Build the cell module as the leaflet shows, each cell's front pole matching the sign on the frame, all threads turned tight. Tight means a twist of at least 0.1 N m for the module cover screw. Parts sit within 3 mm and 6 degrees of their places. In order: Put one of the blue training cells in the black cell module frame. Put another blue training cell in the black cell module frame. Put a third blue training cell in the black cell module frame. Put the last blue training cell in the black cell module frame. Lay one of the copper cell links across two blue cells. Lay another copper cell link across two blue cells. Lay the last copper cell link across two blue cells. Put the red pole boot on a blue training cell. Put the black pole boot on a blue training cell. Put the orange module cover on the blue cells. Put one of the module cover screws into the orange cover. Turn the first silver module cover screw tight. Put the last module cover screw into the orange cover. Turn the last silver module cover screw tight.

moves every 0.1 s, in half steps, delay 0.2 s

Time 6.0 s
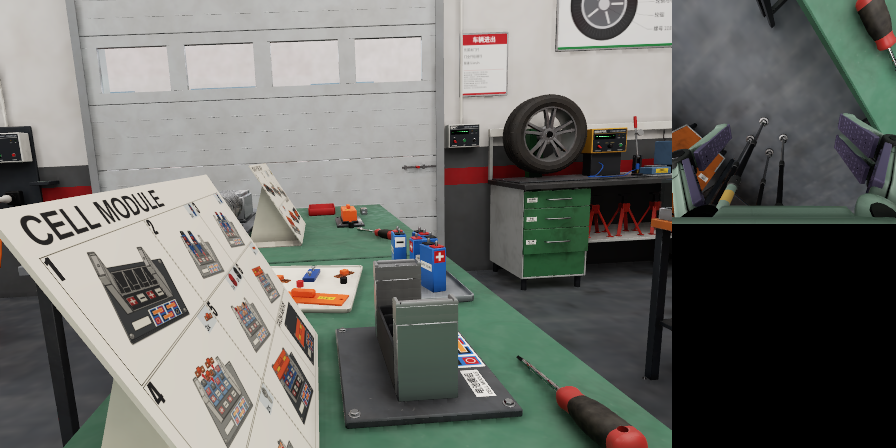C510 R616538350500600498419502559120e704496344

hold
B504499500
B514497500
B527494499
B539491499
B549489499
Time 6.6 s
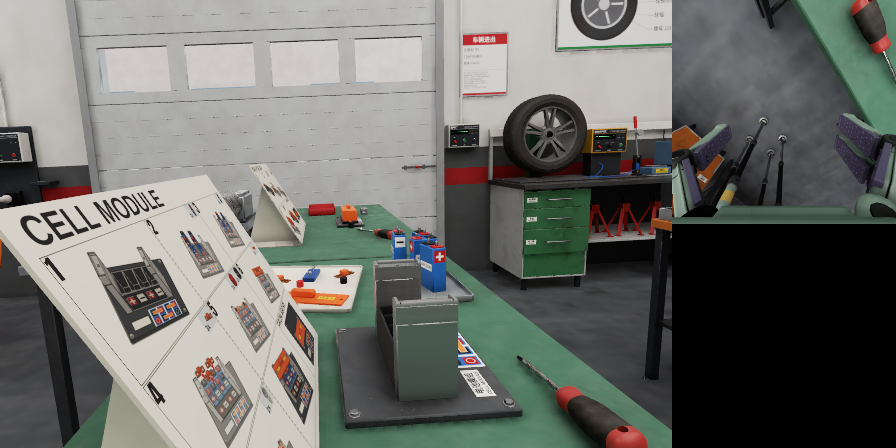C510 R610538350500600498419501559120e698496344

B556487499
B558487499
B559487499
B556487499
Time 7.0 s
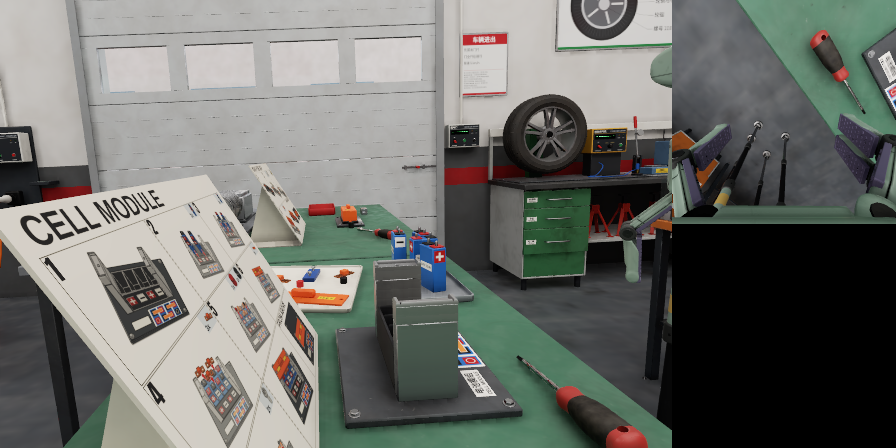C510 R585538349500600498419502559120e673496342

B550488499
B541491500
B529494500
B515497500
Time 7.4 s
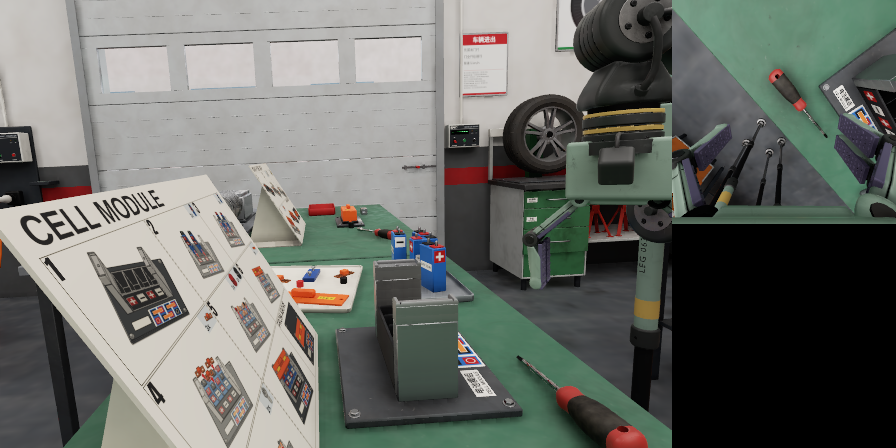C510 R564538348501600498419502559120e655496341

hold
hold
hold
hold
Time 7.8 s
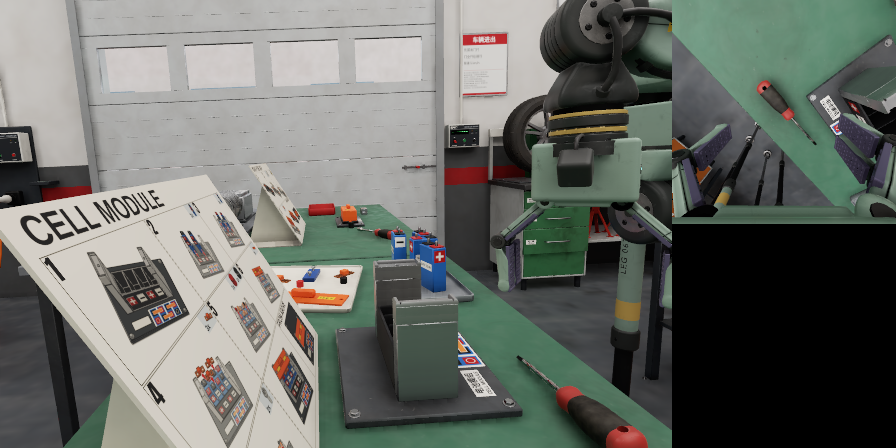C510 R559538348501600498419502559120e646496341

hold
hold
hold
R496498519497504507460
R495494542494510512460
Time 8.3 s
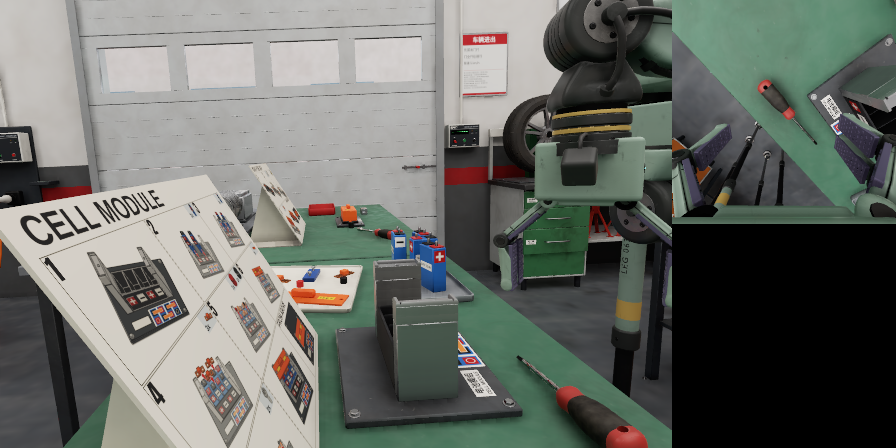C510 R559538348500600498419502559120e646496341

R492490569489514520460
R486488592485520527460
R485486608483522529462
R486486617485522525500e476514490
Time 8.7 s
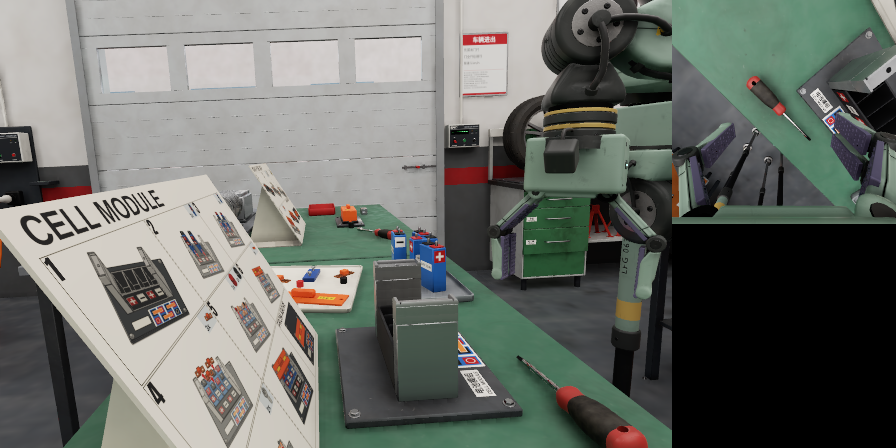C510 R557537359488599492425496566106e650495342

R485484622491524518500e446514486
R483486623496522512500e432492496
R484484625503520505500e407492499
R487484628508520497500e392486506
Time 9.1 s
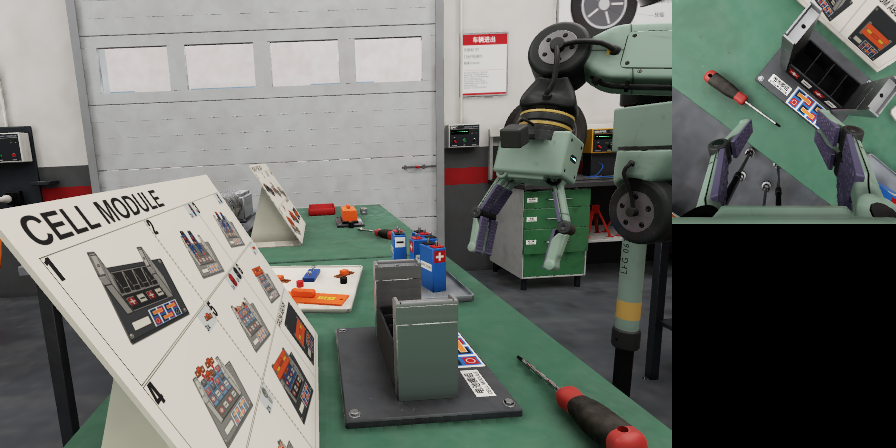C510 R554534381471595485437493577074e645495341

R486486624510520493500e378494514
R486486627510520490500e372490526
R486486627509520484500e359492542
R487484626504520481500e360484561
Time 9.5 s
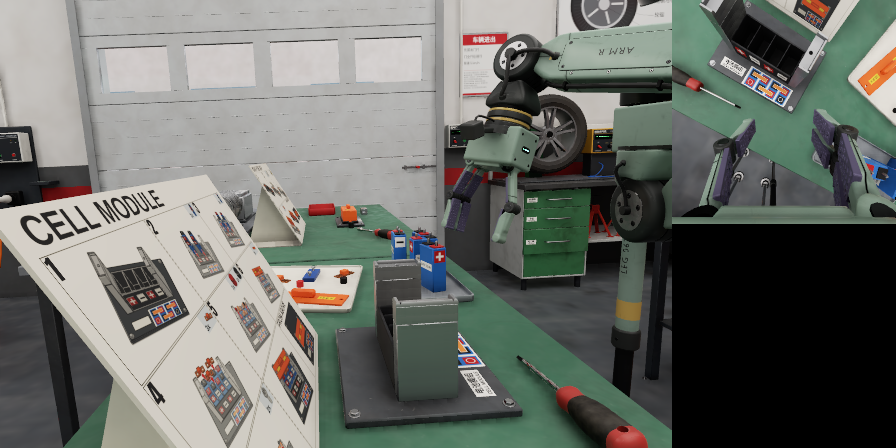C510 R551530409469595492449490585072e622492342

R488486620501520477500e370482576
R490486619500522476500e369494588
R491492606500520476500e392498587
R492502586500516478500e423496575
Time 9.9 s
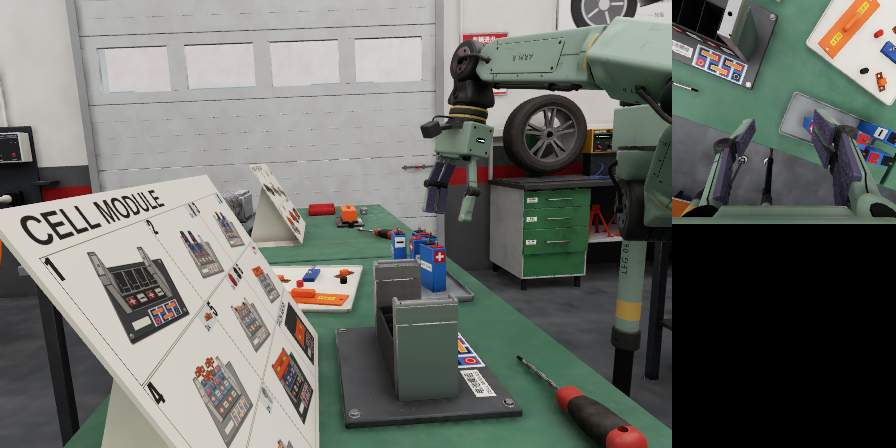C510 R548527439485599499462495593072e585488360

R495520559500512486500
R497536534502506492500
R497534514502502496500
R499522503
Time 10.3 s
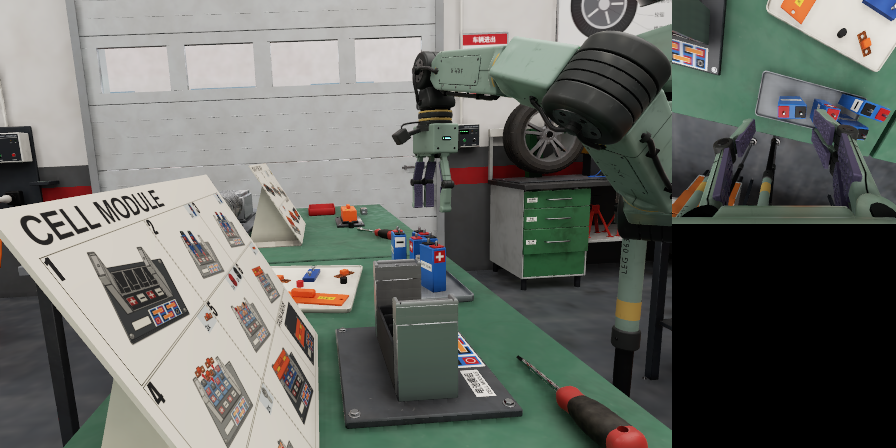C510 R547529456499600499473500596072e572489372

R500512500
hold
hold
hold
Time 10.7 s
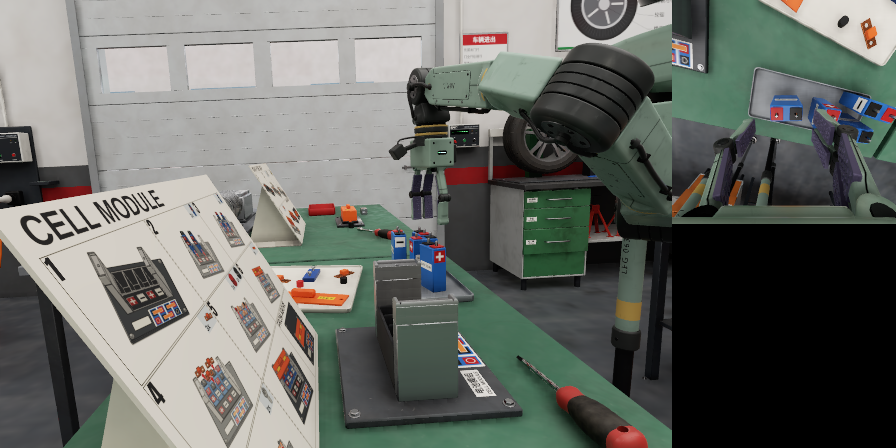C510 R546533457500600500473500596072e572490372

R501516502
R502536506
R502548506
R502552506
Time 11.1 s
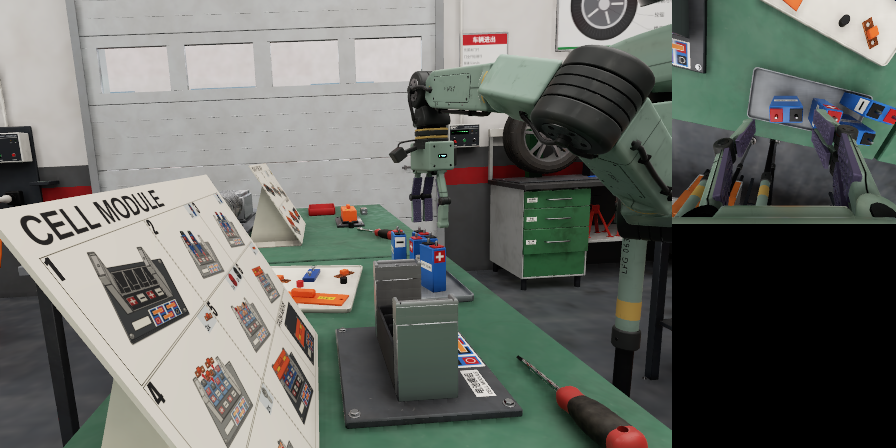C510 R546536457500600500473500596072e572491372

R502552503
R500546500
R500534500
R500522500
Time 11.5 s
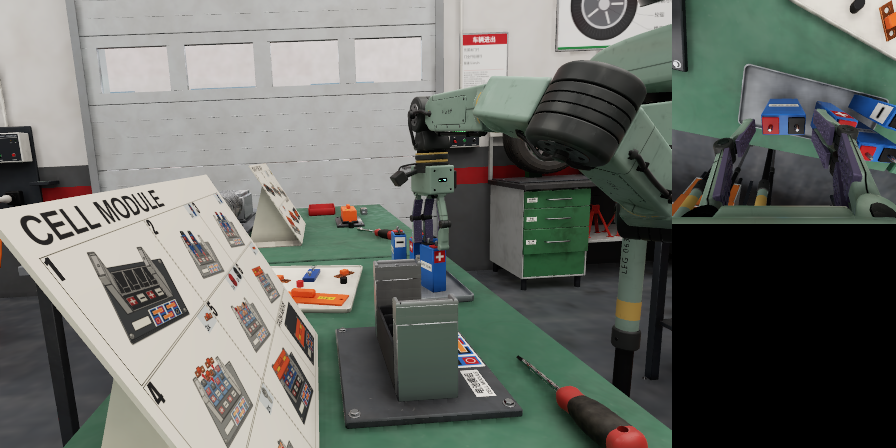C510 R547547458500600500473500596072e570494371

R500510500
hold
hold
R500500500500498500480
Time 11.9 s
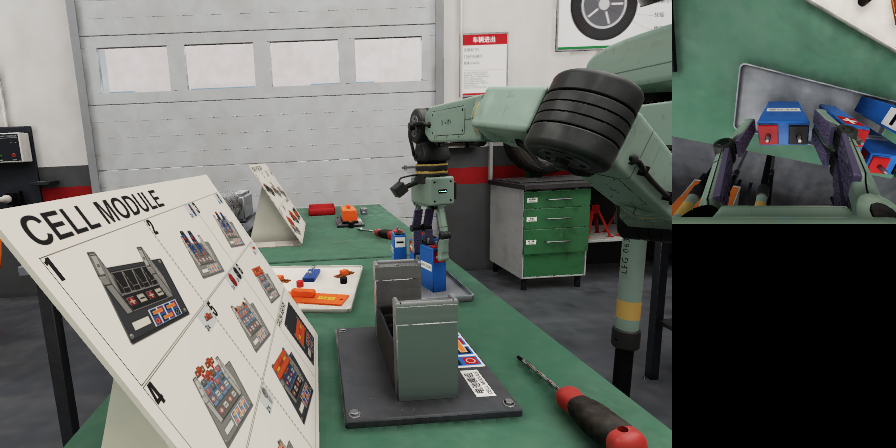C510 R547551458500600500473500596072e569496371

hold
hold
hold
hold
hold
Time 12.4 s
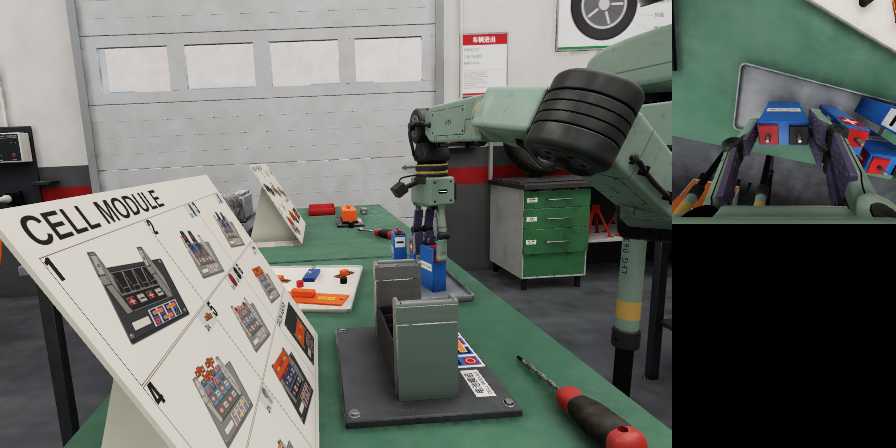C510 R547551458500600500472500596056e569496371

hold
hold
R500480500
R499456498499500503500
R495436486501492509500e518482490
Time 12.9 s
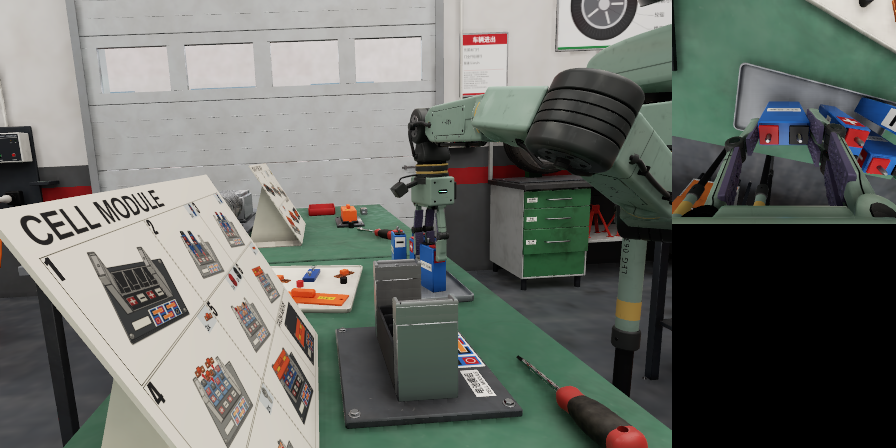C510 R547551458500600500472500596056e569496371

R488424469503482518500e519502475
R478426444509468530500e547504448
R468436422513456540500e580492430
R464440406514450541500e596494424
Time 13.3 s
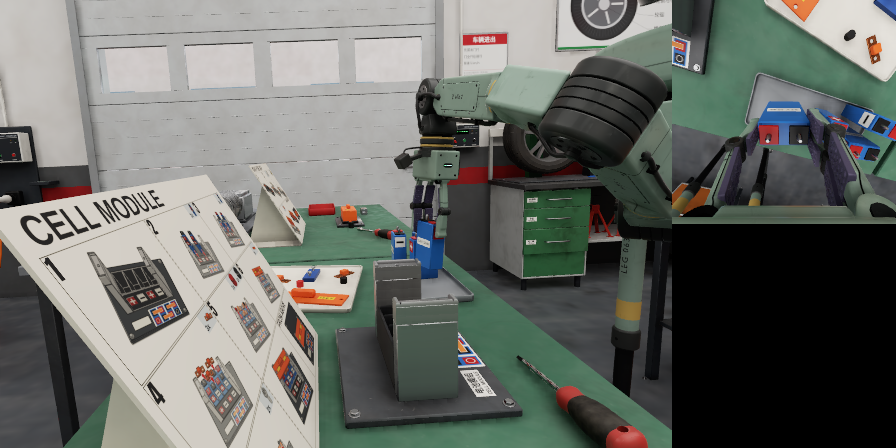C510 R545537453489599502463494593056e572494368

R461442398515448539500e596502431
R457446389513448530500e590510440
R456452384513450518500
R459460385512452506500
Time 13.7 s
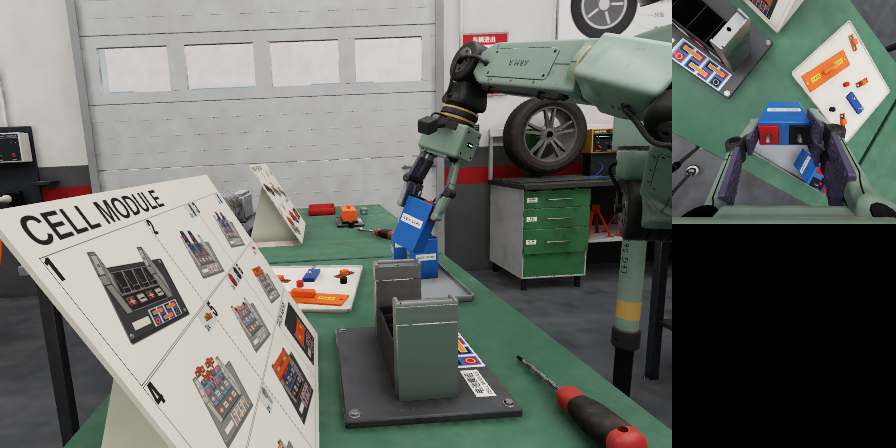C510 R537524432459591502436470571056e592494352

R459468385509454496500
R459478385511452480500
R462484385517448469500
R469494402517452461500
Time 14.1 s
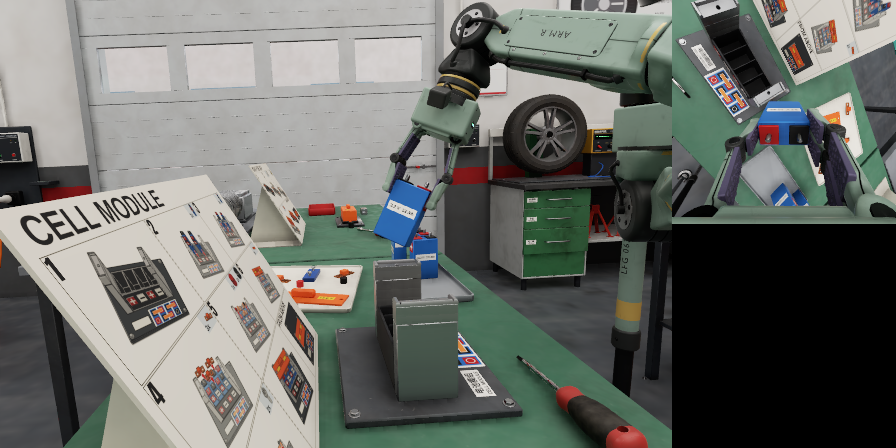C510 R526516403462593495413467536056e606494345

R474500416515458458500
R478504437511466463500
R484508453507474471500
R492514474501486484500
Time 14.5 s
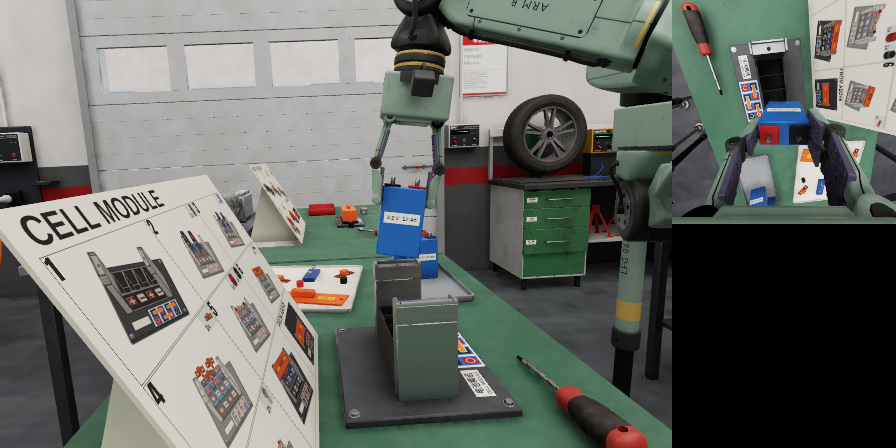C510 R521515385489599498401490505056e602492348

R497516492
R499510503499500498500
hold
hold
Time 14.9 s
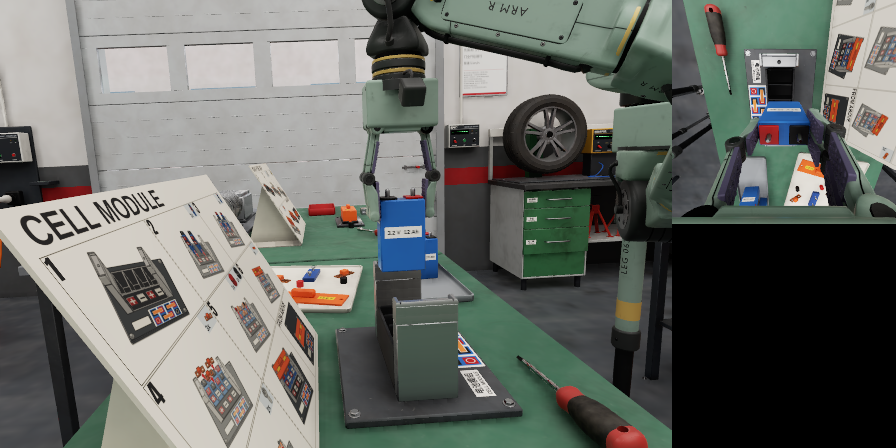C510 R519519381500600500400500496056e597492350

hold
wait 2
R507502514501500502500
R513510525
R511532519
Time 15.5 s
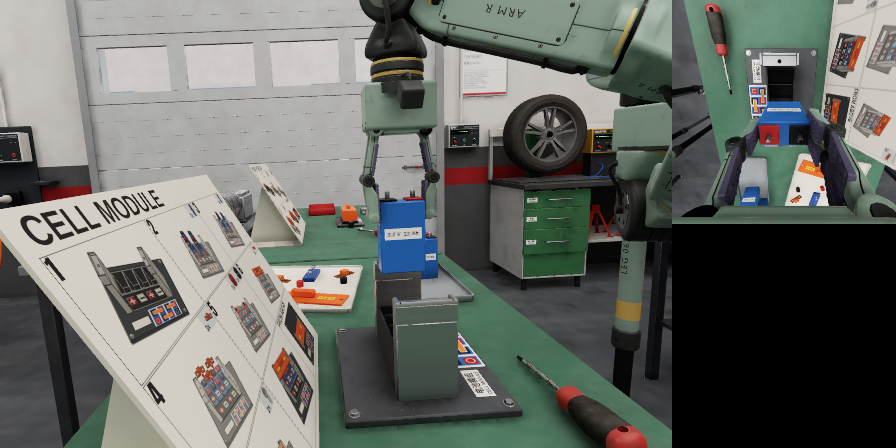C510 R520519382500600500400500496056e597492350

R505556507
R500562500
R500554500
R500540500
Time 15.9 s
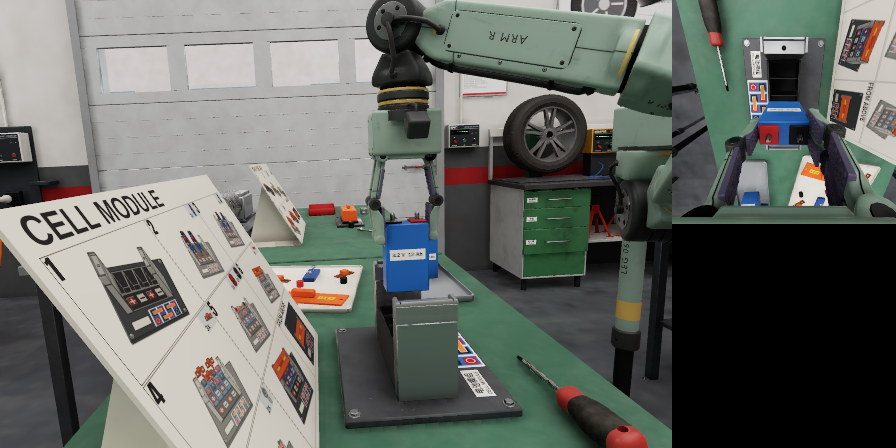C510 R521528384500600500400500496056e599495348

R500528500
R502522499
R500522500
R500530500
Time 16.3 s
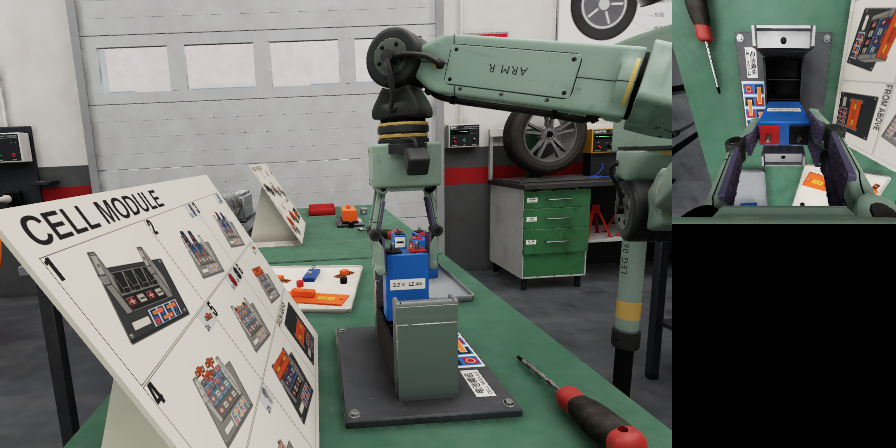C510 R521537384500600500400500496056e599499346

R500540500
R500538500
R500530500
R501520502
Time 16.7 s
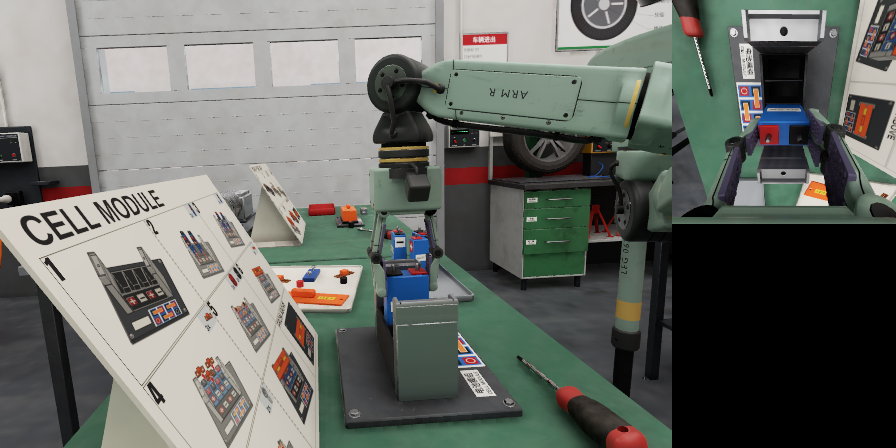C510 R521545384500600500400500496056e600502345

R500514500
hold
hold
R500498500
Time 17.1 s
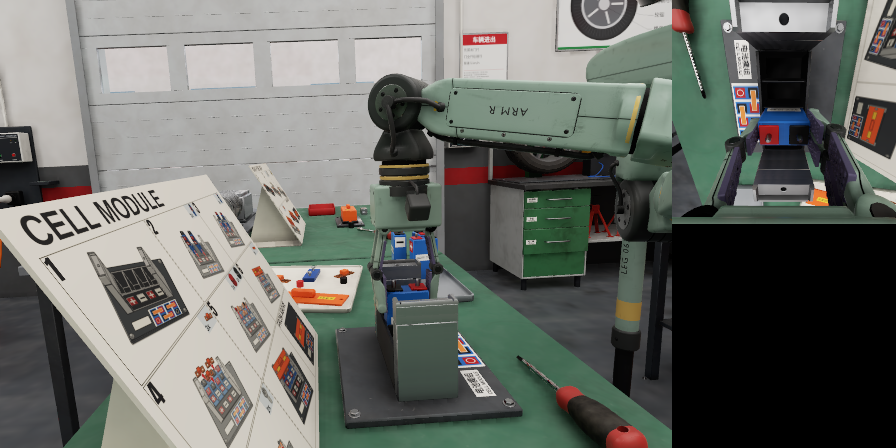C510 R521549384500600500400500496056e600505344

hold
hold
hold
R500500500500500500510
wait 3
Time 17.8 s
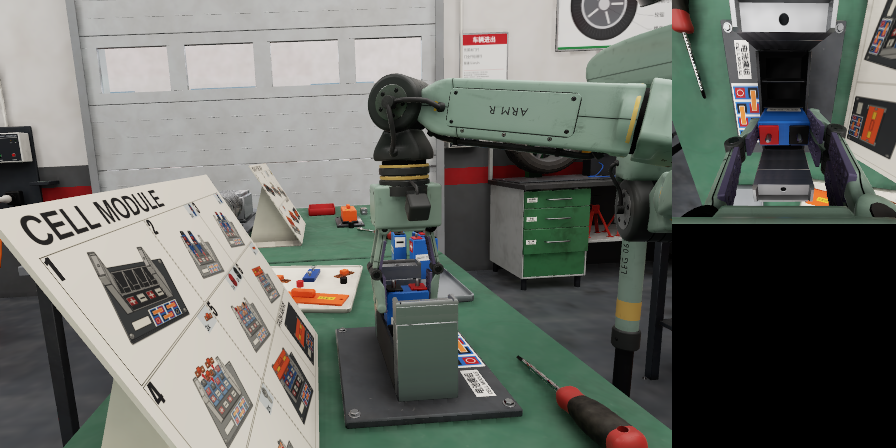C510 R521549384500600500400500496062e600505344

hold
hold
R500482500
R502460499
R503438501
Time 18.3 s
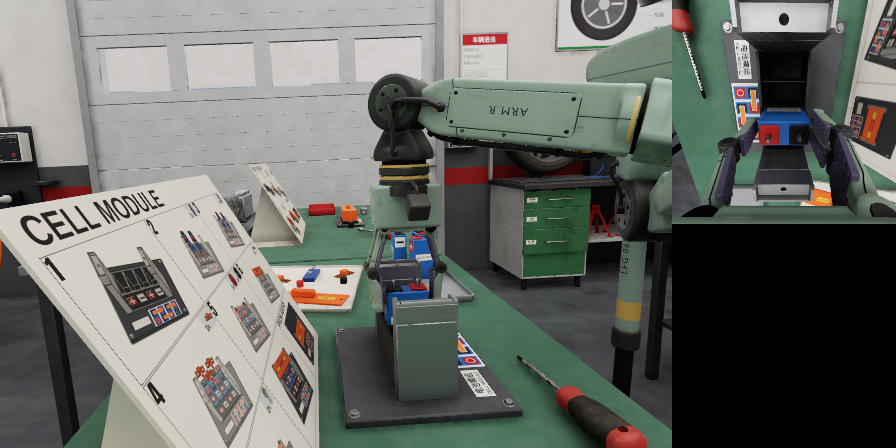C510 R521547384500600500400500496066e600504344

R503426508499504503506
R503430532499516513500
R505448560497530524500
R506470586492542535500
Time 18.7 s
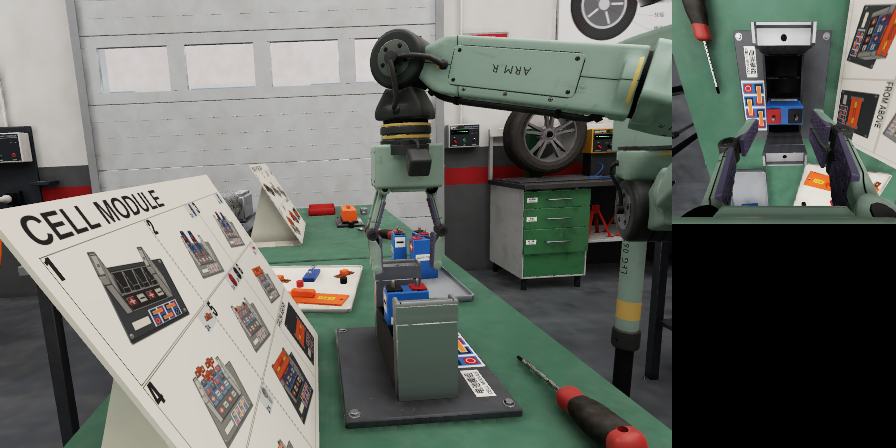C510 R521535386497600500400497499067e600499346

R507486605488552542500e505508494
R510494617485556542500e492512498
R511498621485554535500
R512498626488550525500
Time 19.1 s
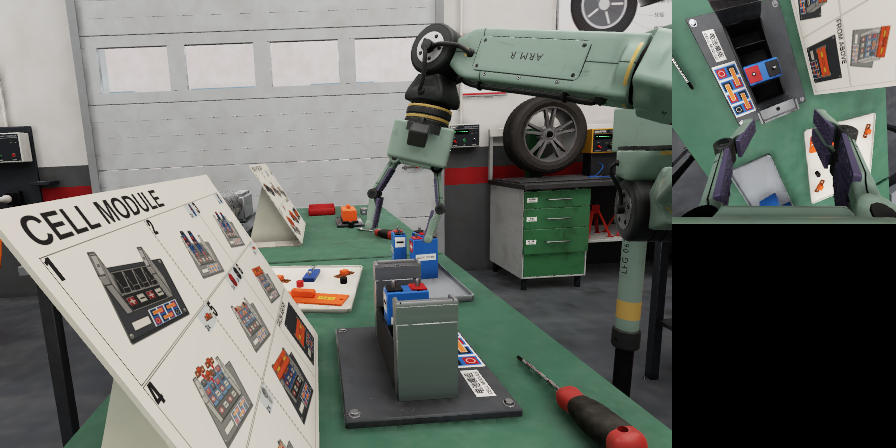C510 R523529406470595498410472533072e602497346

R513498627491548518500
R514498626492544510500e421510540
R514498626495542503500e406518553
R512498626496542498500e414502565
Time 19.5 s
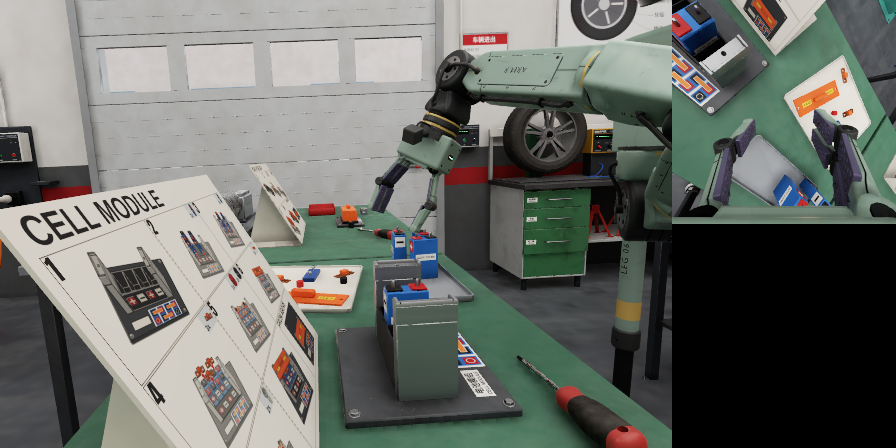C510 R526528433453588504435462566072e595495350

R515498623491542494500e424482577
R516498625485544486500e407498601
R515500621481546479500e402510619
R516502618477548470500e419496632
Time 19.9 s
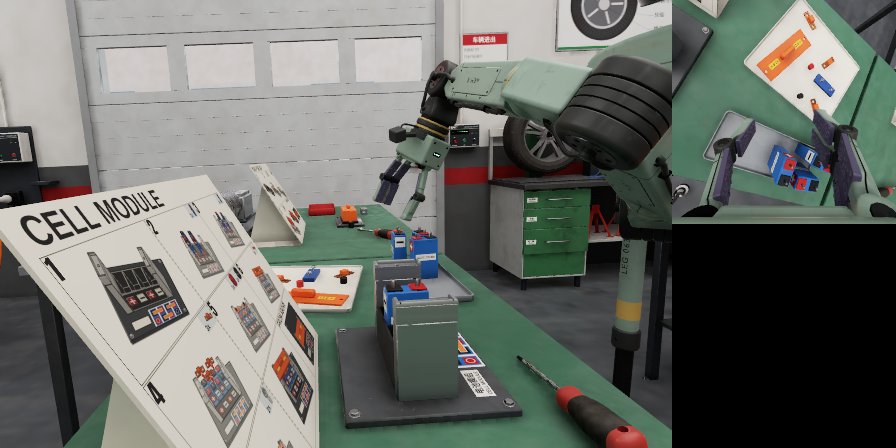C510 R529527464461591513461472588072e570495371

R518500614476548465500e435488642
R516502601479544466500
R513510581484538470500e470496611
R509526555491526480500e483504570
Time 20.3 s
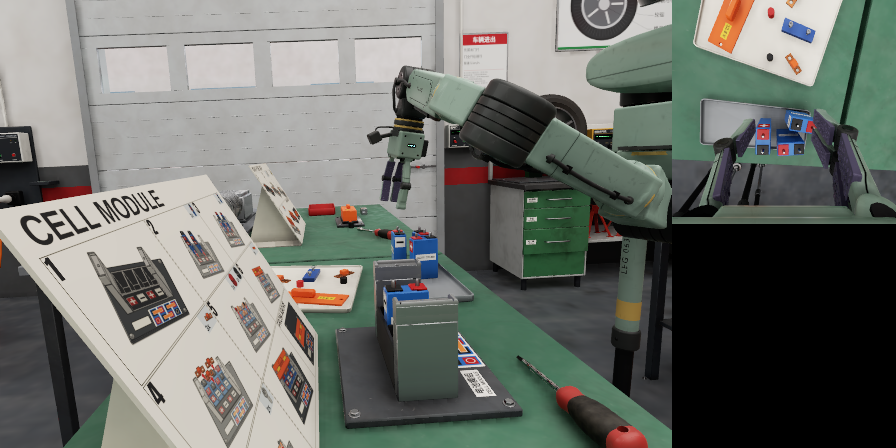C510 R533528489489599505491494599072e555494401

R506538533495514489500
R502536513499506496500
R499524503
R500512500
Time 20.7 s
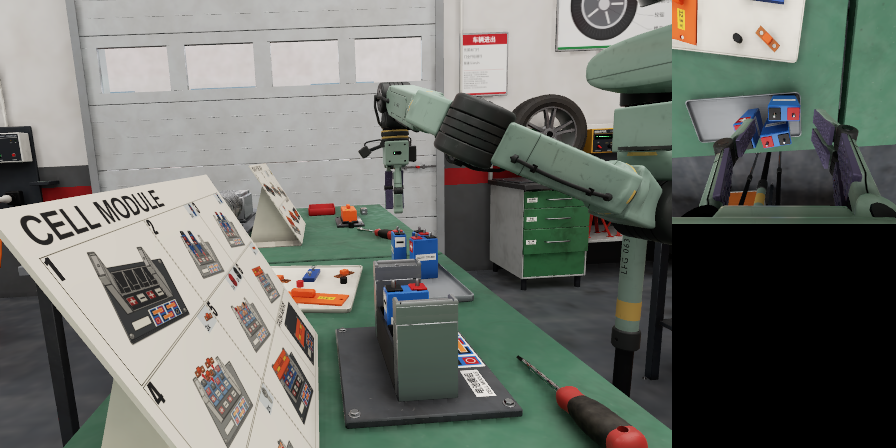C510 R534534497500600500504500600072e552497412

hold
R499500498500500500500
hold
hold
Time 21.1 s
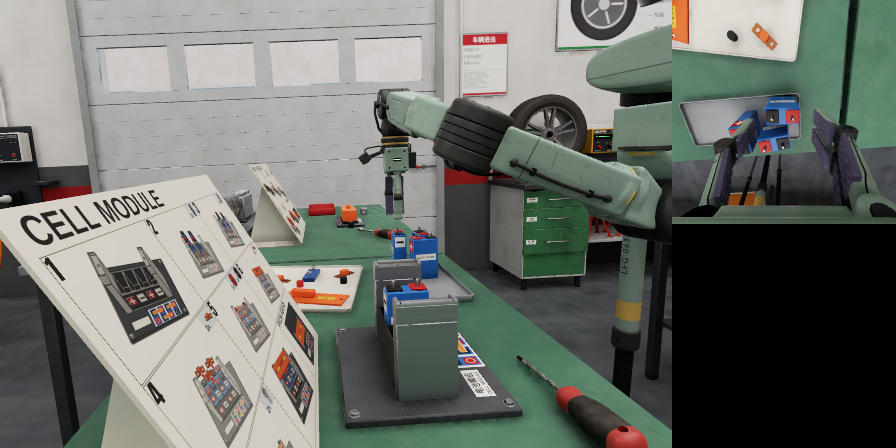C510 R534536497500600500504500600072e551497411

hold
R500520500
R499542498500498500500
R499556498
R499556498500498500500
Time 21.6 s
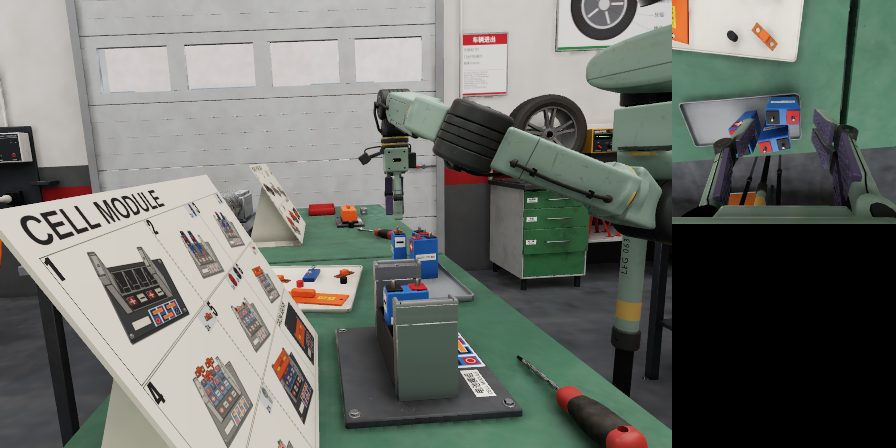C510 R534539497500600500504500600072e551499410

R500542500
R500528500
R500514500
hold
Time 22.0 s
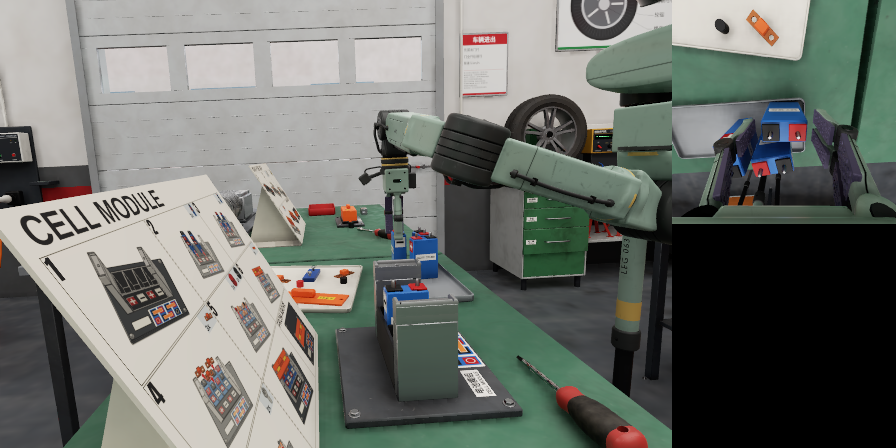C510 R534549497500600500503500600072e550503409

hold
R500500500500500500480
hold
hold
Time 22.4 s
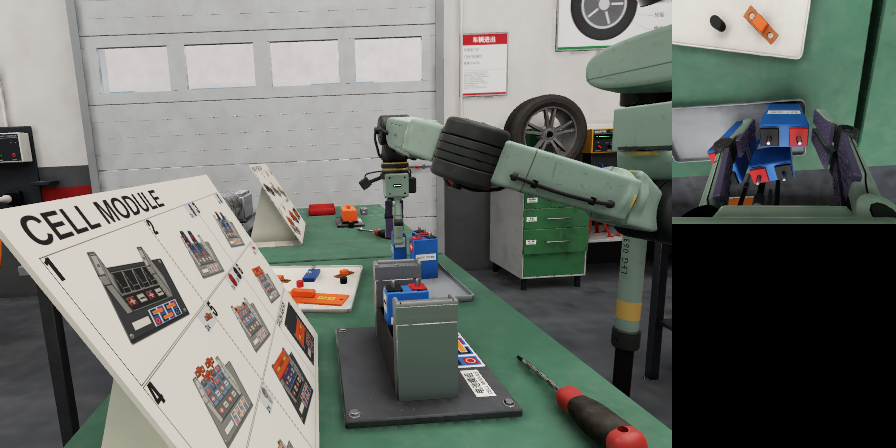C510 R534551497500600500503500600071e549504409

hold
hold
hold
hold
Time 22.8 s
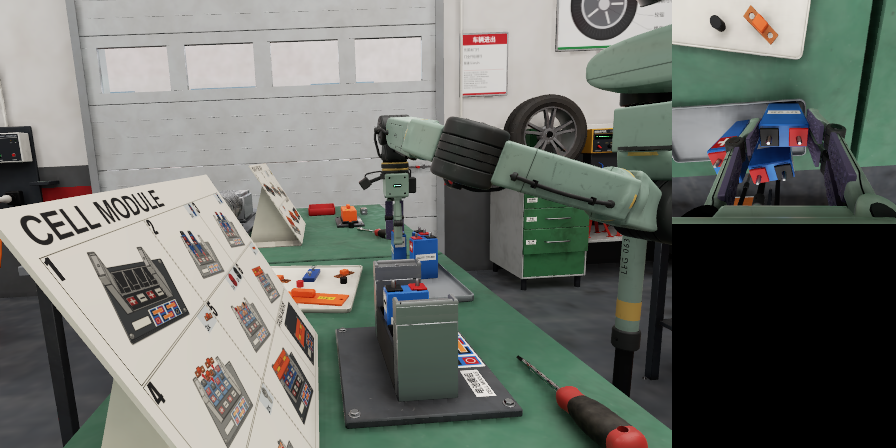C510 R534551497500600500503500600056e549504409

hold
R500478500
R499456498501502502500
R498438487504510509500
R497426471508522519500
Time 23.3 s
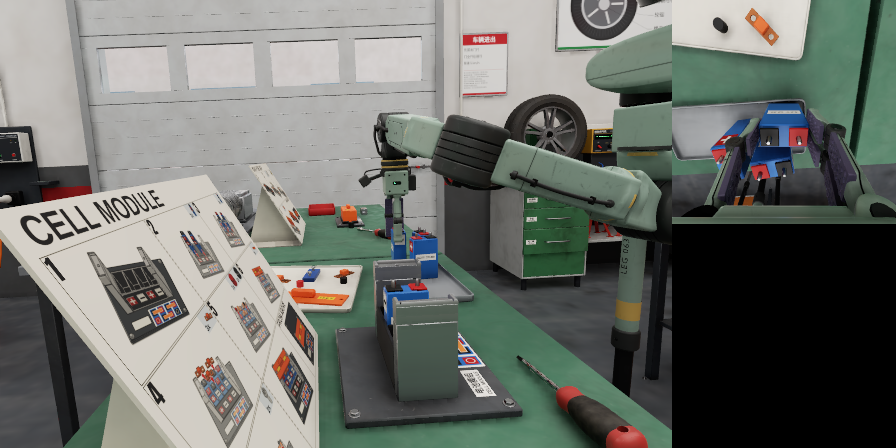C510 R534546497500600501504499600056e550502409

R494430453511536534500e525482427
R491444438512548542500e531498401
R489454420507552546500e542508386
R487456400499550547500e552518379
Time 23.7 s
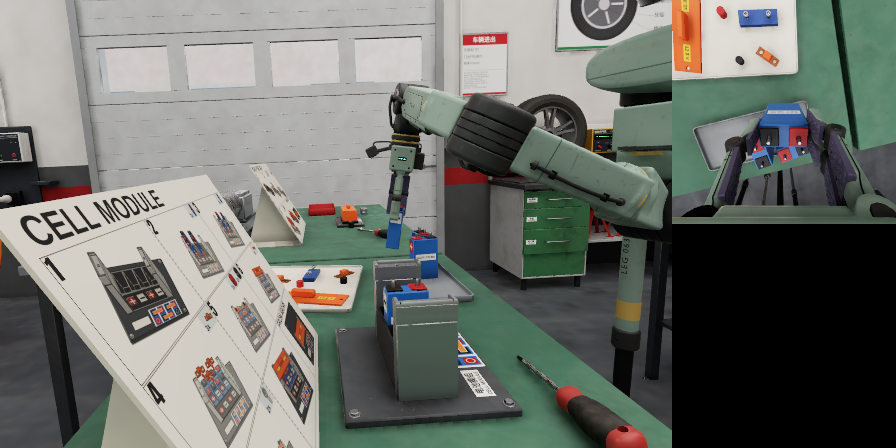C510 R533534489481598509524496597056e554497399

R489462389490538534500
R488468381482528520500
R488472377478520510500
R487476375476514504500
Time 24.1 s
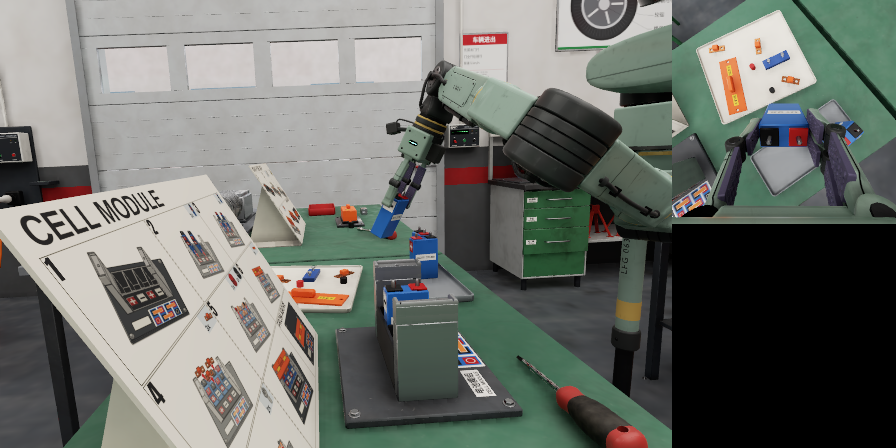C510 R530525466457589517555510583056e565501374

R486476374475512503500e572488438
R487476373475512503500e578484441
R489474376477512502500e571494451
R488476374476512500500e581482456
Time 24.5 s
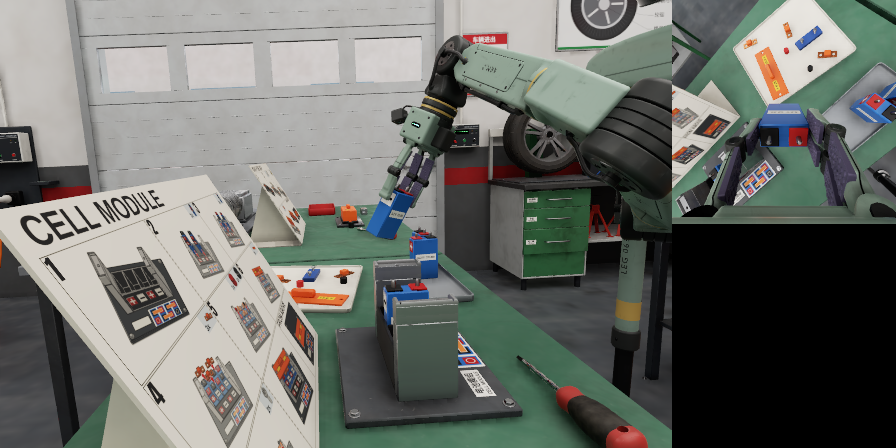C510 R527519435455589506565529570056e583501354

R488476374476512500500e580482461
R488474374476512500500
R487478373475516495500e568488475
R488484377478522489500e561484482
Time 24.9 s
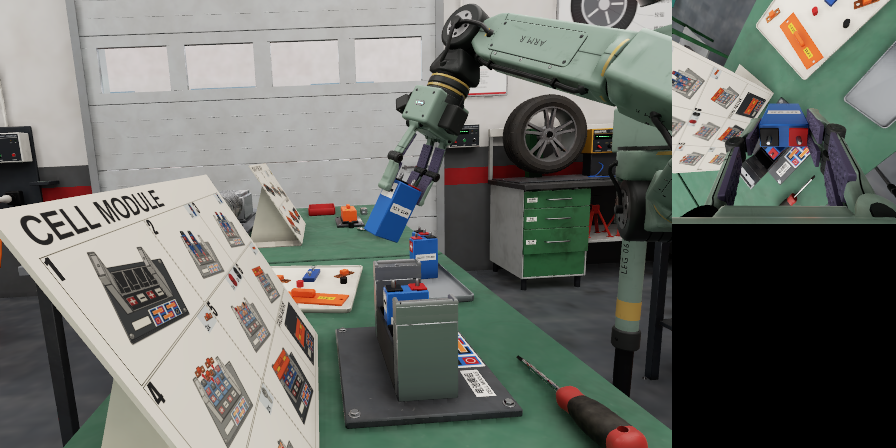C510 R524514407455589494571540557056e600500346

R491490382482532474500
R493500388489542459500e505488504
R493508412497544453500e487478514
R496510435501542456500e476472522
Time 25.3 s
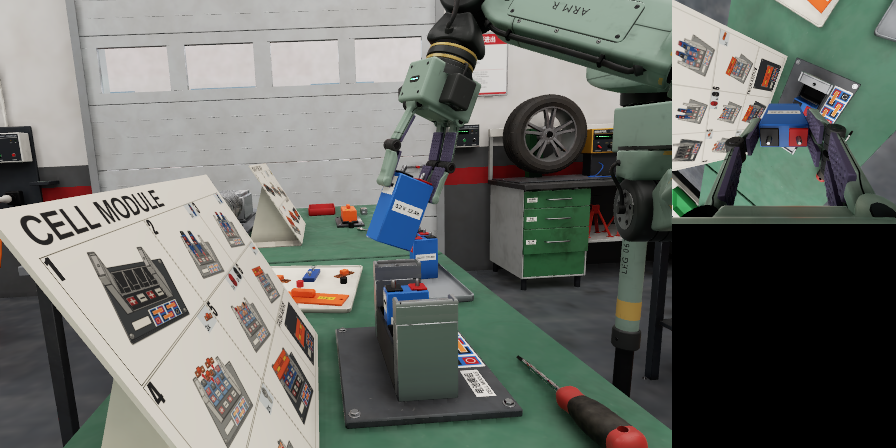C510 R522512381471595492590530533056e607497344

R497512453505536465500e476476522
R498516465505528472500e474490515
R500518478501516484500
R498516494499506496500
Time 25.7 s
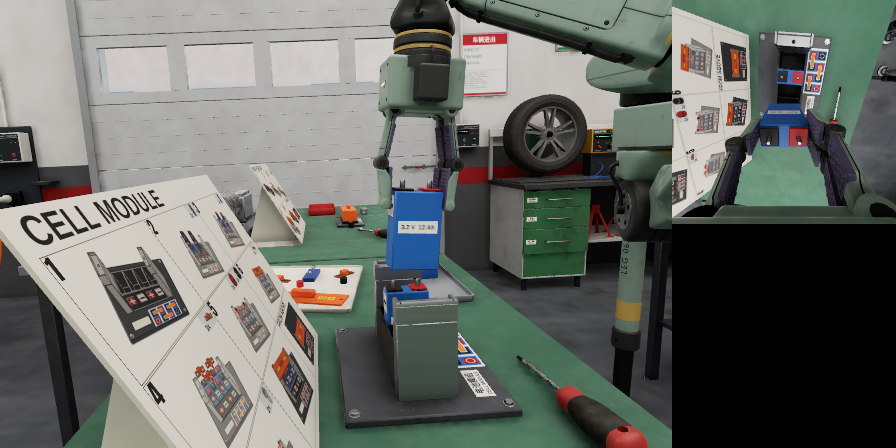C510 R522515369498600500600502507056e602493348

R500510500
hold
hold
hold
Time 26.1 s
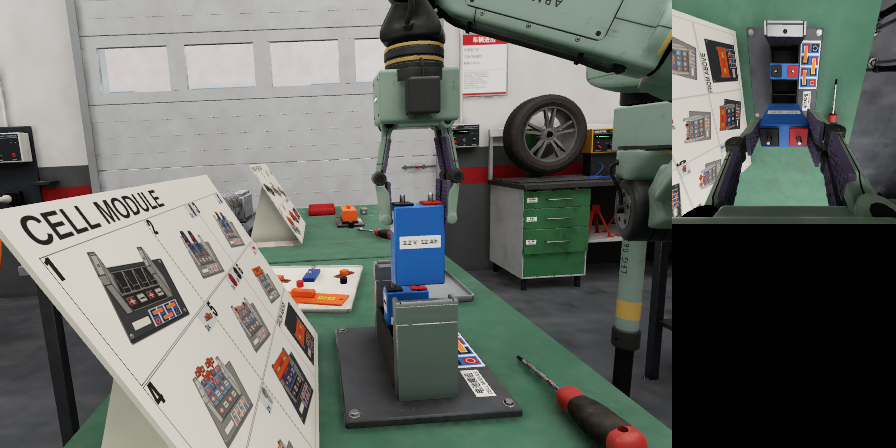C510 R522518368500600500600500505056e601495347

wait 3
R501518502
R501540502500502500500e512508492
R502558499e520502491
R502560499502502499500e515510490
R502552499
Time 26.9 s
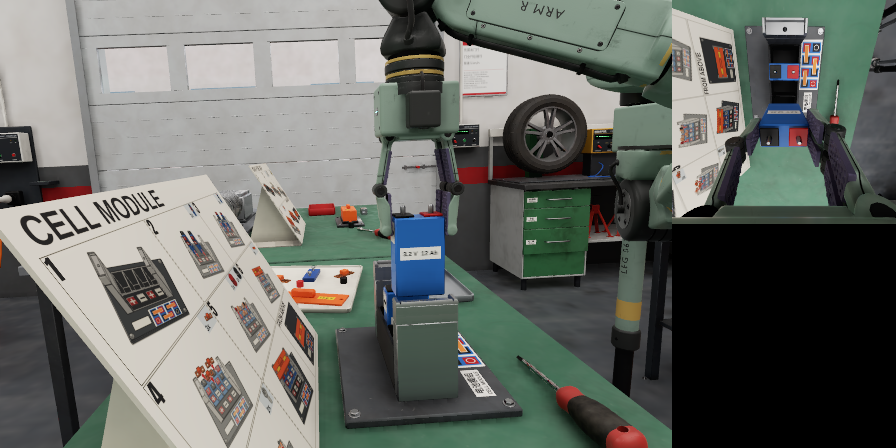C510 R522524368500600500600500504056e604496346

R500538500
R501528502
R501524502
R500532500
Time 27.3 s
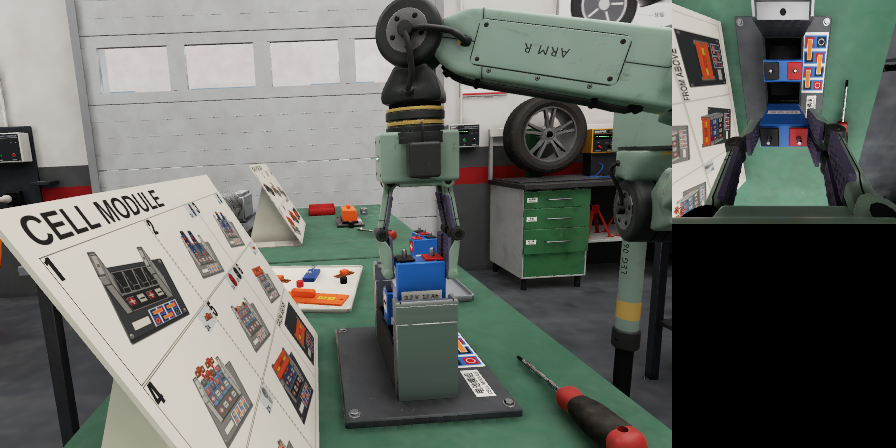C510 R522534368500600500600500503056e605499344

R500540500
R500540500
R500530500
R500522500
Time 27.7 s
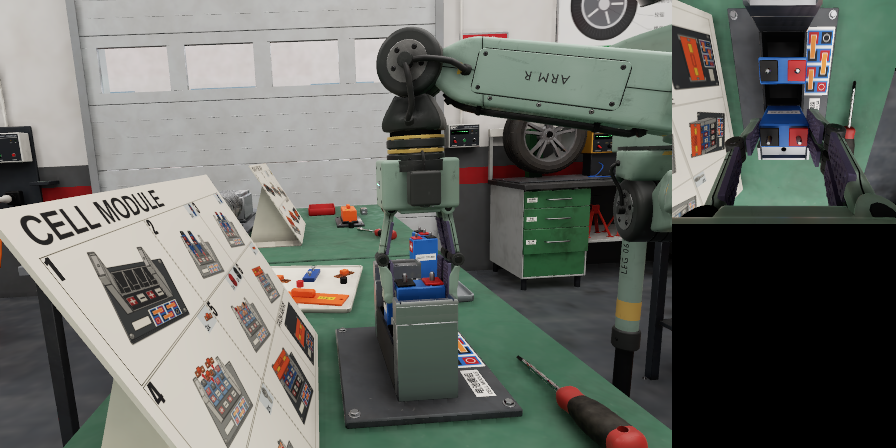C510 R522543368500600500600500503056e606504342

R501516502
hold
hold
R500500500
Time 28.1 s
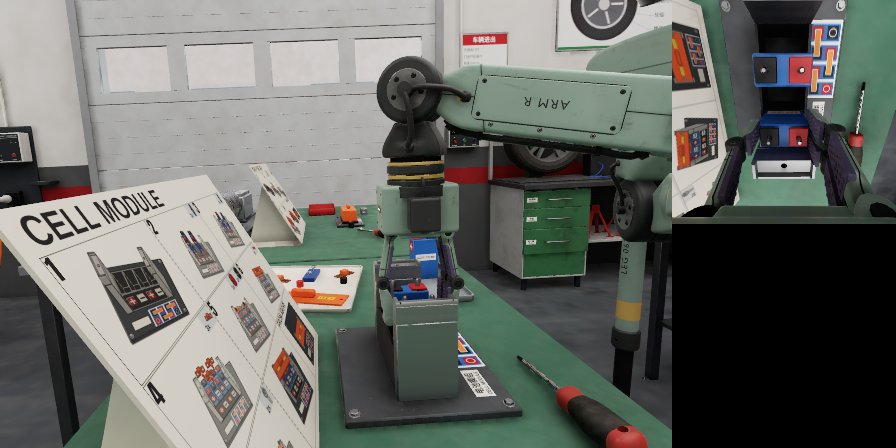C510 R522548368500600500600500503056e606506341

hold
R500502500499500498510
hold
hold
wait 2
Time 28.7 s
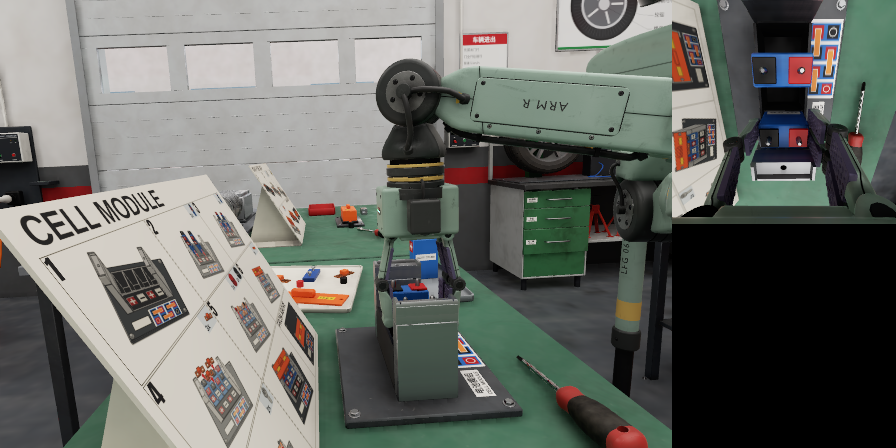C510 R522548368501600500600499503061e606506341

hold
R500480500
R500460500
R501438502
R502426506499500503506
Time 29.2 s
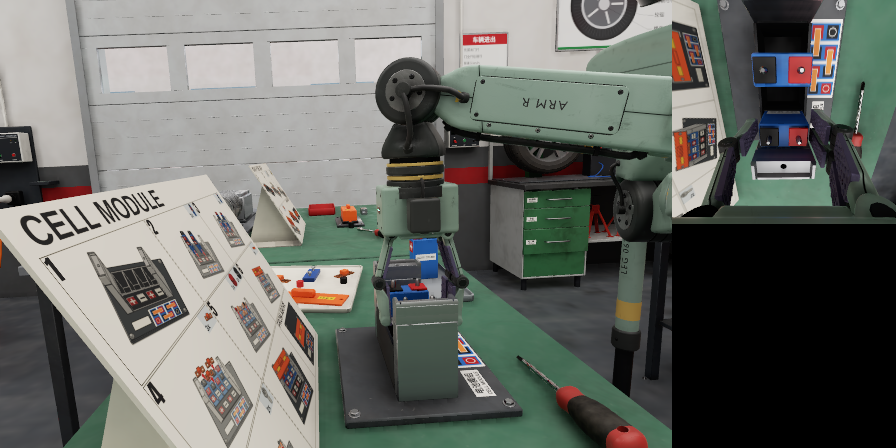C510 R522545368501600500600499503066e605504342

R505432528497500514500
R510446556495498525500
R517468588493498536500
R522486609494496543500
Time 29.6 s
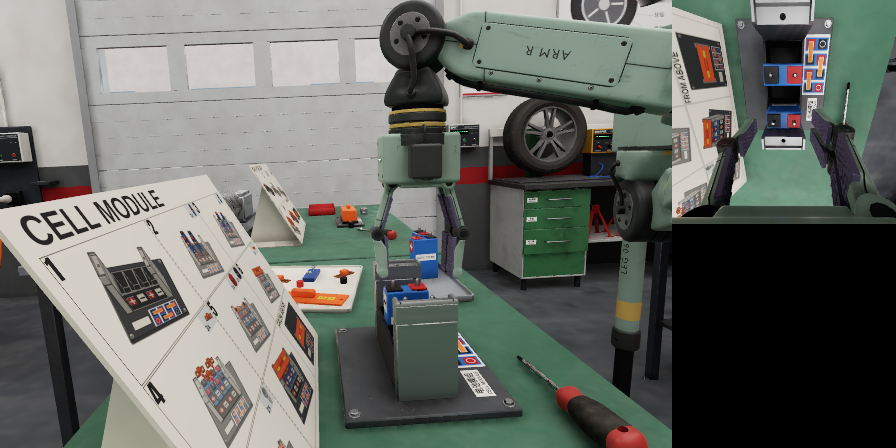C510 R523531373494600498600506504072e608497343

R523494618495498542500
R524498619500498534500e493512497
R524500619505498525500e465516502
R524500622511500516500e458498512
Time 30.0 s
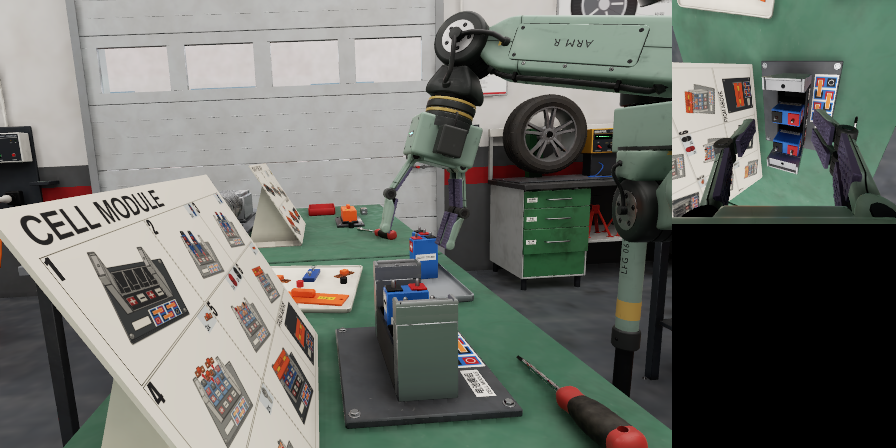C510 R527528396464593493593536505072e614495343

R525498624515502507500e434504521
R528500624517502500500e418508530
R526500618515502494500e422490542
R527498620512502489500e405492556
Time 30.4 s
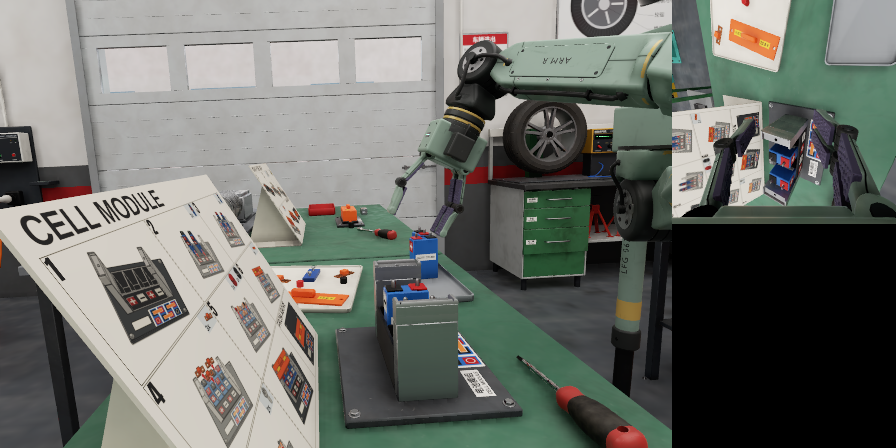C510 R533527423454589500589546508072e600496347

R529500623508500480500e396486575
R527500623505500472500e392484594
R528500617499498464500e395488609
R529500612494498460500e409482619
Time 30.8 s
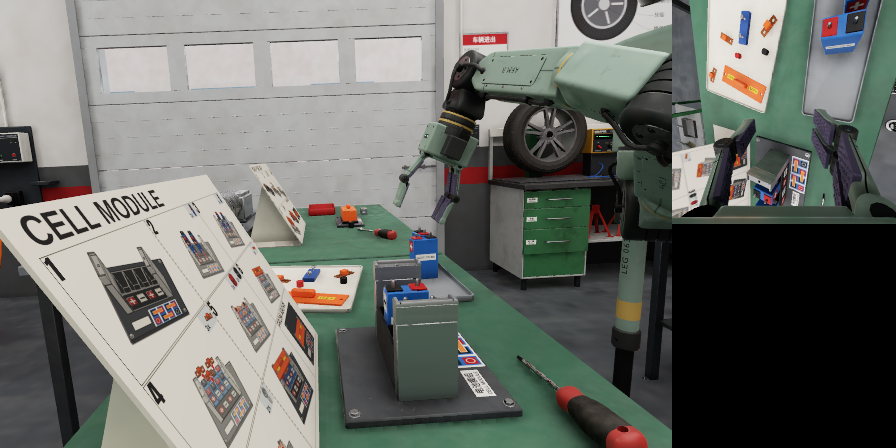C510 R538527446462592506592537511072e585493358

R526506597493498461500
R521512580494498467500
R514526551495500479500
R507538527498500490500
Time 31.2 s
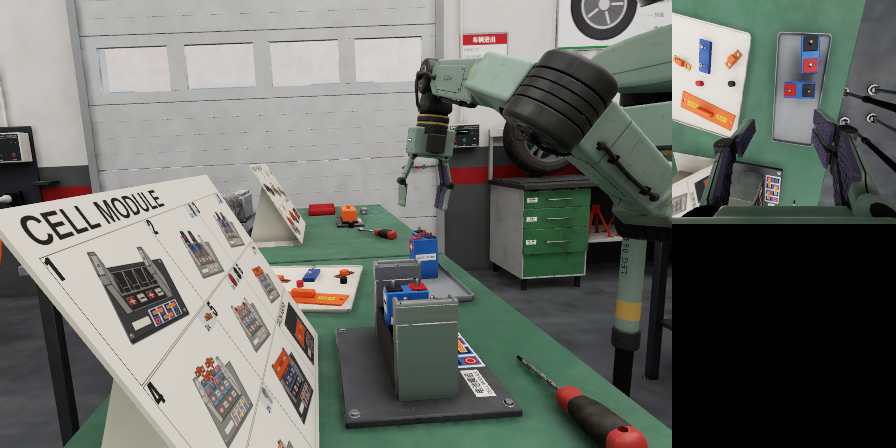C510 R544528470489599502599510512072e565489382

R502536510
R501524504502500499500
R500510500
hold
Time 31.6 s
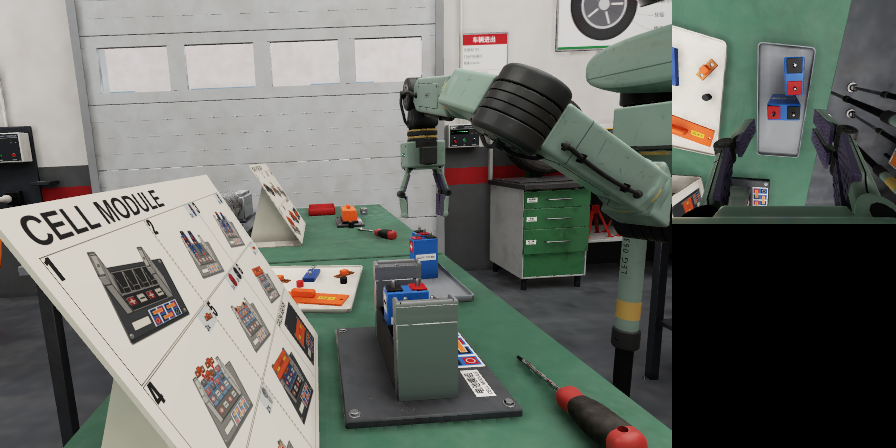C510 R546535478500600500599500513072e560491390

hold
hold
R500522500
R500542500
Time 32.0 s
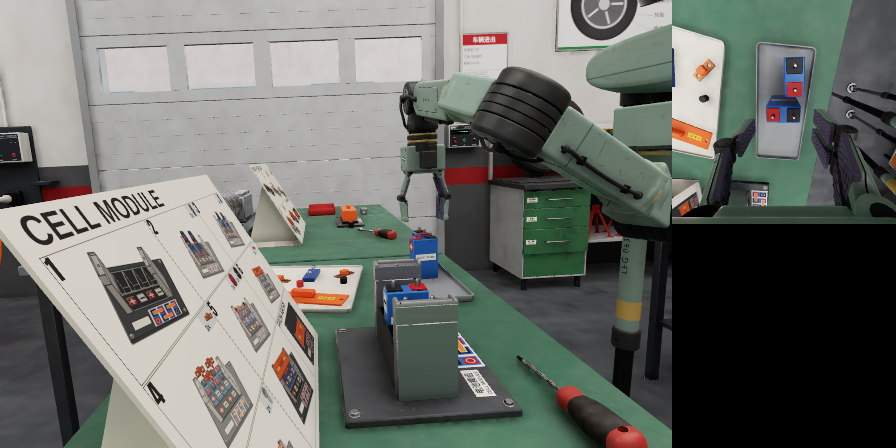C510 R546536478500600500599500513072e560491390

R497554499500502500500
R497558499
R500544500
R500528500
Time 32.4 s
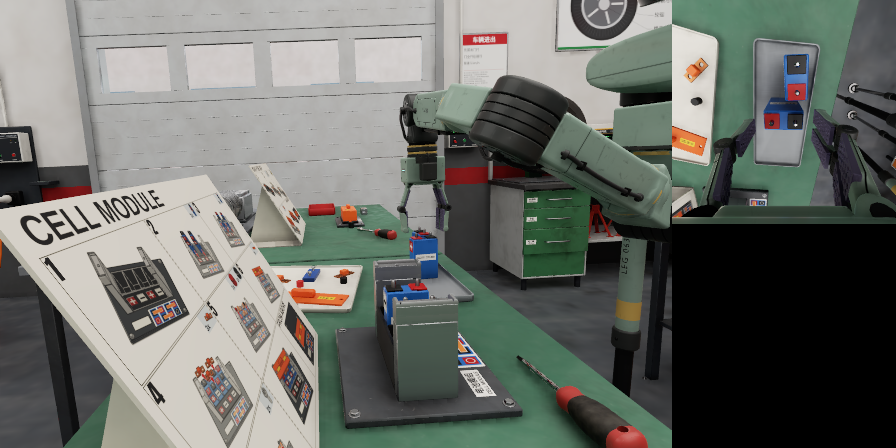C510 R546544478500600500599500512072e559495389

R500512500
hold
hold
R500500500501500502480
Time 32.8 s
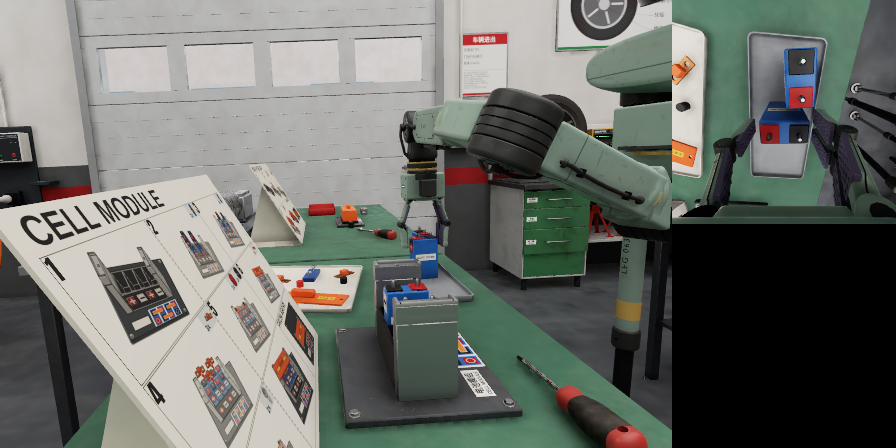C510 R546551478500600500599500512072e558498389

hold
R499500498500500500500
hold
R500500500
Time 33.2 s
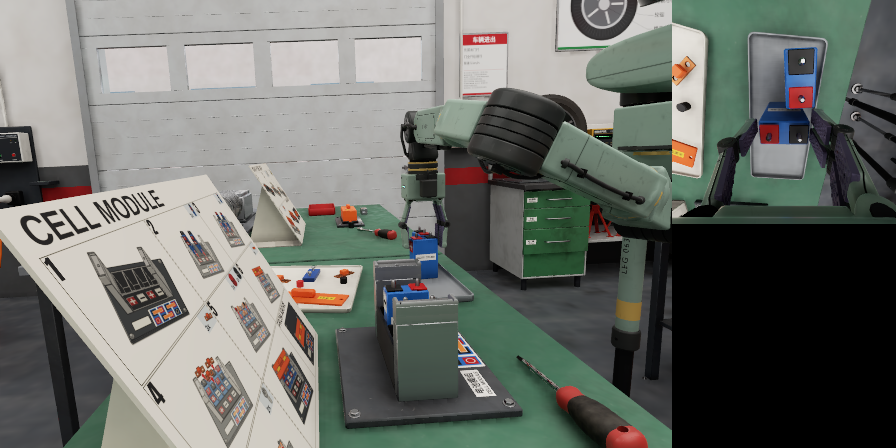C510 R546551478500600500599500512059e558498388

hold
hold
hold
R500480500
R501456497
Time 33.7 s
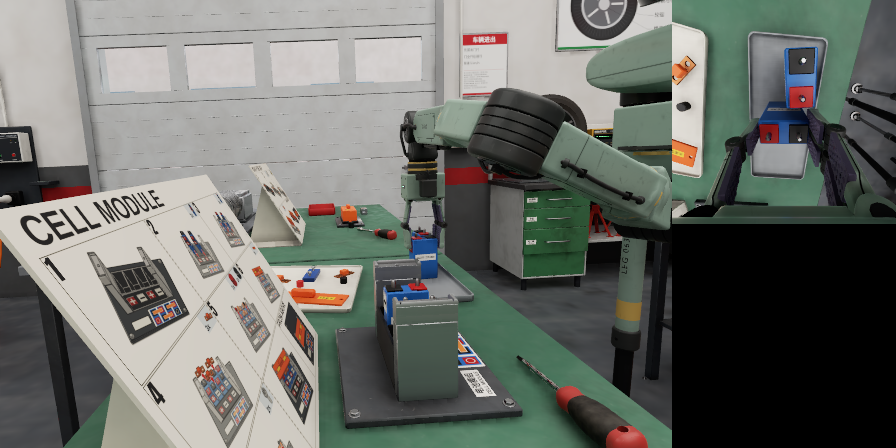C510 R546551478500600500599500512056e558498388

R496436483502500506500
R490426465504502517500
R480428433506502530500
R474436406508502540500
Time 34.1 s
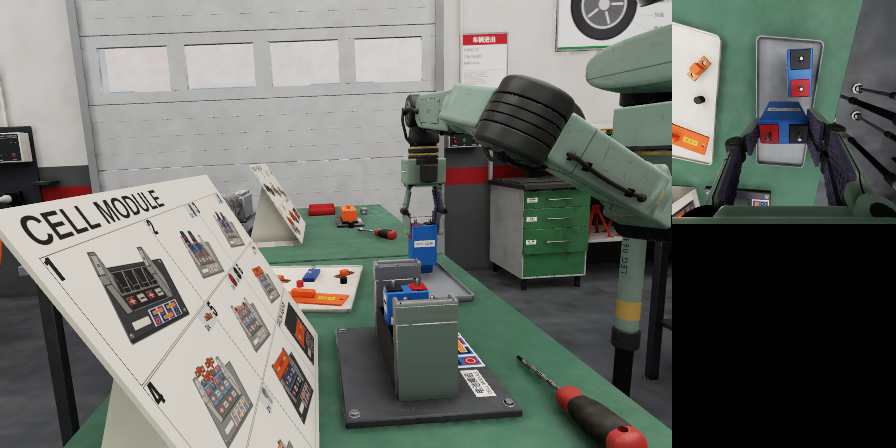C510 R545541475496600501599503511056e560494387

R471444391510502542500e576518389
R469448385505502538500
R468454381499502530500
R469458378493500522500
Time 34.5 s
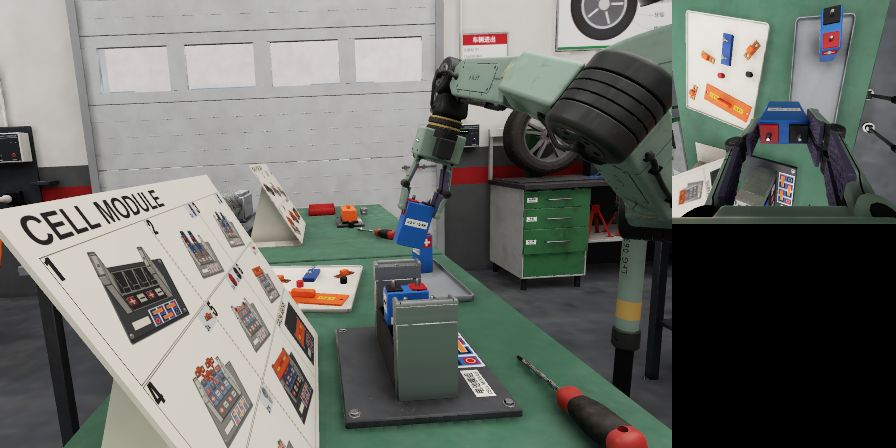C510 R540527455468594508594532511056e574493367

R468464376489498512500
R470470380485498506500
R469474378484498499500e566494469
R471476377486500490500e562486477
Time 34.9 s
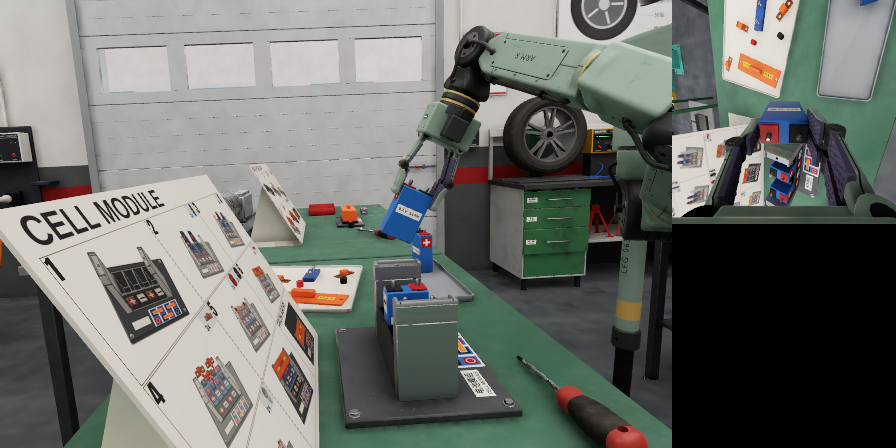C510 R532518425454589502589546508056e594501348

R472482376492500479500e537494487
R472490378497500468500e522484497
R472496383500502458500e508470509
R476498392504502456500e483478517
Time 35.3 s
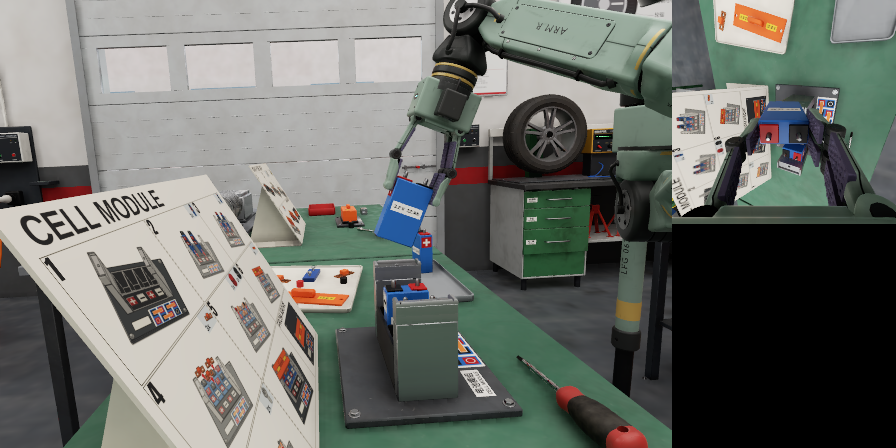C510 R526514397469595497595531505056e603498345

R481504416504502463500e475484520
R486510437502502472500e483472521
R492514464500500483500e494480512
R498516490e498498501
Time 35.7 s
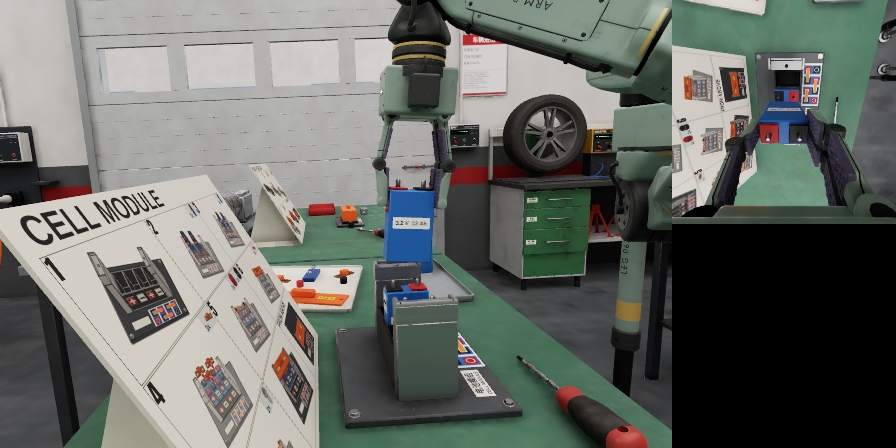C510 R522515379495600500600505504055e600495347

Re499504498
R498502501
hold
hold
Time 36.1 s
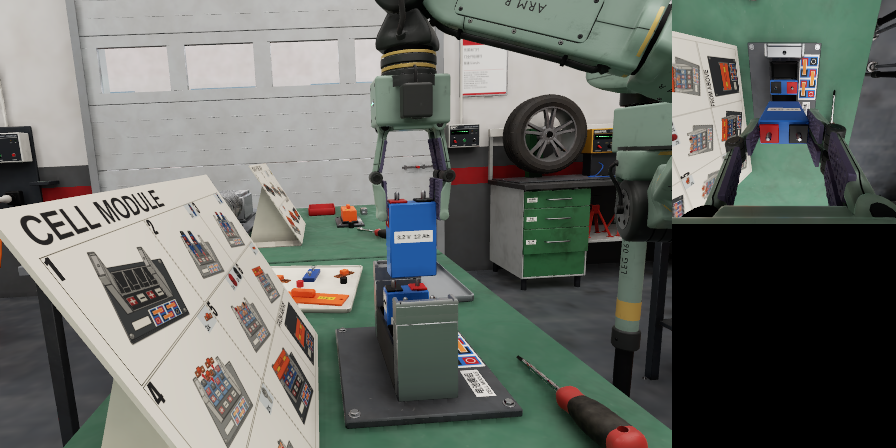C510 R521518376500600500600500504056e600493348

R500516500
R500536500
R502554499
R503562501
R502552499
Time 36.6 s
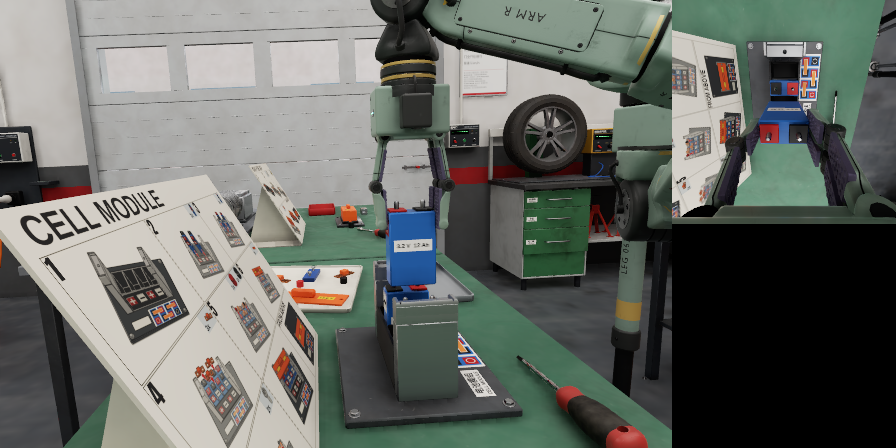C510 R521522376500600500600500504055e600495347

R500540500
R500528500
R501524502
R503522501
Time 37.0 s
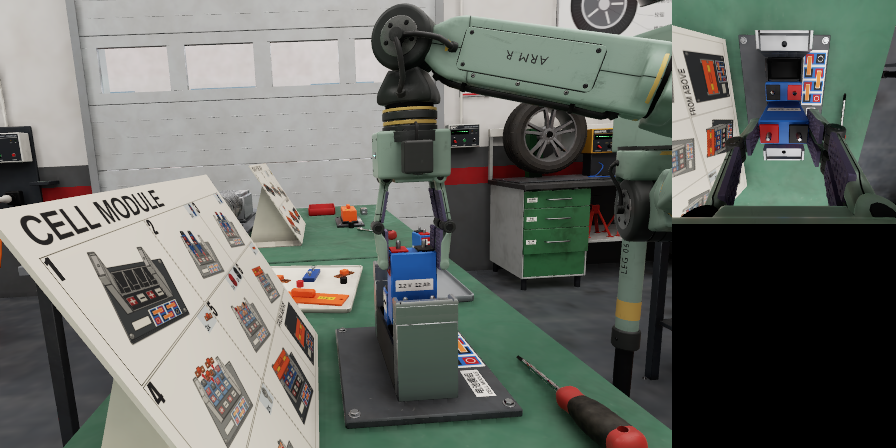C510 R521535376500600500600500504055e602502344

R503526501499500503500
R503528501501500504500
R502528499
R500526500500500500500
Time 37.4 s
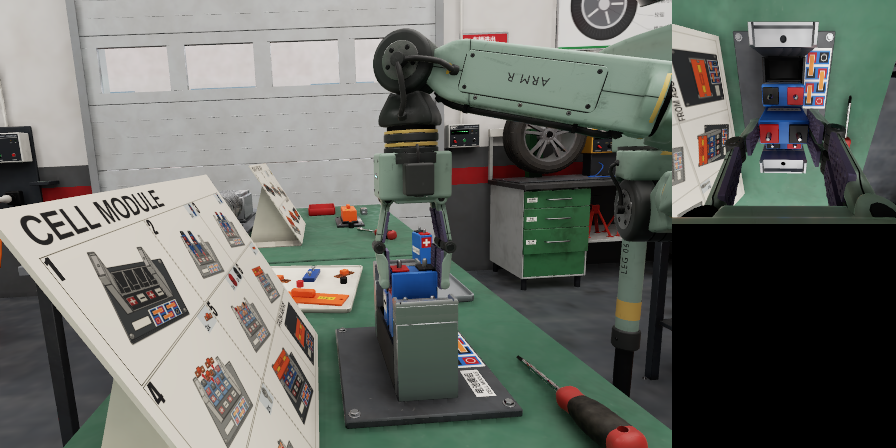C510 R522540376499600500600501504055e603504343

R500524500499500498500
R500518500
R498514501501500497500
hold
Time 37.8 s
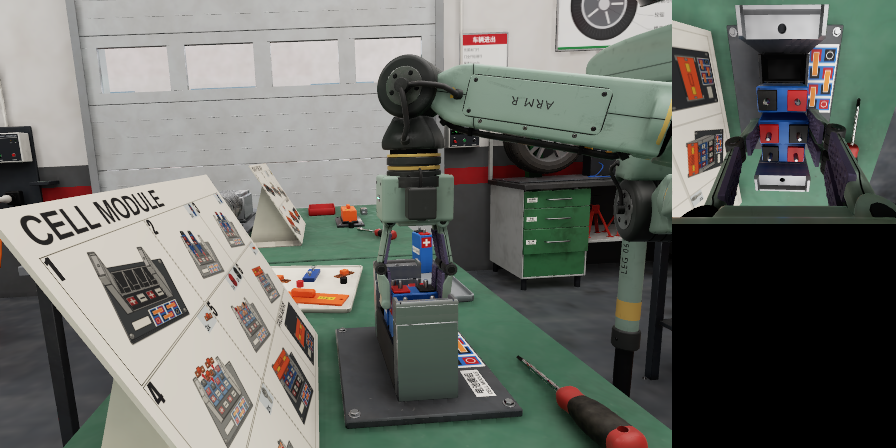C510 R522546376498600500600502504055e604508341

hold
hold
R500498500
hold
hold
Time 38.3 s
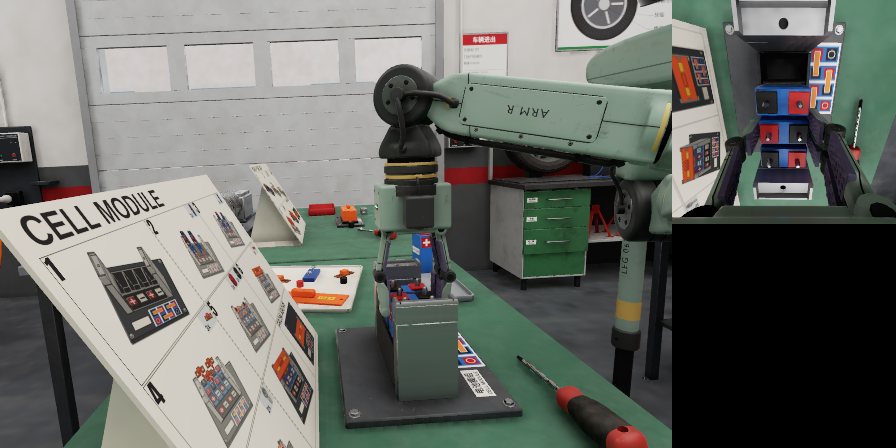C510 R522548376500600500600500504056e603508341

hold
R500500500500500500510
hold
hold
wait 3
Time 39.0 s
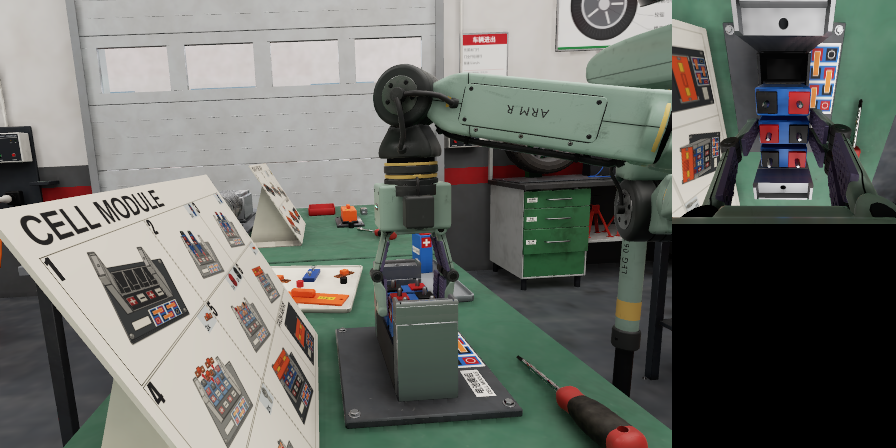C510 R522548376500600500600500504066e603508341

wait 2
R500480500e506474505
R500458500e511450512
R501436502e506448515
R501424509501496504506
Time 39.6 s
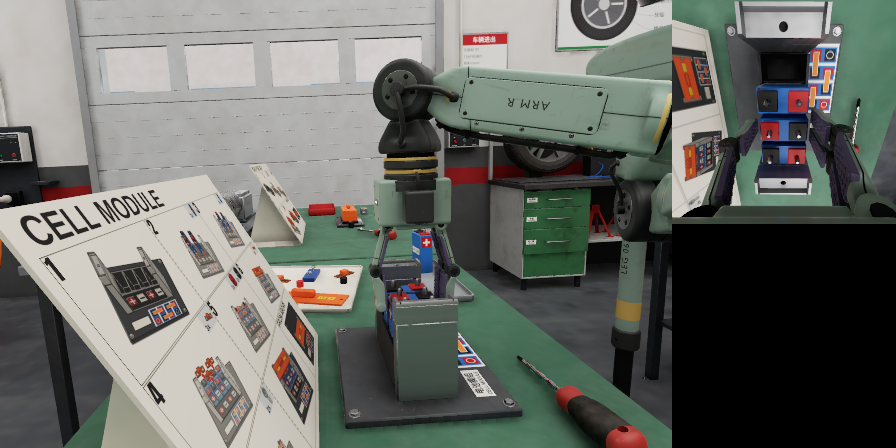C510 R522545376500600500600500504066e603506342

R506432537500482514500
R514448566499466527500
R520470596502454538500e541478496
R525488614508446543500e525506490
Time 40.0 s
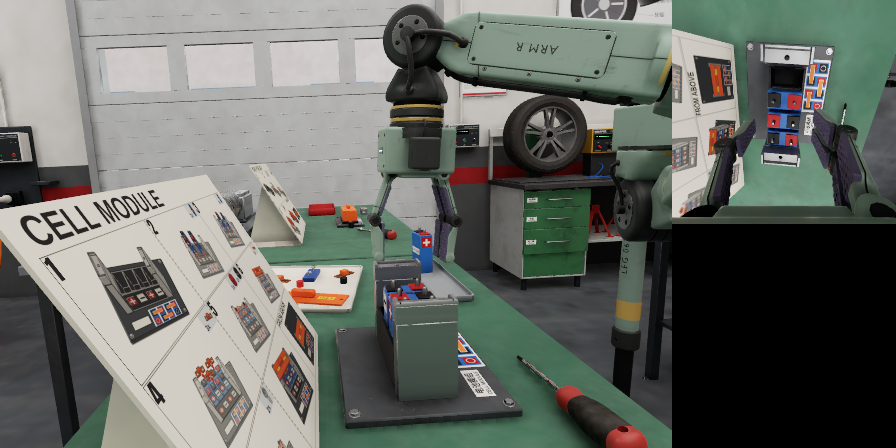C510 R523531381492600500599508513072e605496345

R525496621516446540500e496526491
R527498623521448534500e477514502
R526498625526454523500e453506513
R527498627532458514500e442494525
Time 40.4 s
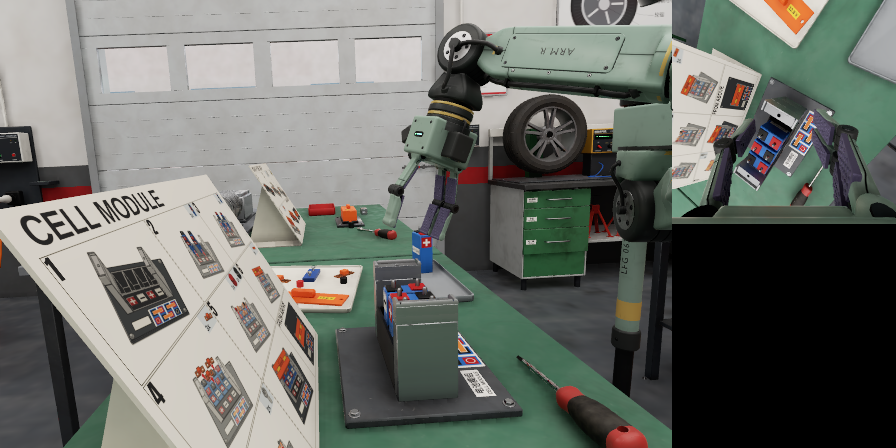C510 R528528406463593497579533551072e610495344

R529498626535462505500e425502532
R531498625537466497500e419500541
R530498628535466490500e405502556
R530498628531464486500e402494573
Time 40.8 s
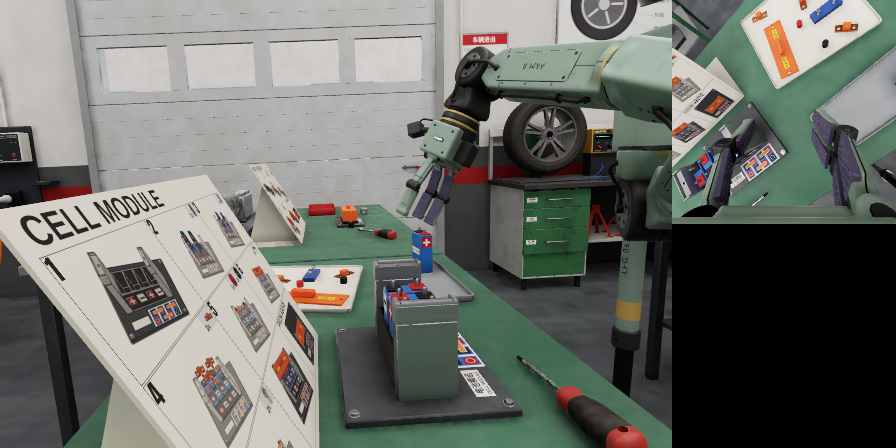C510 R535527437455589506553521582072e593494351

R531500625526460477500e400490591
R531498625518456470500e398490612
R531500622510454462500e407482633
R531500615502452457500e430474634
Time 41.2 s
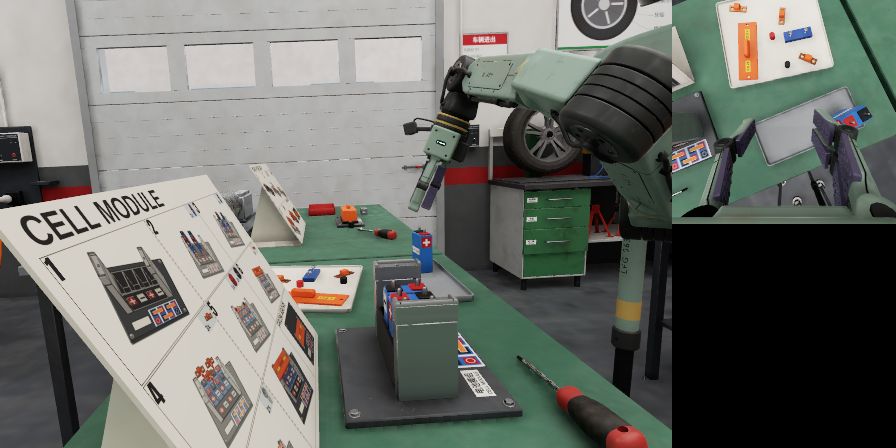C510 R542527465467594511526498597072e571492372

R529502604497454461500e437494631
R523510586494462467500e454508610
R517528559496474476500e471510574
R510538535496484488500
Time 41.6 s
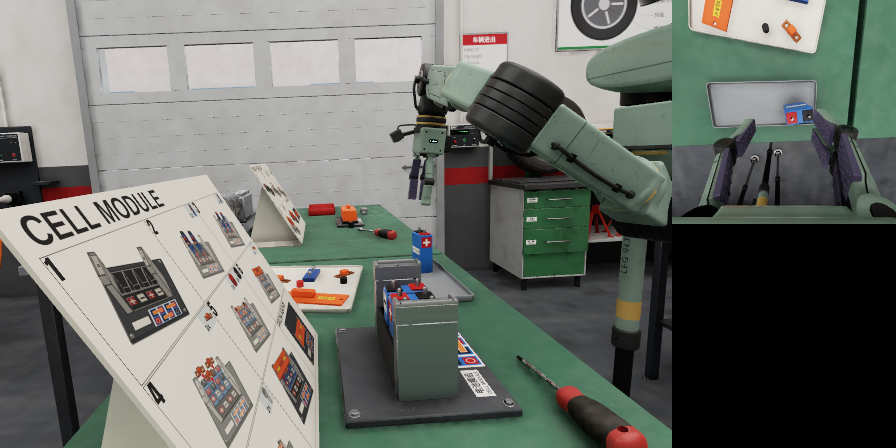C510 R548527486491600503495496600072e559489394

R506534515499494496500
R501526504
R500512500502500499500
hold
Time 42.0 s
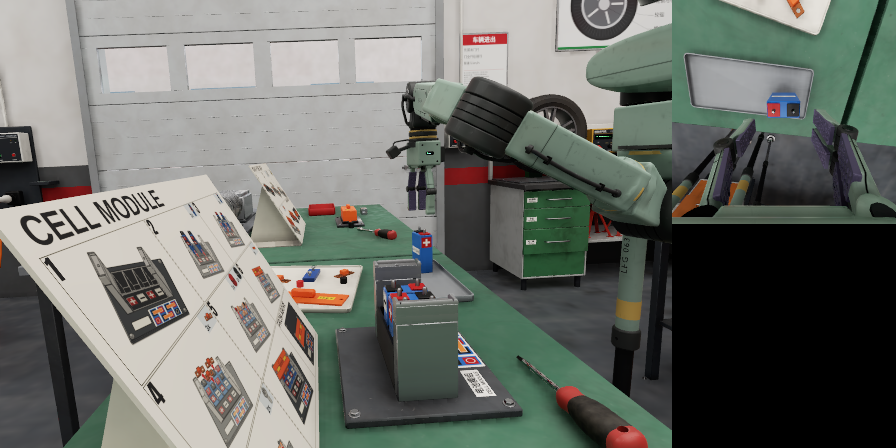C510 R549535493499600500484500599072e555492405

hold
R499514498
R499530498
R499542498
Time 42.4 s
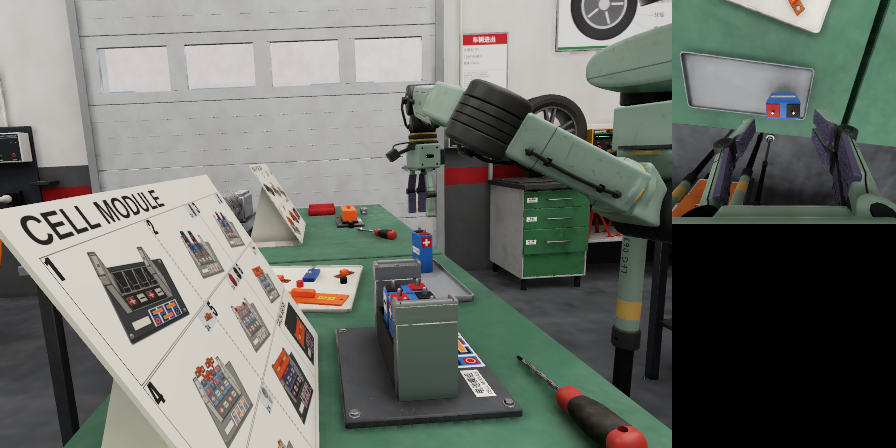C510 R550536493500600500484500599072e554493404

R500548500
R500548500
R500540500
R500530500
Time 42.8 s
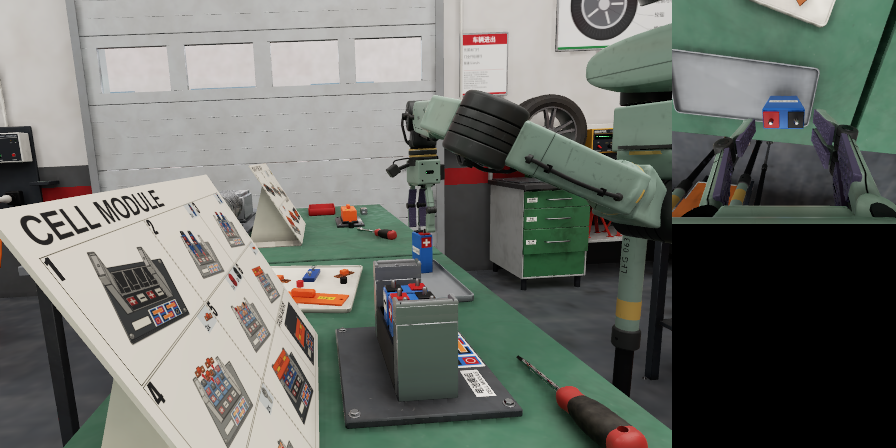C510 R549546493500600500484500599072e553497403

R500518500
hold
hold
R500500500500500500480
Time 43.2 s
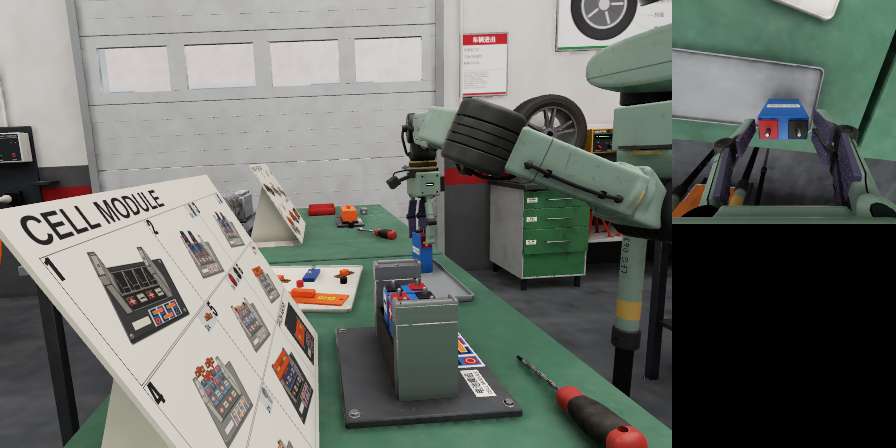C510 R549551493500600500484500599072e552499403

hold
hold
hold
hold
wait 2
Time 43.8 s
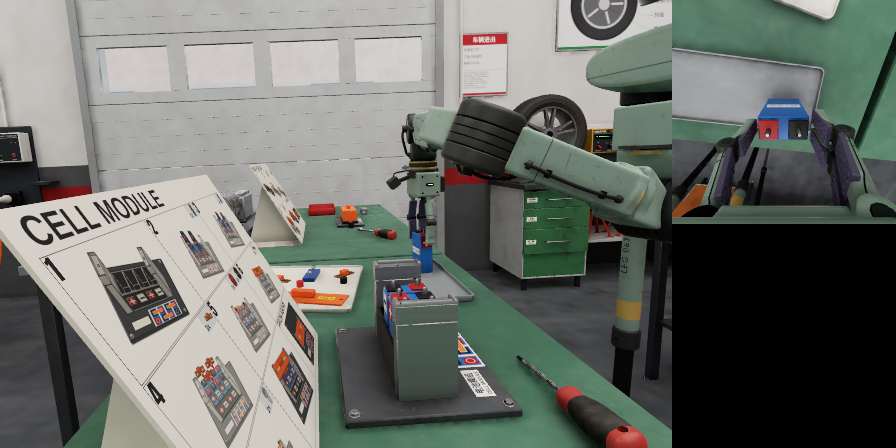C510 R549551493500600500484500599065e552499403

hold
hold
hold
R500478500
R499456496501502502500e506488498
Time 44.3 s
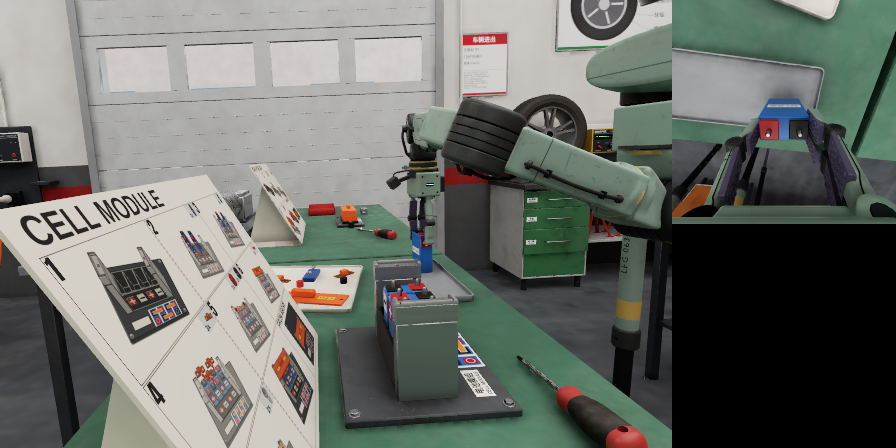C510 R549551493500600500484500599056e552499403

R495436482504510509500
R487428460505522518500
R479438434506538530500
R470450411506552540500
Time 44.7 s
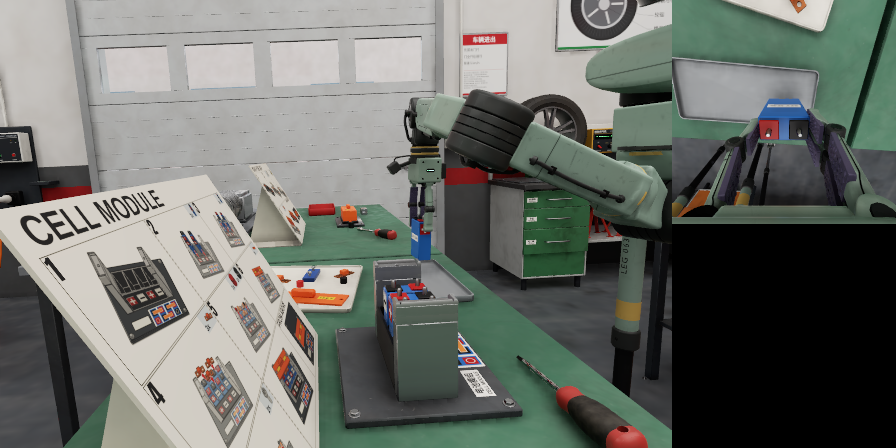C510 R548540490495600502490497599055e554496401

R466458395501558543500e547534378
R465460386494556541500
R464462384485552535500
R462464378476550529500e581514403
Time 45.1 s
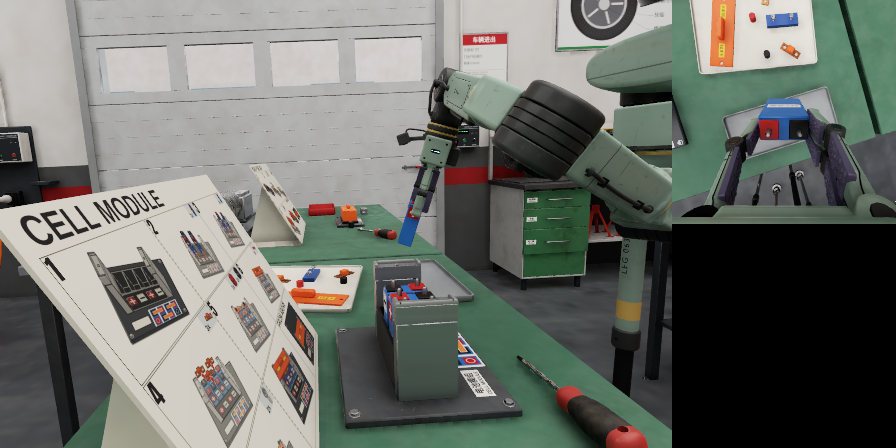C510 R541529466466593514535499594055e566500372

R463466377468544520500e581500420
R467468379464540511500e575490440
R465472379464542501500e571490451
R464474374465544492500e569484462
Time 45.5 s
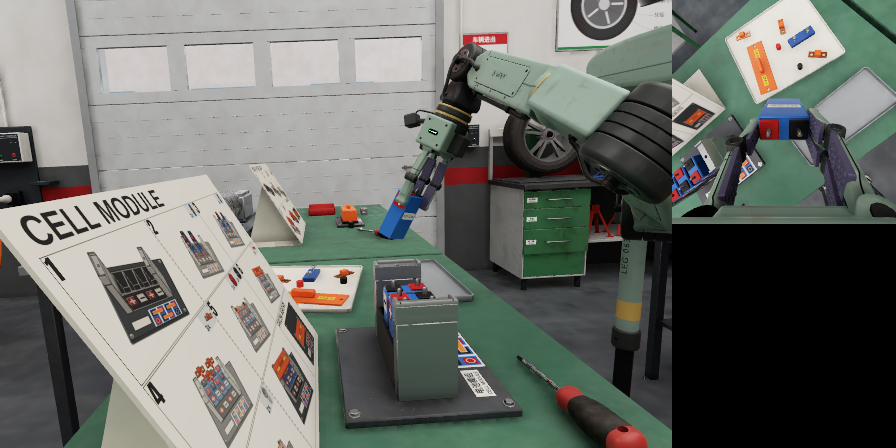C510 R534522443455589510561522576055e579503357

R467476375469550480500e553482475
R467478379473554468500e538468491
R469484388480552460500e513470505
R476490405487548460500e499468516
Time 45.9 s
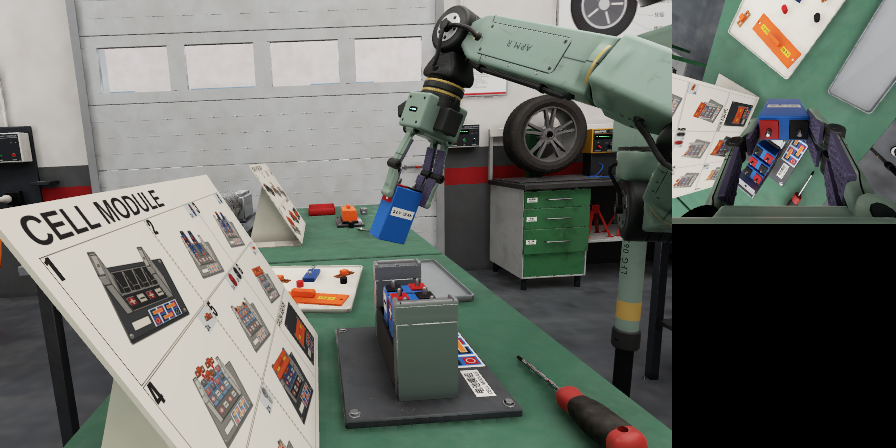C510 R526516411472596501589526537055e595498349

R480496422493542466500e488476518
R485500443496530473500e487482516
R490510468497518485500e495486511
R496514491498508494500e505488504
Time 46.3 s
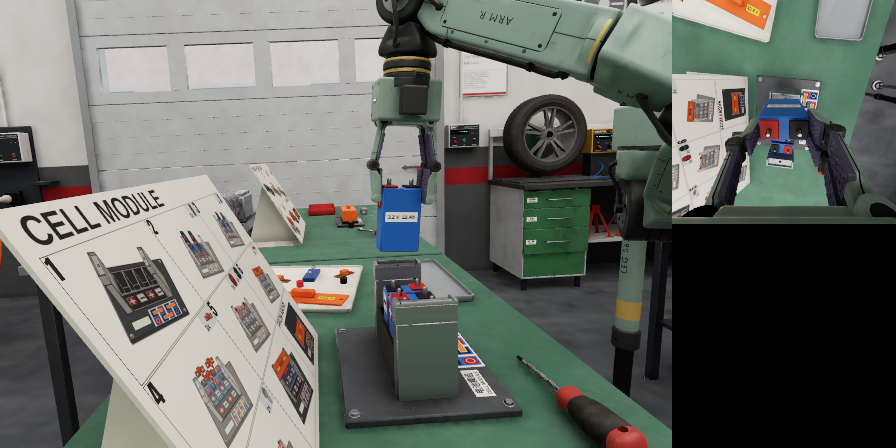C510 R521515395496600501599504509055e594494351

R500510500e506494501
hold
hold
hold
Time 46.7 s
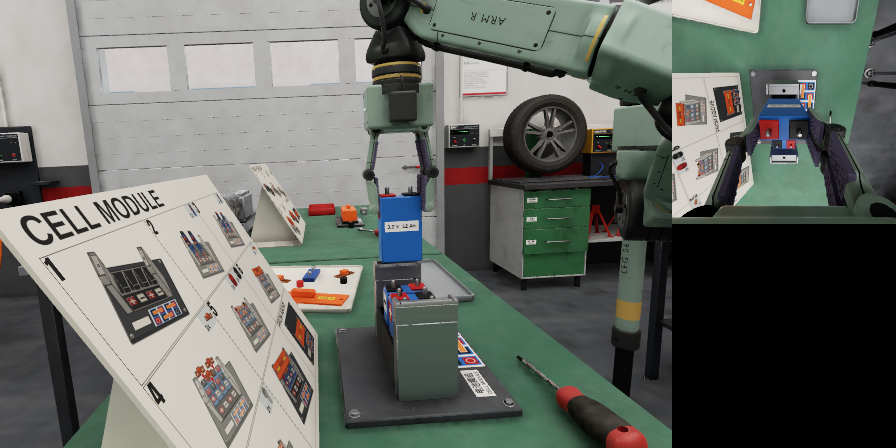C510 R521518392501600500600499504055e594492352

R501516502
R500536500
R500554500
R501560502
R500554500
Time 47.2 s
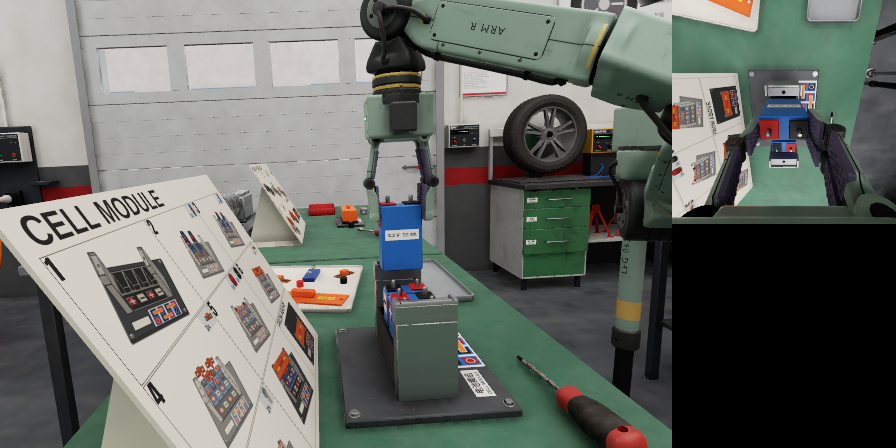C510 R521523392501600500600499504055e594495350

R500540500
R501528502499500503500
R503522501
R502522499
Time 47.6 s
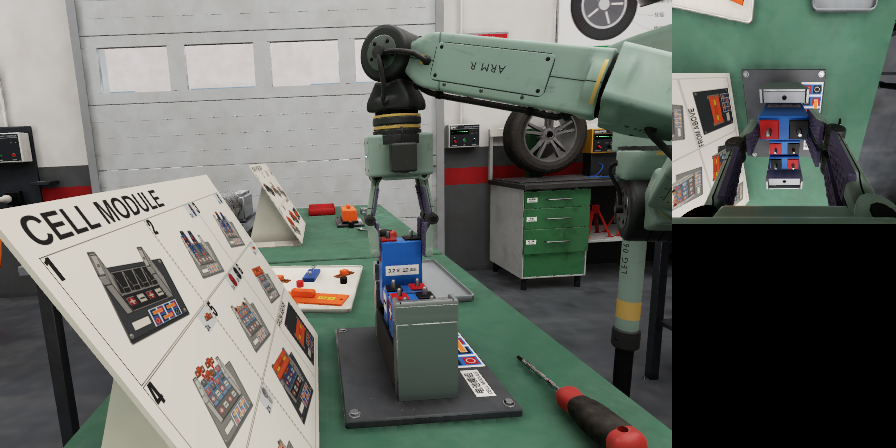C510 R521535392500600500600500504055e595500348

R503526501499498503500
R503528501501498504500
R503526501
R500526500
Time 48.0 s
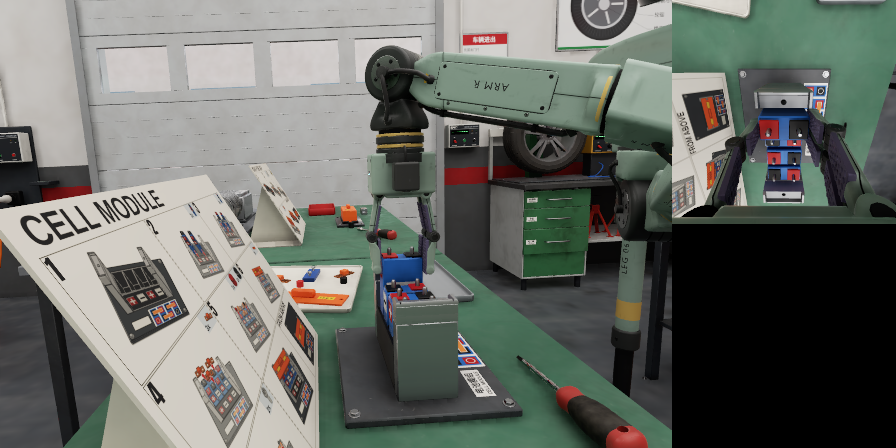C510 R521541392498600499600502505055e596503346

R498524501
R498520501501500497500
R498514501
R500508500
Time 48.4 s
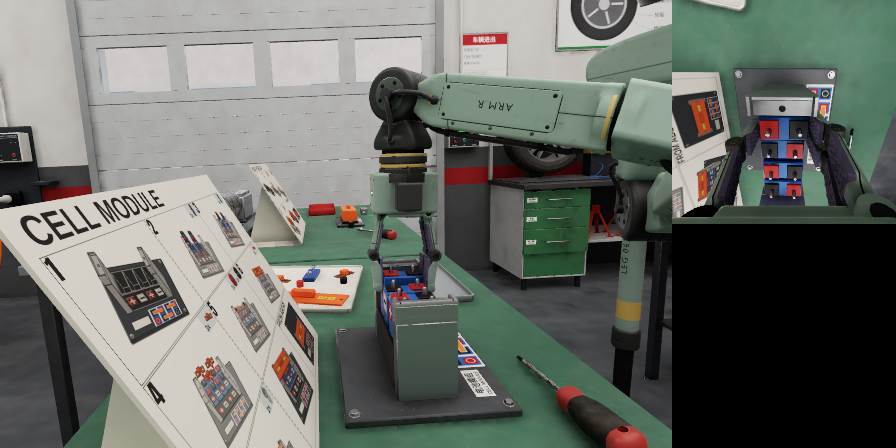C510 R521546392498600500600502504055e597506345

hold
hold
R500498500
hold
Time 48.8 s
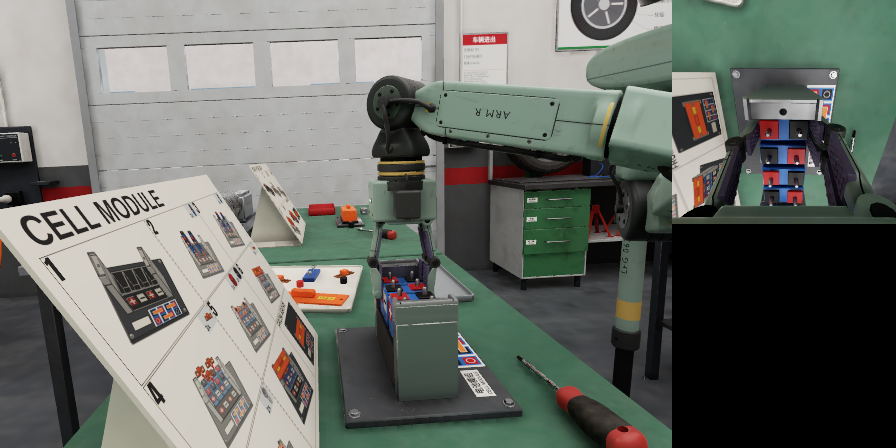C510 R521548392499600500600501504055e596507345

hold
hold
R500500500500500500510
hold
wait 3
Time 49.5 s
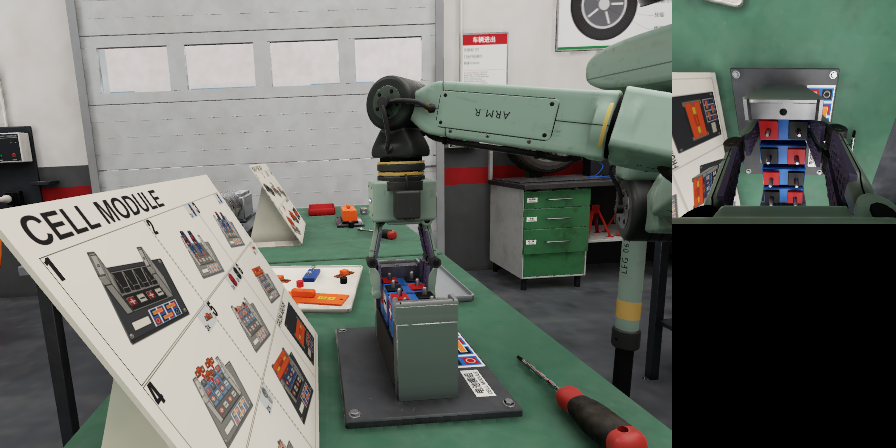C510 R521548392499600500600501504061e596507345

hold
R500486500
R500472500
R500452500
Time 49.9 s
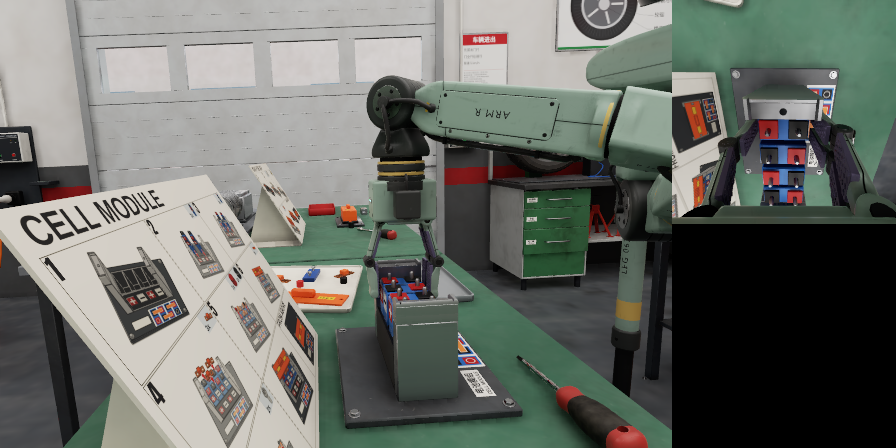C510 R521548392499600500600501504066e596507345

R500438500
R500432500
R500438500
R500452500
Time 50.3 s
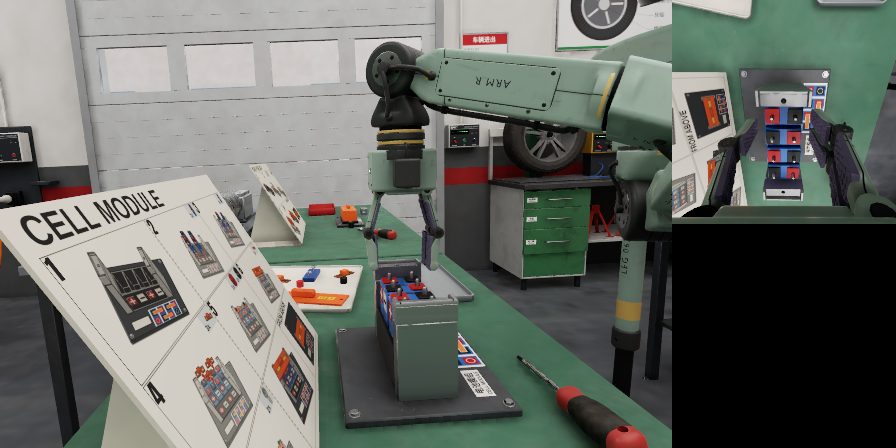C510 R521534392499600500600501504066e596500347

R500470500
hold
hold
R500500500
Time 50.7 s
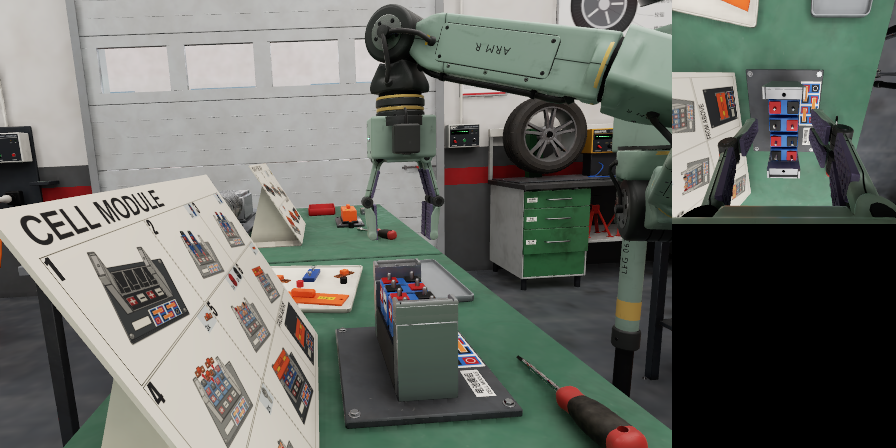C510 R521527392499600500600501504066e595497349

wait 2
B503496498
B509489495
B515480491
B521473488
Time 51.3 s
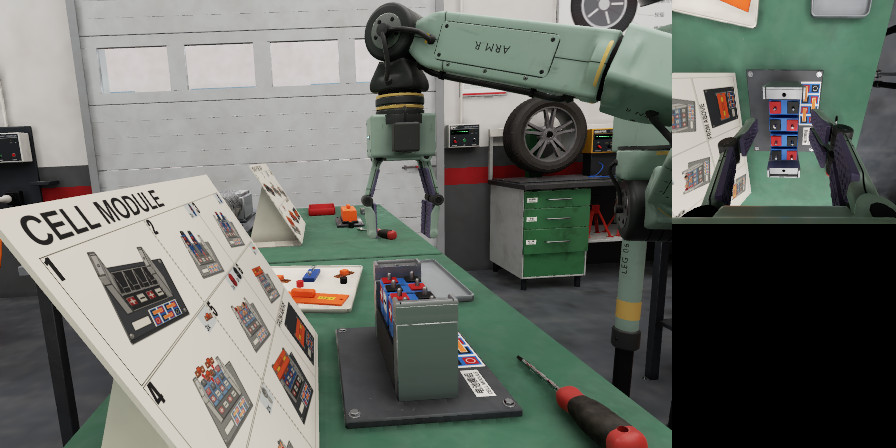C510 R520527393499600500600501504066e592496351

B525468485
B527464484
B529462483
B529463483
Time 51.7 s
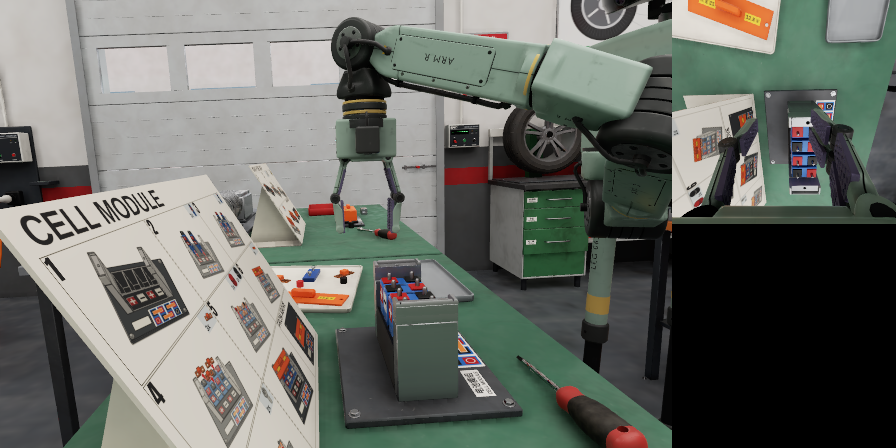C510 R506527409499600500600501500066e575496366

R500500500 B527464484
B524468486
B520473488
B516480490
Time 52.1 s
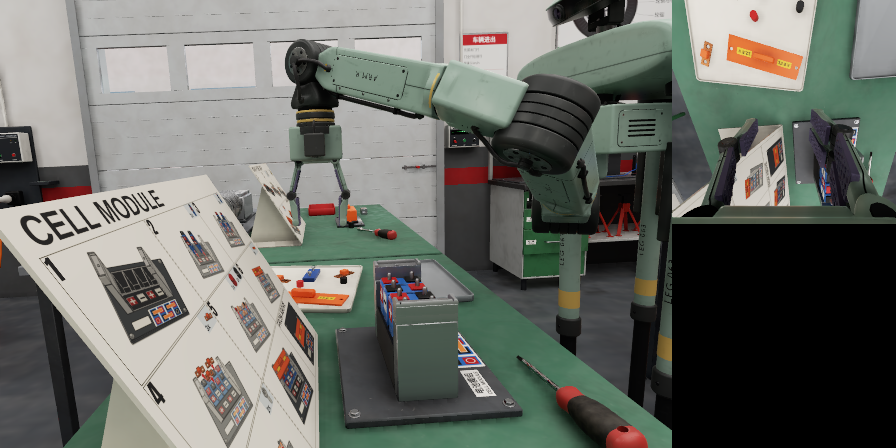C510 R488527431499600500600501495066e556496384

B510487494
hold
hold
hold
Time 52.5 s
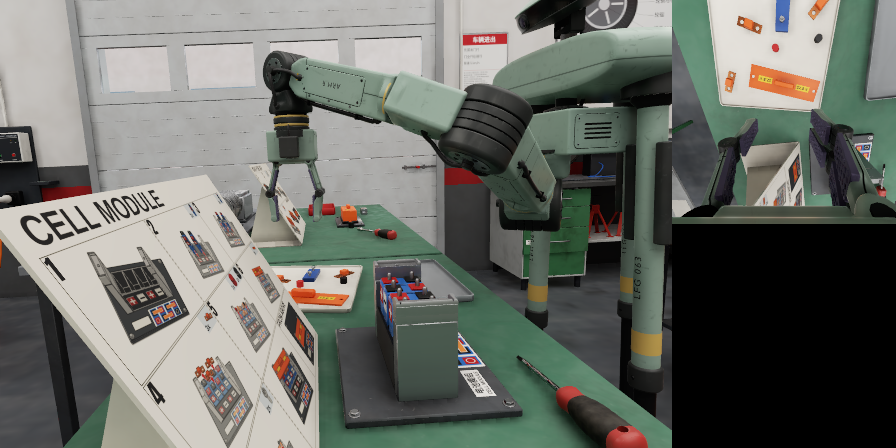C510 R479527443499600500600501492066e548496391

hold
hold
hold
hold
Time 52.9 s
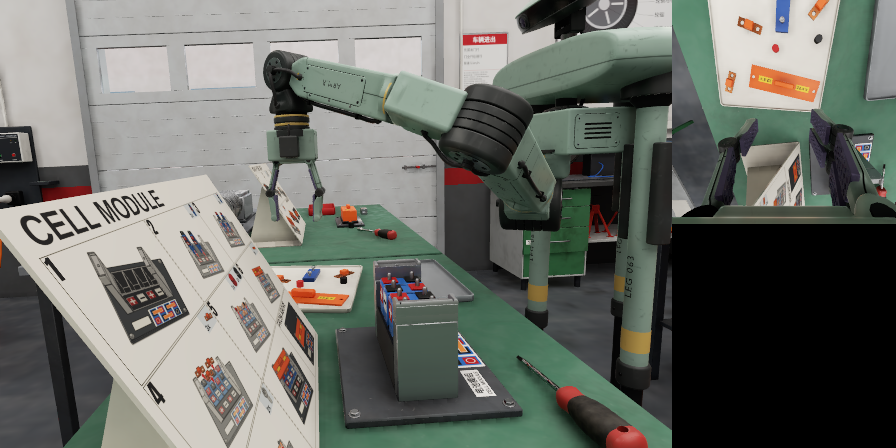C510 R480527442499600500600501493066e549496391

R483512504498506508462
R466526507497510517500
R445542512495516525500
R427556517495522528500
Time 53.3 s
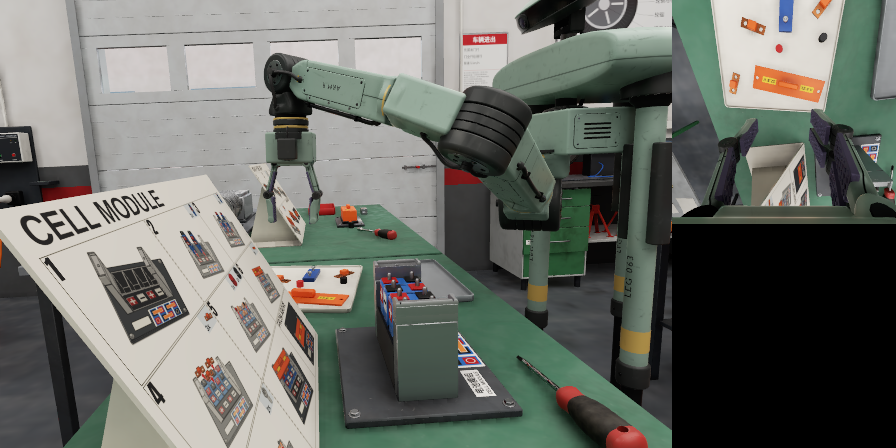C510 R477530443493600499599507489061e548498390

R414564520495524521500
R408570522495524511500
R411570523497524492500
R423562519500522478500
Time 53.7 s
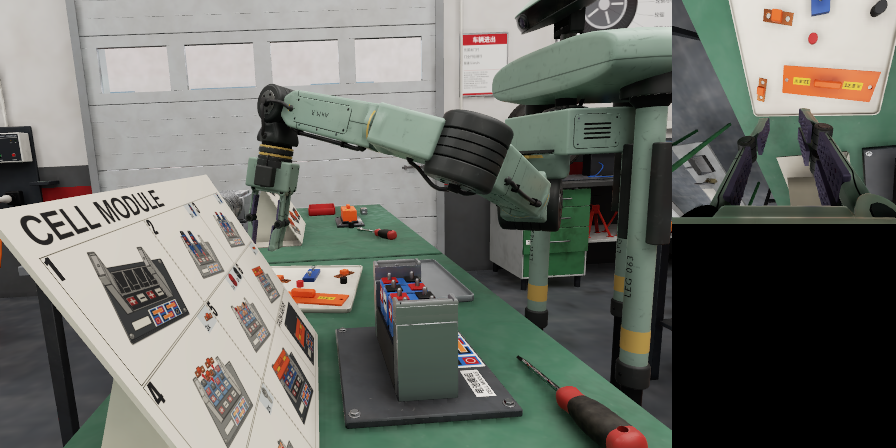C510 R461541446479598498594520474032e543503391

R438554516501518473500
R456542511500514476500
R476532507500508483500
R490522502
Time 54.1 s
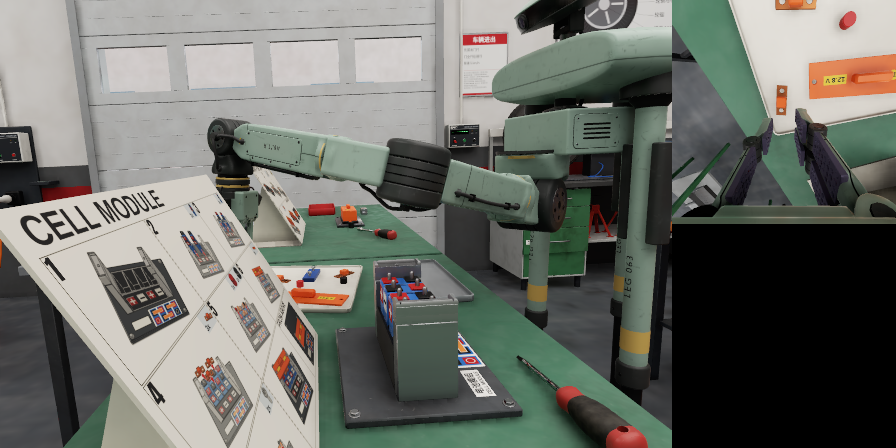C510 R445555450497600500591503458028e525511408

R497510499
hold
hold
R506510508
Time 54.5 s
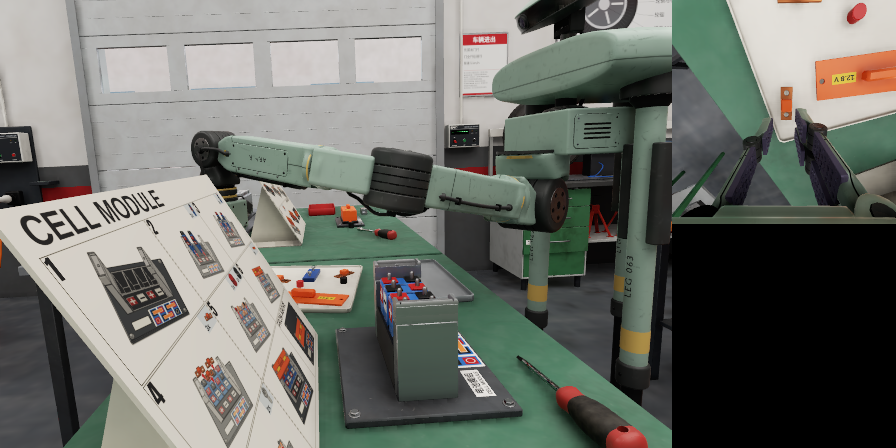C510 R444558451500600500590500457028e523513410

R510520515500502500500
R511530516
R509534513
R505526507
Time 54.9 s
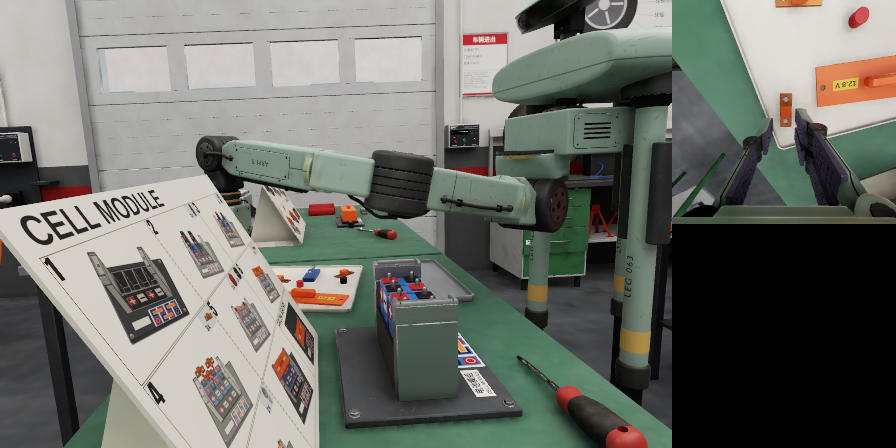C510 R445562453500600500590500457028e523515409

R501516502
R500508500
hold
R500500500500500500485
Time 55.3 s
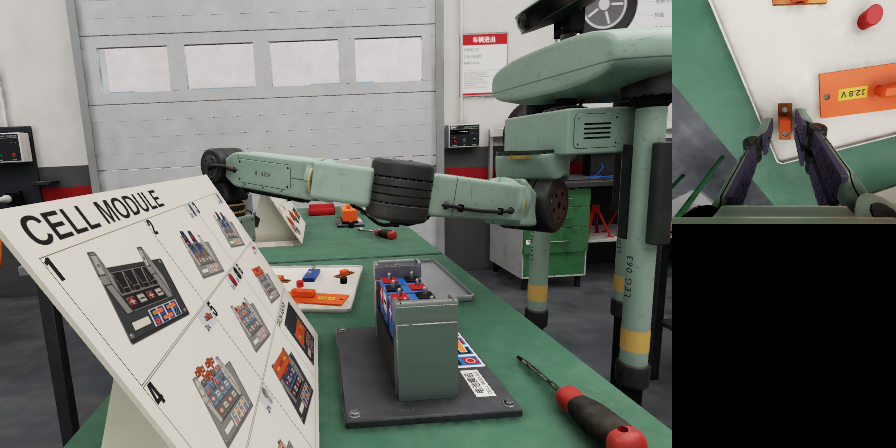C510 R446566454500600500590500457028e523516408

hold
hold
hold
hold
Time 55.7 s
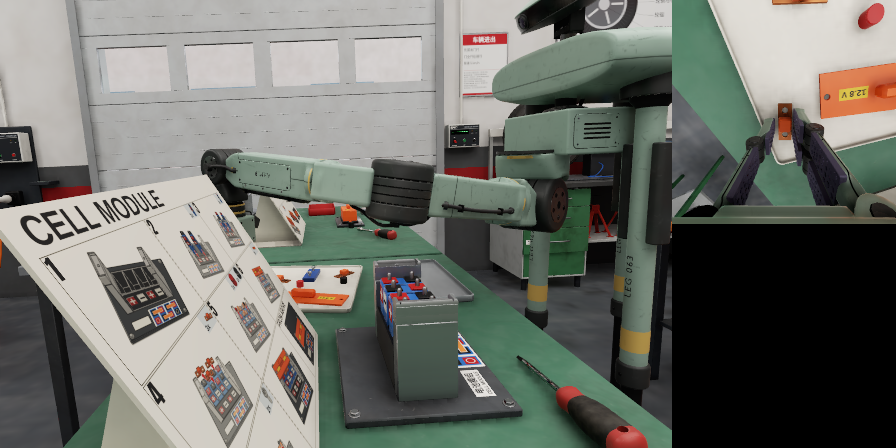C510 R446566454500600500590500457019e523517408

hold
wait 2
R500480500
R502460499
R509442489497498507500
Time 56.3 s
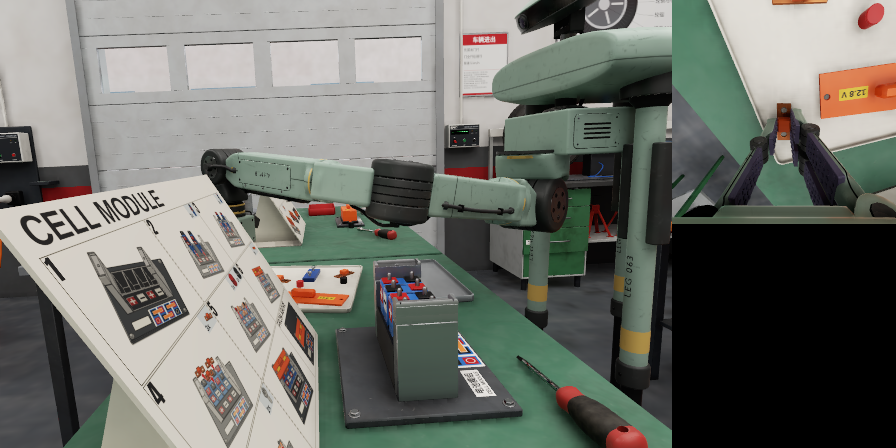C510 R446565454500600500590500457015e523516408

R519436475496494515500
R539440451496490529500
R556450430492486542500
R567458417492484545500e624488397
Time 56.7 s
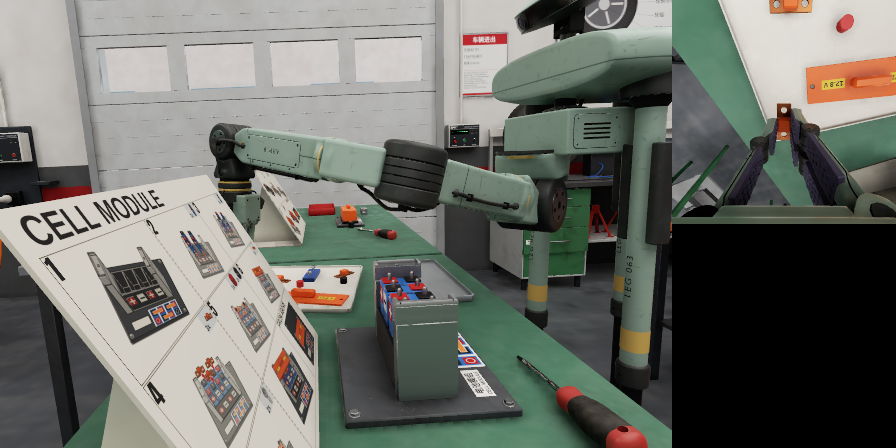C510 R451552448487599497591511460015e532509400

R573460413494484543500e632502406
R574464410495486535500e630504424
R574466410496486522500
R575470409495486511500
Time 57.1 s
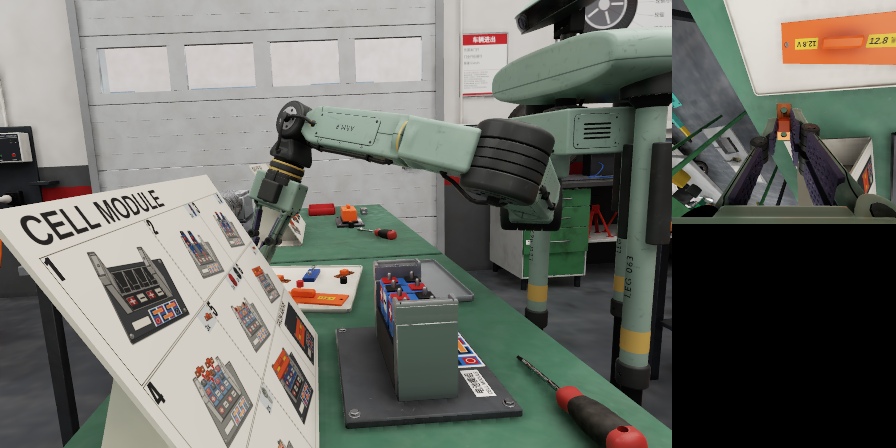C510 R466543430457590488587538470015e560507380

R575472409494486502500
R579474406495484496500
R579474406497486492500
R578478409503486486500
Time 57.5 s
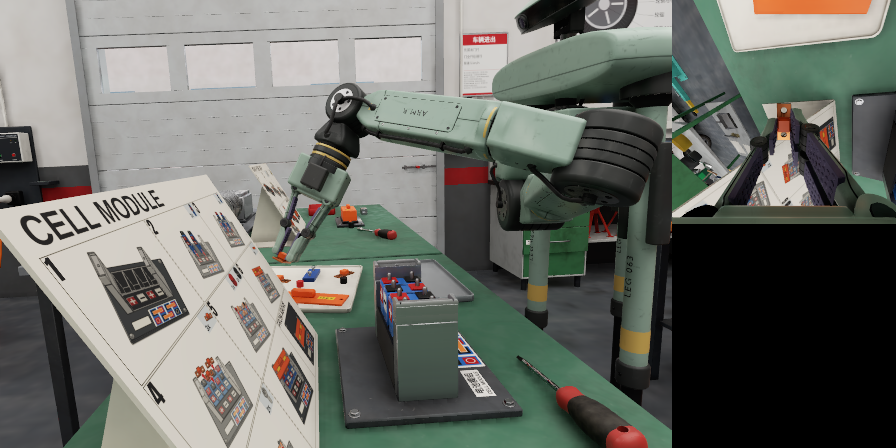C510 R481537412454587481588542476015e578507374

R579480406510486479500
R580484408517486469500
R581486410523484462500e536480507
R572490418525486463500e528464512
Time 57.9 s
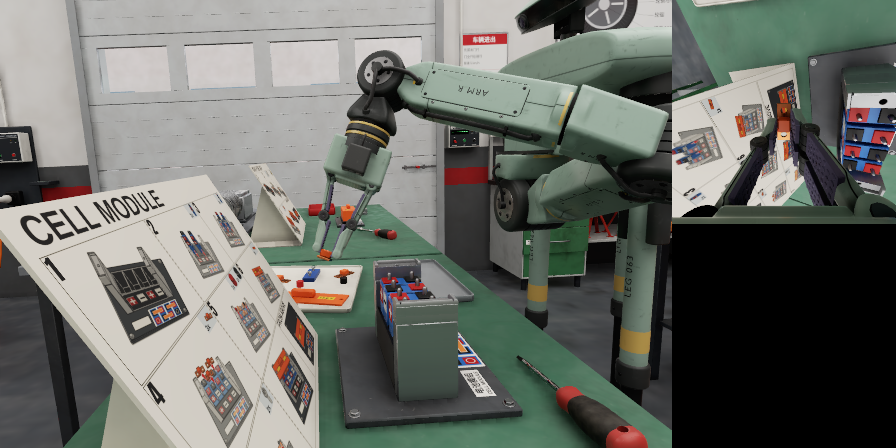C510 R501532389469593482595529489015e599506372

R565492428524488464500e514464513
R552502445518490470500e502472510
R536514461514492478500e501476509
R517518479506496488500e503486505
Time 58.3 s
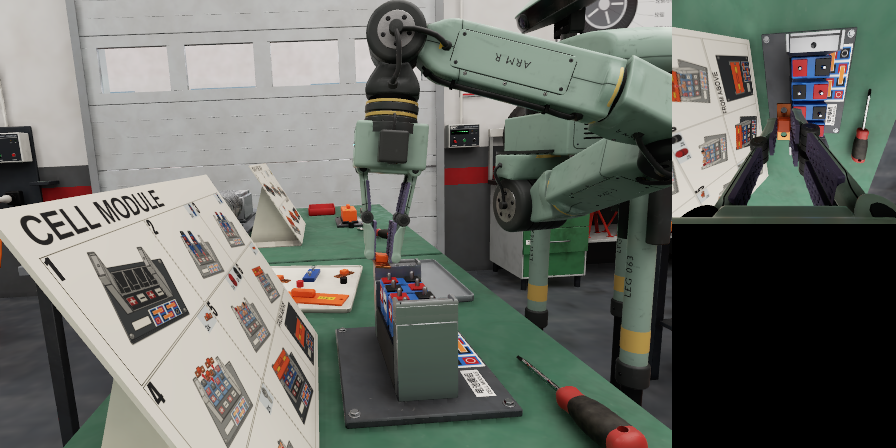C510 R515531374495600497600506502015e604500374

R505518494
R500512500
hold
hold
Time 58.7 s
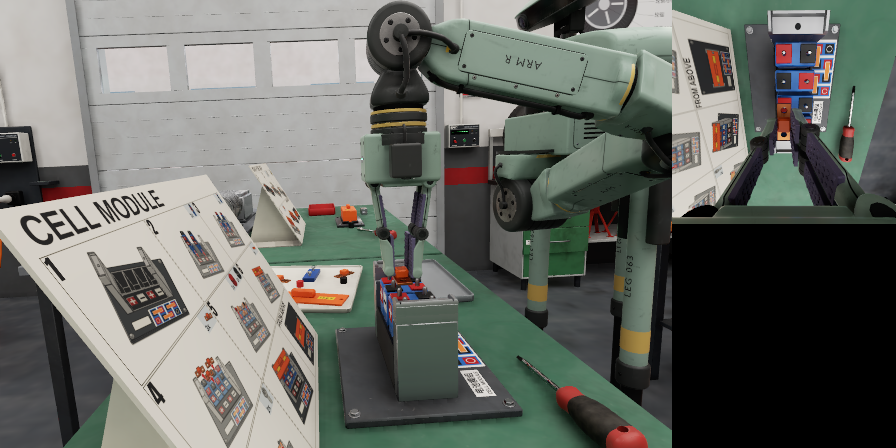C510 R518534371500600500600500503015e604499375

hold
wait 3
R502512499502496499500
R502524499
R501526497500496500500
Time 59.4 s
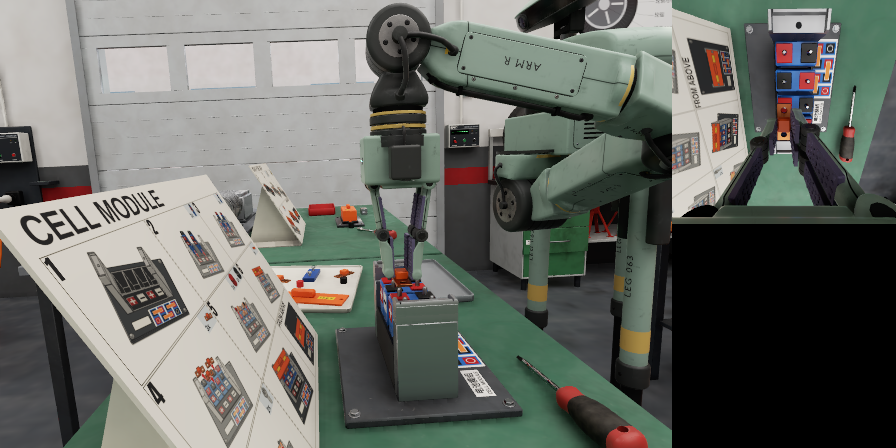C510 R518535371500600500600500504015e604499375

R500520500500498500500
R500516500
R500514500
hold
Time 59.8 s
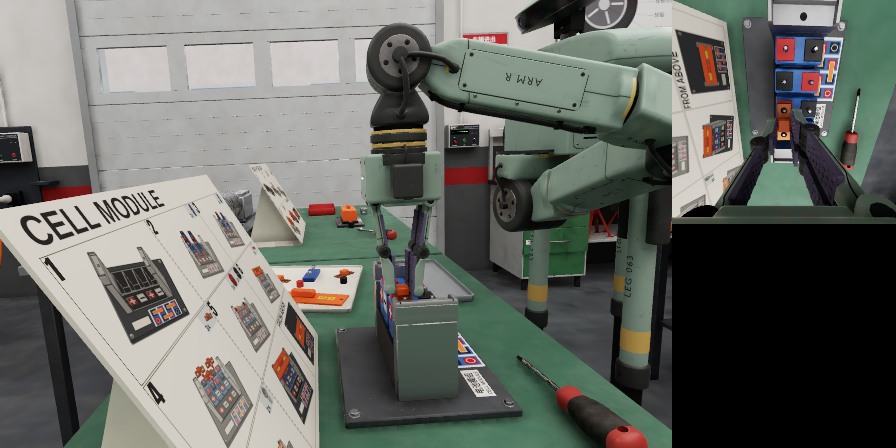C510 R518539371500600500600500506015e605501374

hold
R500504500500500500508
hold
hold
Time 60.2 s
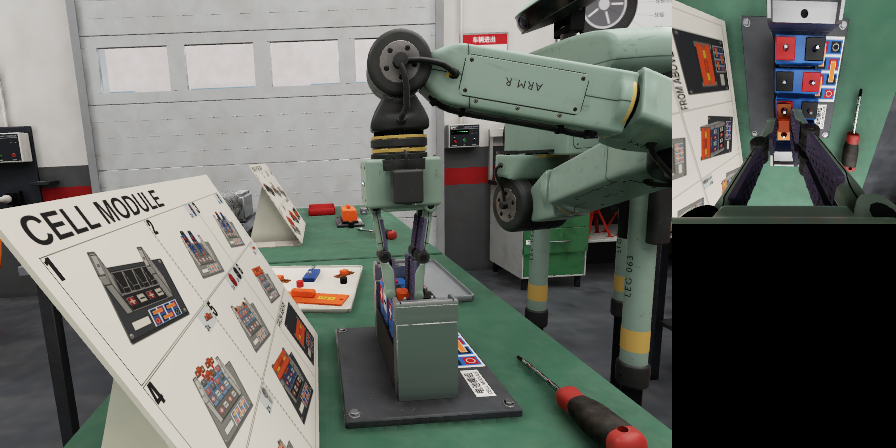C510 R518540371500600500600500506016e605502374

hold
hold
hold
R500478500
R500456500
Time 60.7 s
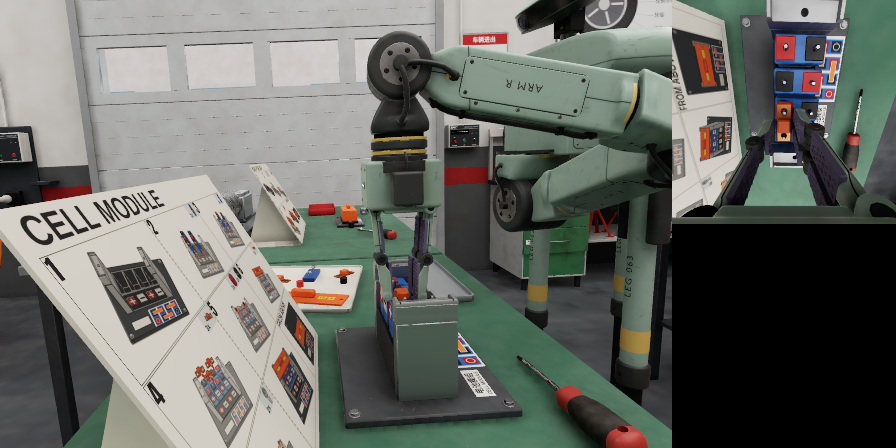C510 R518541371500600500600500506024e605502374

R497436507498502501500
R496432519496506505504
R490452553487514516500
R485482588481522528500
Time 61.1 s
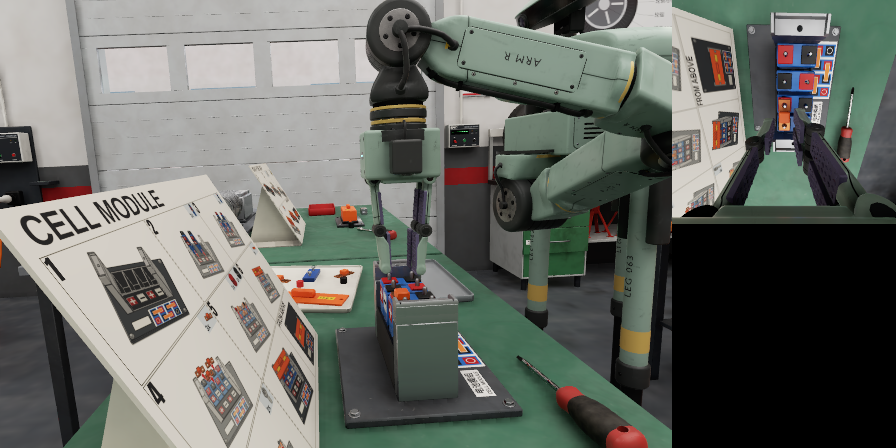C510 R517531372499600499600501505024e604498375

R483508609476526532500
R481522620474528533500
R481526623478526528500
R481528623485526520500
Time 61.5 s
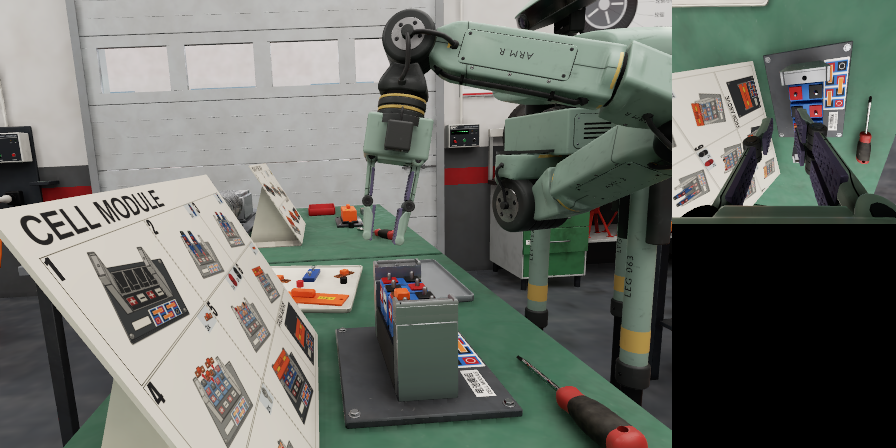C510 R514528392478596485597520487028e610496377

R480528626495526513500
R482528625502524506500e427510490
R483528626507522500500e407512492
R482528625509522496500
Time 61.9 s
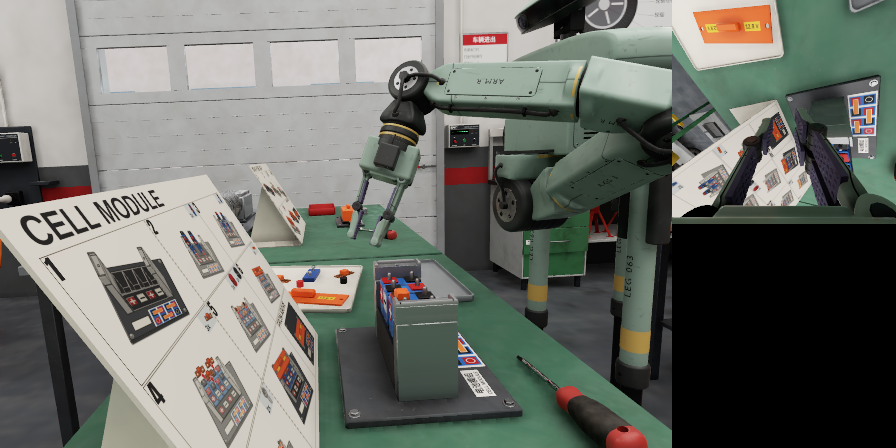C510 R510534422462591482588531465028e601496376

R483528626510522493500e384508508
R483528626508524490500e369512518
R483530623505524482500e360504536
R486528624503524476500e348510554
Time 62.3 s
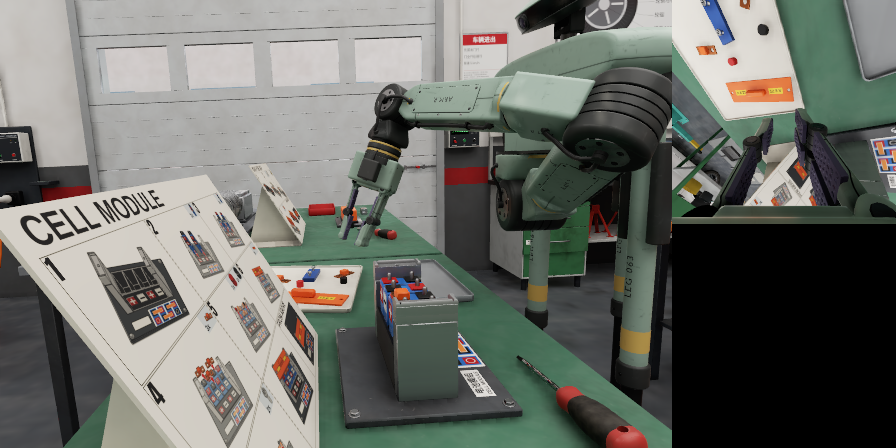C510 R506539446463593493584529454028e583496377

R487526621501524470500e354508570
R487526614500524466500
R490526597500522468500
R492530583502518474500
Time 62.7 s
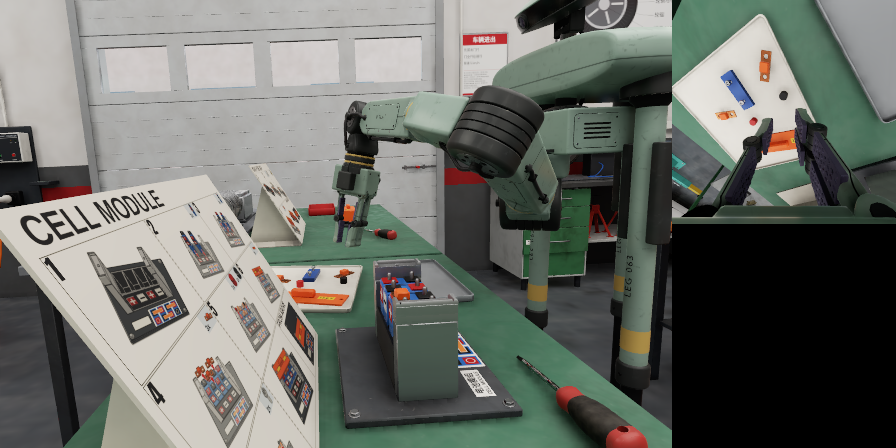C510 R503546476486599499578511438028e545497393

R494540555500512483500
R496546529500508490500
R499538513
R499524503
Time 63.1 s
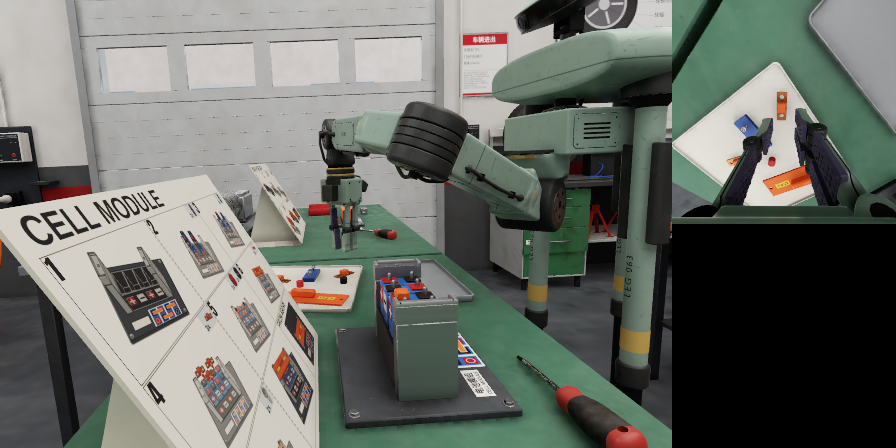C510 R501553488500600499572499430028e533499403

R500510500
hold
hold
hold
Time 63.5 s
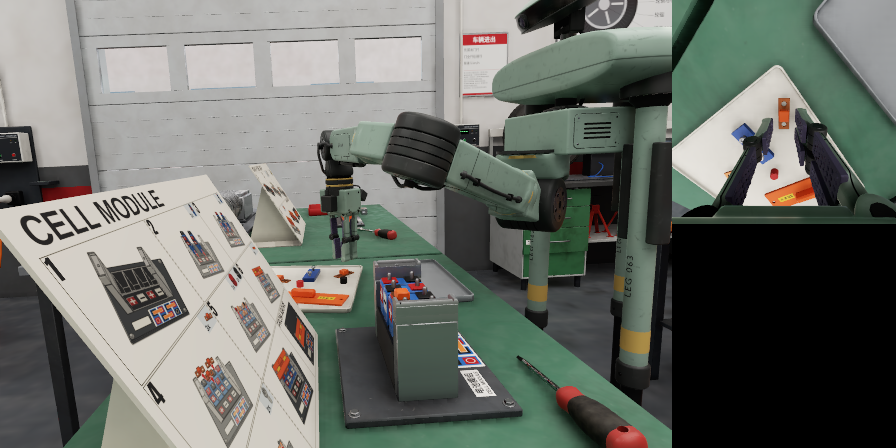C510 R501558489501600499571499430028e530502404

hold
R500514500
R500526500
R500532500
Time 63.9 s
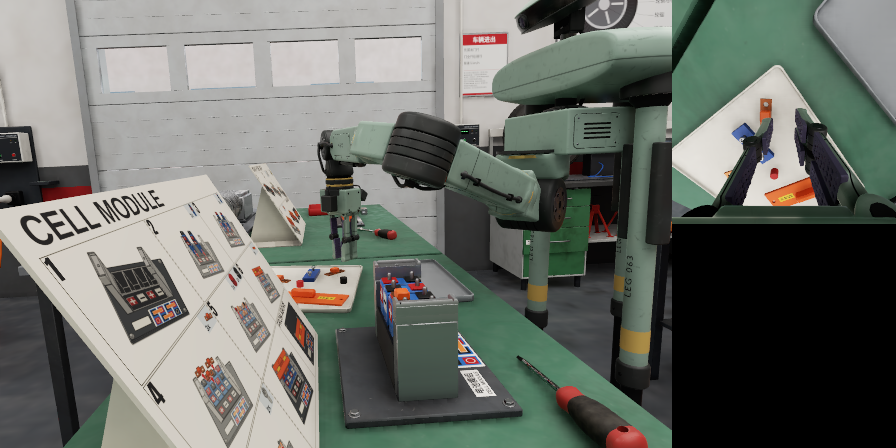C510 R501559489500600500571499430028e530502404

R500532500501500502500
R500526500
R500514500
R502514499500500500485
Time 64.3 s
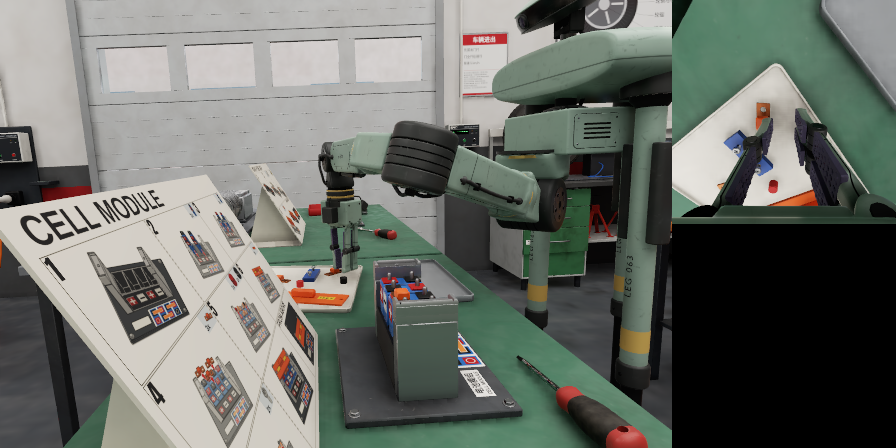C510 R501564489500600500571500430027e530505404

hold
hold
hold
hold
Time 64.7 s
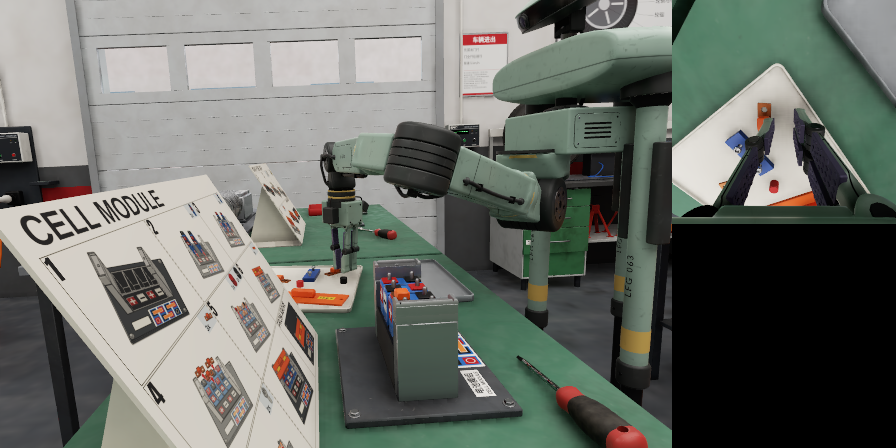C510 R501565489498600501571502430020e530505403

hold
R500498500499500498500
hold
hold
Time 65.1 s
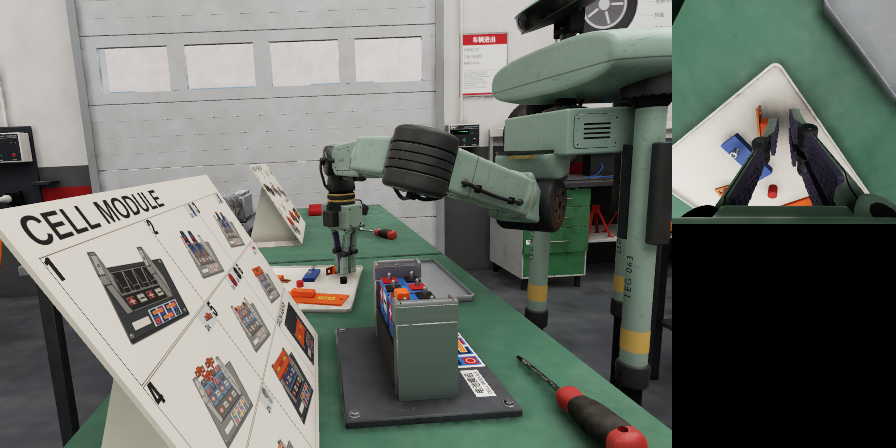C510 R501566489500600500571500430013e530506403

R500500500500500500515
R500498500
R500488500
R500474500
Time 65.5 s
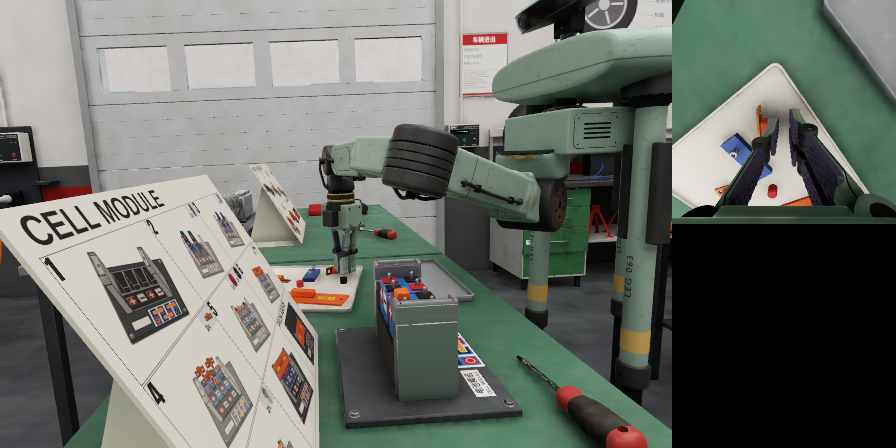C510 R501566489500600500571500430014e530506403

R500464500
R500464500
R500474500
R498484501
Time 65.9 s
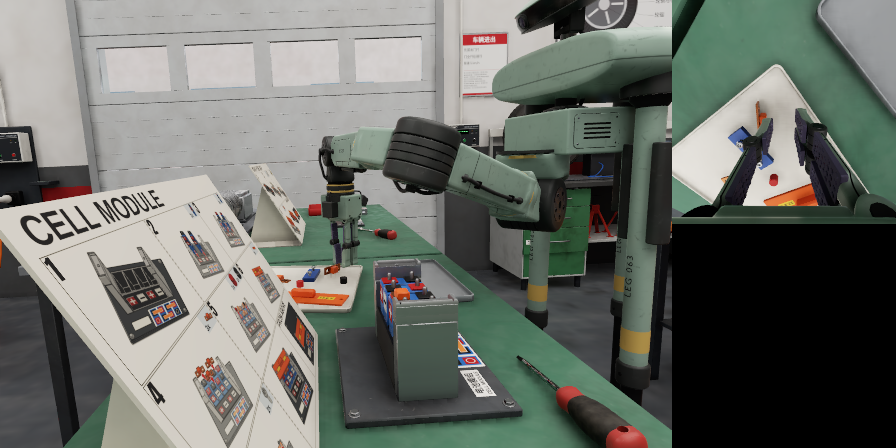C510 R502559489500600500571500430028e531503404

R500492500
hold
hold
hold
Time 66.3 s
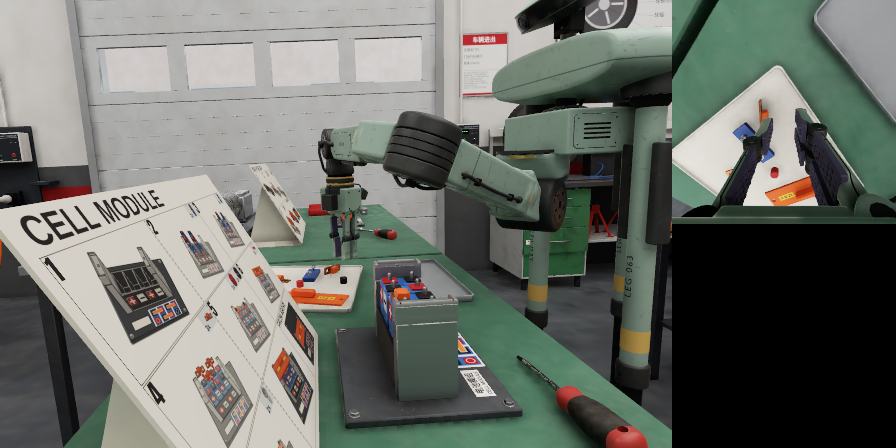C510 R501557489500600500571500430028e531502404

R493500500502490503500
R484498499503478508500
R476496497504464512500
R469494497507452514500
R462492495511442516500e506512488
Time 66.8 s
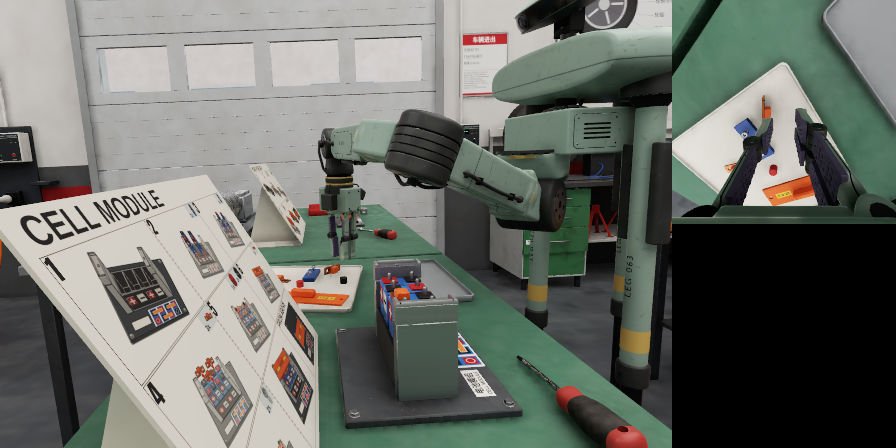C510 R500557489497600501577503436028e532501403

R455490495513434515500e502518489
R451490495515432514500e505500494
R448490495515432511500e506488498
R447488493515432507500
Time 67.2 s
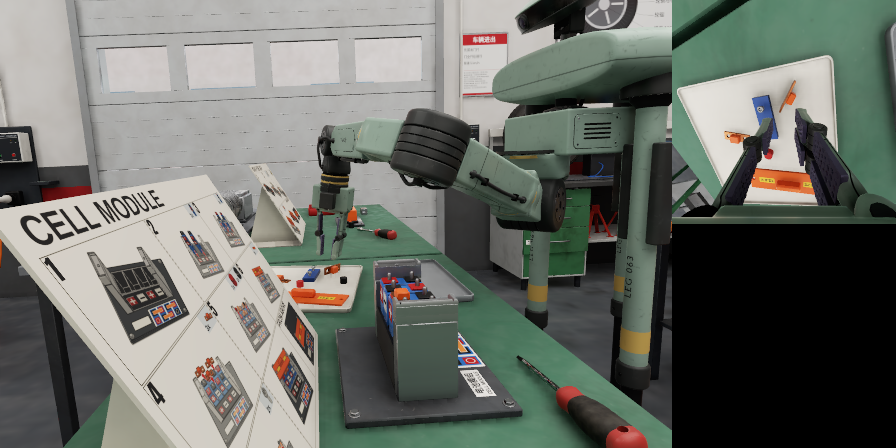C510 R492555488485599505595516474028e533501401

R442488494516432501500
R442490494514434495500e479510519
R444490493511432488500e467526526
R451490493507434483500e468512534
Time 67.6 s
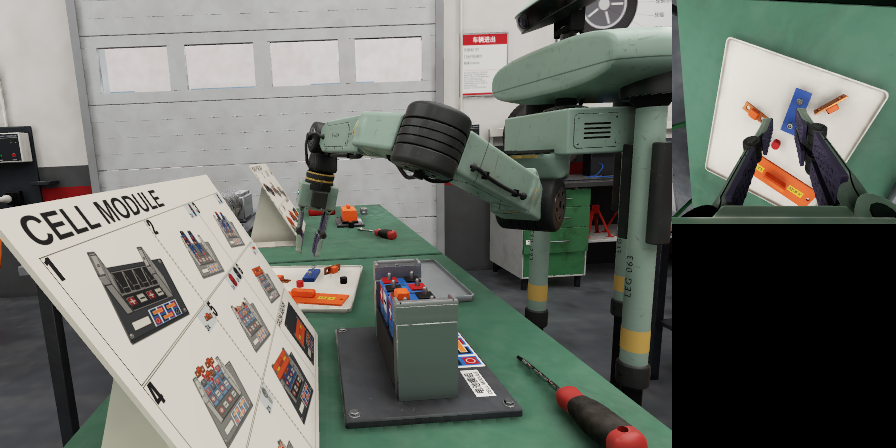C510 R478552487478597505592519533028e532500404

R455492495505436479500
R461498496501440477500
R468506496498450480500
R478522496498466487500
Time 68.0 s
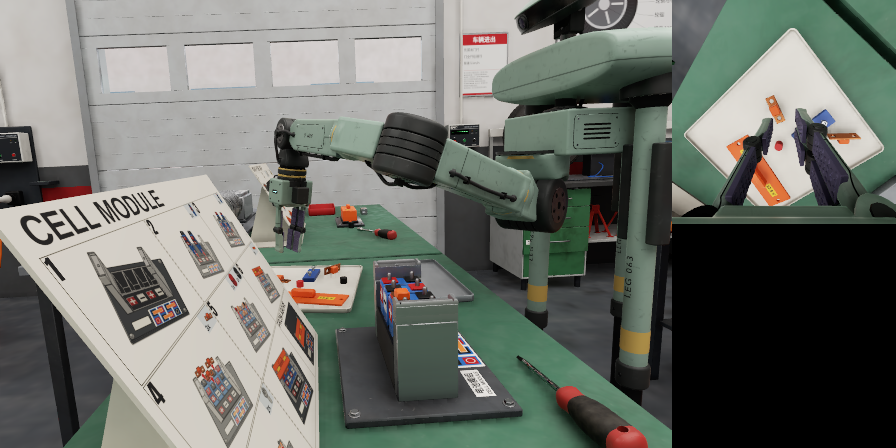C510 R467550485491600502566505575028e525501413

R487536499498480494500
R494534499499492498500
R498524501500498500500
hold
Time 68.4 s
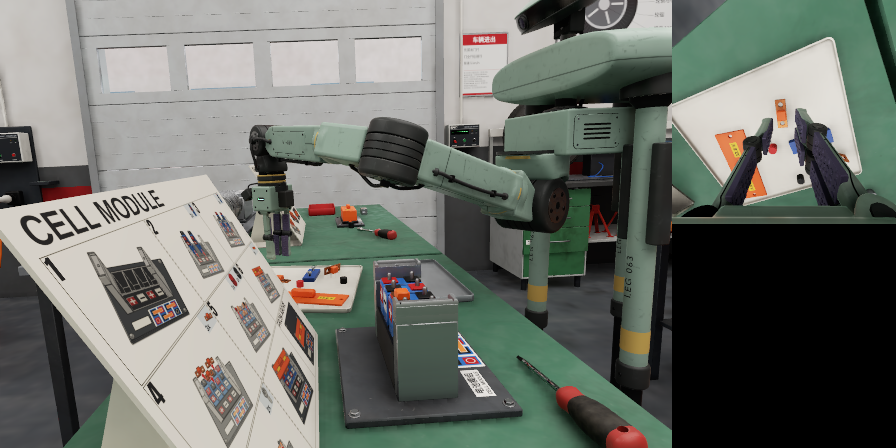C510 R463556485500600500548500588028e522503417

hold
hold
hold
hold
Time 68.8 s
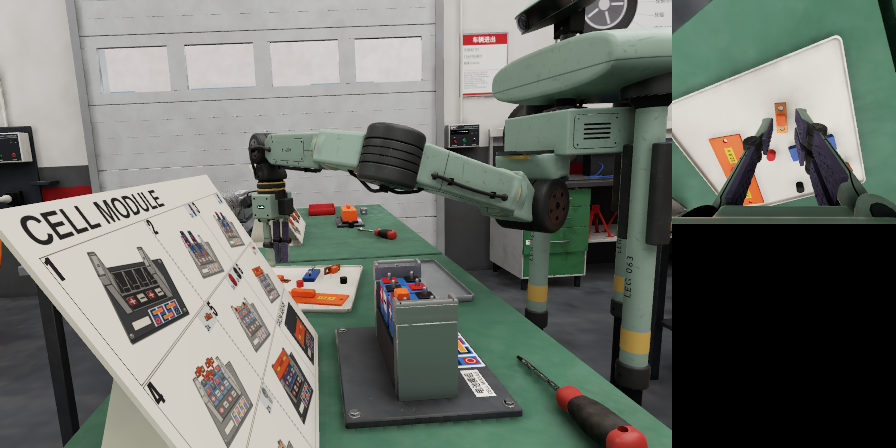C510 R463558485500600500547500588028e521504416

hold
R504512495500494500500
R506524491500488500500
R505532489502490499500
R503532493502494499500
R501526497
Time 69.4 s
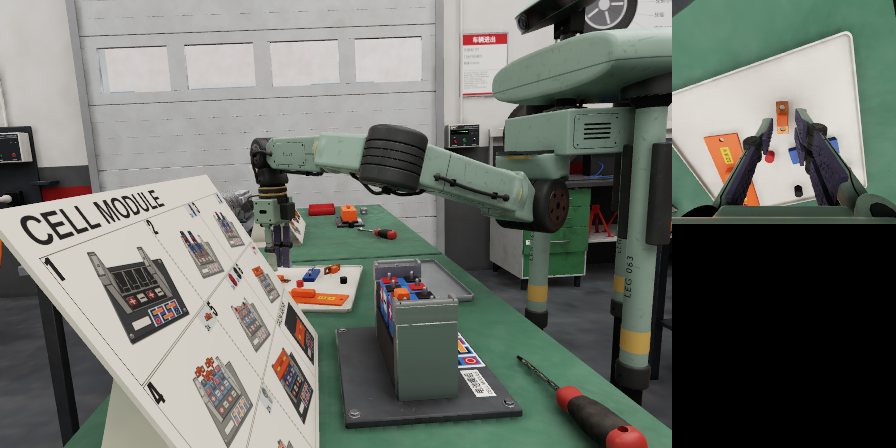C510 R464562483500600500542500591028e522506414

R500516500
hold
hold
hold
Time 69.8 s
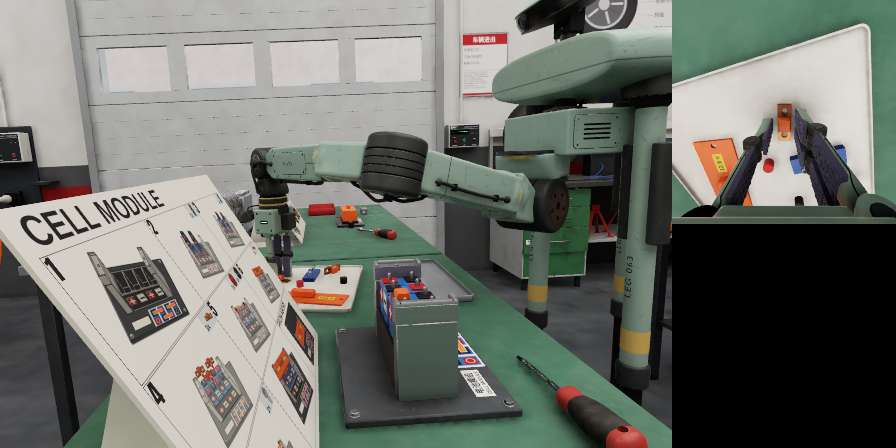C510 R464566483500600500541500591028e522507414

R500500500500500500485
hold
hold
hold
hold
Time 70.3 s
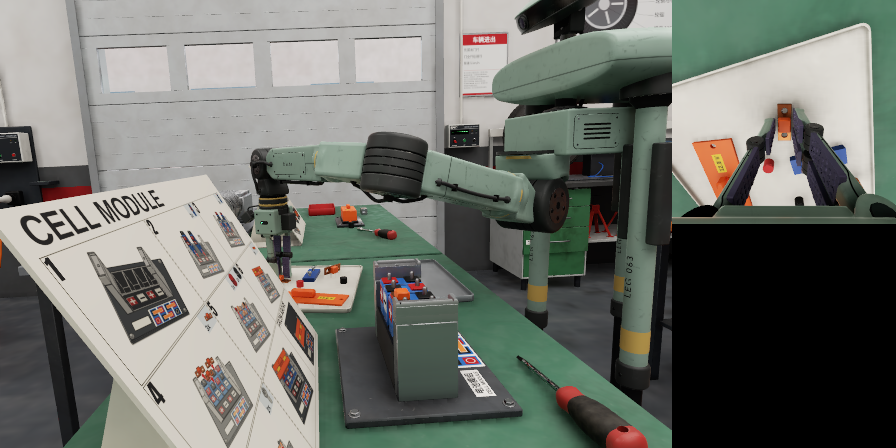C510 R464566483500600500541500591016e522507414

hold
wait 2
R500478500
R502456499499500503500
R510440486498506508500
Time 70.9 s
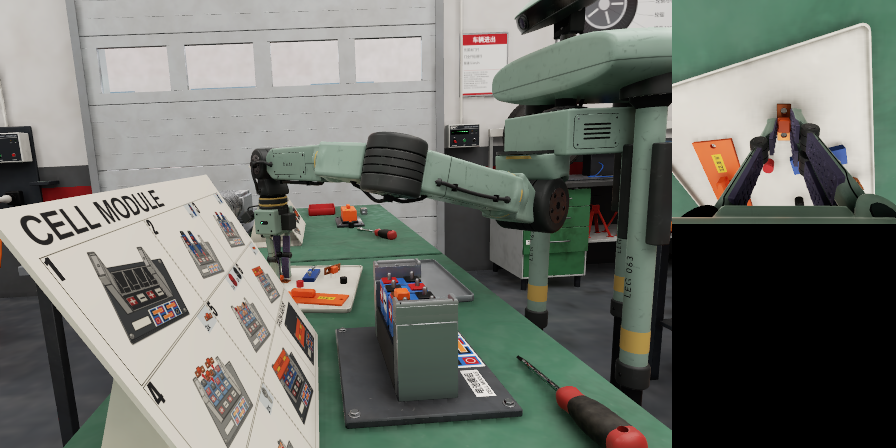C510 R464566483500600500541500591015e522507414

R519436465499512516500
R534440433496522529500
R549452410491532540500
R558458397487536541500e623490390
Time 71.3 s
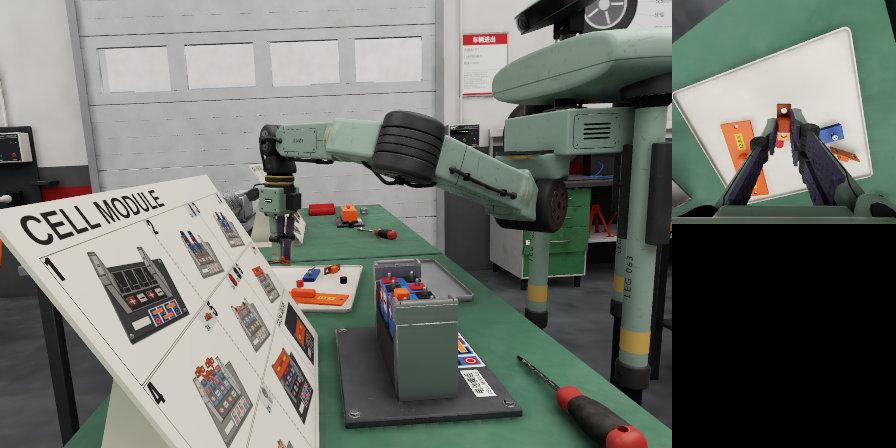C510 R467553477491600500547505588015e527501410

R560462393485536537500
R560466393481532528500
R562470393478528518500
R565472390475526505500
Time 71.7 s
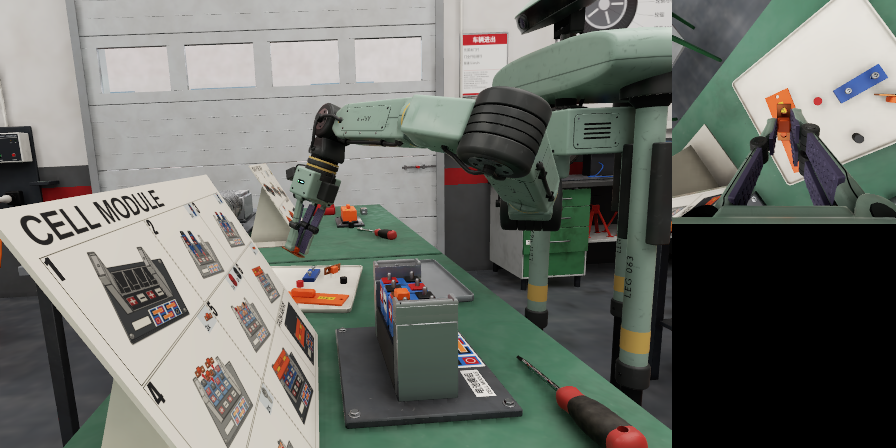C510 R481543452458591496564533569015e560498383

R563474391473522497500
R563474388474522491500
R565476387475522485500
R565478390481522479500
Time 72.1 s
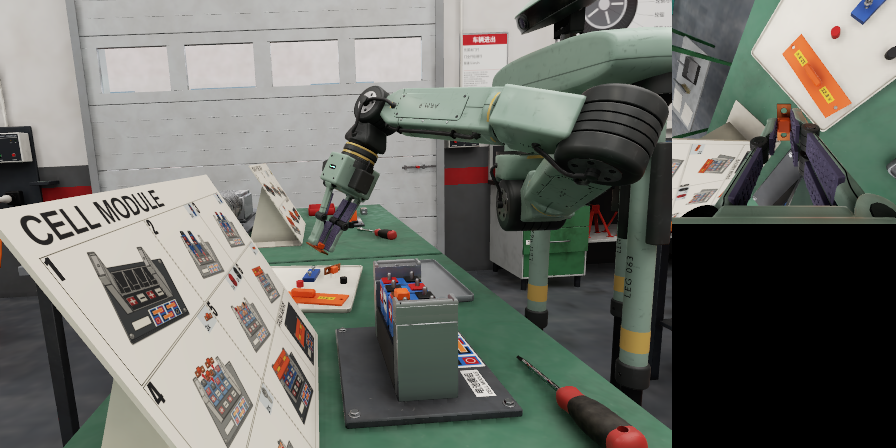C510 R496537428455588487575545548015e586501374

R566480388486524473500
R566482388496528466500
R567486390503532459500e553492507
R563490398509532457500e542468515
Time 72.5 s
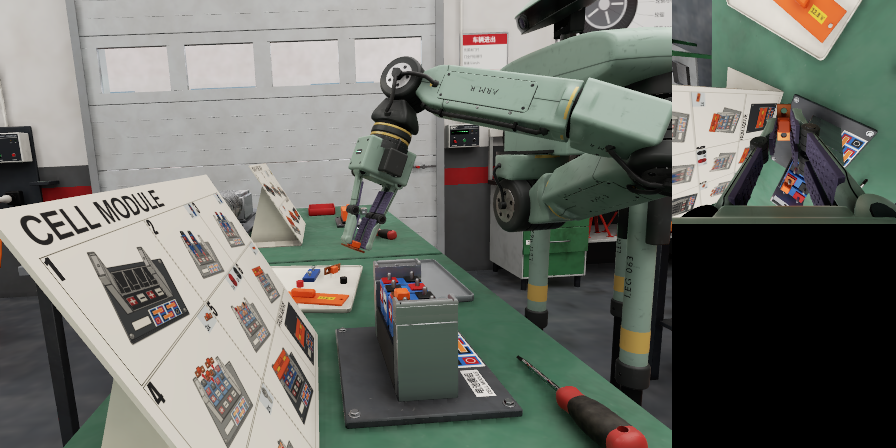C510 R509532407466593484588538530015e601505373

R558492409513528459500e523464516
R545502428513522466500e507474510
R531512447510518476500e505472511
R517518471505510487500e505484507
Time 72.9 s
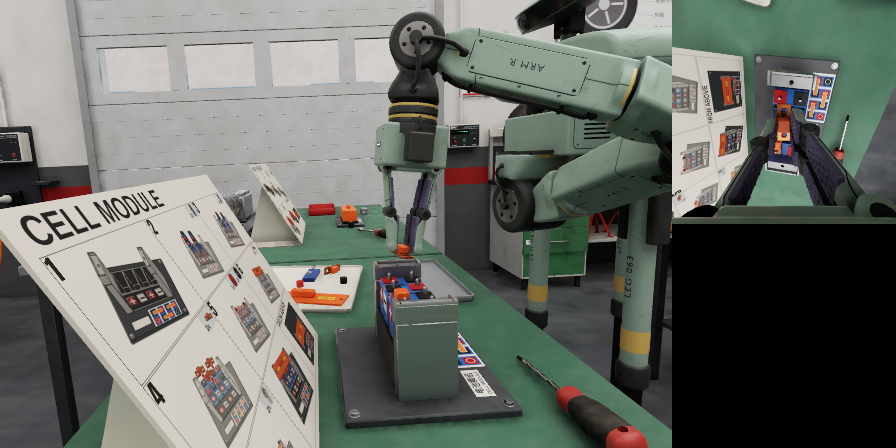C510 R523531384494600497599506509015e611500375

R504518492e501498502
R499512498
hold
R500500500
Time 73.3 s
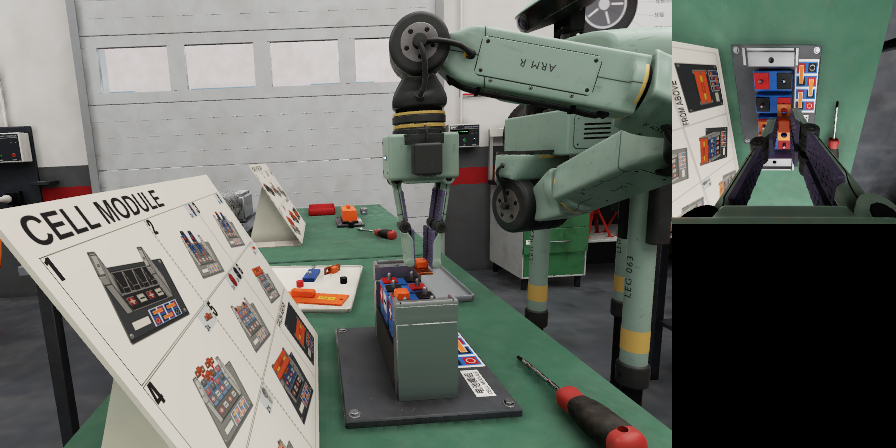C510 R525534380500600500600500504015e612499376

hold
R500502500
R500512500
R500524500
R500524500
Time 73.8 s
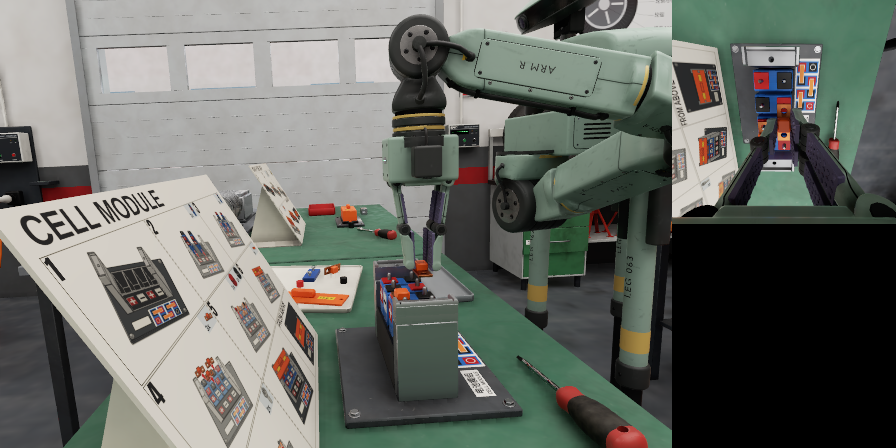C510 R525535380500600500600500504015e612499376

R500520500
R500516500
R500512500
R500506500
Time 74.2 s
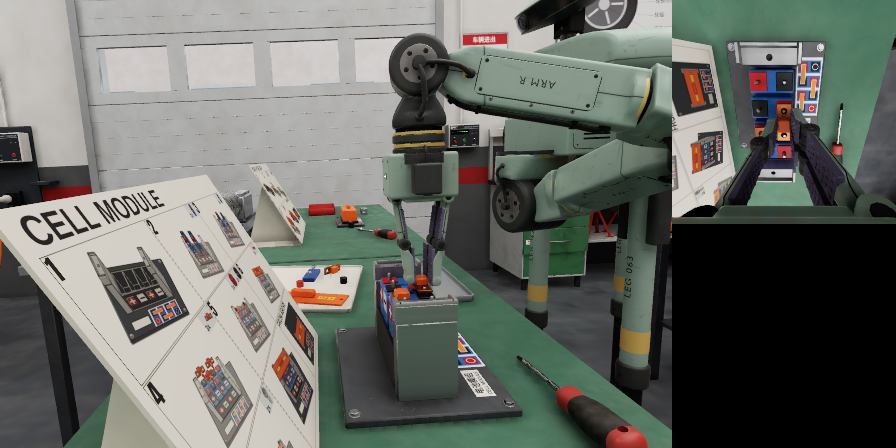C510 R525540380500600500600500504015e613501375

R500504500
hold
hold
R500500500
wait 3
R500500500500500500508
hold
hold
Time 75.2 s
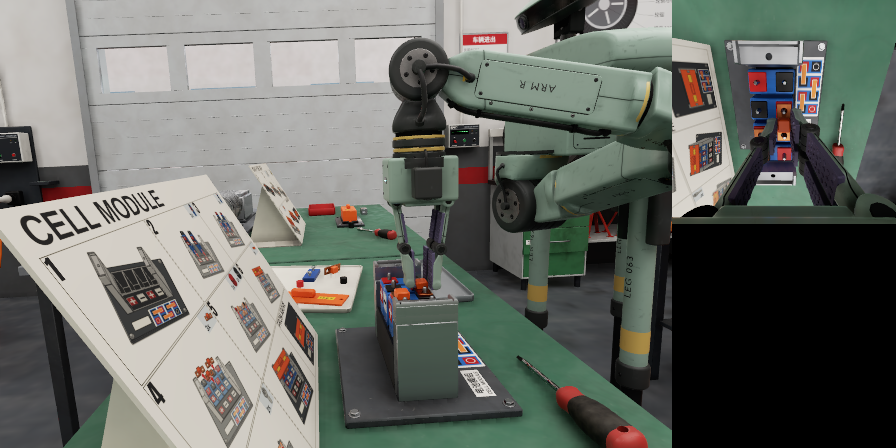C510 R525541380500600500600500504015e613502375

hold
hold
hold
R500484500
R500464500
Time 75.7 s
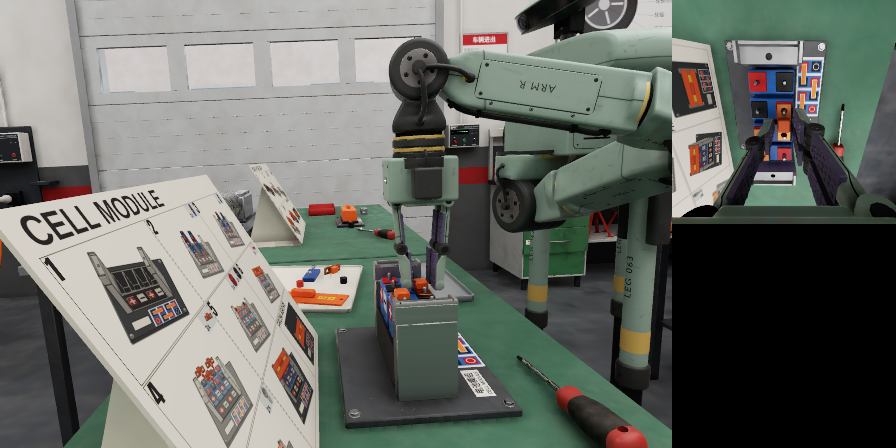C510 R525541380500600500600500504023e613502375

R499442503
R497432514498498504538
R487452545493490515500
R477480579488482525500
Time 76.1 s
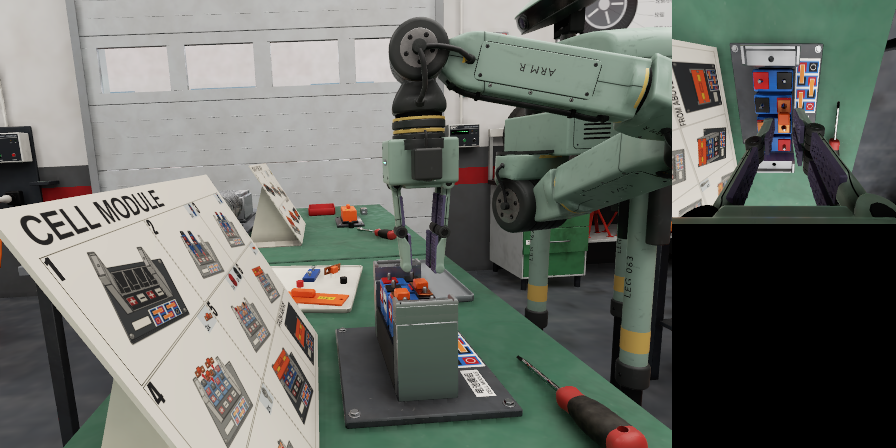C510 R525533381500600500600500504023e612498376

R472506600486478532500e517492507
R469522609488476535500e501512494
R468528615494476533500e485506493
R467528618499478530500e460504491
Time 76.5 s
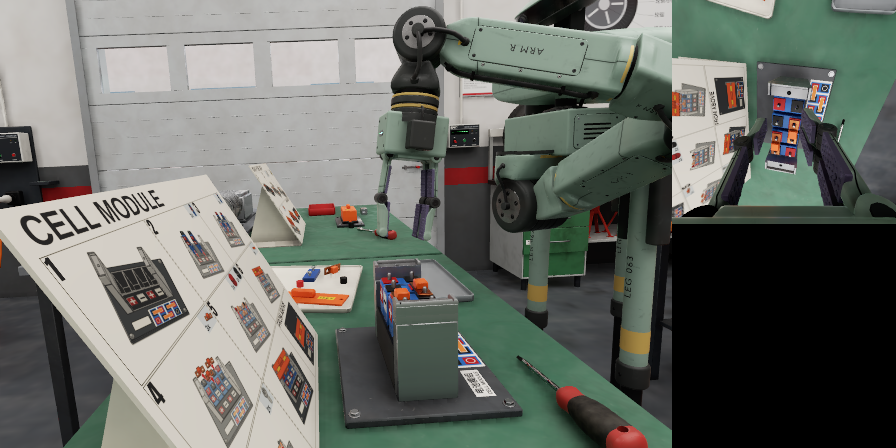C510 R520528398481598489596520517052e614495378

R469528617506482523500e437506490
R468530619514484517500e415514486
R470530618520486511500e401512491
R470530618522488507500e390516496
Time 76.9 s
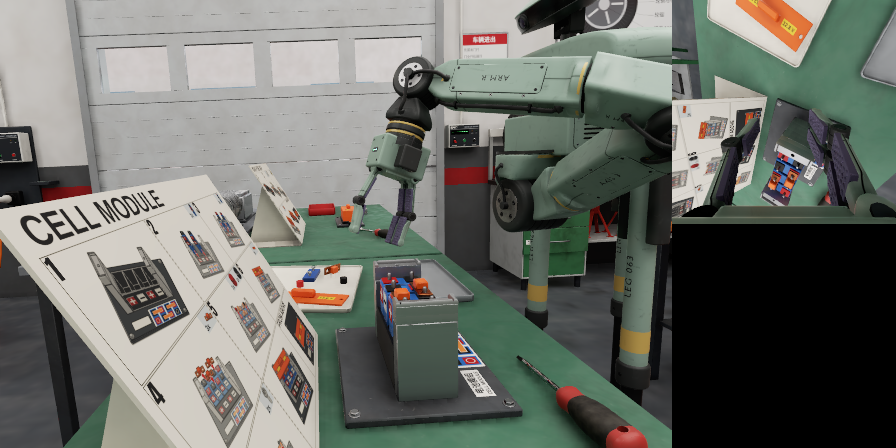C510 R513534424465592484587538532062e601495376

R470530618522488504500e384512508
R472530617522486500500e384500522
R472528614520484491500e370506534
R472528614519484485500e355522547
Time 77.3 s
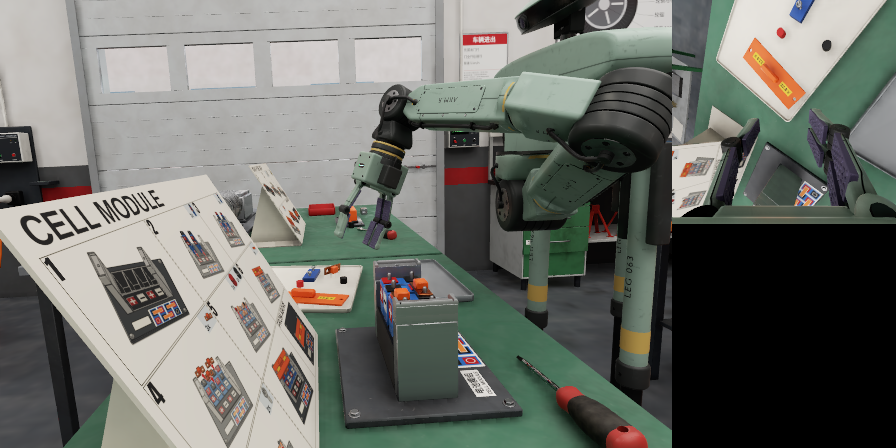C510 R507540450462592495581536546062e575496379

R472530614516482477500e355522564
R474530613512480472500e372506579
R477526604509482472500
R481524589508486473500
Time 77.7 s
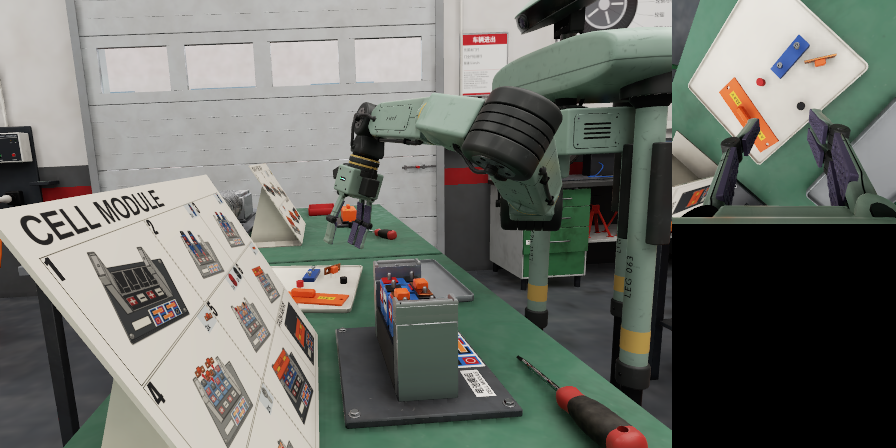C510 R500547475476597502577518561062e545498392

R486528568505488479500
R490530546504492485500
R494526523503496493500
R497520507
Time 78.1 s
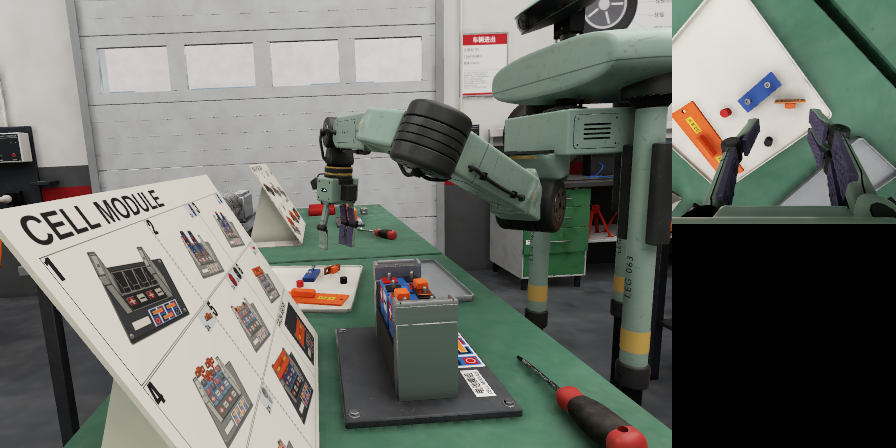C510 R497552491492600504572503569062e532498404

R500510500
hold
hold
hold
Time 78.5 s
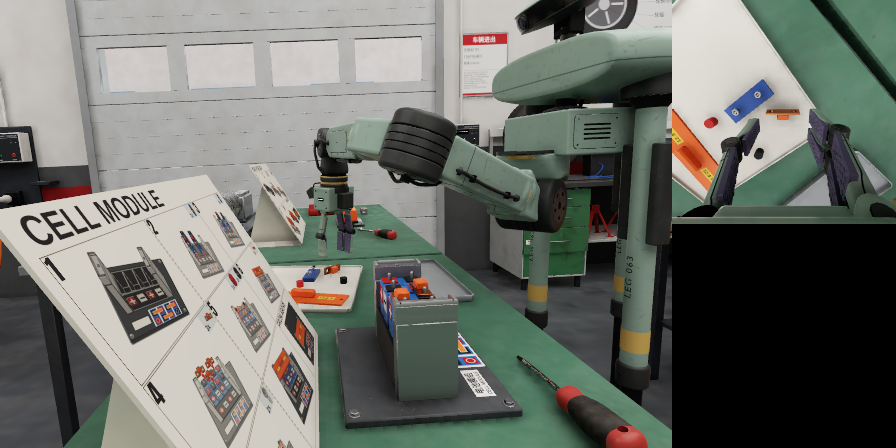C510 R496556494495600505571500570062e530500407

hold
R499518498
R497534499500498500500
R497538499
R498532501
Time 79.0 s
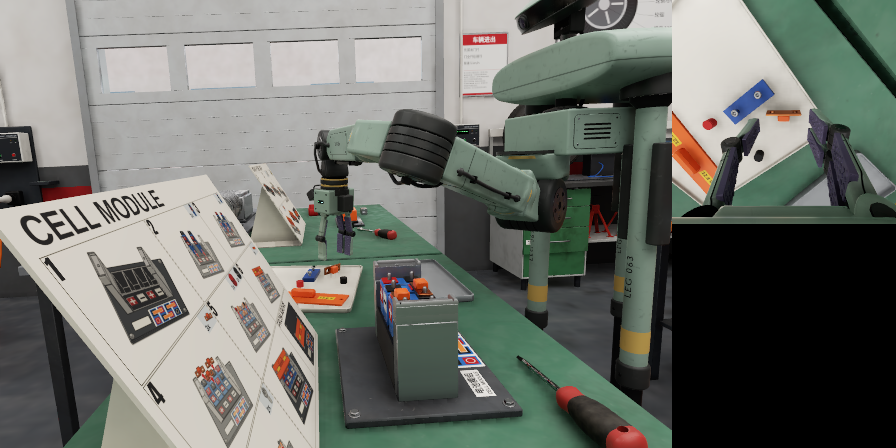C510 R496559494495600505571500571062e530501406

R500524500
R500520500
R500510500
hold
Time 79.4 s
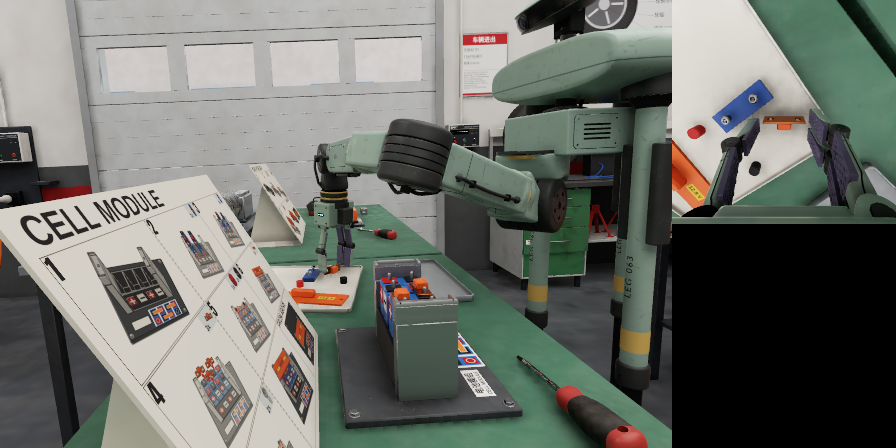C510 R496566494495600505570500571062e529504406

hold
R500500500500500500487
hold
hold
hold
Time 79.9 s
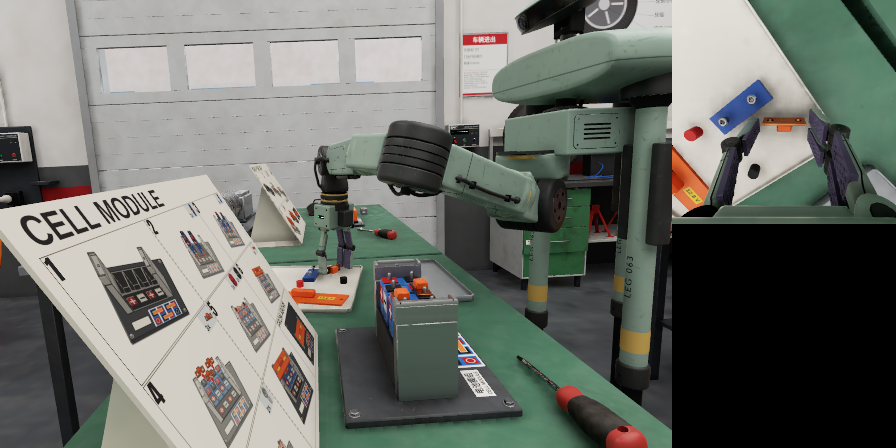C510 R496566494495600505570500571061e528504406

hold
hold
hold
hold
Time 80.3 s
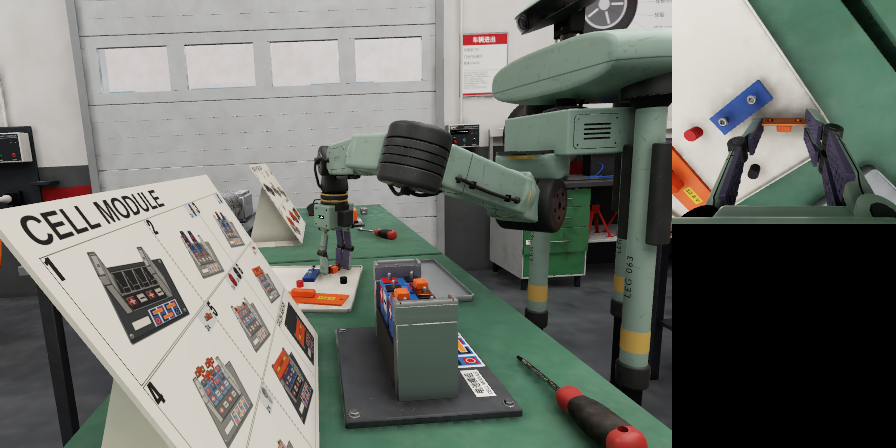C510 R496566494495600505570500571052e528504406

R500480500
R499460498500502500500
R494448499500518500500
R489448498497536499500
R481466496494554499500
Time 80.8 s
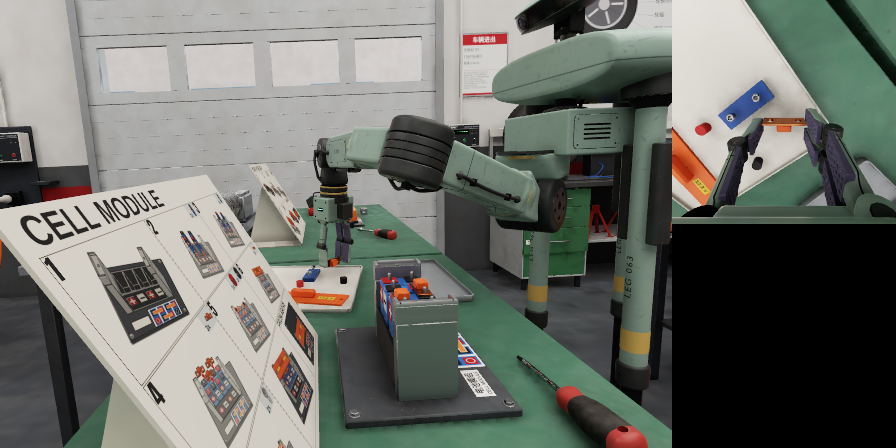C510 R495559494495600505574500567052e529502406

R475484495493568497500
R472498495493574497500
R472502495494574499500
R472502495496576501500
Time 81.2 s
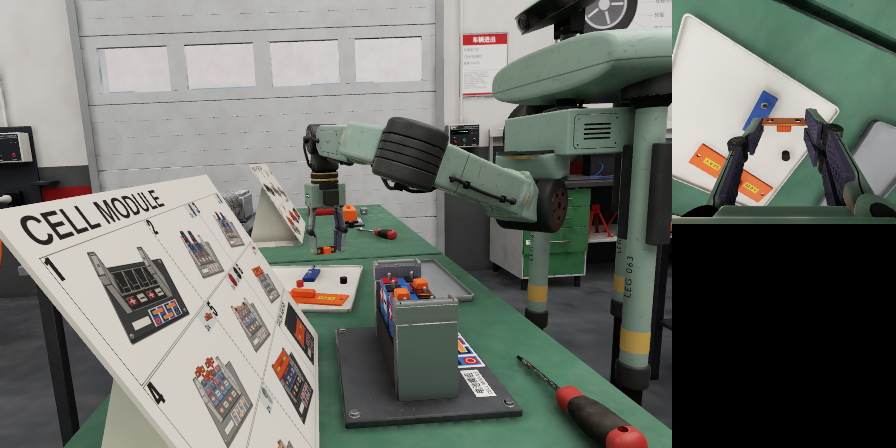C510 R491554493499600503595500532052e527503408

R469502494497576499500
R467502494497574499500
R464502493497574502500
R462502495498572511500
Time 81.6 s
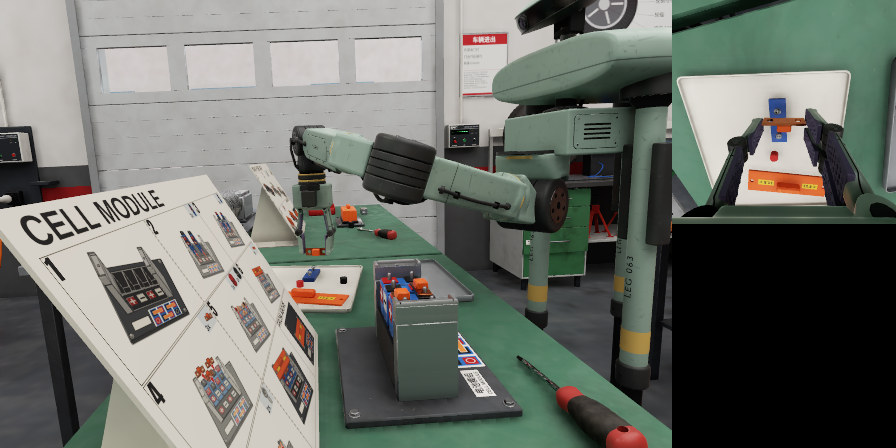C510 R484555492501600500595500468052e523509412

R465502495496570519500
R469502494493566532500
R469500494490562541500
R472500495486556546500
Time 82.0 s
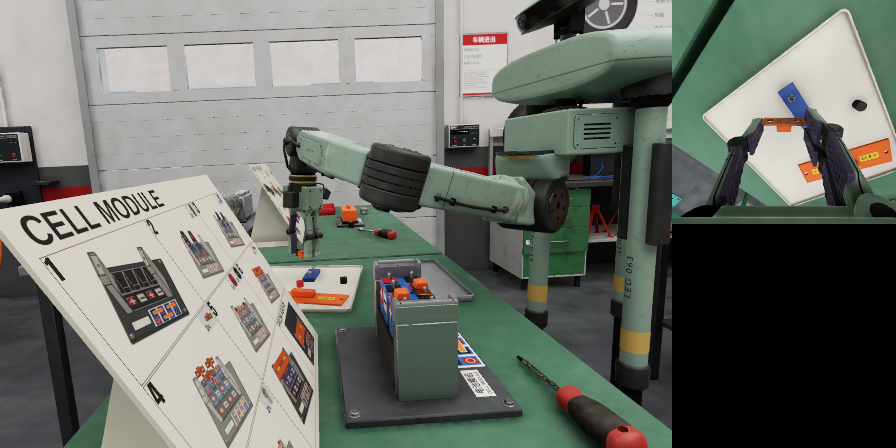C510 R476555491490599499569507428052e522511412

R475500495481550550500
R476500497479546551500e522496472
R479500498478542549500e522498472
R483506497479532544500
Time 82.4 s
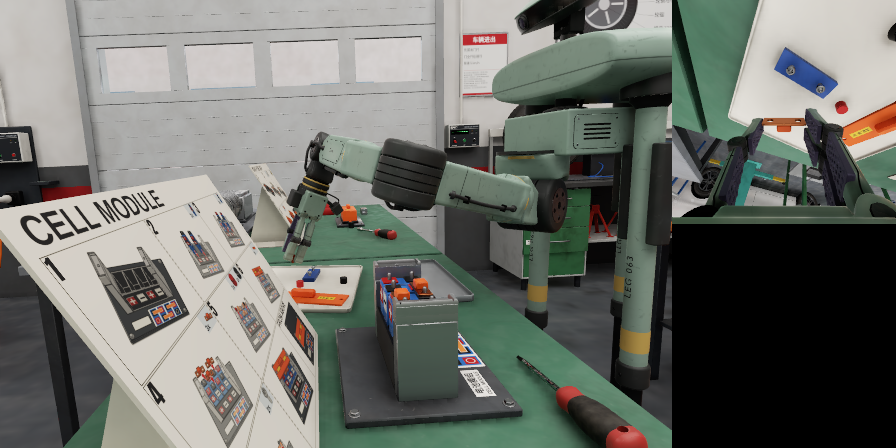C510 R470555490451587499525513404052e527510405

R486510497482524537500
R490516500485518527500
R494522499490510517500
R497528499494504509500
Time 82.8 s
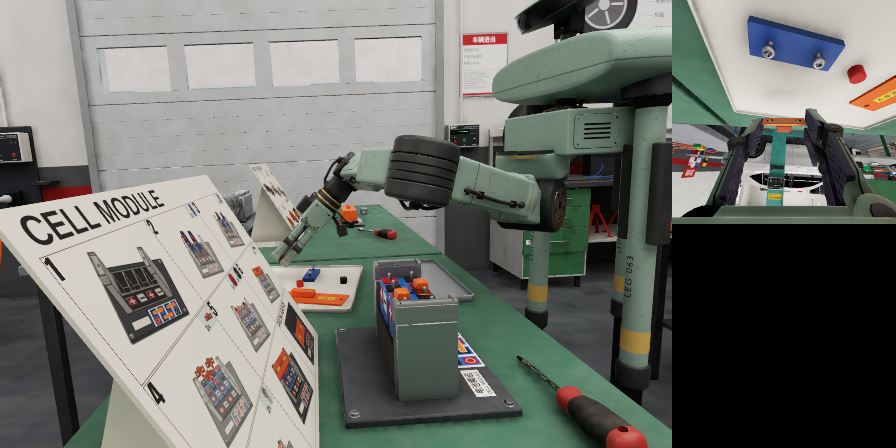C510 R467557489428570500503503400052e530509401

R500530500
R500526500
R500520500
R500510500
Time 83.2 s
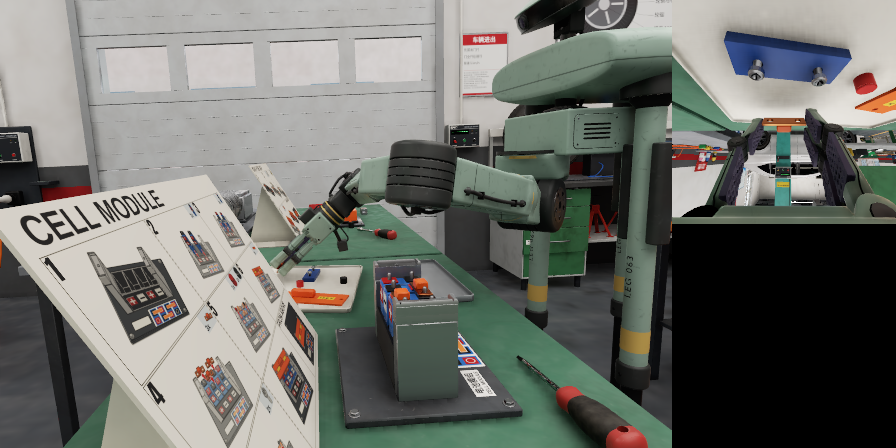C510 R466563489426567499501500400052e530511401

hold
hold
R500500500500502500515
hold
R502500499500500500500
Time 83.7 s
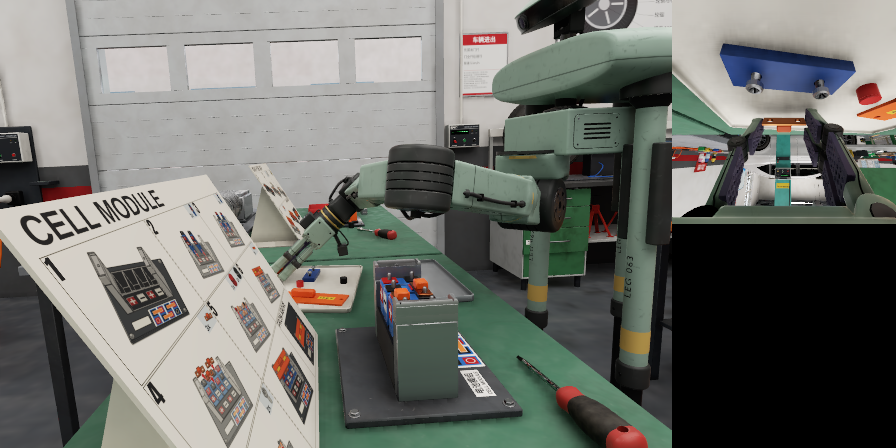C510 R466565489426567500501500400052e529512401

hold
hold
hold
hold
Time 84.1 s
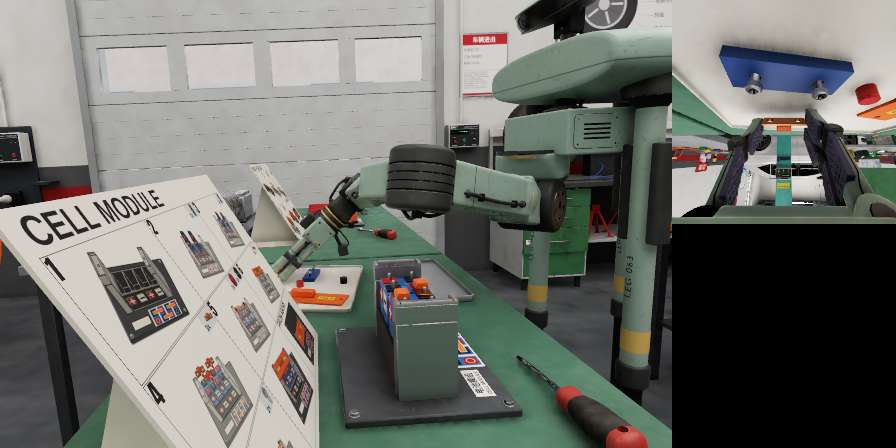C510 R466565489426567500500500400052e530512401

hold
hold
hold
hold
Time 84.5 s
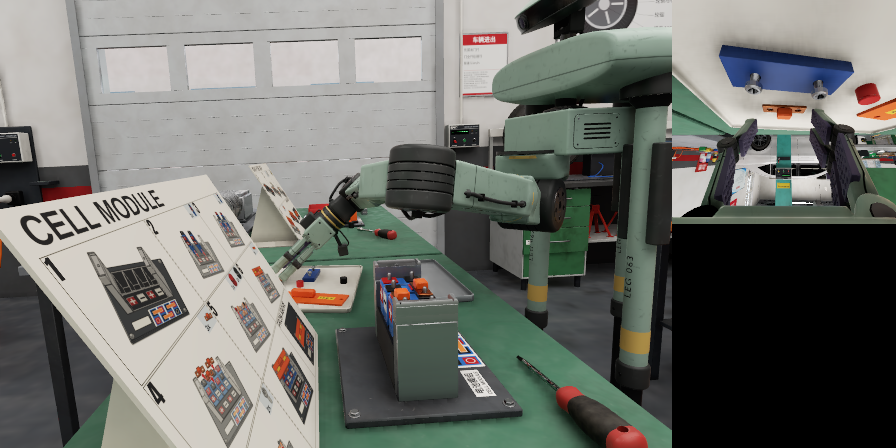C510 R466565489426567500500500400067e530512401

hold
R500482500
R500462500501498497461
R499448498505494487500e504482502
R499448498512486472500
R500464500518478456500
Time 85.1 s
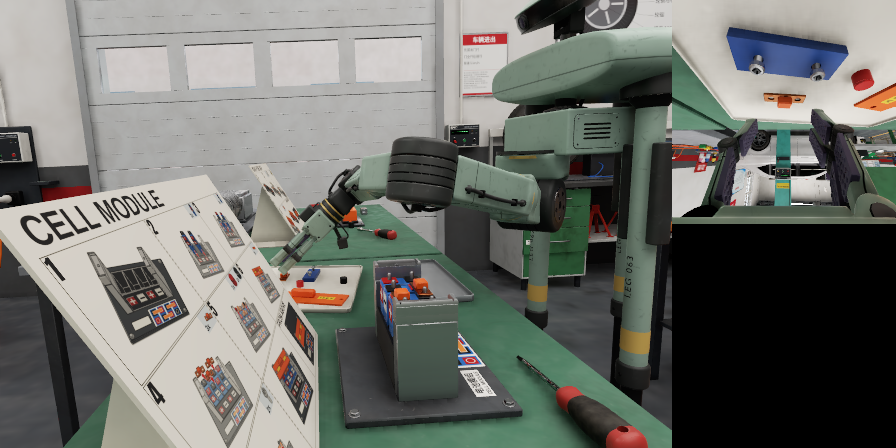C510 R466558489429570499503502400061e530509401

R503486501520472445500
R504498502519466440500
R504502502518460441500
R503504501513456445500
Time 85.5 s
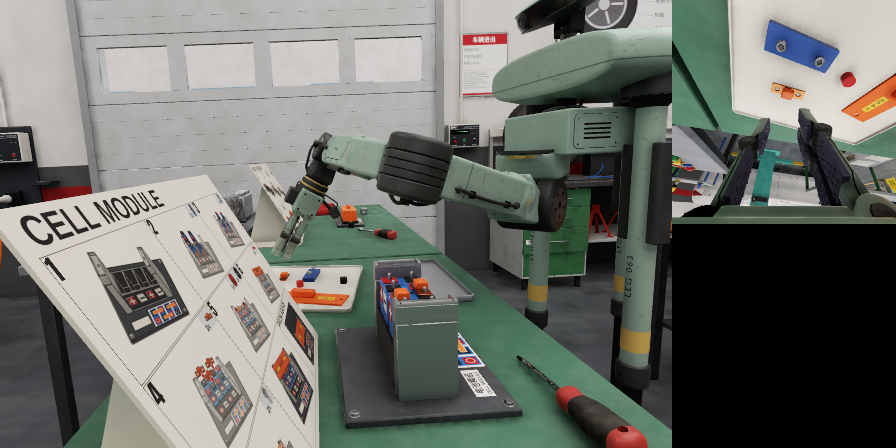C510 R467553489455589499522510403031e528508404

R503504501509452453500
R500504500507442464500
R498502501504436478500
R497502499500432490500
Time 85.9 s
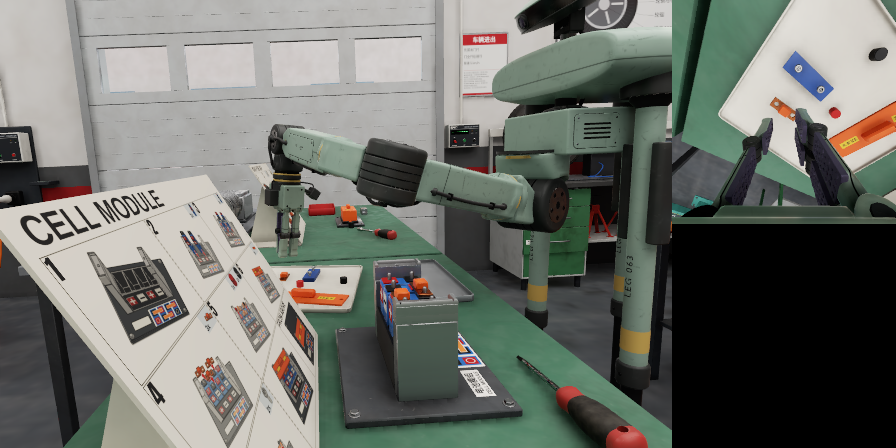C510 R467554489496600500563503422028e520510416

R497504499499430498500e499498503
R497502499500434500500
R497502499500440500500
R498504501500452500500
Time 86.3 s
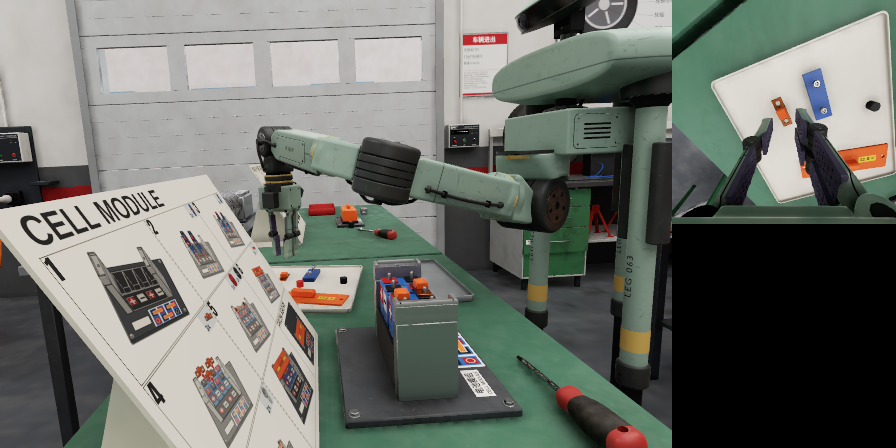C510 R467554489501600500593499463028e519509417

R500506500501464502500
R499510498501478502500
R499514498500490500500
R500510500
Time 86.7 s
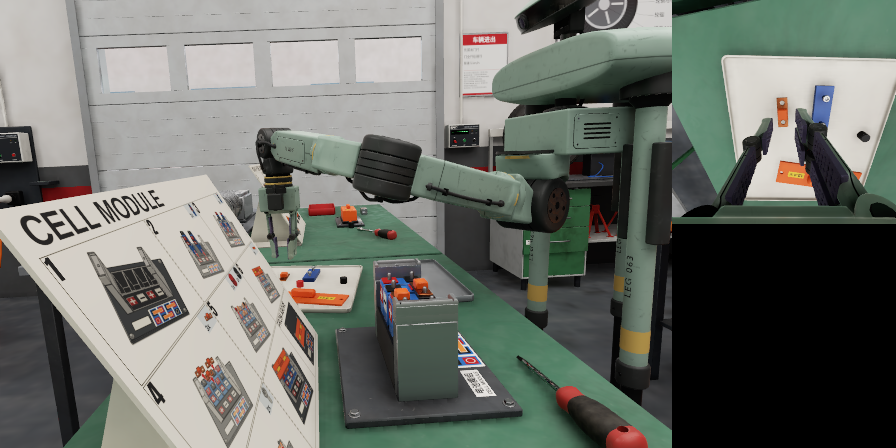C510 R466556489500600500600500491028e520508417

hold
hold
R500500500
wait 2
R500514500
R500528500
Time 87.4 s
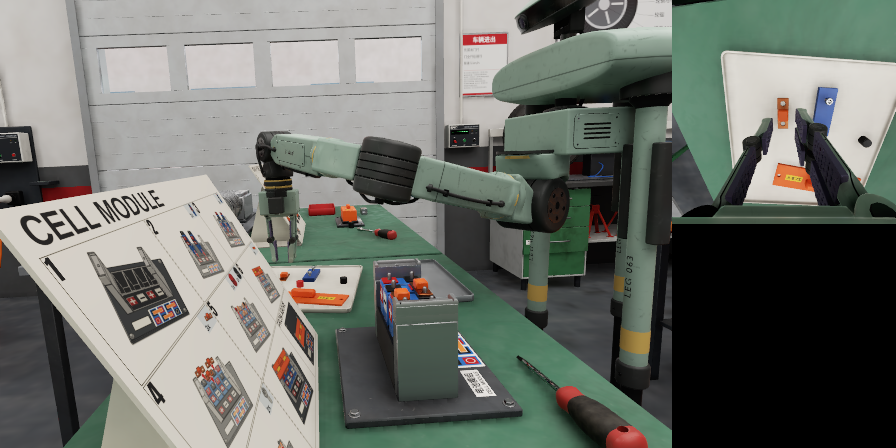C510 R466557489500600500600500492028e520509417

R498536501
R498534501498500501500
R498526501
R500516500
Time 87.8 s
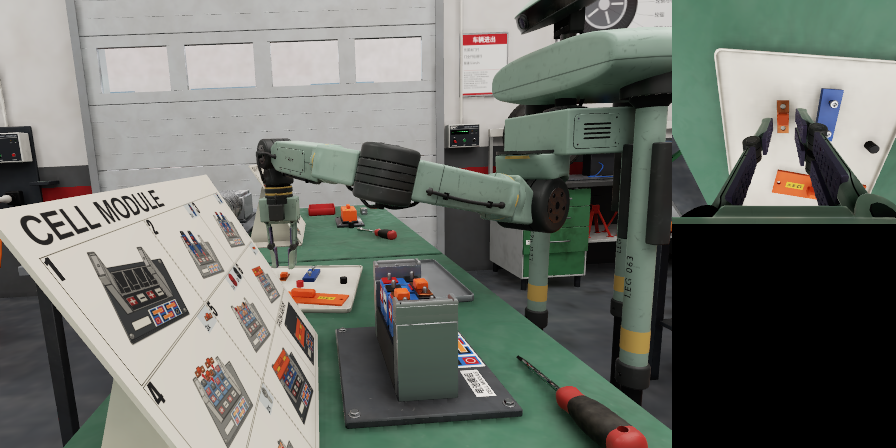C510 R466562489500600500600500492028e519511417

R500508500
hold
hold
R500500500500500500484
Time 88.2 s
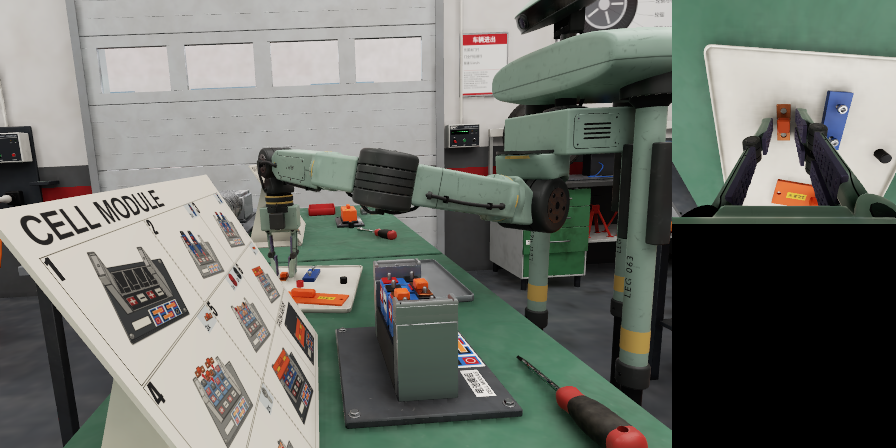C510 R466566489500600499600500492028e519513416

hold
hold
hold
hold
hold
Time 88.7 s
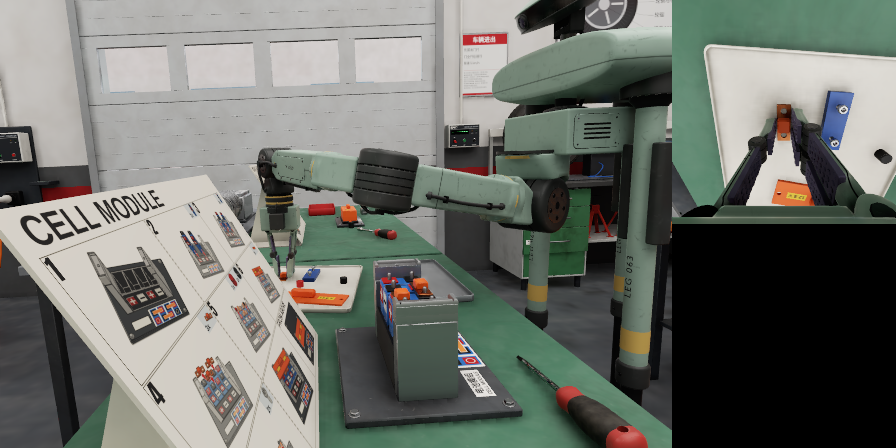C510 R466566489500600499600500492016e519513416

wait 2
R500480500
R501460497501500502500
R507442485500500507500
R514434468500498514500
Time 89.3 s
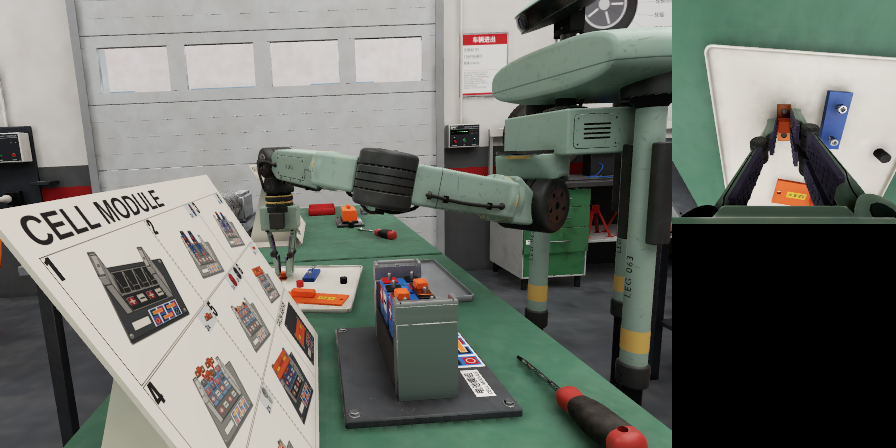C510 R466565489500600499600500492015e519512417

R528438439501498529500
R540450414500496539500
R547458402500496542500
R549462395499496540500e620500395
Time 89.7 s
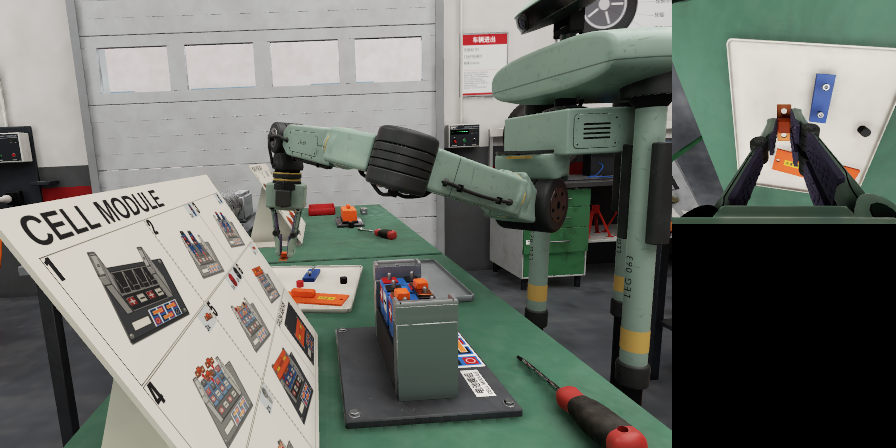C510 R469552482487599500599513493015e527504407

R551466394497496531500
R551468391495496521500
R551470391490494510500
R553472390488494501500
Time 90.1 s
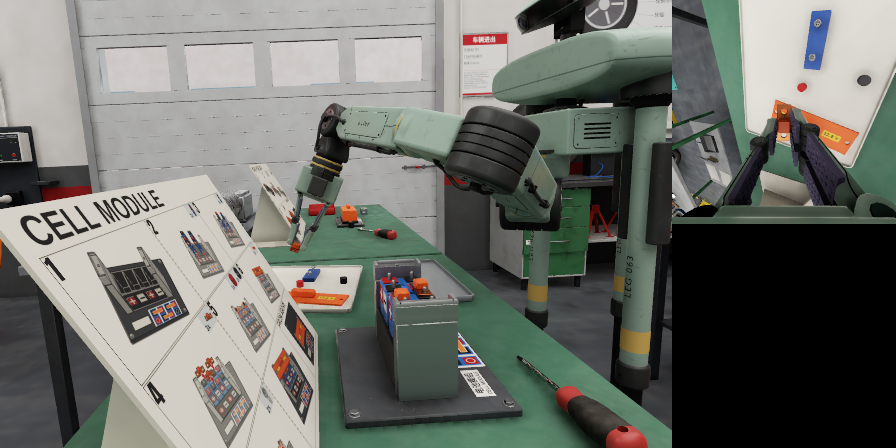C510 R480543459458591498591542496015e553503385

R555474389488494496500
R555476389490494492500
R554478392494494485500
R556480391498494477500
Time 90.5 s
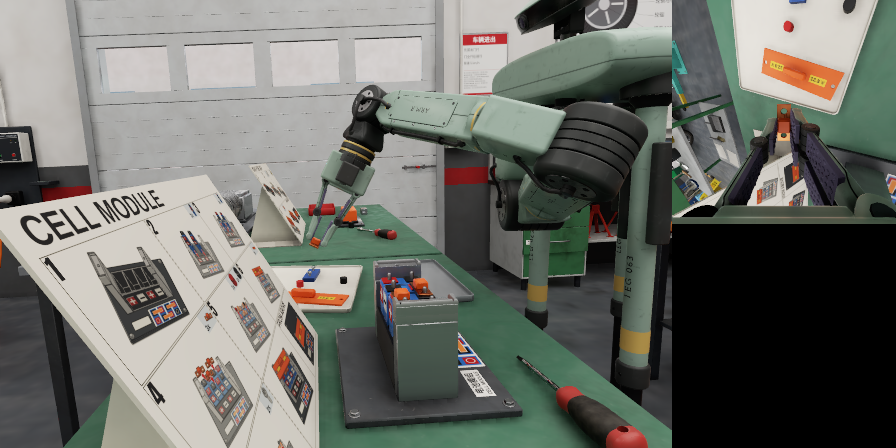C510 R492536435454588490589546496015e577505375

R557484390504494468500e569490498
R557486390513496462500e559472508
R553488400516496460500e546456514
R546492412515496463500e524462513
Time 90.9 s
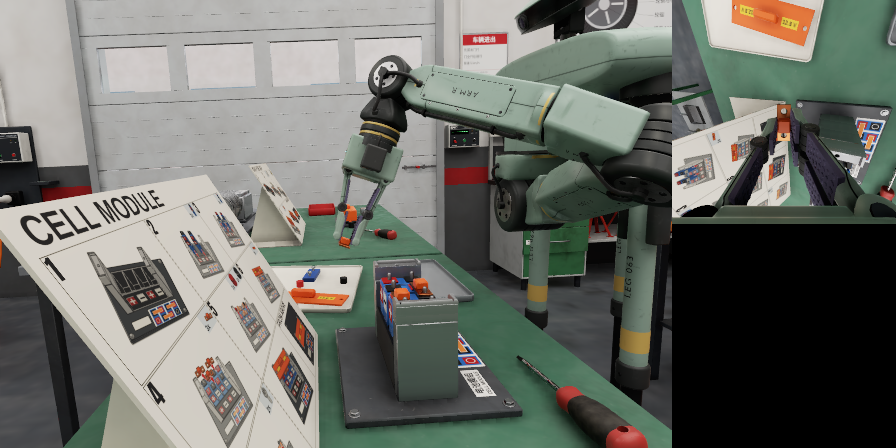C510 R506532408472595488596528500015e598504373

R537502431512498468500e507480507
R526514450508498477500e503488505
R514520471505498487500e505484507
R503518491e509486506
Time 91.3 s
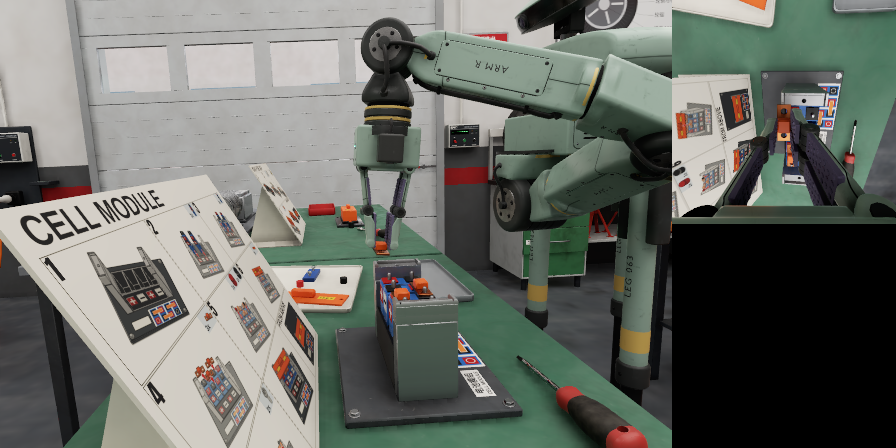C510 R515531392494600498600506503015e602500374

R500510500
hold
hold
R499514498
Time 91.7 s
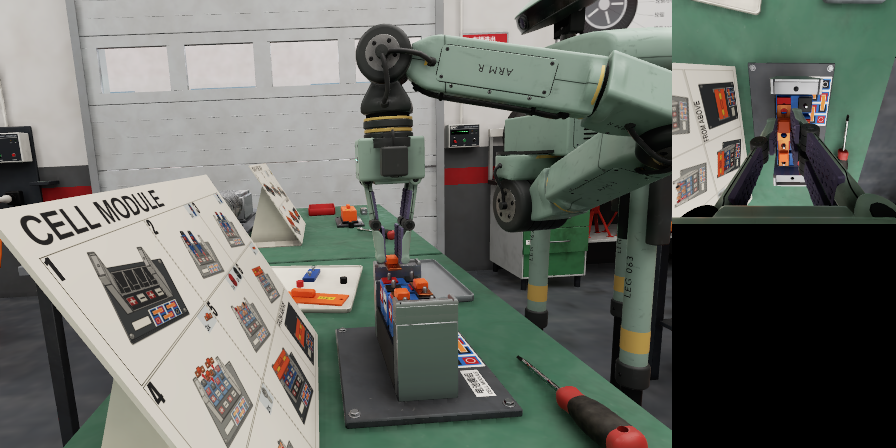C510 R517534389500600500600500504015e603497375

R497526499
R497526499
R500520500
R501514502
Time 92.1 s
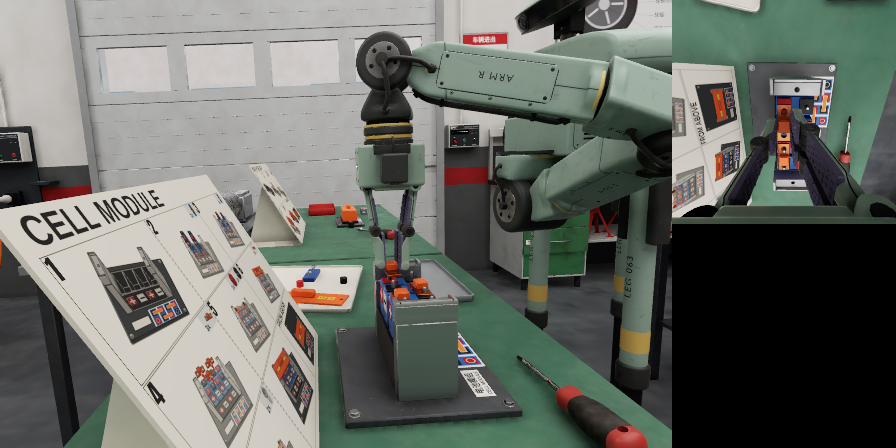C510 R517538389500600500600500504015e603499375

R500512500
R500508500
hold
hold
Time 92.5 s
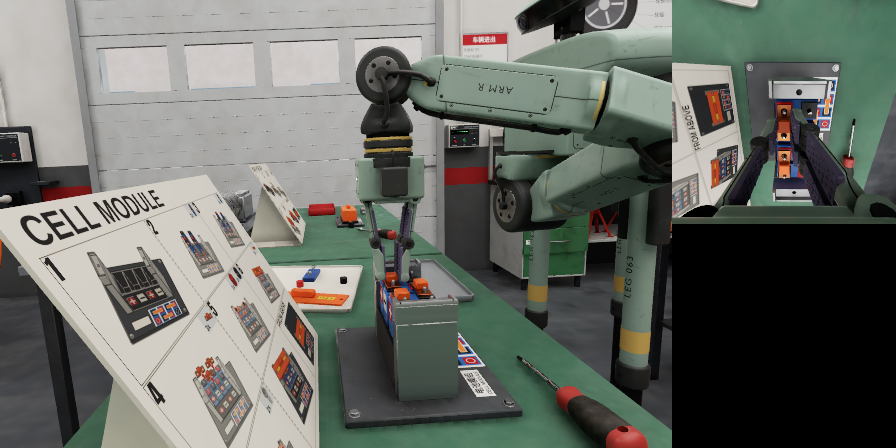C510 R517540389500600500600500504015e604501374

R500500500
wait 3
R500500500500500500510
R500500500500500500508
hold
hold
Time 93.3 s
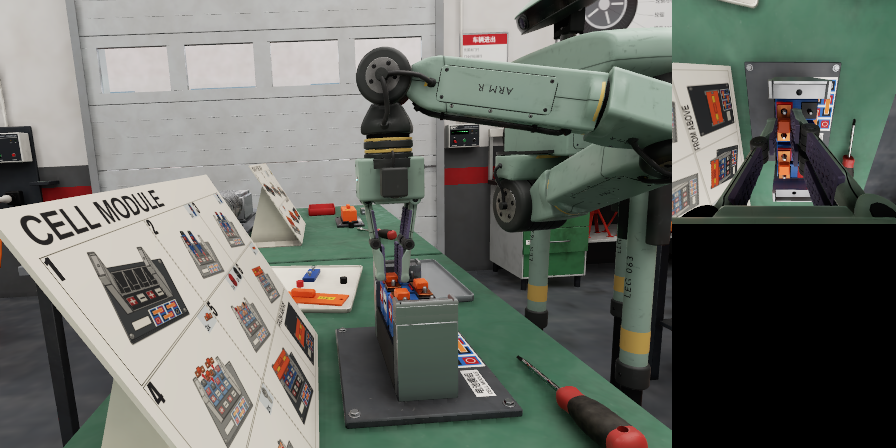C510 R517540389500600500600500504017e604501374

hold
hold
R500484500
R498468504498500501504
R487460524494502512500
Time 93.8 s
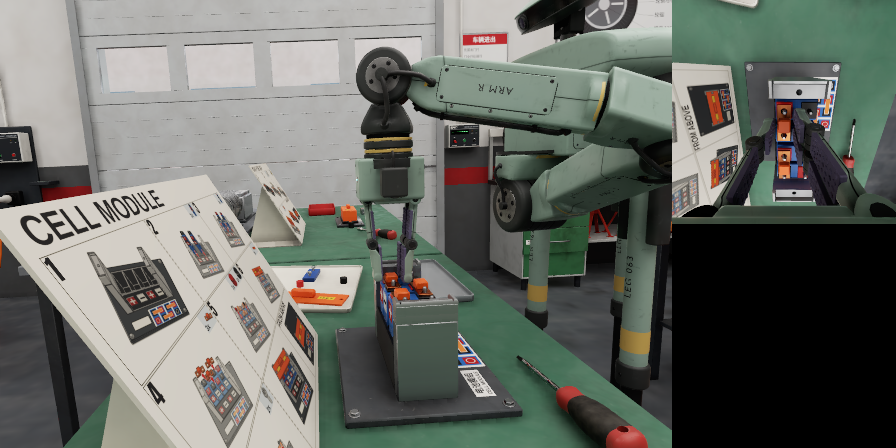C510 R517539389500600500600500504023e603500375

R474462547487504524500
R459476575481506535500
R448496594479506544500
R444508605482508541500e471512493
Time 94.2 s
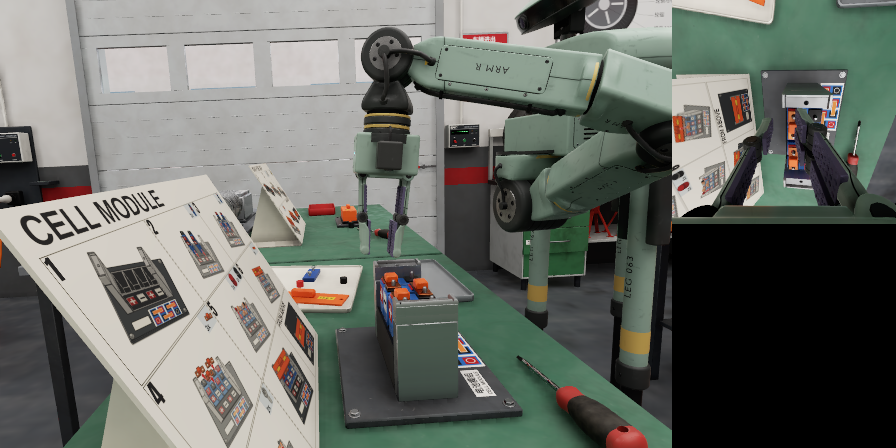C510 R513532396488599493599513502027e604497376

R443512608490508534500e442520489
R443516608498508526500e427508497
R448518607504508517500
R449522606509508506500e396510509
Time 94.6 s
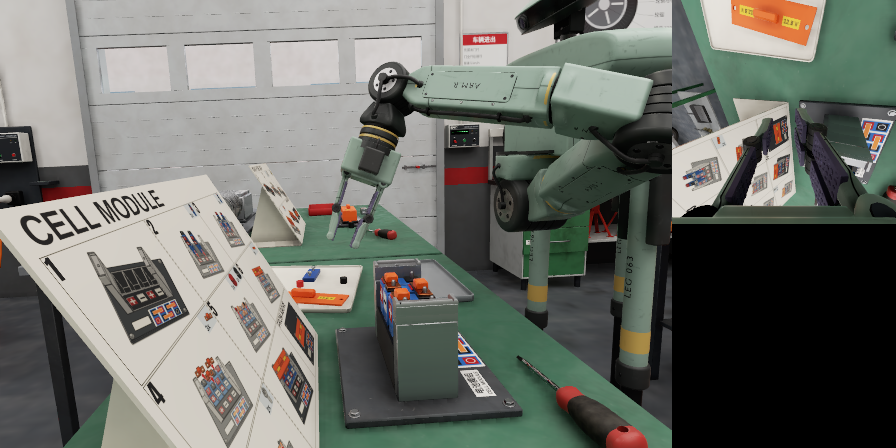C510 R500534419460590484592539494027e597497375

R449526606512508496500e379522515
R446528605511508488500e375504533
R451530605508508477500
R455532600508506465500
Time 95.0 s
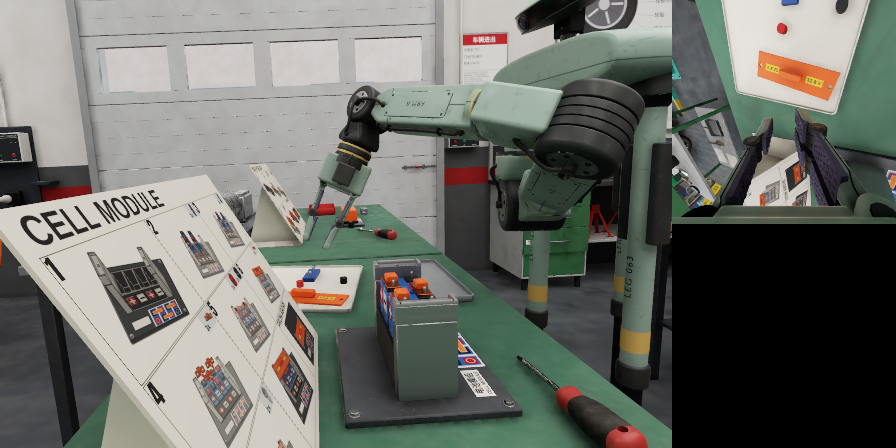C510 R489539442458590492591541491027e575498378

R457534596508506455500
R464536581505506458500
R472536565503504466500
R482542541504502478500
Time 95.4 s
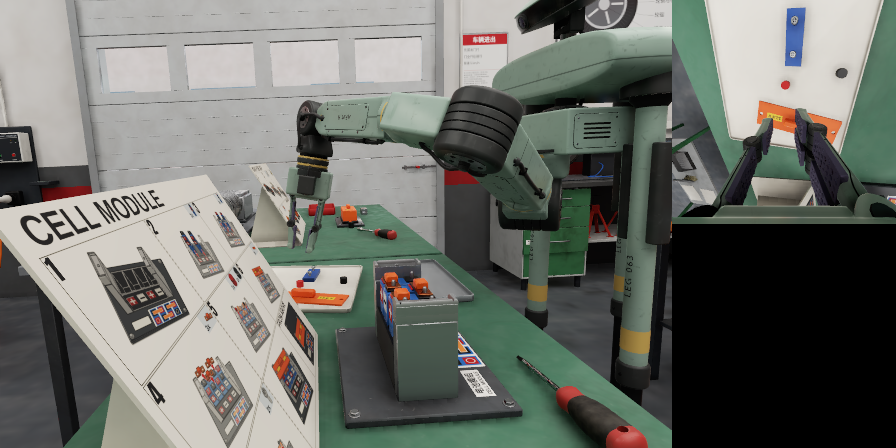C510 R478547466488599498599511488027e541497396

R492546520502502489500
R496538508
R498522501
R500510500
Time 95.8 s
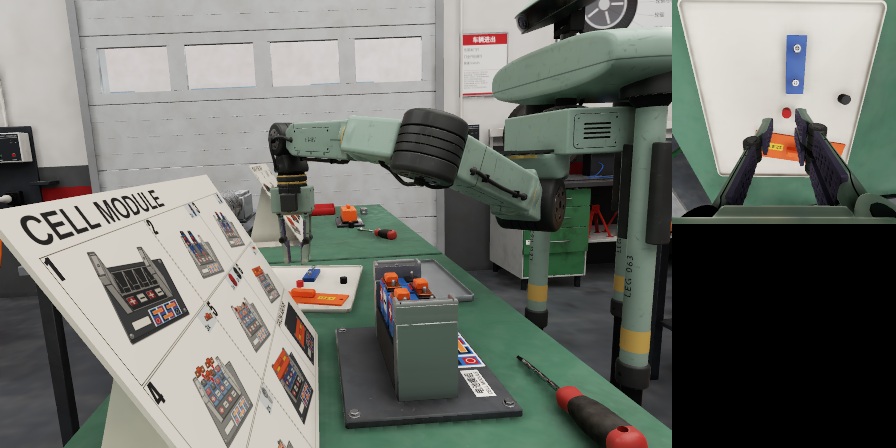C510 R476555472500600499599500487027e533501402

hold
hold
hold
R504510502502510499500
R508522504502522499500
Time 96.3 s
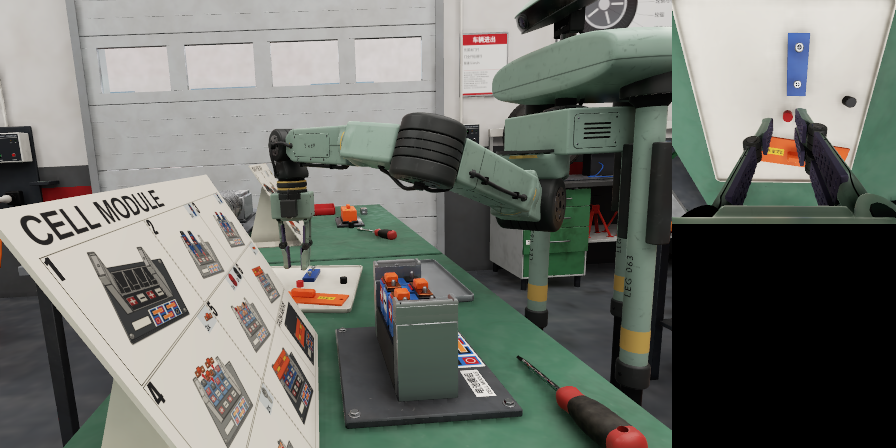C510 R476557472500600500599500487027e533502402

R509534503500524500500
R507536503500520500500
R504528502500512500500
R501518502
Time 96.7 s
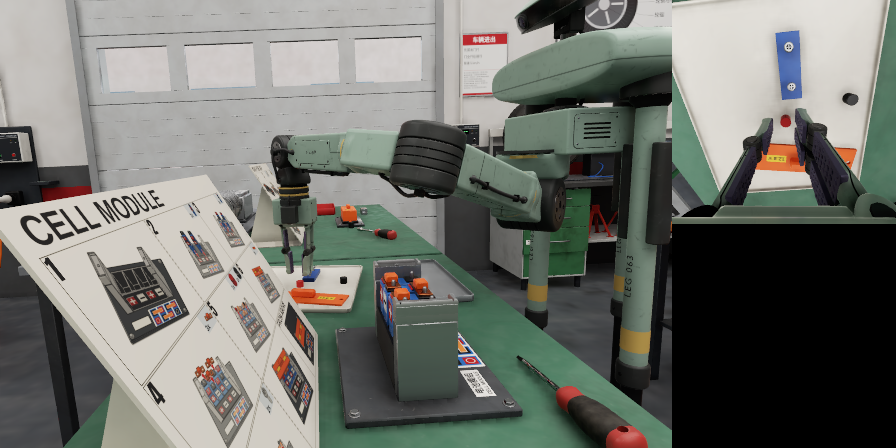C510 R477562472500600500597500475027e532505401

hold
hold
R500500500500500500484
hold
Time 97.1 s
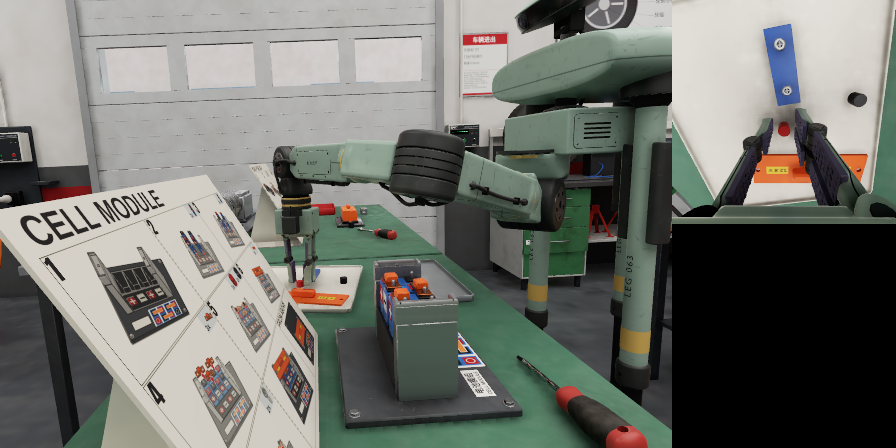C510 R477566473500600500595500470027e532508400

hold
hold
hold
hold
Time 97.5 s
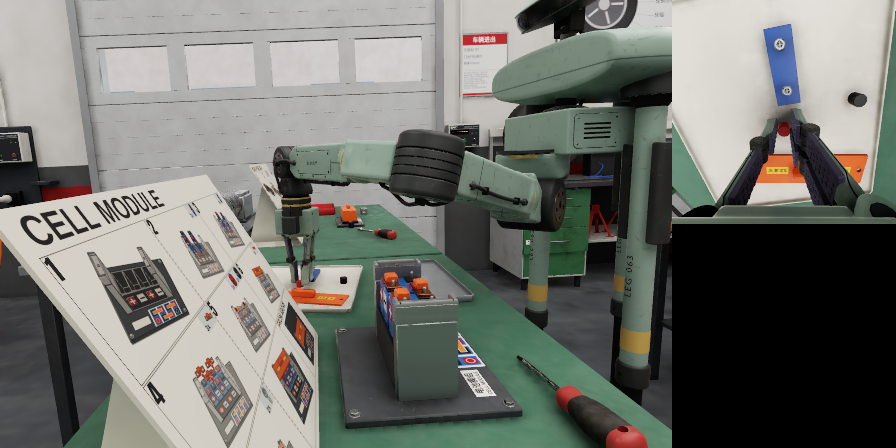C510 R477566473500600500595500470015e532508400

R500480500
R501458497
R507440485499498506500
R513432466497496514500
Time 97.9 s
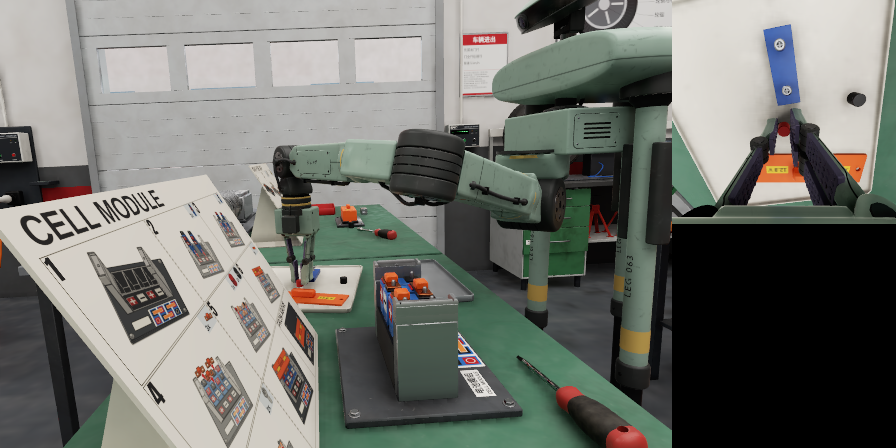C510 R477563473500600500595500470015e532506400

R526434439497492527500
R537442416496490537500
R544446399494490541500
R545450393495488538500e635502428
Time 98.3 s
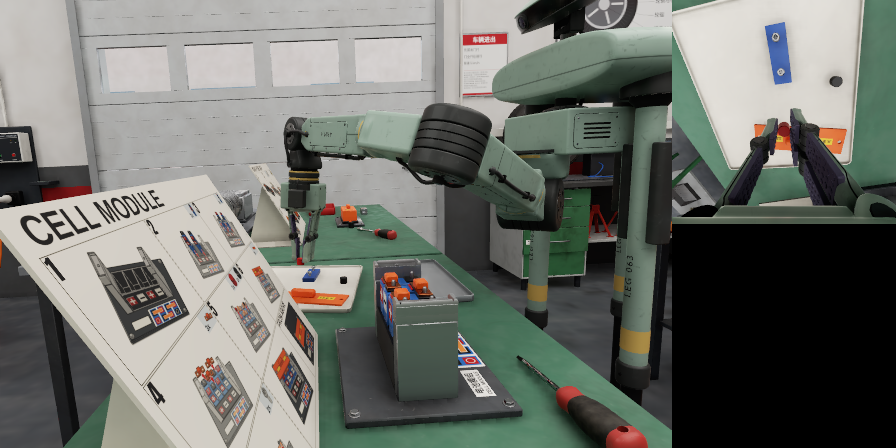C510 R480551465488599498596511473015e542500394

R547456392494488531500e632516440
R549462391492488520500
R550466385490488510500
R551472387488488501500
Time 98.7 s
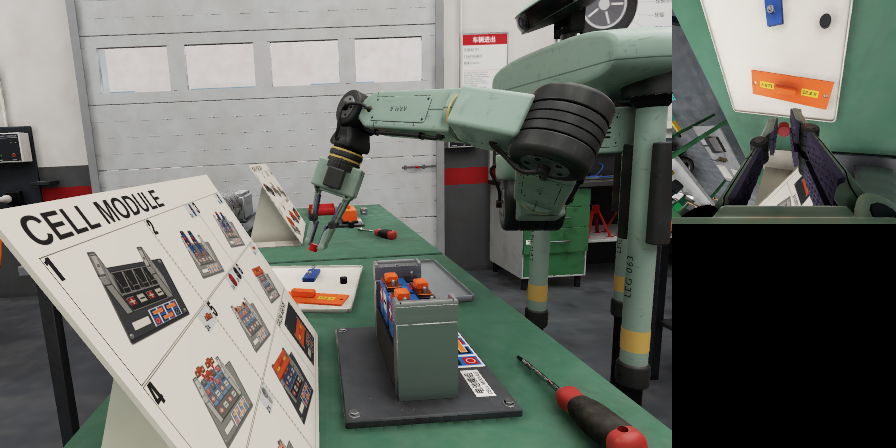C510 R492538439459591491590539480015e579500376

R551474384488488496500
R551476387490488492500
R554478385498488487500
R553484388505490482500
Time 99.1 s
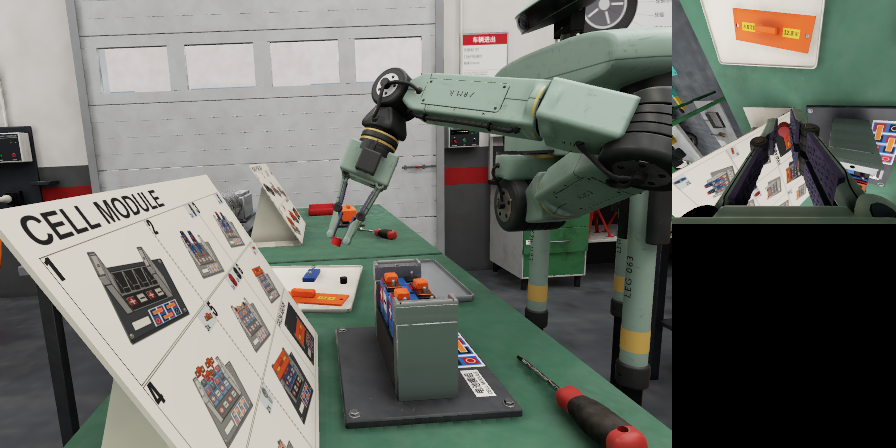C510 R502533418458589482590540484015e595503373

R556490384513490474500e551502506
R555496386519488467500e539476514
R551500394522488465500e516468513
R545504408522490465500e503460515
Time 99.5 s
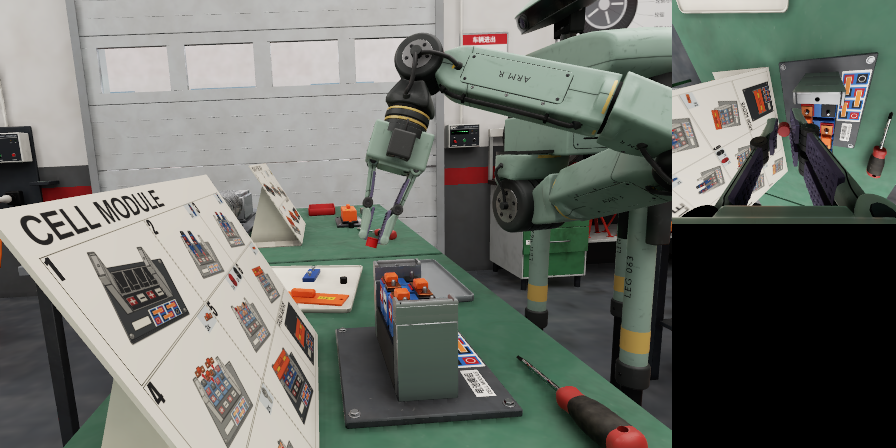C510 R514529393471594482596528493015e610505374

R535512427519492472500e492468510
R525518449512494479500
R513522474506498488500
R502520492
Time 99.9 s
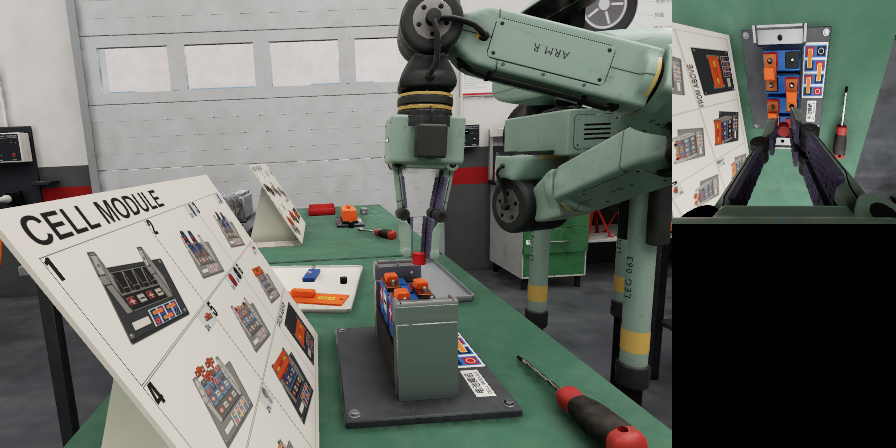C510 R525530371497600499600503504015e612498376

R499512498
R498504501
hold
hold
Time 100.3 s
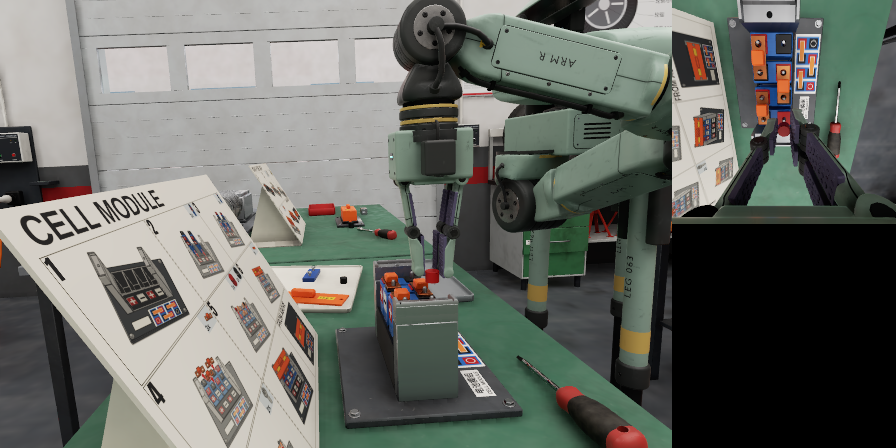C510 R526533369501600500600499504015e611500376

R500512500
R500522500498500501500
R498524501
R498518501
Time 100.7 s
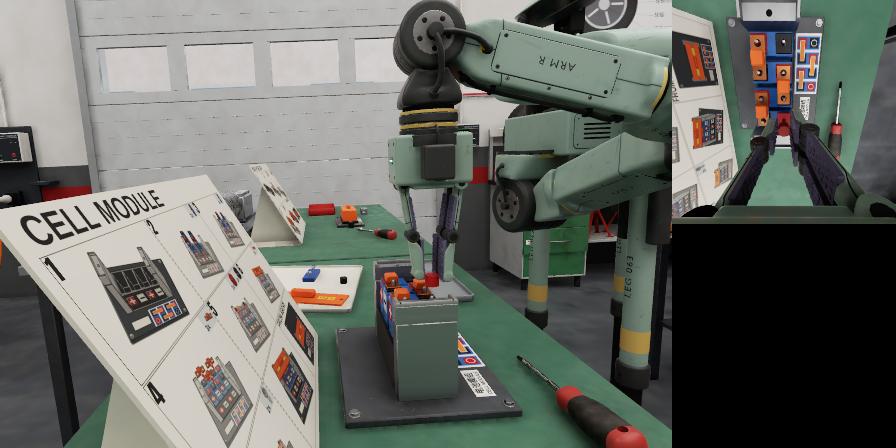C510 R526535369500600500600500504015e612500375

R500514500
R502514499
R500514500
R500510500
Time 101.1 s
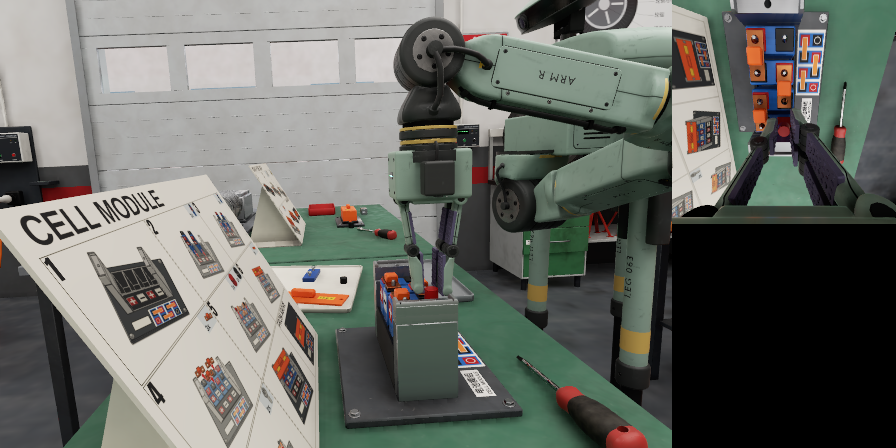C510 R526539369500600500600500504015e612502375

R500506500
hold
hold
R500500500
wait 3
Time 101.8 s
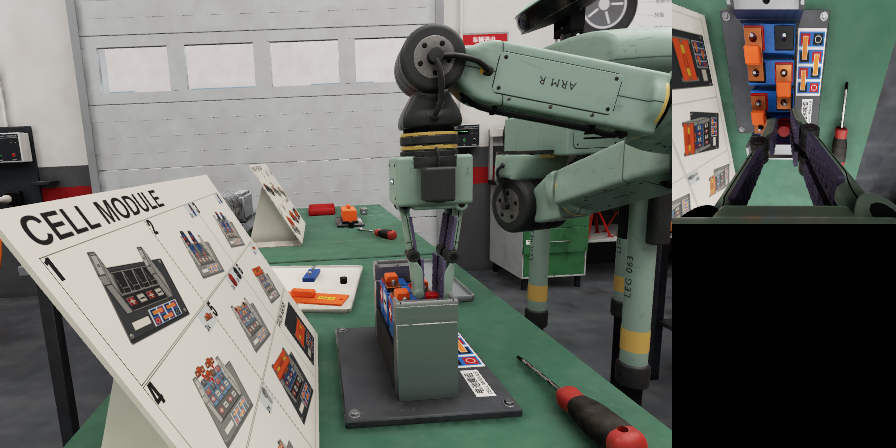C510 R526540369500600500600500504015e613503375

R500500500500500500510
R500500500500500500506
hold
hold
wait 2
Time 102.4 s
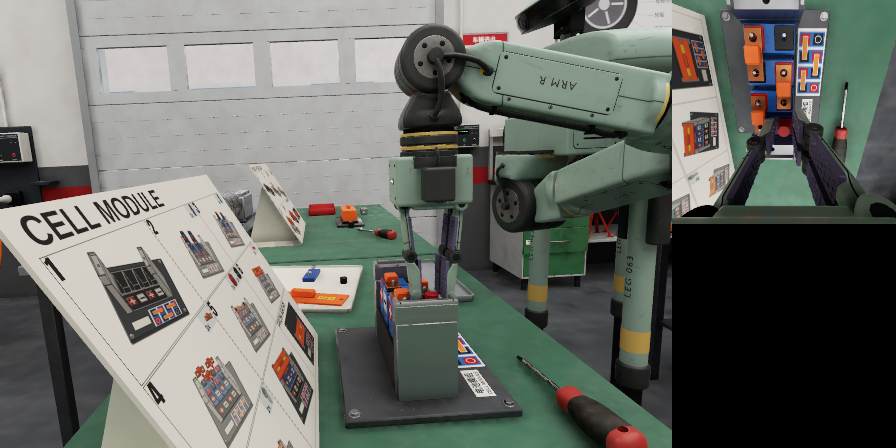C510 R526540369500600500600500504021e613503375

R500484500
R498468504499500503507
R494456526494500509500
R486456551485500517500
R478468581478500528500
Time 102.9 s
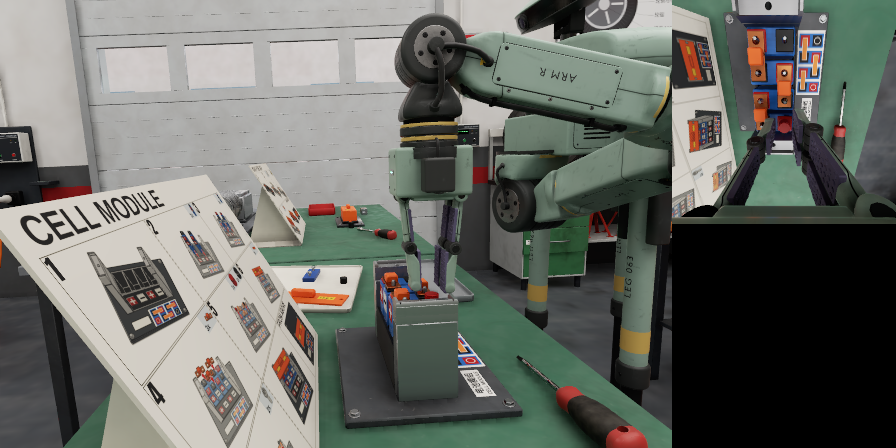C510 R526537369499600500600501504022e613502375

R472482604476500536500
R469494614478500535500
R468500619484500530500
R468506619495502521500e466488497
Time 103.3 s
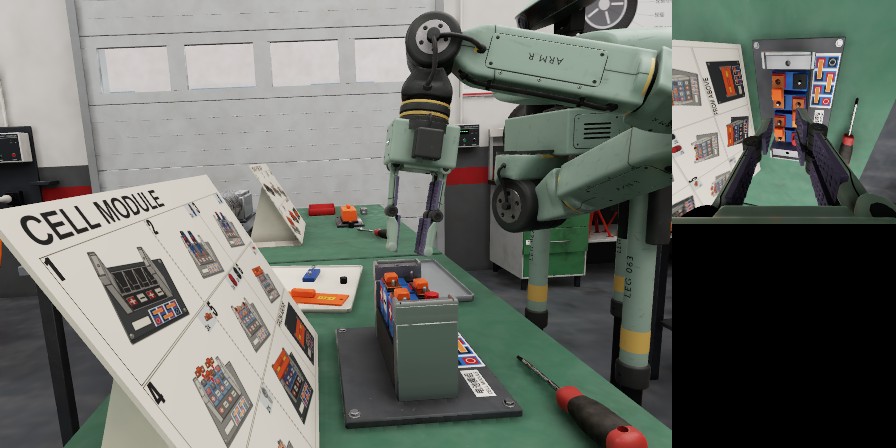C510 R520529389477596482597524502028e618497378

R469512621505502514500e434502485
R471516620512502506500e419502485
R471520620516504501500e399512485
R471524620517504496500e387504495
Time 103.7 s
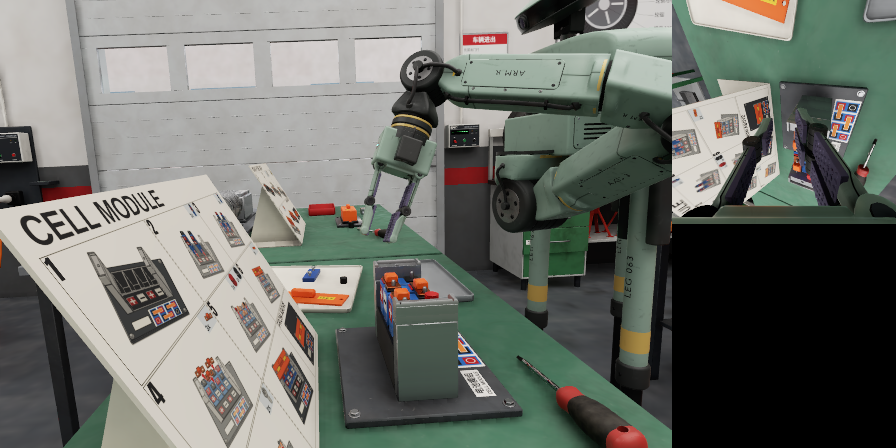C510 R515531412464591478593537500028e611495377

R472528614518502490500e377504505
R473532619515502483500e360502516
R475536615513502476500e362496532
R476540609511500470500e357512543
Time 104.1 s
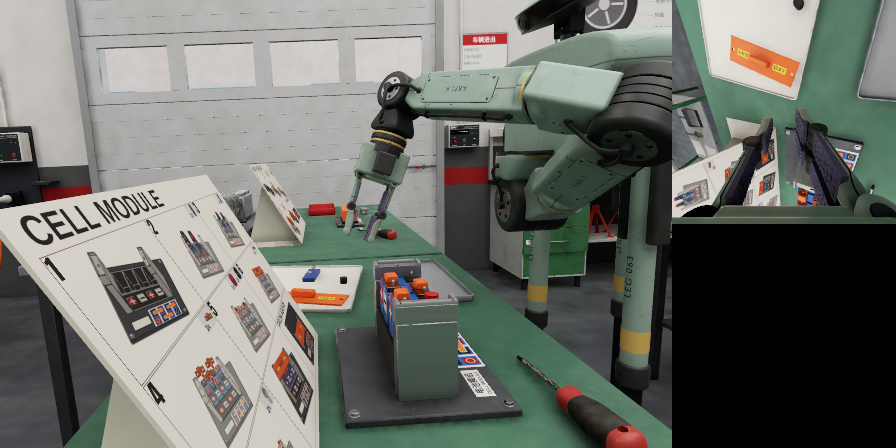C510 R508536438466593489594534503028e587495377

R479540602509500467500e366518549
R483542587507502471500e394512551
R486540568506500477500
R492544542505500487500
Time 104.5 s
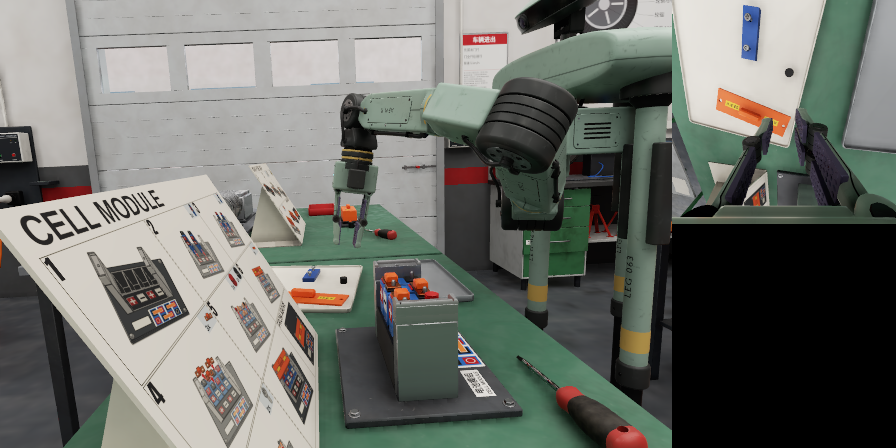C510 R503544461487599497599513504028e556496386

R496548522503500493500
R498538508
R499522503503500501500
R500510500
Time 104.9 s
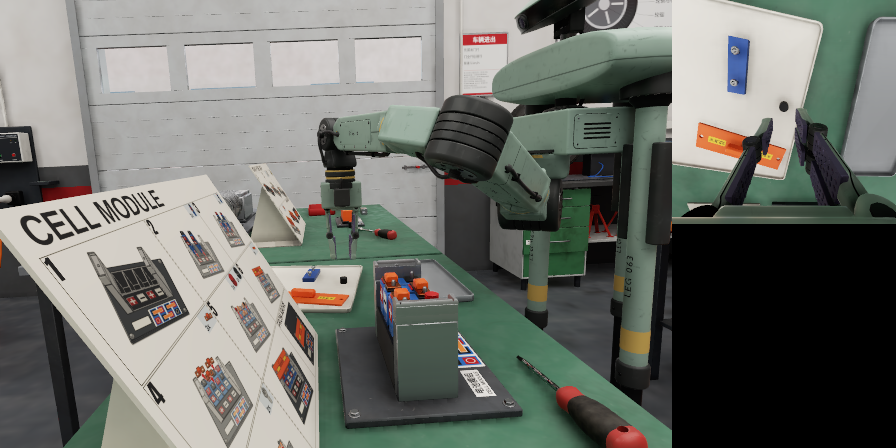C510 R501555472500600499600500505028e543500393

hold
hold
hold
R500512500
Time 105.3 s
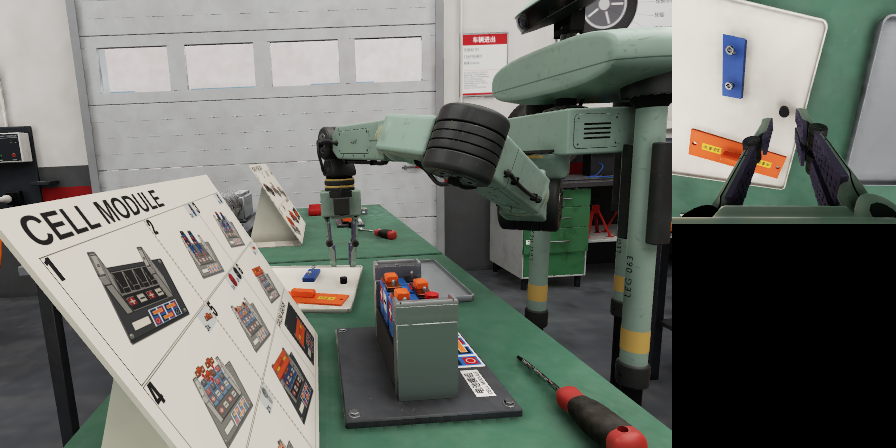C510 R501557472500600500600500504028e543501392

R500526500
R500534500
R500534500
R500526500
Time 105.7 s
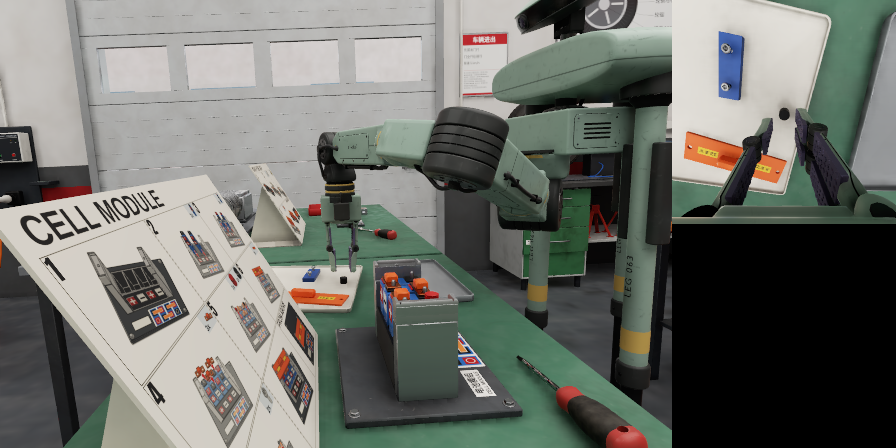C510 R501561472500600500600500505028e543502392

R500514500
R500506500
R500502500
R500500500500500500484
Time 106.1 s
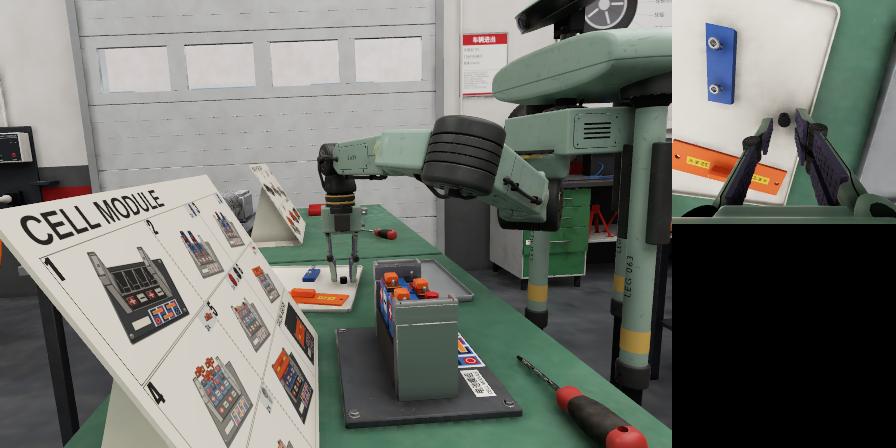C510 R501566472500600500600500505028e542505392

R500500500
hold
hold
hold
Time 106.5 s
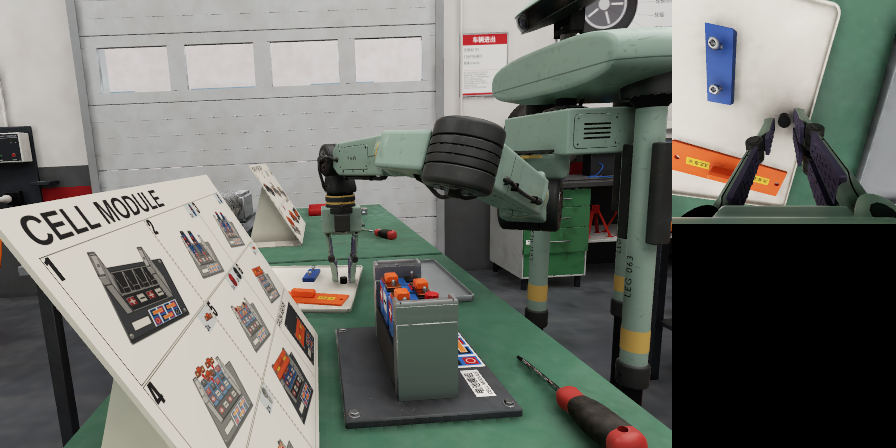C510 R501566472500600500600500504016e542505392

hold
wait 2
R500480500
R501460497498500501500
R505442487499500506500
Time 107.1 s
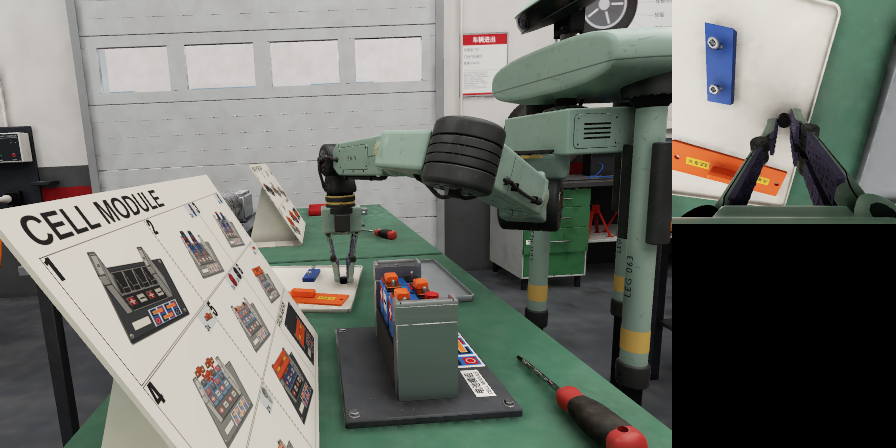C510 R501565472500600500600500504015e542505392

R508434470497500514500
R516436438495500525500
R522442412495500535500
R528450396493500536500
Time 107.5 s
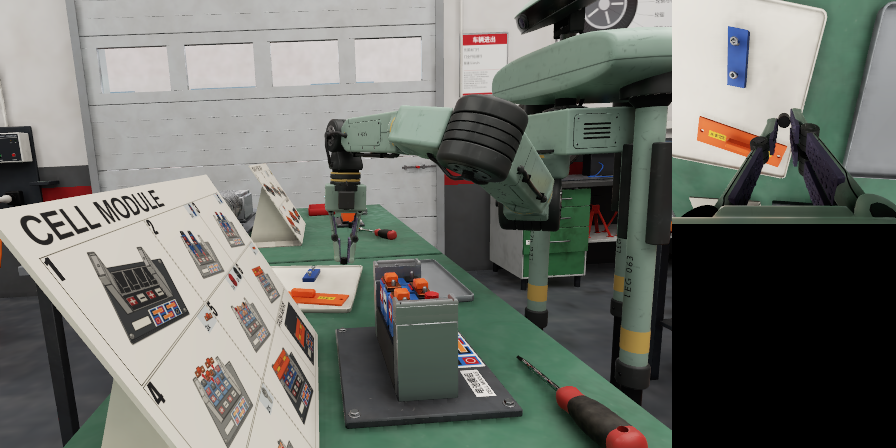C510 R503551465488599498599512504015e553498387

R530454389491500528500
R530460389488500518500
R532462385487498509500
R532466385488498501500
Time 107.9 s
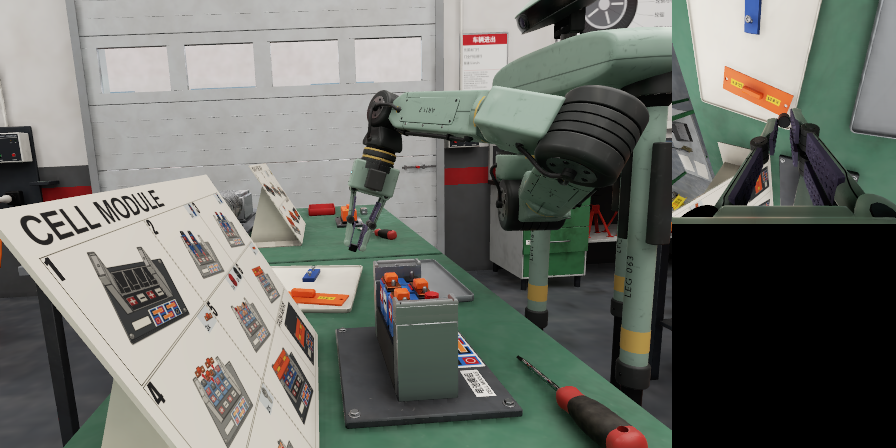C510 R509540441466594492594534502015e582502375

R534468384492498491500e598500498
R536470383497498482500e587488506
R535474386503498473500e573470515
R532482392512500468500e544474514
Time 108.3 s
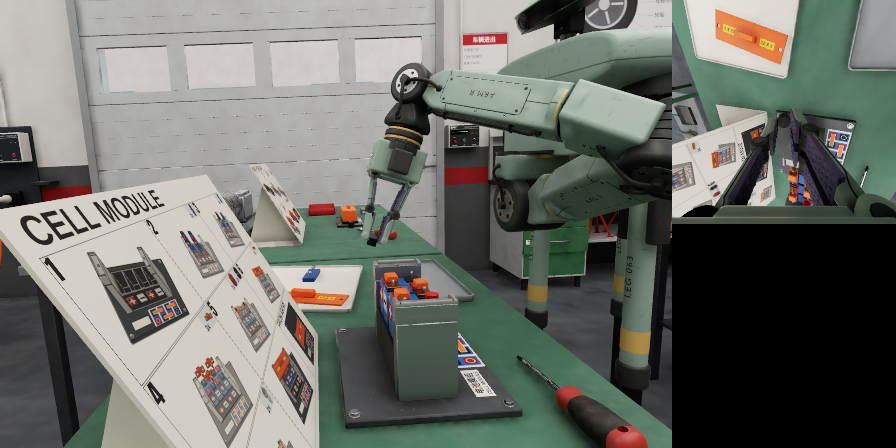C510 R517532416471595487596530502015e603504373

R530488406515500465500e518474512
R525500424514500468500e508470512
R518512446510500476500e500482507
R508518470505500487500e497500499
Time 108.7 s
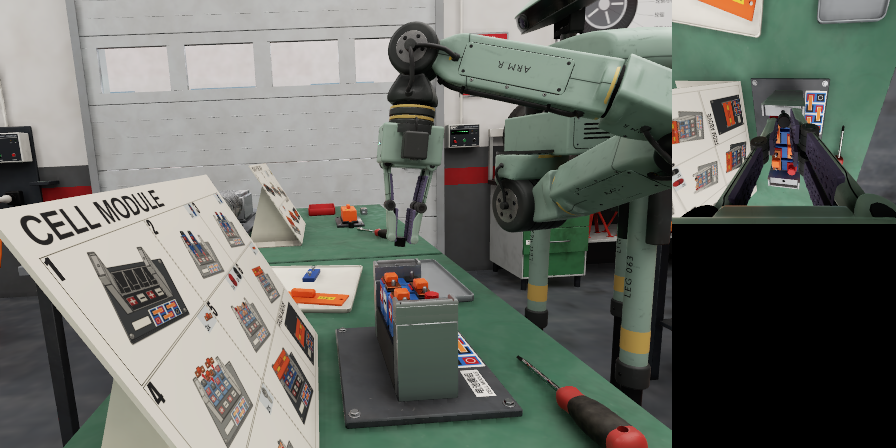C510 R523530397491600496600509503015e610500375

R500520490e498506497
hold
hold
R500500500
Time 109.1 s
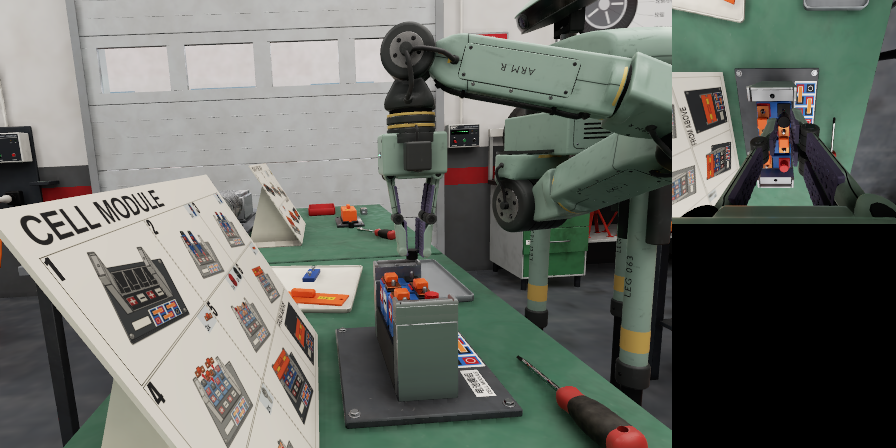C510 R525533392500600500600500503015e610499376

hold
R500502500
R500512500500498500500
R500522500
R500524500
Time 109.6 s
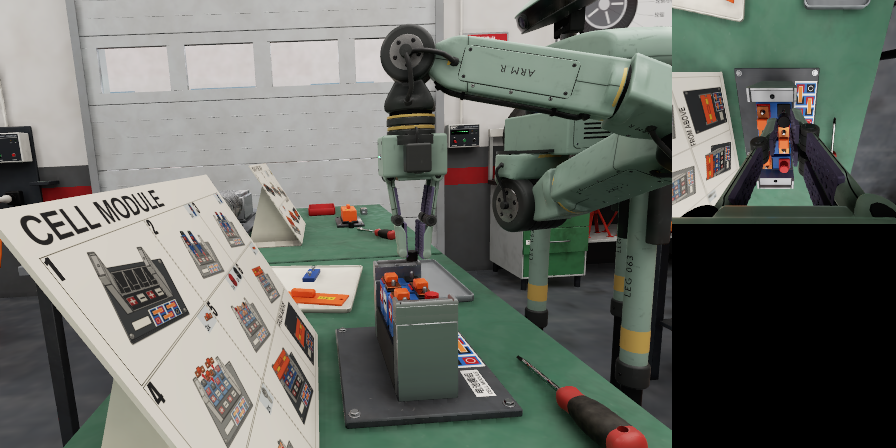C510 R525534392500600499600500504015e610499375

R500518500502500499500
R500514500
R500514500
R500514500
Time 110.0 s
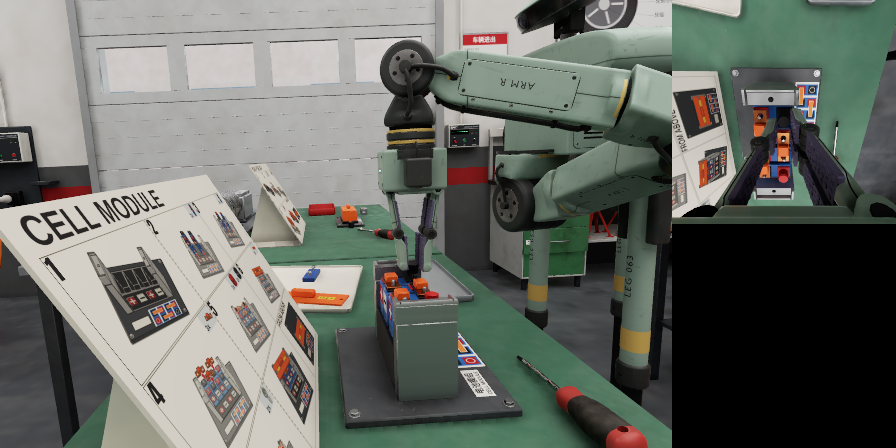C510 R525538392500600500600500504015e610501375

R500510500
R500506500
hold
hold
R500500500
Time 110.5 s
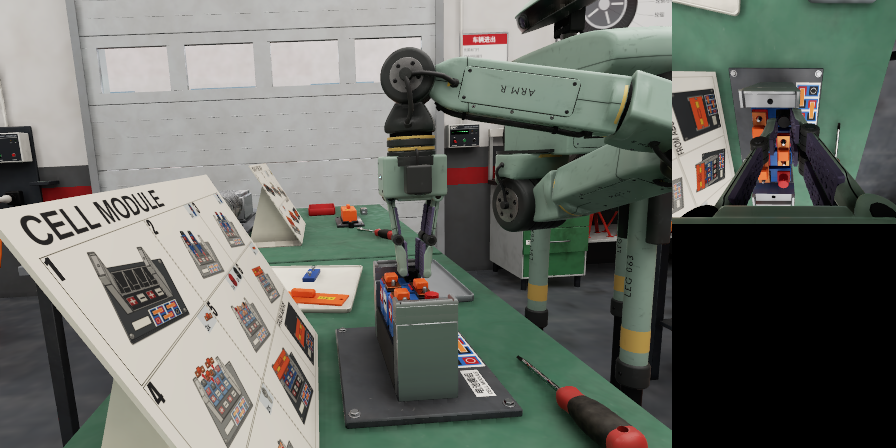C510 R525540392500600500600500504015e610502374

hold
hold
hold
R500500500500500500506
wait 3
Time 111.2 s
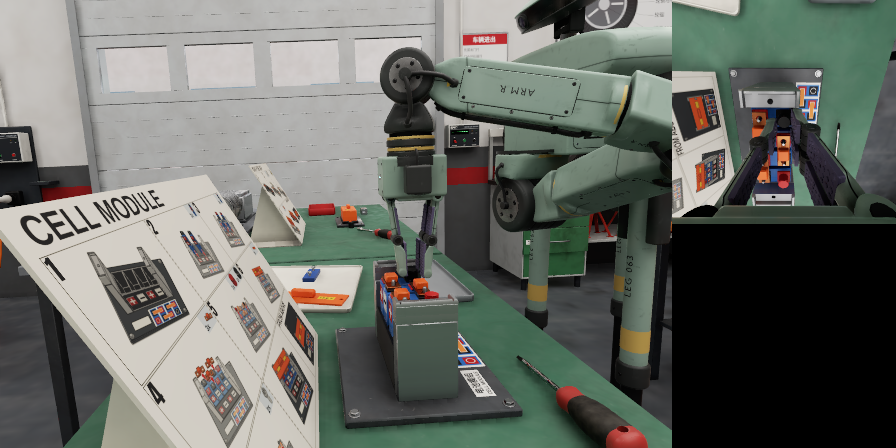C510 R525540392500600500600500504020e610502374

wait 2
R500484500
R497468502499498503507
R485460517493486515500
R470460538487472526500
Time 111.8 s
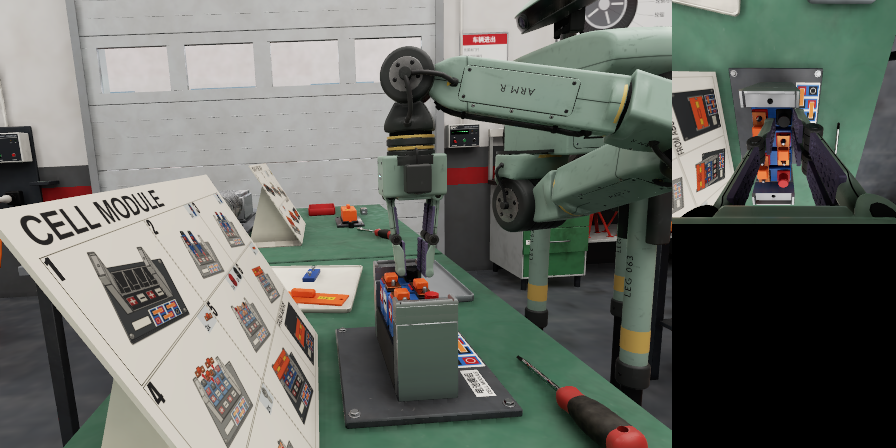C510 R525539392500600500600500504021e610502375

R457476554485462537500
R445494565487456545500e498490504
R437506578496452547500e472502495
R429512588505452543500e440508488
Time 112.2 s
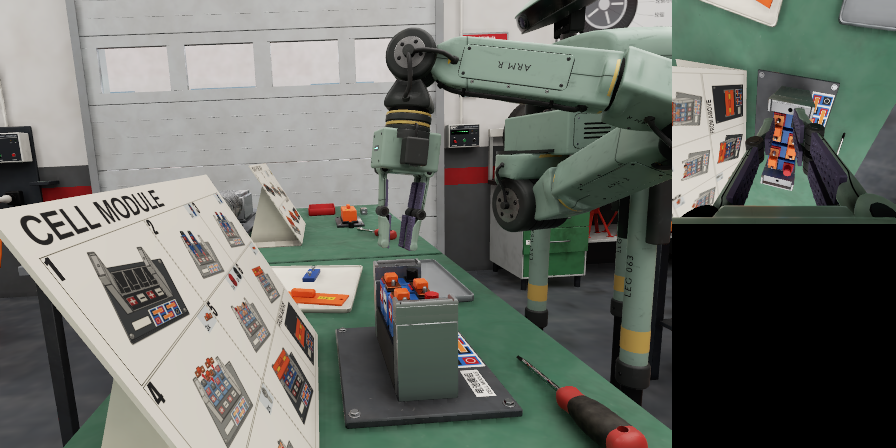C510 R519531399483598490596519522026e612496377

R425518596518454534500e412512488
R425522598528458522500e396504497
R428528596532458507500e372508506
R431530597535456490500e358510516
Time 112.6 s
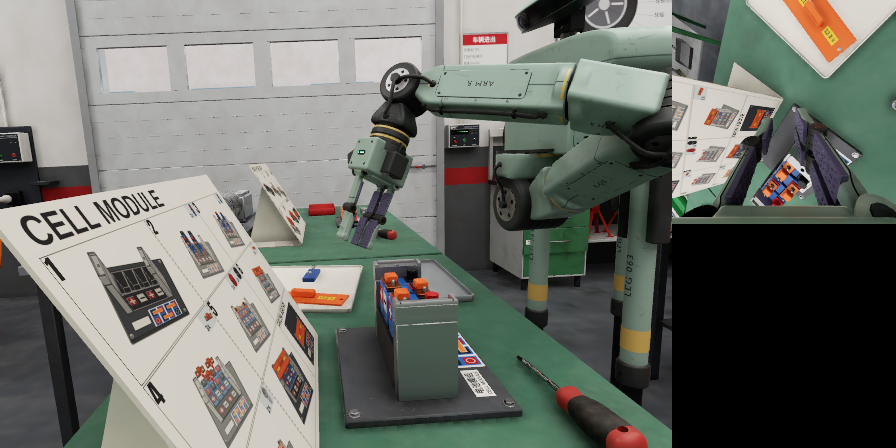C510 R504534418460590482572543554028e599496376

R435534589533454474500e345518532
R445536579527456462500e354516545
R455538568520462459500e377508551
R464538554514468464500e407508548
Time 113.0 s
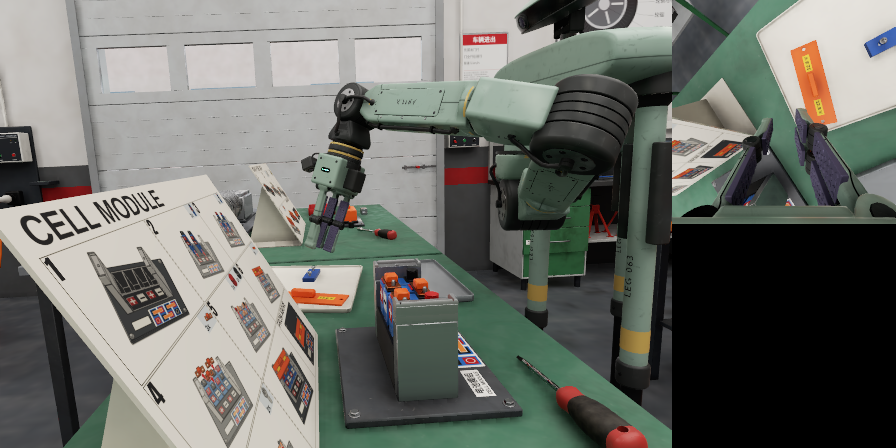C510 R489540438470595491550523583028e569498379

R478542535508478477500e443516530
R488546518505488487500e470518513
R495536506e488516501
R498522501
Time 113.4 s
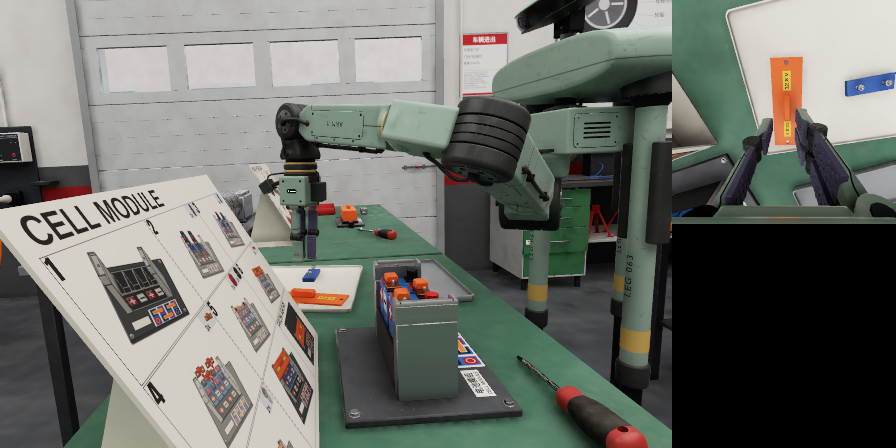C510 R481549450498600499531502595028e548500389

R502510499
hold
R500500500
hold
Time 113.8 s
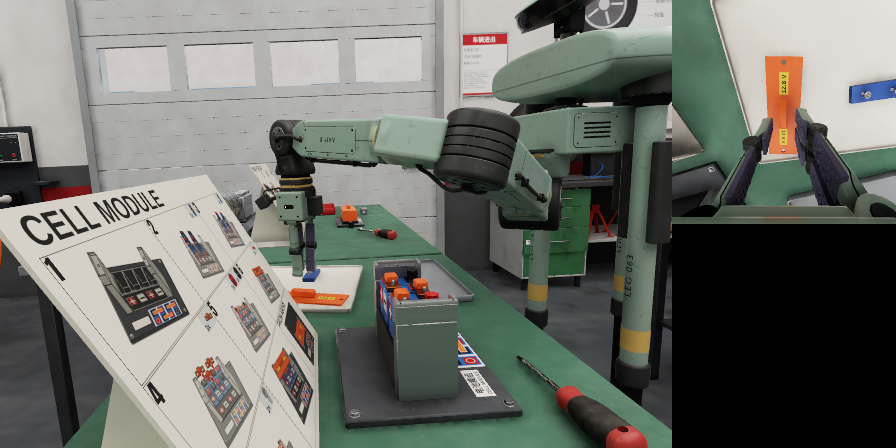C510 R480555451500600500529500596028e546503389

hold
R500516500
R500532500
R500542500
R500544500
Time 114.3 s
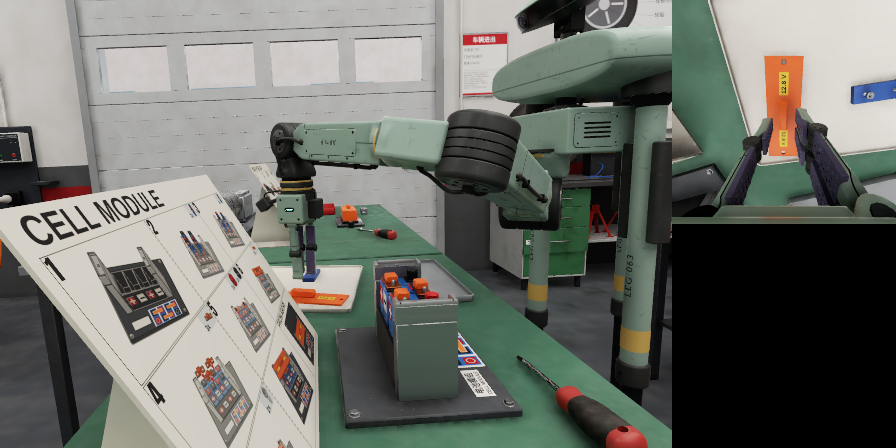C510 R480557451500600500530500596028e546503389

R500534500
R502520499
R502508499
R500502500
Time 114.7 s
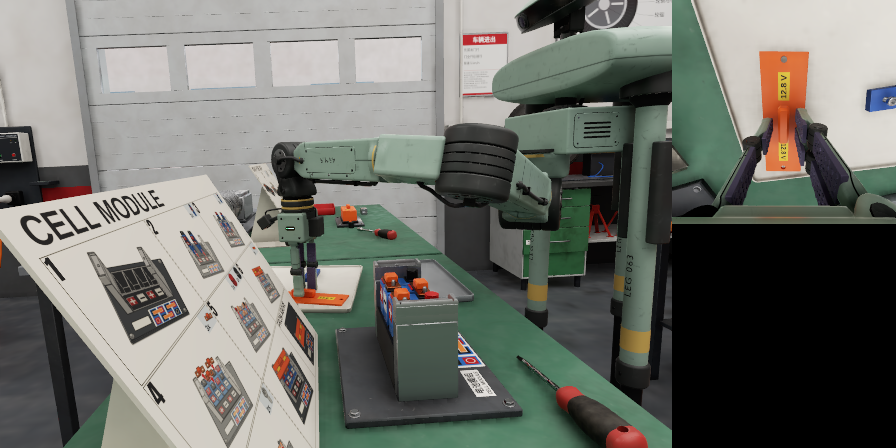C510 R480565451500600500530500596028e545508388

hold
R498500501500500500481
hold
R500500500
hold
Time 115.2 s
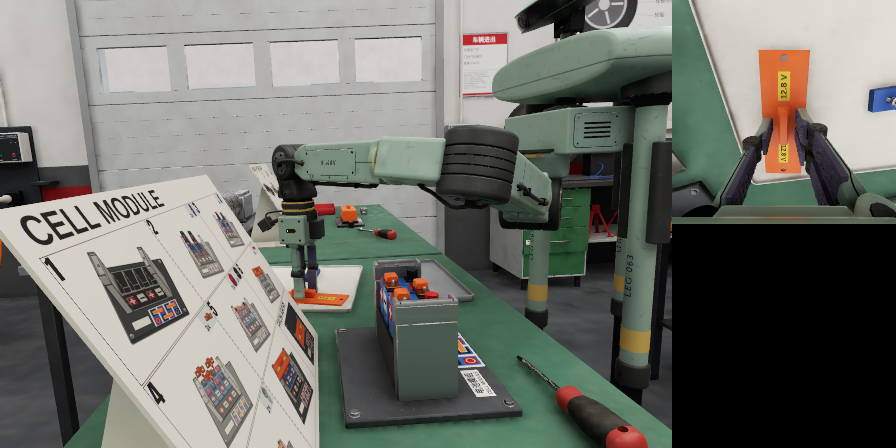C510 R480566451500600500530500596027e545508388

hold
hold
hold
hold
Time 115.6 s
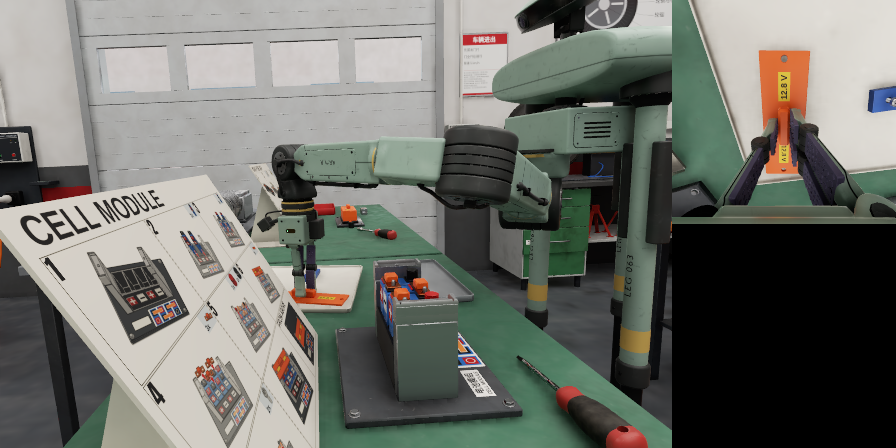C510 R480566451500600500530500596013e545508388

R500478500
R501454497501502502500
R506434488497508507500
R513422474493516515500
R526412453488528528500
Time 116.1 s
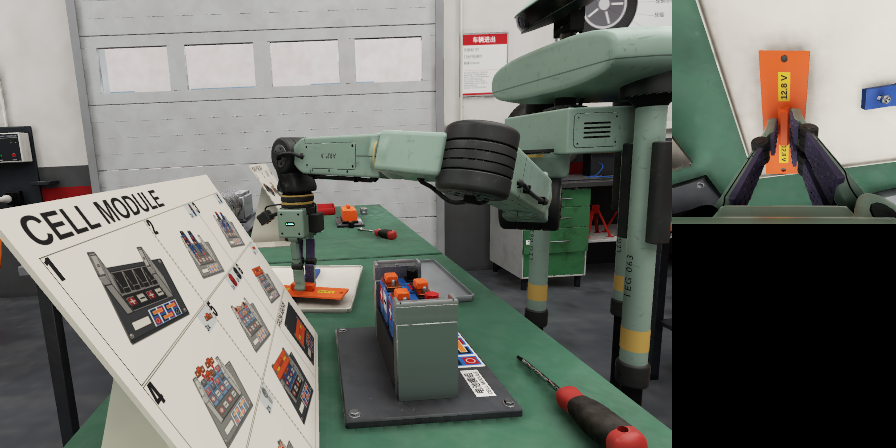C510 R480559450499600500531500595013e548504388

R537410431481538540500
R544416416477544540500e623496449
R547422409471546532500
R550432404468542520500
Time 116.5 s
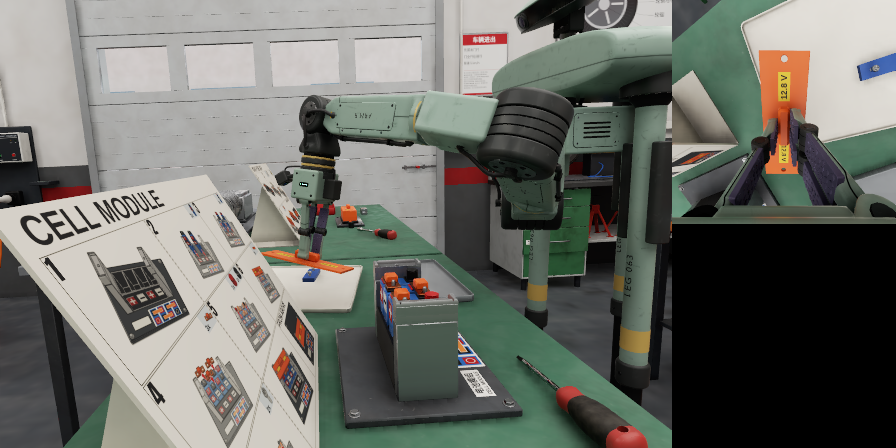C510 R487540438474596492550521584013e570499379

R558440397467540508500
R561454392468540493500
R561468392474538479500
R565484387483542465500e576494504
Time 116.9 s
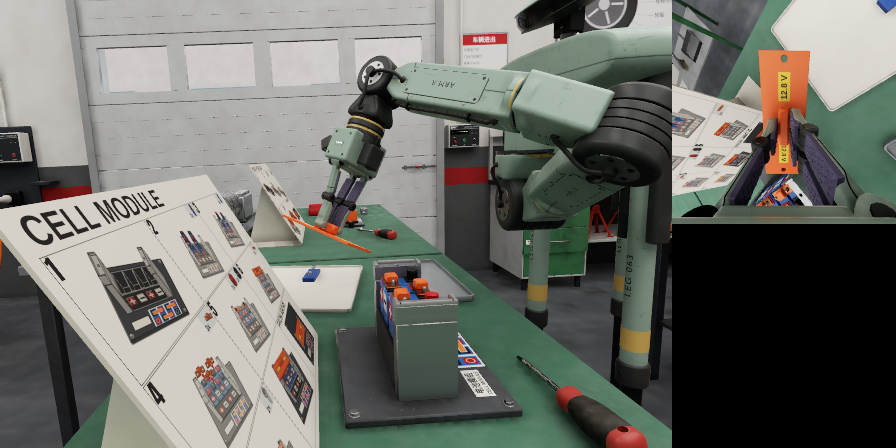C510 R499526417457589482569545557013e593502373

R564500392495544457500e564478512
R559514403507544454500e540478511
R551526419516542453500e517476510
R538532439517534461500e498488504
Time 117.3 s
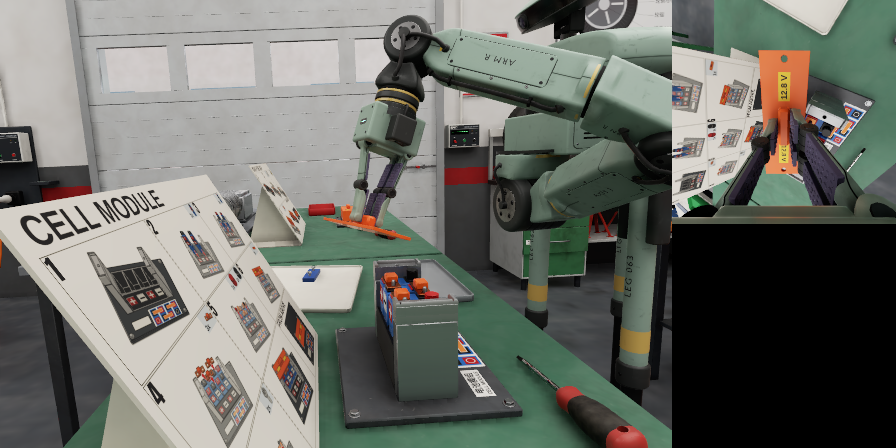C510 R511523396472595483590532530013e605501374

R529534453514526471500e497492502
R515530475507514485500e501490504
R504524492e506488505
R500512500e505492504
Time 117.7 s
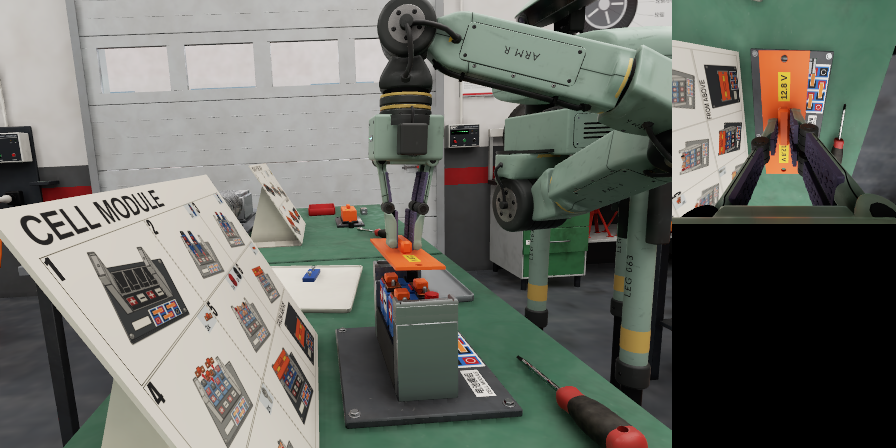C510 R521529381498600499600502506013e607498375

hold
hold
R501510502
R501520502502498499500
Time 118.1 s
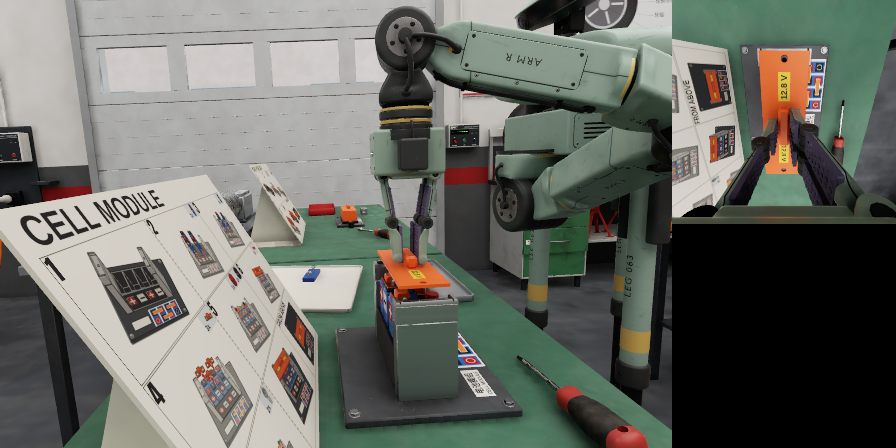C510 R521532380500600500600500504013e608497376

R500520500
R500514500
R500510500
R500510500
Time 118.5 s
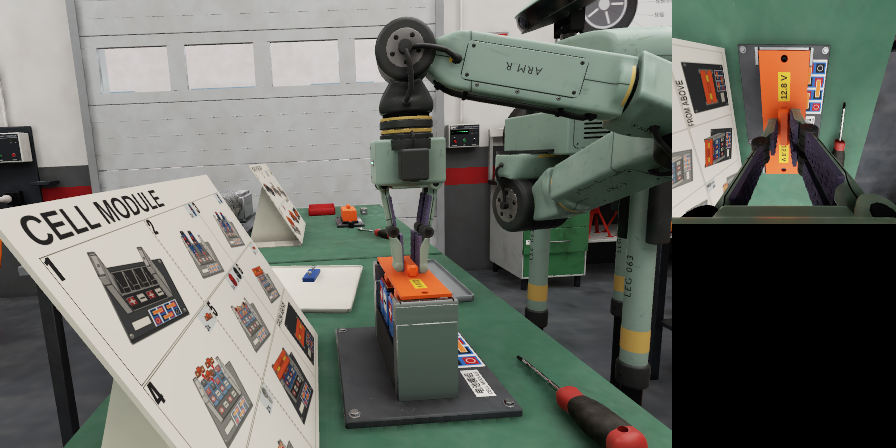C510 R521535380500600501600500505013e608498376

hold
hold
R500500500
hold
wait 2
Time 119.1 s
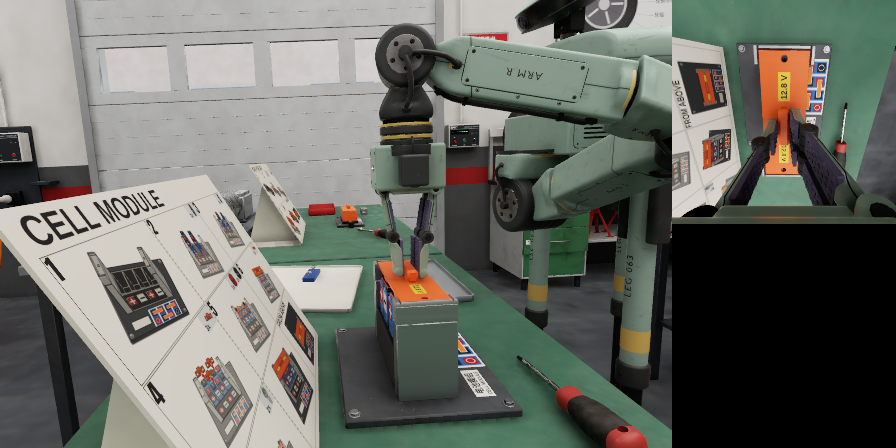C510 R521537380500600500600500505013e609499375

R500500500500500500510
R500500500500500500508
hold
hold
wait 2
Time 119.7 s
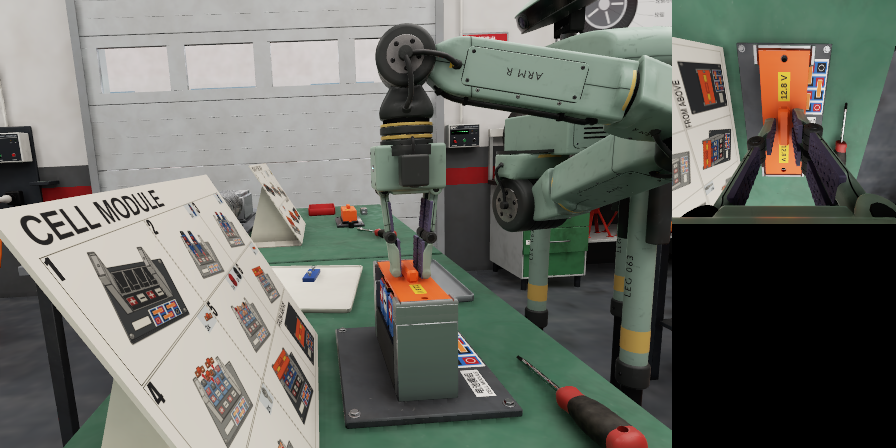C510 R521537380500600500600500505021e609499375

R500484500
R498466504498498501500
R488460528495482511500
R475466556492464523500
R467480579488450532500e512496504
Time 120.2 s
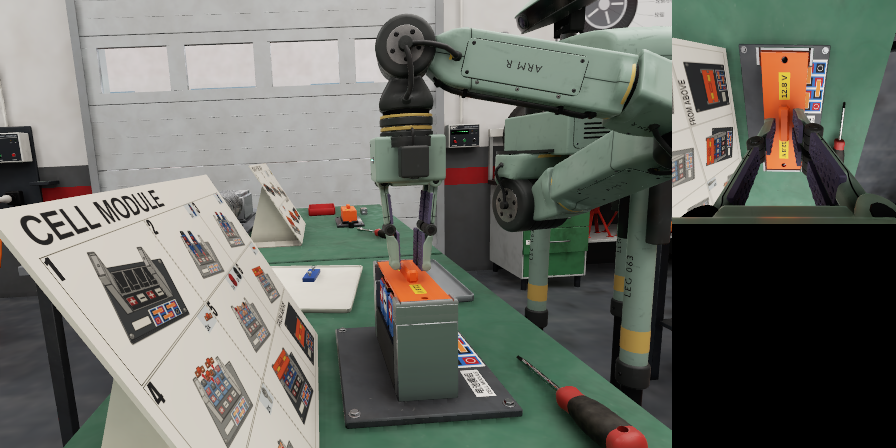C510 R521533381500600500600500505021e608497376

R462496592491442540500e510502500
R457508600498440543500e492508496
R455512611505438543500e471506493
R453514615516442537500e442510489
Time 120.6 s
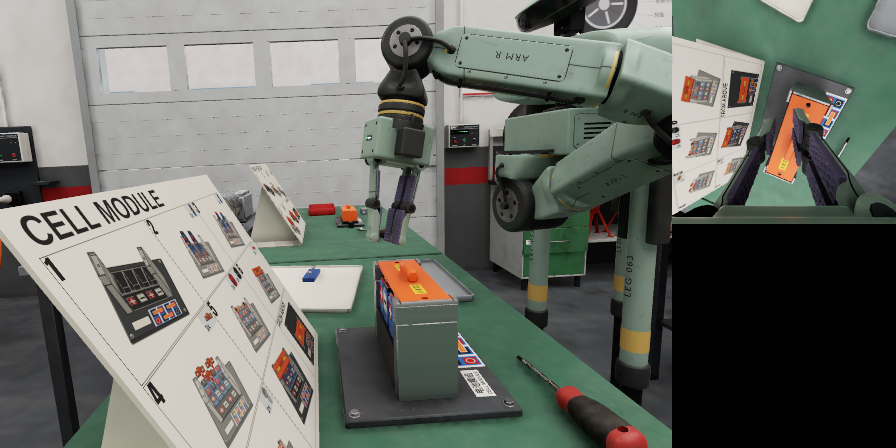C510 R513529399476596487586527543021e609494377

R453516615525448529500e416514488
R453520618532454522500e401514493
R453524618537456515500e399504505
R454526617537456508500e385508514
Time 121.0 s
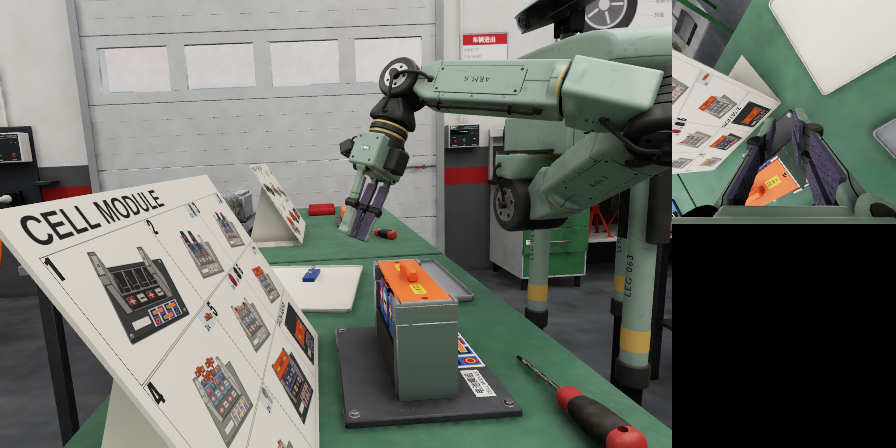C510 R503532425458590485551537577021e592496376

R457526617536456499500e375506526
R456530618535450488500e357508543
R457530617533446477500e354504560
R461532609526444467500e355516576
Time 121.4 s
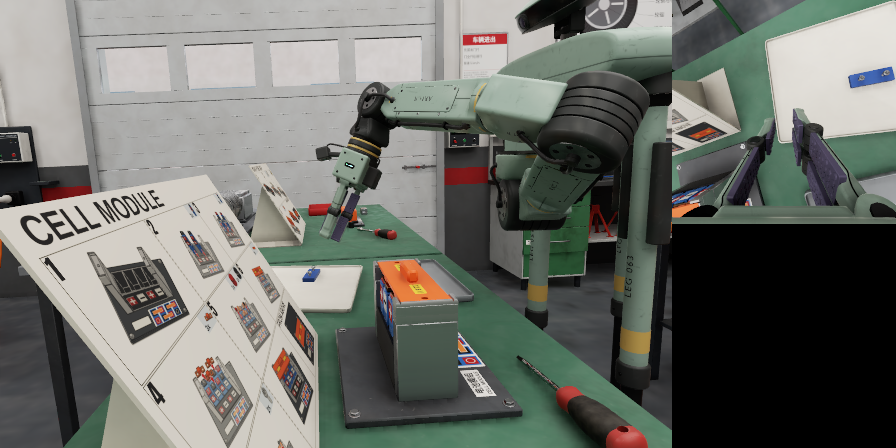C510 R493538450459591494520515597021e564497382

R464532603520446462500e370516586
R468534588512452465500e399508582
R476534570507460471500
R484540547505472479500
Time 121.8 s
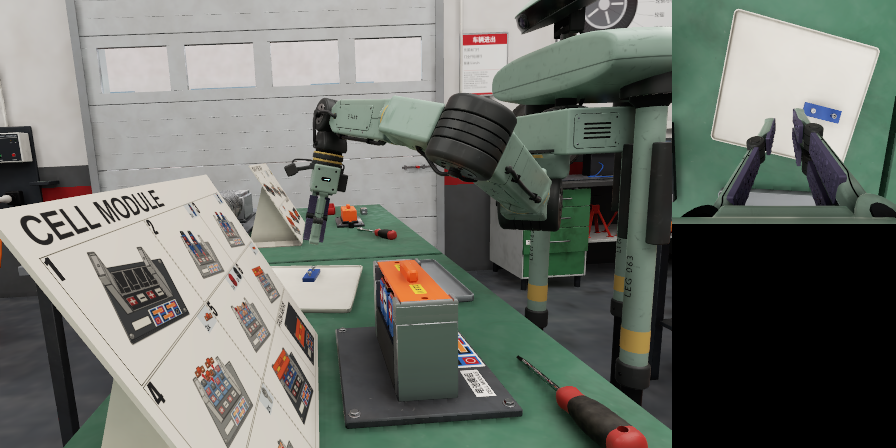C510 R486544471482598499485498599021e541499395

R491546526502484489500
R496540512501492494500
R498524504
R499510498
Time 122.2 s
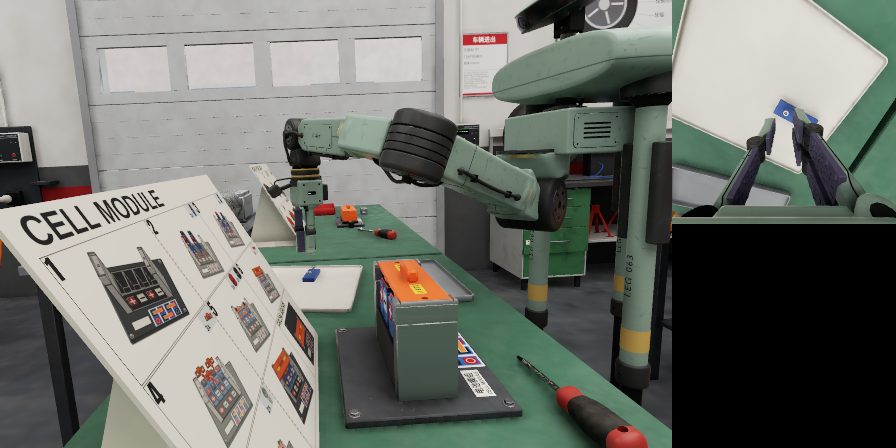C510 R482553483499600500462500593021e529501406

R501504497
hold
hold
hold
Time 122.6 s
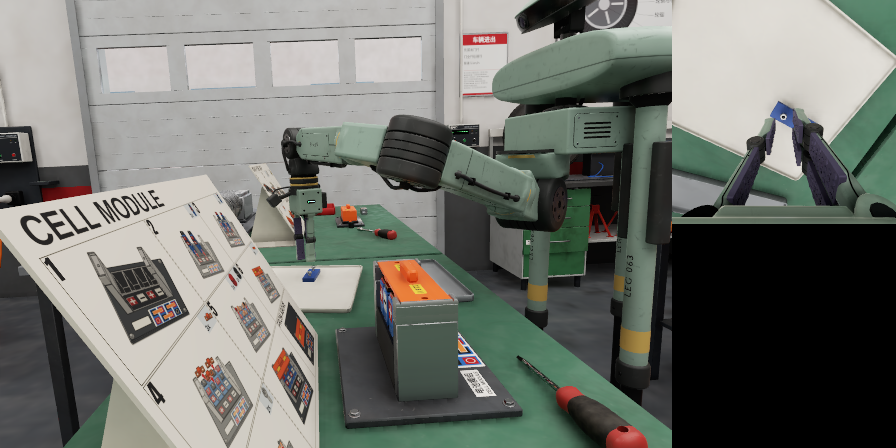C510 R481556483500600500461500592021e529503406

R500512500
R502524499
R502530499
R502530499
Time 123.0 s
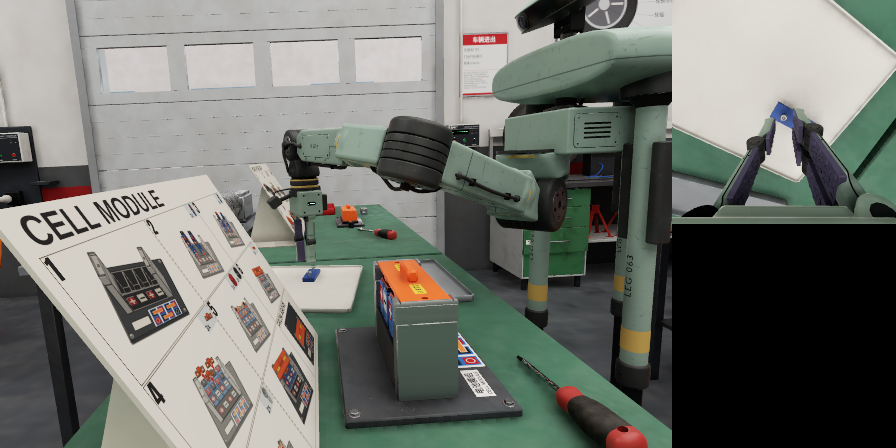C510 R482559483500600500461500592021e528504406

R502522499
R499514498
hold
hold
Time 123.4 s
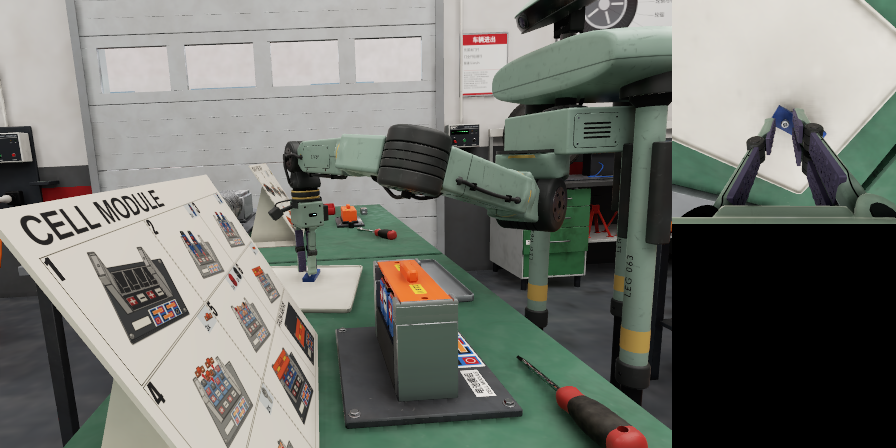C510 R482564483500600500461500592021e528506405

R500500500500500500486
hold
hold
hold
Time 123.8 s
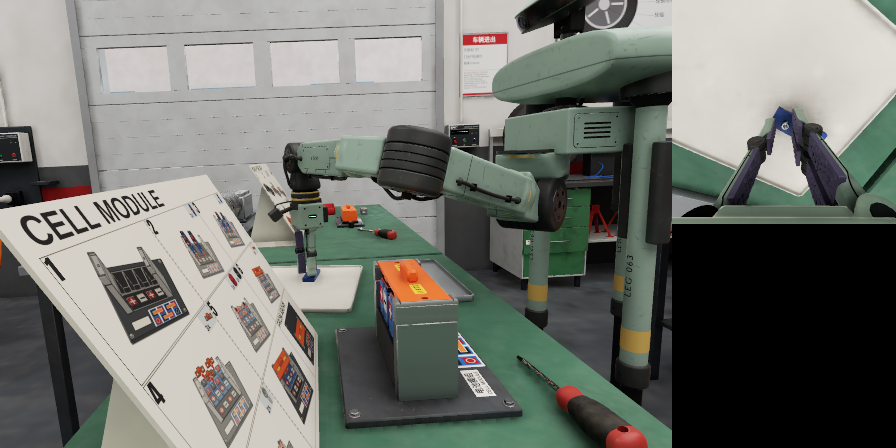C510 R482564483500600500461500592017e528506405

hold
hold
R500500500500500500497
hold
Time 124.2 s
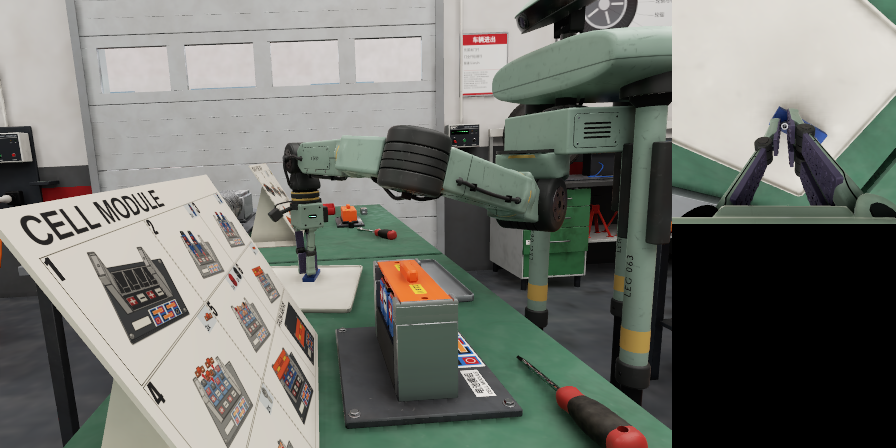C510 R482564483500600500461500592008e528506405

hold
hold
hold
R500480500
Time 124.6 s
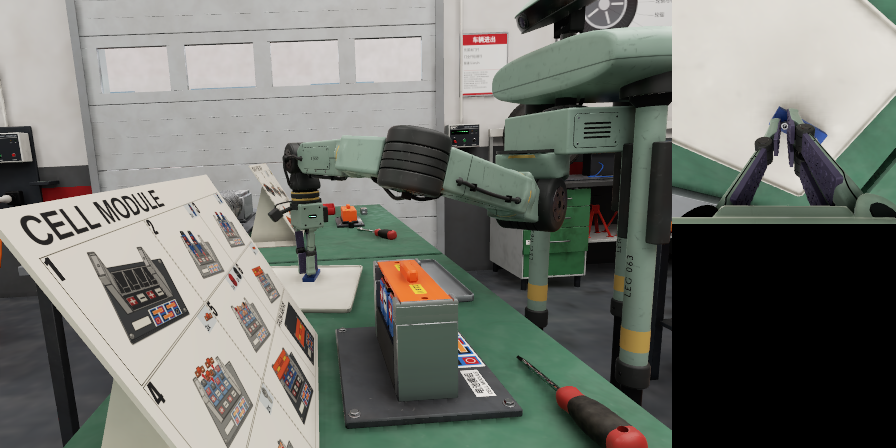C510 R482564483500600500461500592007e528506405

R500458500
R503440493501494504500
R508430480500486507500
R514434454500470517500
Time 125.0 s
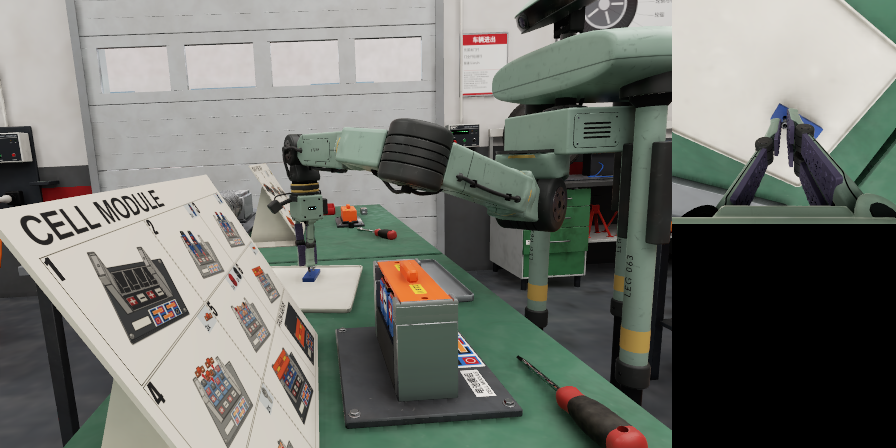C510 R482556482498600500460499592006e530502405

R520446430501454526500e569484438
R526456414504442531500e580510423
R527460406508438536500e599504422
R528464403511438534500
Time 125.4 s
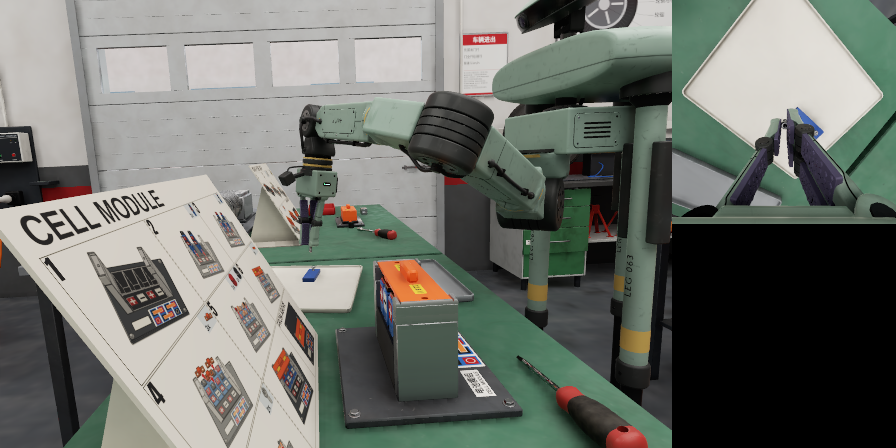C510 R486543468480598498434488574006e544498393

R531464398514438531500
R534468391515438526500
R537468384514440520500
R537472382511444512500e606516470
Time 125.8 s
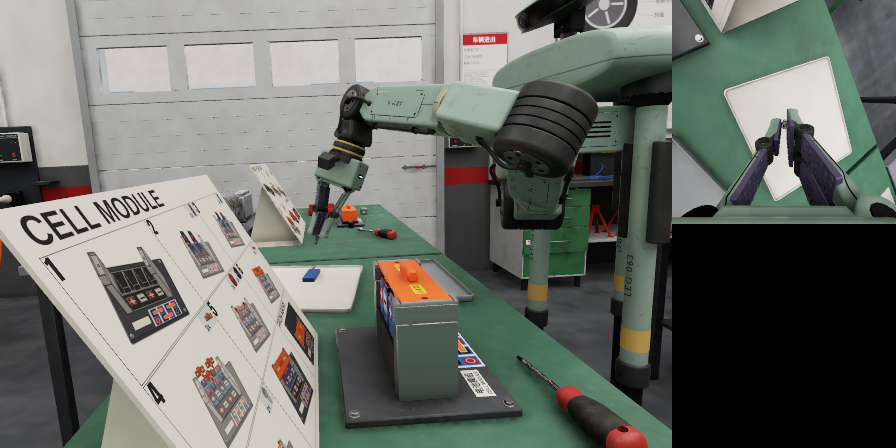C510 R492536449460592494415466541006e564497382

R537478384509446506500
R537480384508448504500
R537478382507448503500
R538482383512448499500e581492505
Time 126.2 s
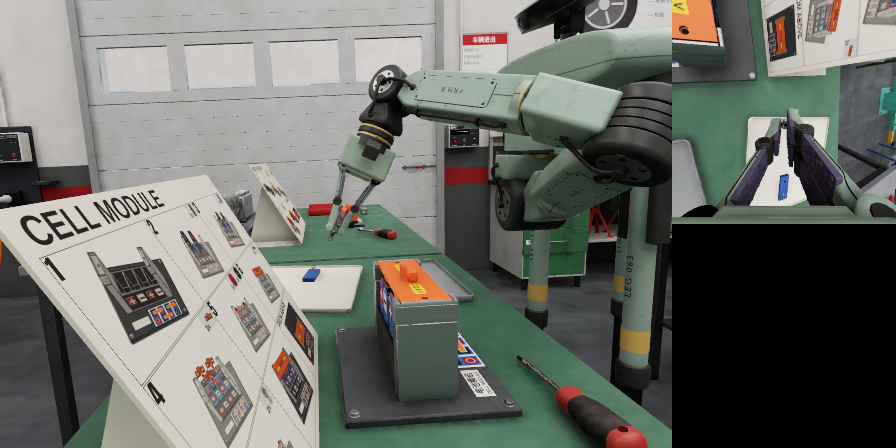C510 R500530423457589484410456499006e588501374

R539486381516446499500
R540490385521444492500
R539494388528440488500
R539498391532438483500
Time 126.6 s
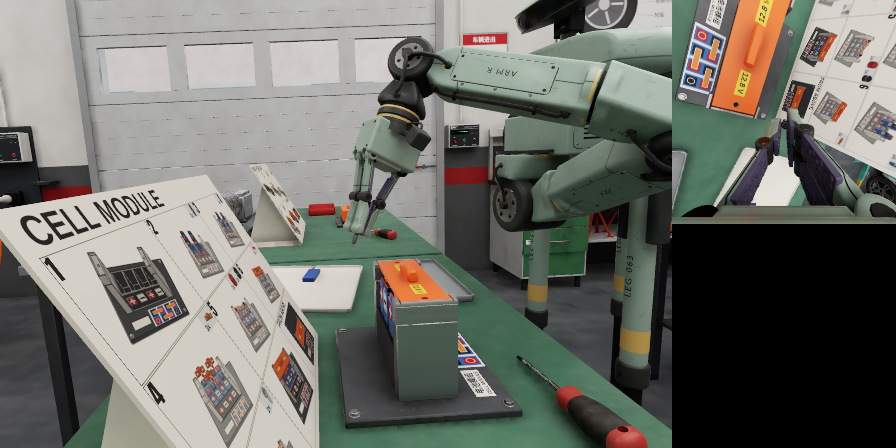C510 R510526394467592478421460453006e609501375

R538502396532440480500
R533504407528444478500
R527508420523452477500
R522514436517460479500e478482503
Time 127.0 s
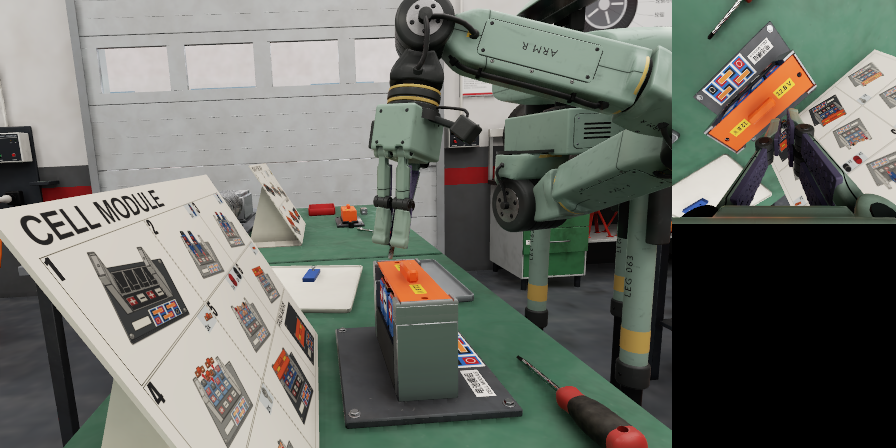C510 R518526374485598490444483419006e611499376

R515520455511470485500e484488501
R507522475504484492500
R502520492
R500510500
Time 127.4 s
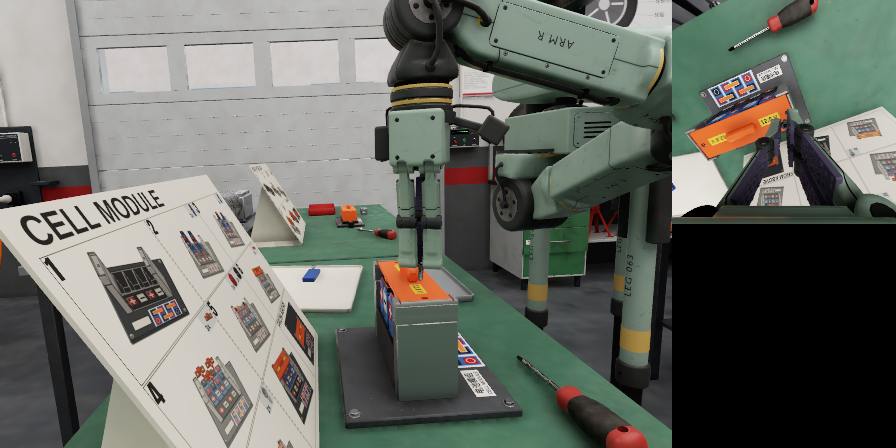C510 R522530361500600500468500405006e607497376

hold
hold
hold
R498504501
R500508500497500502500
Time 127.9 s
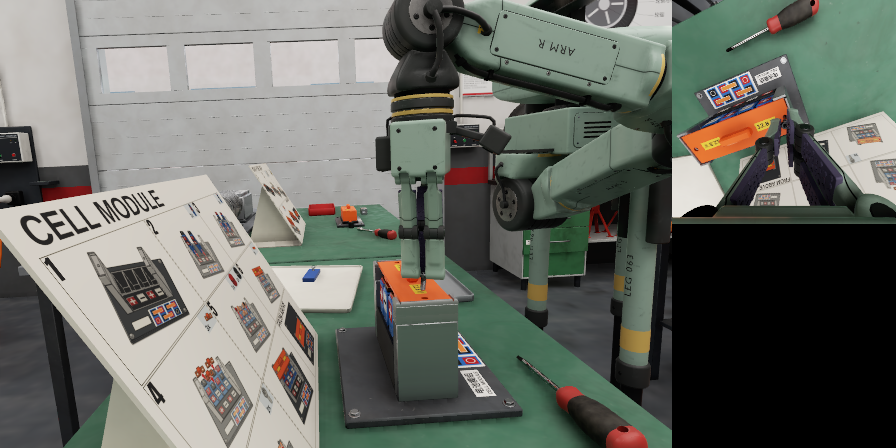C510 R522532361500600499468499405006e607497376

R500510500495500503500
R500510500
R500512500
R500512500
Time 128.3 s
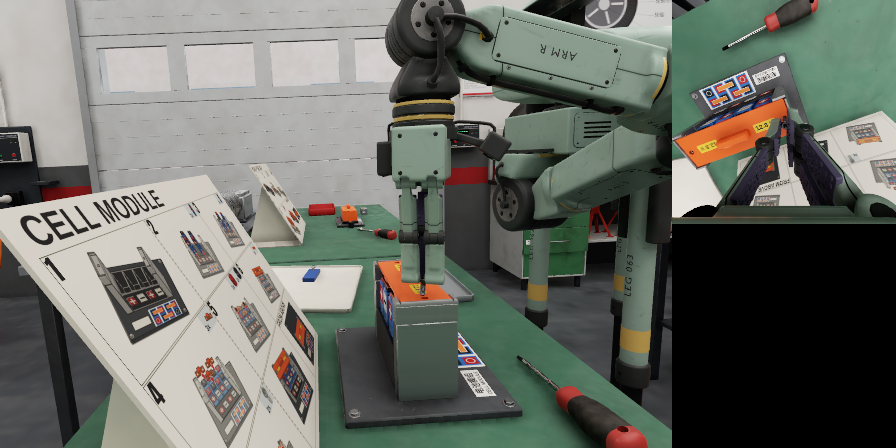C510 R522534361498600497468497405006e609498376

R500500500
hold
hold
hold
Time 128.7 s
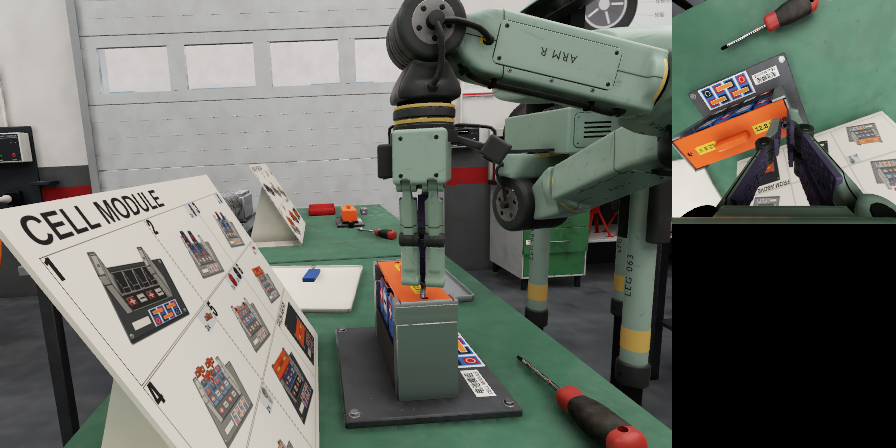C510 R522534361498600497468497405006e609498376

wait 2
R500498500498500494500
R500496500496500491500
R498496501496500488500
R500498500496500488500
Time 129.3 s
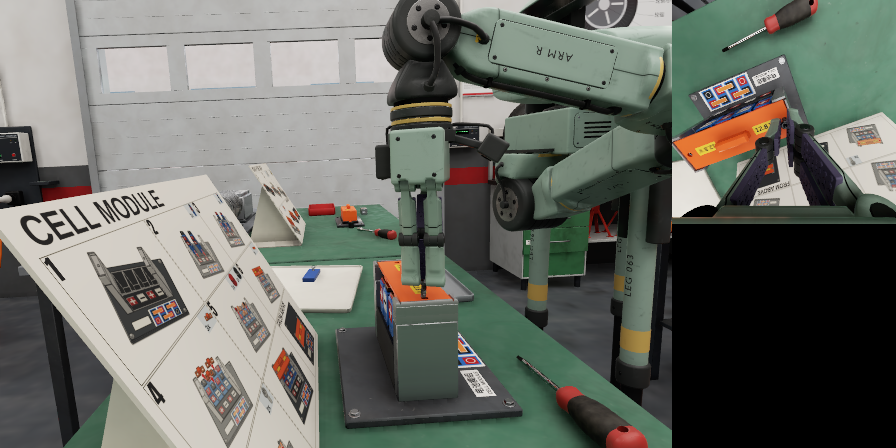C510 R522533361502600496467497406006e607497376

hold
hold
hold
R500502500
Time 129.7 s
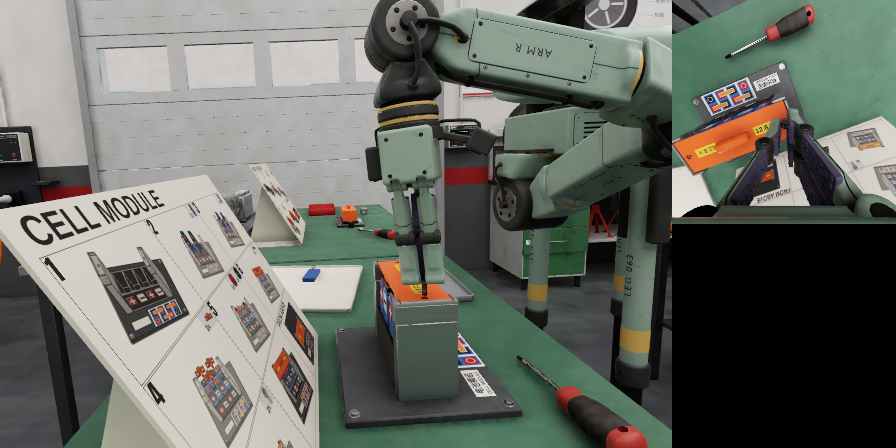C510 R522533361507600494467497406006e604495376

R500506500501500497500
R500508500
R500508500
R500508500
R500508500
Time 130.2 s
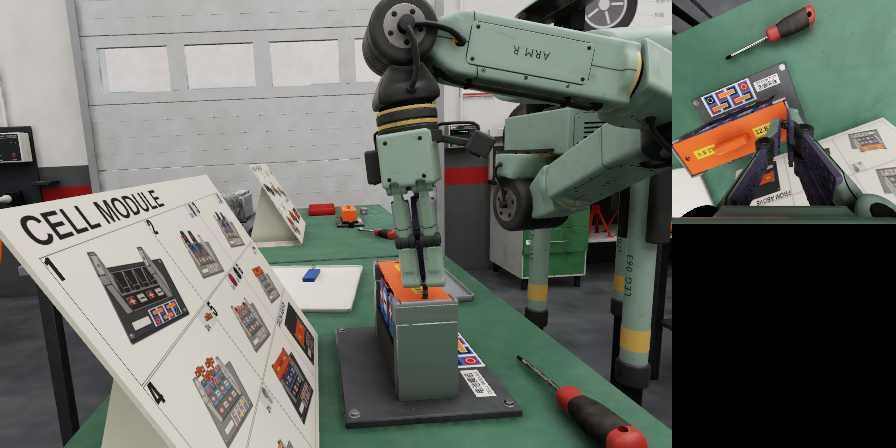C510 R522534361509599494467498406006e604495376

R500510500
R500500500
hold
hold
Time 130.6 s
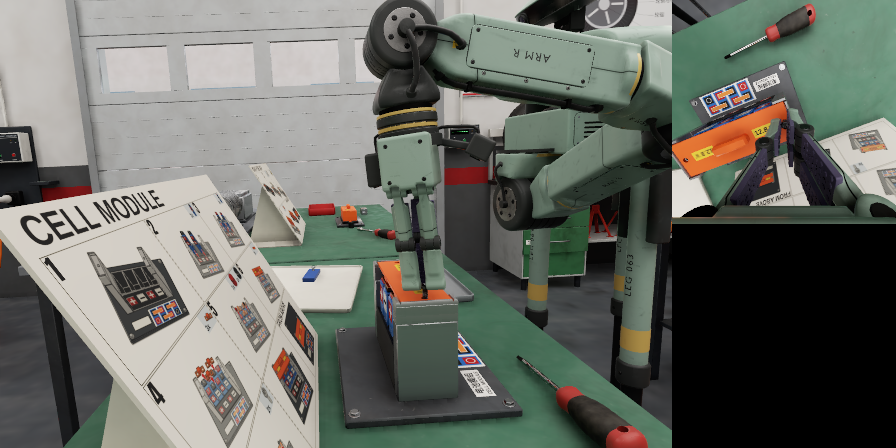C510 R522535361508599494467497406006e604495376

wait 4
R502500499
R502498499
hold
hold
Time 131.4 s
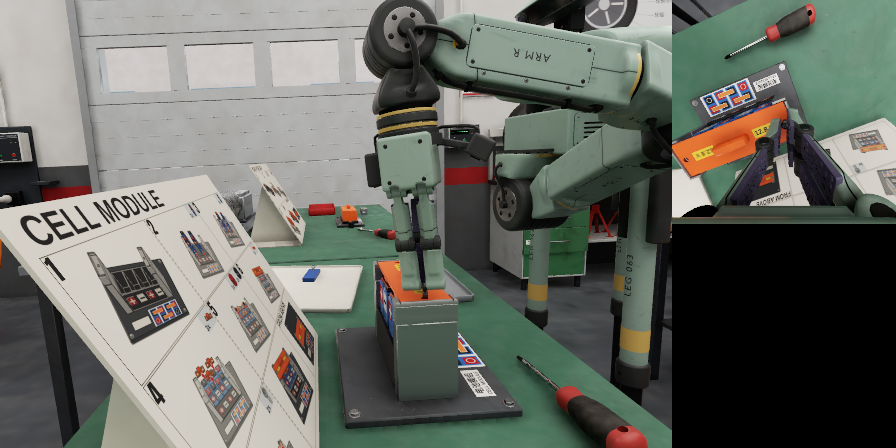C510 R522535361509599494467498406006e604495376

R501504502
R501506502
R502508499
R500500500
hold
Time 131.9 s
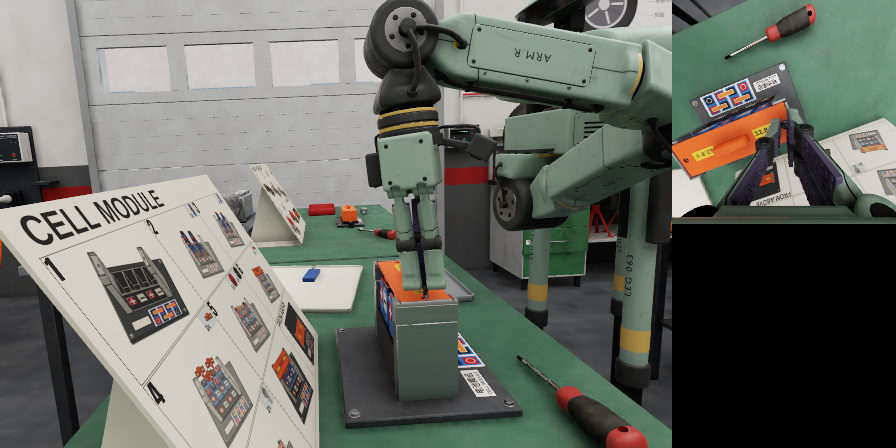C510 R522535361508599494467497406006e604495376

hold
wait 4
R500498500
hold
hold
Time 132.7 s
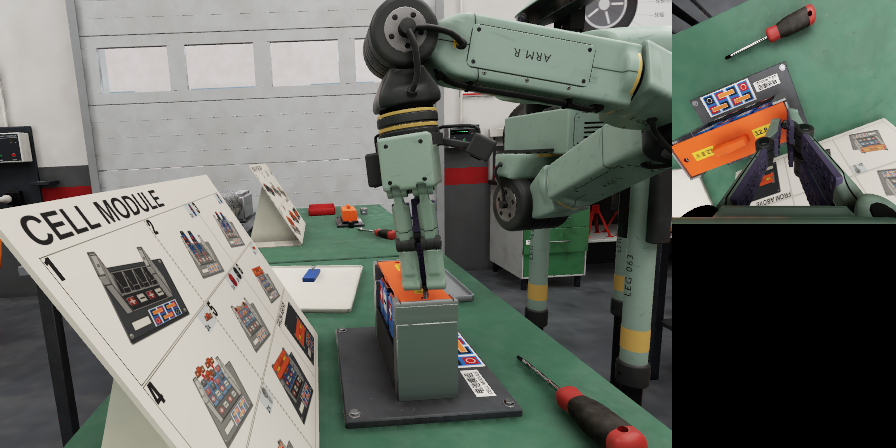C510 R522535361509599494467498406006e604495376

R499502498
R499504498
R500506500
R500508500
R500512500
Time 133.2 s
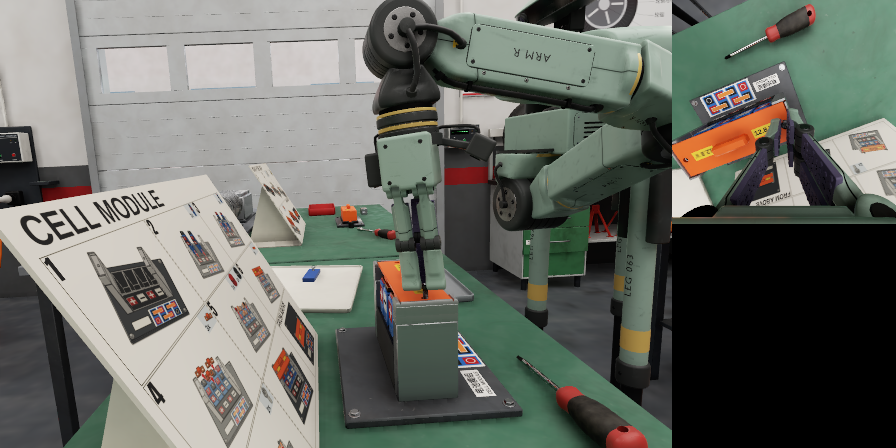C510 R522535361509599494467497406006e604495376

R500500500
hold
hold
hold
hold
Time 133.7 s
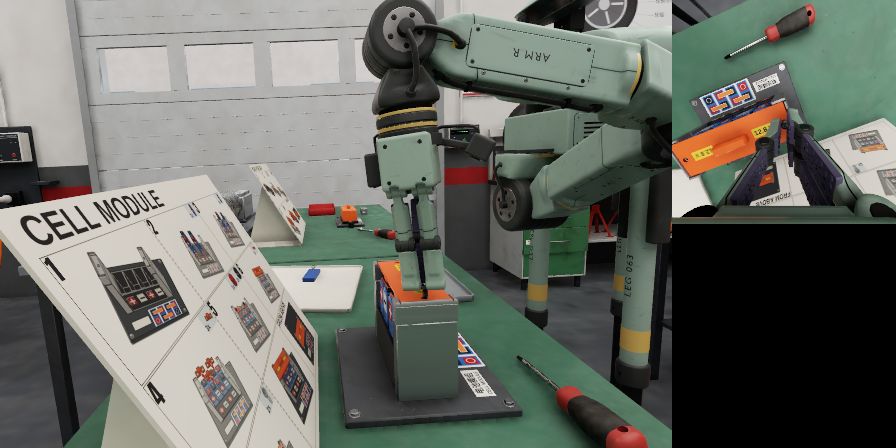C510 R522535361509599494467498406006e604495376

hold
hold
hold
R498500501
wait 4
R499498498
R499496498
hold
R498498501
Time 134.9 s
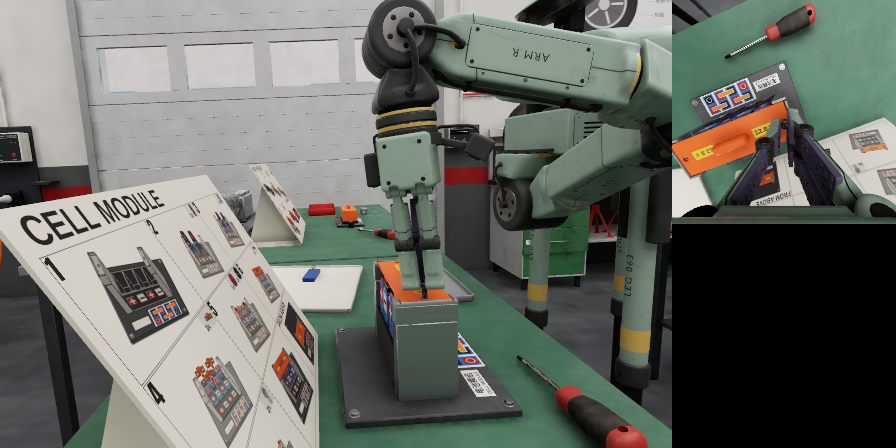C510 R522534361509599494467498406006e604495376

R498500501
R500504500
R500508500
R500508500
R500508500
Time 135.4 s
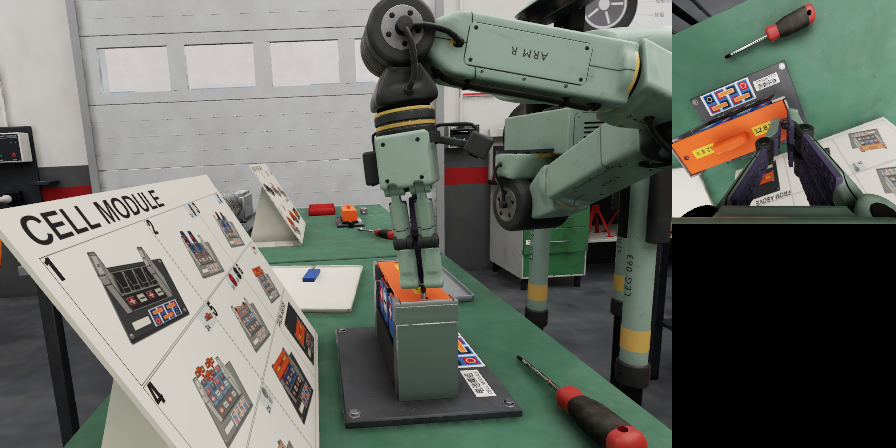C510 R522535361509599494467498406006e604495376

R500508500
R500506500
hold
hold
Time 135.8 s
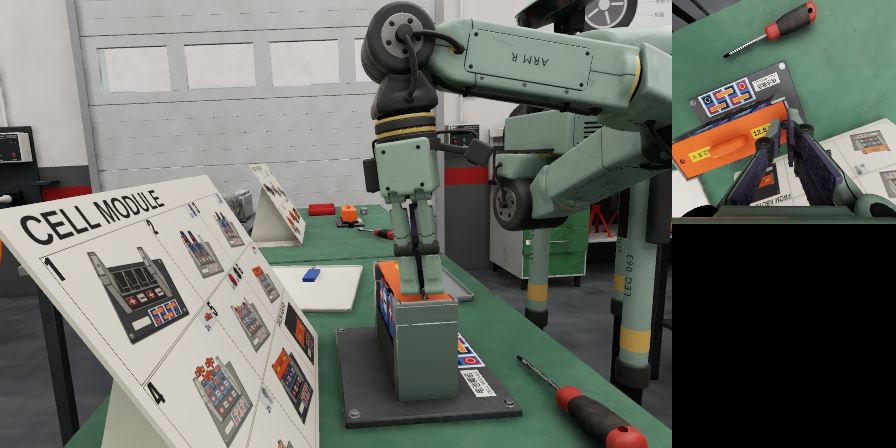C510 R522537361509599495467498406006e604496376

R500500500500500500508
hold
hold
hold
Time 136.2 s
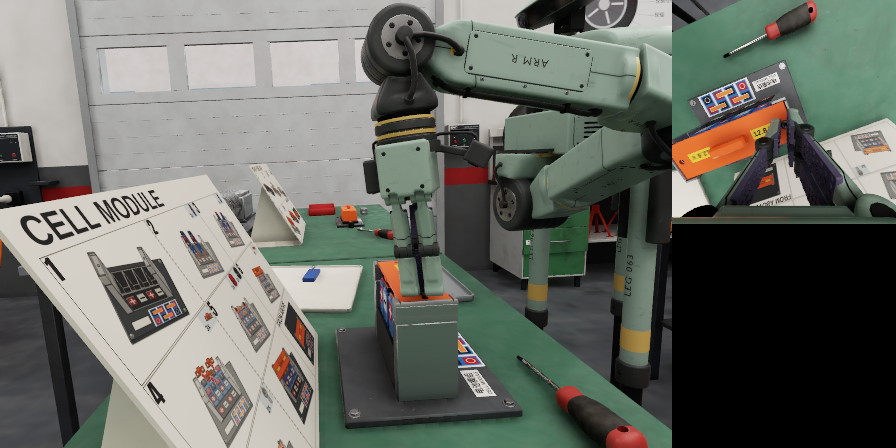C510 R522536361509599495467498406011e604496376

R502500499502500506500
R503500498509496516500
R503500498510496518500
R502500499506498508500
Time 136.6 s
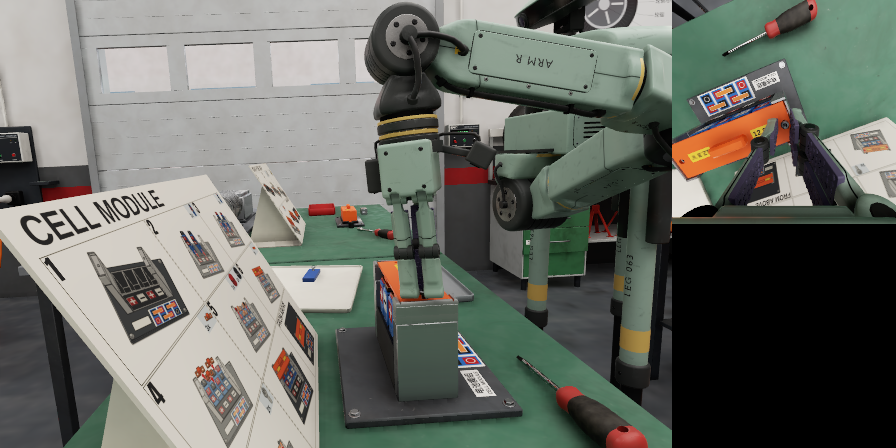C510 R522537361503600497468499405014e607497376

R499502503501500502493
hold
hold
hold
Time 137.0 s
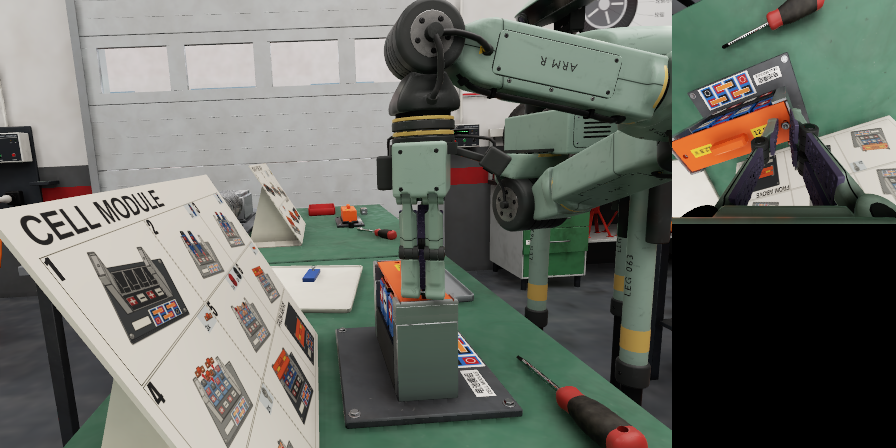C510 R522537361499600499469499405010e609499375

hold
hold
R501500502502526499497
R503500501502572499500
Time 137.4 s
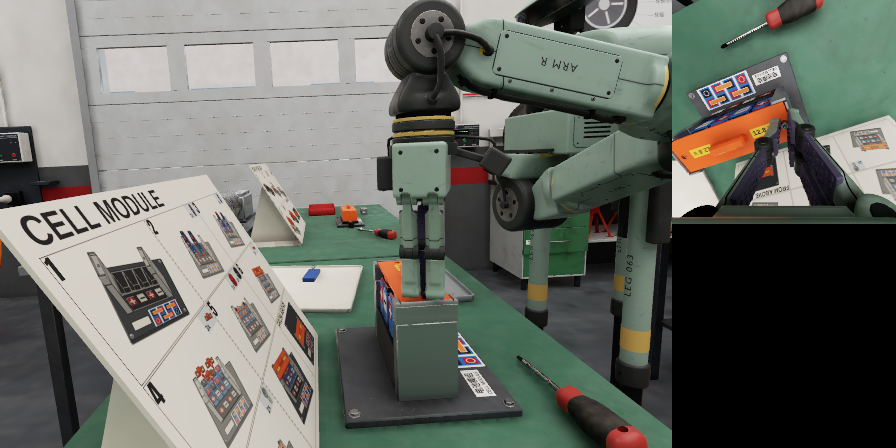C510 R522537361499600499469499405008e609499375

R502500499500604500500e499504498
R502500499500614500500
R502500499500616500500e499502498
R502500499500616500500e498494501
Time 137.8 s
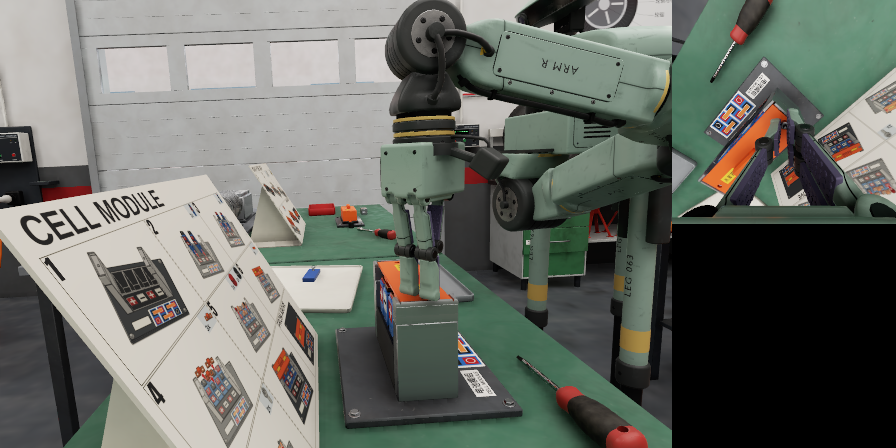C510 R522537360499600500416500446007e608501374

R501500497500614500500
R501500497500614500500e498498501
R499500498500614500500
R499500498500614500500e498496501
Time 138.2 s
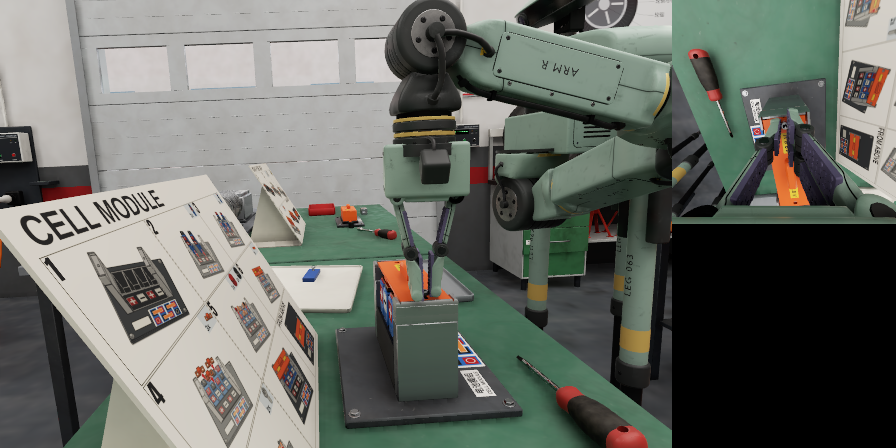C510 R522537360500600501402500519006e608501374

R499500498500616500500e498496501
R497500499498618501500e500500500
R497500499500618500500e498496501
R497500499500614500500
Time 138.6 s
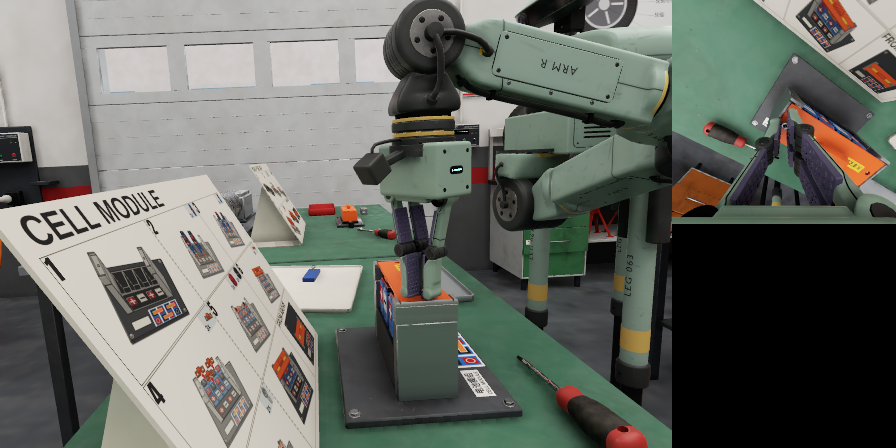C510 R522537360500600501452500588006e608501375

R497500499500616500500e498496501
R498500501500612500500e501494502
R498500501500614500500e499504498
R498500501500618500500e501498502
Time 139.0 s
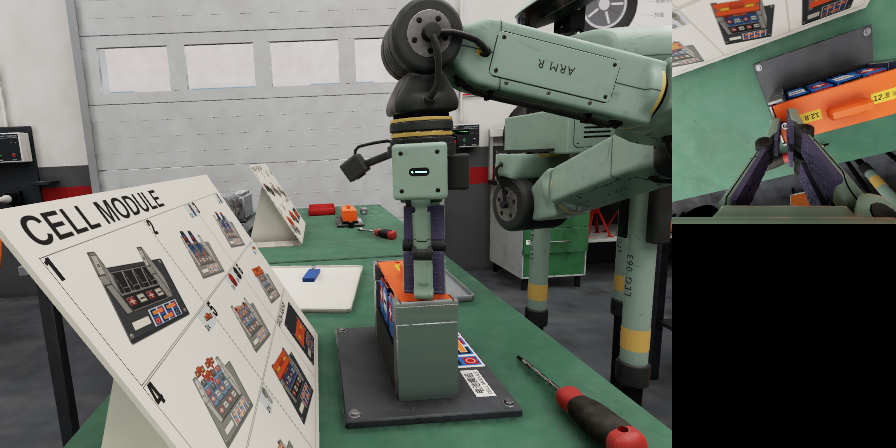C510 R522537360501600500535500594006e607501374

R499500503500614500500
R499500503500614500500e500500500
R499500503502616499500e501496502
R499500503500614500500
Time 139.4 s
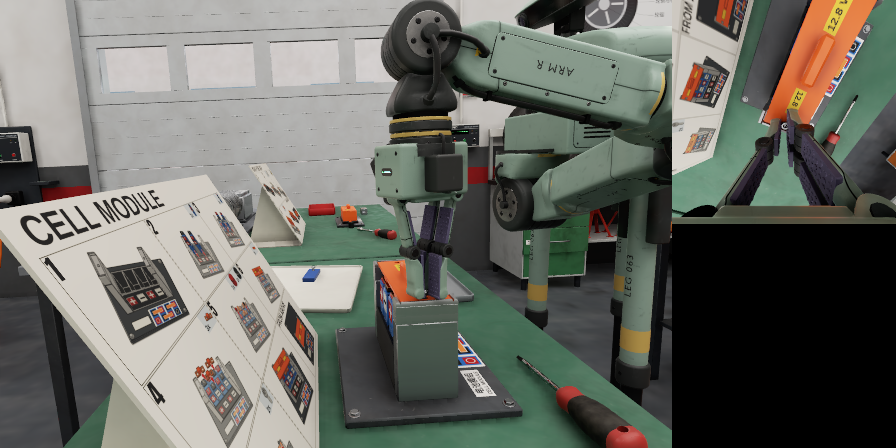C510 R522537360500600499598500522006e607501374

R499500503500614500500e503498501
R501500502500614500500
R501500502500614500500
R501500502500616500500e498512497
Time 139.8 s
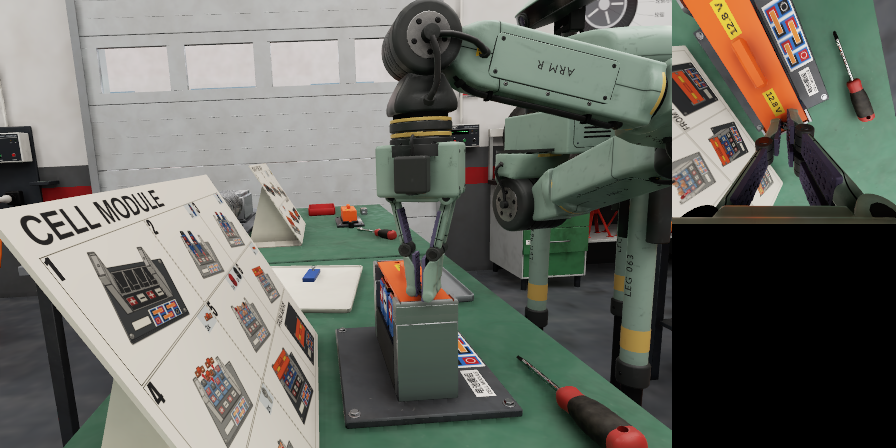C510 R522537360500600499580500440006e608502374

R501500502500586500500e503486505
R501500502500540500500
hold
hold
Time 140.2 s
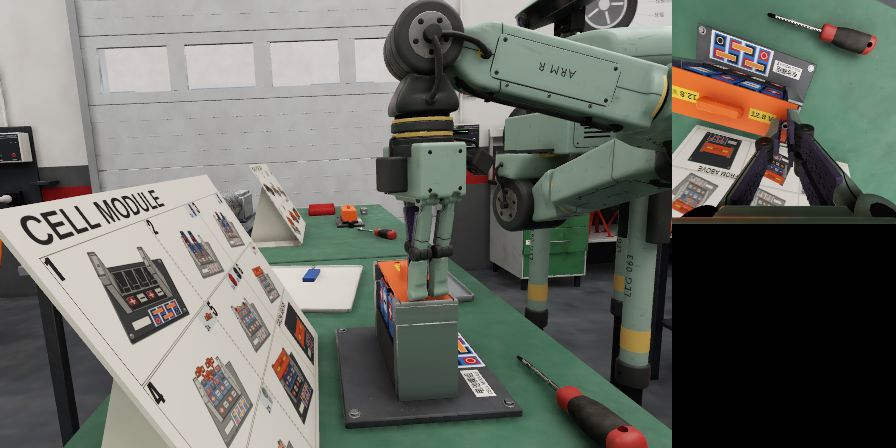C510 R522537361500600500531500405006e608502374

R501500502500500500508
hold
hold
hold
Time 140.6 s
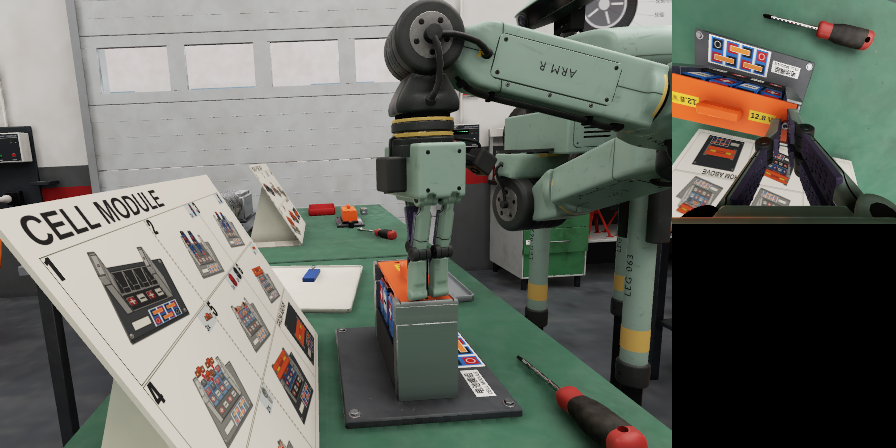C510 R522537361499600500529500404011e608502374

R502502496499492498500
R501500497499454498500
R499500498500414500500e502472510
R499498498500396500500
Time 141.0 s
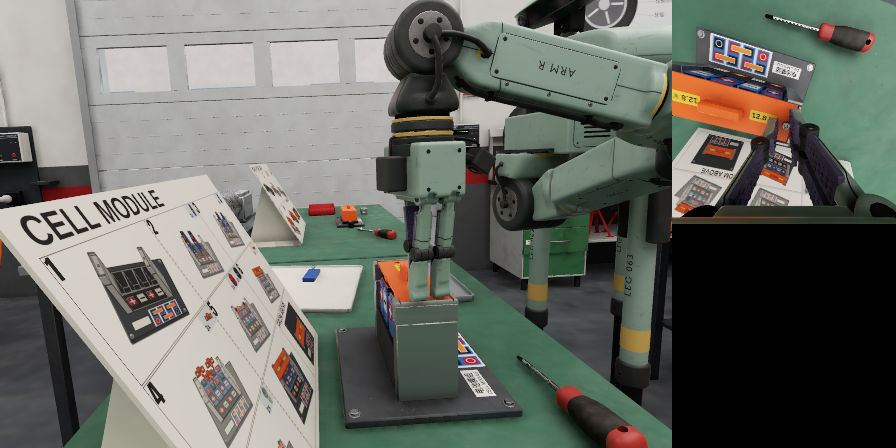C510 R522537361500600499535499406014e608502374

R499498498500392500500
R499500498501392502500e502486506
R501500497501392502500e501496502
R502500499500394500500e501496502
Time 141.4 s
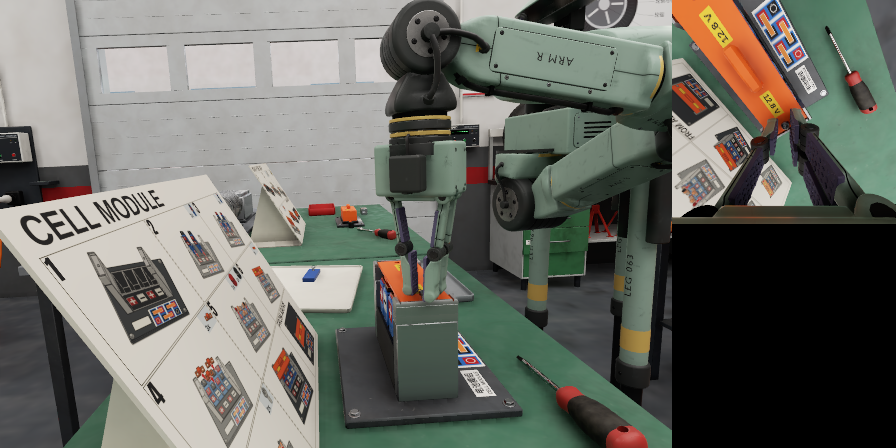C510 R522537361500600499591499458015e608495377

R500500500500392500500e498506497
R500500500500394500500
R499500498500392500500e499504498
R502500499500394500500
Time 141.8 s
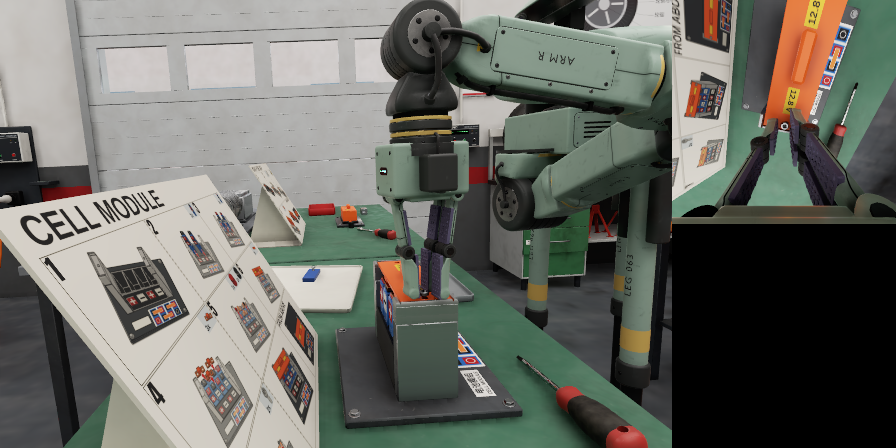C510 R522537360500600500589500546015e608495377

R502502499500394500500e502504499
R502500499500394500500e501506497
R500500500500394500500e500500500
R500500500500394500500e502504499
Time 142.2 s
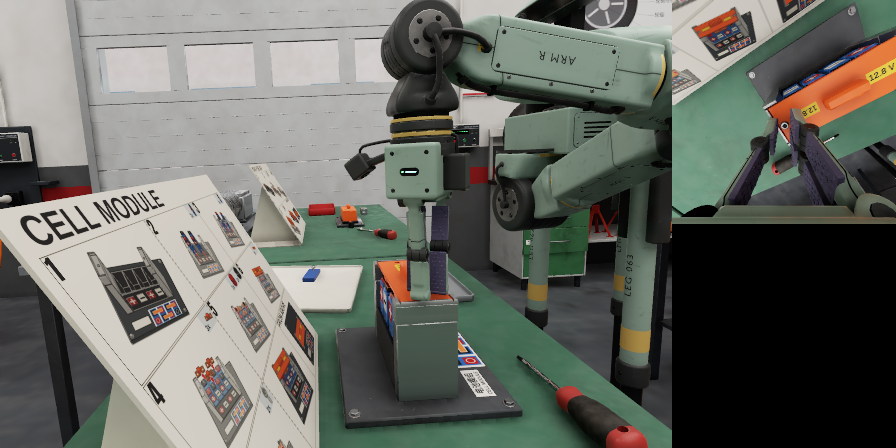C510 R522537360500600500527500596015e608495377

R501500502500394500500
R501500502500396500500e501496502
R502498499500396500500e502502499
R502500499500394500500e503498501
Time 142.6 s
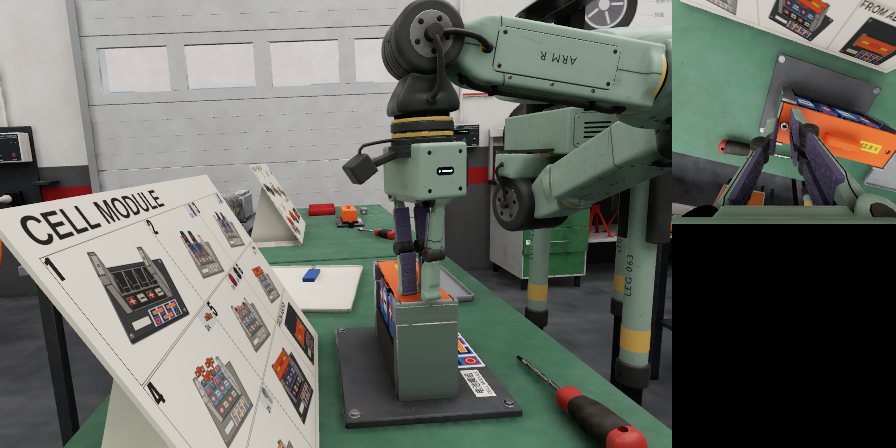C510 R522537360500600500458500591015e609495377

R501500502500394500500e502504499
R501500502500394500500
R500500500500392500500e502504499
R500500500500394500500
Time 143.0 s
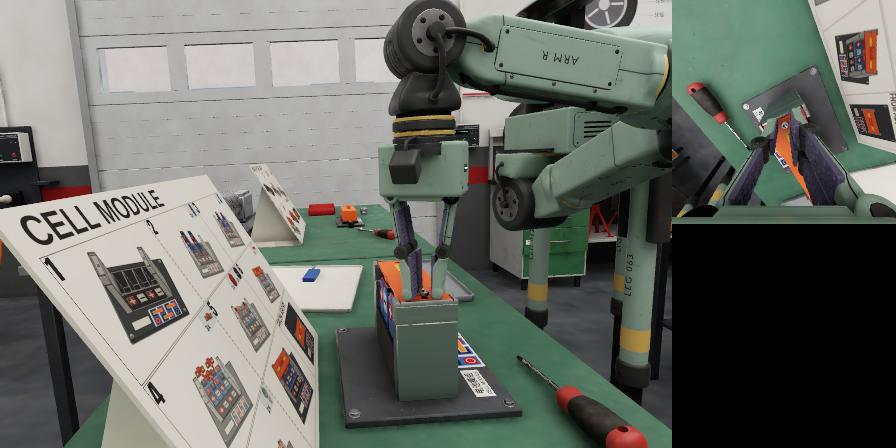C510 R522537360500600501406500533015e609495377

R498502501500396500500e500502500
R501500502500392500500e499504498
R498500501500392500500e499510496
R498498501500392500500e499504498
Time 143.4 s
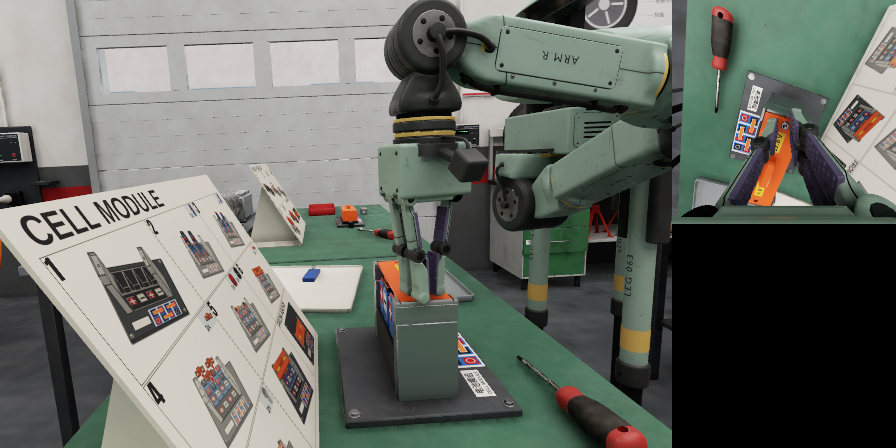C510 R522537361500600500416500446015e609495377

R498500501500402500500
R500500500500438500500
R501500502500478500492
hold
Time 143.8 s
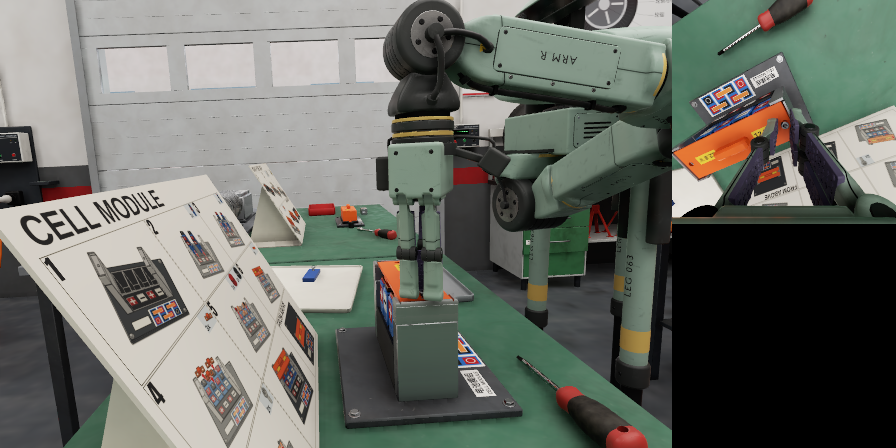C510 R522537361500600500468500405015e609494378

R500502500500500500500
hold
hold
hold
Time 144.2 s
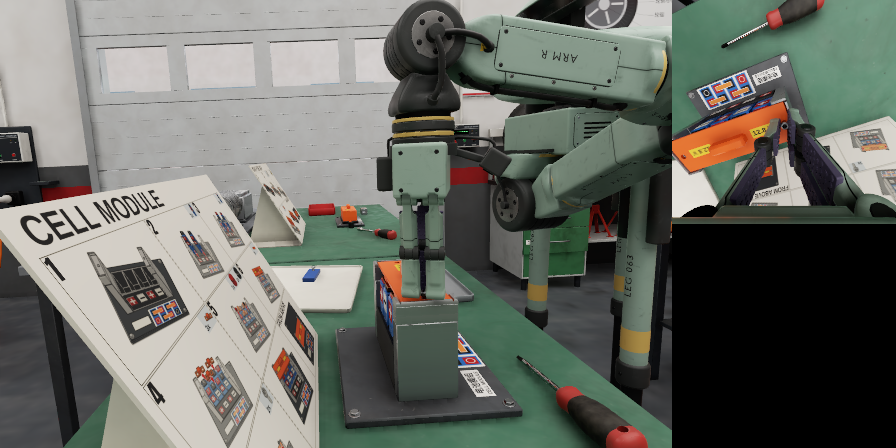C510 R522537361499600499470499405008e610494378

R501500502502508499500
R501500502502548499500
R501500502500592500500
R502500499500612500500
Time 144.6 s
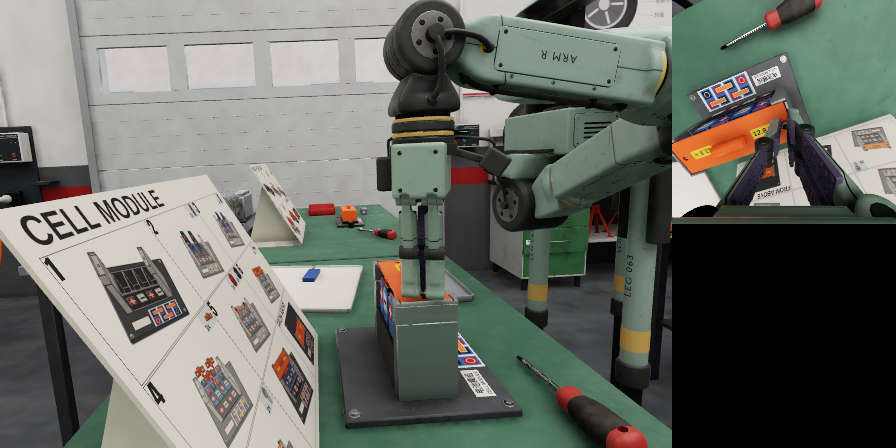C510 R522537361500600500455500411007e609495377

R502500499500616500500
R502500499500614500500e497518492
R502500499502616499500e498508497
R500500500502616499500
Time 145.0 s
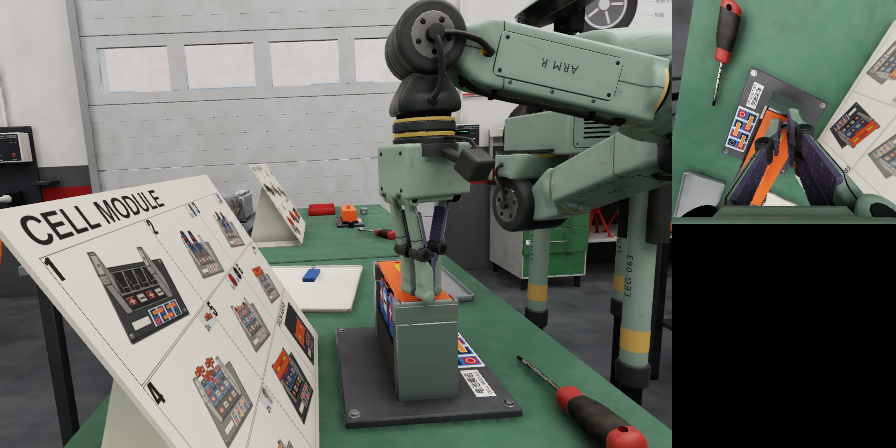C510 R522537360499600500406499465007e609500375

R500500500500614500500e500500500
R499500498500616500500
R499500498500614500500e499492503
R499500498500616500500e499492503
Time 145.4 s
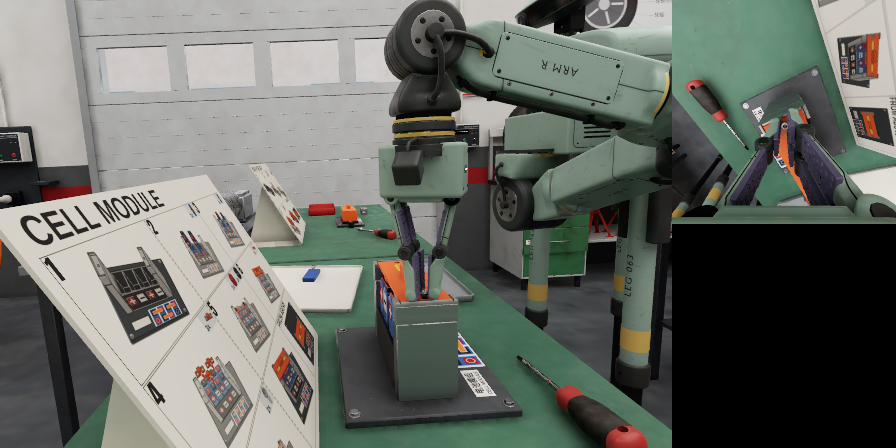C510 R522537360500600500419500558007e608501374

R499500498500616500500e497500499
R499500498500614500500e497500499
R498500501500614500500
R498500501500614500500e500500500
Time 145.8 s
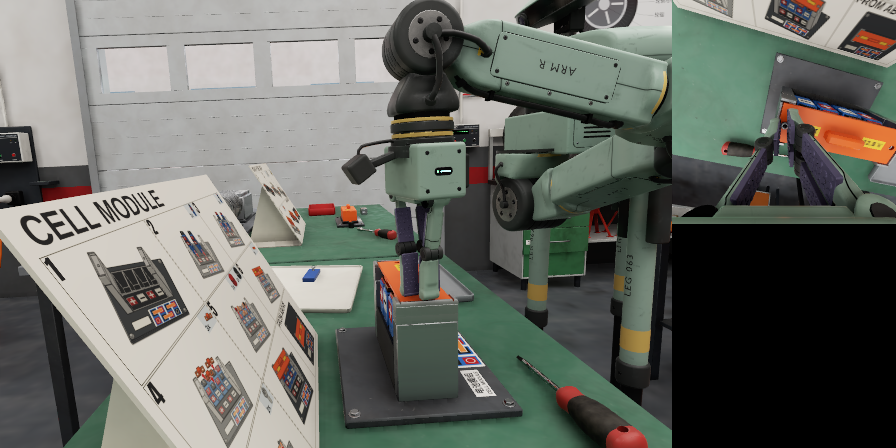C510 R522537360501600500482500598007e608501374

R498500501500612500500e501494502
R498500501500614500500e499504498
R498500501500616500500e501498502
R498500501500614500500
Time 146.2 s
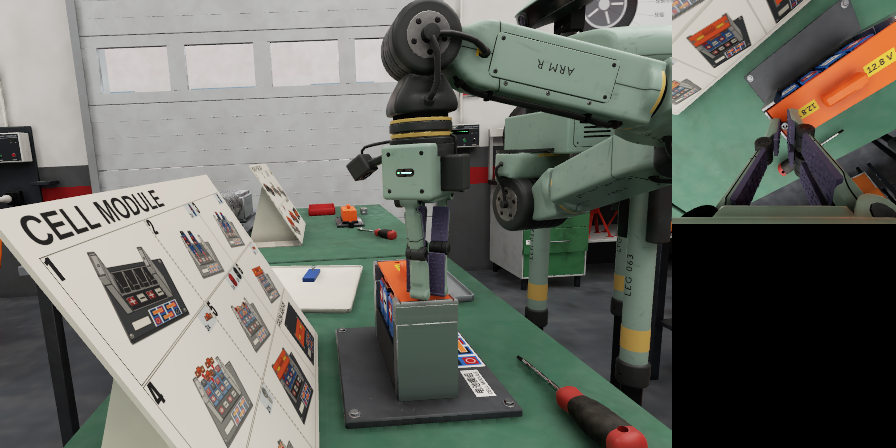C510 R522537360501600500572500570007e607501374

R498500501500614500500e500500500
R499500503500616500500e501494502
R499500503500614500500e503498501
R501500502500614500500e501494502
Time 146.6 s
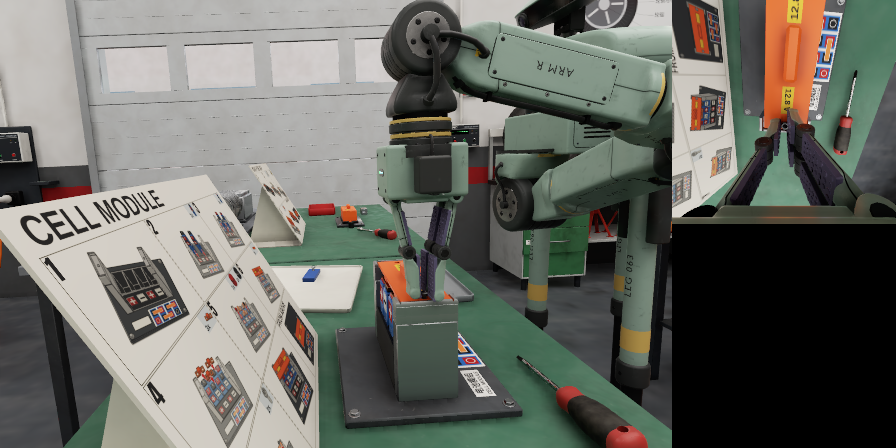C510 R522537360500600499599500490007e608501374

R501500502500616500500
R501500502500614500500
R501500502500606500500
R501500502500566500500
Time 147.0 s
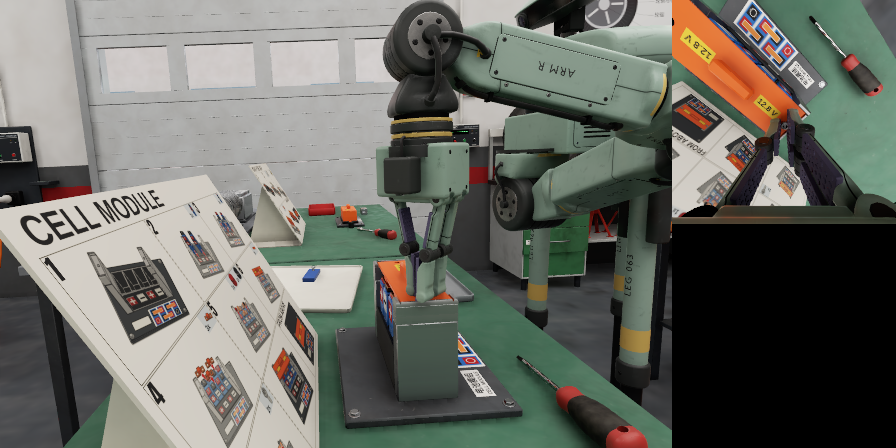C510 R522537361500600499556500417007e608503374

R500500500500522500500
hold
R500500500500500500500
hold
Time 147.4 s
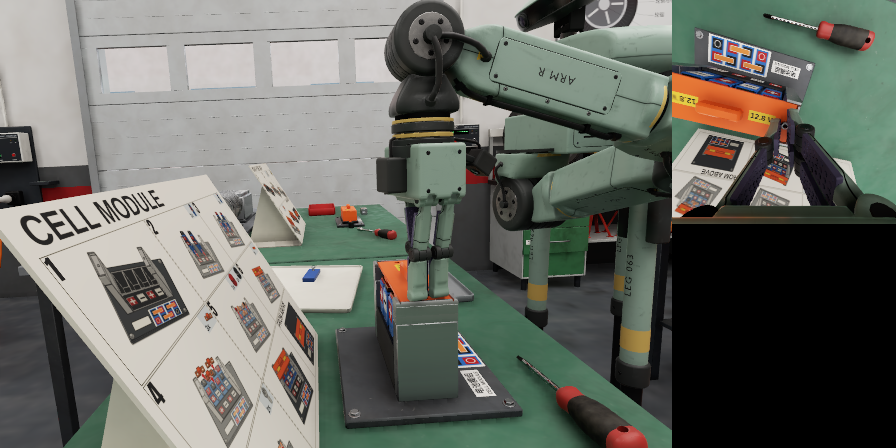C510 R522537361499600500529500404007e607506373

R500500500500500500508
hold
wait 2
R500502500500492500500
R500500500500452500500e502480506
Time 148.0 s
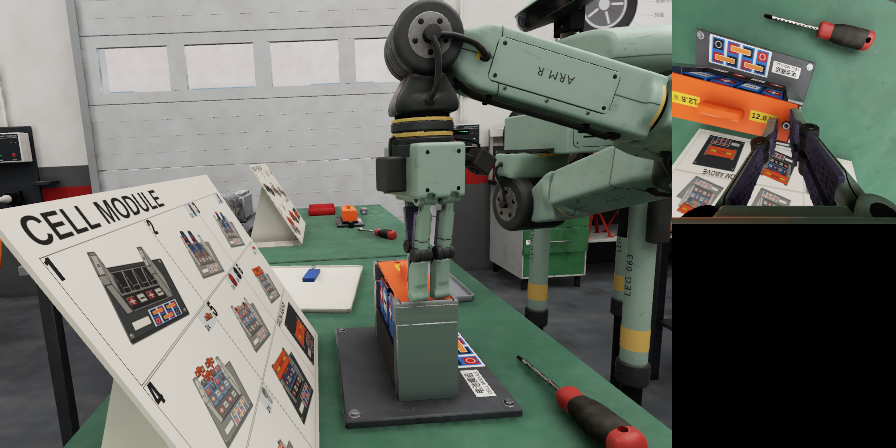C510 R522537361499600500529500404015e607506373

R500498500500408500500
R499498498500390500500
R499500498500386500500
R500500500500388500500
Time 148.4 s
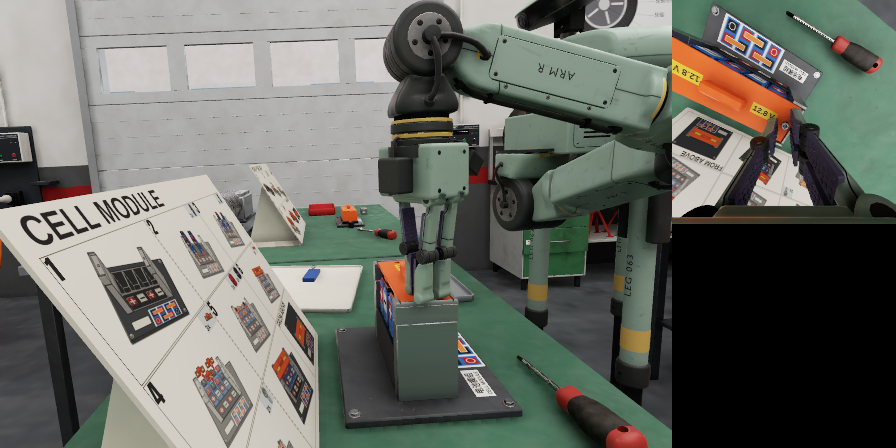C510 R522537361500600499561500421015e608502374

R499500498500384500500
R499498498501384502500e502484506
R499500498501386502500e502492503
R502500499500386500500e499504498
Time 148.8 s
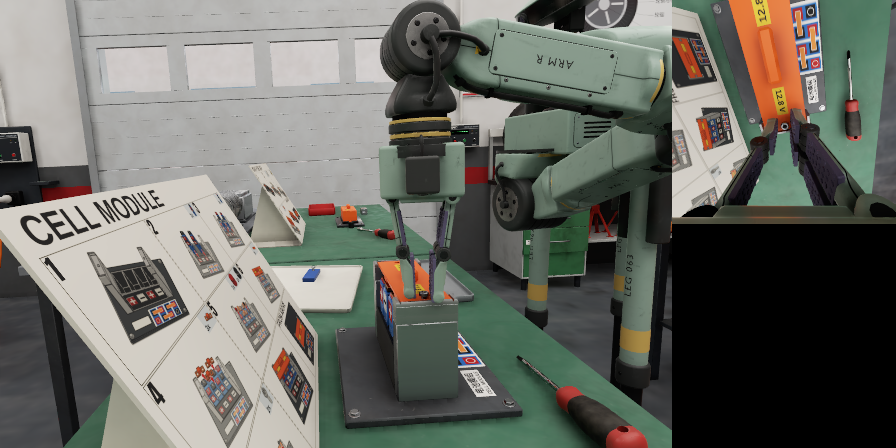C510 R522537360501600499600499507015e608495377

R502500499500386500500e499504498
R500500500500384500500e500500500
R502500499500384500500e500500500
R503500501500386500500e501496502
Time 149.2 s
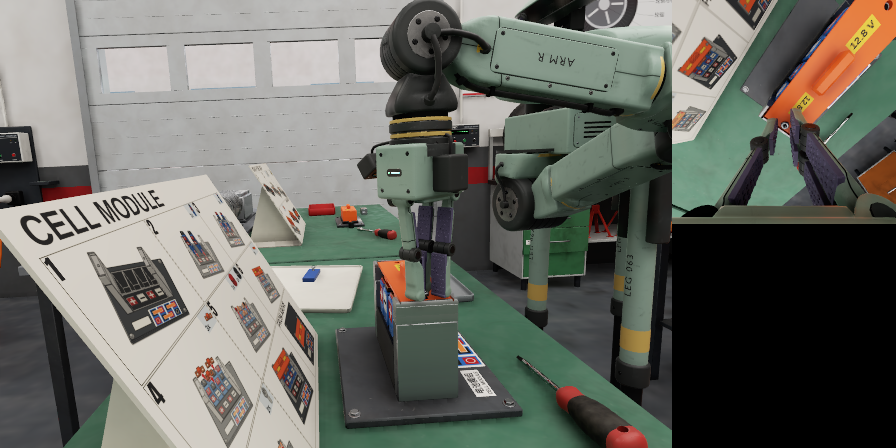C510 R522537360500600500560500580015e608495377

R503500501500384500500e502504499
R501500502500384500500
R500500500500386500500e502502499
R500500500500386500500
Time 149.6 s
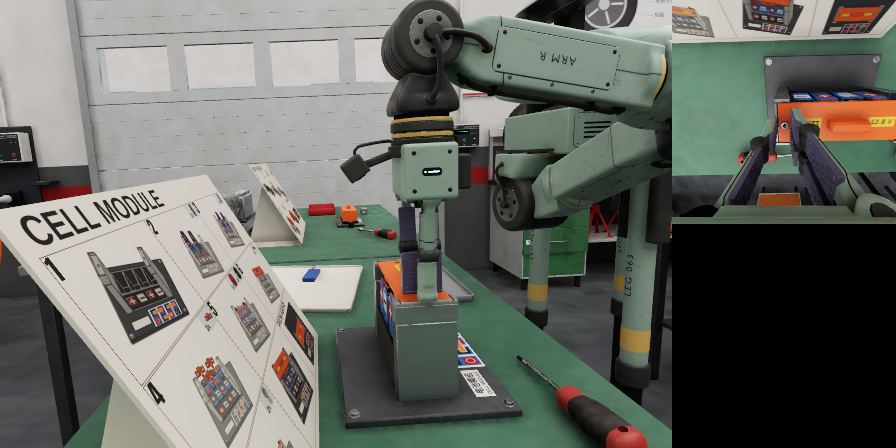C510 R522537360501600500487500599015e609496377

R500502500500384500500e502502499
R503500501500386500500e502504499
R501500502500384500500e501508497
R501498502500384500500e500502500
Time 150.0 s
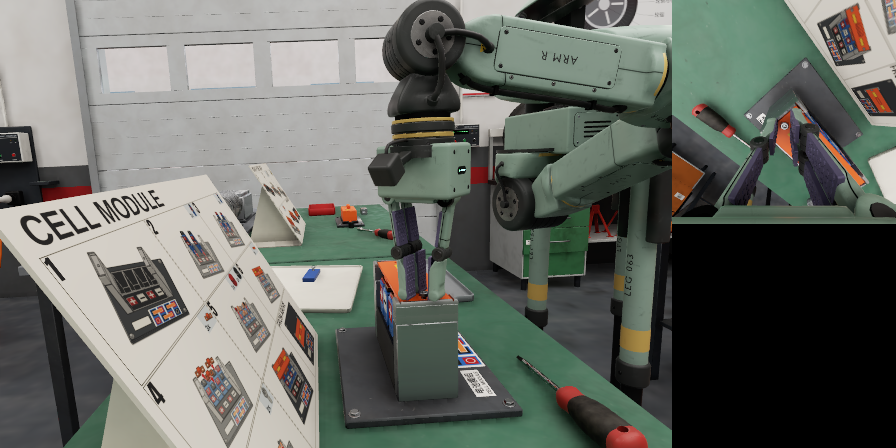C510 R522537360500600501411500545015e609495377

R498500501500386500500e502494503
R500500500500386500500e500500500
R500500500500386500500
R498500501500386500500e499502498
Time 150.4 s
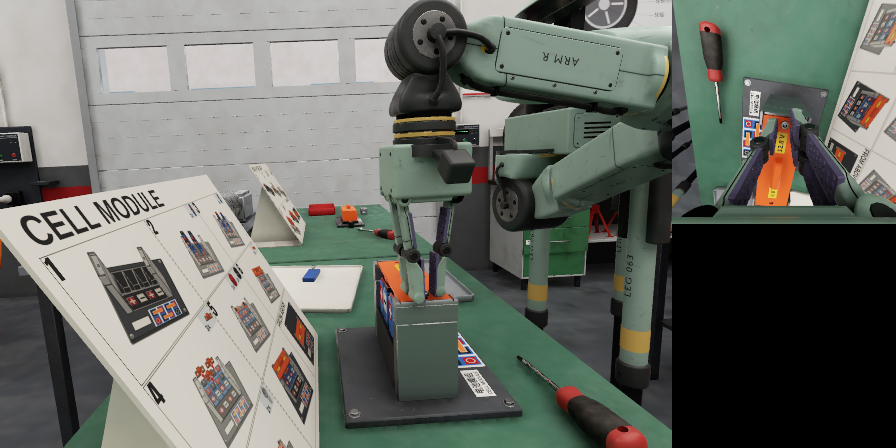C510 R522537360500600500404500471015e609495377

R498500501500392500500
R498502501500432500500
R501500502500476500492
hold
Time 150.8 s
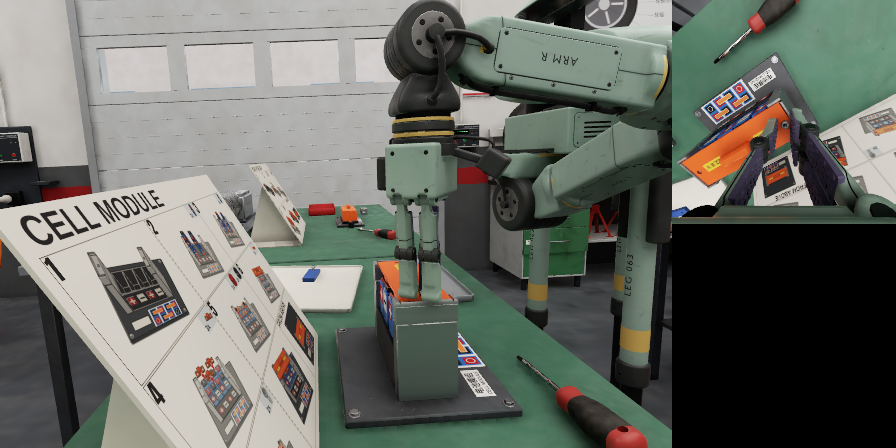C510 R522537361500600500464500407015e610494377

hold
hold
hold
hold
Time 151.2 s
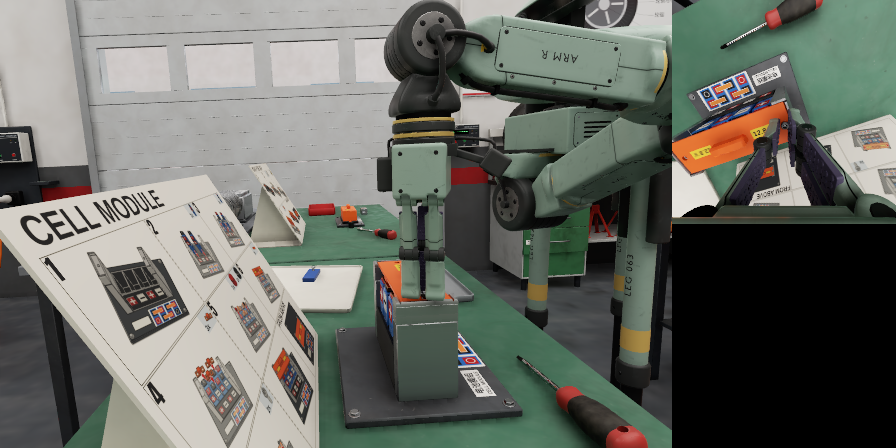C510 R522537361499600500468500405008e610493378

R500502500500508500500
R500502500500548500500e496522491
R500502500502592499500
R500502500502612499500
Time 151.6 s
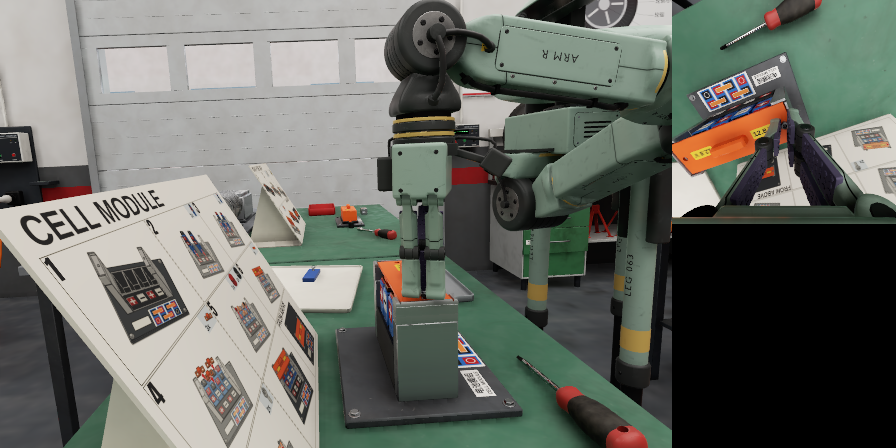C510 R522537361499600499466499406007e610494378

R500502500500616500500
R500502500500618500500e498514494
R500502500500616500500e499504498
R500502500500616500500e499504498
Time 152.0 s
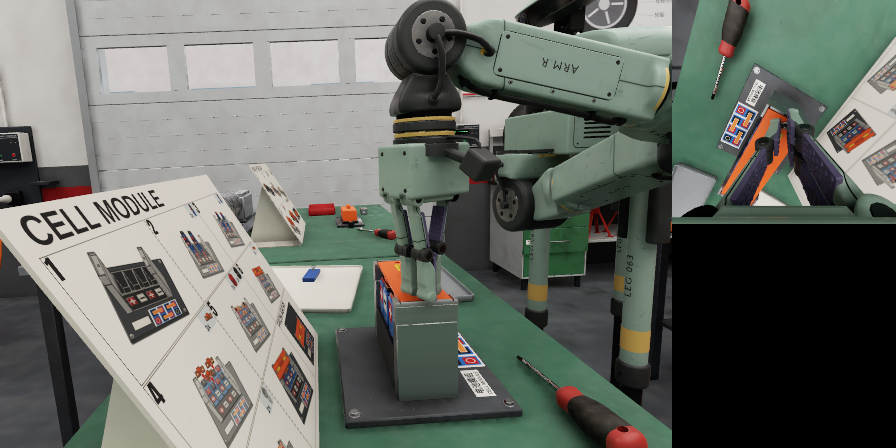C510 R523537360500600500410500456007e609500375

R500502500500618500500e498496501
R500502500502616499500
R500502500500616500500e497500499
R500502500500614500500
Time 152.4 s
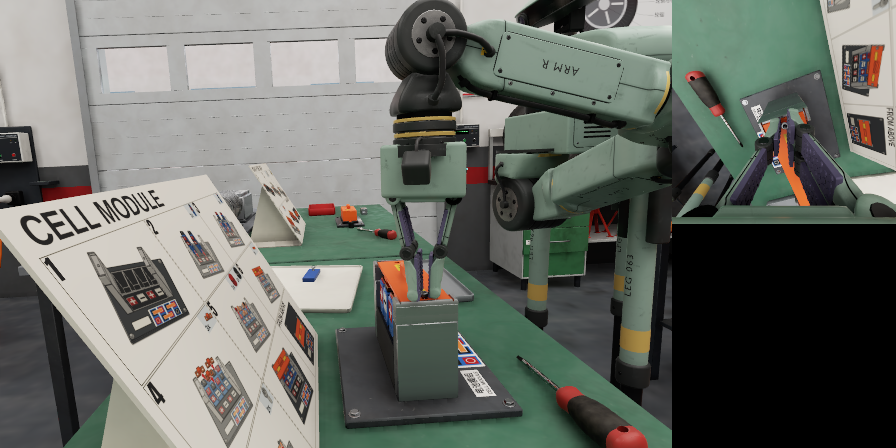C510 R522537360500600500409499541007e608500375

R500502500500616500500e496504498
R498502501499616498500e498494501
R498502501500618500500
R498502501500612500500e498498501
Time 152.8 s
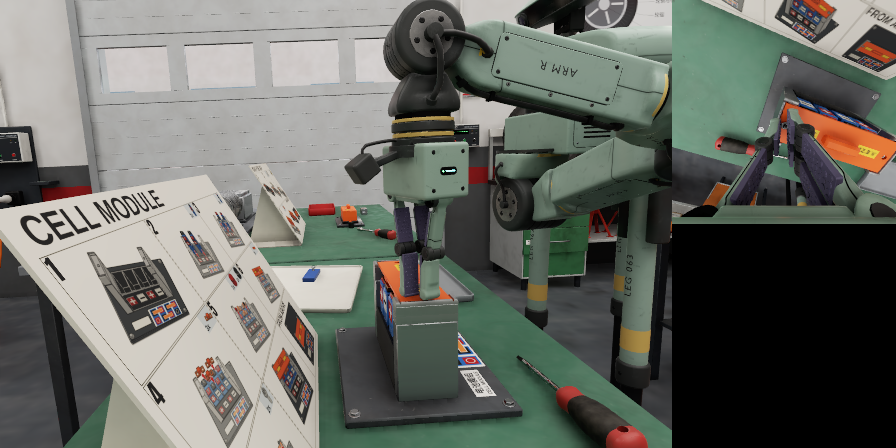C510 R522537360500600500484500599007e608501374

R498502501500614500500e499494503
R498502501500614500500
R498502501502616499500e500498500
R498502501500618500500
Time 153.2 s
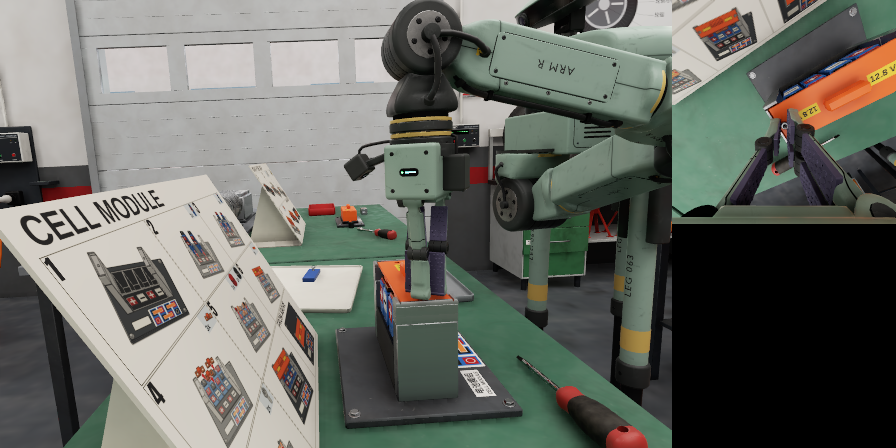C510 R522537360500600500564500577007e607502374

R498502501500614500500e503500501
R500502500500612500500e504496502
R501502502500614500500e503500501
R501502502500616500500e504496502
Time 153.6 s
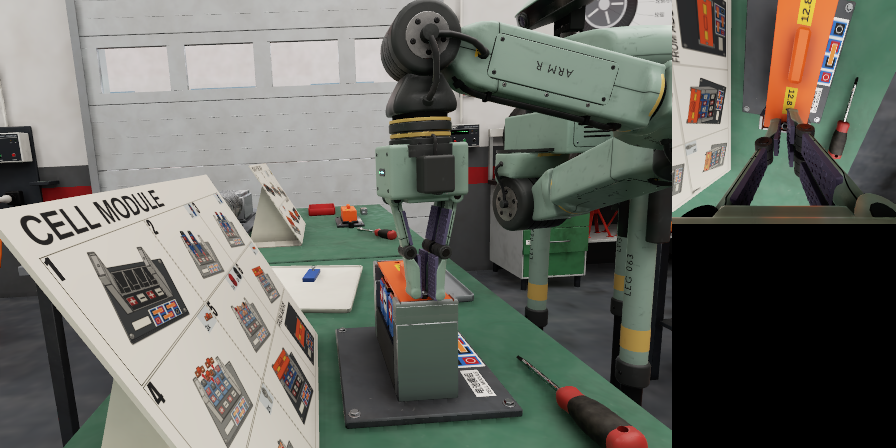C510 R522537360500600499600500499007e607501374

R501502502500616500500
R501502502500614500500
R500502500502608499500
R500502500502564499500
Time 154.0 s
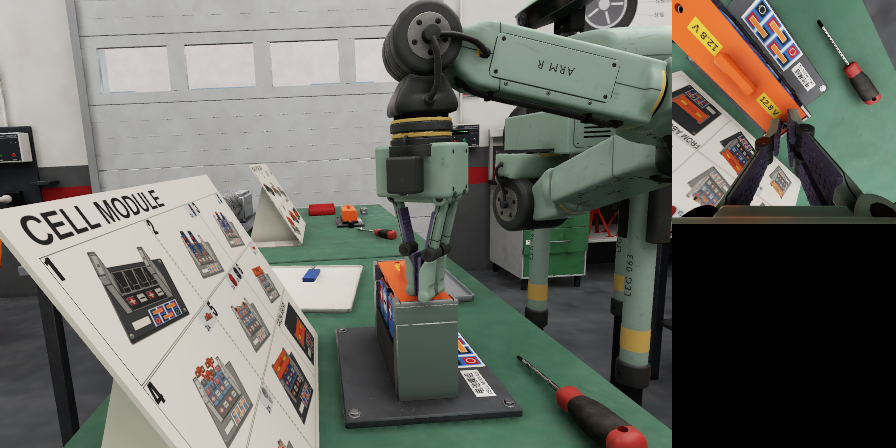C510 R522537361500600499572500431007e608501374

R500502500500522500500
hold
hold
R498502501500500500508
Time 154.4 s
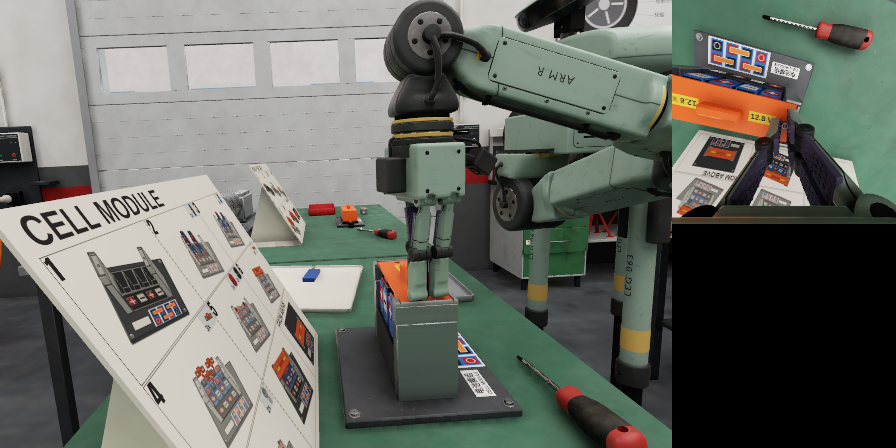C510 R522537361500600499528499404007e607505373

hold
hold
hold
R501502497500472500500e505490504
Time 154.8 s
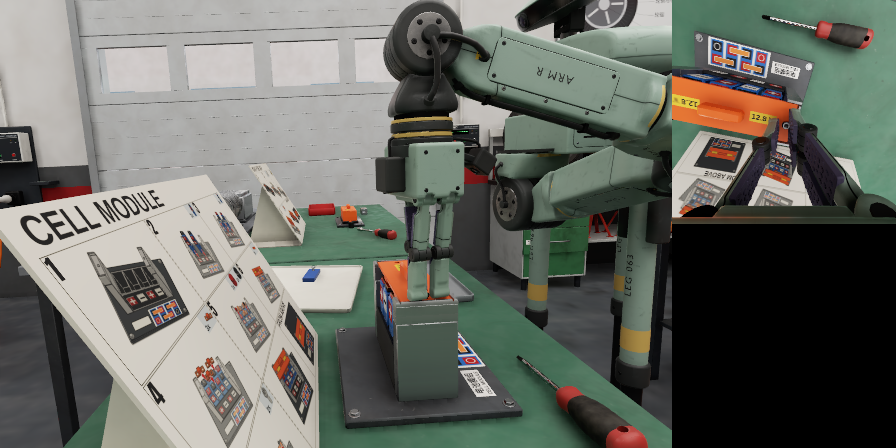C510 R522537361500600499527499404015e607505373

R501500497500426500500
R500498500500396500500
R500498500500386500500
R499500498501384502500e506466513
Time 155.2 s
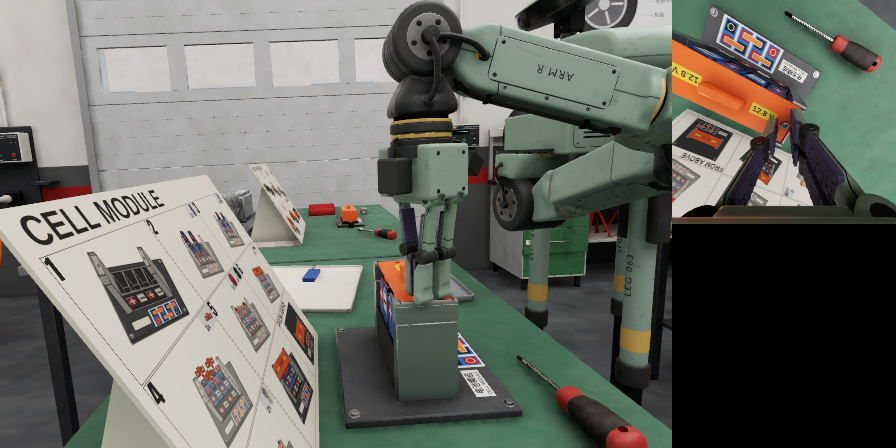C510 R522537361500600499568499426015e608502374

R499500498501384502500
R499500498500386500500
R499500498500386500500e499494503
R502500499500386500500
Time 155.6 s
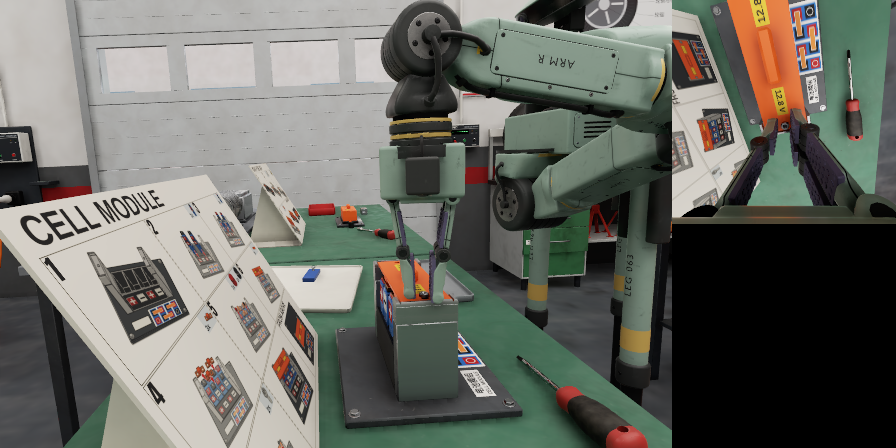C510 R522537360500600500600500495015e608496376

R502500499500384500500e501506497
R502500499500386500500
R500500500500388500500e501508497
R502500499500386500500
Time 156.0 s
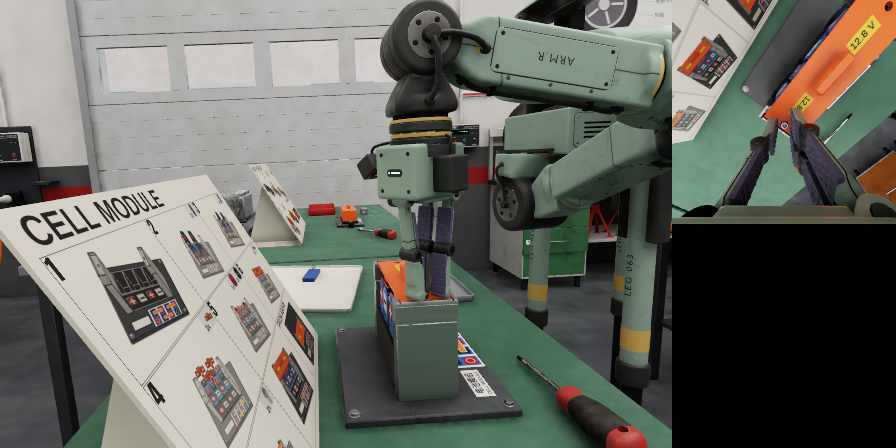C510 R522537360501600500560499580015e608495377

R500500500500386500500e502504499
R502500499500382500500e502504499
R500502500500384500500e503500501
R501500502500386500500e502502499
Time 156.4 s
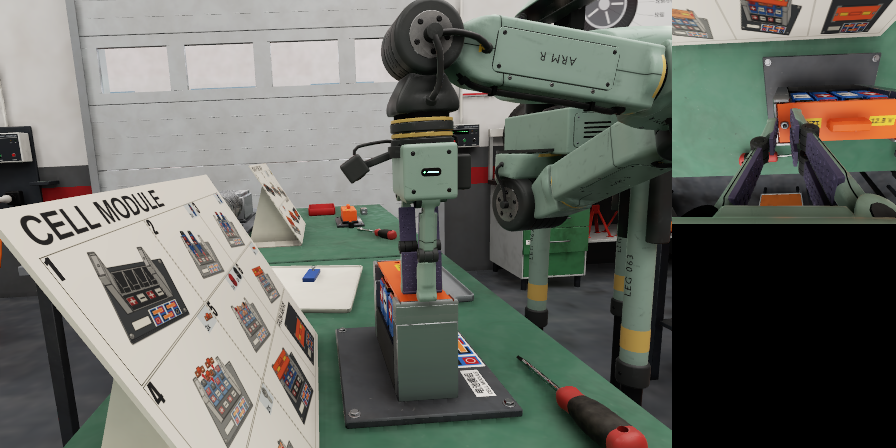C510 R522537360500600501477499597015e609495377

R501500502500384500500
R503500501500384500500e503500501
R503500501500384500500e502502499
R500500500500384500500e499510496
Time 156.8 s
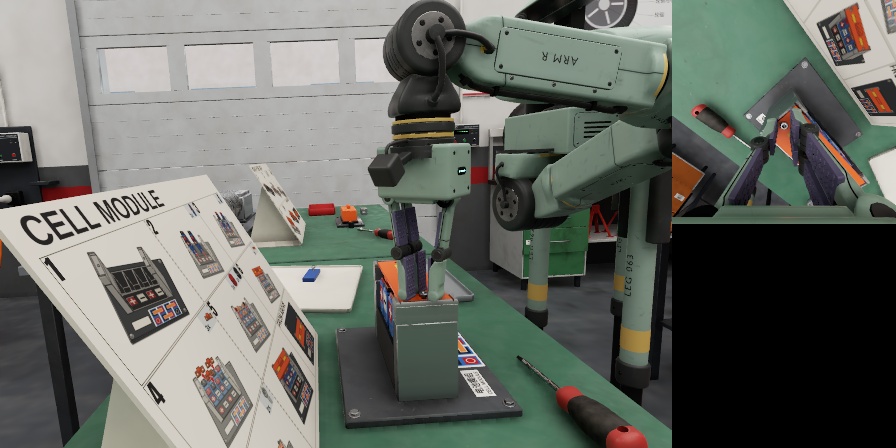C510 R522537360500600500411500546015e609495377

R500500500500384500500
R498500501500386500500e500500500
R501500502500384500500e500500500
R498500501500386500500e498506497
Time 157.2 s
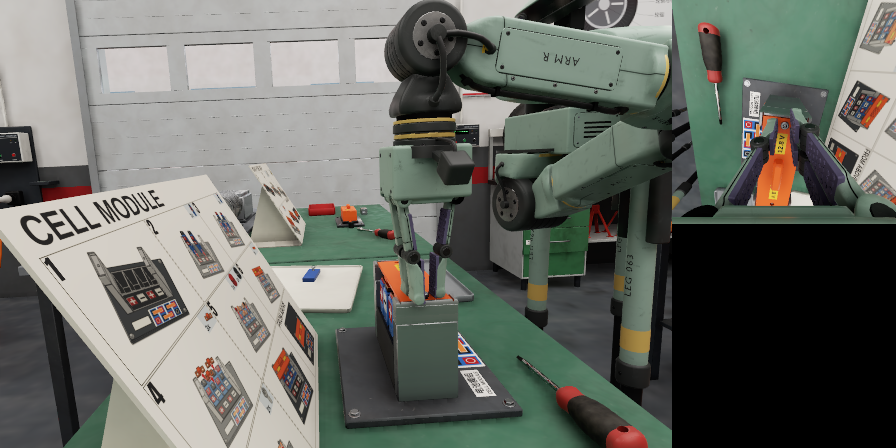C510 R523537360500600500404500471015e610495377

R498500501500386500500e497500499
R498500501500412500500
R501502502500458500500
R500500500501490502492
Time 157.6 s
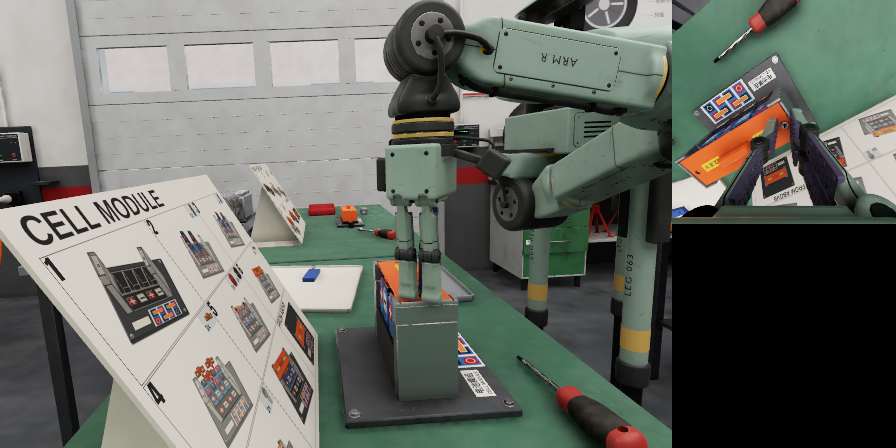C510 R522537361500600500458500409015e609495377

hold
hold
hold
hold
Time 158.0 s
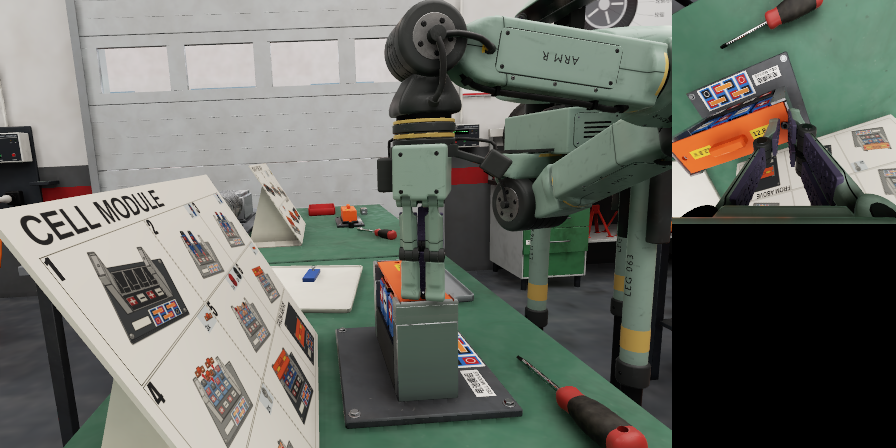C510 R522537360499600500468500405008e610494377

hold
R501500502500526500500
R501502502499572498500
R503502501499604498500
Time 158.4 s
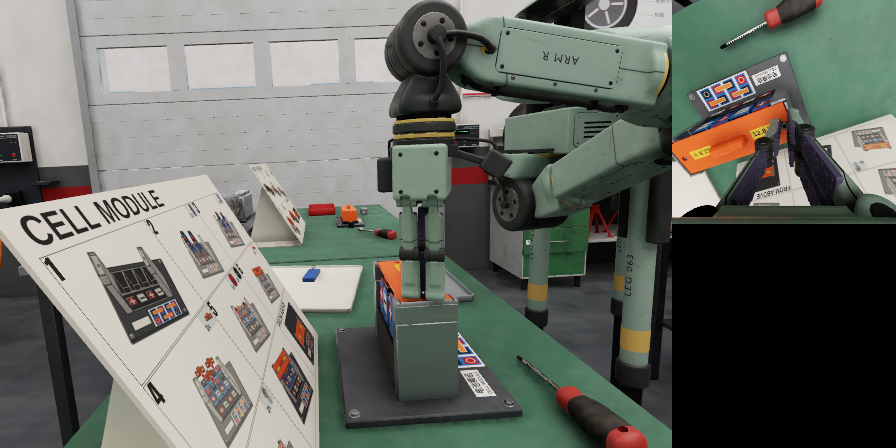C510 R522537361499600500465500406008e610494377

R502500499502612499500
R502500499502616499500
R502502499500618500500e498510497
R502502499500616500500
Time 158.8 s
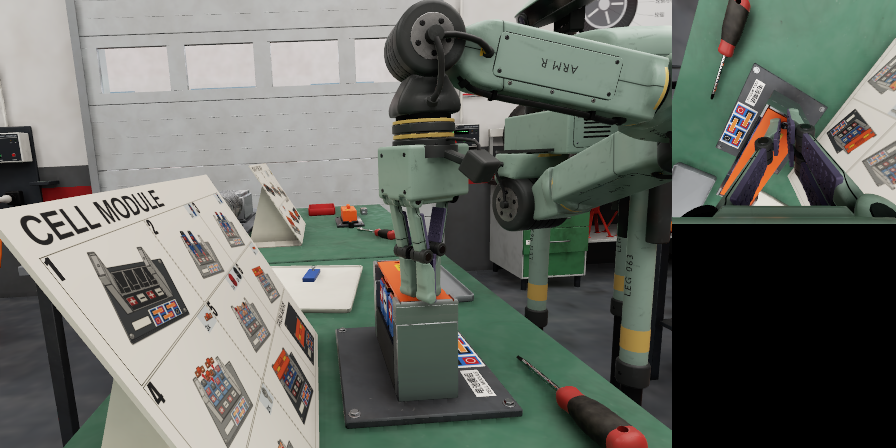C510 R522537360500600500410500456007e609499375

R502502499500616500500e500500500
R499502498500616500500e500498500
R499502498500614500500e497498499
R499502498500614500500e498496501
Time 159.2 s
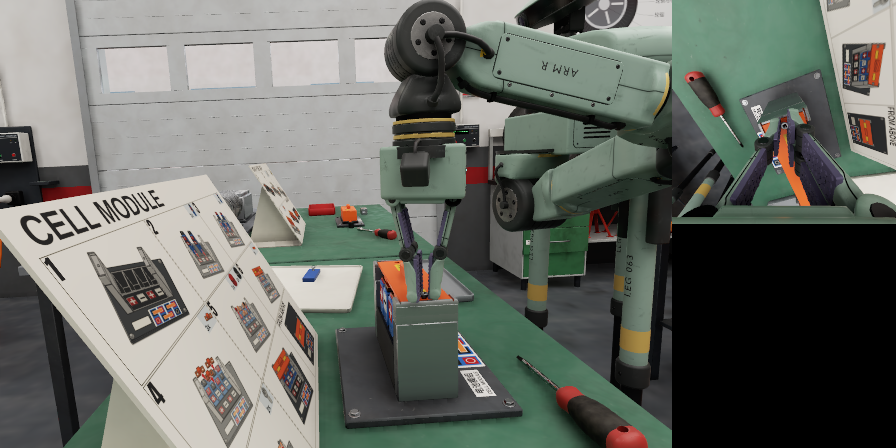C510 R522537360500600500409500541007e608501374

R499502498500614500500
R499502498500614500500e497498499
R497502499500614500500
R497502499500614500500e496506498
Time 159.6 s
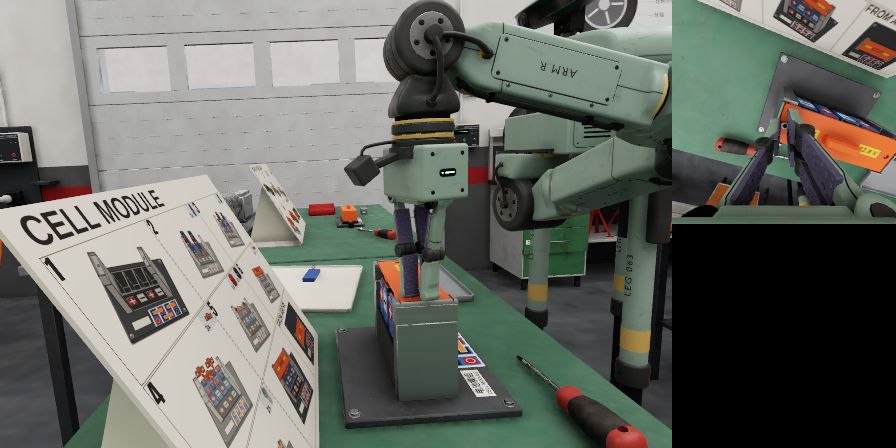C510 R522537360500600501484500599007e608501374

R497502499500616500500e499494503
R498502501500616500500
R498502501500616500500e501496502
R498500501500614500500e501496502
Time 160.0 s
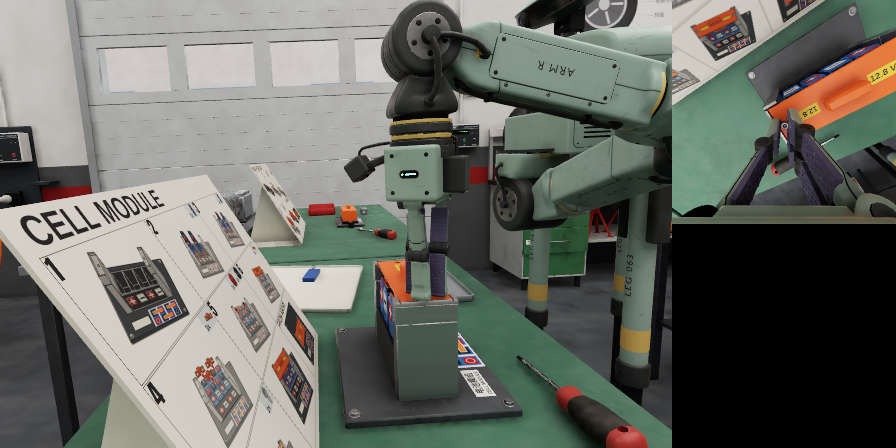C510 R522537360501600500556500583007e607501374

R498502501500616500500
R498502501500614500500e503498501
R499502503501616502500
R499502503500614500500e503500501
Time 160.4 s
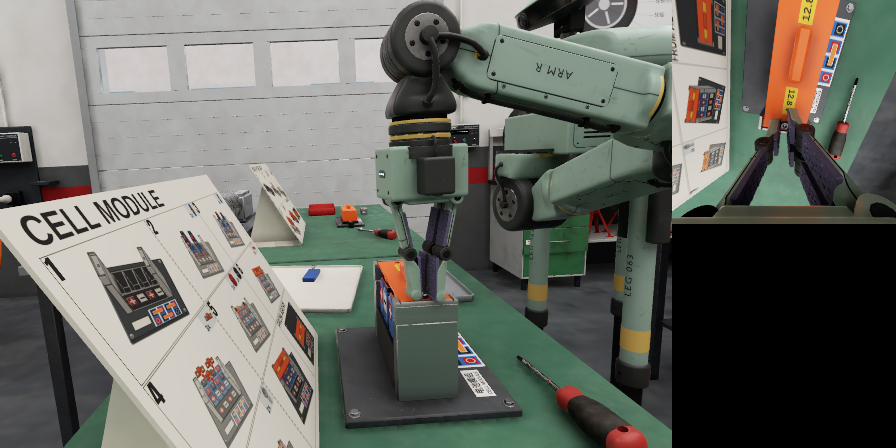C510 R522537360501600500599499510007e607502374

R499502503500614500500e502494503
R501502502500610500500
R501502502500604500500
R501502502500574500500
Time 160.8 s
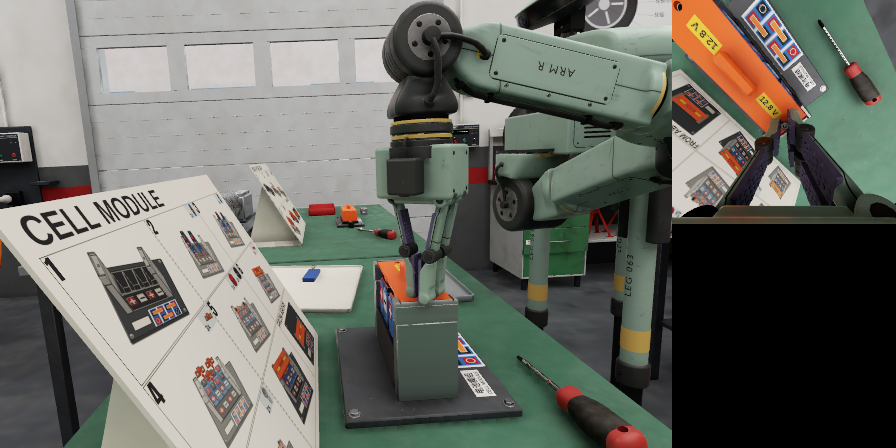C510 R522537360500600499572500431007e608501374

R501500502500532500500
R499500503502508499500
hold
hold
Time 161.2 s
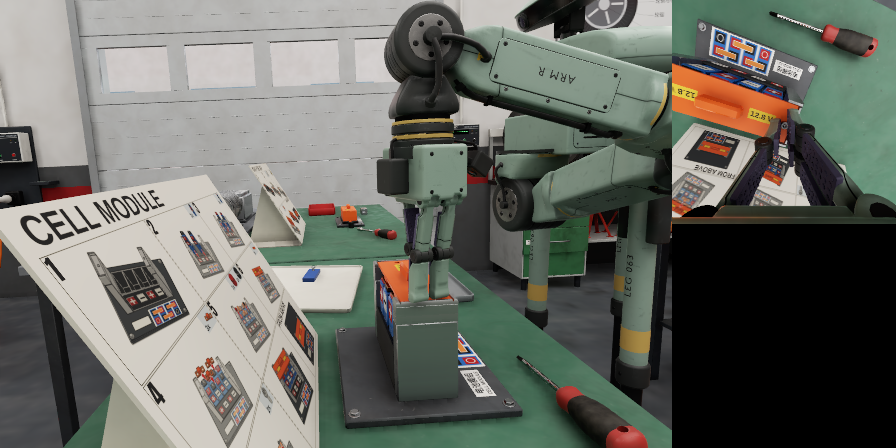C510 R522537361499600499536499407007e607505373

R500500500500500500500
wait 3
R500500500500498500507
hold
R500500500500500500500
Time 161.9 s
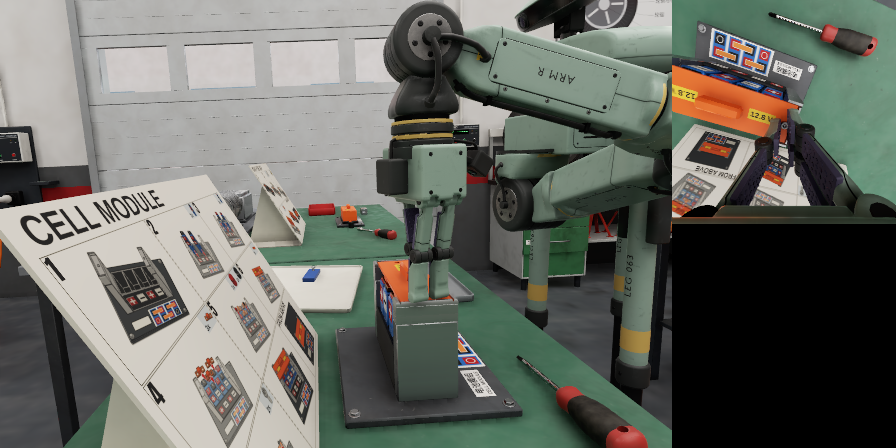C510 R522537361500600499536500407007e607505373

hold
R500500500500482500500
R500500500500440500500
R500498500500406500500
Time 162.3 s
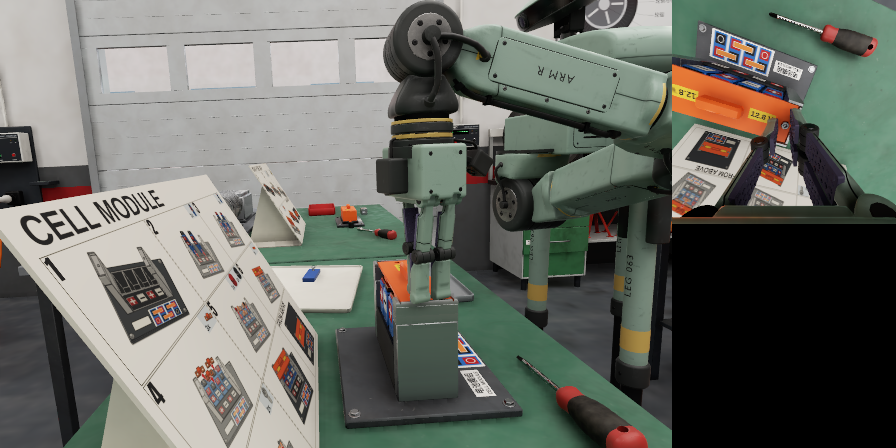C510 R522537361500600499537500407015e607504373

R500498500500396500500
R499500498500394500500
R499500498501394502500
R499500498501394502500e505468514
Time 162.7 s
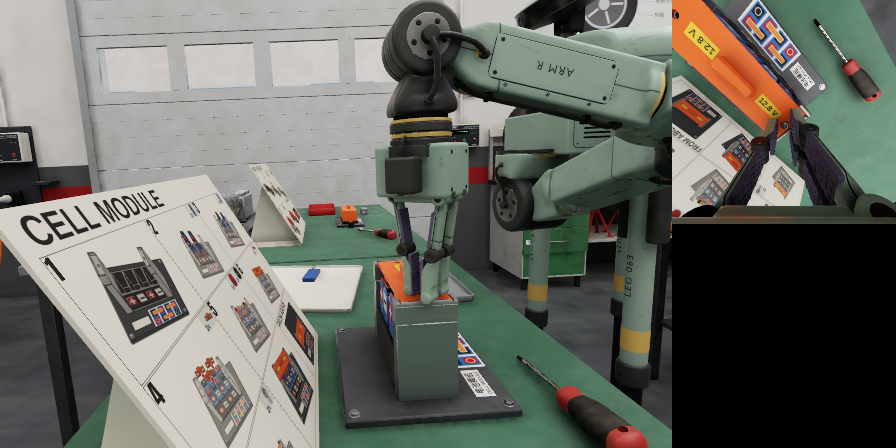C510 R522537361500600499588499452014e608499375

R500500500500392500500e502486506
R500500500500396500500
R500500500500394500500e499504498
R502500499500394500500e499508496
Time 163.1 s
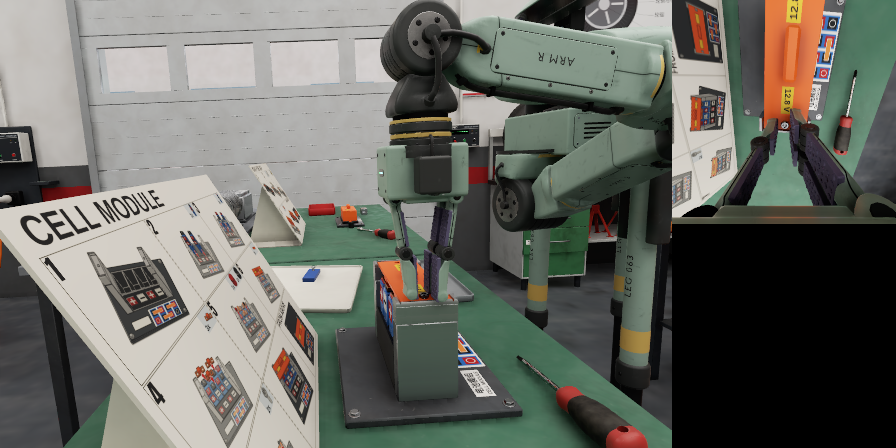C510 R522537360500600500595500531015e608495377

R502500499500394500500
R502500499500394500500e500498500
R500500500500394500500e500502500
R500500500500394500500e500504500
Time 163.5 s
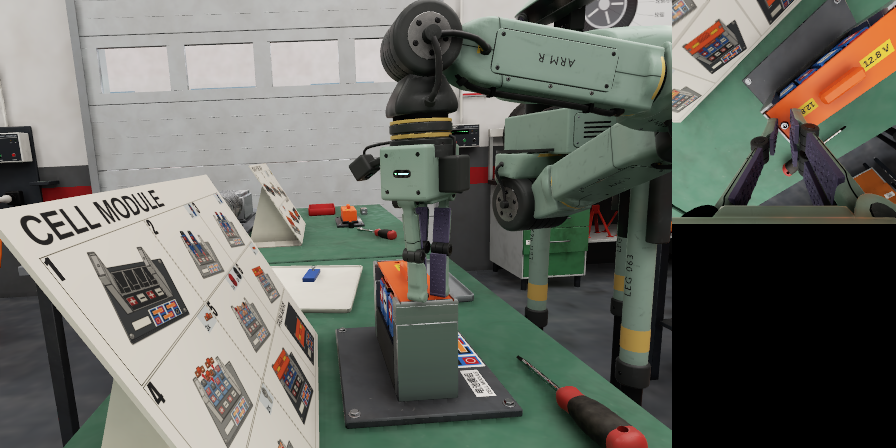C510 R522537360501600500543500590014e608495377

R502500499500394500500e502504499
R502500499500394500500e504496502
R500500500500394500500e502502499
R501500502500394500500
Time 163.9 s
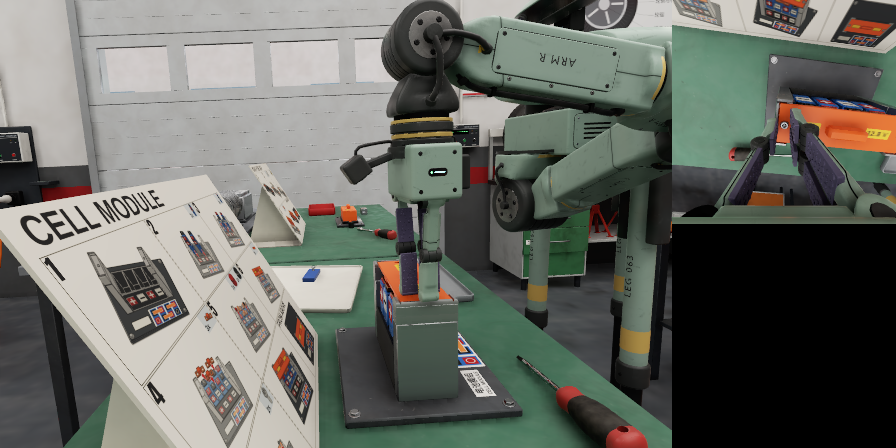C510 R522537360500600500475500597014e609496377

R501500502500394500500e502504499
R503500501500392500500e502504499
R500500500500392500500e502504499
R500500500500394500500e500500500
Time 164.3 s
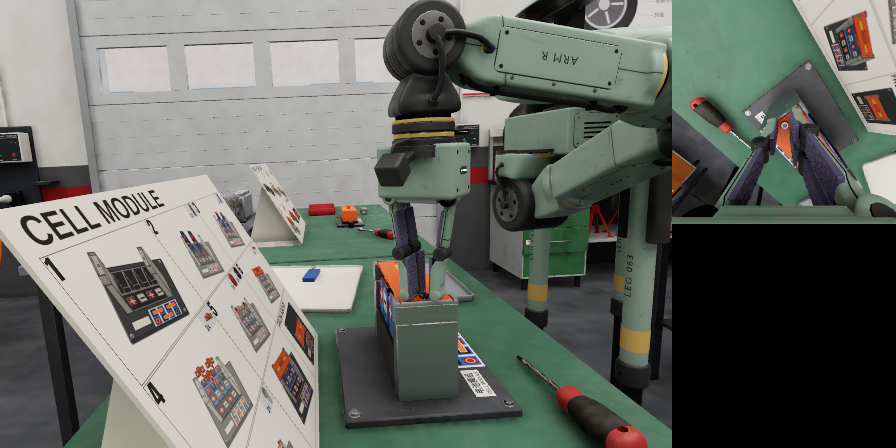C510 R522537360500600500413500549015e609495377

R499500503500394500500e501496502
R501500502500392500500e499504498
R500500500500394500500
R498500501500394500500e500498500
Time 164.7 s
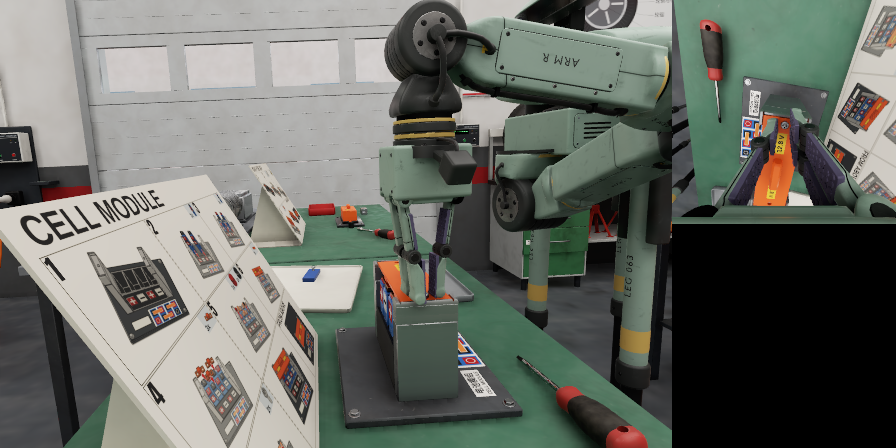C510 R523537361500600500408500460014e610496377

R498498501500392500500e499500498
R498502501500412500500
R500504500500452500500
R500502500500486500493
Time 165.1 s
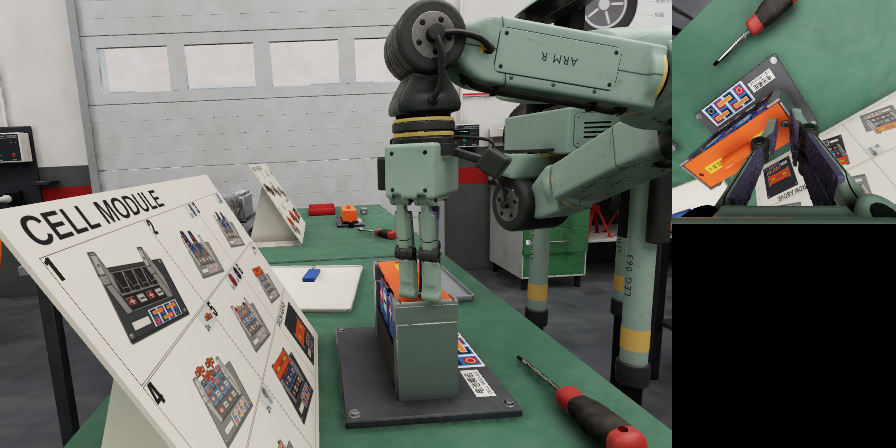C510 R522537361499600500456499410015e609495377

hold
hold
hold
hold
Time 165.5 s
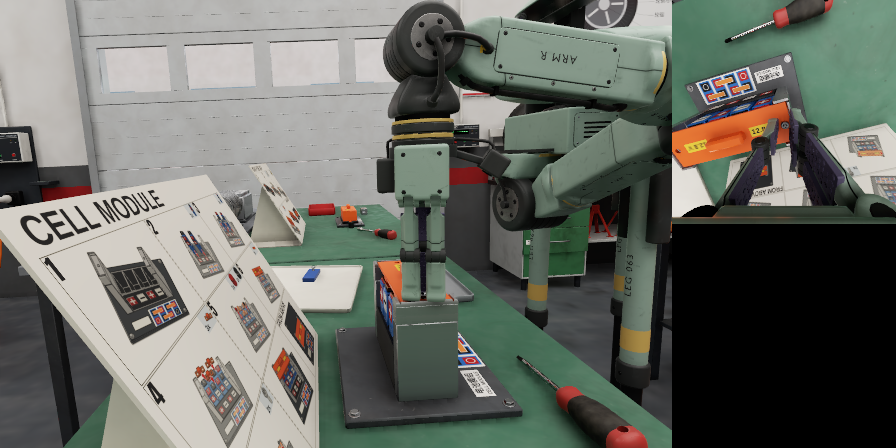C510 R522537361500600500477499403008e610494378

hold
R501502502500518500497
R501502502500562500500
R503502501502600499500
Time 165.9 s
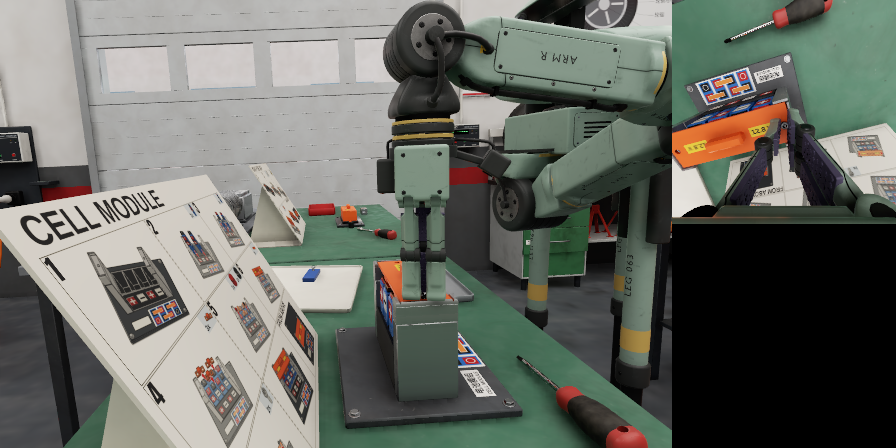C510 R522537361500600499475499403008e610494378

R502502499502614499500
R502502499500614500500e493538486
R502502499500616500500e498518494
R502502499500616500500e499504498
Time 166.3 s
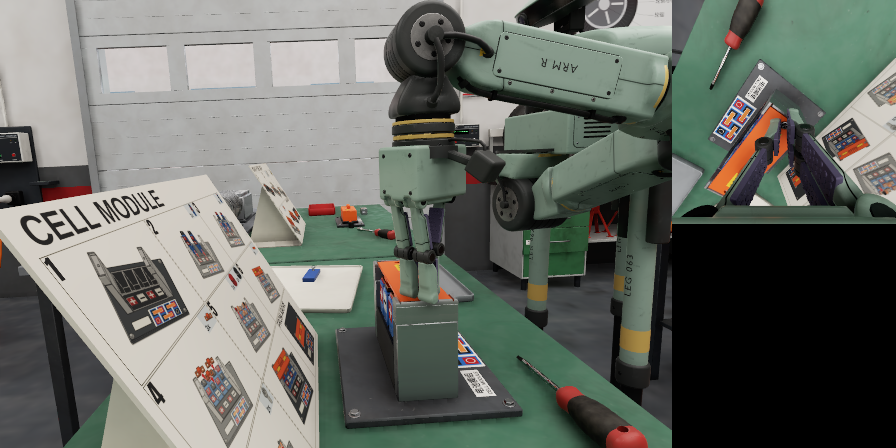C510 R522538360500600500411500454007e609501375

R502502499500618500500e500500500
R499502498502618499500e498498501
R499502498502616499500
R499502498500614500500e500500500
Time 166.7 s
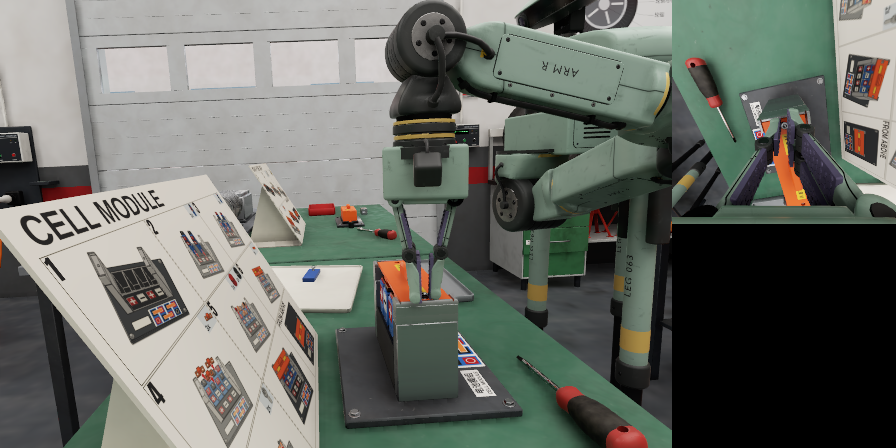C510 R522537360500600500404500528007e608501375

R499502498500614500500
R499502498500614500500e499504498
R499502498500614500500e501494502
R497502499500616500500
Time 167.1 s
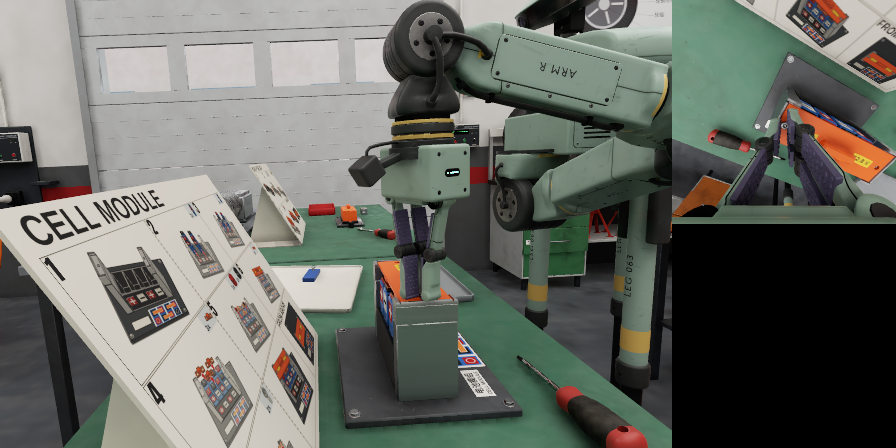C510 R522537360500600500470500595007e608502374

R498502501500616500500e498496501
R498502501500614500500
R498502501500614500500e501510497
R498502501500614500500e504496502
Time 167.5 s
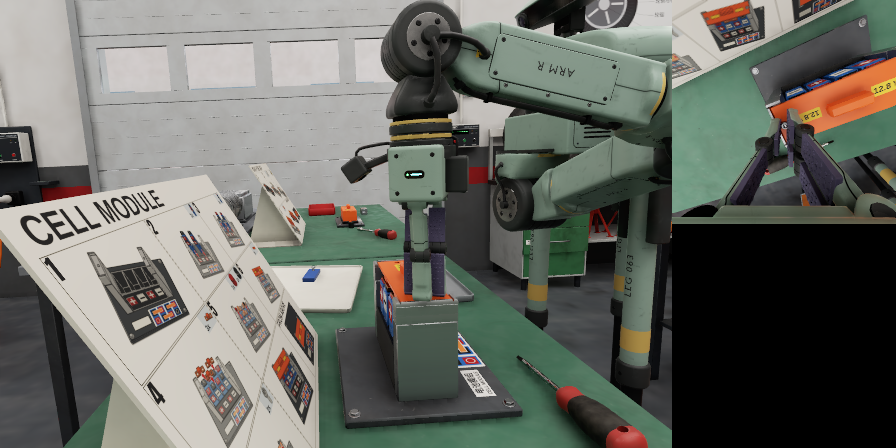C510 R522537360501600500554500584006e607501374

R499502503500616500500
R499502503500618500500e504494502
R501502502500614500500e504494502
R501502502500616500500e502504499
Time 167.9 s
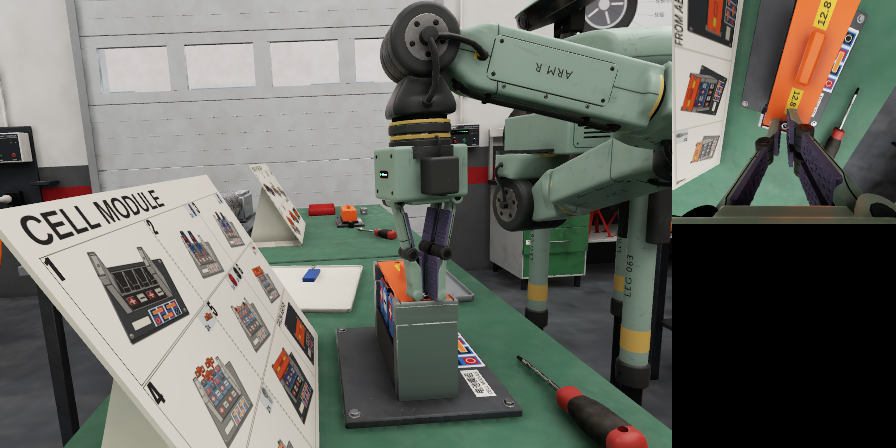C510 R522538360501600499597500524006e607502374

R501502502502616499500e503500501
R501502502502614499500
R501502502500616500500
R501502502500596500500
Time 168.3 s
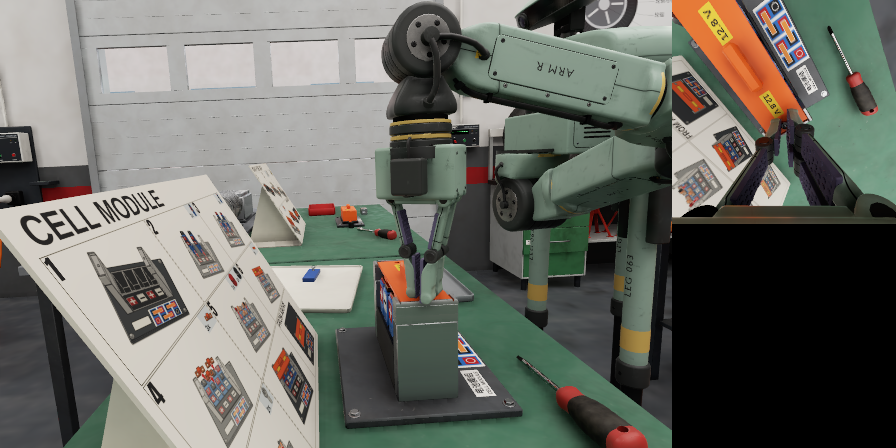C510 R522538361500600499573499432006e608502374

R500502500502552499500
R500502500502516499500
hold
hold
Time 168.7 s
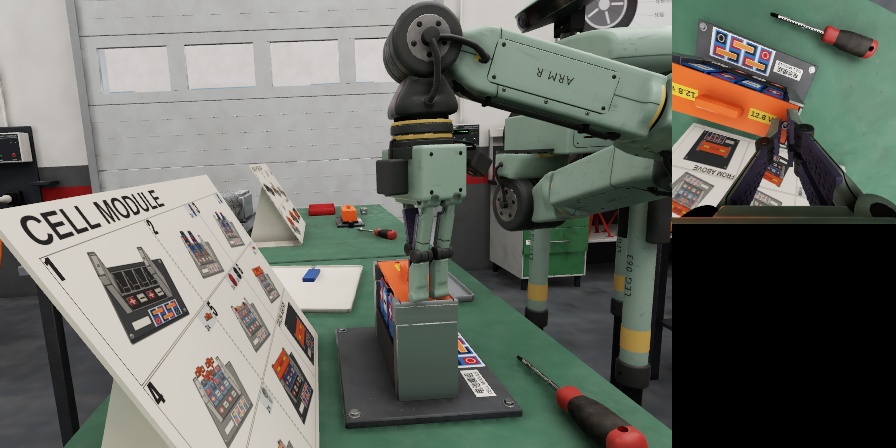C510 R522538361500600499537499407006e607505373

R500502500501498502508
hold
hold
hold
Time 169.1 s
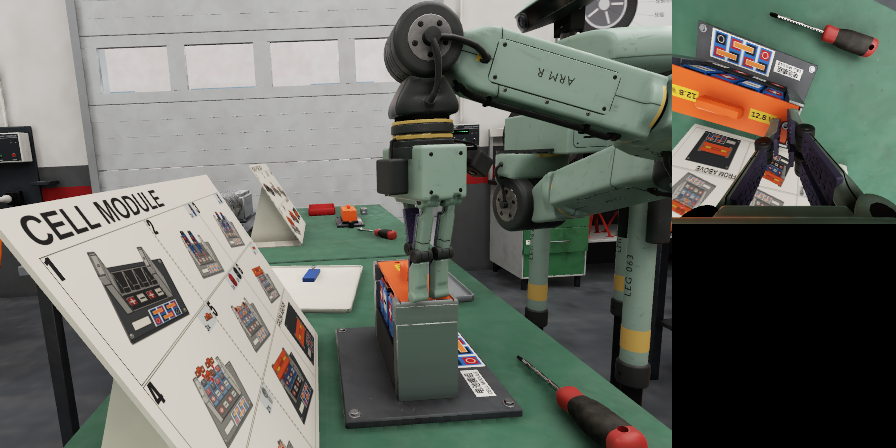C510 R522537361499600500536500407012e607505373

R501502497499482498500
R501500497499440498500e503478508
R501498497500404500500
R500498500501392502500
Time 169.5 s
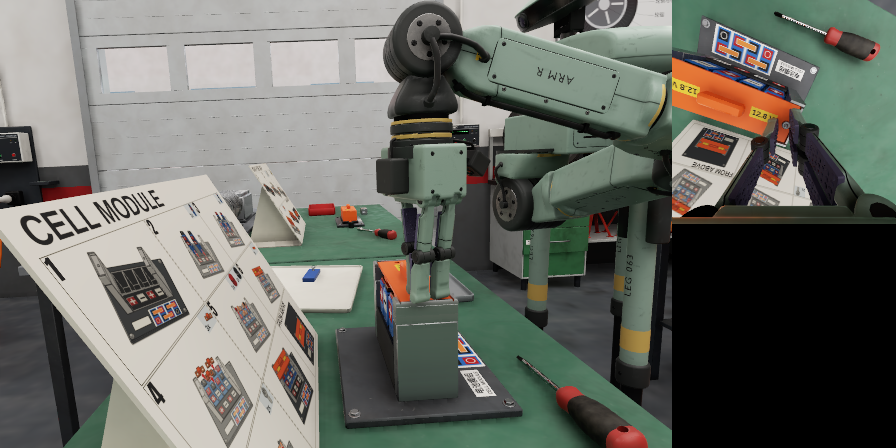C510 R522537361500600499554499416014e607503374

R499500498501394502500
R499500498500394500500
R499500498500392500500e503464515
R500498500500394500500e501486504
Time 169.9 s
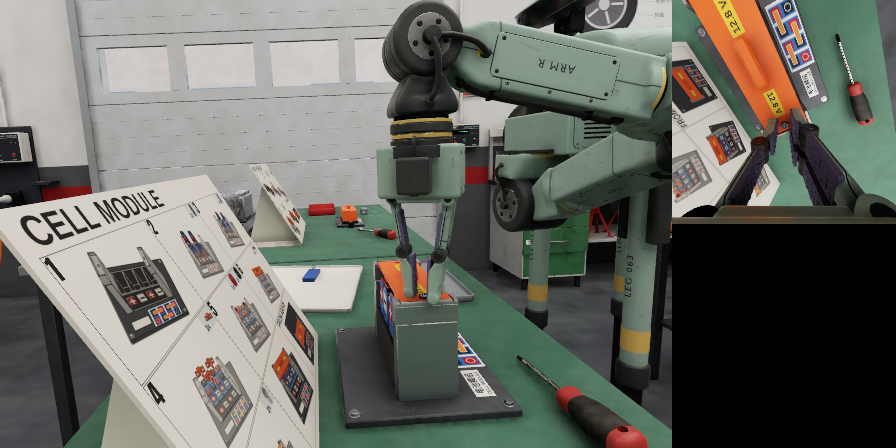C510 R522537360500600499598500482014e608498376

R502498499500392500500
R499502498500392500500e500502500
R500500500500392500500e499506498
R500500500500394500500e500500500
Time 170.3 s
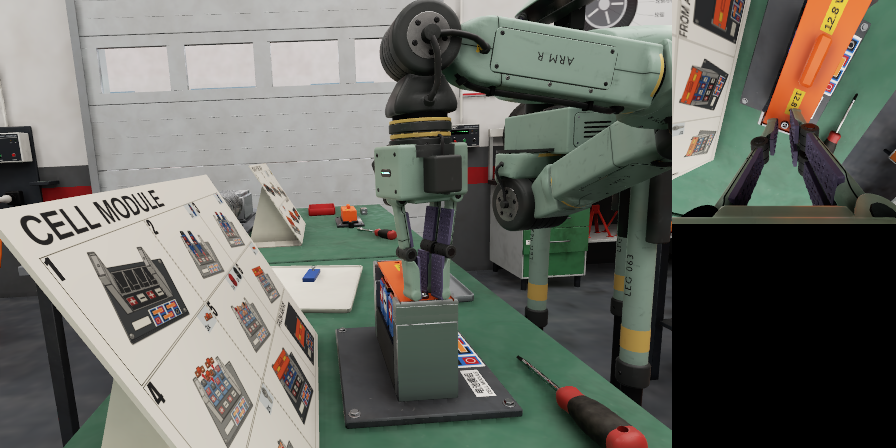C510 R522537360501600500580500559014e608495377

R502500499500394500500e502504499
R502500499500394500500
R502500499500392500500e501506497
R502500499500392500500
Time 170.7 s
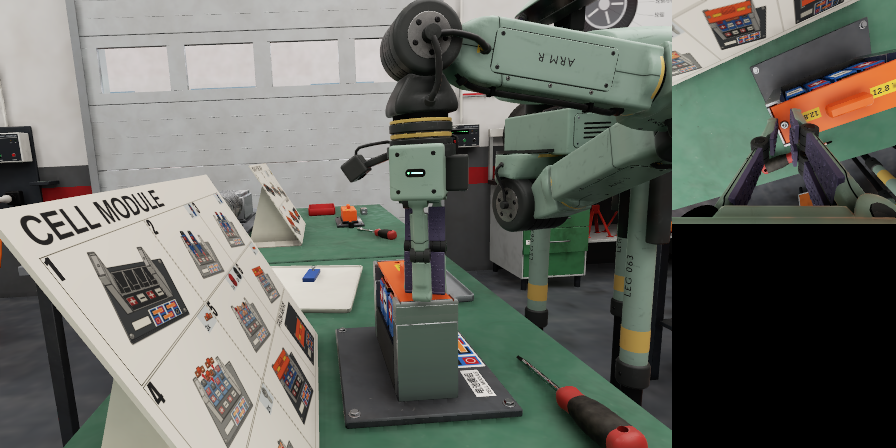C510 R522537360501600500523500597014e608495377

R500502500500394500500e502502499
R501500502500392500500e502504499
R501500502500394500500e504498502
R501500502500392500500e502504499
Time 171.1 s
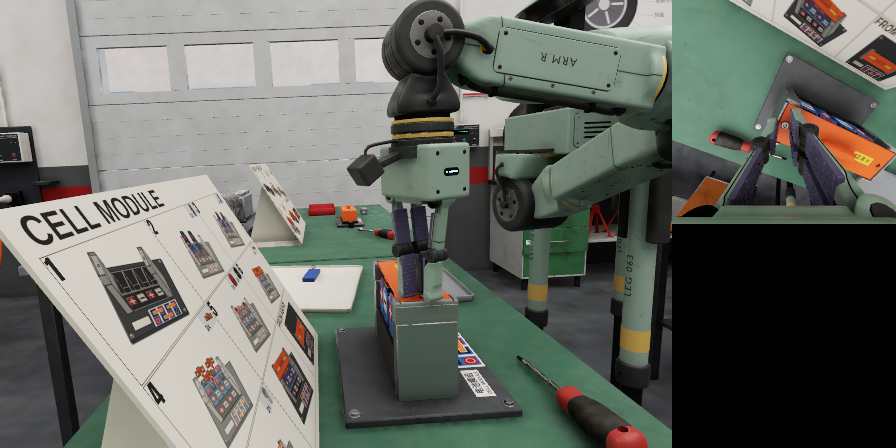C510 R522537360500600501436499577014e609496377

R501500502500392500500
R500500500500394500500e501496502
R500500500500392500500e499502498
R500500500500392500500e501506497
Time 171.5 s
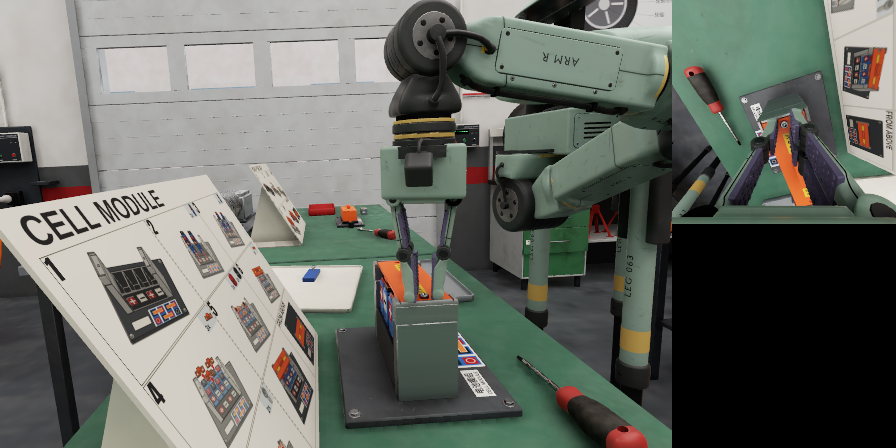C510 R523537360500600501400500507014e609495377

R500500500500394500500e499504498
R501500502500392500500e501496502
R499502503500408500500e501496502
R500504500500452500500
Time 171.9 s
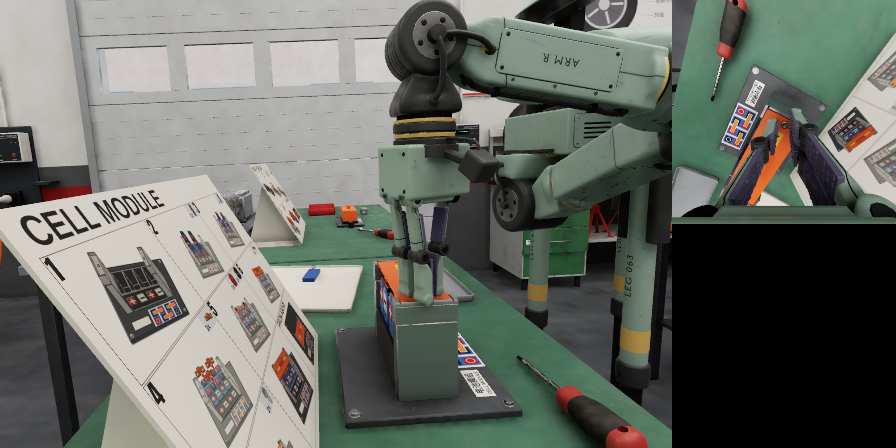C510 R522537360499600500427500431014e610495377

R500506500500486500485
hold
hold
hold
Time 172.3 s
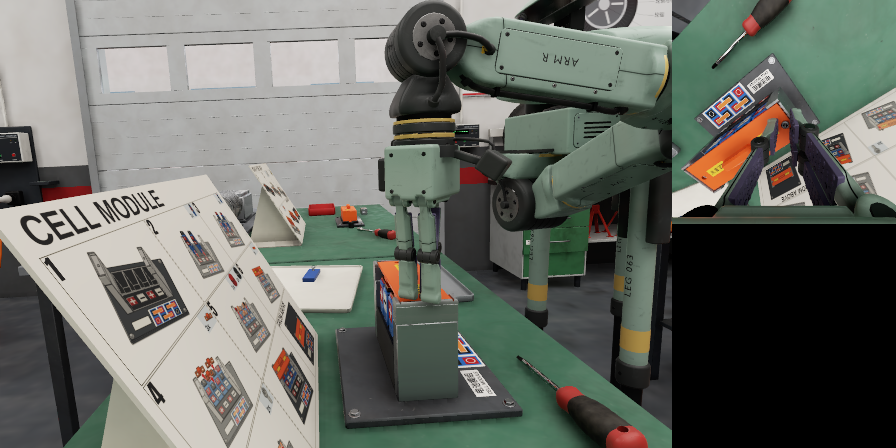C510 R522537361499600499444499417011e610495377

hold
hold
hold
hold
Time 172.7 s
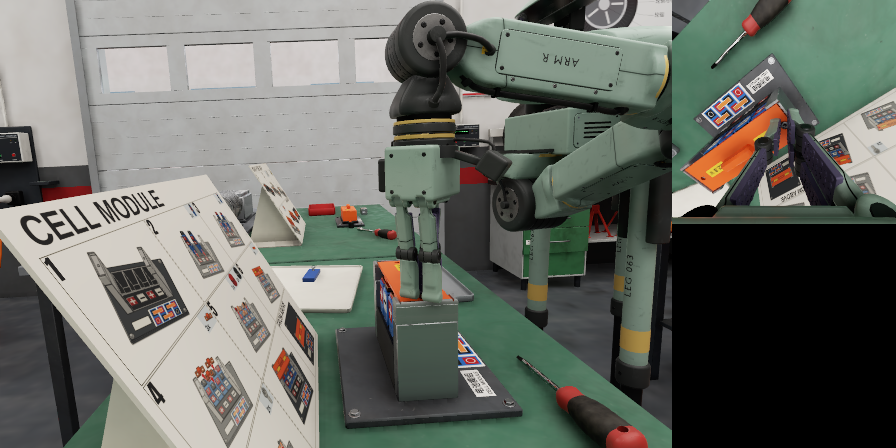C510 R522538361499600499444499417007e610495377

R500504500502520499500
R500504500502562499500
R502504499502598499500
R502504499502614499500
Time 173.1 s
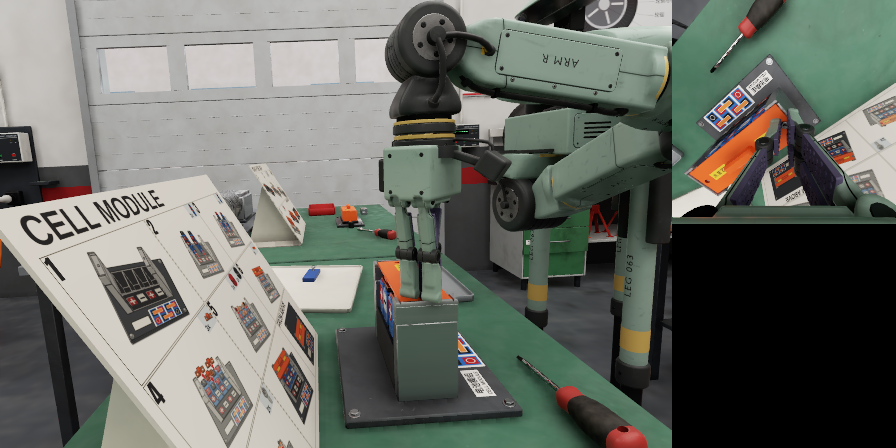C510 R522538361499600499429499430007e610497376

R502504499502616499500
R499504498502614499500e495510496
R499504498502614499500
R499504498502616499500e498496501
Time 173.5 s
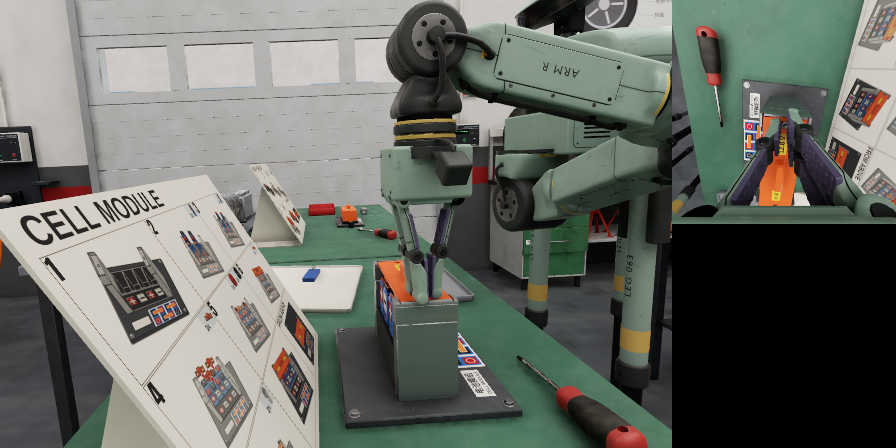C510 R523538360499600500400499505007e609501375

R499504498502614499500e501496502
R499504498500614500500
R499506498502616499500e500500500
R497506499502616499500
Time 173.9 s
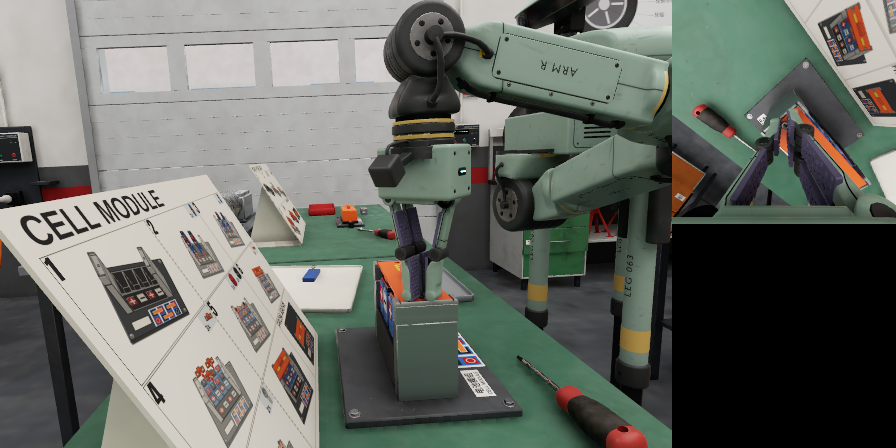C510 R522538360500600500438500578006e608502374

R497506499502616499500e500500500
R498506501503616501500e501498502
R498506501503618501500
R498506501502618499500e498508497
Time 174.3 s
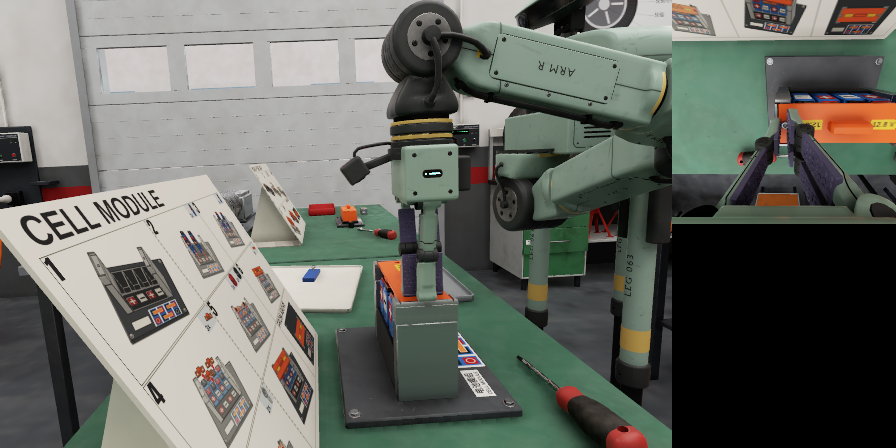C510 R522538360500600499517501599007e608500375

R498506501502606499500e498494501
R498506501502580499500
R498508501502564499500
R498508501502558499500e502504499
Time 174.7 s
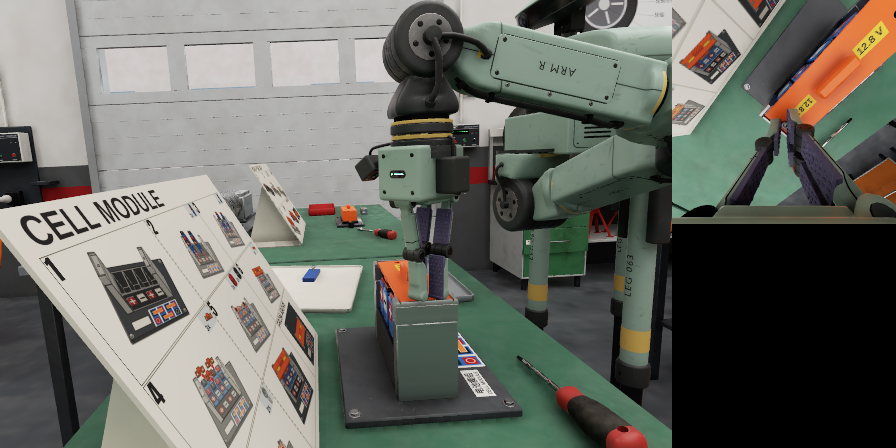C510 R522538360500600499576500565007e608501375

R498508501502556499500e503488505
R498508501500554500500
R498508501500554500500
R498508501502556499500
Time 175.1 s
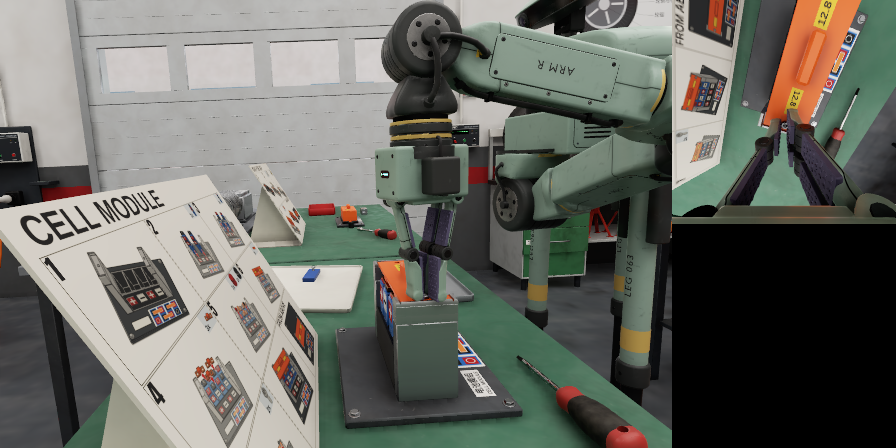C510 R522538360500600499595500530007e608500375

R498508501502548499500
R498508501500528500500
R500508500501512502500
hold
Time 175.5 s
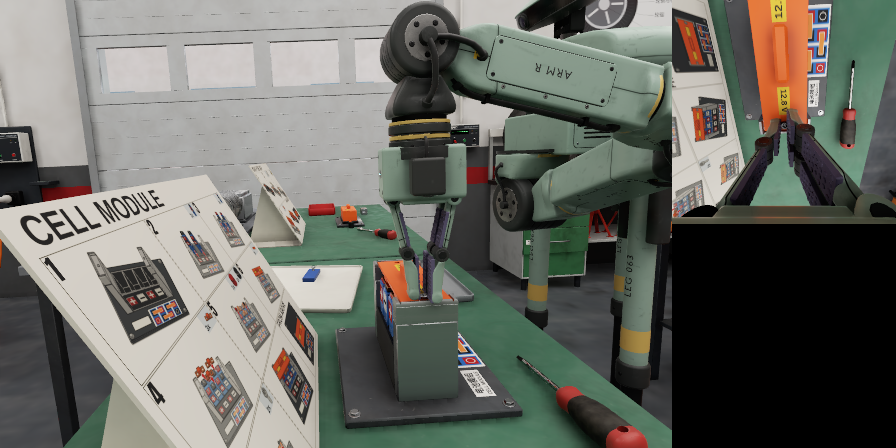C510 R522538360501600499600499497007e607502374

hold
R500500500500500500500
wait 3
R500500500500500500510
R500500500500500500508
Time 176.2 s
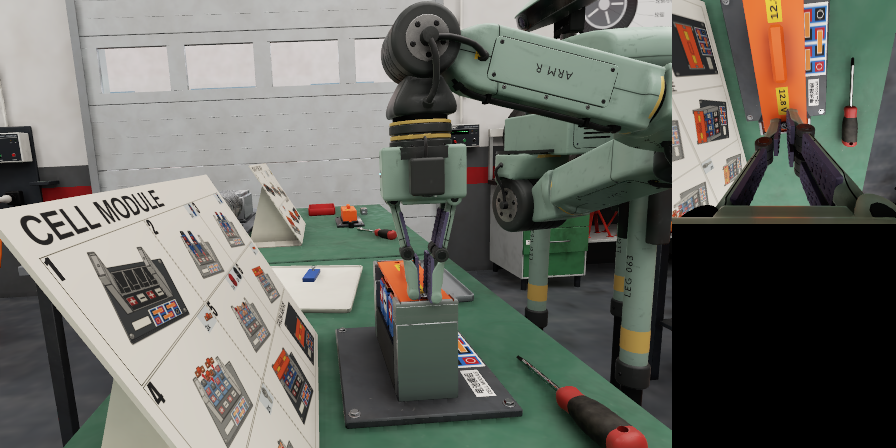C510 R522538360500600499600500495007e607502374

hold
hold
hold
hold
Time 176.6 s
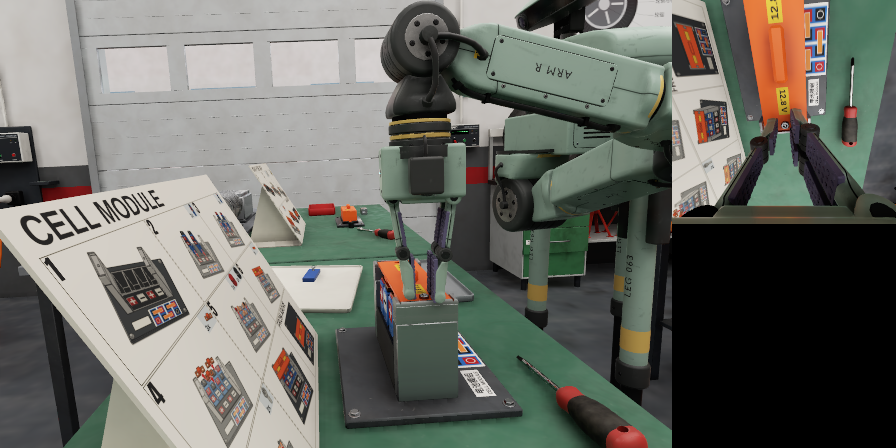C510 R522537360500600499600500495015e607502374

R500484500502502499500
R498464501501502502500
R496440508499498503500
R493430522496490505505
R482452554490470517500
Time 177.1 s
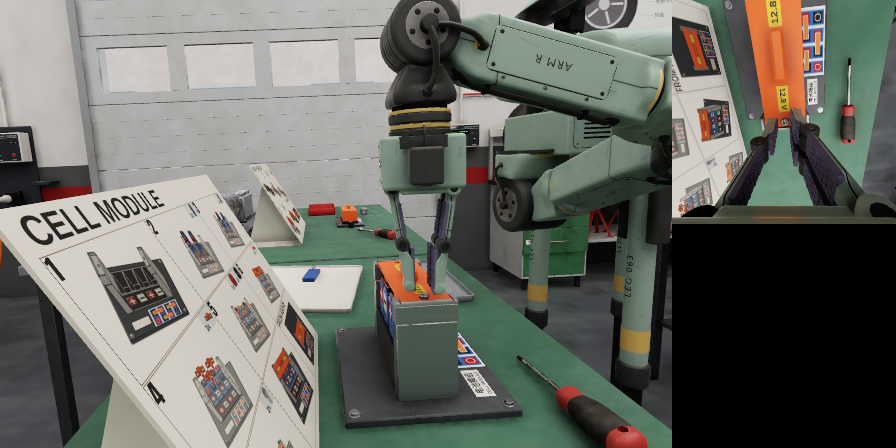C510 R522534360500600499600500494015e607500374

R473484587486452529500
R468506608486442536500e543494509
R465520614491440540500e523512498
R461524619500440542500e508508497
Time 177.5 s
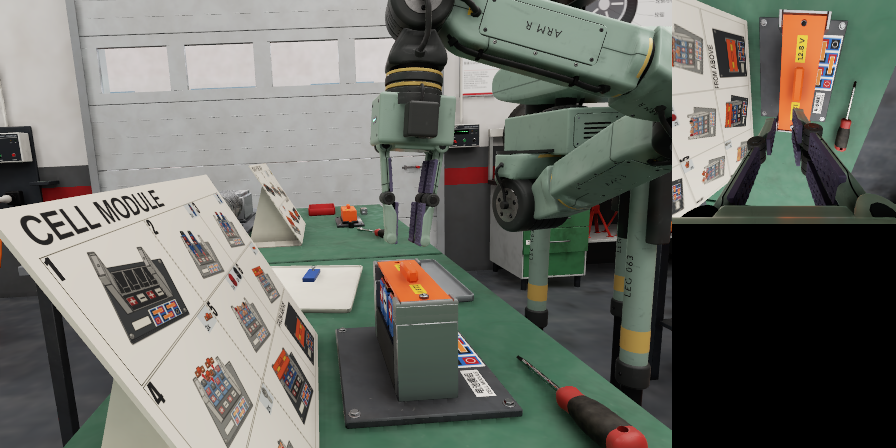C510 R517524375486598489597516520020e612494378

R462524621507444539500e480512492
R461524627514448534500e455510487
R463526625522454528500e431518485
R463524625529460521500e420508490
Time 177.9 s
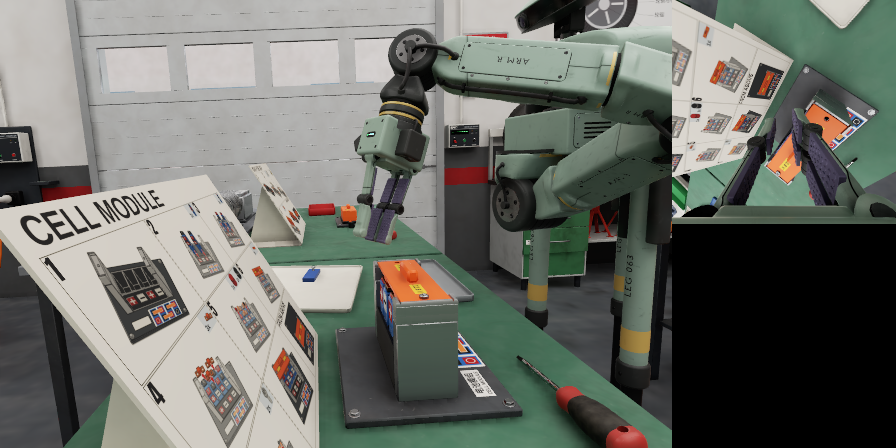C510 R510528398467592478574539554020e611495377

R462526628536464517500e416500498
R463526625538464513500e400514499
R464526627537464508500e391510508
R465526624536462502500e378508521
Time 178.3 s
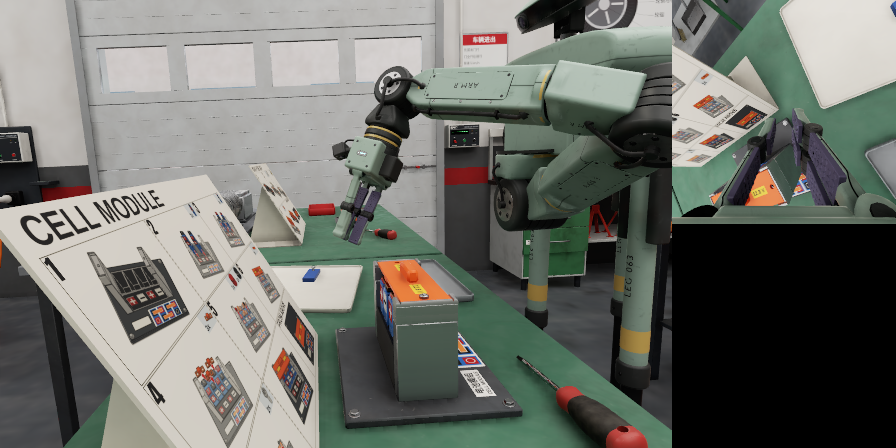C510 R501534428458589485542534584020e588496376

R466524626534458496500e370502537
R464526627531452486500e353508555
R466526626528450473500e353502575
R468526622522448465500e367490592
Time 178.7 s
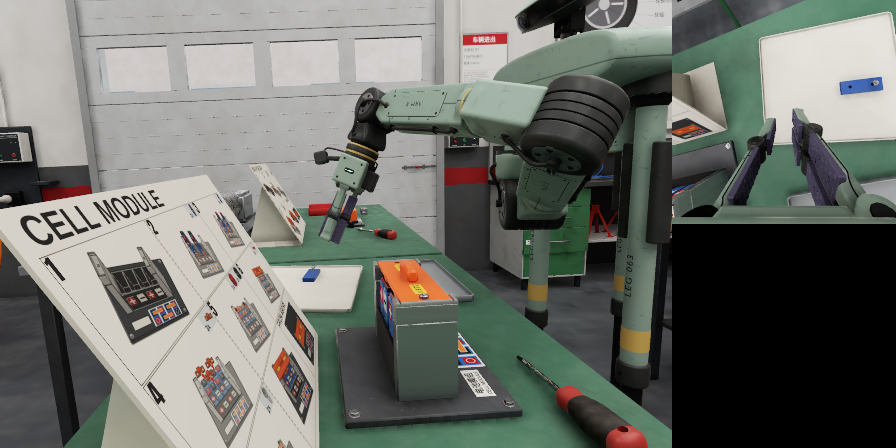C510 R494539452459591495518513597020e568497380

R470524618517446464500e384484603
R474524603512450468500e408492595
R479526582508460473500e431504579
R485538559504472481500
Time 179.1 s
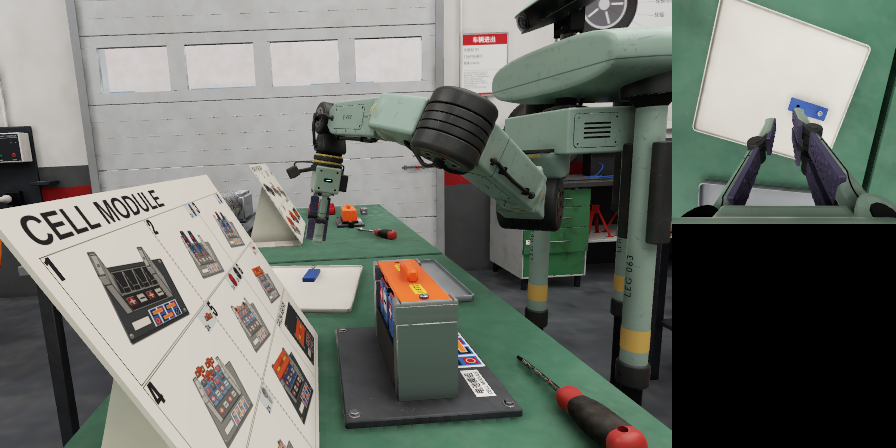C510 R486545482487599499474498597020e533495405

R490546534502482489500
R496540515
R498526504
R499512498
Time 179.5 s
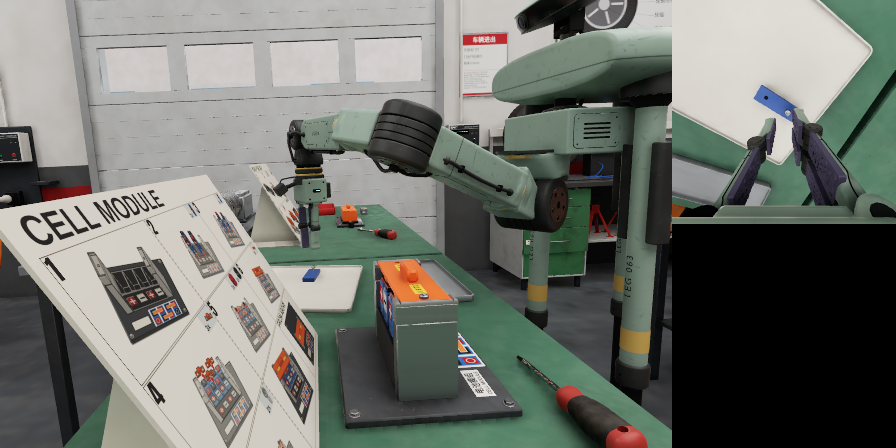C510 R483553493500600500456501590020e526497414

hold
hold
hold
hold
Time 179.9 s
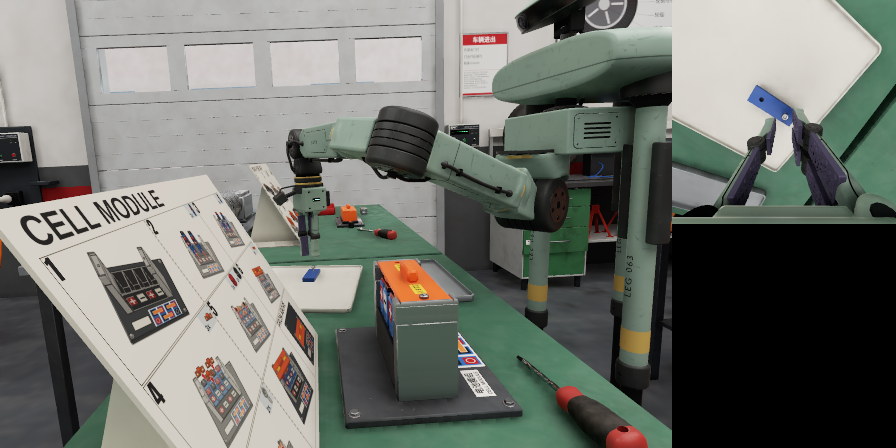C510 R483556493500600500456500590020e525499413

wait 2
R501512502
R501524502
R501530502
R500530500
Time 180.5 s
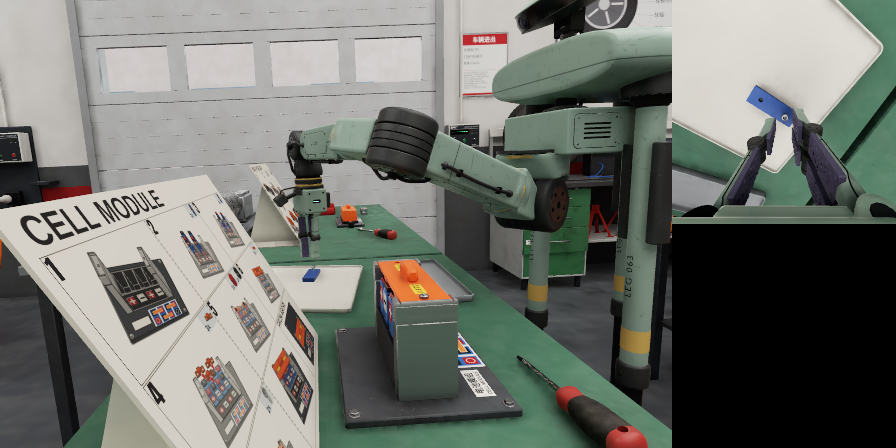C510 R483558494500600500456500590020e525499413

R500522500
R500514500
R500508500
hold
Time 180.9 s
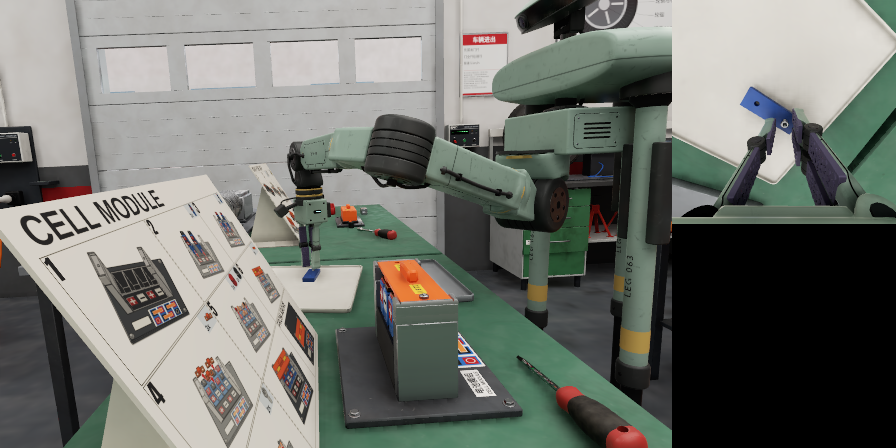C510 R483563494500600500456500590020e524502413

R500500500
R500500500500500500487
hold
hold
hold
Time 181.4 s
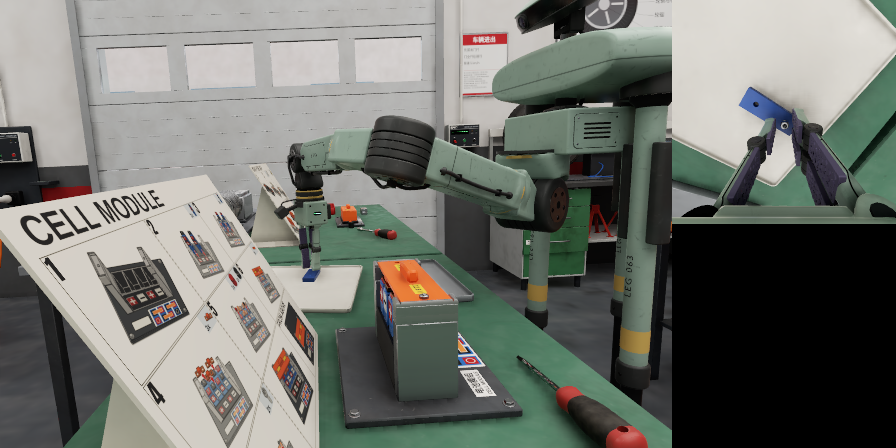C510 R483564494500600500456500590019e524502413

hold
R500500500
hold
hold
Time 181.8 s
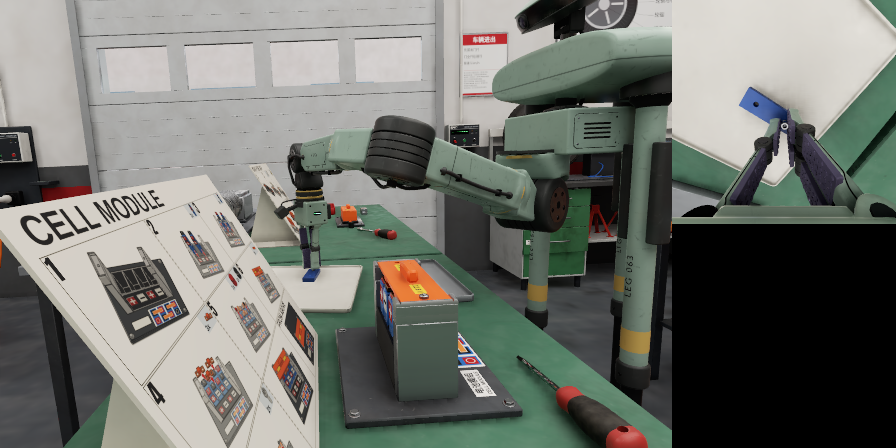C510 R483564494500600500456500590008e524502413

R500480500
R500460500500498500500
R504440492501494504500
R508430480500486510500e521484478
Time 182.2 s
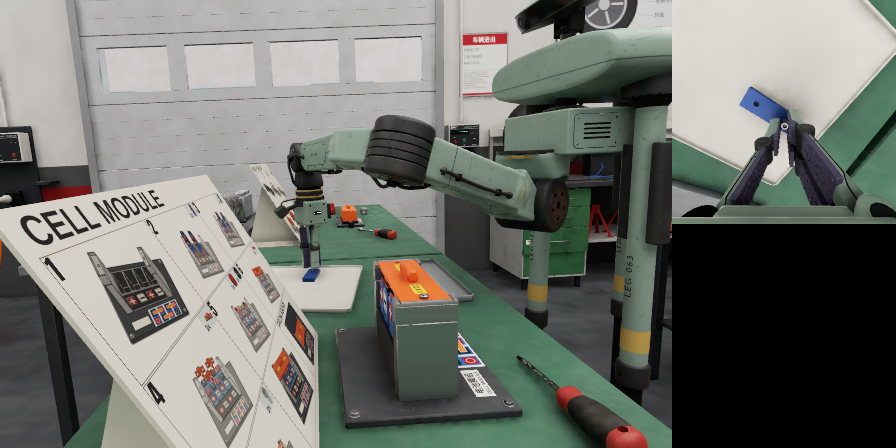C510 R483561494500600500456500590008e525500413

R515438455505470521500e541496447
R522458434507454531500e562508418
R530470416511444536500e580516405
R533476411515442536500e598512406
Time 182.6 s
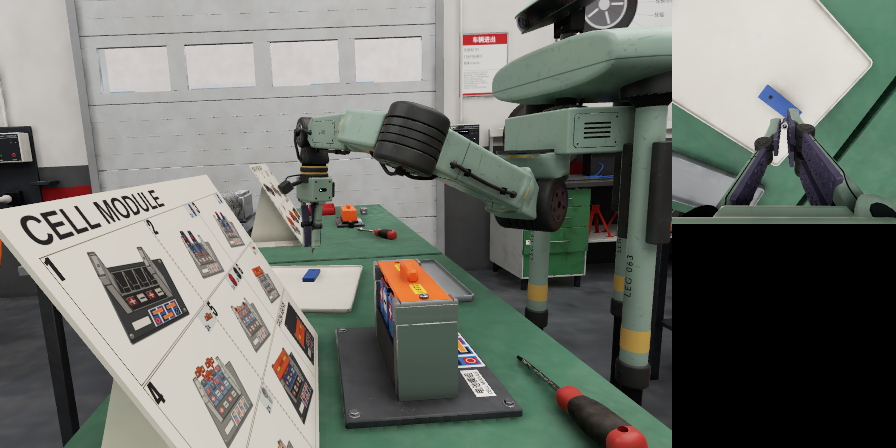C510 R485549489491600501446494584008e530498407

R535476403517442532500e614508411
R540474392518440526500e624512419
R543474390516442516500
R543474387513444508500
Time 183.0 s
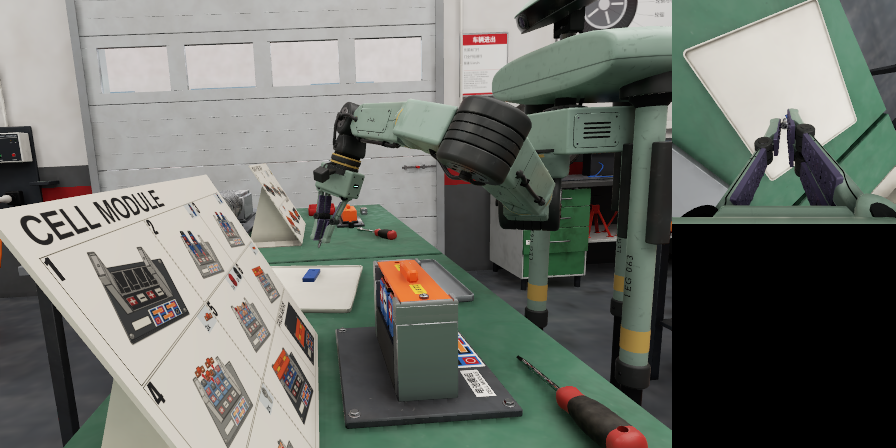C510 R492543469464593502420468551008e551500387

R543474387510448500500e614498467
R545476386510448493500e610490480
R545476389513448486500e594494488
R546476390516446481500e580500493
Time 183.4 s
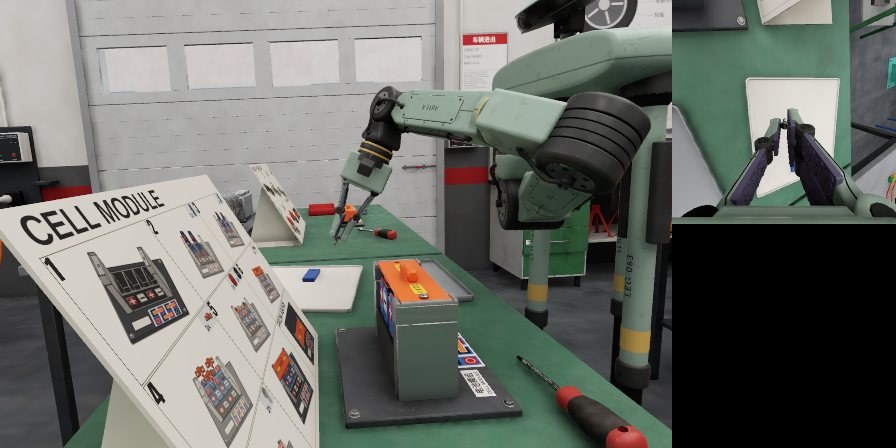C510 R502537445456590494410457511008e578502375

R546476390521442474500e565496499
R543476397523442470500e551482506
R539480409522446468500e548452520
R535484420519450467500e535448522
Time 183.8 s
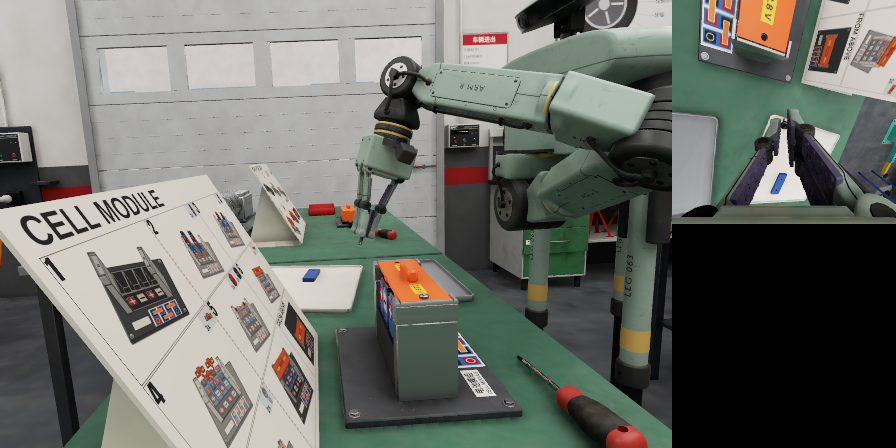C510 R513531418474596492411473463008e600501374

R527496437513460474500
R518508456508472480500
R510516476502486489500
R503516493
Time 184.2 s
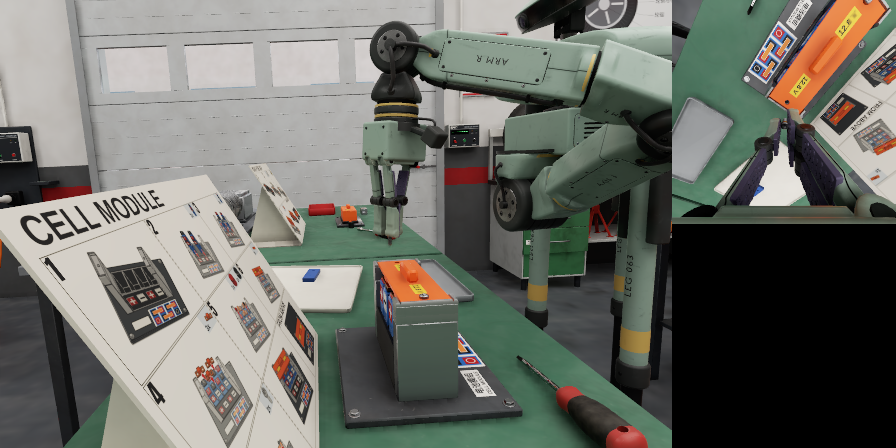C510 R520529403495600499424495435008e605495377

R500512500500500500500
R498504501500500500500
hold
hold
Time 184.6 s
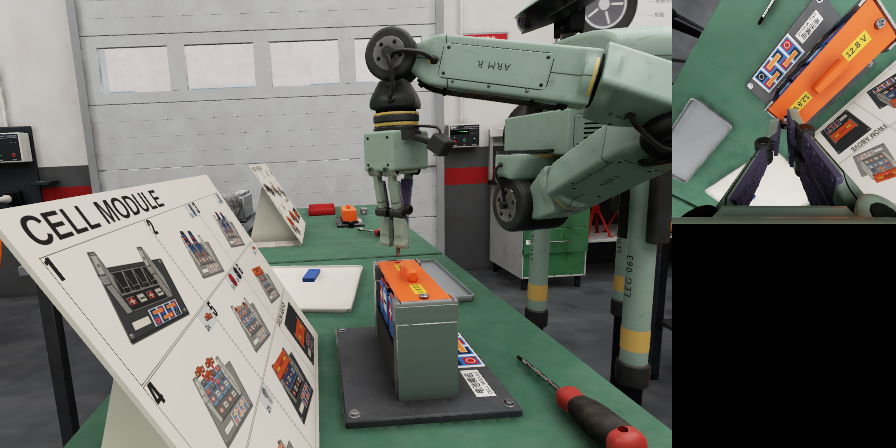C510 R521532400500600500429500430007e605495377

hold
R499502498
R498506497504500499500
R498510497507500500500
R499512498506500501500
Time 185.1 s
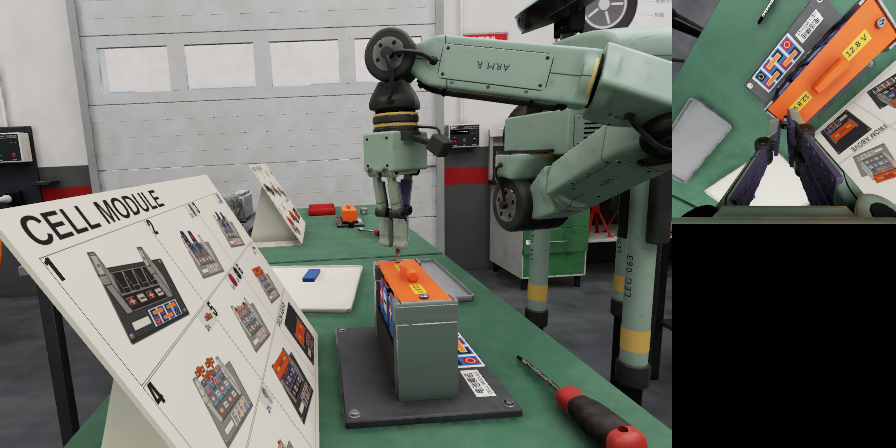C510 R521532400500600500429500430007e605495377

R500512500
R500512500
R500510500
R500510500
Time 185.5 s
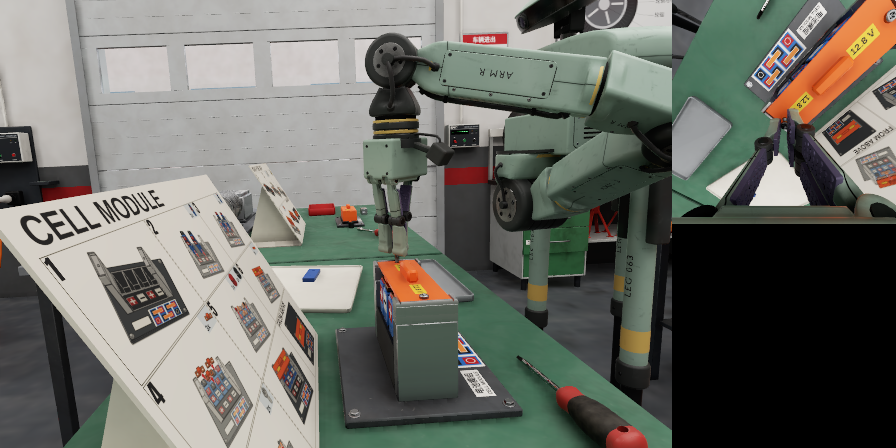C510 R521534400500600504429502430007e605497376

R500510500
hold
hold
R500500500496548501500
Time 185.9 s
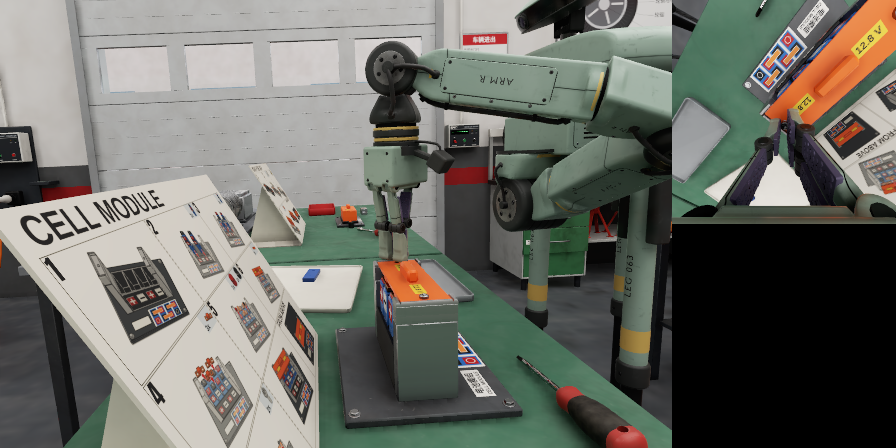C510 R521537400500600504429502430008e606498375

R500500500493596500500e491506497
R500500500494614502500e491508497
R500500500498612501500e498506497
R500500500500612500500e501496502
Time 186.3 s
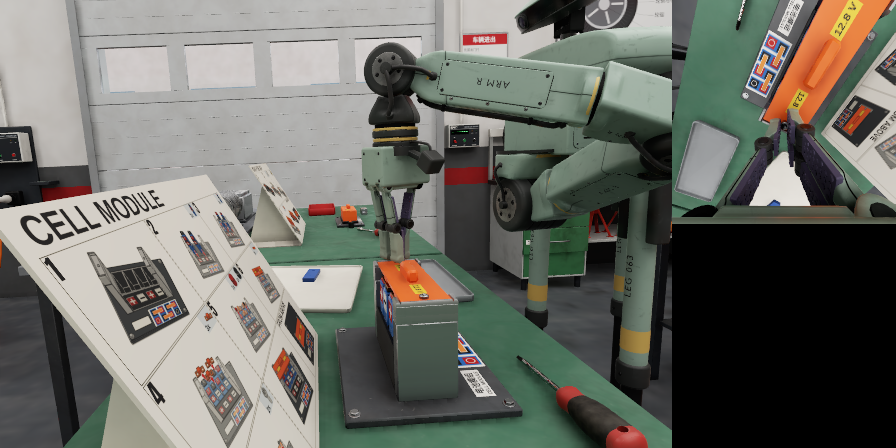C510 R521537400500600501409501459008e604499375

R500500500500616500500e497502499
R500500500500614500500e500502500
R500500500500614500500e504494502
R500500500500612500500e499502498
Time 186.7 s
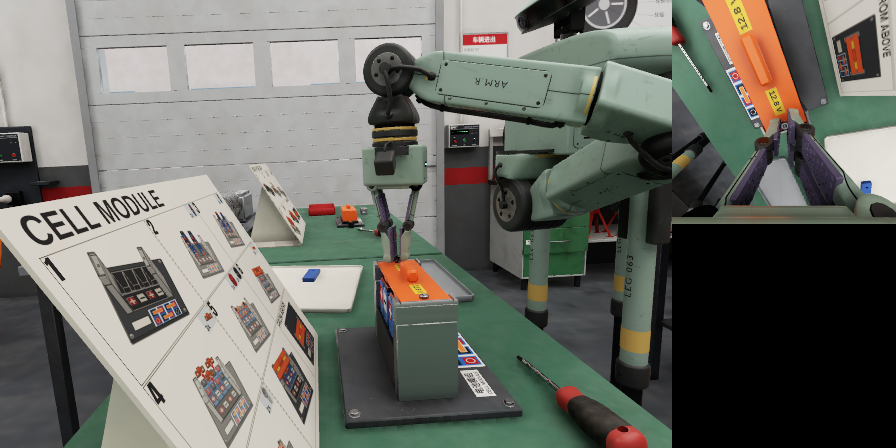C510 R521537400500600500409500542007e604500374

R500500500500616500500e500500500
R500500500500616500500e496506498
R500500500500614500500e499504498
R500500500500612500500e502494503
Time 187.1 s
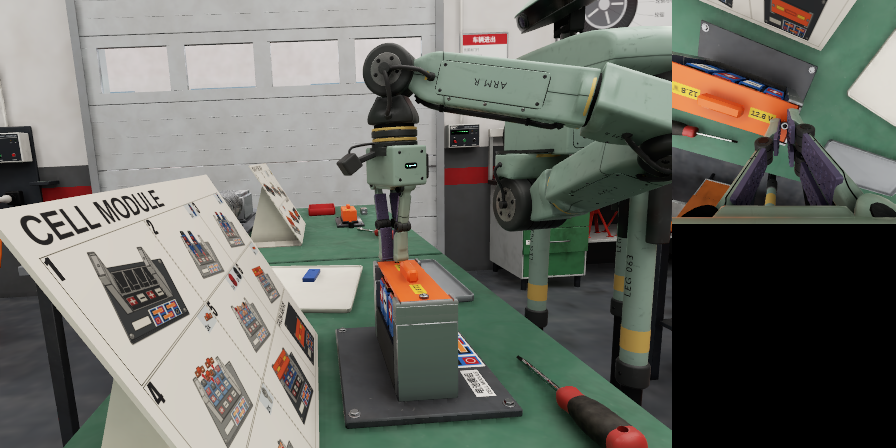C510 R520537400500600500484500599007e604500374

R498500501500612500500e497502499
R498500501500612500500e499502498
R498500501500616500500e499502498
R498500501500616500500e497502499
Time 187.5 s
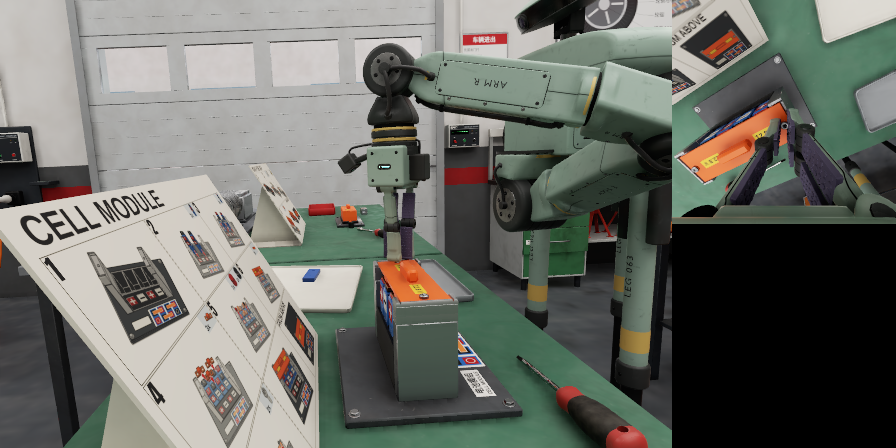C510 R520537400500600499555500584007e603500374

R500500500500614500500e502494503
R501500502500612500500e500500500
R501500502500612500500e497502499
R501500502500614500500e499494503
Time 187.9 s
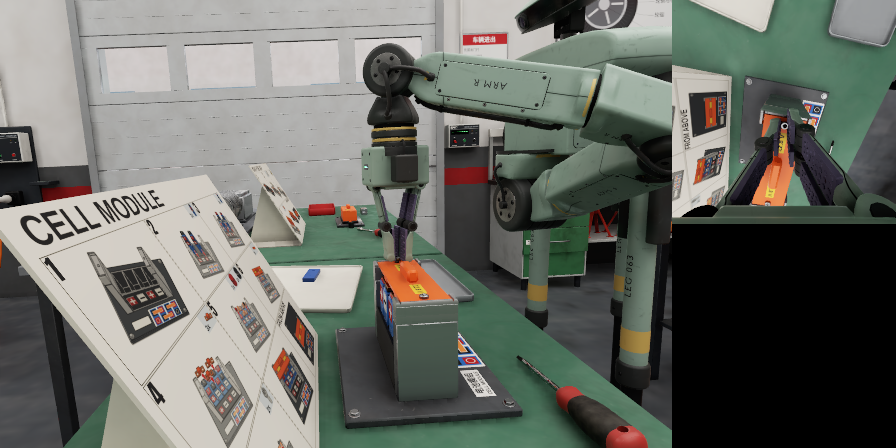C510 R520537400499600500600501502007e604500374

R501500502500616500500e497502499
R501500502500616500500e496500501
R501500502500612500500e495510496
R501500502500612500500e496506498
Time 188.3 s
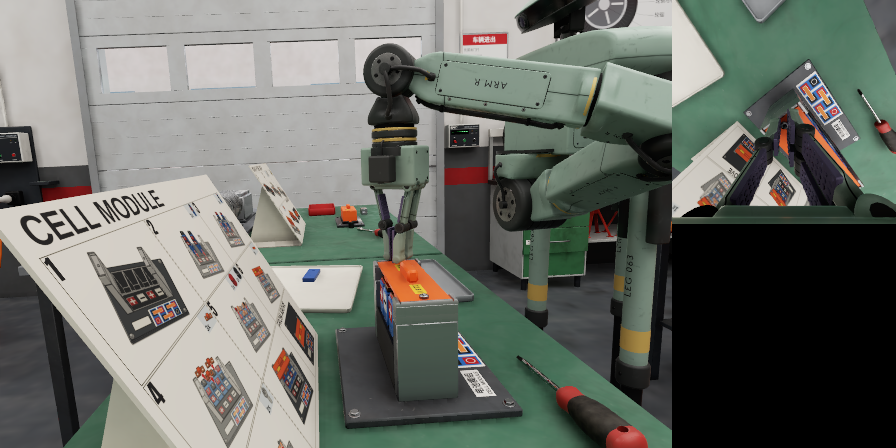C510 R520537400500600500566500425007e604500374

R501500502500604500500e495512496
R500500500500566500500
R500500500500524500500
hold
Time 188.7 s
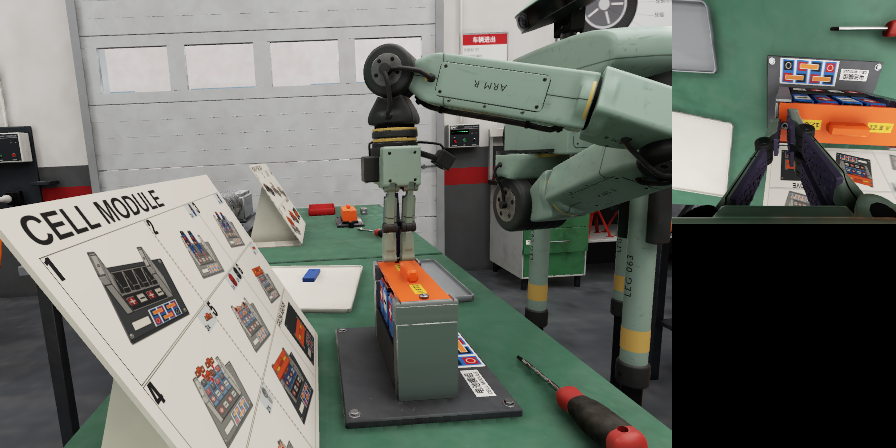C510 R520537400500600500500500400007e603502374

hold
R500500500500500500507
hold
hold
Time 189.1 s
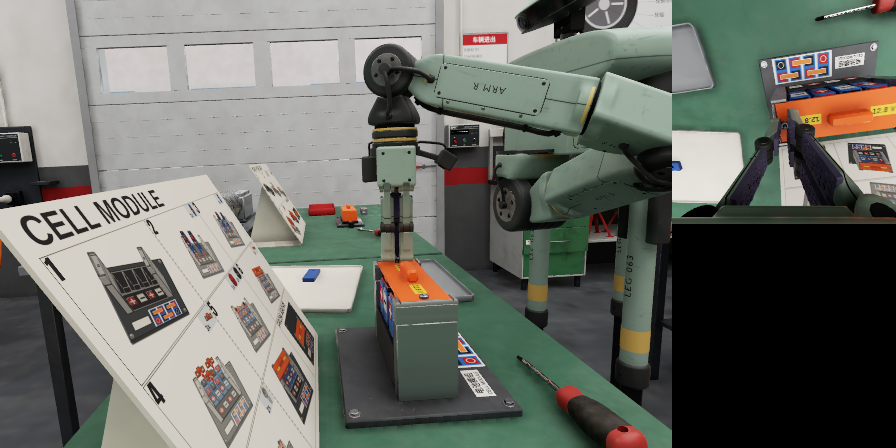C510 R521537400500600500489500401008e602503373

hold
R500500500500474500500
R500500500500428500500
R500498500500396500500e519448521
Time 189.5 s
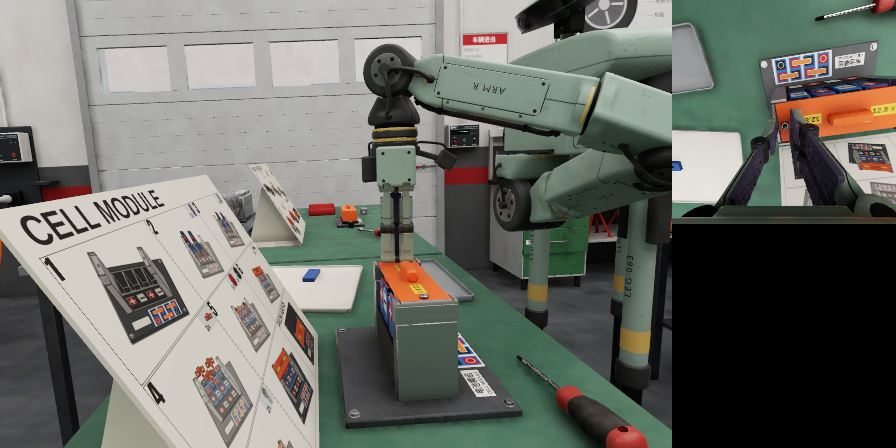C510 R520537400500600500491500400015e603503373

R500498500500388500500e516452520
R499498498500386500500e508474512
R499500498500386500500e500500500
R500500500501386502500e500500500
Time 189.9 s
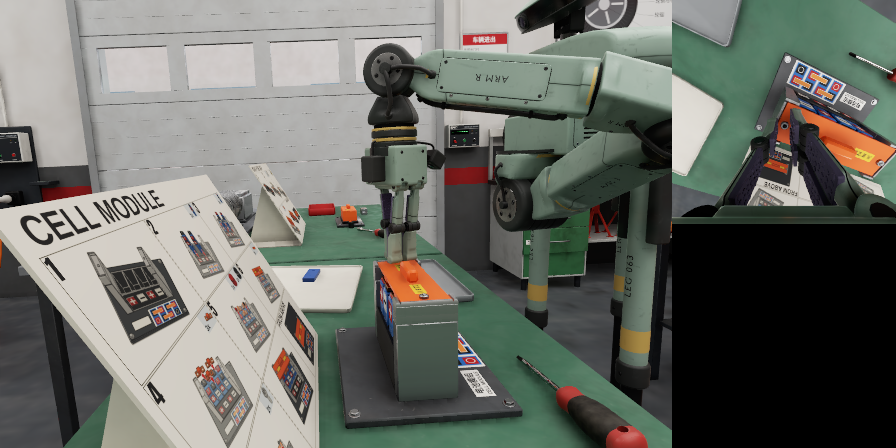C510 R520537400500600500562500422015e606494377

R500500500501386502500e503498501
R500500500500386500500e499504498
R499502498500388500500e496506498
R499500498500386500500e500500500
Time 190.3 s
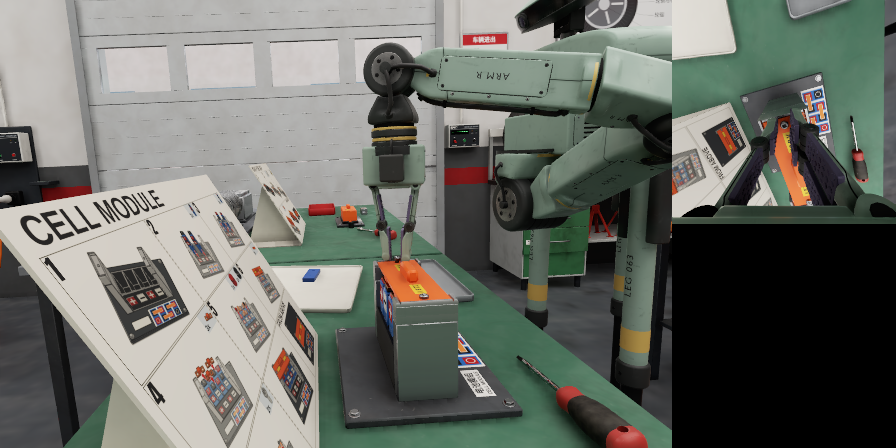C510 R520537400500600500600500497015e606494377

R500500500500386500500e500500500
R500500500500386500500e503498501
R500500500500388500500e503498501
R502500499500386500500e501506497
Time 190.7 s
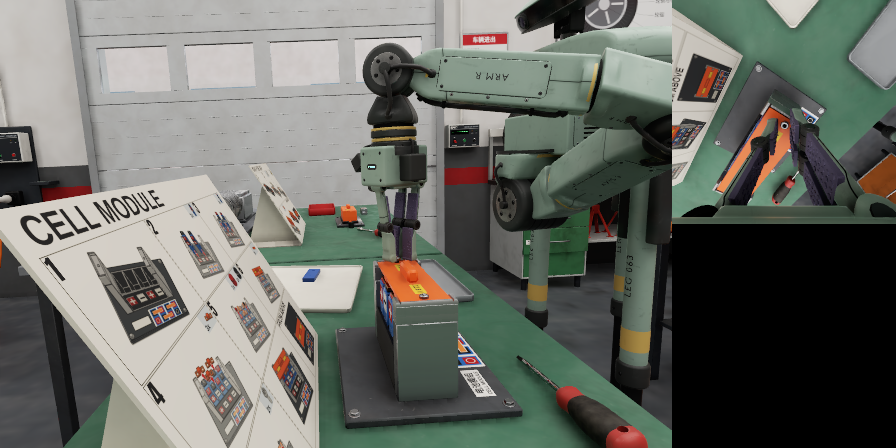C510 R520537400500600500574500567015e605495377

R502500499500388500500e503498501
R500500500500386500500e503498501
R501500502500386500500e499504498
R501500502500388500500e500502500
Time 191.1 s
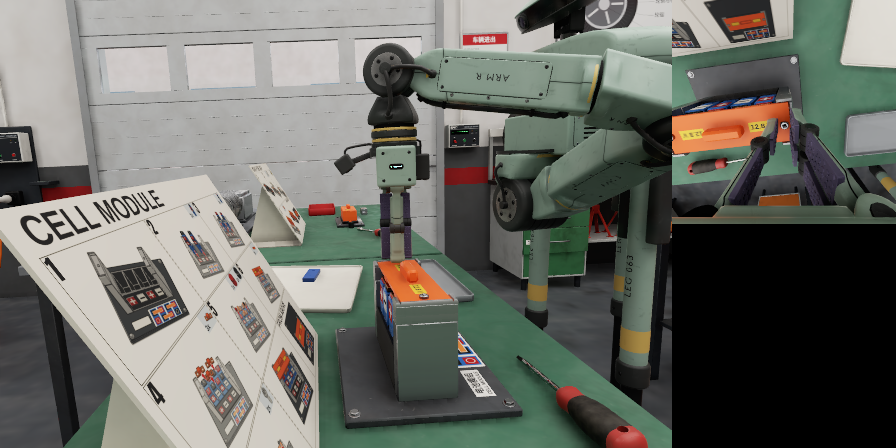C510 R520537399500600500487500599015e606494377

R500500500500388500500e500500500
R500500500500386500500e500500500
R500500500500386500500e502494503
R501500502500388500500e500500500
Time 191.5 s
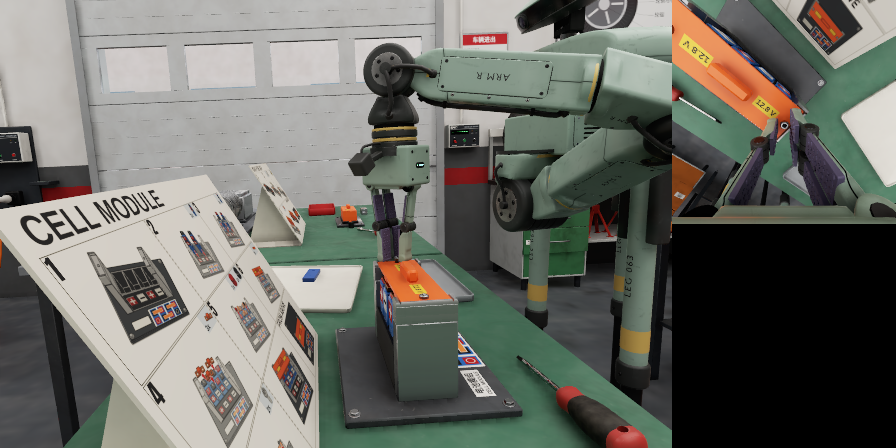C510 R521537400500600500423500564015e606495377

R501500502500384500500e498508497
R500500500500386500500e499502498
R500500500500388500500e501496502
R500500500500414500500e502492503
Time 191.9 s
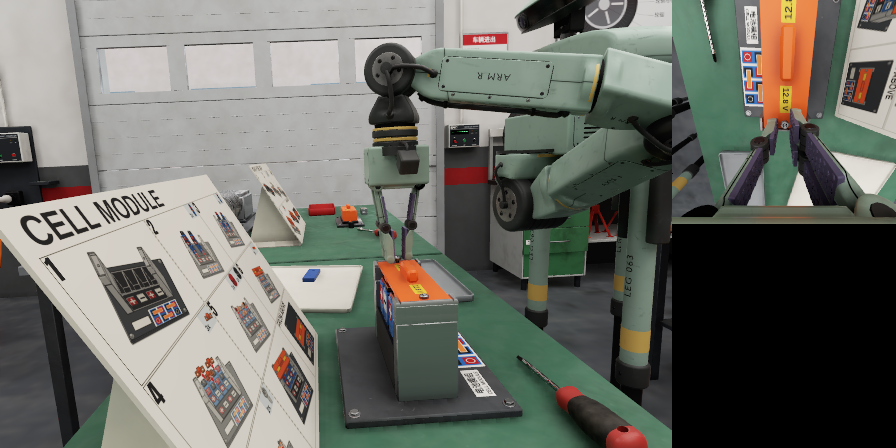C510 R521537400500600500402500482015e606495377

R500502500500460500500
R500500500500490500492
R501500502
R500500500500500500500
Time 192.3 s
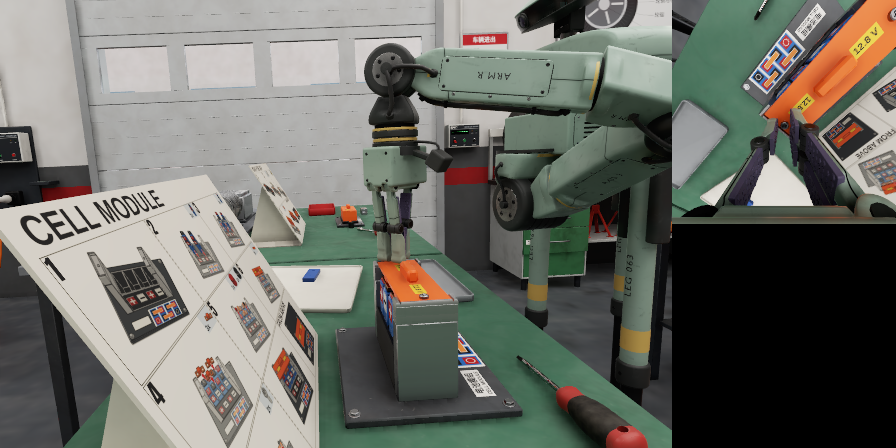C510 R521537400500600500430500429015e606493377

R500500500
hold
hold
R500500500500526500500
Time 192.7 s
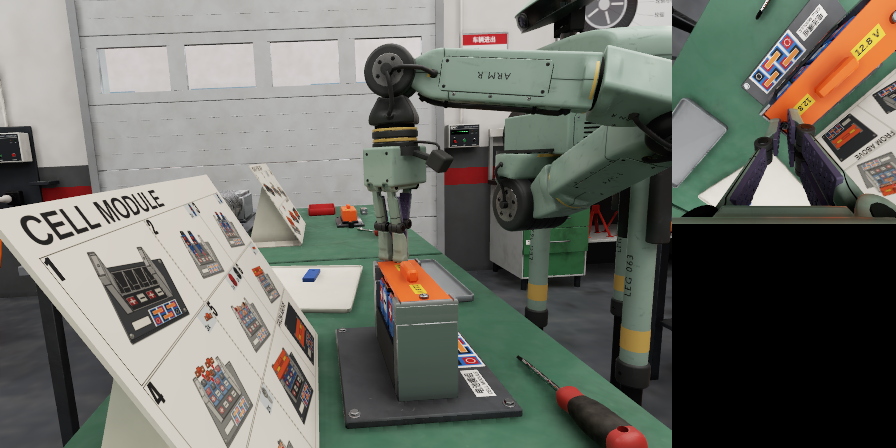C510 R521537400500600500430500429008e606493377

R500500500500572500500
R502500499500604500500
R502500499500614500500e488528489
R500500500500614500500e498500501
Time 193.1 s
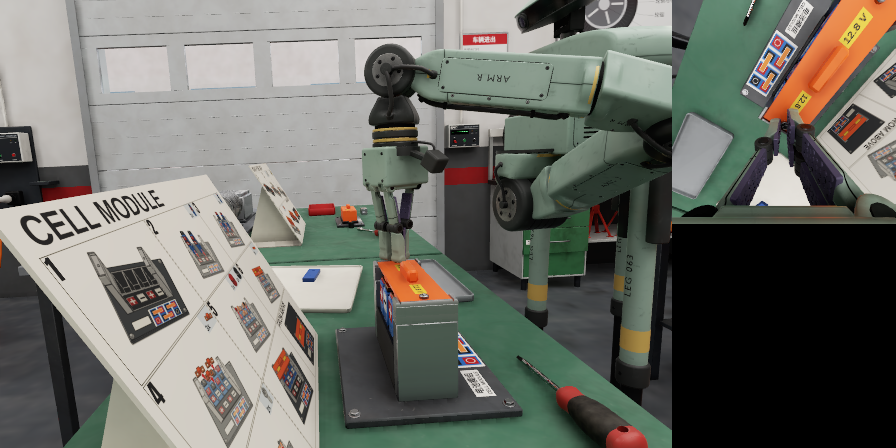C510 R521537400500600500409500458007e604499375

R500500500500616500500e497502499
R500500500500616500500e497502499
R500500500500614500500e502492503
R500500500500614500500e497502499
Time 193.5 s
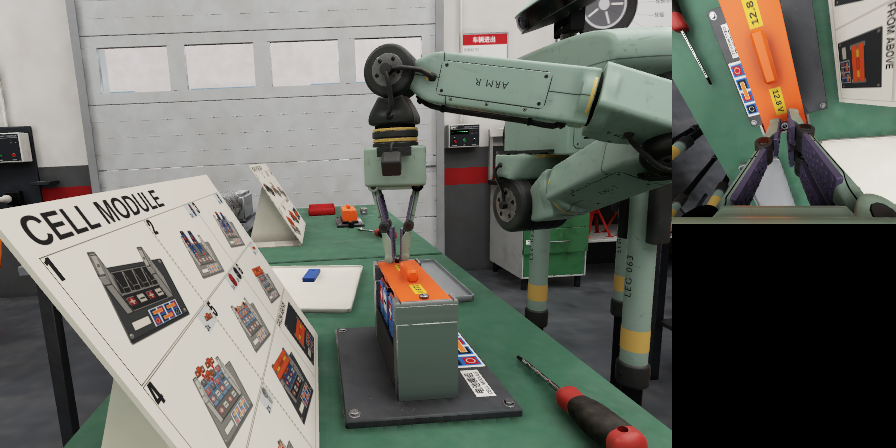C510 R521537400500600500405500532007e604500374

R499500498500614500500e497502499
R500500500500616500500e501496502
R500500500500616500500e497502499
R498500501500614500500e497500499
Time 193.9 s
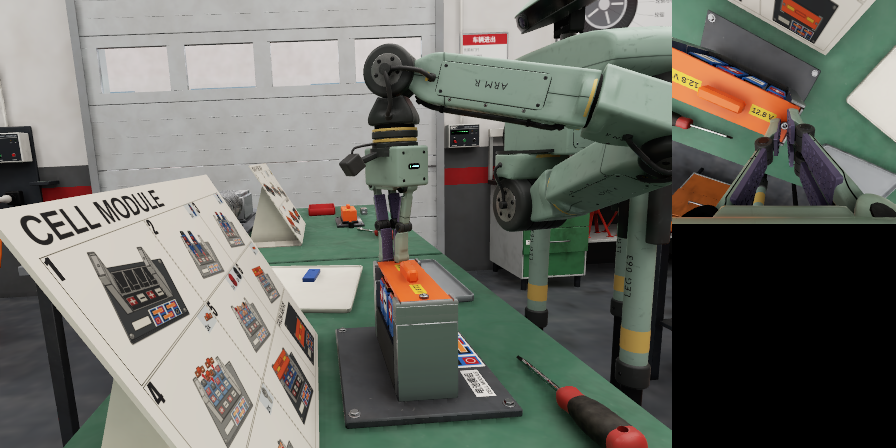C510 R521537399500600500474500597007e604500375

R498500501500616500500e496506498
R498500501500616500500e497502499
R498500501500614500500e501494502
R498500501500616500500e499502498
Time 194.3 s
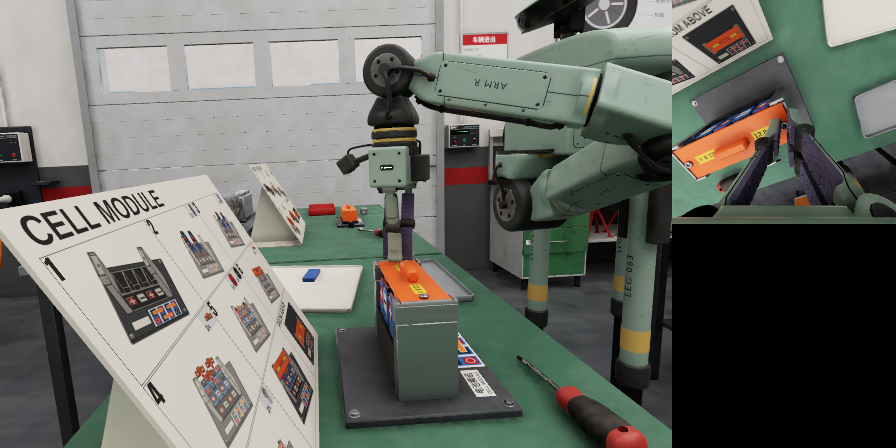C510 R520537400500600500548500587007e603501374

R498500501500616500500e500500500
R499500503500616500500e501496502
R501500502500614500500e497502499
R501500502500616500500e500500500
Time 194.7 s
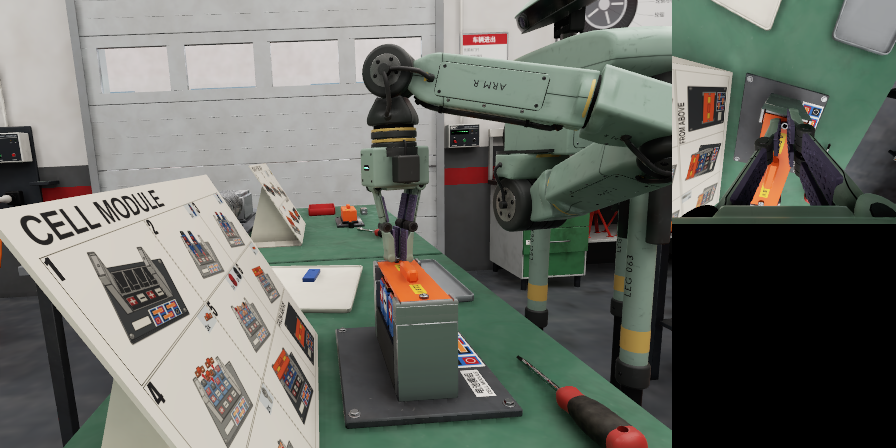C510 R520537400500600500600500509007e604500374

R501500502500614500500e501498502
R501500502500616500500e500500500
R501500502500618500500e500500500
R501500502500614500500e498508497
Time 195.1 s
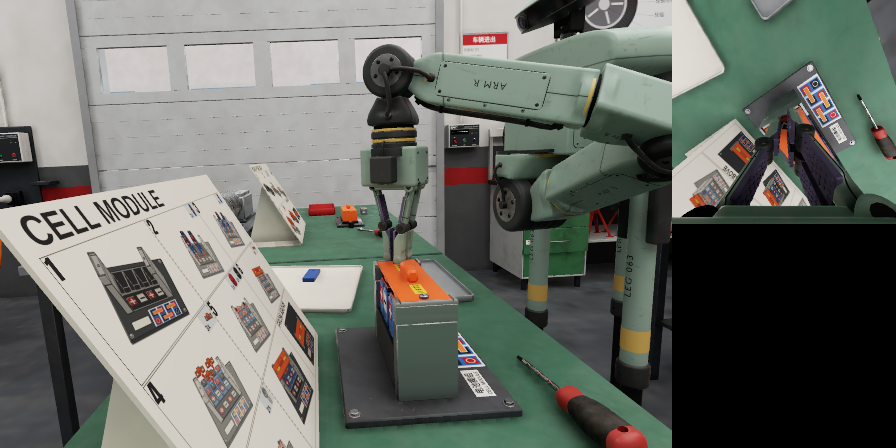C510 R520537400500600500570500429007e604500374

R501500502500614500500
R501500502500586500500
R500500500500540500500
hold
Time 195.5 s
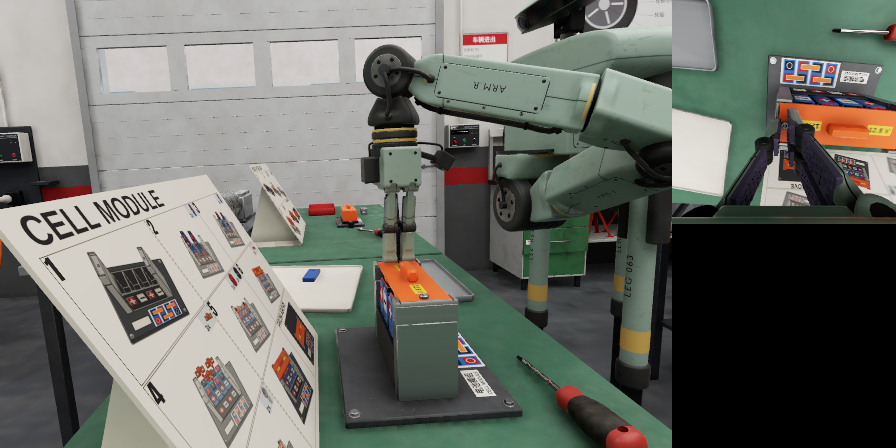C510 R520537400500600500501500400007e602504373

hold
R500500500500500500507
hold
hold
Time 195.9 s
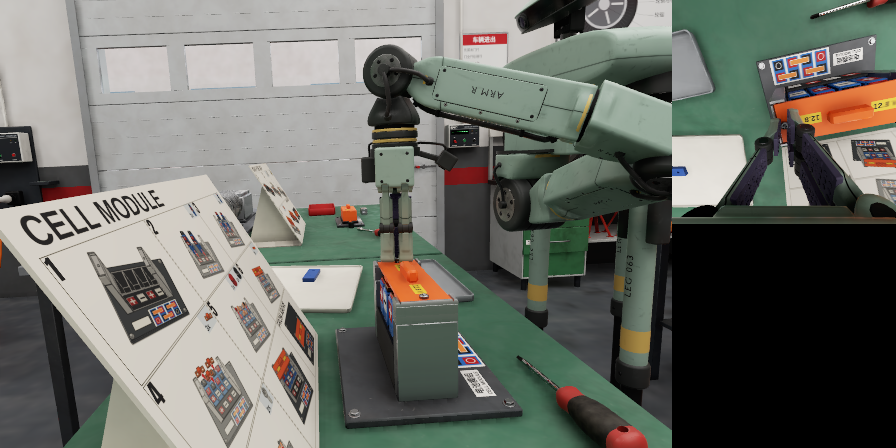C510 R521537400500600500484500401008e601506372

hold
R500500500500492500500
R500500500500452500500e511472509
R500498500500408500500
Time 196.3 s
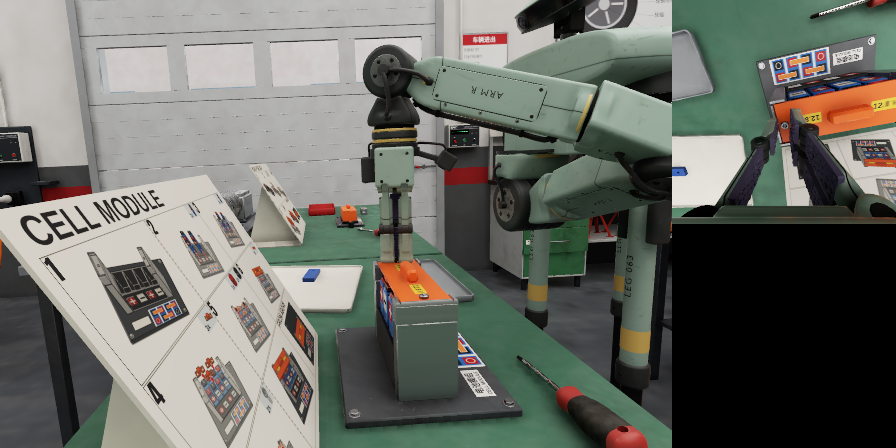C510 R520537400500600500484500401014e601506372

R500498500500388500500
R500500500500388500500e520448522
R499500498500384500500e512470514
R499498498501386502500e503500501
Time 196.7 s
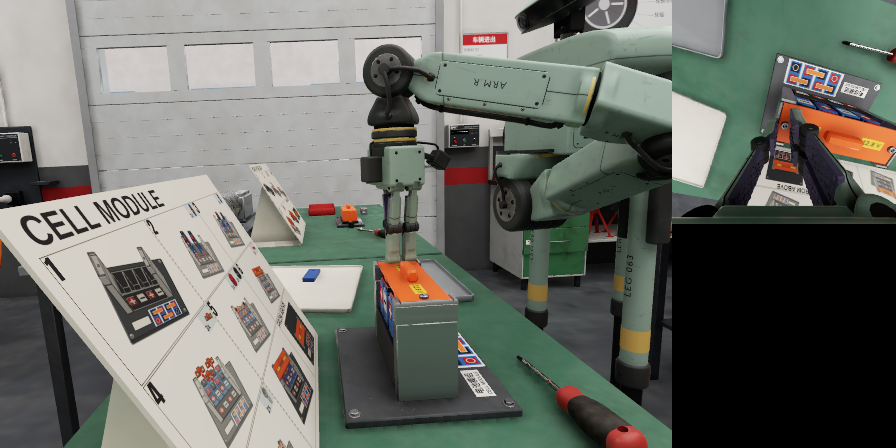C510 R520537400500600500550500413014e605495376

R499500498501384502500e503498501
R500500500500384500500e500498500
R500500500500386500500e499502498
R499500498500386500500e500500500
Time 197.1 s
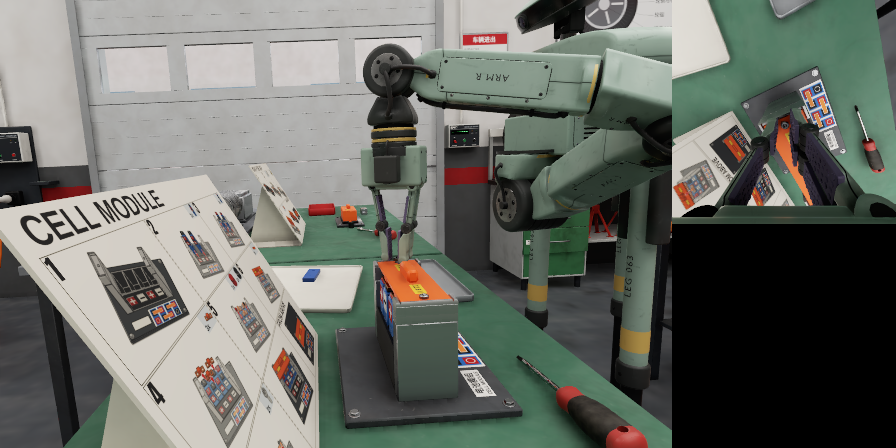C510 R520537400500600500596500471014e606494377

R501500497500386500500e500502500
R502500499500388500500e501508497
R500500500500388500500e503498501
R500500500500386500500e503498501
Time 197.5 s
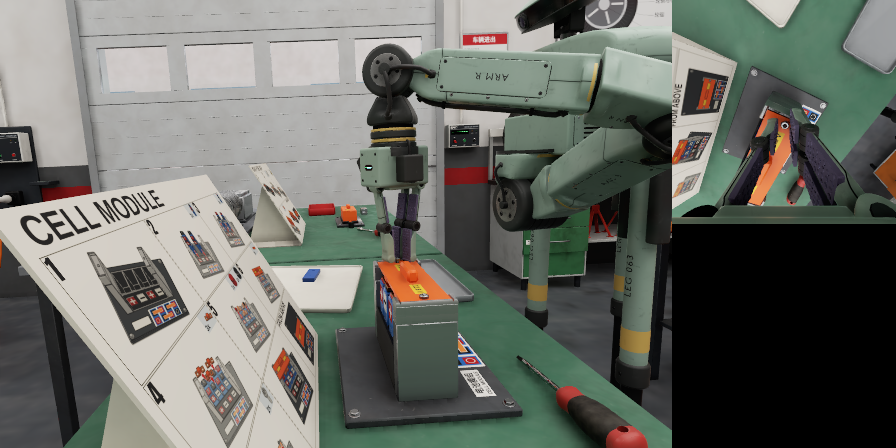C510 R520537400500600500583500555014e606494377

R501500502500386500500e502502499
R500500500500386500500e503500501
R500500500500384500500e499502498
R501500502500386500500e503498501
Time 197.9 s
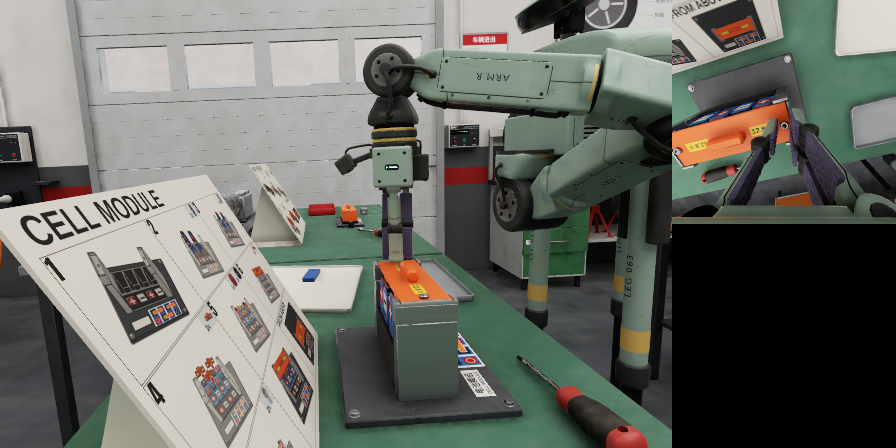C510 R520537400500600500513500599014e606495377

R501500502500386500500e502494503
R502500499500386500500e499504498
R502500499500384500500e498506497
R500500500500386500500e500500500
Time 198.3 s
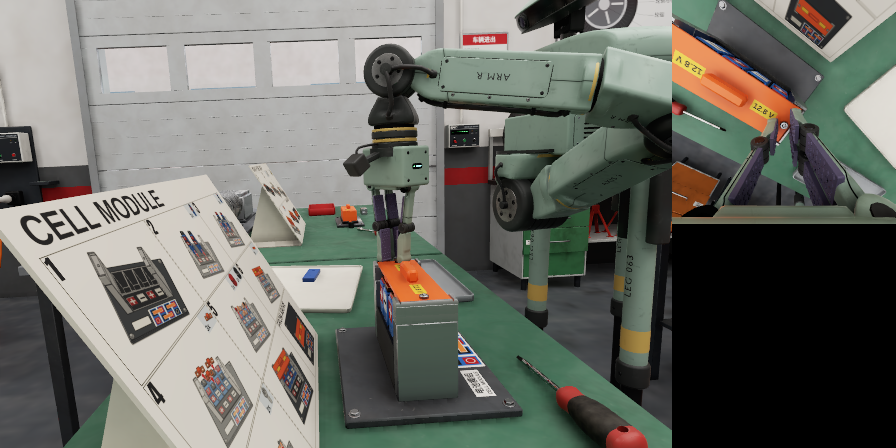C510 R521537400500600500432500574014e606494377

R498500501500386500500e497502499
R500500500500384500500e501496502
R500500500500386500500e502494503
R501500502500392500500e502494503
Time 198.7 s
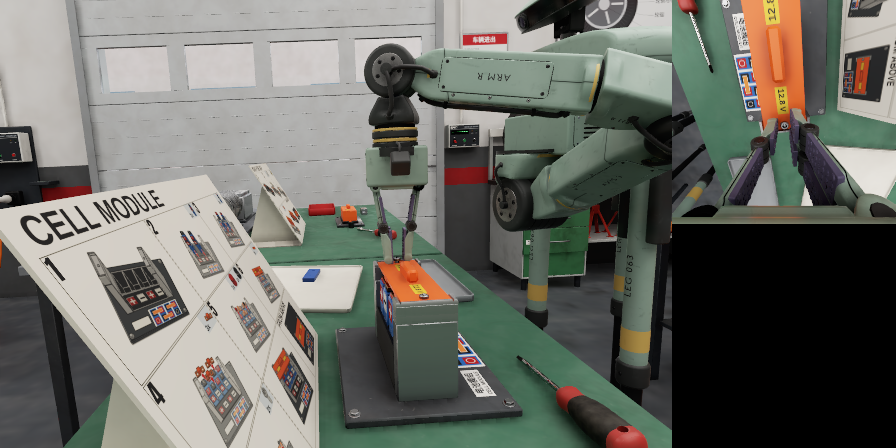C510 R521537400500600500401500485014e606494377

R501500502500434500500
R500502500500476500493
hold
R500500500
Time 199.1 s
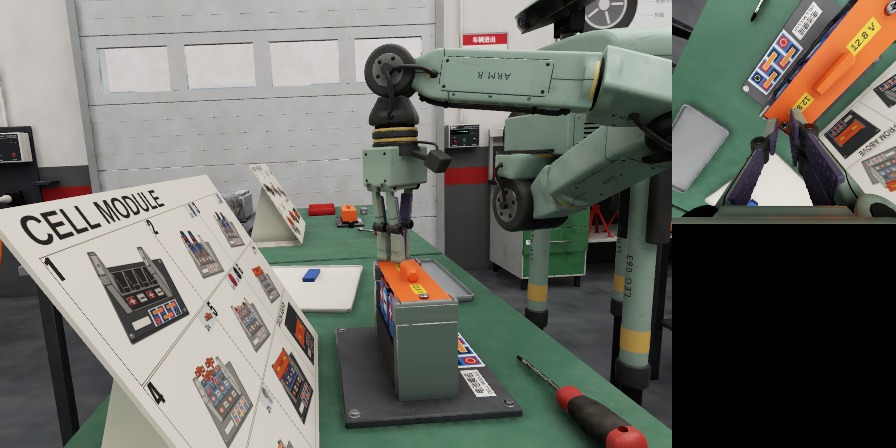C510 R521537400500600500428500430014e607493378

hold
hold
hold
R500500500500508500497
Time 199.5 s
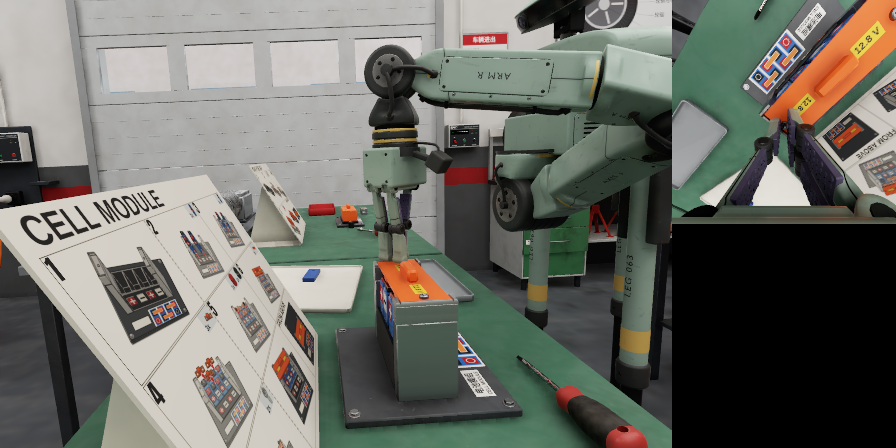C510 R521537400500600500429500430007e607493378

R500500500500548500500e490530485
R502500499500592500500
R502500499500610500500e489530488
R501500497500612500500e494516495
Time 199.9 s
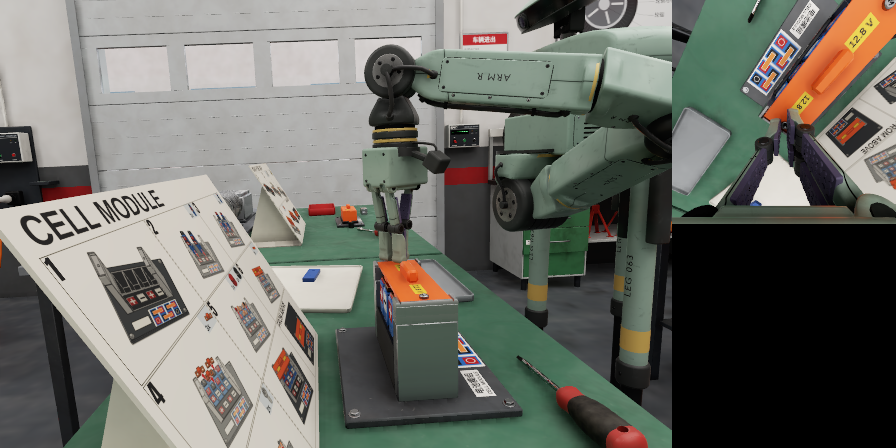C510 R521537400500600500413500451007e605499375

R499500498500614500500e494504499
R499502498500614500500e499494503
R499502498500618500500e497502499
R499502498499614498500e497500499
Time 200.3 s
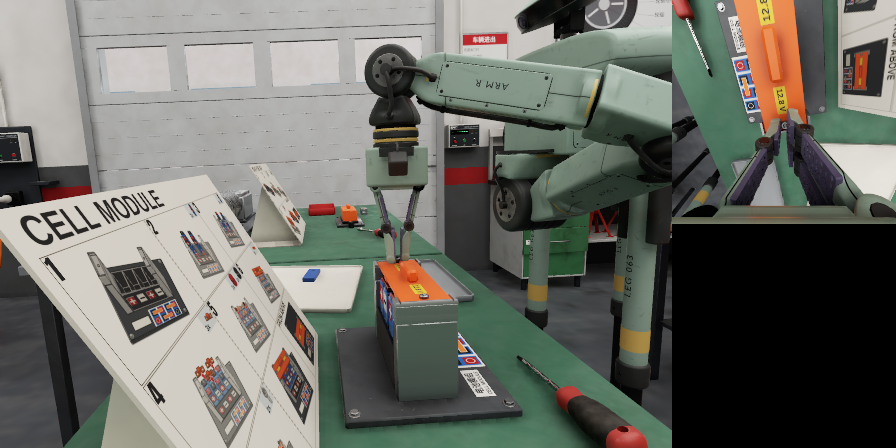C510 R521537400500600500406500534006e604500374

R497502499499614498500e498496501
R497502499500614500500e497502499
R498502501500614500500e500500500
R498502501500616500500e498498501
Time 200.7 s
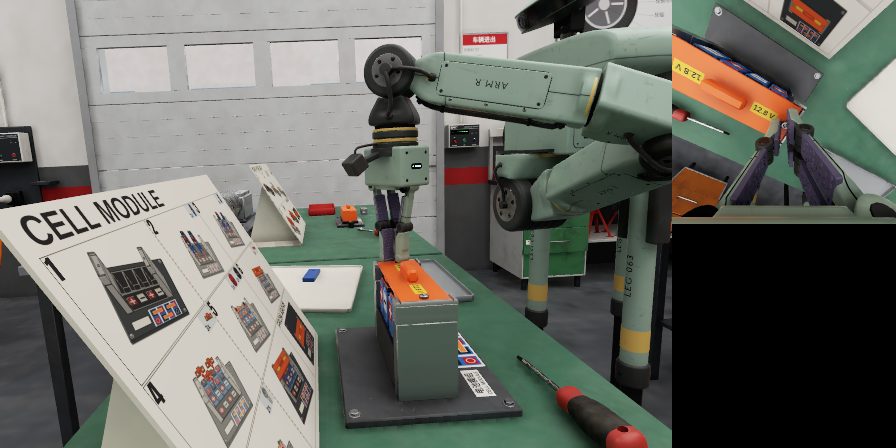C510 R521537399500600500456500590006e604500374

R498502501500616500500e498498501
R498502501500614500500e498498501
R498502501500614500500e493506497
R499502503500616500500e494502499
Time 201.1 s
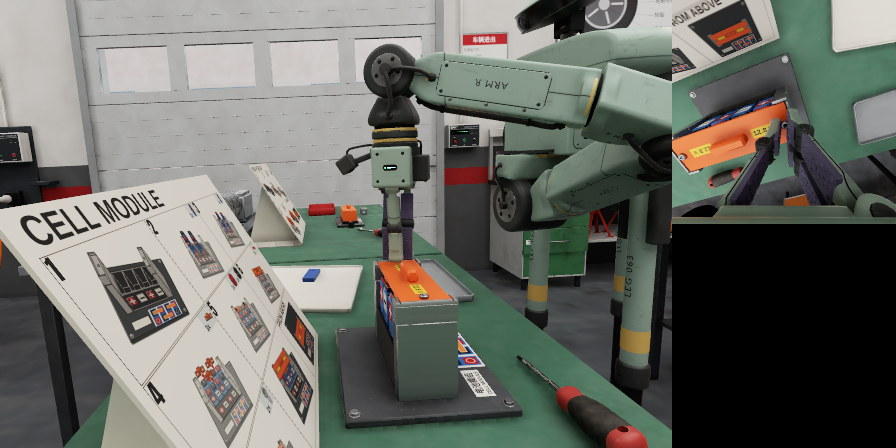C510 R520537399500600500549500587006e604500374

R499502503500614500500e501496502
R499502503500616500500e497502499
R501502502500616500500e500500500
R501502502500614500500e500500500
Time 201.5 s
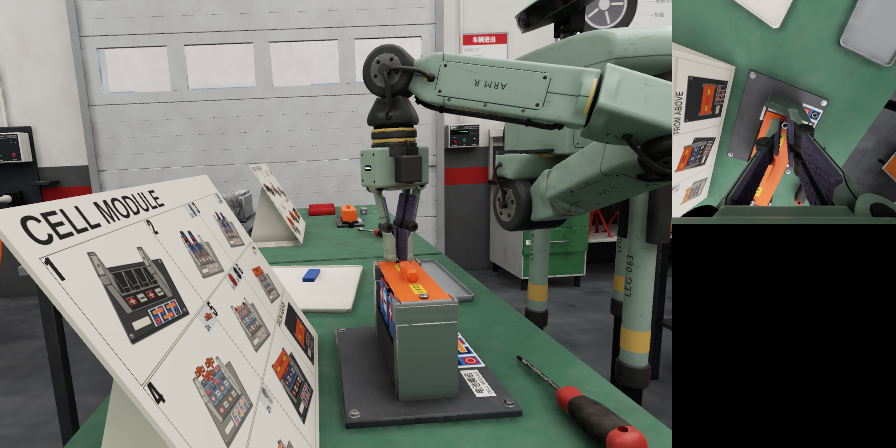C510 R520537400500600500598500518006e603500374

R501502502498614501500e500502500
R501502502500616500500e503500501
R501502502500616500500e499506498
R503502501500616500500e502502499
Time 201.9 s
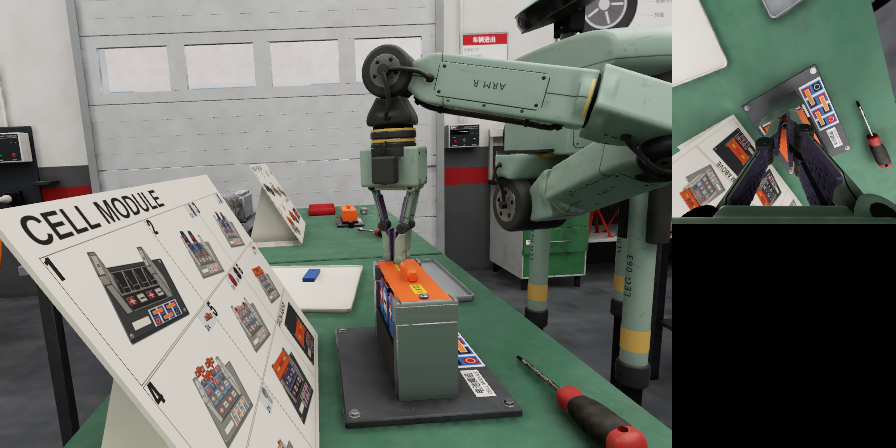C510 R520537400500600500577500436006e603500374

R503502501500616500500e497514495
R503502501500606500500
R502502499500568500500
hold
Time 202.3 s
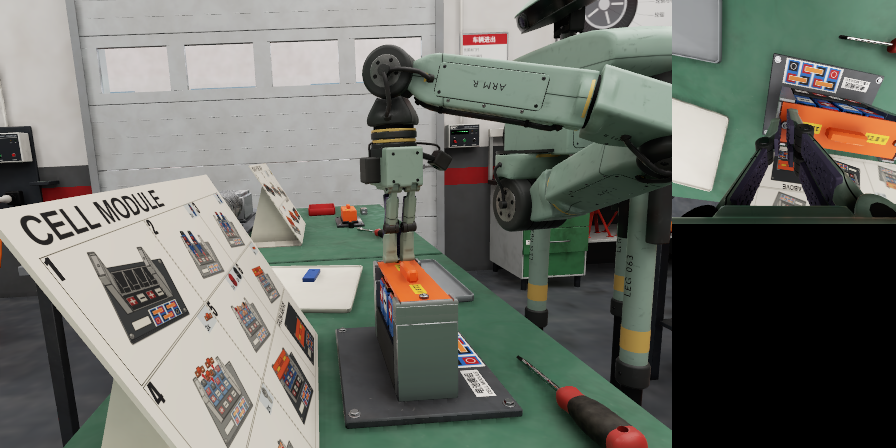C510 R520537400500600500512500401006e603501374

hold
hold
R500502500500500500509
hold
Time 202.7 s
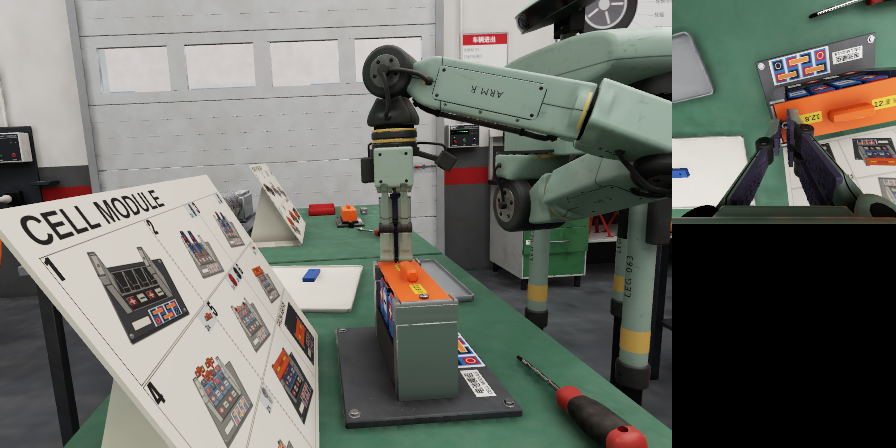C510 R520537400500600500482500402006e601506372

hold
hold
hold
hold
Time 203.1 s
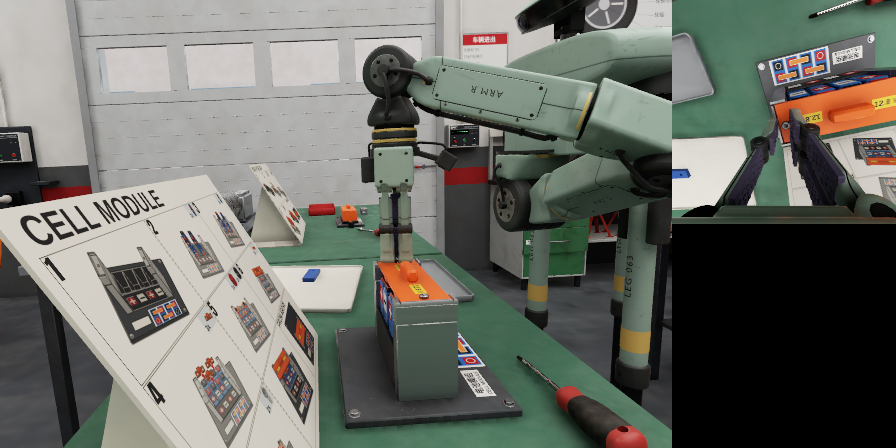C510 R521537400500600500481500402015e601506372

R500500500500474500500
R500498500500432500500e515464511
R499498498500402500500
R499498498500394500500
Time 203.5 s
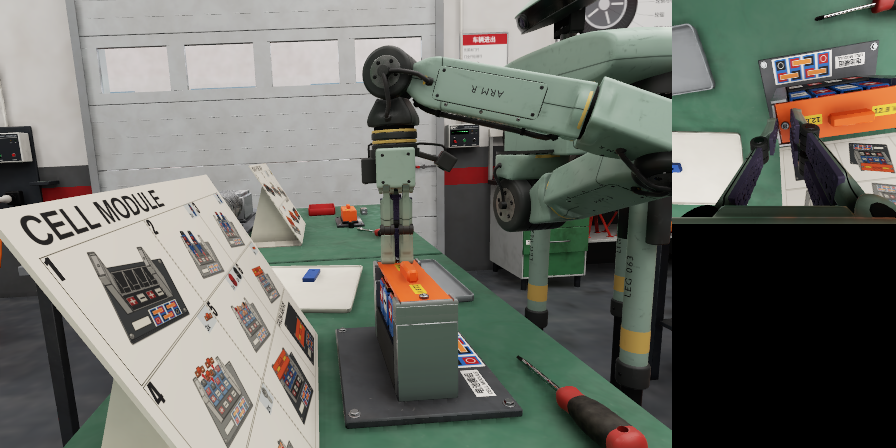C510 R520537400500600500505500400015e603502373

R500500500501394502500
R500500500501394502500e512478511
R500500500500392500500e500500500
R499500498500396500500e500500500
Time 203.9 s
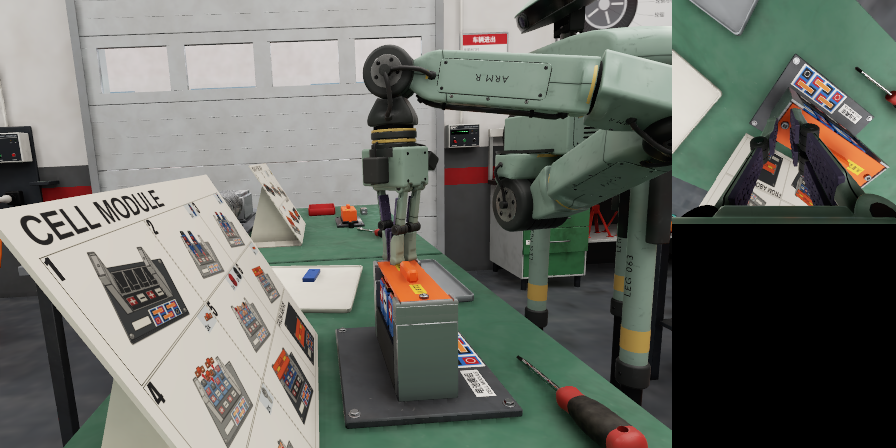C510 R520537400500600500569500428015e606495377

R499500498500394500500e500502500
R500498500500392500500e500500500
R500500500500394500500e501496502
R500500500500394500500e499502498
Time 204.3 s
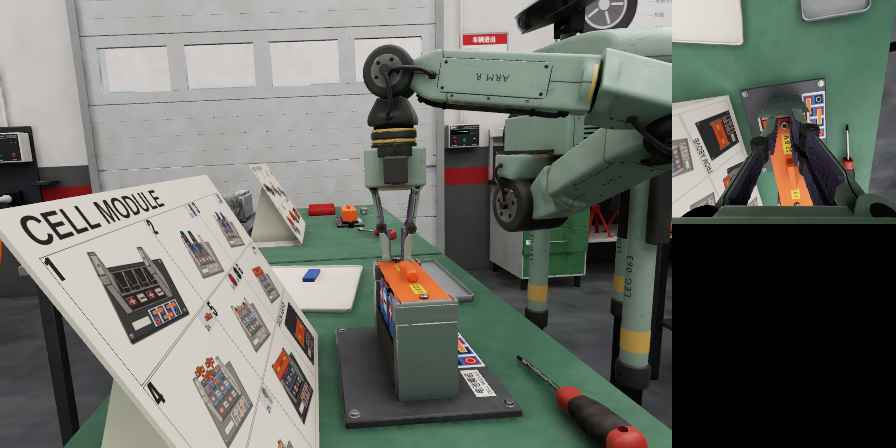C510 R520537400500600500599500510015e606494377

R502500499500394500500e503498501
R500500500500392500500e502500499
R500500500500394500500e497512495
R500500500500392500500e500502500
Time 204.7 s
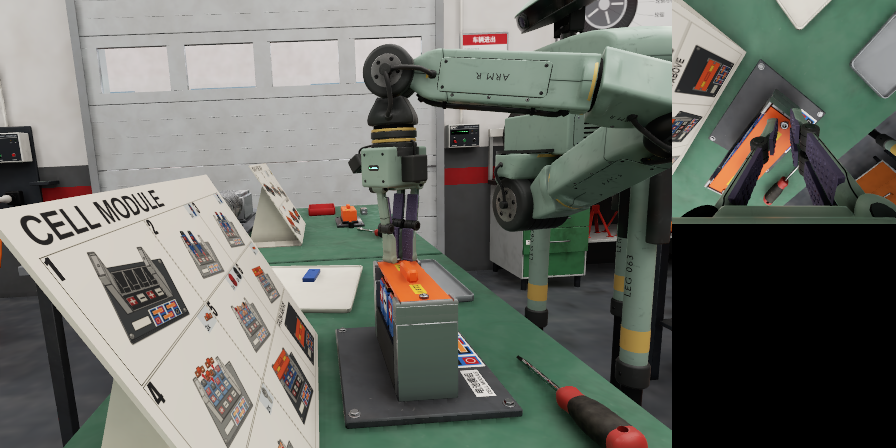C510 R520537400500600500562500579015e606494377

R502500499500394500500e500502500
R502500499500392500500e502502499
R500500500500394500500e503498501
R500500500500394500500e500500500
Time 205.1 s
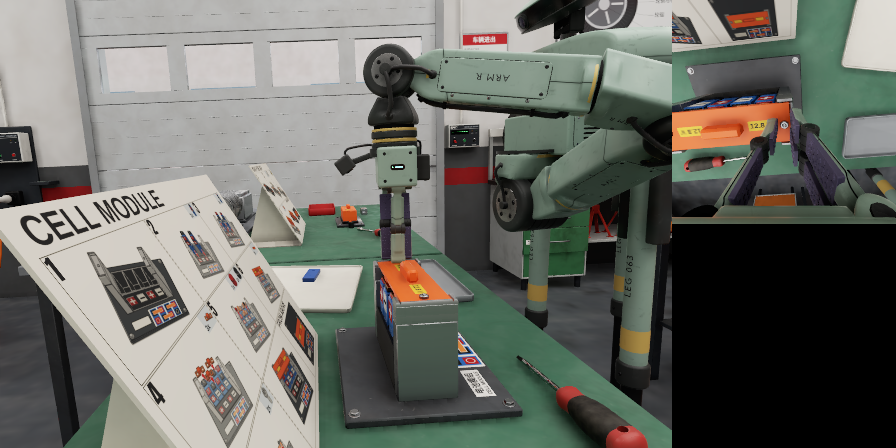C510 R521537400500600500485500599015e606495377

R500500500500392500500e501496502
R500500500500396500500e500500500
R501500502500394500500e500500500
R501500502500394500500e501496502
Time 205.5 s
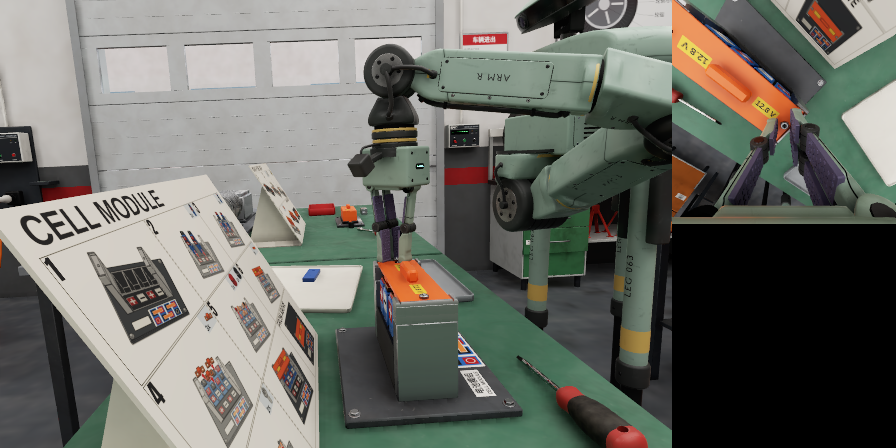C510 R521537400500600500418500557015e606494377

R500500500500394500500e500500500
R500500500500396500500e501498502
R500500500500392500500e500500500
R501500502500394500500e500500500
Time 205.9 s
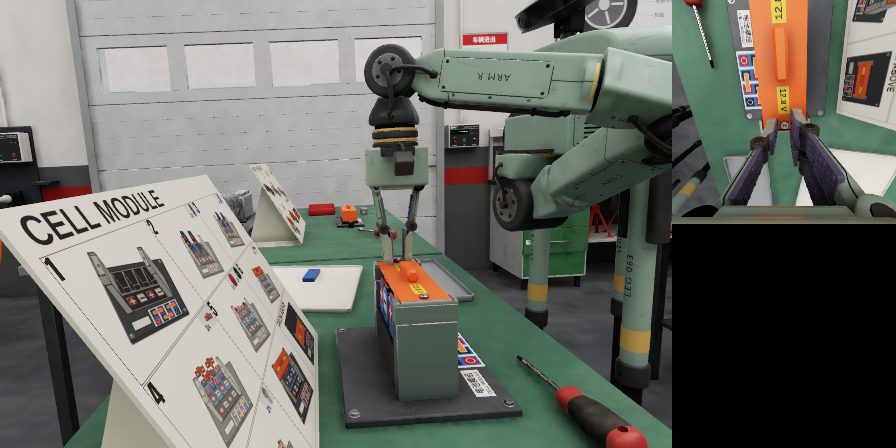C510 R521537400500600500402500480015e606494377

R501502502500418500500
R500502500500462500500
R500500500500490500492
hold
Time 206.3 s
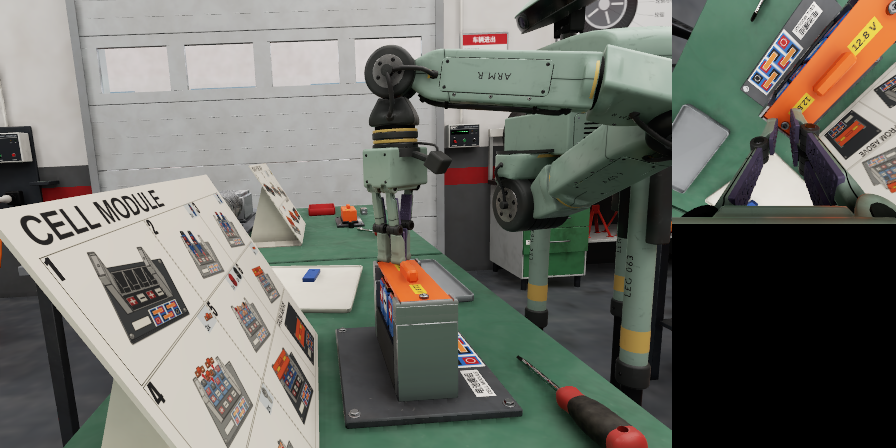C510 R521537400500600500429500430015e607492378

hold
hold
hold
hold
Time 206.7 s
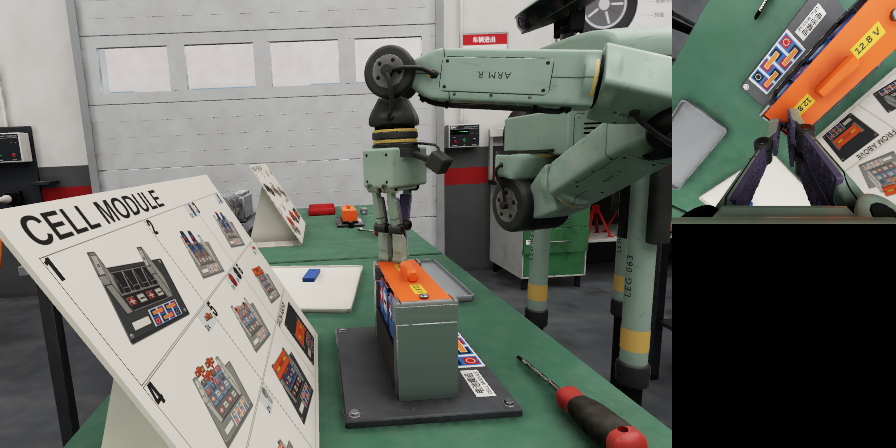C510 R521537400500600500429500430008e607492378

R500500500500526500500
R500500500500572500500e486542480
R500500500500602500500
R502500499500614500500e489528488
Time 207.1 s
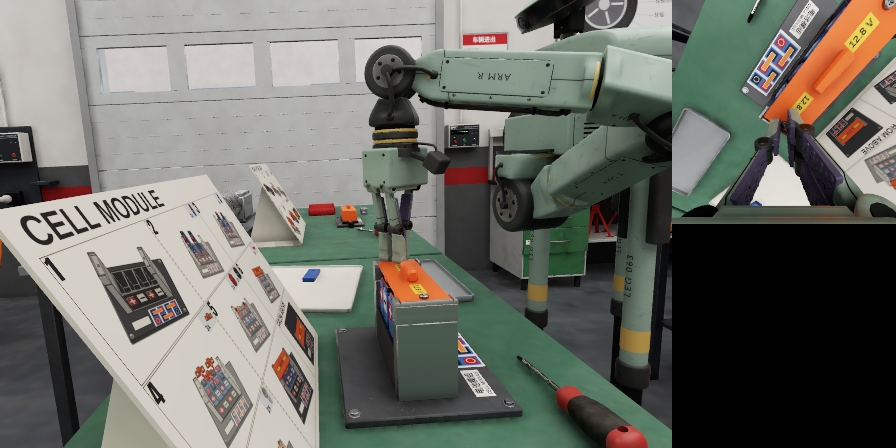C510 R521537400500600500413500450008e606496376

R500500500500614500500e494514495
R500500500500614500500e494504499
R499500498500614500500e502492503
R500500500500614500500e498498501
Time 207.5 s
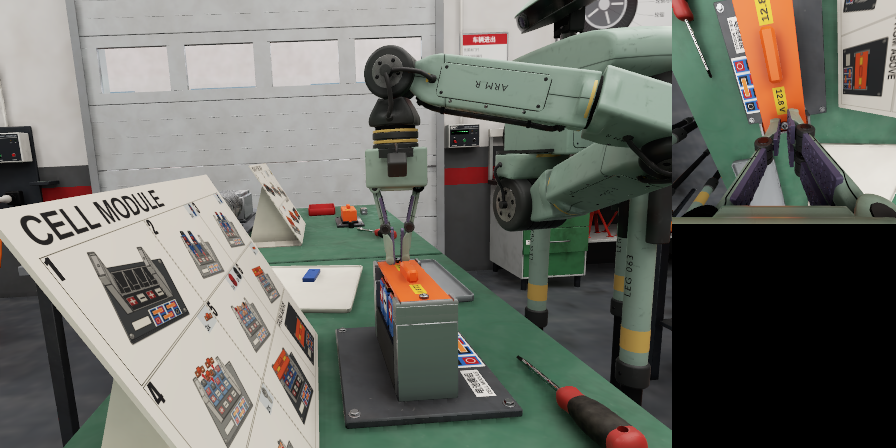C510 R521537400500600500406500534008e604501374

R500500500500616500500e496500501
R500500500500614500500e499494503
R500500500500616500500e497502499
R498500501500614500500e497500499
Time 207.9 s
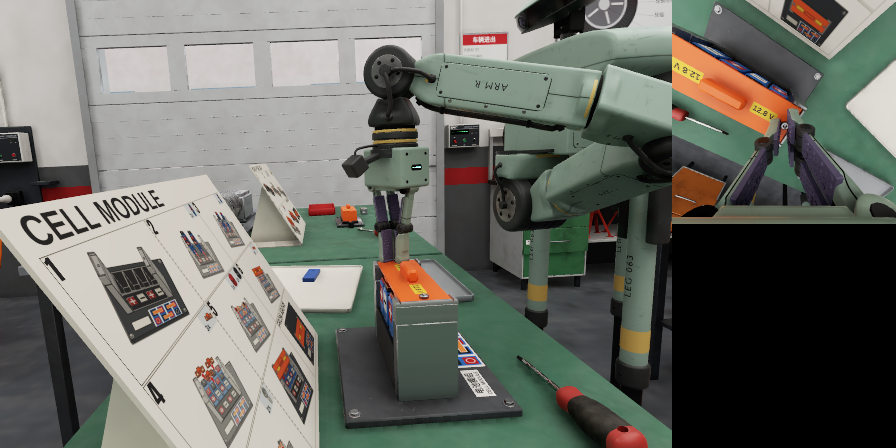C510 R521537399500600500455500589008e604501374

R498500501500614500500e499494503
R498500501500616500500e497502499
R498500501500614500500e500500500
R498500501500616500500e498506497
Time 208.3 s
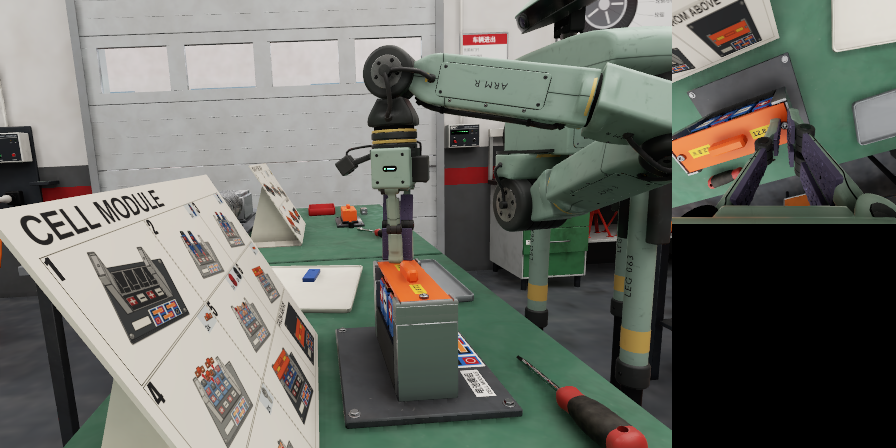C510 R520537399500600500539500592007e604500374

R498500501500614500500e499504498
R499500503500614500500e504494502
R501500502500614500500e497502499
R501500502500614500500e500500500
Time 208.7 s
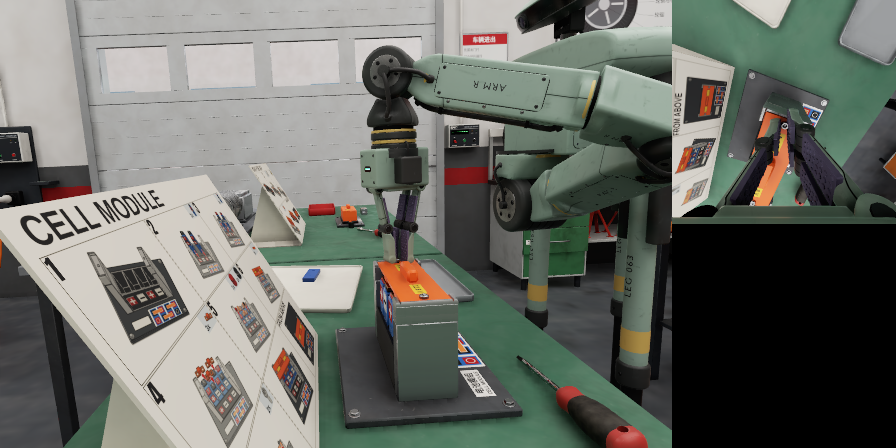C510 R520537400500600500598500517007e604500374

R501500502500614500500e502494503
R501500502500616500500e497502499
R501500502500614500500e500500500
R501500502500614500500e495510496
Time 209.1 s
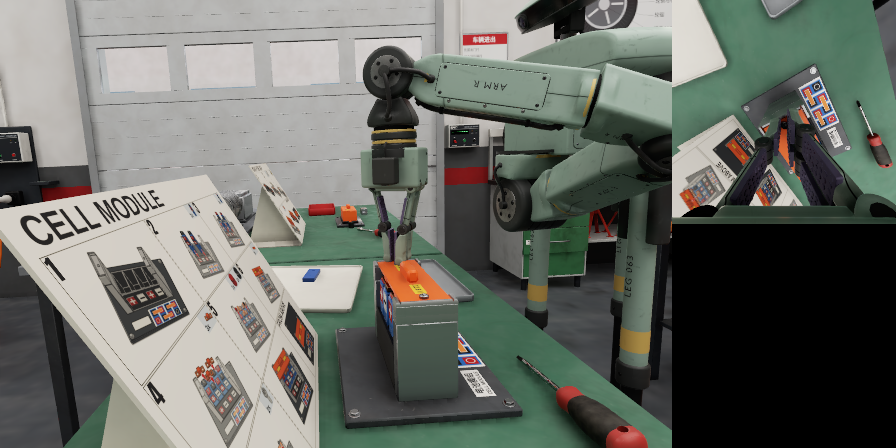C510 R520537400500600500583500445007e604500374

R501500502500614500500e496508498
R501500502500616500500e495512496
R500500500500588500500
R500500500500544500500
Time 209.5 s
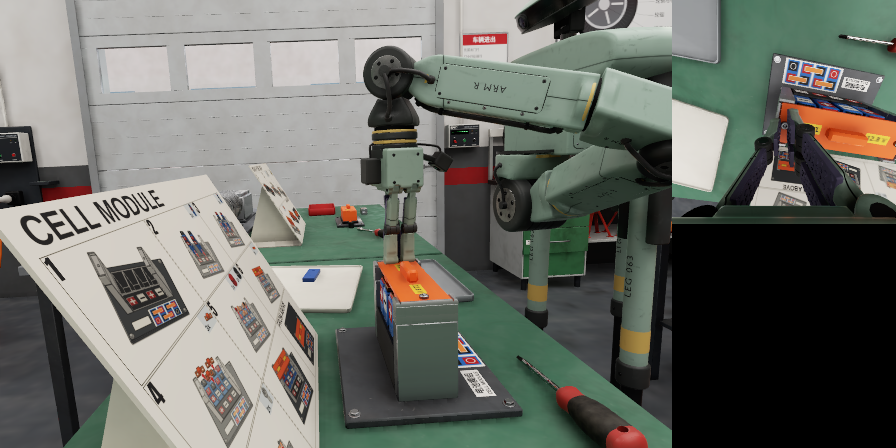C510 R520537400500600500512500401007e603502374

hold
hold
R500500500500498500507
hold
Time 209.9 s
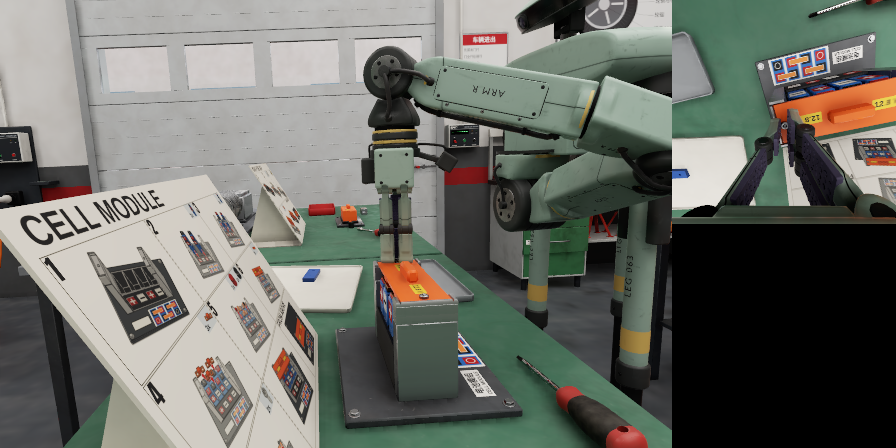C510 R521537400500600500481500402007e602505373

hold
hold
R499500498500492500500
R499500498500456500500
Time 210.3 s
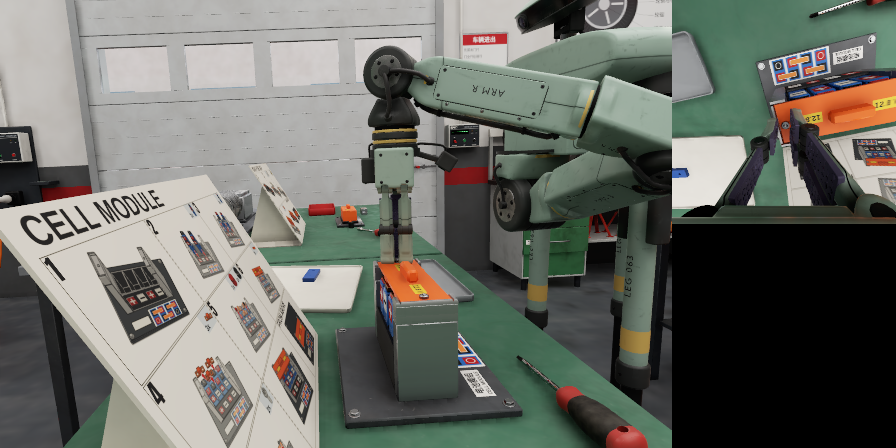C510 R521537400500600500482500402015e602505373

R500498500500416500500e517458515
R500498500500396500500
R500500500500392500500
R499500498501394502500e510480510
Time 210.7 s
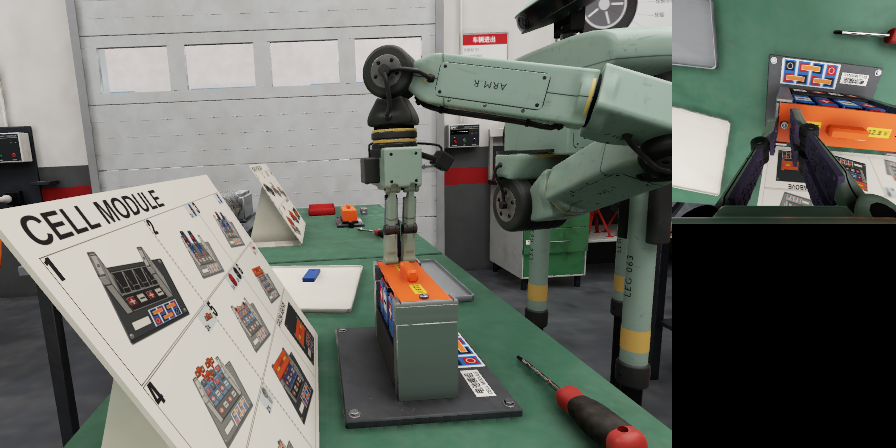C510 R520537400500600500535500406015e605497375

R500498500501394502500e500502500
R500498500500394500500e500498500
R499500498500396500500e497500499
R500502500500392500500e501498502
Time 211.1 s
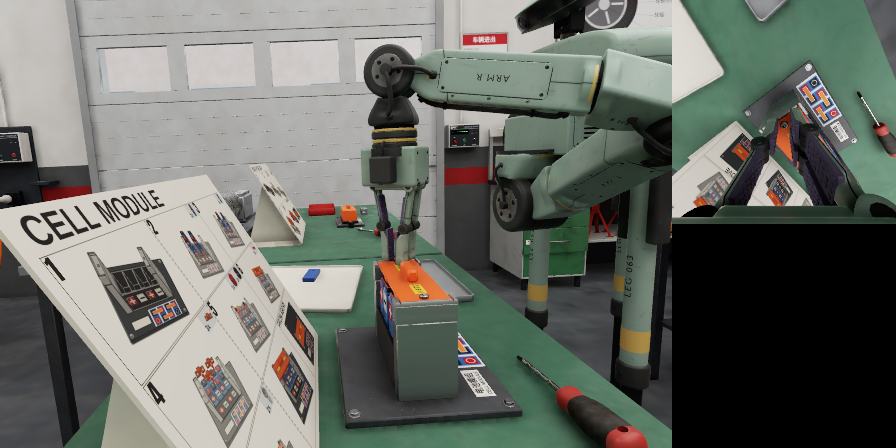C510 R520537400500600500592500460015e606494377

R500500500500392500500e501498502
R500500500500392500500e500500500
R500500500500396500500e498506497
R500500500500394500500e498508497
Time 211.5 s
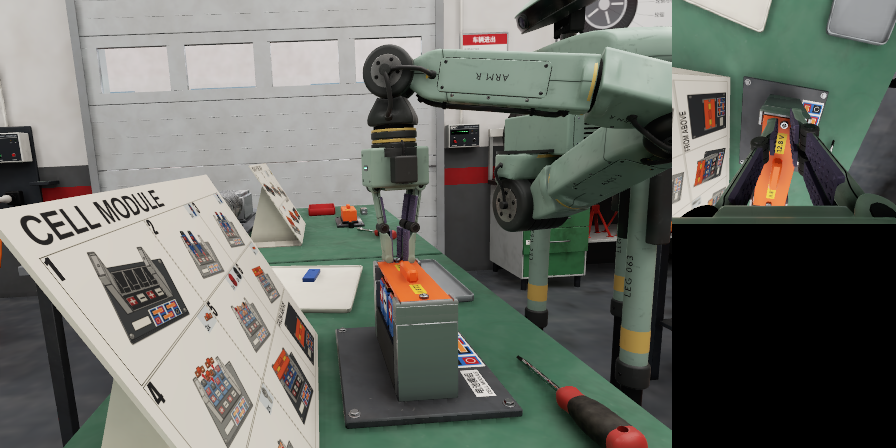C510 R520537400500600500595500530015e606494377

R500500500500394500500e501506497
R500500500500392500500e504496502
R502500499500394500500e502502499
R502500499500394500500e503500501
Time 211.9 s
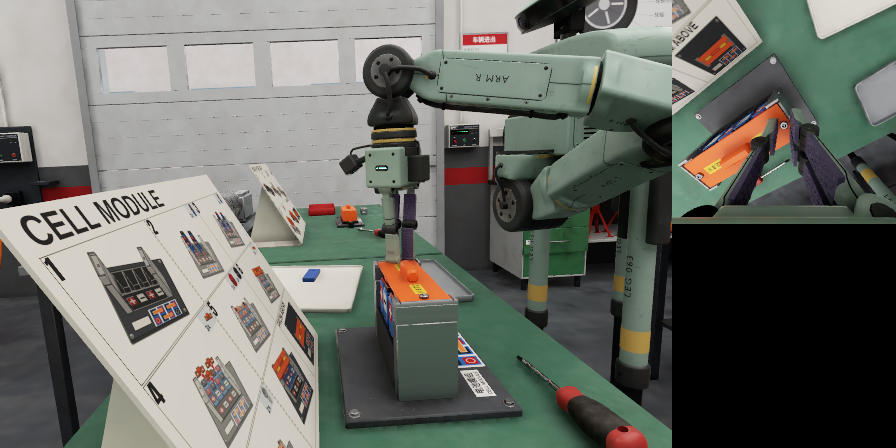C510 R520537400500600500543500590015e605495376

R500500500500392500500e501496502
R500500500500392500500e500500500
R500500500500394500500e501496502
R500500500500392500500e499502498
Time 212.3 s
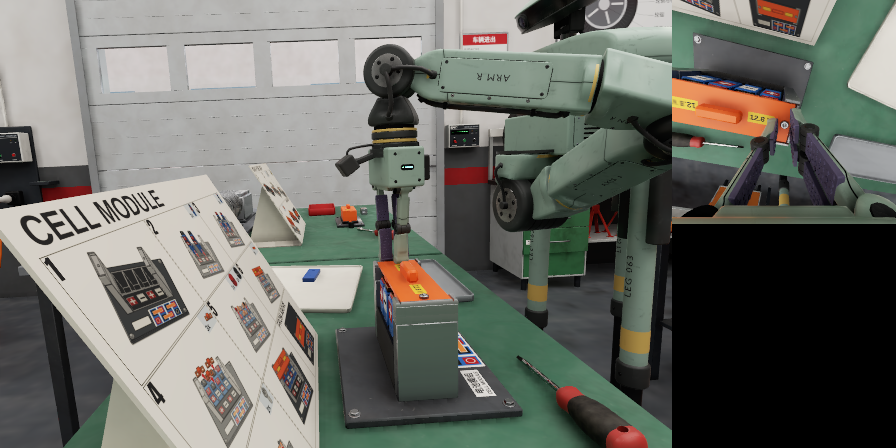C510 R521537400500600500466500594015e606494377

R501500502500392500500e500500500
R501500502500394500500e501498502
R500500500500394500500e500500500
R500500500500394500500e499502498
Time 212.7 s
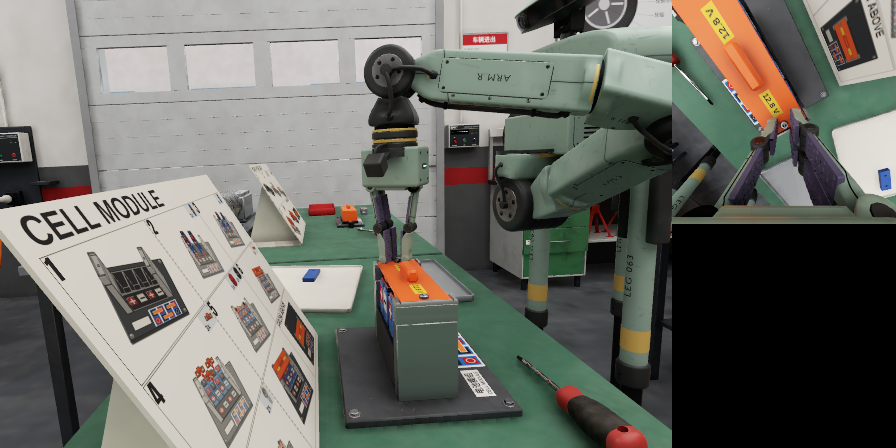C510 R521537400500600500408500539015e606494377

R500500500500394500500e499504498
R500500500500396500500e501498502
R500500500500402500500e499496503
R501502502500436500500
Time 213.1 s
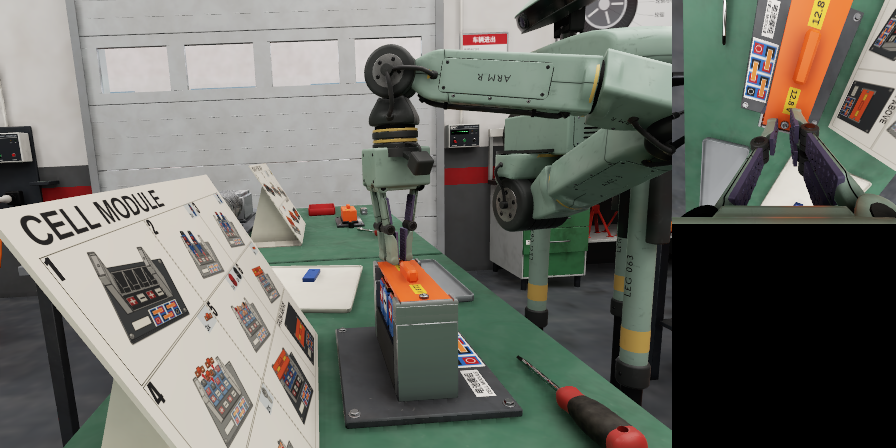C510 R521537400500600500412500452015e606494377

R501502502500480500492
R500502500
hold
R500500500500500500500
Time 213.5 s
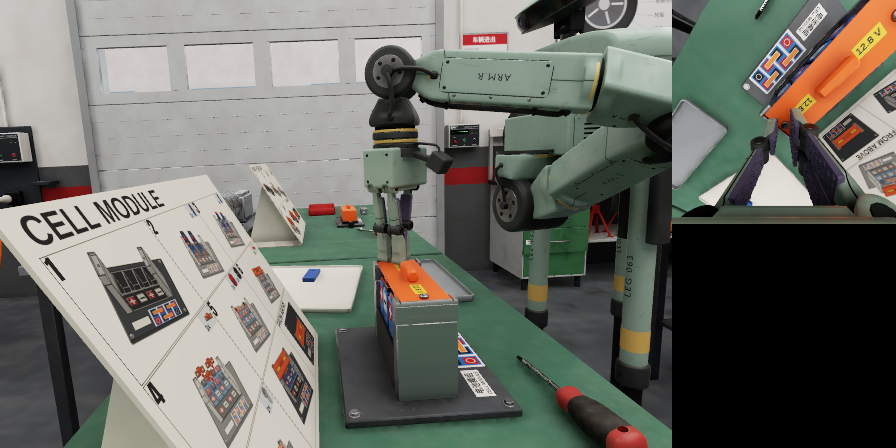C510 R521537400500600500429500429010e607494377

R500500500500508500500
R500500500500548500500e488530486
R500500500500592500500
R500500500502612499500e488532486
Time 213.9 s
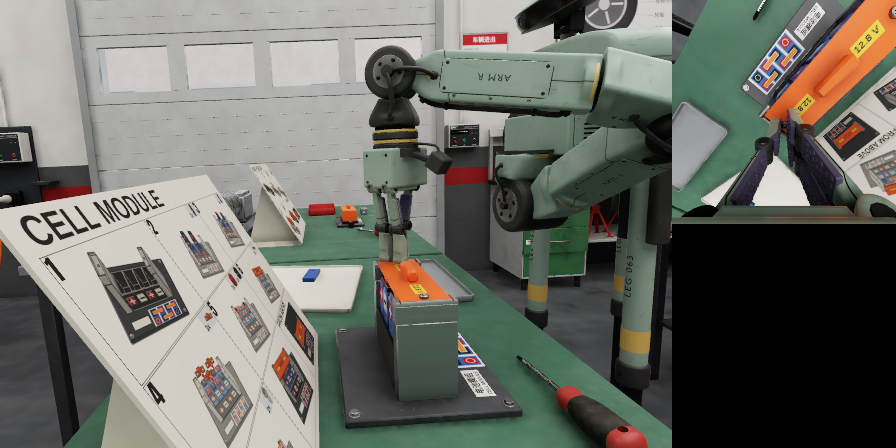C510 R521537400500600500420500441007e606496376

R500502500500614500500e495510496
R500502500500614500500e499502498
R500502500500616500500e500498500
R500502500500616500500e497502499
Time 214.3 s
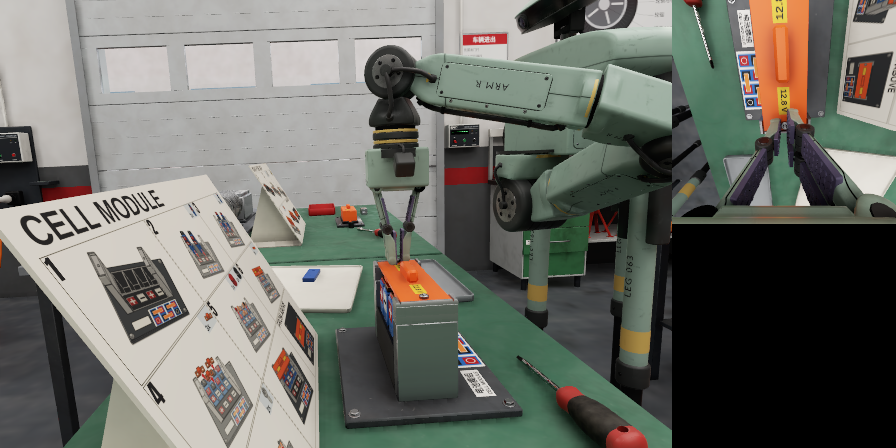C510 R521537400500600500402500522007e604500374

R500502500500614500500e498498501
R500502500500614500500e498498501
R498502501500614500500e497502499
R498502501499616498500e498496501
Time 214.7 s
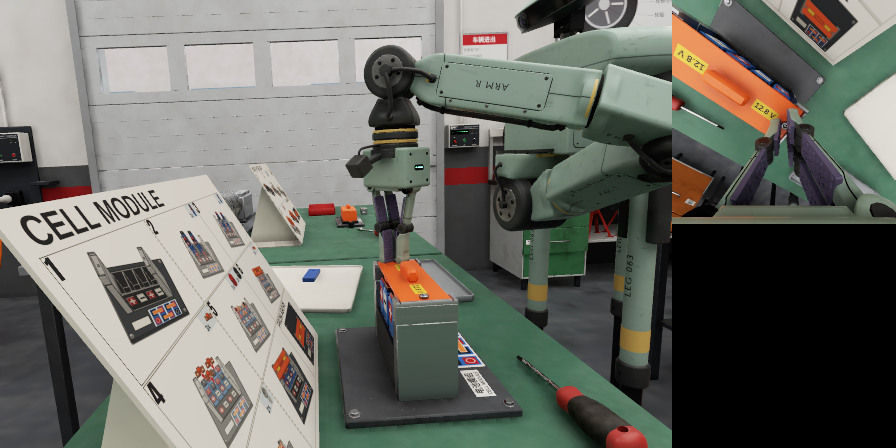C510 R521537399500600500445500584007e604500374

R498502501500614500500e497502499
R500502500500616500500e499504498
R500502500500616500500e500502500
R501502502500614500500e500502500
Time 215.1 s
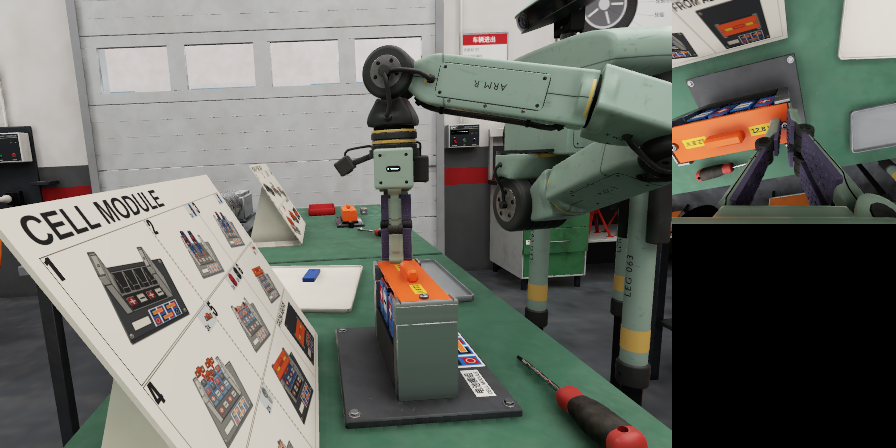C510 R520537399500600500540500592007e604501374

R501502502500616500500e498498501
R501502502500616500500e500500500
R501502502500616500500e499504498
R501502502500614500500e501496502
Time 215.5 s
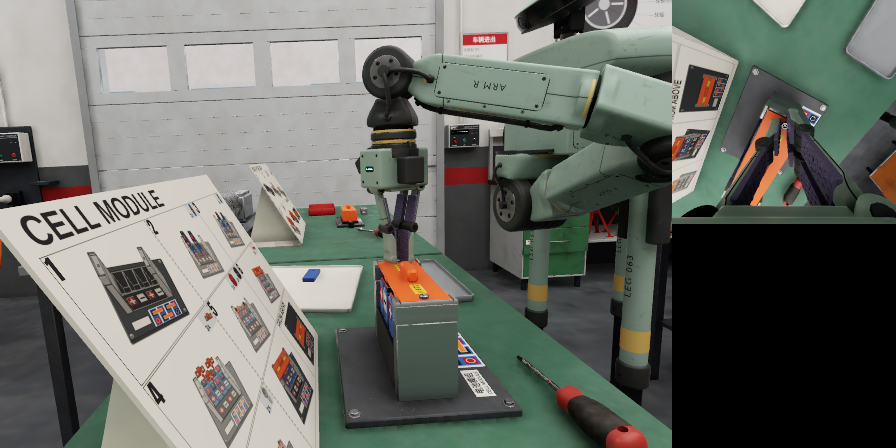C510 R520537400500600500596500529007e604500374

R501502502500612500500e500500500
R500502500500614500500e499504498
R500502500500616500500e500502500
R500502500500618500500e500502500
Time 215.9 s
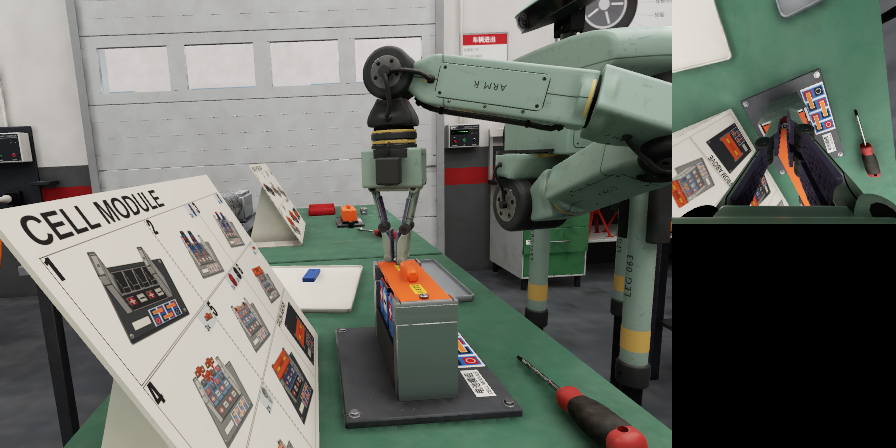C510 R520537400500600500584500447007e603501374

R500502500500616500500e498498501
R500502500500616500500e494514495
R500502500500608500500
R500502500500566500500
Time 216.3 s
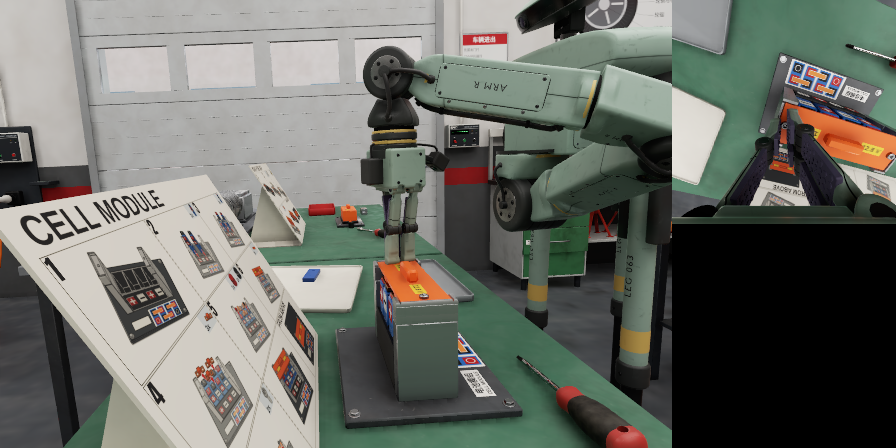C510 R520538400500600500523500403007e604501374

hold
hold
R500502500500500500500
hold
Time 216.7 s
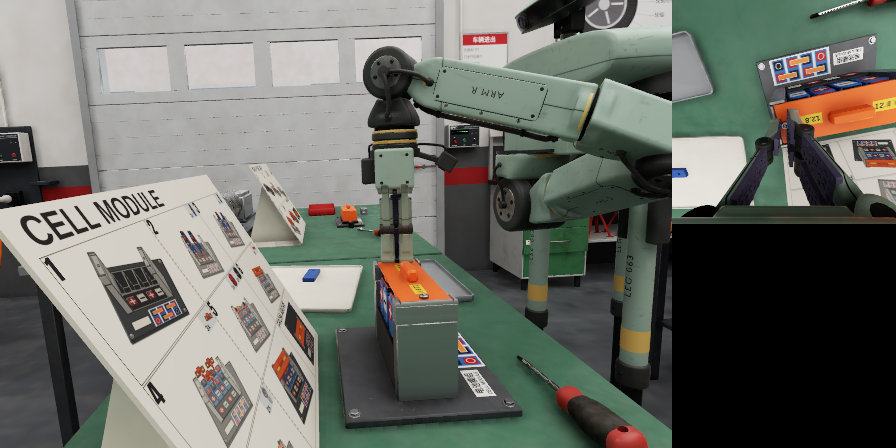C510 R521538400500600500482500402007e601506372

hold
R500502500500498500508
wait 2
R500502500
R500502500500492500500
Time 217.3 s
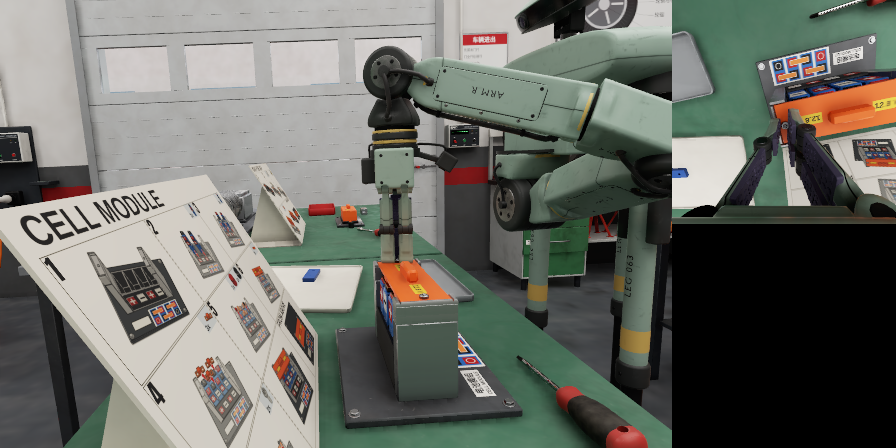C510 R521537400500600500482500402014e601506372

R500500500500454500500
R498498501500414500500
R499498498500394500500e521448520
R499498498500392500500
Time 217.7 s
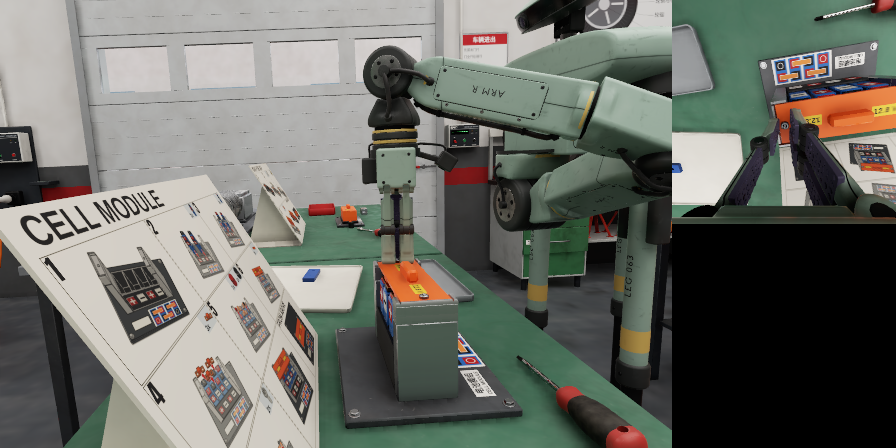C510 R521537400500600500496500400014e602504373

R500498500500392500500e511472512
R500500500501394502500e505492504
R499500498501394502500e503500501
R499500498500392500500e499504498
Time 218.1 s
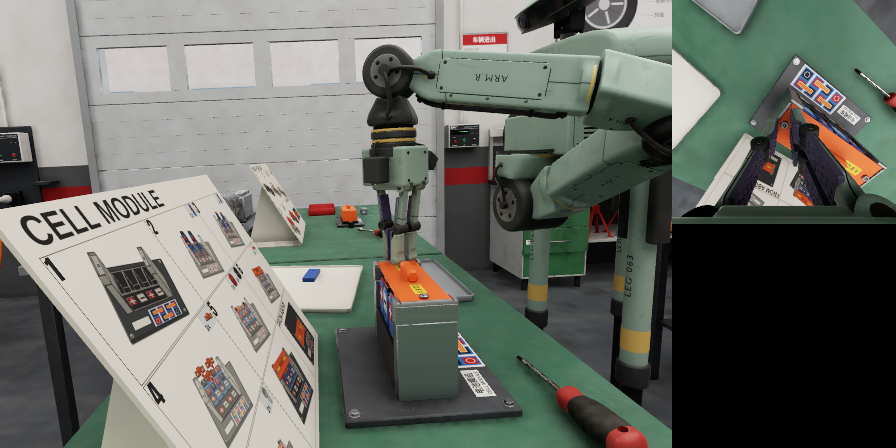C510 R520537400500600500576500435015e606495377

R500500500500394500500e501498502
R500500500500392500500e500500500
R500500500500394500500e500498500
R500500500500392500500e500500500
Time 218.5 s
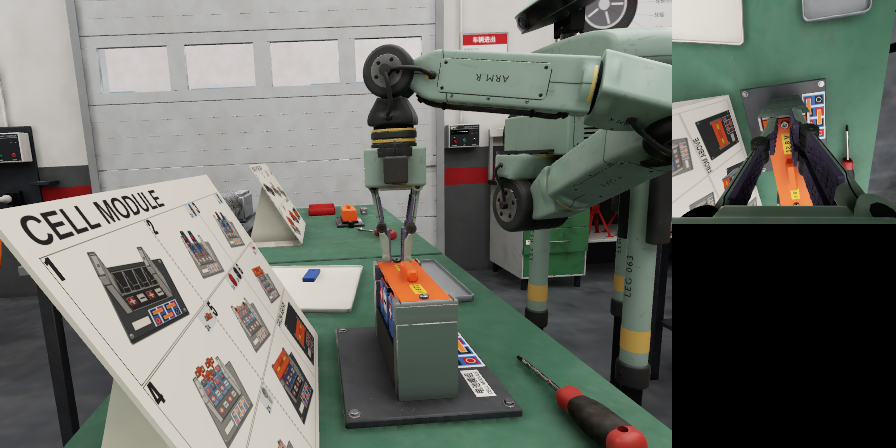C510 R520537400500600500599500511015e606494377

R502500499500392500500e500502500
R500500500500394500500e501496502
R499500498500392500500e500500500
R502500499500392500500e501498502
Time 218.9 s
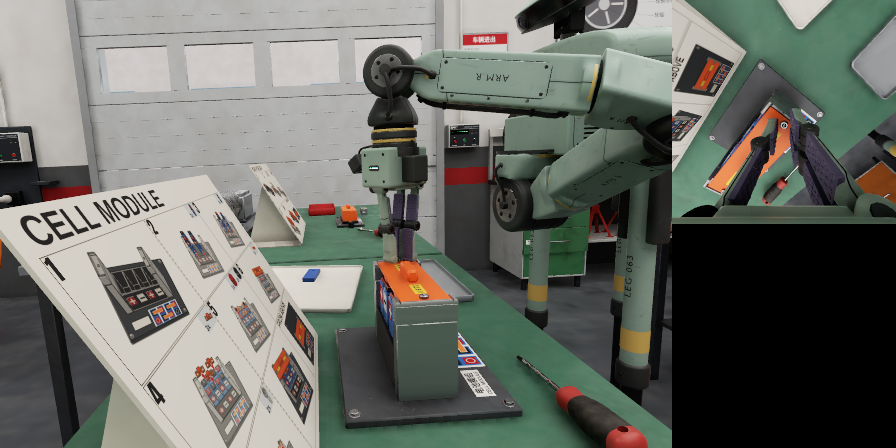C510 R520537400500600500561500579015e606494377

R502500499500392500500e502502499
R501500502500394500500e497510495
R501500502500396500500e499504498
R500500500500402500500e500502500
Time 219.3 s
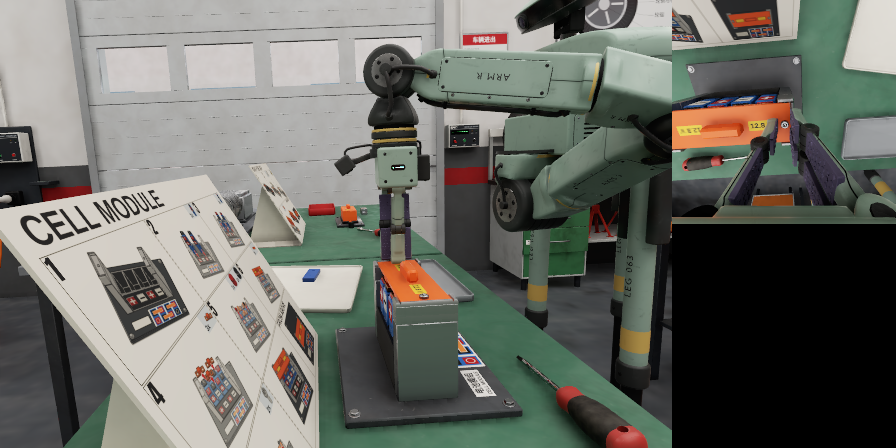C510 R521537399500600500483500599015e606495377

R500502500500438500500
R500506500500478500485
hold
hold
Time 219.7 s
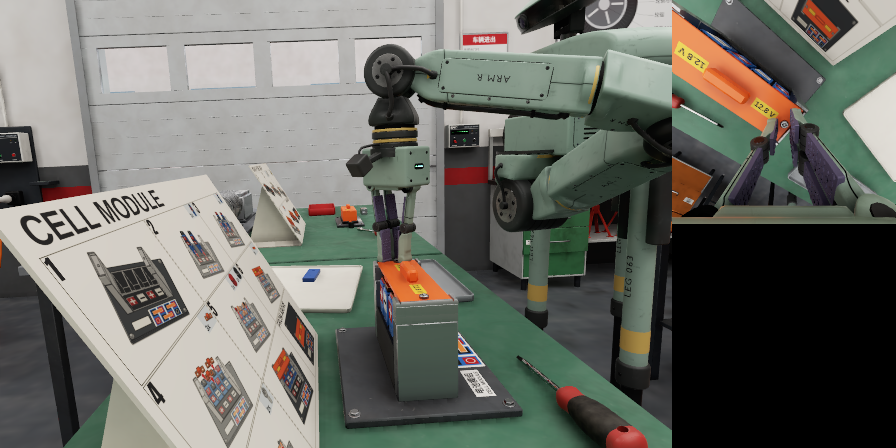C510 R521537400500600500433500575015e606495377

hold
hold
hold
hold
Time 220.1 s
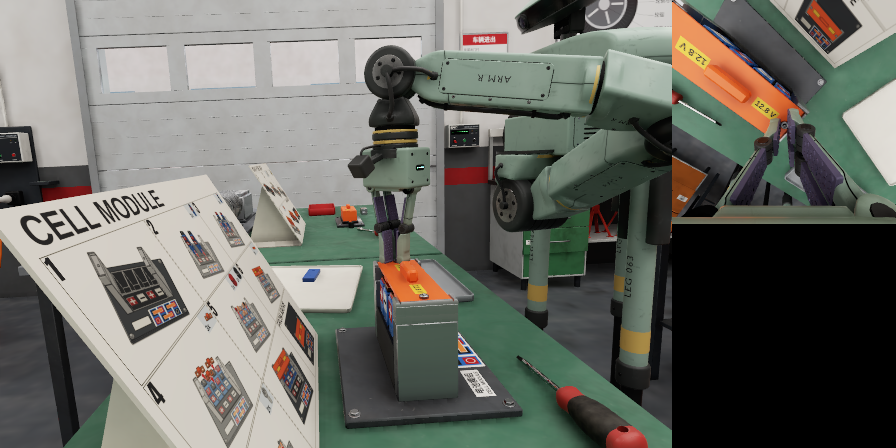C510 R521537400500600500432500573008e606495377

hold
R500502500500508500500
R500502500500546500500
R500504500500586500500
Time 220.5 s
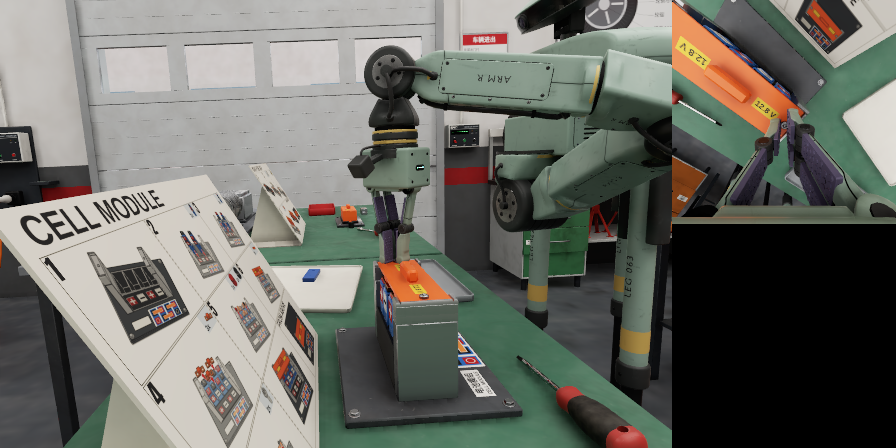C510 R521538400500600500432500574007e606495377

R500504500499604498500e489526488
R500504500499610498500e494512495
R498504501500610500500e499502498
R498504501500610500500e501496502
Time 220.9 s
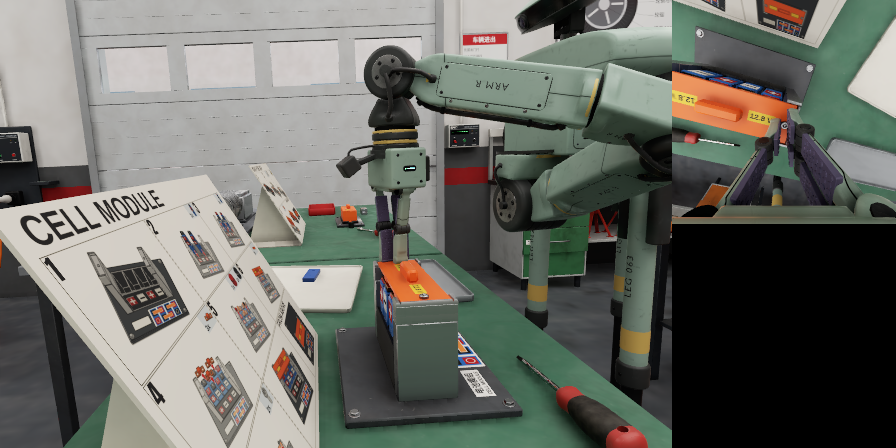C510 R520538399500600500488500599007e604500374

R498504501500610500500e499504498
R498504501498610501500e496506498
R498504501497610499500e498506497
R499504503497610499500e500498500
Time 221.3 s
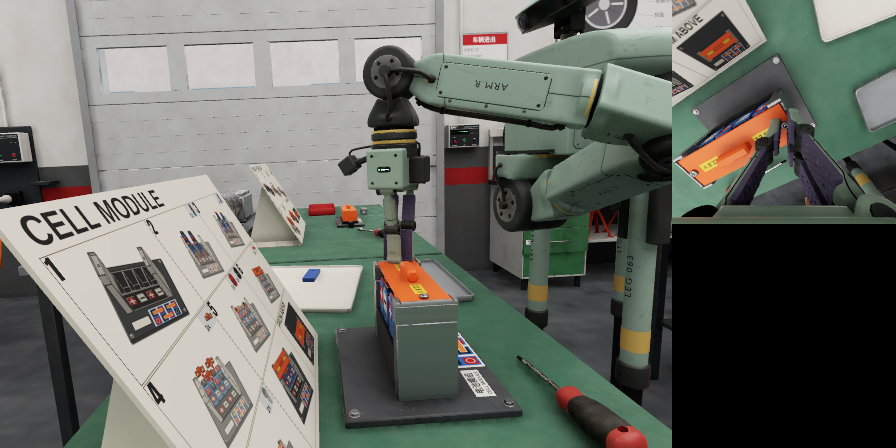C510 R520538399500600501564500577006e604501374

R499504503500610500500e500500500
R499504503500610500500e500500500
R501504502498612501500e501498502
R501504502498612501500e502504499
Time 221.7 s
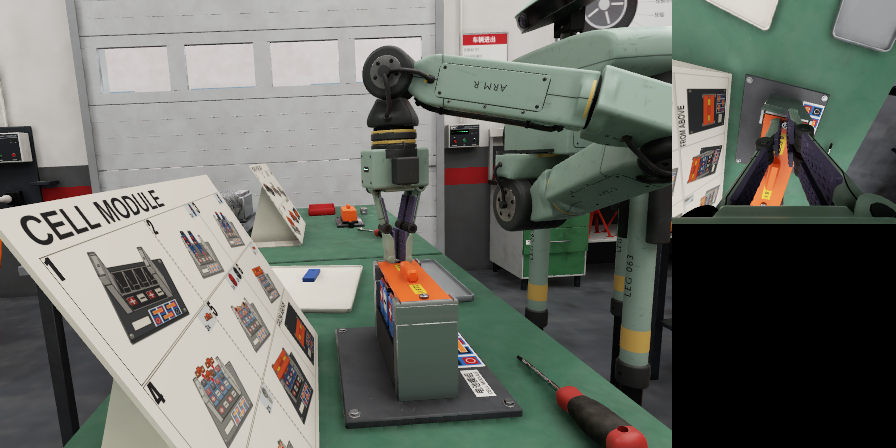C510 R520538400500600501600500507006e603501374

R501504502498612501500e504496502
R501504502498608501500e502502499
R501506502498586501500e504496502
R501506502500564500500e504496502
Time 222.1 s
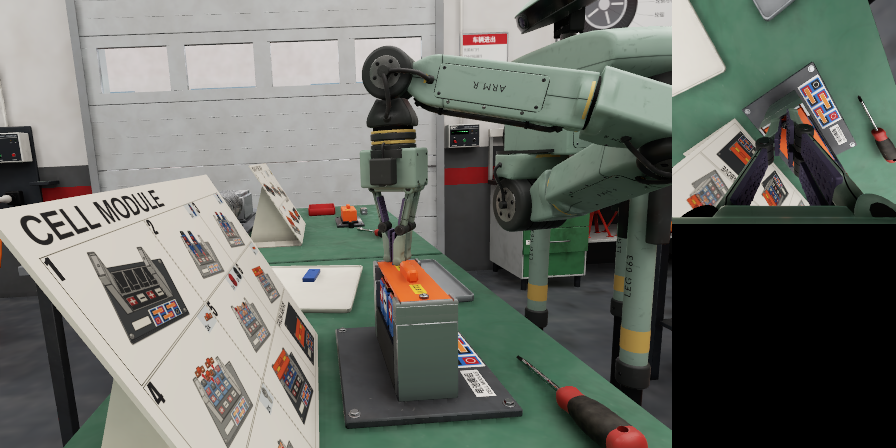C510 R520538400500600501573500432006e603501374

R503506501499556498500
R503506501499556498500
R503506501500556500500
R502508499500554500500e495520493
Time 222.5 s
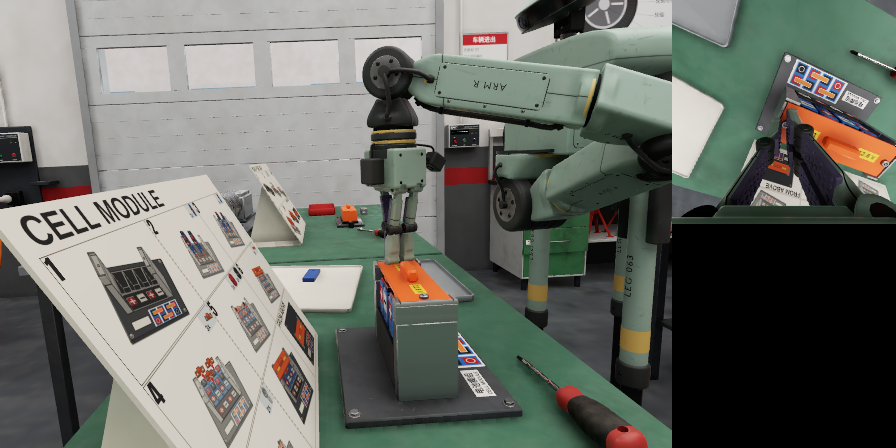C510 R520537400500600500533500406005e603502374

R502508499500554500500e506498501
R502510499502550499500e507494503
R502510499500532500500e506500501
hold
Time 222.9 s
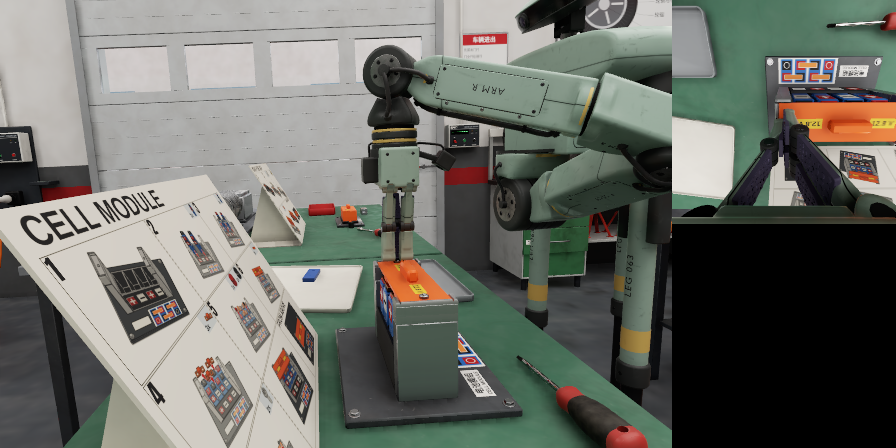C510 R521537400499600500494500400000e603503373

hold
R500506500501502497510
R500502500501502497509
hold
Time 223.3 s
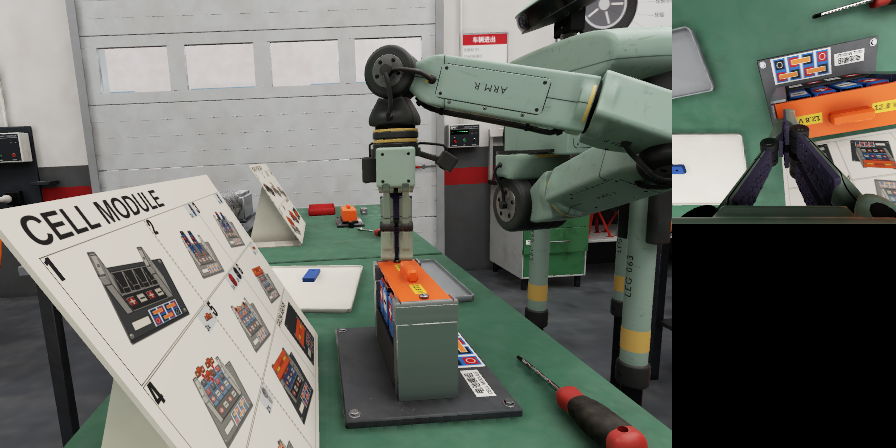C510 R521537400499600500485500401000e603503373

hold
hold
R501504497
hold
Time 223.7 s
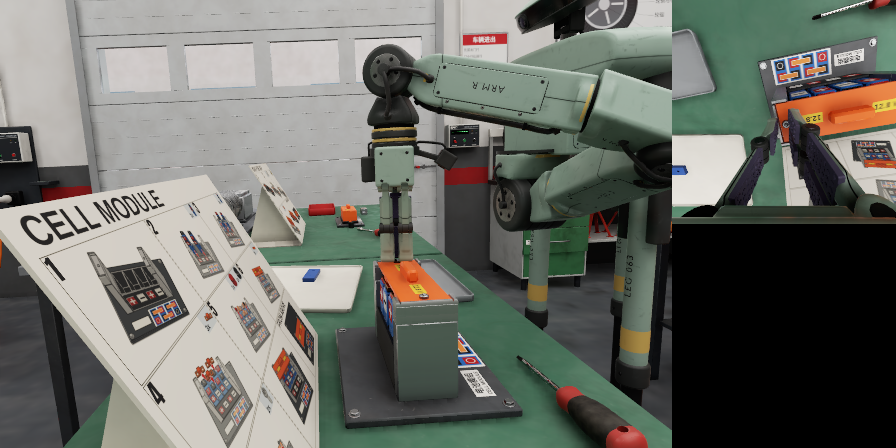C510 R521537400500600500485500401014e602503373

hold
hold
hold
hold
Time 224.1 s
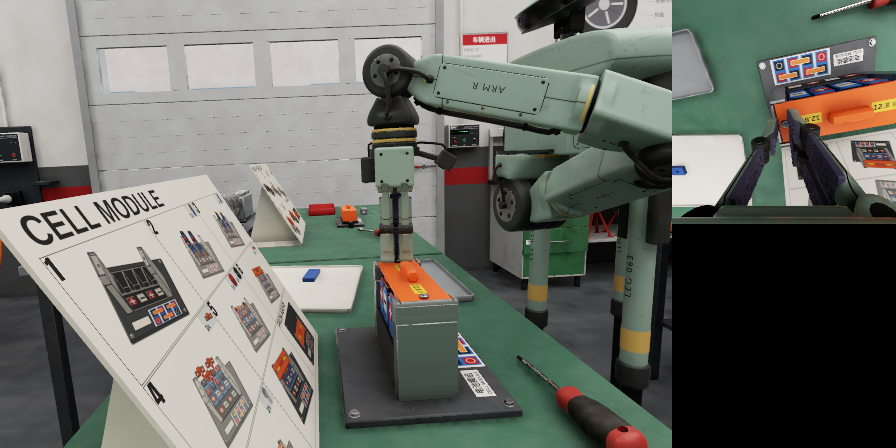C510 R520537400500600500484500401014e603503373

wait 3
R500482500
R501460502498498501540
R506440505496488505540
R514430510494476512540
R524436517489460520540
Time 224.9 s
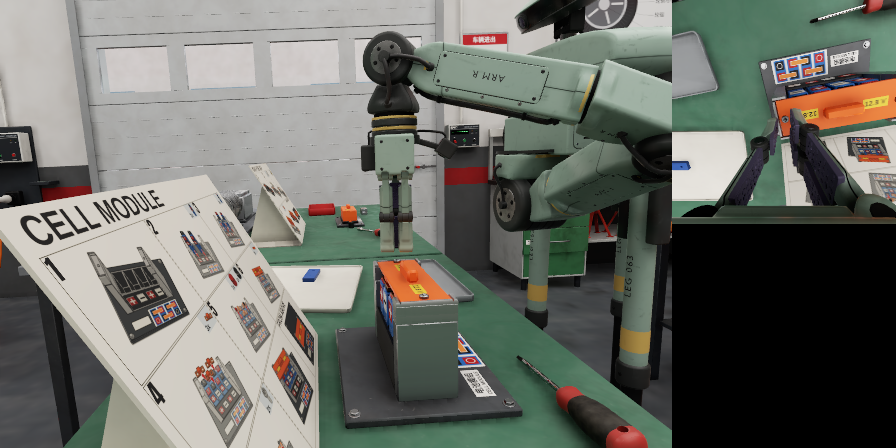C510 R521531400499600499486499401016e602501374

R528450522487448526540e559468522
R528462522488450528536e552486515
R521472517493460525500e540498509
R514482510497474517500
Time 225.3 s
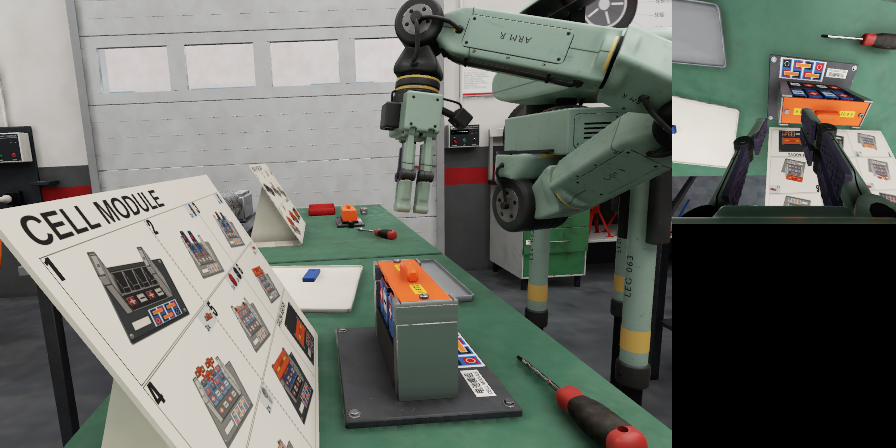C510 R527517405483598486523491403051e614492379

R509490506498486508500
R505496504499492503500
hold
hold
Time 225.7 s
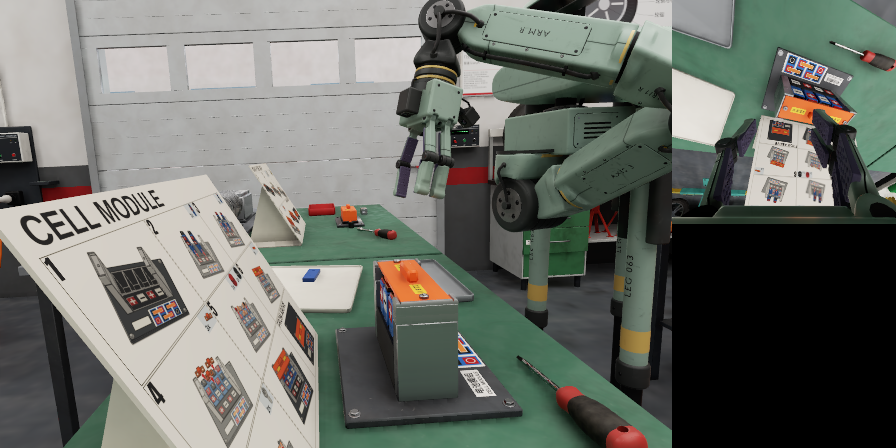C510 R529515407477595481537491408070e618491381

hold
hold
hold
hold
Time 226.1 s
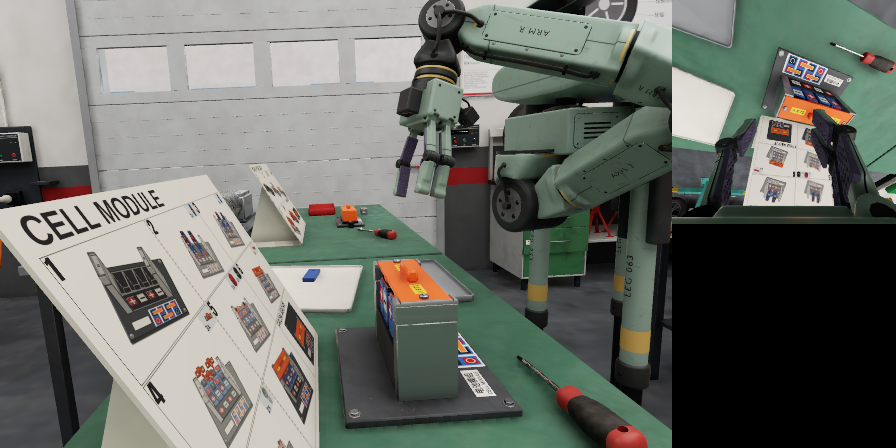C510 R529515407477596482538491408070e618491381

hold
hold
hold
hold
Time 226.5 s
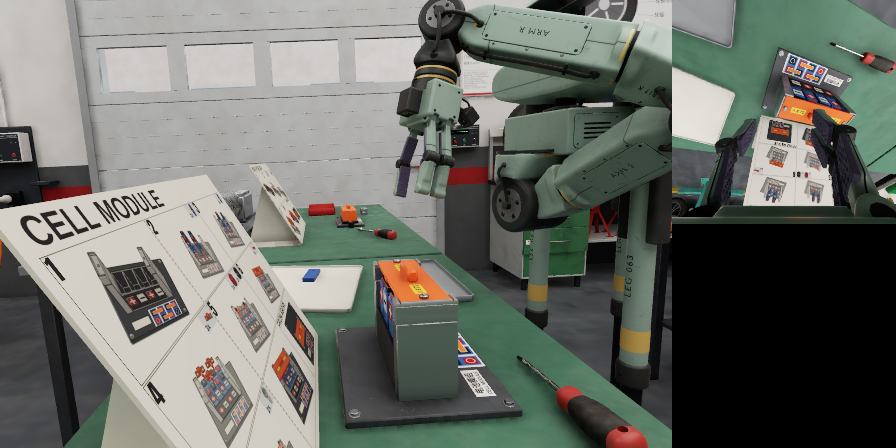C510 R529515407477596482537491408070e618491381

done
